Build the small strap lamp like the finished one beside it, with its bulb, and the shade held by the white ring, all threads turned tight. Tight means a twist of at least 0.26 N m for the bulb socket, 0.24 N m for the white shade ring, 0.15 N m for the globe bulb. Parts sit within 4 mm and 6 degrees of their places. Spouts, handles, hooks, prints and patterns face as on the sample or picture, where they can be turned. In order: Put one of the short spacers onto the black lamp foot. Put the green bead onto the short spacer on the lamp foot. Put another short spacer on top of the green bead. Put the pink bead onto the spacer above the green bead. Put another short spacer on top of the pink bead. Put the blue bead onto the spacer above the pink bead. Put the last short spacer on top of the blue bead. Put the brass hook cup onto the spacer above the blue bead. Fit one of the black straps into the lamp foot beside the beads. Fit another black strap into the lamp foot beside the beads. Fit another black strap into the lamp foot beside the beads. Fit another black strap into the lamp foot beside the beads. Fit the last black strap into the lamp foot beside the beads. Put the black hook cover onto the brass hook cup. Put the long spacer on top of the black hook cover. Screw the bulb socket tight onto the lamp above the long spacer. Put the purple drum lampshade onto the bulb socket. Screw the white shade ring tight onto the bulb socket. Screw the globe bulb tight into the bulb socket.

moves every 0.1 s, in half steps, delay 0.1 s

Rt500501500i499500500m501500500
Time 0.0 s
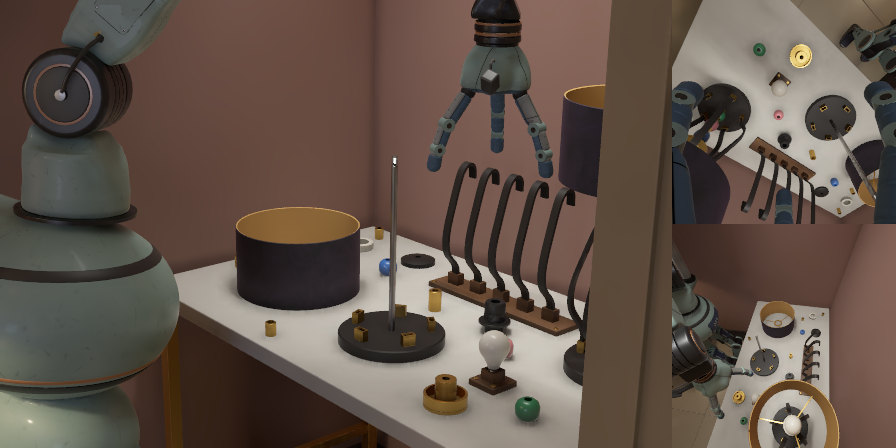C517 R552583600500600500426500567142t500418647i571541647m429541647e472490613

R497504503500510500500t500512500i490494500m510494500
R489510506502526501500
R483514510504544502500t500511499i491495499m509495499
R476520514504558502500t500507499i491495499m509495499
R476522515503566503500t500506500i490495500m510495500
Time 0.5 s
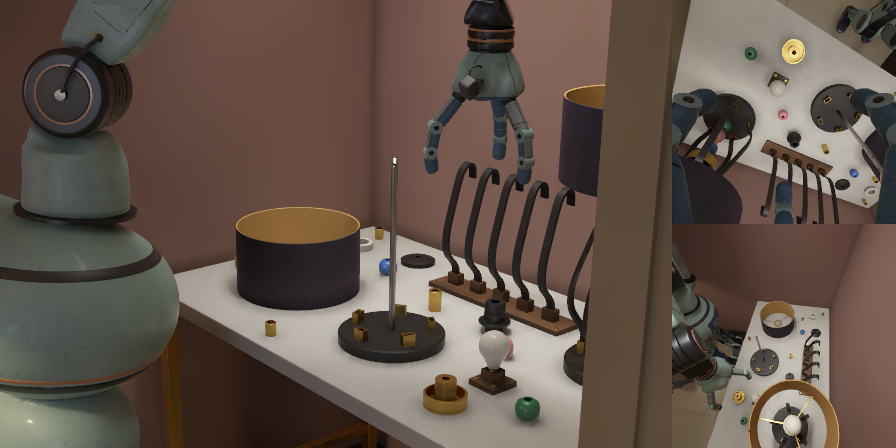C517 R549585602500600501445499583122t500431647i560534647m440534647e471489613

R473522516503568503500t500505500i490494500m510494500
R474522515503568503500t500506500i489494500m511494500
R474522515503568503500t500507500i490494500m510494500
R474522515504566506500t500508500i490494500m510494500
R474522515504566506500t500508500i490494500m510494500
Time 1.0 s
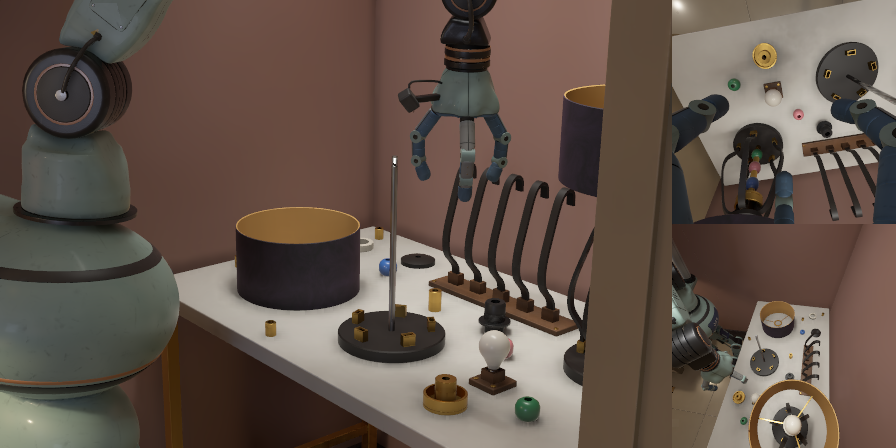C517 R542592607499600505507495600092t500441646i545526647m455526647e468487615

R474524515502566505500t500508500i490494500m510494500
R475524517501568507500t500509500i490494500m510494500
R473522516503568508500t500509500i490494500m510494500
R474522515503566508500t500512500i490494500m510494500
R474522515501566507500t500512500i496497500m504497500
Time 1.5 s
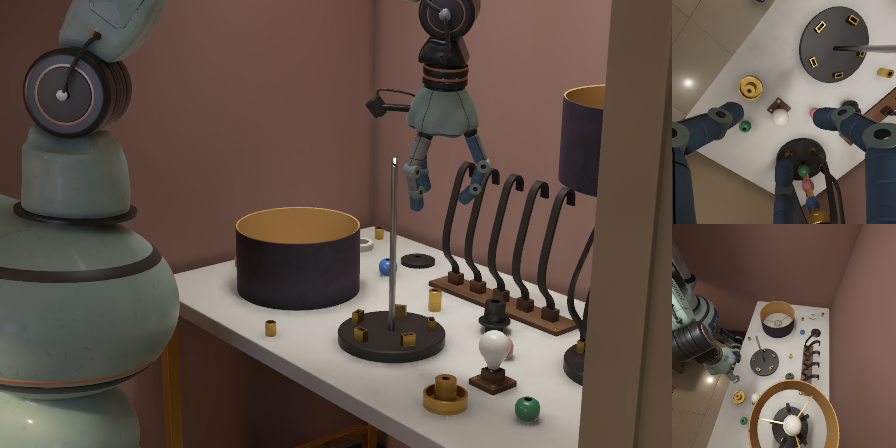C517 R534598611497600509566495575062t500454647i530518647m470518647e466486616

R476524515500568509500t500512500i496498500m504498500
R474522515502568510500t500508500i499500500m501500500
R474522515502568510500t500508498i486492496m514492496
R474522515500568509500t500504500i499499500m501499500
R473524516500568511500t500510497i488493495m512493495
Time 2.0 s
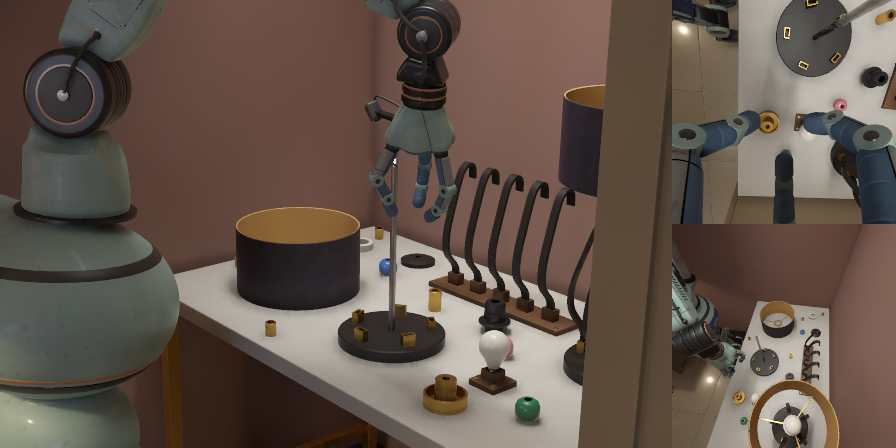C517 R527604615496599513598502519037t500469646i521512645m479512645e466485617

R474522515501566512500t500501501i505503502m495503502
R474522515501566512500
R474522515501566512500
R473524516501568513500i504502501m496502501
R473524516499568513500
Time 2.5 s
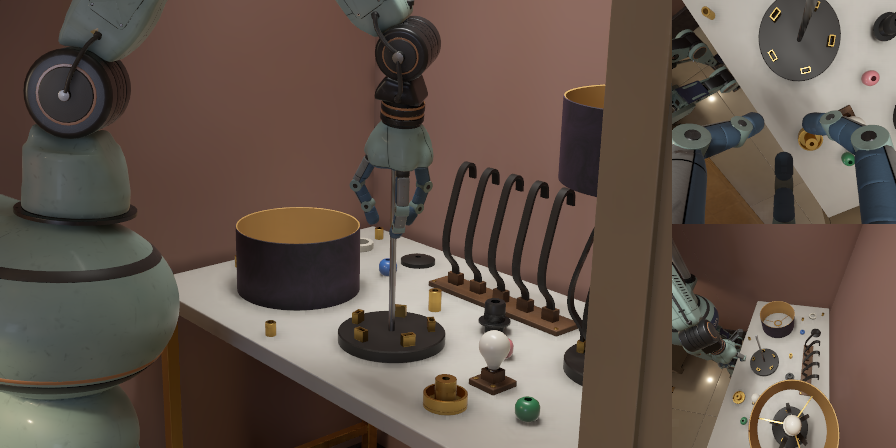C517 R520611620494598517589512457040t500472646i524514647m476514647e465485617

R474524515499566513500
R474522515501566513500
R474522515500568515500
R474522515500568515500
R473522516500564515500
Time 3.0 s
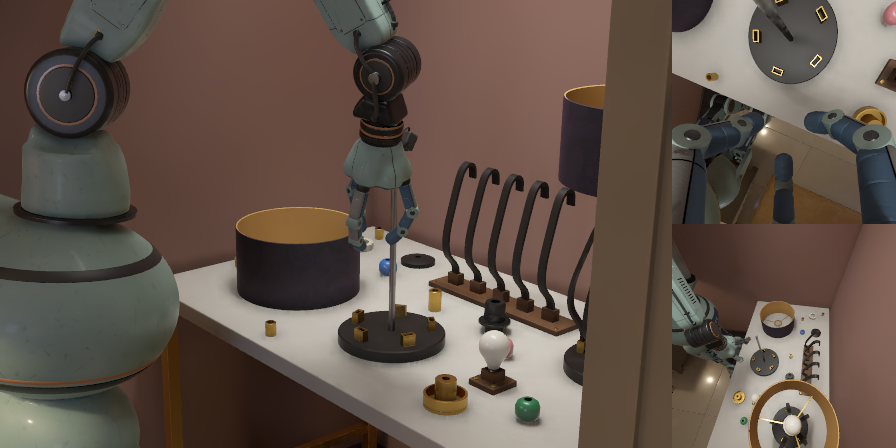C517 R513617624493598520543521412042t500471646i525514647m475514647e466486618

R473524516499566517500
R474524515499566517500
R474522515497564516500
R474522515497564516500
R476522515499566517500
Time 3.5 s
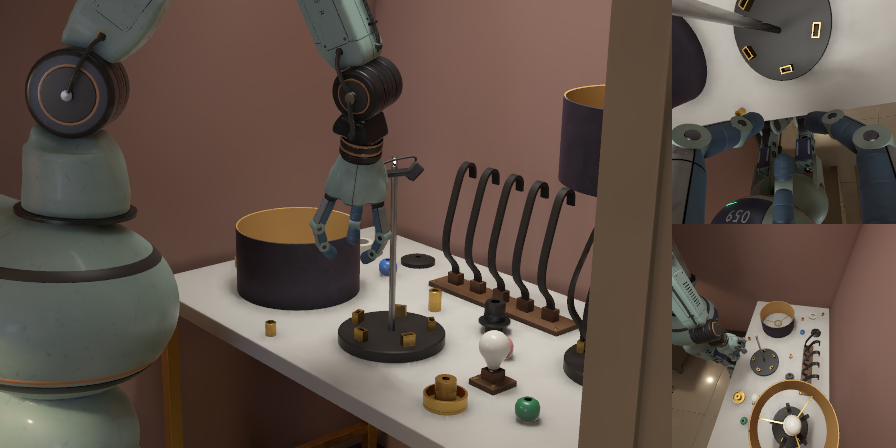C517 R505624628492597524480522404042t500471646i525514647m475514647e468487620

R473524516498566519500
R473524516497566521500
R474522515498564519500
R474522515498564519500
R474524515497564521500
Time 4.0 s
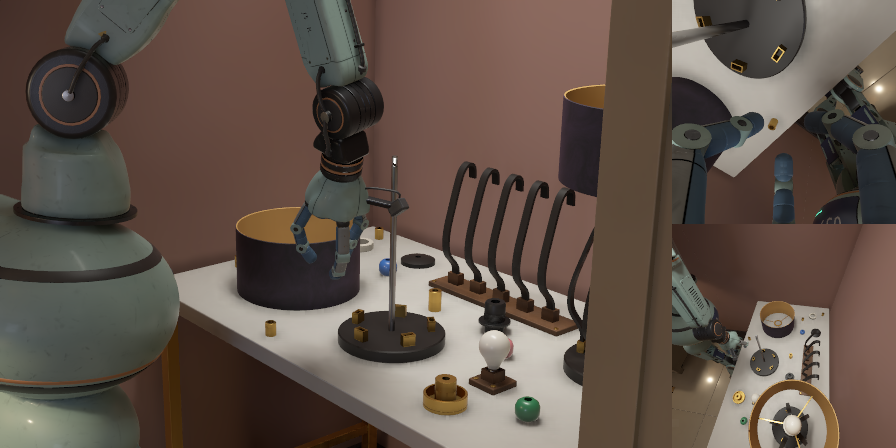C517 R498630633491596528424511435042t500471646i525514647m475514647e471490621

R474524515497564521500
R473522516497564521500
R473522516497564523500
R473522516497564523500
R474524515497564523500
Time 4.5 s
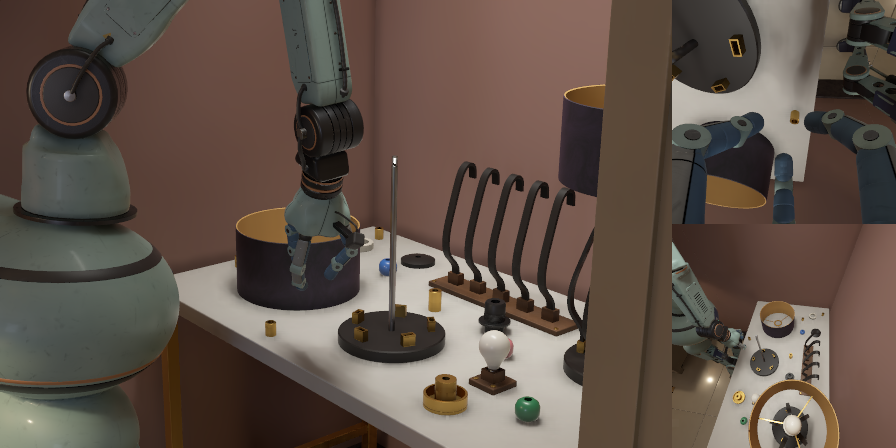C517 R490637637489594531401491492042t500471646i525514647m475514647e475493623

R472524514497562523500
R474522515496562524500
R474522515496562524500
R480516511496546518500
R491506505499520506500
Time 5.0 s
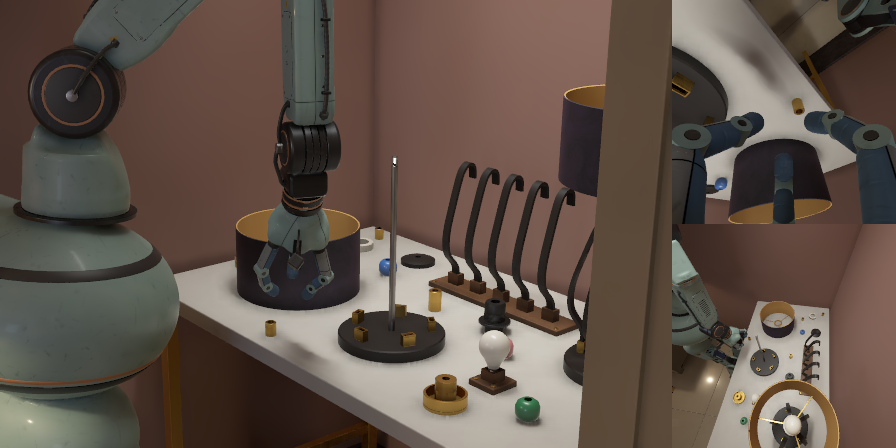C517 R483643641488593535417471548042t500471646i525514647m475514647e480498625

R497502501500504500500
hold
hold
R494506504499516506500
R482516512496542518500
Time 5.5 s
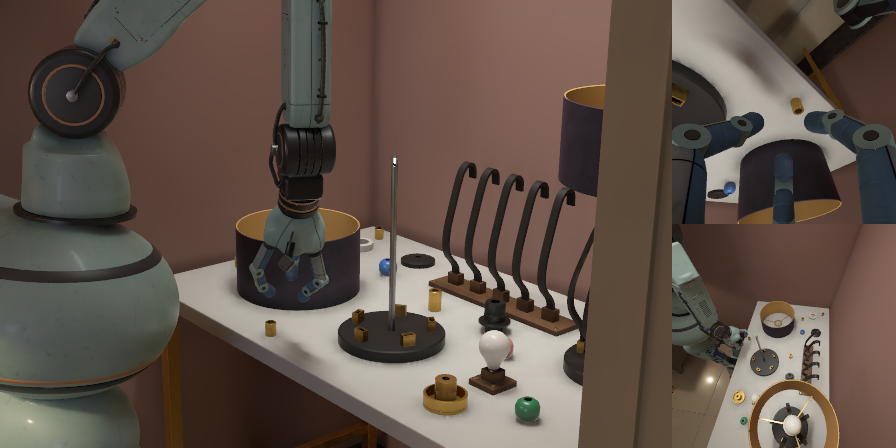C517 R482644642489593535421470554042t500471646i525514647m475514647e481499626

R474522515496558524500
R474522515496562524500
R477518512497554523500
R481514509497540516500
R489508506499522508500
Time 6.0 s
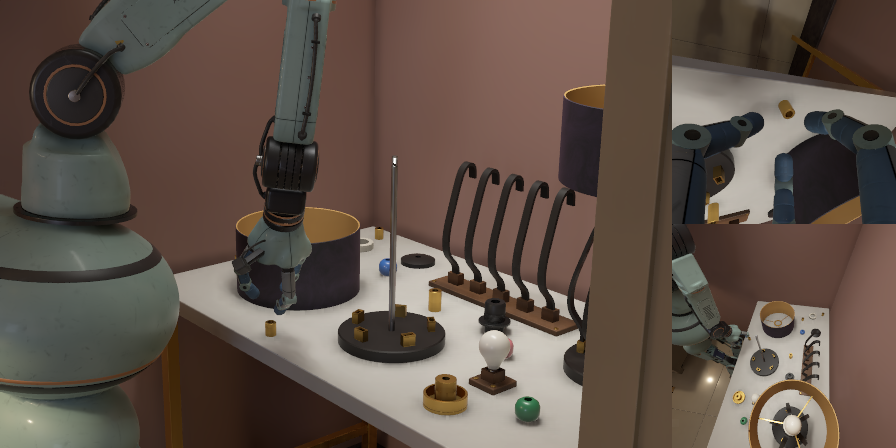C517 R476649646487592538464460585042t500471646i525514647m475514647e485505628

R497504503500508504500
hold
R500500500500500500500
hold
Rt500502500i501501500m499501500
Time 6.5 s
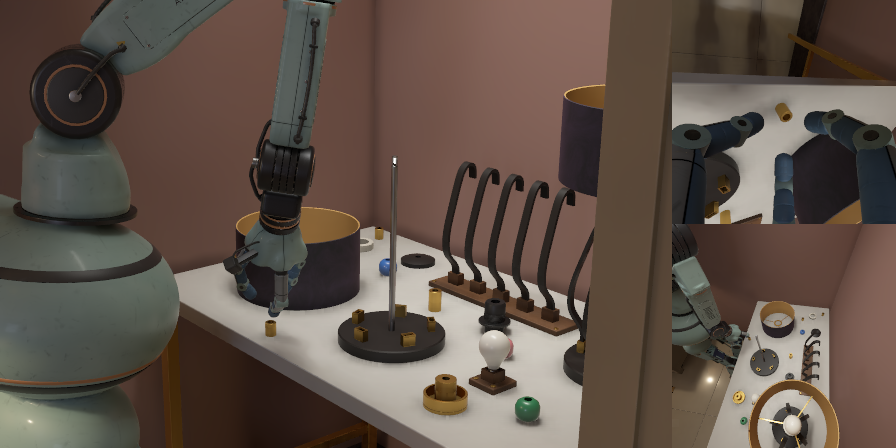C517 R475650646487591539472459587042t500471646i525514647m475514647e486506629

Rt500513500
hold
hold
hold
hold
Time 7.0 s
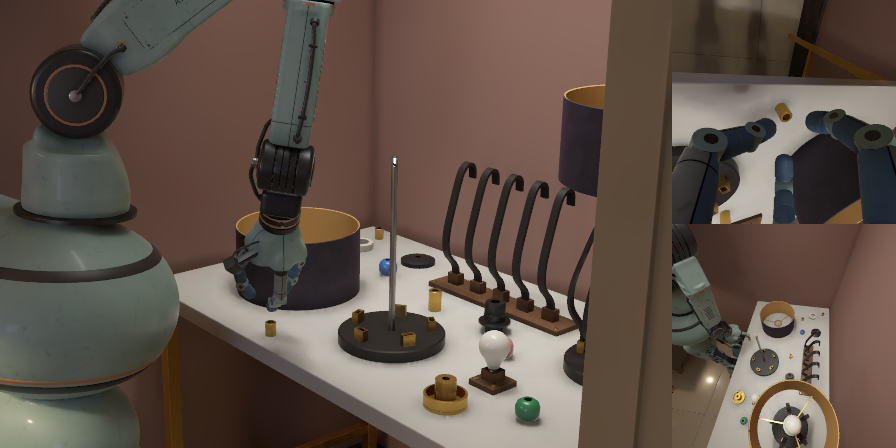C517 R475650646487591538472459587035t500484646i526515647m474515647e486506629

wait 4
R502518510
R504538520
R504554526
R500558529
R497546523
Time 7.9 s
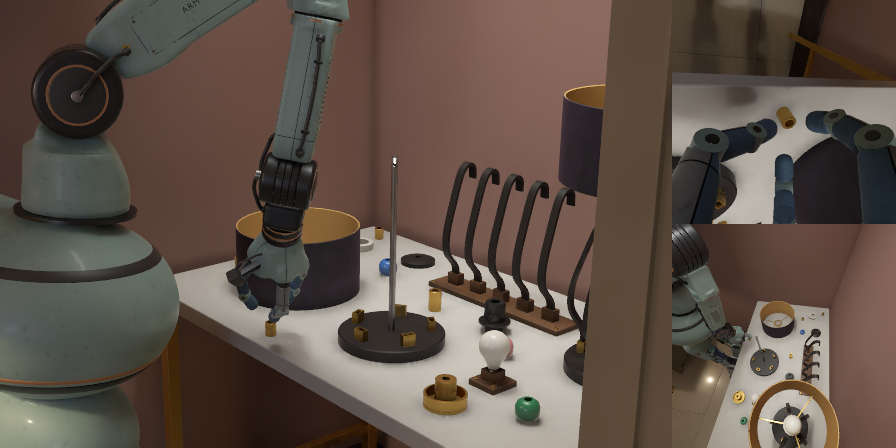C517 R476657650487591538471459587035t500484646i526515647m474515647e491514633

R498532514
R499516506
hold
hold
Ri492495500m508495500
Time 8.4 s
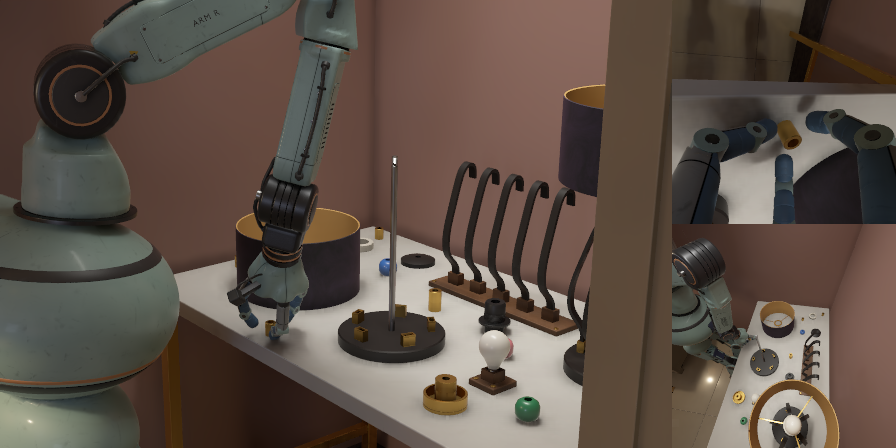C517 R475665653487591539471459587035t500484646i526515647m474515647e494522638

Ri490494501m510494501
Ri490494501m510494501
Ri489493499m511493499
Ri487492496m513492496
Ri486492495m514492495
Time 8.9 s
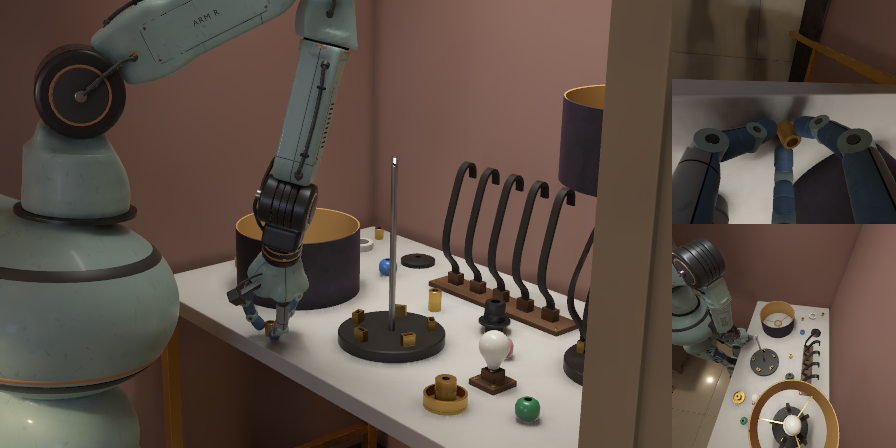C517 R475665653487591539471459587018t500484646i515508648m485508648e494522638

Ri485493494m515494494
Ri485496495m515496495
hold
Rt500501500
Rm515498494
Rt500502500
R500498500
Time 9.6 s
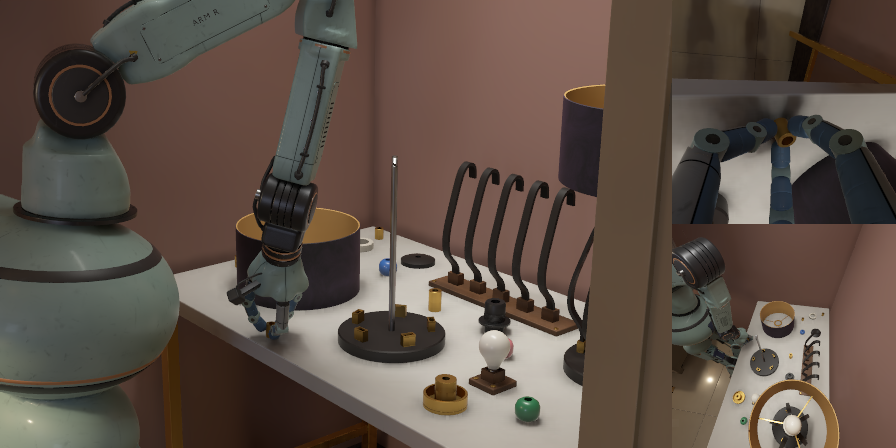C517 R475664653487591539472459587014t500484647i514505649m486504648e494522638

R500478500
R502454501500498500500
R509430500500488496500
R517414497499472488500
R526418496497456481500
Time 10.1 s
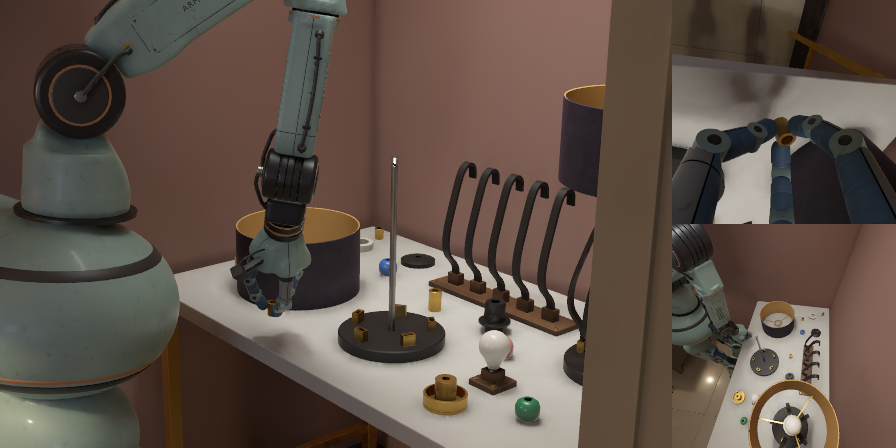C517 R477652653487592538465460585014t500485647i514505649m486504648e488511636

R530432496497444477500
R531444494498440475500
R529448493497440477500
R529450493497440477500
R527452494495440476500
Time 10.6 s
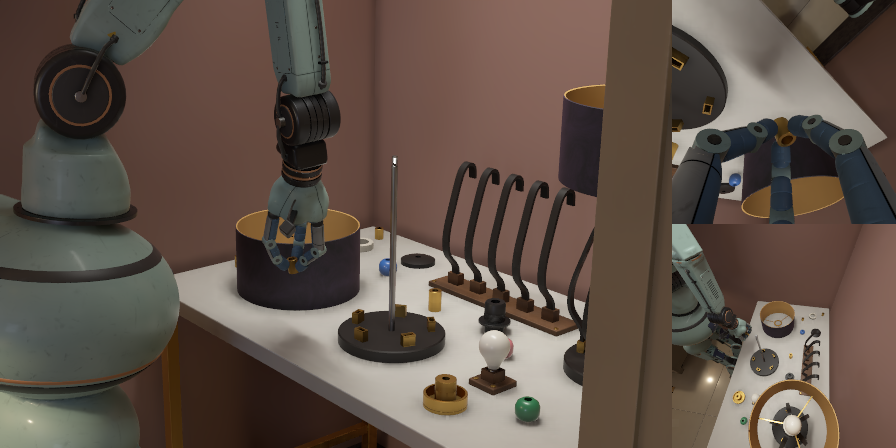C517 R485635651491595529419476554014t500485647i514505649m486504648e471492633

R527450494495438478500
R527450494494438480500
R527452494491438481500
R527452494489438480500
R527452494488438484500
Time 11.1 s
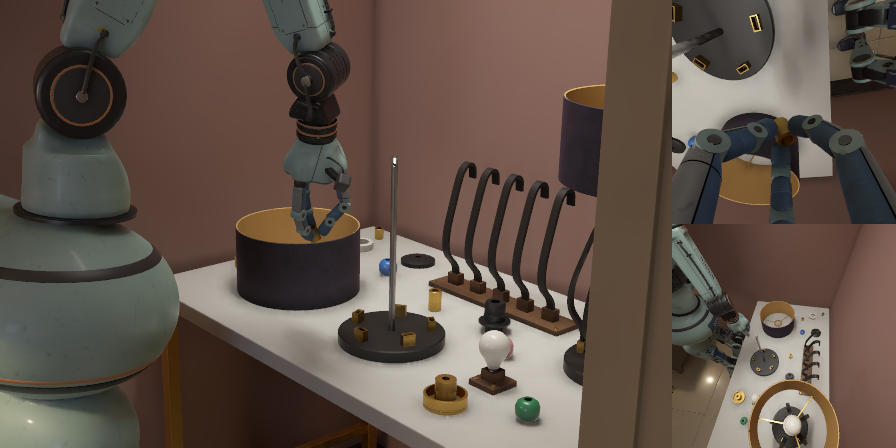C517 R492621649497598519400497499014t500485647i514505649m486504648e458483631

R528450497487436485500
R529450498483436488500
R529450498481438489500
R528450497480440491500
R528448497478440495500
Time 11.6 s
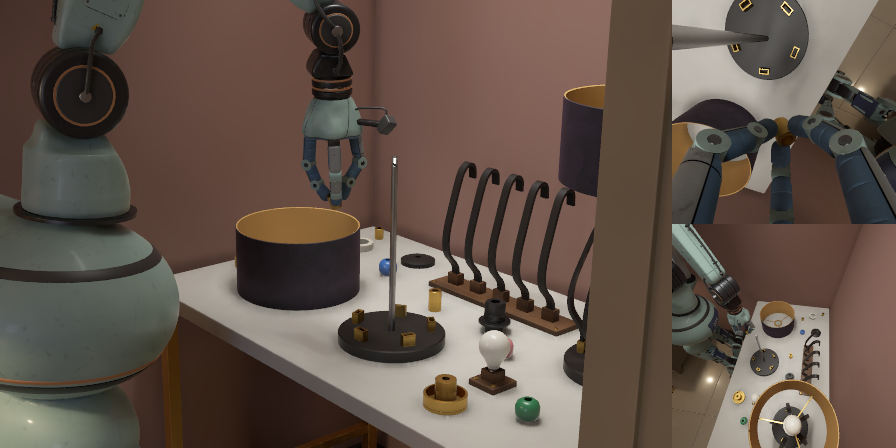C517 R500607648503600503419504442013t500485647i514505649m486504648e447478630

R529448500477438498500
R529452500476440500500
R530454500475440502500
R531456503474440504500
R534462507473440506500
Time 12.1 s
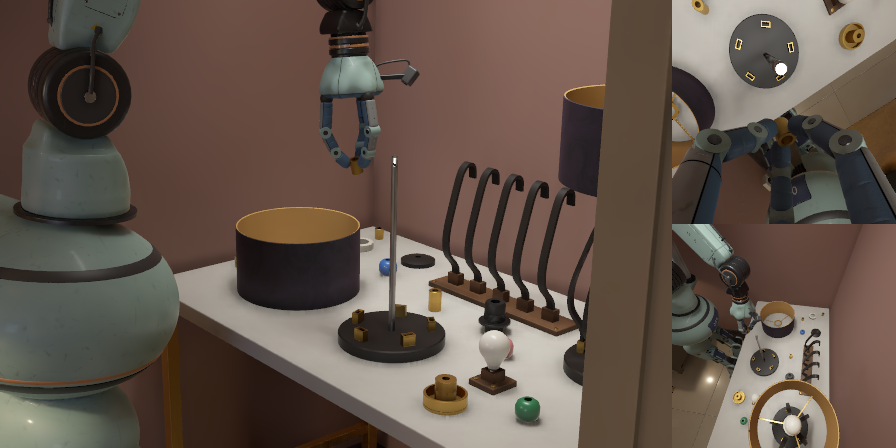C517 R509593647507598483464487407013t500485647i514505649m486504648e443476631

R536468507474442510500
R538476508475444513500
R537482510475446513500
R531488509479456513500
R523494508485470509500
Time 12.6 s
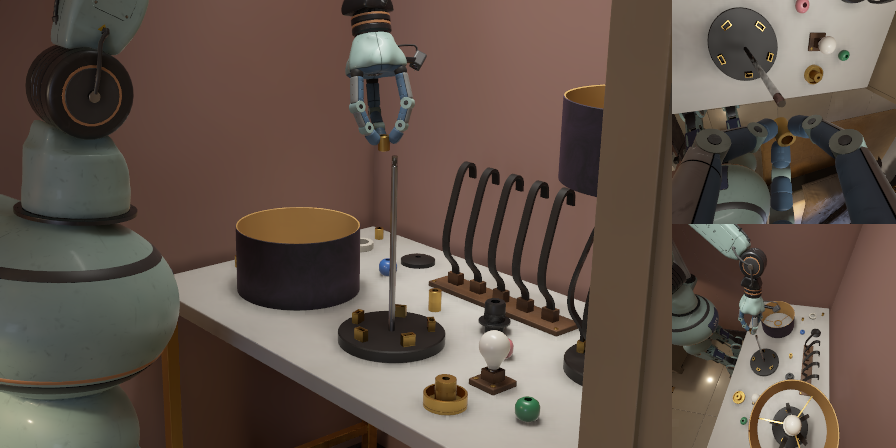C517 R519585649512593464519463409013t500485647i514505649m486504648e447479636

R514498504494486504500
R504502502497496501500
hold
hold
hold
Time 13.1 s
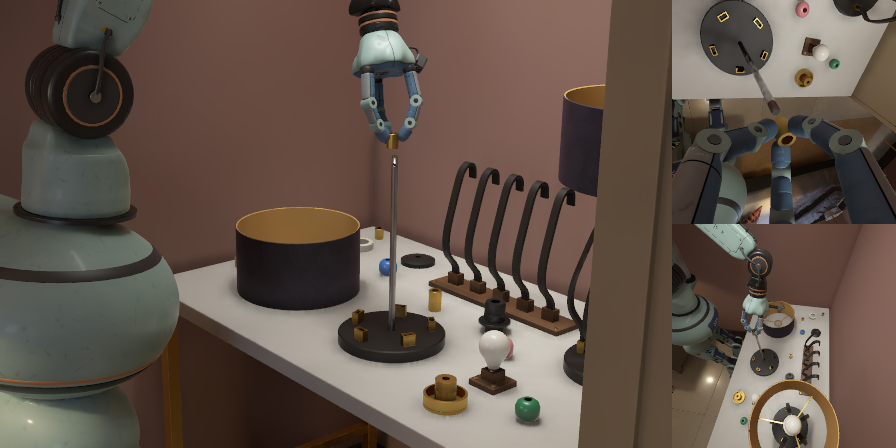C517 R521585650512591461529459413013t500485647i514505649m486504648e450481638

R502502501
R503508503
R505510504
R503510503
R501510503
R502510501
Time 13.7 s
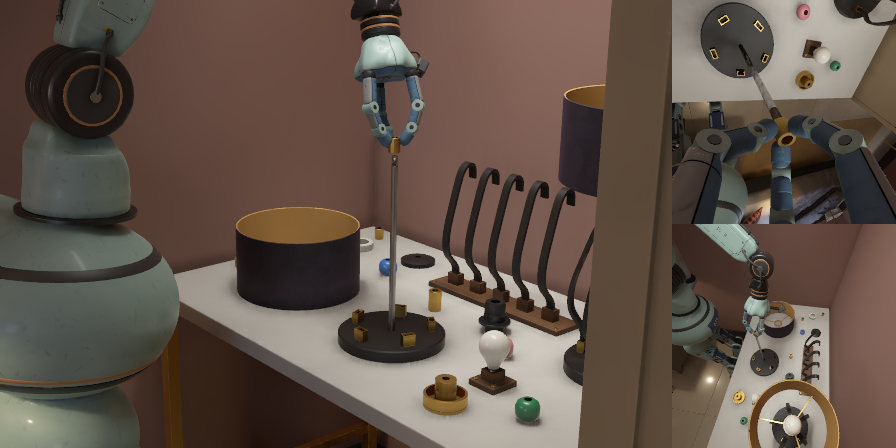C517 R522587650512591461529459413013t500485647i514505649m486504648e452482639

R502512501
R500512500
R500508500
R500504500
hold
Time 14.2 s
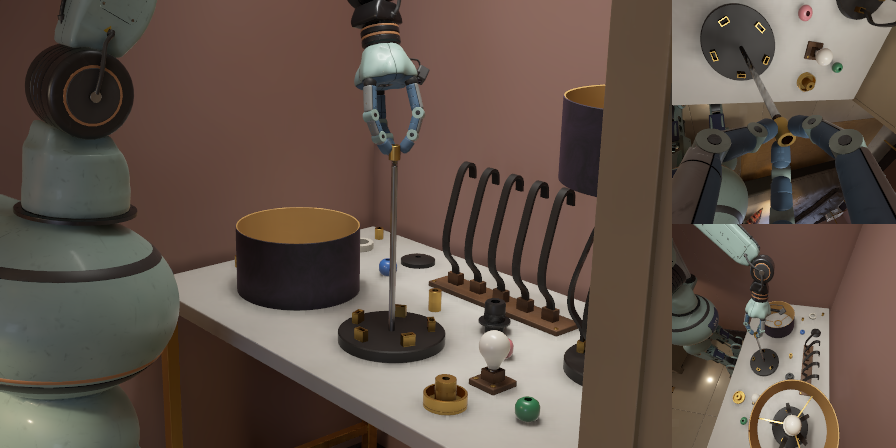C517 R522590651512591461528459413013t500485647i514505649m486504648e453483640

hold
R500502500
R500522500498500499500
R499546502495500498500
R499570502493500497500
R499586502491500496500
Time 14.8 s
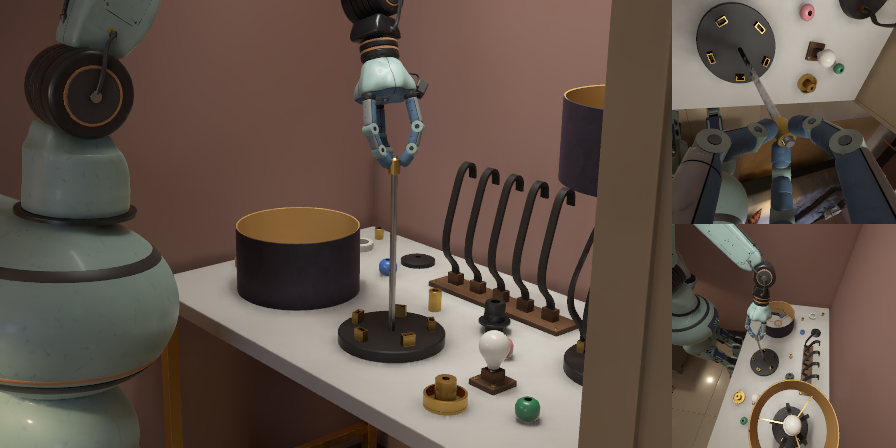C517 R522597651514590458528456415014t500485647i514505649m486505648e455485642

R499594502
R499596502498500499500
R500596500
R500594500
R497594501
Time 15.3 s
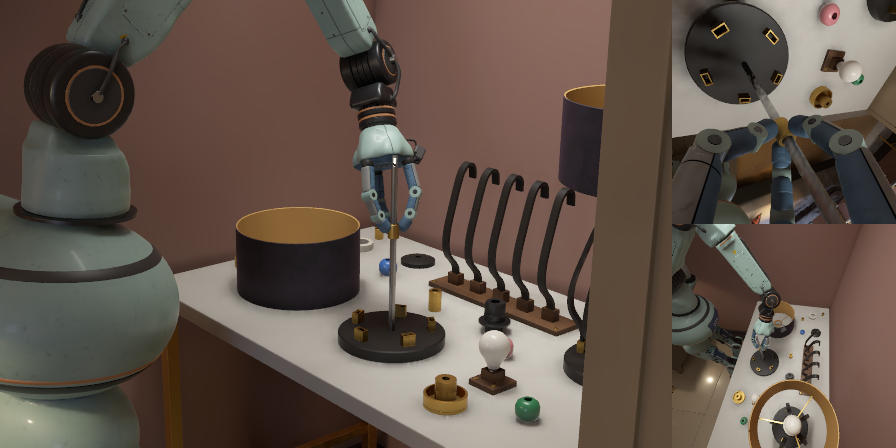C517 R522623651514588455527452416013t500485647i514505649m487505648e468497651

R497596501500500500500
R500596500
R500594500
R500582500
R500570500
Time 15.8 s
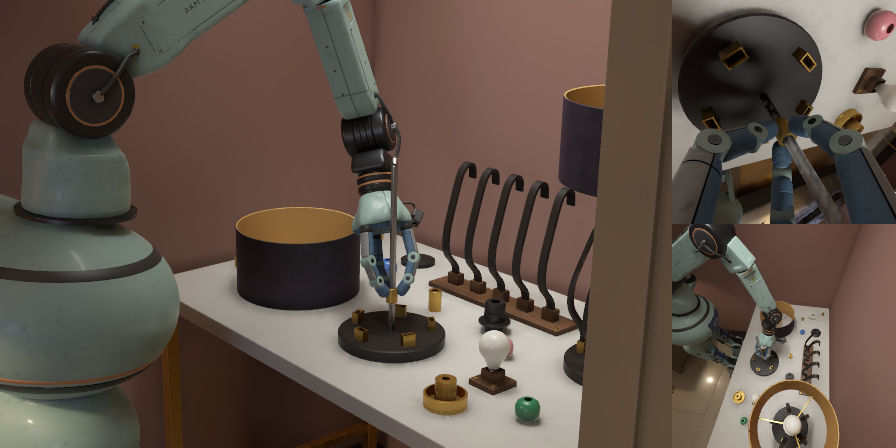C517 R522649651514588454527452417013t500485647i514505649m487505648e479515659

R500548500
R499528502t500499500
R498512499t500499499
hold
hold
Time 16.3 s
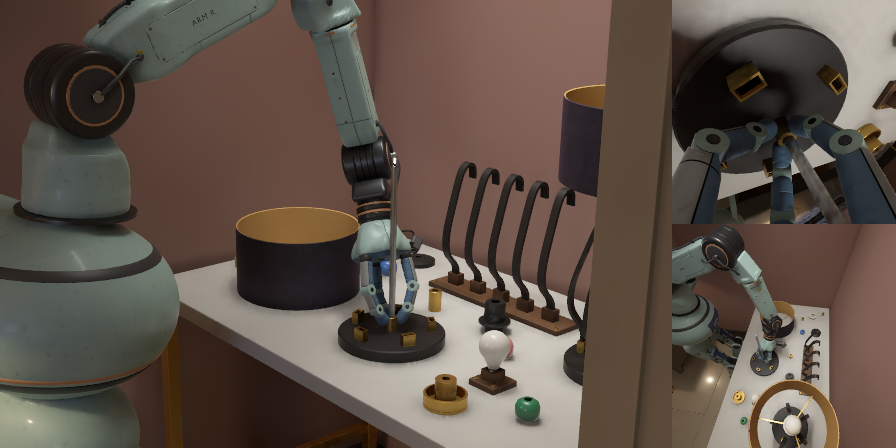C517 R522659651514588455527452416014t500484647i514505649m487505648e484524662

hold
Ri501502499m498502499
Ri509505499m491505499
hold
Ri509505498m491505498
Ri511508500m489507500
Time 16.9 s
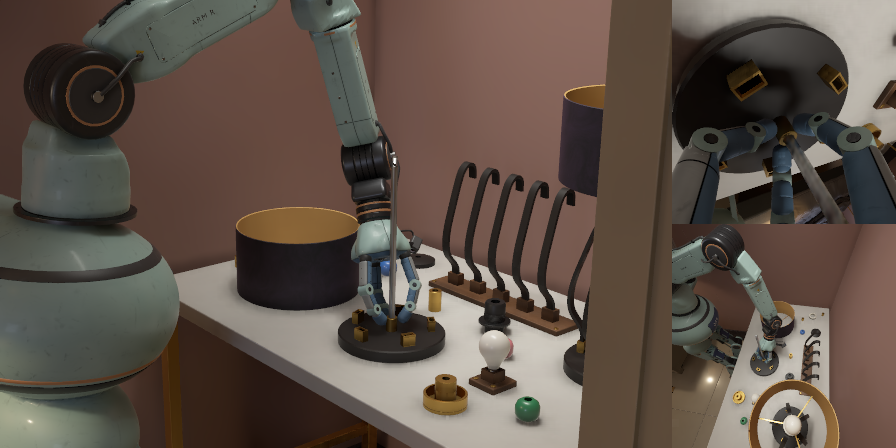C517 R522659651514588455527452416022t500484646i520508648m482508647e484524662

Rm491507500
Ri505506500
hold
hold
hold
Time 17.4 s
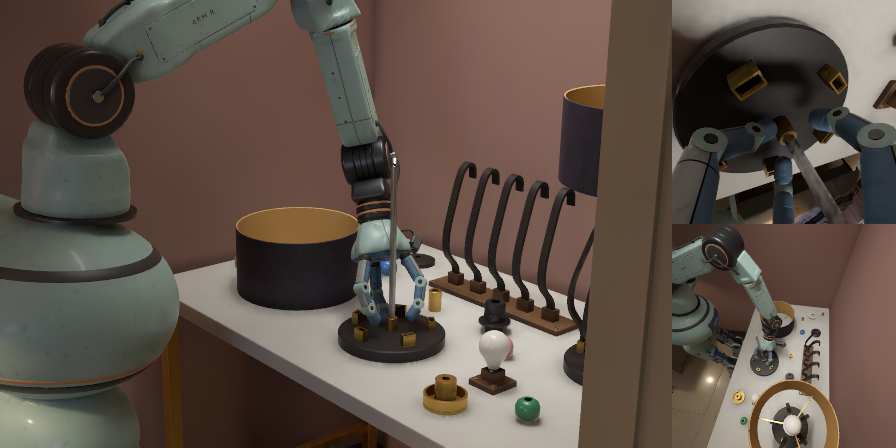C517 R522659651514588455527452416039t500484646i529516647m471516647e484524662

R493488521t500488500i495498499m505498499
R488474543
R484464561m504498500
R487458569499498502500
R509462554499490506500
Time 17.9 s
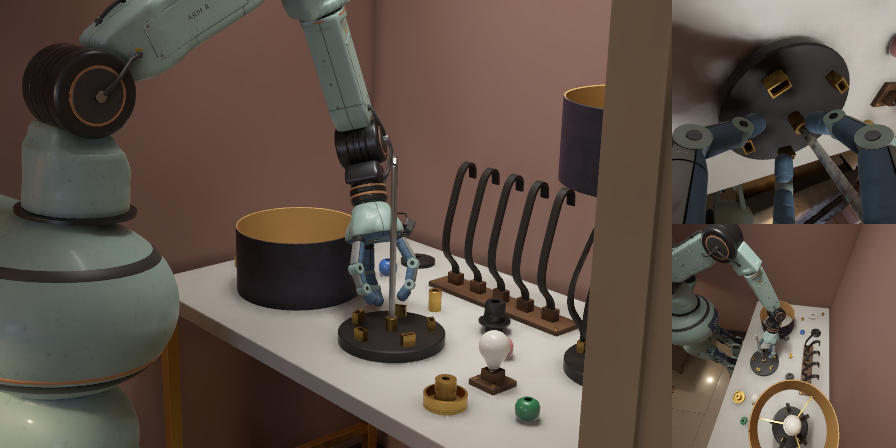C517 R519653661515588455527452416041t500473646i525515646m475514647e479521665

R536468532500482511500
R567474502502472516500
R590478475504462521500
R595480448506456520500
R586480425510454517500
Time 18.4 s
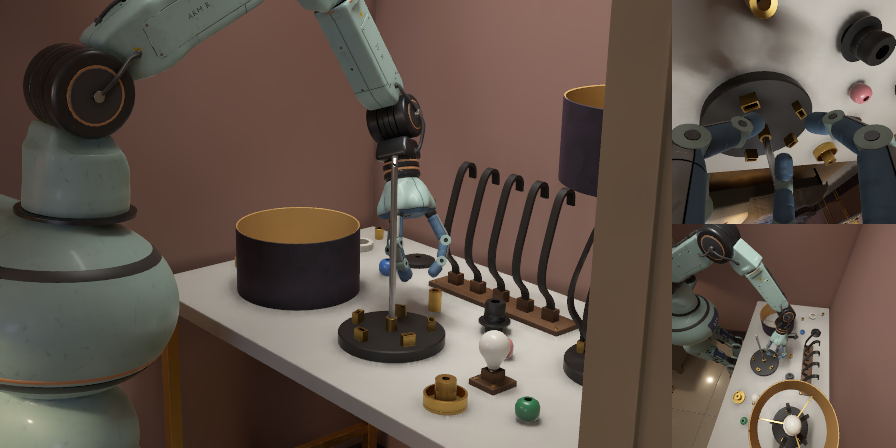C517 R535645663513590459554459426041t500472646i525515646m475514647e481519662

R573482410511454514500
R563484399513452510500
R555484396513452506500
R548486392512454503500
R543488394511456500500
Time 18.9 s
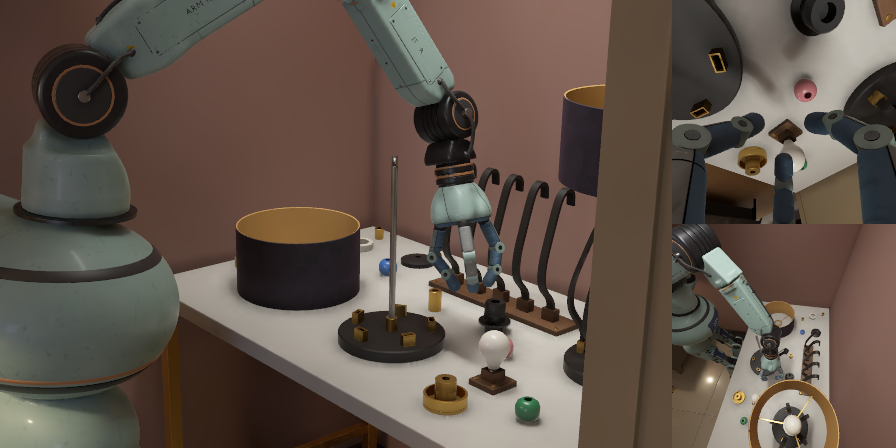C517 R554640637517596477585473454041t500472646i525515646m475514647e488514642

R535488402510458498500
R529490410508460497500
R523492418506464496500
R517498427504468495500
R512504433504470495500
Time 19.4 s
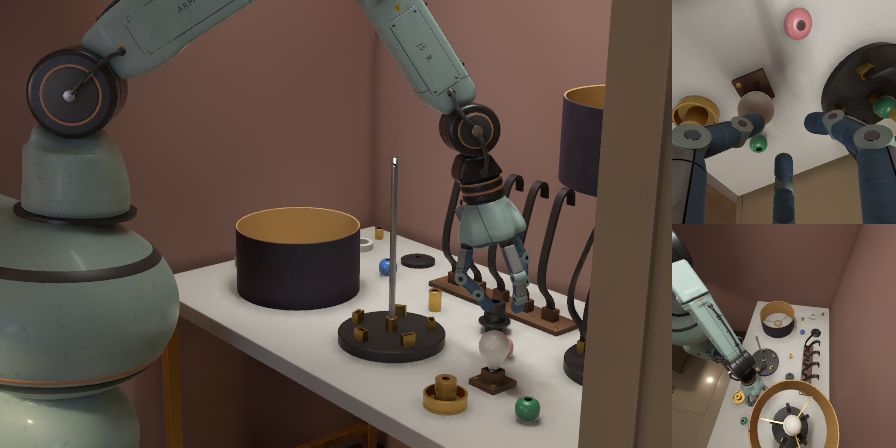C517 R562638612525596492595474485041t500472646i525515646m475514647e491511622

R505510441505472494500
R499514447503474493500
R497516453501478492500
R495518456503480493500
R495522458503480493500
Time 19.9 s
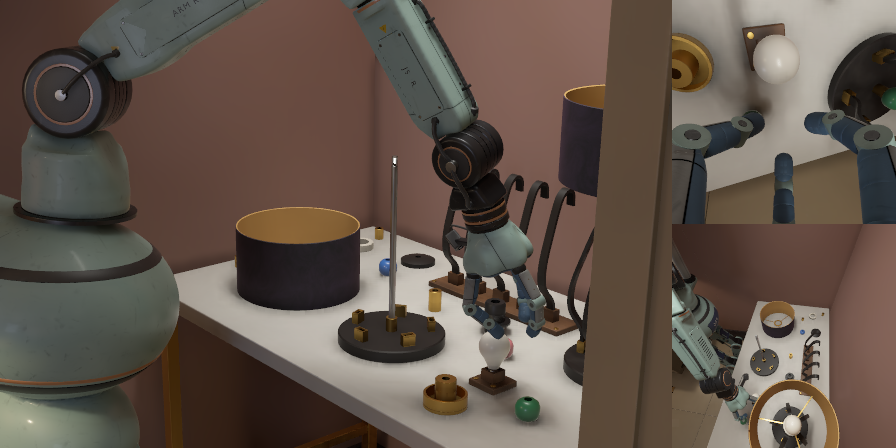C517 R563641597532595502595468507041t500472646i525515646m475514647e492512609

R492524459501480492500
R488526458501480492500
R487528459501480492500
R489528462502482490500
R491524465500484489500
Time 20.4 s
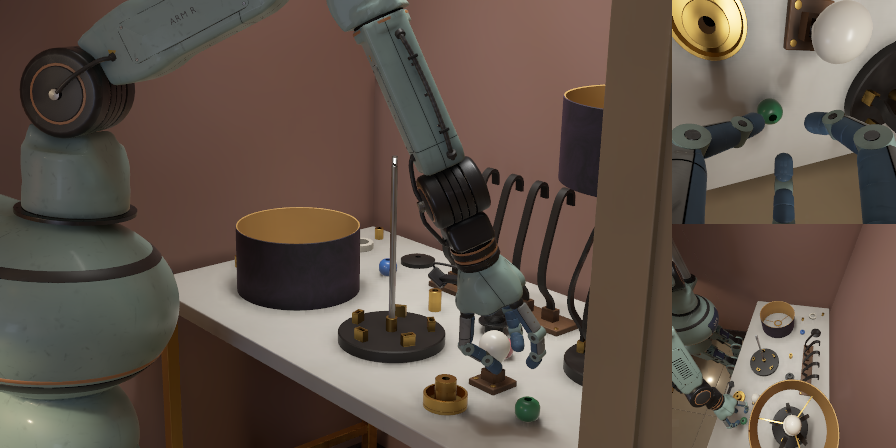C517 R561648586538592511589461523041t500472646i525515646m475514647e494517598

R496514479
hold
R500500500500498500500
hold
hold
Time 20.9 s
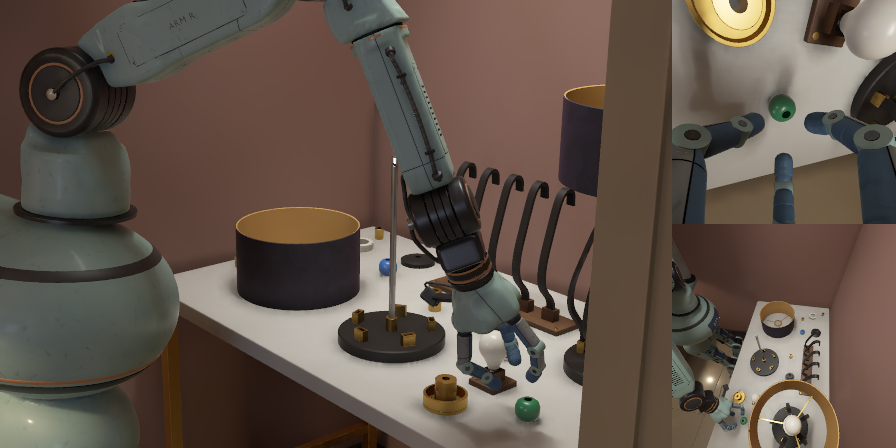C517 R560651582540591513586458528041t500472646i525515646m475514647e495520594

R505518502
R511536505
R516546507499500502500
R519550506
R515540505498500499500
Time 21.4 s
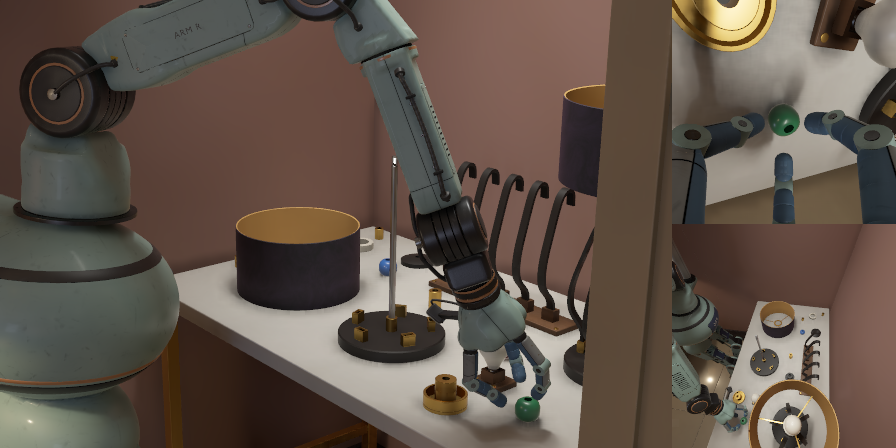C517 R562659583539591513586458528041t500472646i525515646m475514647e498526594

R512526503
R505512502
hold
Rt500499501
hold
Rt500503501i495497500m505497500
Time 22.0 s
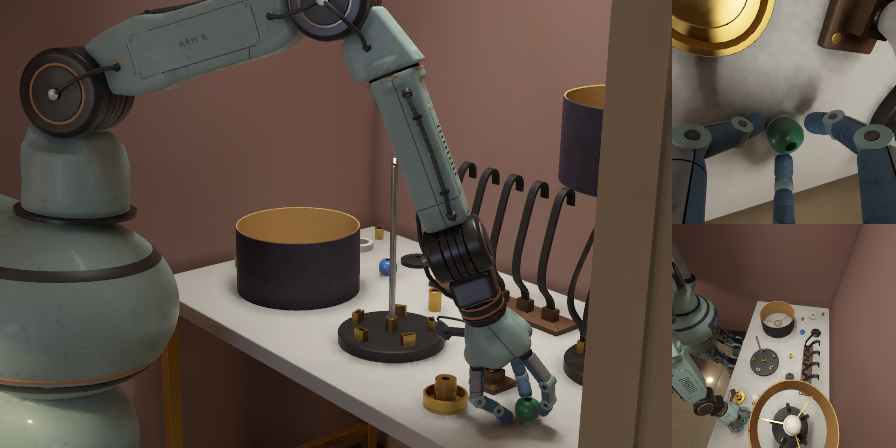C517 R564663584540591513586458529041t500472646i525515646m475514647e500532594

Rt500504500i492495500
Rt500505500i496497500m505497500
Rt500505500i496497500m505497500
Rt500505500i501501500m501500500
R500502500t500503498i493497497m507497497
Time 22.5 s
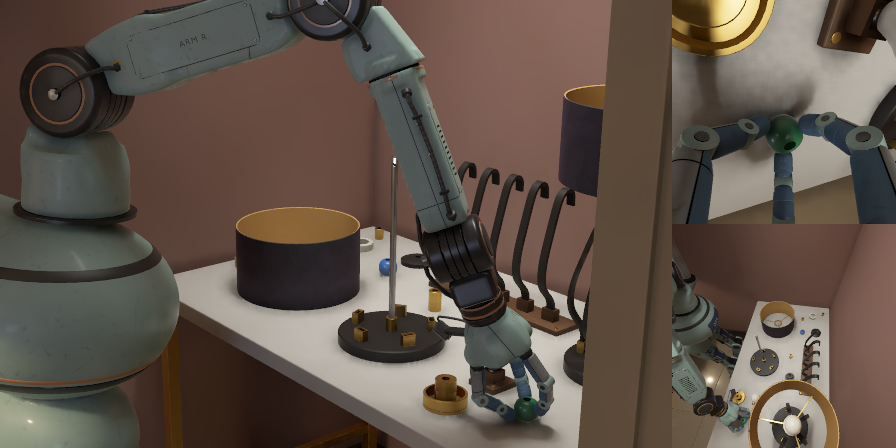C517 R564663584540591513586458529030t500478647i521511647m479512648e500532594

Rt500508496i486492493m514492493
Rt500513493i479488489m521488488
Rm520489489
Ri480490490
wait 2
R500478500i481491490m520491490
R500452500
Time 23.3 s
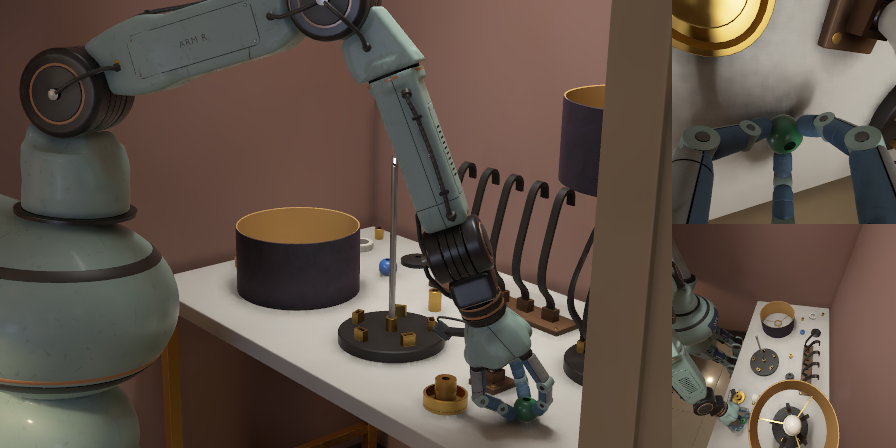C517 R564664583540591513586458529027t500480645i519510646m480510646e500532594

R496426509499494502500
R488410523497484503500
R477404542493472506500
R467406560491460509500
R462412571493450510500
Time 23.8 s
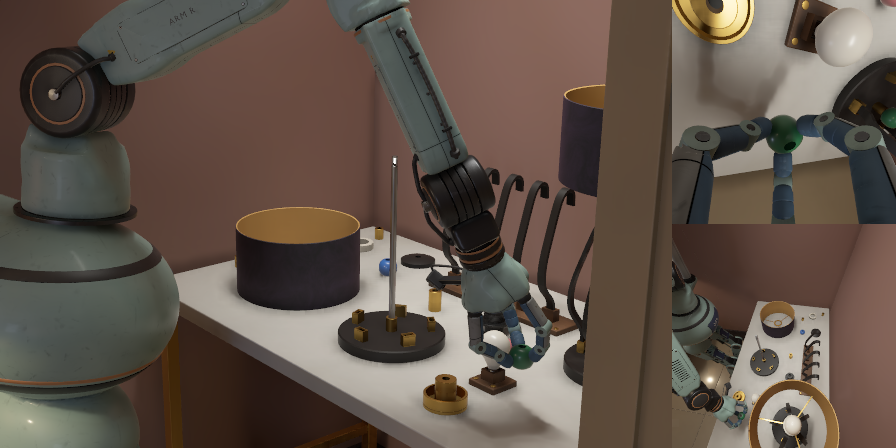C517 R562643589537592515583461540027t500480645i519510646m480510646e493515599

R459414576493446510500
R458416575496446509500
R457416577497444507500
R457418577499444508500
R457418577501444507500
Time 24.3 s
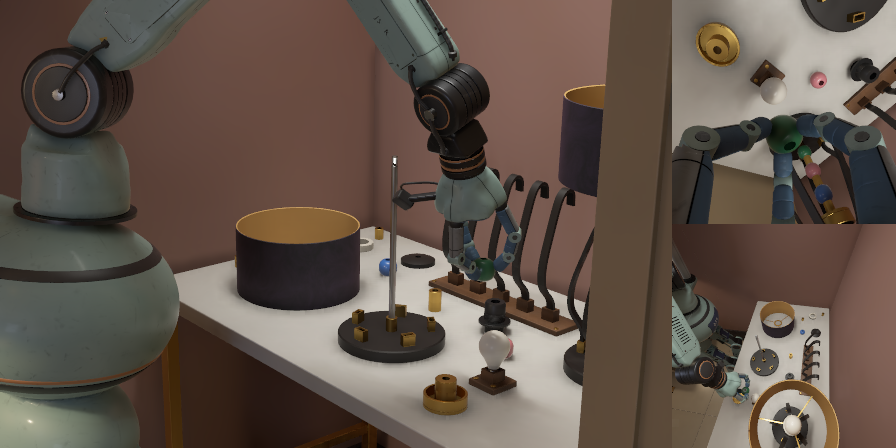C517 R550620609521595523556470577027t500480645i519510646m480510646e480497610

R459420578504444506500
R458418580505444504500
R456420579507444503500
R453422580510442502500
R451432581513444501500
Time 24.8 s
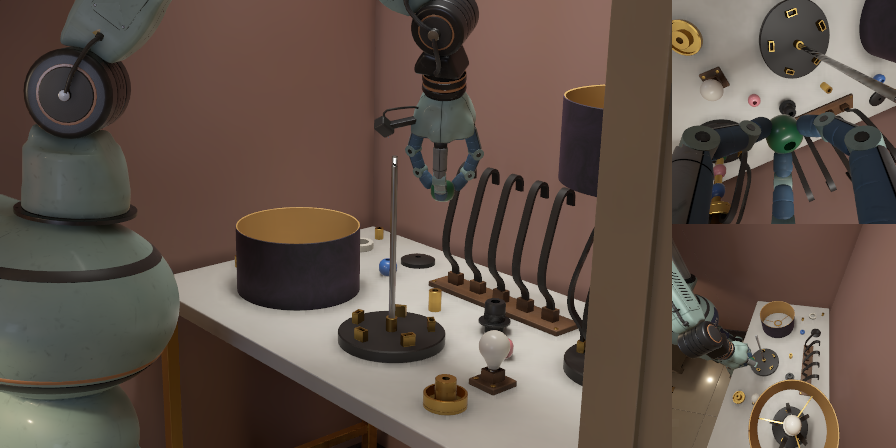C517 R537597630502595530511469595027t500480645i519510646m480510646e466486618

R450442578513448501500
R459462563511460500500
R470480543508472501500t500512495i480492490m520492490
R484494521505486502500
hold
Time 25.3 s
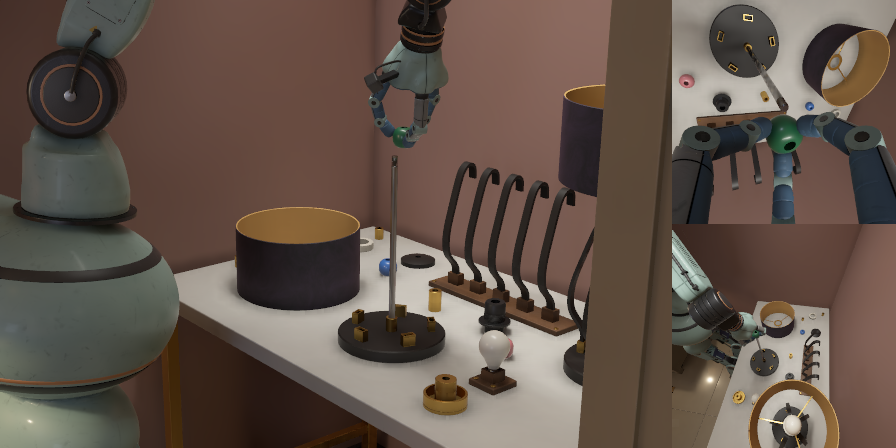C517 R525584648488592536473462588027t500480645i519510646m480510646e458482623

R499500502
hold
hold
hold
R498502499
R497506497503500499500
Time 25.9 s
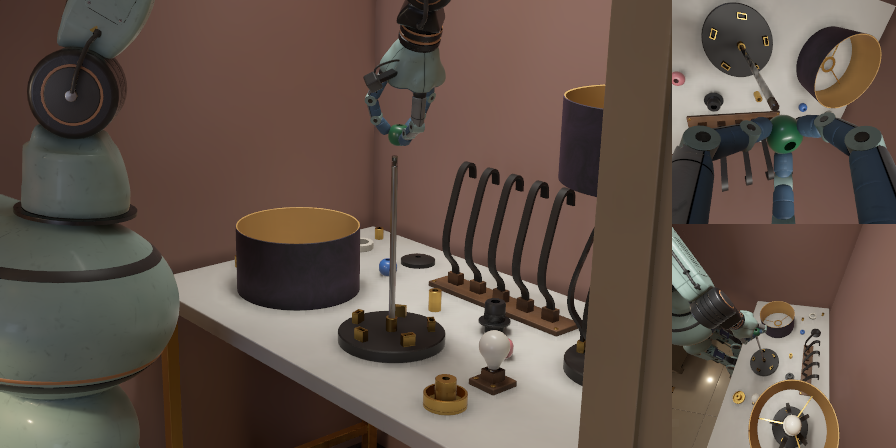C517 R524584649487592537472460587027t500480645i519510646m480510646e459482623

R495508496
R495510496503500499500
R495510496
R495510498
R496510498502500501500
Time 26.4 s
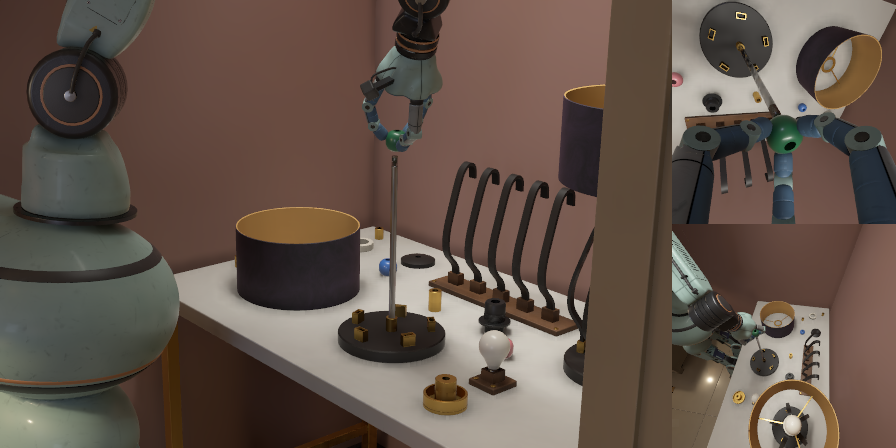C517 R523586648488591539471459587027t500480645i519510646m480510646e459482622

R498510499
R499510497
R498510499
R500512500
R500508500
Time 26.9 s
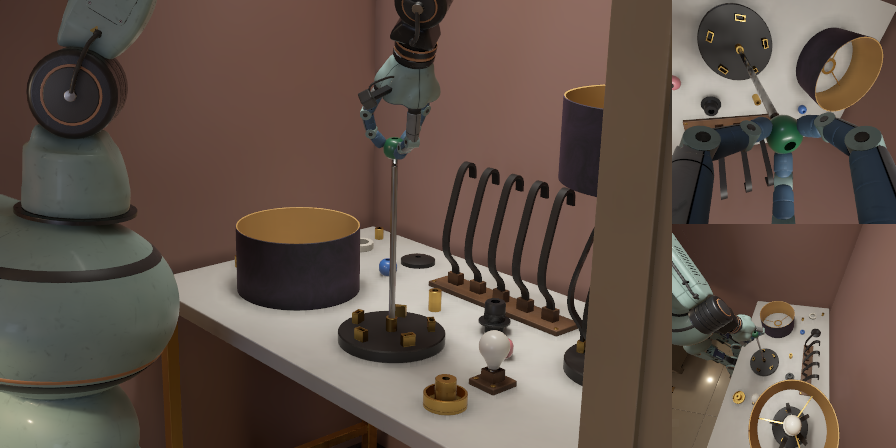C517 R522589648487591540472458586027t500480645i519510646m480510646e460482622

hold
hold
R500510500501500498500t500510496i484491492m516491492
R500534500503500499500t500508497i486493494m514493494
R501560498505500502500t500507497i488494494m513494494
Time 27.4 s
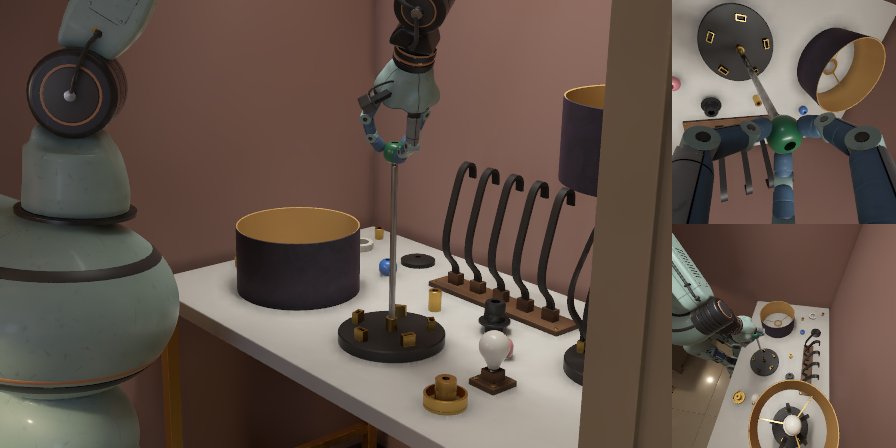C517 R522591648488591540471458586027t500480646i519510646m480510646e461483622

R501586498505500502500t500506497i489495495m512495495
R501598498504500502500m511495495
R498602499t500505498i490495496m510495496
R498602499501502498500
R498600499t500505498i491496496m510496496
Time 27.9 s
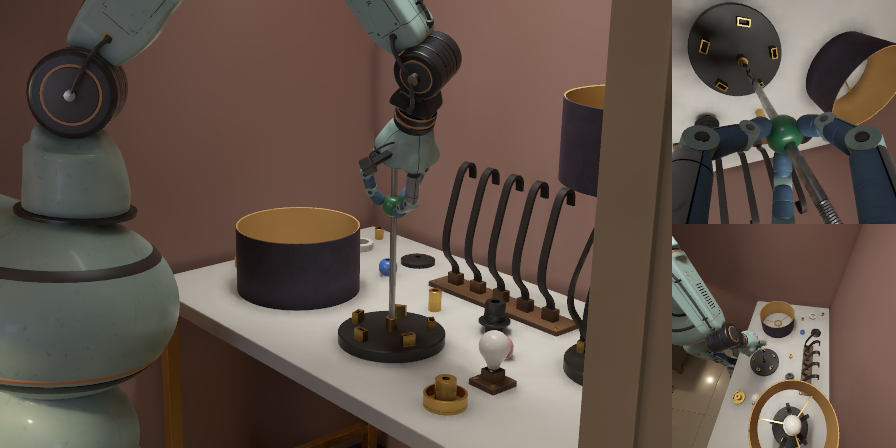C517 R523614648486589544472454584028t500479646i519510646m480510646e475493622

R498602499
R498600499500500500500m510496496
R498596499t500504498
R500588500
R500570500m510496496
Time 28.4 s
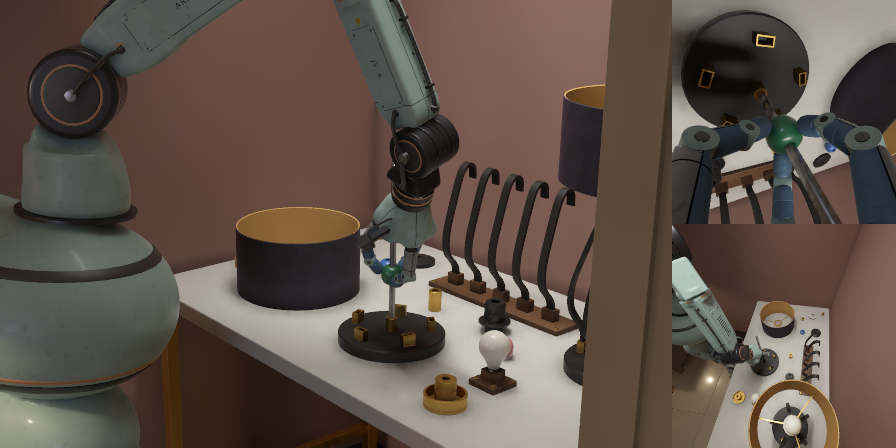C517 R523642648486589544472454584028t500479646i519510646m479510647e490510623

R500546500i492496497
R500524500
hold
hold
hold
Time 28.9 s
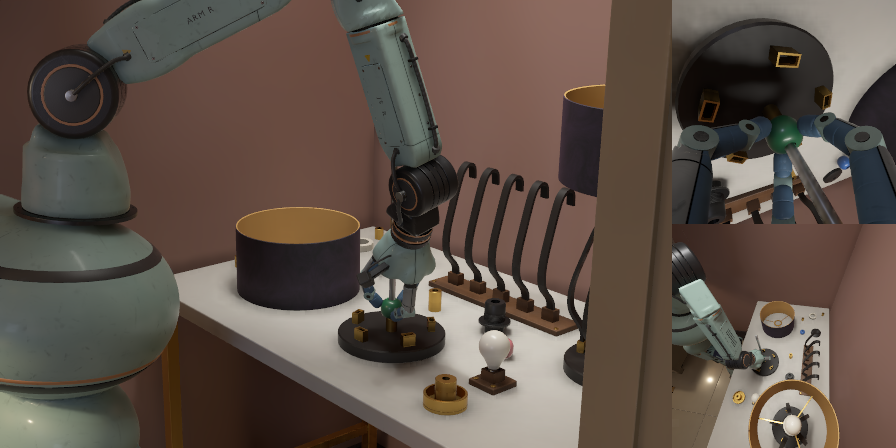C517 R523653648487589544472454584028t500479645i519511646m479511647e496519624

Rt500497500i502501500m498501500
Rt500498499
Rt500497499
Rt500497499i502501499m498501499
R502502501t500496500m498501499
Rt500494501i502501500m498502500
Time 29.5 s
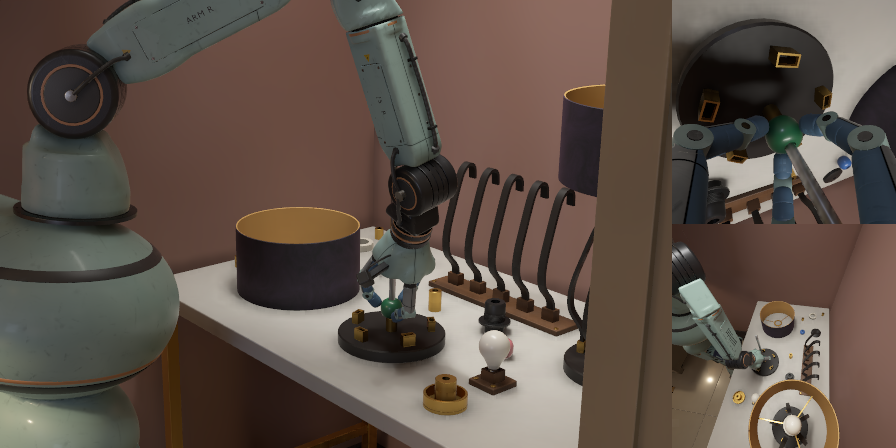C517 R523653648487589544472454584033t500476644i521512646m477512647e496519624

R500500500t500493502i503502501m497503501
Rt500494502i503503501m497503501
Rt500496501i503502500
Ri503502500m498502500
Ri503502500m498502500
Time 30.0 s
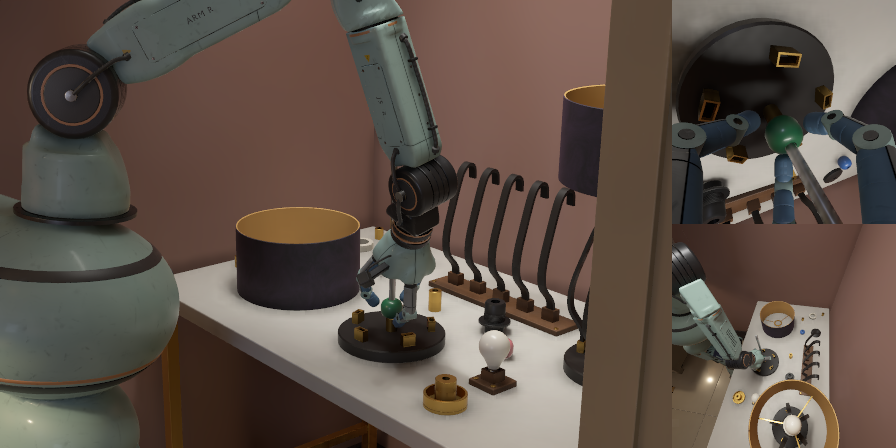C517 R523653648487589544472454584045t500467646i525514646m473515647e496519624

Rt500499500i503502500m498502499
R501498498t500504500i499499500m502499499
R507486479t500502500i496498499m505497499
R514472458t500504500i498499500m503498500
R515462441i497498500m502498500
R509458436t500506499i493496498m506497498
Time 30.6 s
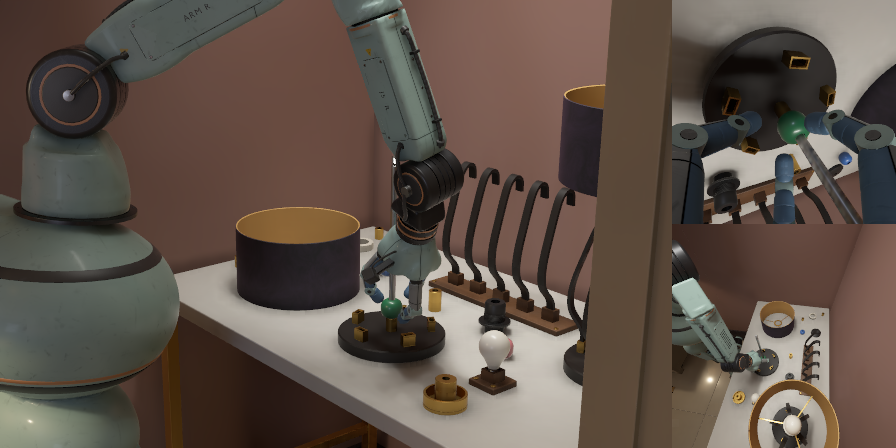C517 R525649642487589544472454584042t500470646i525514646m475514646e495517620

R486458448496496498500t500501500i498499500m502499500
R456462467495494498500i502501501m499501501
R425466495492494494500t500498501
R408470525490492493500
R413472557489488491500
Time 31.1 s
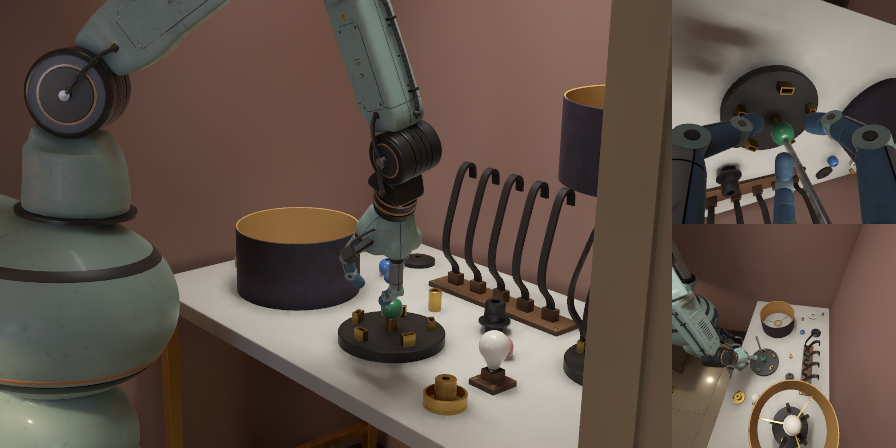C517 R514639633489591540467459585040t500471646i524514647m476514647e487505615

R429476585489486491500
R453482604490484493500m499500500
R474486618492484494500
R493490624493484497500
R508492624496482500500
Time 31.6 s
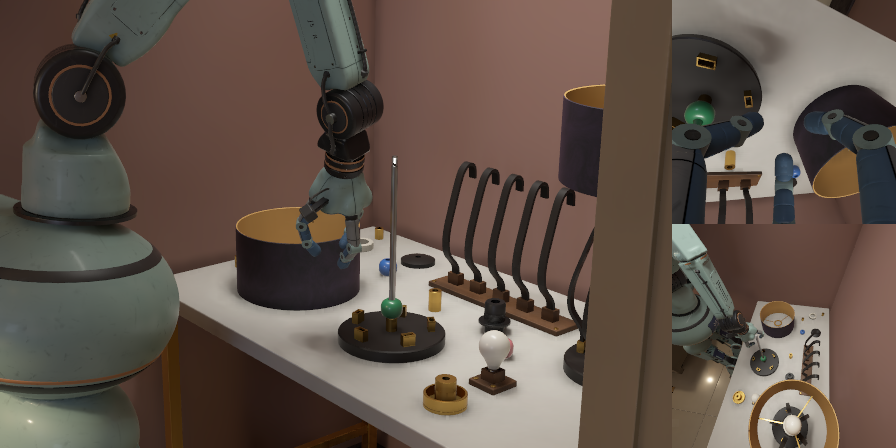C517 R500633659491595529453470583042t500471647i525514647m475514647e473494634

R521494624497480503500
R529496620498482504500
R535498618499482506500
R538498616501482507500
R542498617501482507500
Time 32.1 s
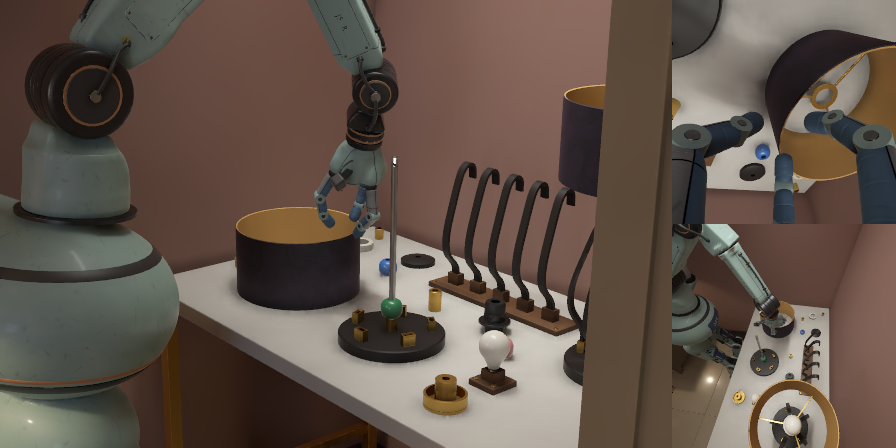C517 R506632693483596523440471575042t500471647i525514647m475514647e472501651

R540498616500482509500
R537504617500482509500
R533514618503482508500
R523528611506478507500
R509544603506476507500
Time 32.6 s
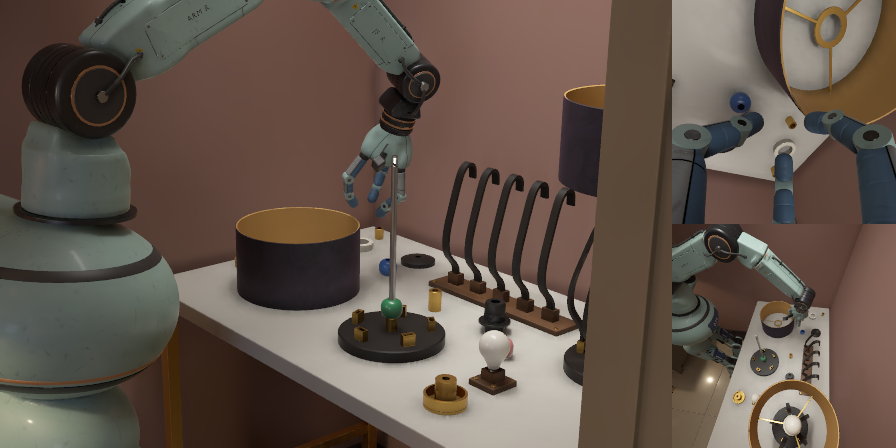C517 R516634725471594518430466563042t500471647i525514647m475514647e478522667

R490562590509474504500
R477576575512474503500
R474566548510480502500
R477548522509486500500
R488524508
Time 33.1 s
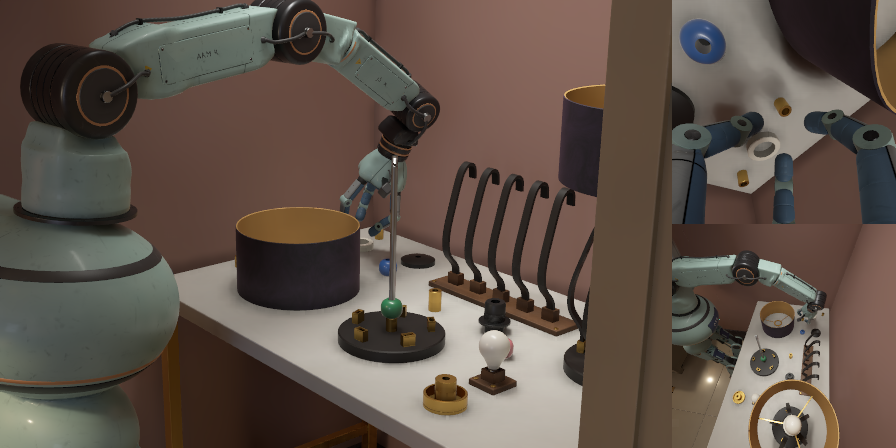C517 R511650744464592517419460543042t500471647i525514647m475514647e479552679

hold
hold
hold
Rt500502501i501501500m499501500
hold
Rt500502501
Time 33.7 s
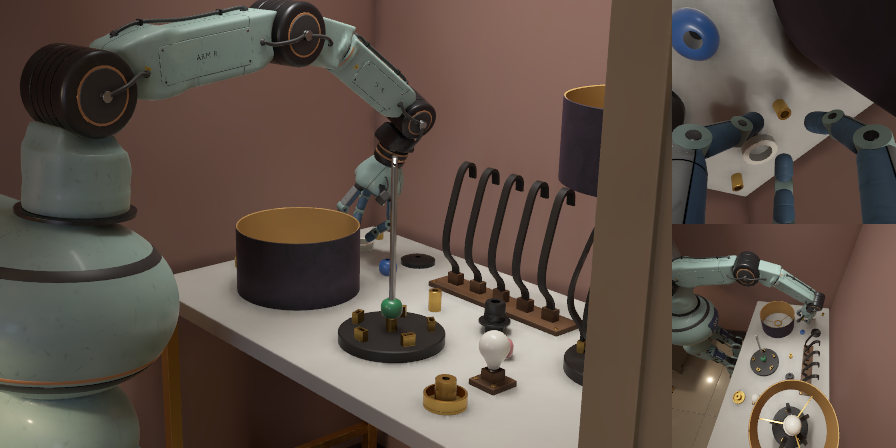C517 R510652745464592518418460541042t500472647i525515647m474515647e479553680

Rt500503501
hold
Rt500504500
Rt500505500
Rt500505499
Rt500505499
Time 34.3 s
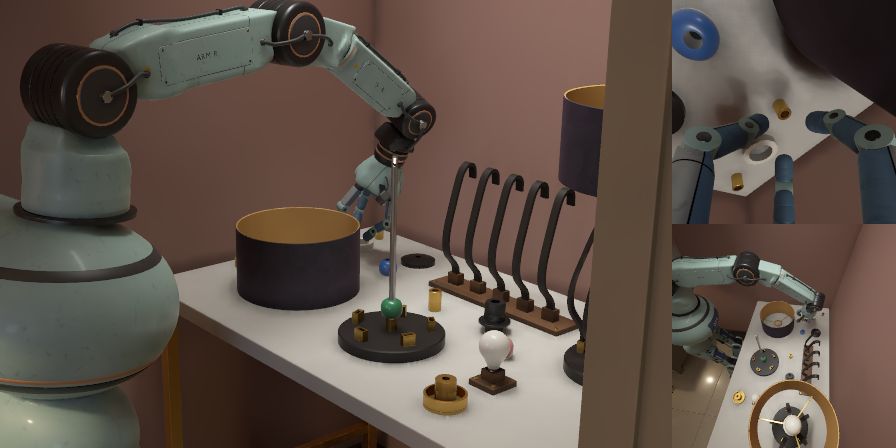C517 R510652745464592518418460541040t500477648i526515647m474515647e479553680

Rt500506499
hold
Rt500503499
R500502500
R499516502
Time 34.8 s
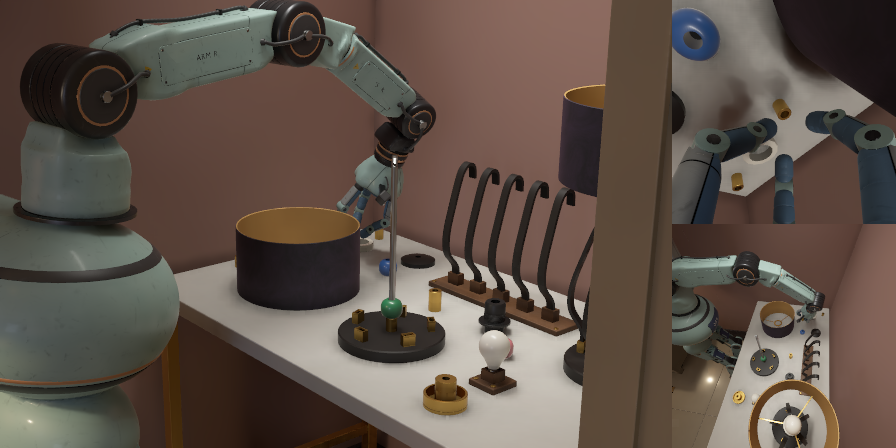C517 R510652745464592518418460541035t500484647i526515647m474515647e479553680

R496534505
R490546507
R485550509
R488540508
R491526505
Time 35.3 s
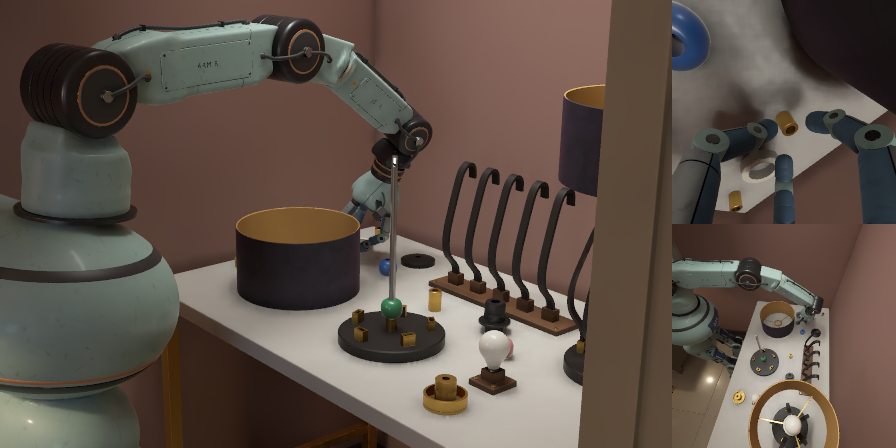C517 R509661746464592518418460541034t500485646i526515647m474515647e479560681

R495512502
hold
hold
Ri491495500m508495500
Ri491494501m509495501
Ri490494501m510494501
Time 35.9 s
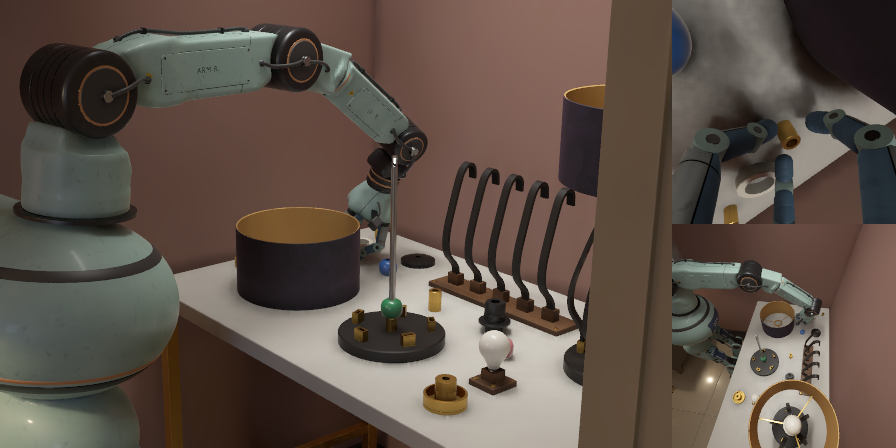C517 R507664747464592518418460541033t500485646i525515647m475515647e478563682

Ri489493499m511494499
Ri487493497m513493497
Ri488493496m512493496
Ri485493494m514493495
Ri485494494m516494494
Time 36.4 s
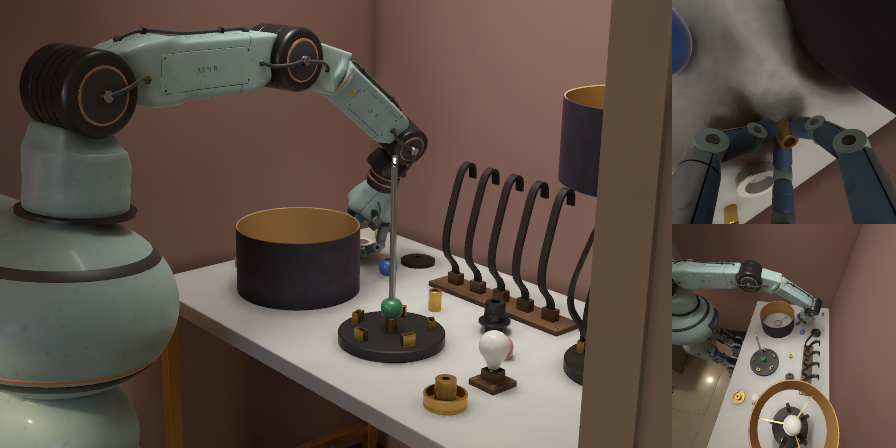C517 R507664747464592518418460541015t500485646i514506648m486506648e478563682

Ri485496494m516497494
Ri485498494
R500504500m515498494
hold
R500500500
R500480500
R501452498
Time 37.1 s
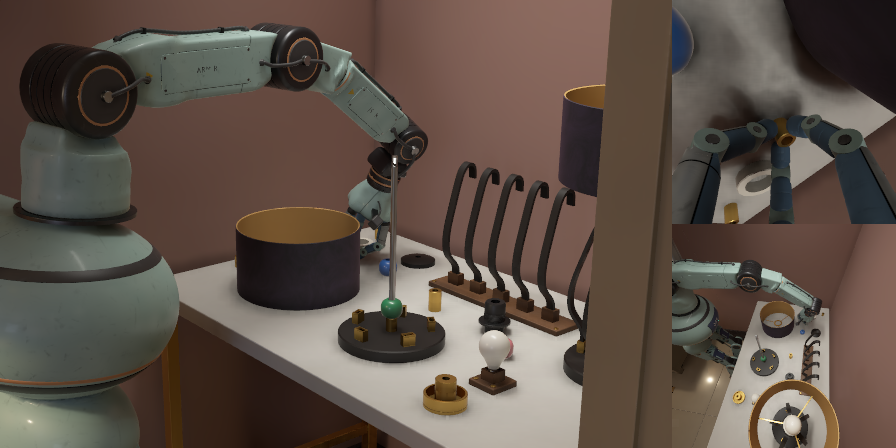C517 R507664747464592518418460541013t500485646i514503648m486504648e478563682

R508422488500504500500
R514404473498510499500
R522398451498514499500
R527402431498520499500
R525410415496522500500
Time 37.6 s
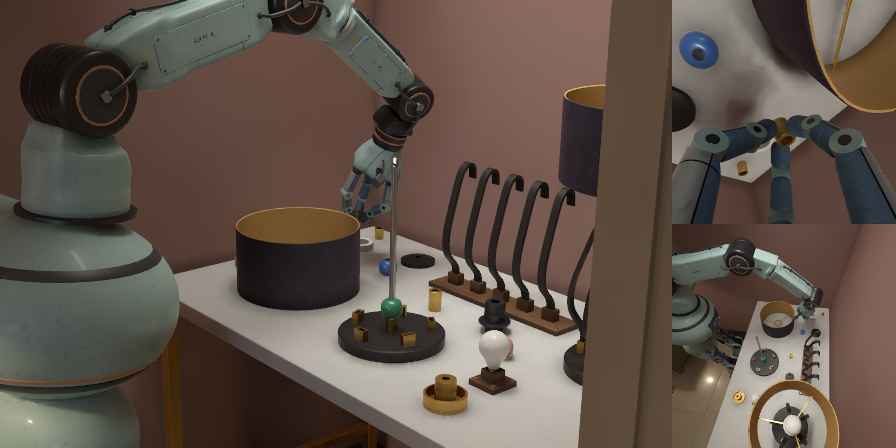C517 R511640739467592521422461549013t500485646i514503648m486504648e478540677

R522418407496522500500
R517424403498522499500
R514426399498522499500
R516426395498522499500
R516426395498522499500
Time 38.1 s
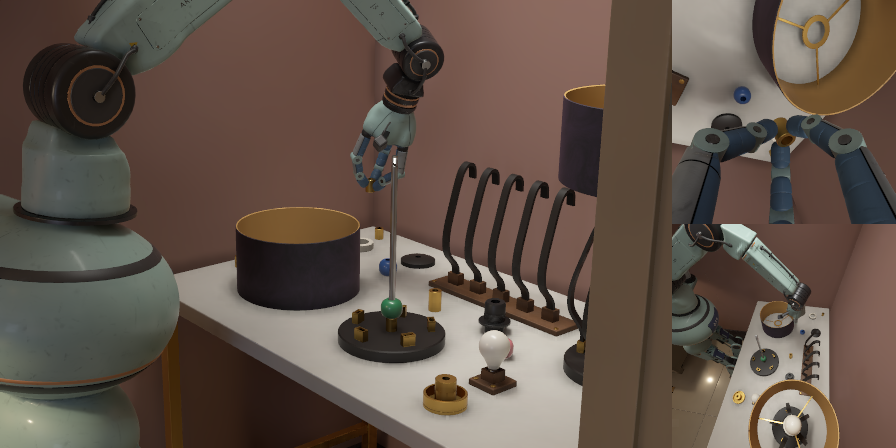C517 R516618713473593526434462565013t500485646i514503648m486504648e476511660

R517428398498522499500
R517428398500524500500
R517426398500524500500
R515428397500522500500
R514434395501522503500
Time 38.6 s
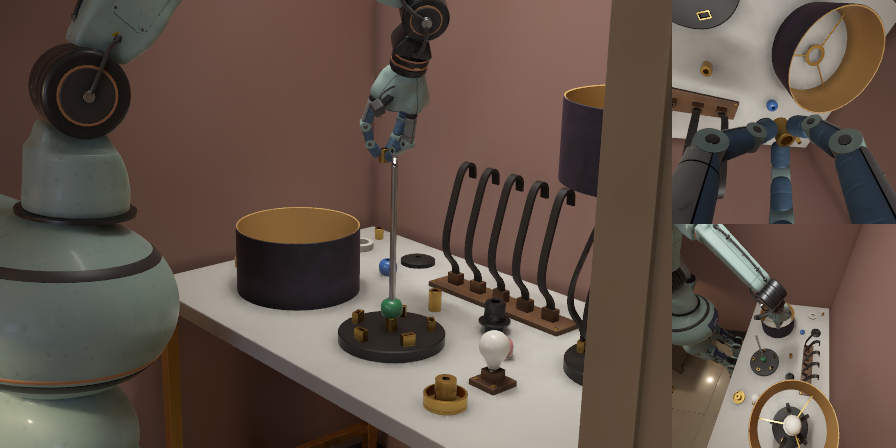C517 R521598684481593532450463578013t500485646i514503648m486504648e468492641

R514440390501522503500
R511452387501522503500
R507468391501522503500
R503486414501518503500
R502498442501512503500
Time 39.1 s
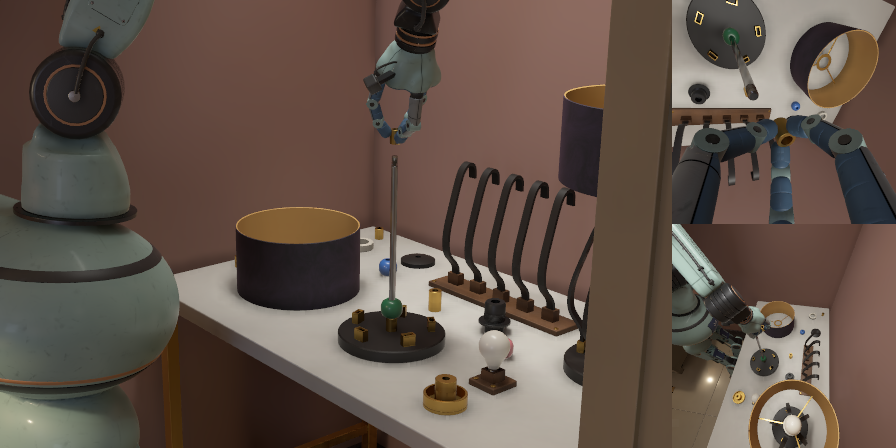C517 R523585655487592538468460586013t500485646i514503648m486504648e459482626

R502502470
hold
R500500500
hold
R500500500
R498504499
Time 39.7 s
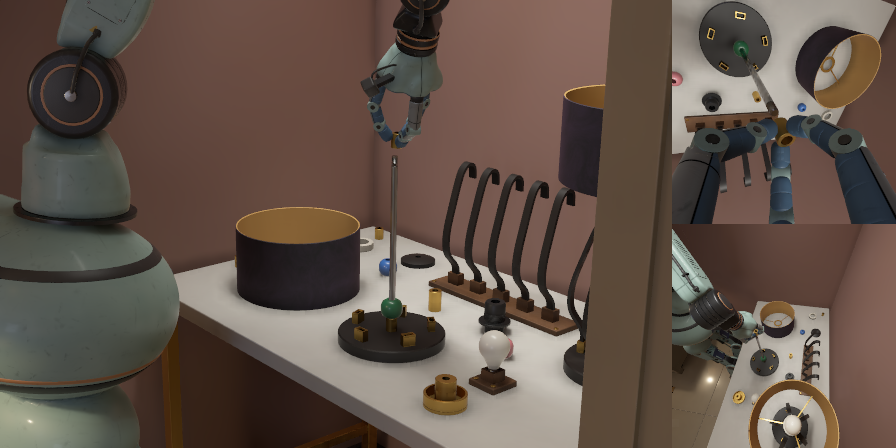C517 R523585649487591539471459587013t500485646i514503648m486504648e458482623

R497508497
R497510497
R497512497
R499512497
R501512498
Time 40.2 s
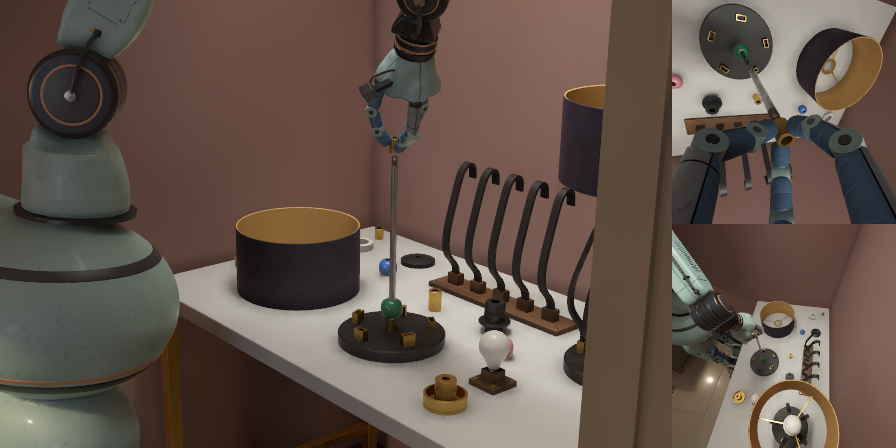C517 R523587648487591539471459587013t500485646i514503648m486504648e459482623

R500510500
R500510500
R500508500
hold
hold
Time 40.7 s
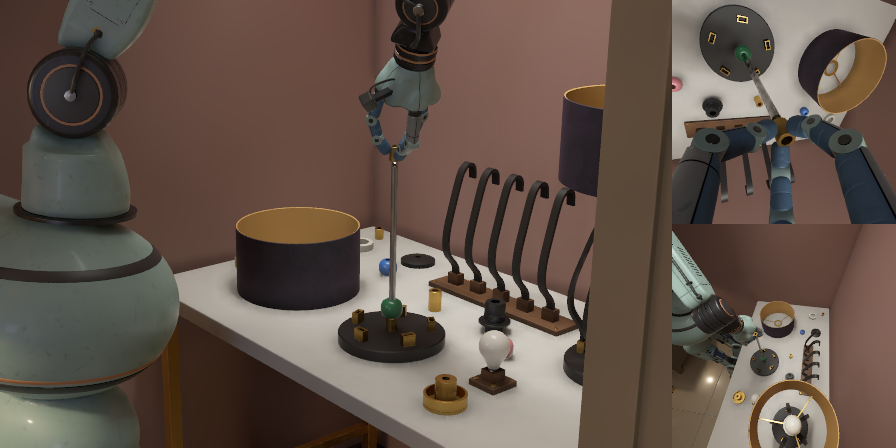C517 R523590648487591539471459587013t500485646i514503648m486504648e460483623

hold
R498512499503500499500
R498534499506500501500
R501560498507500503500
R503580499509500504500
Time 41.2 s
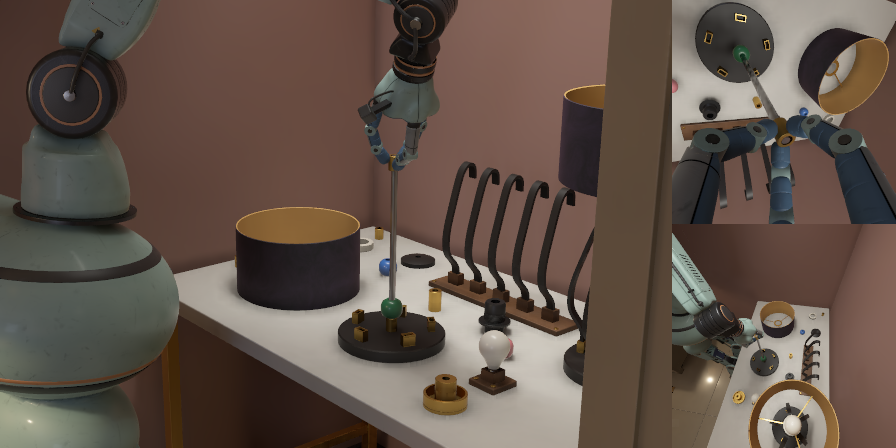C517 R523596648487590541471457585013t500485646i514503648m486504648e462484622

R501590498
R498592499504500502500
R497592501
R500594500
R500592500
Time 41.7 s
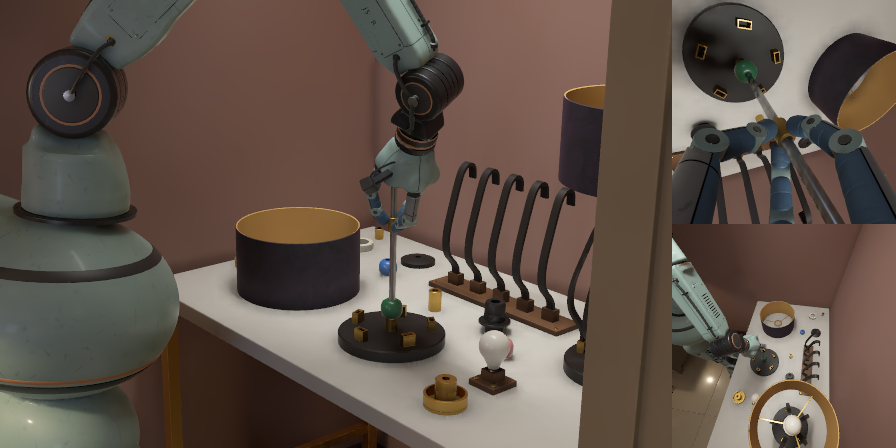C517 R523621648484588545472452583013t500485646i514503648m486504648e478496622

R498592499
R498584499
R500570500
R500552500
R500530500
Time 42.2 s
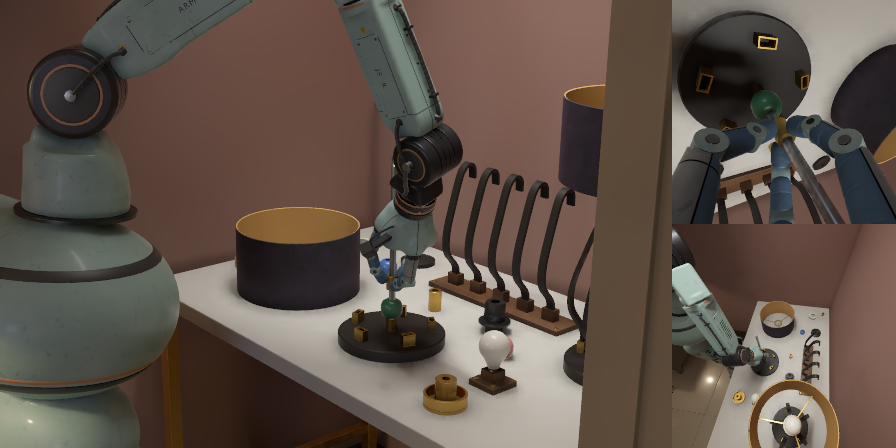C517 R523643648484588545472452583013t500485646i513503648m486504648e491511623

R498516499
hold
hold
Ri505504500m495503500
Ri509505499m491505499
Rt500500501m491505499
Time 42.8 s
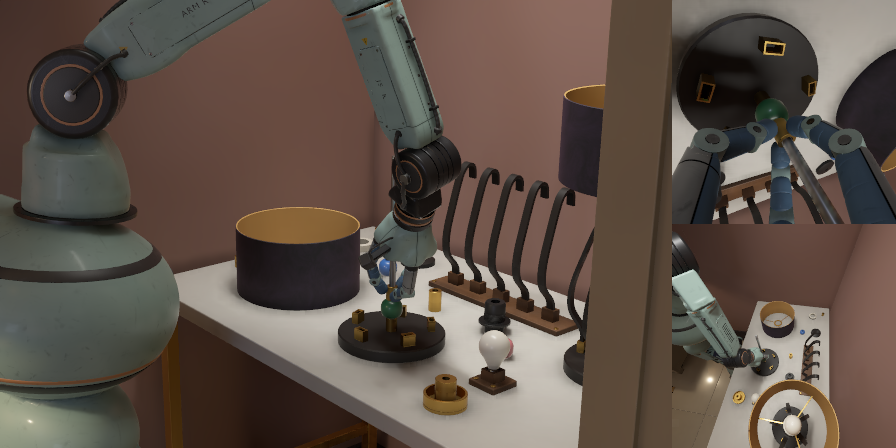C517 R523646648485588545472452583014t500485646i514504648m485505648e493514623

Ri509505499m491506499
Ri512507501m489506501
Rt500500499i509505502m493504502
Rm496502502
Ri501501501
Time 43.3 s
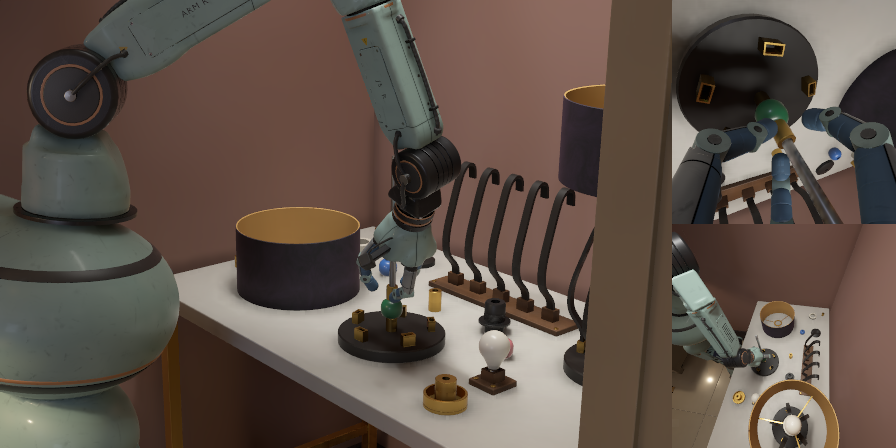C517 R523646648485588545472452583035t500484647i528512648m472512648e493514623

hold
Ri500502499m500502499
Ri500503498m500503498
Rm500503498
R502498496t500488500i495500498m505500498
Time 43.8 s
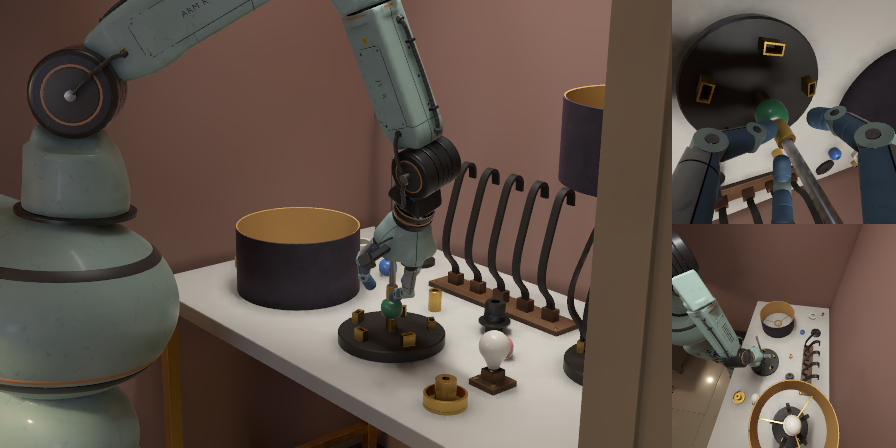C517 R523646648485588545472452583038t500485646i529515647m471515648e493514623

R506488481t500487500i496499499m504499499
R514476463i496499500
R522468446500502500500
R525466443499506502500
R530482457495518502500
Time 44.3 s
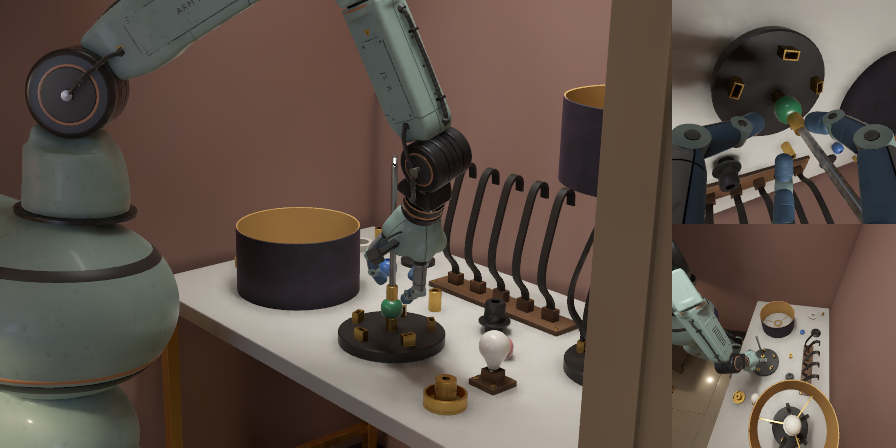C517 R526641639485588545473452584042t500472646i525515647m475514647e492511618

R540500474488534501500
R547512488487548501500
R551518494487558501500
R553522495489562500500
R554524496492564499500
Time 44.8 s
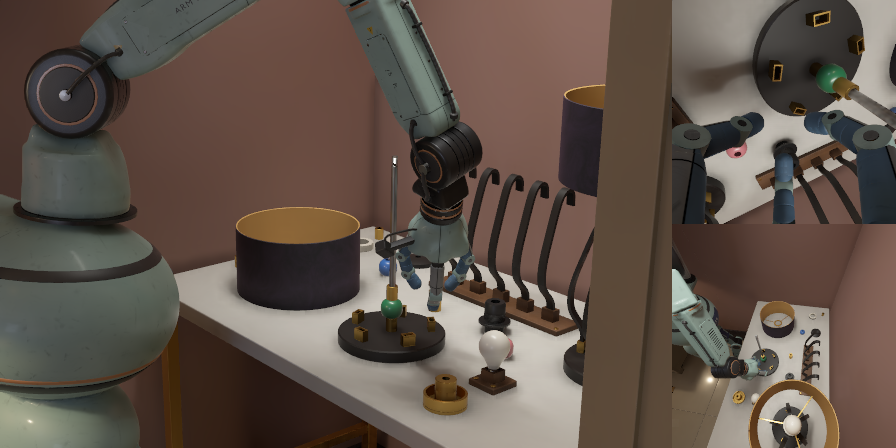C517 R539642633501592539511461591041t500472646i525514647m475514647e492511616

R554524498495562498500
R554522498498562495500
R552522497501562494500
R548522495503560493500
R538518497505546494500
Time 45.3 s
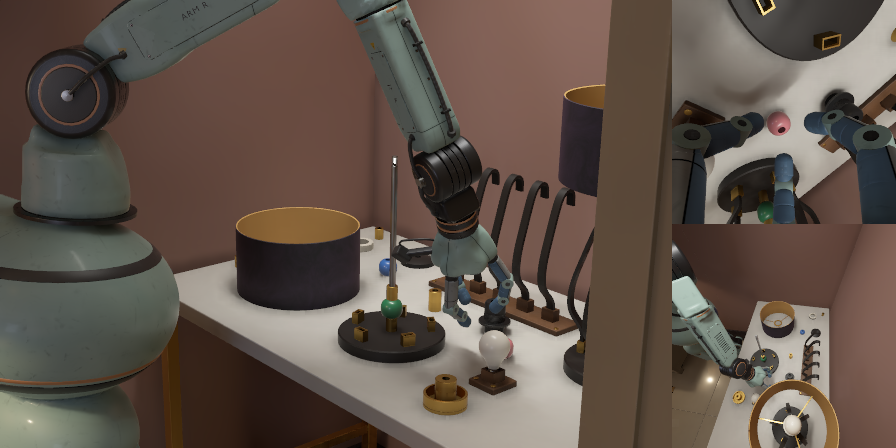C517 R554648632525592529559461571041t500472646i525515647m475514647e494516619

R527512499504532495500
R514504498502516496500
R504502500
hold
hold
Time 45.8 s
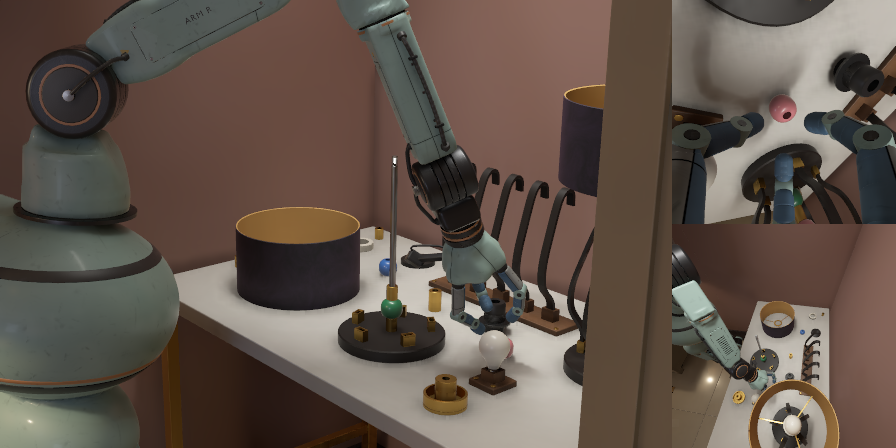C517 R559651632533591526571458556041t500472646i525515647m475514647e496519620

R505516502
R510534507
R515546511
R517548512
R513538510
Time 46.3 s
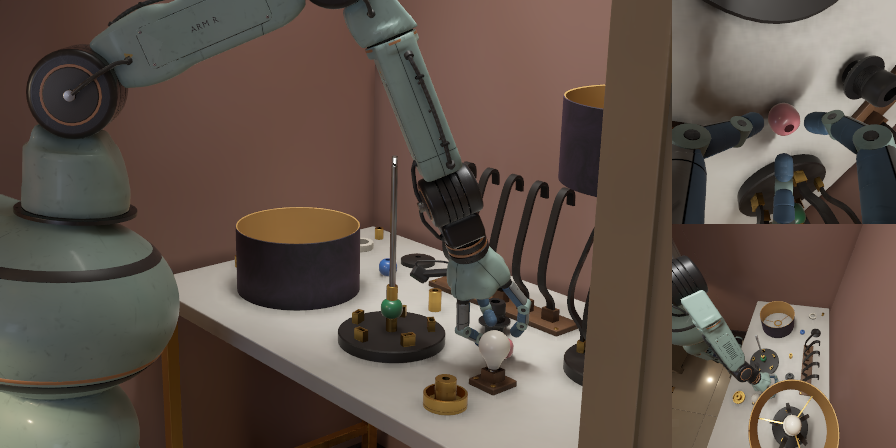C517 R562659633533591526571458556041t500472646i525515647m475514647e499525621

R510526507
R505512502
hold
hold
Rt500509501i496497500m505497500
hold
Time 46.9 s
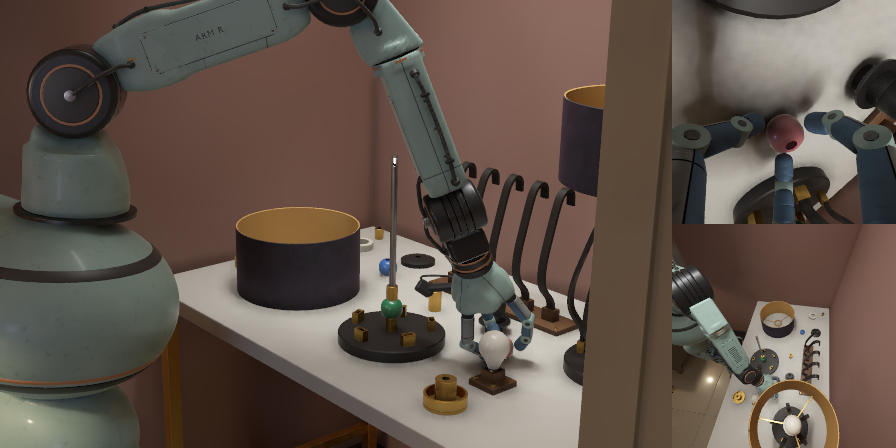C517 R564663635533591526571458556041t500472646i525515647m475514647e501531622

Rt500504500i495497500
Rt500503500i495497500m505497500
Ri498499500m501500500
Rt500507498i493496497m508496497
Rt500512494i486492492m515492492
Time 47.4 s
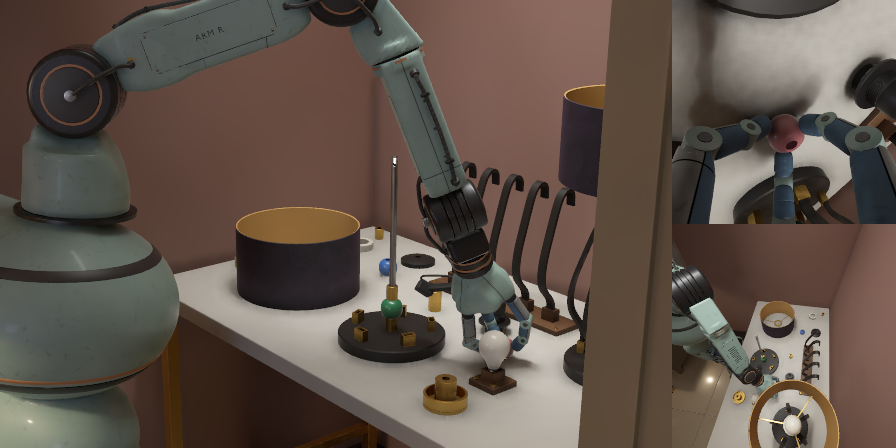C517 R564663634533591526571458556030t500479647i521512647m479512647e501530622

Rt500515493i482490490m519489490
Rt500513494m518490491
Rt500514494i482491491m519489490
hold
Rt500514493
Ri482490490
R500486500
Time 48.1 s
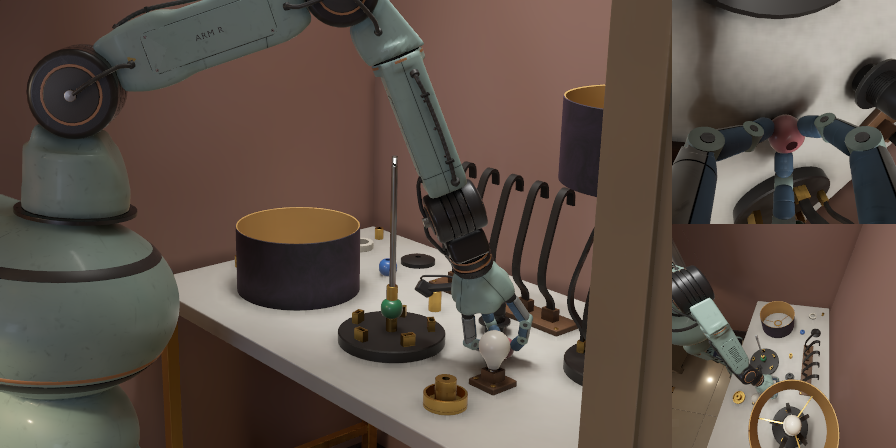C517 R564663634533591526571458556026t500482646i519511646m480511646e501531622

R500464500
R497436503500498500500
R490408507499492502500
R478392510497482503500
R464386517497470503500
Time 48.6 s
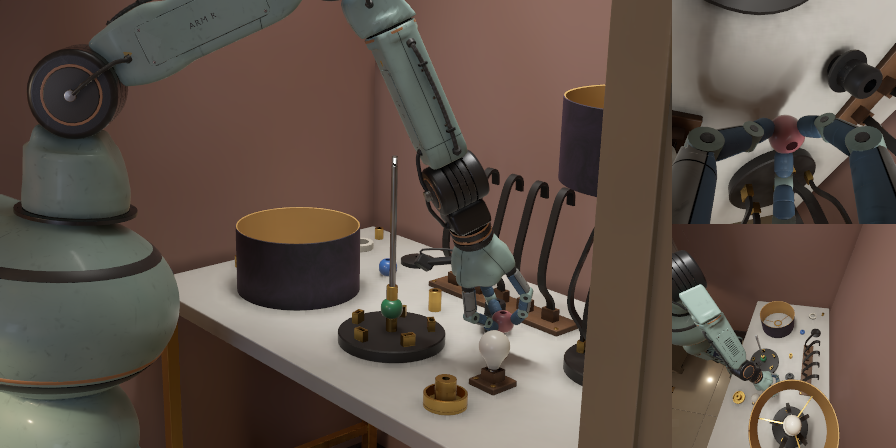C517 R563650635533591526570458558026t500482646i519511646m480511646e496520622

R455386522496462505500
R450386524496458505500i482491491
R447388525496456505500
R447388525498456504500
R447390525500456504500
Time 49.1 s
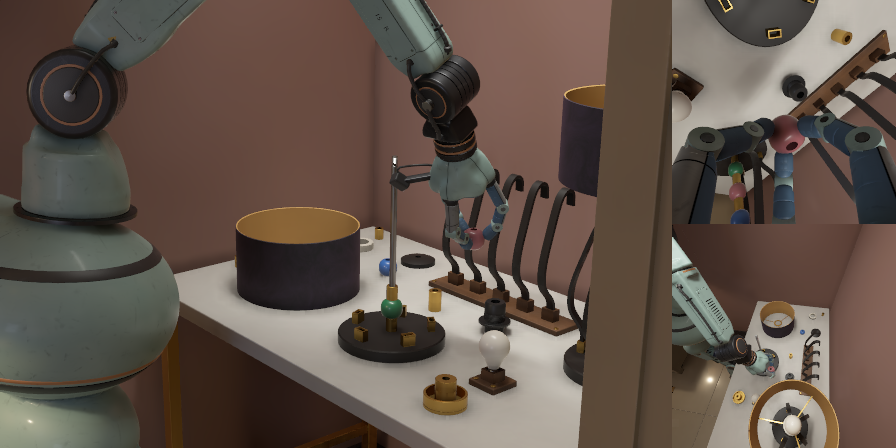C517 R550619641520593532546463580026t500482646i519511646m480511646e479497623

R447390525503456503500m520490490
R439396523504454502500
R427408520504452502500
R429430517504458502500
R440460511504468502500
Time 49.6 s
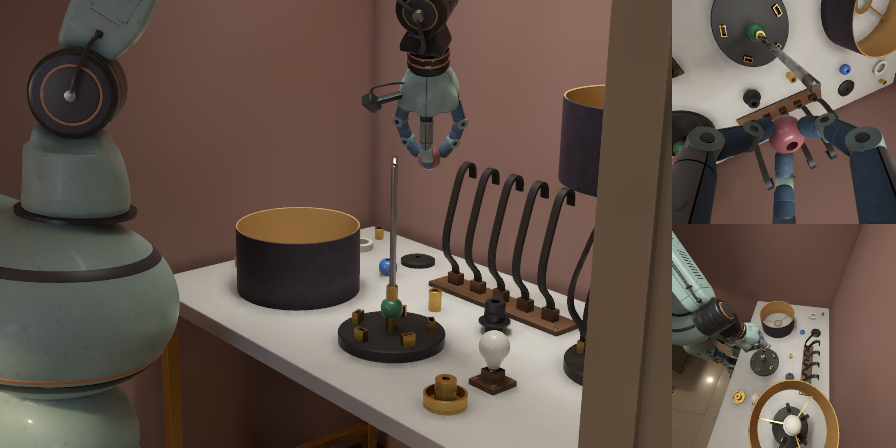C517 R533590647504592538510462592026t500482646i519511646m480512646e459482623

R460482506504480502500
R483494503502492501500
hold
hold
Ri481492491
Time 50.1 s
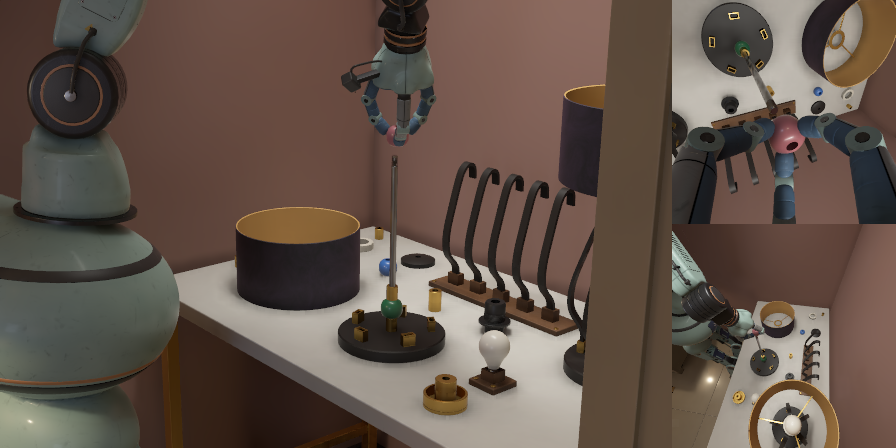C517 R524584649498592540495460592026t500482646i519511646m481512646e453479622

R499504497
R498508495
R496510494
R495510496
R497510497
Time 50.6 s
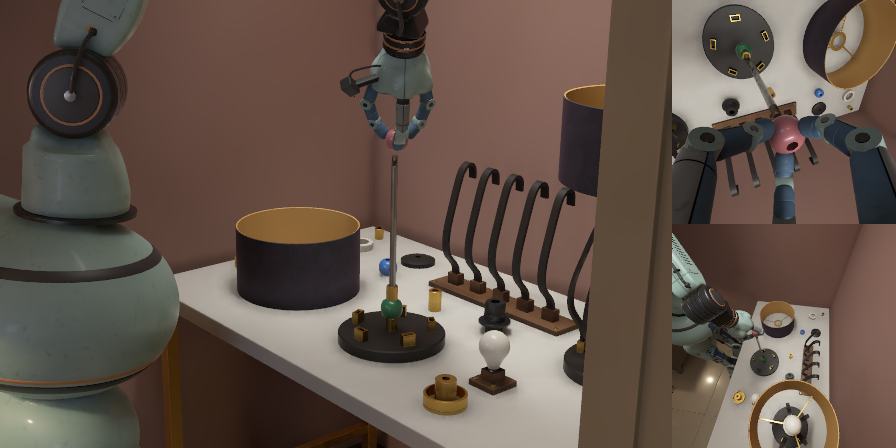C517 R523586648498592540495460592026t500482646i519512646m480512646e453479622

R499510497
R499510497
R498512499
R500512500
R500508500
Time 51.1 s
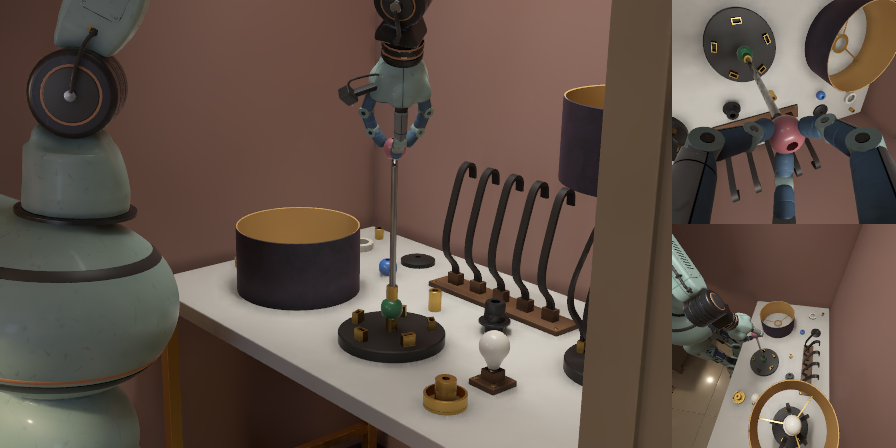C517 R522589647498592540495460592026t500482646i519512646m480512646e454479622

hold
hold
hold
R500516500503500499500t500511495i485491492m516491492
R500540500506500501500t500509496i488492494m514492493
R501568498508500501500t500508496i489493494m512493494
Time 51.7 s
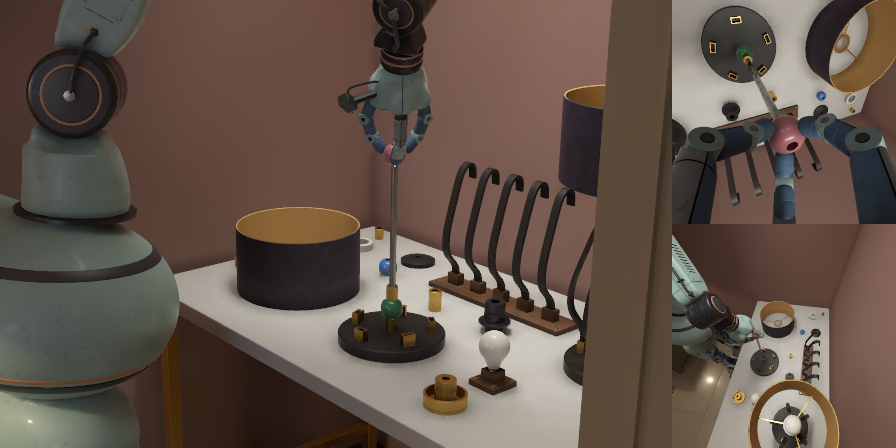C517 R522592648498591541495459591026t500482646i519511646m480512646e456480622

R501588498509500500500t500508497i490494495m511493495
R499598497507500499500t500507497i490495496m510494495
R499600497i491495496
R499600497500500500500m509495496
R500598500t500506497i492495496
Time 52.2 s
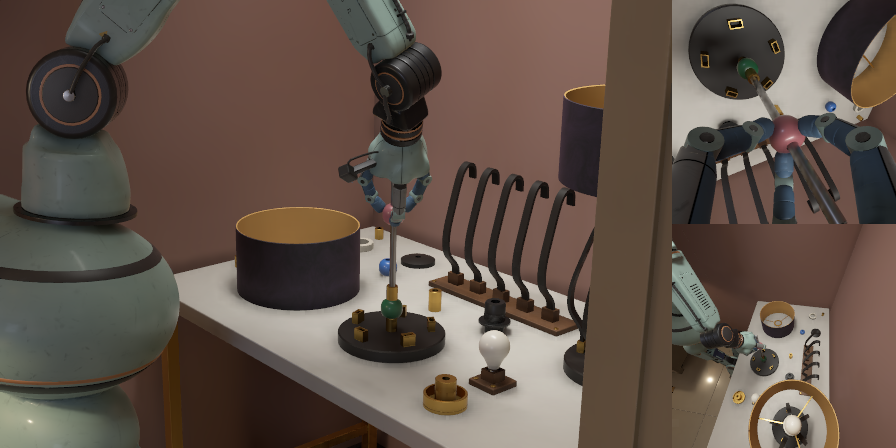C517 R523617647497589546495454588027t500482646i519511646m480512646e472490622

R500592500
R498580499m509495496
R498558499t500506498i492496497
R500538500
R500518500
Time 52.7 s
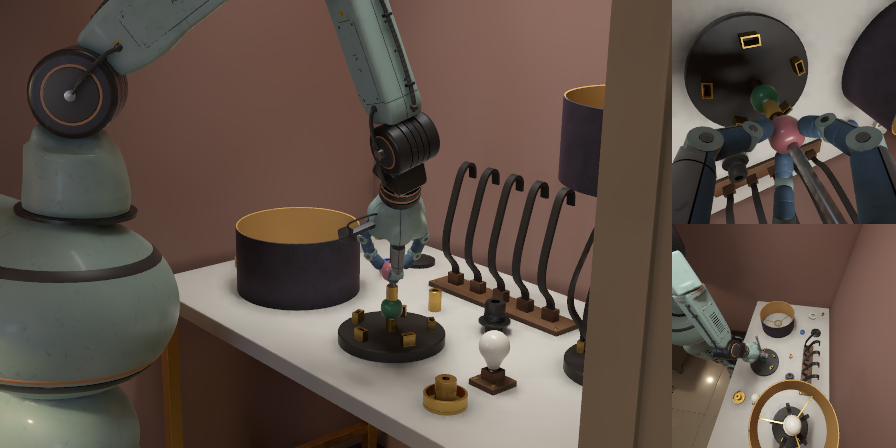C517 R523639647497589546495454589027t500481646i519511646m480512647e486504622

hold
hold
Rt500498499i502501499m498501499
hold
Rt500497499
Rt500497499i502501499m498501499
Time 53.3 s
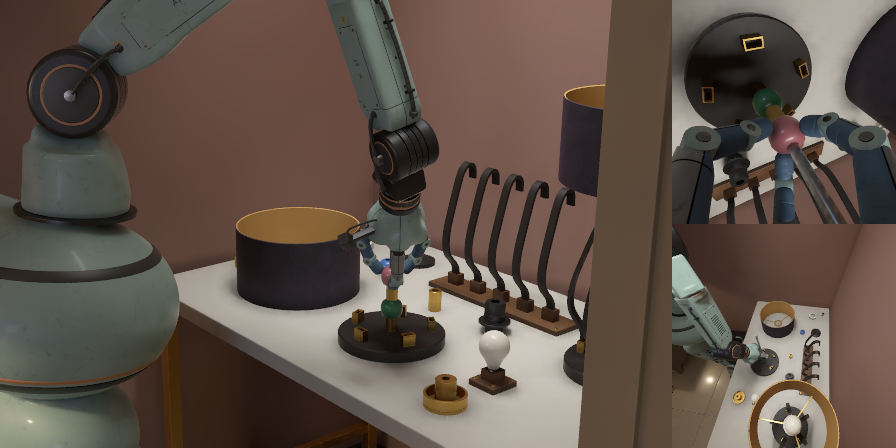C517 R523640647498589546495454589031t500480645i521512645m478513646e488506622

Ri503502500m497502500
Rt500495501i504502501m496502501
Rt500494501i505502501m496503501
Rt500494501i505502501m496502501
Rt500494501i504502501m496502501
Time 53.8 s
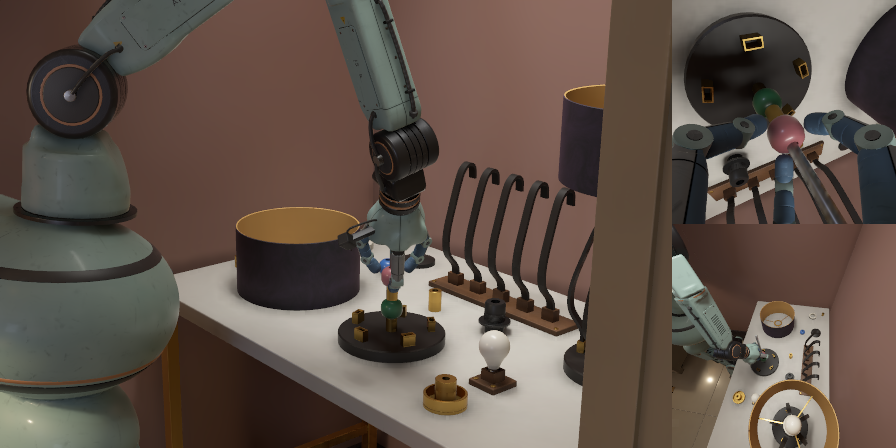C517 R523640647498589546495454589041t500473646i525514646m474515646e488506622

Rt500494501i503502501
Rt500495501
hold
R500498496t500501500i499500500m501499500
R501488478t500505499i495497498m506497498
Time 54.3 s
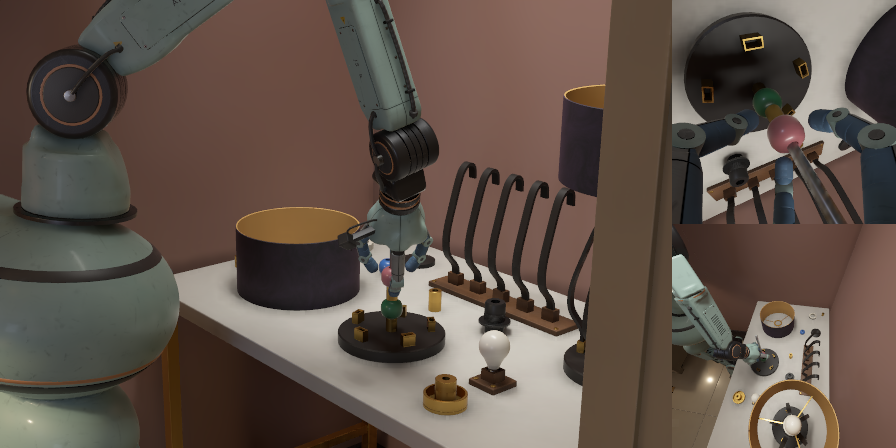C517 R523640647498589546495454589051t500467647i529516647m471517647e488506622

R502474457t500504500i497498500m504498500
R502464442t500503499i496498499m504498499
R495460437t500499500i501501500m499500500
R478464457498500499500t500503499i496498499m504498499
R454470486t500500501i500500501m500500501
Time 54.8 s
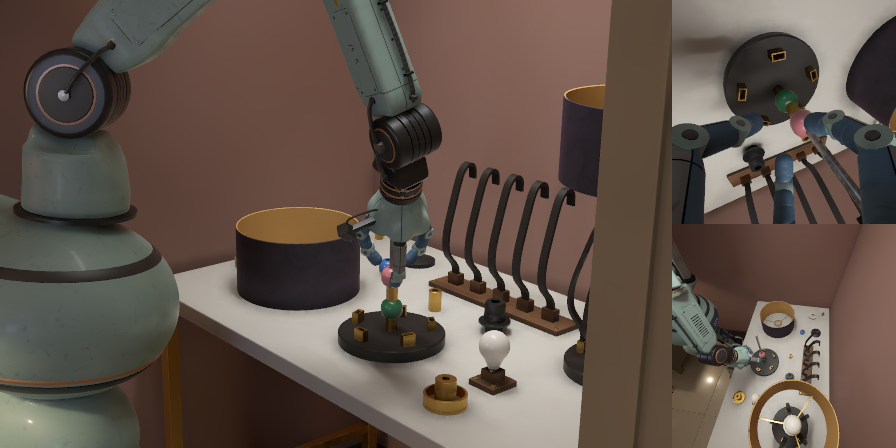C517 R522632634498589546495454589042t500470646i525515646m475514646e484501615

R427472520495502496500i500500501
R410474550494502495500
R412478575493500497500m499500500
R422480590493500497500
R434482600490500498500
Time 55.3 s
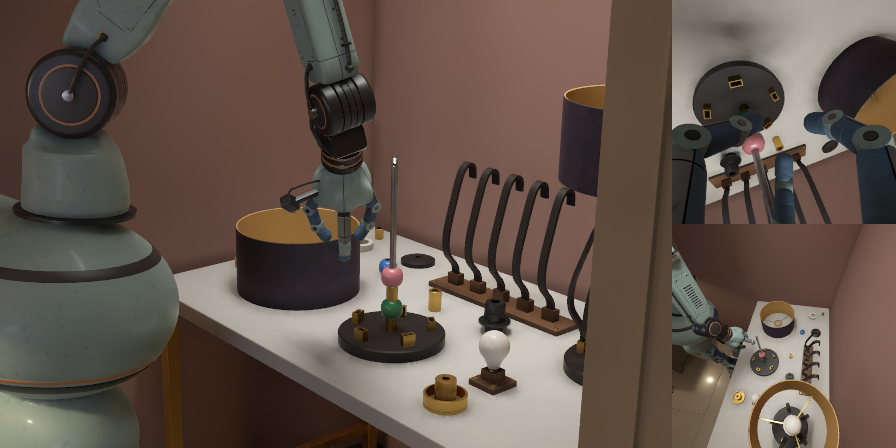C517 R501625646502591541494459591042t500471647i525514647m475514647e469488622

R444484606490500498500
R453484610492498499500
R458486613491498500500
R463488617493498501500
R464490615496496500500
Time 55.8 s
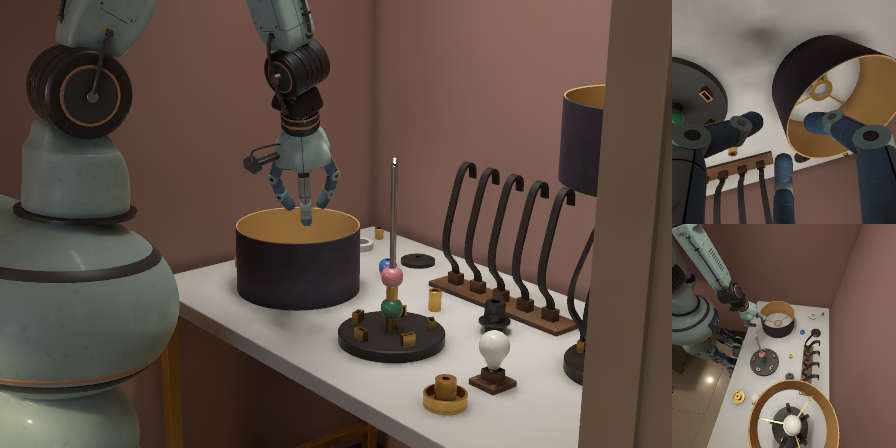C517 R487621675504595532493468595042t500471647i525514647m475514647e454482638

R465492612496496500500
R467494603496498500500
R474496583
R482496555499500502500
R490498526
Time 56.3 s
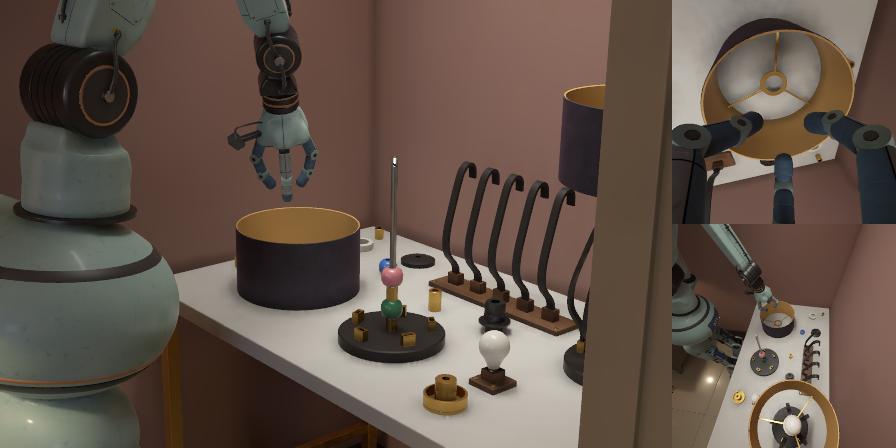C517 R478619702503596528491472596042t500471647i525514647m475514647e447484650

hold
hold
hold
hold
B502497498
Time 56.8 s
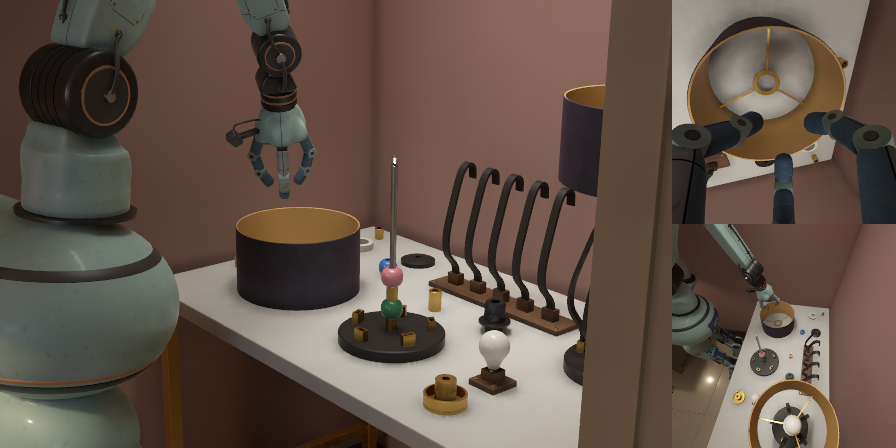C517 R478619704502596528491472596042t500471647i525514647m475514647e447485652

B504491495
B507484492
R505500498 B510479489
B512474486
B514470484
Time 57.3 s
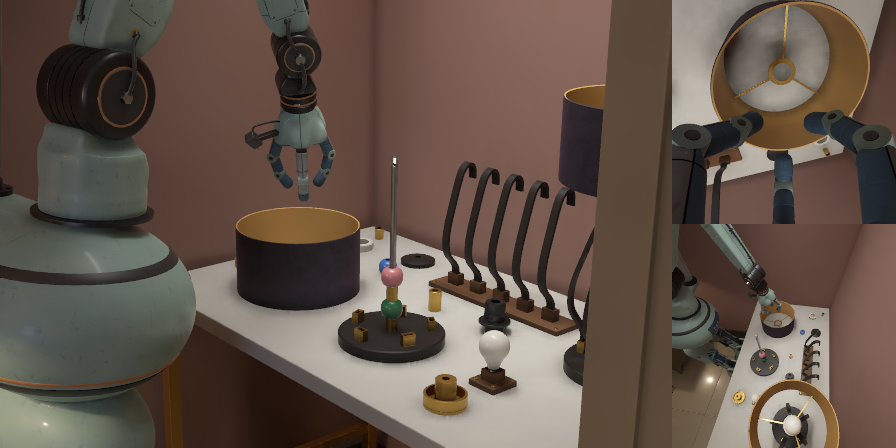C517 R488619699503596528494472596042t500471647i525514647m475514647e454485649

B515467482
B515466482
B515466482
B516466482
B515469483
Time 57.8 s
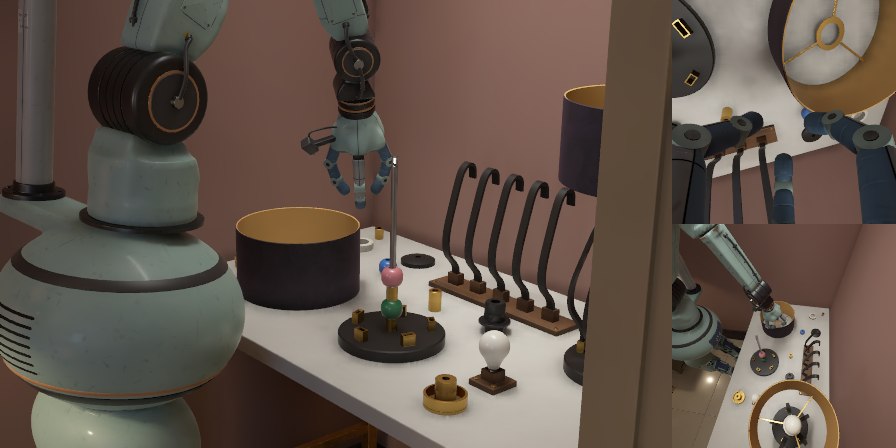C517 R513619688505596528500472596042t500471647i525514647m475514647e475485640

B513472485
B510477488
B508482490
B506488493
B503494496
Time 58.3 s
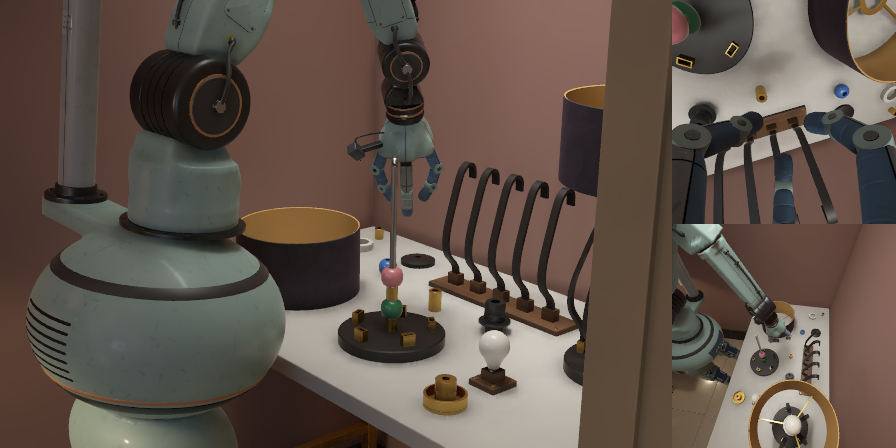C517 R530619678506596528505472596042t500471647i525514647m475514647e492485632

hold
hold
hold
hold
hold
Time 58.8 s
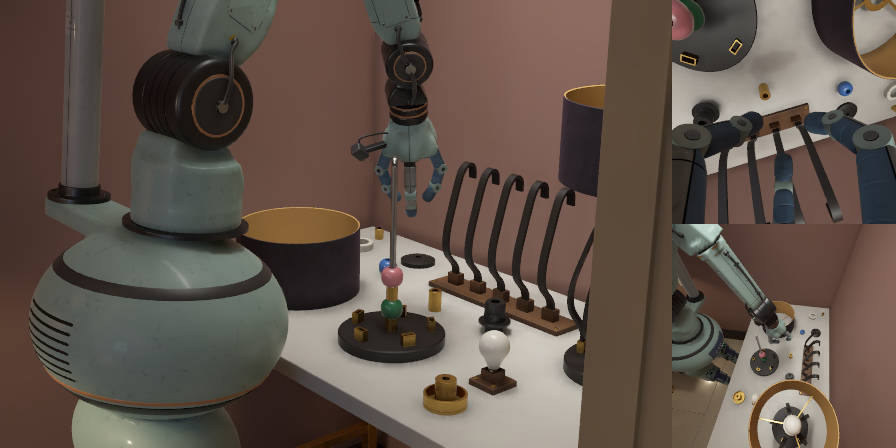C517 R531619678507596527505472596042t500471647i525514647m475514647e493485631

R498508499
R495524498e498524499
R495542496499500502500e494544495
R495548496e494556493
R502540501e494550495
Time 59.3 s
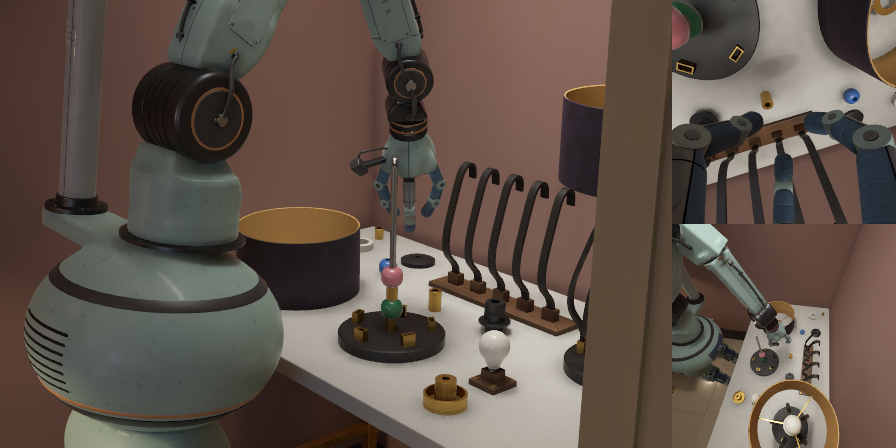C517 R530627677505596527506473596042t500471647i525514647m475514647e494490632

R506540505501500498500e495546496
R506532505e491538491
R503512503e487524490
hold
hold
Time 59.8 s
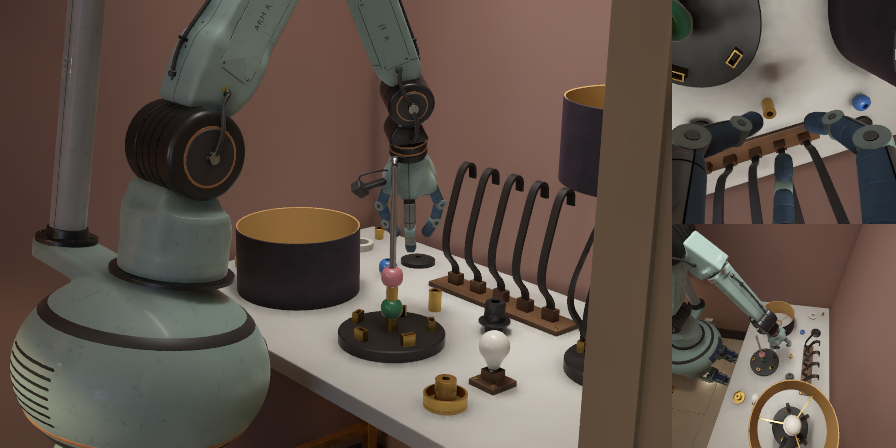C517 R531634678507596527505472596042t500471647i525514647m475514647e491502630

hold
hold
R495504522
R491508549503498499500
R487514578504496500500
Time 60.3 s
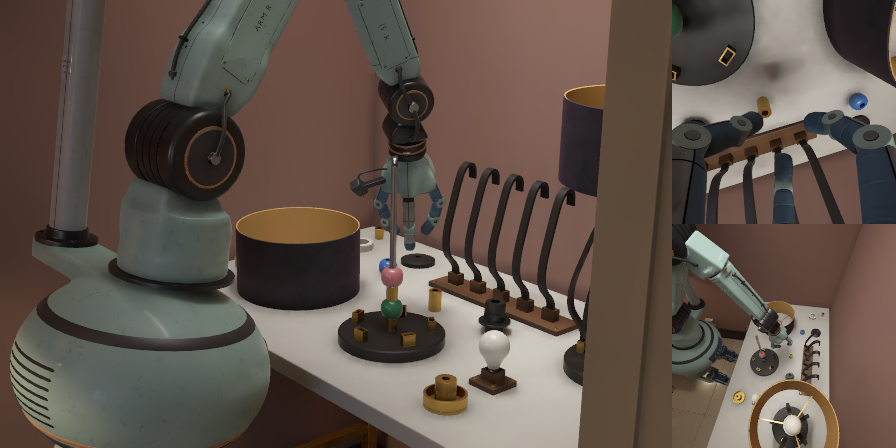C517 R531634681507596527505472596042t500471647i525514647m475514647e491502630

R485516598504496500500
R483518611506496501500
R486520614505496502500
R488522615505496502500
R490520616506496501500
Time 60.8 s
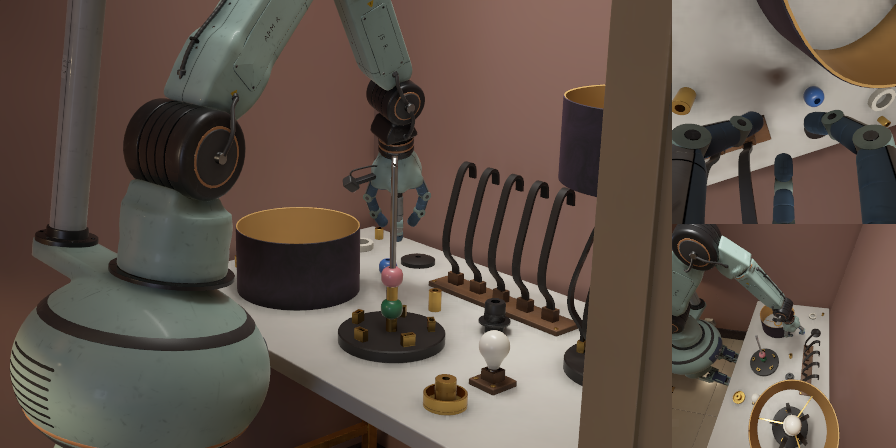C517 R527639710505595531502469595042t500471647i525514647m475514647e493511644

R488520615506494501500
R491522614506494501500
R491522612507496503500
R492522615507496503500
R491522614506496501500
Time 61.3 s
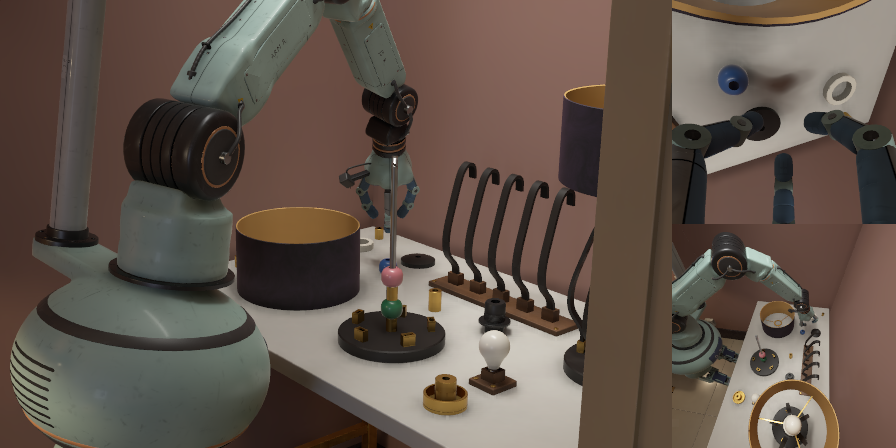C517 R524645741501593536498464593042t500471647i525514647m475514647e493526660

R490522616506496501500
R492522610506496501500
R494520602506496501500
R495516579505498502500
R496510553505498502500
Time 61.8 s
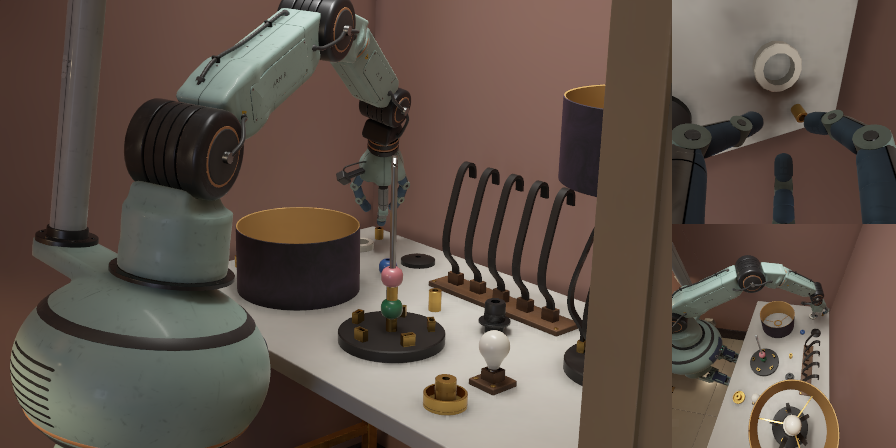C517 R522650770499592539495461592042t500471647i525514647m475514647e492550675

R500504524
R501502507503500499500
hold
hold
Rt500502501i502501500m499501500
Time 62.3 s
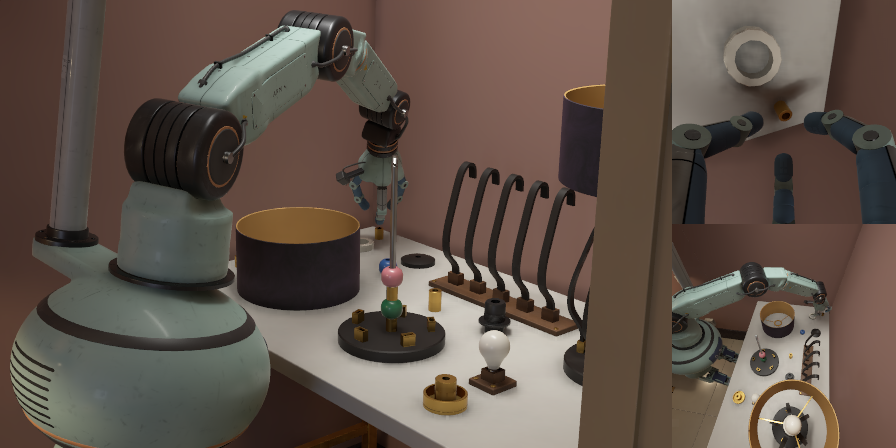C517 R521651775498591541495459591042t500471647i525514647m475514647e491558678

hold
Rt500502501
Rt500503501
hold
Rt500504500
Rt500505499
Rt500505499
Rt500505499
Rt500505499
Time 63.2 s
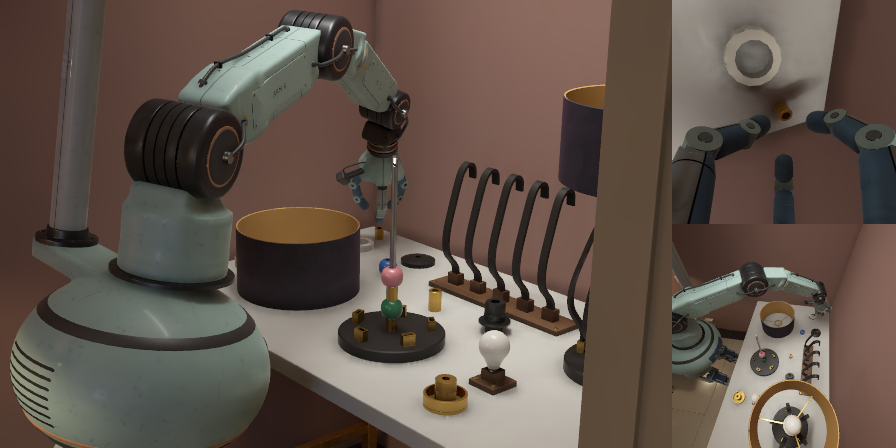C517 R521651775498591541495459591039t500478648i526515647m474515647e491557678

Rt500505499
hold
R500502500
R502516505
R504532511
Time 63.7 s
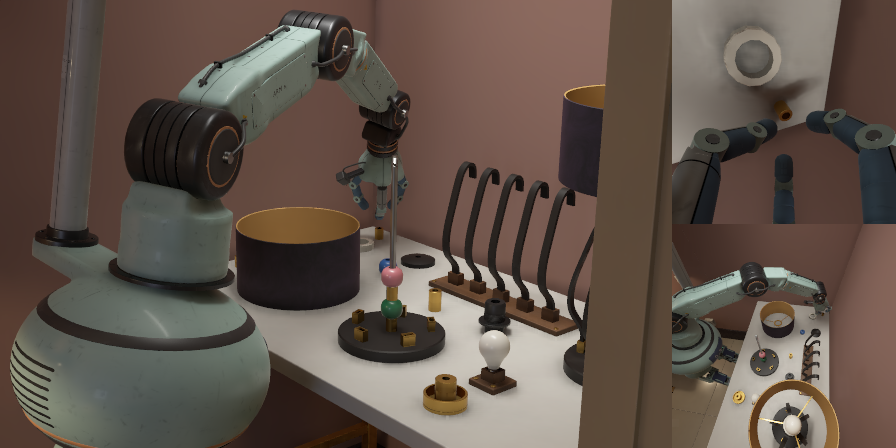C517 R521652775498591541495459591035t500485647i526515647m474515647e491557678

R504548515
R503552519499500502500
R501542518
R501526512
R500512504
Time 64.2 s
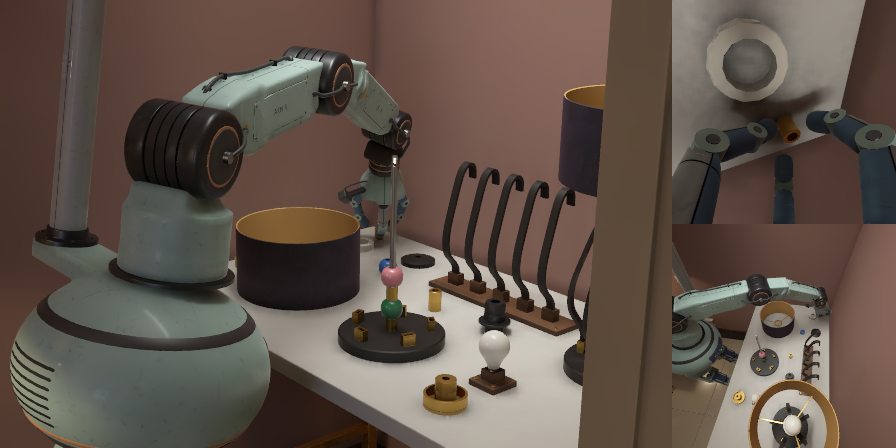C517 R522663779498591540495460591035t500485647i526515647m474515647e491573680

R499504502
hold
hold
Ri492495500m508495500
Ri491495502m509495502
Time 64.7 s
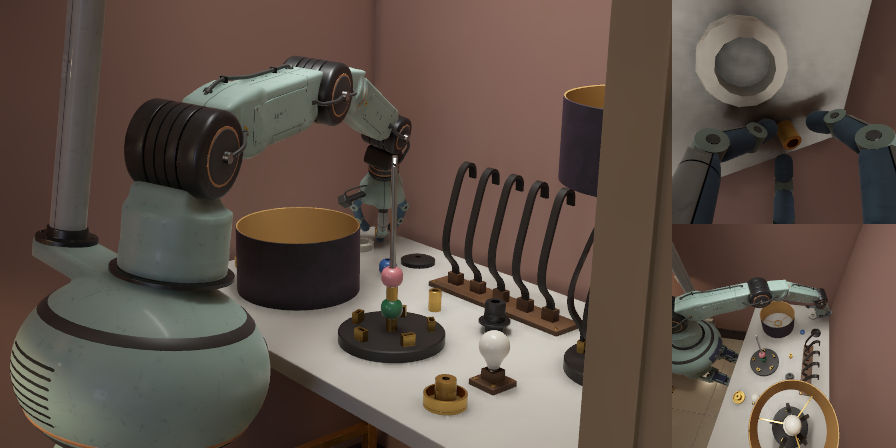C517 R522664780498591541495459591035t500485647i526515647m474515647e491576681

Ri491494501m510495501
Ri489493499m512494499
Ri487492496m514492496
Ri487493496m512493496
Ri485494495m515492494
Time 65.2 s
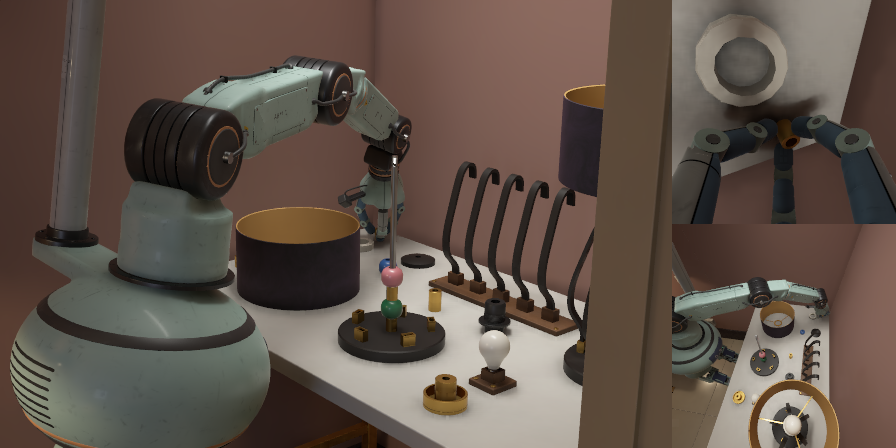C517 R522664780498591541495459591015t500485647i515506648m486507648e491576681

Ri484496495m515494494
hold
Rm515498494
Ri484496493
hold
R500500500
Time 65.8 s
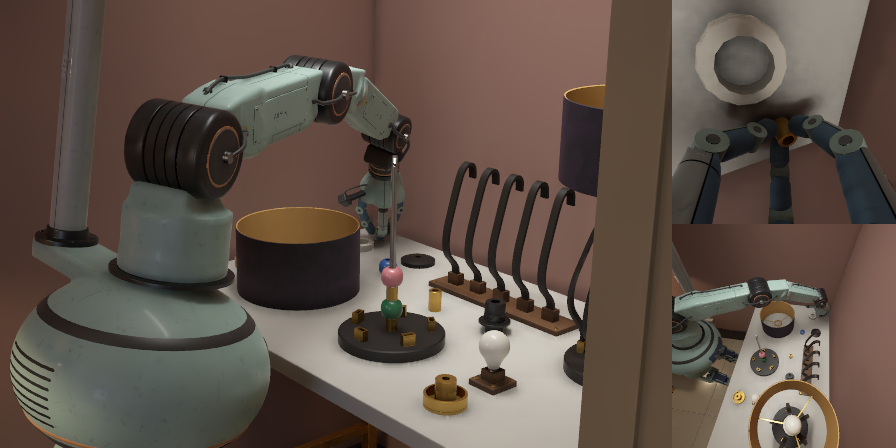C517 R522664780498591541495459591013t500485647i514505649m487503648e491575681

R500480500
R499454497
R499428482497508501500
R499416462494520504500
R500416436490534509500
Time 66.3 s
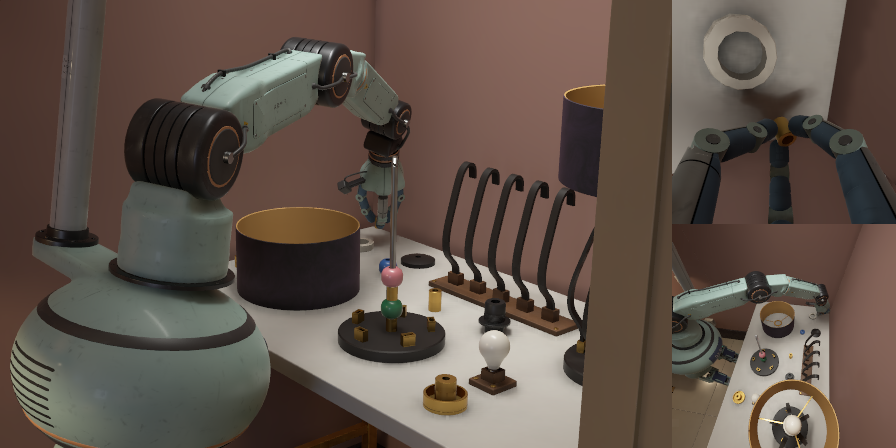C517 R522655779498592540498460592013t500485647i514505649m487502648e491565679

R499424414486544511500
R497430398484552511500
R497434394483556510500
R498438392483556510500
R500440393483558508500
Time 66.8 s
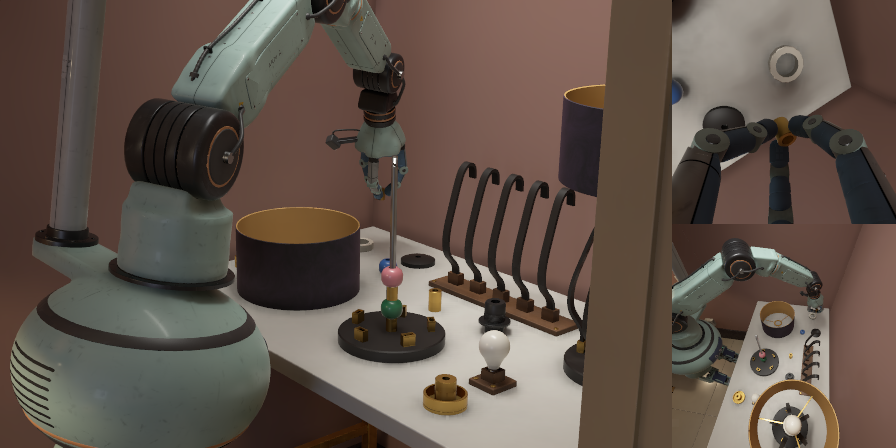C517 R522634755505596529539471587013t500485647i514505649m487502648e489532667

R501442391485560504500
R499440390486560502500
R499440390487560501500
R499442390489560500500
R498444392490560498500
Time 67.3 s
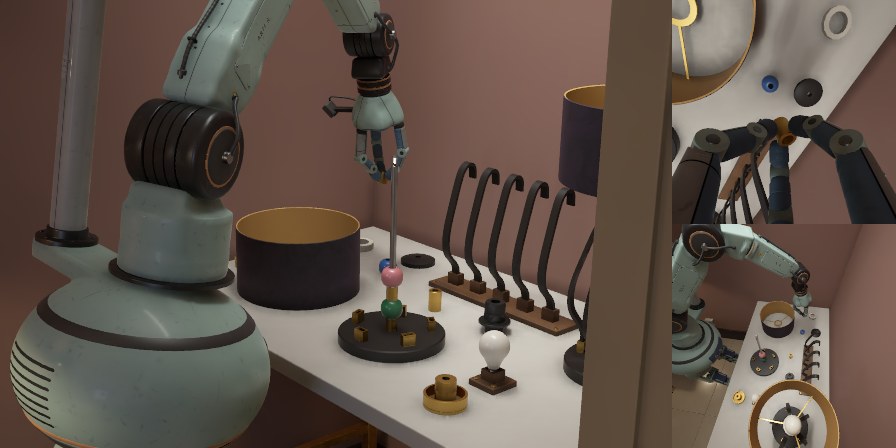C517 R521618724513598513581482555013t500485647i514505649m487502648e483510649

R500442393489560495500
R501442391490560493500
R499442390491562491500
R498444392494560489500
R498444392495560487500
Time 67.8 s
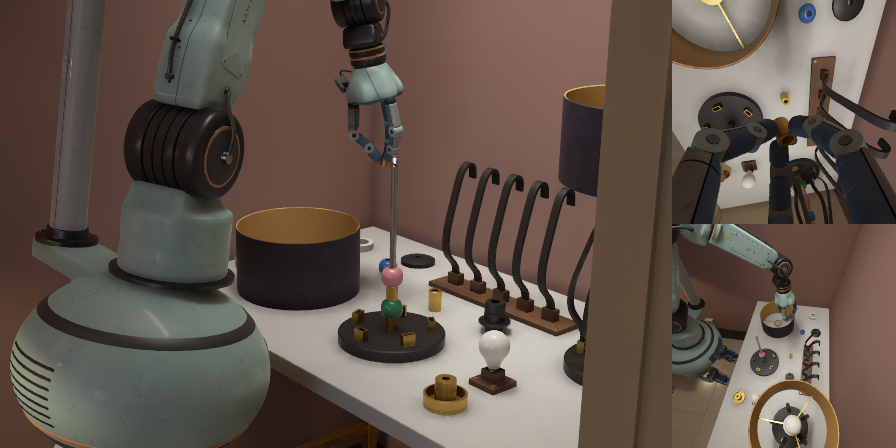C517 R521602693521598497598480504013t500485647i514505649m487502648e476495630

R500446388493560486500
R500450386494558484500
R500456388497556481500
R498464392497552481500
R499476414496540485500
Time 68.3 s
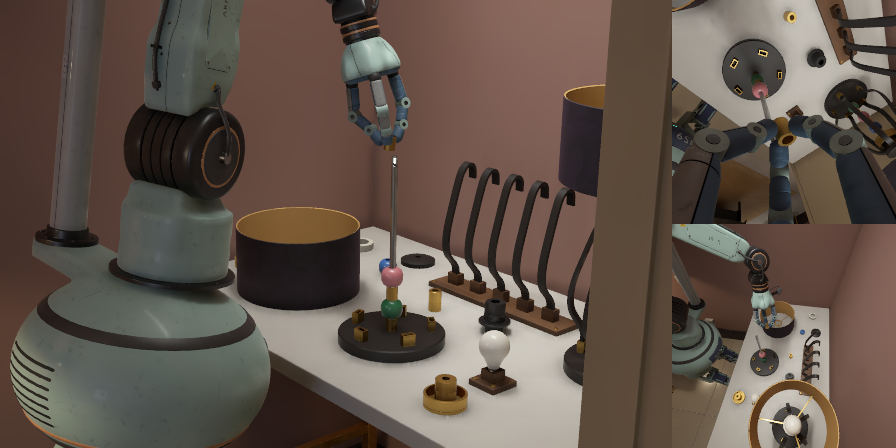C517 R521589663528594481583466455013t500485647i514505649m487502648e465488608

R501488444498526490500
R501496472498514495500
hold
hold
hold
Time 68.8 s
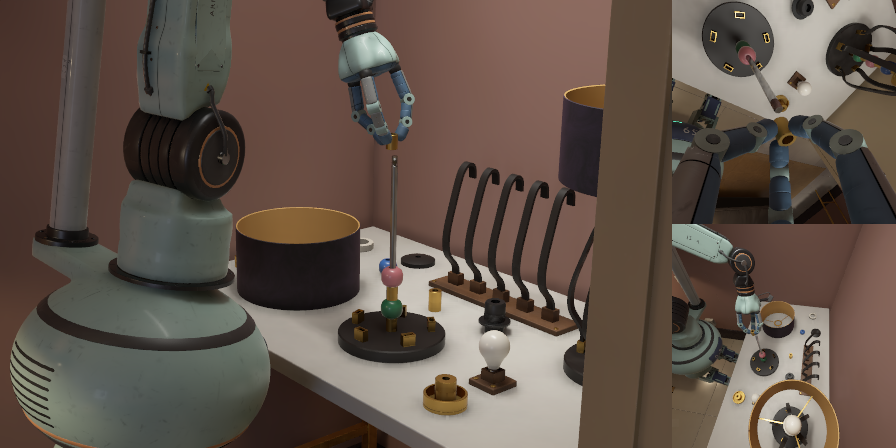C517 R520585648531591474568460439013t500485647i514505649m487502648e461486601

hold
R501502503498500499500
R504506506
R506508507496500498500
R505510504
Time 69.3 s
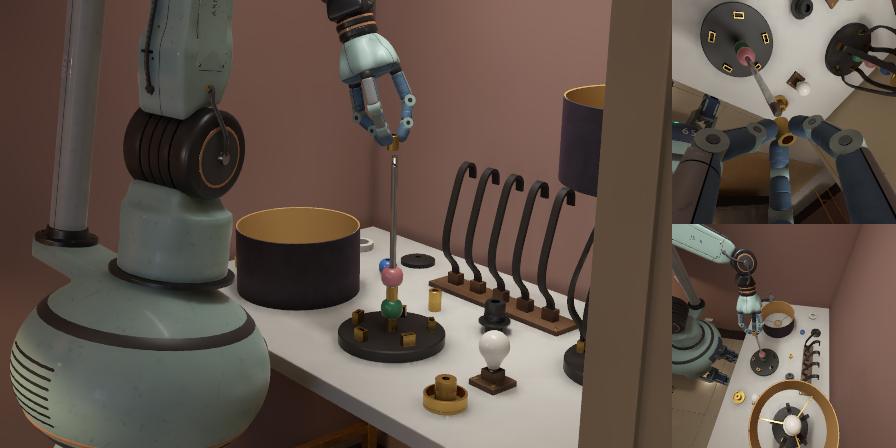C517 R521586649531591473568458439013t500485647i514505649m487502648e462486602

R503510503498500499500
R501510503
R501510503
R500512500
R500512500
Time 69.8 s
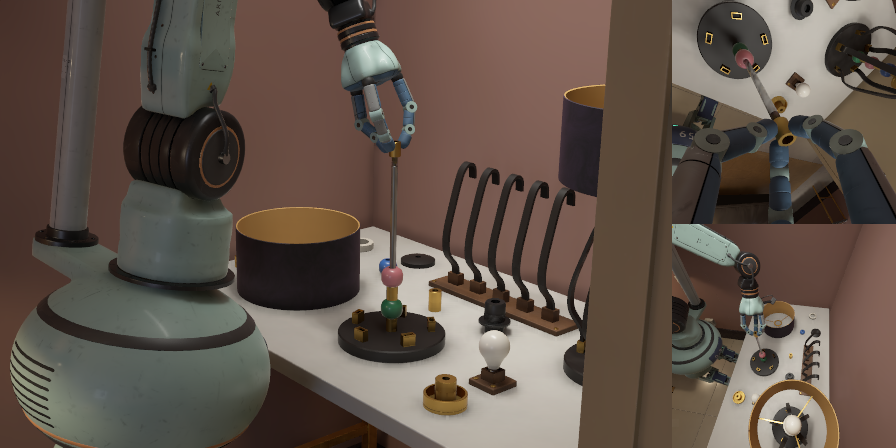C517 R522589650532590471567457440013t500485647i514505649m487502648e463487605

hold
hold
hold
R500510500499500497500
R500530500497500497500
R500552500497500497500
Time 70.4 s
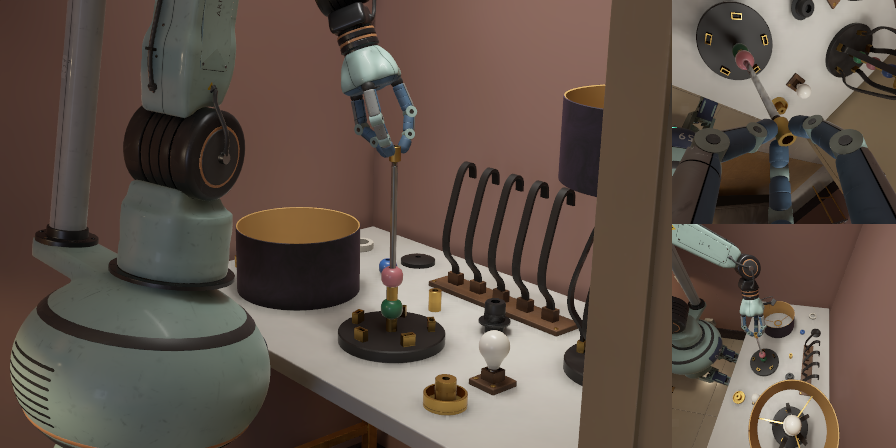C517 R522591650533590471567456440013t500485647i514505649m487502648e464487606

R499572502495502496500
R499584502495500496500
R498590499
R498588499
R500588500
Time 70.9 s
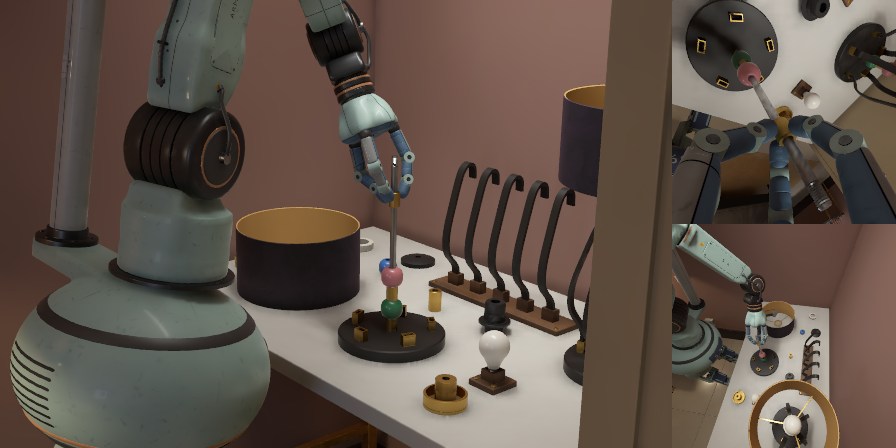C517 R522611650535588467565452441013t500485647i514505649m487502648e472491620

R500582500500500500500
R500568500
R500548500500502500500
R498530499
R500516500
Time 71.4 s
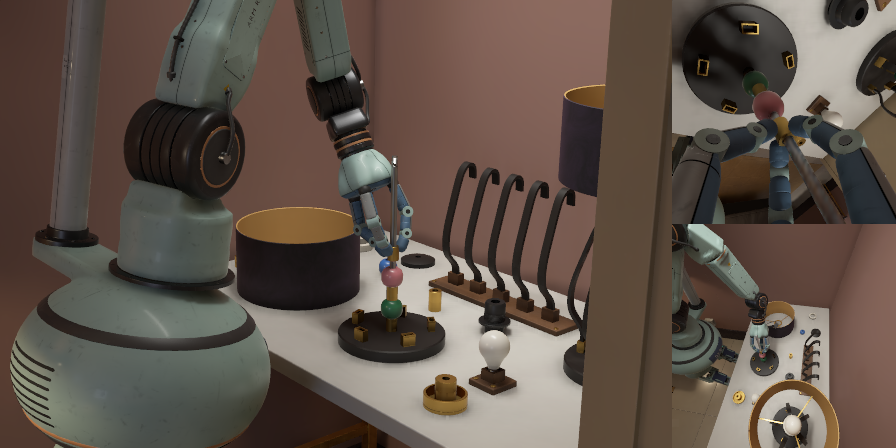C517 R522631650535588467565452441013t500485647i514505649m487502648e481500635

R500506500
hold
hold
Ri500502499m499503499
Ri509505499m491505499
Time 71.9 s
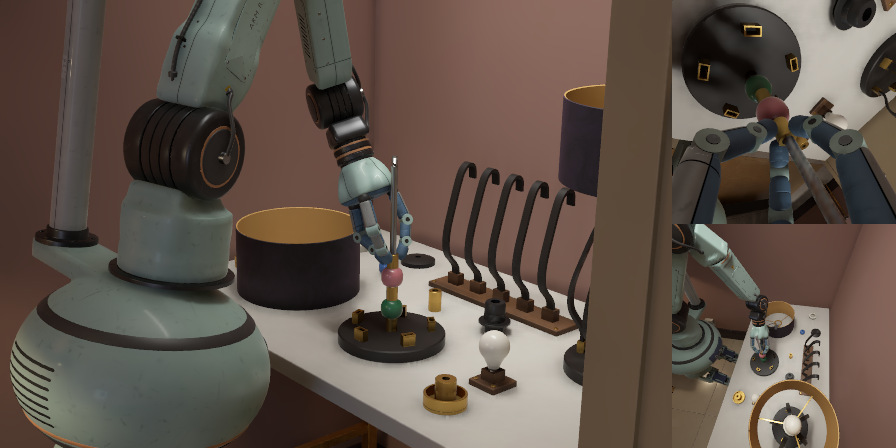C517 R522633650535588467565452441013t500485647i514505649m487502648e482501636

hold
R500500500i509505498m491505498
Ri511507500m490508500
Ri508507500m490509501
Rm493508501
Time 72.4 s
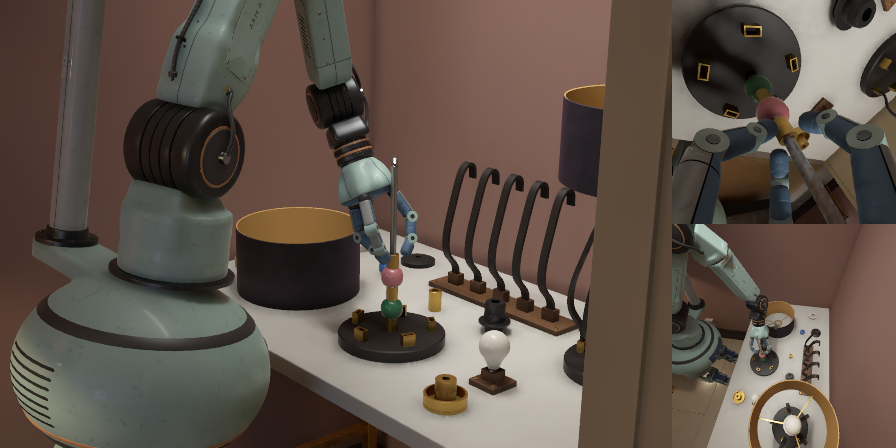C517 R522633650535588467565452441028t500485647i524511647m477508646e482501636

Ri502503499
Rm499503500
hold
hold
R485488515t500488500i495498500m505498500
R466474531t500487500
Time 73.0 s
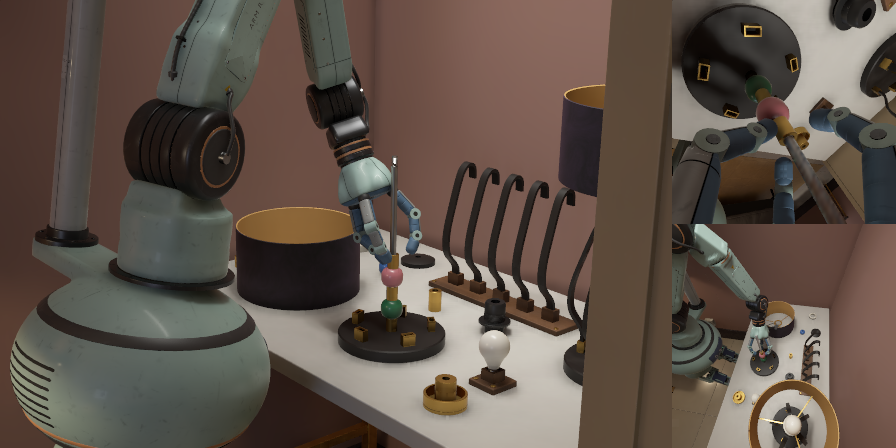C517 R522633650535588467565452441040t500485647i529517647m470517647e482501636

R452462544i496498500
R449460556
R465472568
R489490578501502503500
R513510593503504503500
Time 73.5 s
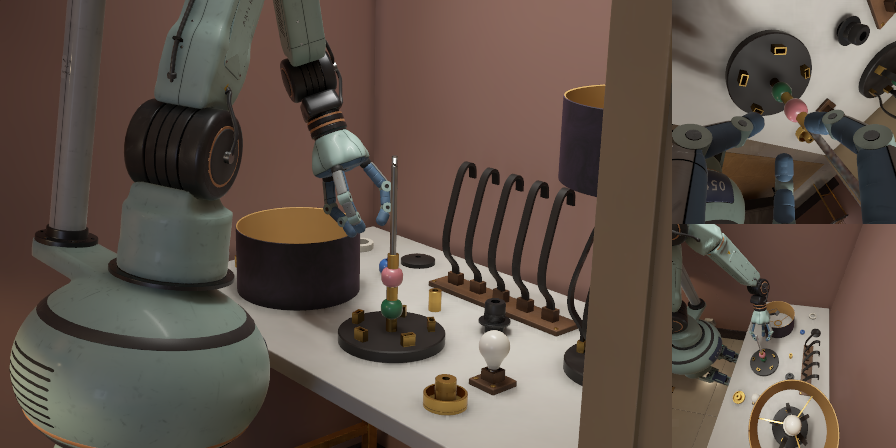C517 R511624664535588467565452441041t500472647i525515647m475515647e475499637

R527522606505506504500
R535528608505506502500
R539530609505504502500
R539534609505504502500
R533538607505504502500
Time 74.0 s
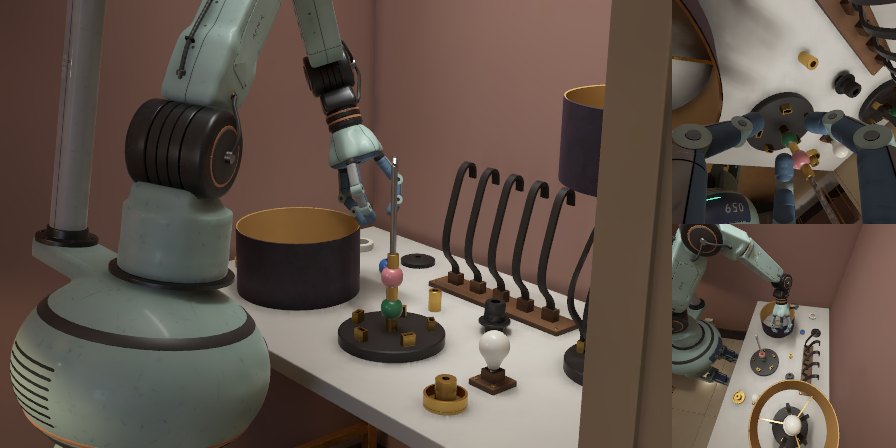C517 R517629692531590468563456436041t500472647i525515647m475515647e480512654

R523546606505502502500
R512554606
R498560598
R487562588
R484550565504500500500
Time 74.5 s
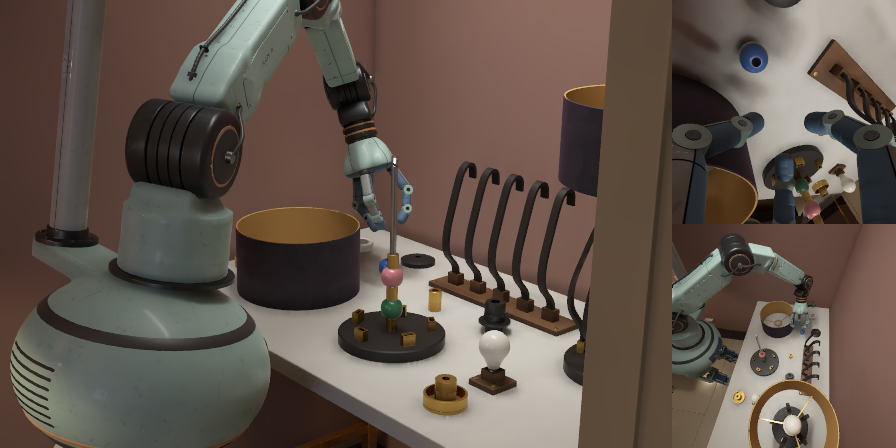C517 R522642721528591469563459434041t500472647i525515647m475515647e483536672

R486536542
R493518521
hold
hold
hold
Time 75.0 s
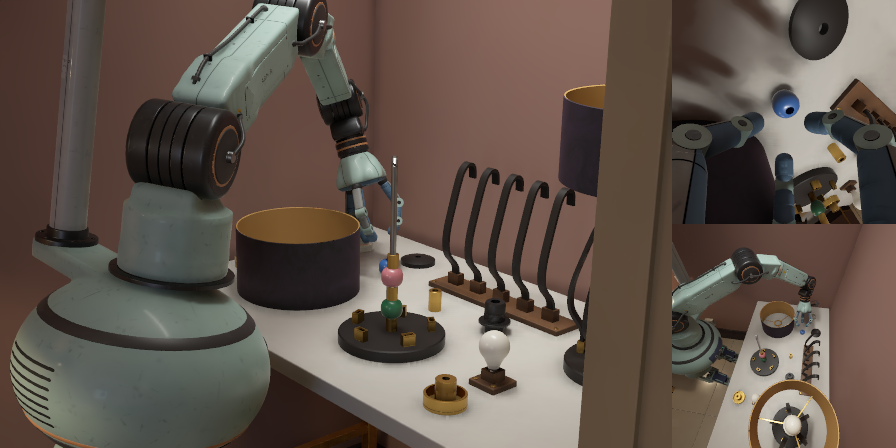C517 R519650732528592471563460433041t500472647i525514647m475515647e482548679

R508516497
R515534496
R517546492
R517550490
R514542489
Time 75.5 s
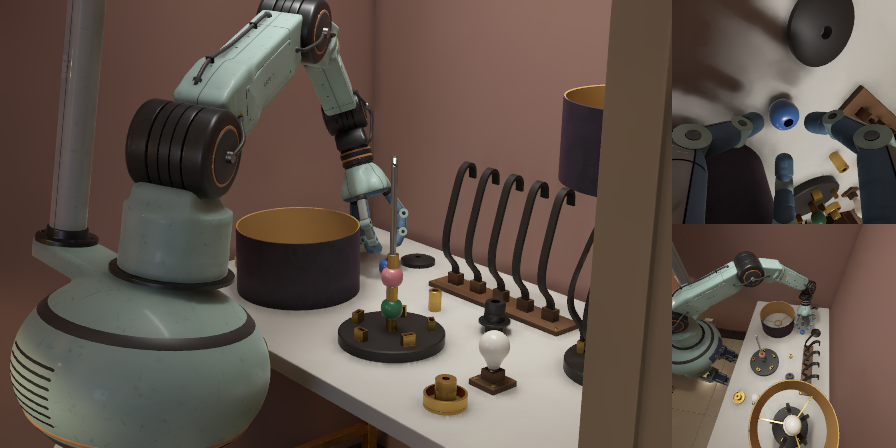C517 R522657731528592471563460433041t500472647i525514647m475515647e483552679

R509528491
R504514495
hold
R500500500
hold
Rt500505500i496497500m505497500
hold
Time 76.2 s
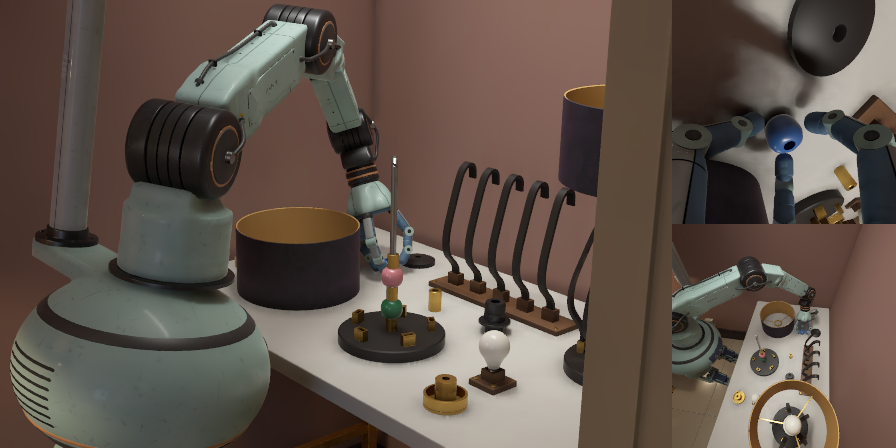C517 R524663729528592471563460433041t500472647i525514647m475515647e485555680

Rt500505500i496498500
Rt500505500i495498500m505497500
Rt500505500i496498500
Rt500501499i499499499m502499499
Rt500506497i492495496m508495496
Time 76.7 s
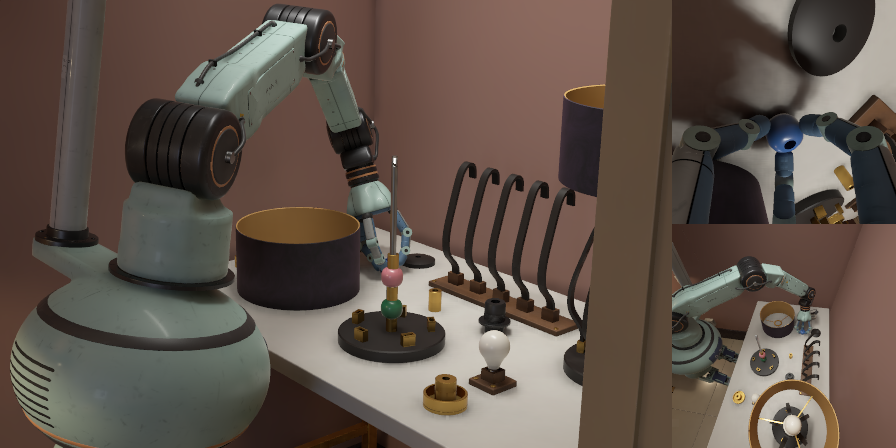C517 R524663729528592471563460433030t500478647i520512647m480512647e485555680

Rt500511495i485491492m515491492
Rt500515493i481489490m519489489
hold
hold
R500476500m517490491
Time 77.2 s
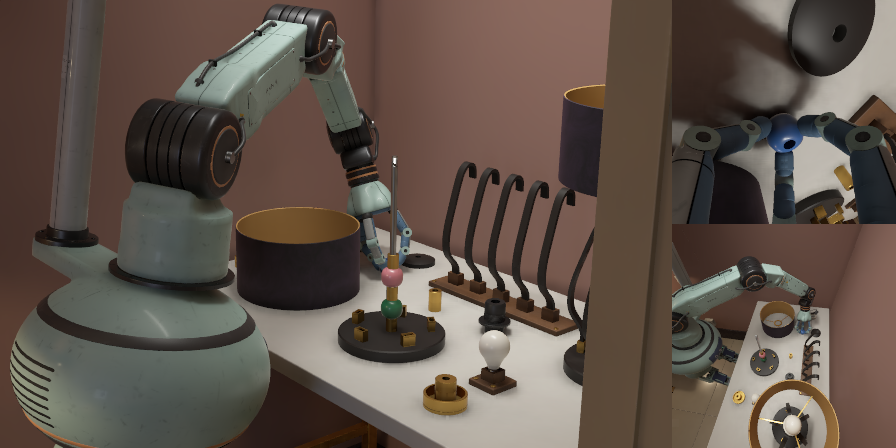C517 R524663729528592471563460433026t500479646i519510646m482510646e485555680

R501448498
R499424487
R500408471
R499402449500498500500
R500404428
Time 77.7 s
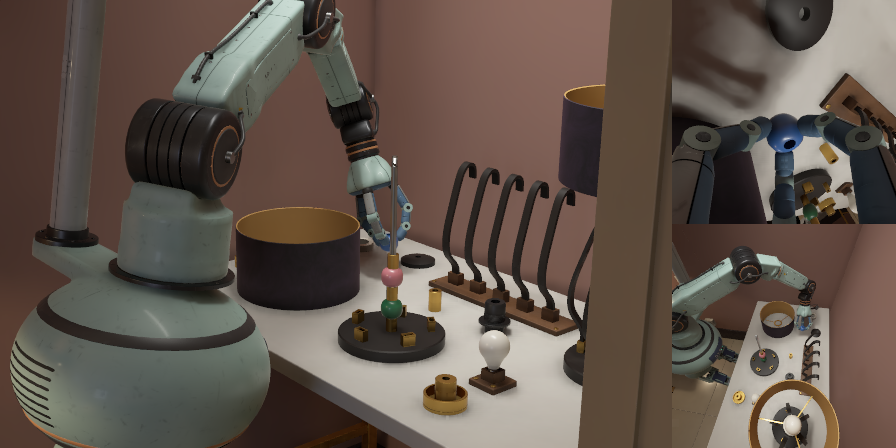C517 R524648726528592472563460433026t500479646i519510646m482510646e484542675

R498410416497498501500
R498412411497498501500
R498416411500498500500
R499418410500498500500
R500416408497498501500
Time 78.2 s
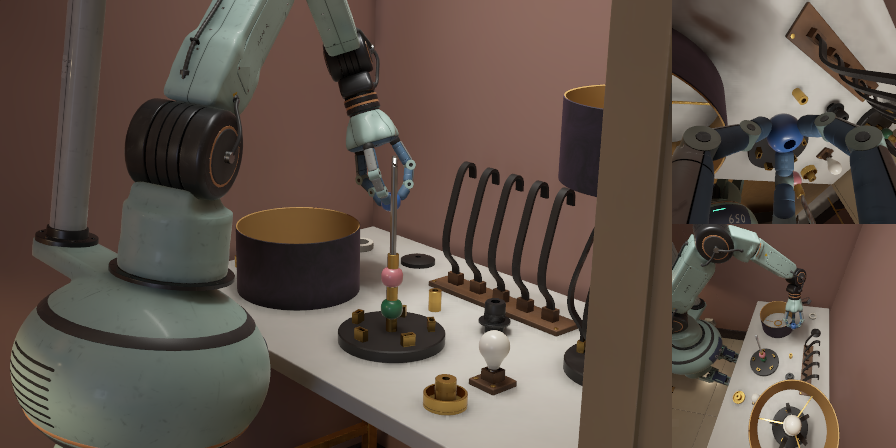C517 R523623703529592473565460435026t500479646i519510646m482510646e482514655

R500416408497498501500
R498416407499498502500
R498416407499498502500i481491490
R499418405497498501500
R499424405497498501500
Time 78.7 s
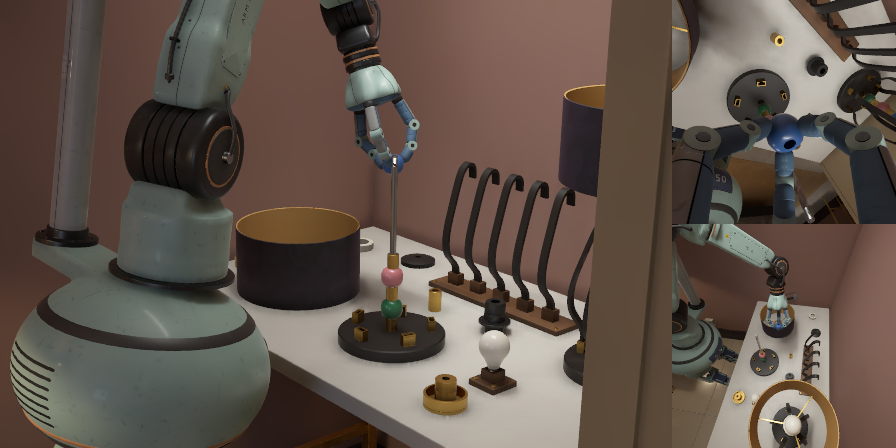C517 R523600678529592475567461436026t500480646i519510646m482510646e474495628

R498434403499498502500
R496446402499498502500
R497468420
R497486444498498499500
R499496473
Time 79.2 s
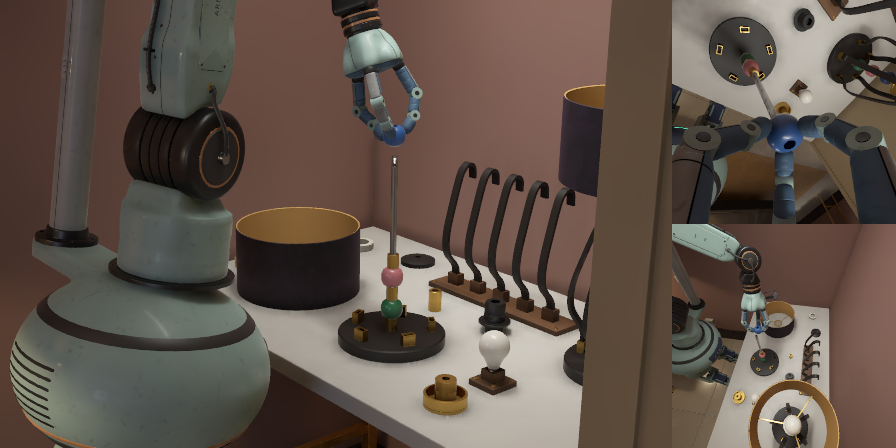C517 R521585652529593475569462438026t500480646i519511646m482510646e462487603

hold
hold
hold
R500502500
R501504503
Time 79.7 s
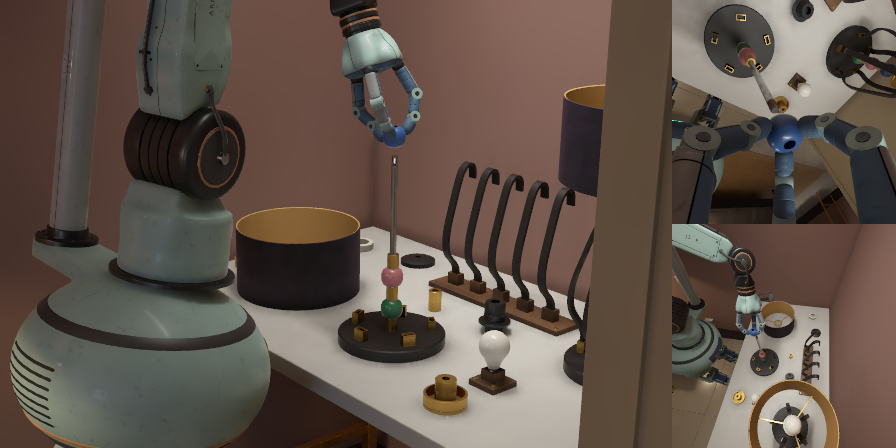C517 R521584649530592475569461439026t500480646i519511646m482510646e460486601

R500508504
R502510505
R500510504
R501510503
R501510503
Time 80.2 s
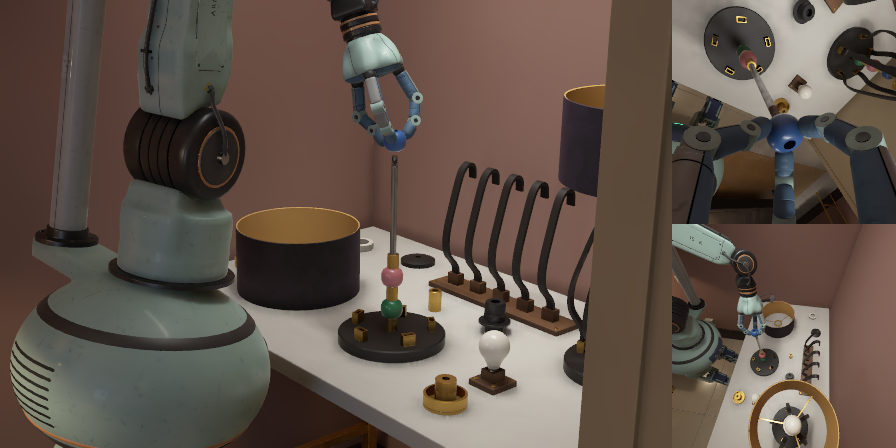C517 R521586650530592475569461439026t500480646i519511646m482510646e462486602

R501510503
R499512502
R500512500
R500508500
hold
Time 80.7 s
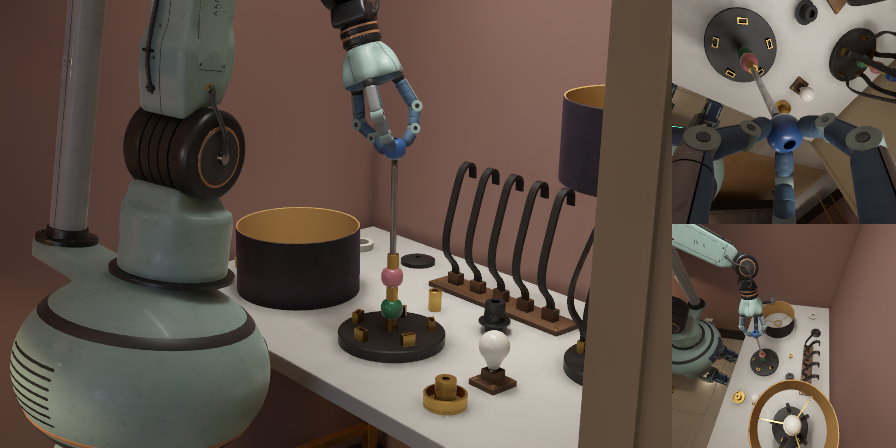C517 R522589650530592475569461439026t500480646i519511646m482510646e463487604

hold
hold
R499516502498500499500t500511495i485491492m515491492
R499540502495500496500t500509496i487493494m513493494
R499564502494500493500t500508497i489494495m511494495
R498584504494500493500t500507497i490494495m510494495
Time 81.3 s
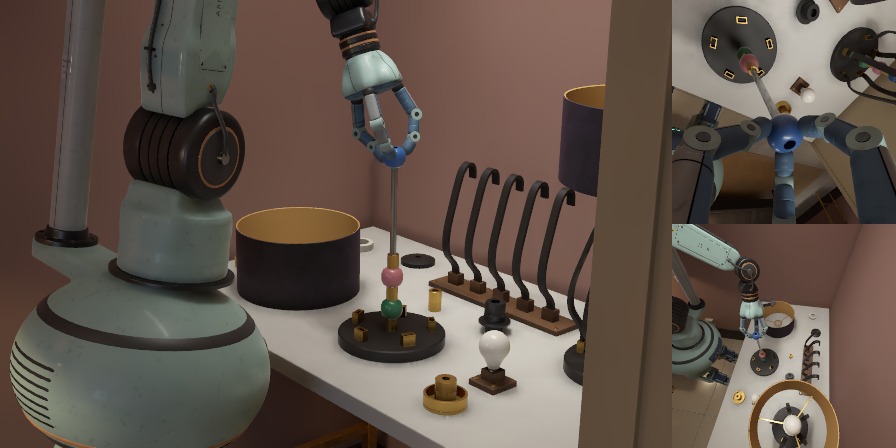C517 R522594650531591473568459439026t500480646i519511646m482510646e465487607

R497594503496500494500i491495496m510494495
R499596502497500497500t500506498m509494496
R500586500m509495496
R498572499t500505498i492495496m508495496
R497554501i492495497
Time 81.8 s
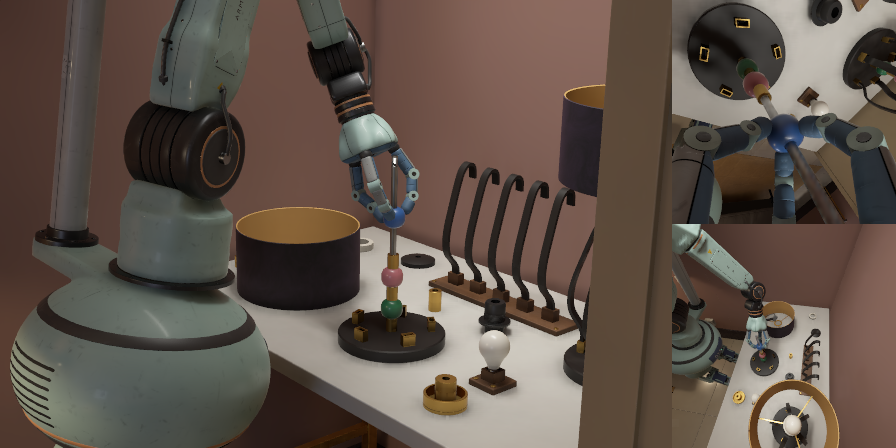C517 R522618650535589469566454441027t500480646i519512646m481511646e475493624

R497534501
R500518500
hold
R500500500
hold
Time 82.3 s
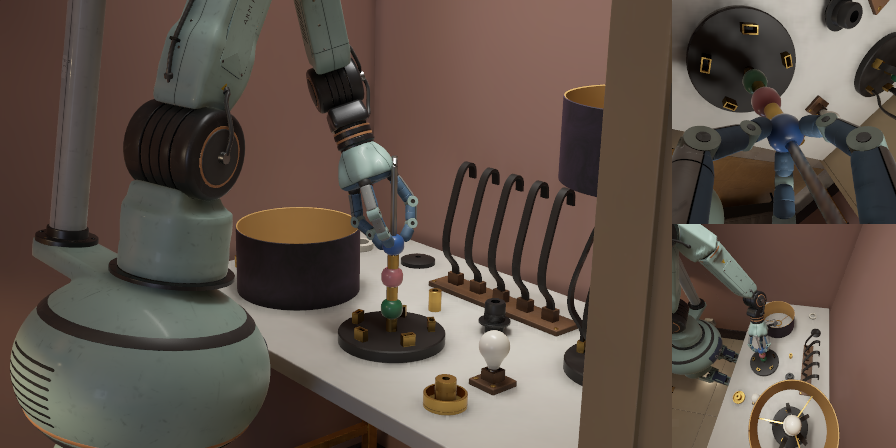C517 R522627650535589470566454441027t500480646i520512646m482511646e479497630

Rt500501499i496497498m504498498
Rt500498499i502501499m498501499
Rt500497499
Rt500497499
Rt500497500i502502500m498501500
Rt500495501i503502501m497502500
Rt500494502i504502501m497502501
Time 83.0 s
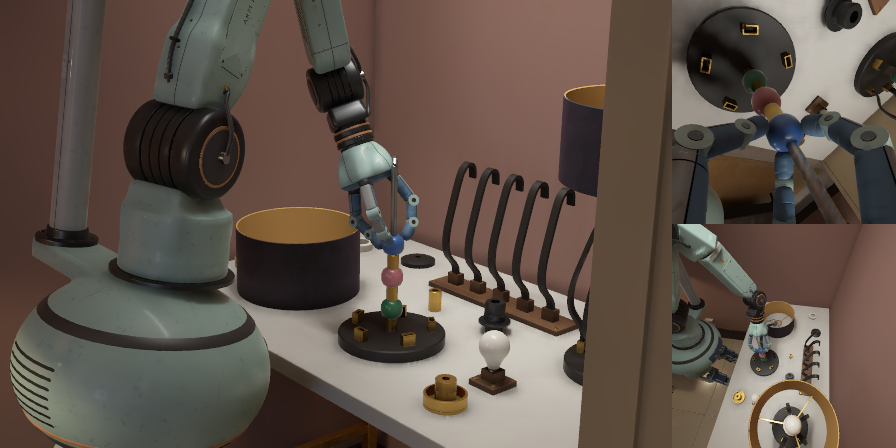C517 R522627650535589470566454441033t500476645i522513646m480512645e479497630

Rt500494502i504502501m496502501
Rt500494501m496502501
Ri503502500m496502501
Rt500497500i503502500
Rm497502500
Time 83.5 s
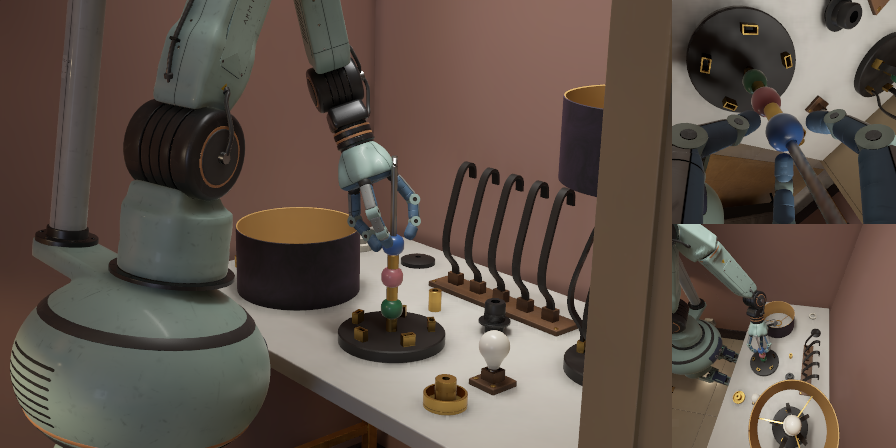C517 R522627650535589470566454441046t500468647i526516647m475514646e479497630

Ri502501500m497502500
Rt500502500i499499500m501500500
R490492509t500503499i497498499m503498499
R472480523t500506498i493495498m508495498
R453466541500498500500t500502500i498499500m502499500
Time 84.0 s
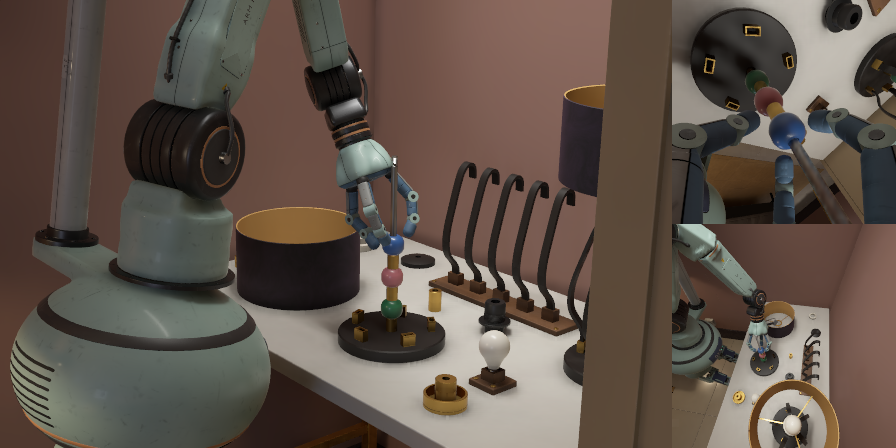C517 R520625652535589470566454441046t500468646i527516646m474515646e478496630

R437456557499496502500t500504499i495497499m504498499
R422462571499484508500t500500501i500500501m500500501
R416480576500466515500t500504499i495497498m505497498
R415498578498452519500t500499501i502501501m497501501
R415510578497442521500m497502501
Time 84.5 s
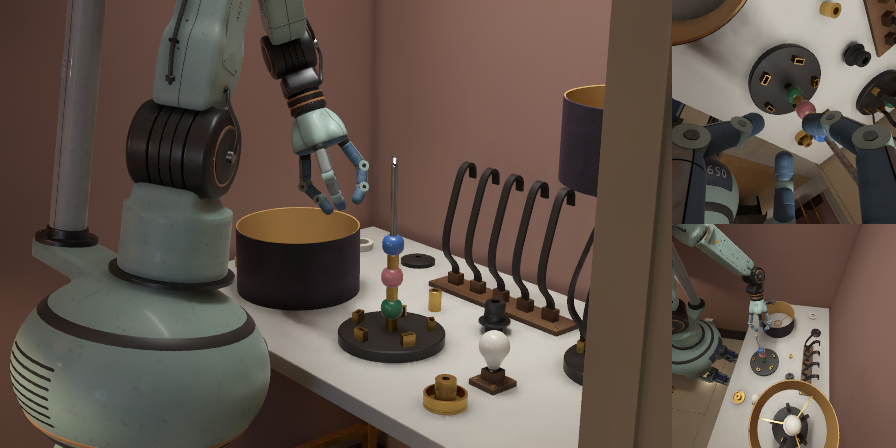C517 R500617669534591476579459455035t500473646i522513645m479512645e470494629

R415516578499438522500
R417518577499436522500
R421518574501436518500
R421520574502436514500
R421520574503434512500
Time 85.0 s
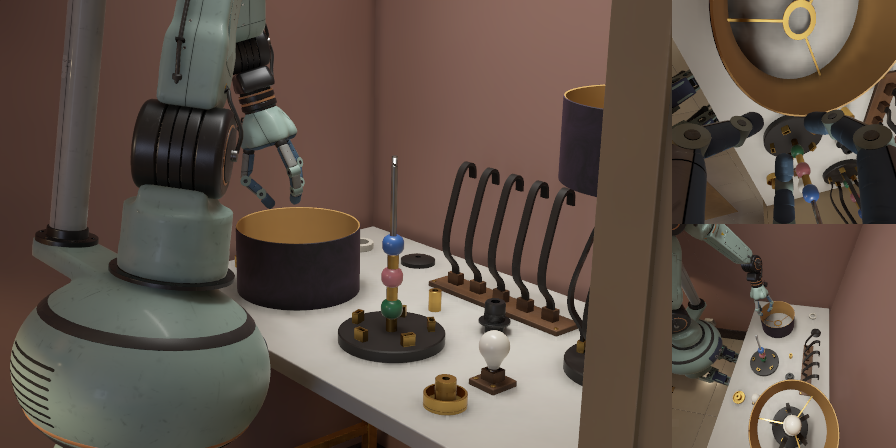C517 R477621691527596492596473509041t500471647i525514647m475514646e465497637

R422522572504434511500
R422520572505436509500
R422518572506434507500
R424522571507434503500
R429526571506434501500
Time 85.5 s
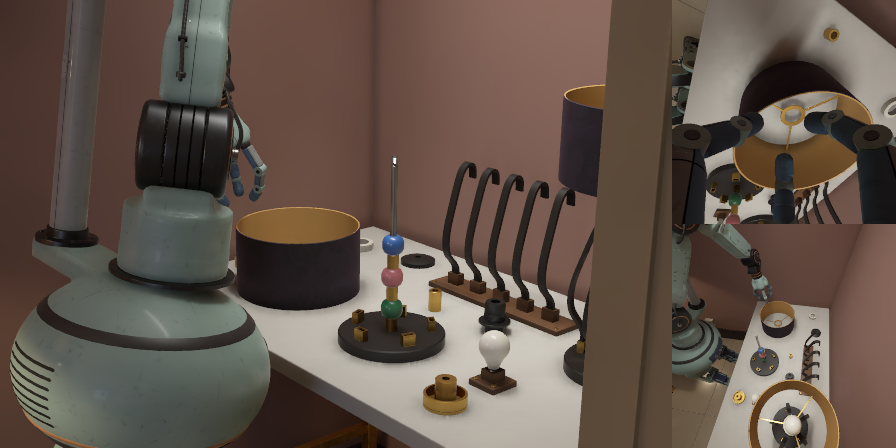C517 R455627711520597510575478562042t500471647i525514647m475515646e458501647

R446536566505438498500
R469550560505444498500
R494566557502458496500
R522580554495476496500
R531576544493490497500
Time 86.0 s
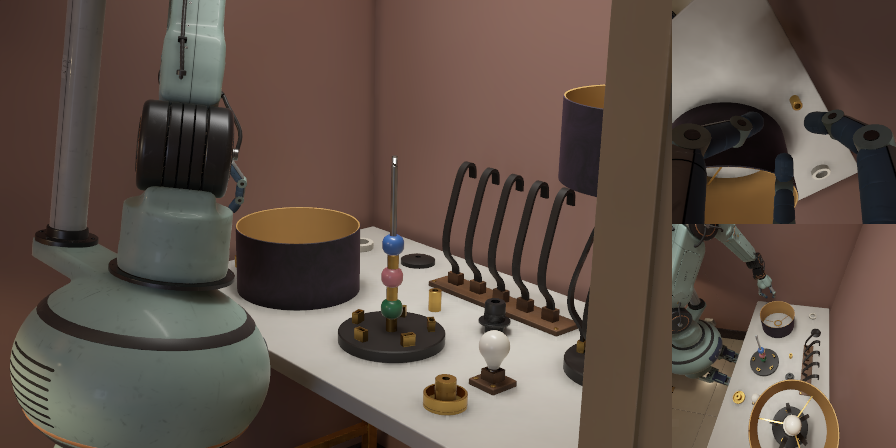C517 R446640728516597520537476590042t500471647i525514647m475515646e452511660

R529556528493500497500
R519532515
R508512506
hold
hold
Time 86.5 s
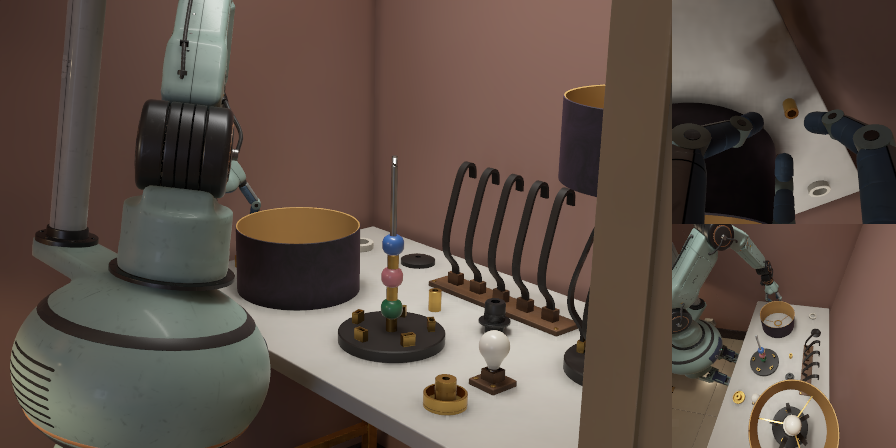C517 R451650734517597516535479591042t500471647i525514647m475515646e453523670

Rt500502500i501501500m499501500
Rt500502501
Rt500502501
Rt500502501m499500500
Rt500503501
hold
Rt500503500
Rt500504500
Rt500505499
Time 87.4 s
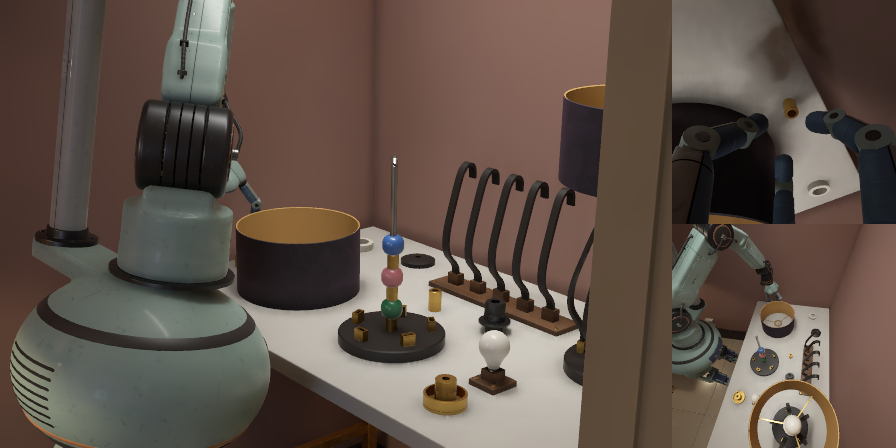C517 R451650734517597516535479591040t500476648i526515647m474515647e453523670

Rt500505499
Rt500505499
Rt500504499
hold
R502502501
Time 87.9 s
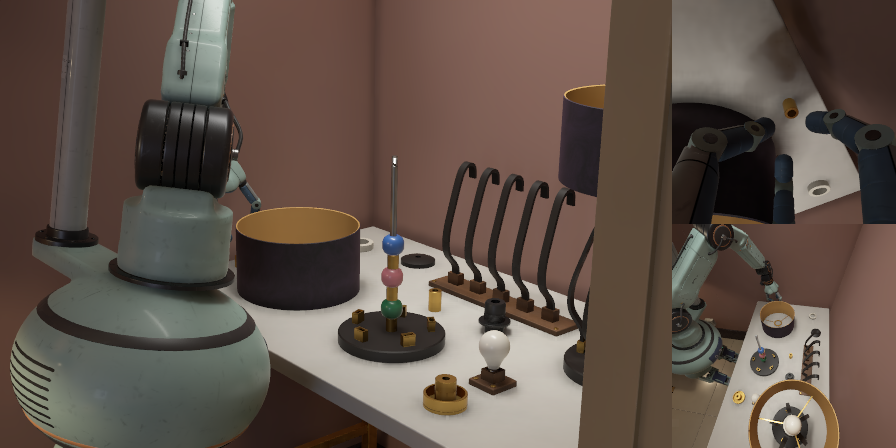C517 R451650734517597516535479591035t500483647i526515647m474515647e453523670

R503518503t500501500
R503534508
R506548511
R509554510499502497500
R508544506
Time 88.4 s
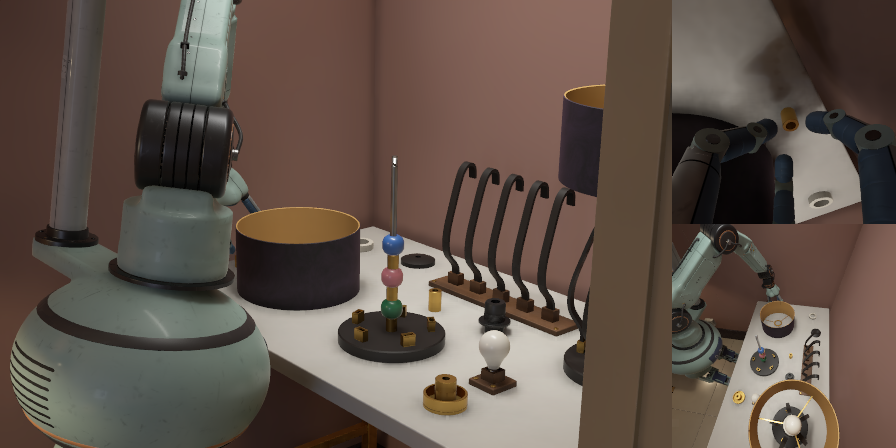C517 R453659736517597516535479591034t500485647i526515647m474515647e453528674

R505528504500500500500
R504514502
hold
hold
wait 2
Ri491495500m509495500
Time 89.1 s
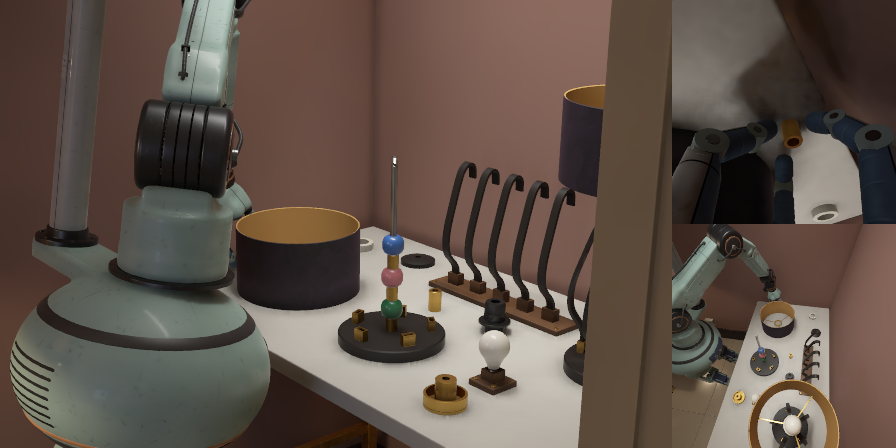C517 R454664736518597515536479591034t500485647i526515647m474515647e454533677

Ri491495502m509495502
Ri491494501m509495501
Ri489493499m511493499
Ri487492497m513492497
Ri488493496m513493496
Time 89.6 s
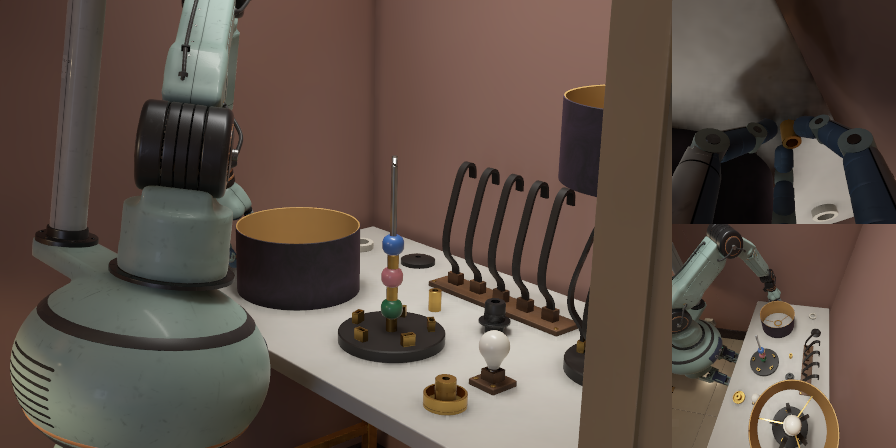C517 R454664736518597515536479591017t500485647i515508648m485508648e454533677

Ri485493494m515493495
Ri484495494m516495494
Rm516497494
Ri484497494
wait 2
R500480500
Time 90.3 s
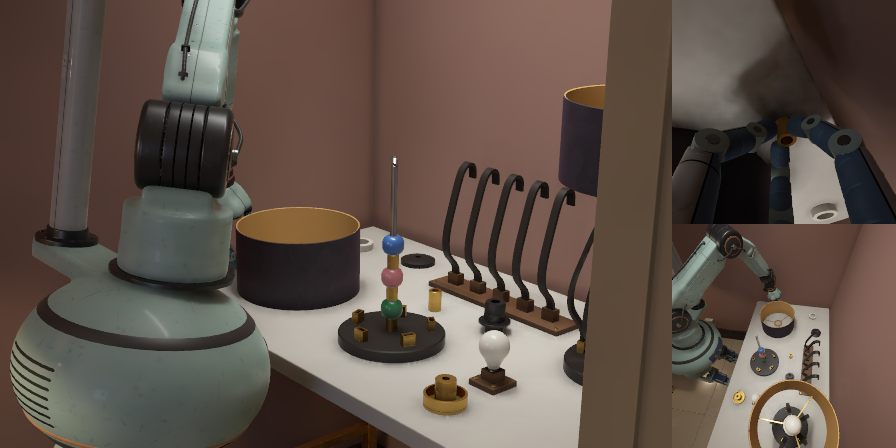C517 R454664736518597515536479591013t500485647i513504648m486504648e454533677

R500454500500498500500
R499426502502492501500
R500406500503484503500
R507394490502472505500
R518396480501462507500
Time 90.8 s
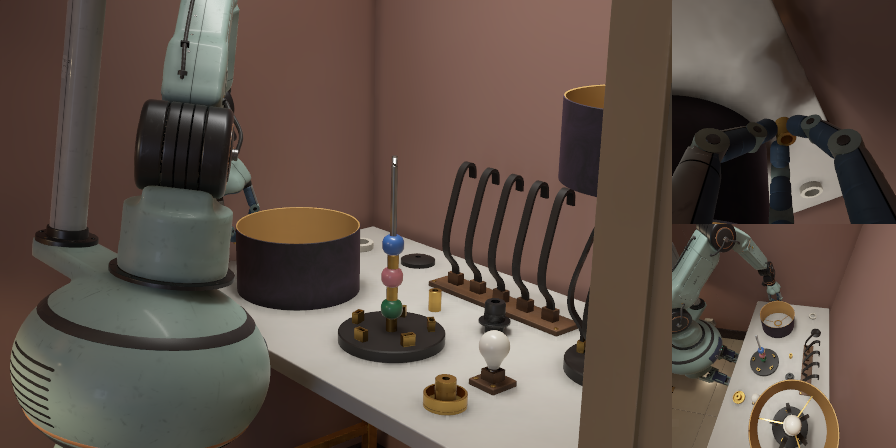C517 R453648737516597518530478593013t500485647i514504649m486503648e455522670

R532404462500460504500
R549418443498464504500
R560432430497470503500
R566442422496474500500
R568448421496474500500
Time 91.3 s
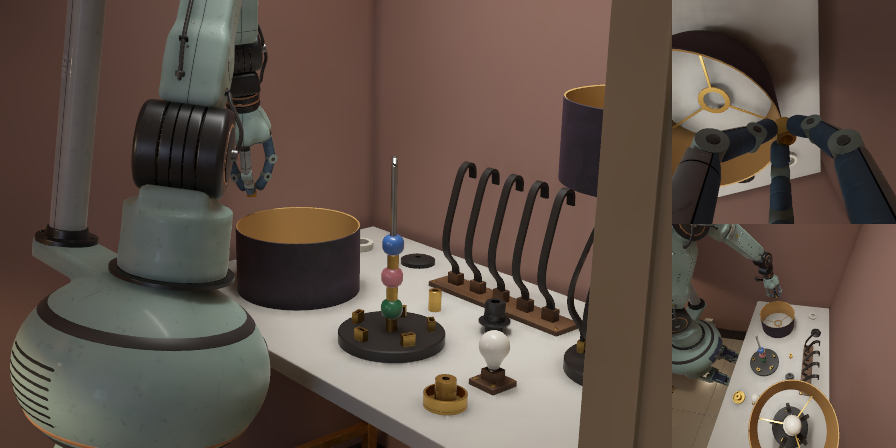C517 R464624724505597522498478598013t500485647i514503649m486503648e464503648

R568450421496474500500
R570450417496474500500
R569450419496474500500
R571448420496472500500
R571448420497472501500
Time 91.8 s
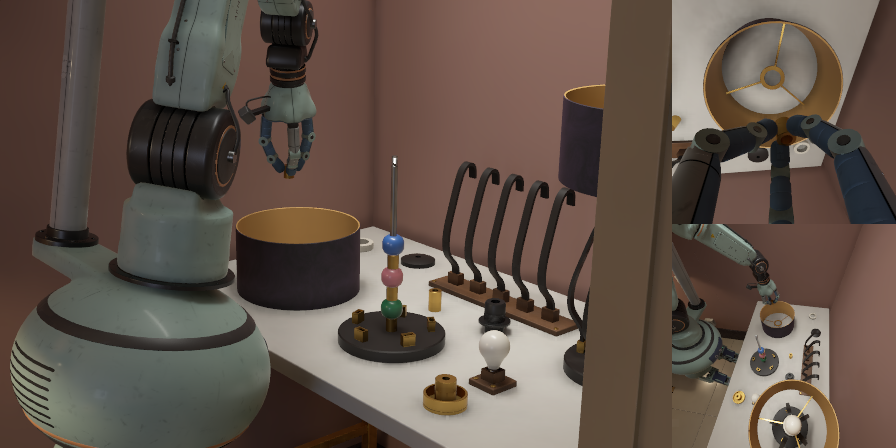C517 R482610702499598520474481595013t500485647i514503649m486503648e469492625

R572450418497472501500
R572450418497472501500
R569452419497474501500
R572452418497474501500
R573456414497472501500
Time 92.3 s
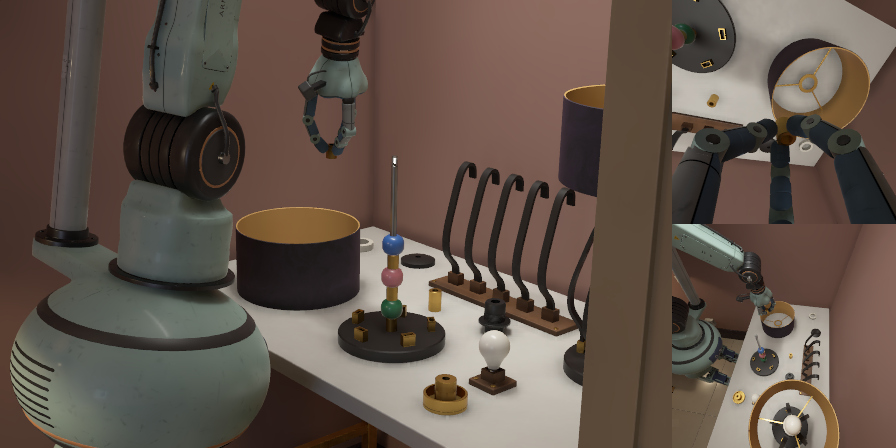C517 R501596679492598518451480585013t500485647i514503649m486503648e465487607

R574460413497472501500
R570468413499474502500
R565476417499476502500
R552486433499480502500
R534496454497486501500
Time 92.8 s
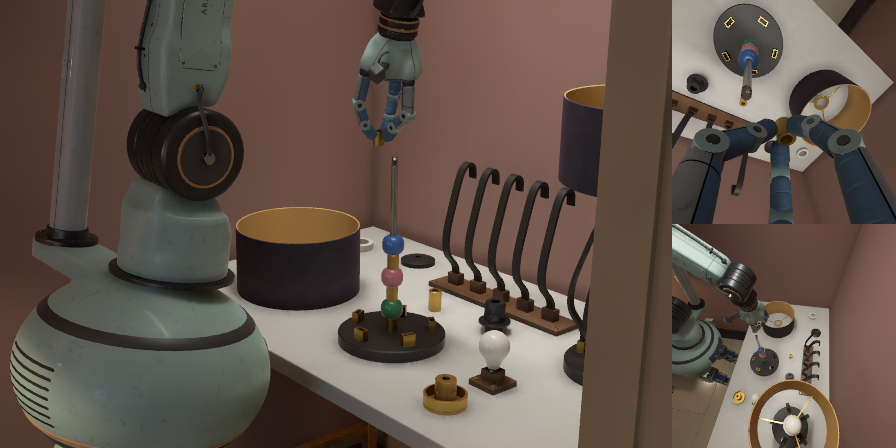C517 R519585656486598516431479570013t500485647i514503649m486503648e462487604

R517500477
hold
hold
hold
R501504498
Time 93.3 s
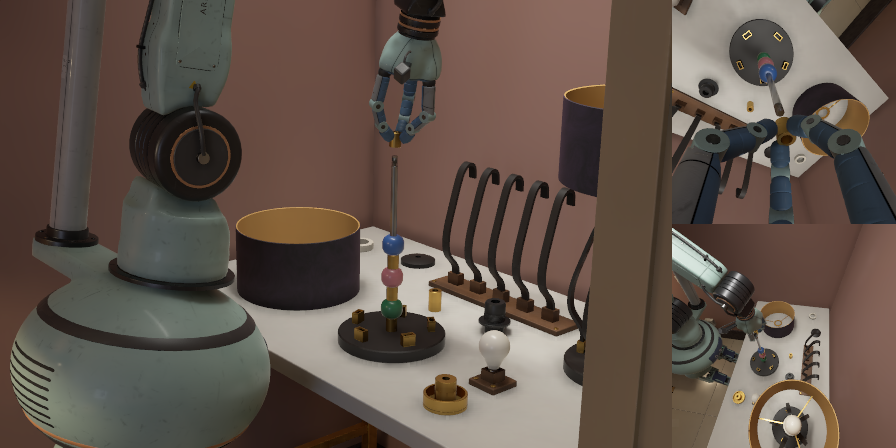C517 R523585650485598515427479565013t500485647i514503649m486503648e463487605

R501508498
R500510496
R498510495
R499510497
R499510497
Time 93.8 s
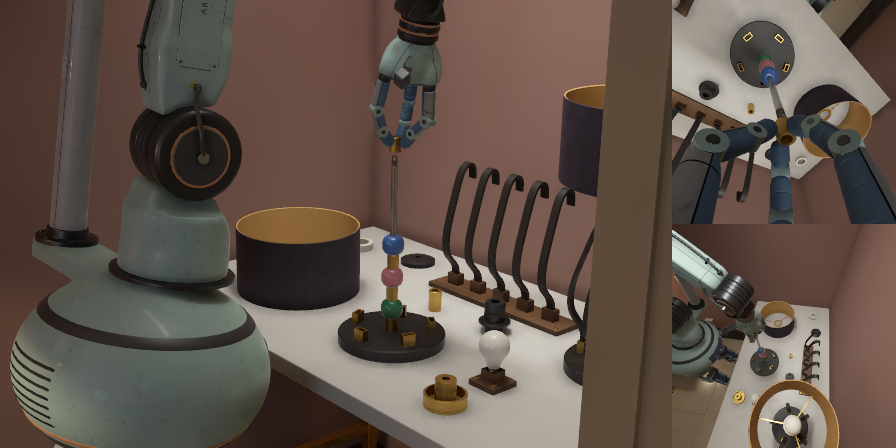C517 R523587649485598514427479566013t500485647i514503649m486503648e464487605

R501510498
R500510500
R500512500
R500510500
hold
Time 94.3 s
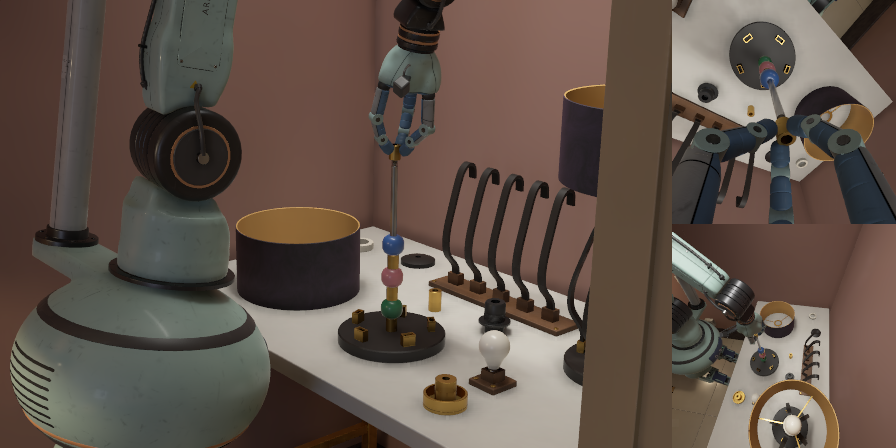C517 R523590649485598514427479566013t500485647i514503649m486503648e465487606

hold
R500502500
R501512498505500504500
R501526498510500511500
R503540497516500518500
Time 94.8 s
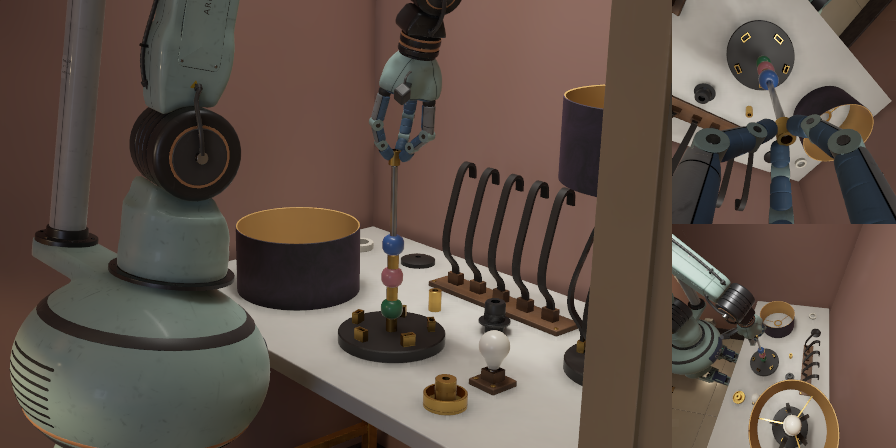C517 R523592649482597517428476565013t500485647i514503649m486503648e466487606

R503550497519500522500
R503554497518500519500
R503556497515500515500
R503554499510500511500
R500554500
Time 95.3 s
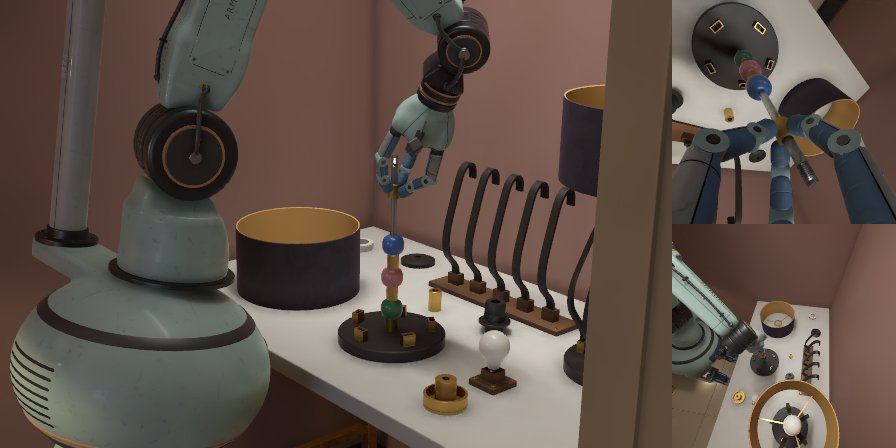C517 R524606648466589531434454559013t500485647i514503649m487504648e481492611

R500554500502500501500
R500550500
R500540500
R500526500
R500514500
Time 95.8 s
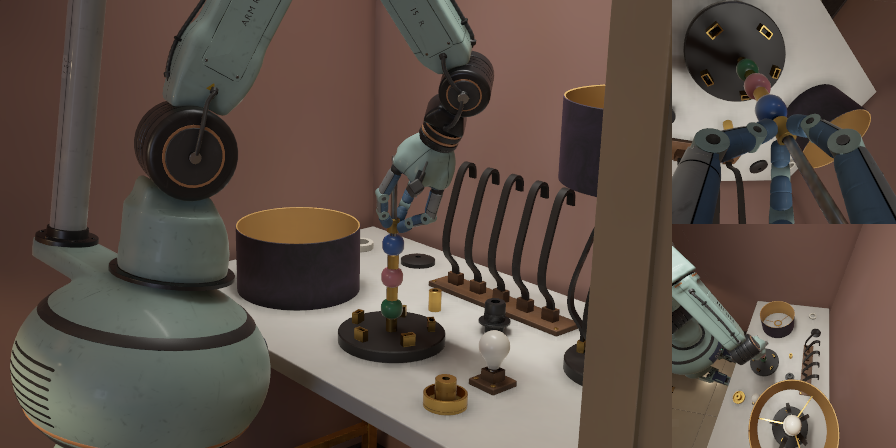C517 R524619649465588532434452558013t500485647i514503649m487503648e492497614

hold
hold
Ri497501498m503501498
Ri509505499m491505499
hold
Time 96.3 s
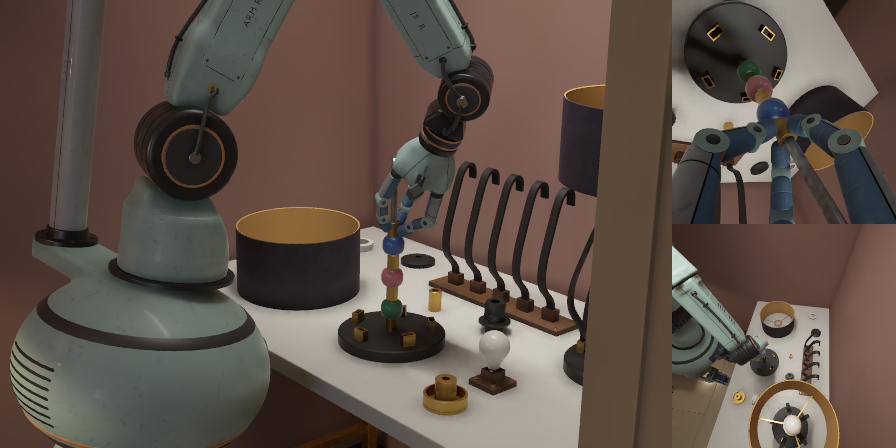C517 R524620649465588532434452559014t500485647i515504649m486504648e493498615

Ri509505499m491505499
Ri510508500m489507500
Ri509508500m490508500
Ri506507500m493507500
Rm497504500
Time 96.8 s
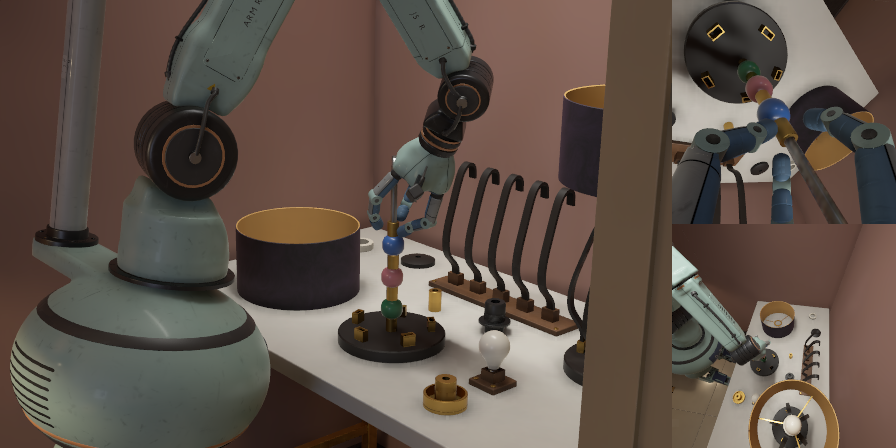C517 R524620649465588532434452559036t500485647i528513648m472514647e493498615

Ri500502499
hold
Ri500501499
hold
R502498496t500488500i495498500m505498500
R515488487
R529476474
R545466459t500496500
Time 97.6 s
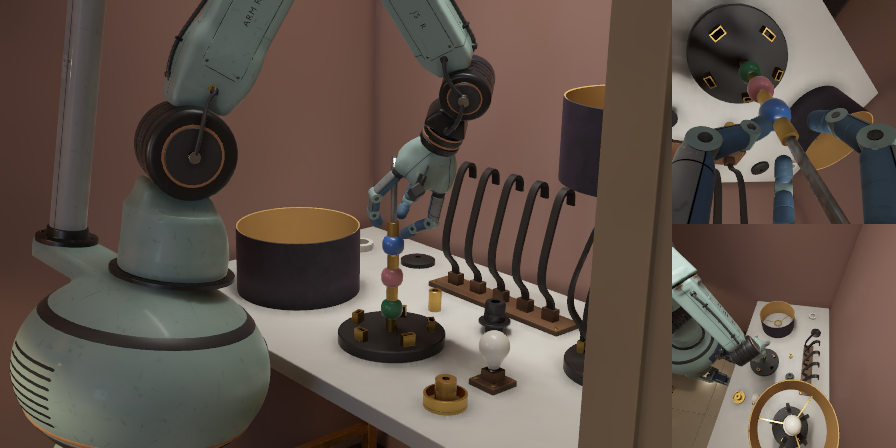C517 R525619647465588532434452559040t500476647i526515647m473515647e493497614

R549464450497502501500
R540484445491512500500
R528510442485522500500
R517536433476534500500
R508556423468544499500
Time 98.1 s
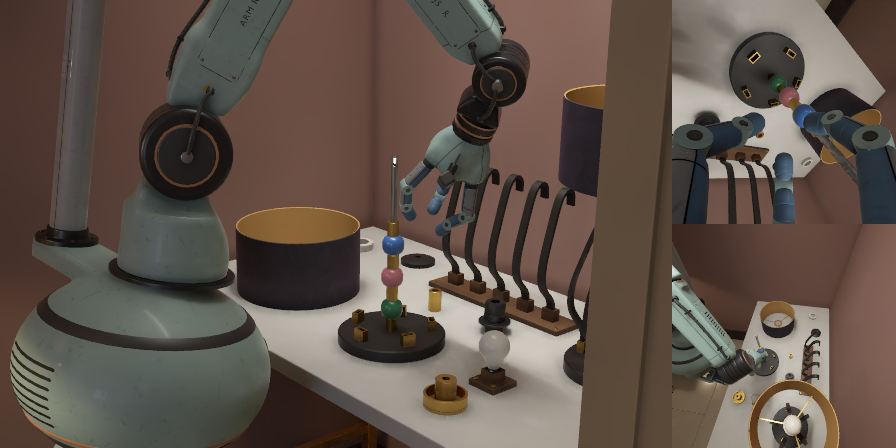C517 R536614634467590530440456567040t500472647i524514647m475514647e494497610

R503566420467550496500
R503568420468554494500
R503568420468554494500
R502568422470554493500
R502568422472554490500
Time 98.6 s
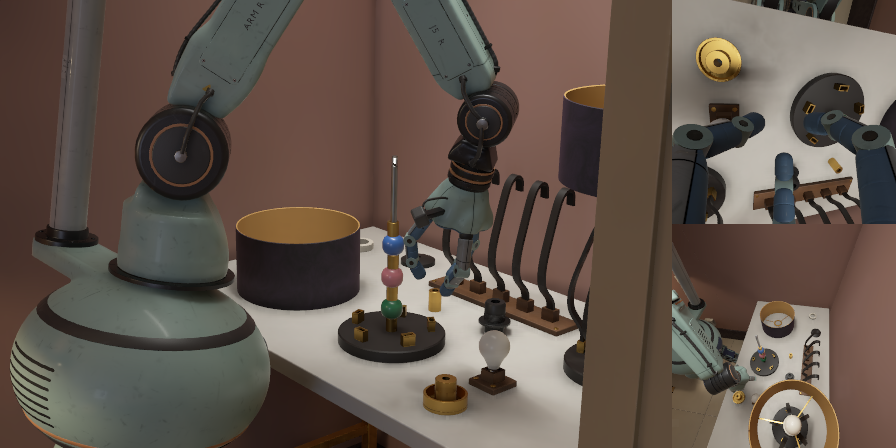C517 R538631611481597515479481596040t500472647i524514647m475514647e500500606

R500566426475552487500
R499552443481540489500
R499534462488526492500
R500516480494514495500
hold
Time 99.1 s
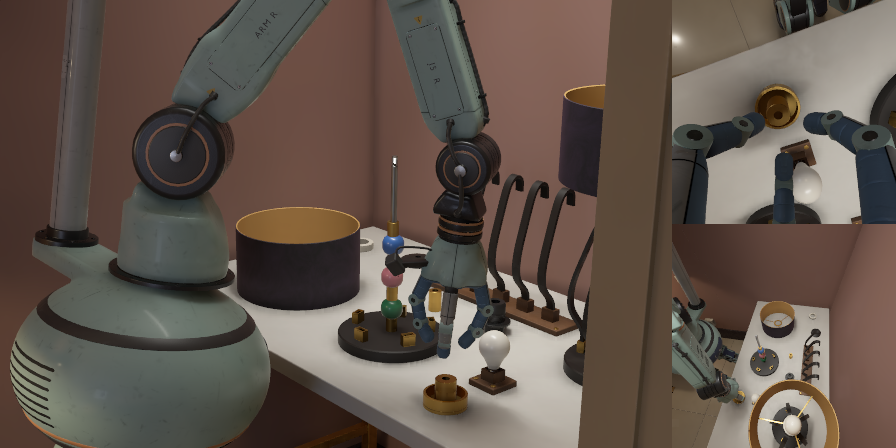C517 R539646594493600503518499598040t500472647i524514647m475514647e508505602

hold
hold
R501518503
R503538503
R505550504
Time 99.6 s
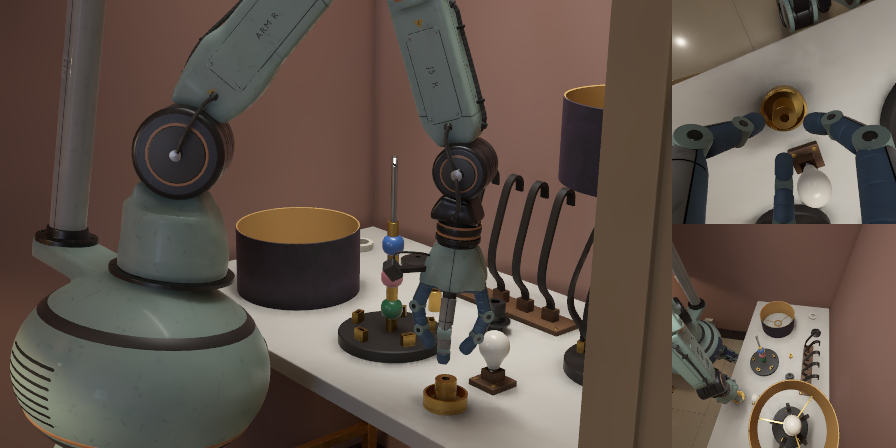C517 R539648593494600502521500598040t500472647i524514647m475514647e510506602

R503552503497500501500
R499544502
R497530501
R498514499
hold
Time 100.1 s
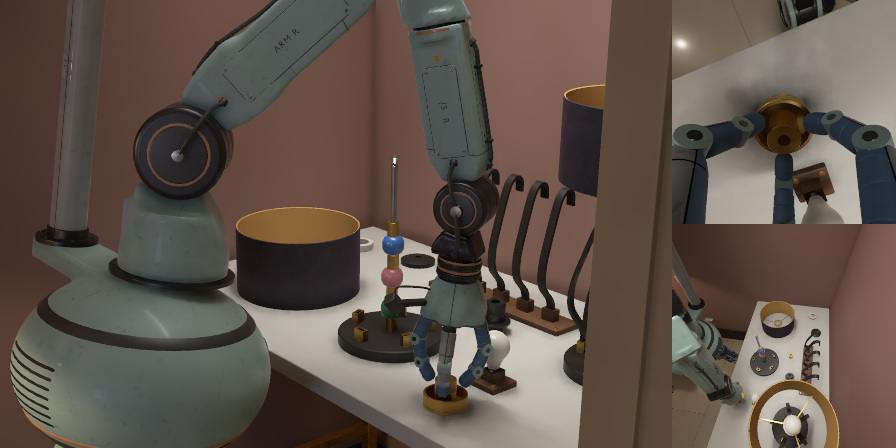C517 R539660594493600500521501598040t500472647i524514647m475514647e519515603

hold
Rt500506500i496497500m505497500
hold
Rt500506500i495497500m506497500
Rt500506500i495497500m506497500
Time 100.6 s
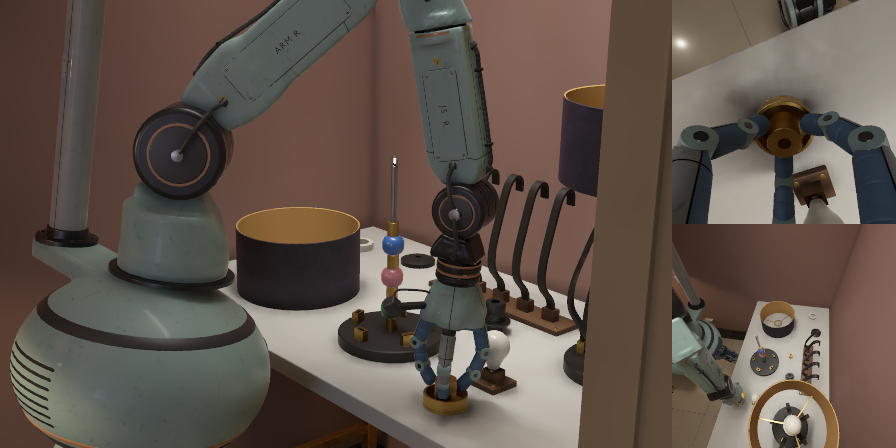C517 R539661594493600500521501598031t500477647i521512647m479512647e520515603

Rt500504500i495497500
Rt500503498i496498498m506497497
Rt500507496i491495495m510494494
Rt500508496i490495495m511493494
Rt500509496i489494494m511493494
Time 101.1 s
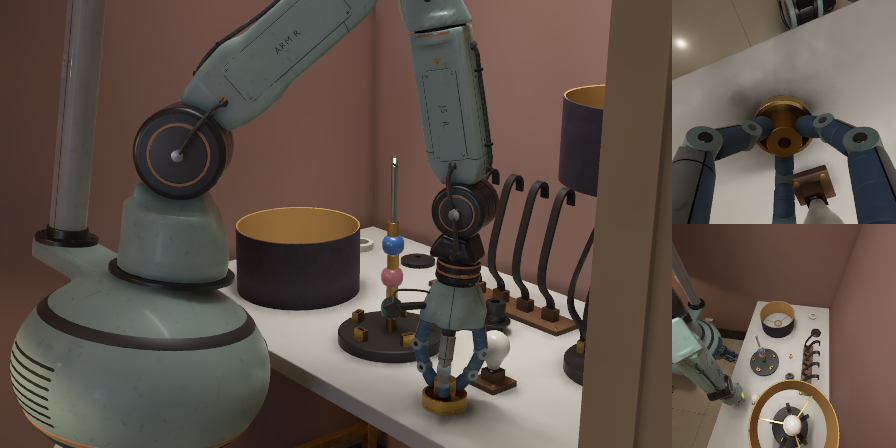C517 R539661594493600500521501598025t500480646i518510646m482511647e520515603

Rt500509496i489494494m512492494
hold
hold
R500476500
R499450502
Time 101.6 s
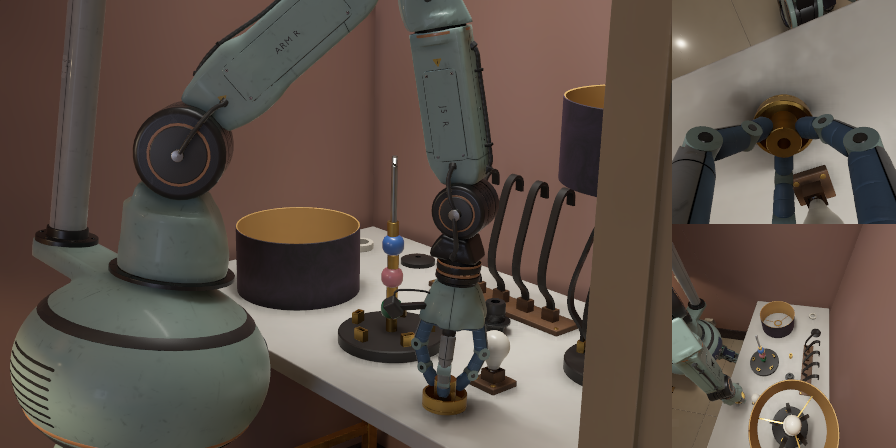C517 R539660594493600500521501598024t500481646i517510646m482510647e520515603

R500424511501502498500
R500404520501506498500t500510495i489493494m514492493
R496396538500512500500t500512494i487491493m515491491
R495396555501516503500t500513494i485490492m517490490
R495396566502518501500t500514494i484490491m518489490
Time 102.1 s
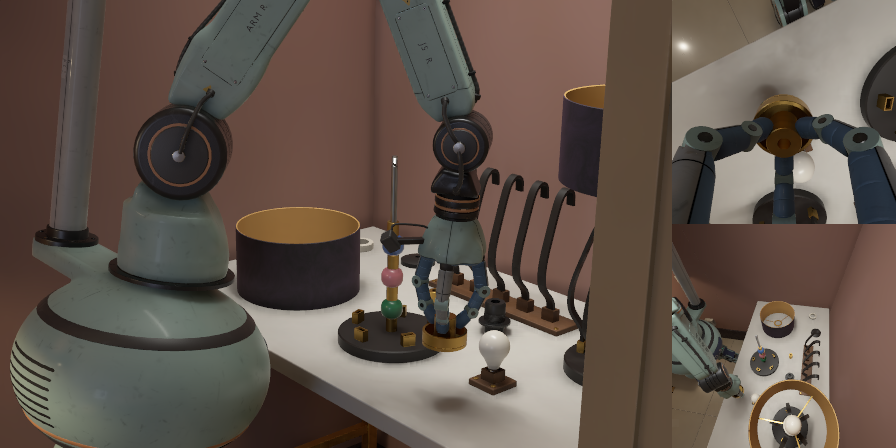C517 R538636600494600501527501596023t500481646i517510646m483510646e502501605

R494400567500520500500m517489490
R493402569502520501500
R493402574502520501500
R494404572502520501500
R495400575502522501500
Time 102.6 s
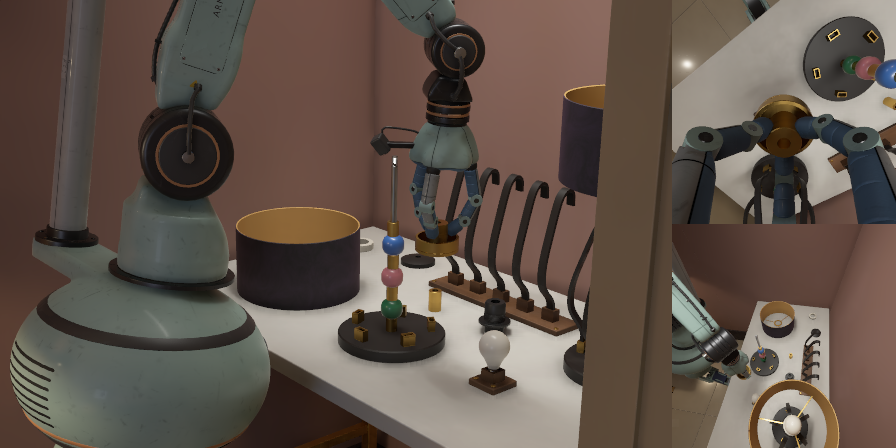C517 R536609619495600502544500590023t500481646i517510646m483510646e477490608

R494400576502522501500
R491406575502520501500
R483416578502520501500
R474428578501520503500
R471452564501516503500
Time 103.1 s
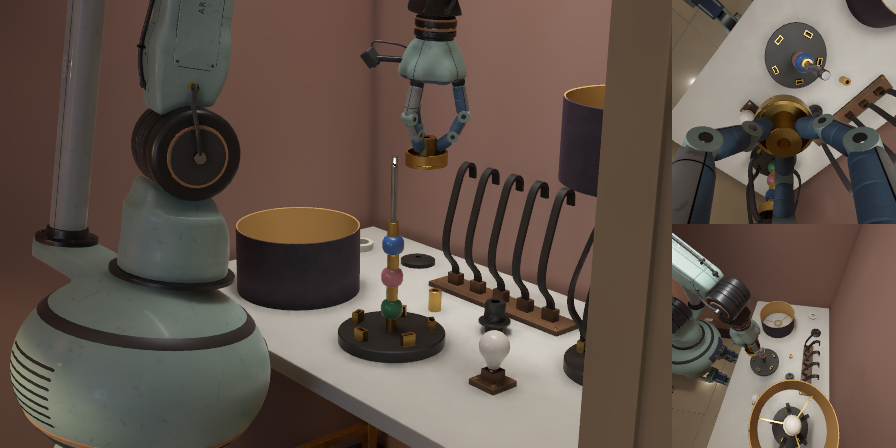C517 R533584640496600503562500579023t500481646i517510646m483510646e464487605

R476476544502510501500
R487490525
hold
hold
R500500500502500501500
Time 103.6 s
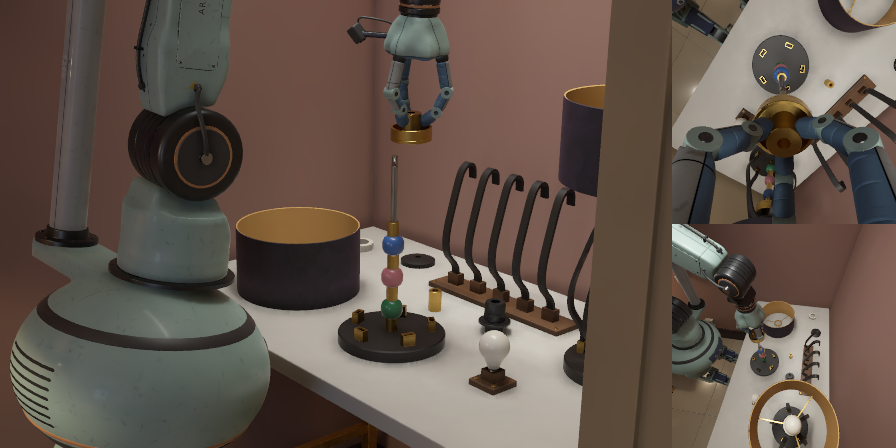C517 R528579648496600504567500575023t500481646i517510646m483510646e461487604

hold
R497500501
R485508504t500514493i485489491m516488491
R473518506
R472524505
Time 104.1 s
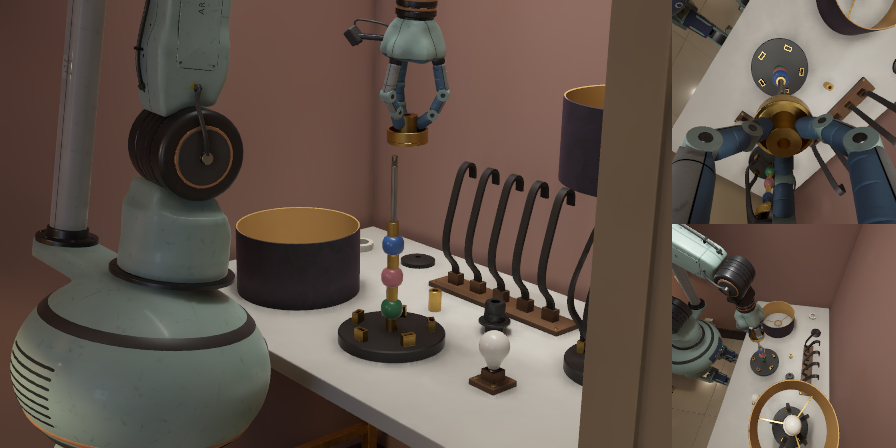C517 R526580649495600505567500575023t500481646i517510645m483510646e461486603

R479526504
R488516503
hold
hold
hold
R503502499
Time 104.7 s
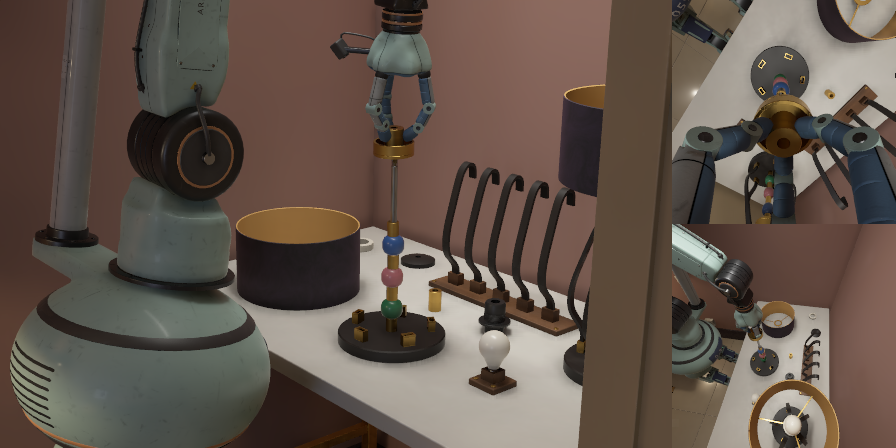C517 R522585649495600505567500575023t500481646i517509645m483510646e460486602

R503506499
R500508500
R500510500
R501510498
hold
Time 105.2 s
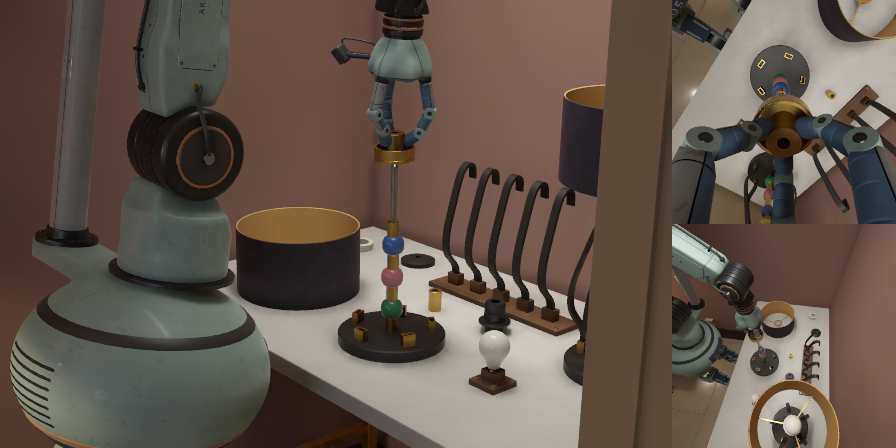C517 R522587649495600505567500575023t500481646i517509645m483510646e460486603

hold
Ri483491491m518490490
R500512500
R500532500
R500544500
R500548500
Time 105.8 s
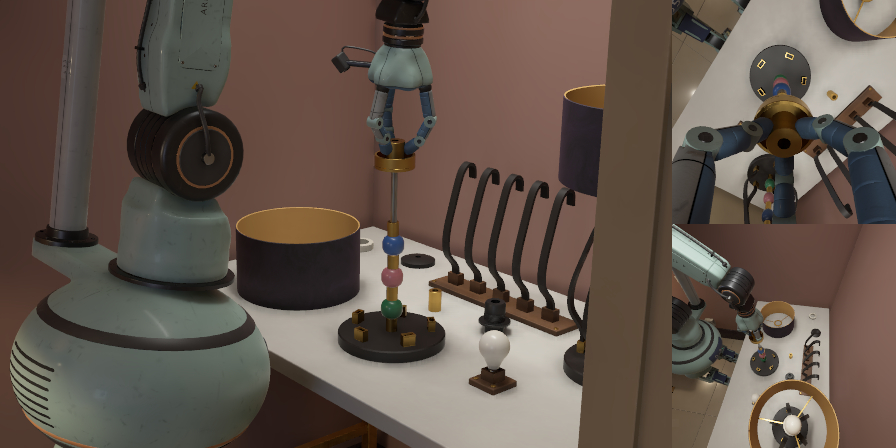C517 R523591649495600505567500574023t500481646i517510645m483510646e462487604

R498552499
R498550499
R500548500
R500548500
R500538500
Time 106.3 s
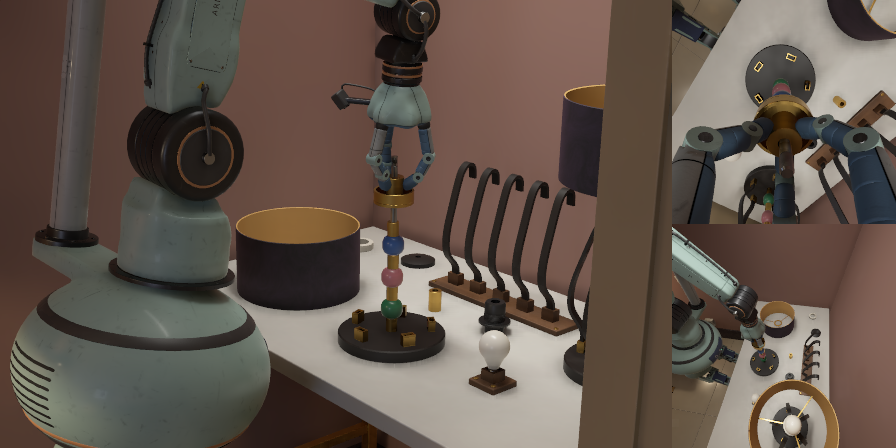C517 R522605649495600505567500575023t500481646i517510645m483510646e469488609

R498524499
R498512499
hold
hold
hold
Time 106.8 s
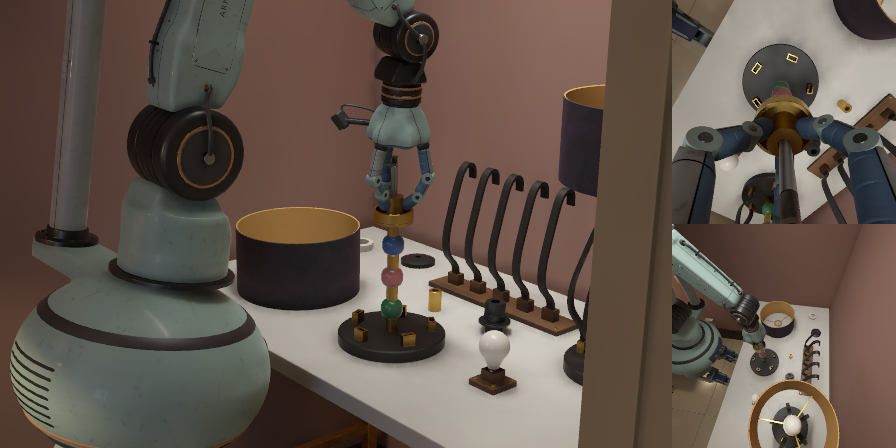C517 R522611649495600505567500575023t500481646i517510645m483511646e473489611

Rt500509496i489493494m512493494
Rt500502499i497498499m503498499
Rt500498500i501501500m499501500
Rt500496500i503502500m497502500
Rt500494500i505503500m495503500
Rt500493500i506503500m494503500
Rt500495501i504502501m496502500
hold
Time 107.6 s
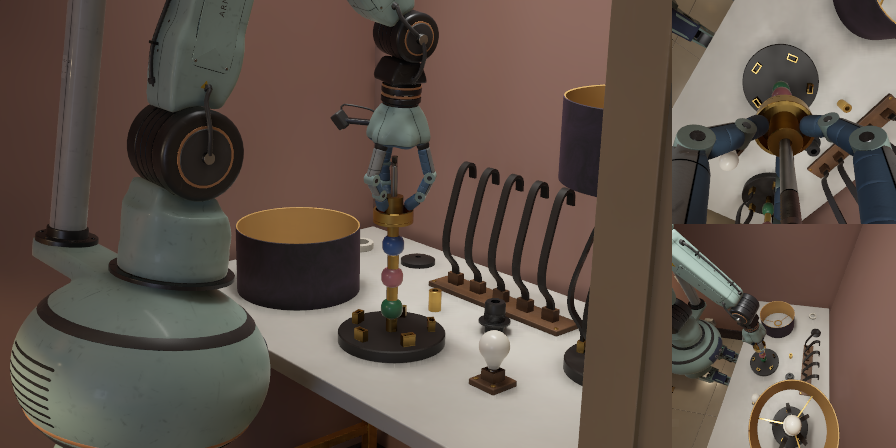C517 R522611649495600505567500575035t500475646i522513646m478514646e472489611

Rm499500500
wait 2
R500478500t500505500i496497500m504497500
R500450500
R500422500t500505500i496497500
R502404501497500501500t500505500i495497500m504498500
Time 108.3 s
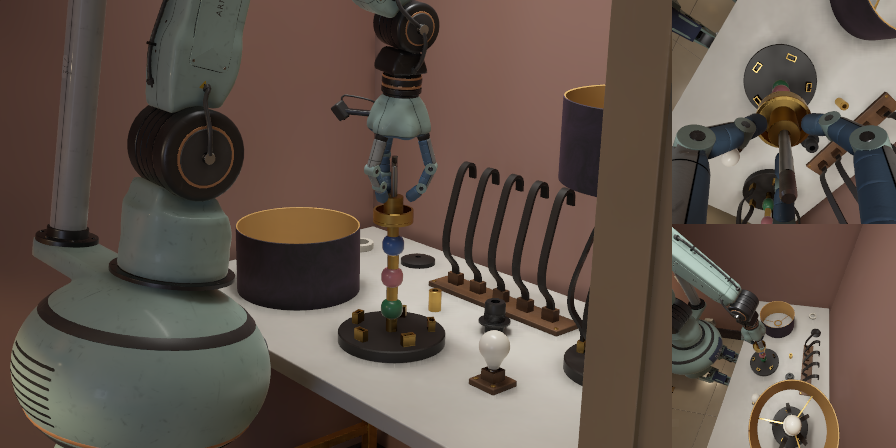C517 R522606649496600505567499575034t500476647i521513647m478513647e469488609

R506410507t500502499i498499499m502499499
R510434517499502502500t500506498i492495497m508495497
R519464537497504503500t500503499i496498499m503498499
R530492555494504504500t500508497i491495496m509495496
R544514579494504504500t500498501i502501501m497502501
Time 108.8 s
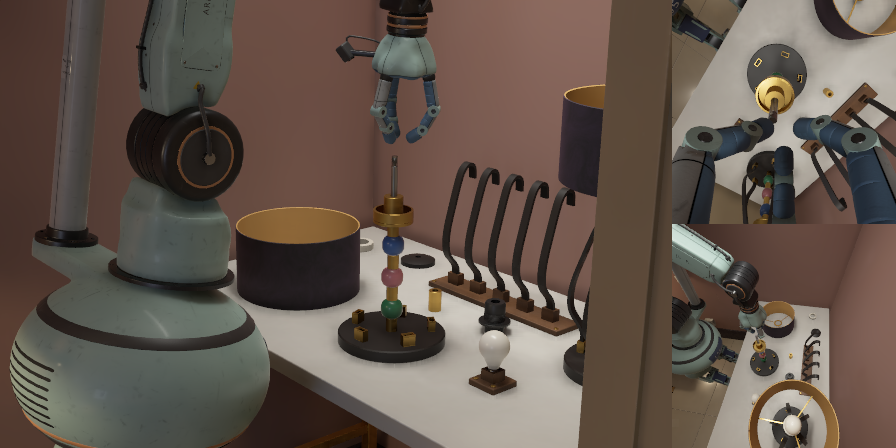C517 R525586653495600503568501573019t500482645i514508645m485509645e464487606

R551528593493506506500m498501502
R553536598491506505500i505503503
R553538598492506503500
R553540598494506504500
R553540596494506504500
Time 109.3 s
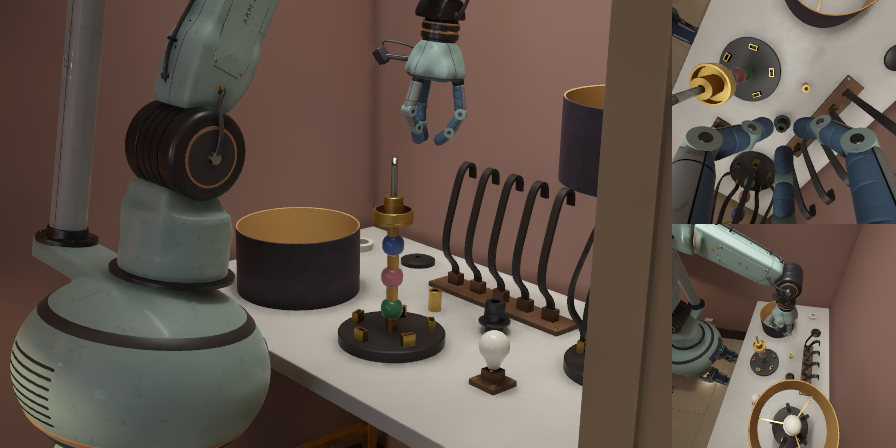C517 R538593678490599495571511569022t500480646i516509646m483509646e486498626

R553540596494508504500
R552540595494508504500
R549536587495506502500
R542532578495504502500
R532526560496504500500
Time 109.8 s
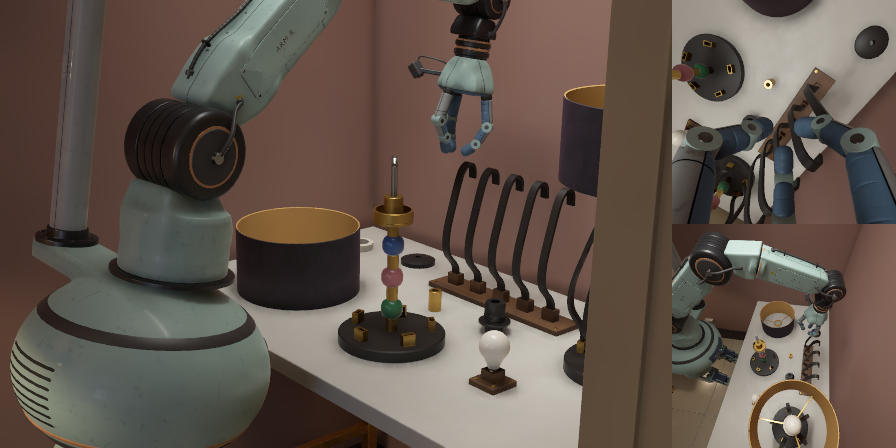C517 R552603703485598489575519564023t500480646i517510647m483509647e503522649

R523518541497502501500
R513508521
R504504506
hold
hold
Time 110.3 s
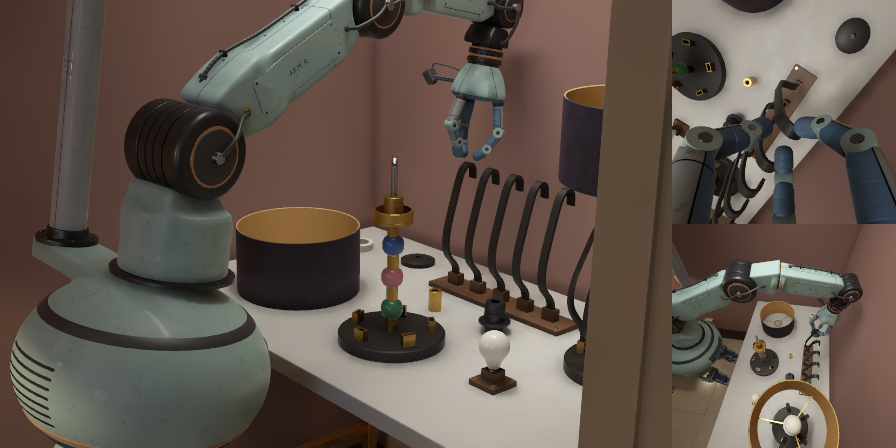C517 R557607713484598486576521562023t500480646i517510647m483509647e509538657

R500514500501502498500
R499528497
R497532497
R495532496
R495526496
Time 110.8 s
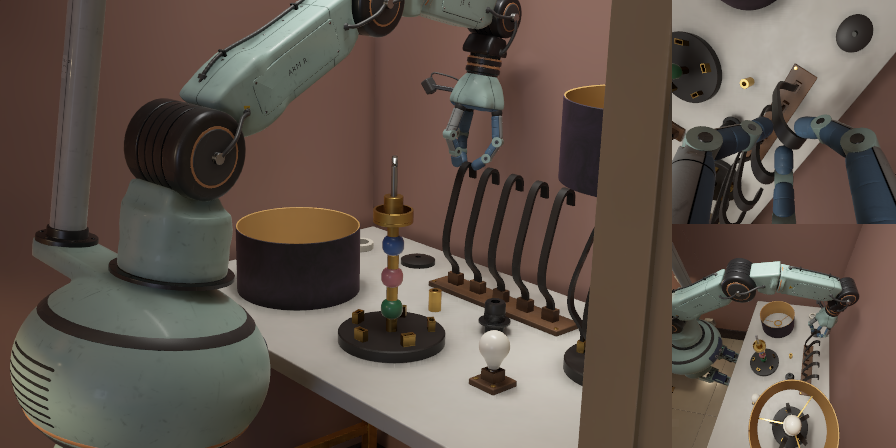C517 R557612712484598487576520561023t500480646i517510647m483509647e509538657

R496518498
R498510499
hold
hold
Ri495497500m505497500
Ri493496499m507496499
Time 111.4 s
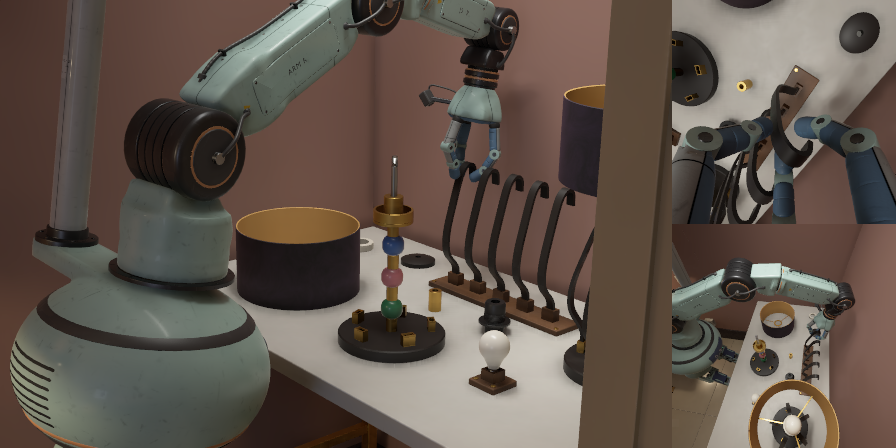C517 R556616712484598487576520561023t500480646i517510647m483509647e509537657

Ri493496499m507496499
Ri492495497m508495497
Ri492495497m508495497
Ri493496497m507496497
hold
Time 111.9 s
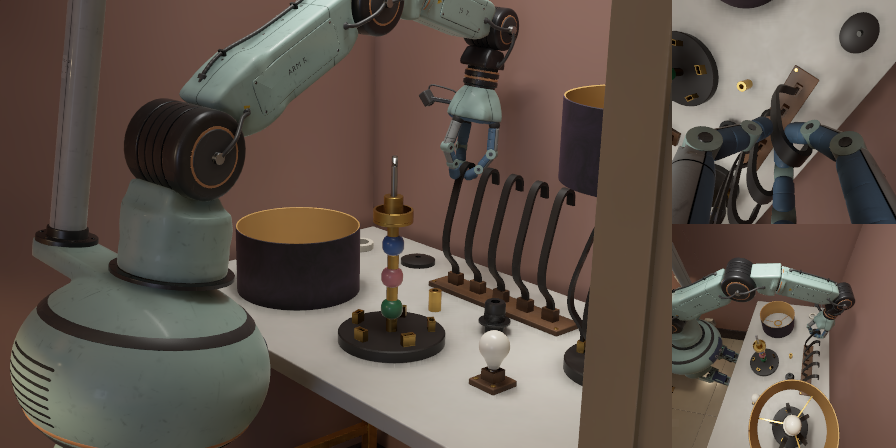C517 R556616712484598487576520561008t500480646i507504645m493504645e509537657

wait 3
Rt500506501
hold
Rt500507501
Rt500508500
Rt500508500
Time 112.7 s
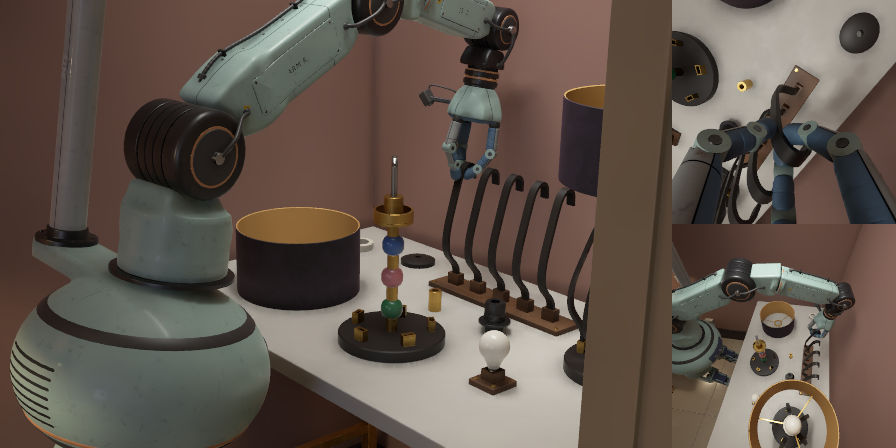C517 R556616712484598487576520561004t500484648i506503645m494503645e509537657

Rt500510499
Rt500514495m506496496
Rt500519491i493494496m509493495
Rt500520489i491491494m509491494
Rt500520488i492489493m508489493
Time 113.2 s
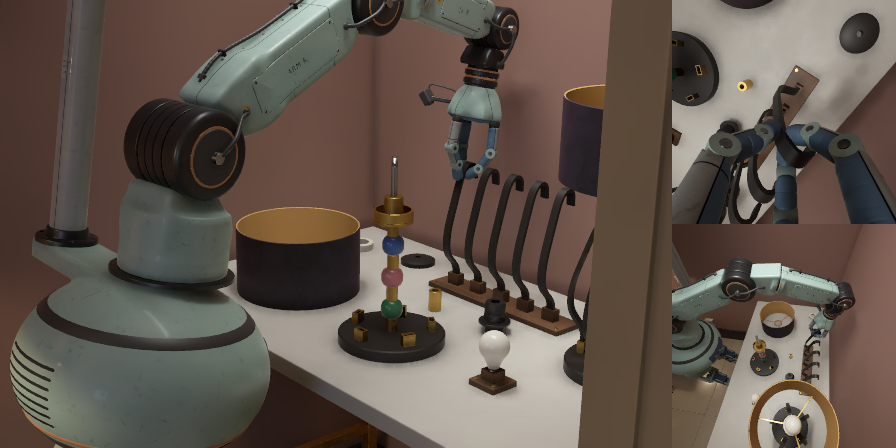C517 R556616712484598487576521561003t500489649i506506646m494506645e509538657

Ri493487493m507487493
Rt500519488m506489494
R500500500
R498488499
R495476496
R484472486
R474470480499500502500
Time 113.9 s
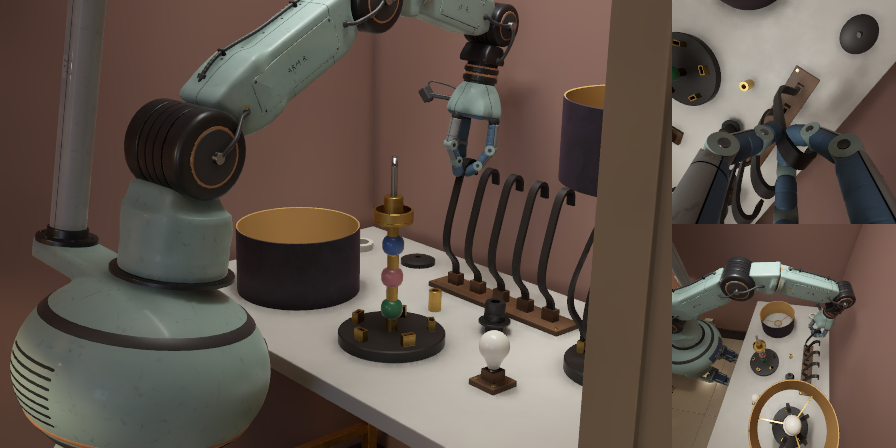C517 R555614711484598487576521561003t500490648i506506646m494506645e508536656

R466468474498500504500
R463470470497500503500
R466474474497500503500
R474478480496500505500
R486488487
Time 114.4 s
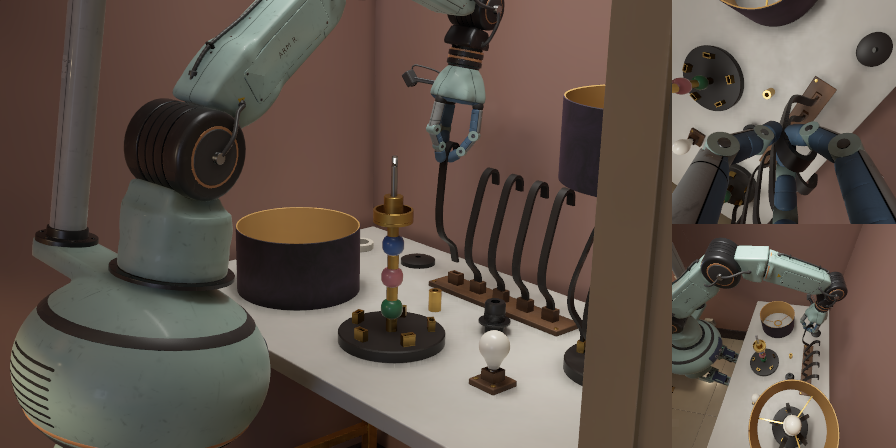C517 R546606704482597485576523561002t500490648i506505645m494506645e502523651

hold
hold
hold
R490496489
R477492472
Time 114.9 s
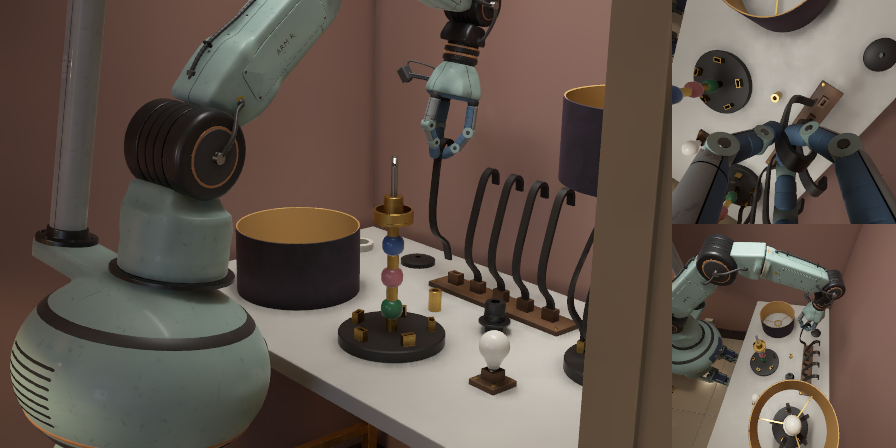C517 R545605703481597484576525561002t500490648i506505645m494506645e501522650

R464488458501500498500
R454486446502500496500
R443482435
R439480427499502497500
R436482423499502497500
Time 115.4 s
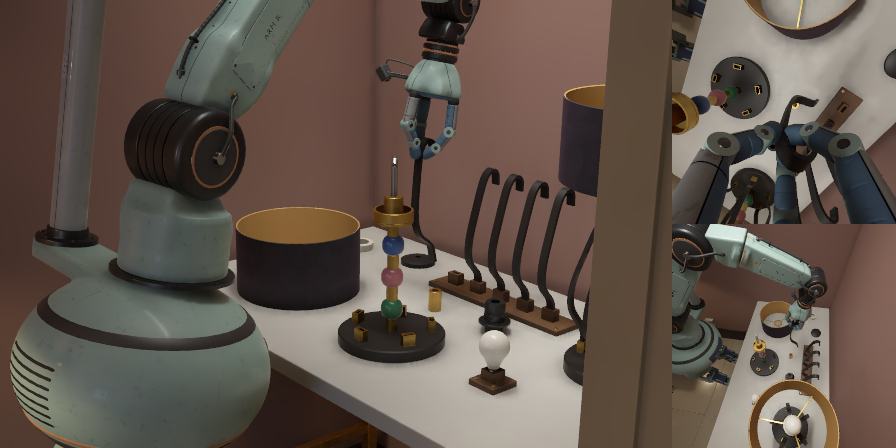C517 R534602690483597485576523561002t500490648i506505645m494506645e492507639

R433482424499502497500
R433482424
R434484422498502499500
R438486424498502499500
R440488423498502499500
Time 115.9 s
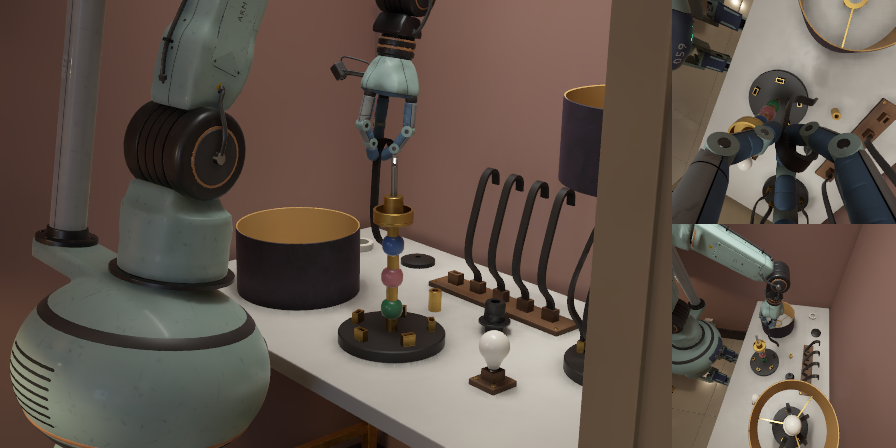C517 R516598669485598485578521559002t500490648i506505645m494506645e477493621

R450496425
R463506431497502501500
R481520435498502505500
R495532438499500508500
R506538443499500508500
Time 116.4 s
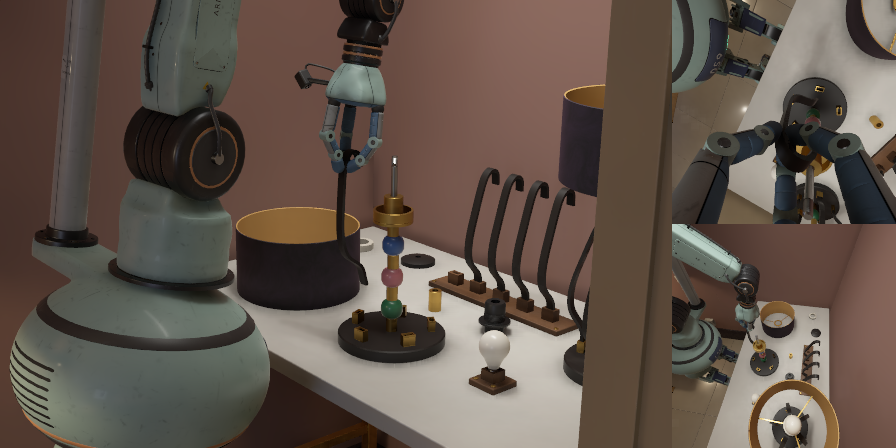C517 R504599649484598485579522558002t500490648i506505645m494506645e465487607

R510538452498500505500
R510530463498500505500
R506520476
R503512488
hold
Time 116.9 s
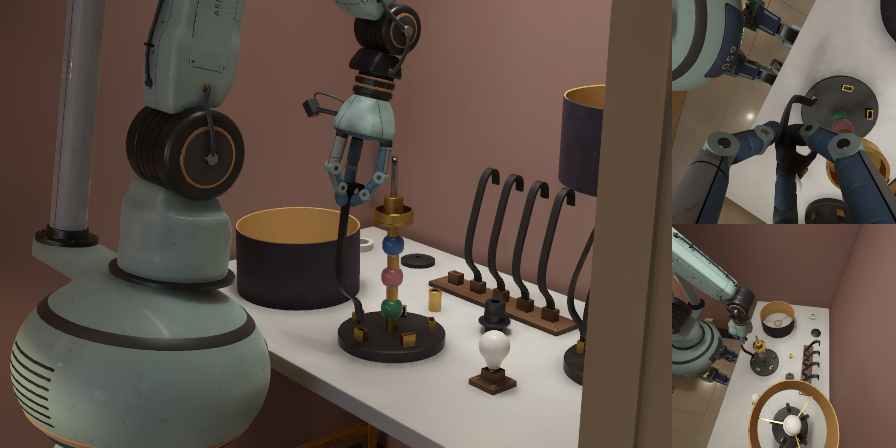C517 R505608637479596484577527558002t500490648i506505645m494506645e468488609

R500498500
hold
hold
hold
R500502500
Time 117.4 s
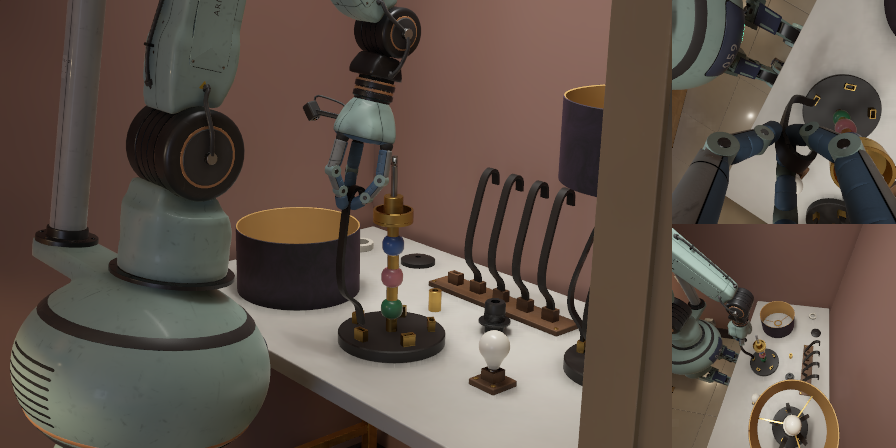C517 R505608636479596483577527558002t500490648i506505645m494506645e468488609

R501506498
R501510498
R501510498
R501510498
R500510500
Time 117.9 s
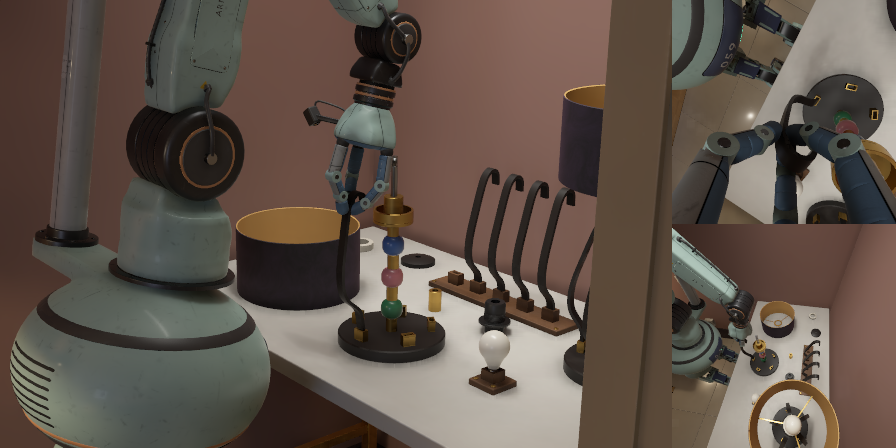C517 R506610636479596483577527558002t500490648i506505645m494506645e469489610

R500508500
R500504500
hold
hold
R508498506503496499500
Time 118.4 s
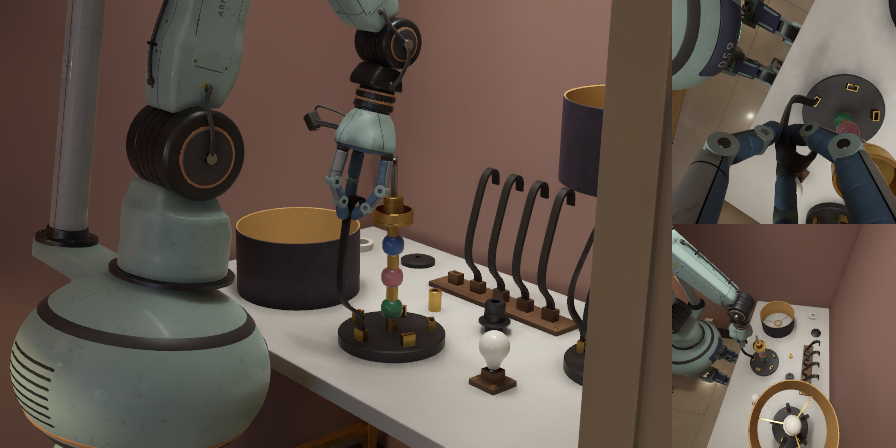C517 R506612636479596483577527558002t500490648i506505645m494506645e471489611

R516498514503494497500
R519498517504494495500
R522498519507494494500
R523498517507494494500
R520498513507494494500
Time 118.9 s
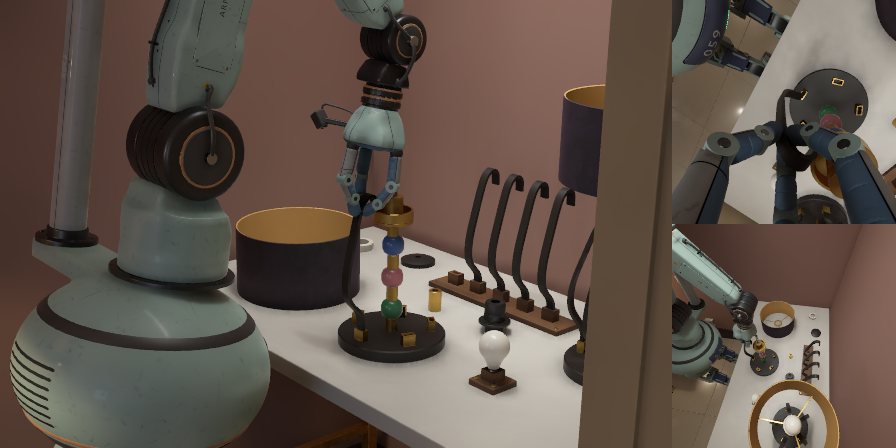C517 R510611640483598486575522563002t500490647i506506645m494506645e472489611

R513504510508496493500
R503510503507498490500
R498510499507500490500
R498508499505500494500
R500506500503500497500
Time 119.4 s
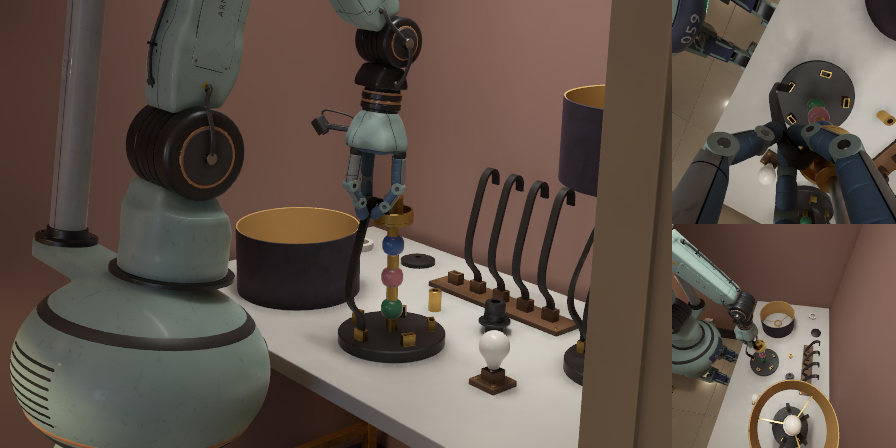C517 R513613641490599492574513565003t500491647i506507646m494507646e471489611

hold
hold
R500498500501500498500
hold
Rt500502497i505503500m495503500
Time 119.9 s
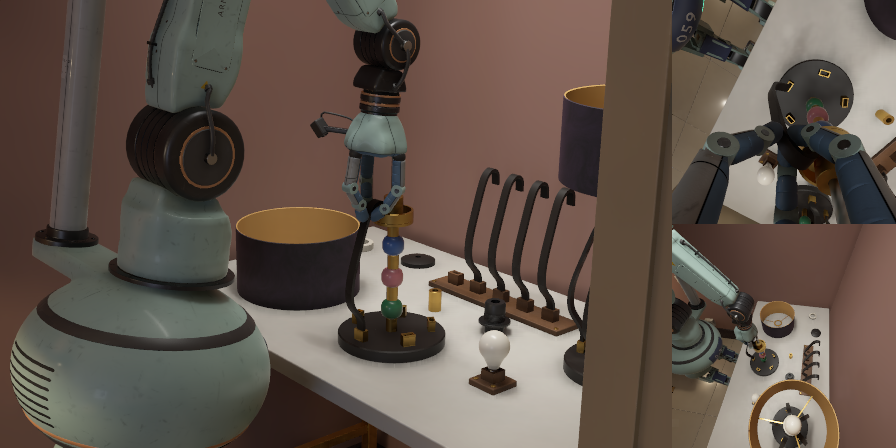C517 R513614641491599492575512566003t500491647i506507646m494507646e471489611

Rt500494499
Ri506502500m495502500
Rt500493499i506501500m494502500
Rt500491500i506502500m494502500
Rt500493501i504501501m494501501
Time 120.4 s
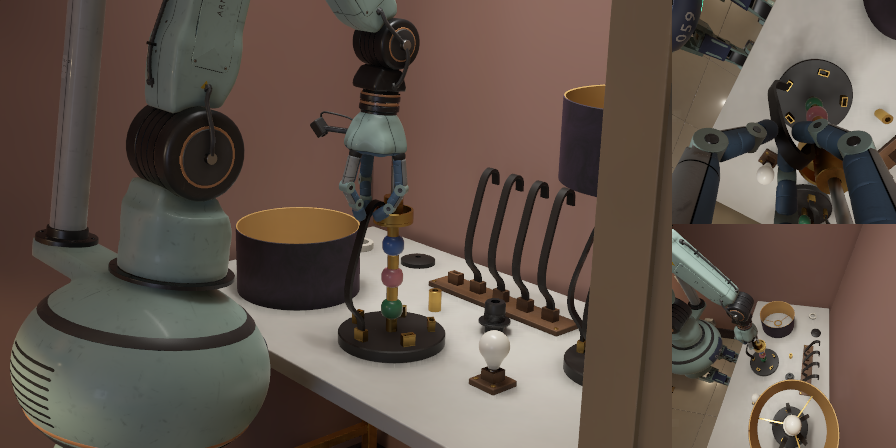C517 R513614642491599493575511566016t500484645i513510646m488510645e470489610

Ri503500501m497499501
Rt500499501
hold
Ri500499500
hold
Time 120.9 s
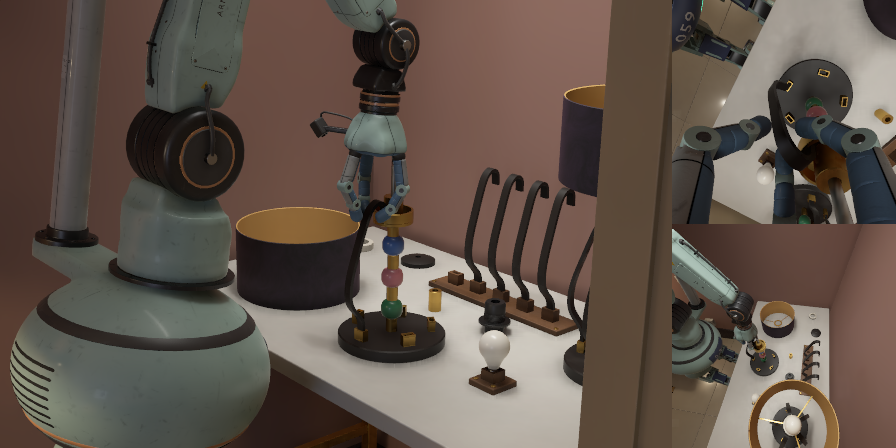C517 R513614641491599493575511566024t500479647i517510647m484510646e470489610

hold
hold
hold
hold
hold
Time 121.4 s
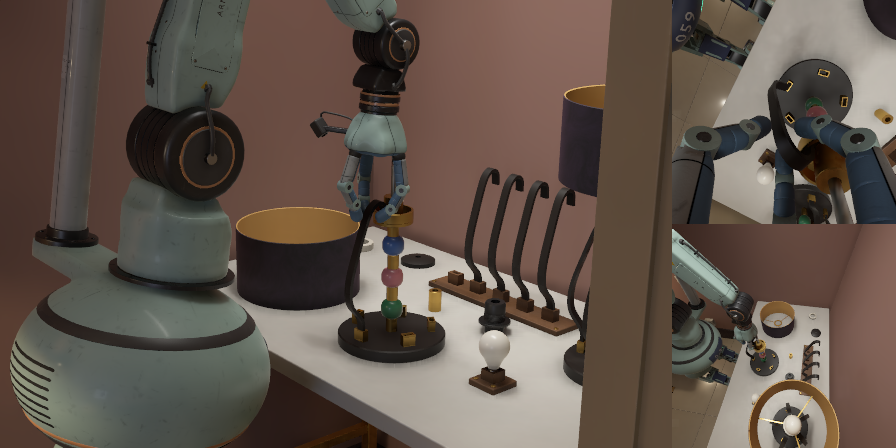C517 R513614641491599493575511566024t500479647i516510647m484510646e470489610

hold
R498480499
R495456496
R489430491
R487414490
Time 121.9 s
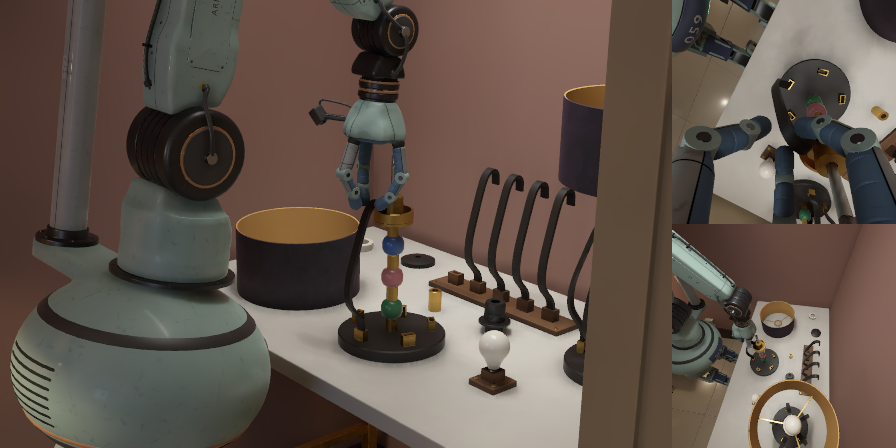C517 R512607641491599493575511566024t500479647i516510647m484510646e467488608

R503414503
R525422522497502501500
R549440546
R566464567497502503500
R576494580497502503500
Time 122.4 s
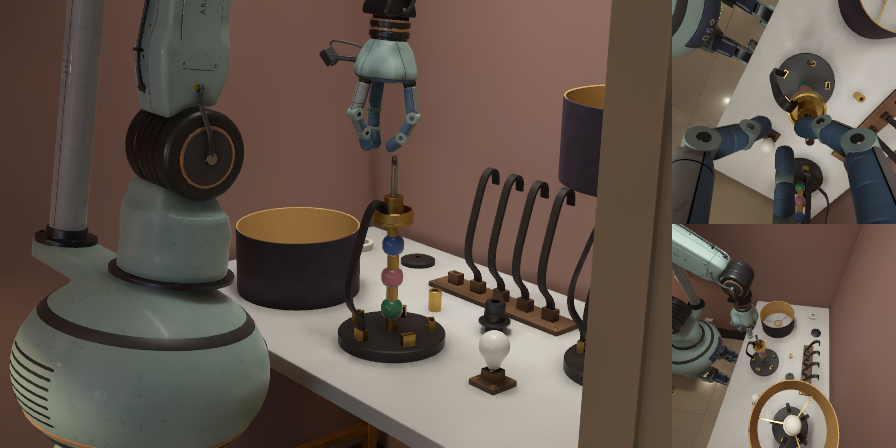C517 R518587647491599492575512565024t500479647i516510647m484510646e460486603

R582516587497502503500
R582530591
R578538590499500502500
R577542592499500502500
R577542592499502502500
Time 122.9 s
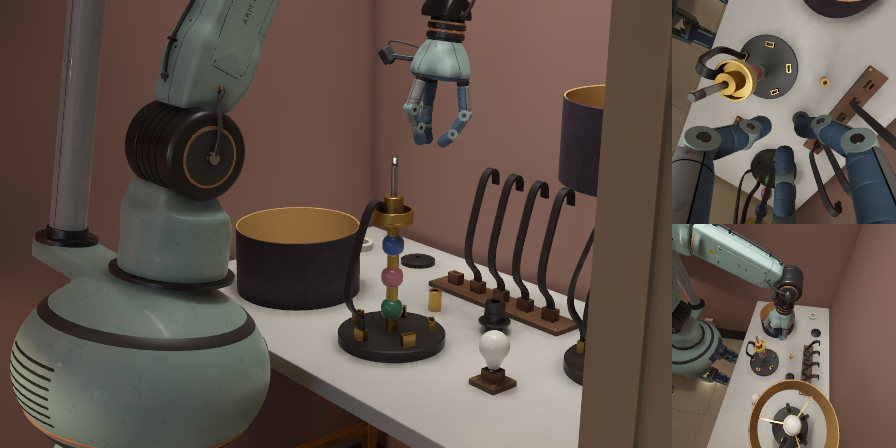C517 R540592671488599489576517563024t500479647i516510647m484510646e484496623

R576542591499502502500
R575542588499502502500
R574540585
R568536579500500500500
R551530562500500500500
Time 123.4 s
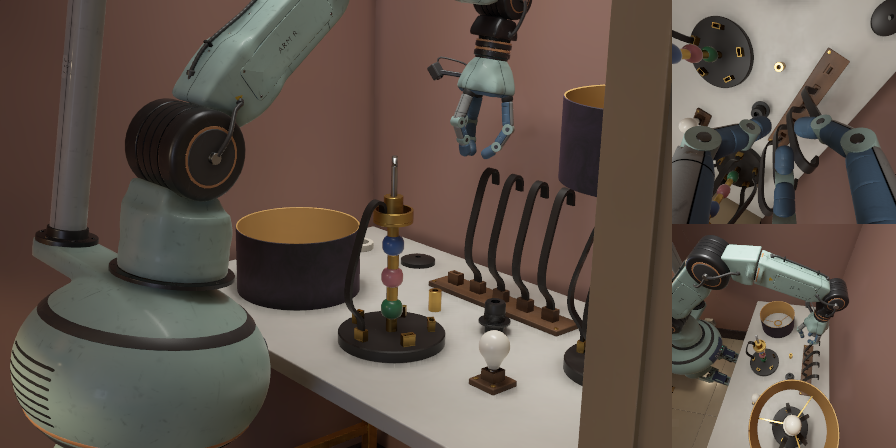C517 R560602695485598487576520562024t500479647i516510647m484510646e505519644

R535522544500502500500
R519512522
hold
R500500500
hold
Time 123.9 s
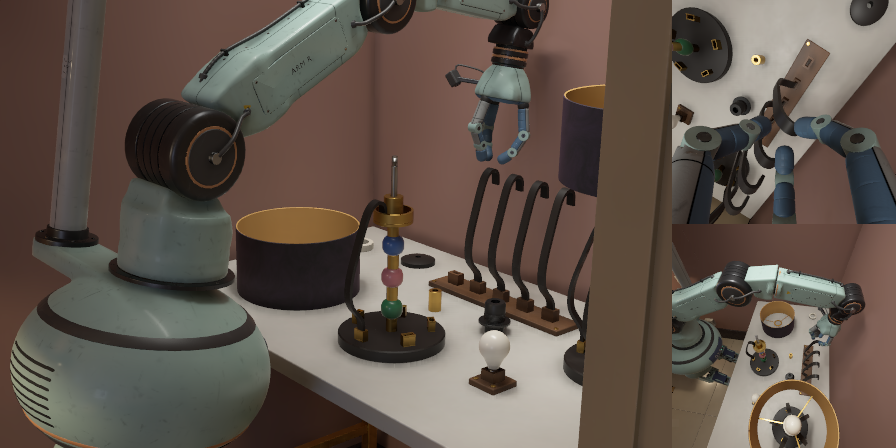C517 R566606702485598487576520561024t500479647i516510647m484510646e513536652

hold
hold
R499516497
R495532496
R495538496501498503500
R495536496
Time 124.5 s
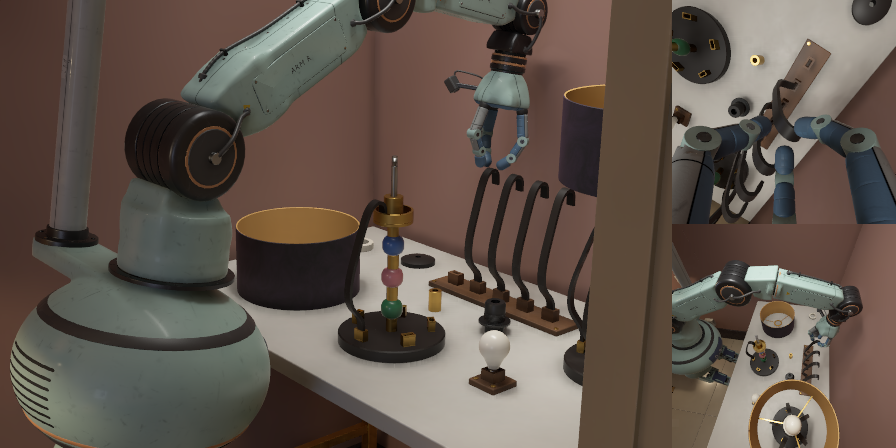C517 R566609702485598487577520561024t500479647i516510647m484510646e512536652

R495530496500500500500
R495522496
hold
R500502500
hold
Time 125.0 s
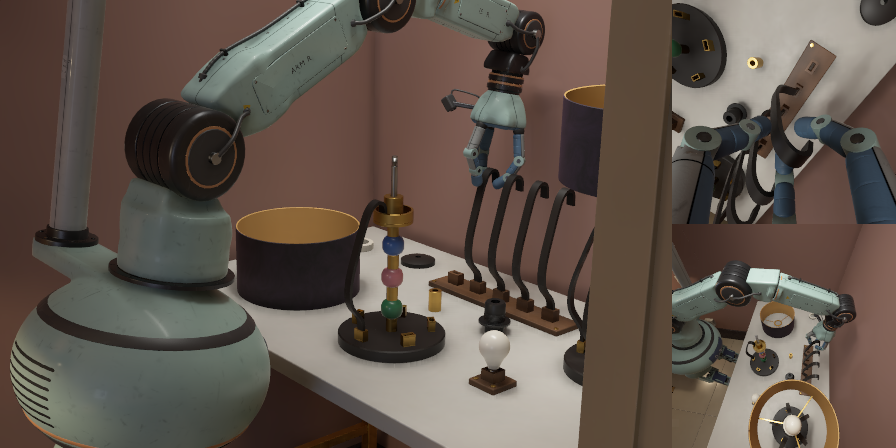C517 R565616701484598487576521562024t500479647i516510647m484510646e513536652

hold
Ri495497501m505497501
Ri493496499m506496499
Ri492495498m507495499
Ri491495496m508495497
Ri491495496m508495497
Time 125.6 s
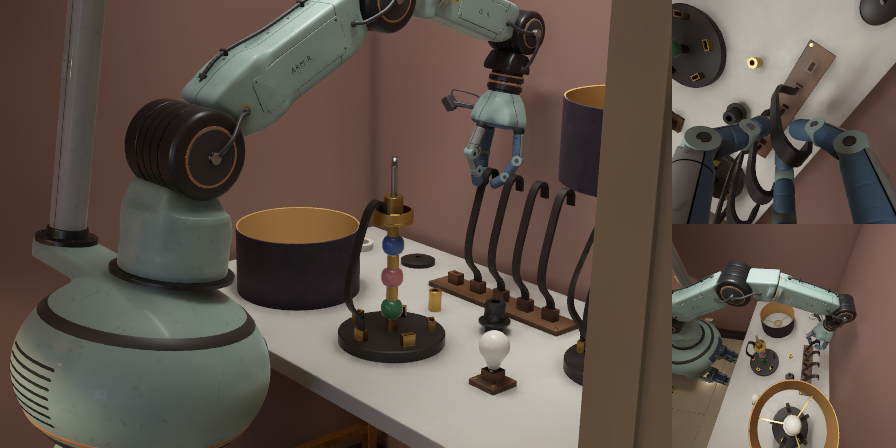C517 R565616701484598487576521562016t500479647i511506646m489507646e513536652

Rm507496497
hold
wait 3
Rt500507501
hold
Rt500508500
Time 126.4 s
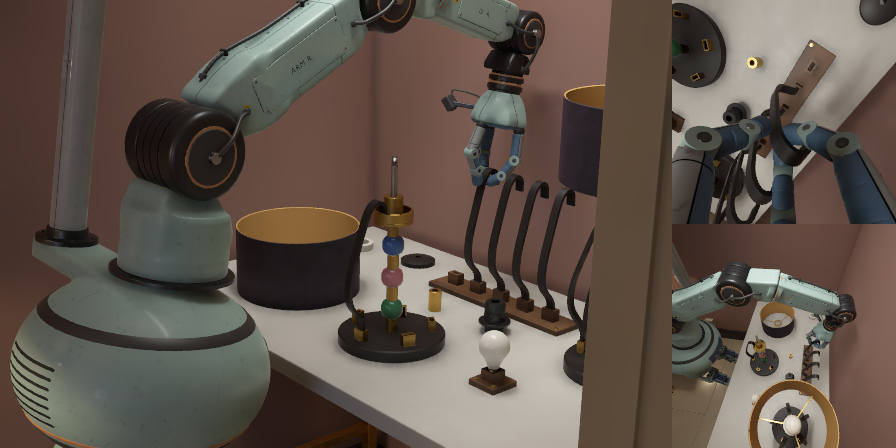C517 R565616701484598487576521562007t500480647i506502644m493503645e513536652

Rt500510499
R500502500t500510498
Rt500511498
Rt500514495
Rt500517492i493493495
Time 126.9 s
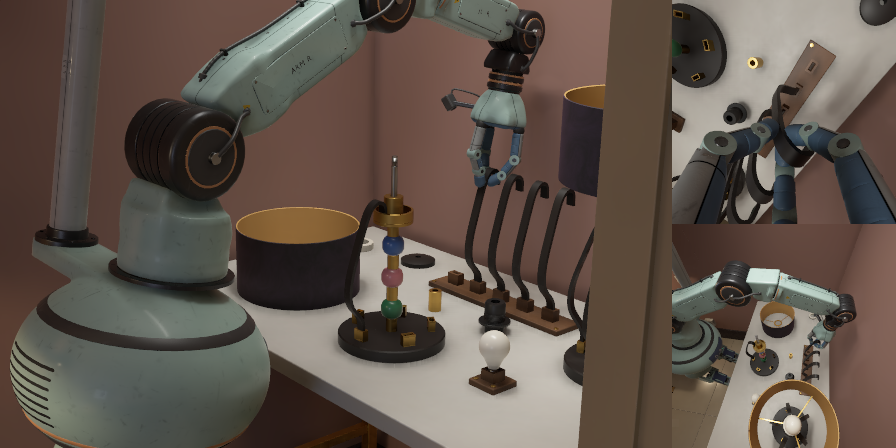C517 R565616701484598487576521562004t500487649i506505645m493505645e513536652

Rt500520488i492491494m507493495
Rt500520488i493488494m508490494
Rt500520487i494487493m507487493
Rt500520487i495489495
R500500500
R498488499
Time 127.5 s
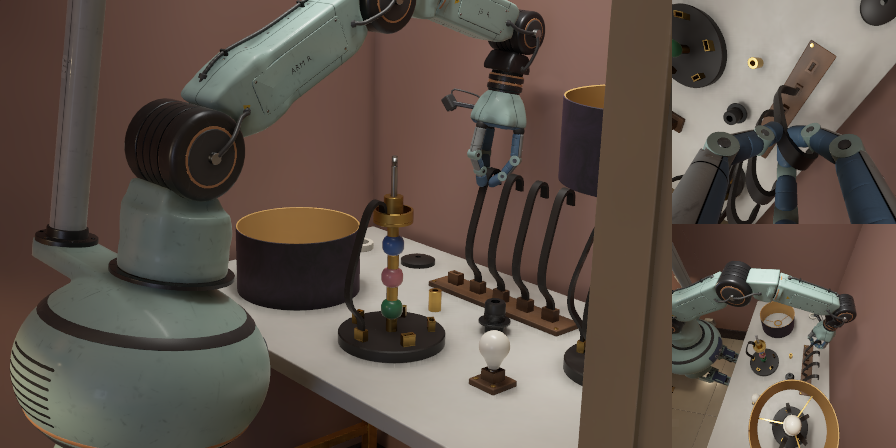C517 R565616701484598487576521562002t500491647i506507645m494507645e513536652

R495476498
R483470488
R472472479498502499500
R467468472497502503500
R465470471496500505500
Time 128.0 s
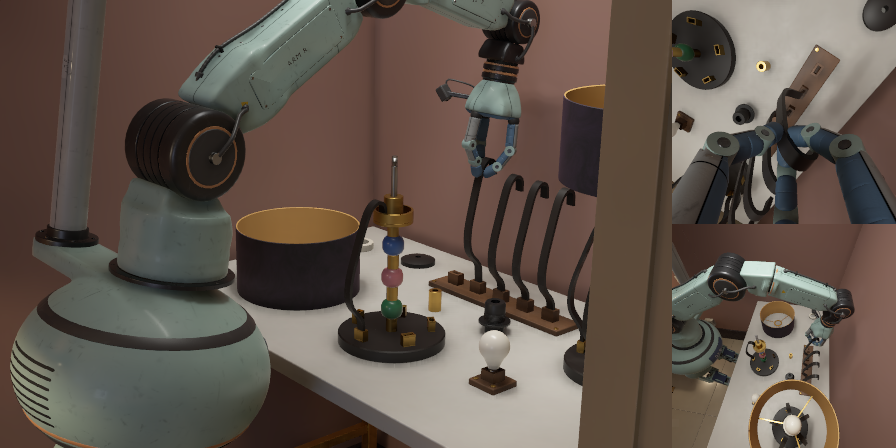C517 R561611698484598487576521561002t500491647i506507645m494507645e509529649

R468474475
R472478479498500504500
R483486488498500504500
hold
hold
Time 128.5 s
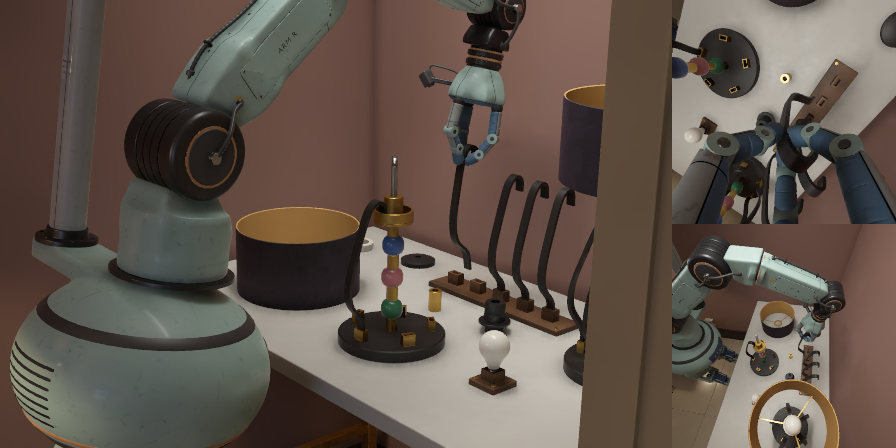C517 R553605692481597485576524561002t500491647i506506645m494506645e504520645

hold
R488498492500508500500
R474498484499518497500
R459496475500530496500
R446496469502538495500
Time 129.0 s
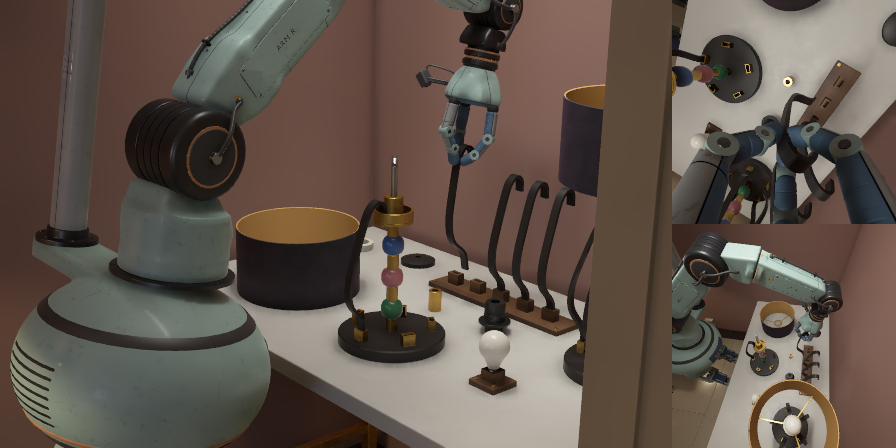C517 R550605691480597485580524555002t500491647i506506645m494506645e503517643

R436496463502544495500
R428496459502550496500
R423498457502554496500
R424500455501554498500
R426502456502554501500
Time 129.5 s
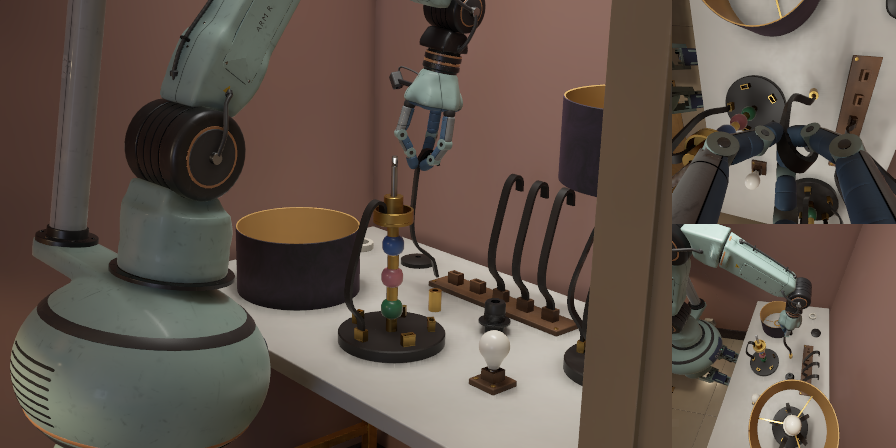C517 R532604681481598496597519516002t500491647i506506645m494506645e489501630

R426506456502554501500
R426508454501552503500
R431508454502550505500
R443508455502544505500
R457508459502536505500
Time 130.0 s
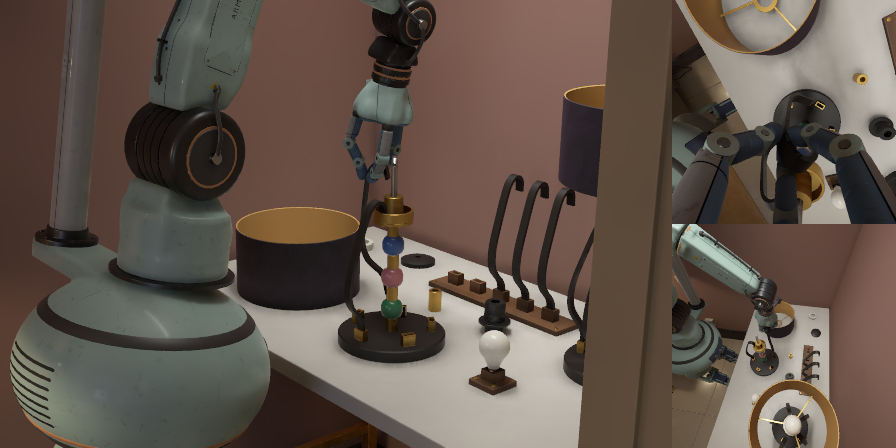C517 R512606668481598508592521468002t500491647i506507645m494506645e475491616

R468506468502526505500
R479504478500518504500
R491502490
hold
hold
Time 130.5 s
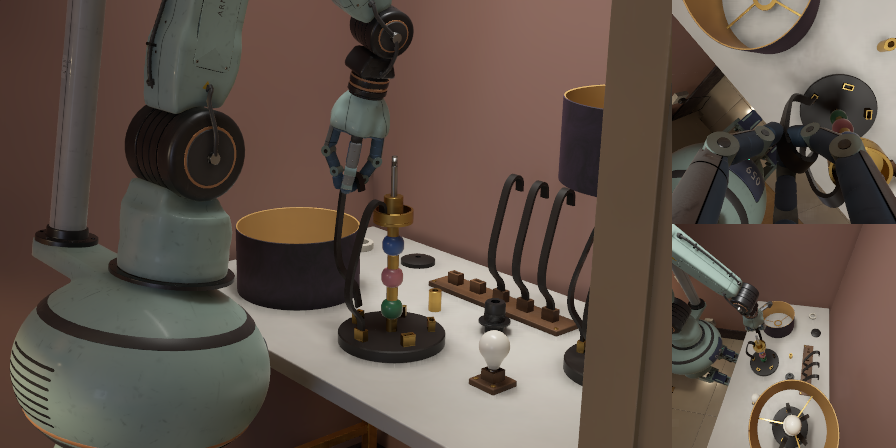C517 R504608661480597513582524448002t500491647i506507645m494506645e469489610

hold
R501504503
R501508503
R501510503
R501510503
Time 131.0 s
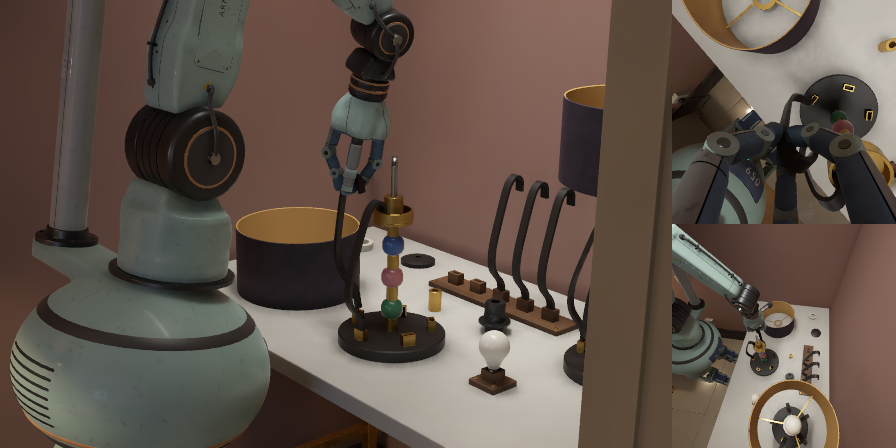C517 R504609661480597513582524448002t500491647i506507645m494506645e470489611

R502510501
R500508500
R500504500
hold
hold
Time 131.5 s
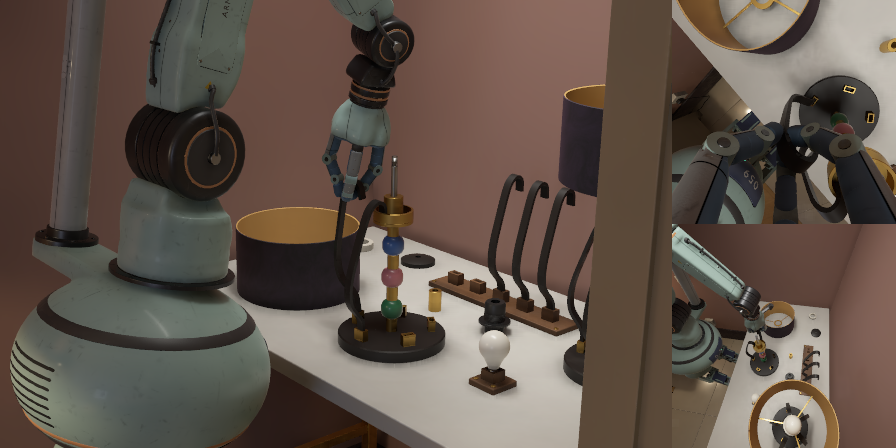C517 R504612662480597513582524448002t500491647i506507645m494506645e472489613

R510500491499500497500
R520498485500500496500
R523498484500500496500
R523498484498498495500
R523498484496498494500
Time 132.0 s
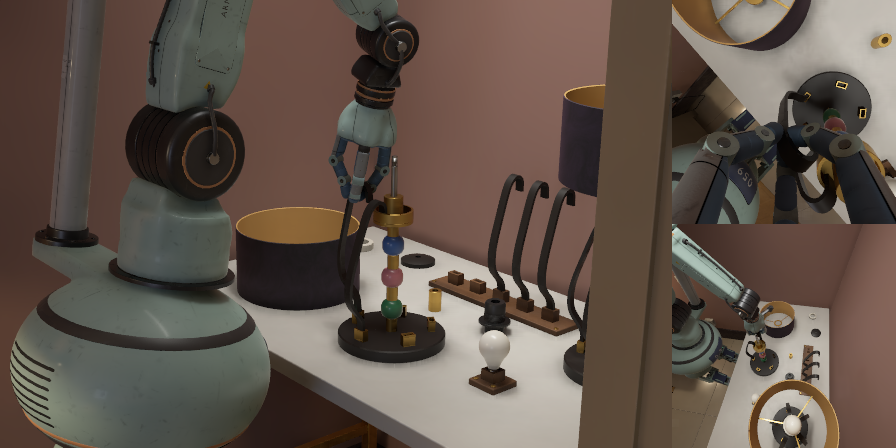C517 R508611659482597513583522448002t500491647i506507645m494506645e472489612

R520500485496500494500
R511506490496500494500
R503510497495500491500
R499510502493500490500
R499508502494500493500
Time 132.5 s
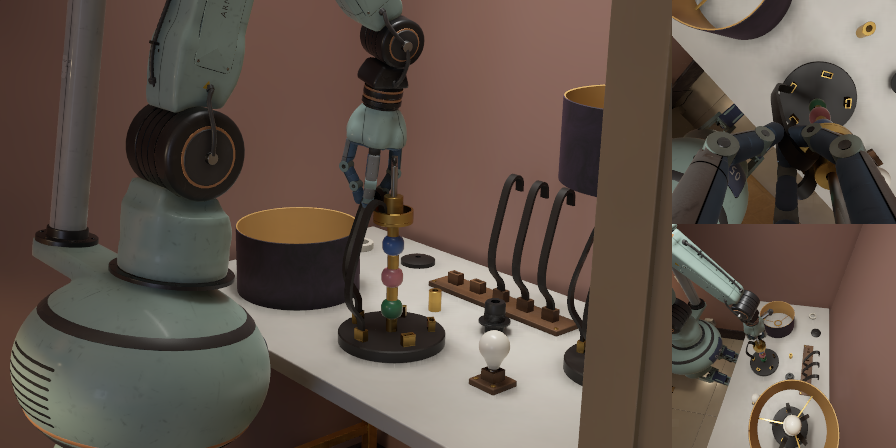C517 R512613656487599510584516448003t500492646i506508646m493507646e472489612

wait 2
R500500500
hold
Rt500503497i505503500m495503500
Rt500494499
Ri506502500m495502500
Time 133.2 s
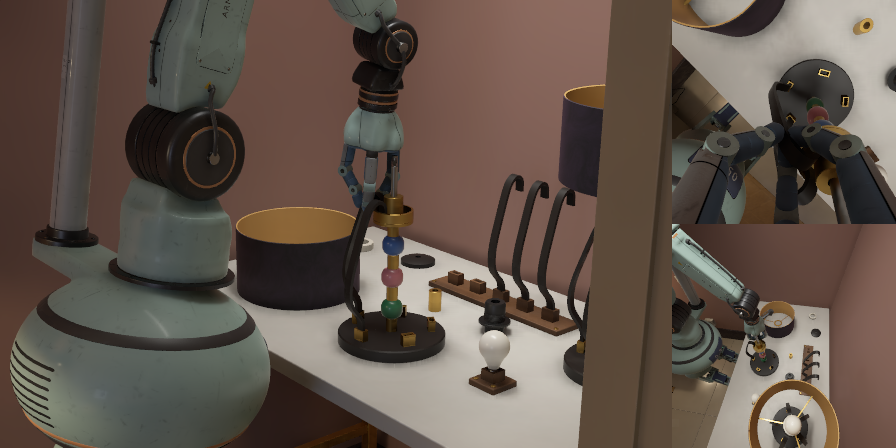C517 R512614656490599507585512448004t500492646i506509646m493508646e472490613

Rt500493499i506501500m494502500
Rt500491500i507502500m494502500
Rt500492501i505500500m496500500
Rt500495502i503499501m498499501
Rm499498501
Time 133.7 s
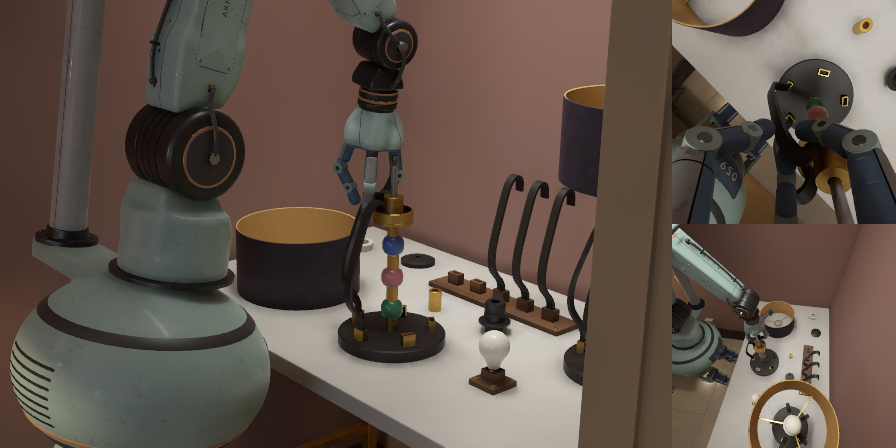C517 R512614656490599507585512448023t500481645i515512646m485512646e472490613

Ri500499501
hold
Ri500499500
hold
hold
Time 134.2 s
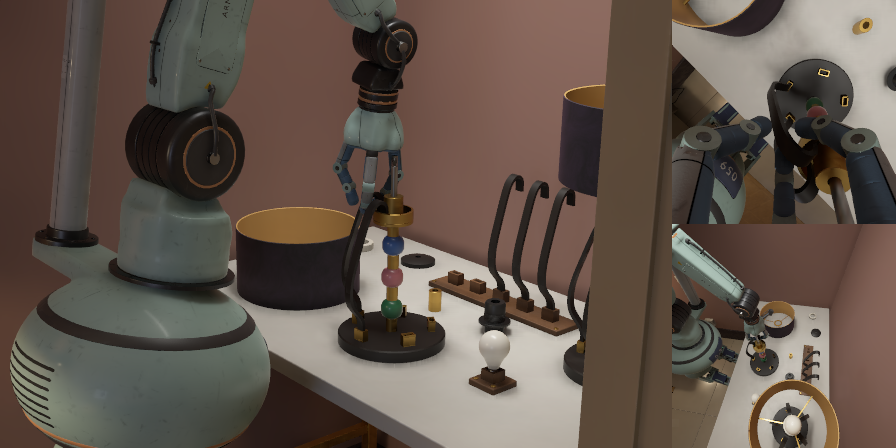C517 R512614656490599507585512448024t500479647i516510647m484510647e472490613

hold
R497480501
R494456504
R487436510500498500500
R486426518500496500500
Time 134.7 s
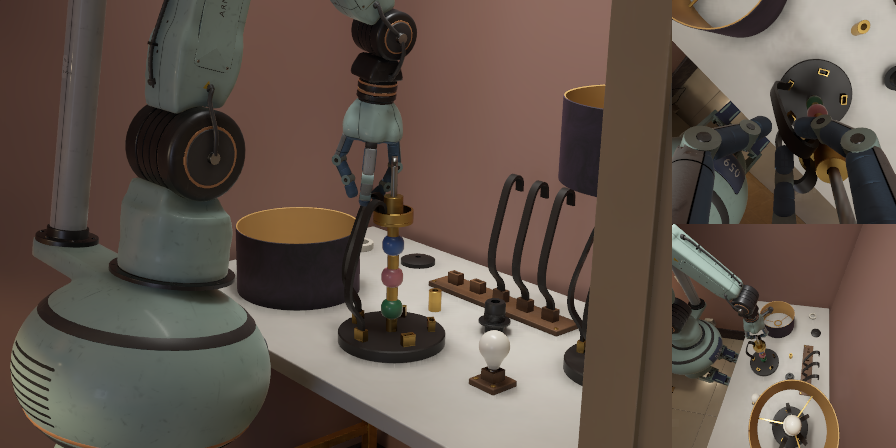C517 R511609657491599507585512448024t500479647i517510647m484510647e469488610

R502436529498488499500
R527456543497476501500
R560482553497462503500
R588502559496452500500
R604514557497446501500
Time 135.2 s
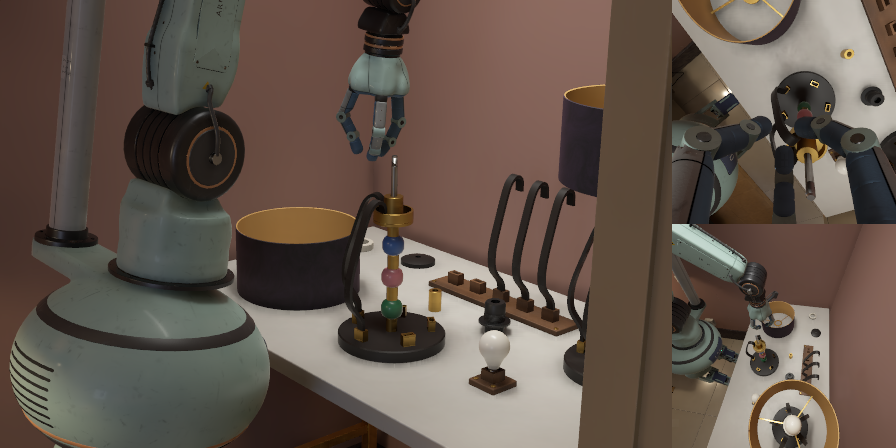C517 R516595666489599504593511464024t500479647i517510647m484510647e470489611

R611520552498442504500
R611524545498444504500
R613524546498444504500
R610524547500444504500
R607524546500444504500
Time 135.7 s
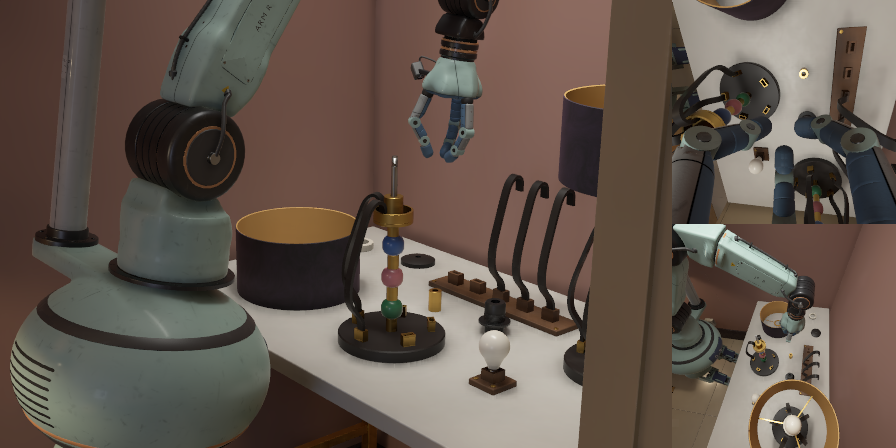C517 R546600680486599494598515516024t500479647i517510647m484510647e494504632

R602524541502448505500
R591522536502456505500
R572516530500464504500
R549510522501476503500
R526506511500488500500
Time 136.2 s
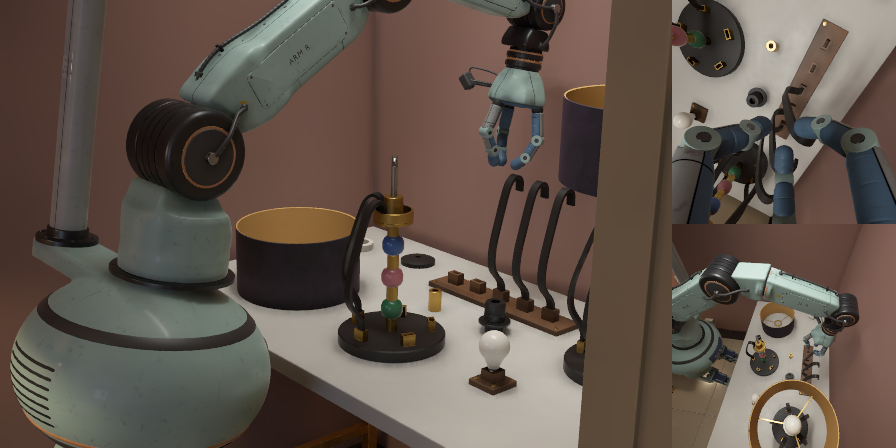C517 R572605690484598487580520557024t500479647i517510647m484510647e514530645

R508502501501496498500
hold
hold
R496514498
R495530498
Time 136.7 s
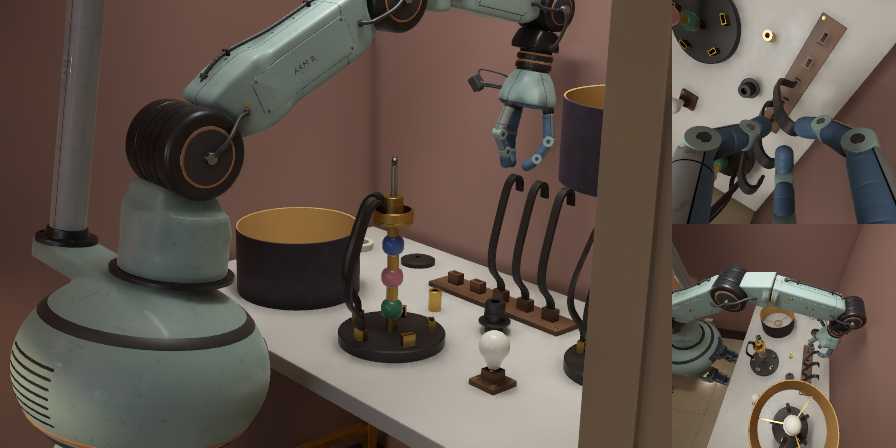C517 R575606691485598487576520562024t500479647i517510647m484510647e516535647

R494536495
R494538495
R495530496
R496522498
hold
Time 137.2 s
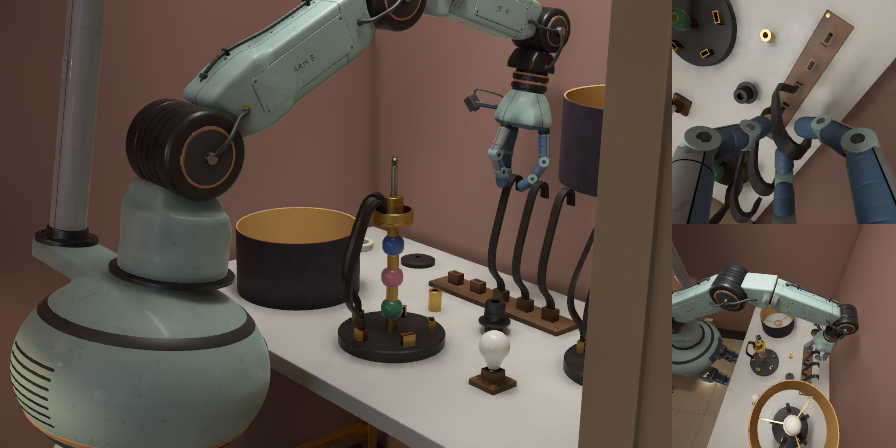C517 R573615690485598487576520561024t500479647i517510647m484510647e516534647

R498504499
hold
hold
Ri495497500m505497500
Ri493496499m507496499
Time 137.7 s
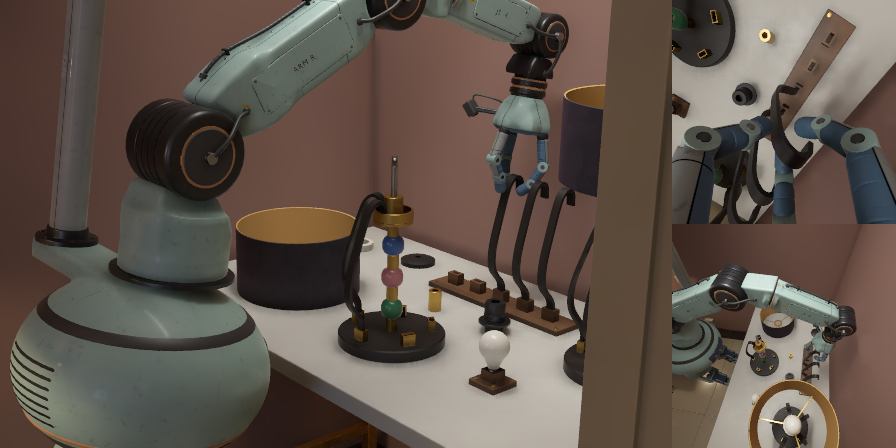C517 R573616690485598487576520561023t500479647i516510647m484510647e516534647

Ri493496499m507496499
Ri492495497m508495497
Ri492495497m508495497
Ri493496497m507496497
hold
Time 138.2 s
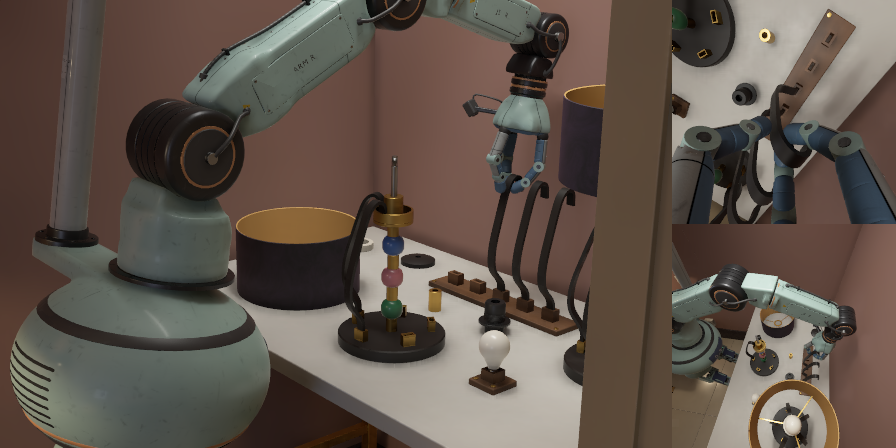C517 R573616690485598487576520561008t500479647i507503645m494503645e516534647

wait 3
Rt500507501
hold
Rt500508501
Rt500509499
Rt500510498
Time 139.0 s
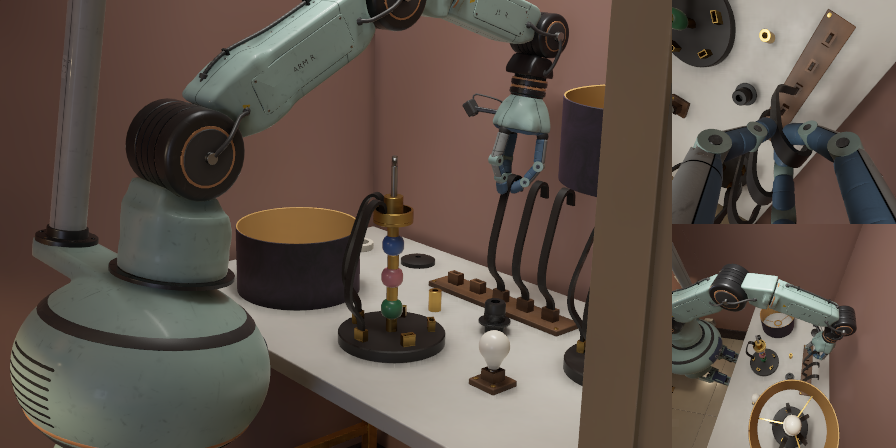C517 R573616690485598487576520561004t500484649i506503645m494503645e516534647

Rt500512497
Rt500515494
Rt500517492i492493495m507493495
Rt500520489i492490494m508490494
Rt500520488i493488493m507488493
Rt500520488i493486493m506486493
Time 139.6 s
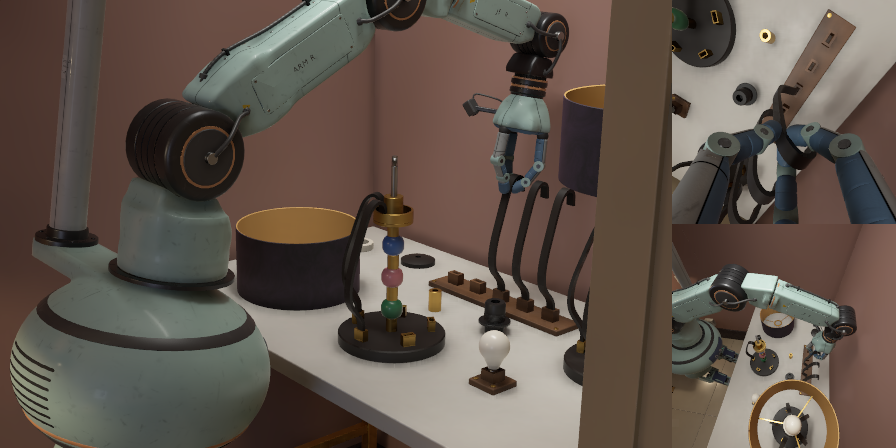C517 R573616690485598487576520561003t500490648i506506645m494506645e516534647

Rt500520487
R500498500i495489495m505489495
R501488498
R499476497501502503500
R486470487
R473472477499500502500
R465468471497500503500
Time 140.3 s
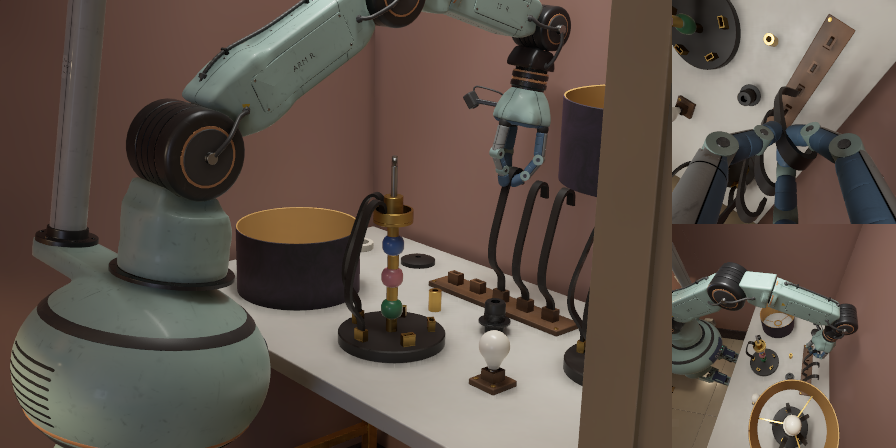C517 R572612689483598487577521561002t500490647i506506645m494506645e515532645

R463468470496500505500
R468472475496500505500
R474478480
R485488489498500504500
hold
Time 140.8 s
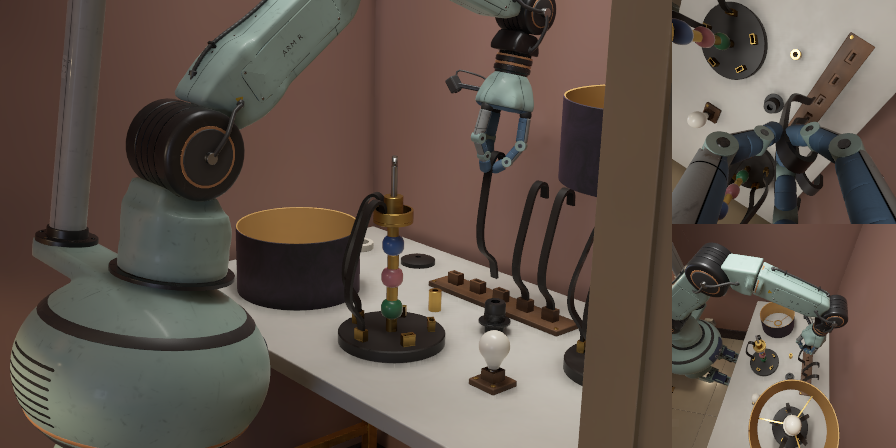C517 R563605682481597485576525560002t500490647i506506645m494506645e509520641

R500500500
hold
hold
R495500498499510497500
R491500496499520493500
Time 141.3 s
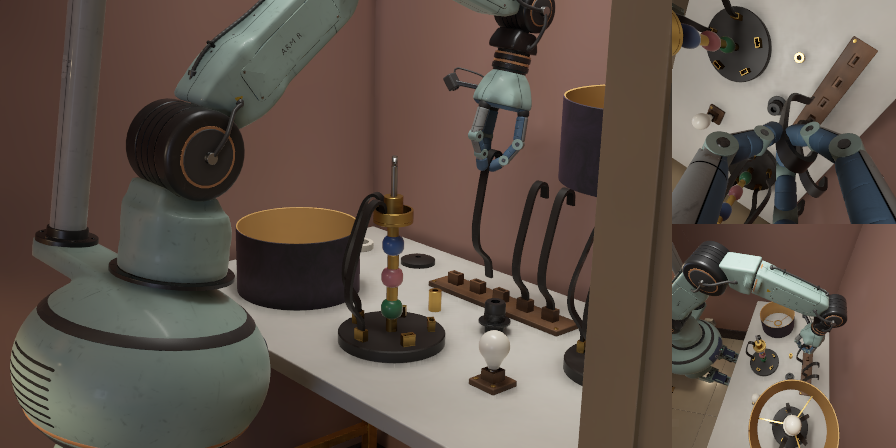C517 R562604681479597484576526560002t500490647i506506645m494506645e509520640

R483500494500532491500
R479500493498544490500
R475500491499550488500
R472500490499556488500
R472500490500558489500
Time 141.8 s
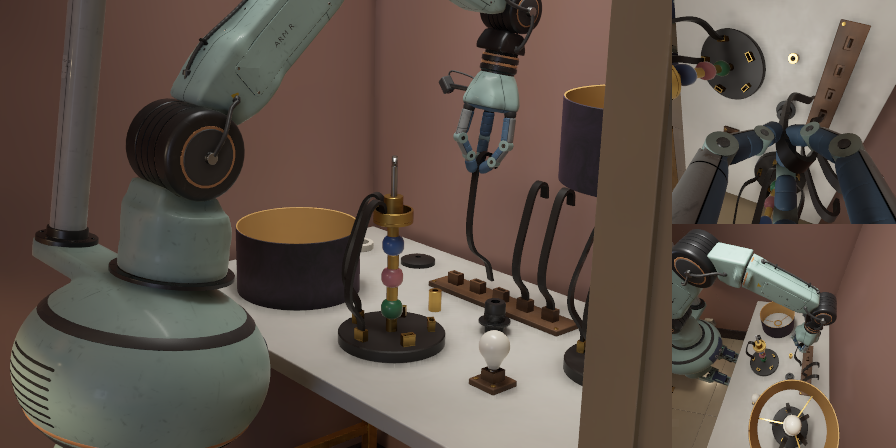C517 R557605680483598489593519531002t500490647i506506645m494506645e504513637

R471500491500558489500
R471500491501556492500
R472502490501558492500
R472502490503560493500
R471500491504558495500
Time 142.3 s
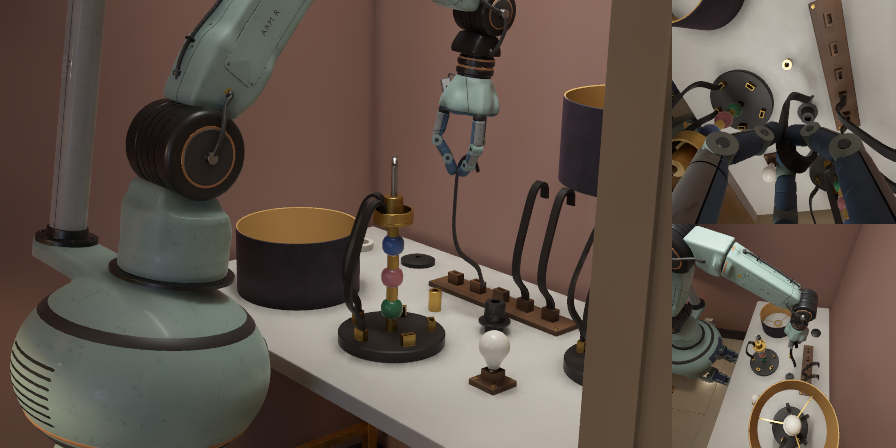C517 R550606677489599498597510476002t500490647i506506645m494506645e495504631

R472502490504558495500
R474502490504558495500
R474500490503558497500
R472500490505558498500
R472502490507558499500
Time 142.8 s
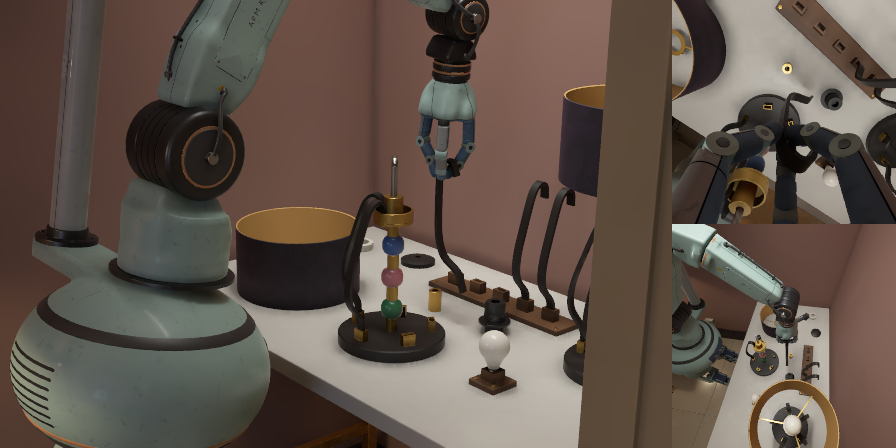C517 R542606675495600507570508429002t500490647i506506645m494506645e488498625

R472502490507558499500
R474502490508558501500
R474502490508556501500
R472502490507558503500
R472502490509556504500
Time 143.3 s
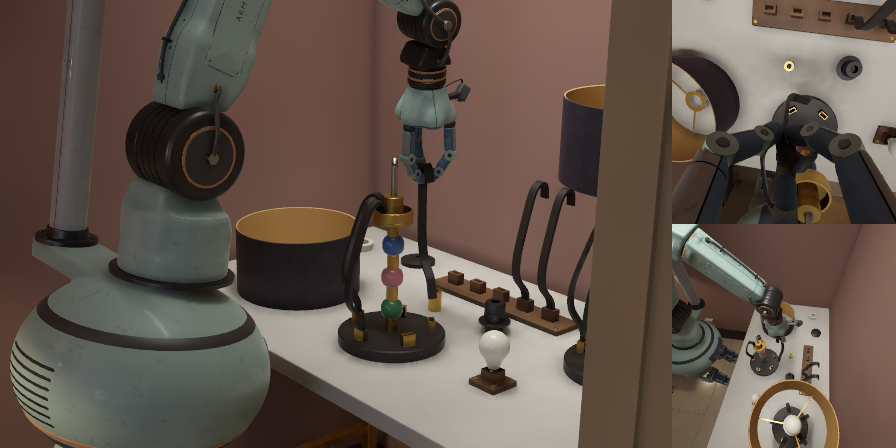C517 R535607672502599515522515404002t500490647i506506645m494506645e480493619

R476502489509550504500
R480502491509542504500
R485500493507532503500
R491500496504520502500
R496500498502510501500
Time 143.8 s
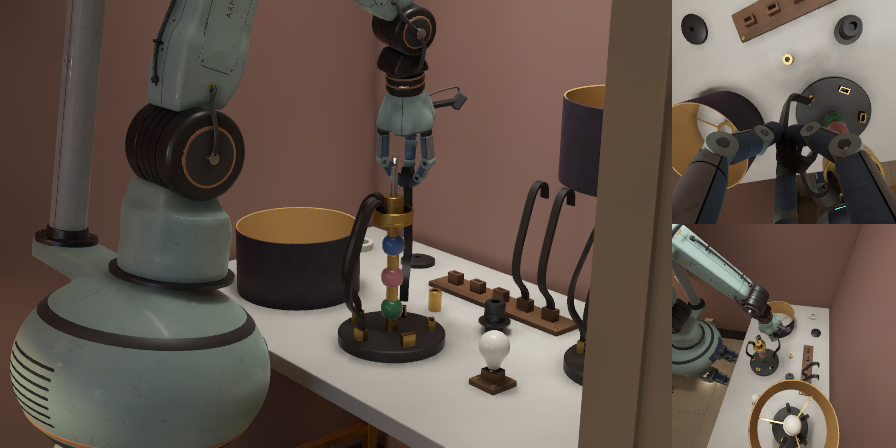C517 R529608670506597522479523405002t500490647i506506645m494506645e474490614

hold
hold
R499502502
R497506503
R494508504
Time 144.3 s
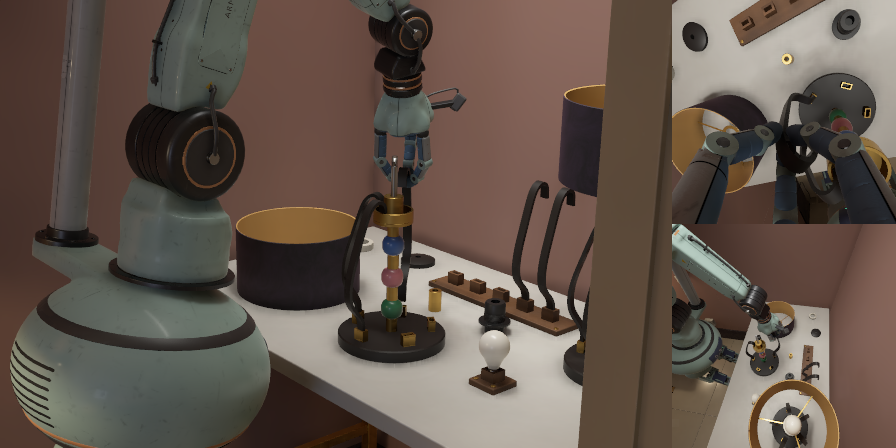C517 R528608670507597522474524406002t500490647i506506645m494506645e474490614

R497508503
R499510502
R500510500
R500498500
R498498499
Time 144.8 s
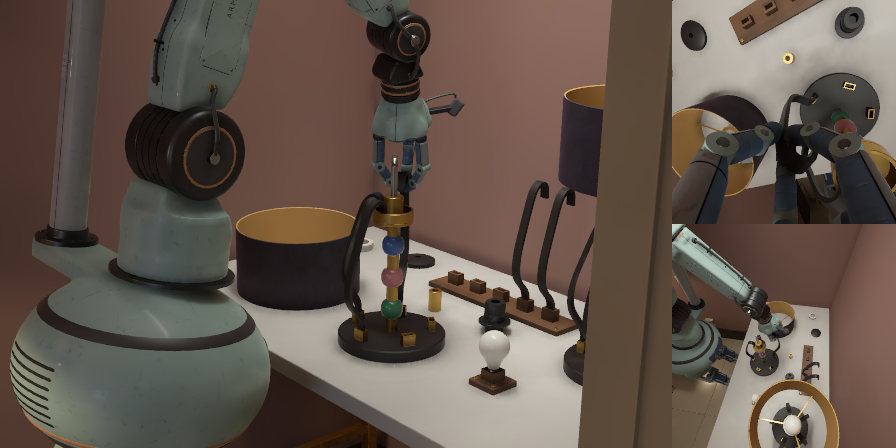C517 R528610671507597523474524406002t500490647i506506645m494506645e475491615

hold
hold
hold
hold
R500490500
R501484498
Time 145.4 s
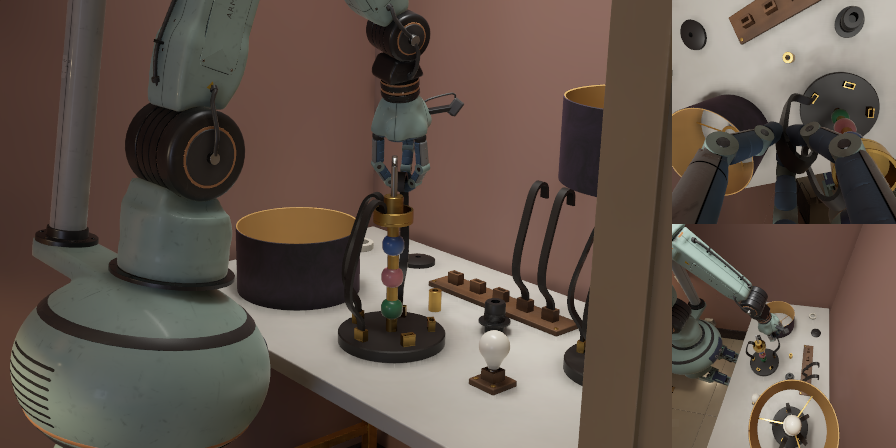C517 R527610671507597522474523406002t500491647i506506645m494506645e475491615

R501488498
hold
R500498500
hold
R500500500
R502504501
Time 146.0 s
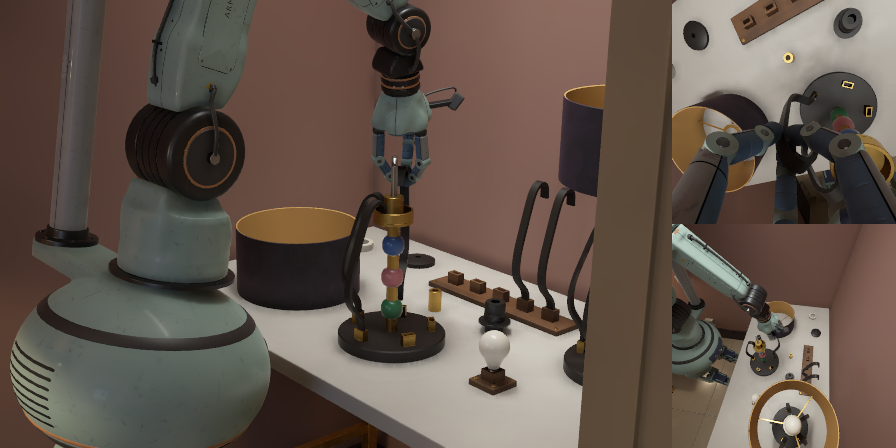C517 R527608671507597522474523406002t500491647i506506645m494506645e473490614

R502508501
R503510499
R503510499
R502510501
R500510500
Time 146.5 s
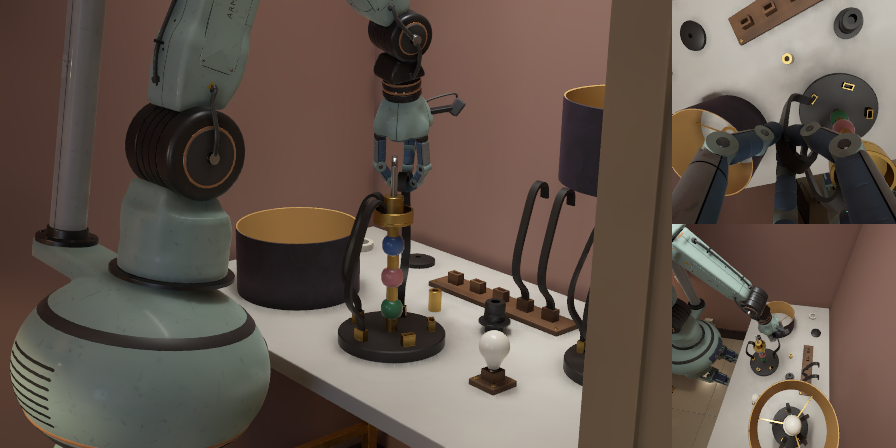C517 R528610671507597522474523406002t500491647i506506645m494506645e475491615

hold
R500502500
hold
hold
R497498488498498499500
R493498477496498500500
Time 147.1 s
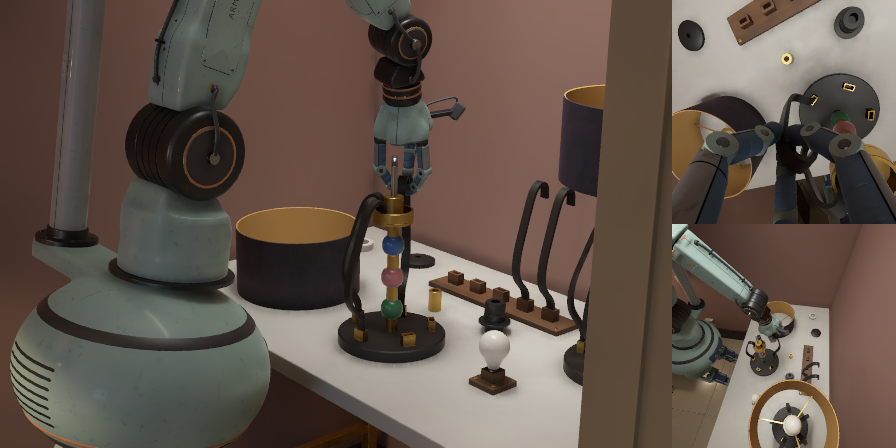C517 R528612671507597522474523406002t500491647i506506645m494506645e476491616

R493498473496498500500
R493498471496496500500
R493498471496496500500
R494500475495496502500
R498504486492498503500
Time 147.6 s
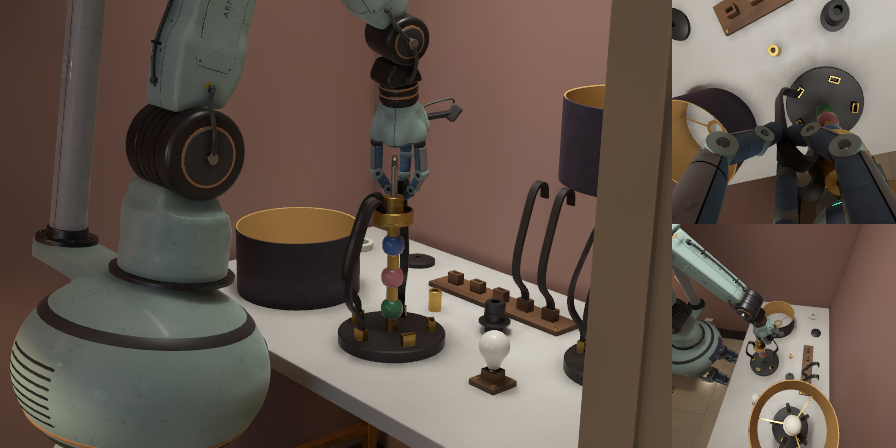C517 R526611663506598519477520405002t500491646i506507646m494507646e473490613

R502510496490500502500
R502512501490500502500
R499510502492500503500
hold
R500500500498500499500
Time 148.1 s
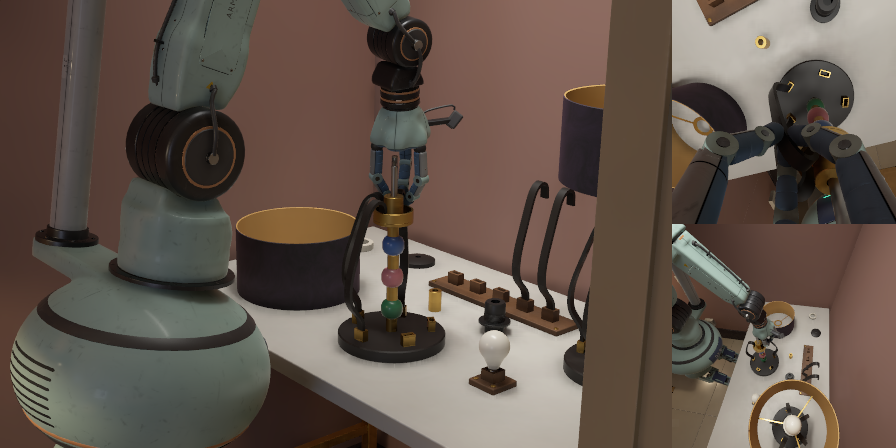C517 R526614662504599512478513403003t500491646i506507646m494507646e475491615

hold
hold
Rt500502497i505503500m495503500
Rt500494499
Ri506502500m494502500
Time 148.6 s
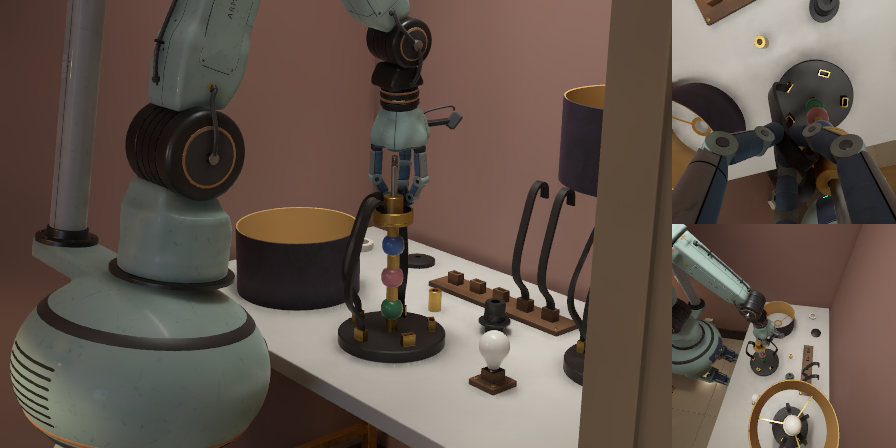C517 R526614662504599512478512403006t500491645i508509646m492509646e476491615

R500500500t500493499i506501500m494501500
Rt500491500i506502500m493502500
Rt500493501i504501500m496501500
Ri502500501m498500501
Rt500499502i501499501
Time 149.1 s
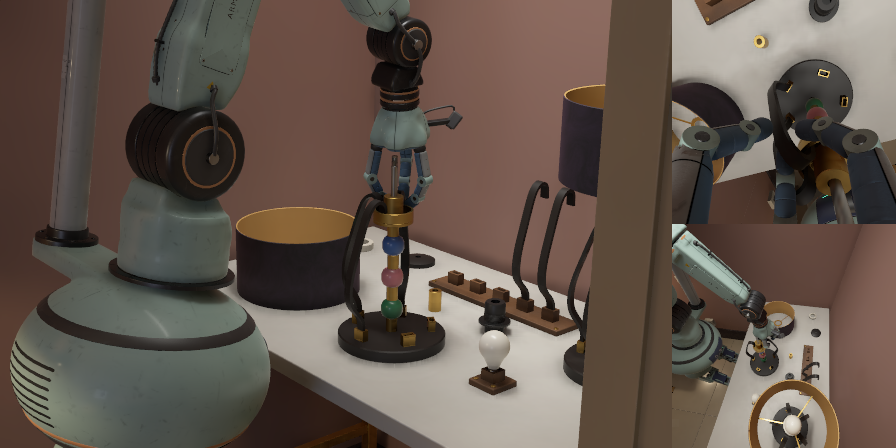C517 R526614662504599511478512403023t500480645i515511646m484511646e476491615

Rt500500501m500499501
Ri500499500
Ri500499500
hold
R500498500
R499480502
R501460507
R505440513500498500500
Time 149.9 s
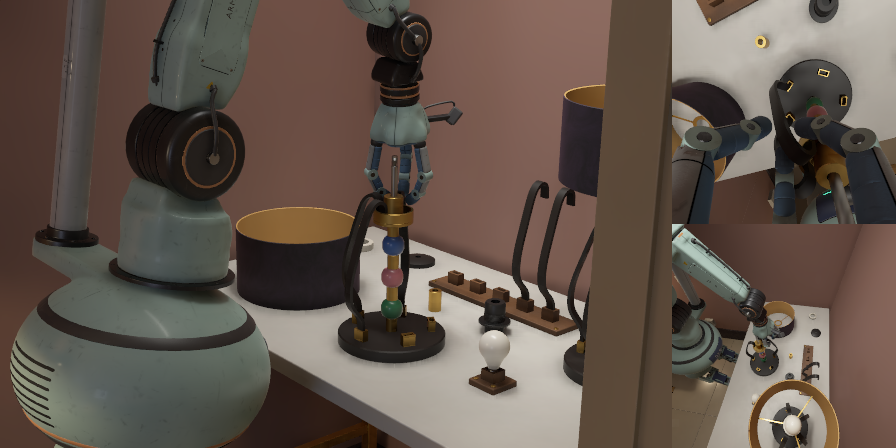C517 R526611662504599511478512403023t500479647i516510647m484510647e475491614

R511432520499494502500
R522446523497478501500
R534470522496462500500
R544488520494450499500
R550500516494440499500
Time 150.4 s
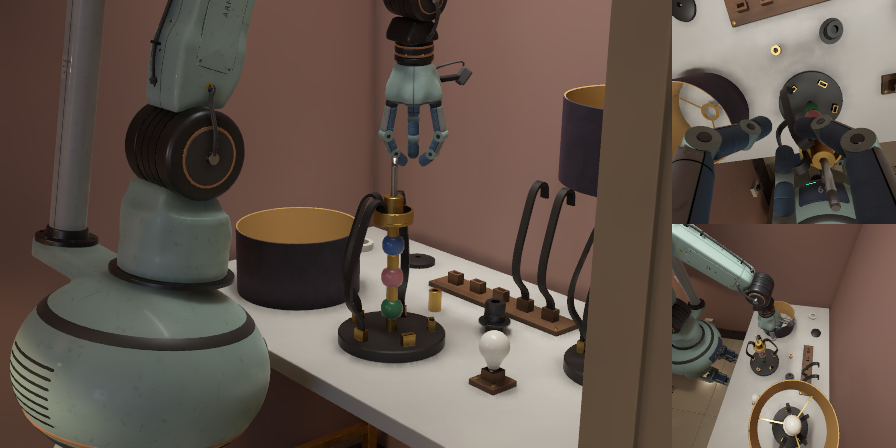C517 R532598667502600510498510400023t500479647i516510647m484510647e473490613

R551506514494436499500
R551506514496438500500
R551508514496438500500
R549510513495436502500
R551510514497436503500
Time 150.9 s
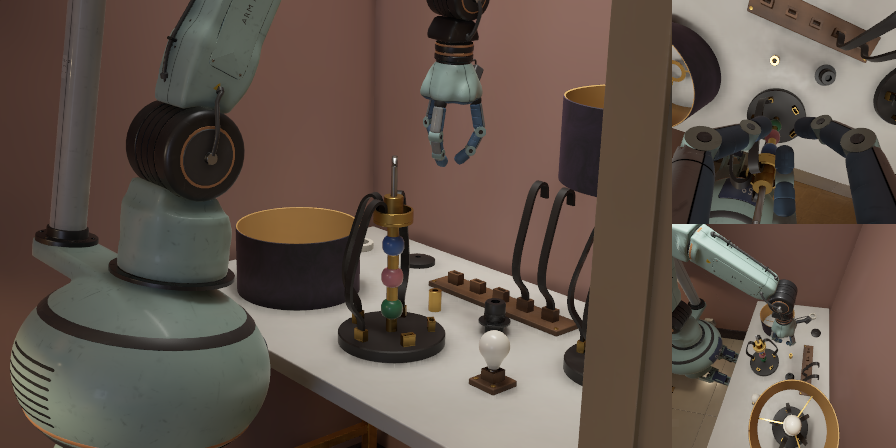C517 R546599671497600503556504417023t500479647i516510647m484510647e485496622

R551508514498438504500
R549510513498436504500
R549510513498436505500
R551510514498436505500
R551510514499436506500
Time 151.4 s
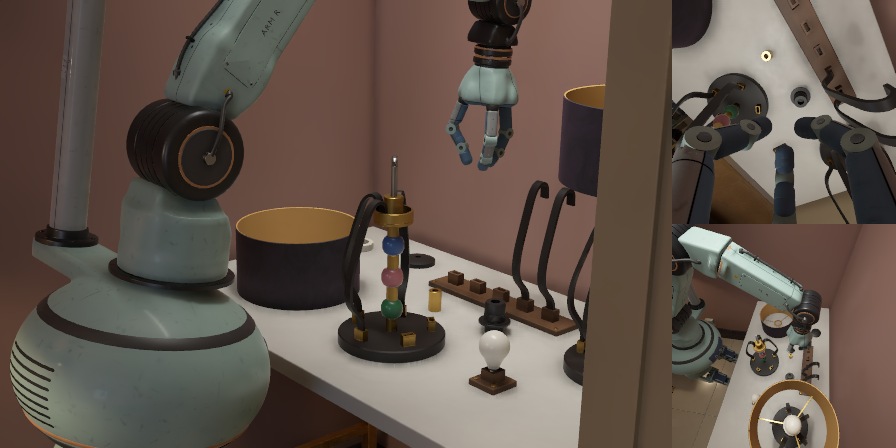C517 R559601675492600497593506463023t500479647i516510647m484510647e498505630

R551510514501438507500
R551510514501438507500
R549510513500436509500
R549510513502436510500
R551510514502438510500
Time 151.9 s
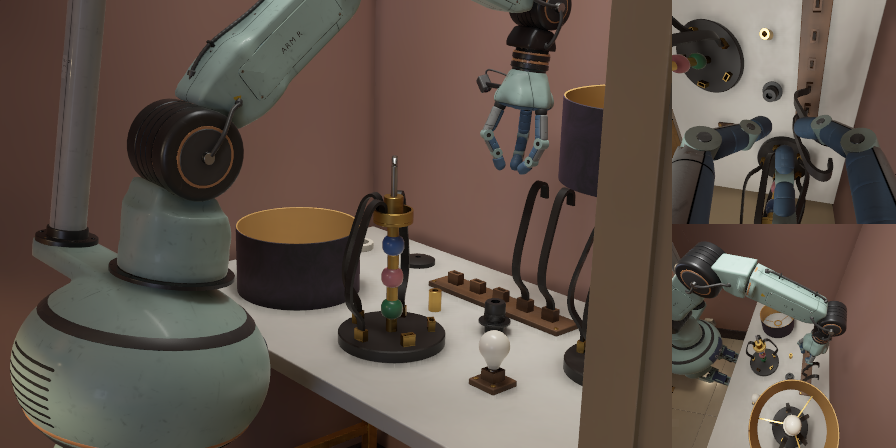C517 R573604678487599491596514523023t500479647i516510647m484510647e510519637

R547510512502442510500
R537508510503454508500
R525506507502468505500
R512502503501482503500
hold
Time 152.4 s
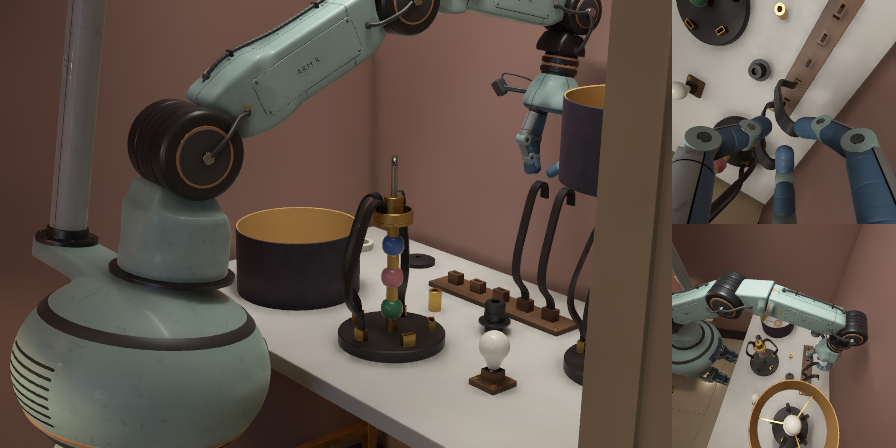C517 R583606681484598487576520561023t500479647i516510647m484510647e520535642

R500500500
hold
R500504500
R498516499500502500500
R495530498
R495536496500502500500
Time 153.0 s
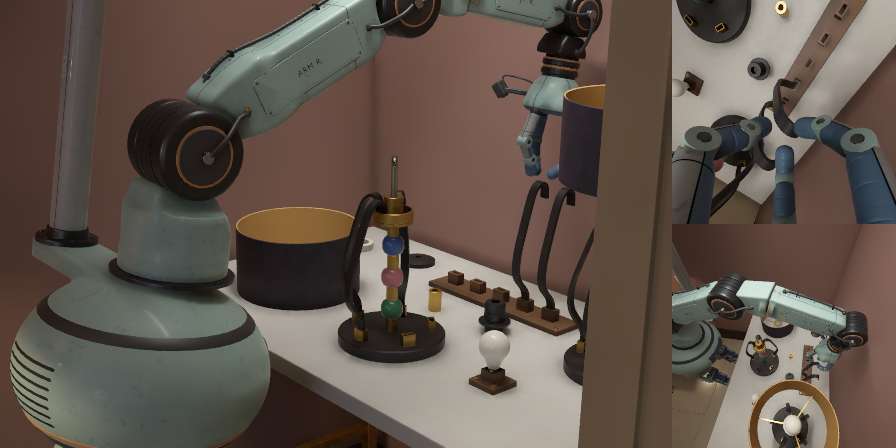C517 R583607681484598487576520562023t500479647i516510647m484510647e521536642

R494536495
R495532496
R496520498
R498510499
hold
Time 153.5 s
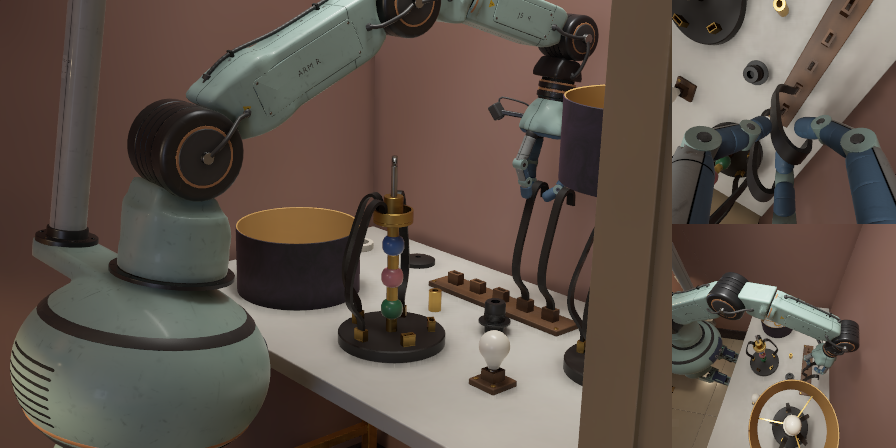C517 R582616680484598487577521561023t500479647i516510647m484510647e521536642

hold
Ri495497500m505496500
Ri493496499m507495499
Ri493495498m507495498
Ri492495497m509495497
Ri492495497m508495496
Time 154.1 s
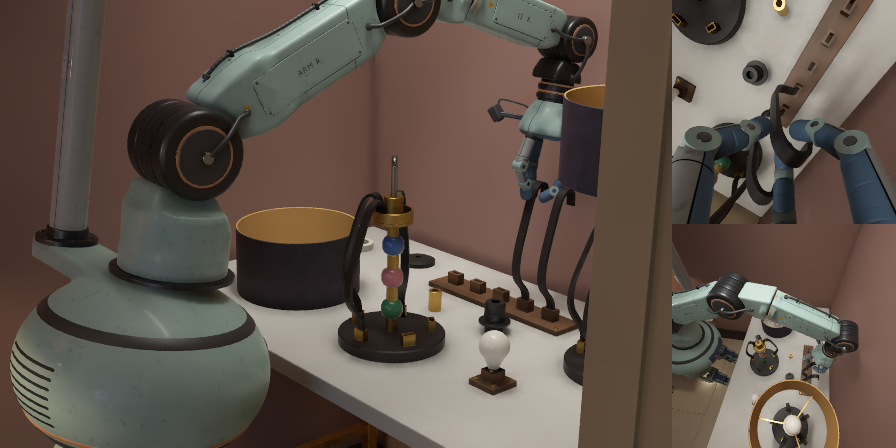C517 R582616680484598487577520561015t500479647i511507646m489506646e521536642

hold
Ri495497498
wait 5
Rt500507500
Rt500507501
Rt500507501
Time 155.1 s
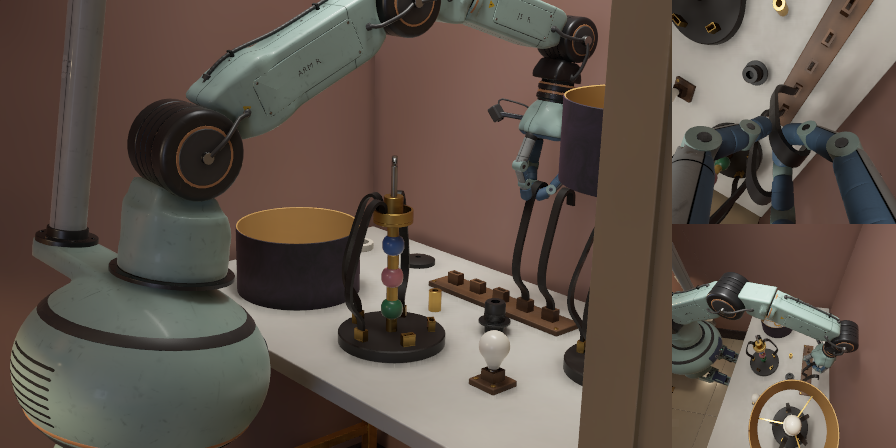C517 R582616680484598487577520561006t500480647i506502644m493502644e521536642

Rt500507501i496499498
R500502500t500507500
Rt500509499
Rt500514496
Rt500518492
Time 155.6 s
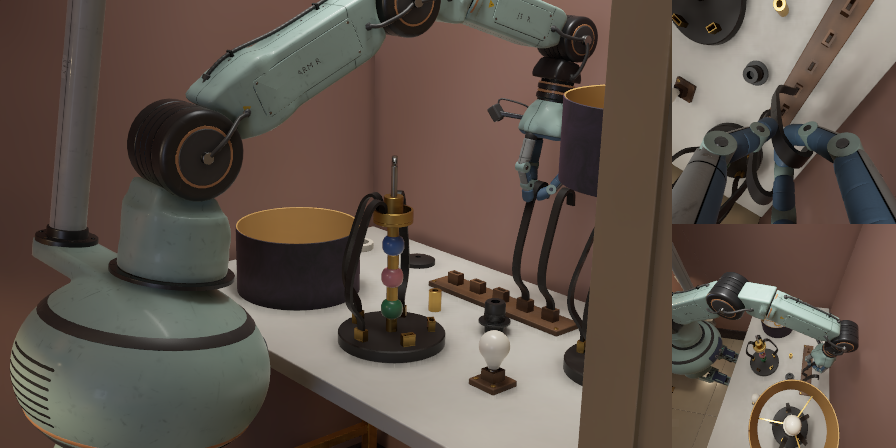C517 R582616680484598487577520561004t500485650i506504645m493504645e521536642

Rt500521488i495495497m508494496
Ri493491495m507492496
Rt500518488i493487493m506489494
Rt500518488i494486493m506486493
R500498500
R500486500t500520487i495489495m505490495
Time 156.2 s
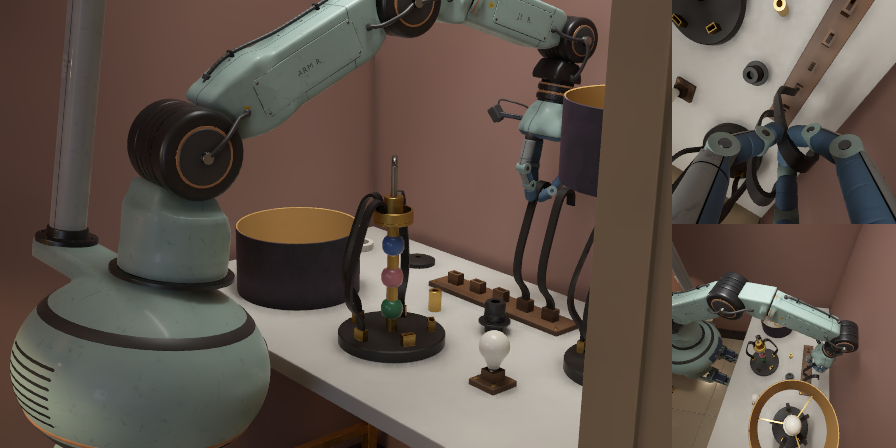C517 R582617680484598487577521561002t500491647i506507645m494507646e521536642

R497476497
R486470487500500500500
R472468479499500502500
R465468471498500504500
R463468470496500505500
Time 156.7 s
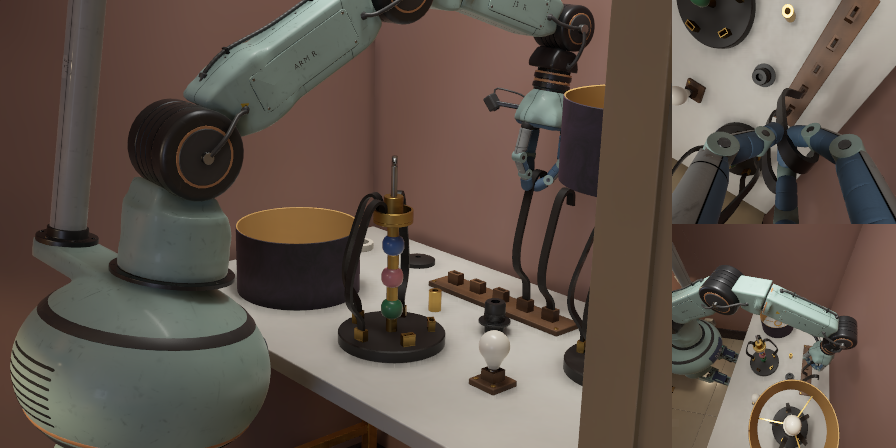C517 R579611677484598487576521561002t500492646i506507645m494507645e518530640

R467472472496500505500
R472478479498500505500
R486488487498500504500
R495496496
hold
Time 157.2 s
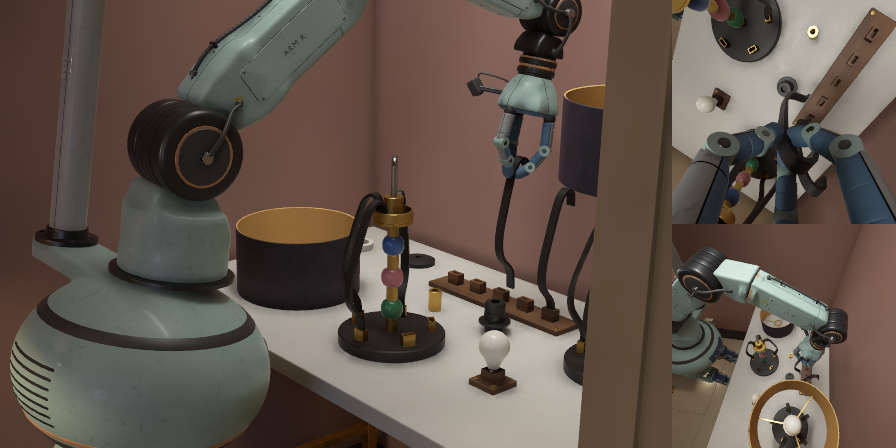C517 R571604670480597484576525560002t500492646i506507645m494507645e512521636

hold
R497500497502490501500
R492500494504478500500
R487500490509468500500
R483500488511458500500
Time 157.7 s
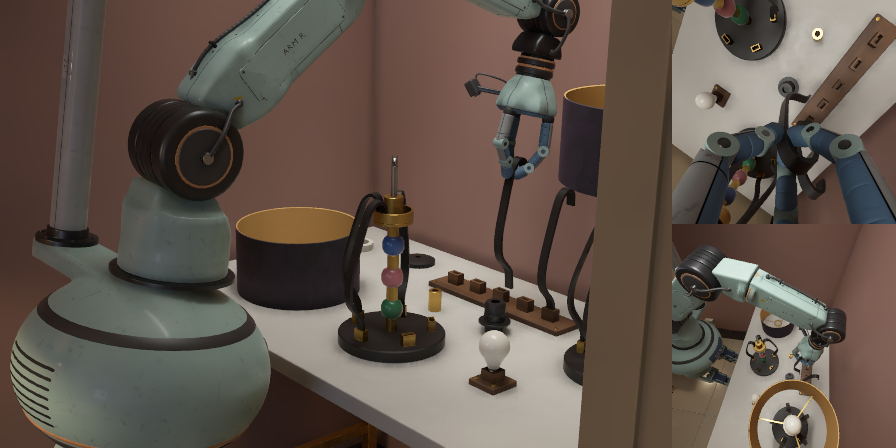C517 R570605670481597484570525567002t500492646i506507645m494507645e511519635

R482500486512448499500
R479502484512444499500
R477502483512444499500
R479500484510442498500
R479500484510440498500
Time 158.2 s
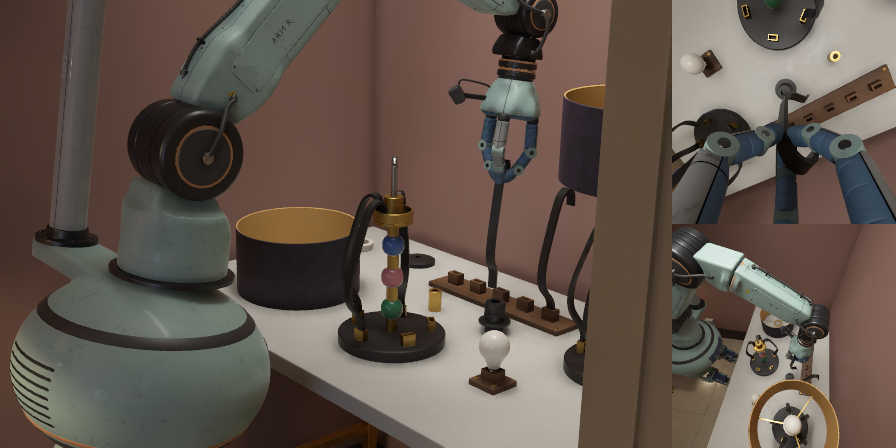C517 R565605666489599488531515594002t500492646i506507645m494507645e504510631

R477502483507442499500
R477502483505442498500
R479500484506442496500
R479500484506442496500
R479502484503442497500
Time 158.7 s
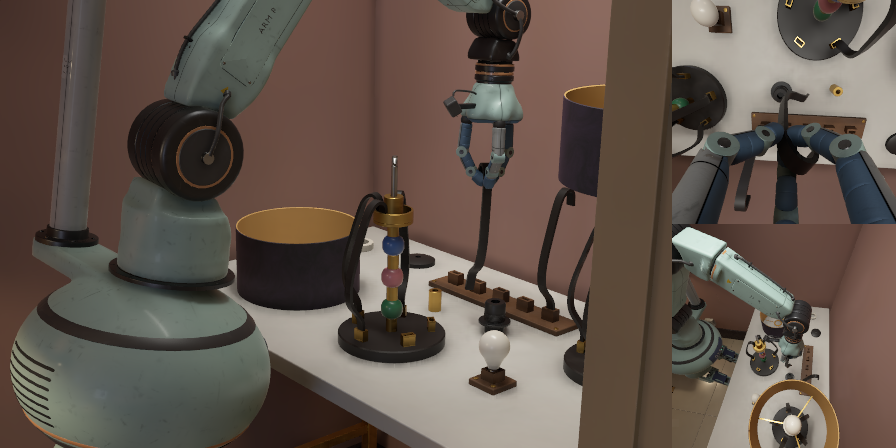C517 R559606661498600491476508597002t500492646i506507645m494507645e496503626

R477502483503440497500
R477502483502442496500
R477502483501442494500
R478502486501442494500
R477500483498442495500
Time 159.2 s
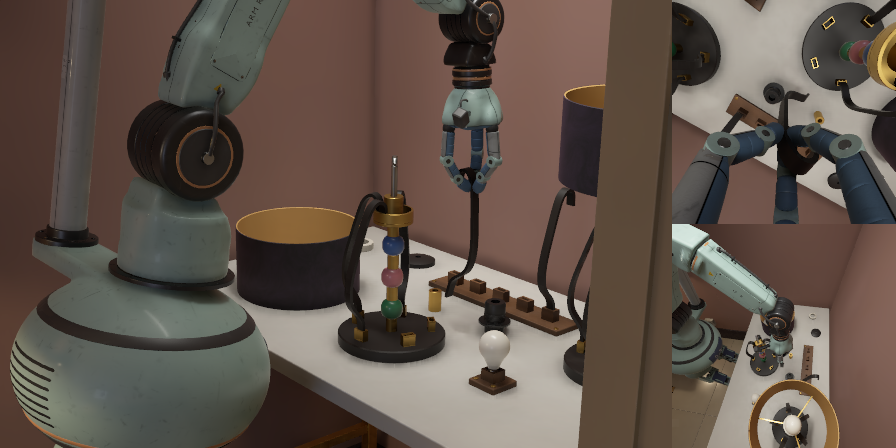C517 R553607657506600494429508569002t500492646i506507645m493507645e488497621

R479500484498442495500
R479502484498442495500
R479502484496444494500
R481502485496450494500
R483502488496458494500
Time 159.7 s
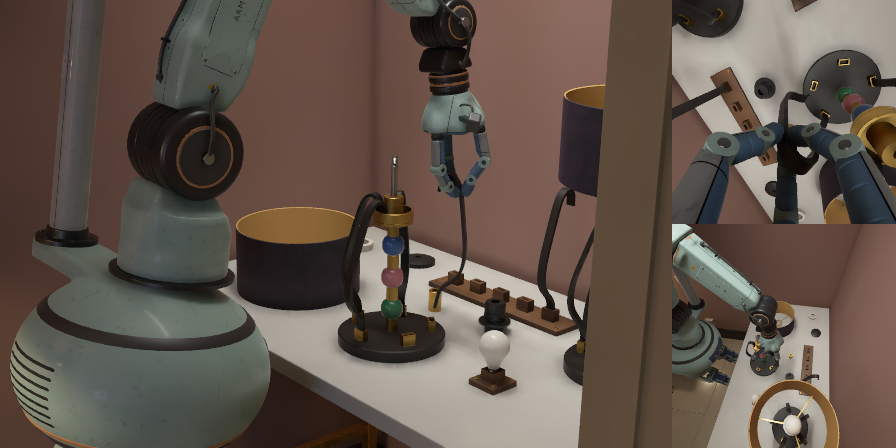C517 R547608653514599498403514521002t500492646i506507645m493507645e481493617

R488500492496468494500
R492500494497478497500
hold
hold
R500500500500500500500
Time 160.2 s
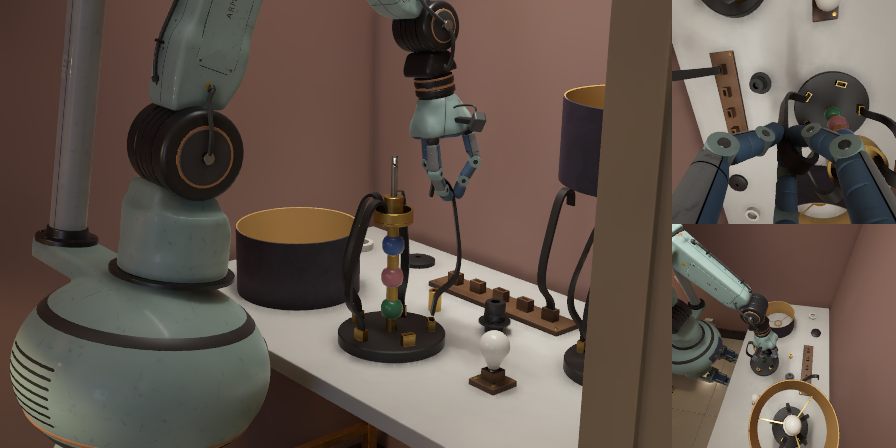C517 R544608650519598500402518494002t500492646i506507645m493507645e477491614

hold
hold
hold
R499502502
R499508502
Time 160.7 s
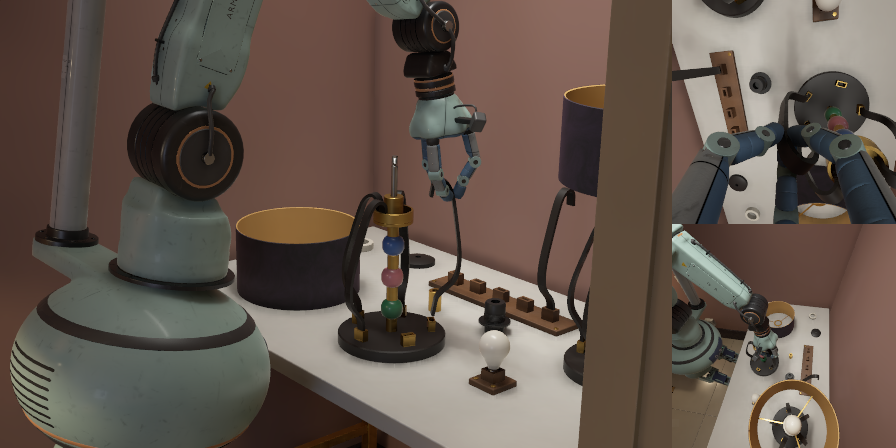C517 R544608651519598500402518494002t500492646i506507645m493507645e477491614

R497510501
R497510501
R500510500
R500510500
hold
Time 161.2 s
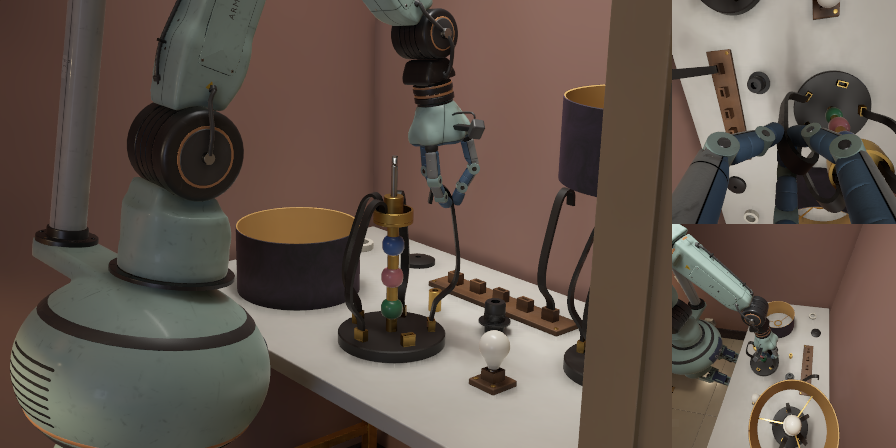C517 R544611651519598500402518494002t500492646i506507645m493507645e478492615

hold
hold
R486500498500498500500
R471498496501496498500
R465496495
R467498496502496501500
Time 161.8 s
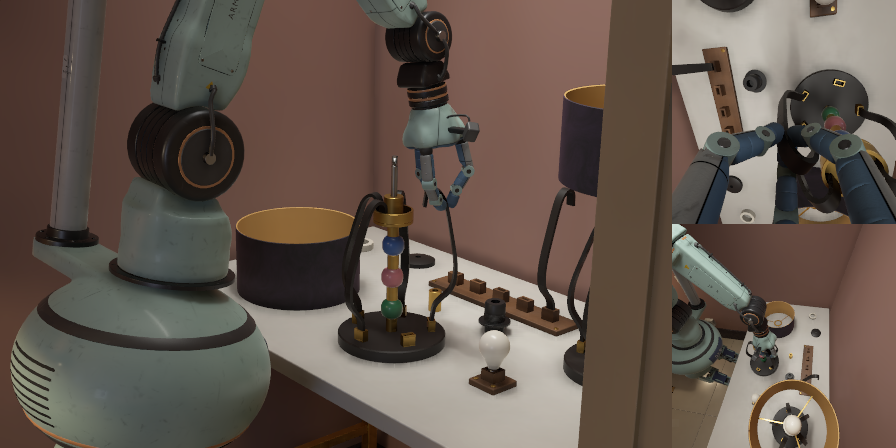C517 R541612650519598500402519493002t500492646i506507645m493507645e477491614

R477504498502498505500
R487510499500500509500
R496514498500500511500
R500512500500498509500
R500506500
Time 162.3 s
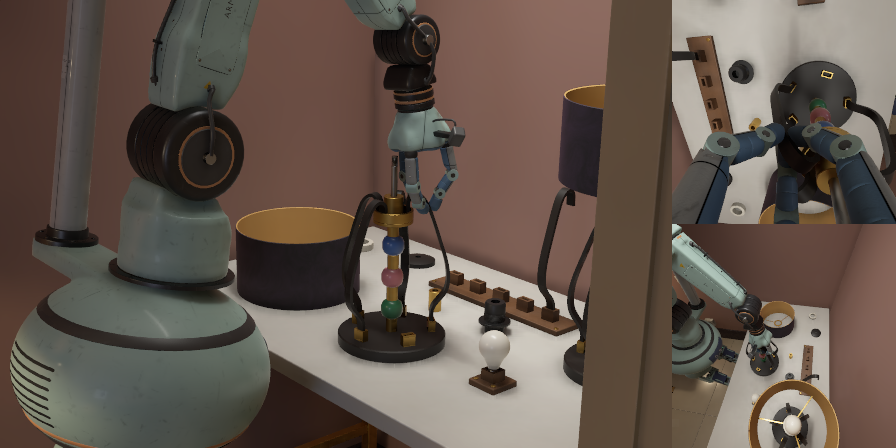C517 R536613650515599501401515492003t500492646i506508646m493508646e476491614

R500502500499500502500
hold
hold
Rt500503497i505503500m495503500
Rt500494499
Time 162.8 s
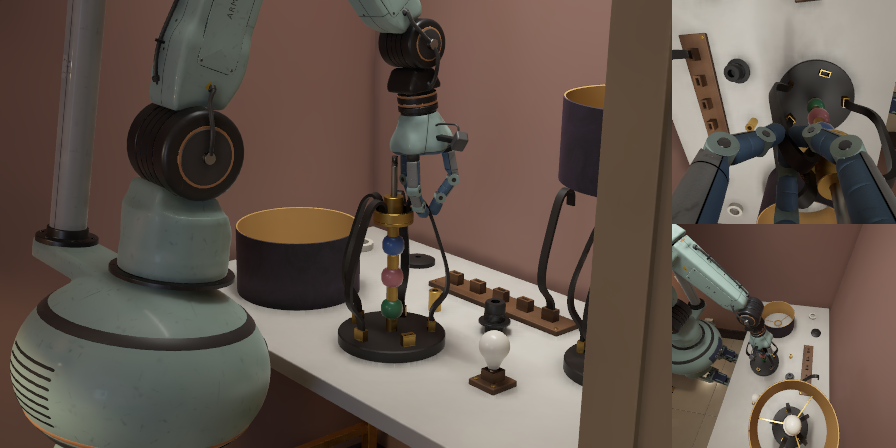C517 R536614650513599501401513491003t500492646i506508646m493508646e477491615

Ri506502500m494502500
R500498500t500493499i506501500m494501500
Rt500491500i507502500m494502500
R500500500t500492502i505500501m496500501
Ri503499501m498499501
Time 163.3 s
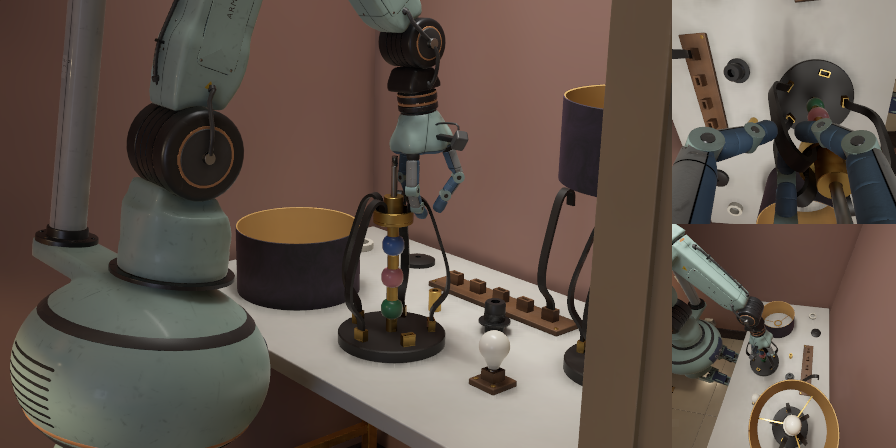C517 R536614650512599501401512491021t500483644i515512646m485512646e477491614

Ri501498501
Rm500498500
hold
Ri500499500
hold
R500498500
R503480499
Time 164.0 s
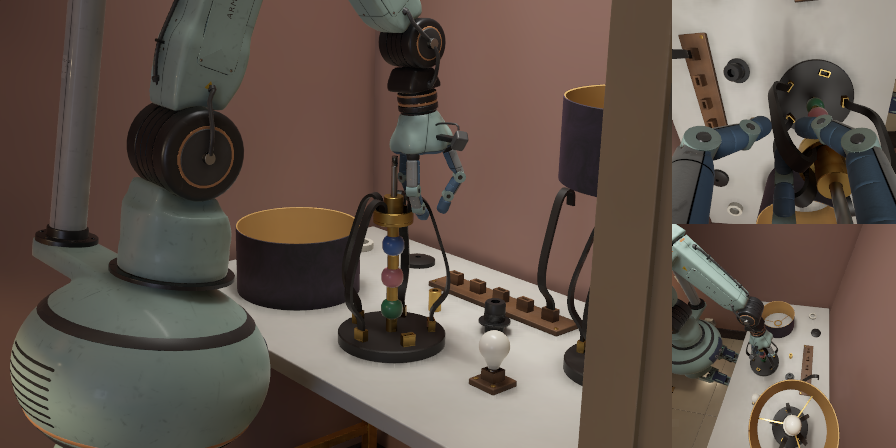C517 R536614650512599501401512491024t500479647i517510647m483510647e477491615

R506458501
R517438501500504500500
R527432503500508500500
R536448507501524503500
R543470512502542505500
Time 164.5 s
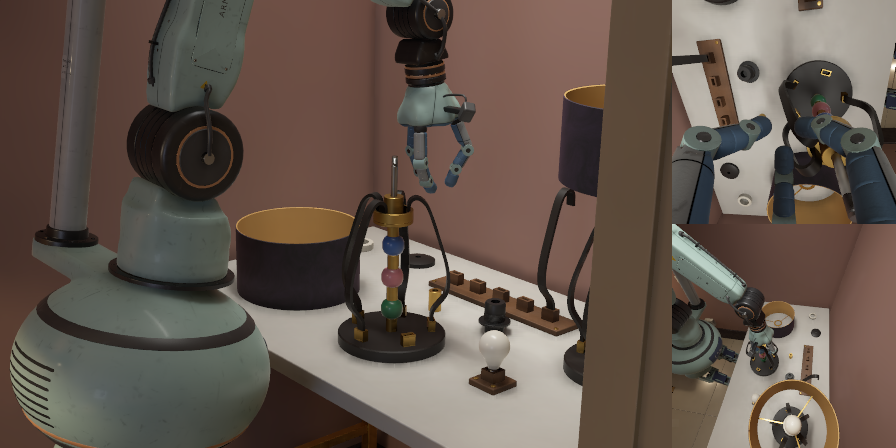C517 R539602650513599501401513494024t500479647i517510647m483510647e472489611

R547492517501554507500
R549502518501562507500
R549506518502564505500
R546506519500564504500
R545506518500564504500
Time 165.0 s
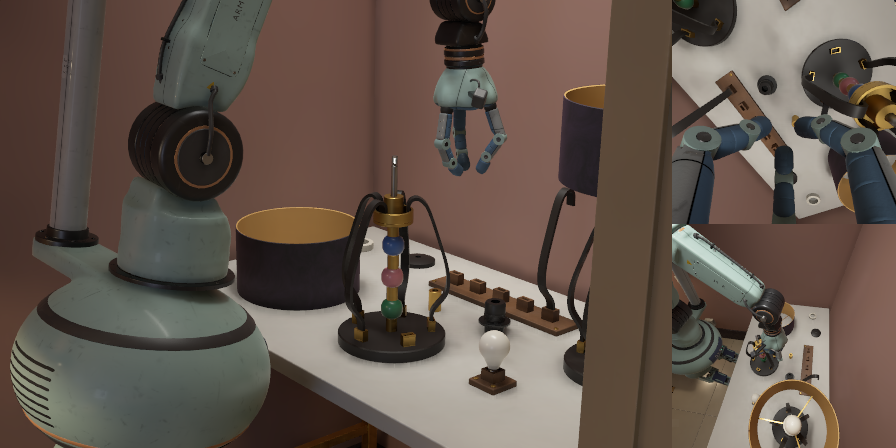C517 R552599654506600498411507544024t500479647i517510647m483510647e483494617

R546508519498564504500
R546510519498564504500
R547510517497564503500
R545510516497564503500
R545510518495564502500
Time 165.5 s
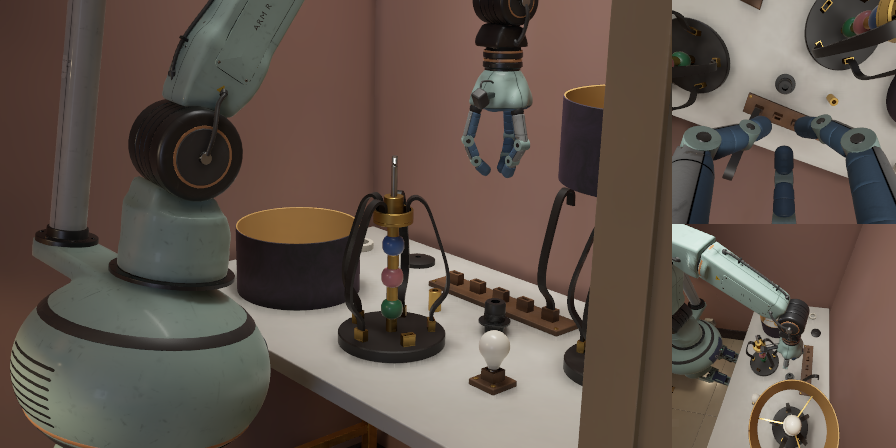C517 R564601659500600494452505588024t500479647i517510647m483510647e496502624

R546508519495564502500
R546508519495564502500
R547510517493564501500
R547510517491564500500
R545510518491564500500
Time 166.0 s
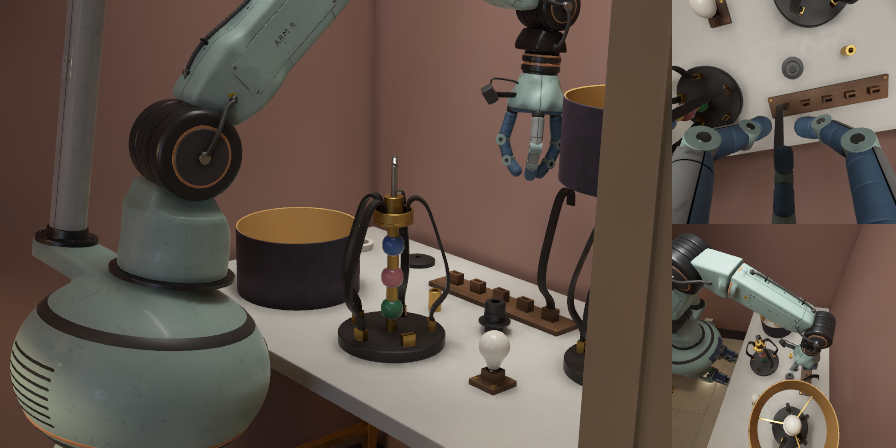C517 R577603664492599491512510599024t500479647i517510647m483510647e509514630

R545508518489562500500
R545508518489562500500
R543510517490560498500
R533508515490548498500
R522506510494534499500
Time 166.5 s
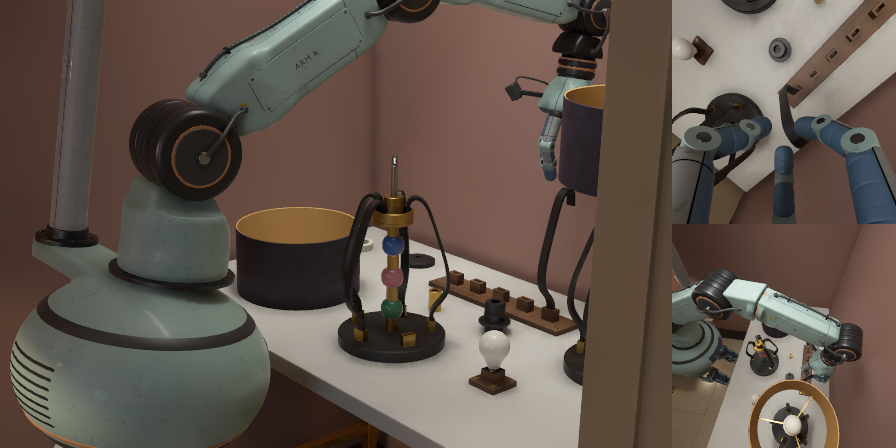C517 R589605669486598488565519574024t500479647i517510647m483510647e522532636

R511504505498518499500
hold
hold
hold
hold
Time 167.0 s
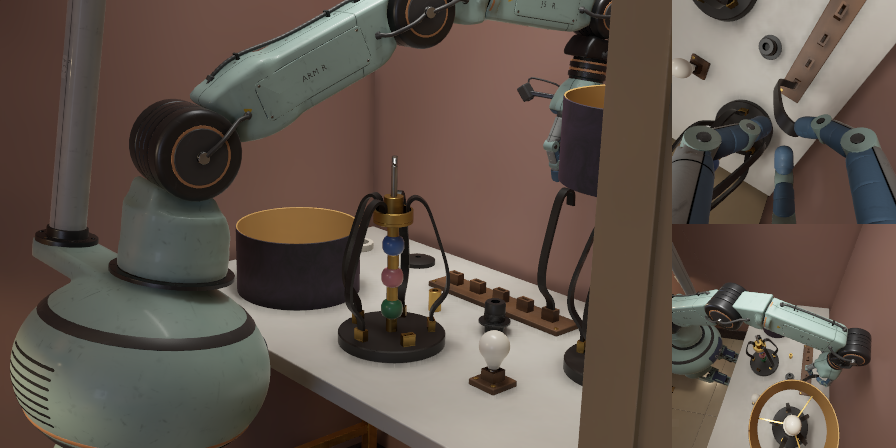C517 R592606670484598487576520562024t500479647i517510647m483510647e525539637

R498516499
R496530498
R495536498
R494538495
R495530496
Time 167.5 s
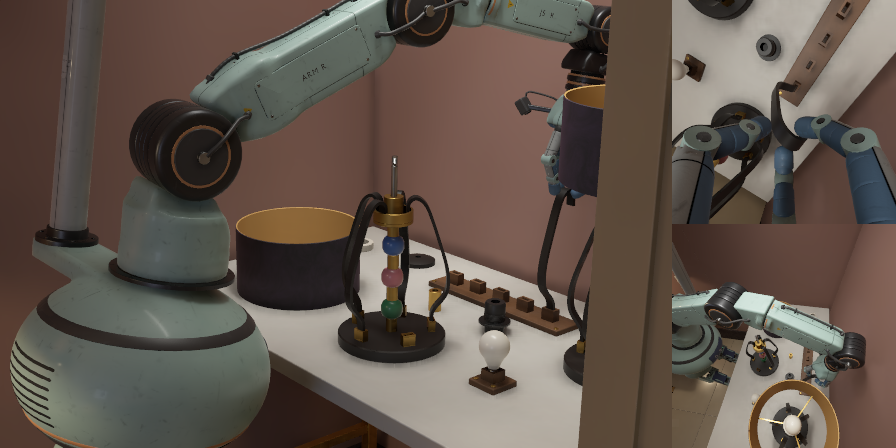C517 R591613669484598487576520562024t500479647i517510647m483510647e525539637

R497520497
R498510499
hold
R500500500
hold
Ri495497500m505497500
Ri493496499m507496499
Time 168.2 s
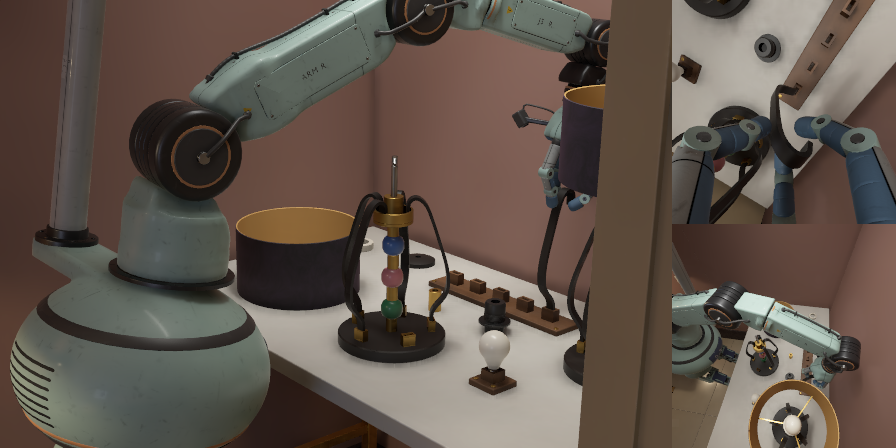C517 R590616669484598487576520562024t500479647i517510647m483510647e525538637

Ri493496499m507496499
Ri492495497m508495497
Ri492495497m508495497
Ri493496497m507496497
hold
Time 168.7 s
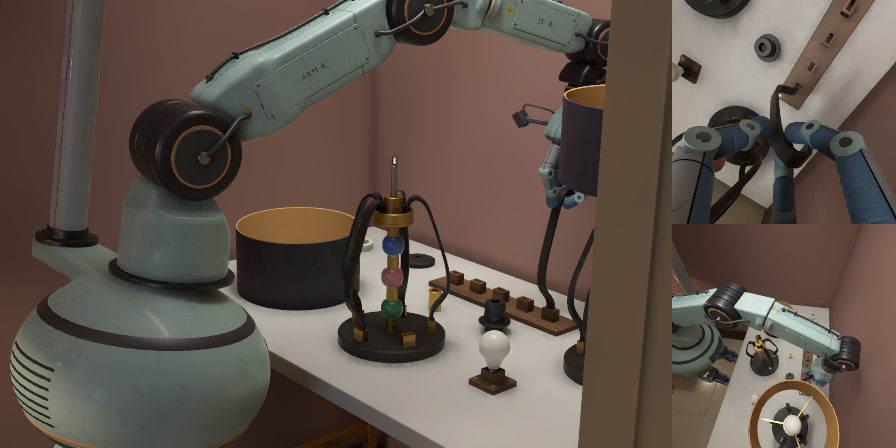C517 R590616669484598487576520562009t500479647i507504645m493504645e525538637

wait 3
Rt500507501
hold
Rt500508500
Rt500509499
Rt500509499
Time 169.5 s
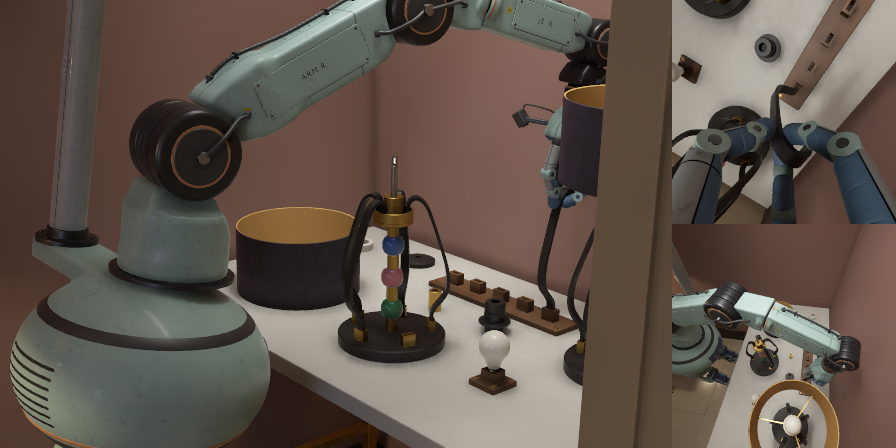C517 R590616669484598487576520562004t500484648i506503645m494503645e525538637

Rt500509499
Rt500512497
Rt500516494i493494496m508494496
Rt500519490i491491494m508492495
Rt500520488i492489493m508489493
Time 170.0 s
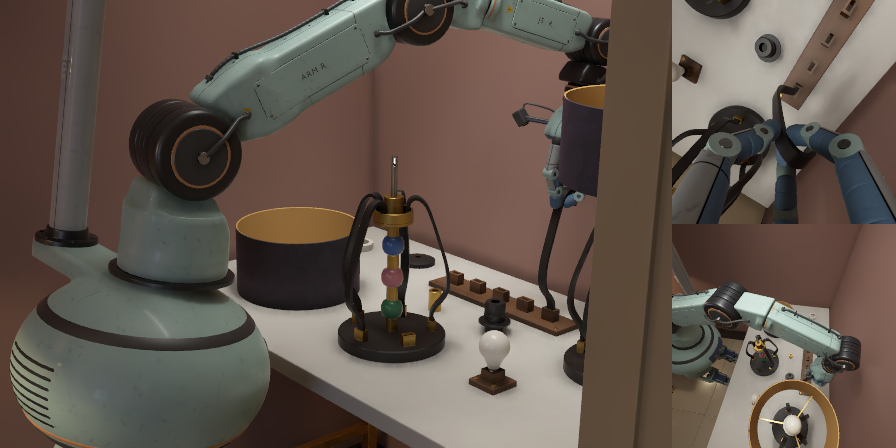C517 R590616669484598487576520562003t500489649i506507646m494506646e525538637

Ri493487493m507487493
Rt500519488
R500500500t500520488i495489495m505489495
R499490497498500499500
R495478496
R486470487499500502500
R475470478499500502500
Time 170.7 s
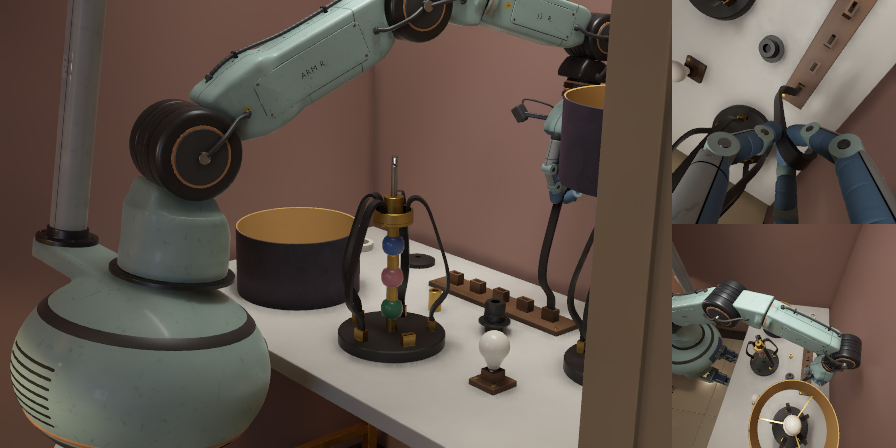C517 R589613668484598486576521562003t500490648i506506646m494506646e524537637

R467470472497500503500
R463468470496500505500
R468474475
R474480480498500504500
R485488489
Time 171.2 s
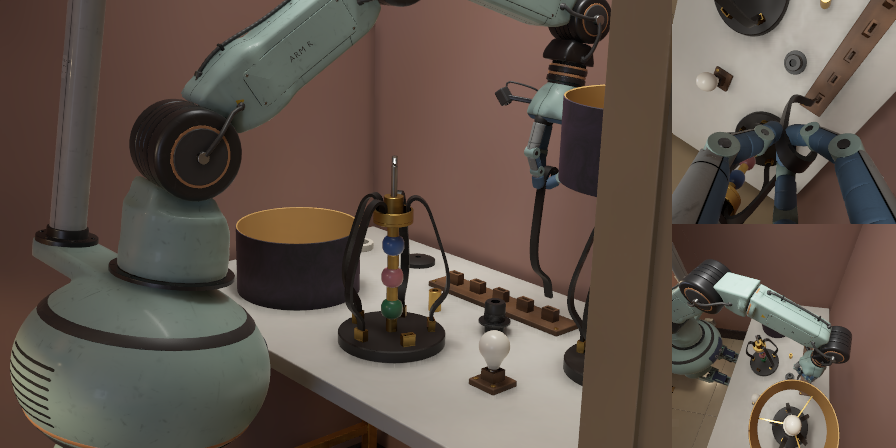C517 R581606661482597484575524561002t500490648i506506645m494506645e518525633

Ri496491496m504491496
hold
hold
R490498489498492499500t500519488
R476498476497482497500
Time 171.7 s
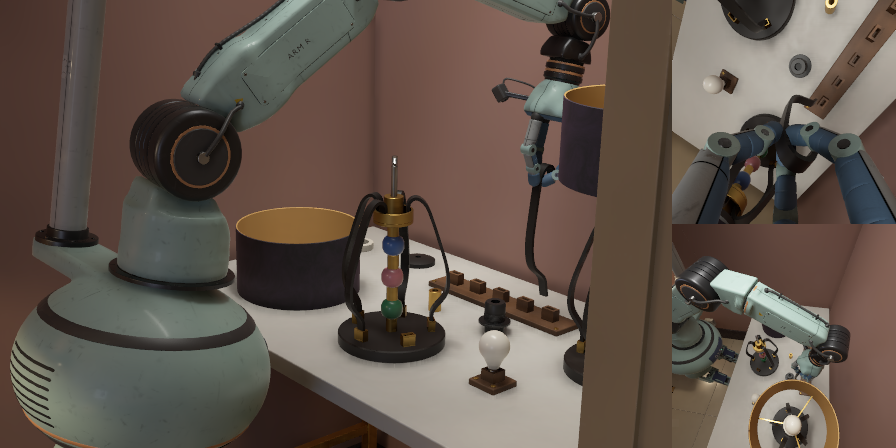C517 R579605660481597483575525561002t500490648i506506645m494506645e517523632

R459496464498470495500
R448496455498462495500
R439496451497454497500
R431498447496450498500
R426500449497446501500
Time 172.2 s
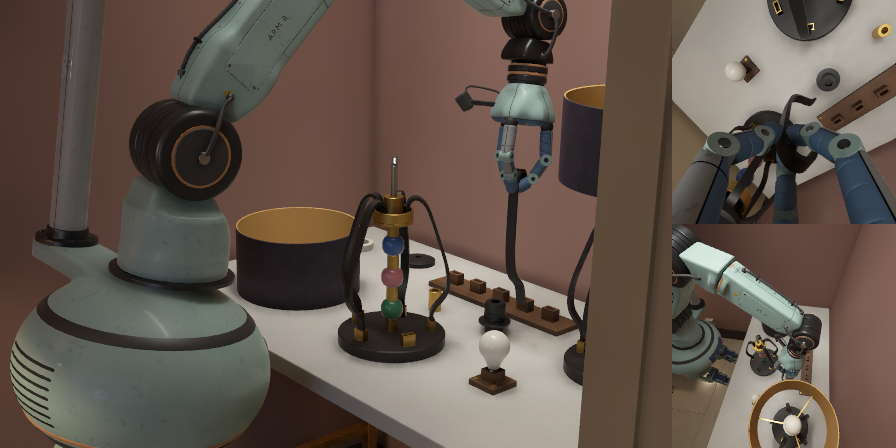C517 R566605648492597477550524583002t500491647i506506645m494506645e504508627

R426504456499446502500
R424506459498446504500
R423506461498448505500
R424506464498448505500
R427506467498450504500
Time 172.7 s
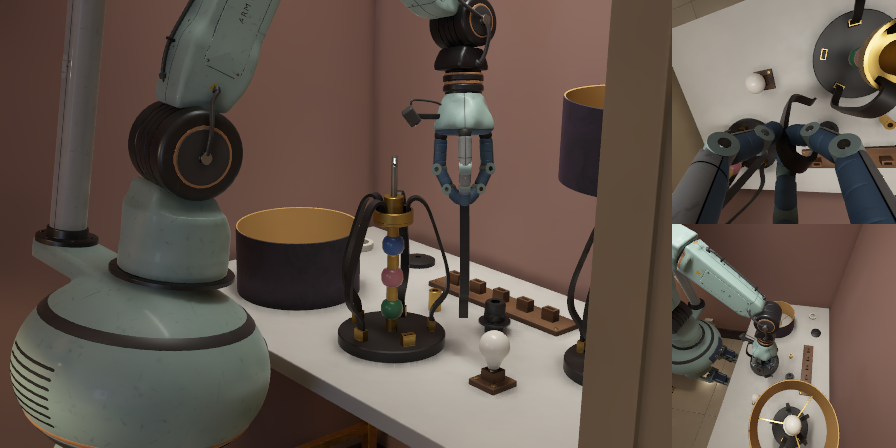C517 R546606636503597474502526597002t500491647i506506645m494506645e485495618

R433504472498456504500
R446502478499464506500
R461502485500474504500
R474502490499482502500
R486502496
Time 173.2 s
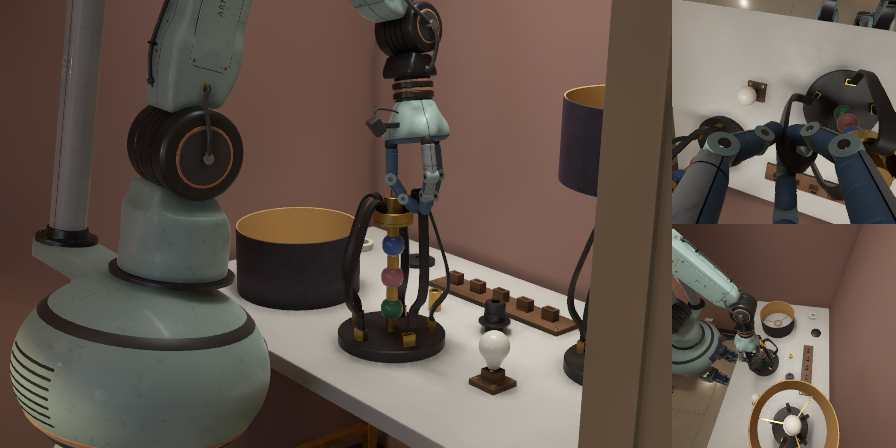C517 R531608630509597476468526591002t500491647i506506645m494506645e472489611

R496500498499498502500
hold
hold
hold
R501502503
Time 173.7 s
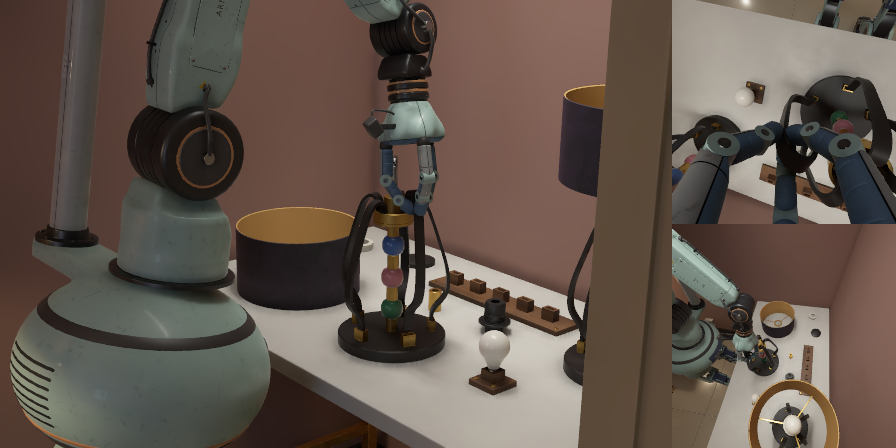C517 R530608629509596475466526590002t500491647i506506645m494506645e471489610

R501506503
R501508503
R502510501
R502510501
R500510500
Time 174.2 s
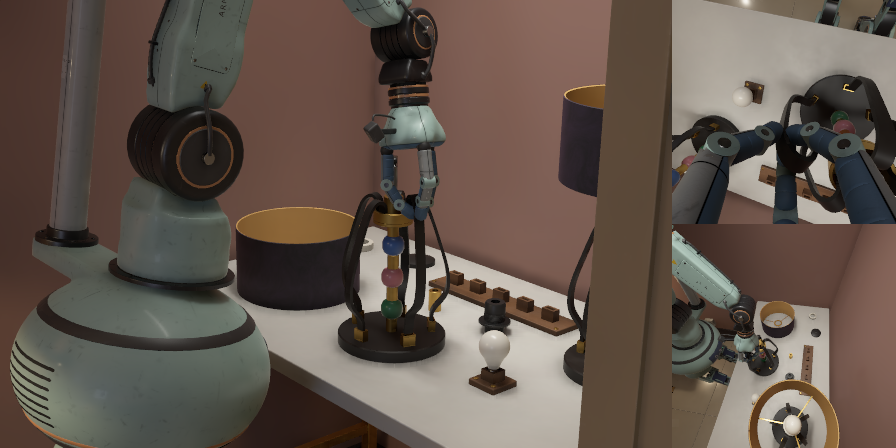C517 R530610630509596475466526590002t500491647i506506645m494506645e472489611

R500508500
hold
hold
R499498502
R494498513504498500500
R489498524506496501500
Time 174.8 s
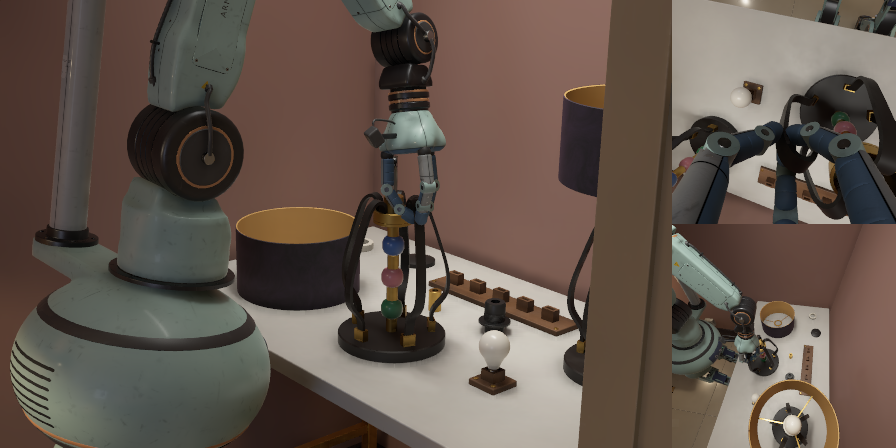C517 R530611630509596475466526590002t500491647i506506645m494506645e473490612

R487498529507496503500
R486498531509496504500
R490504522509498504500
R495510511511498505500
R498512504511498505500
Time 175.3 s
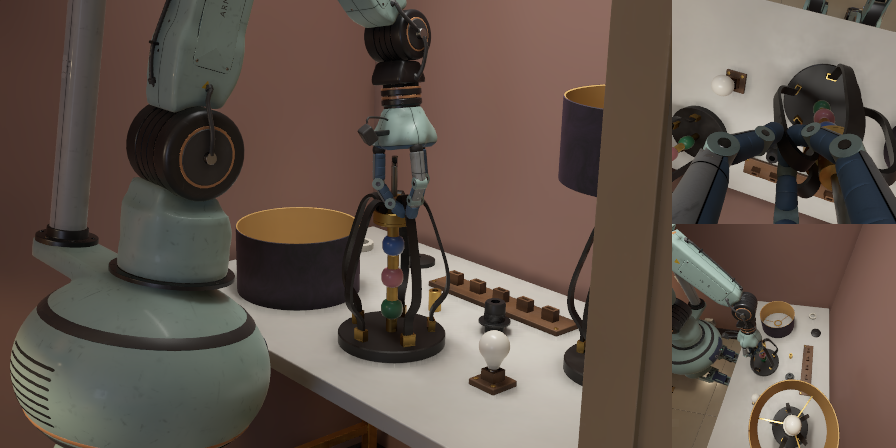C517 R527611637507598482462519591003t500491647i506507646m494507646e472489612

R500510500510500502500
hold
R500500500
R500500500502500501500
hold
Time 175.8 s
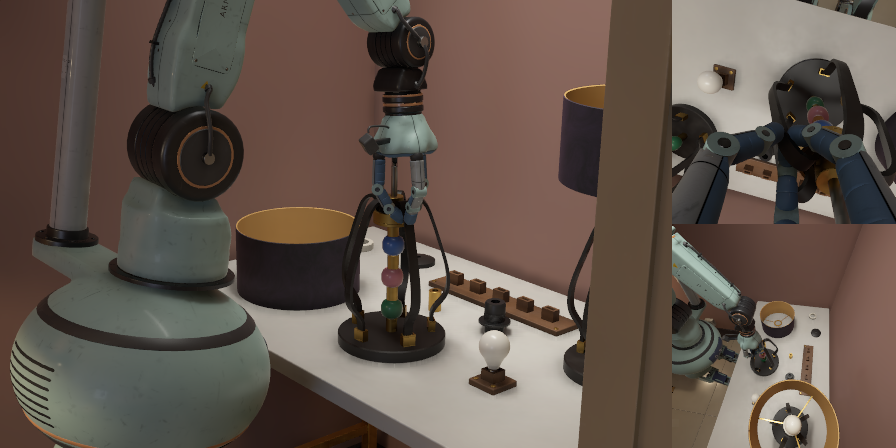C517 R527614638506599489462513591003t500492647i506508646m493508646e473490612

hold
Rt500502497i505503500m495503500
Rt500494499
Rt500494499i505503500m495503500
Rt500493499i506502500m494502500
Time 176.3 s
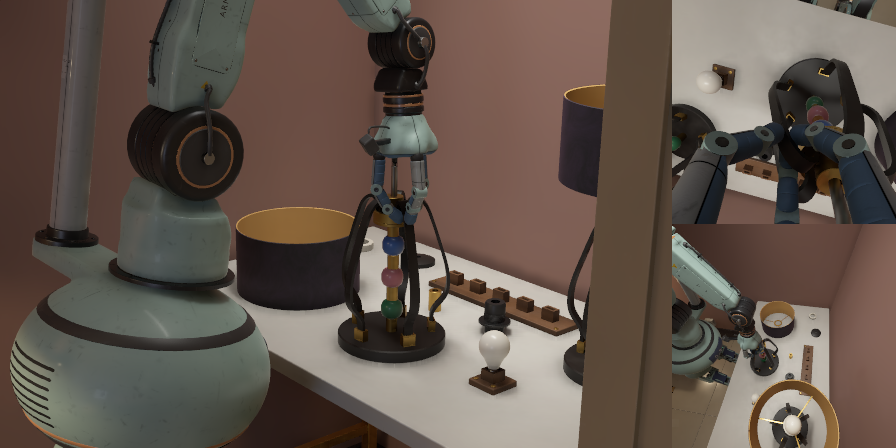C517 R527614638505599489461512591008t500491645i509510646m491510646e473490612

Rt500491500i506502500m493502500
Rt500492501i505500500m495500500
Rt500495502i503499501m497499501
Ri501498501m499498501
hold
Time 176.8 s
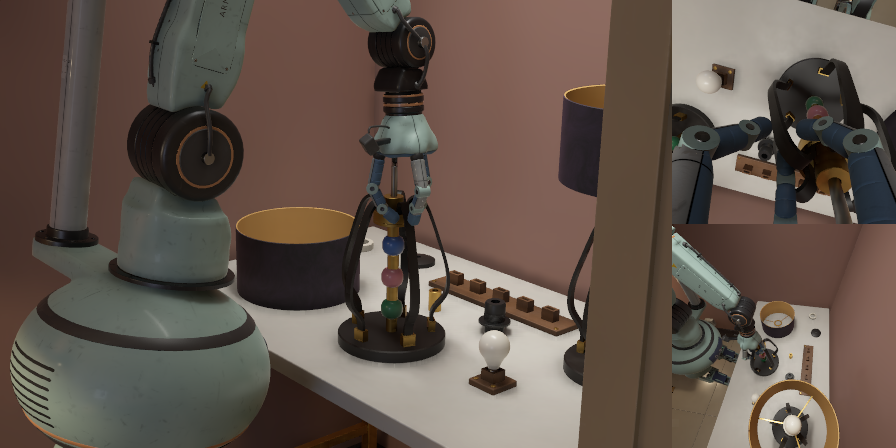C517 R527614638505599489461512592025t500479646i516512646m484511646e473490611

hold
Ri500499500
hold
hold
R502480496t500495500i506503500m494503500
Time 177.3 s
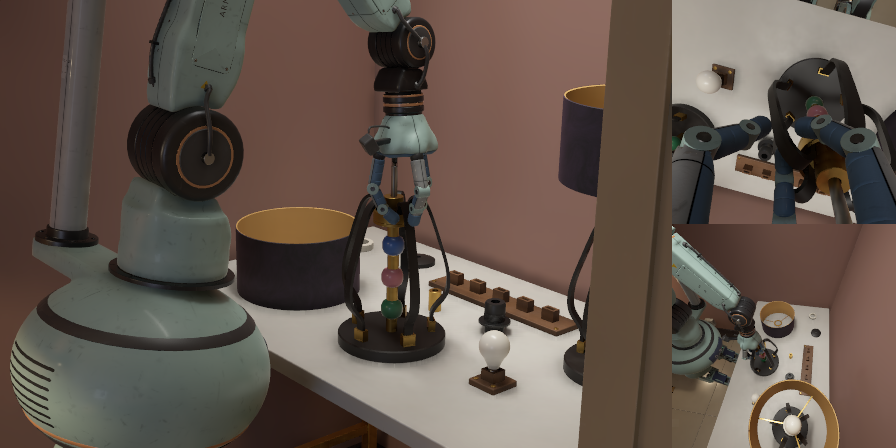C517 R527614638505599489461512592024t500479647i517510647m483510647e473490611

R502456495t500483500i516509500m484509500
R505438489t500472500i526515500m474514500
R505430489t500471500i527516500m473515500
R503444508499496502500
R499466537499492502500
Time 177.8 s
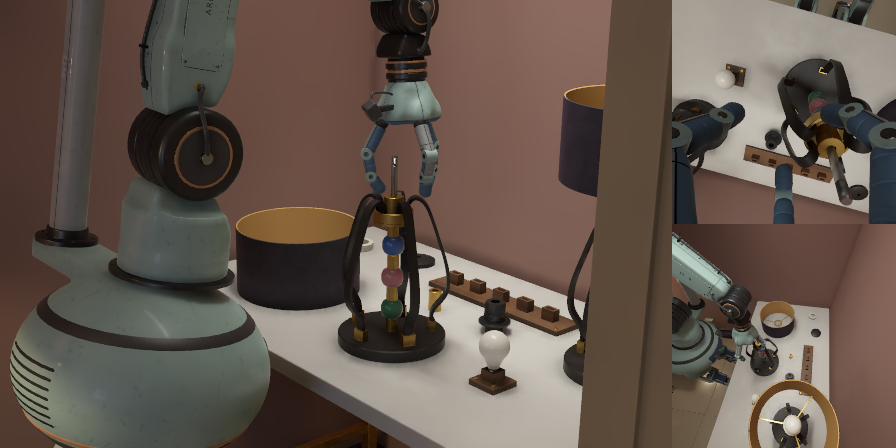C517 R528599636505599490461512591082t500450647i542524647m458524647e465487606

R494494572499488502500
R490514601499486502500
R493528613501484503500
R498536617501482503500
R503544615501482503500
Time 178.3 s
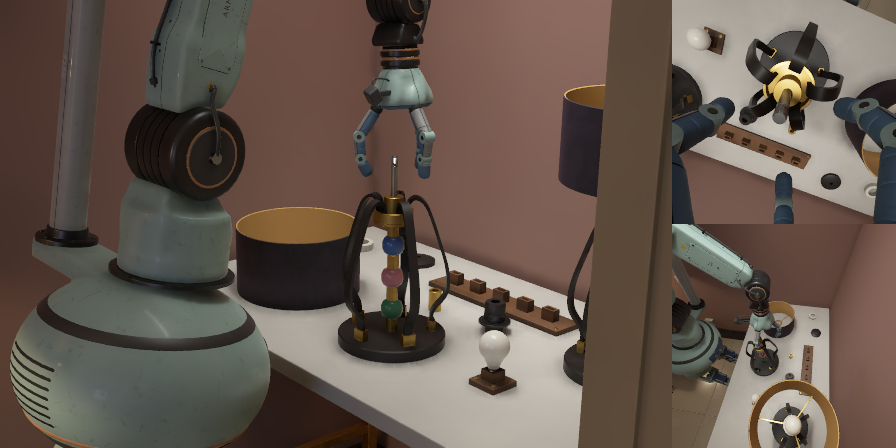C517 R526601659505599489449512585095t500445647i548528647m452528647e472490613

R506550614503482503500
R509556613504480502500
R507560611504480500500
R505562607504480500500
R504566605502480501500
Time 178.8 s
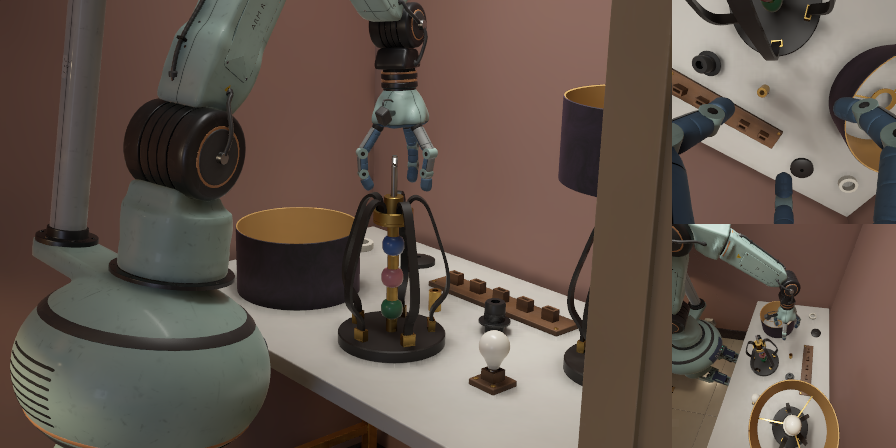C517 R528615690505599491435510575095t500445647i548528647m452528647e484501635

R505568605502480501500
R505568605504482500500
R504568605504480500500
R502570604503480499500
R502572604503480499500
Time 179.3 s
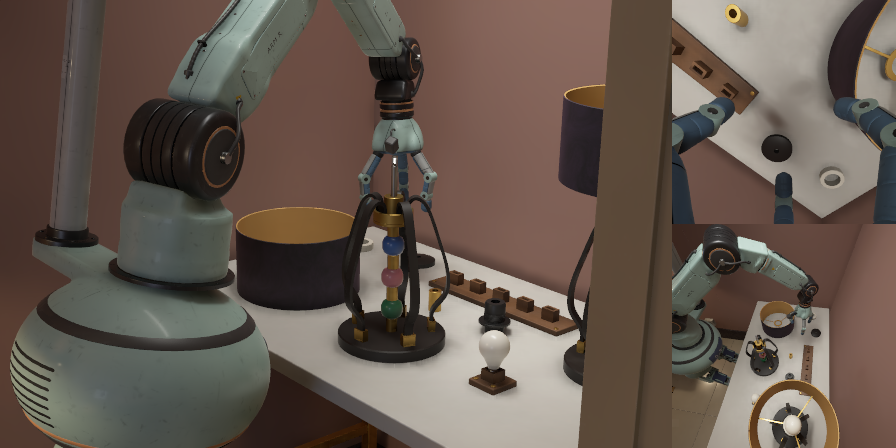C517 R529633719505600492422509562095t500445647i548528647m452528647e491521657

R498572602505480498500
R494570596505482498500
R493568589503484497500
R493556569503486497500
R497540547503490499500
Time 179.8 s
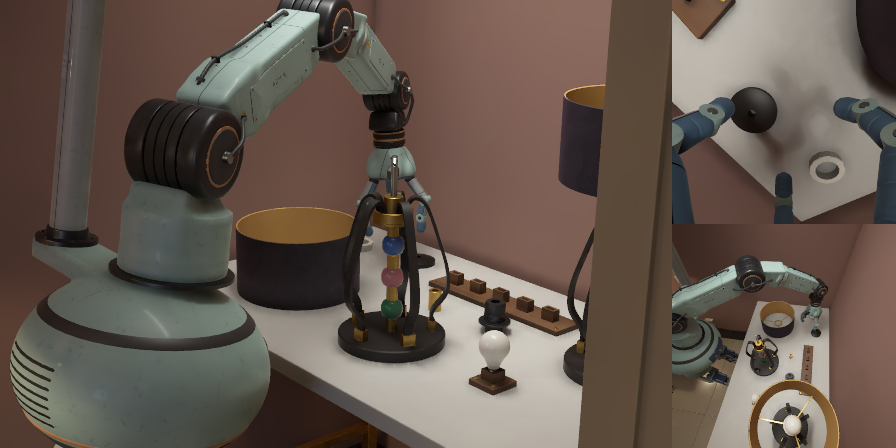C517 R527651745508600494413509548095t500445647i548528647m452528647e491550675

R498520523
hold
hold
hold
R502500501t500494501i488493500m512493500
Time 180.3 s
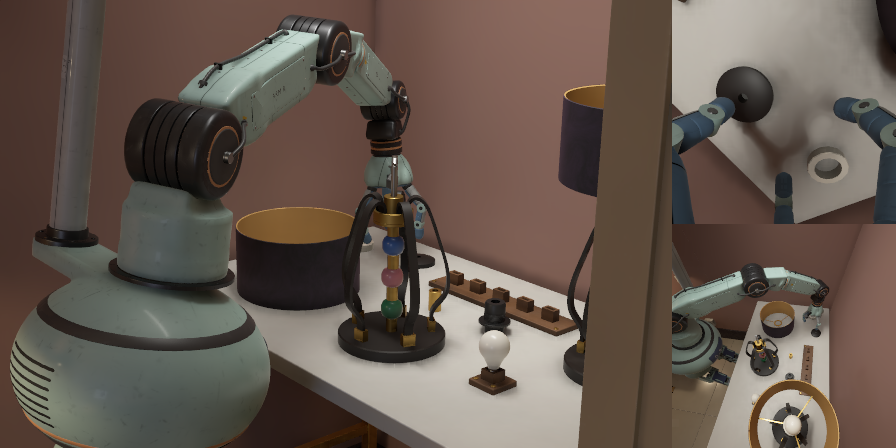C517 R527655749508600496411509545095t500445647i548528647m452528647e490559679

Ri495497503m505497503
Rt500494500i488493499m512493499
Rt500494500i488493498m512493498
Rt500494500i488493498m512493498
Ri488493497m512493497
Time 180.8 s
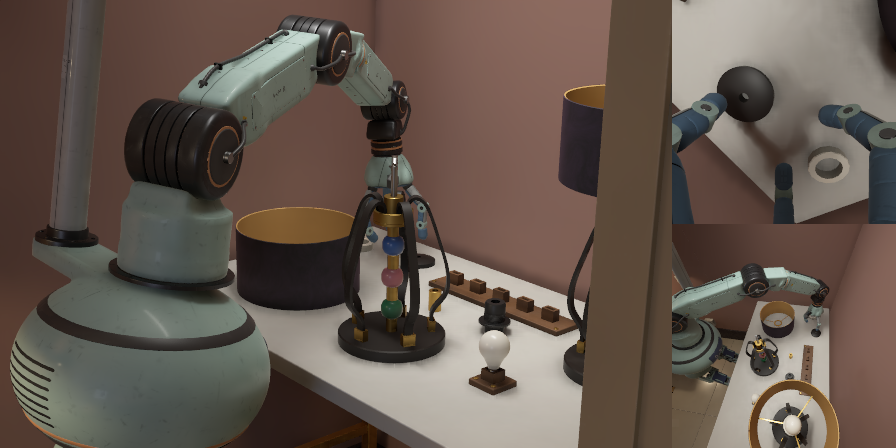C517 R527655750508600496411509545079t500436647i534520647m466519647e491559678

Rt500496500i489493497m511494497
Rt500495500i489494497m511494497
Ri491494498m509495498
Rt500496500i492495498m508495498
Rt500495500i492495498m508495498
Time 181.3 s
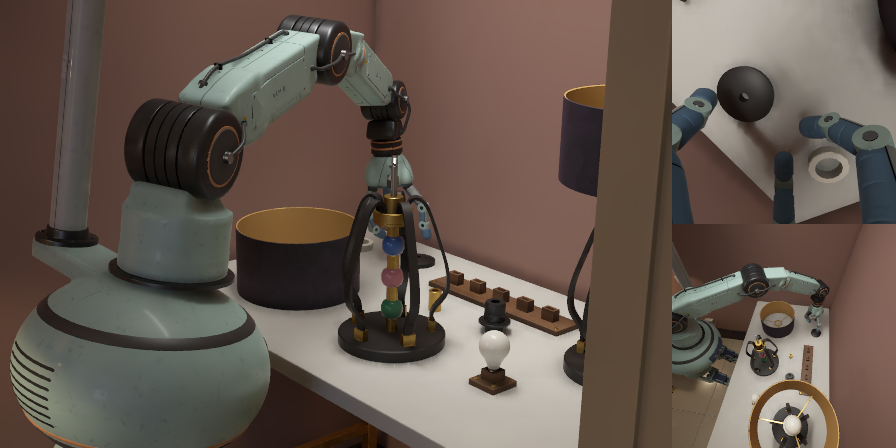C517 R527655750508600496411509545061t500429648i519511643m481511643e491559678

Ri492495498m508495498
R500502500t500497499i494497498m506497498
R504516502t500496499i494497498m506497498
R508534501i494497498m506497498
R510548502i494497498m506497498
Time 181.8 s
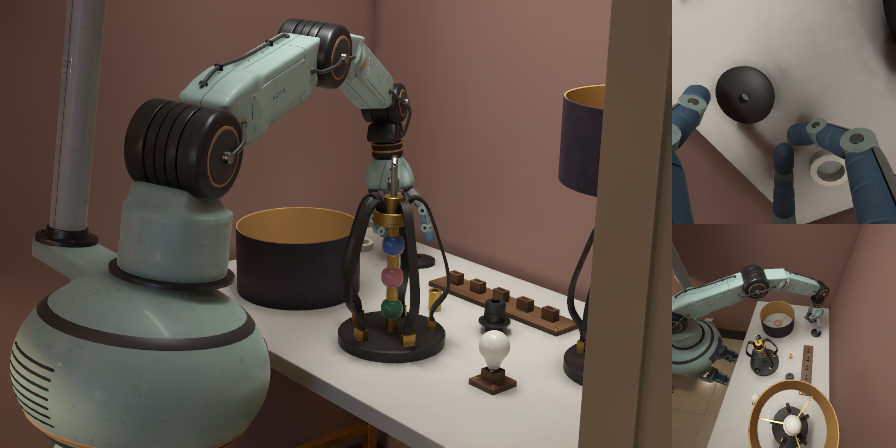C517 R528657750508600496411509545051t500423647i510506640m490506640e491561679

R508554501t500498500i495497498m505497498
R507544499503498499500t500497500i494497497m506497497
R504528500i494497497m506497497
R501514498500500500500t500496499i494497497
Rt500496499i494498497m506498497
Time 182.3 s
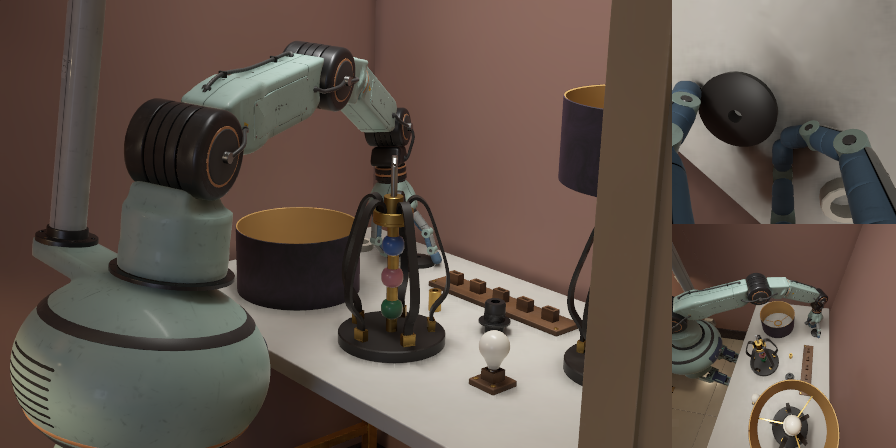C517 R529668750508600497411509545048t500417646i506502639m494502639e492570680

R500502500t500495498i493498497m507498497
Rt500495498
Rt500495498
R500504500i493498496
R502506501t500496498m507499496
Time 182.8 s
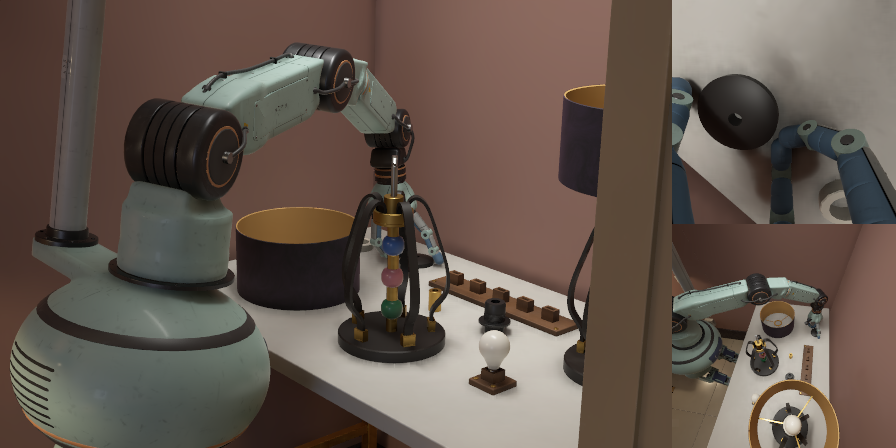C517 R529668750508600496411509545052t500409643i506501639m494501639e492570680

R503506499t500498499
Rt500499500m507499497
R501506498t500501501m507499497
Rt500502501
Rt500501500
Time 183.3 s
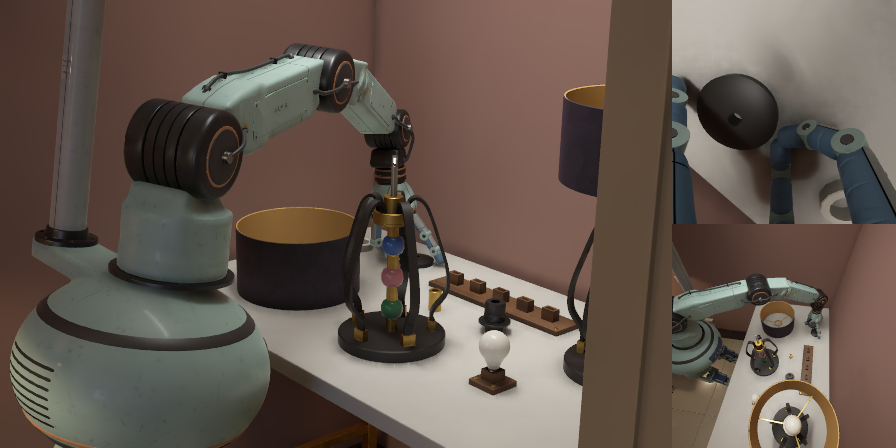C517 R529668750508600497411509545053t500408643i506500638m494500639e492571680

Rt500501500
Rt500499499
Rt500506503
Rt500510505
Rt500510505
Rt500507503
hold
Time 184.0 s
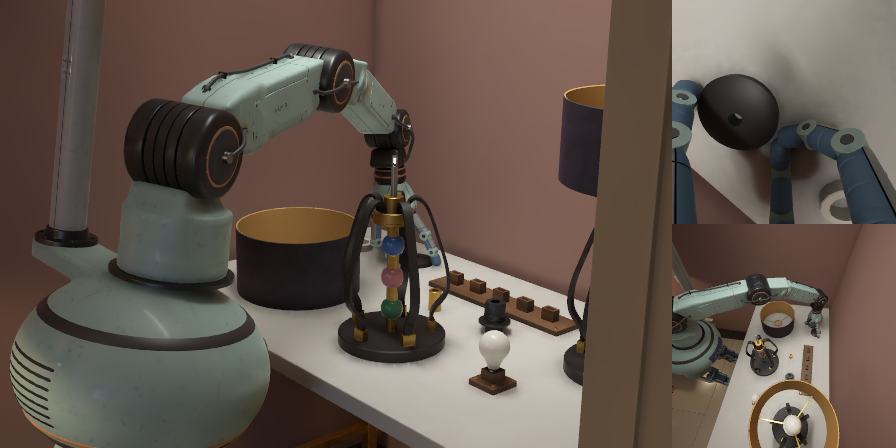C517 R529668750508600497411509545047t500417647i506500639m494500639e492571680

Rt500503501
Rt500504502
Rt500506502
hold
Rt500504501
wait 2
R501504498
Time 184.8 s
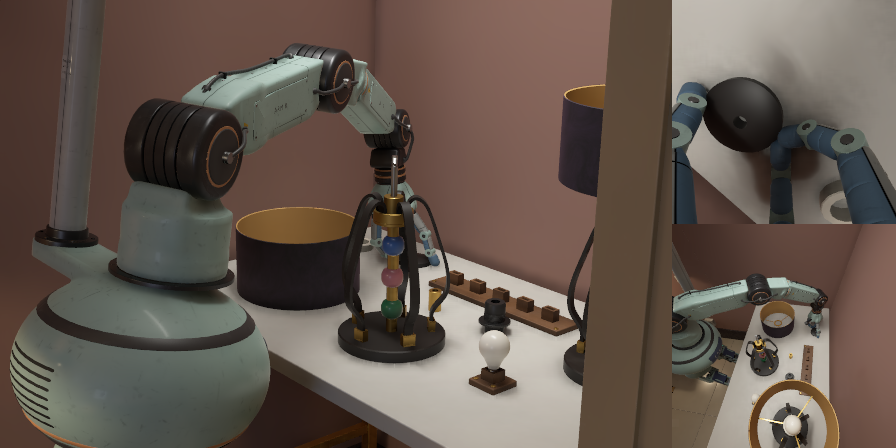C517 R529668750509600496411509545045t500420648i506500639m494500639e492571680

R501502498
hold
R500502500t500502501
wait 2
Rt500497498
Rt500498498
hold
Rm508499496
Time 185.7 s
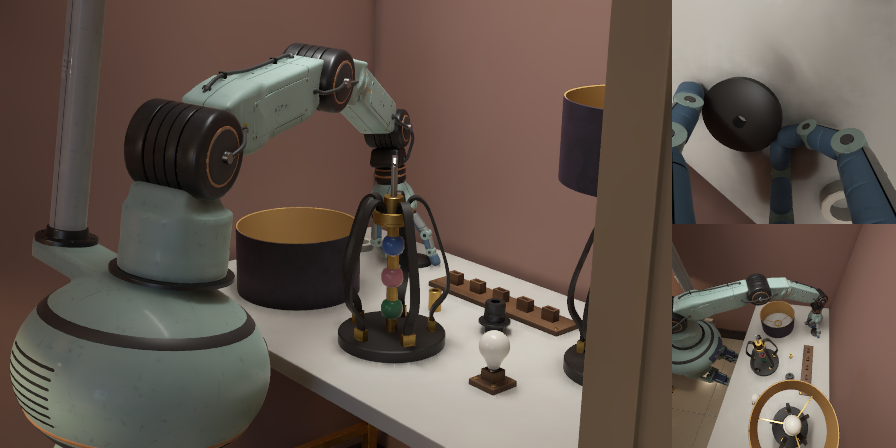C517 R529668750508600496411509545046t500418647i506500639m494500639e492571680

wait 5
R501500498
hold
hold
hold
Rt500506501
Rt500513504
Rt500513503
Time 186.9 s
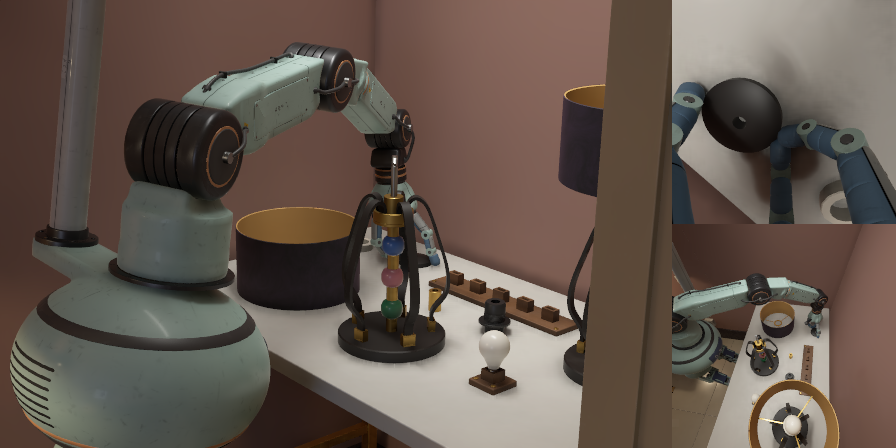C517 R529668750508600496411509545045t500421647i506500639m494500639e492570680

Rt500515503
Rt500515503
Rt500515503i493498496
R499502502t500516503m507497496
hold
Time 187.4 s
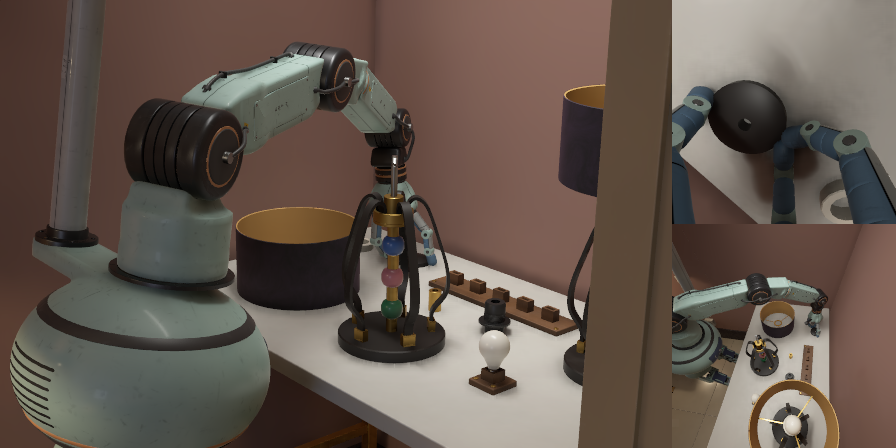C517 R529668750508600496411509545041t500427648i506503640m495503640e492570680

Ri494496496
hold
Ri494496496
hold
hold
Rm506495495
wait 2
Rm506495496
R500500500
R500486500
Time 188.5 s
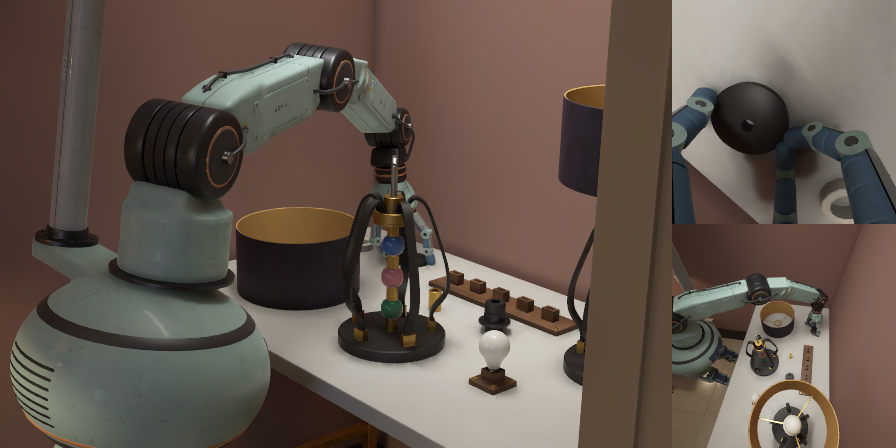C517 R529668750508600496411509545042t500429649i506505640m495505640e492570680

R500472500
R500460500
R498452495
R497438483
R495428467
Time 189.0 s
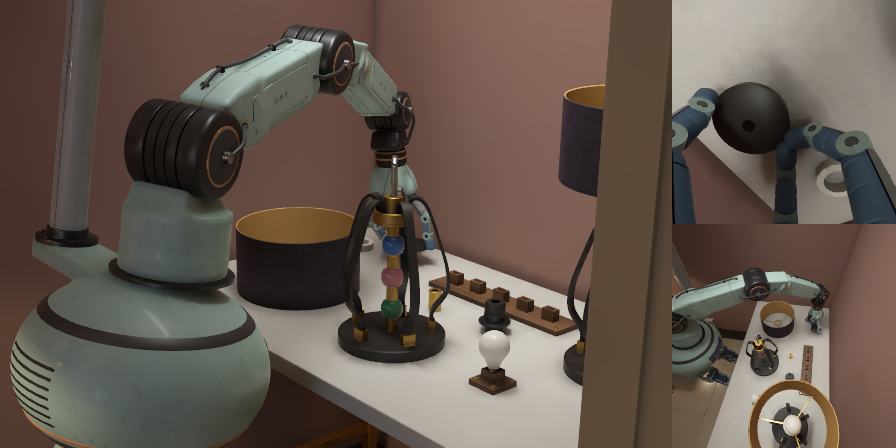C517 R529658749508600496411509545042t500430649i506506641m495506641e492563679

R492428450
R489432436
R488436429
R487436426
R486438424
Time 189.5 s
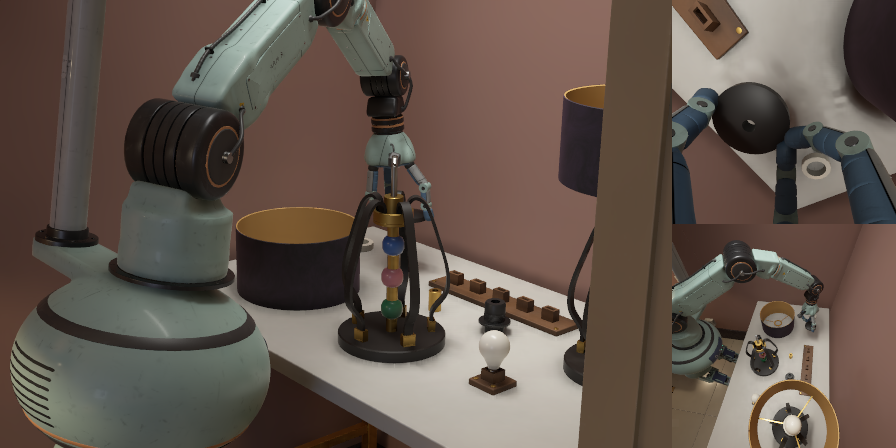C517 R526639733508600497411509545042t500430649i506506641m495506641e491535669

R488440424
R488440424
R486442424
R486442424
R488440424
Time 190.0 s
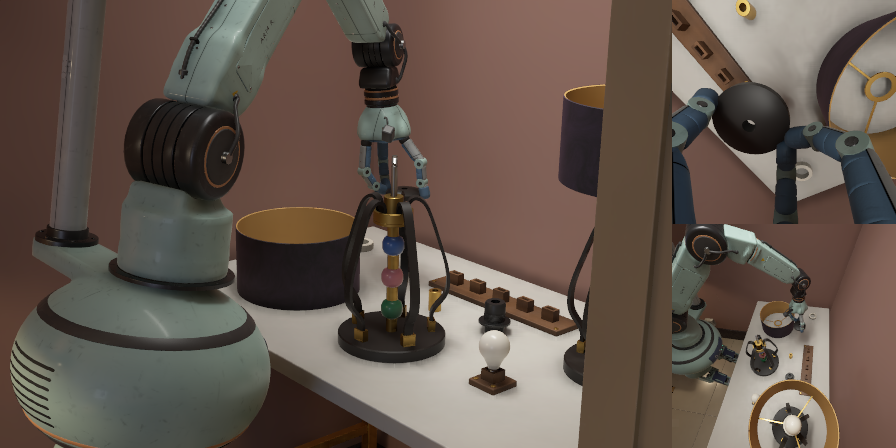C517 R523623712508600497411509545042t500430649i506506641m495506641e486513652

R488442424
R487442422
R487442422
R488442424497502501500
R488442424
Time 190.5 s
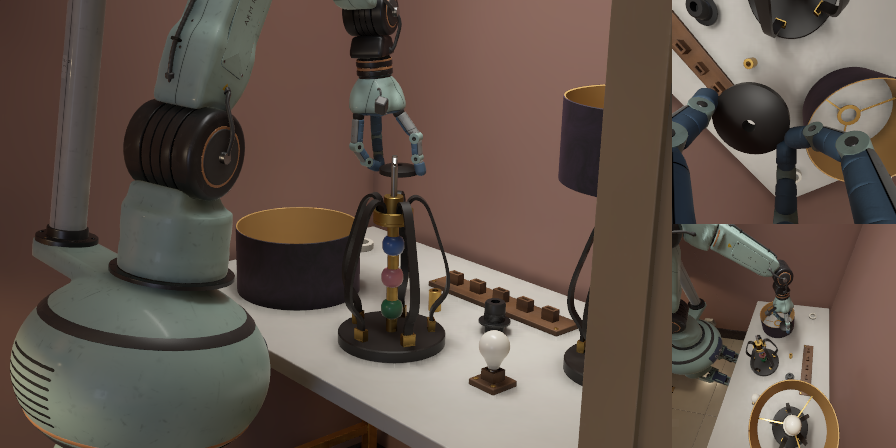C517 R519607690508600497411509545042t500430649i506506641m495506641e479498632

R487442426
R488442424
R488442424
R490446430
R490452439
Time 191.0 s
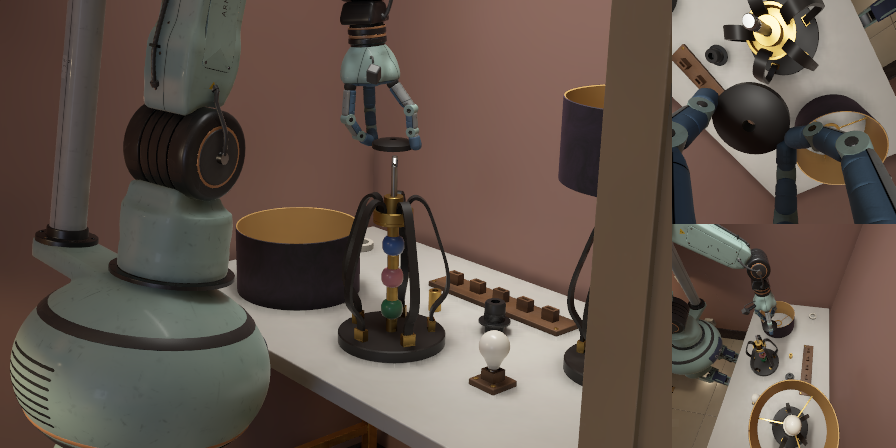C517 R515592669508600497411509545042t500430649i506506641m495506641e468488611

R493464453
R496476470
hold
R501498498
R500500500500500500500
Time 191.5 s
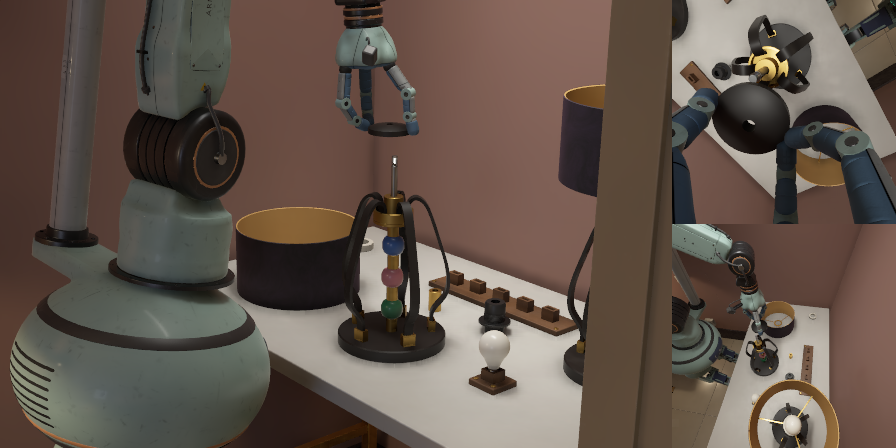C517 R514585660508600496411509545042t500430649i506506641m495506641e460486601

hold
R502500496
R504510482
R506520468
R507524466
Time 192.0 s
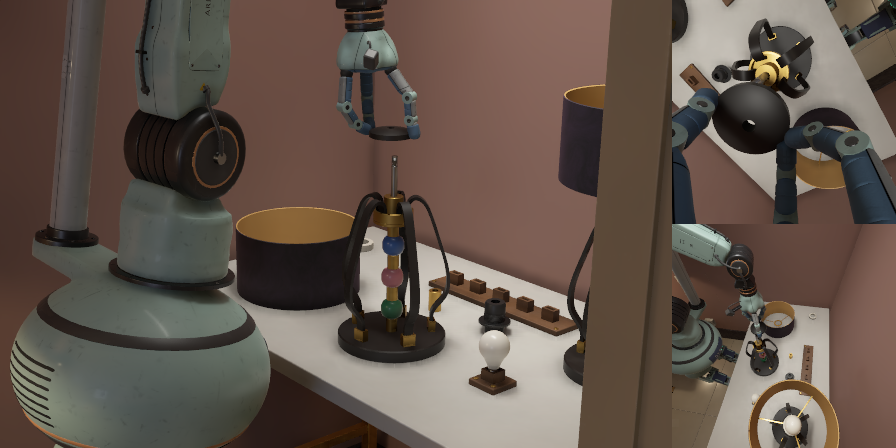C517 R514586657508600496411509545042t500430649i506506641m495506641e459486600

R505524474
R504516486
hold
hold
hold
R498502499
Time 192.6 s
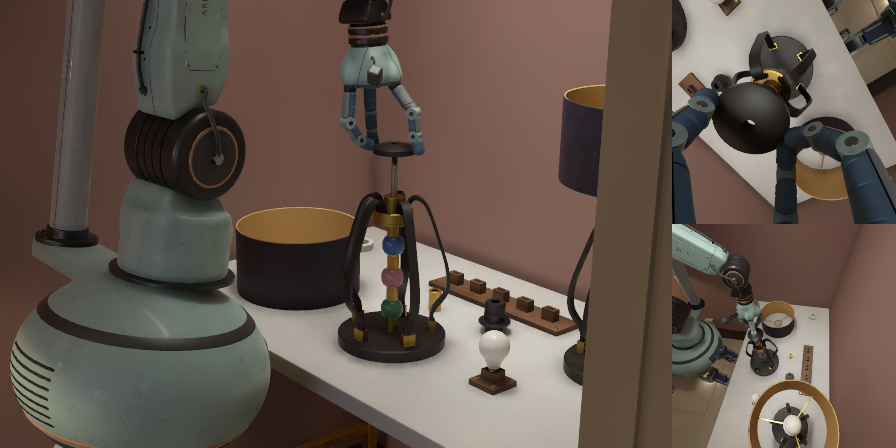C517 R515591653508600496411509545042t500430649i506506641m495506641e459486600

R500506500
R500510500
R500512500
R500510500
R500508500
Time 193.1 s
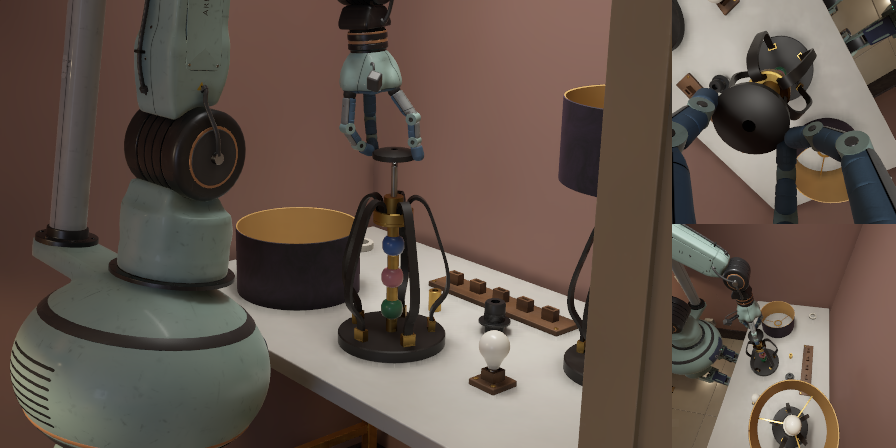C517 R515593653508600496411509545042t500430649i506506641m494506641e459486601

hold
hold
hold
R500508500
R500528500
R500544500
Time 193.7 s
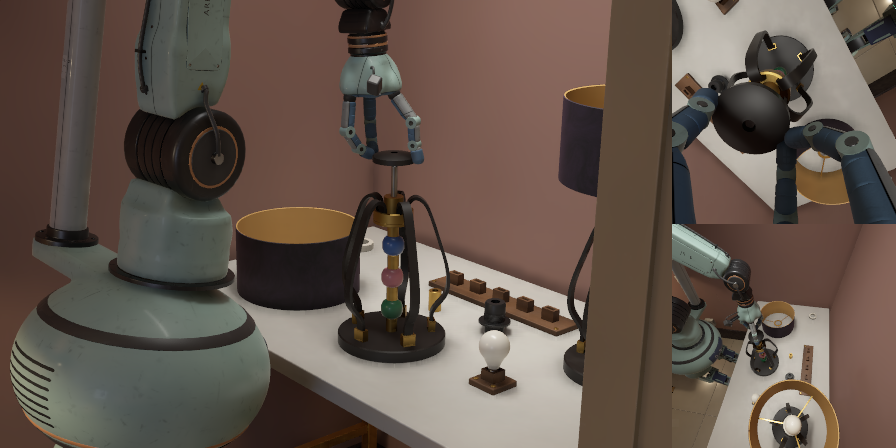C517 R515595653508600496411509545042t500430649i506506641m494506641e460486601

R498552499m506494495
R498546499
R498534499
R498518499
R498508499
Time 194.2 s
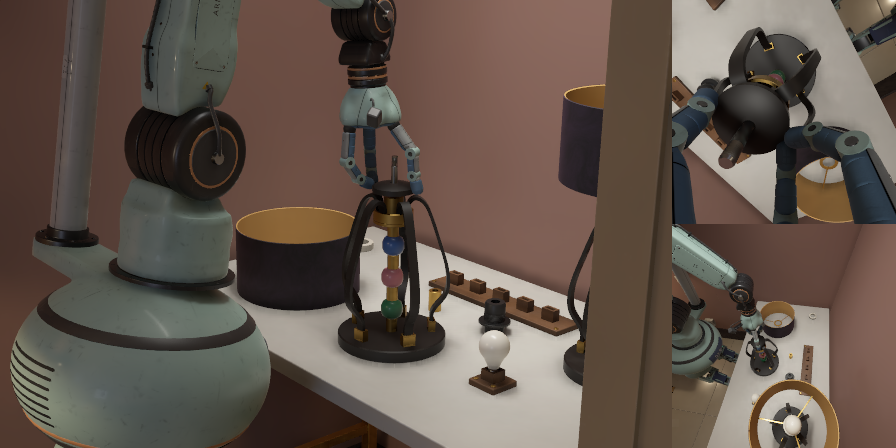C517 R515606653508600496411509545042t500430649i506506641m494506641e465487607

hold
hold
Rt500499500
Rt500499501
Rt500495499
Rt500493498
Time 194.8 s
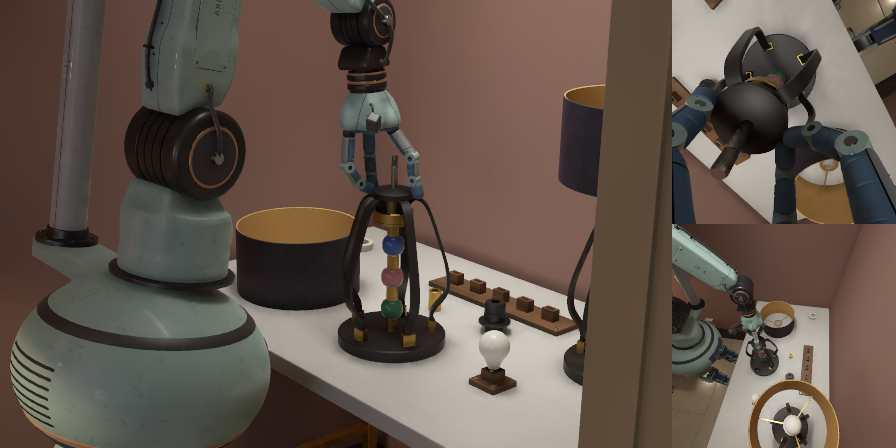C517 R515608653508600496411509545042t500428649i506504640m494504640e466488608

Rt500489496
Rt500493498i493497496
hold
Rt500499500
Rt500498500
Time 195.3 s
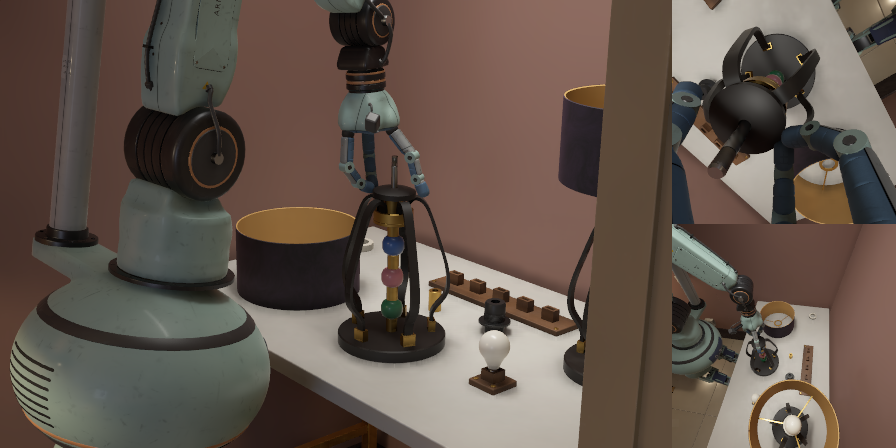C517 R515607653508600496411509545048t500418646i506503640m494503640e466488608

hold
Rt500497499
Rt500496499
R503496499t500506501i510507507m490506507
R504474502t500521502
R501448503t500516501
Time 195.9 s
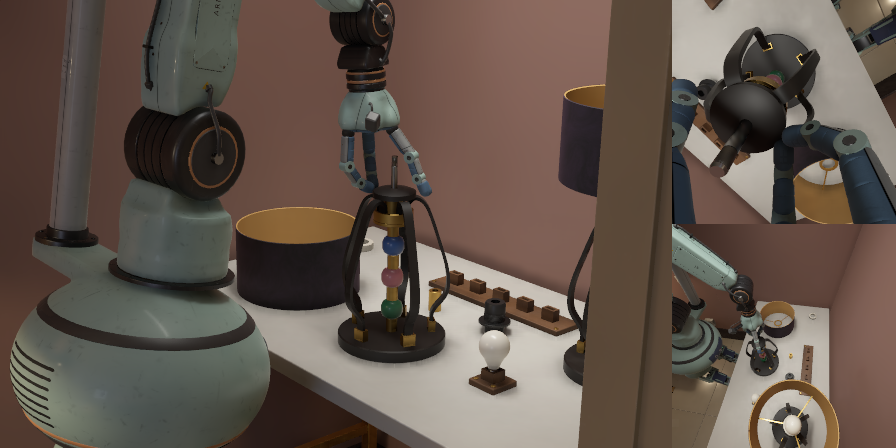C517 R515606653508600496411509545053t500417646i509505643m491505643e466487607

R499424502t500519499i505503502
R501410503t500517499
R503426508500498500500t500519500m499501500
R508456517499496502500t500516500
R518498534498492504500t500512500
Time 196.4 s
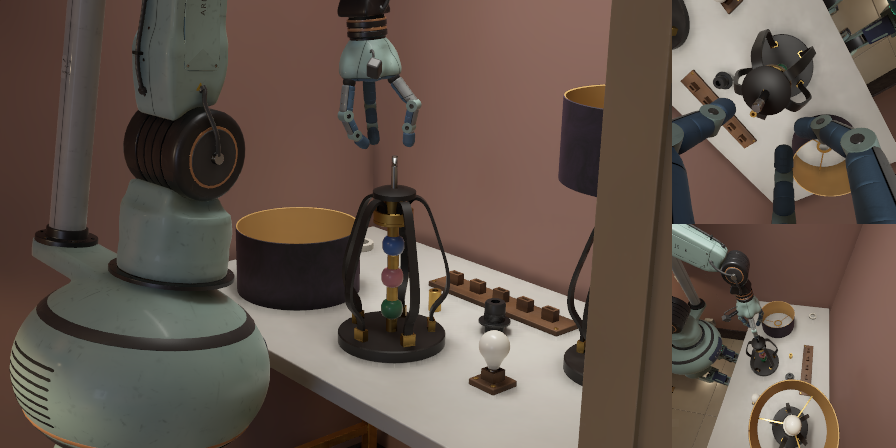C517 R515587654508600497411509545044t500448647i516510646m484509647e458486599

R524534550498490504500t500512500
R531564562498486504500t500512500
R535580568498482505500t500512500
R538588572499482506500t500512500
R541592571500482504500t500502499i503502499m497502499
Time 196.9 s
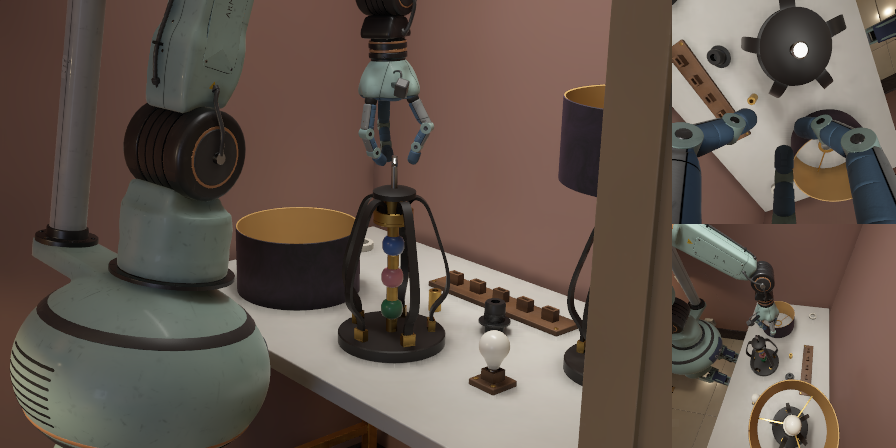C517 R523601670504600495406505533032t500466647i516510646m484509647e472490615

R543594565501480503500t500506500i506503500m494504500
R546594560501478503500
R549598546500478504500
R551602534503476503500m498501500
R543604511505474502500
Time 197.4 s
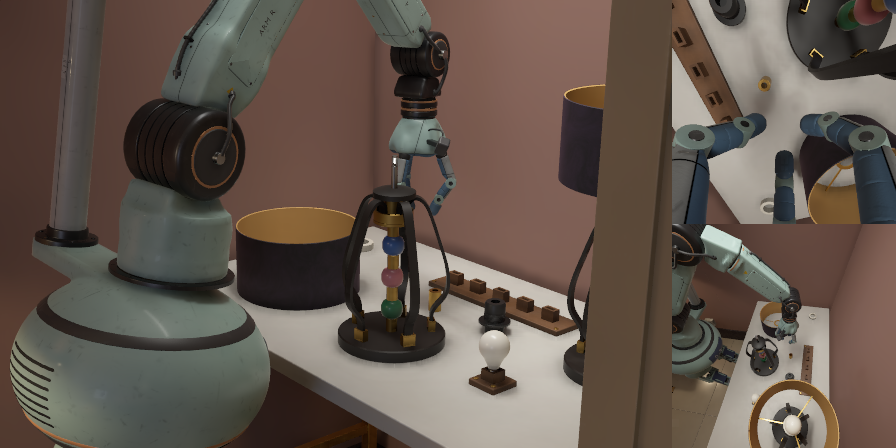C517 R535627685500600494401501513035t500474647i522513646m478513647e491506638

R531602490509474500500
R519580482510480498500
R509552480505488498500
R504526486503494499500
hold
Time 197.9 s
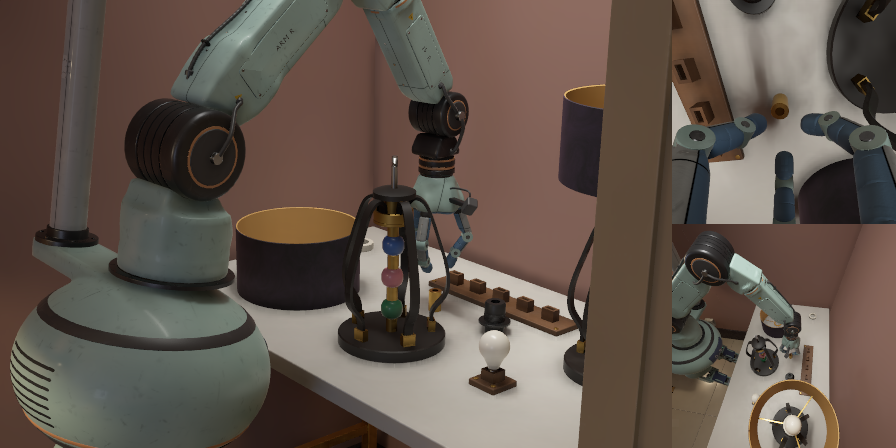C517 R541648683500600499400500495036t500474647i522513646m478513647e503518645

hold
hold
R501516503501500498500
R505536504
R505548504
R505552504
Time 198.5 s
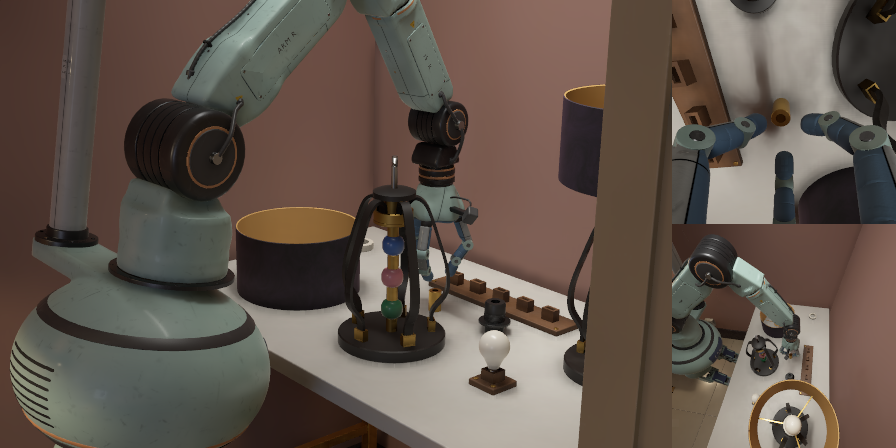C517 R542652683501600500400501495036t500474647i522513646m478513647e504521646

R502544501
R500530500
R498514499
hold
hold
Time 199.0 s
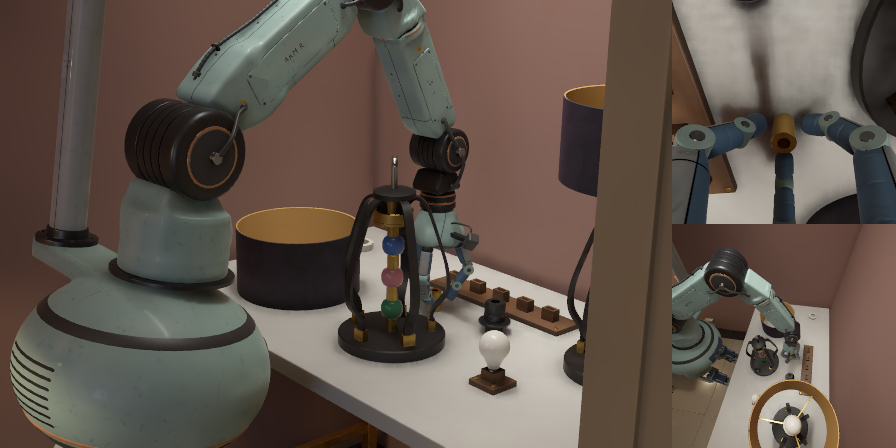C517 R543662684501600500400501495036t500474647i522513646m478513647e508528650

Rt500506500i495497500m505497500
Rt500512500i490494500m510494500
Rt500513500i490494500m510494500
Rt500502499i497499499m503498499
Rt500504497i493496496m507496496
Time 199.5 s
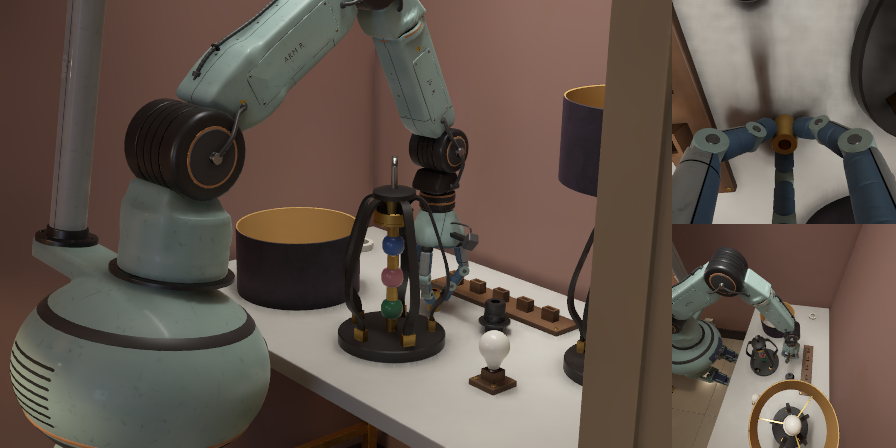C517 R543662684501600500400501495018t500484647i515509647m485509647e508527650

Rt500508495i488493493m512493493
Rt500510495i488493493m512493493
hold
Rm512493493
Ri488494494
Rt500509496m513493493
R500496500t500510495i488494493m513492492
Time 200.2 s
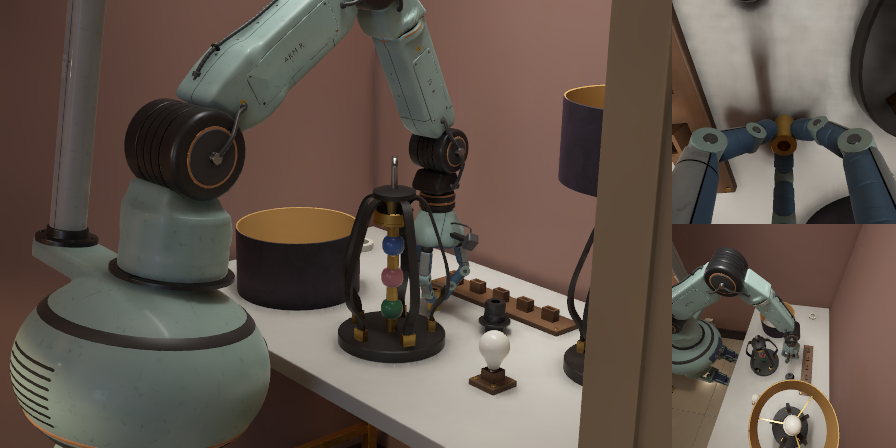C517 R543662684501600500400501495016t500485645i514507645m486508646e508527650

R500478500i487493493m514492492
R500456500
R502430496i486493492
R501410492500502500500t500511494m515491491
R502398481499504502500t500512494i484492491m516491490
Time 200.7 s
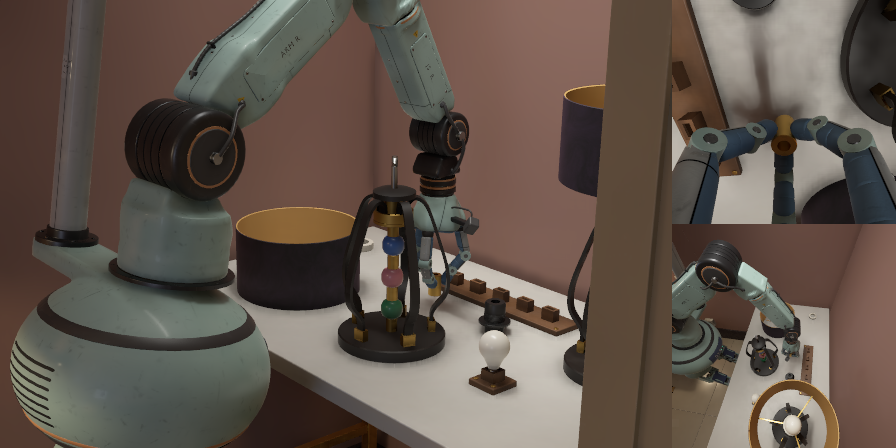C517 R543653684501600500400501495015t500485645i514507645m486508646e505521646

R500394471499506502500
R497392463499508502500
R491392461499508502500
R484396458499508502500
R478396457499510502500
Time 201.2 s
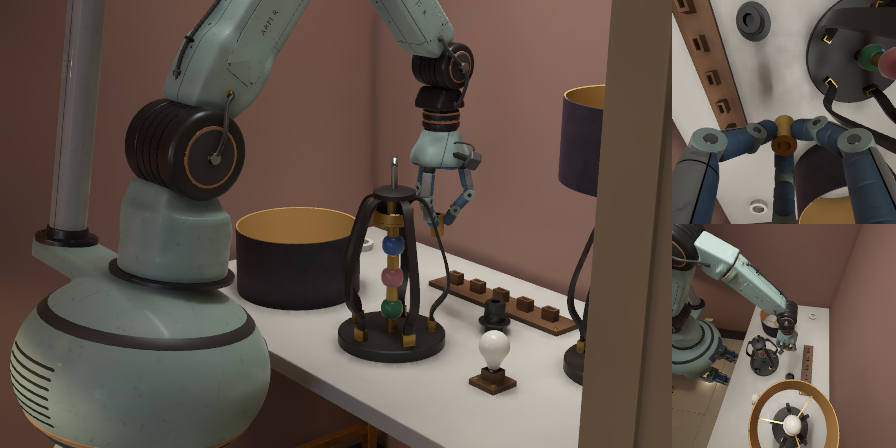C517 R542624676500600501400500501015t500485645i513507645m486508645e493504632

R472398455499512502500
R469400456497512501500
R468400453498512499500
R465404451500512500500
R456416445499512502500
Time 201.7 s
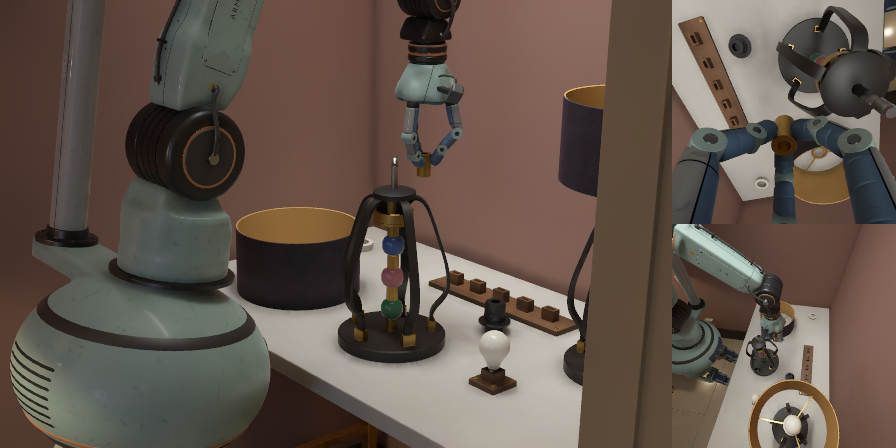C517 R534596663501600501401501511015t500485645i513507645m486508645e475491615

R453434444497512501500
R458460451497510501500
R468482464
R484494482499502502500
hold
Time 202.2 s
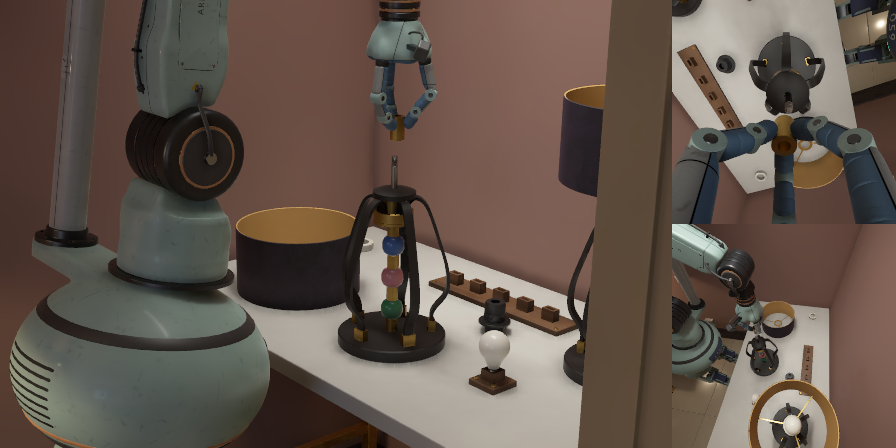C517 R523581650501600500402501520015t500485645i513507645m486508645e458486601

hold
hold
hold
R503512499
R503524499
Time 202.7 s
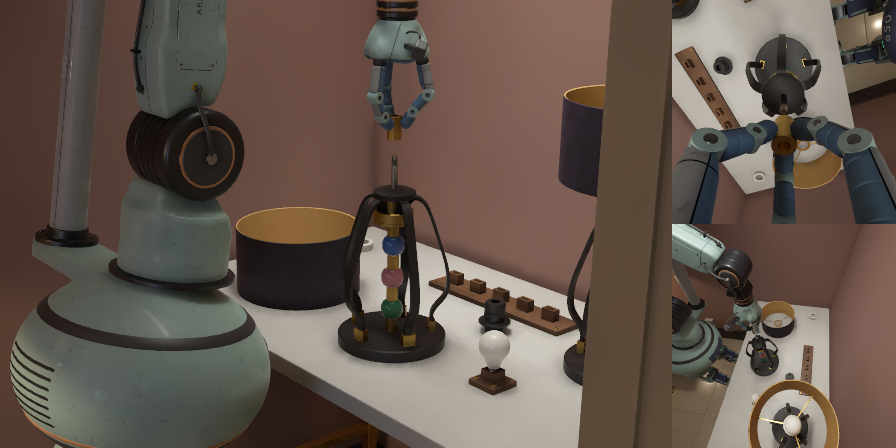C517 R522580649500600500402500521015t500485645i513507645m486508645e458486601

R503526499
R501522498i484493491m516490490
R500512500
R500504500
hold
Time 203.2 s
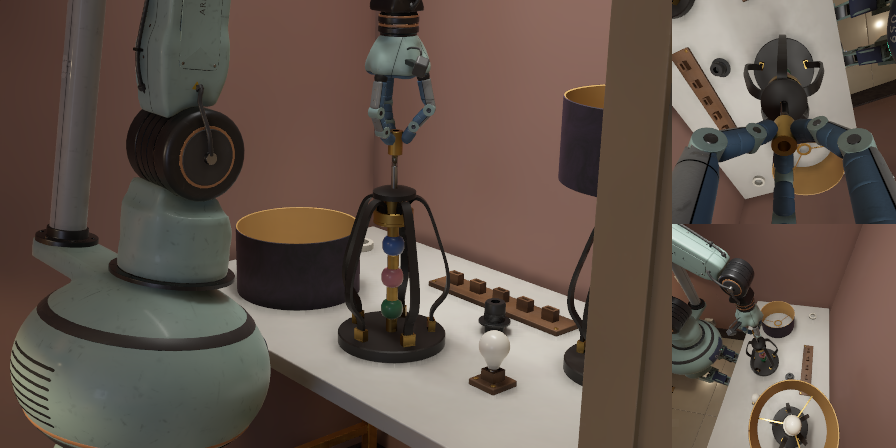C517 R523586649500600500402500521015t500485645i513507645m486508645e460486602

hold
hold
R500504500
R500510500
R498512499
R498510499
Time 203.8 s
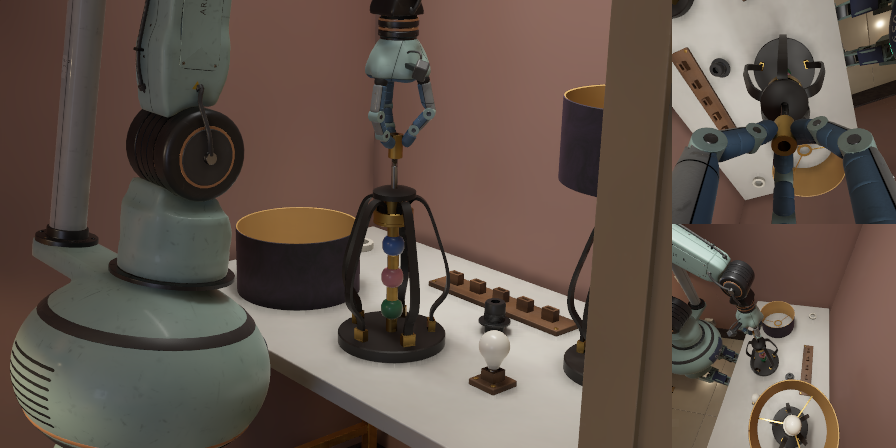C517 R523588649500600500402500521015t500485645i513508645m486508645e460486603

R500506500
hold
hold
R500500500
R500510500i484491490
R500526500
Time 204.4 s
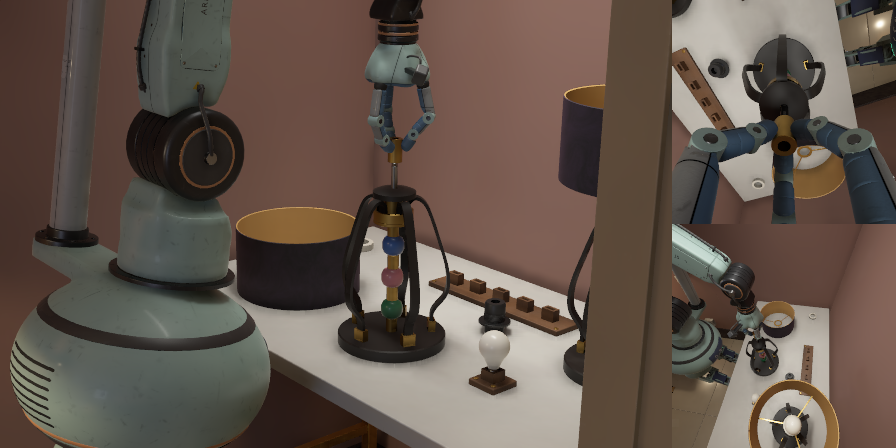C517 R523589649500600500402500521015t500485645i513508645m486508645e461486603

R500536500
R500538500
R500532500
R500522500
R500514500
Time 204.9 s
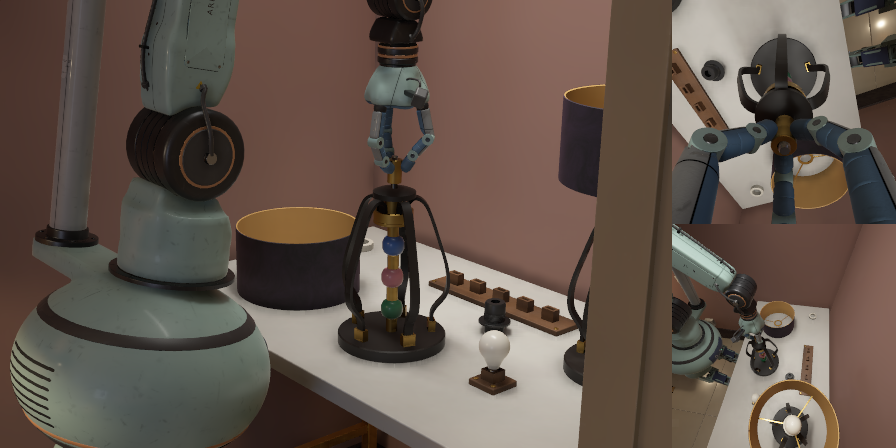C517 R523598649500600500402500520015t500485645i513507645m486508645e465487606

hold
hold
R500500500
hold
hold
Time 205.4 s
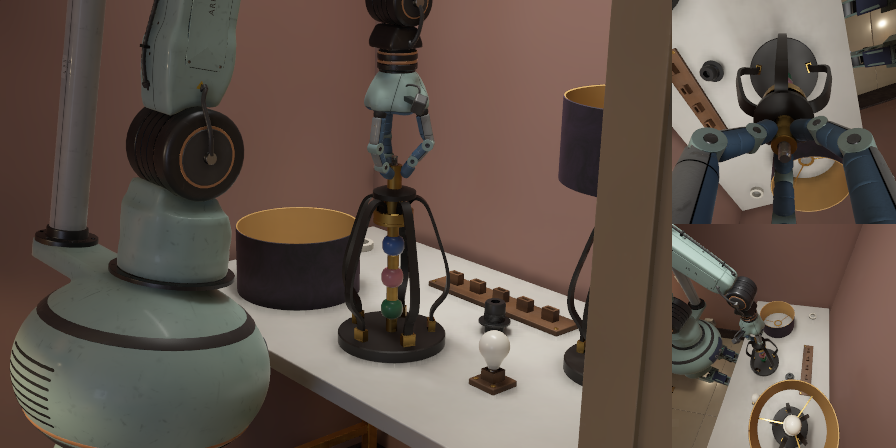C517 R523599649500600500402500520015t500485645i513507645m486508645e465487607

hold
Rt500510495i487493493m513493493
Rt500504499i495497498m505497498
Rt500499500i501500500m499500500
Rt500497500i502501500m498501500
Rt500495500i504502500m496502500
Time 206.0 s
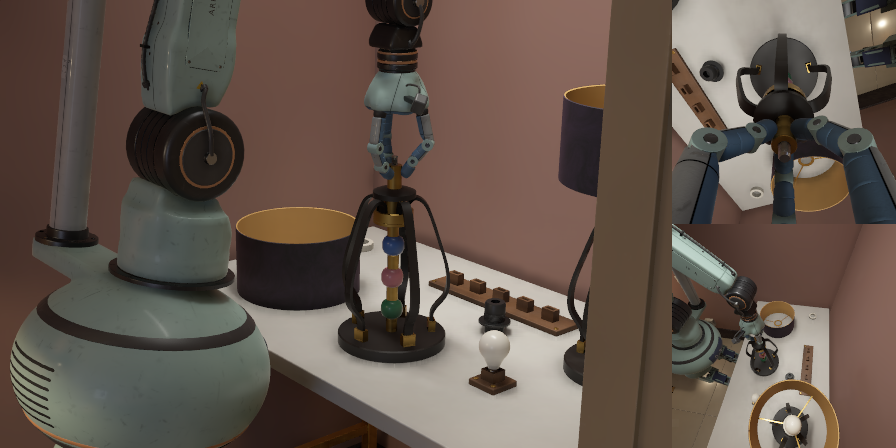C517 R523599649500600500402500520017t500484646i514507646m485509646e465487607

Rt500492500i506504500m494503500
Rt500493501i506504501m495503501
hold
hold
hold
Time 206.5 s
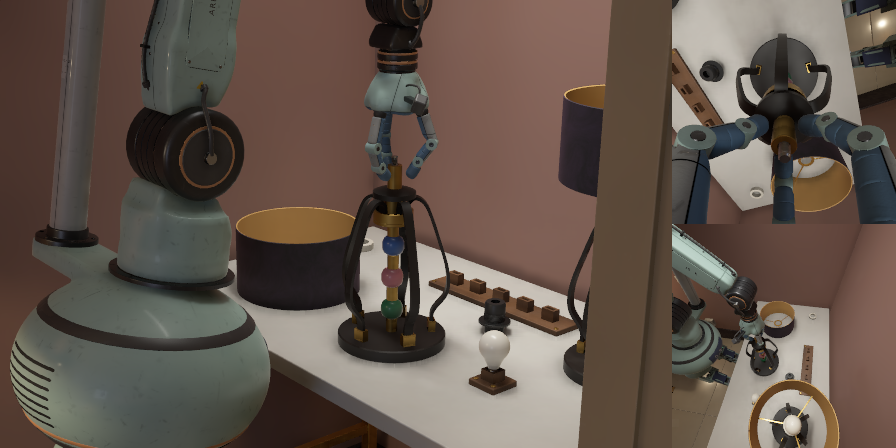C517 R523599649500600500402500520032t500476646i521511646m479512646e465487607

R500478500t500492500i507505500m493504500
R500456500
R505448498m494504500
R512454497
R528480495
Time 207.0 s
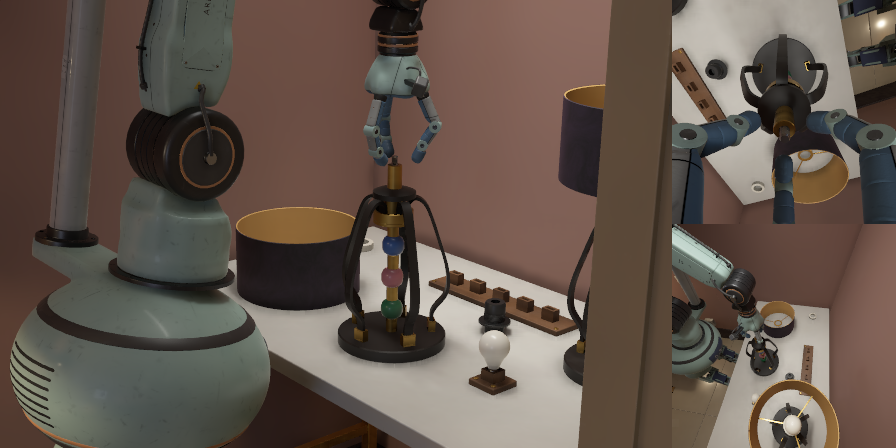C517 R523592649500600500402500520047t500468646i527516646m473516647e462487604

R545514492500498500500
R564548494501496498500
R574570496501496498500
R576584501
R576588507499498497500
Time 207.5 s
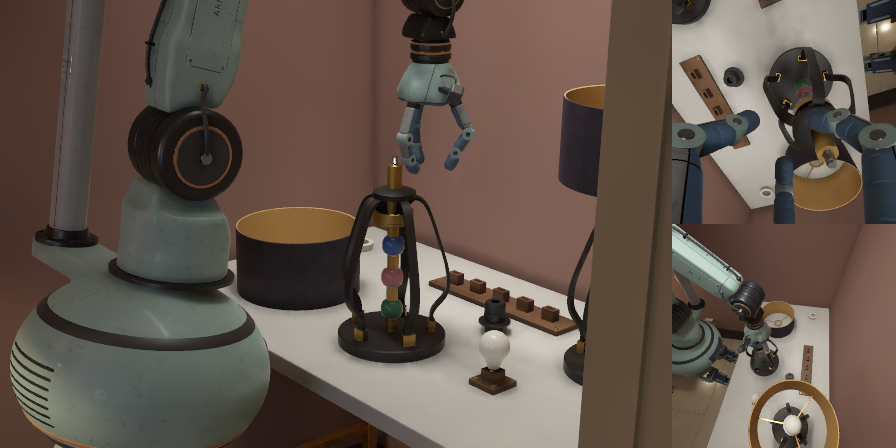C517 R537598647500600501402500518050t500467646i528517646m472517647e473489611

R569594513
R564598518501500498500
R556598527
R549600533501502498500
R540600538501504498500
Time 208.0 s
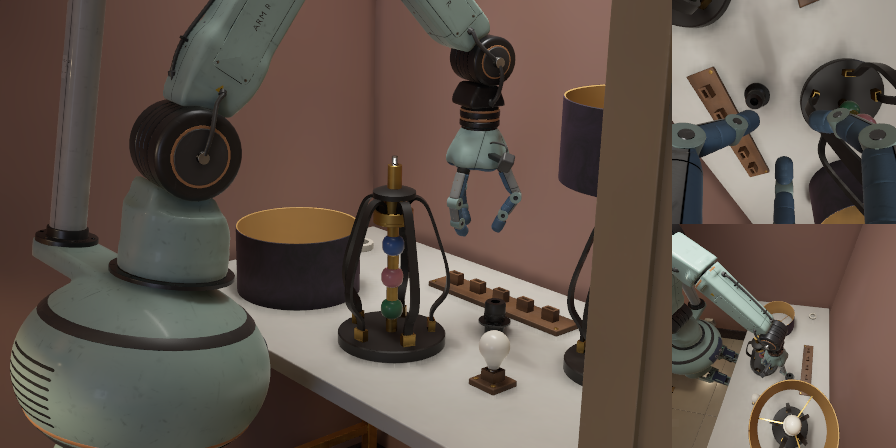C517 R555623651500600500402500518050t500467646i528517646m472517647e498502623

R532592536501504498500
R525572528501504498500
R516546518
R507524510
hold
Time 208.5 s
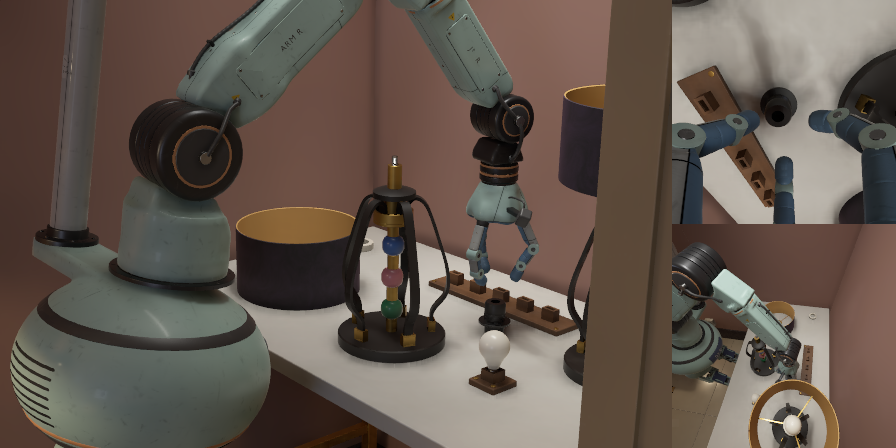C517 R564644659500600500402500521050t500467646i528517646m472517647e512518632

R499500502
hold
R500504500
R504518502
R505534504499502502500
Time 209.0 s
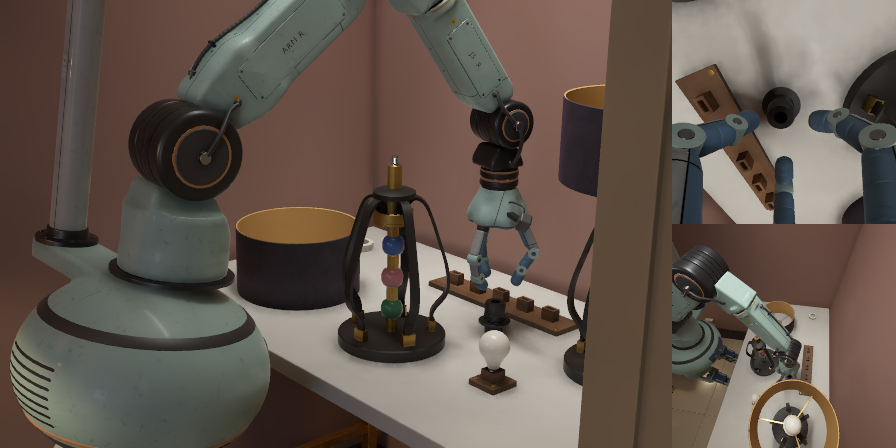C517 R564646660501600500402501521050t500467646i528517646m472517647e512519633

R505548504
R503554503500500500500
R499544502
R500528500
R500514500
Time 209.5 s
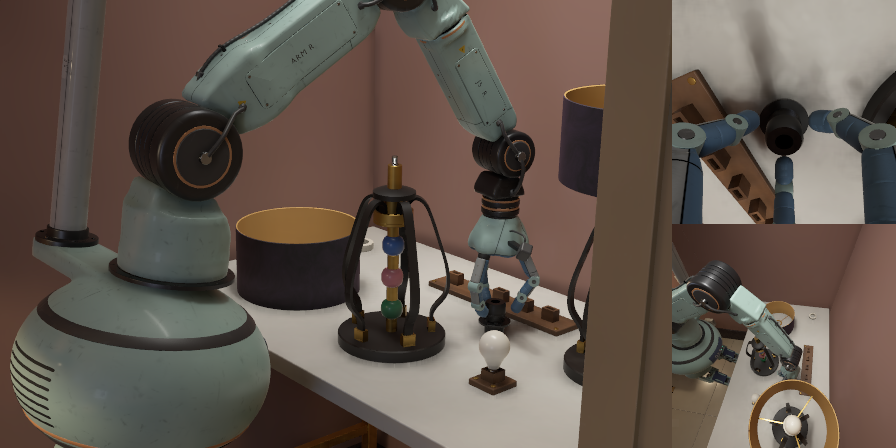C517 R565658661500600500402500521050t500467646i528517646m472517647e518527636

hold
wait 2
Rt500511500i490494500m510494500
hold
Rt500512500i490494500m511494500
Rt500512500i490494500m511493500
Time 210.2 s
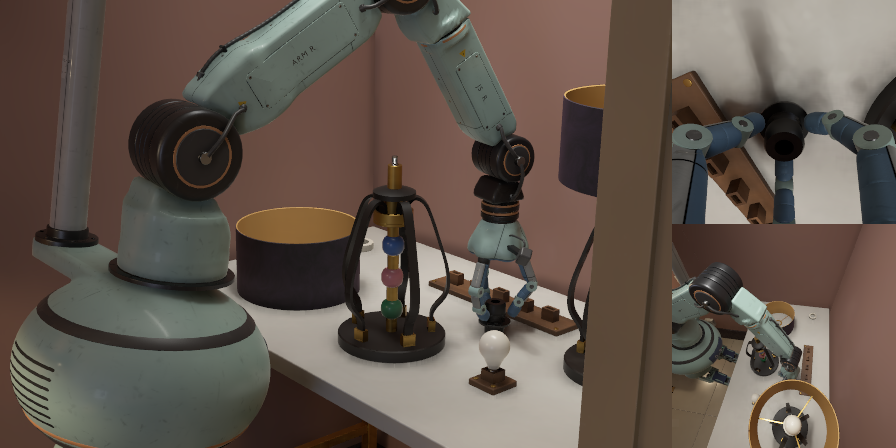C517 R565659661500600500402500521035t500475647i522513647m478513647e518528636

Rt500502499i496498498m504498498
Rt500507496i489493494m511494494
Rt500513492i482489489m518489488
Rt500510495i487492493m513492493
Rm512493494
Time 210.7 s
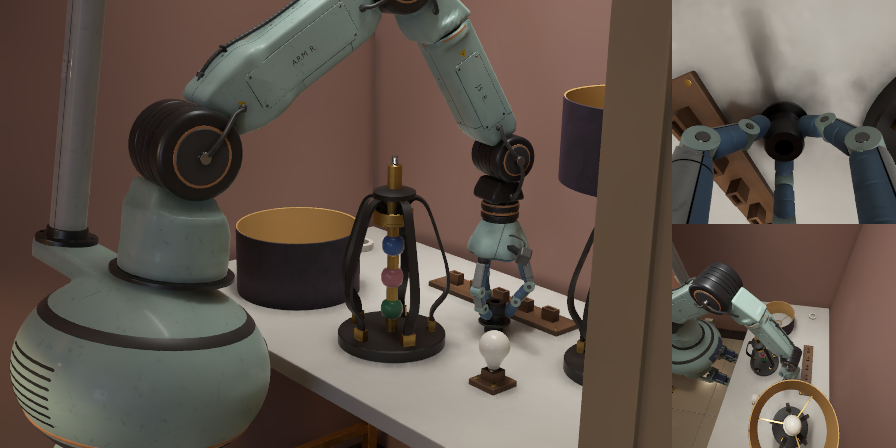C517 R565659661500600500402500521028t500478647i519511646m482511647e518528636

Ri488493494
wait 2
R500476500
R500450500
R494424499500498500500
R485406500500494500500t500511495i487493493m512493493
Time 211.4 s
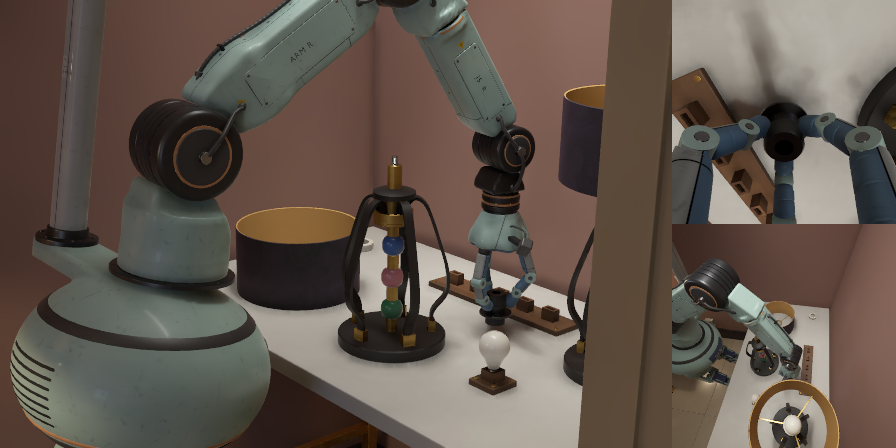C517 R565654661500600500402500521028t500478646i519511646m482511646e516524635

R472394505500488500500t500512495i485491492m514492492
R458390505500482500500t500513494i483490491m516490491
R449390506500478500500t500514494i483490491m517490491
R445392506501478503500
R439394504501478503500
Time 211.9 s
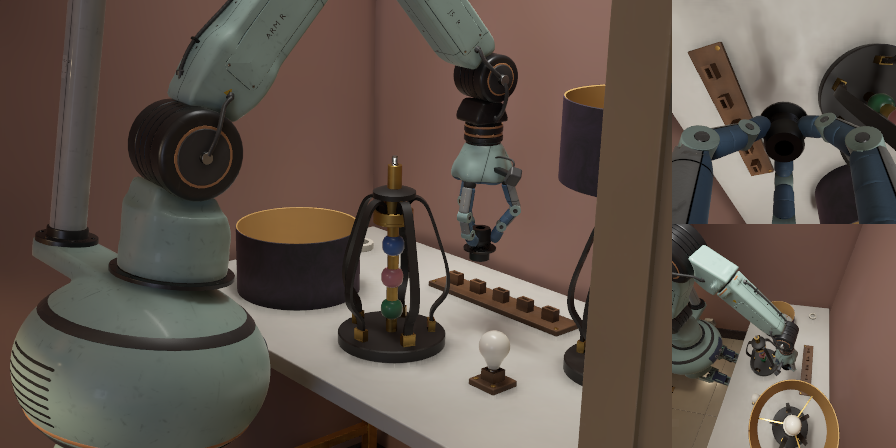C517 R556626662502600501400501508027t500478646i519511646m481511646e500506628

R438396501500478500500
R436394500500478500500
R437396498499478502500
R434398495499478502500
R434404490499478502500
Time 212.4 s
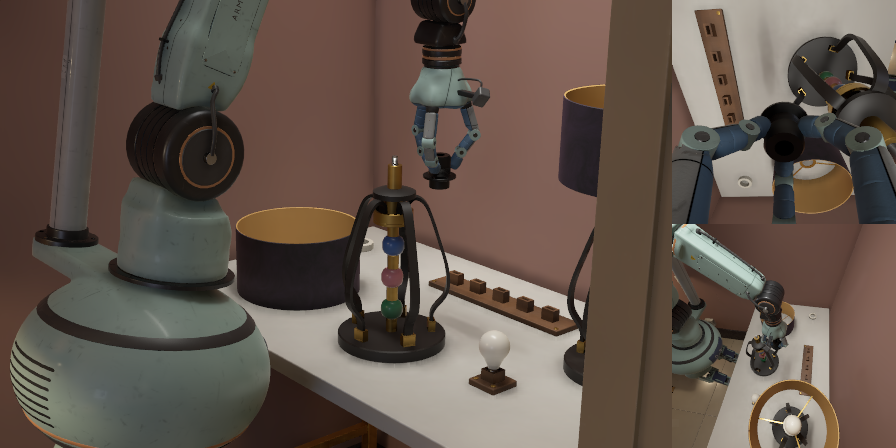C517 R539596662502600501401502488027t500478646i519511646m482511646e477492616

R431422478499478502500
R430444465497478501500
R442470463497482501500
R461492469499488502500
R481502483499494502500
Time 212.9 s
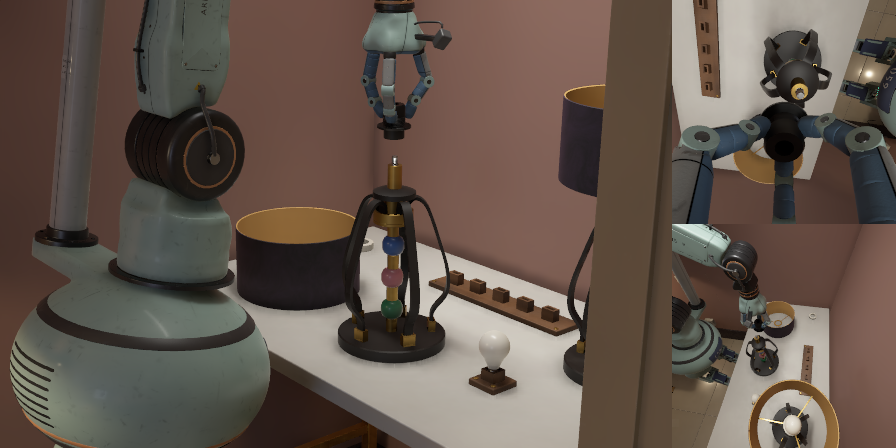C517 R521578655502600501405502468027t500478646i519511646m482511646e459486601

Rt500512495i486491492m514492493
R500500500t500509496i488492494m511493495
R500500500499500502500
hold
R503502499i489492494
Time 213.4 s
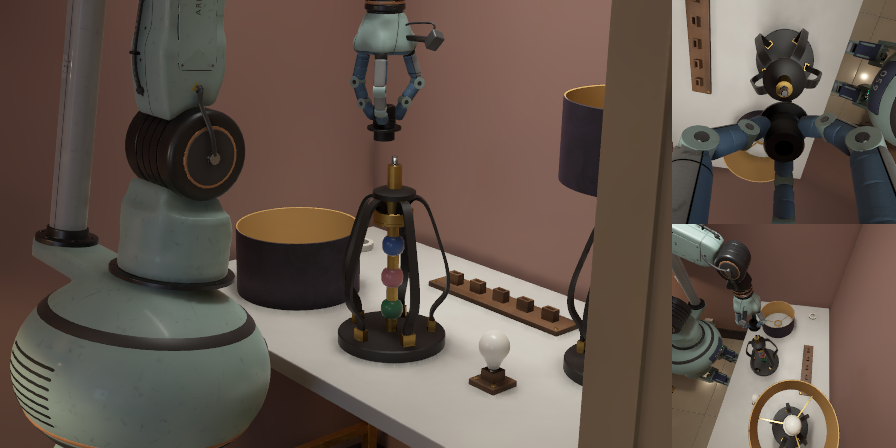C517 R518578653501600500406501466028t500478646i519511646m481511646e457486599

R510506491
R518514484
R518520484
R514522489
R507514494
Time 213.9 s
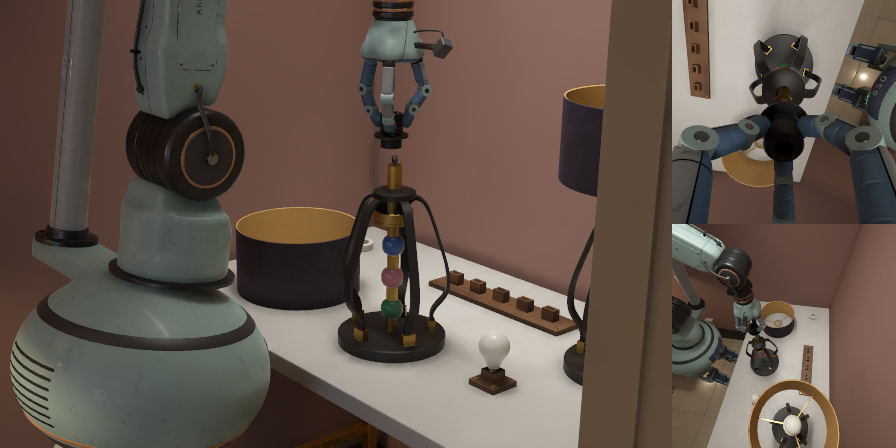C517 R521581650500600500406500466028t500478646i519511646m481510646e458486601

hold
hold
R500500500
R502504501
R502508501
R500510500
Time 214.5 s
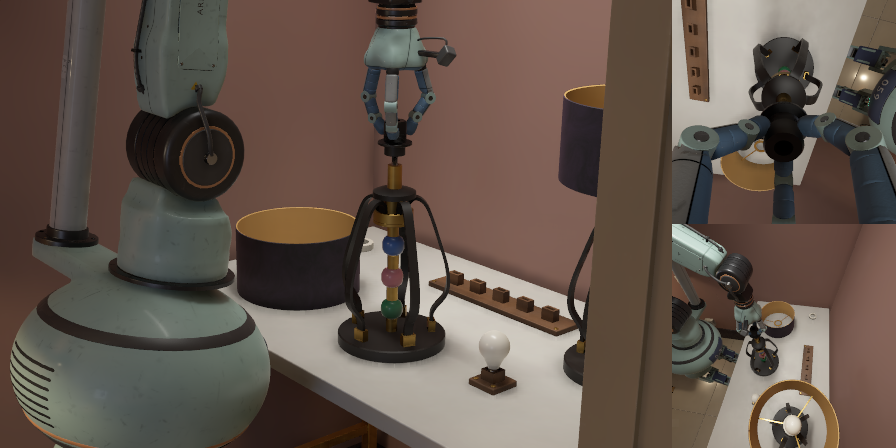C517 R522584649501600500406501466028t500478646i519511646m481510646e459486601

R500512500501500498500
R500512500
R500510500
R500498500t500511495i487491493m513492493
hold
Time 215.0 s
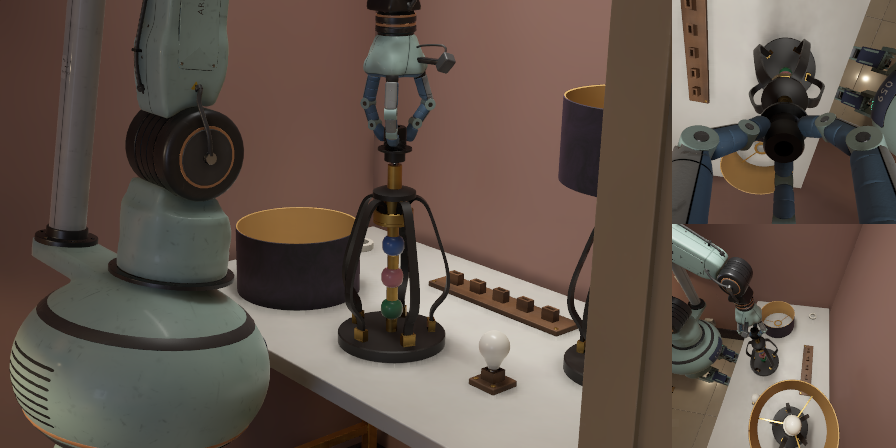C517 R522586649502600501406502466028t500478646i519511646m481511646e459486602

hold
hold
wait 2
R501500498500512500500t500510496i489493495m511494495
R503500499500528500500t500509496m510494495
R500500500500562500500t500510496m511493495
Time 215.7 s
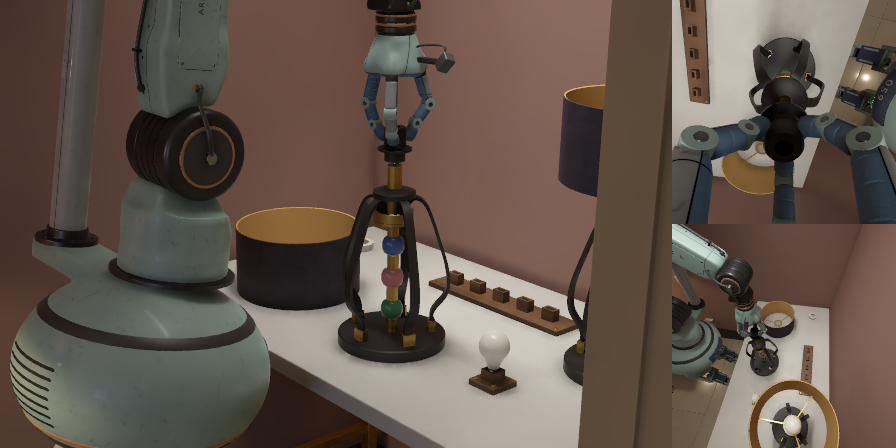C517 R522586649501600501405501469028t500478646i519510646m481511646e459486602

R500500500500596500500t500511495i487492494m512492494
R501500498500612500500t500509496i489493495m510493495
R500500500500614500500t500511495i487493494m512492494
R500500500499614502500t500512495i486492493m513491493
R501500498499614502500i485491493m514490493
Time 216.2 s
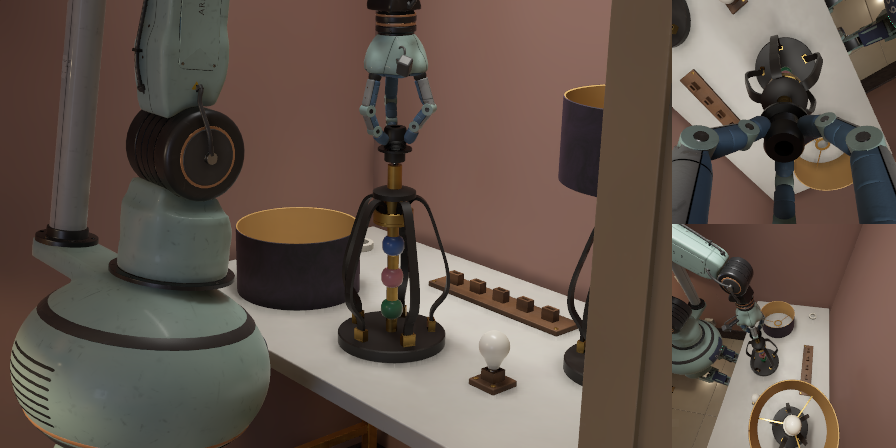C517 R522586649502600500414501552028t500478646i519511646m482511646e459486602

R500500500500614500500
R500500500498614499500
R500500500500614500500
R500500500500614500500
R500500500500612500500
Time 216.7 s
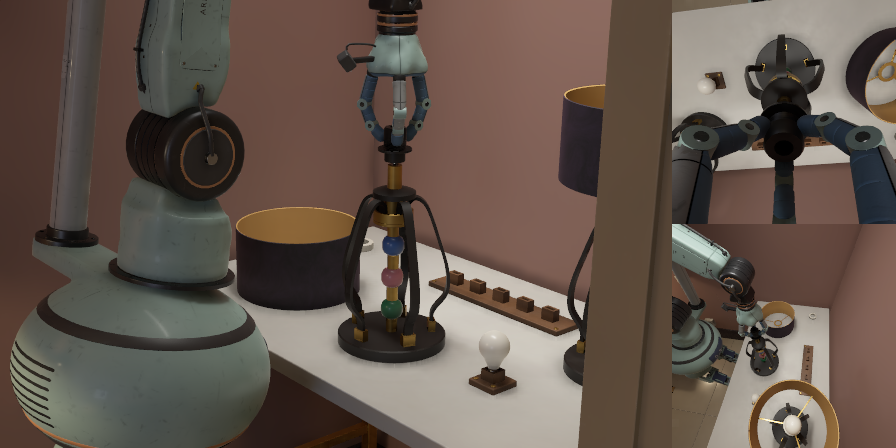C517 R523586649500600499505501600027t500478646i520510646m482511646e460486602

R500500500500612500500
R500500500500616500500
R500500500500612500500
R500500500500612500500
R500500500500616500500i485493492m513490493
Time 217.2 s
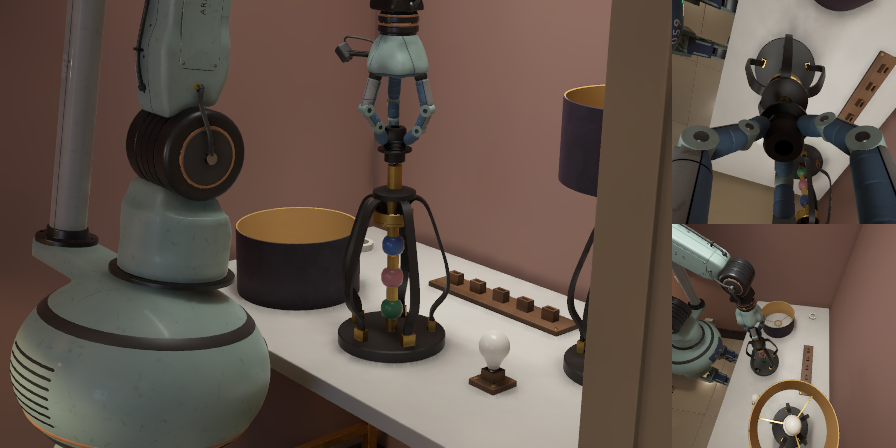C517 R523586649500600499590501543027t500478646i519510646m482511646e460486603

R500500500500614500500
R500500500500612500500
R500500500500614500500
R500500500500614500500
R500500500500614500500
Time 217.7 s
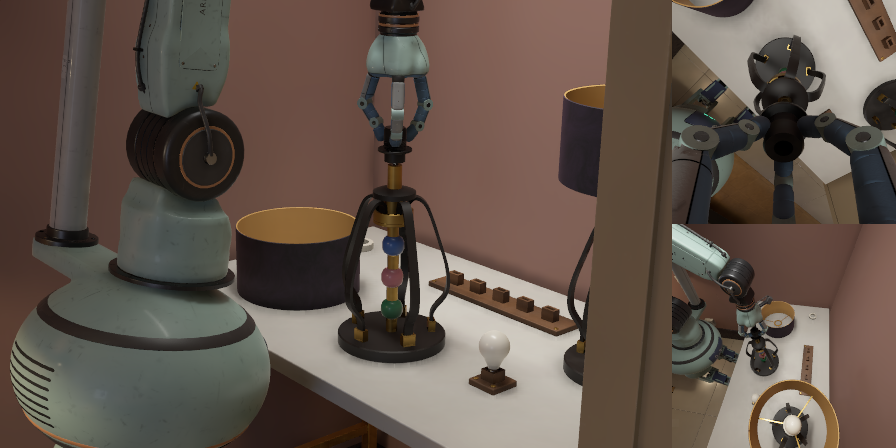C517 R523586649499600500580501440027t500478646i519511646m481510646e460486603

R500500500500614500500
R500500500500612500500
R500500500500614500500
R500500500500614500500
R500500500498606499500
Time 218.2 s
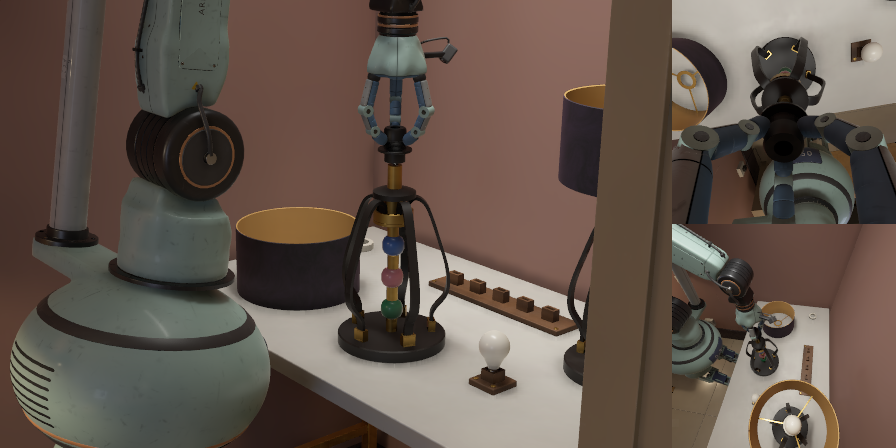C517 R522586649500600501485501401027t500478646i519511645m481510646e460486602

R502500501498564499500
R502500501500522500500
Rt500509496i491494496m508494496
Rt500510496i490493495m510493495
Rt500508497i491494496m509494496
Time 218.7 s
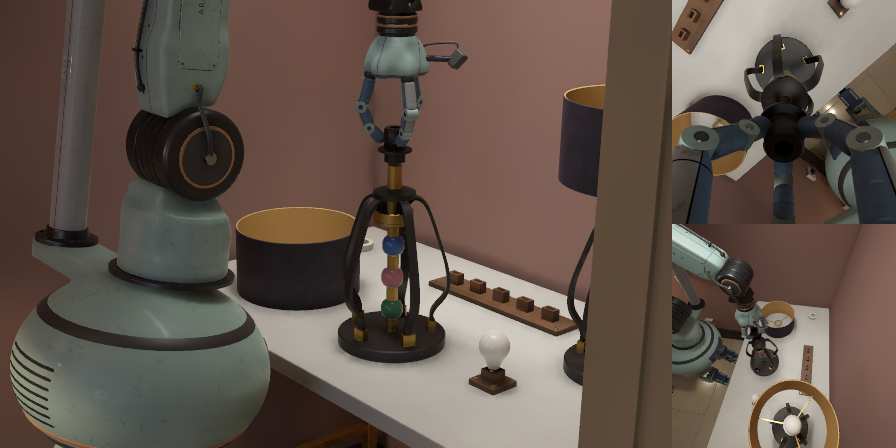C517 R523586649500600501439501421028t500478646i519511646m481511646e460486602

R500500500500498500500t500503499i497498499m503498499
R500500500500488500500t500499500i501500500m499500500
R500500500501448498500t500497500i503501500m497501500
R500500500499406497500
R500500500498388499500
R500500500500384500500i500500499m500501500
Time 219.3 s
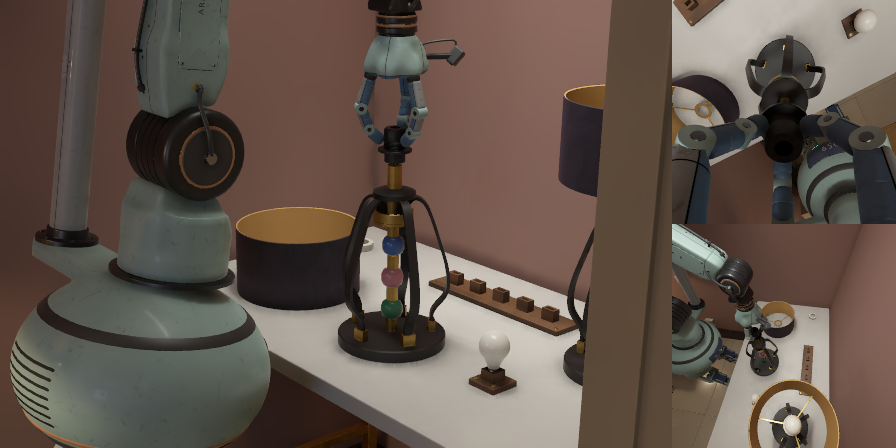C517 R523586649501600501472501404034t500475646i521512646m478511646e459486602

R500500500500386500500t500499500i501501500m499502500
R500500500498386499500
R500500500498384499500t500499500i501501501
R500500500500384500500t500499500i501501501
R500500500500386500500
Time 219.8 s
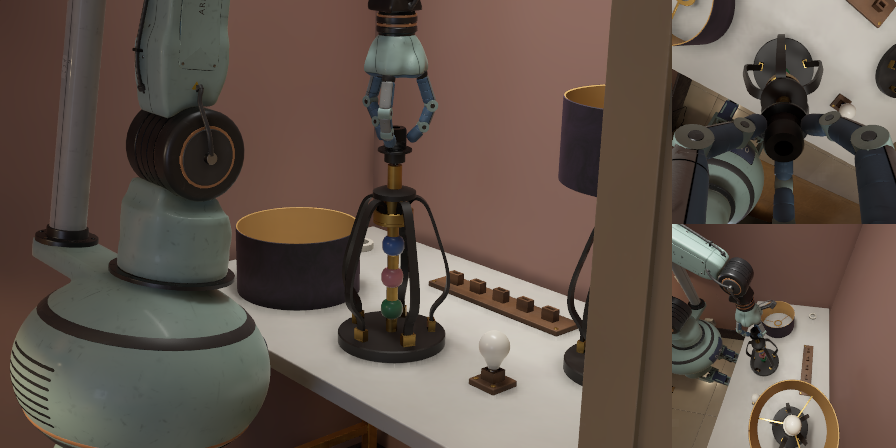C517 R523586649501600500574499433036t500474646i522513646m477513646e460486602

R500500500500384500500
R500500500499384502500
R500500500499384502500
R500502500500384500500
R500502500500386500500
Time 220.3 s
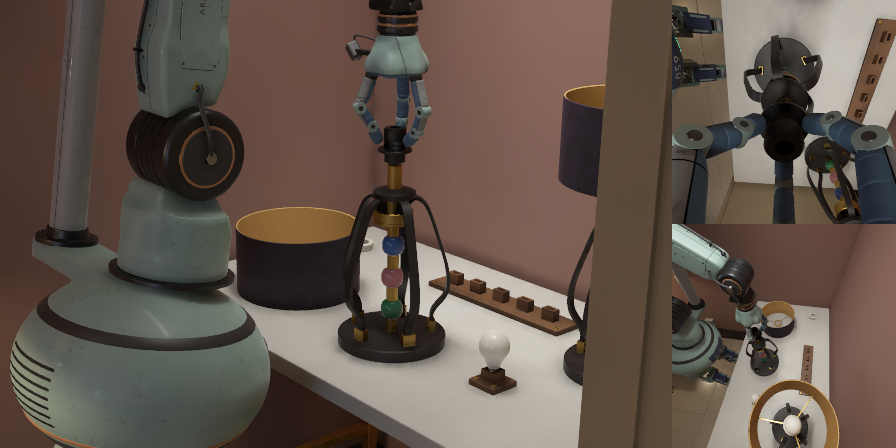C517 R522586649500600500593500536037t500473646i523514647m477513646e460486602

R500500500500384500500
R502500501500384500500
R500500500500386500500
R500500500500386500500
R500500500500384500500
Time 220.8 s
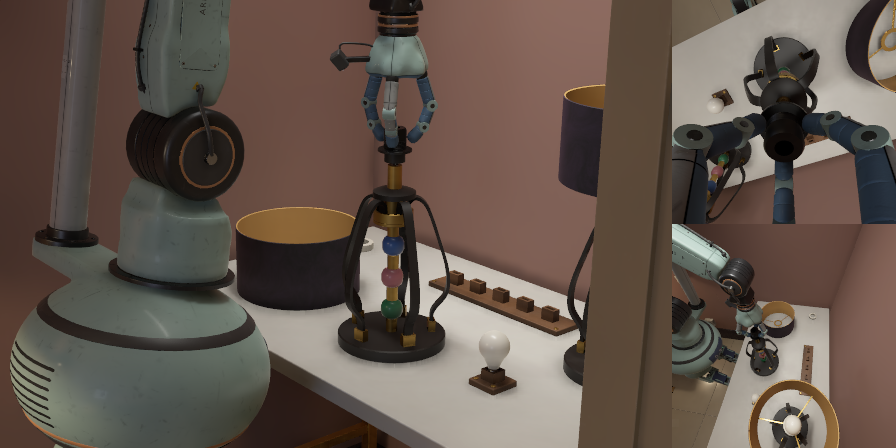C517 R523586649500600500512500599037t500473646i523514647m477513646e460486602

R500500500500384500500
R500500500500384500500
R500500500500384500500
R500500500500384500500
R500500500500384500500
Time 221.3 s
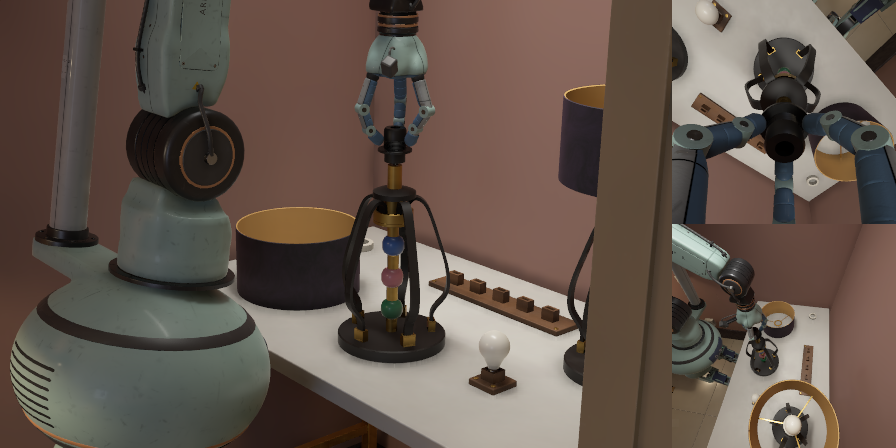C517 R523586649500600500417500555037t500473646i523514647m477513646e460486602

R500500500500386500500
R500500500500394500500
R500500500502434501500
R500500500502476501500
hold
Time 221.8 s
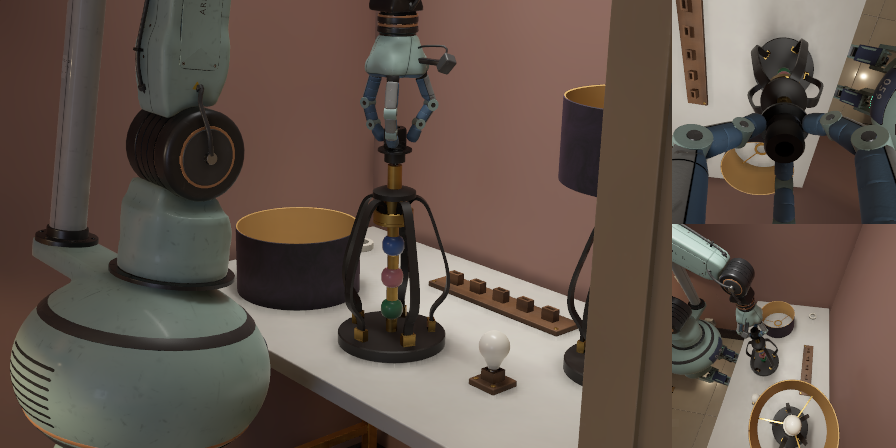C517 R523586649500600500406500465037t500473646i523514647m477513646e460486602

hold
R500500500500512500500t500511500i490494500m510494500
R500500500500530500500t500502500i497498499m503498499
R500500500498564499500t500506498i491495497m509495497
R500500500498596499500t500509495i486492492m513492492
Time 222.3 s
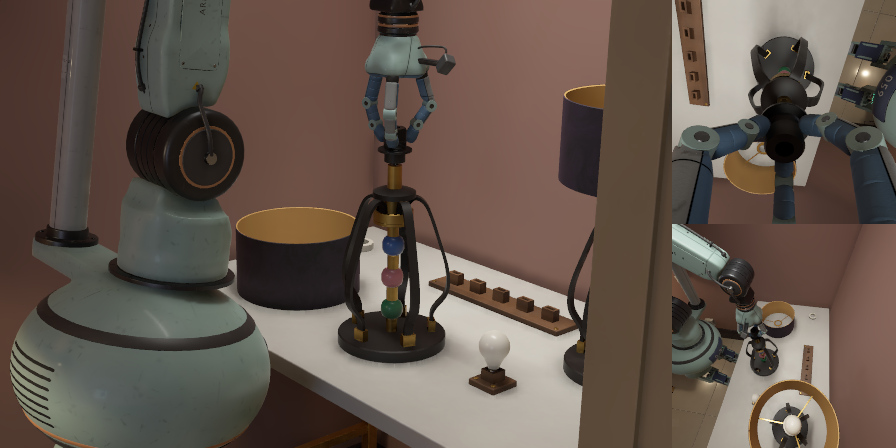C517 R523586649500600500404500474030t500478647i520512647m480512647e460486602

R500500500500612500500t500512495i484492492m515490492
R500500500500614500500
R500500500500616500500m513490493
R500498500500614500500
R500498500500616500500
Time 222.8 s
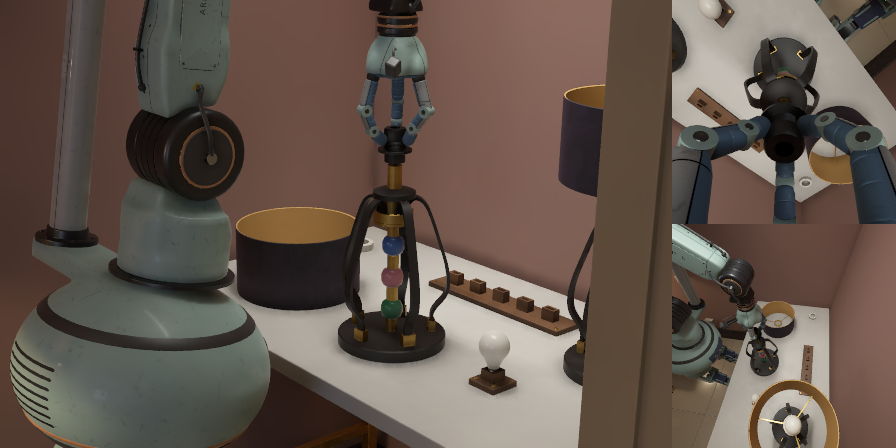C517 R523586649500600500426500567028t500478646i520510646m481512646e460486602

R500500500500616500500
R500500500500614500500
R500498500500614500500
R500500500500614500500
R500500500500614500500
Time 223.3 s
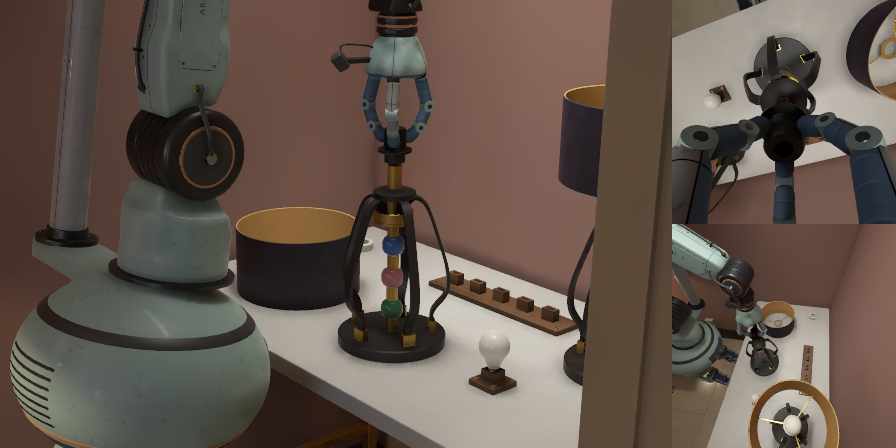C517 R522586649500600500526500597028t500478646i519510646m481512646e460486602

R500498500500616500500t500511495i485494493m513489493
R500500500500614500500
R500500500500616500500
R501498498500616500500
R501500498500614500500
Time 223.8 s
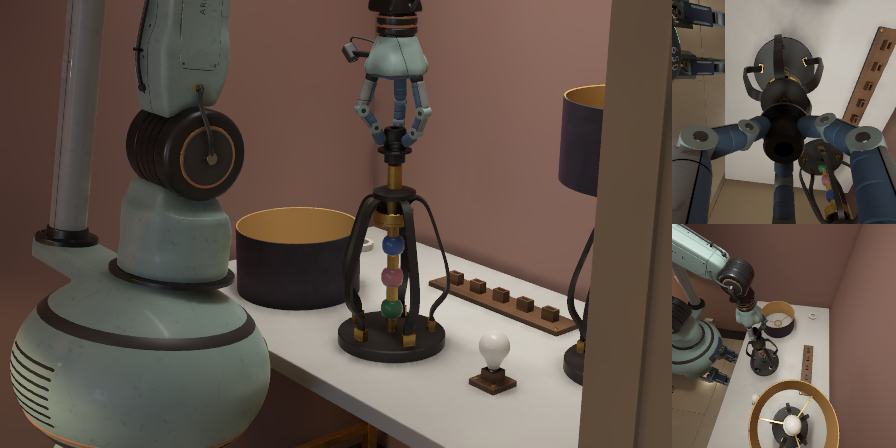C517 R522586649500600500598500521028t500478646i519511646m481511646e460486602

R500500500500614500500
R500498500500614500500
R500500500500614500500
R500500500500616500500
R500498500500616500500
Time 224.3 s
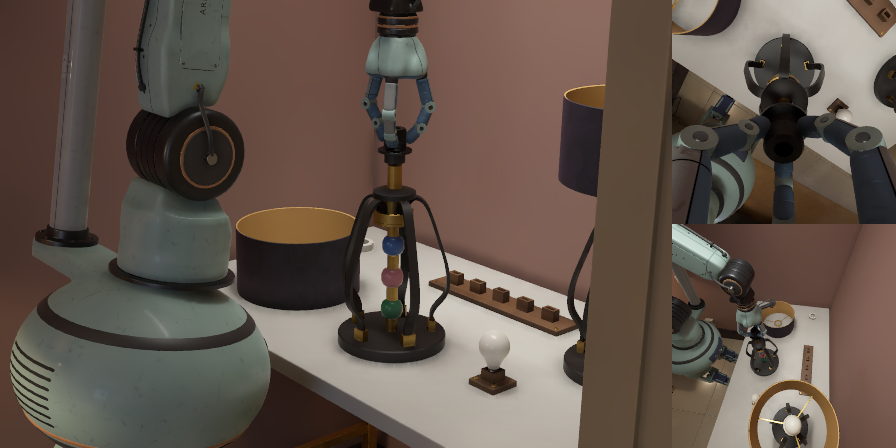C517 R523586649500600500564500423028t500478646i519511646m481511646e460486603

R500500500500614500500
R500500500500614500500
R500498500498616499500
R500500500498606499500
R500500500500566500500
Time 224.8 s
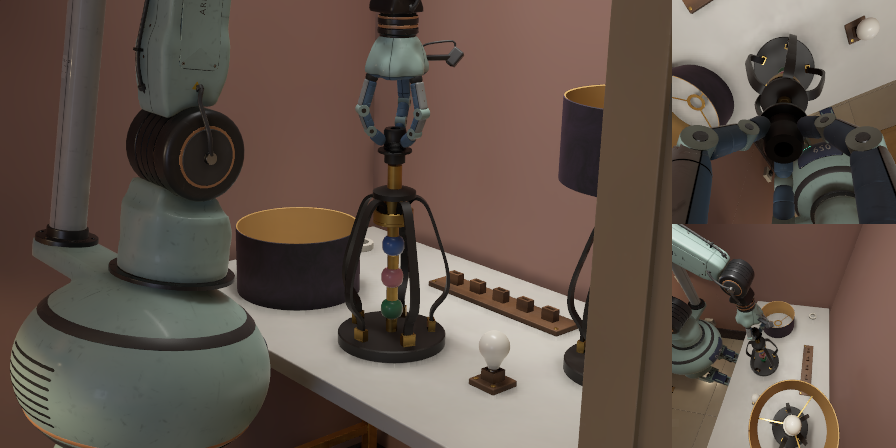C517 R523586649500600500461500408028t500478646i519511646m480511646e460486603

hold
R500498500500504500500
hold
hold
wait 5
R500498500500496500500t500506498i493496497m507494497
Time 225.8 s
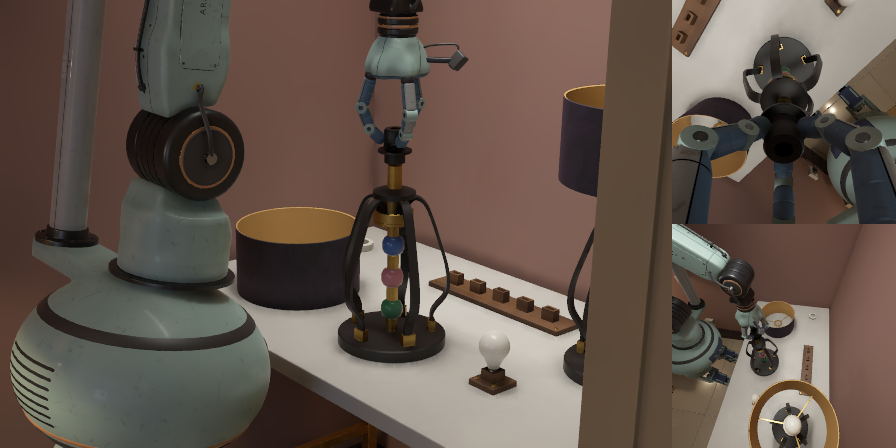C517 R523587649500600500436500423028t500478646i519511646m480511646e460486603

R500498500500486500500t500499500i499500500m501500500
R500498500500448500500t500498500i502501500m498501500
R500498500500406500500t500498500
R500500500500388500500
R500500500500384500500i501500500m500501500
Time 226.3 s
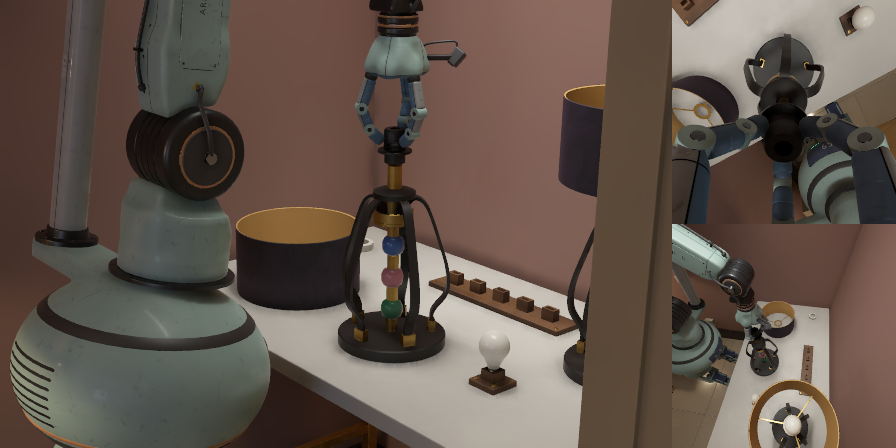C517 R523586649500600500471500404033t500476646i520513646m478511646e460486602

R500500500500382500500
R500500500502382501500i501500500
R500500500502384501500
R500500500500384500500t500499500i501501500m499501500
R500500500500384500500
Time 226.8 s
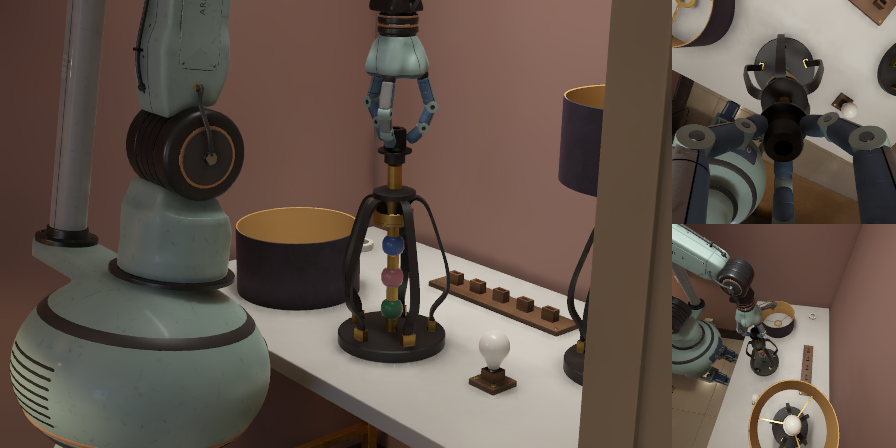C517 R523586649500600500572500431034t500475646i521512646m478512646e460486602

R500500500500384500500
R500500500500384500500t500499500i501500500
R500500500500384500500
R500500500500384500500i502500500
R500500500500384500500
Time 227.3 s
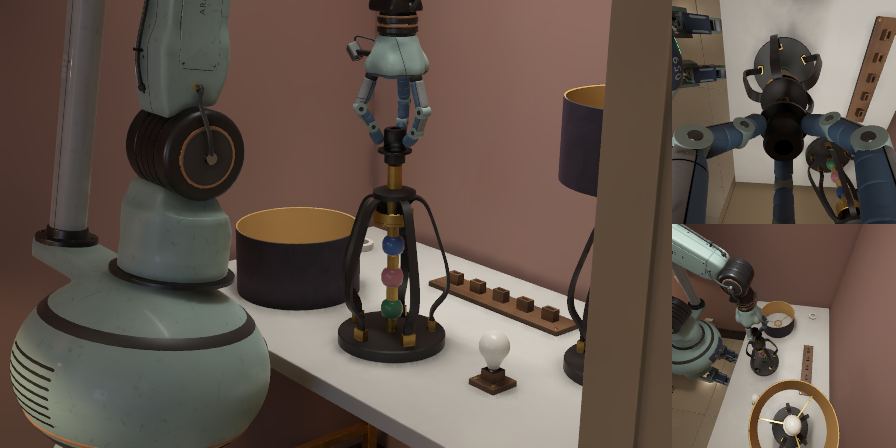C517 R523586649500600500594500534036t500474646i522513646m477513646e460486602

R500500500500386500500
R500500500500384500500
R500500500500384500500
R500500500500382500500
R500500500500386500500
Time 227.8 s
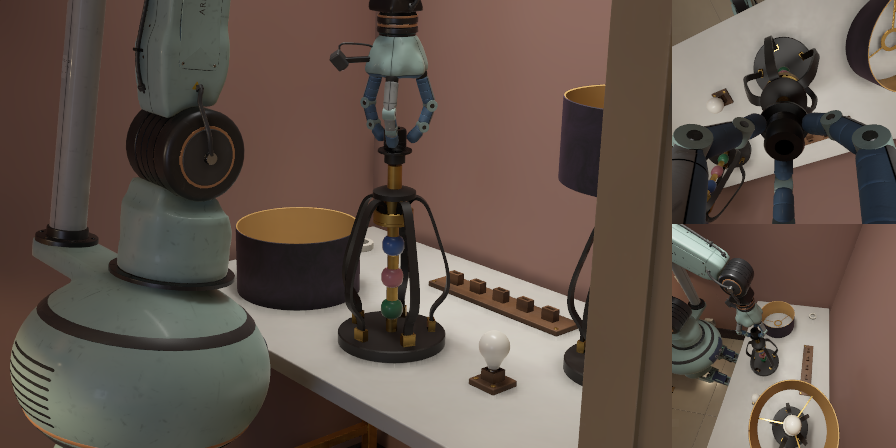C517 R523586649500600500511500599037t500474646i524513646m477513646e460486602

R500500500500384500500
R500500500500384500500
R500500500500384500500
R500500500500386500500
R500500500500384500500
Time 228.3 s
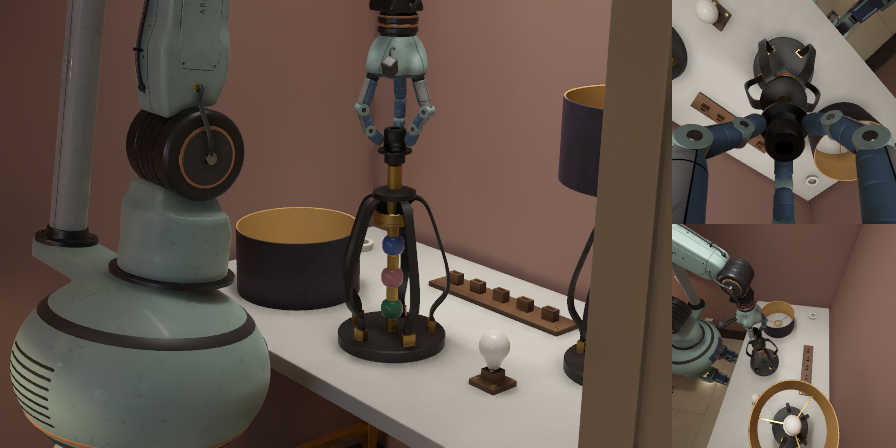C517 R523586649500600500417500555037t500474646i524513646m477513646e460486602

R500500500500384500500
R500500500500392500500
R500500500501432498500
hold
R500500500500496500500
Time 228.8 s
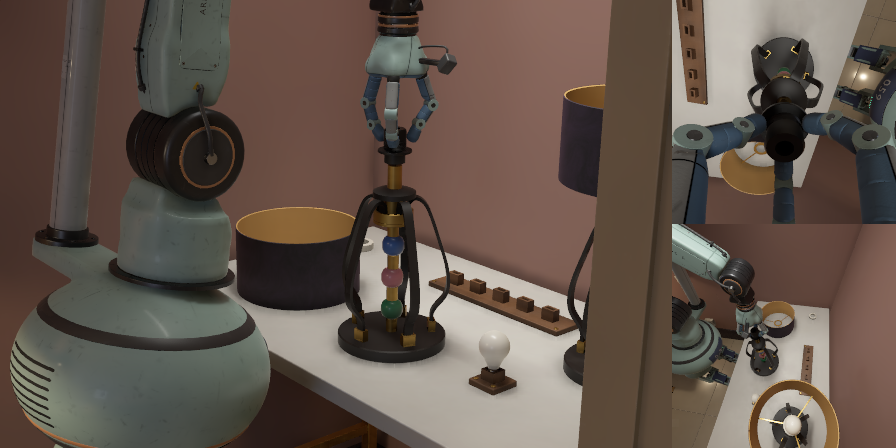C517 R523586649500600500407500464037t500474646i524513646m477513646e460486602

R500500500
hold
hold
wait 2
R500502500
hold
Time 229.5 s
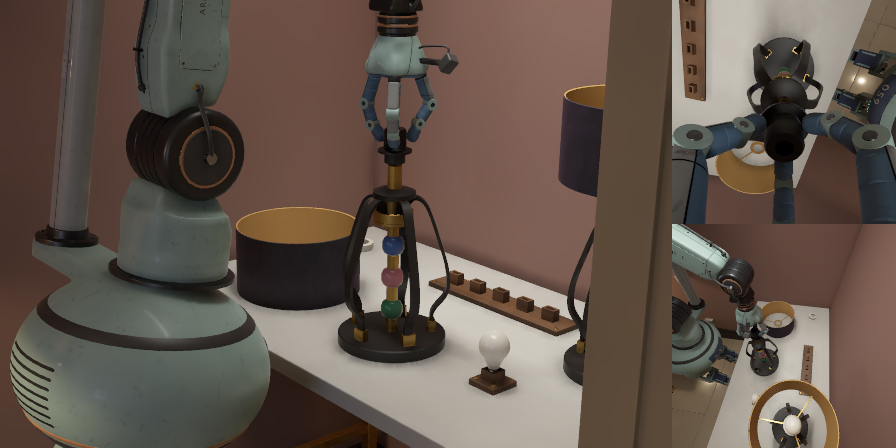C517 R523586649500600500407500462037t500474646i524513646m477513646e460486602

hold
hold
R500500500500512500500t500511500i491495500m510495500
R500500500500530500500
R500500500500564500500i491495500m506497500
R498502499500596500500t500501498i497499498m504496497
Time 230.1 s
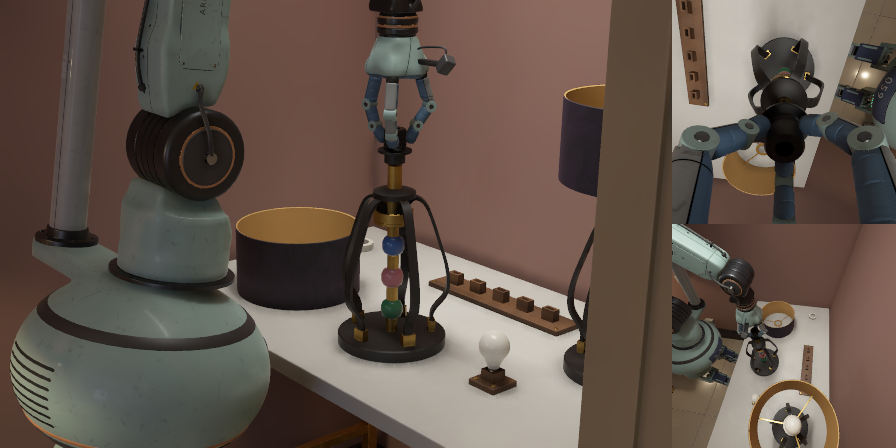C517 R523586649500600500404500473030t500478647i520511647m480512648e460486602

R498502499500614500500t500506495i490495494m510492493
R500502500500616500500t500511493i485492491m516489490
R500502500500614500500i485493492m515490491
R500500500500616500500m514491492
R500498500500614500500i486494493
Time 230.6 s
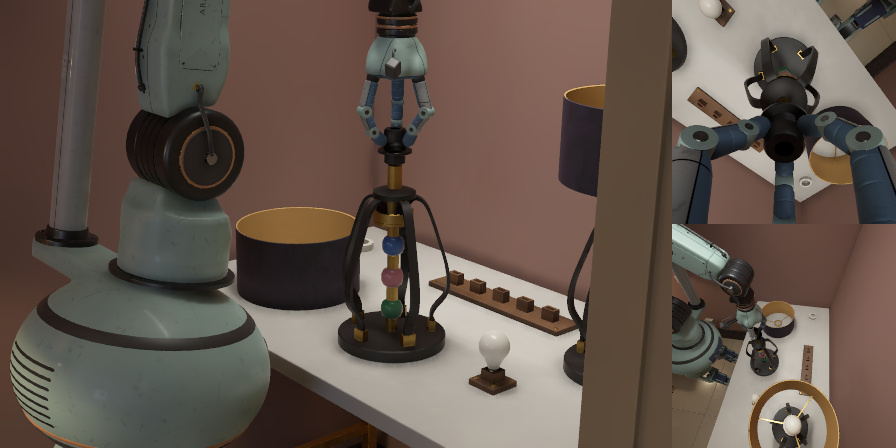C517 R523587649501600500426500567028t500478646i520510646m481511646e460486602

R500500500500614500500
R500500500500614500500
R500498500500614500500
R500500500500614500500
R500500500500616500500
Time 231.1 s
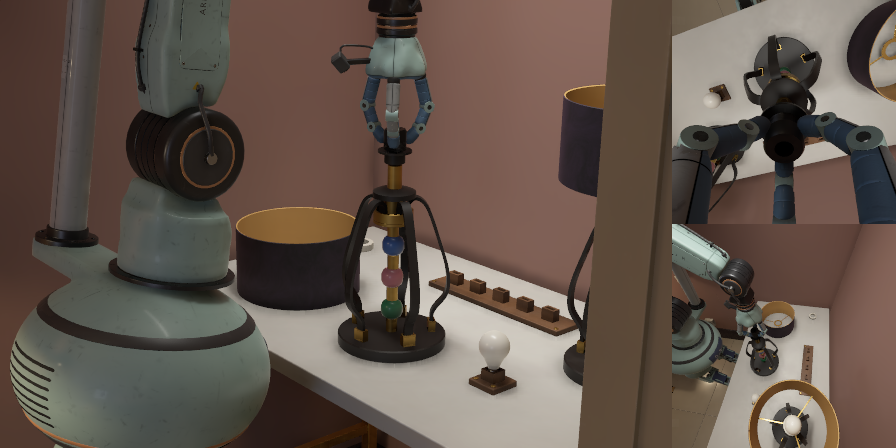C517 R523587649501600500525500597028t500478646i520511646m481511646e460486602

R500498500500618500500m513490492
R500500500500614500500
R500500500500614500500
R500498500500612500500
R500500500500614500500
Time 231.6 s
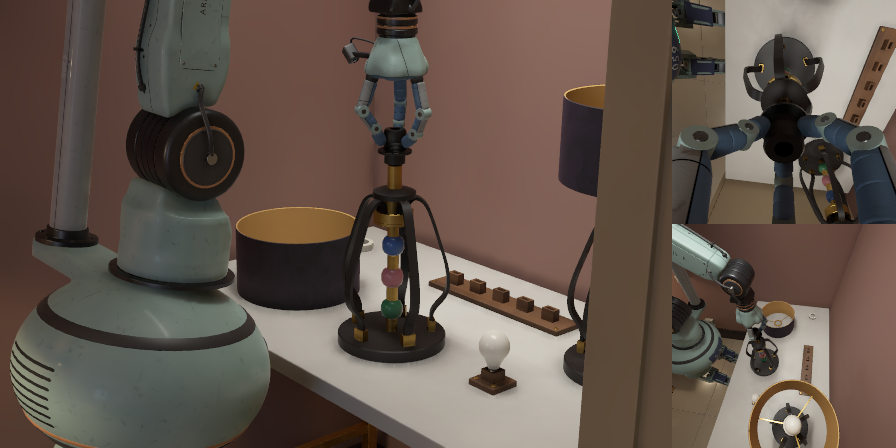C517 R522587649500600500598500522028t500478646i519511646m481511646e460486603

R500500500501614498500
R500498500501614498500
R500498500500614500500
R500500500500614500500
R500500500500616500500
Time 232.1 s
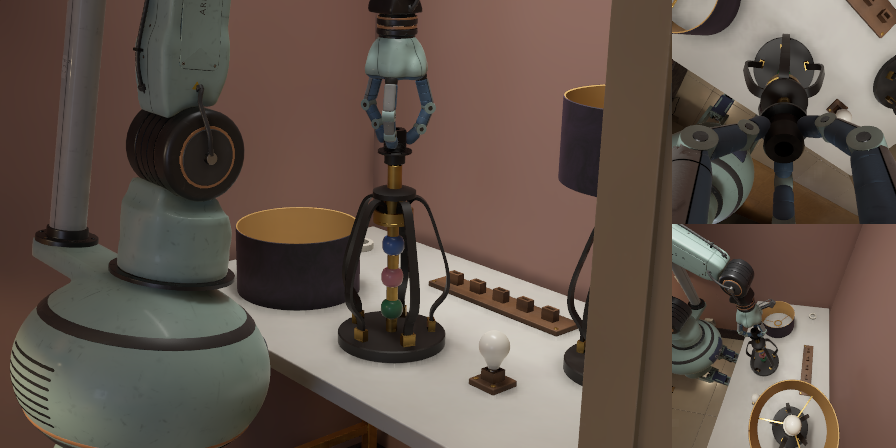C517 R523587649500600500565500424028t500478646i519511645m481511646e460486603

R500498500500614500500
R500498500500616500500
R500500500500614500500
R500500500500606500500
R500498500500566500500
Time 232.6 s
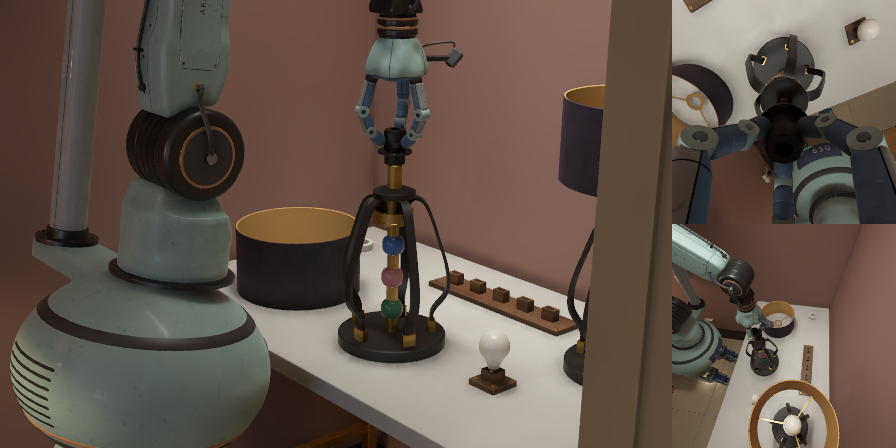C517 R523587649500600500462500407028t500478646i519511645m481511646e460486603

R500498500500522500500
hold
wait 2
Ri488492493m513490493
hold
hold
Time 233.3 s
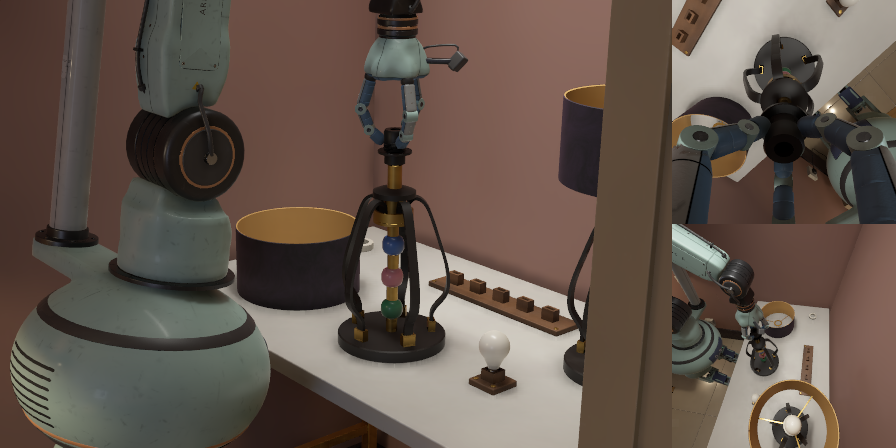C517 R523587649500600500437500422028t500478646i519511645m480510646e460486602

hold
R500498500500498500500t500506498i494496497m507495497
R500498500500488500500t500499500i500500501m501500500
R500498500500448500500t500498500i502501500m498501500
R500498500500406500500t500498500
R500500500500388500500
R500500500500384500500
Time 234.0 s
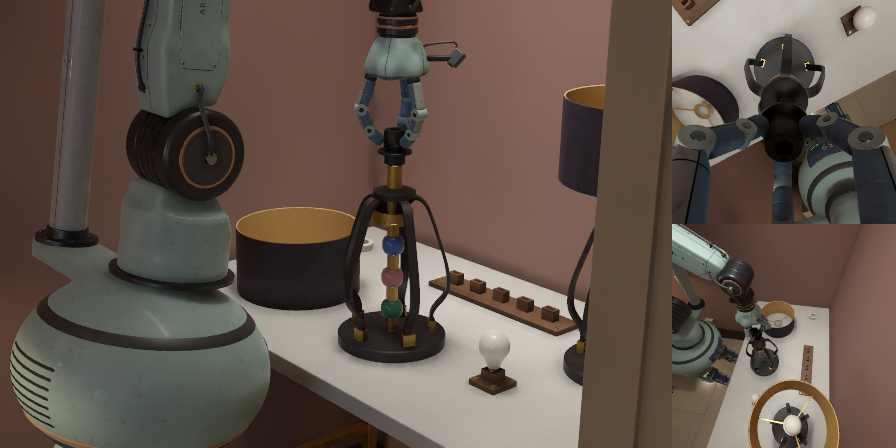C517 R523587649500600500471500404033t500476646i521512646m478511646e460486602

R500500500500384500500
R500500500500384500500t500499500m499501500
R500500500500384500500
R500500500500384500500i501501501
R500500500500384500500
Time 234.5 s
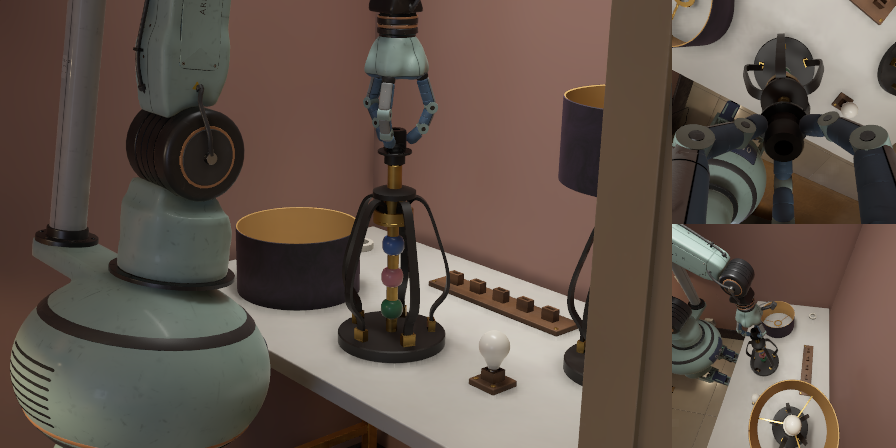C517 R523586649500600500572500431034t500475646i521512645m478512646e460486602

R500500500500384500500t500499501i501501501m499501501
R500500500500384500500i501501501
R500500500500384500500
R500500500500384500500t500499500
R500500500500384500500
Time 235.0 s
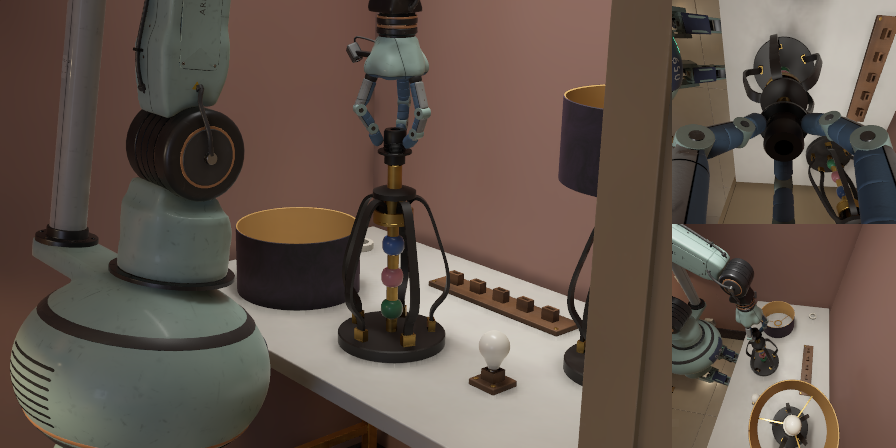C517 R523587649501600500594499534037t500474647i523513647m476513647e460486602

R500500500499384502500
R500500500499386502500
R500500500500386500500
R500500500500384500500
R500500500500382500500
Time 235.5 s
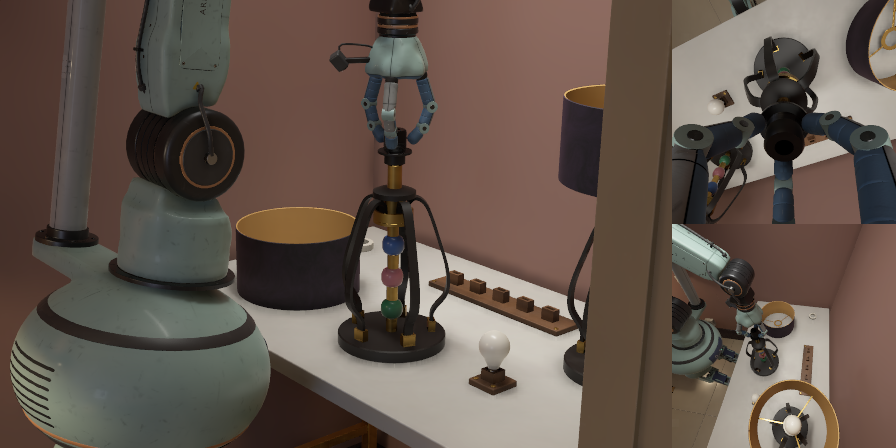C517 R523587649500600500513500599038t500473647i523513647m476513647e460486602

R500500500500384500500
R500500500500384500500
R500500500500386500500
R500500500500384500500
R500500500500384500500
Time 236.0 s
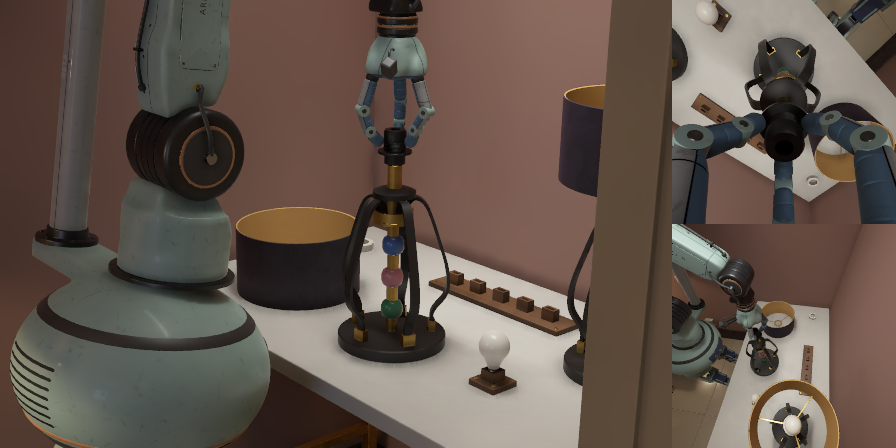C517 R523586649500600500417500555038t500473647i523513647m476513647e460486602

R500500500500386500500
R500500500500392500500
R500500500500432500500
R500500500500476500500
hold
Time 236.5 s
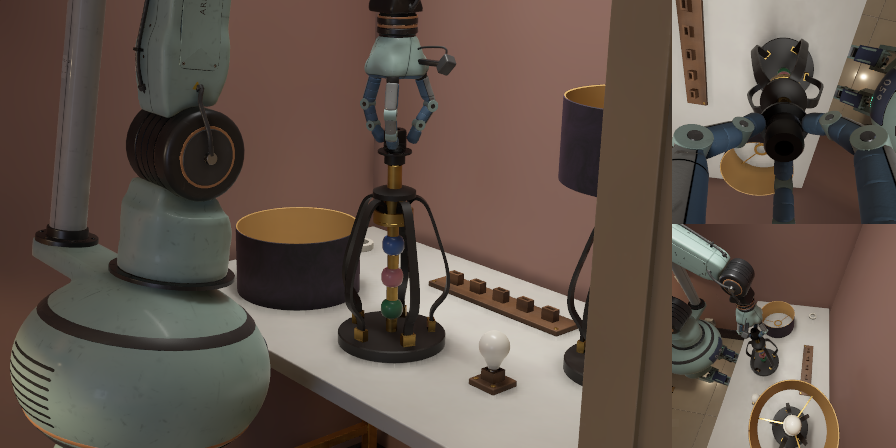C517 R523586649500600500406500465038t500473647i523513647m476513647e460486603

hold
hold
hold
R500502500
hold
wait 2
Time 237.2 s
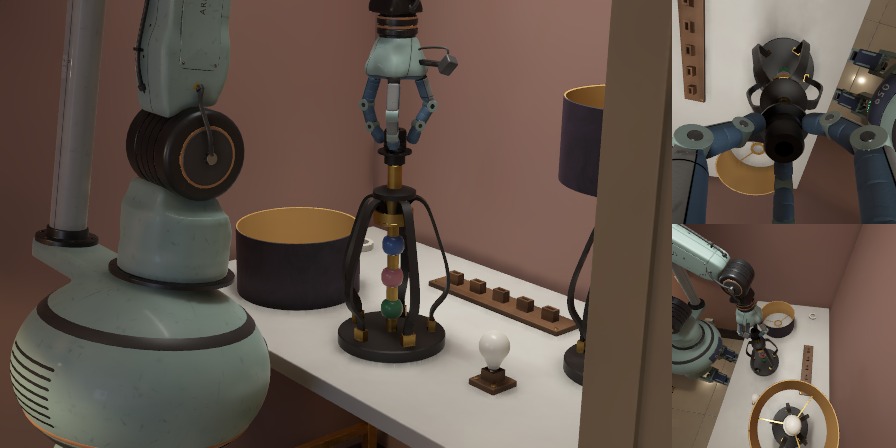C517 R523587649500600500407500463038t500473647i523513647m476513647e460486603

R500500500500512500500t500512500i490494500m510495500
R500500500500530500500t500504499i495497498m505498498
R500500500500564500500t500504500i496497500m504498500
R500500500500596500500t500505498i494497497m505496497
R500500500500610500500t500510496i487495494m511492495
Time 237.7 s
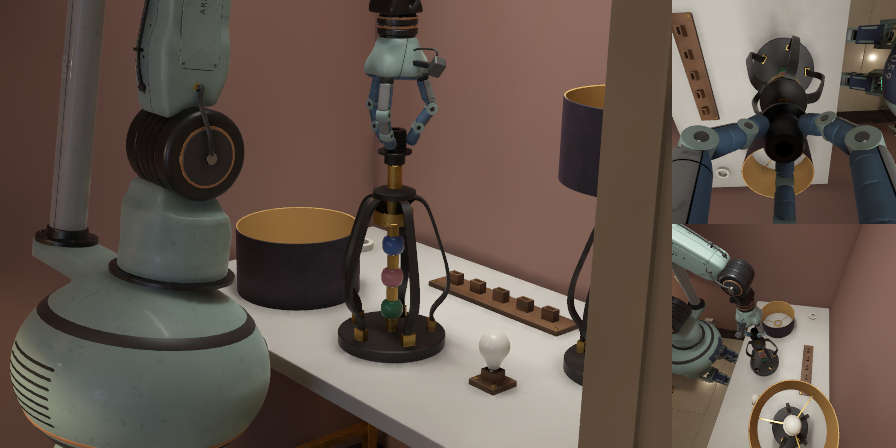C517 R523587649500600500400500498031t500477647i521511647m480513647e460486603

R500500500500614500500t500514494i481492491m516488492
R500500500500616500500t500514494i481492491m516488491
R500500500500614500500
R500500500500614500500
R502500501500616500500
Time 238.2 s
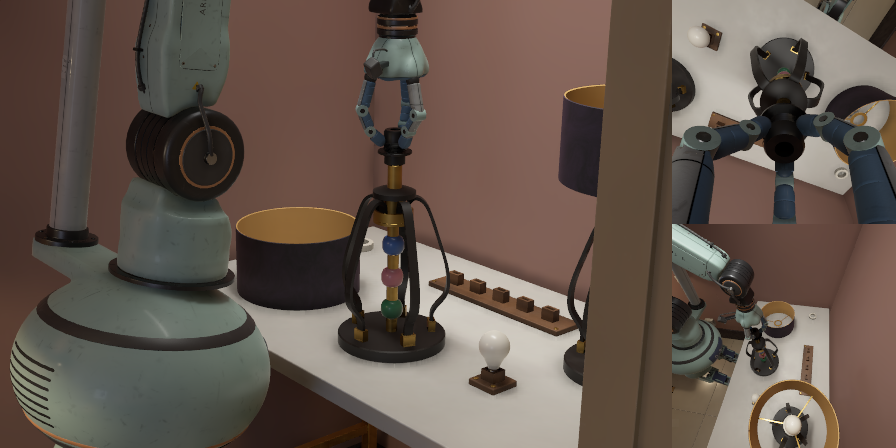C517 R522587649500600500451500587027t500479646i519510647m481512646e460486602

R502500501500616500500i481493491
R502500501500614500500
R502500501500614500500
R502500501500614500500
R502500501500614500500
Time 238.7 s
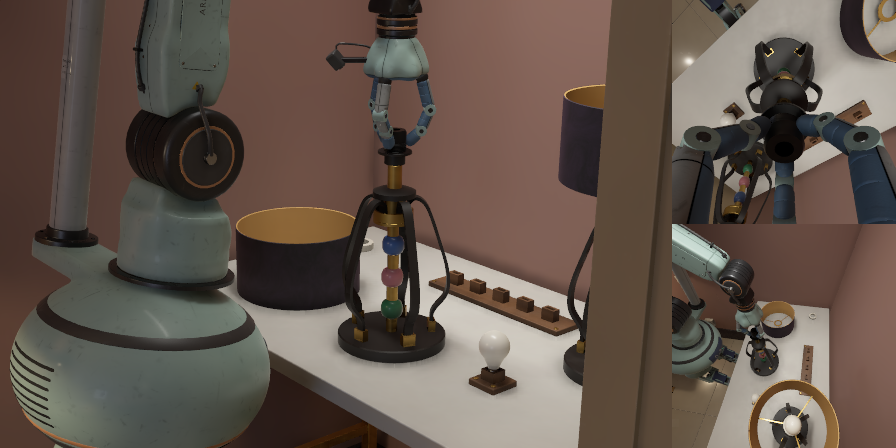C517 R522587649500600500555500583027t500479646i519510647m481512646e460486603

R502500501500614500500
R503500499500614500500
R503500499500616500500
R501500498500614500500i481494491m515488492
R501500498500612500500
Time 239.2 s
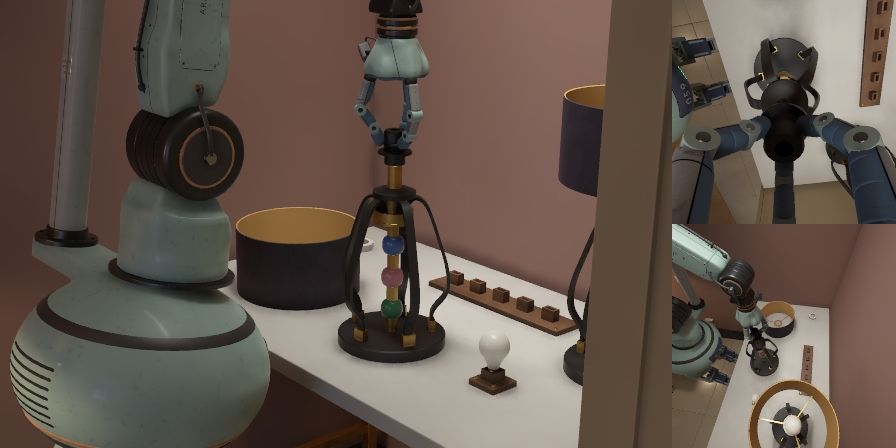C517 R522587649500600500599500489027t500479646i519510646m481511646e460486603

R501500498500612500500
R501500498500614500500
R501500498498616499500
R501500498498614499500
R498500499500612500500
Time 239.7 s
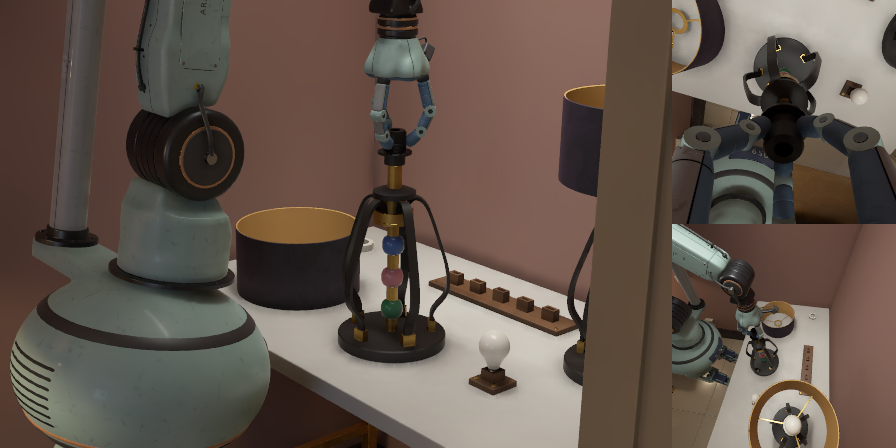C517 R523587649500600500536500407027t500479646i518510646m480511647e460486603

R498500499500614500500
R498500499500616500500
R498500499500606500500
R498500499500566500500
R500500500500522500500
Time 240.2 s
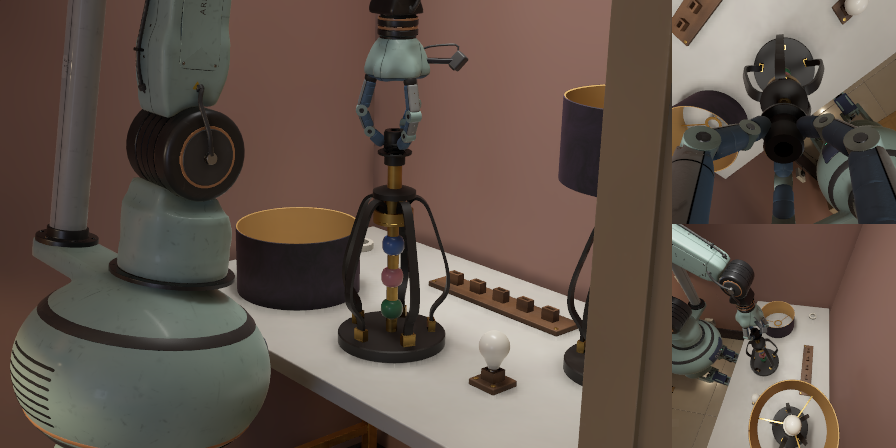C517 R523587649500600500441500419027t500479646i518511646m480511647e460486603

hold
hold
R498500499500498500500t500507497i491497496m508494496
R498500499500488500500t500501500i500499500m501500500
R499500502500448500500t500498500i502501500m498501500
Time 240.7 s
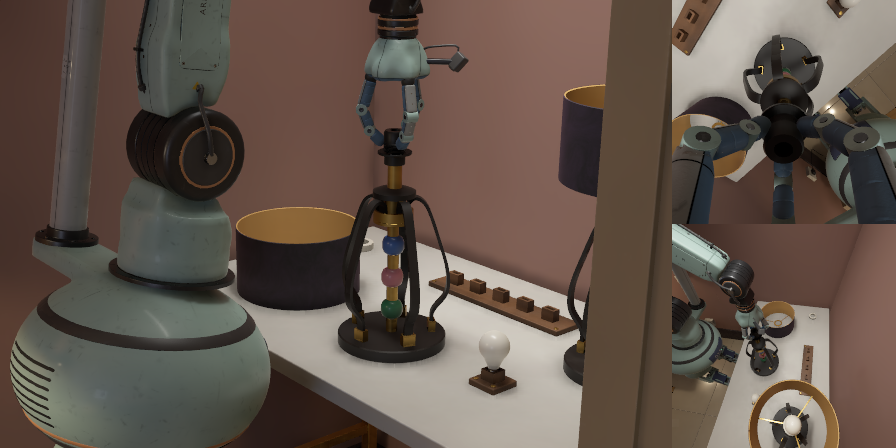C517 R523587649500600500439501421028t500478647i518511646m480511647e460486603

R499500502500406500500t500496500i504502500m497502500
R498502499500388500500m497502500
R500500500500386500500
R500500500500384500500t500499500i502501500m499501500
R500500500500386500500t500499500m500501500
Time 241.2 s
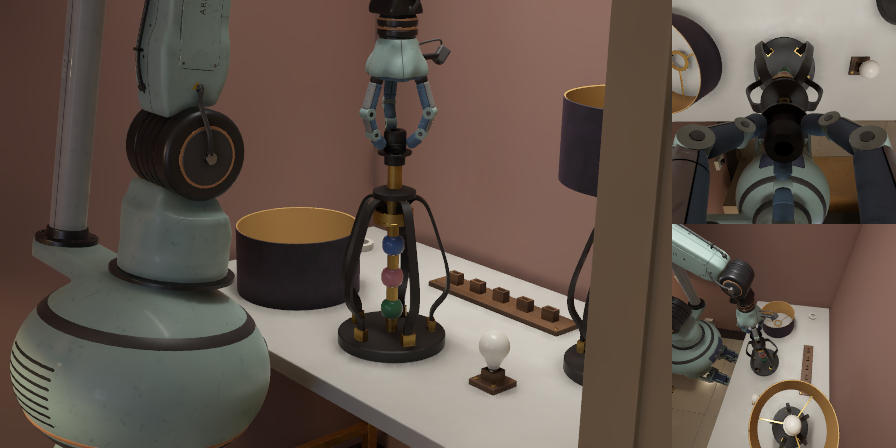C517 R523587649500600500525500403037t500474647i522513647m476513647e460486603

R500500500500384500500
R500500500500384500500
R500500500500386500500
R500500500500384500500
R500500500500386500500
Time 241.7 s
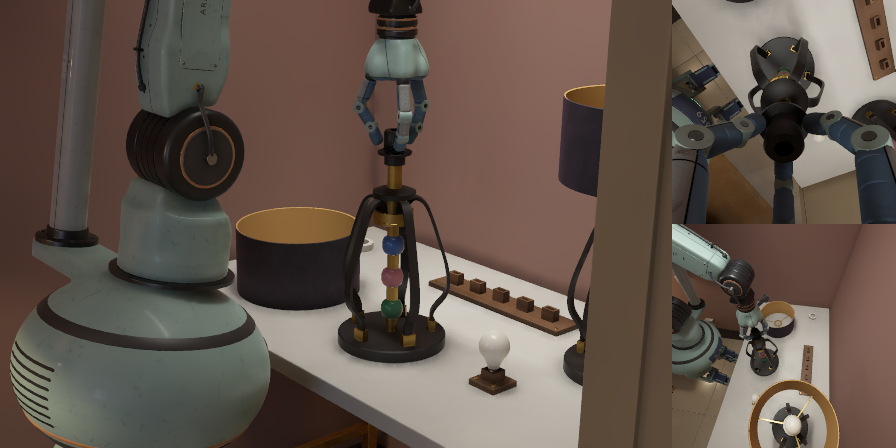C517 R523587649500600500597500478038t500473647i523514647m476513647e460486603

R500500500500386500500
R500500500500388500500
R500500500500384500500
R500500500499384502500
R500500500499386502500
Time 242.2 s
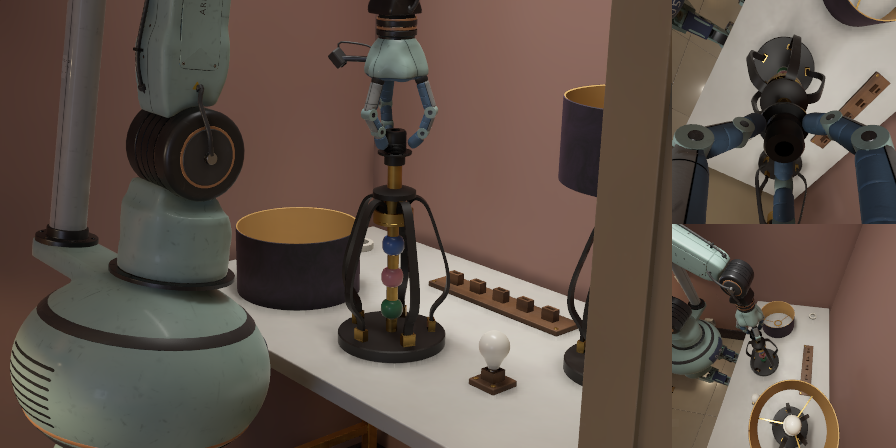C517 R522587649501600500564500577038t500473647i523514647m476513647e460486602

R502500501500386500500
R500500500500386500500
R500500500500384500500
R500500500500386500500
R500500500500384500500
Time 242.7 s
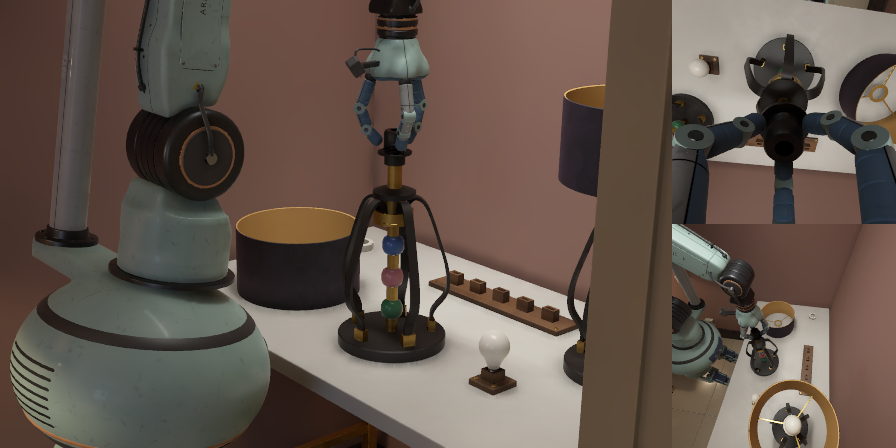C517 R523587649500600500462500592038t500473647i523514647m476513647e460486603

R500500500500386500500
R500500500500384500500
R500500500500384500500
R500500500500386500500
R500500500500394500500
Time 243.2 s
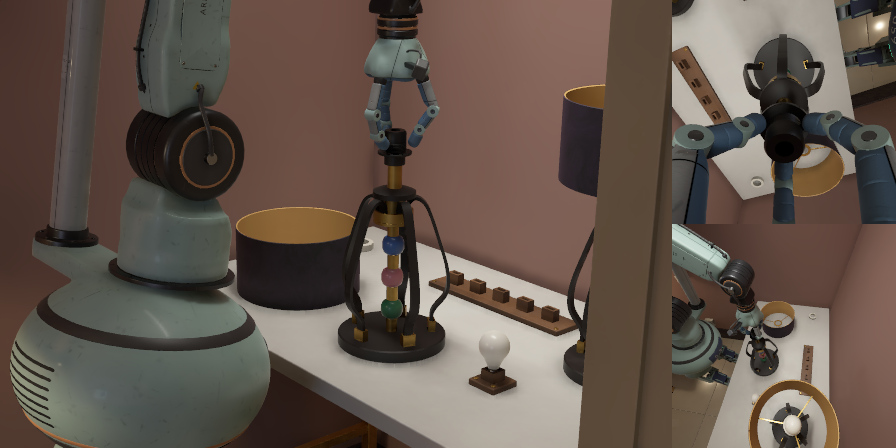C517 R523587649500600500400500508038t500473647i523514647m476513647e460486603

R500500500500434500500
hold
hold
hold
R500500500500512500500t500511500i490494500m510494500
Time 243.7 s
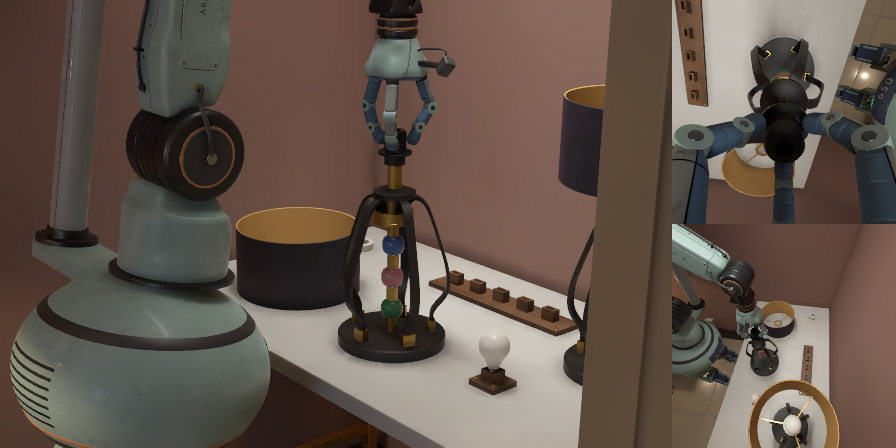C517 R523587649500600500405500469038t500473647i523514647m476513647e460486603

R500500500500528500500t500504499i496497498m505497498
R500500500500564500500t500504500i497498500m504498500
R500500500500596500500t500504498i495498497m505497497
R500500500500610500500t500510496i487495495m511492495
R500500500500614500500t500514494i482492492m517489492
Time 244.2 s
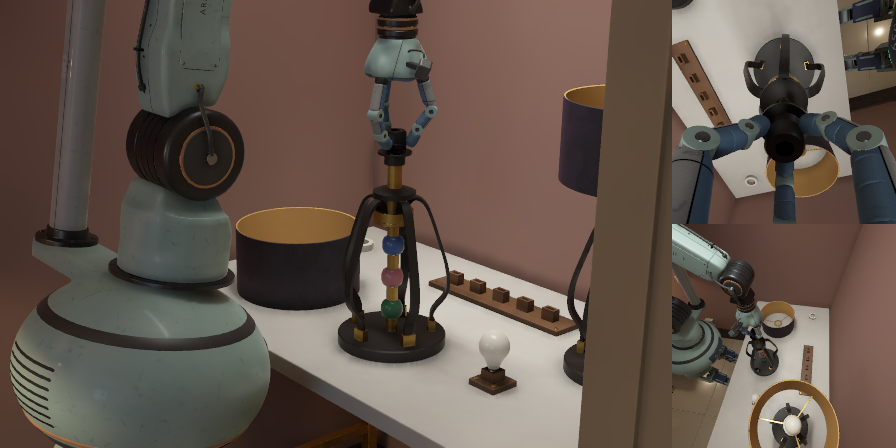C517 R523587649500600500403500524030t500478647i521511647m480512647e460486603

R500500500500614500500t500514494i482492492m516488492
R500500500500614500500
R500500500500612500500
R500500500500612500500
R500500500500612500500
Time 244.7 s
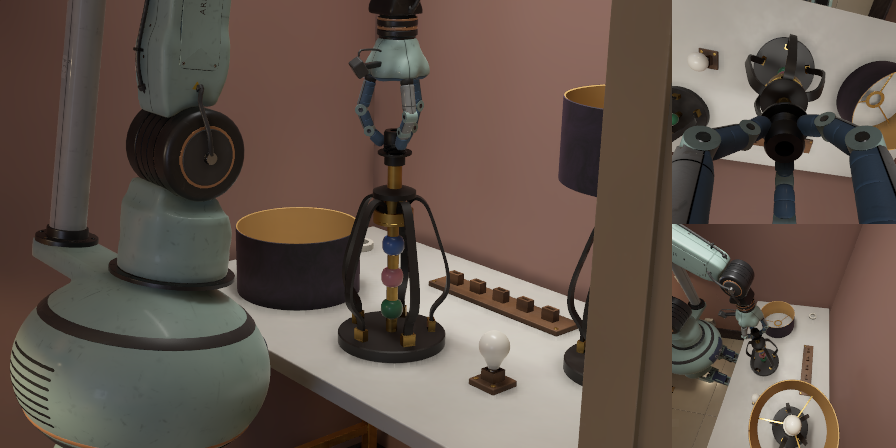C517 R523587649500600500476500597028t500479646i520510646m481511647e460486603

R500500500500614500500
R500500500500614500500
R500500500500612500500
R500500500500612500500
R502500501500614500500
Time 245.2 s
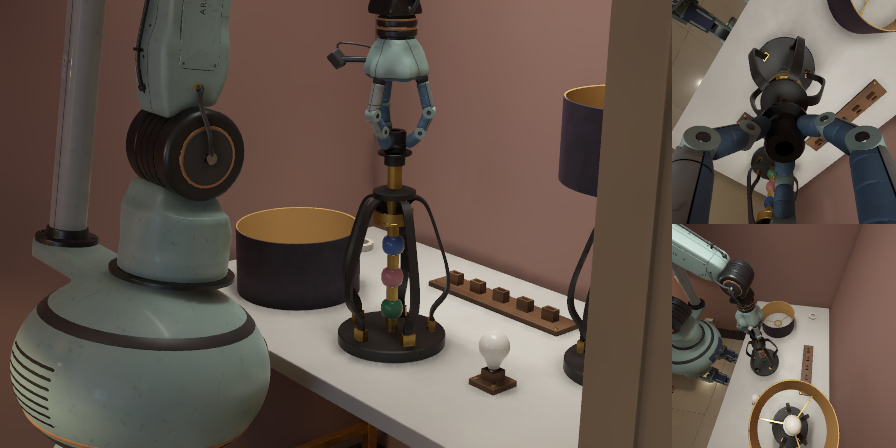C517 R522587649501600500574500567028t500479646i520510646m481511647e460486603

R502500501500614500500
R500500500500614500500i482494492m515488491
R500500500500612500500
R500500500500614500500
R500500500500614500500
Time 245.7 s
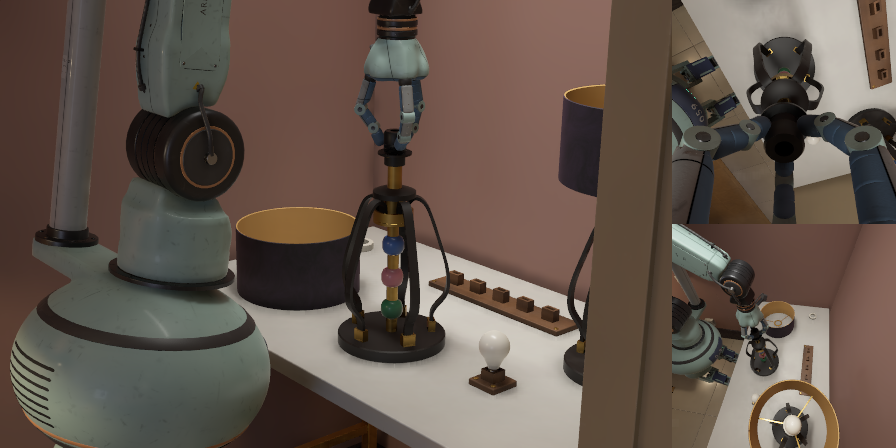C517 R522587649500600500595500467027t500479646i519510646m481511647e460486603

R500500500500616500500
R502500501500614500500m514486492
R502500501500610500500
R500500500500486500500i480498492m511484492
Ri479502492m510479491
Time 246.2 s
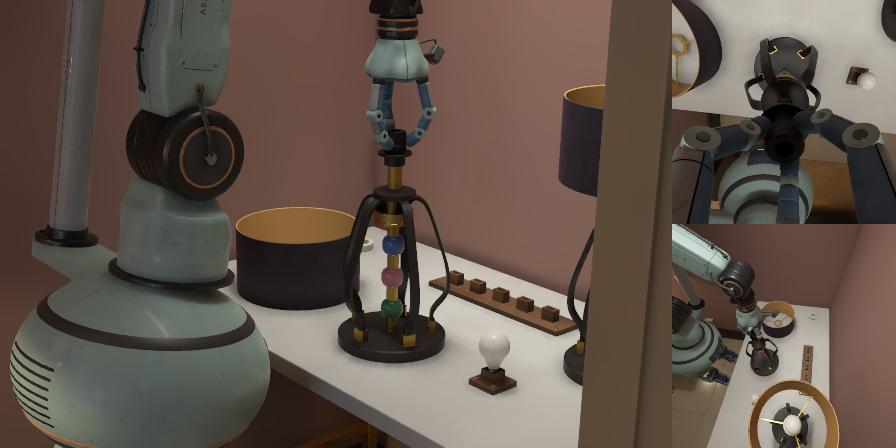C517 R523587650500600500530500405027t500479646i521505646m484516646e461486603

hold
Ri483498493
hold
Rt500516493i481497492m517481489
R497500497500506500500t500521489i474493486m524477483
R497500497500510500500t500522489m524477482
R496500498500514500500i474493486m524476482
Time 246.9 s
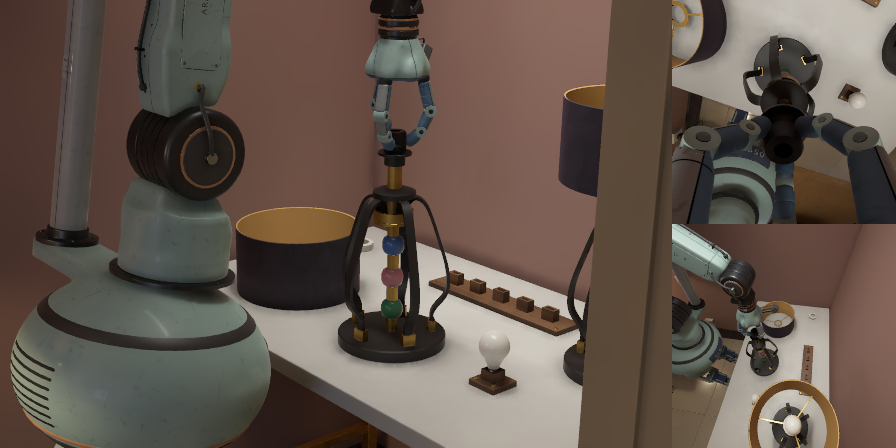C517 R523587650500600500550500414027t500479646i518509646m480512647e461486603

R495500498500514500500i474494486
R495500498500514500500m523475482
R495500498500516500500i473495486
R496500498500516500500
R496500498500514500500i472497486m521473482
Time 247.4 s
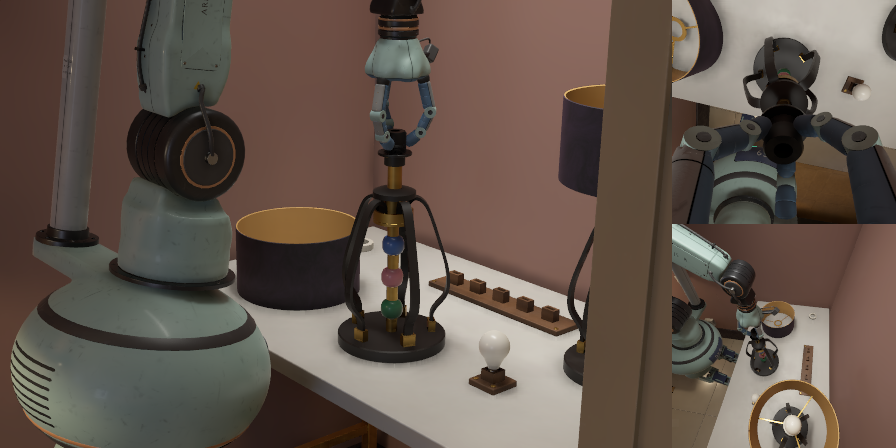C517 R523587650500600500539500408027t500479646i518508646m481514647e461486603

R496500498500512500500
R500500500500498500500
Ri472499486m520471482
R498500499
hold
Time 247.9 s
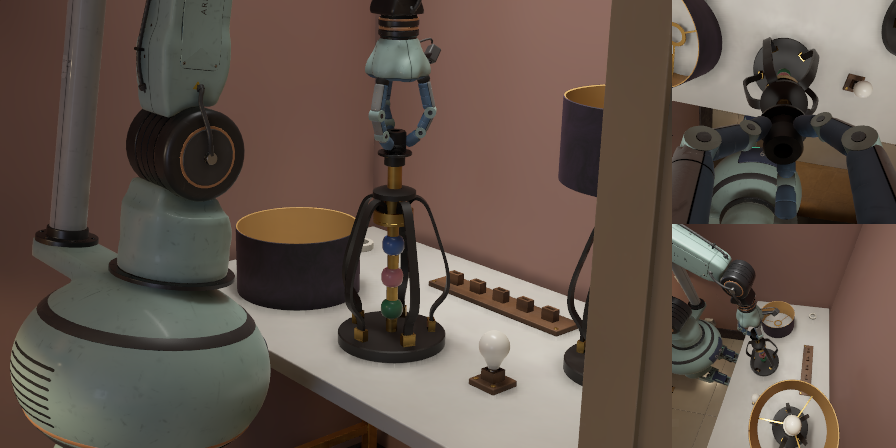C517 R523587650500600500537500407026t500479646i518508646m481513647e461486603

hold
Rt500516492i480499491m519481487
Rt500505498i494500498m505493498
Rt500499500i501501500m499500500
Rt500497500i502502500m497501500
Rt500495500i504504500m495501500
Rt500492500i506507500m492501500
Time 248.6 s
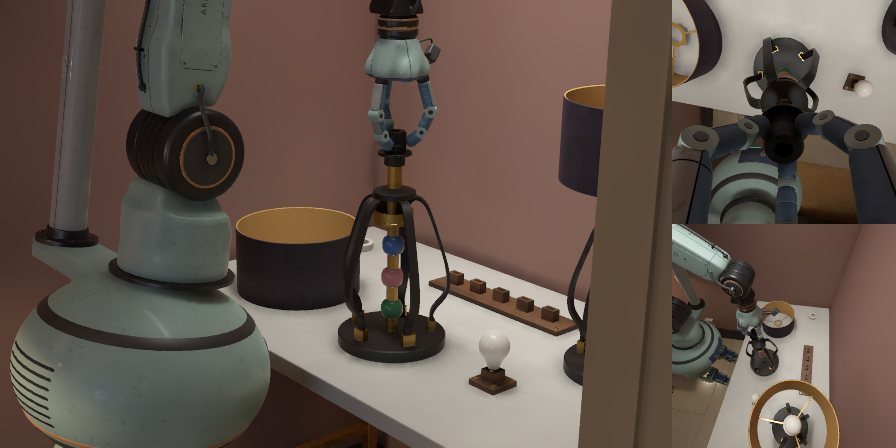C517 R523587650500600500536500407032t500476647i521509646m479515647e461486603

Rm494501500
Rt500497500m497500500
hold
hold
R500472500t500493500i506504500m494503500
R499446502500498500500t500491500i507505500m493504500
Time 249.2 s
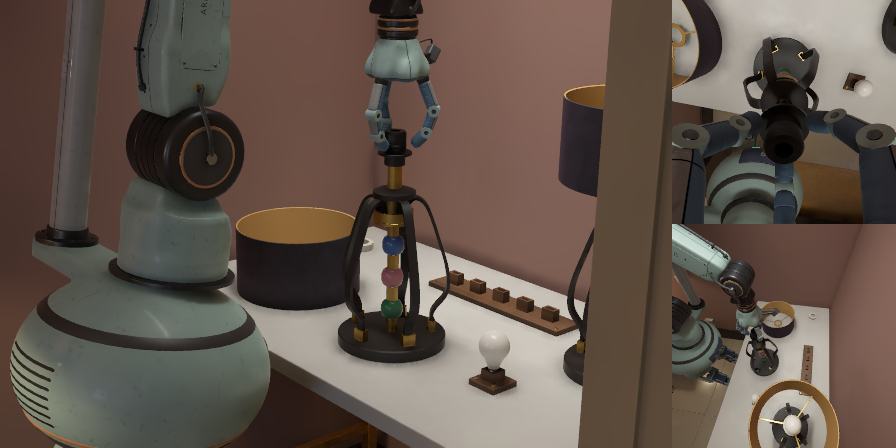C517 R523587650500600500536500407045t500470647i527515646m473516647e461486603

R492440507500492500500
R485450515500482500500
R474482530500466500500
R461514544499450502500i501500500
R456536550499438502500
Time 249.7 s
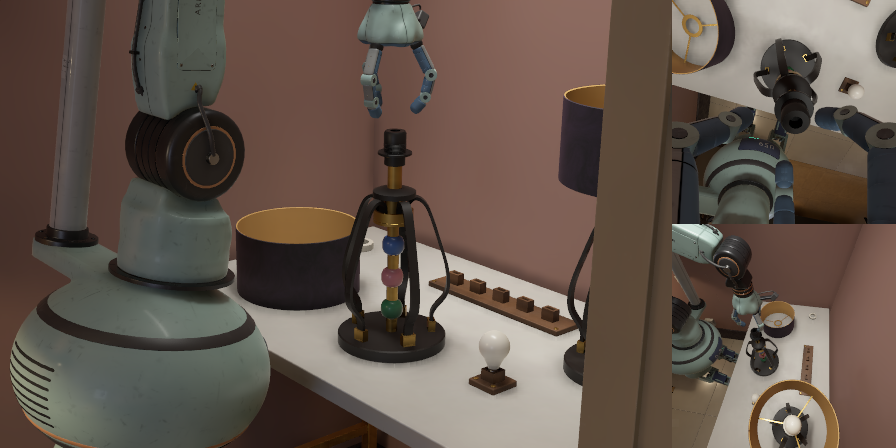C517 R519575653501600500549500413062t500461647i533520646m467520647e457486599

R457550553500434500500
R459556552502434501500
R464558552502432501500
R467560549501432503500
R469562550501432503500
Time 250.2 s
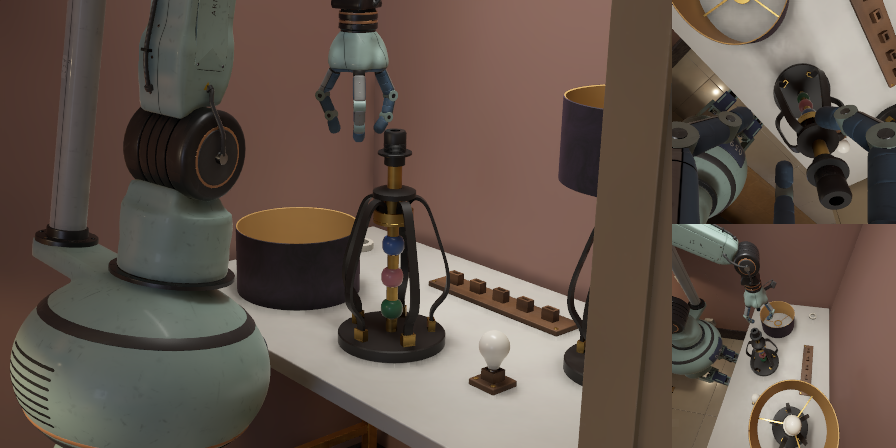C517 R508589668501600499591499459062t500461647i534519646m466520647e463487605

R469564550502432501500
R469562550502432501500
R470560548502434501500
R472562549502434501500
R471564551502432501500
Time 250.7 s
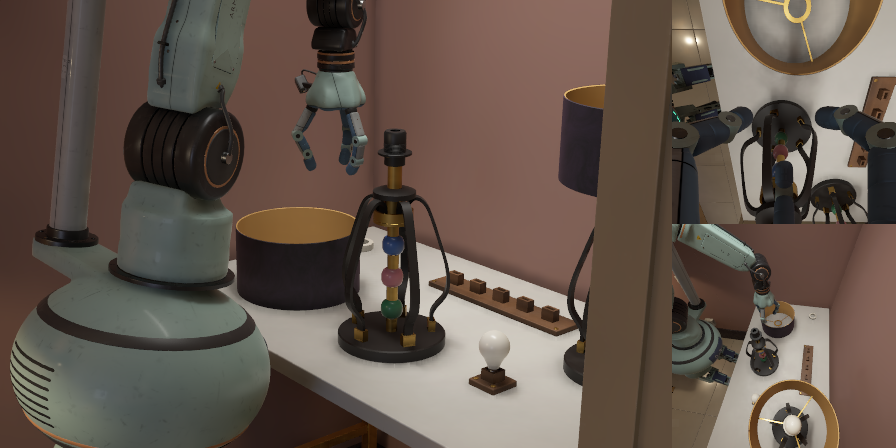C517 R499606681500600499597500522062t500461647i534519646m466520647e470491619

R471562551502432501500
R472562549502432501500
R472562549502432501500
R470562548502434501500
R470562548502432501500
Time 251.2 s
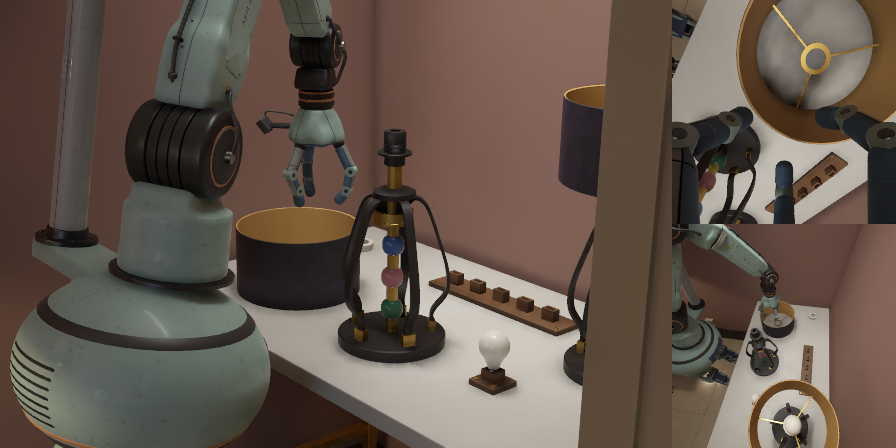C517 R491624695500600499563501577062t500461647i534519646m466520647e474499638

R472560549502432501500
R472558547503436499500
R477548538503448499500
R484534526500464500500
R492516512500482500500
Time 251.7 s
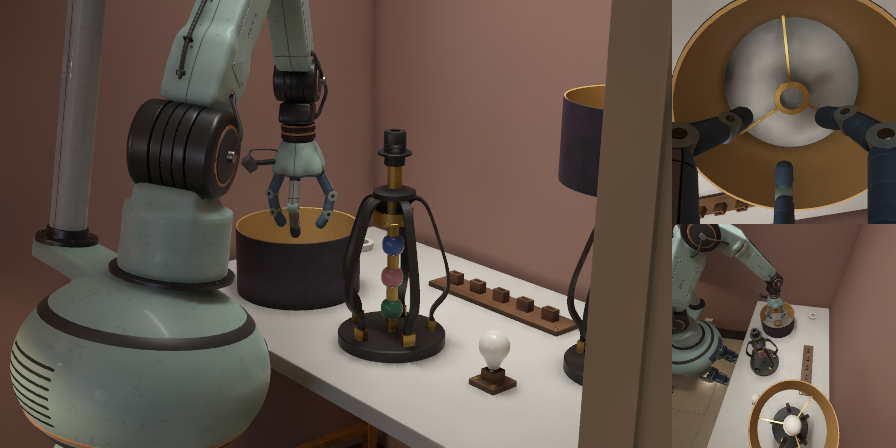C517 R484640708501600500508500600062t500461647i534519646m466520647e474510654

R498504504
hold
hold
R503518499
R503538499
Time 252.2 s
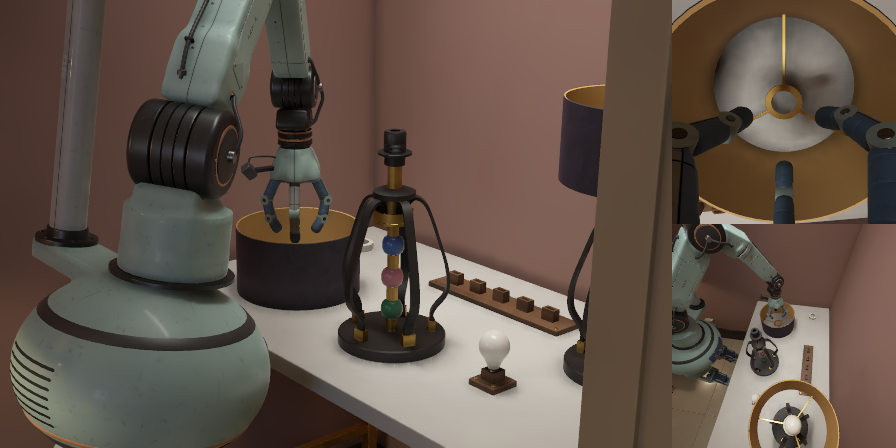C517 R483642710501600500500500600062t500461647i534519646m466520647e474512656

R502554501502500501500
R502566501502502501500
R503568499
R503562499
R503548499
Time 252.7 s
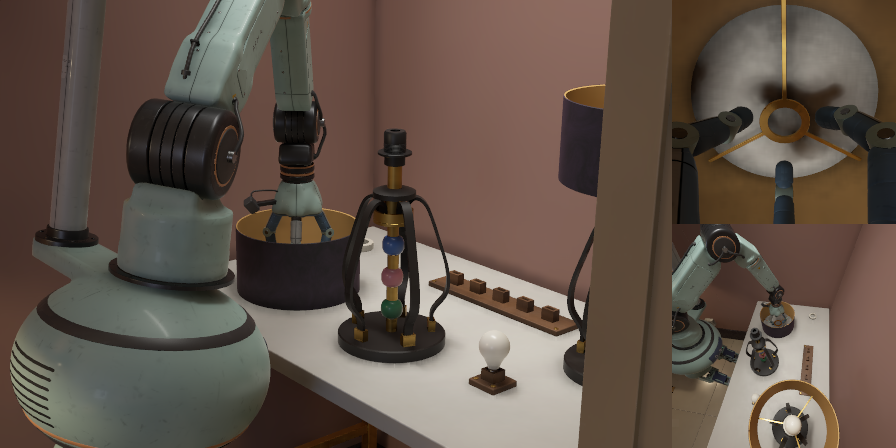C517 R483659709500600500501500600062t500461647i534519646m466520647e477521664

R500530500
R500514500
hold
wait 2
Rt500512500i490494500m511494500
hold
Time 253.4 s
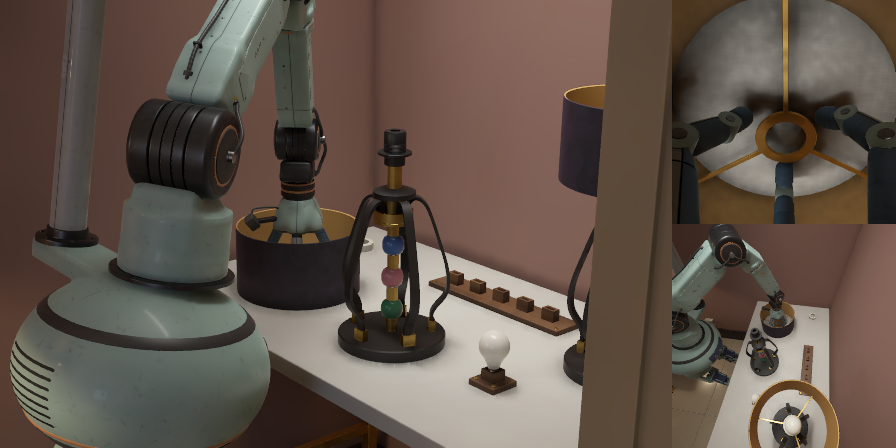C517 R484664709500600501501499600062t500461647i534519646m466520647e478526668

Rt500512500i490494500m510494500
Rt500500499i498499499m503498498
Rt500503497i494497497m507496496
hold
Rm506497498
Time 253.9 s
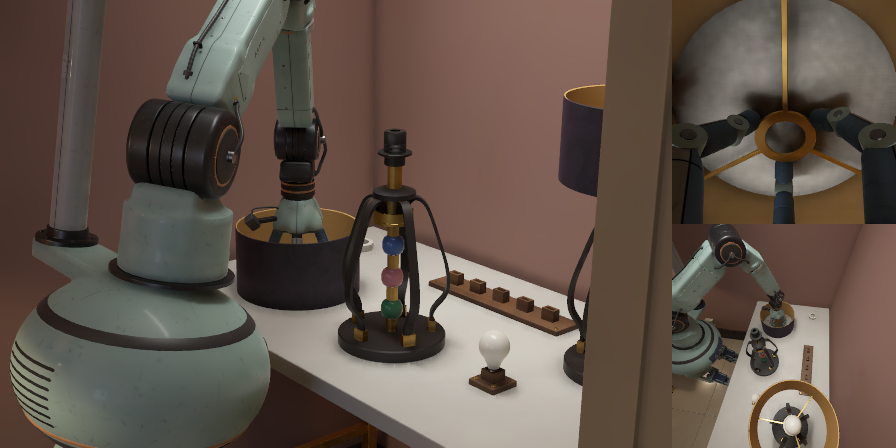C517 R484664709500600501501499600049t500468646i529516647m472516647e478526668

Rt500503499
hold
hold
R500484500
R500468500
R500458500
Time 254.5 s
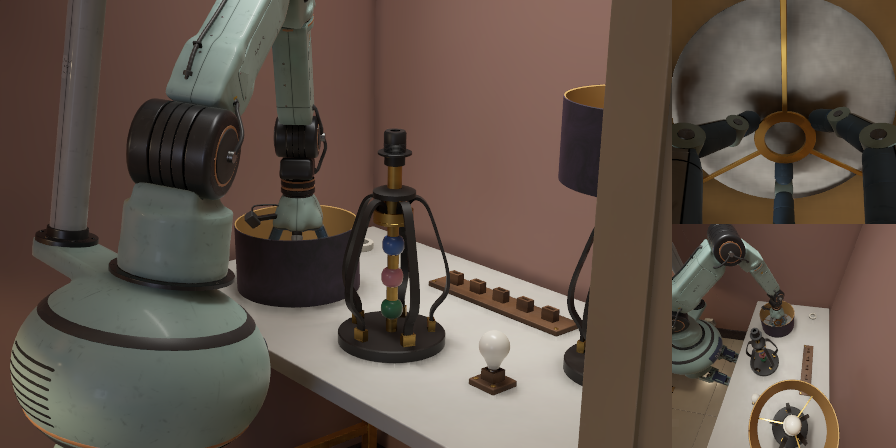C517 R484662710500600501501499600049t500468646i529516646m472516647e478525667

R501450498
R505436494
R509420489498498499500
R513412482496496500500
R518408475494496499500
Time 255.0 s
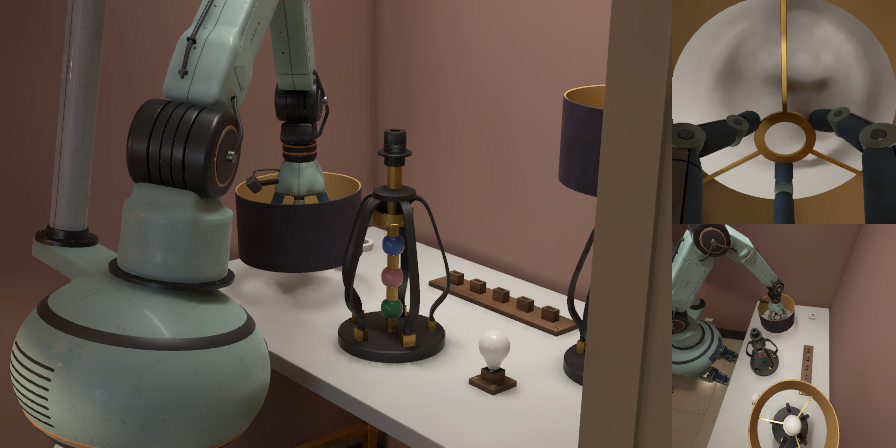C517 R485644708501600500500500600049t500468646i529516646m472516647e476514658

R522408470493496497500
R523408469493496497500
R523408469492496499500
R525410469492496499500
R525410469493496497500
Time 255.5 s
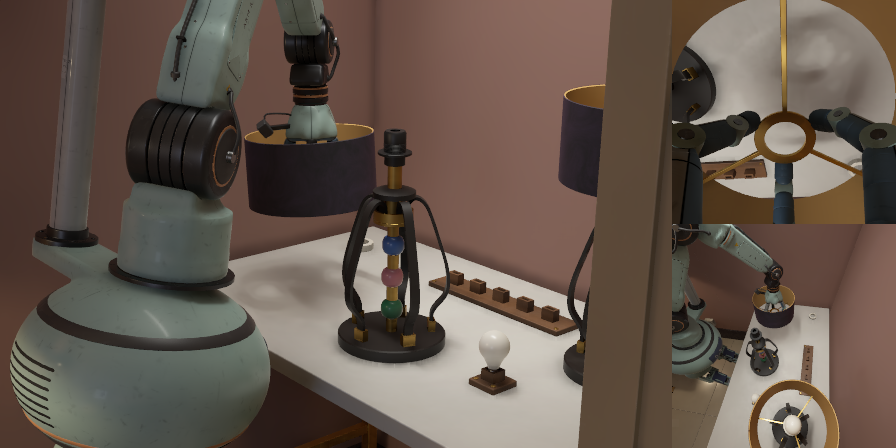C517 R491619699502600494496506600049t500468646i529516646m472516647e474501641

R523410469493494497500
R523408469492494499500
R525410468492496499500
R529414465495496498500
R531414461495496498500
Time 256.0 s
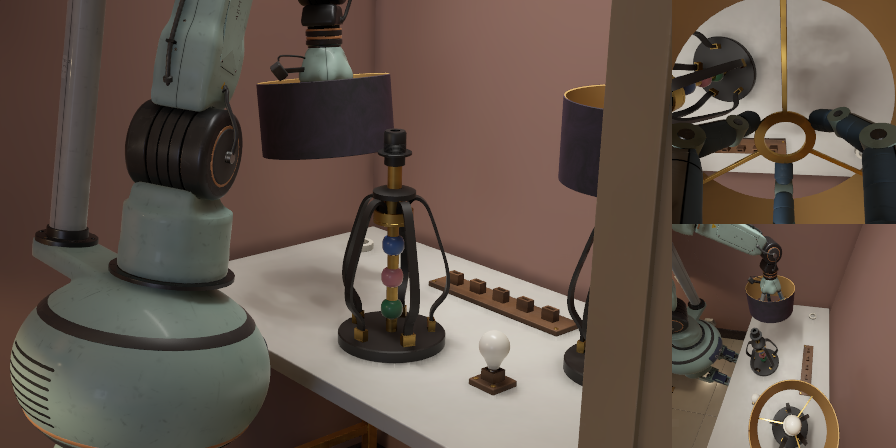C517 R498594690505599488492512599049t500468646i529516646m472516647e471493626

R533422451496494500500
R537432442499494502500
R544448432504494502500
R548464423505494502500
R548480416507496503500
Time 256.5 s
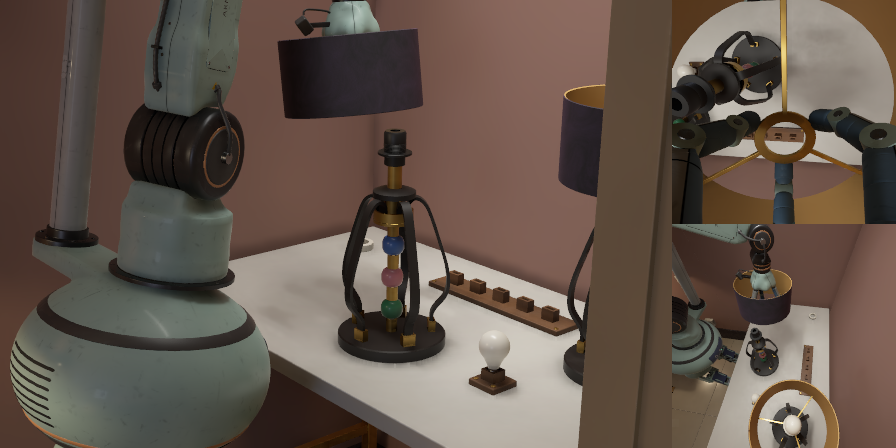C517 R508576674505599490486511598049t500468646i529516646m472516647e466488610

R548490416509496504500
R547498420509496504500
R541502428509496504500
R531502446507496503500
R520500465504498502500
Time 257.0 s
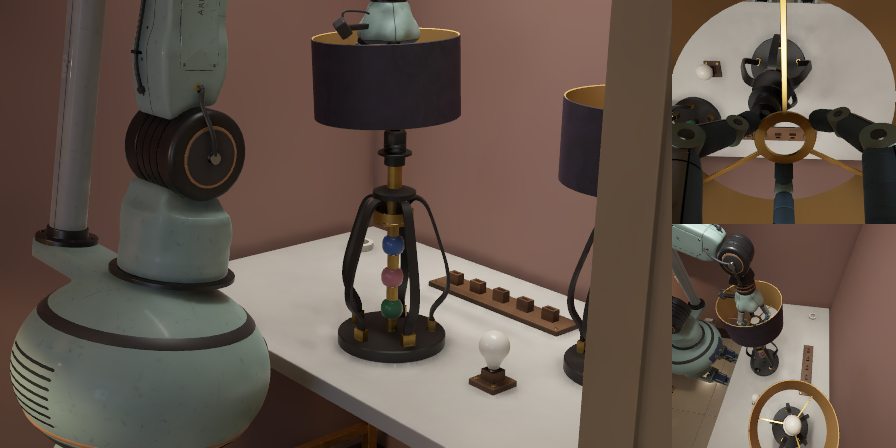C517 R520575653500600499482501598049t500468646i529516646m472516647e458486600

R511500481
hold
hold
Rm507498498
R502502501
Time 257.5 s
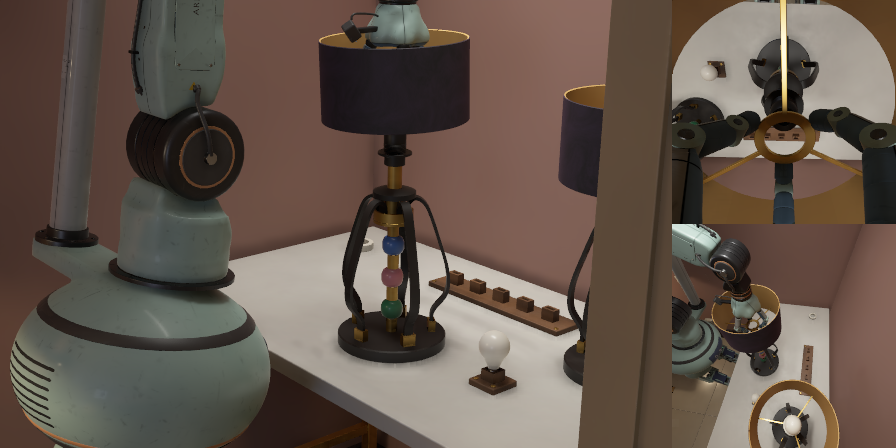C517 R522575649500600500481500598049t500468646i529516646m472516647e456486600

R502516501499504502500
R502532501500508504500
R504538502500508504500
R502534501500506504500
R500518500
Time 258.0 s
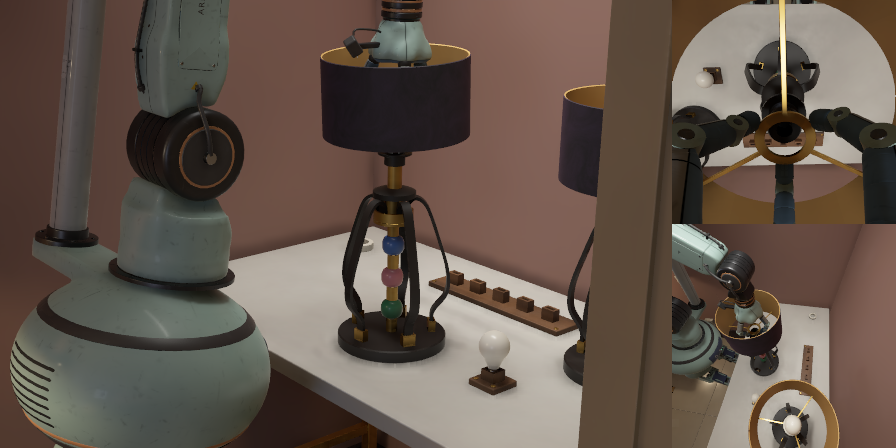C517 R523582649497600500486500599049t500468646i529516646m472516646e459486602

hold
hold
hold
R500500500
R500504500
R500508500t500503500m505497499
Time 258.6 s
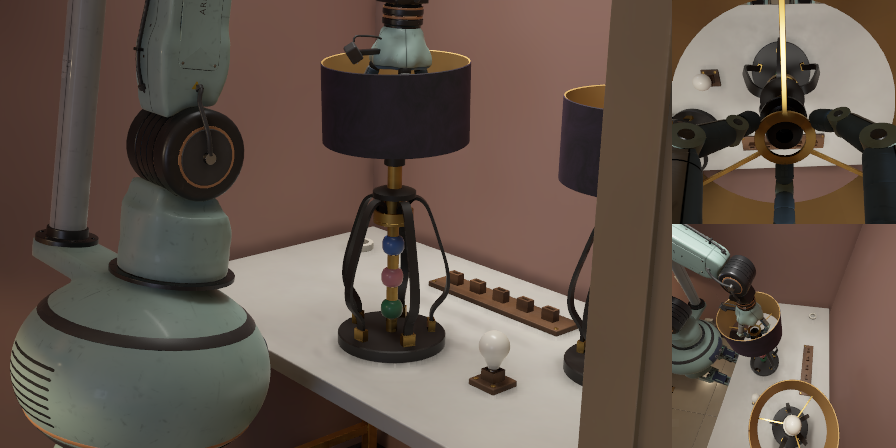C517 R523583649496600500487499599049t500468646i529516646m472516646e460486603

R500510500
R500512500
R500512500
R500510500
R501510498
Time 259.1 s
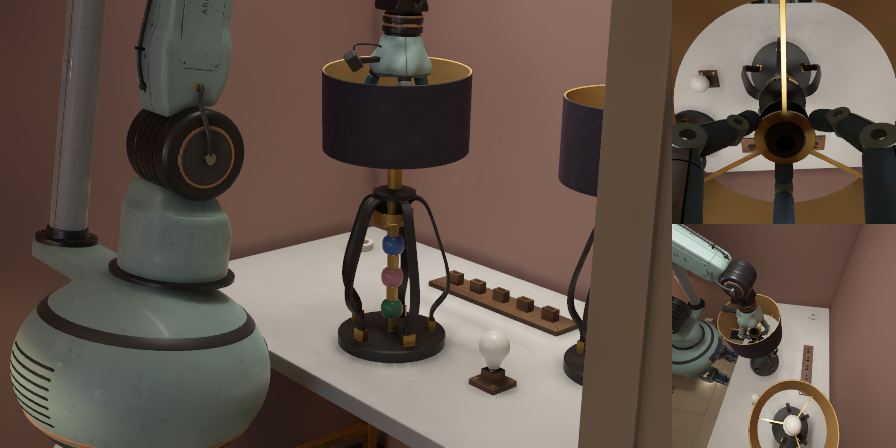C517 R523586649496600500487499599049t500468647i529516646m472516647e462487604

R501510498
R500510500
R500510500
R500510500
R500510500
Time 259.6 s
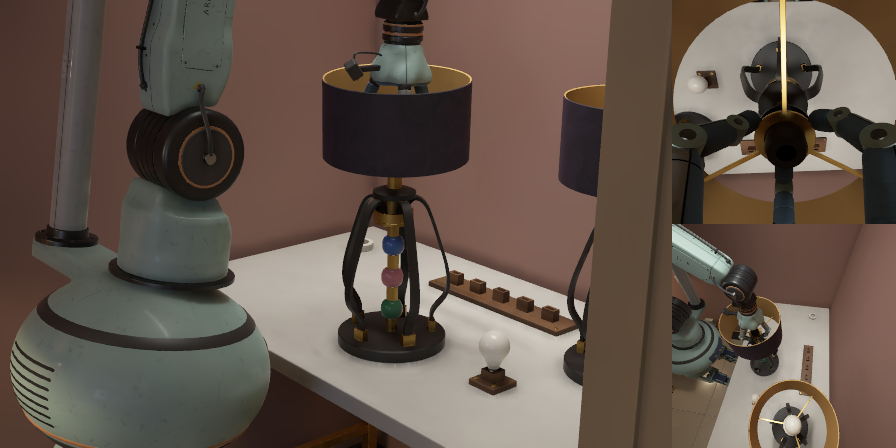C517 R523589649496600500487499599049t500468647i529516646m472516647e463487604

R500510500
R500510500
R500510500
hold
R500496500
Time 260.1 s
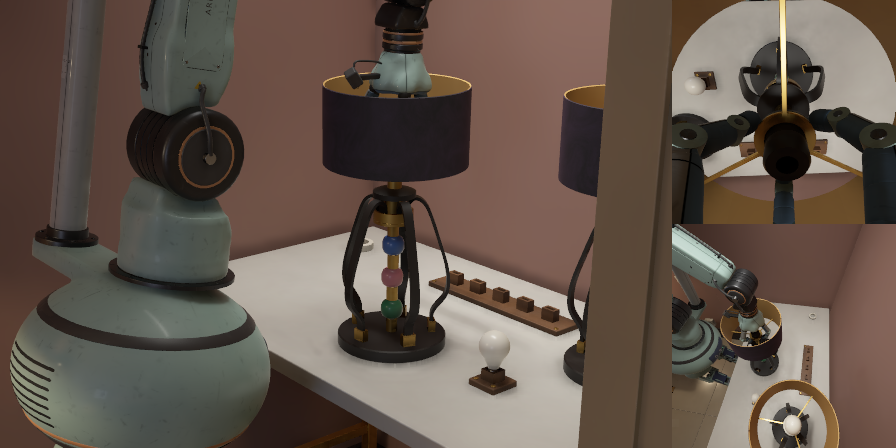C517 R523592649496600500487499599048t500469646i529516646m473516646e464487605

Ri495497499m504499499
hold
hold
hold
hold
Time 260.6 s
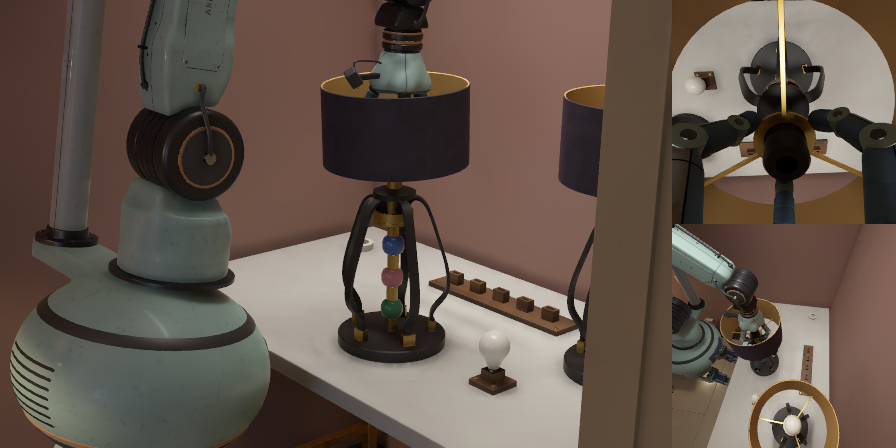C517 R523592649496600500487499599047t500469646i529516646m473516646e464487605

R500500500t500502499i496498499m502499499
Rt500501500i499500500m501500500
Rt500498500i501501500m499501500
Rt500496500i503502500m497502500
Rt500492500i506503500m493504500
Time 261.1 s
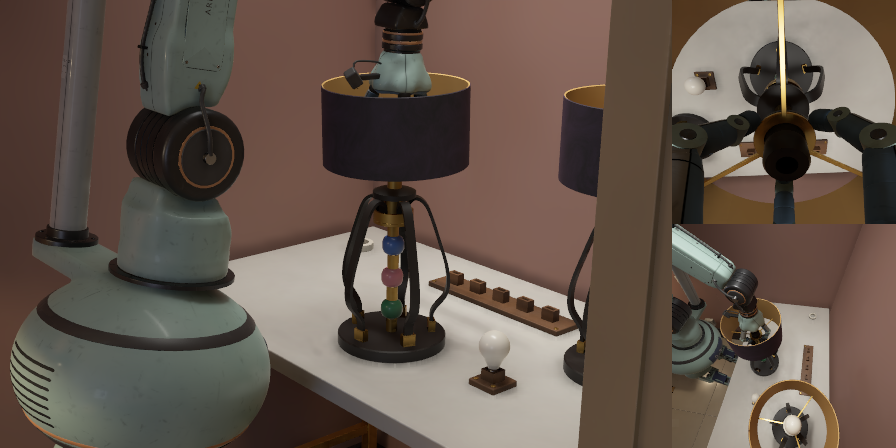C517 R523592649496600500487499599049t500468647i529516646m472516647e464487605

Ri506504500m492504500
Ri503502500m495503500
Rm498501500
hold
hold
R500474500t500497500i502502500m498501500
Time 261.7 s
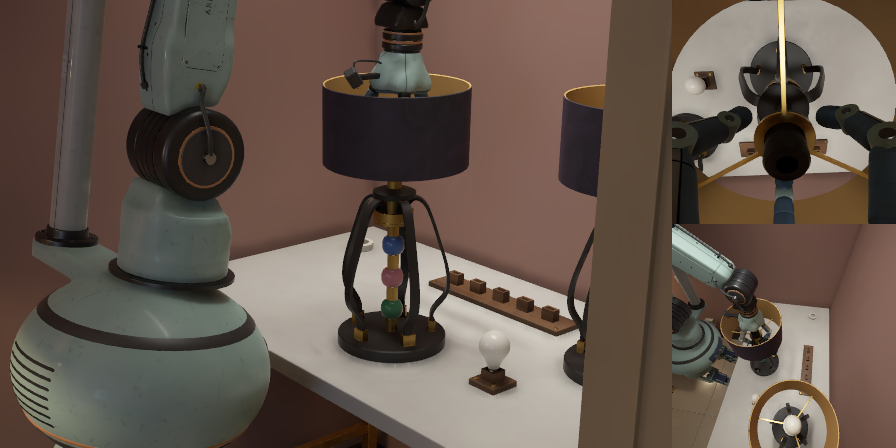C517 R523592649496600500487499599064t500460647i535520646m465520647e464487605

R500444500
R500414500t500497500
R500390500
R499388502
R499398508
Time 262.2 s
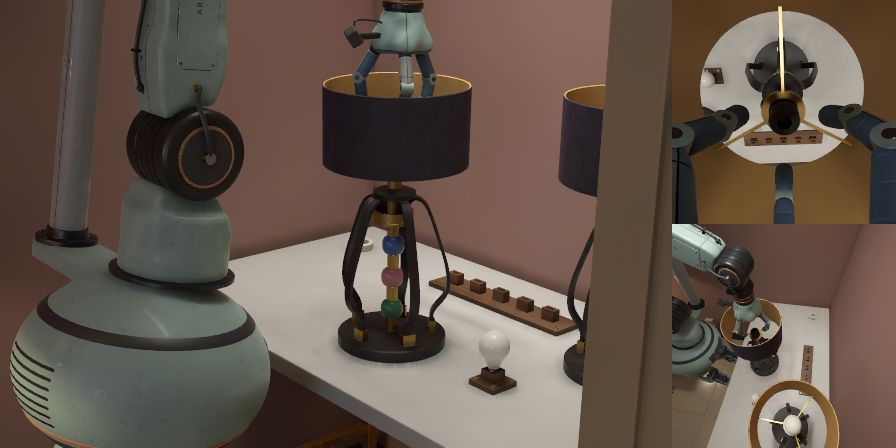C517 R523574649497600500487499599069t500457646i536521646m464521647e458486601

R495420531498494499500
R493444556497486497500
R489470589495480496500
R484490613495474496500
R481510621495472496500
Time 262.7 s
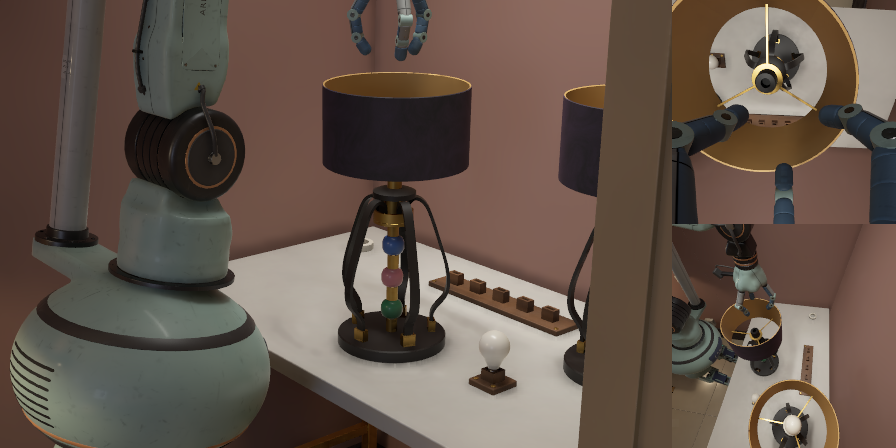C517 R521555661499600498478502598069t500457646i537521646m464521647e460486602

R482526619496472494500
R481540616498470495500
R483554613499470497500
R484568605499470497500
R485580596501470498500
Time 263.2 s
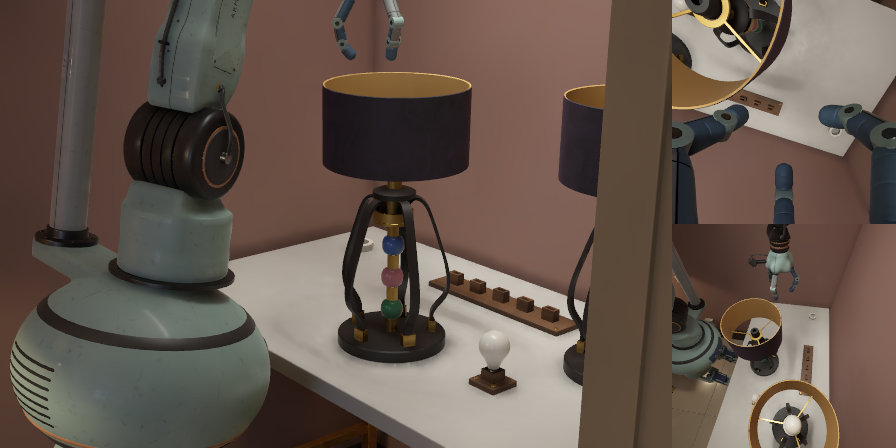C517 R516562693505600494452508588069t500457646i537521646m464521647e472492621

R486588586503472499500
R486598579503474497500
R488602576503474497500
R491602575503474499500
R489602574503474499500
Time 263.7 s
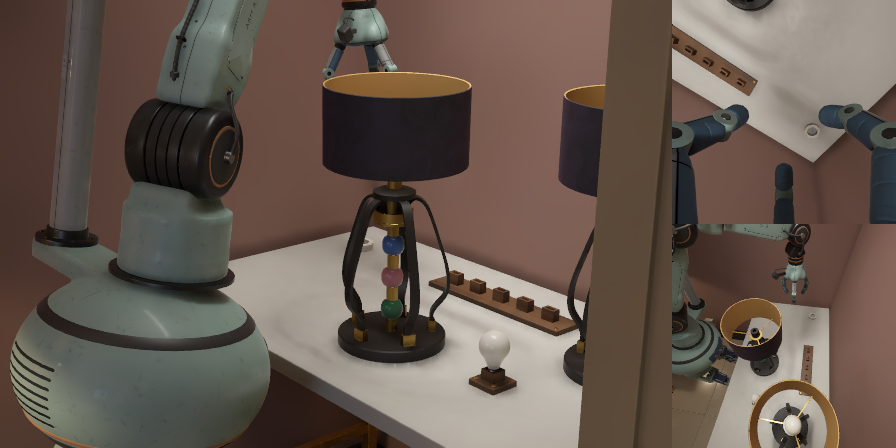C517 R513586717509600495431509572069t500457646i537521646m463521647e477502642

R489604574502474496500
R492602573502474496500
R491602575501472498500
R493600574503474499500
R495602575503474499500
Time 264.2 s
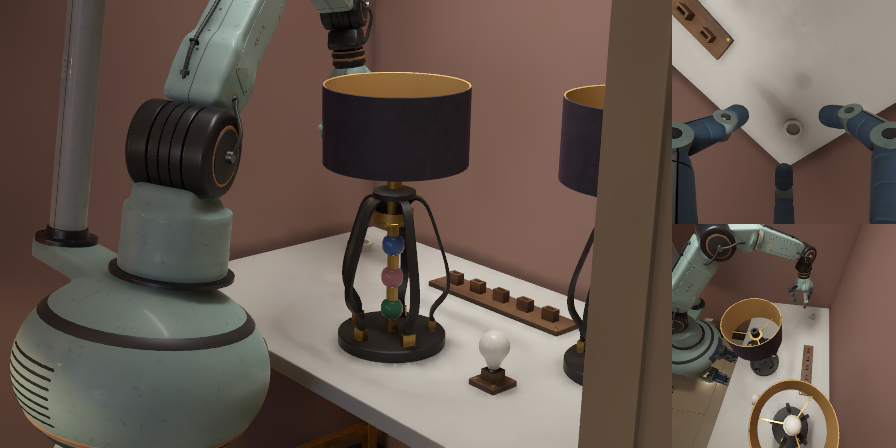C517 R510614738511599497416511553069t500457646i537521646m463521647e479520662

R498604574502474501500
R500602572501474503500
R506600570502474505500
R511592564503476508500
R516574549503482508500
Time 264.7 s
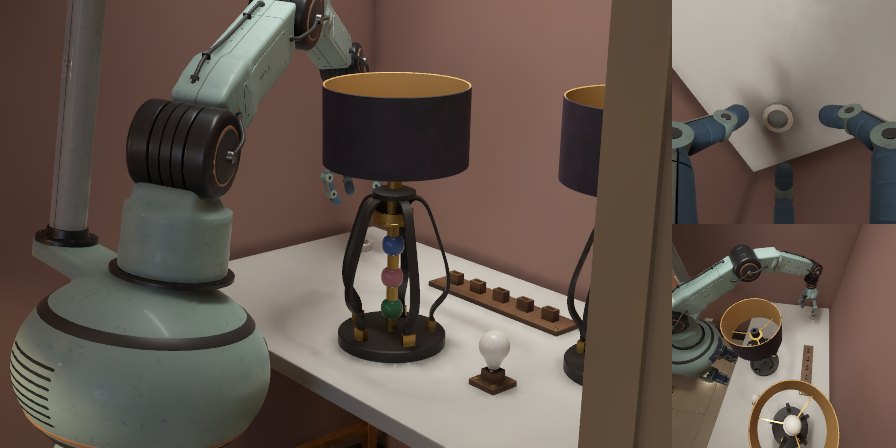C517 R509641758509600500405509531069t500457646i537521646m463521647e480549679

R514552533504488506500
R509526515503494503500
R505510504
hold
hold
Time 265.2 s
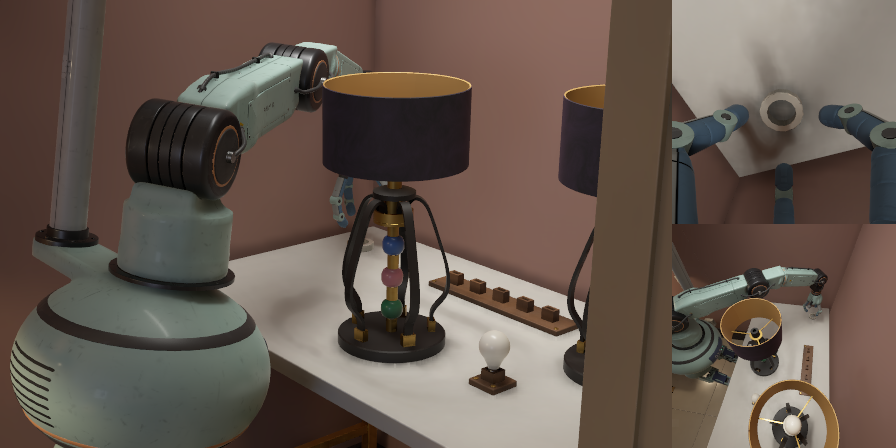C517 R511652766505600502402504521069t500457646i537521646m463521647e482571684

R504516502502500501500
R505534502
R505548504
R505552504
R504544502502498501500
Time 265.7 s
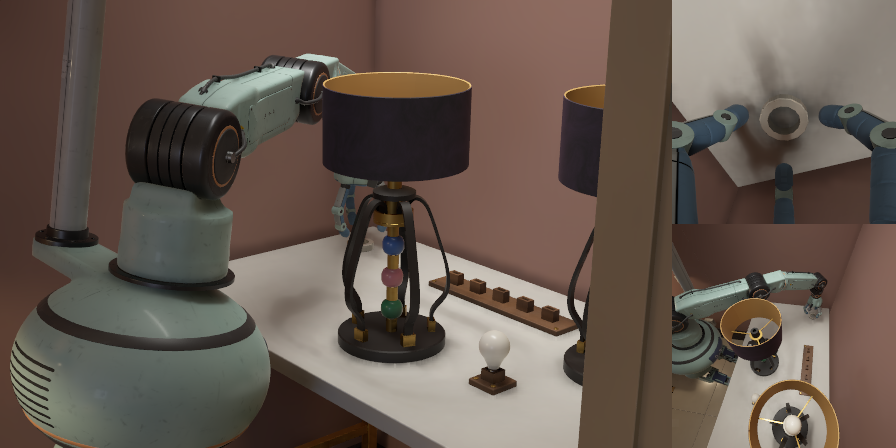C517 R512659766504600503402503521069t500457646i537521646m463521647e482578684

R502528501
R500514500500500500500
hold
R500500500
hold
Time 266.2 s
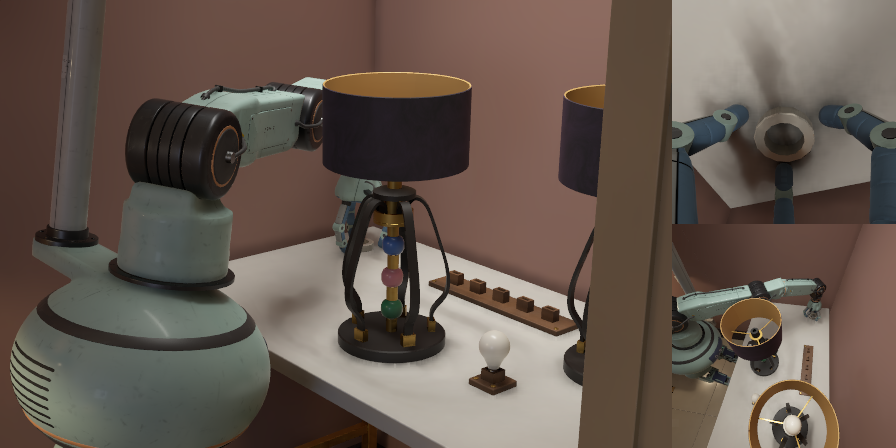C517 R512666767504600503402503521069t500457646i537521646m463521647e482587684

Rt500506500i495497500m505497500
Rt500512500i490494500m510494500
Rt500512500m510494500
Rt500512500i490494500m511494500
Rt500505500i496498500m504498500
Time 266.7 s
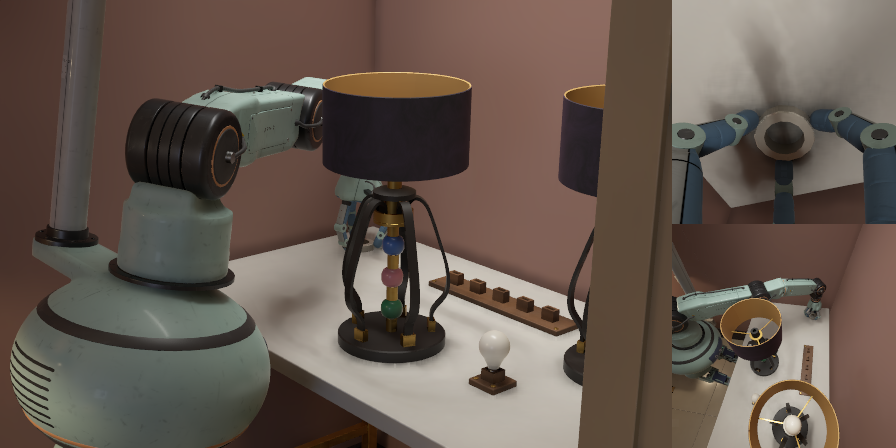C517 R512666767504600503402503521051t500467647i529517646m471517647e482587684

Rt500504498i494496498m507496497
Rt500509496i487492495m513492494
Rt500513495i483490493m518489492
Rm516490493
hold
hold
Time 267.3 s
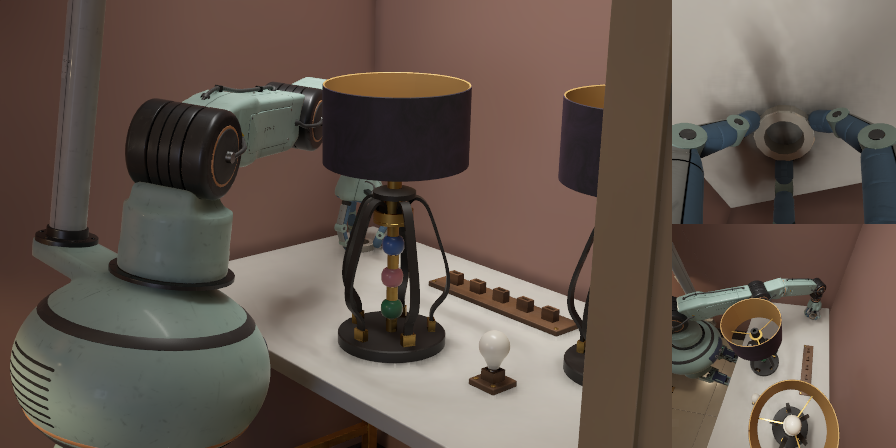C517 R512666767504600503402503521048t500468646i528516646m473516646e482587684

R500478500
R498452499
R492428494498500495500
R481414485496498489500
R468404468493496482500
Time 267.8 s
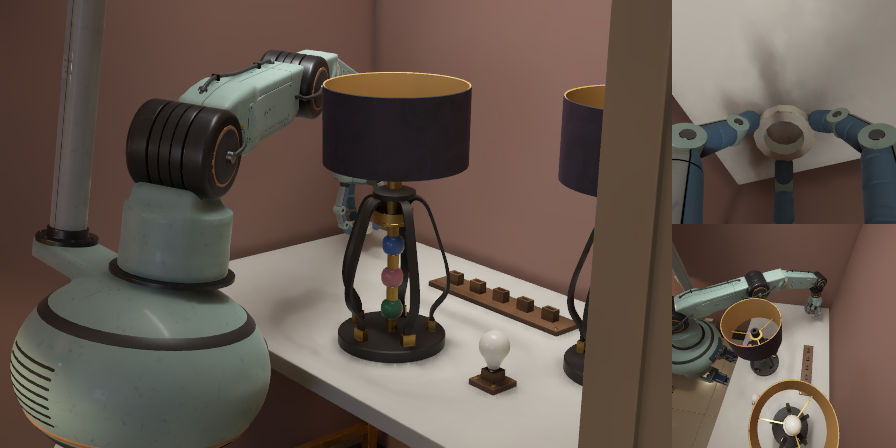C517 R511654766507600502402506520048t500468646i528516646m473516646e482574684

R464398453491494476500
R465396441490492478500
R473398433490492483500
R489400427493492492500
R502402422496492500500
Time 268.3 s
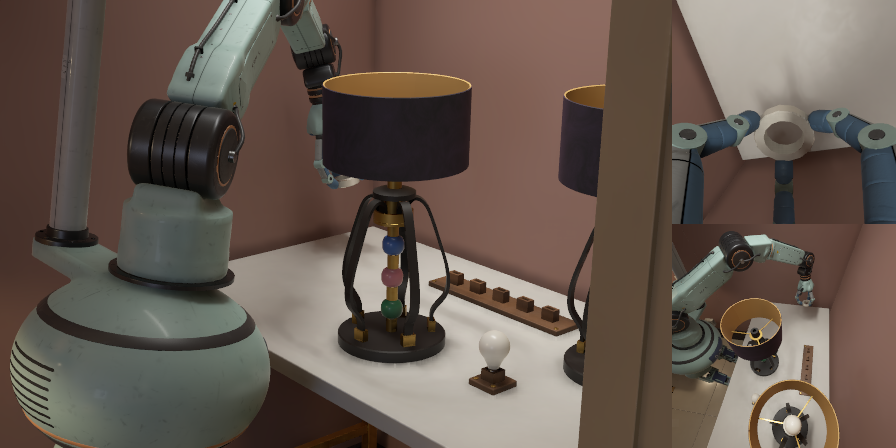C517 R503626751524597497404524513048t500468646i528516646m473516646e474536675

R514404419497492507500
R521406418497492512500
R523406418497492512500
R521404418499492513500
R519404419500492511500
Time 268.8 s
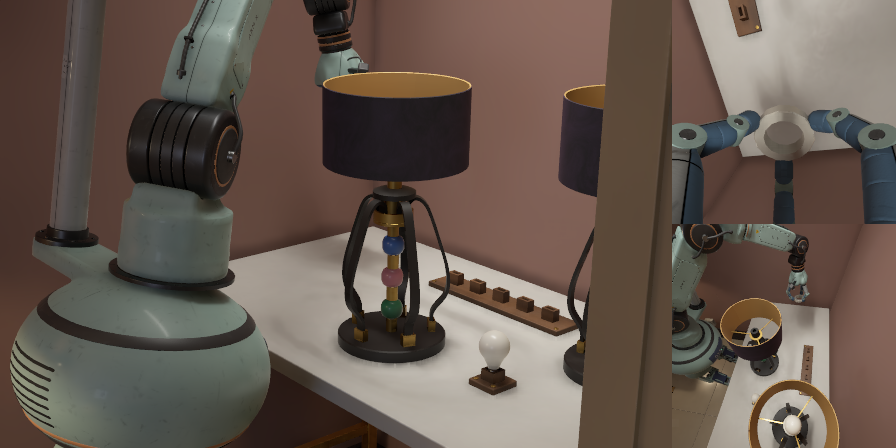C517 R507600728517598498402518505048t500468646i528516646m473516646e475510654

R516406420499492508500
R514408421497492507500
R513408418497492507500
R516410411499492506500
R518414405499490506500
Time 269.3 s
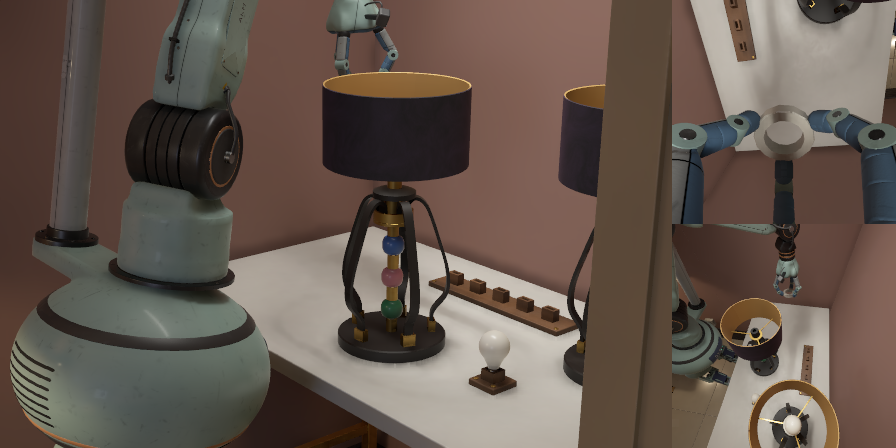C517 R511575706511599499401511497048t500468646i528516646m473516646e473495630

R519424403499490506500
R522434398501490507500
R524454392501488507500
R526476389501488507500
R525512391502488505500
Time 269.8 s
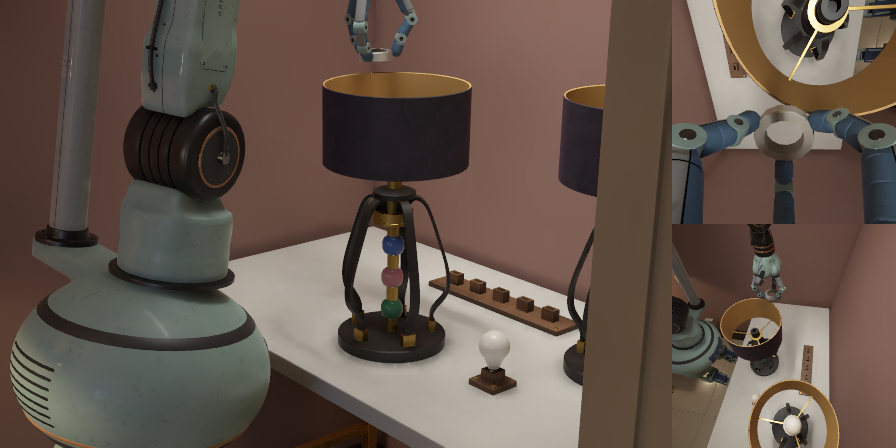C517 R516558677505600503401505487048t500468646i528516646m473516646e465487607

R524544397501488503500
R524568408500488500500
R520578426500488500500
R515568447500492500500
R508546467498494499500
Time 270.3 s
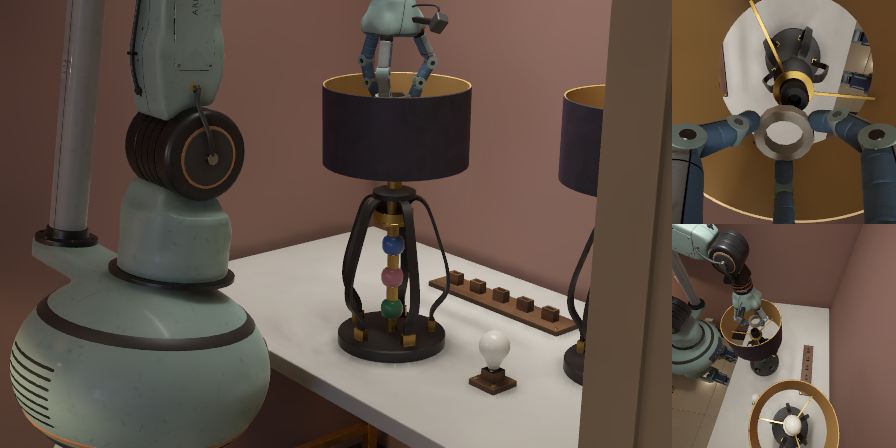C517 R522573652502600505403503476048t500468646i528516646m473516646e455486598

R506524483
Rm515490494
R500500500
hold
hold
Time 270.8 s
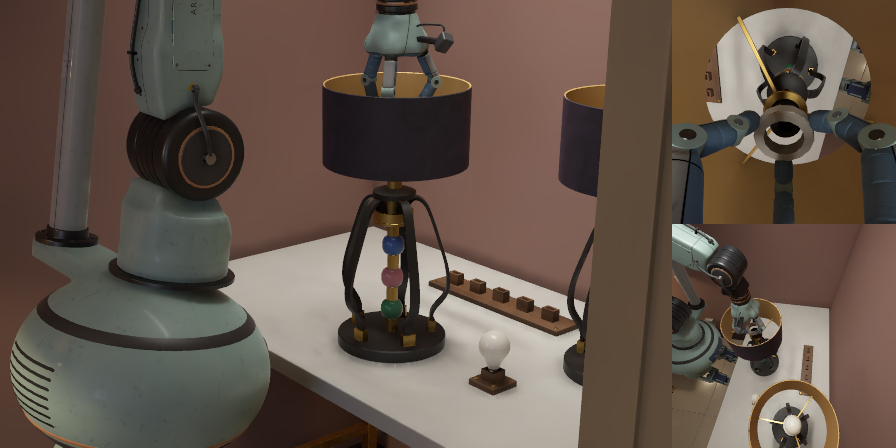C517 R523578649502600504403503474048t500468646i528516646m472515646e455486599

R499504502498500499500
R497510503497500497500
R497512503497500497500
R499510502
R499510502i485490493
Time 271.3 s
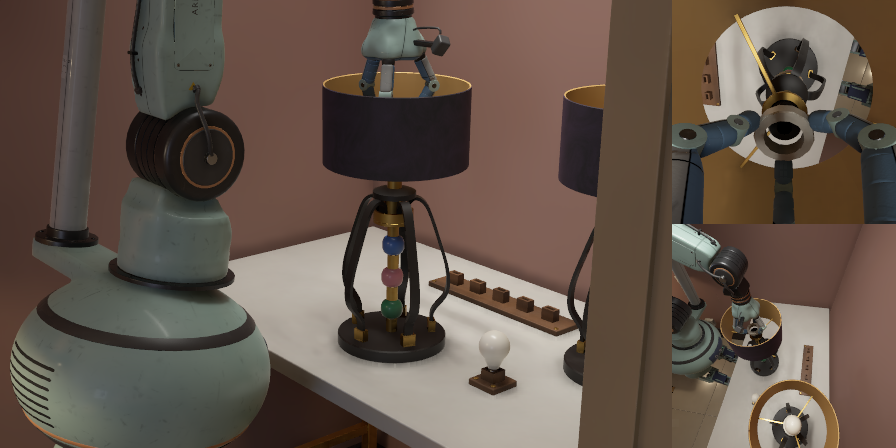C517 R522580649504600502404505474048t500468646i528516646m472515646e455486599

R500510500
R500512500
R500512500
R500510500
R500510500
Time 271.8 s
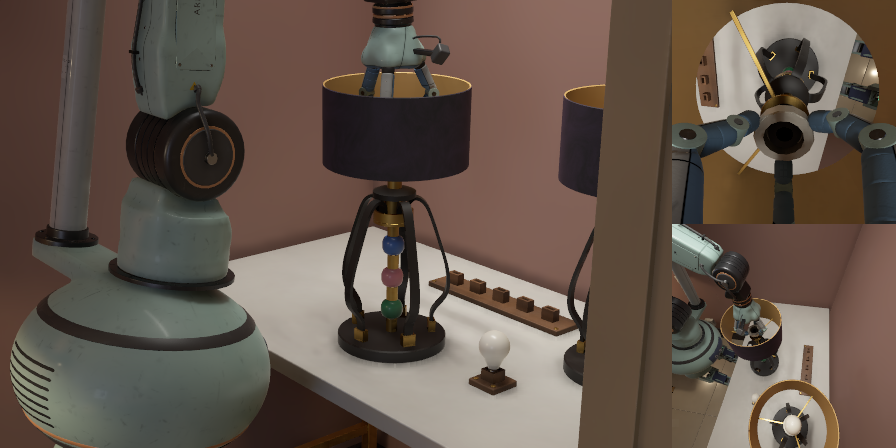C517 R522583650504600502404505474048t500468646i528516646m472515646e457486600

R500512500
R500512500
R500510500
R500510500
R498512499
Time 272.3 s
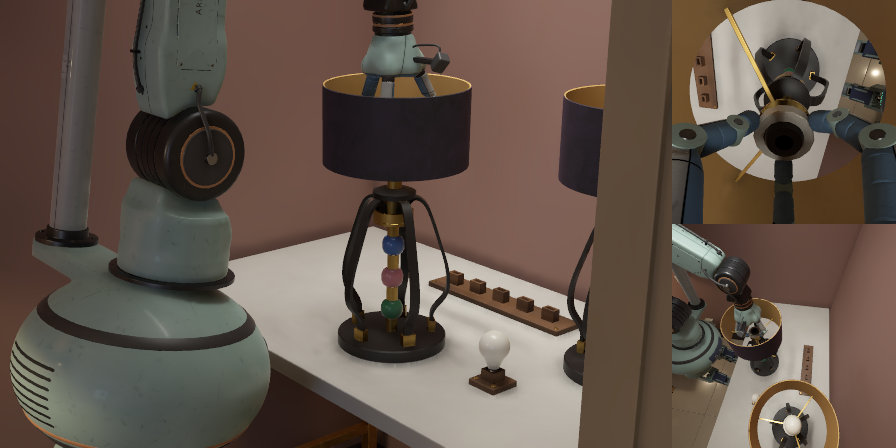C517 R522586650504600502404505474048t500468646i528516646m472515646e458486601

R500508500
R500500500i485490494m514491495
hold
hold
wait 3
R499500502498512499500i486491495
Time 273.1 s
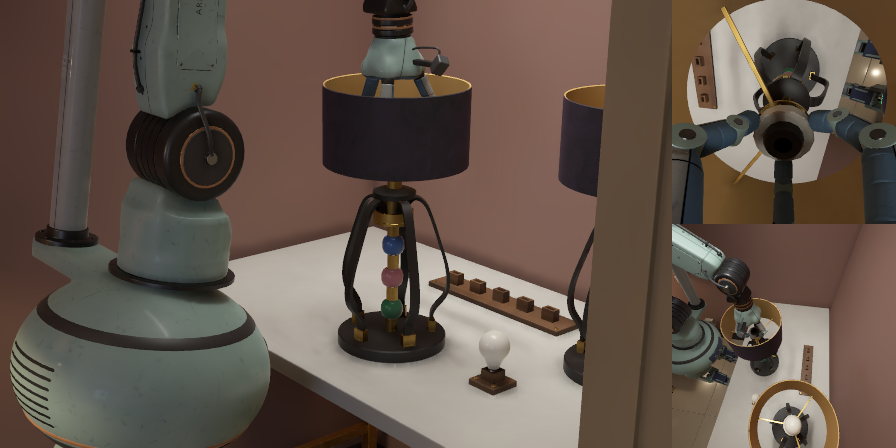C517 R522586649504600503404505474048t500468646i528516646m473515646e458486601

R499500502498530499500t500512496i487491495m513492496
R500500500500562500500i487492495m511492496
R500502500500594500500
R500502500500608500500t500511496i487493496m510492497
R500500500500610500500m510493497
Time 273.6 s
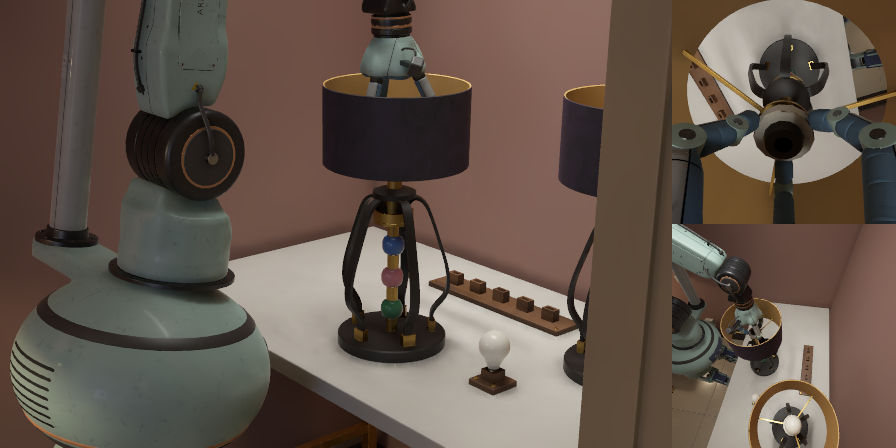C517 R522587650505600500404505529048t500468646i529515646m473515646e458486601

R499502502500612500500i488493496
R499502502498612499500
R500500500500612500500
R500502500500610500500
R500502500500612500500
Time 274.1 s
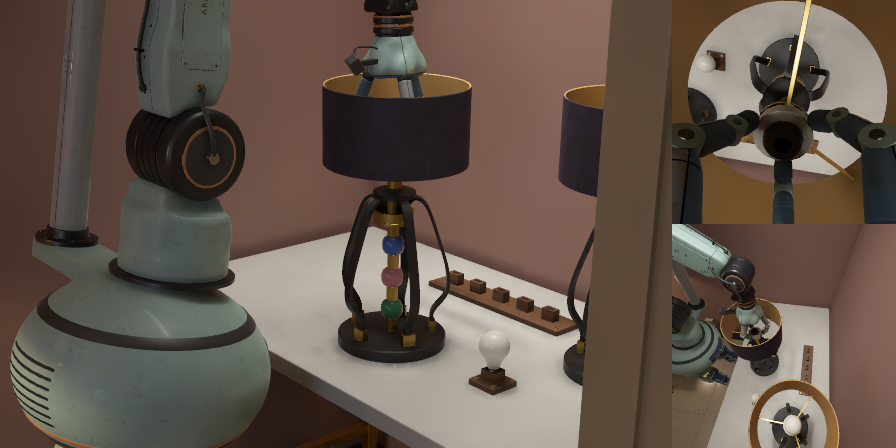C517 R522587650503600496479504598048t500467646i528515646m472515646e460486602

R500500500500610500500
R500502500500612500500
R499502502500610500500
R499500502500610500500
R500500500500612500500
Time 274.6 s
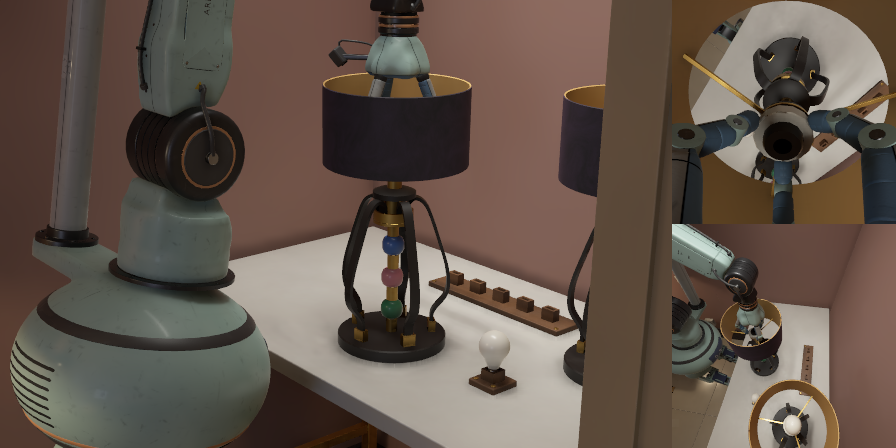C517 R523587650499600496574504567048t500468646i528516646m472515646e462487604

R500502500500612500500
R497502501501610498500
R497500501503610499500
R499500502502612501500
R499502502500610500500
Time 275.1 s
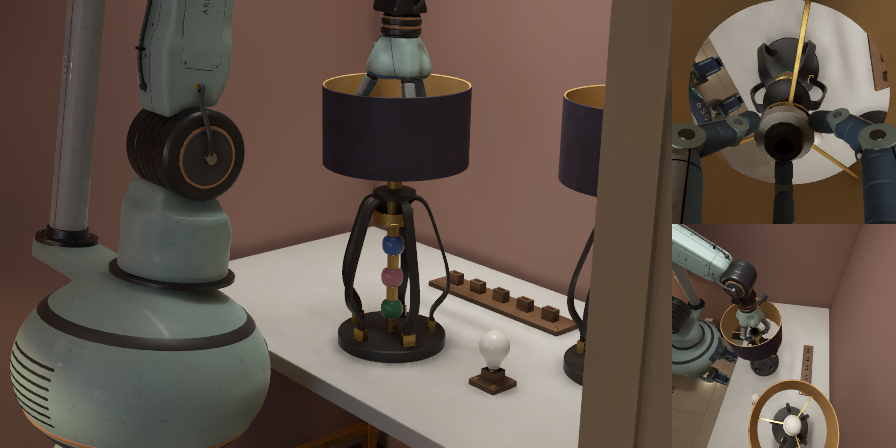C517 R522587649496600500595503468048t500468646i528516646m472516646e462487604

R499502502501610498500
R500500500501610498500
R500500500503612499500
R499502502503610499500
R499502502501610498500
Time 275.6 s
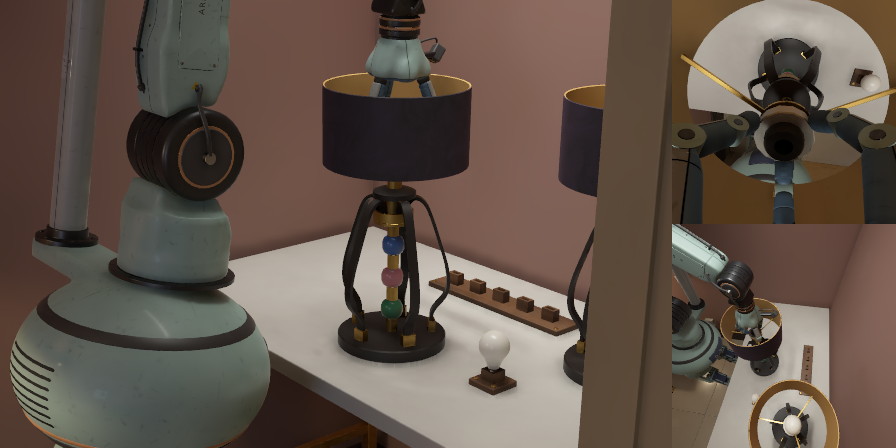C517 R522587649499600503519504402048t500468646i528516646m472516646e460486603

R499500502500610500500
R499500502500602500500
R500502500501564498500
hold
hold
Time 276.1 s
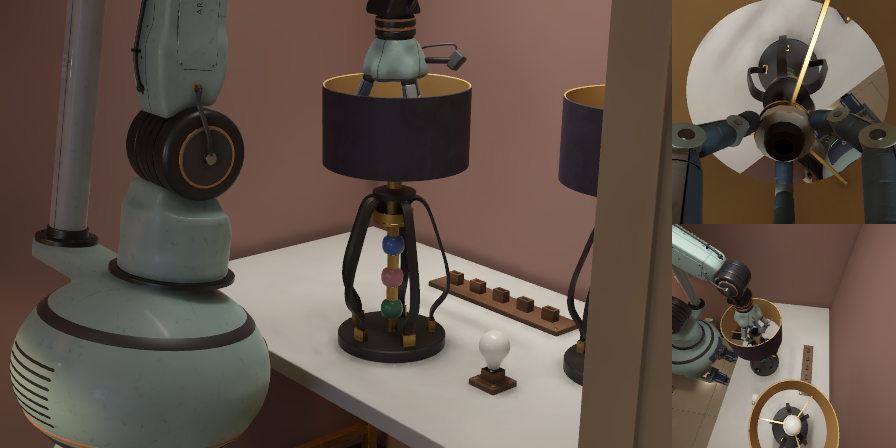C517 R522587649502600504442504419048t500468646i528516646m472516646e458486601

R500500500500500500500
Rt500507498i491494497m507494498
R499502502500496500500t500503499i497498499m503498499
R499500502500486500500t500499500i501501500m499501500
R500500500499448497500t500497500i503501500m497502500
R500502500497408497500i502501500
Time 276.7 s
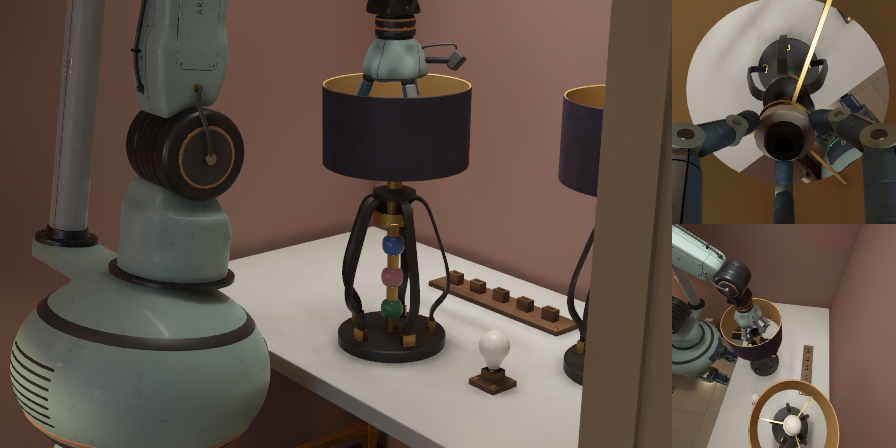C517 R522587649501600504446504416050t500467646i529517646m472516646e459486601

R500500500497390497500
R502500501497384497500m498501500
R500500500497386497500t500499500
R499500502496386498500
R500500500496386498500t500499500
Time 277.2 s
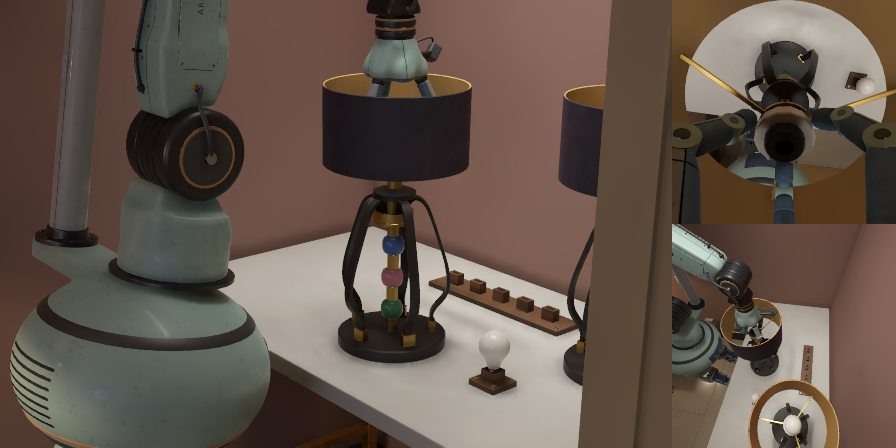C517 R522587649502600502540501409056t500465646i531518646m469518646e459486602

R502500501498386499500i501501500
R500500500497386501500t500499500
R500500500497386501500
R500500500498386499500
R500500500498384499500
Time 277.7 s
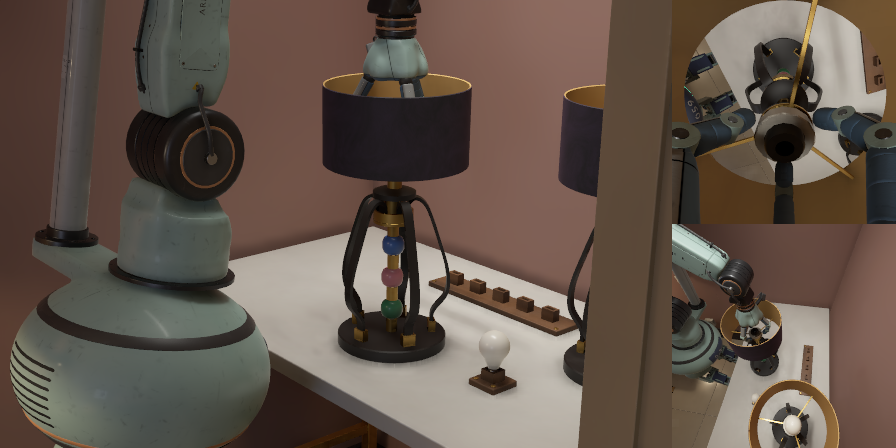C517 R522587650501600500600499493058t500463646i532518646m468518646e460486602

R500500500497386501500
R500500500499386502500
R500500500499386502500
R500500500500388500500
R499500502500386500500
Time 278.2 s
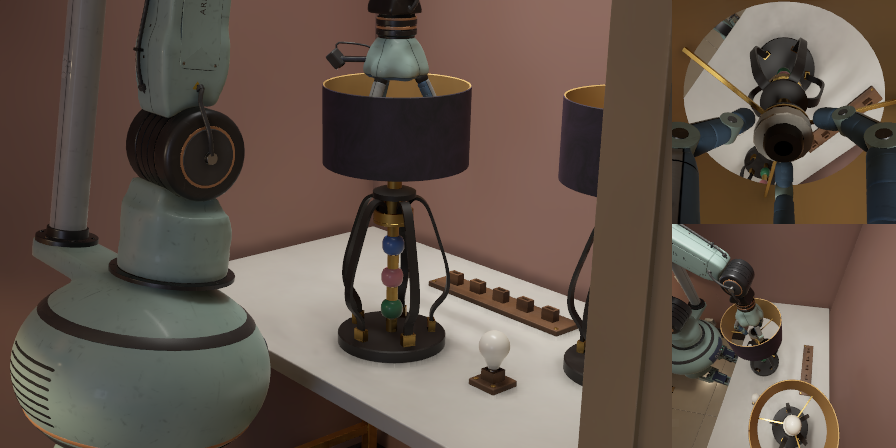C517 R522587649500600500552500585058t500463646i532519646m468518646e460486602

R500500500500386500500
R500500500500386500500
R500500500500386500500
R500500500498386499500
R500500500498386499500
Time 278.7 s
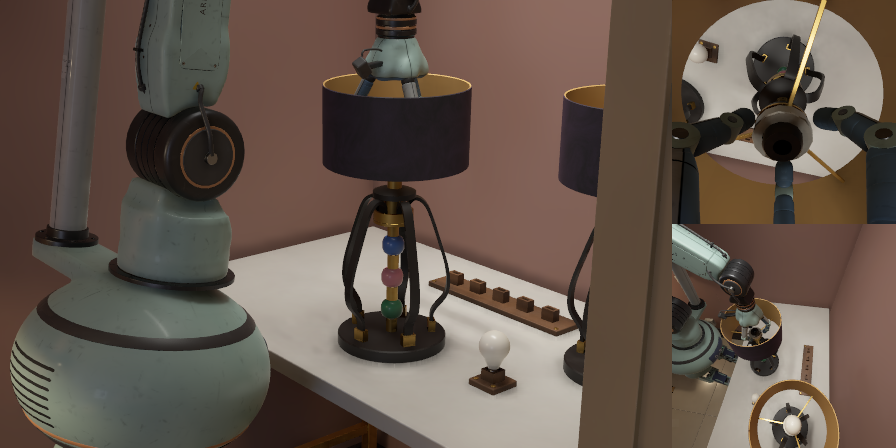C517 R522587650501600500448500586058t500463646i532519646m468518646e460486602

R500500500499384502500
R500500500499386502500
R500500500500388500500
R500500500500394500500
R500500500500434500500
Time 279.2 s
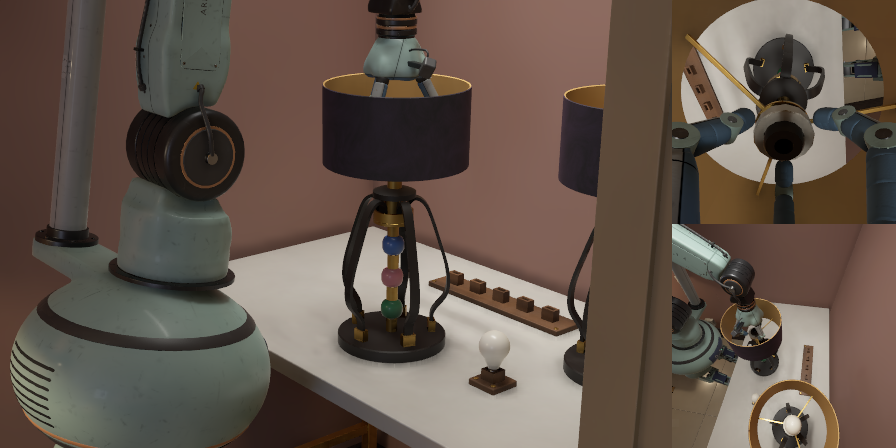C517 R522587650501600499400500494058t500463646i532519646m468518646e460486603

R500500500500476500500
hold
hold
R500500500500512500500t500505500i496497500m505497500
R500500500500530500500t500511500i490494500m510494500
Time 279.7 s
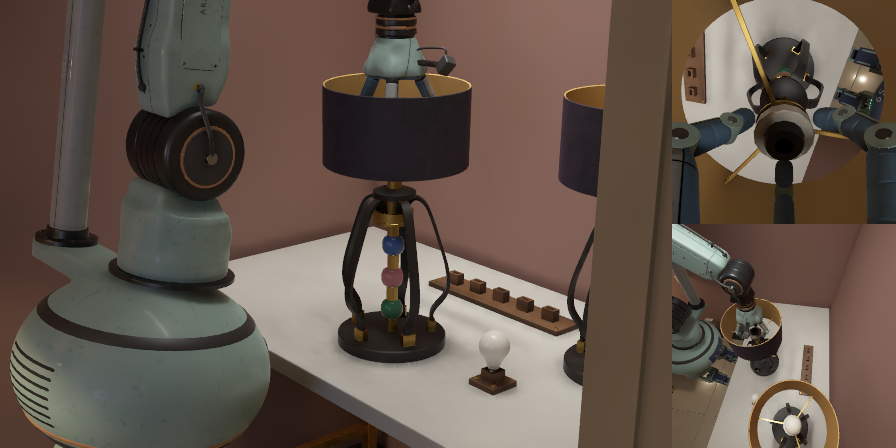C517 R522587650501600499406500465058t500463646i532519646m468518646e460486603

R500500500500564500500
R500500500500596500500t500501499i497499499m502499499
R500502500500610500500t500504498i492496497m506496497
R500502500501614498500t500508496i488494495m510494495
R500502500501614498500
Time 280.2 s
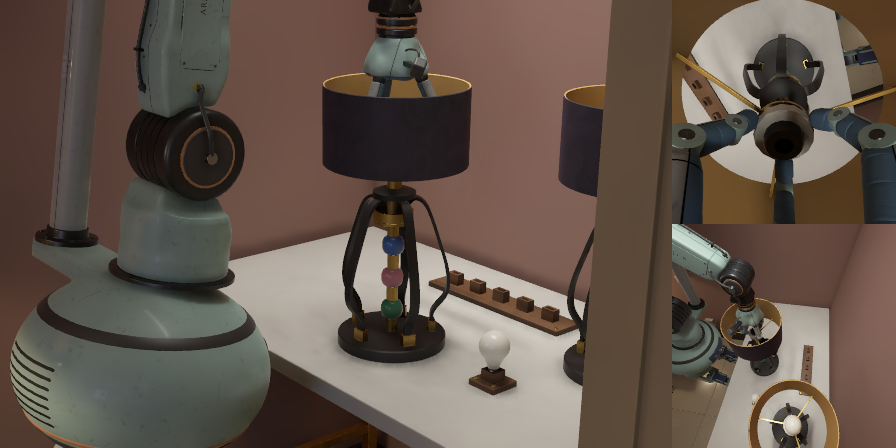C517 R522587650500600499405501532050t500467647i529516647m473516647e460486603

R500500500500612500500
R500500500500612500500
R498500499500614500500
R498500499500614500500
R500500500500616500500
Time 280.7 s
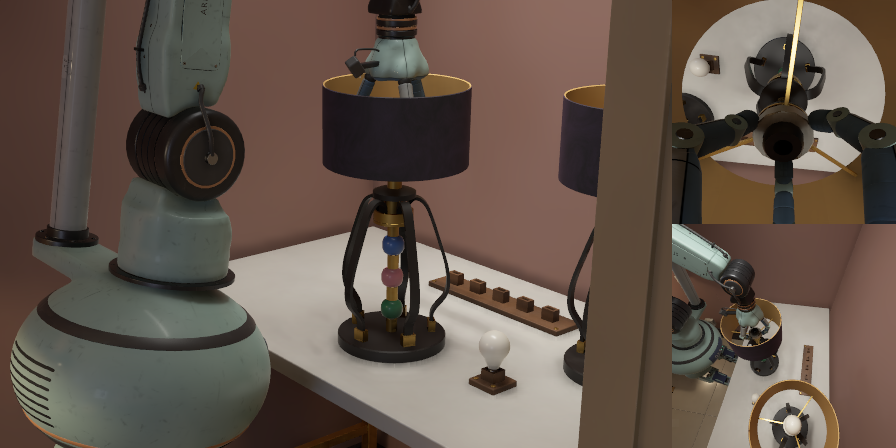C517 R522587650501600499483501599049t500467646i528516646m473515646e460486603

R498500499501614498500
R497500501501614498500
R497500501500614500500
R499500502500616500500i491493497
R499500502501614498500
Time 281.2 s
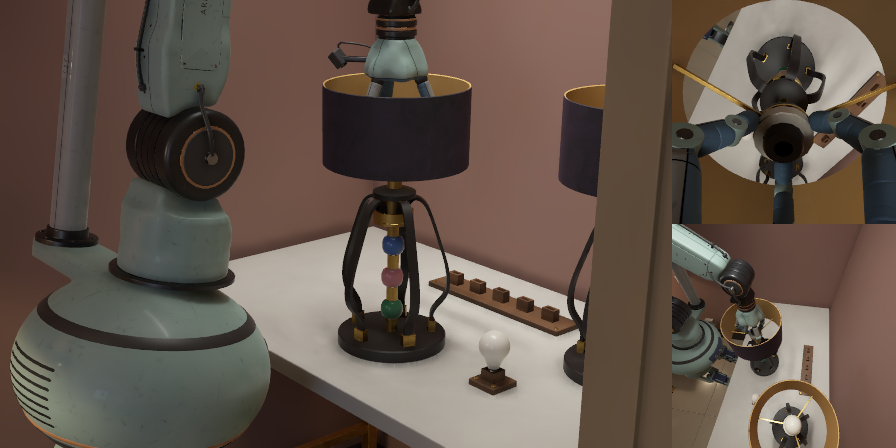C517 R522587649501600499580500560049t500468646i528517646m472516646e460486603

R497500501501614498500
R499500502500614500500
R499500502502614501500
R499500502501614498500
R499500502501616498500
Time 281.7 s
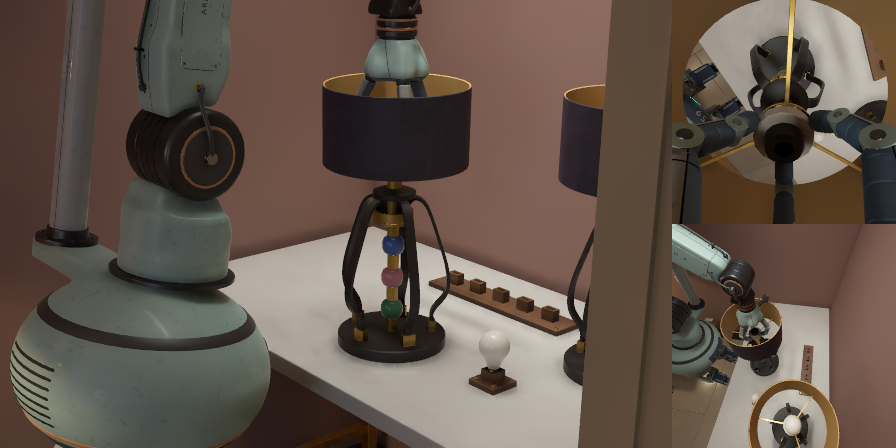C517 R522587649500600499591499459049t500468645i528516646m472516646e460486603

R499500502500614500500
R499500502500612500500
R499500502501612498500
R499500502501614498500
R501500503500614500500
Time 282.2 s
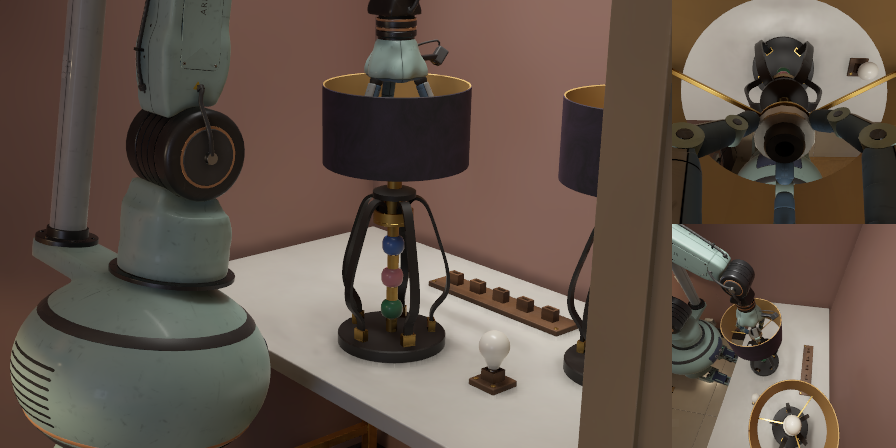C517 R522588649501600499506499400049t500468645i529516646m473516646e460486603

R501500503500606500500
R500500500500566500500
hold
R500500500500504500500
Ri489494496m508493497
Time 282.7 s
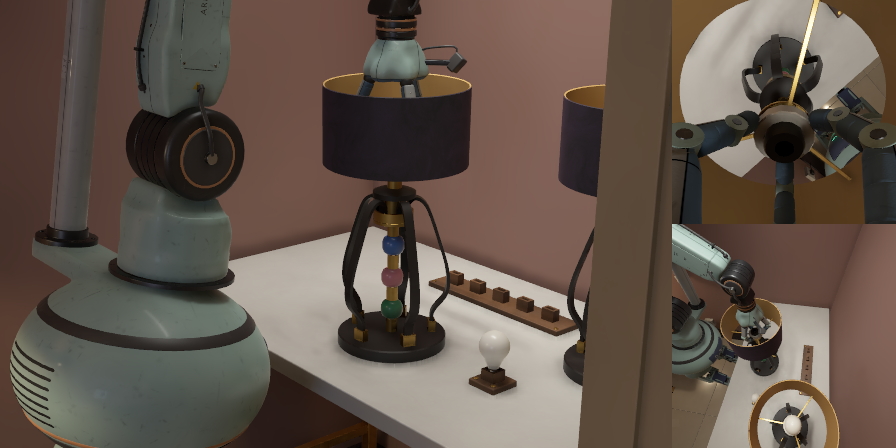C517 R522588649500600499438500422049t500468646i529516646m473516646e460486603

hold
Rt500505499i491495497m506494498
R502498501500496500500t500502499i497498499m502498499
R501498503500486500500t500499500i501500500m499501500
R499500502500448500500t500498500i503501500m498502500
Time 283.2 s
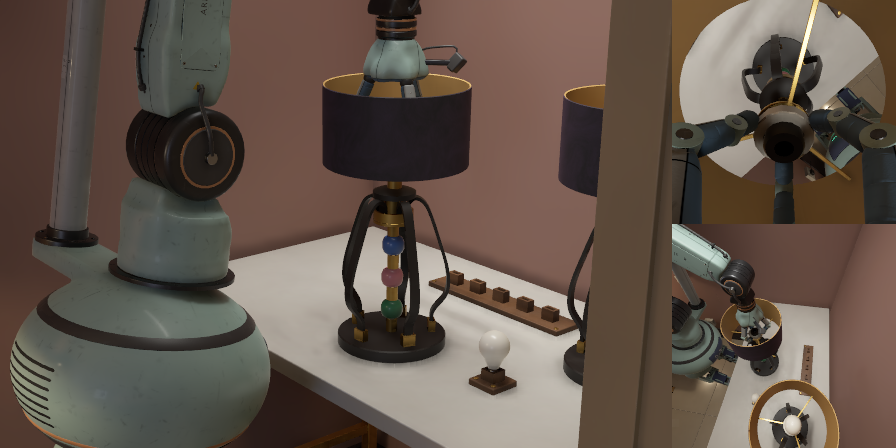C517 R522587649500600499439500421049t500467646i529516646m472516646e460486603

R500500500500406500500t500498500
R500500500500388500500
R500500500500386500500
R500500500499382502500m499501500
R500500500499384502500
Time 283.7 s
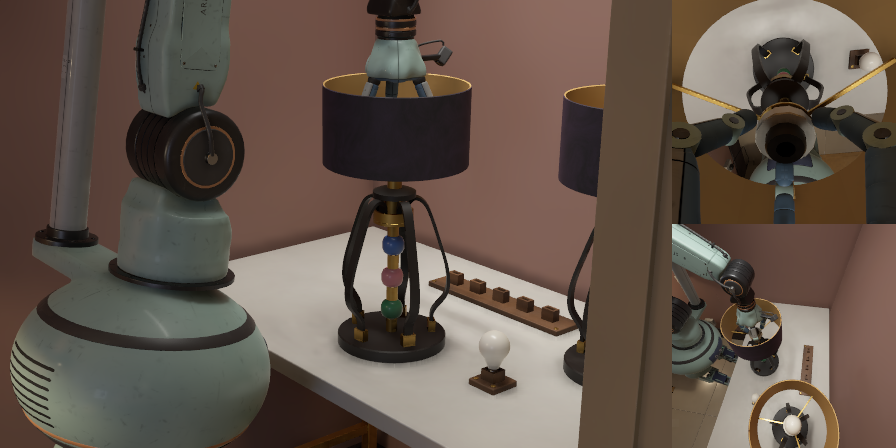C517 R522587650501600499516499401055t500465646i532517646m470518646e460486603

R500500500500384500500t500499500i500501500m499501500
R500500500500384500500m499500500
R500500500499384502500
R500500500499384502500t500499501
R500500500499384502500
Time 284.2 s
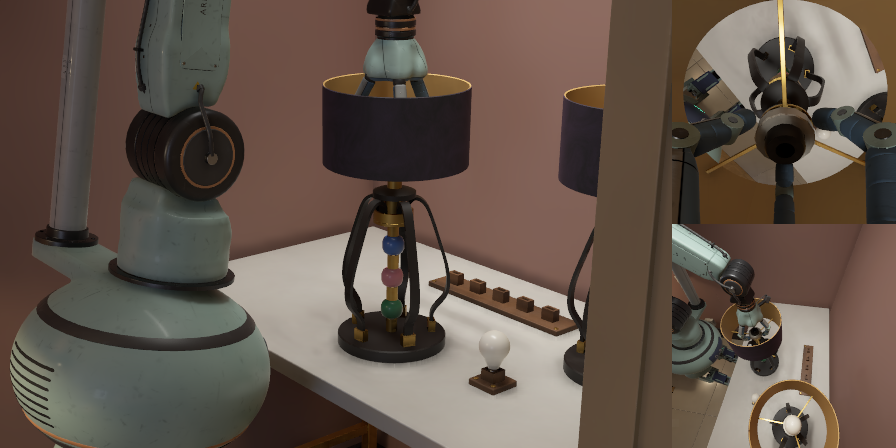C517 R522587650501600499596499471056t500464646i532518646m469518646e460486603

R500500500500384500500
R500500500500384500500m499500500
R500500500499384502500
R500500500499384502500
R500500500500382500500
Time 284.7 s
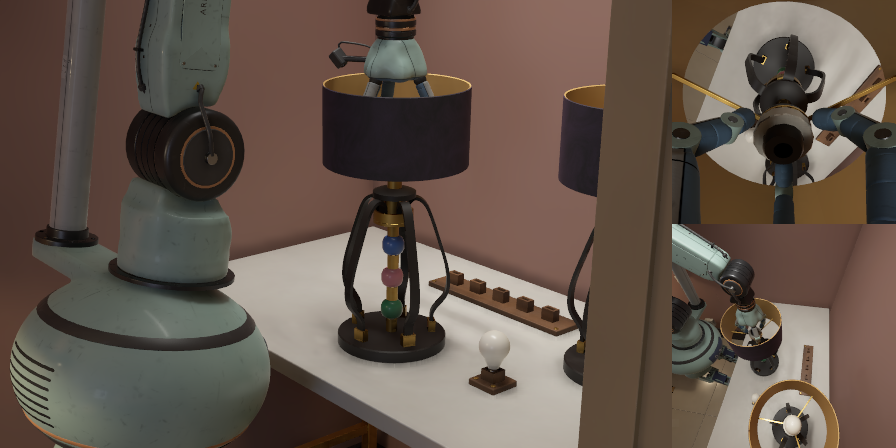C517 R522587650501600499570500572057t500463647i532518646m468518646e460486603

R500500500500384500500
R500500500500382500500
R500500500500384500500
R500500500500384500500
R500500500498384499500
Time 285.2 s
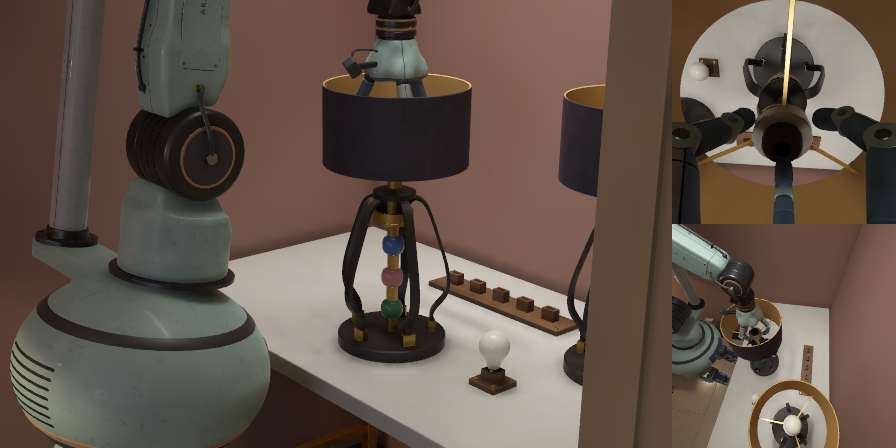C517 R522587650501600500466500594057t500463647i532518646m468518646e460486602

R500500500498382499500
R500500500499384502500
R500500500499384502500
R500500500500384500500
R500500500500390500500
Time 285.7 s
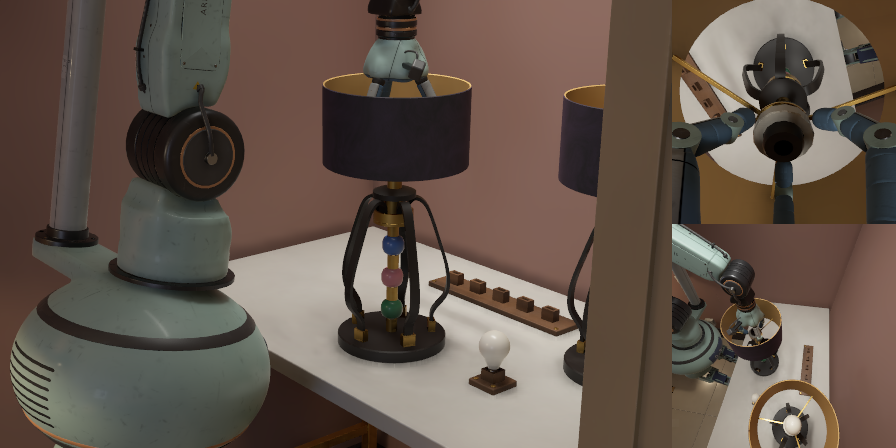C517 R522587650500600499401500512057t500463647i532518646m468518646e460486603

R500500500500434500500
R500500500500478500500
hold
hold
R500500500500512500500t500506500i496498500m505498500
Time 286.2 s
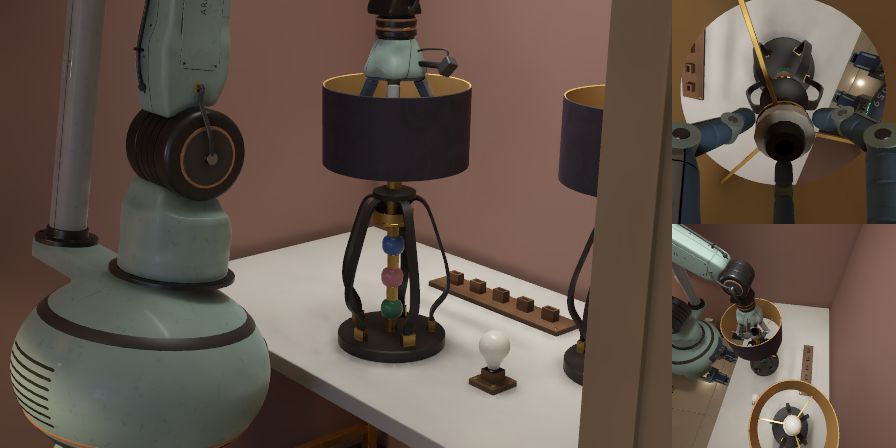C517 R522587650501600500408500461057t500463647i532518646m468518646e460486603

R500500500500530500500t500504500i498499500m502499500
R500500500500564500500t500504499i495497499m505497499
R500500500500596500500t500507498i491495498m509495498
R500500500500612500500t500510497i487493496m512493496
R500500500501614498500m510495497
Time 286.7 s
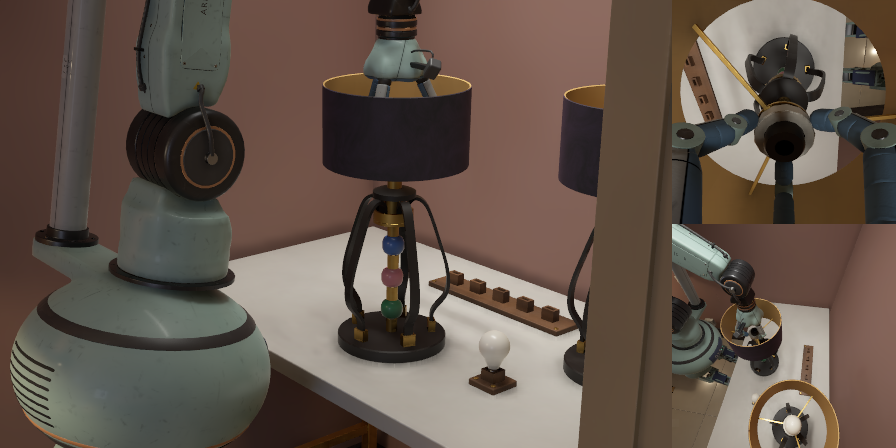C517 R522587650501600500400501506050t500467646i529516646m472516646e460486603

R498500499501616498500t500511497i487493496m510494497
R498500499500614500500
R500500500500612500500i488494497
R500500500500614500500i489493497
R497500501500616500500
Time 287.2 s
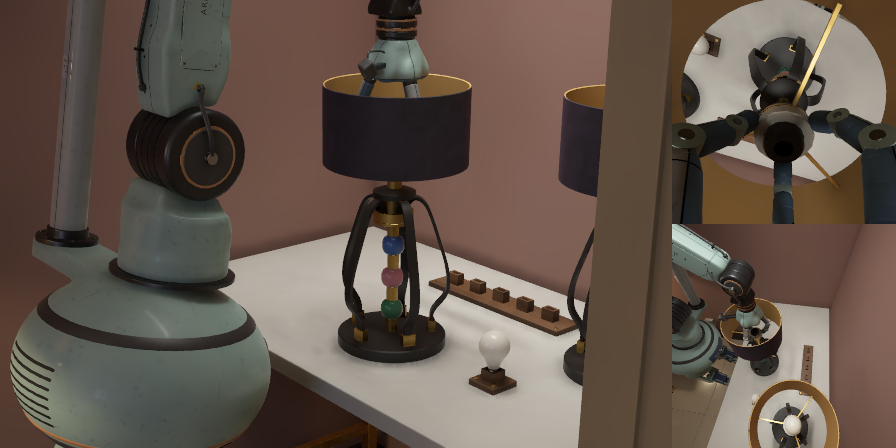C517 R523588650501600499459501591048t500467646i528516646m472515646e460486603

R497500501500614500500
R497500501500614500500t500510497m512495496
R497500501501616498500
R499500502501616498500
R499500502500614500500
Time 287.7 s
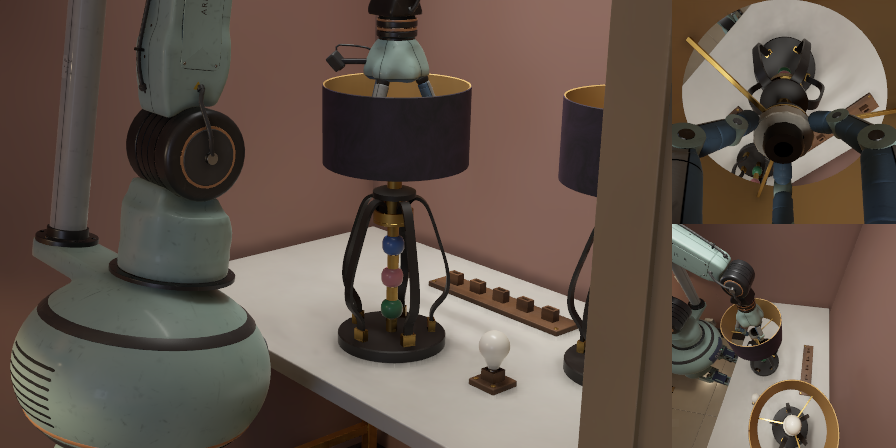C517 R523588649501600499563500578048t500467646i527516646m472515646e460486603

R499500502500614500500
R499500502501612498500
R499500502501614498500i490492496m512495496
R499500502502616501500
R499500502502614501500
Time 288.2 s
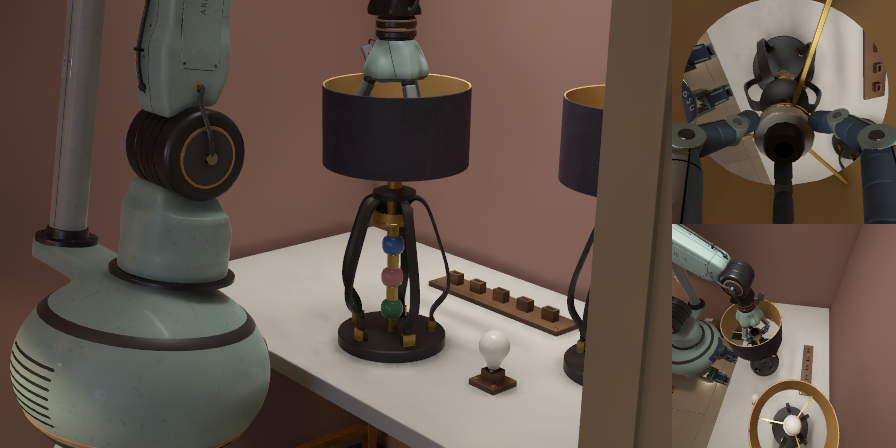C517 R522588649501600499598499480048t500468646i528517646m472515646e460486603

R499500502501614498500
R499500502501614498500
R501500503500616500500
R501500503500616500500
R501500503500614500500
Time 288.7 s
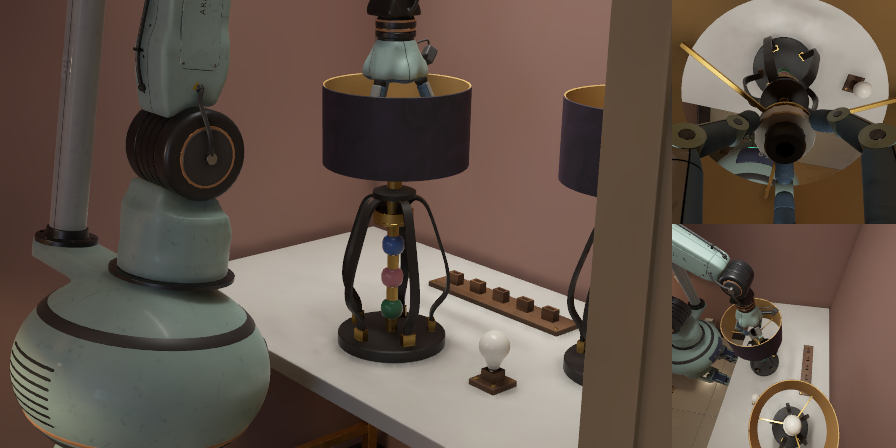C517 R522588649501600500528499404048t500468646i529516646m473516646e460486603

R502500501500614500500
R500500500501608498500
R500500500501566498500
R500500500500522500500
hold
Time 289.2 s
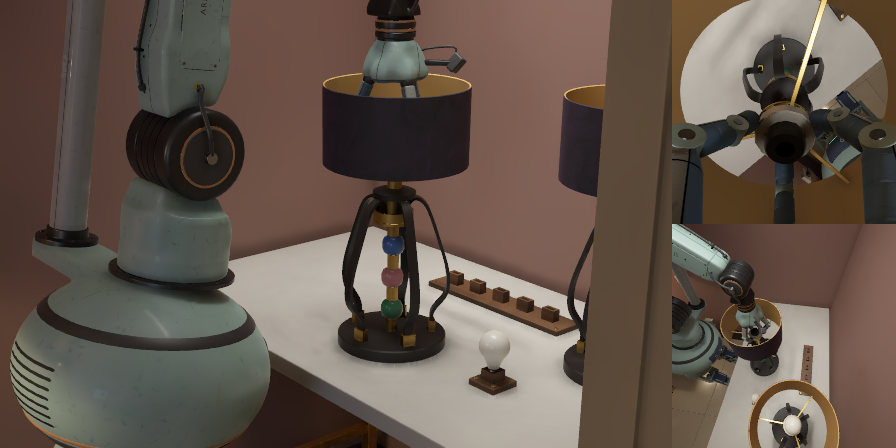C517 R522588650501600500439500421048t500468646i529516646m473516646e460486603

hold
R500500500500496500500t500507498i490494497m507495497
R500500500500486500500t500502499i497498499m503498499
R500500500500450500500t500499500i501500500m499501500
R500500500500412500500t500497500i503501500m498502500
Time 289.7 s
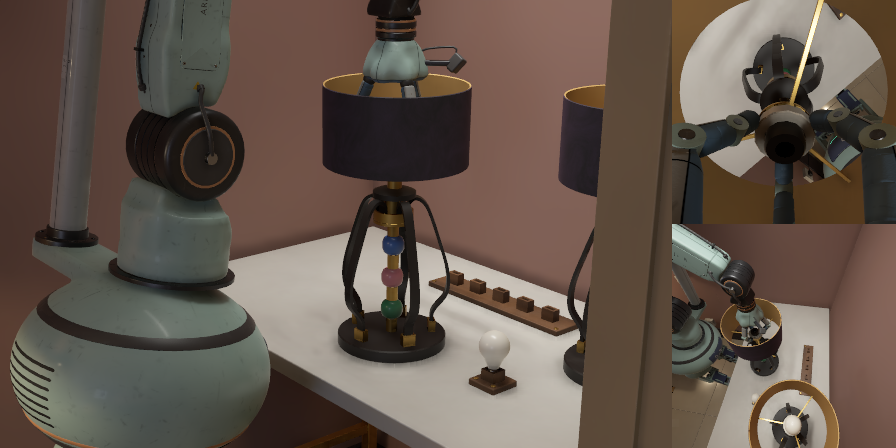C517 R522588650501600499441500419049t500468646i529517646m473515646e460486603

R500500500500396500500t500497500i503501500m498502500
R500500500499394502500
R502500501499392502500
R502500501500392500500t500499500m499501500
R500500500500392500500m499501500
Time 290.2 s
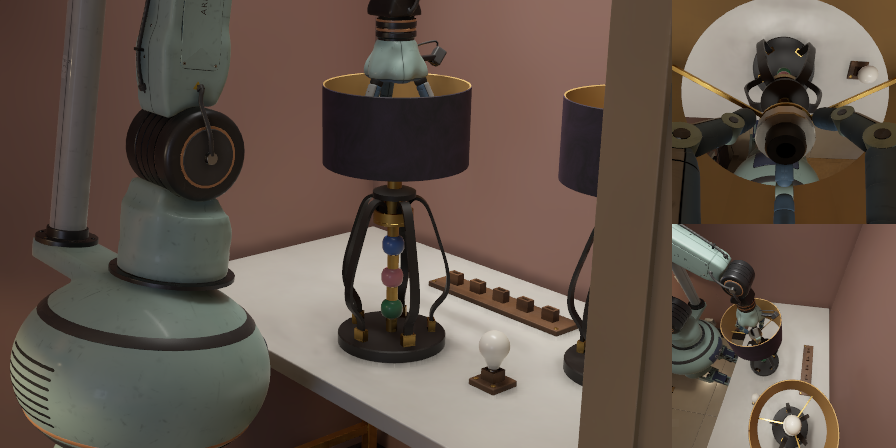C517 R522588650501600499530499405056t500464646i532518647m470518646e461486603

R498500499500390500500
R500500500499392502500
R500500500499392502500m499500500
R500500500500394500500m499500501
R500500500500394500500
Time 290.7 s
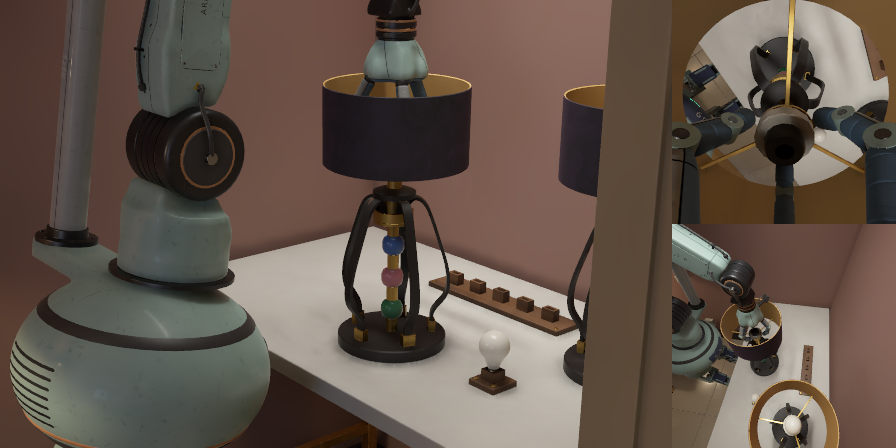C517 R522588650501600499598499478057t500463646i532518647m469518646e461486603

R500500500499392502500
R500500500499392502500
R500500500500394500500
R500500500500394500500
R500500500500392500500
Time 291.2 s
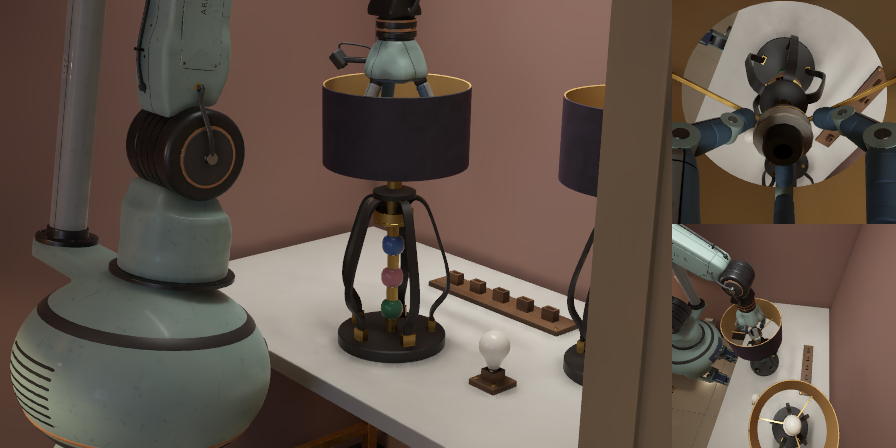C517 R522588650501600500570500572058t500463646i532518647m468519647e460486603

R500500500500394500500
R500500500500392500500
R500500500497390501500
R500500500497392501500
R500500500500392500500
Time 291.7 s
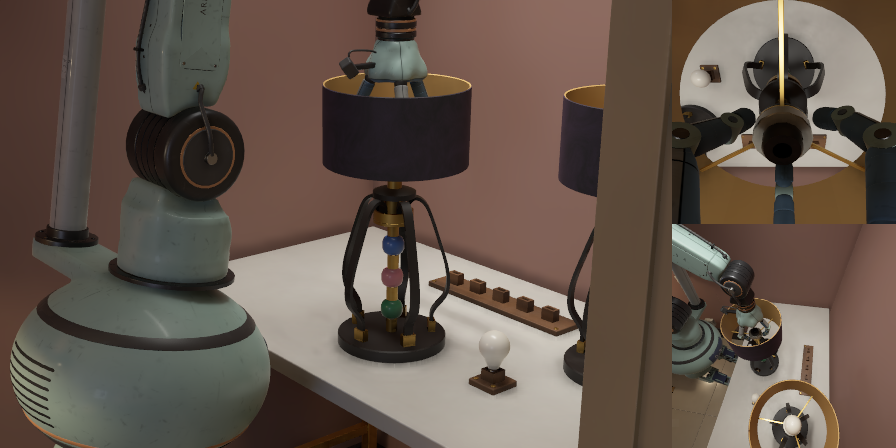C517 R522588650501600499474501597058t500463646i532518647m468519647e460486603

R500500500500392500500
R500500500500402500500
R500500500500440500500
R500500500500480500500
hold
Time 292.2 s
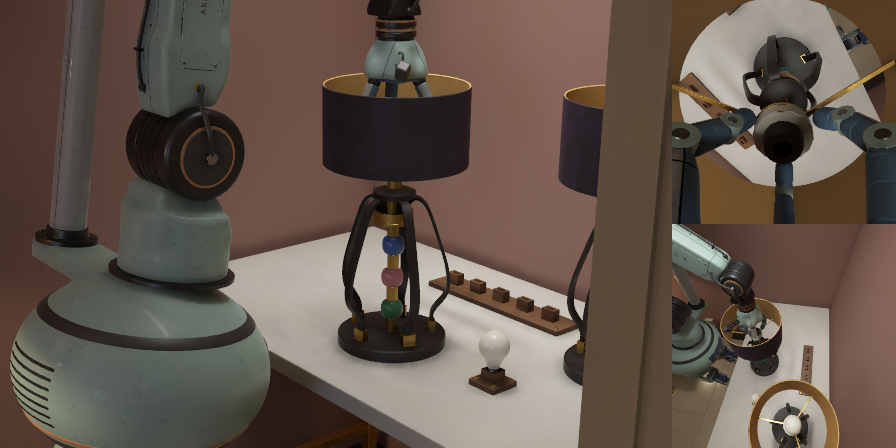C517 R522588650501600500409501542058t500463646i532518647m468519647e460486603

R500500500500500500500
hold
R500500500500502500500t500505500i495497500m505497500
R500500500500512500500t500501500i498499500m502499500
R500500500500528500500t500505499i494497498m507496498
R500500500500564500500t500499500i496498500m505497500
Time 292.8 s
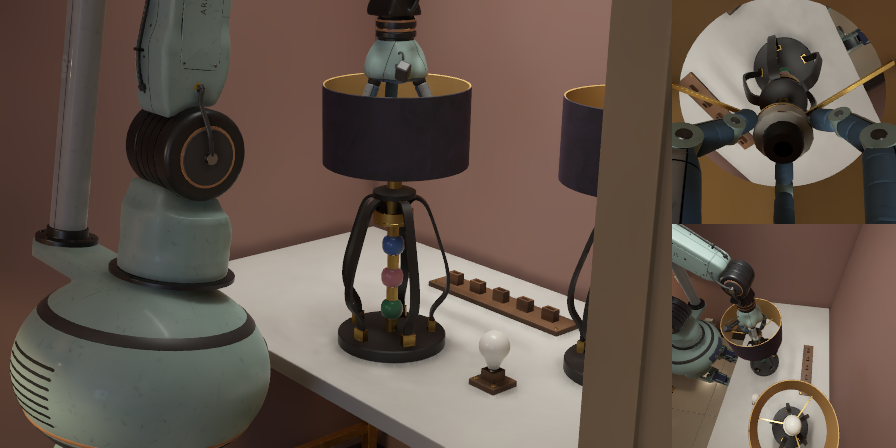C517 R522588650501600500411501546052t500465646i530517647m471517647e460486603

R500502500500598500500i499500500m501499500
R500500500500612500500t500503499i496498499m503497499
R500500500500616500500t500508498i491496497m508495497
R500500500501618498500t500511497i488494496m512492495
R500500500501616498500
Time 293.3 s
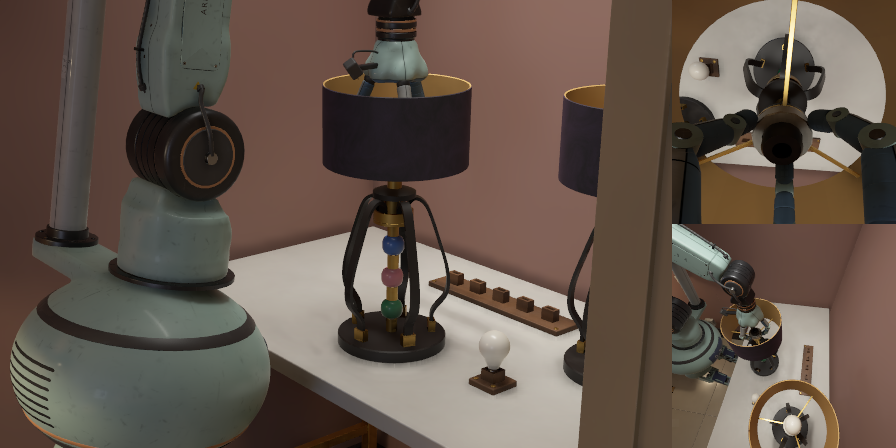C517 R522588650501600499486501599049t500466646i528515646m473516646e461486603

R500500500500616500500
R500500500500616500500
R500500500500616500500
R498500499503616499500
R498500499501618498500
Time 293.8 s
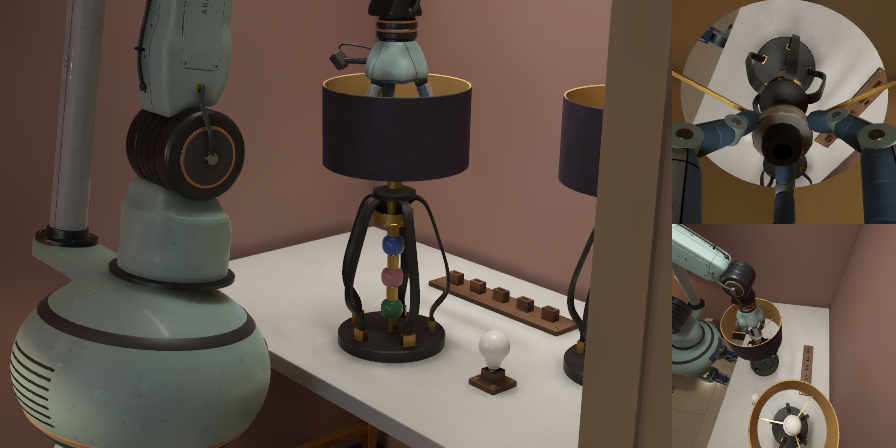C517 R523588650500600499582500557048t500467646i527515646m473516646e461486603

R498500499500618500500
R498500499500616500500
R498500499501616498500m512490495
R497500501501616498500
R497500501500616500500
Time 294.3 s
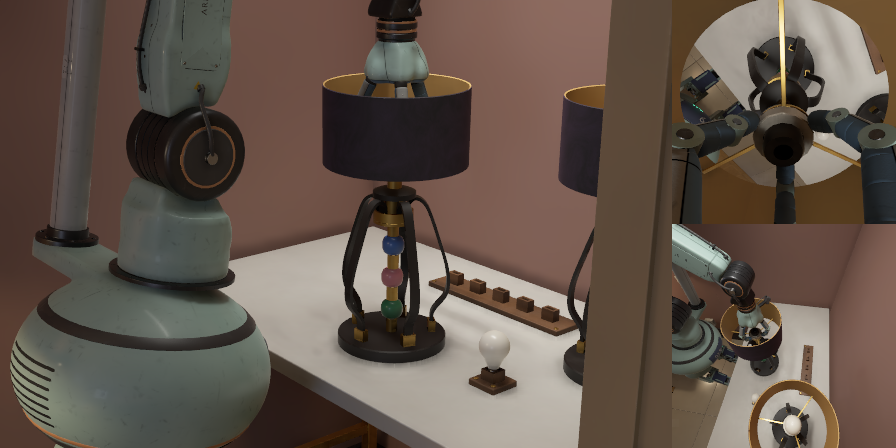C517 R523588649501600499588499452048t500468646i528515646m473518646e461486603

R499500502500618500500
R500500500500500500500i486498496m507485496
Ri486501496m504481496
hold
Ri490496497m508486496
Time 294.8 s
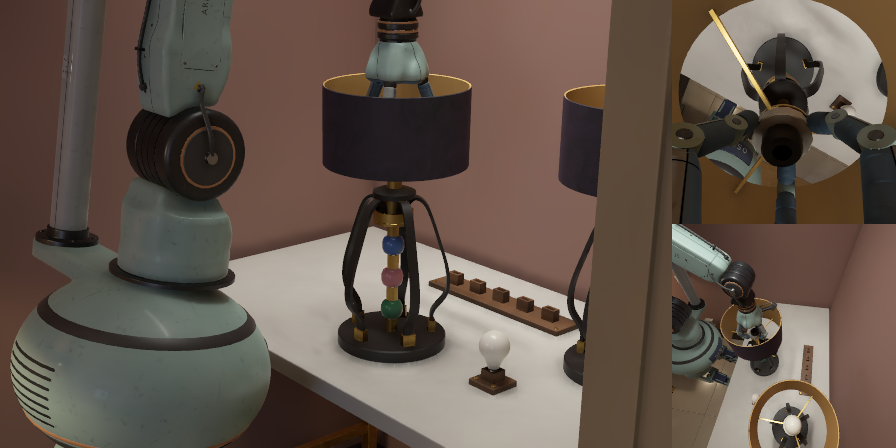C517 R523588649501600499567499426048t500467646i526516646m473518646e461486603

R496500500
hold
R496500500500502500500t500514496i484492494m516482492
R496500500500506500500t500515495i483491493m517481491
R496500500500510500500m517480491
R496500500500512500500t500515495i482492493
R497500501500512500500m516479491
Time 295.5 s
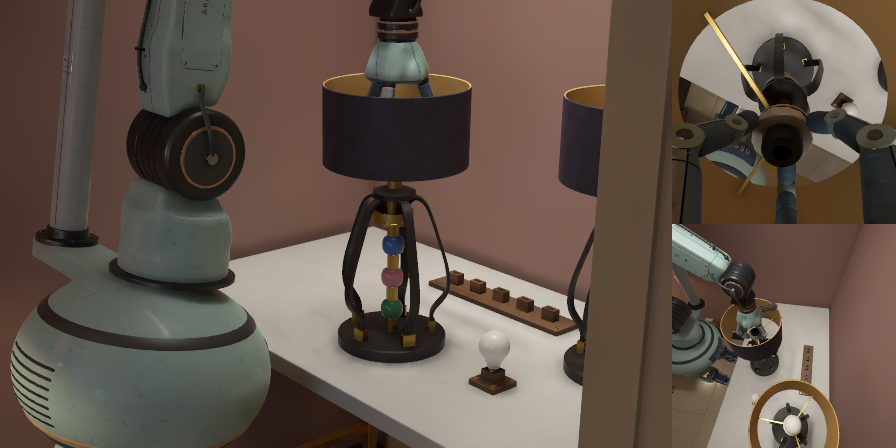C517 R523588649501600499563499422047t500467646i526515646m474518646e461486603

R497500501500510500500m514478491
R499500502500498500500
hold
hold
R497500501t500516495i481494493m514477491
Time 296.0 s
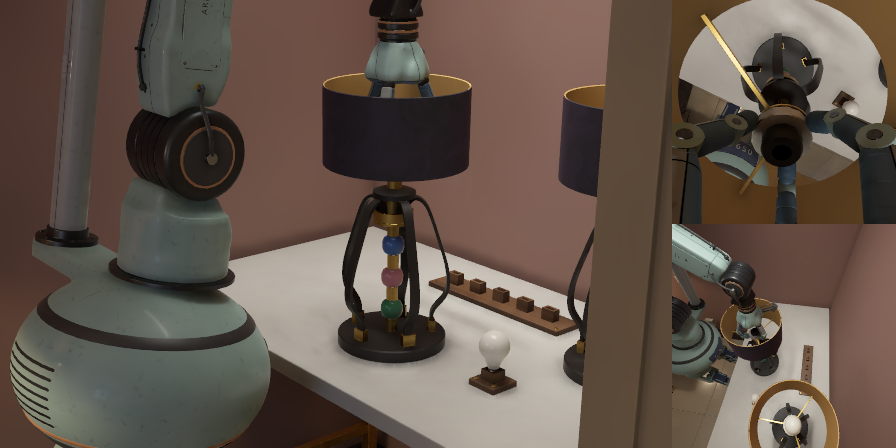C517 R523588649501600499562499422047t500467646i526514646m474518646e461486603

hold
Rt500511497i488496496m511486495
Rt500503499i497499499m502496499
Rt500498500i501501500m499501500
Rt500496500i503502500m497501500
Rt500494500i506504500m493502500
R500500500t500494500i507505500m492501500
Rt500497500i505504500m493500500
Rm497499500
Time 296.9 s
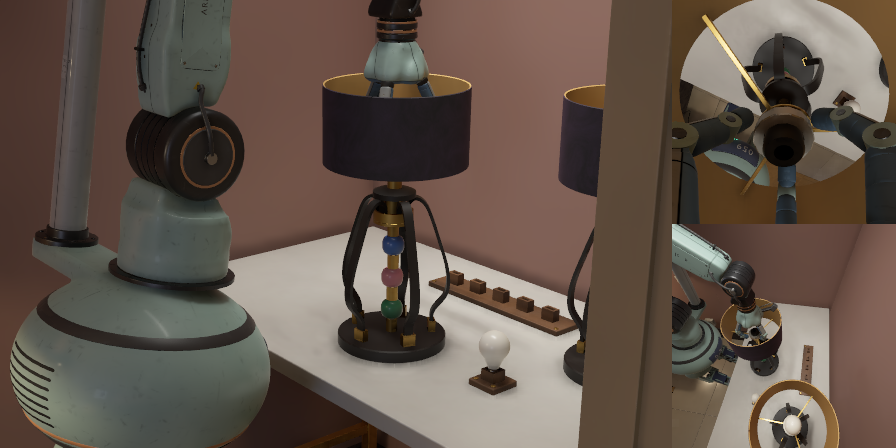C517 R523588649501600499562499421060t500461646i532518646m469521646e461486603

hold
hold
R500474500i499500500m501499500
R500446500t500505500i494496500m507496499
R500416500t500502500i498499500m502499500
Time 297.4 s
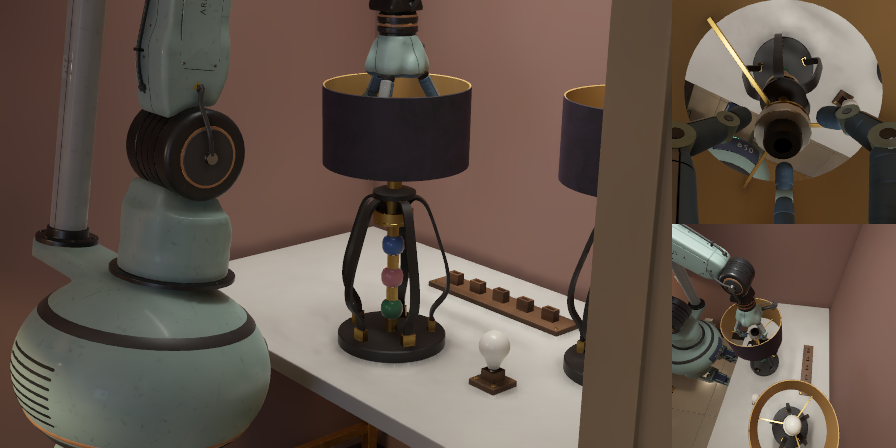C517 R523584649501600499562499421064t500460646i535520646m466520646e460486602

R501396498500498500500t500506499i493496499m508495498
R505400494499494502500t500499501i501501501m498501501
R510418487498486504500
R525442469497470507500i503502501m496502501
R537464451498452510500t500499500
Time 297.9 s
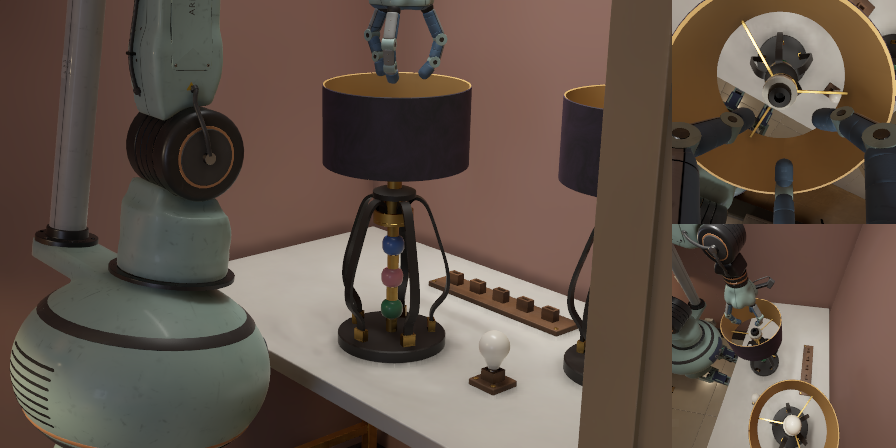C517 R524560647499600499568500427058t500462647i532518647m468518647e454486598

R543484438499442513500
R544494432500438511500
R541500428503436508500
R535504426505436504500
R532510429505436502500
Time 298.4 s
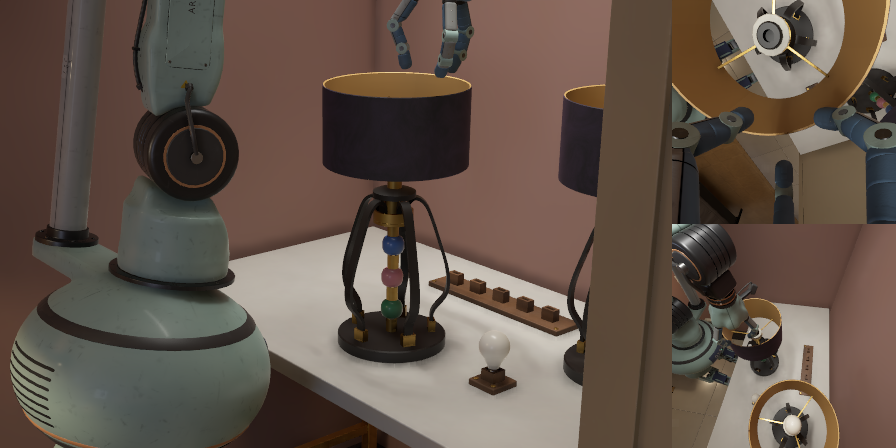C517 R535557629491600497597508475060t500462647i533519647m467519647e459486603

R528518433506436501500
R525532439507434499500
R521544444505434498500
R517558453505434498500
R514570463505436498500
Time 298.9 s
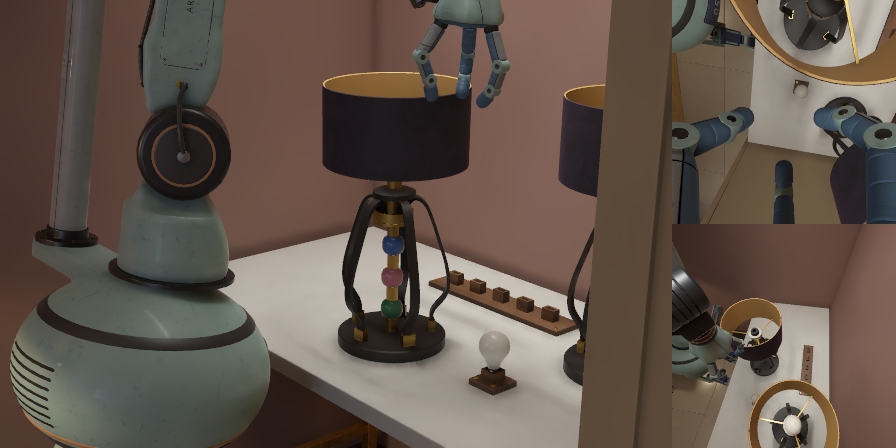C517 R542565612492600499593508536060t500462647i533519647m467519647e462487605

R516584470506434496500
R516592479505434494500
R515598485505436494500
R515604491508436493500
R516612498509436491500
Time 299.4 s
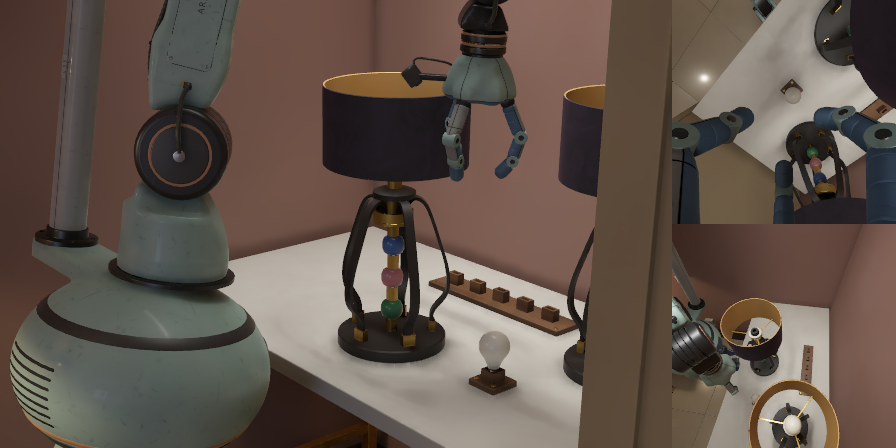C517 R547590605496600501554501584060t500462647i533519647m467519647e471488605

R519612502507436490500
R519616506507436490500
R520618509508438488500
R522614510507442485500
R520604509507448485500
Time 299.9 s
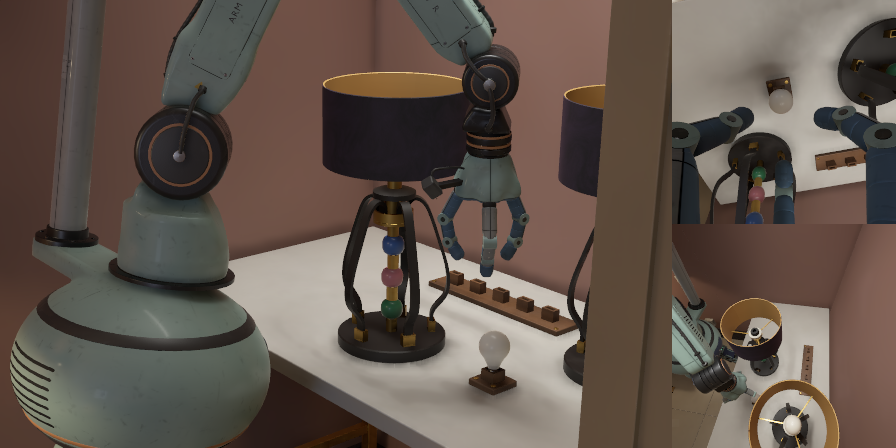C517 R552622606502600508497492600060t500462647i533519647m467519647e490495606

R516582507505460489500
R511554505503472493500
R505528504502486495500
hold
hold
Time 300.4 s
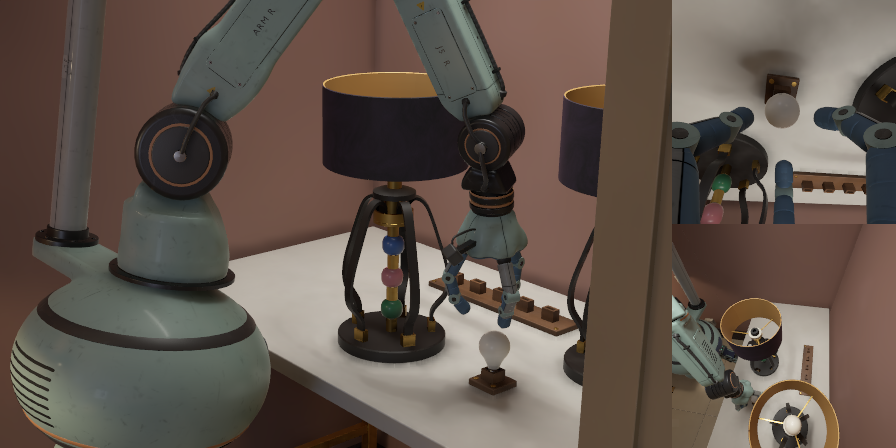C517 R556638608507599512469490595060t500462647i533519647m467519647e505503606

R502498501500500500500
hold
R500500500
R500504500
R503520503
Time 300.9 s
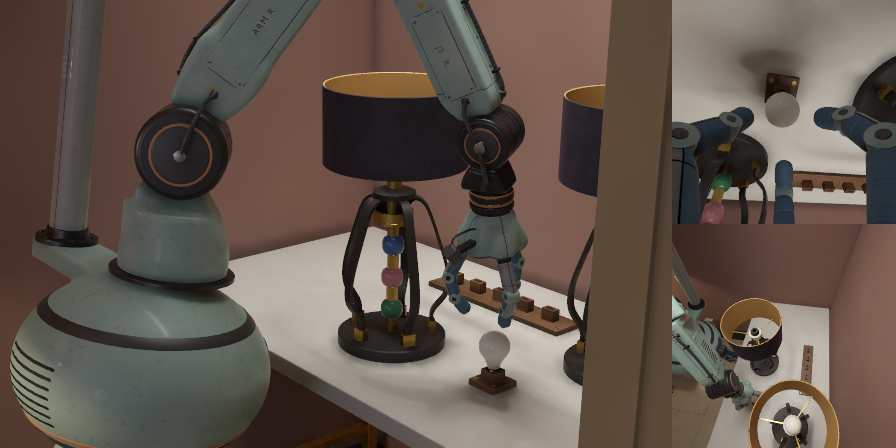C517 R556638608507599512469490595060t500462647i533519647m467519647e505503606

R506538505500498500500
R508554506
R507560508
R504550506
R502532505
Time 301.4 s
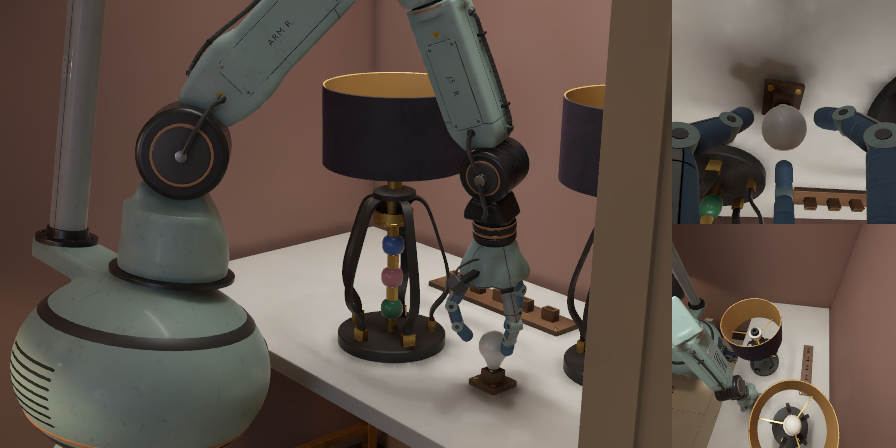C517 R557651610506599513468490594060t500462647i533519647m467519647e514510607

R499516502
R500504500
hold
hold
Rt500506500i495497500m505497500
Rt500512500i489494500m510494500
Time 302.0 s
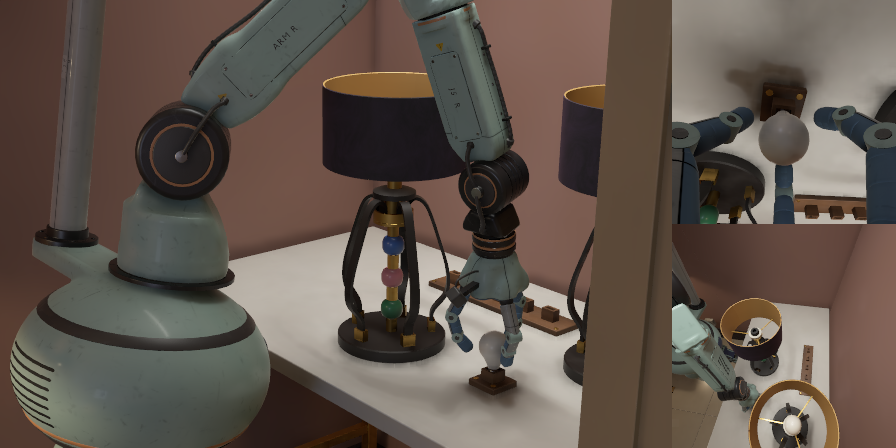C517 R558654610507599513468490594060t500462647i533519647m467519647e517513607

Rt500512500i489494500m510494500
Rt500512500i489494500m511494500
Rt500502499i497498499m503499499
Rt500504498i494496497m507496497
Rt500506497i491494495m510494495
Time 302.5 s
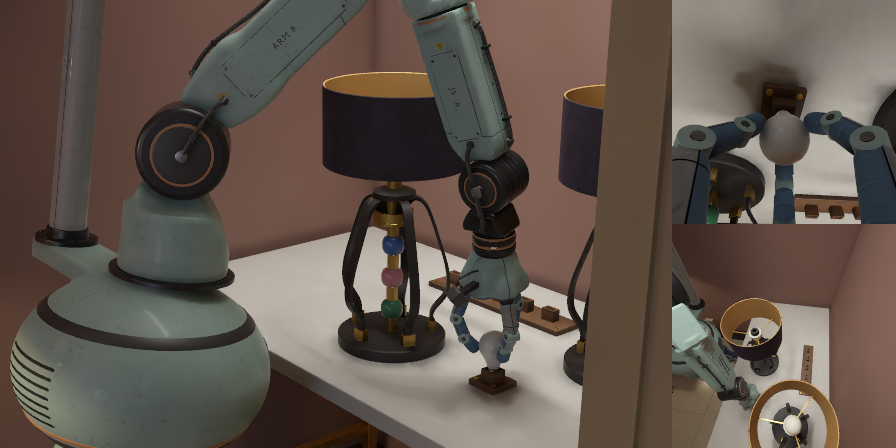C517 R558653610507599513468490594040t500473647i524514648m475515647e517513607

Rt500507497
Rm509495496
hold
Ri492496497
R500496500
R500484500
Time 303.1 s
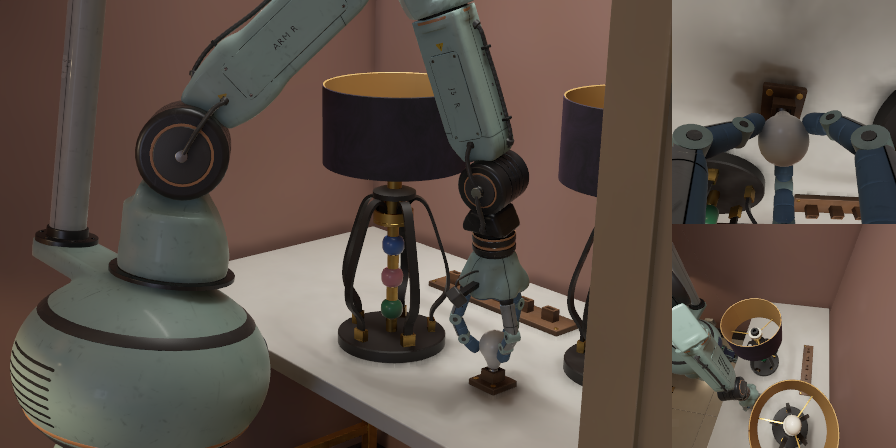C517 R558654610507599513468490594038t500473646i523513646m476514646e517513607

R500470500
R500462500
R498458499
R499446502498498499500
R498432505498494499500
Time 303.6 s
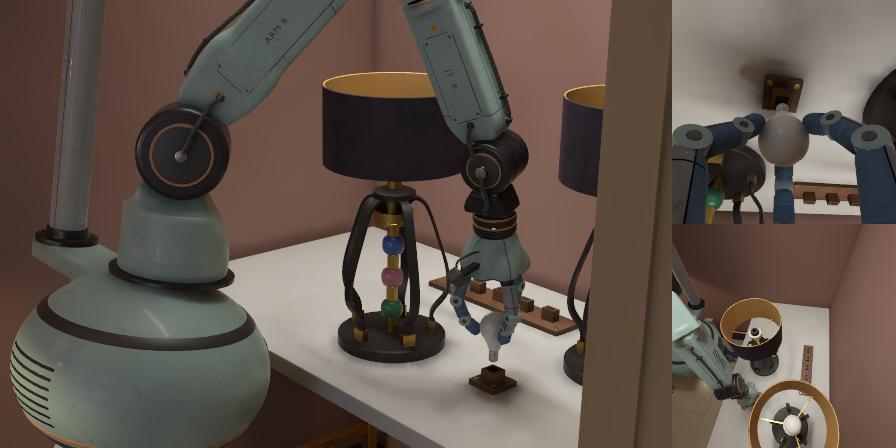C517 R557645610507599513468490594038t500473646i523513646m476514646e511508607

R491410511496488498500
R486392516494484499500
R486382518494480499500
R487382518494476499500
R489382515494474499500
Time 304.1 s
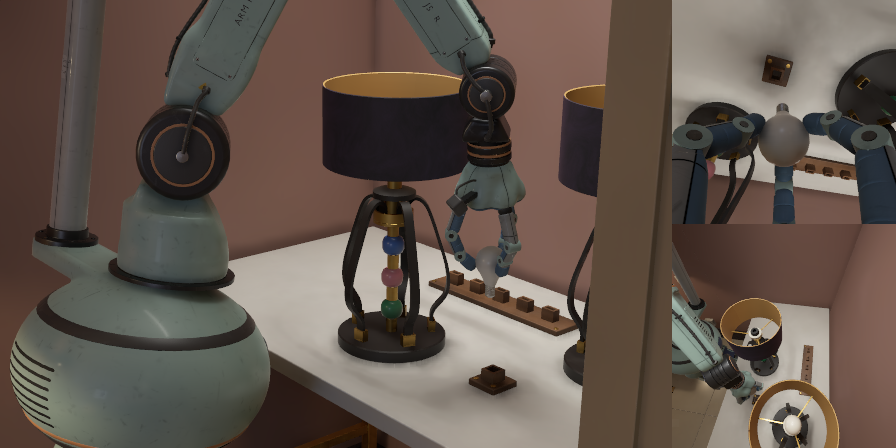C517 R555620613507599509457495590038t500473646i523513646m476514646e490495607

R490382513495474502500
R490380513497474503500
R492382514497472503500
R492382514497472503500
R490382517498472504500
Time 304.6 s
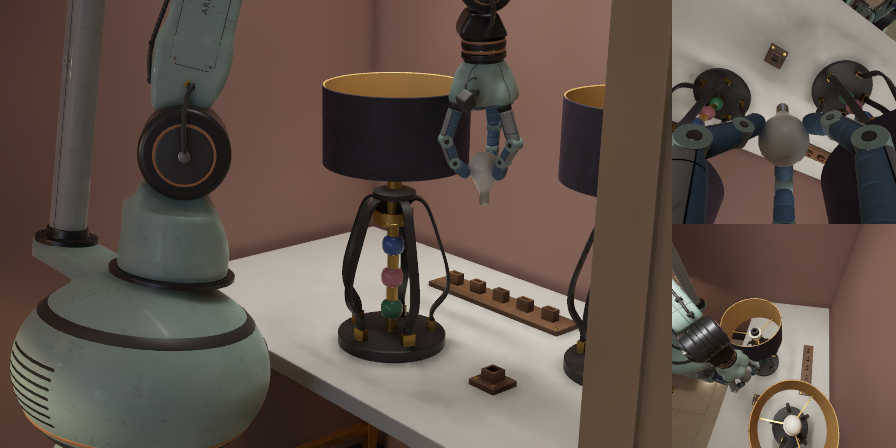C517 R551586617505600506436499577038t500473646i523513646m476514646e470488606

R485382524498470504500
R480388530497468503500
R473400541497466503500
R467412549498462505500
R463444554499460506500t500506498i491497497m508494497
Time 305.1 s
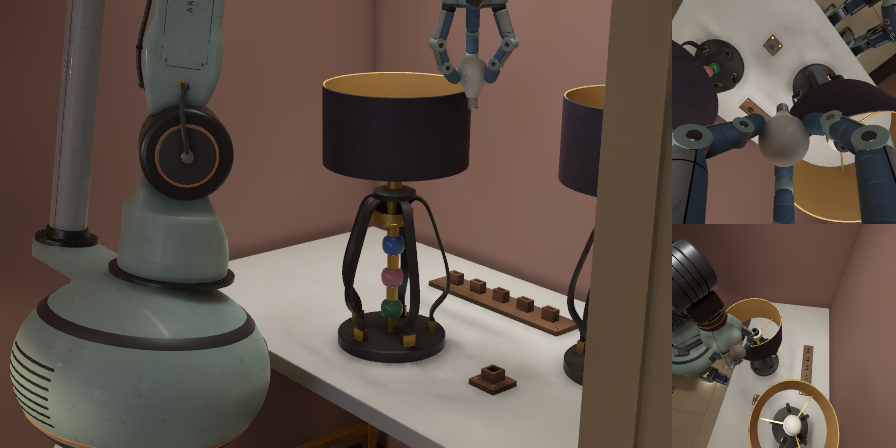C517 R546555624502600503417500556038t500473646i523513646m476514646e460486604

R459482556502460510500
R453524560504458511500
R447556564507454510500
R442570562510450507500
R441570555513452506500
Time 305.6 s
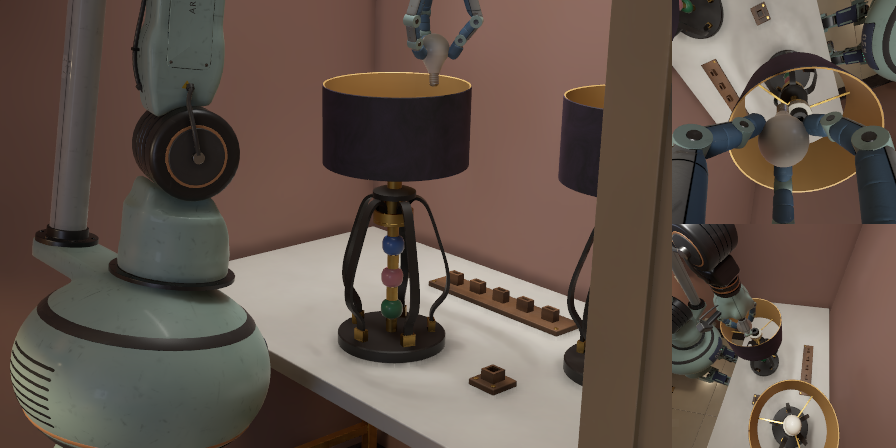C517 R533554639494600503402493518038t500473646i522514646m475513646e458486603

R452556538510462502500i493495497m510495496
R469538526508476501500
R484520512506488501500
hold
R500500500500500500500
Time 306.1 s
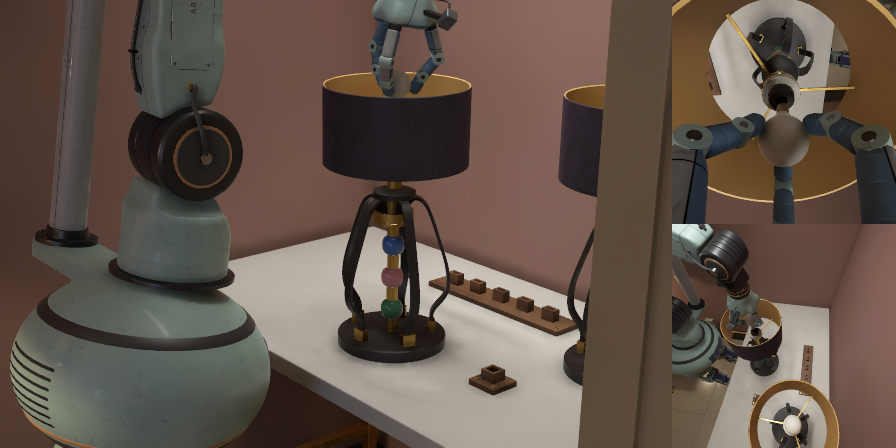C517 R522567649490599508401491487038t500473646i523514646m476514646e456486601

hold
hold
R501504498502500501500
R503508499
R503510499504500502500
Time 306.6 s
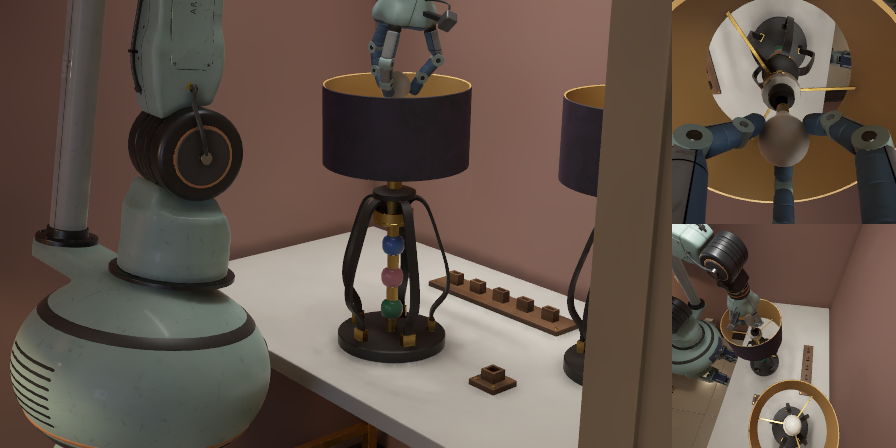C517 R522568649489599509401491487038t500473646i523514646m476514646e456486601

R503512499
R501512498
R500512500502500501500
R500512500
R500510500
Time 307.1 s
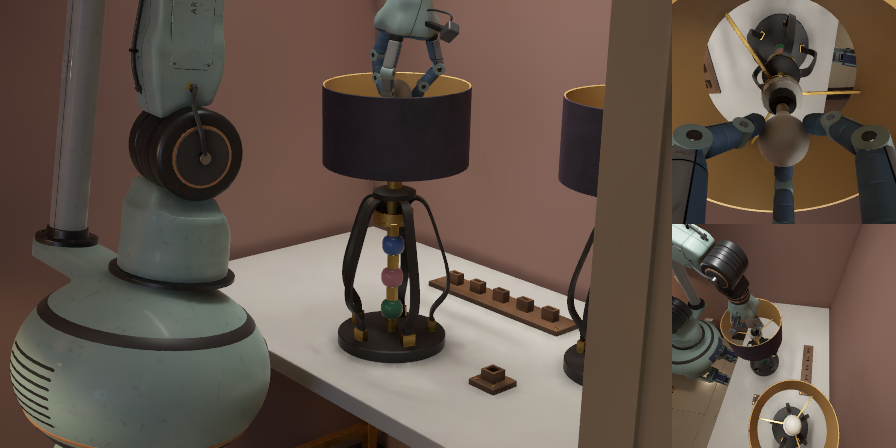C517 R523571649488599511401490486038t500473646i523514646m476514646e457486601

R500510500
R500512500
R500512500
R501510498
R500500500
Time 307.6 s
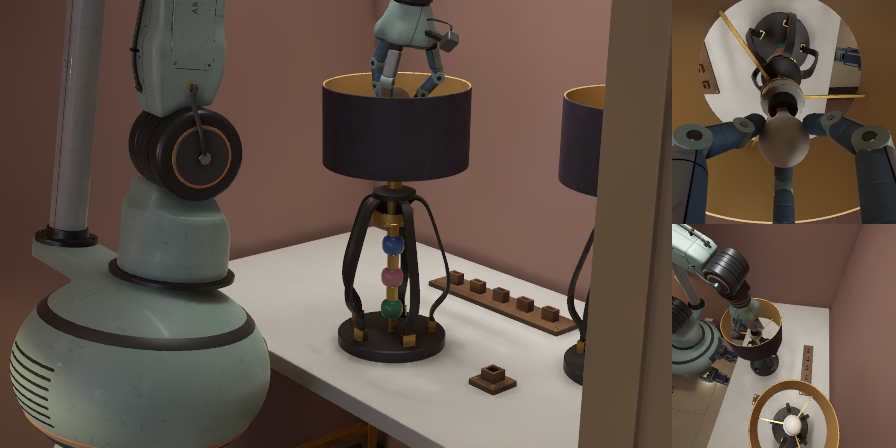C517 R523574649488599511401490486038t500474646i523514646m476514646e458486602

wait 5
R503500499
R503504499
R501508498
R500500500
hold
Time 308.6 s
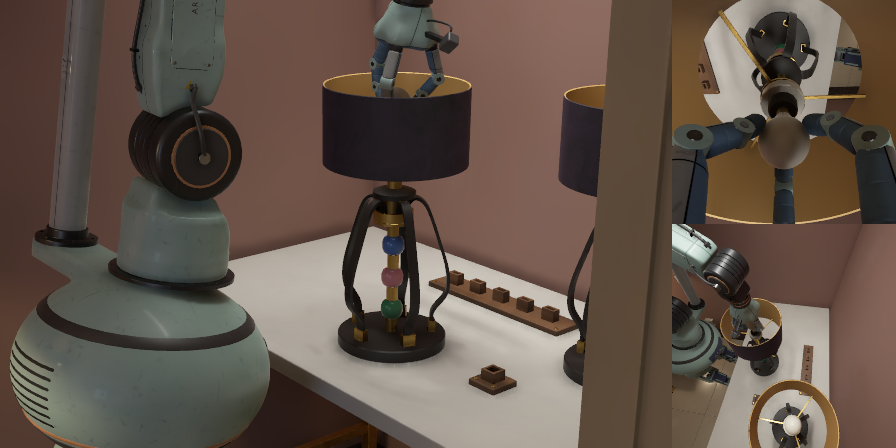C517 R523574649488599511401490486038t500474646i523513646m475514646e458486602

R503500499
hold
Ri492497497m509495497
hold
Rt500504499i495498498m506496498
Rt500501500i499499500m502499500
Rt500498500i501500500m499500500
Rt500496500i503501500m497501500
Rt500494500i505503500m496502500
Rt500493500i506503500m495503500
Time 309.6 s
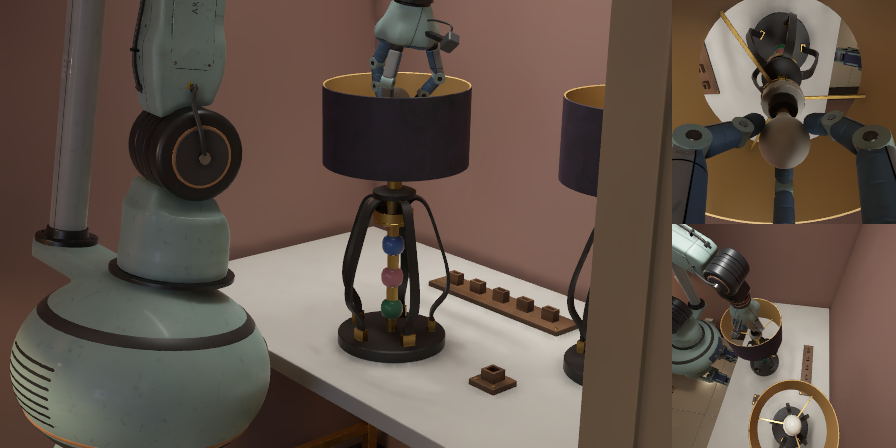C517 R523574649488599511401490486042t500472646i524515646m473515646e458486602

hold
Rm499501500
hold
hold
R498500499498500499500
R497498501493500492500
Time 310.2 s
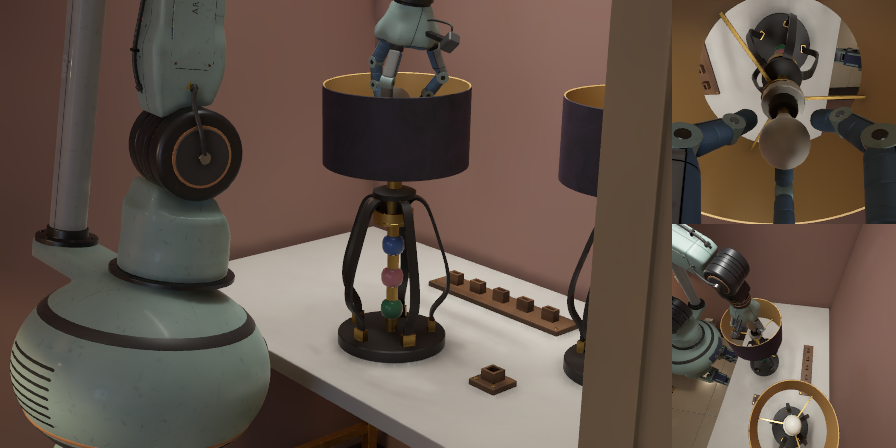C517 R523574649488599511401490486054t500465646i530518646m470518646e458486602

R498496504489500486500
R498496504485500485500
R497496501487500485500
R499496502493500490500
R500498500
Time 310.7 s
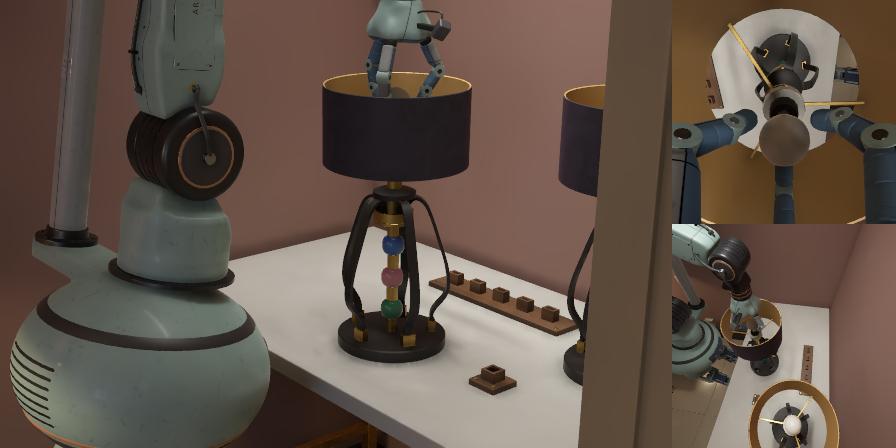C517 R523573649499600501401499487054t500465646i530518646m470518646e456486600

hold
hold
R500502500499512502500t500506500i494496500m505497500
R498502499499530502500t500511500i490494500m509494500
R500500500500562500500t500511500i490494500m509494500
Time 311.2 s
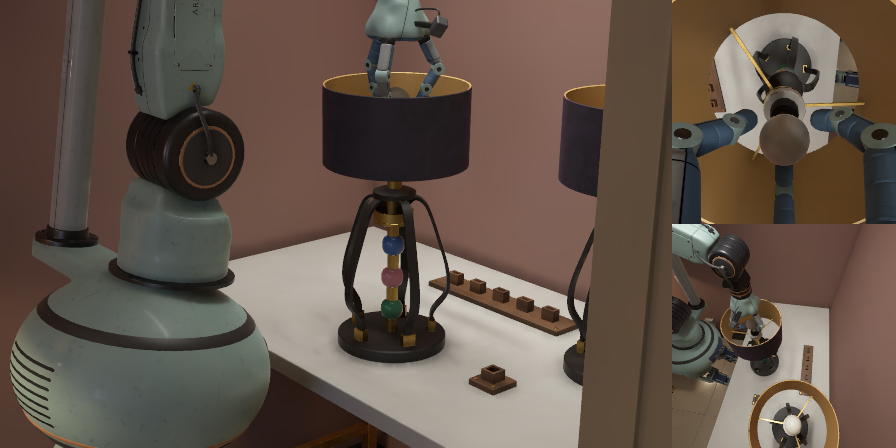C517 R523573649500600500400500491052t500466646i529517646m470517646e456486599

R500500500501592498500t500509500i495497500
R500500500500606500500t500501499i497498498m503497498
R500500500500610500500t500504497i492496496m507495496
R500502500500608500500t500507496i488494494m511493495
R500500500500608500500t500507497m510493496
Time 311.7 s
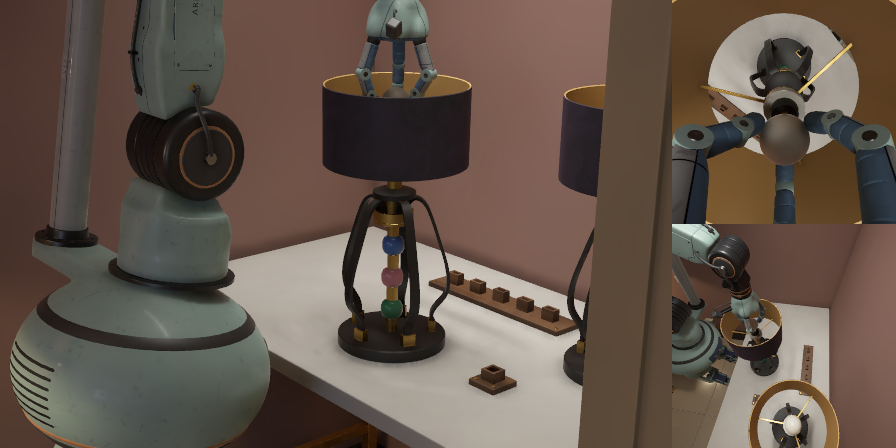C517 R523573649500600500426500567041t500472647i525514647m475516647e456486599

R502500501500610500500i489495496
R502500501500610500500m509493496
R503498499500610500500
R503498499500610500500
R503500499500610500500
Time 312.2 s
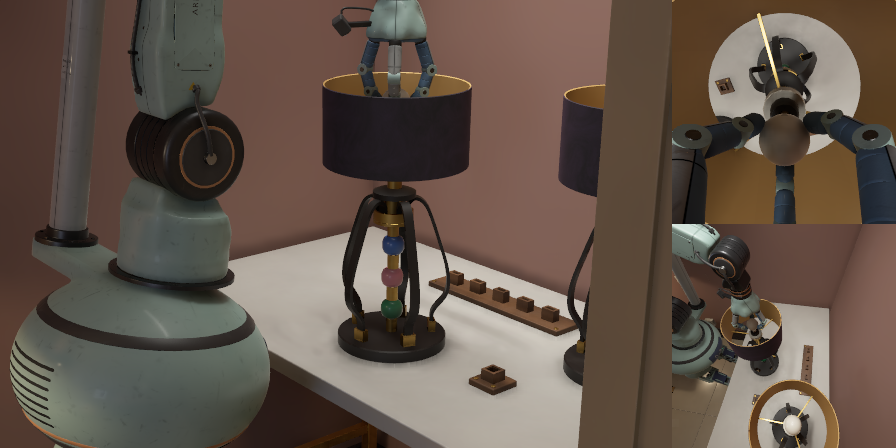C517 R522573649500600500520500598040t500473646i525513646m476515646e456486599

R503498499500610500500
R503498499500610500500i488496496m507493497
R501498498500610500500
R501498498501610498500
R501500498501608498500
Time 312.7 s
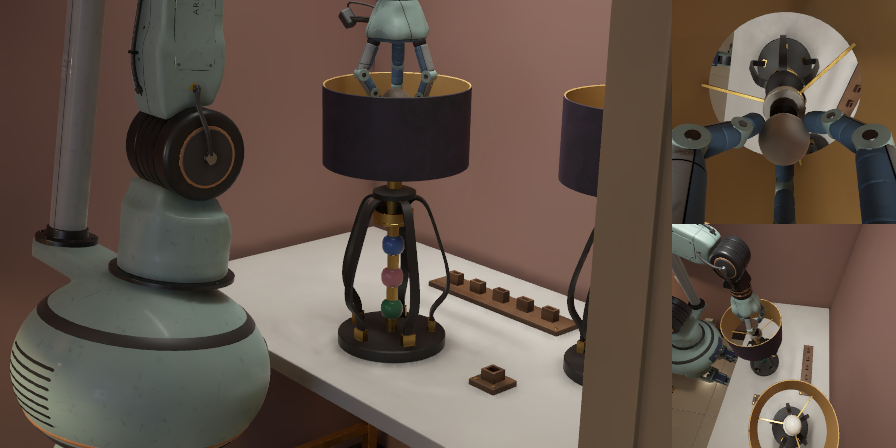C517 R522573649500600500595500531040t500472646i525513646m476515646e456486600

R501498498500608500500
R501498498500610500500
R501500498500610500500
R501498498500608500500
R501498498500608500500
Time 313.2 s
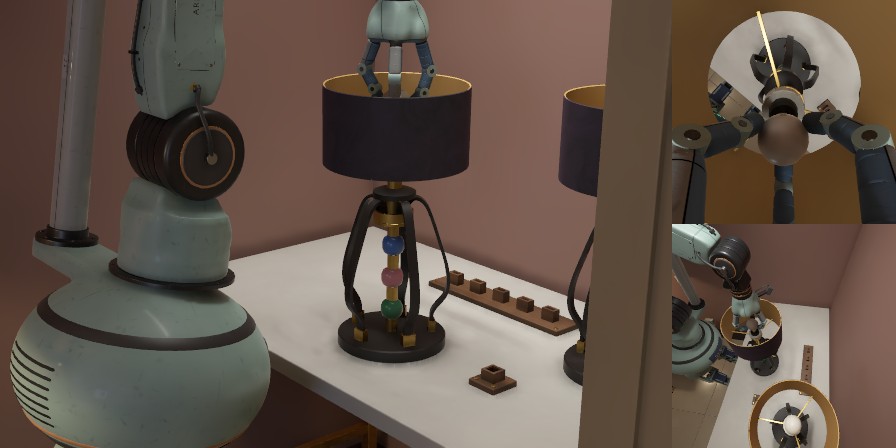C517 R523574649500600500575500434040t500472646i524513646m475514646e456486599

R501500498500610500500
R499498497500610500500
R499498497500610500500
R500500500500608500500
R500500500498602499500
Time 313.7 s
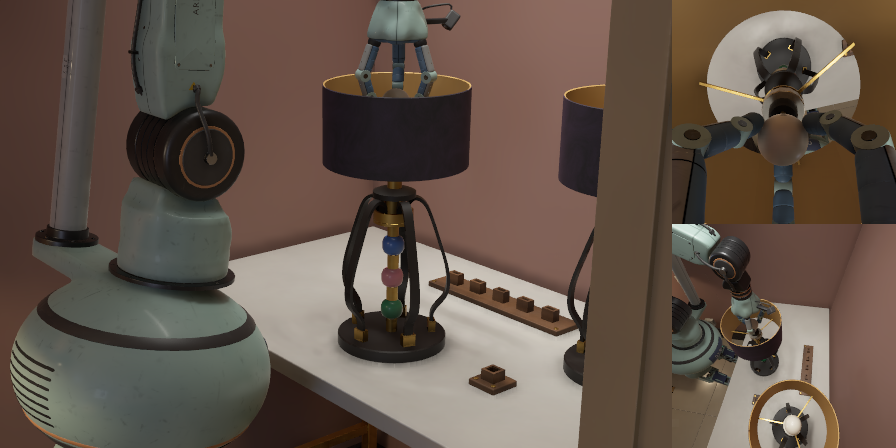C517 R523574649500600500481500402040t500472646i523513646m475514646e456486599

R500498500498562499500
R500498500500522500500
hold
R500498500500500500500
hold
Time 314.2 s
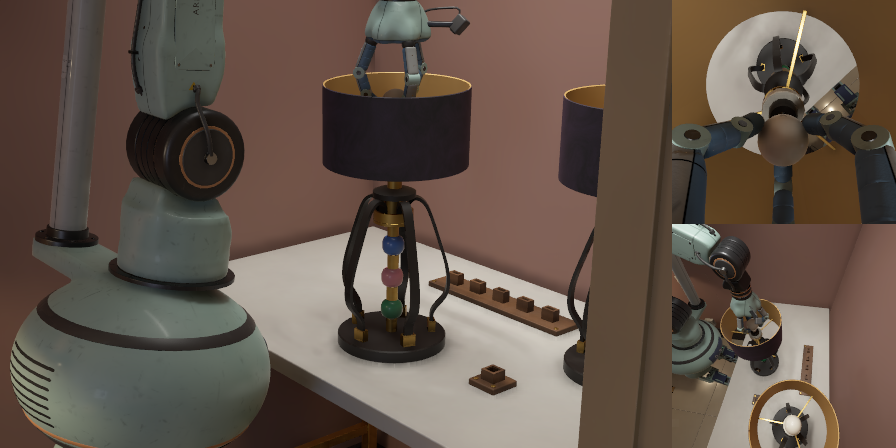C517 R523574649500600500437500422040t500472646i523514646m474514646e456486599

Rt500506498i493497497m507495497
R500498500500496500500t500502499i498499499m502498499
R500498500500486500500t500499500i501501500m499501500
R500498500500448500500t500497500i503501500m497502500
R500500500500406500500t500497500i503501500
R498500499500388500500
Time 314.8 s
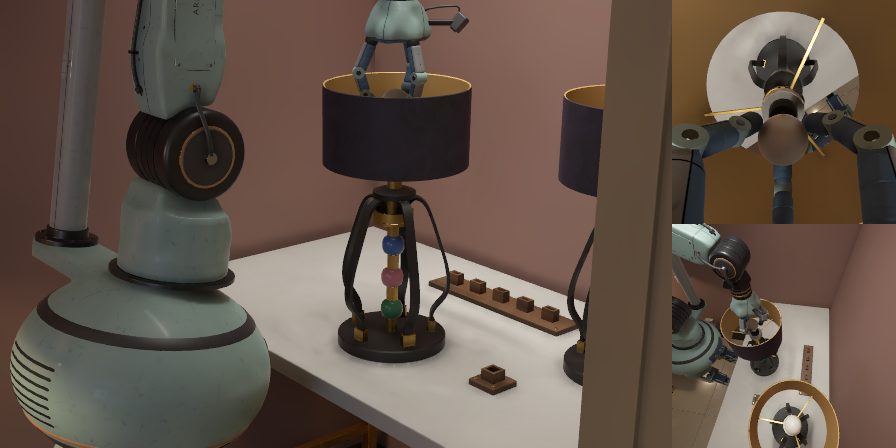C517 R523573649501600500462500408045t500470646i525515646m472515646e456486599

R498500499500386500500i503501500m500501500
R500500500500386500500t500499500i502501500
R500500500500384500500
R500500500499384502500
R500500500499382502500
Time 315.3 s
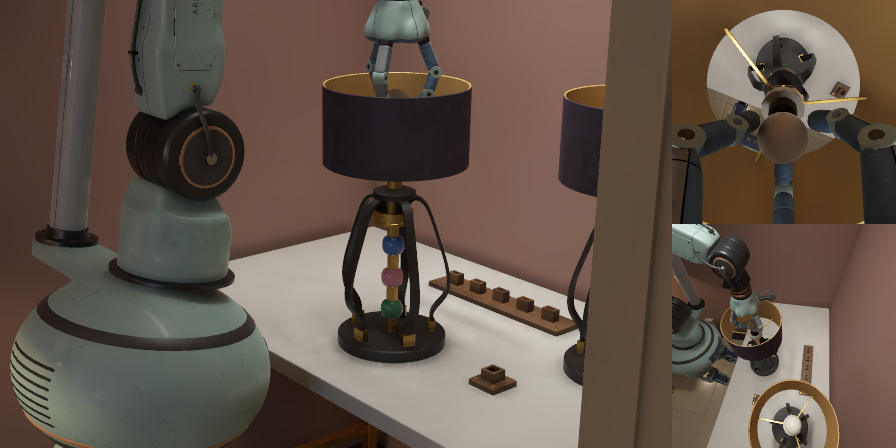C517 R523573649501600500564499423049t500468646i528516646m471516646e456486599

R502502501500382500500
R500500500500382500500t500499500
R500500500500386500500
R500500500500384500500
R500500500500384500500
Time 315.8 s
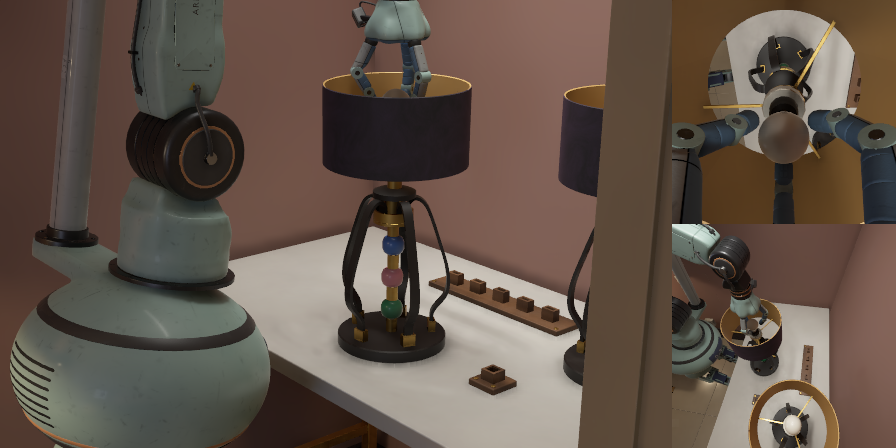C517 R523574649501600500597499523050t500467646i528516646m471516646e456486599

R500500500499382502500
R500500500499386502500
R500500500500386500500
R500500500500386500500
R500500500500384500500
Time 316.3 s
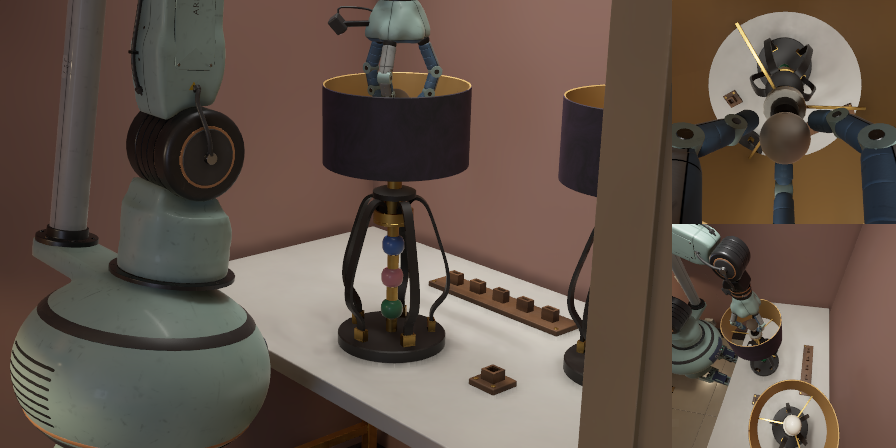C517 R523573649500600500523500597050t500467646i528516646m471516646e456486599

R500500500500384500500
R500500500500384500500
R500500500500382500500
R500500500500384500500
R500500500500386500500
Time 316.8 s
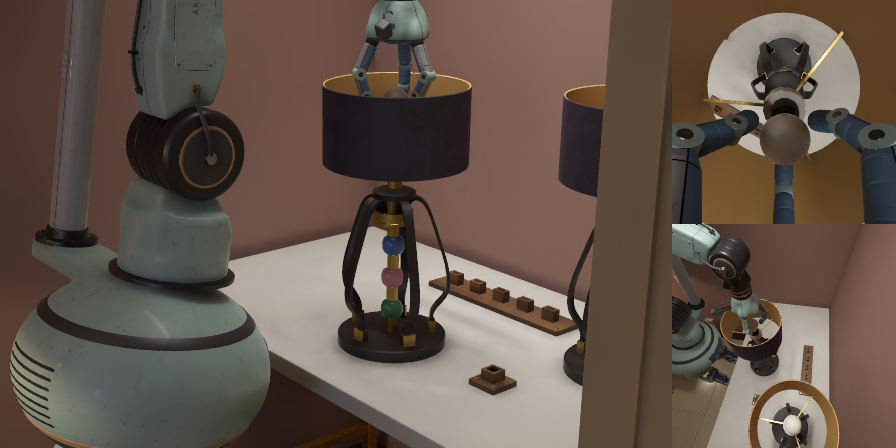C517 R523573649500600500423500564050t500467646i528516646m471516646e456486599

R500500500500384500500
R500500500500384500500
R500500500500392500500
R500500500500434500500
R500500500500476500500
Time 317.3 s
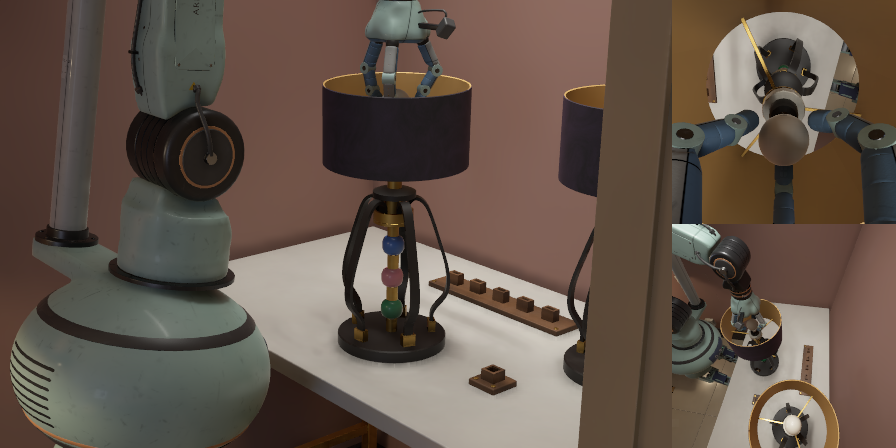C517 R523574649500600500406500467050t500467646i528516646m471516646e456486600

hold
hold
R500500500500514500500t500505500i495497500m504498500
R500500500500530500500t500511500i490494500m510495500
R500500500500564500500t500511500m510495500
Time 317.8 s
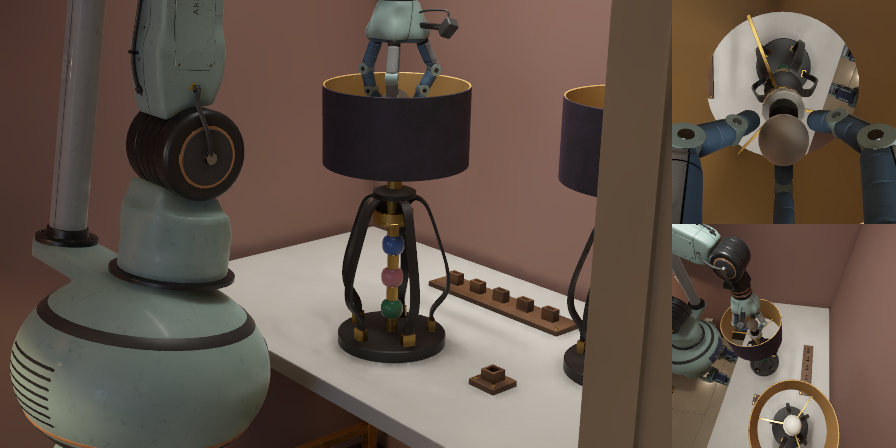C517 R523574649500600500405500469046t500469646i526515647m473515646e456486600

R500500500500598500500t500499500i499500499m501499499
R500502500500612500500t500501498i494498497m504496497
R500502500500612500500t500505497i490495495m509493495
R500500500500616500500t500507497i489495495
R502500501500614500500
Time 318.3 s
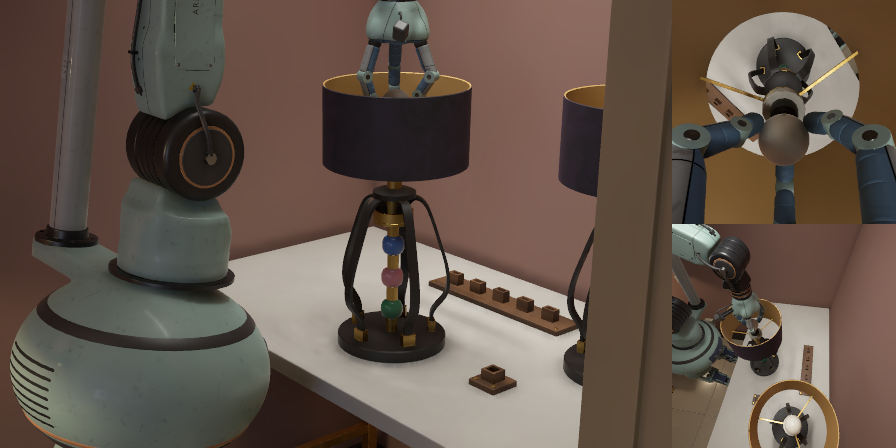C517 R522574649500600500419500559040t500472646i524513646m475515646e456486599

R503500499500614500500
R503498499500614500500
R503498499500616500500t500505498
R503498499500614500500
R503498499500614500500
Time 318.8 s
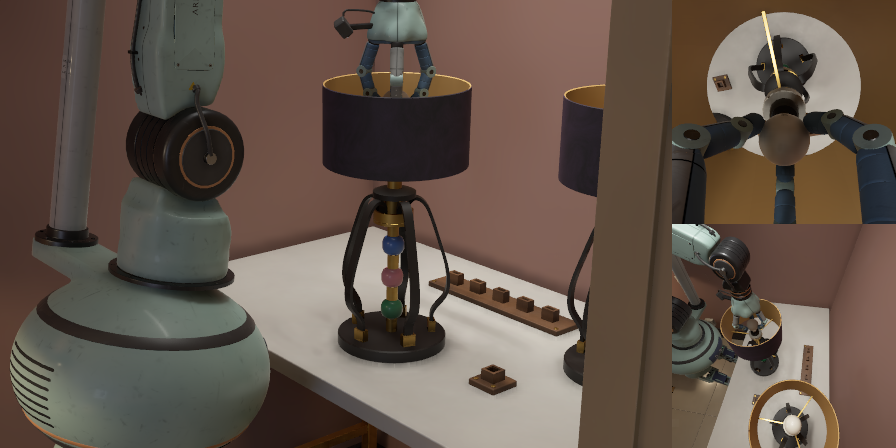C517 R522574649500600500515500599040t500472646i525513646m476515646e456486599

R501498498500616500500i489496496m507493497
R501498498500614500500
R501498498500614500500
R501498498500614500500
R501498498500614500500
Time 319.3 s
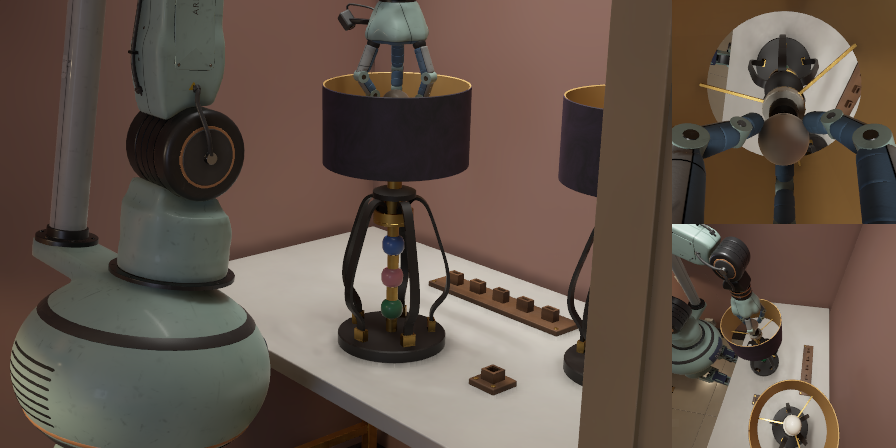C517 R523574649501600500595499532040t500472646i525513646m476515646e456486599

R501498498500614500500
R501498498500614500500
R501498498500616500500
R501498498500616500500t500507498i490498497m507494497
R499498497500614500500
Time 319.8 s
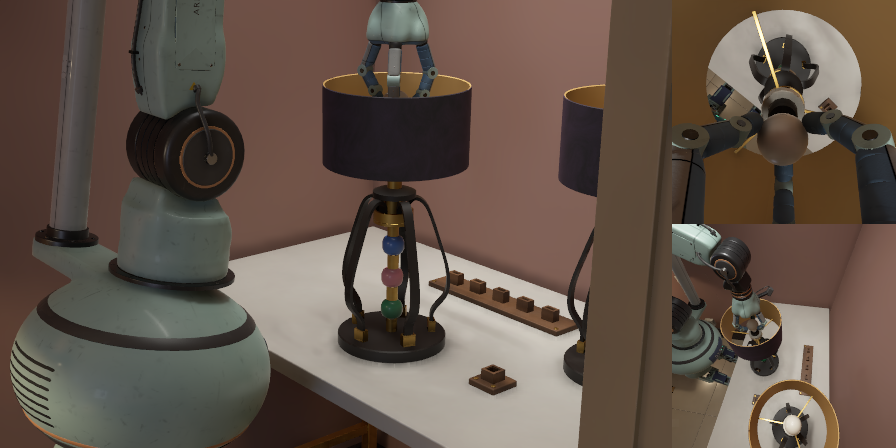C517 R523574649500600500572499431040t500471646i524513646m475514646e456486600

R498498499500614500500
R500498500500616500500
R500498500500616500500
R498498499500616500500
R498498499500604500500
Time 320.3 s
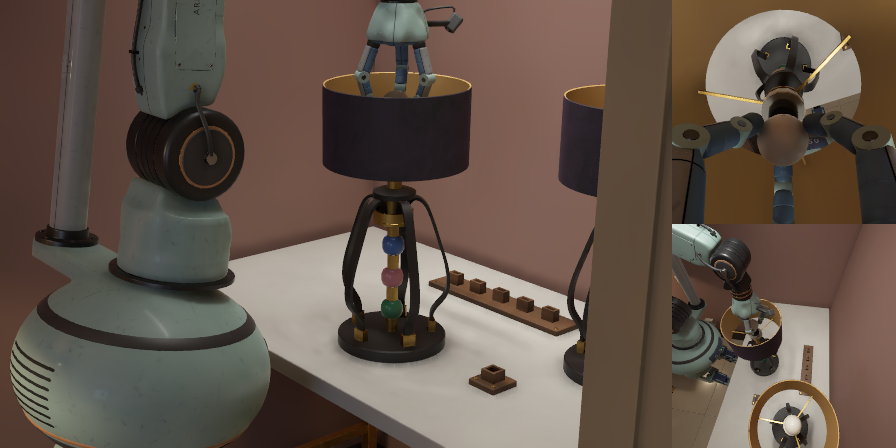C517 R523574649500600500471500404040t500472646i523514646m475514646e456486600

R500498500500566500500
hold
R500498500t500506498i491496496m509494496
R500498500498500499500
hold
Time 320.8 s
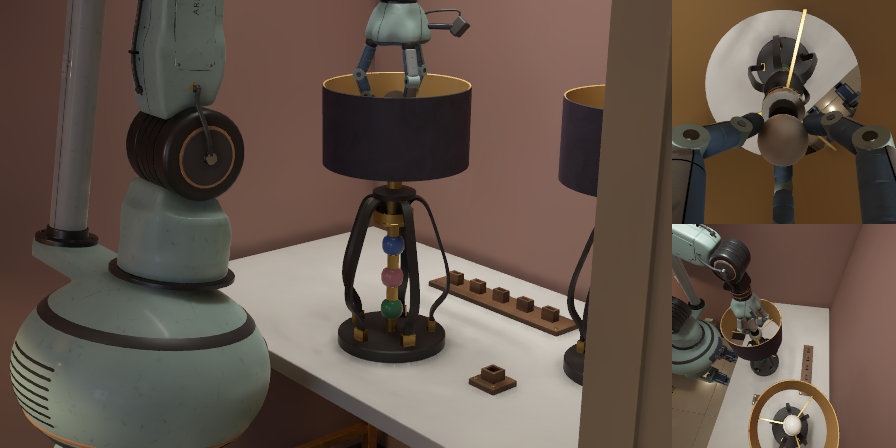C517 R523574649500600500436500423040t500472646i523514646m475514646e456486600

hold
Ri492495497
hold
hold
R500496500
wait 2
R500496500500498500500t500505499i494496498m507496498
R500496500500486500500t500502499i498499499m502499499
R500498500500446500500t500499500i501501500m499501500
R500498500500406500500t500497500i503501500m498501500
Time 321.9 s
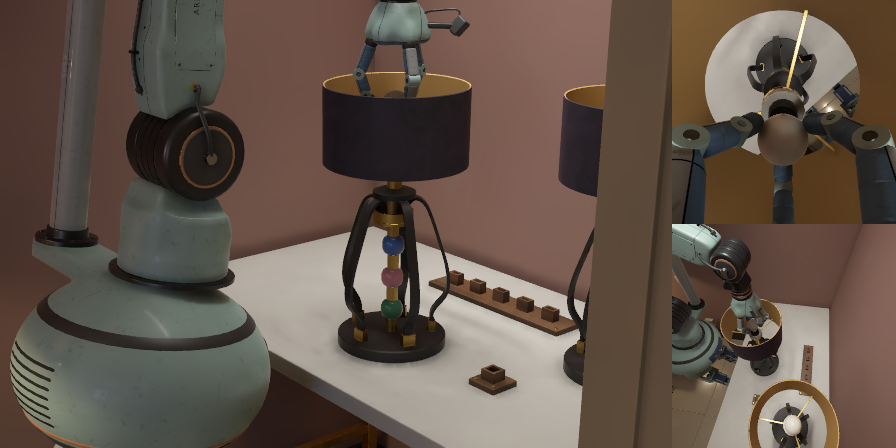C517 R523574649500600499440500420041t500471646i524514646m474514646e456486600

R500498500500388500500i502501500
R500500500502384501500m499501500
R500500500502382501500i502501500
R500500500500382500500t500499500i502501500
R500500500500384500500i502501500m499501500
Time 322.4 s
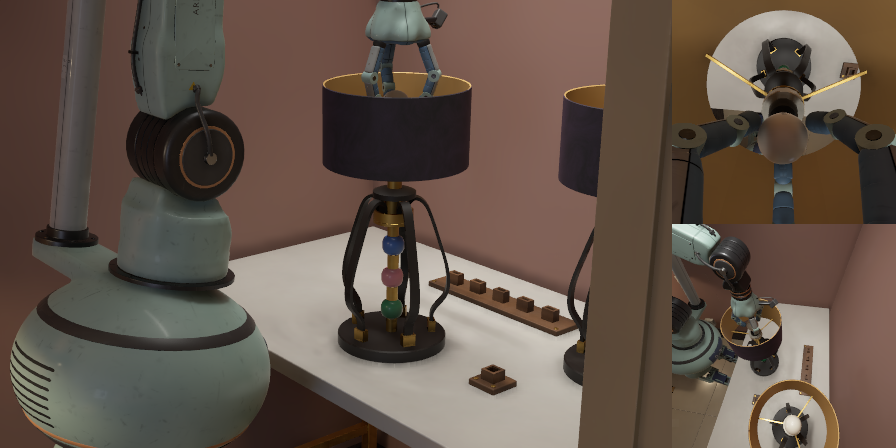C517 R523574649500600500536500407046t500468646i526515646m472515646e456486599

R500500500500384500500
R500500500500384500500
R500500500500382500500
R500500500500384500500i501500500
R500500500500384500500
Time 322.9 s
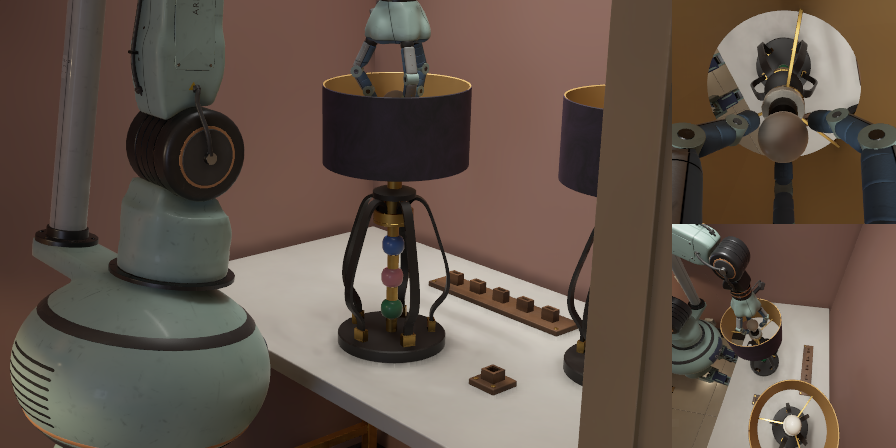C517 R523574649500600500599500490049t500468646i528516646m471516646e456486599

R500500500500384500500
R500500500500384500500
R500500500498382499500
R500500500498384499500
R500500500500384500500
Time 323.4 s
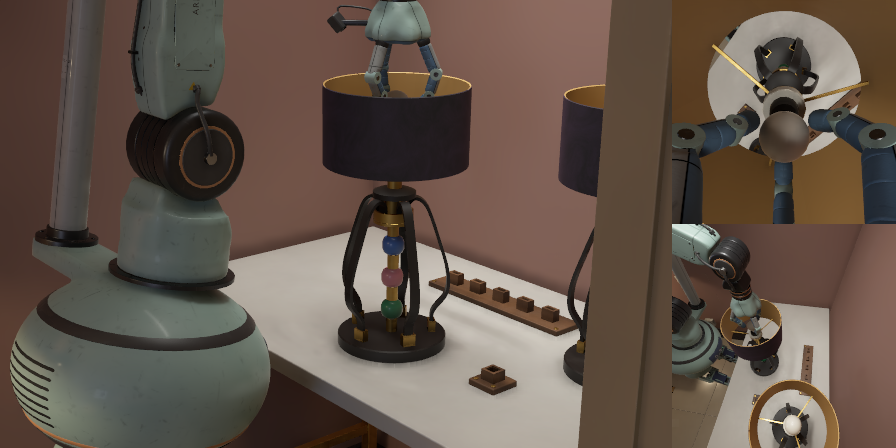C517 R523574649501600500553500585050t500468646i529516646m471516646e456486599

R500500500500386500500
R500500500500386500500
R500500500500384500500
R500500500500384500500
R500500500500384500500
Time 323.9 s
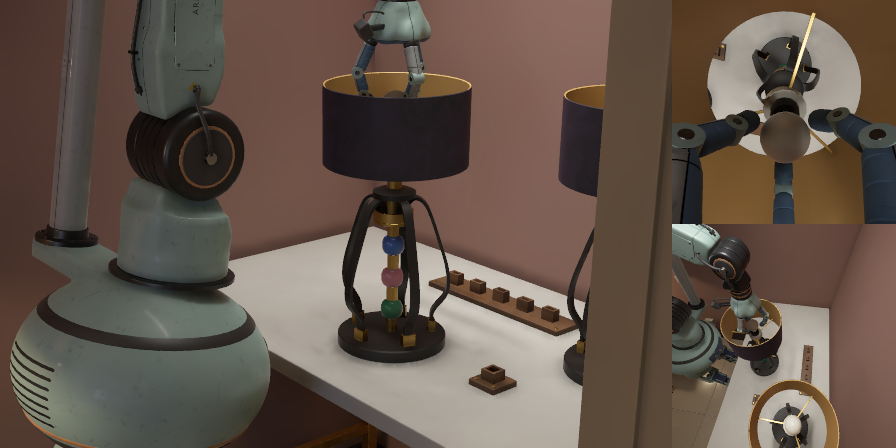C517 R523574649501600500448500586050t500468646i529516646m471516646e456486599

R500500500500384500500
R500500500498384499500
R500500500498384499500
R500500500500390500500
R500500500502432501500
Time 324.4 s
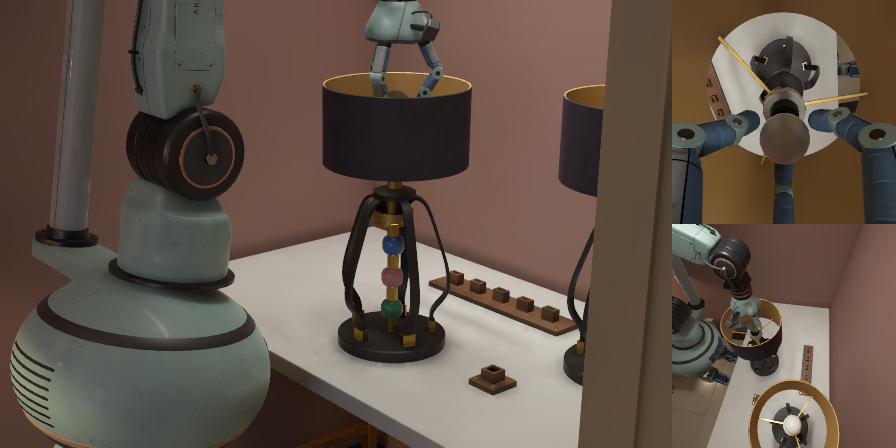C517 R523574649501600499400500492050t500468646i529516646m471516646e456486600

hold
hold
hold
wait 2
R501502498
hold
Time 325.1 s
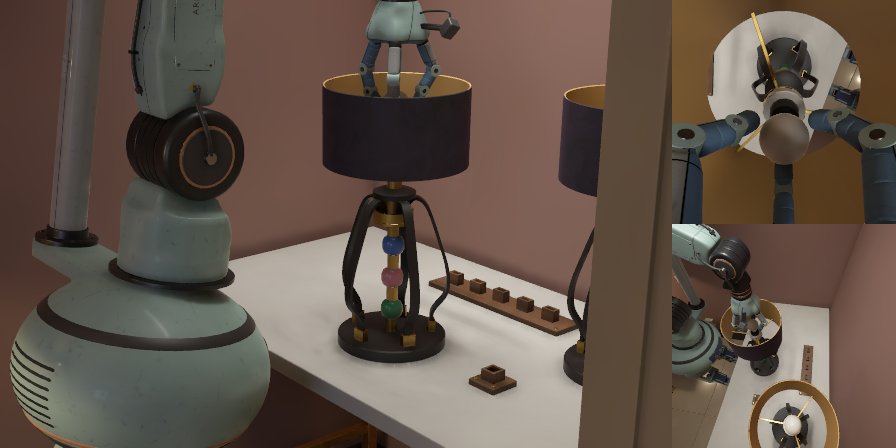C517 R523574649500600500407500463050t500468646i529516646m471516646e456486600

R500502500
hold
hold
R500500500500510500500t500505500i495498500m505498500
R500500500500528500500t500511500i490495500m510495500
R500500500500564500500t500511500i490494500m510495500
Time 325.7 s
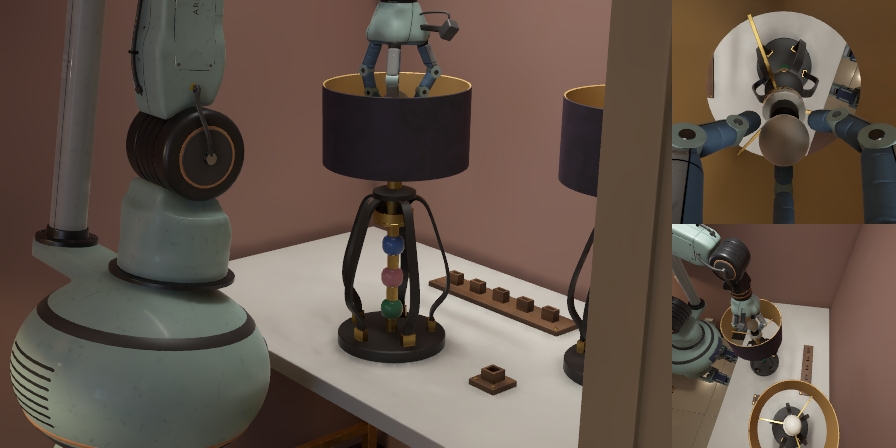C517 R523574649500600500405500468046t500470646i527515646m473516646e456486600

R500500500498598499500t500499500i499499499m502499499
R498500499498612499500t500501498i495498497m505495497
R500502500500614500500t500505496i491496494m509492494
R500500500502614501500t500507497i490496496
R500500500500616500500m508493496
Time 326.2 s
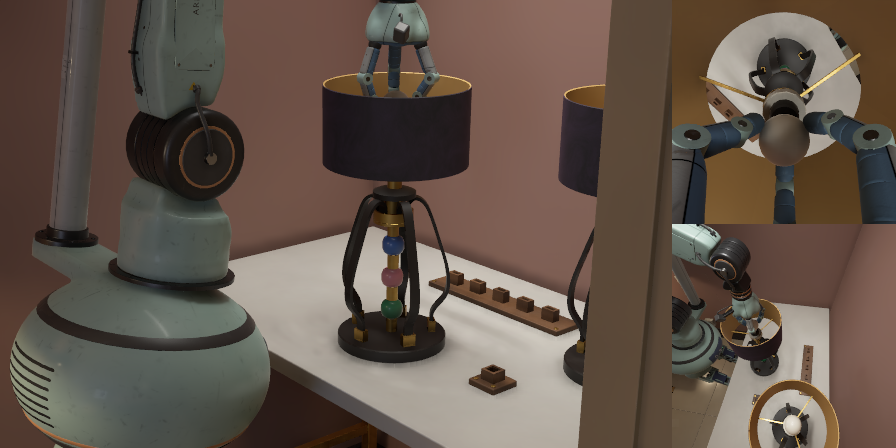C517 R522574649500600500419500558040t500472646i524513646m476515646e456486600

R502498501500614500500i491497497
R502498501500616500500
R503498499500616500500
R503498499500616500500
R503498499500614500500
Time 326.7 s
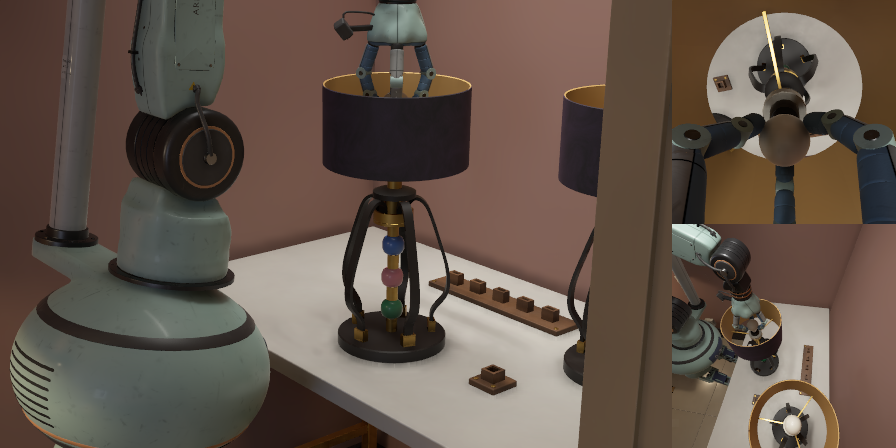C517 R522575649500600500515500599040t500473646i525513646m476515646e456486600

R503498499500614500500
R503498499500616500500
R503498499501614498500
R503498499501616498500
R501498498500614500500
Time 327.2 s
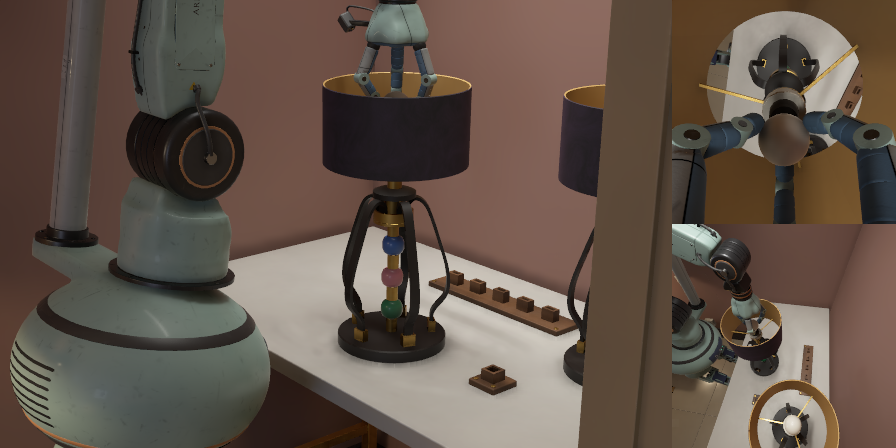C517 R522575649500600500595500532040t500472646i525513646m476515646e456486600

R502498496500614500500i490498497m507493497
R502498496500616500500
R501498498500614500500
R501498498500614500500
R501498498498614499500
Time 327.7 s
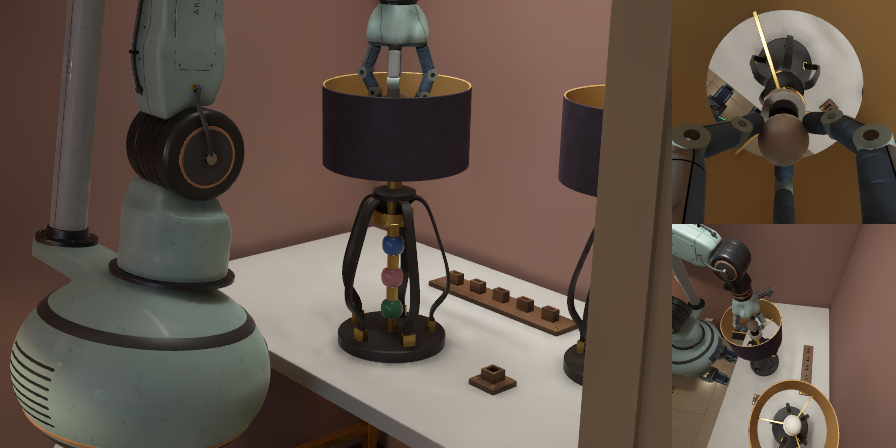C517 R523575649500600500573500431040t500472646i524513646m475514646e456486600

R501498498498616499500
R499498497500616500500
R499498497501616498500
R501498498500614500500
R500498500500606500500
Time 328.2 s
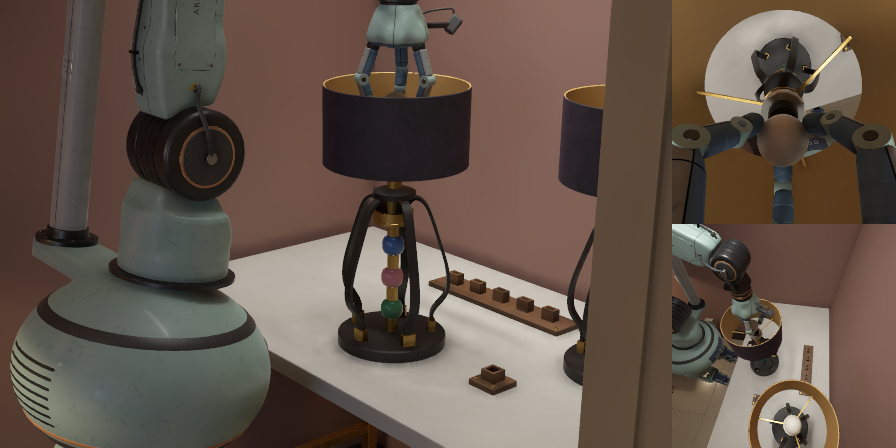C517 R523575649500600500472500404040t500472646i523513646m475513646e456486600

R500498500500566500500
hold
hold
R500498500498500499500i493497497
hold
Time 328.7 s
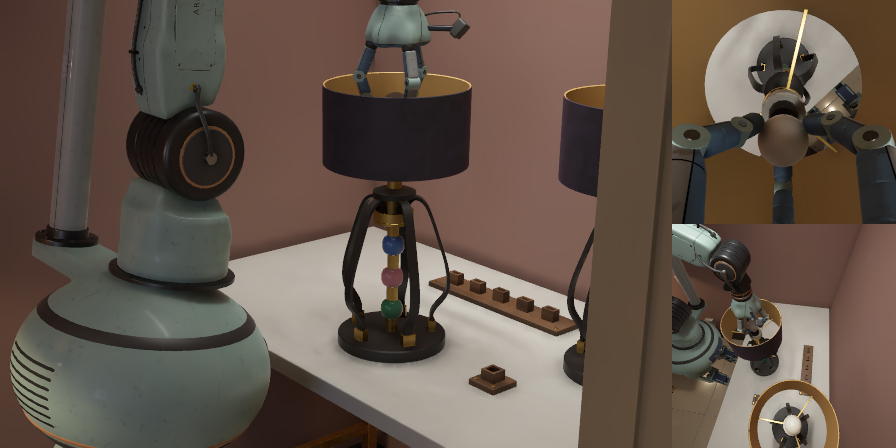C517 R523575649500600500437500423040t500472646i523514646m474514646e456486600

R500498500500500500500
Rt500505498i495498498m507495497
R500498500500496500500t500502499i498499499m502498499
R500498500500488500500t500499500i501501500m499501500
R500498500500452500500t500497500i503501500m498502500
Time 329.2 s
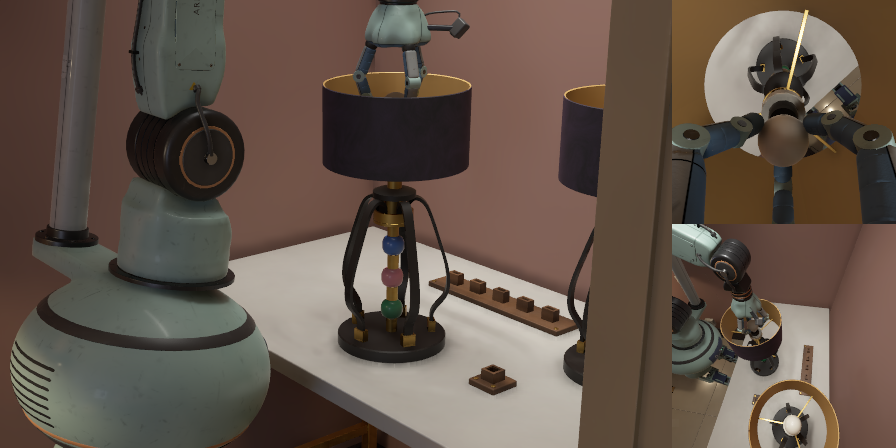C517 R523575649501600500439500421041t500472646i524514646m474514646e456486600

R498498499500412500500i502501500
R498500499500396500500m499501500
R500502500500392500500t500499500i502501500
R500500500500394500500
R500500500499394502500
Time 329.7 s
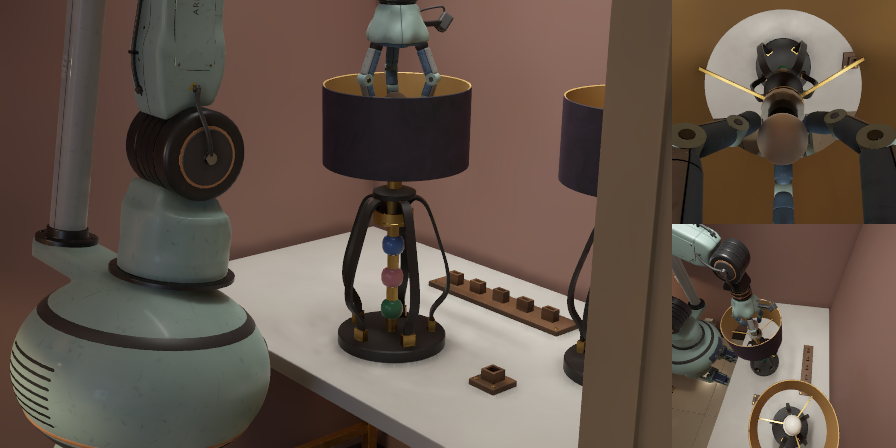C517 R523575649501600500520500402047t500469646i526515646m472515646e456486600

R500500500499394502500t500499500
R500500500500394500500m500501500
R500500500500394500500t500499501i501501501
R500500500500392500500
R500500500500392500500
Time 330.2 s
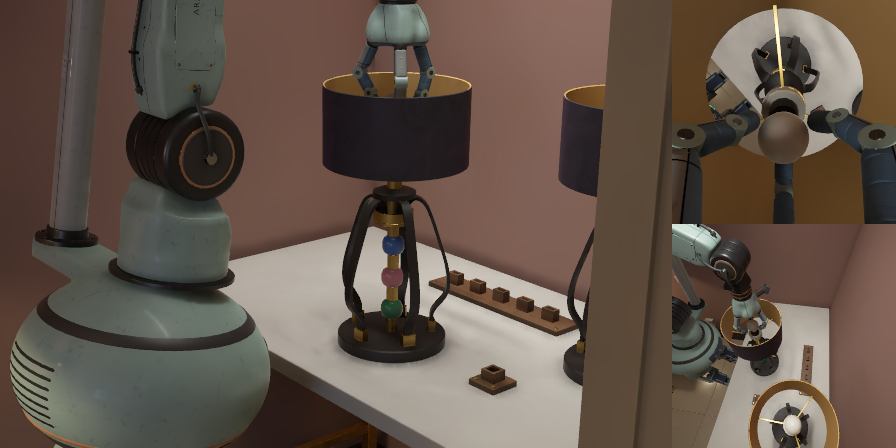C517 R523575649501600500594499465049t500467646i528516646m472516646e456486600

R500500500500394500500
R500500500500392500500
R500500500500394500500
R500500500499392502500
R500500500499392502500
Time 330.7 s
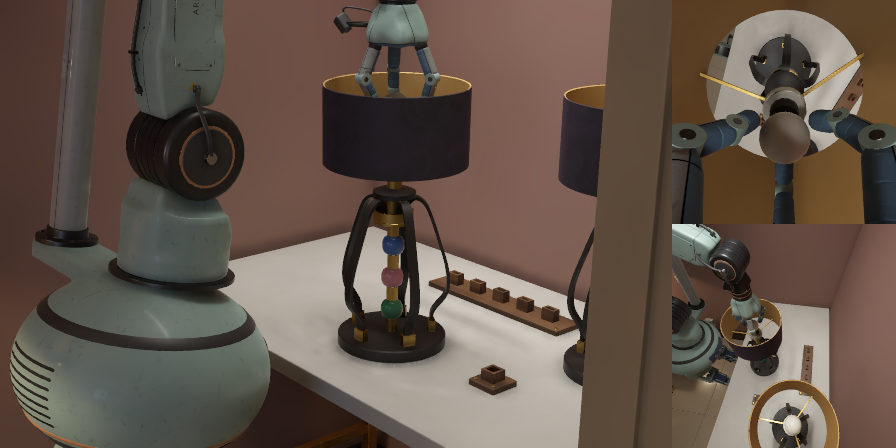C517 R523575649501600500579499562049t500467647i528517647m472516646e456486599

R500500500500394500500
R500500500500392500500
R500500500500394500500
R500500500500392500500
R500500500500394500500
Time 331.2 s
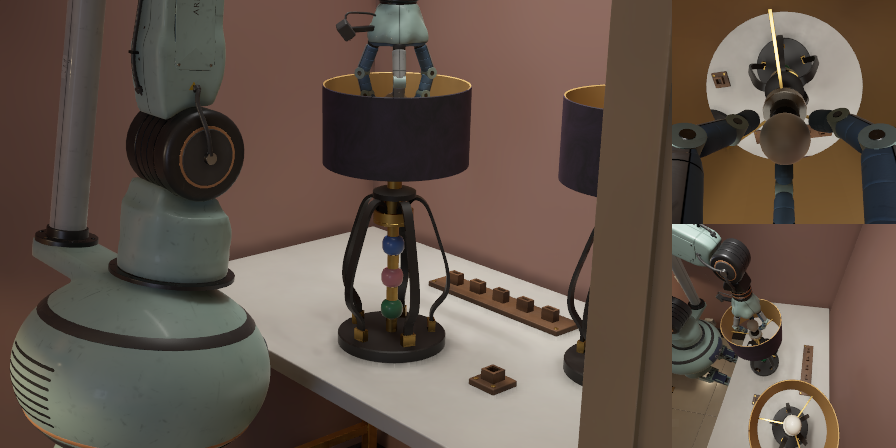C517 R523575649500600500488500599049t500467647i528517647m472516646e456486600

R500500500500400500500
R500500500500438500500
R500500500500480500500
hold
hold
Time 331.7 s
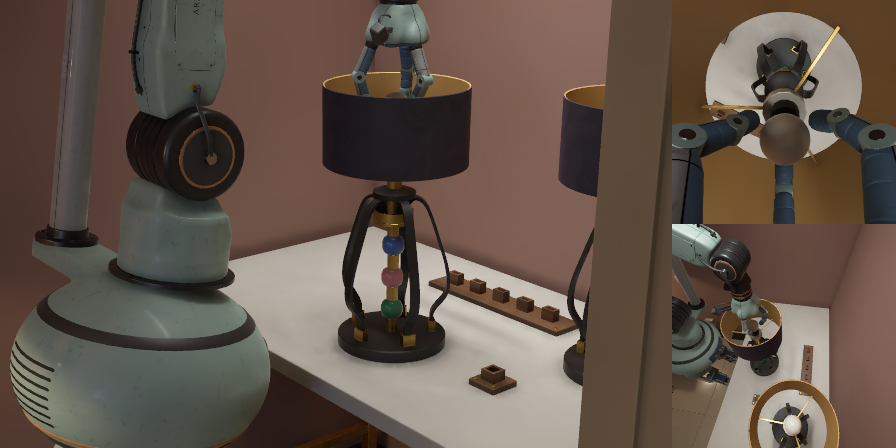C517 R523575649500600500435500576049t500467647i528517647m472516646e456486600

R500500500500512500500t500507500i495497500m505497500
R500500500500530500500t500512500i489494500m510494500
R500500500500564500500i490494500
R500500500500598500500t500502498i496498498m503498498
R500502500500614500500t500505496i492496495m507495496
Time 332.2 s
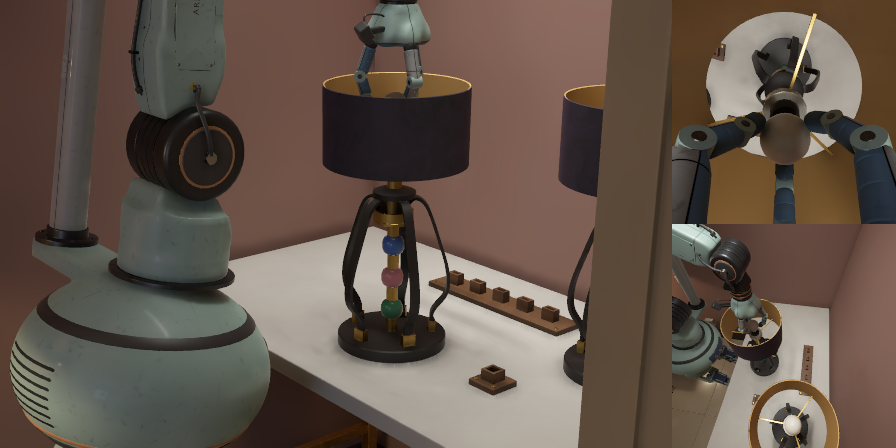C517 R523575649500600500467500594040t500473648i525514648m476515648e456486600

R500502500500616500500t500508495i488494493m510493494
R500500500500616500500i489494495
R501498498500616500500i489495496m509494496
R503498499500614500500
R502498501500616500500m508493497
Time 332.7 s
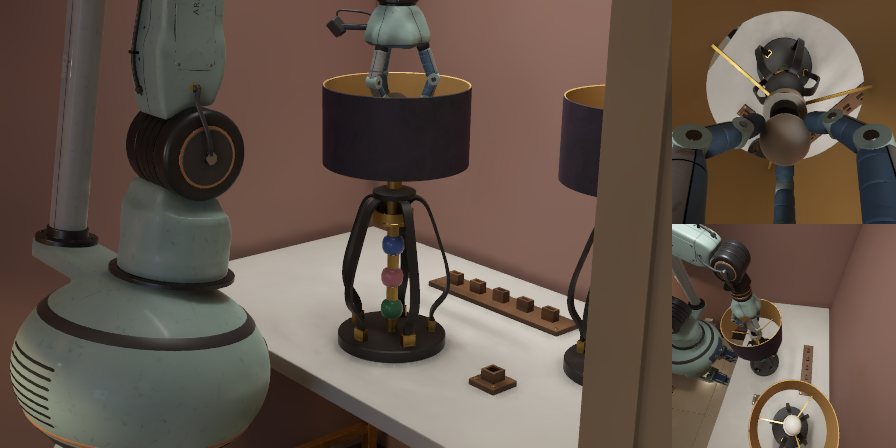C517 R522575649500600500569500572039t500473646i525513646m477515646e456486600

R502498501500616500500
R503498499500616500500
R501498498500616500500
R501498498500616500500i488498496
R503498499500616500500i486500496m506492497
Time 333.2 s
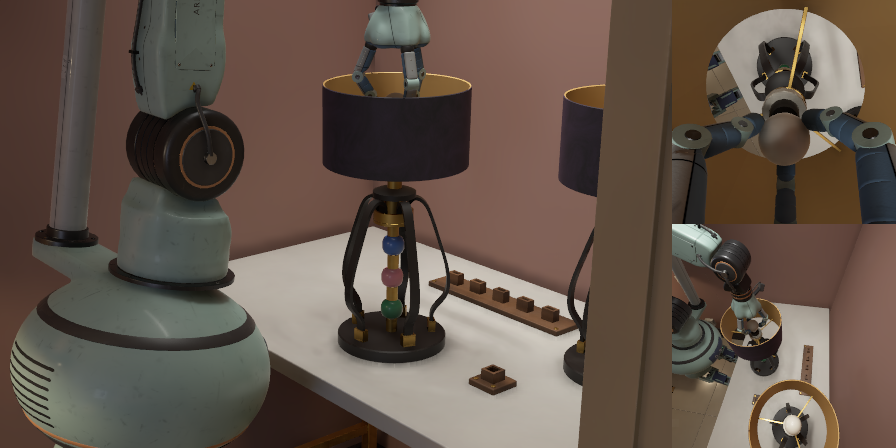C517 R522575649500600500596500471039t500472646i526511646m478515646e457486600

R500498500500466500500
R500498500i488500496m504491497
Ri491495497m507495497
Ri495490497m509499497
hold
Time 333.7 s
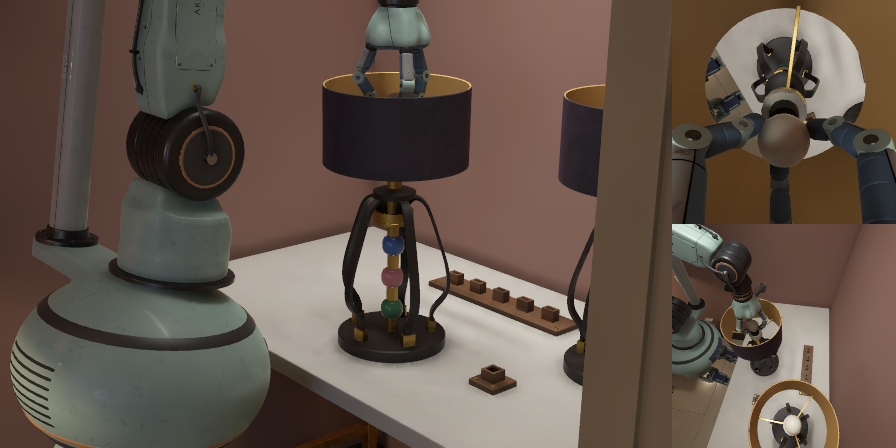C517 R523576649500600500597500475038t500473646i520518646m475509646e457486600

R500496500500502500500t500512496i492486495m514498495
R500496500500506500500t500515494i488483492m518496493
R500496500500510500500i488483492
R500496500500512500500i488483492m517496493
R500496500500514500500i487483492
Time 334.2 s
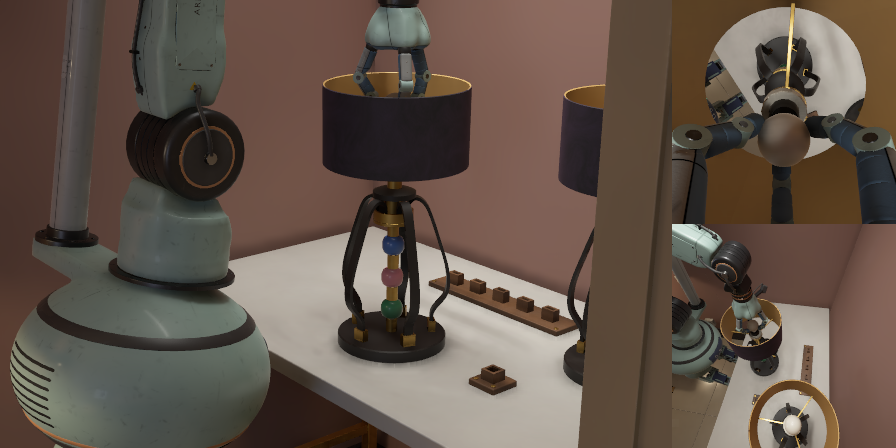C517 R523576649500600500595500469037t500473646i522516646m477511645e457486600

R499496502500514500500
R499496502500512500500
R499496502500512500500
R501496503500514500500
R501496503500514500500
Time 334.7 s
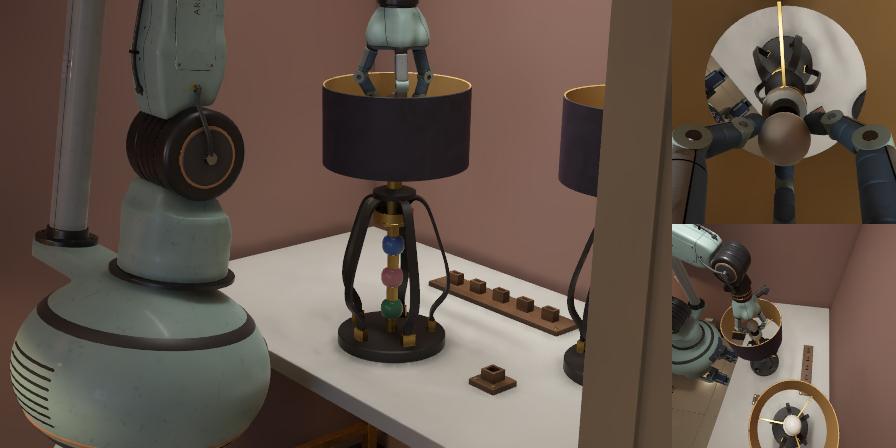C517 R522576649500600499590500457037t500473646i524513646m479513645e457486600

R501496503500514500500m513493494
R501496503502514501500
R501496503502514501500m512491494
R501496503500514500500
R501496503500514500500i483489491m510490494
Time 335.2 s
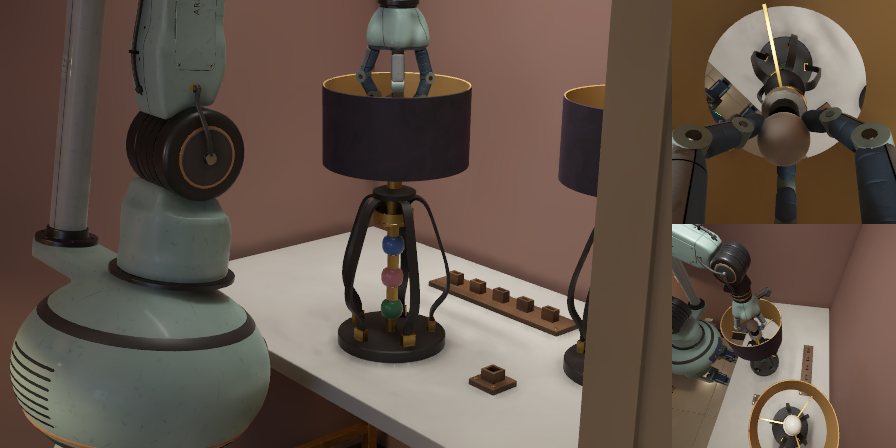C517 R522576649500600500584500446036t500473646i525511646m481514645e457486600

R501494503500510500500
R501494503500506500500i482491492m509488494
R501496503500506500500
R501494503502506501500
R501494503502506501500i482492492m509487494
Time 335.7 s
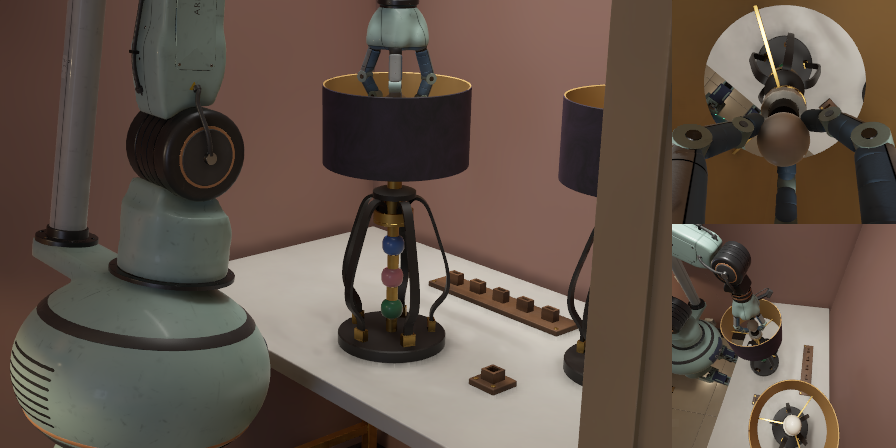C517 R522576649500600500580500440036t500473646i525510646m481514645e457486600

R501496503500508500500
Ri481492492m508486494
R499494502500506500500
R499494502500508500500
Rt501515494i482493492m508485494
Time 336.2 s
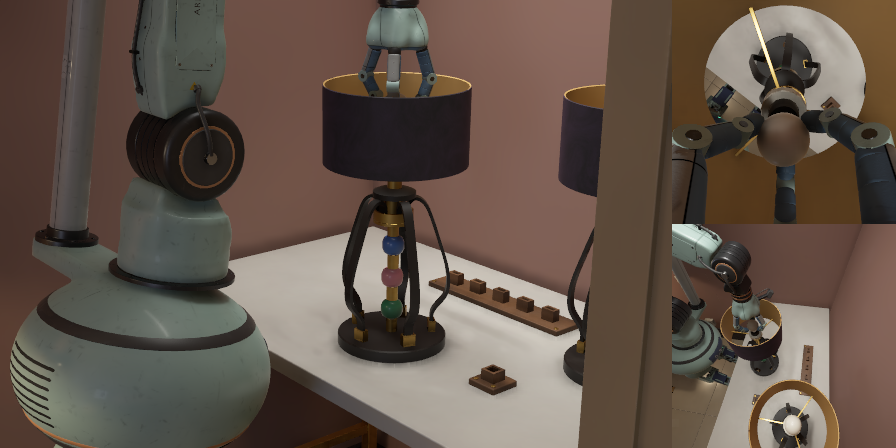C517 R522576649500600499577500437036t500473646i525511646m480514645e457486600

R499494502502506501500
R501494503502508501500
R502494501500512500500
R500494500500514500500t501515494i482492492m511489493
R500494500500516500500
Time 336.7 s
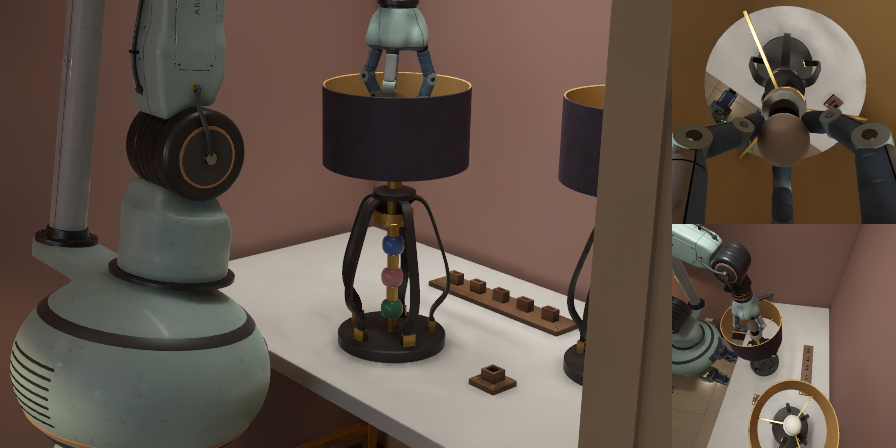C517 R522576649500600500573500432036t500473646i525511646m478510645e457486600

R502494501500514500500
R500500500500498500500
Rt501514494i480495492m511489494
hold
hold
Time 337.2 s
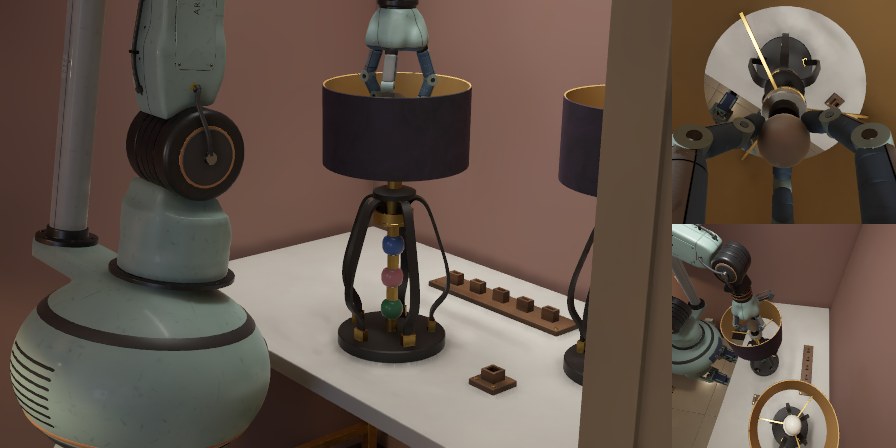C517 R522576649500600500571500430036t500474646i524511646m478511645e457486600

hold
Rt501511496i486495495m509492496
Rt500504499i495498499m503497499
Rt500499500i501500500m499500500
Rt500497500i503502500m497502500
Rt500495500i504503500m496502500
R500500500500500500500t500492500i506506500m492506500
Ri504505500m494505501
Rt500496500
hold
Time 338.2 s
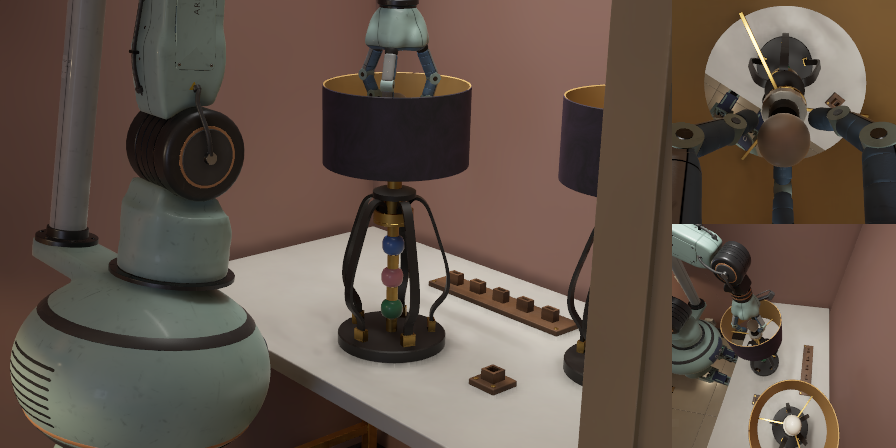C517 R522576649500600500571500430053t500465646i531516646m471516646e457486600

Rm499501500
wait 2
R500476500
R500450500
R494432495
R485424489
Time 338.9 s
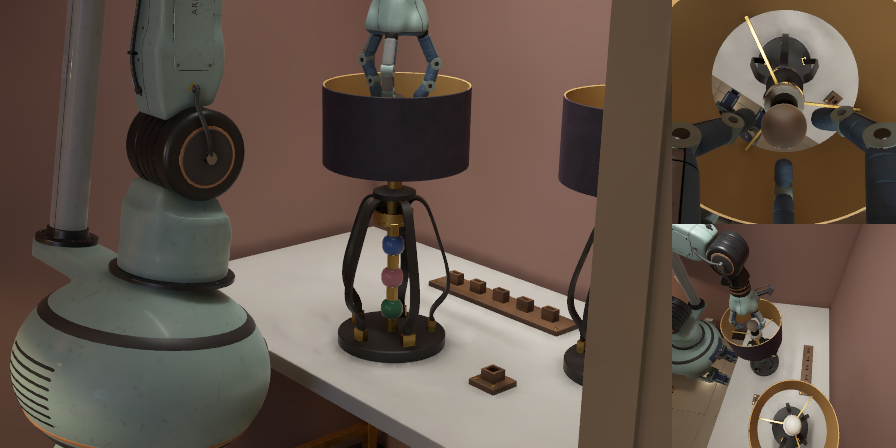C517 R522569649500600500571500430056t500464646i531517646m469517646e455486599

R474426480
R464432473
R465448476
R473464481
R487482490
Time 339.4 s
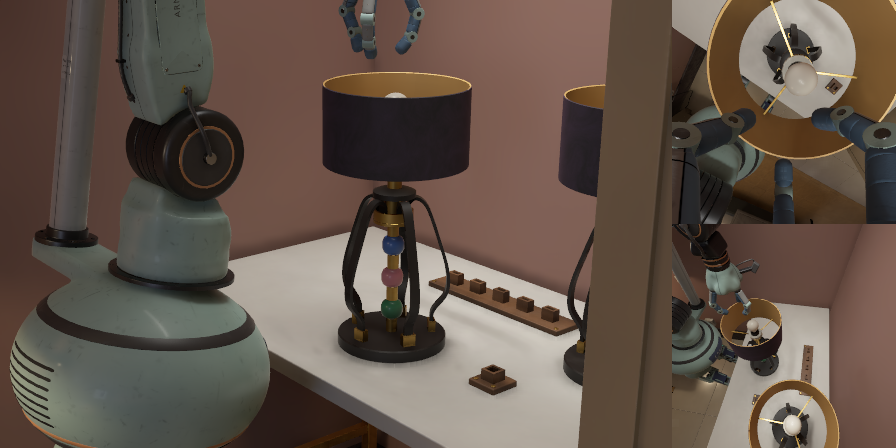C517 R514551643500600500571500430056t500464646i531517646m469517646e446486592

R497494497
hold
hold
hold
hold
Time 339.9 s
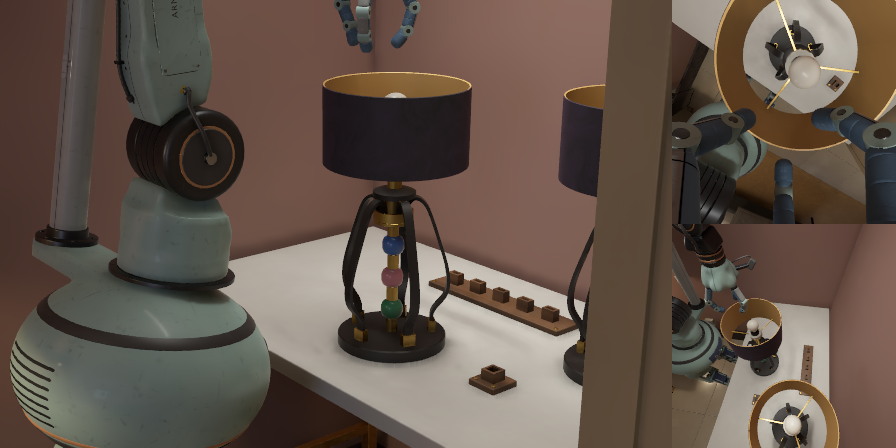C517 R513550642500600500571500430056t500464646i531517646m469517646e444486590

hold
hold
hold
hold
hold
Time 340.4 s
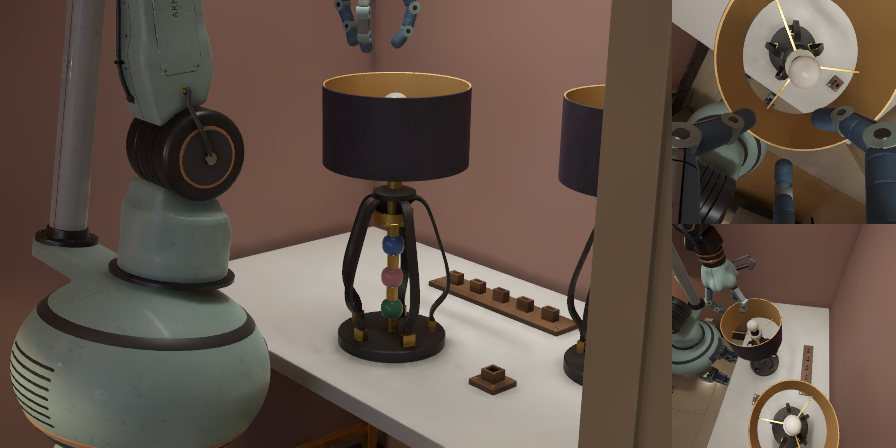C517 R513550642500600500571500430056t500464646i531517646m469517646e444486590

done
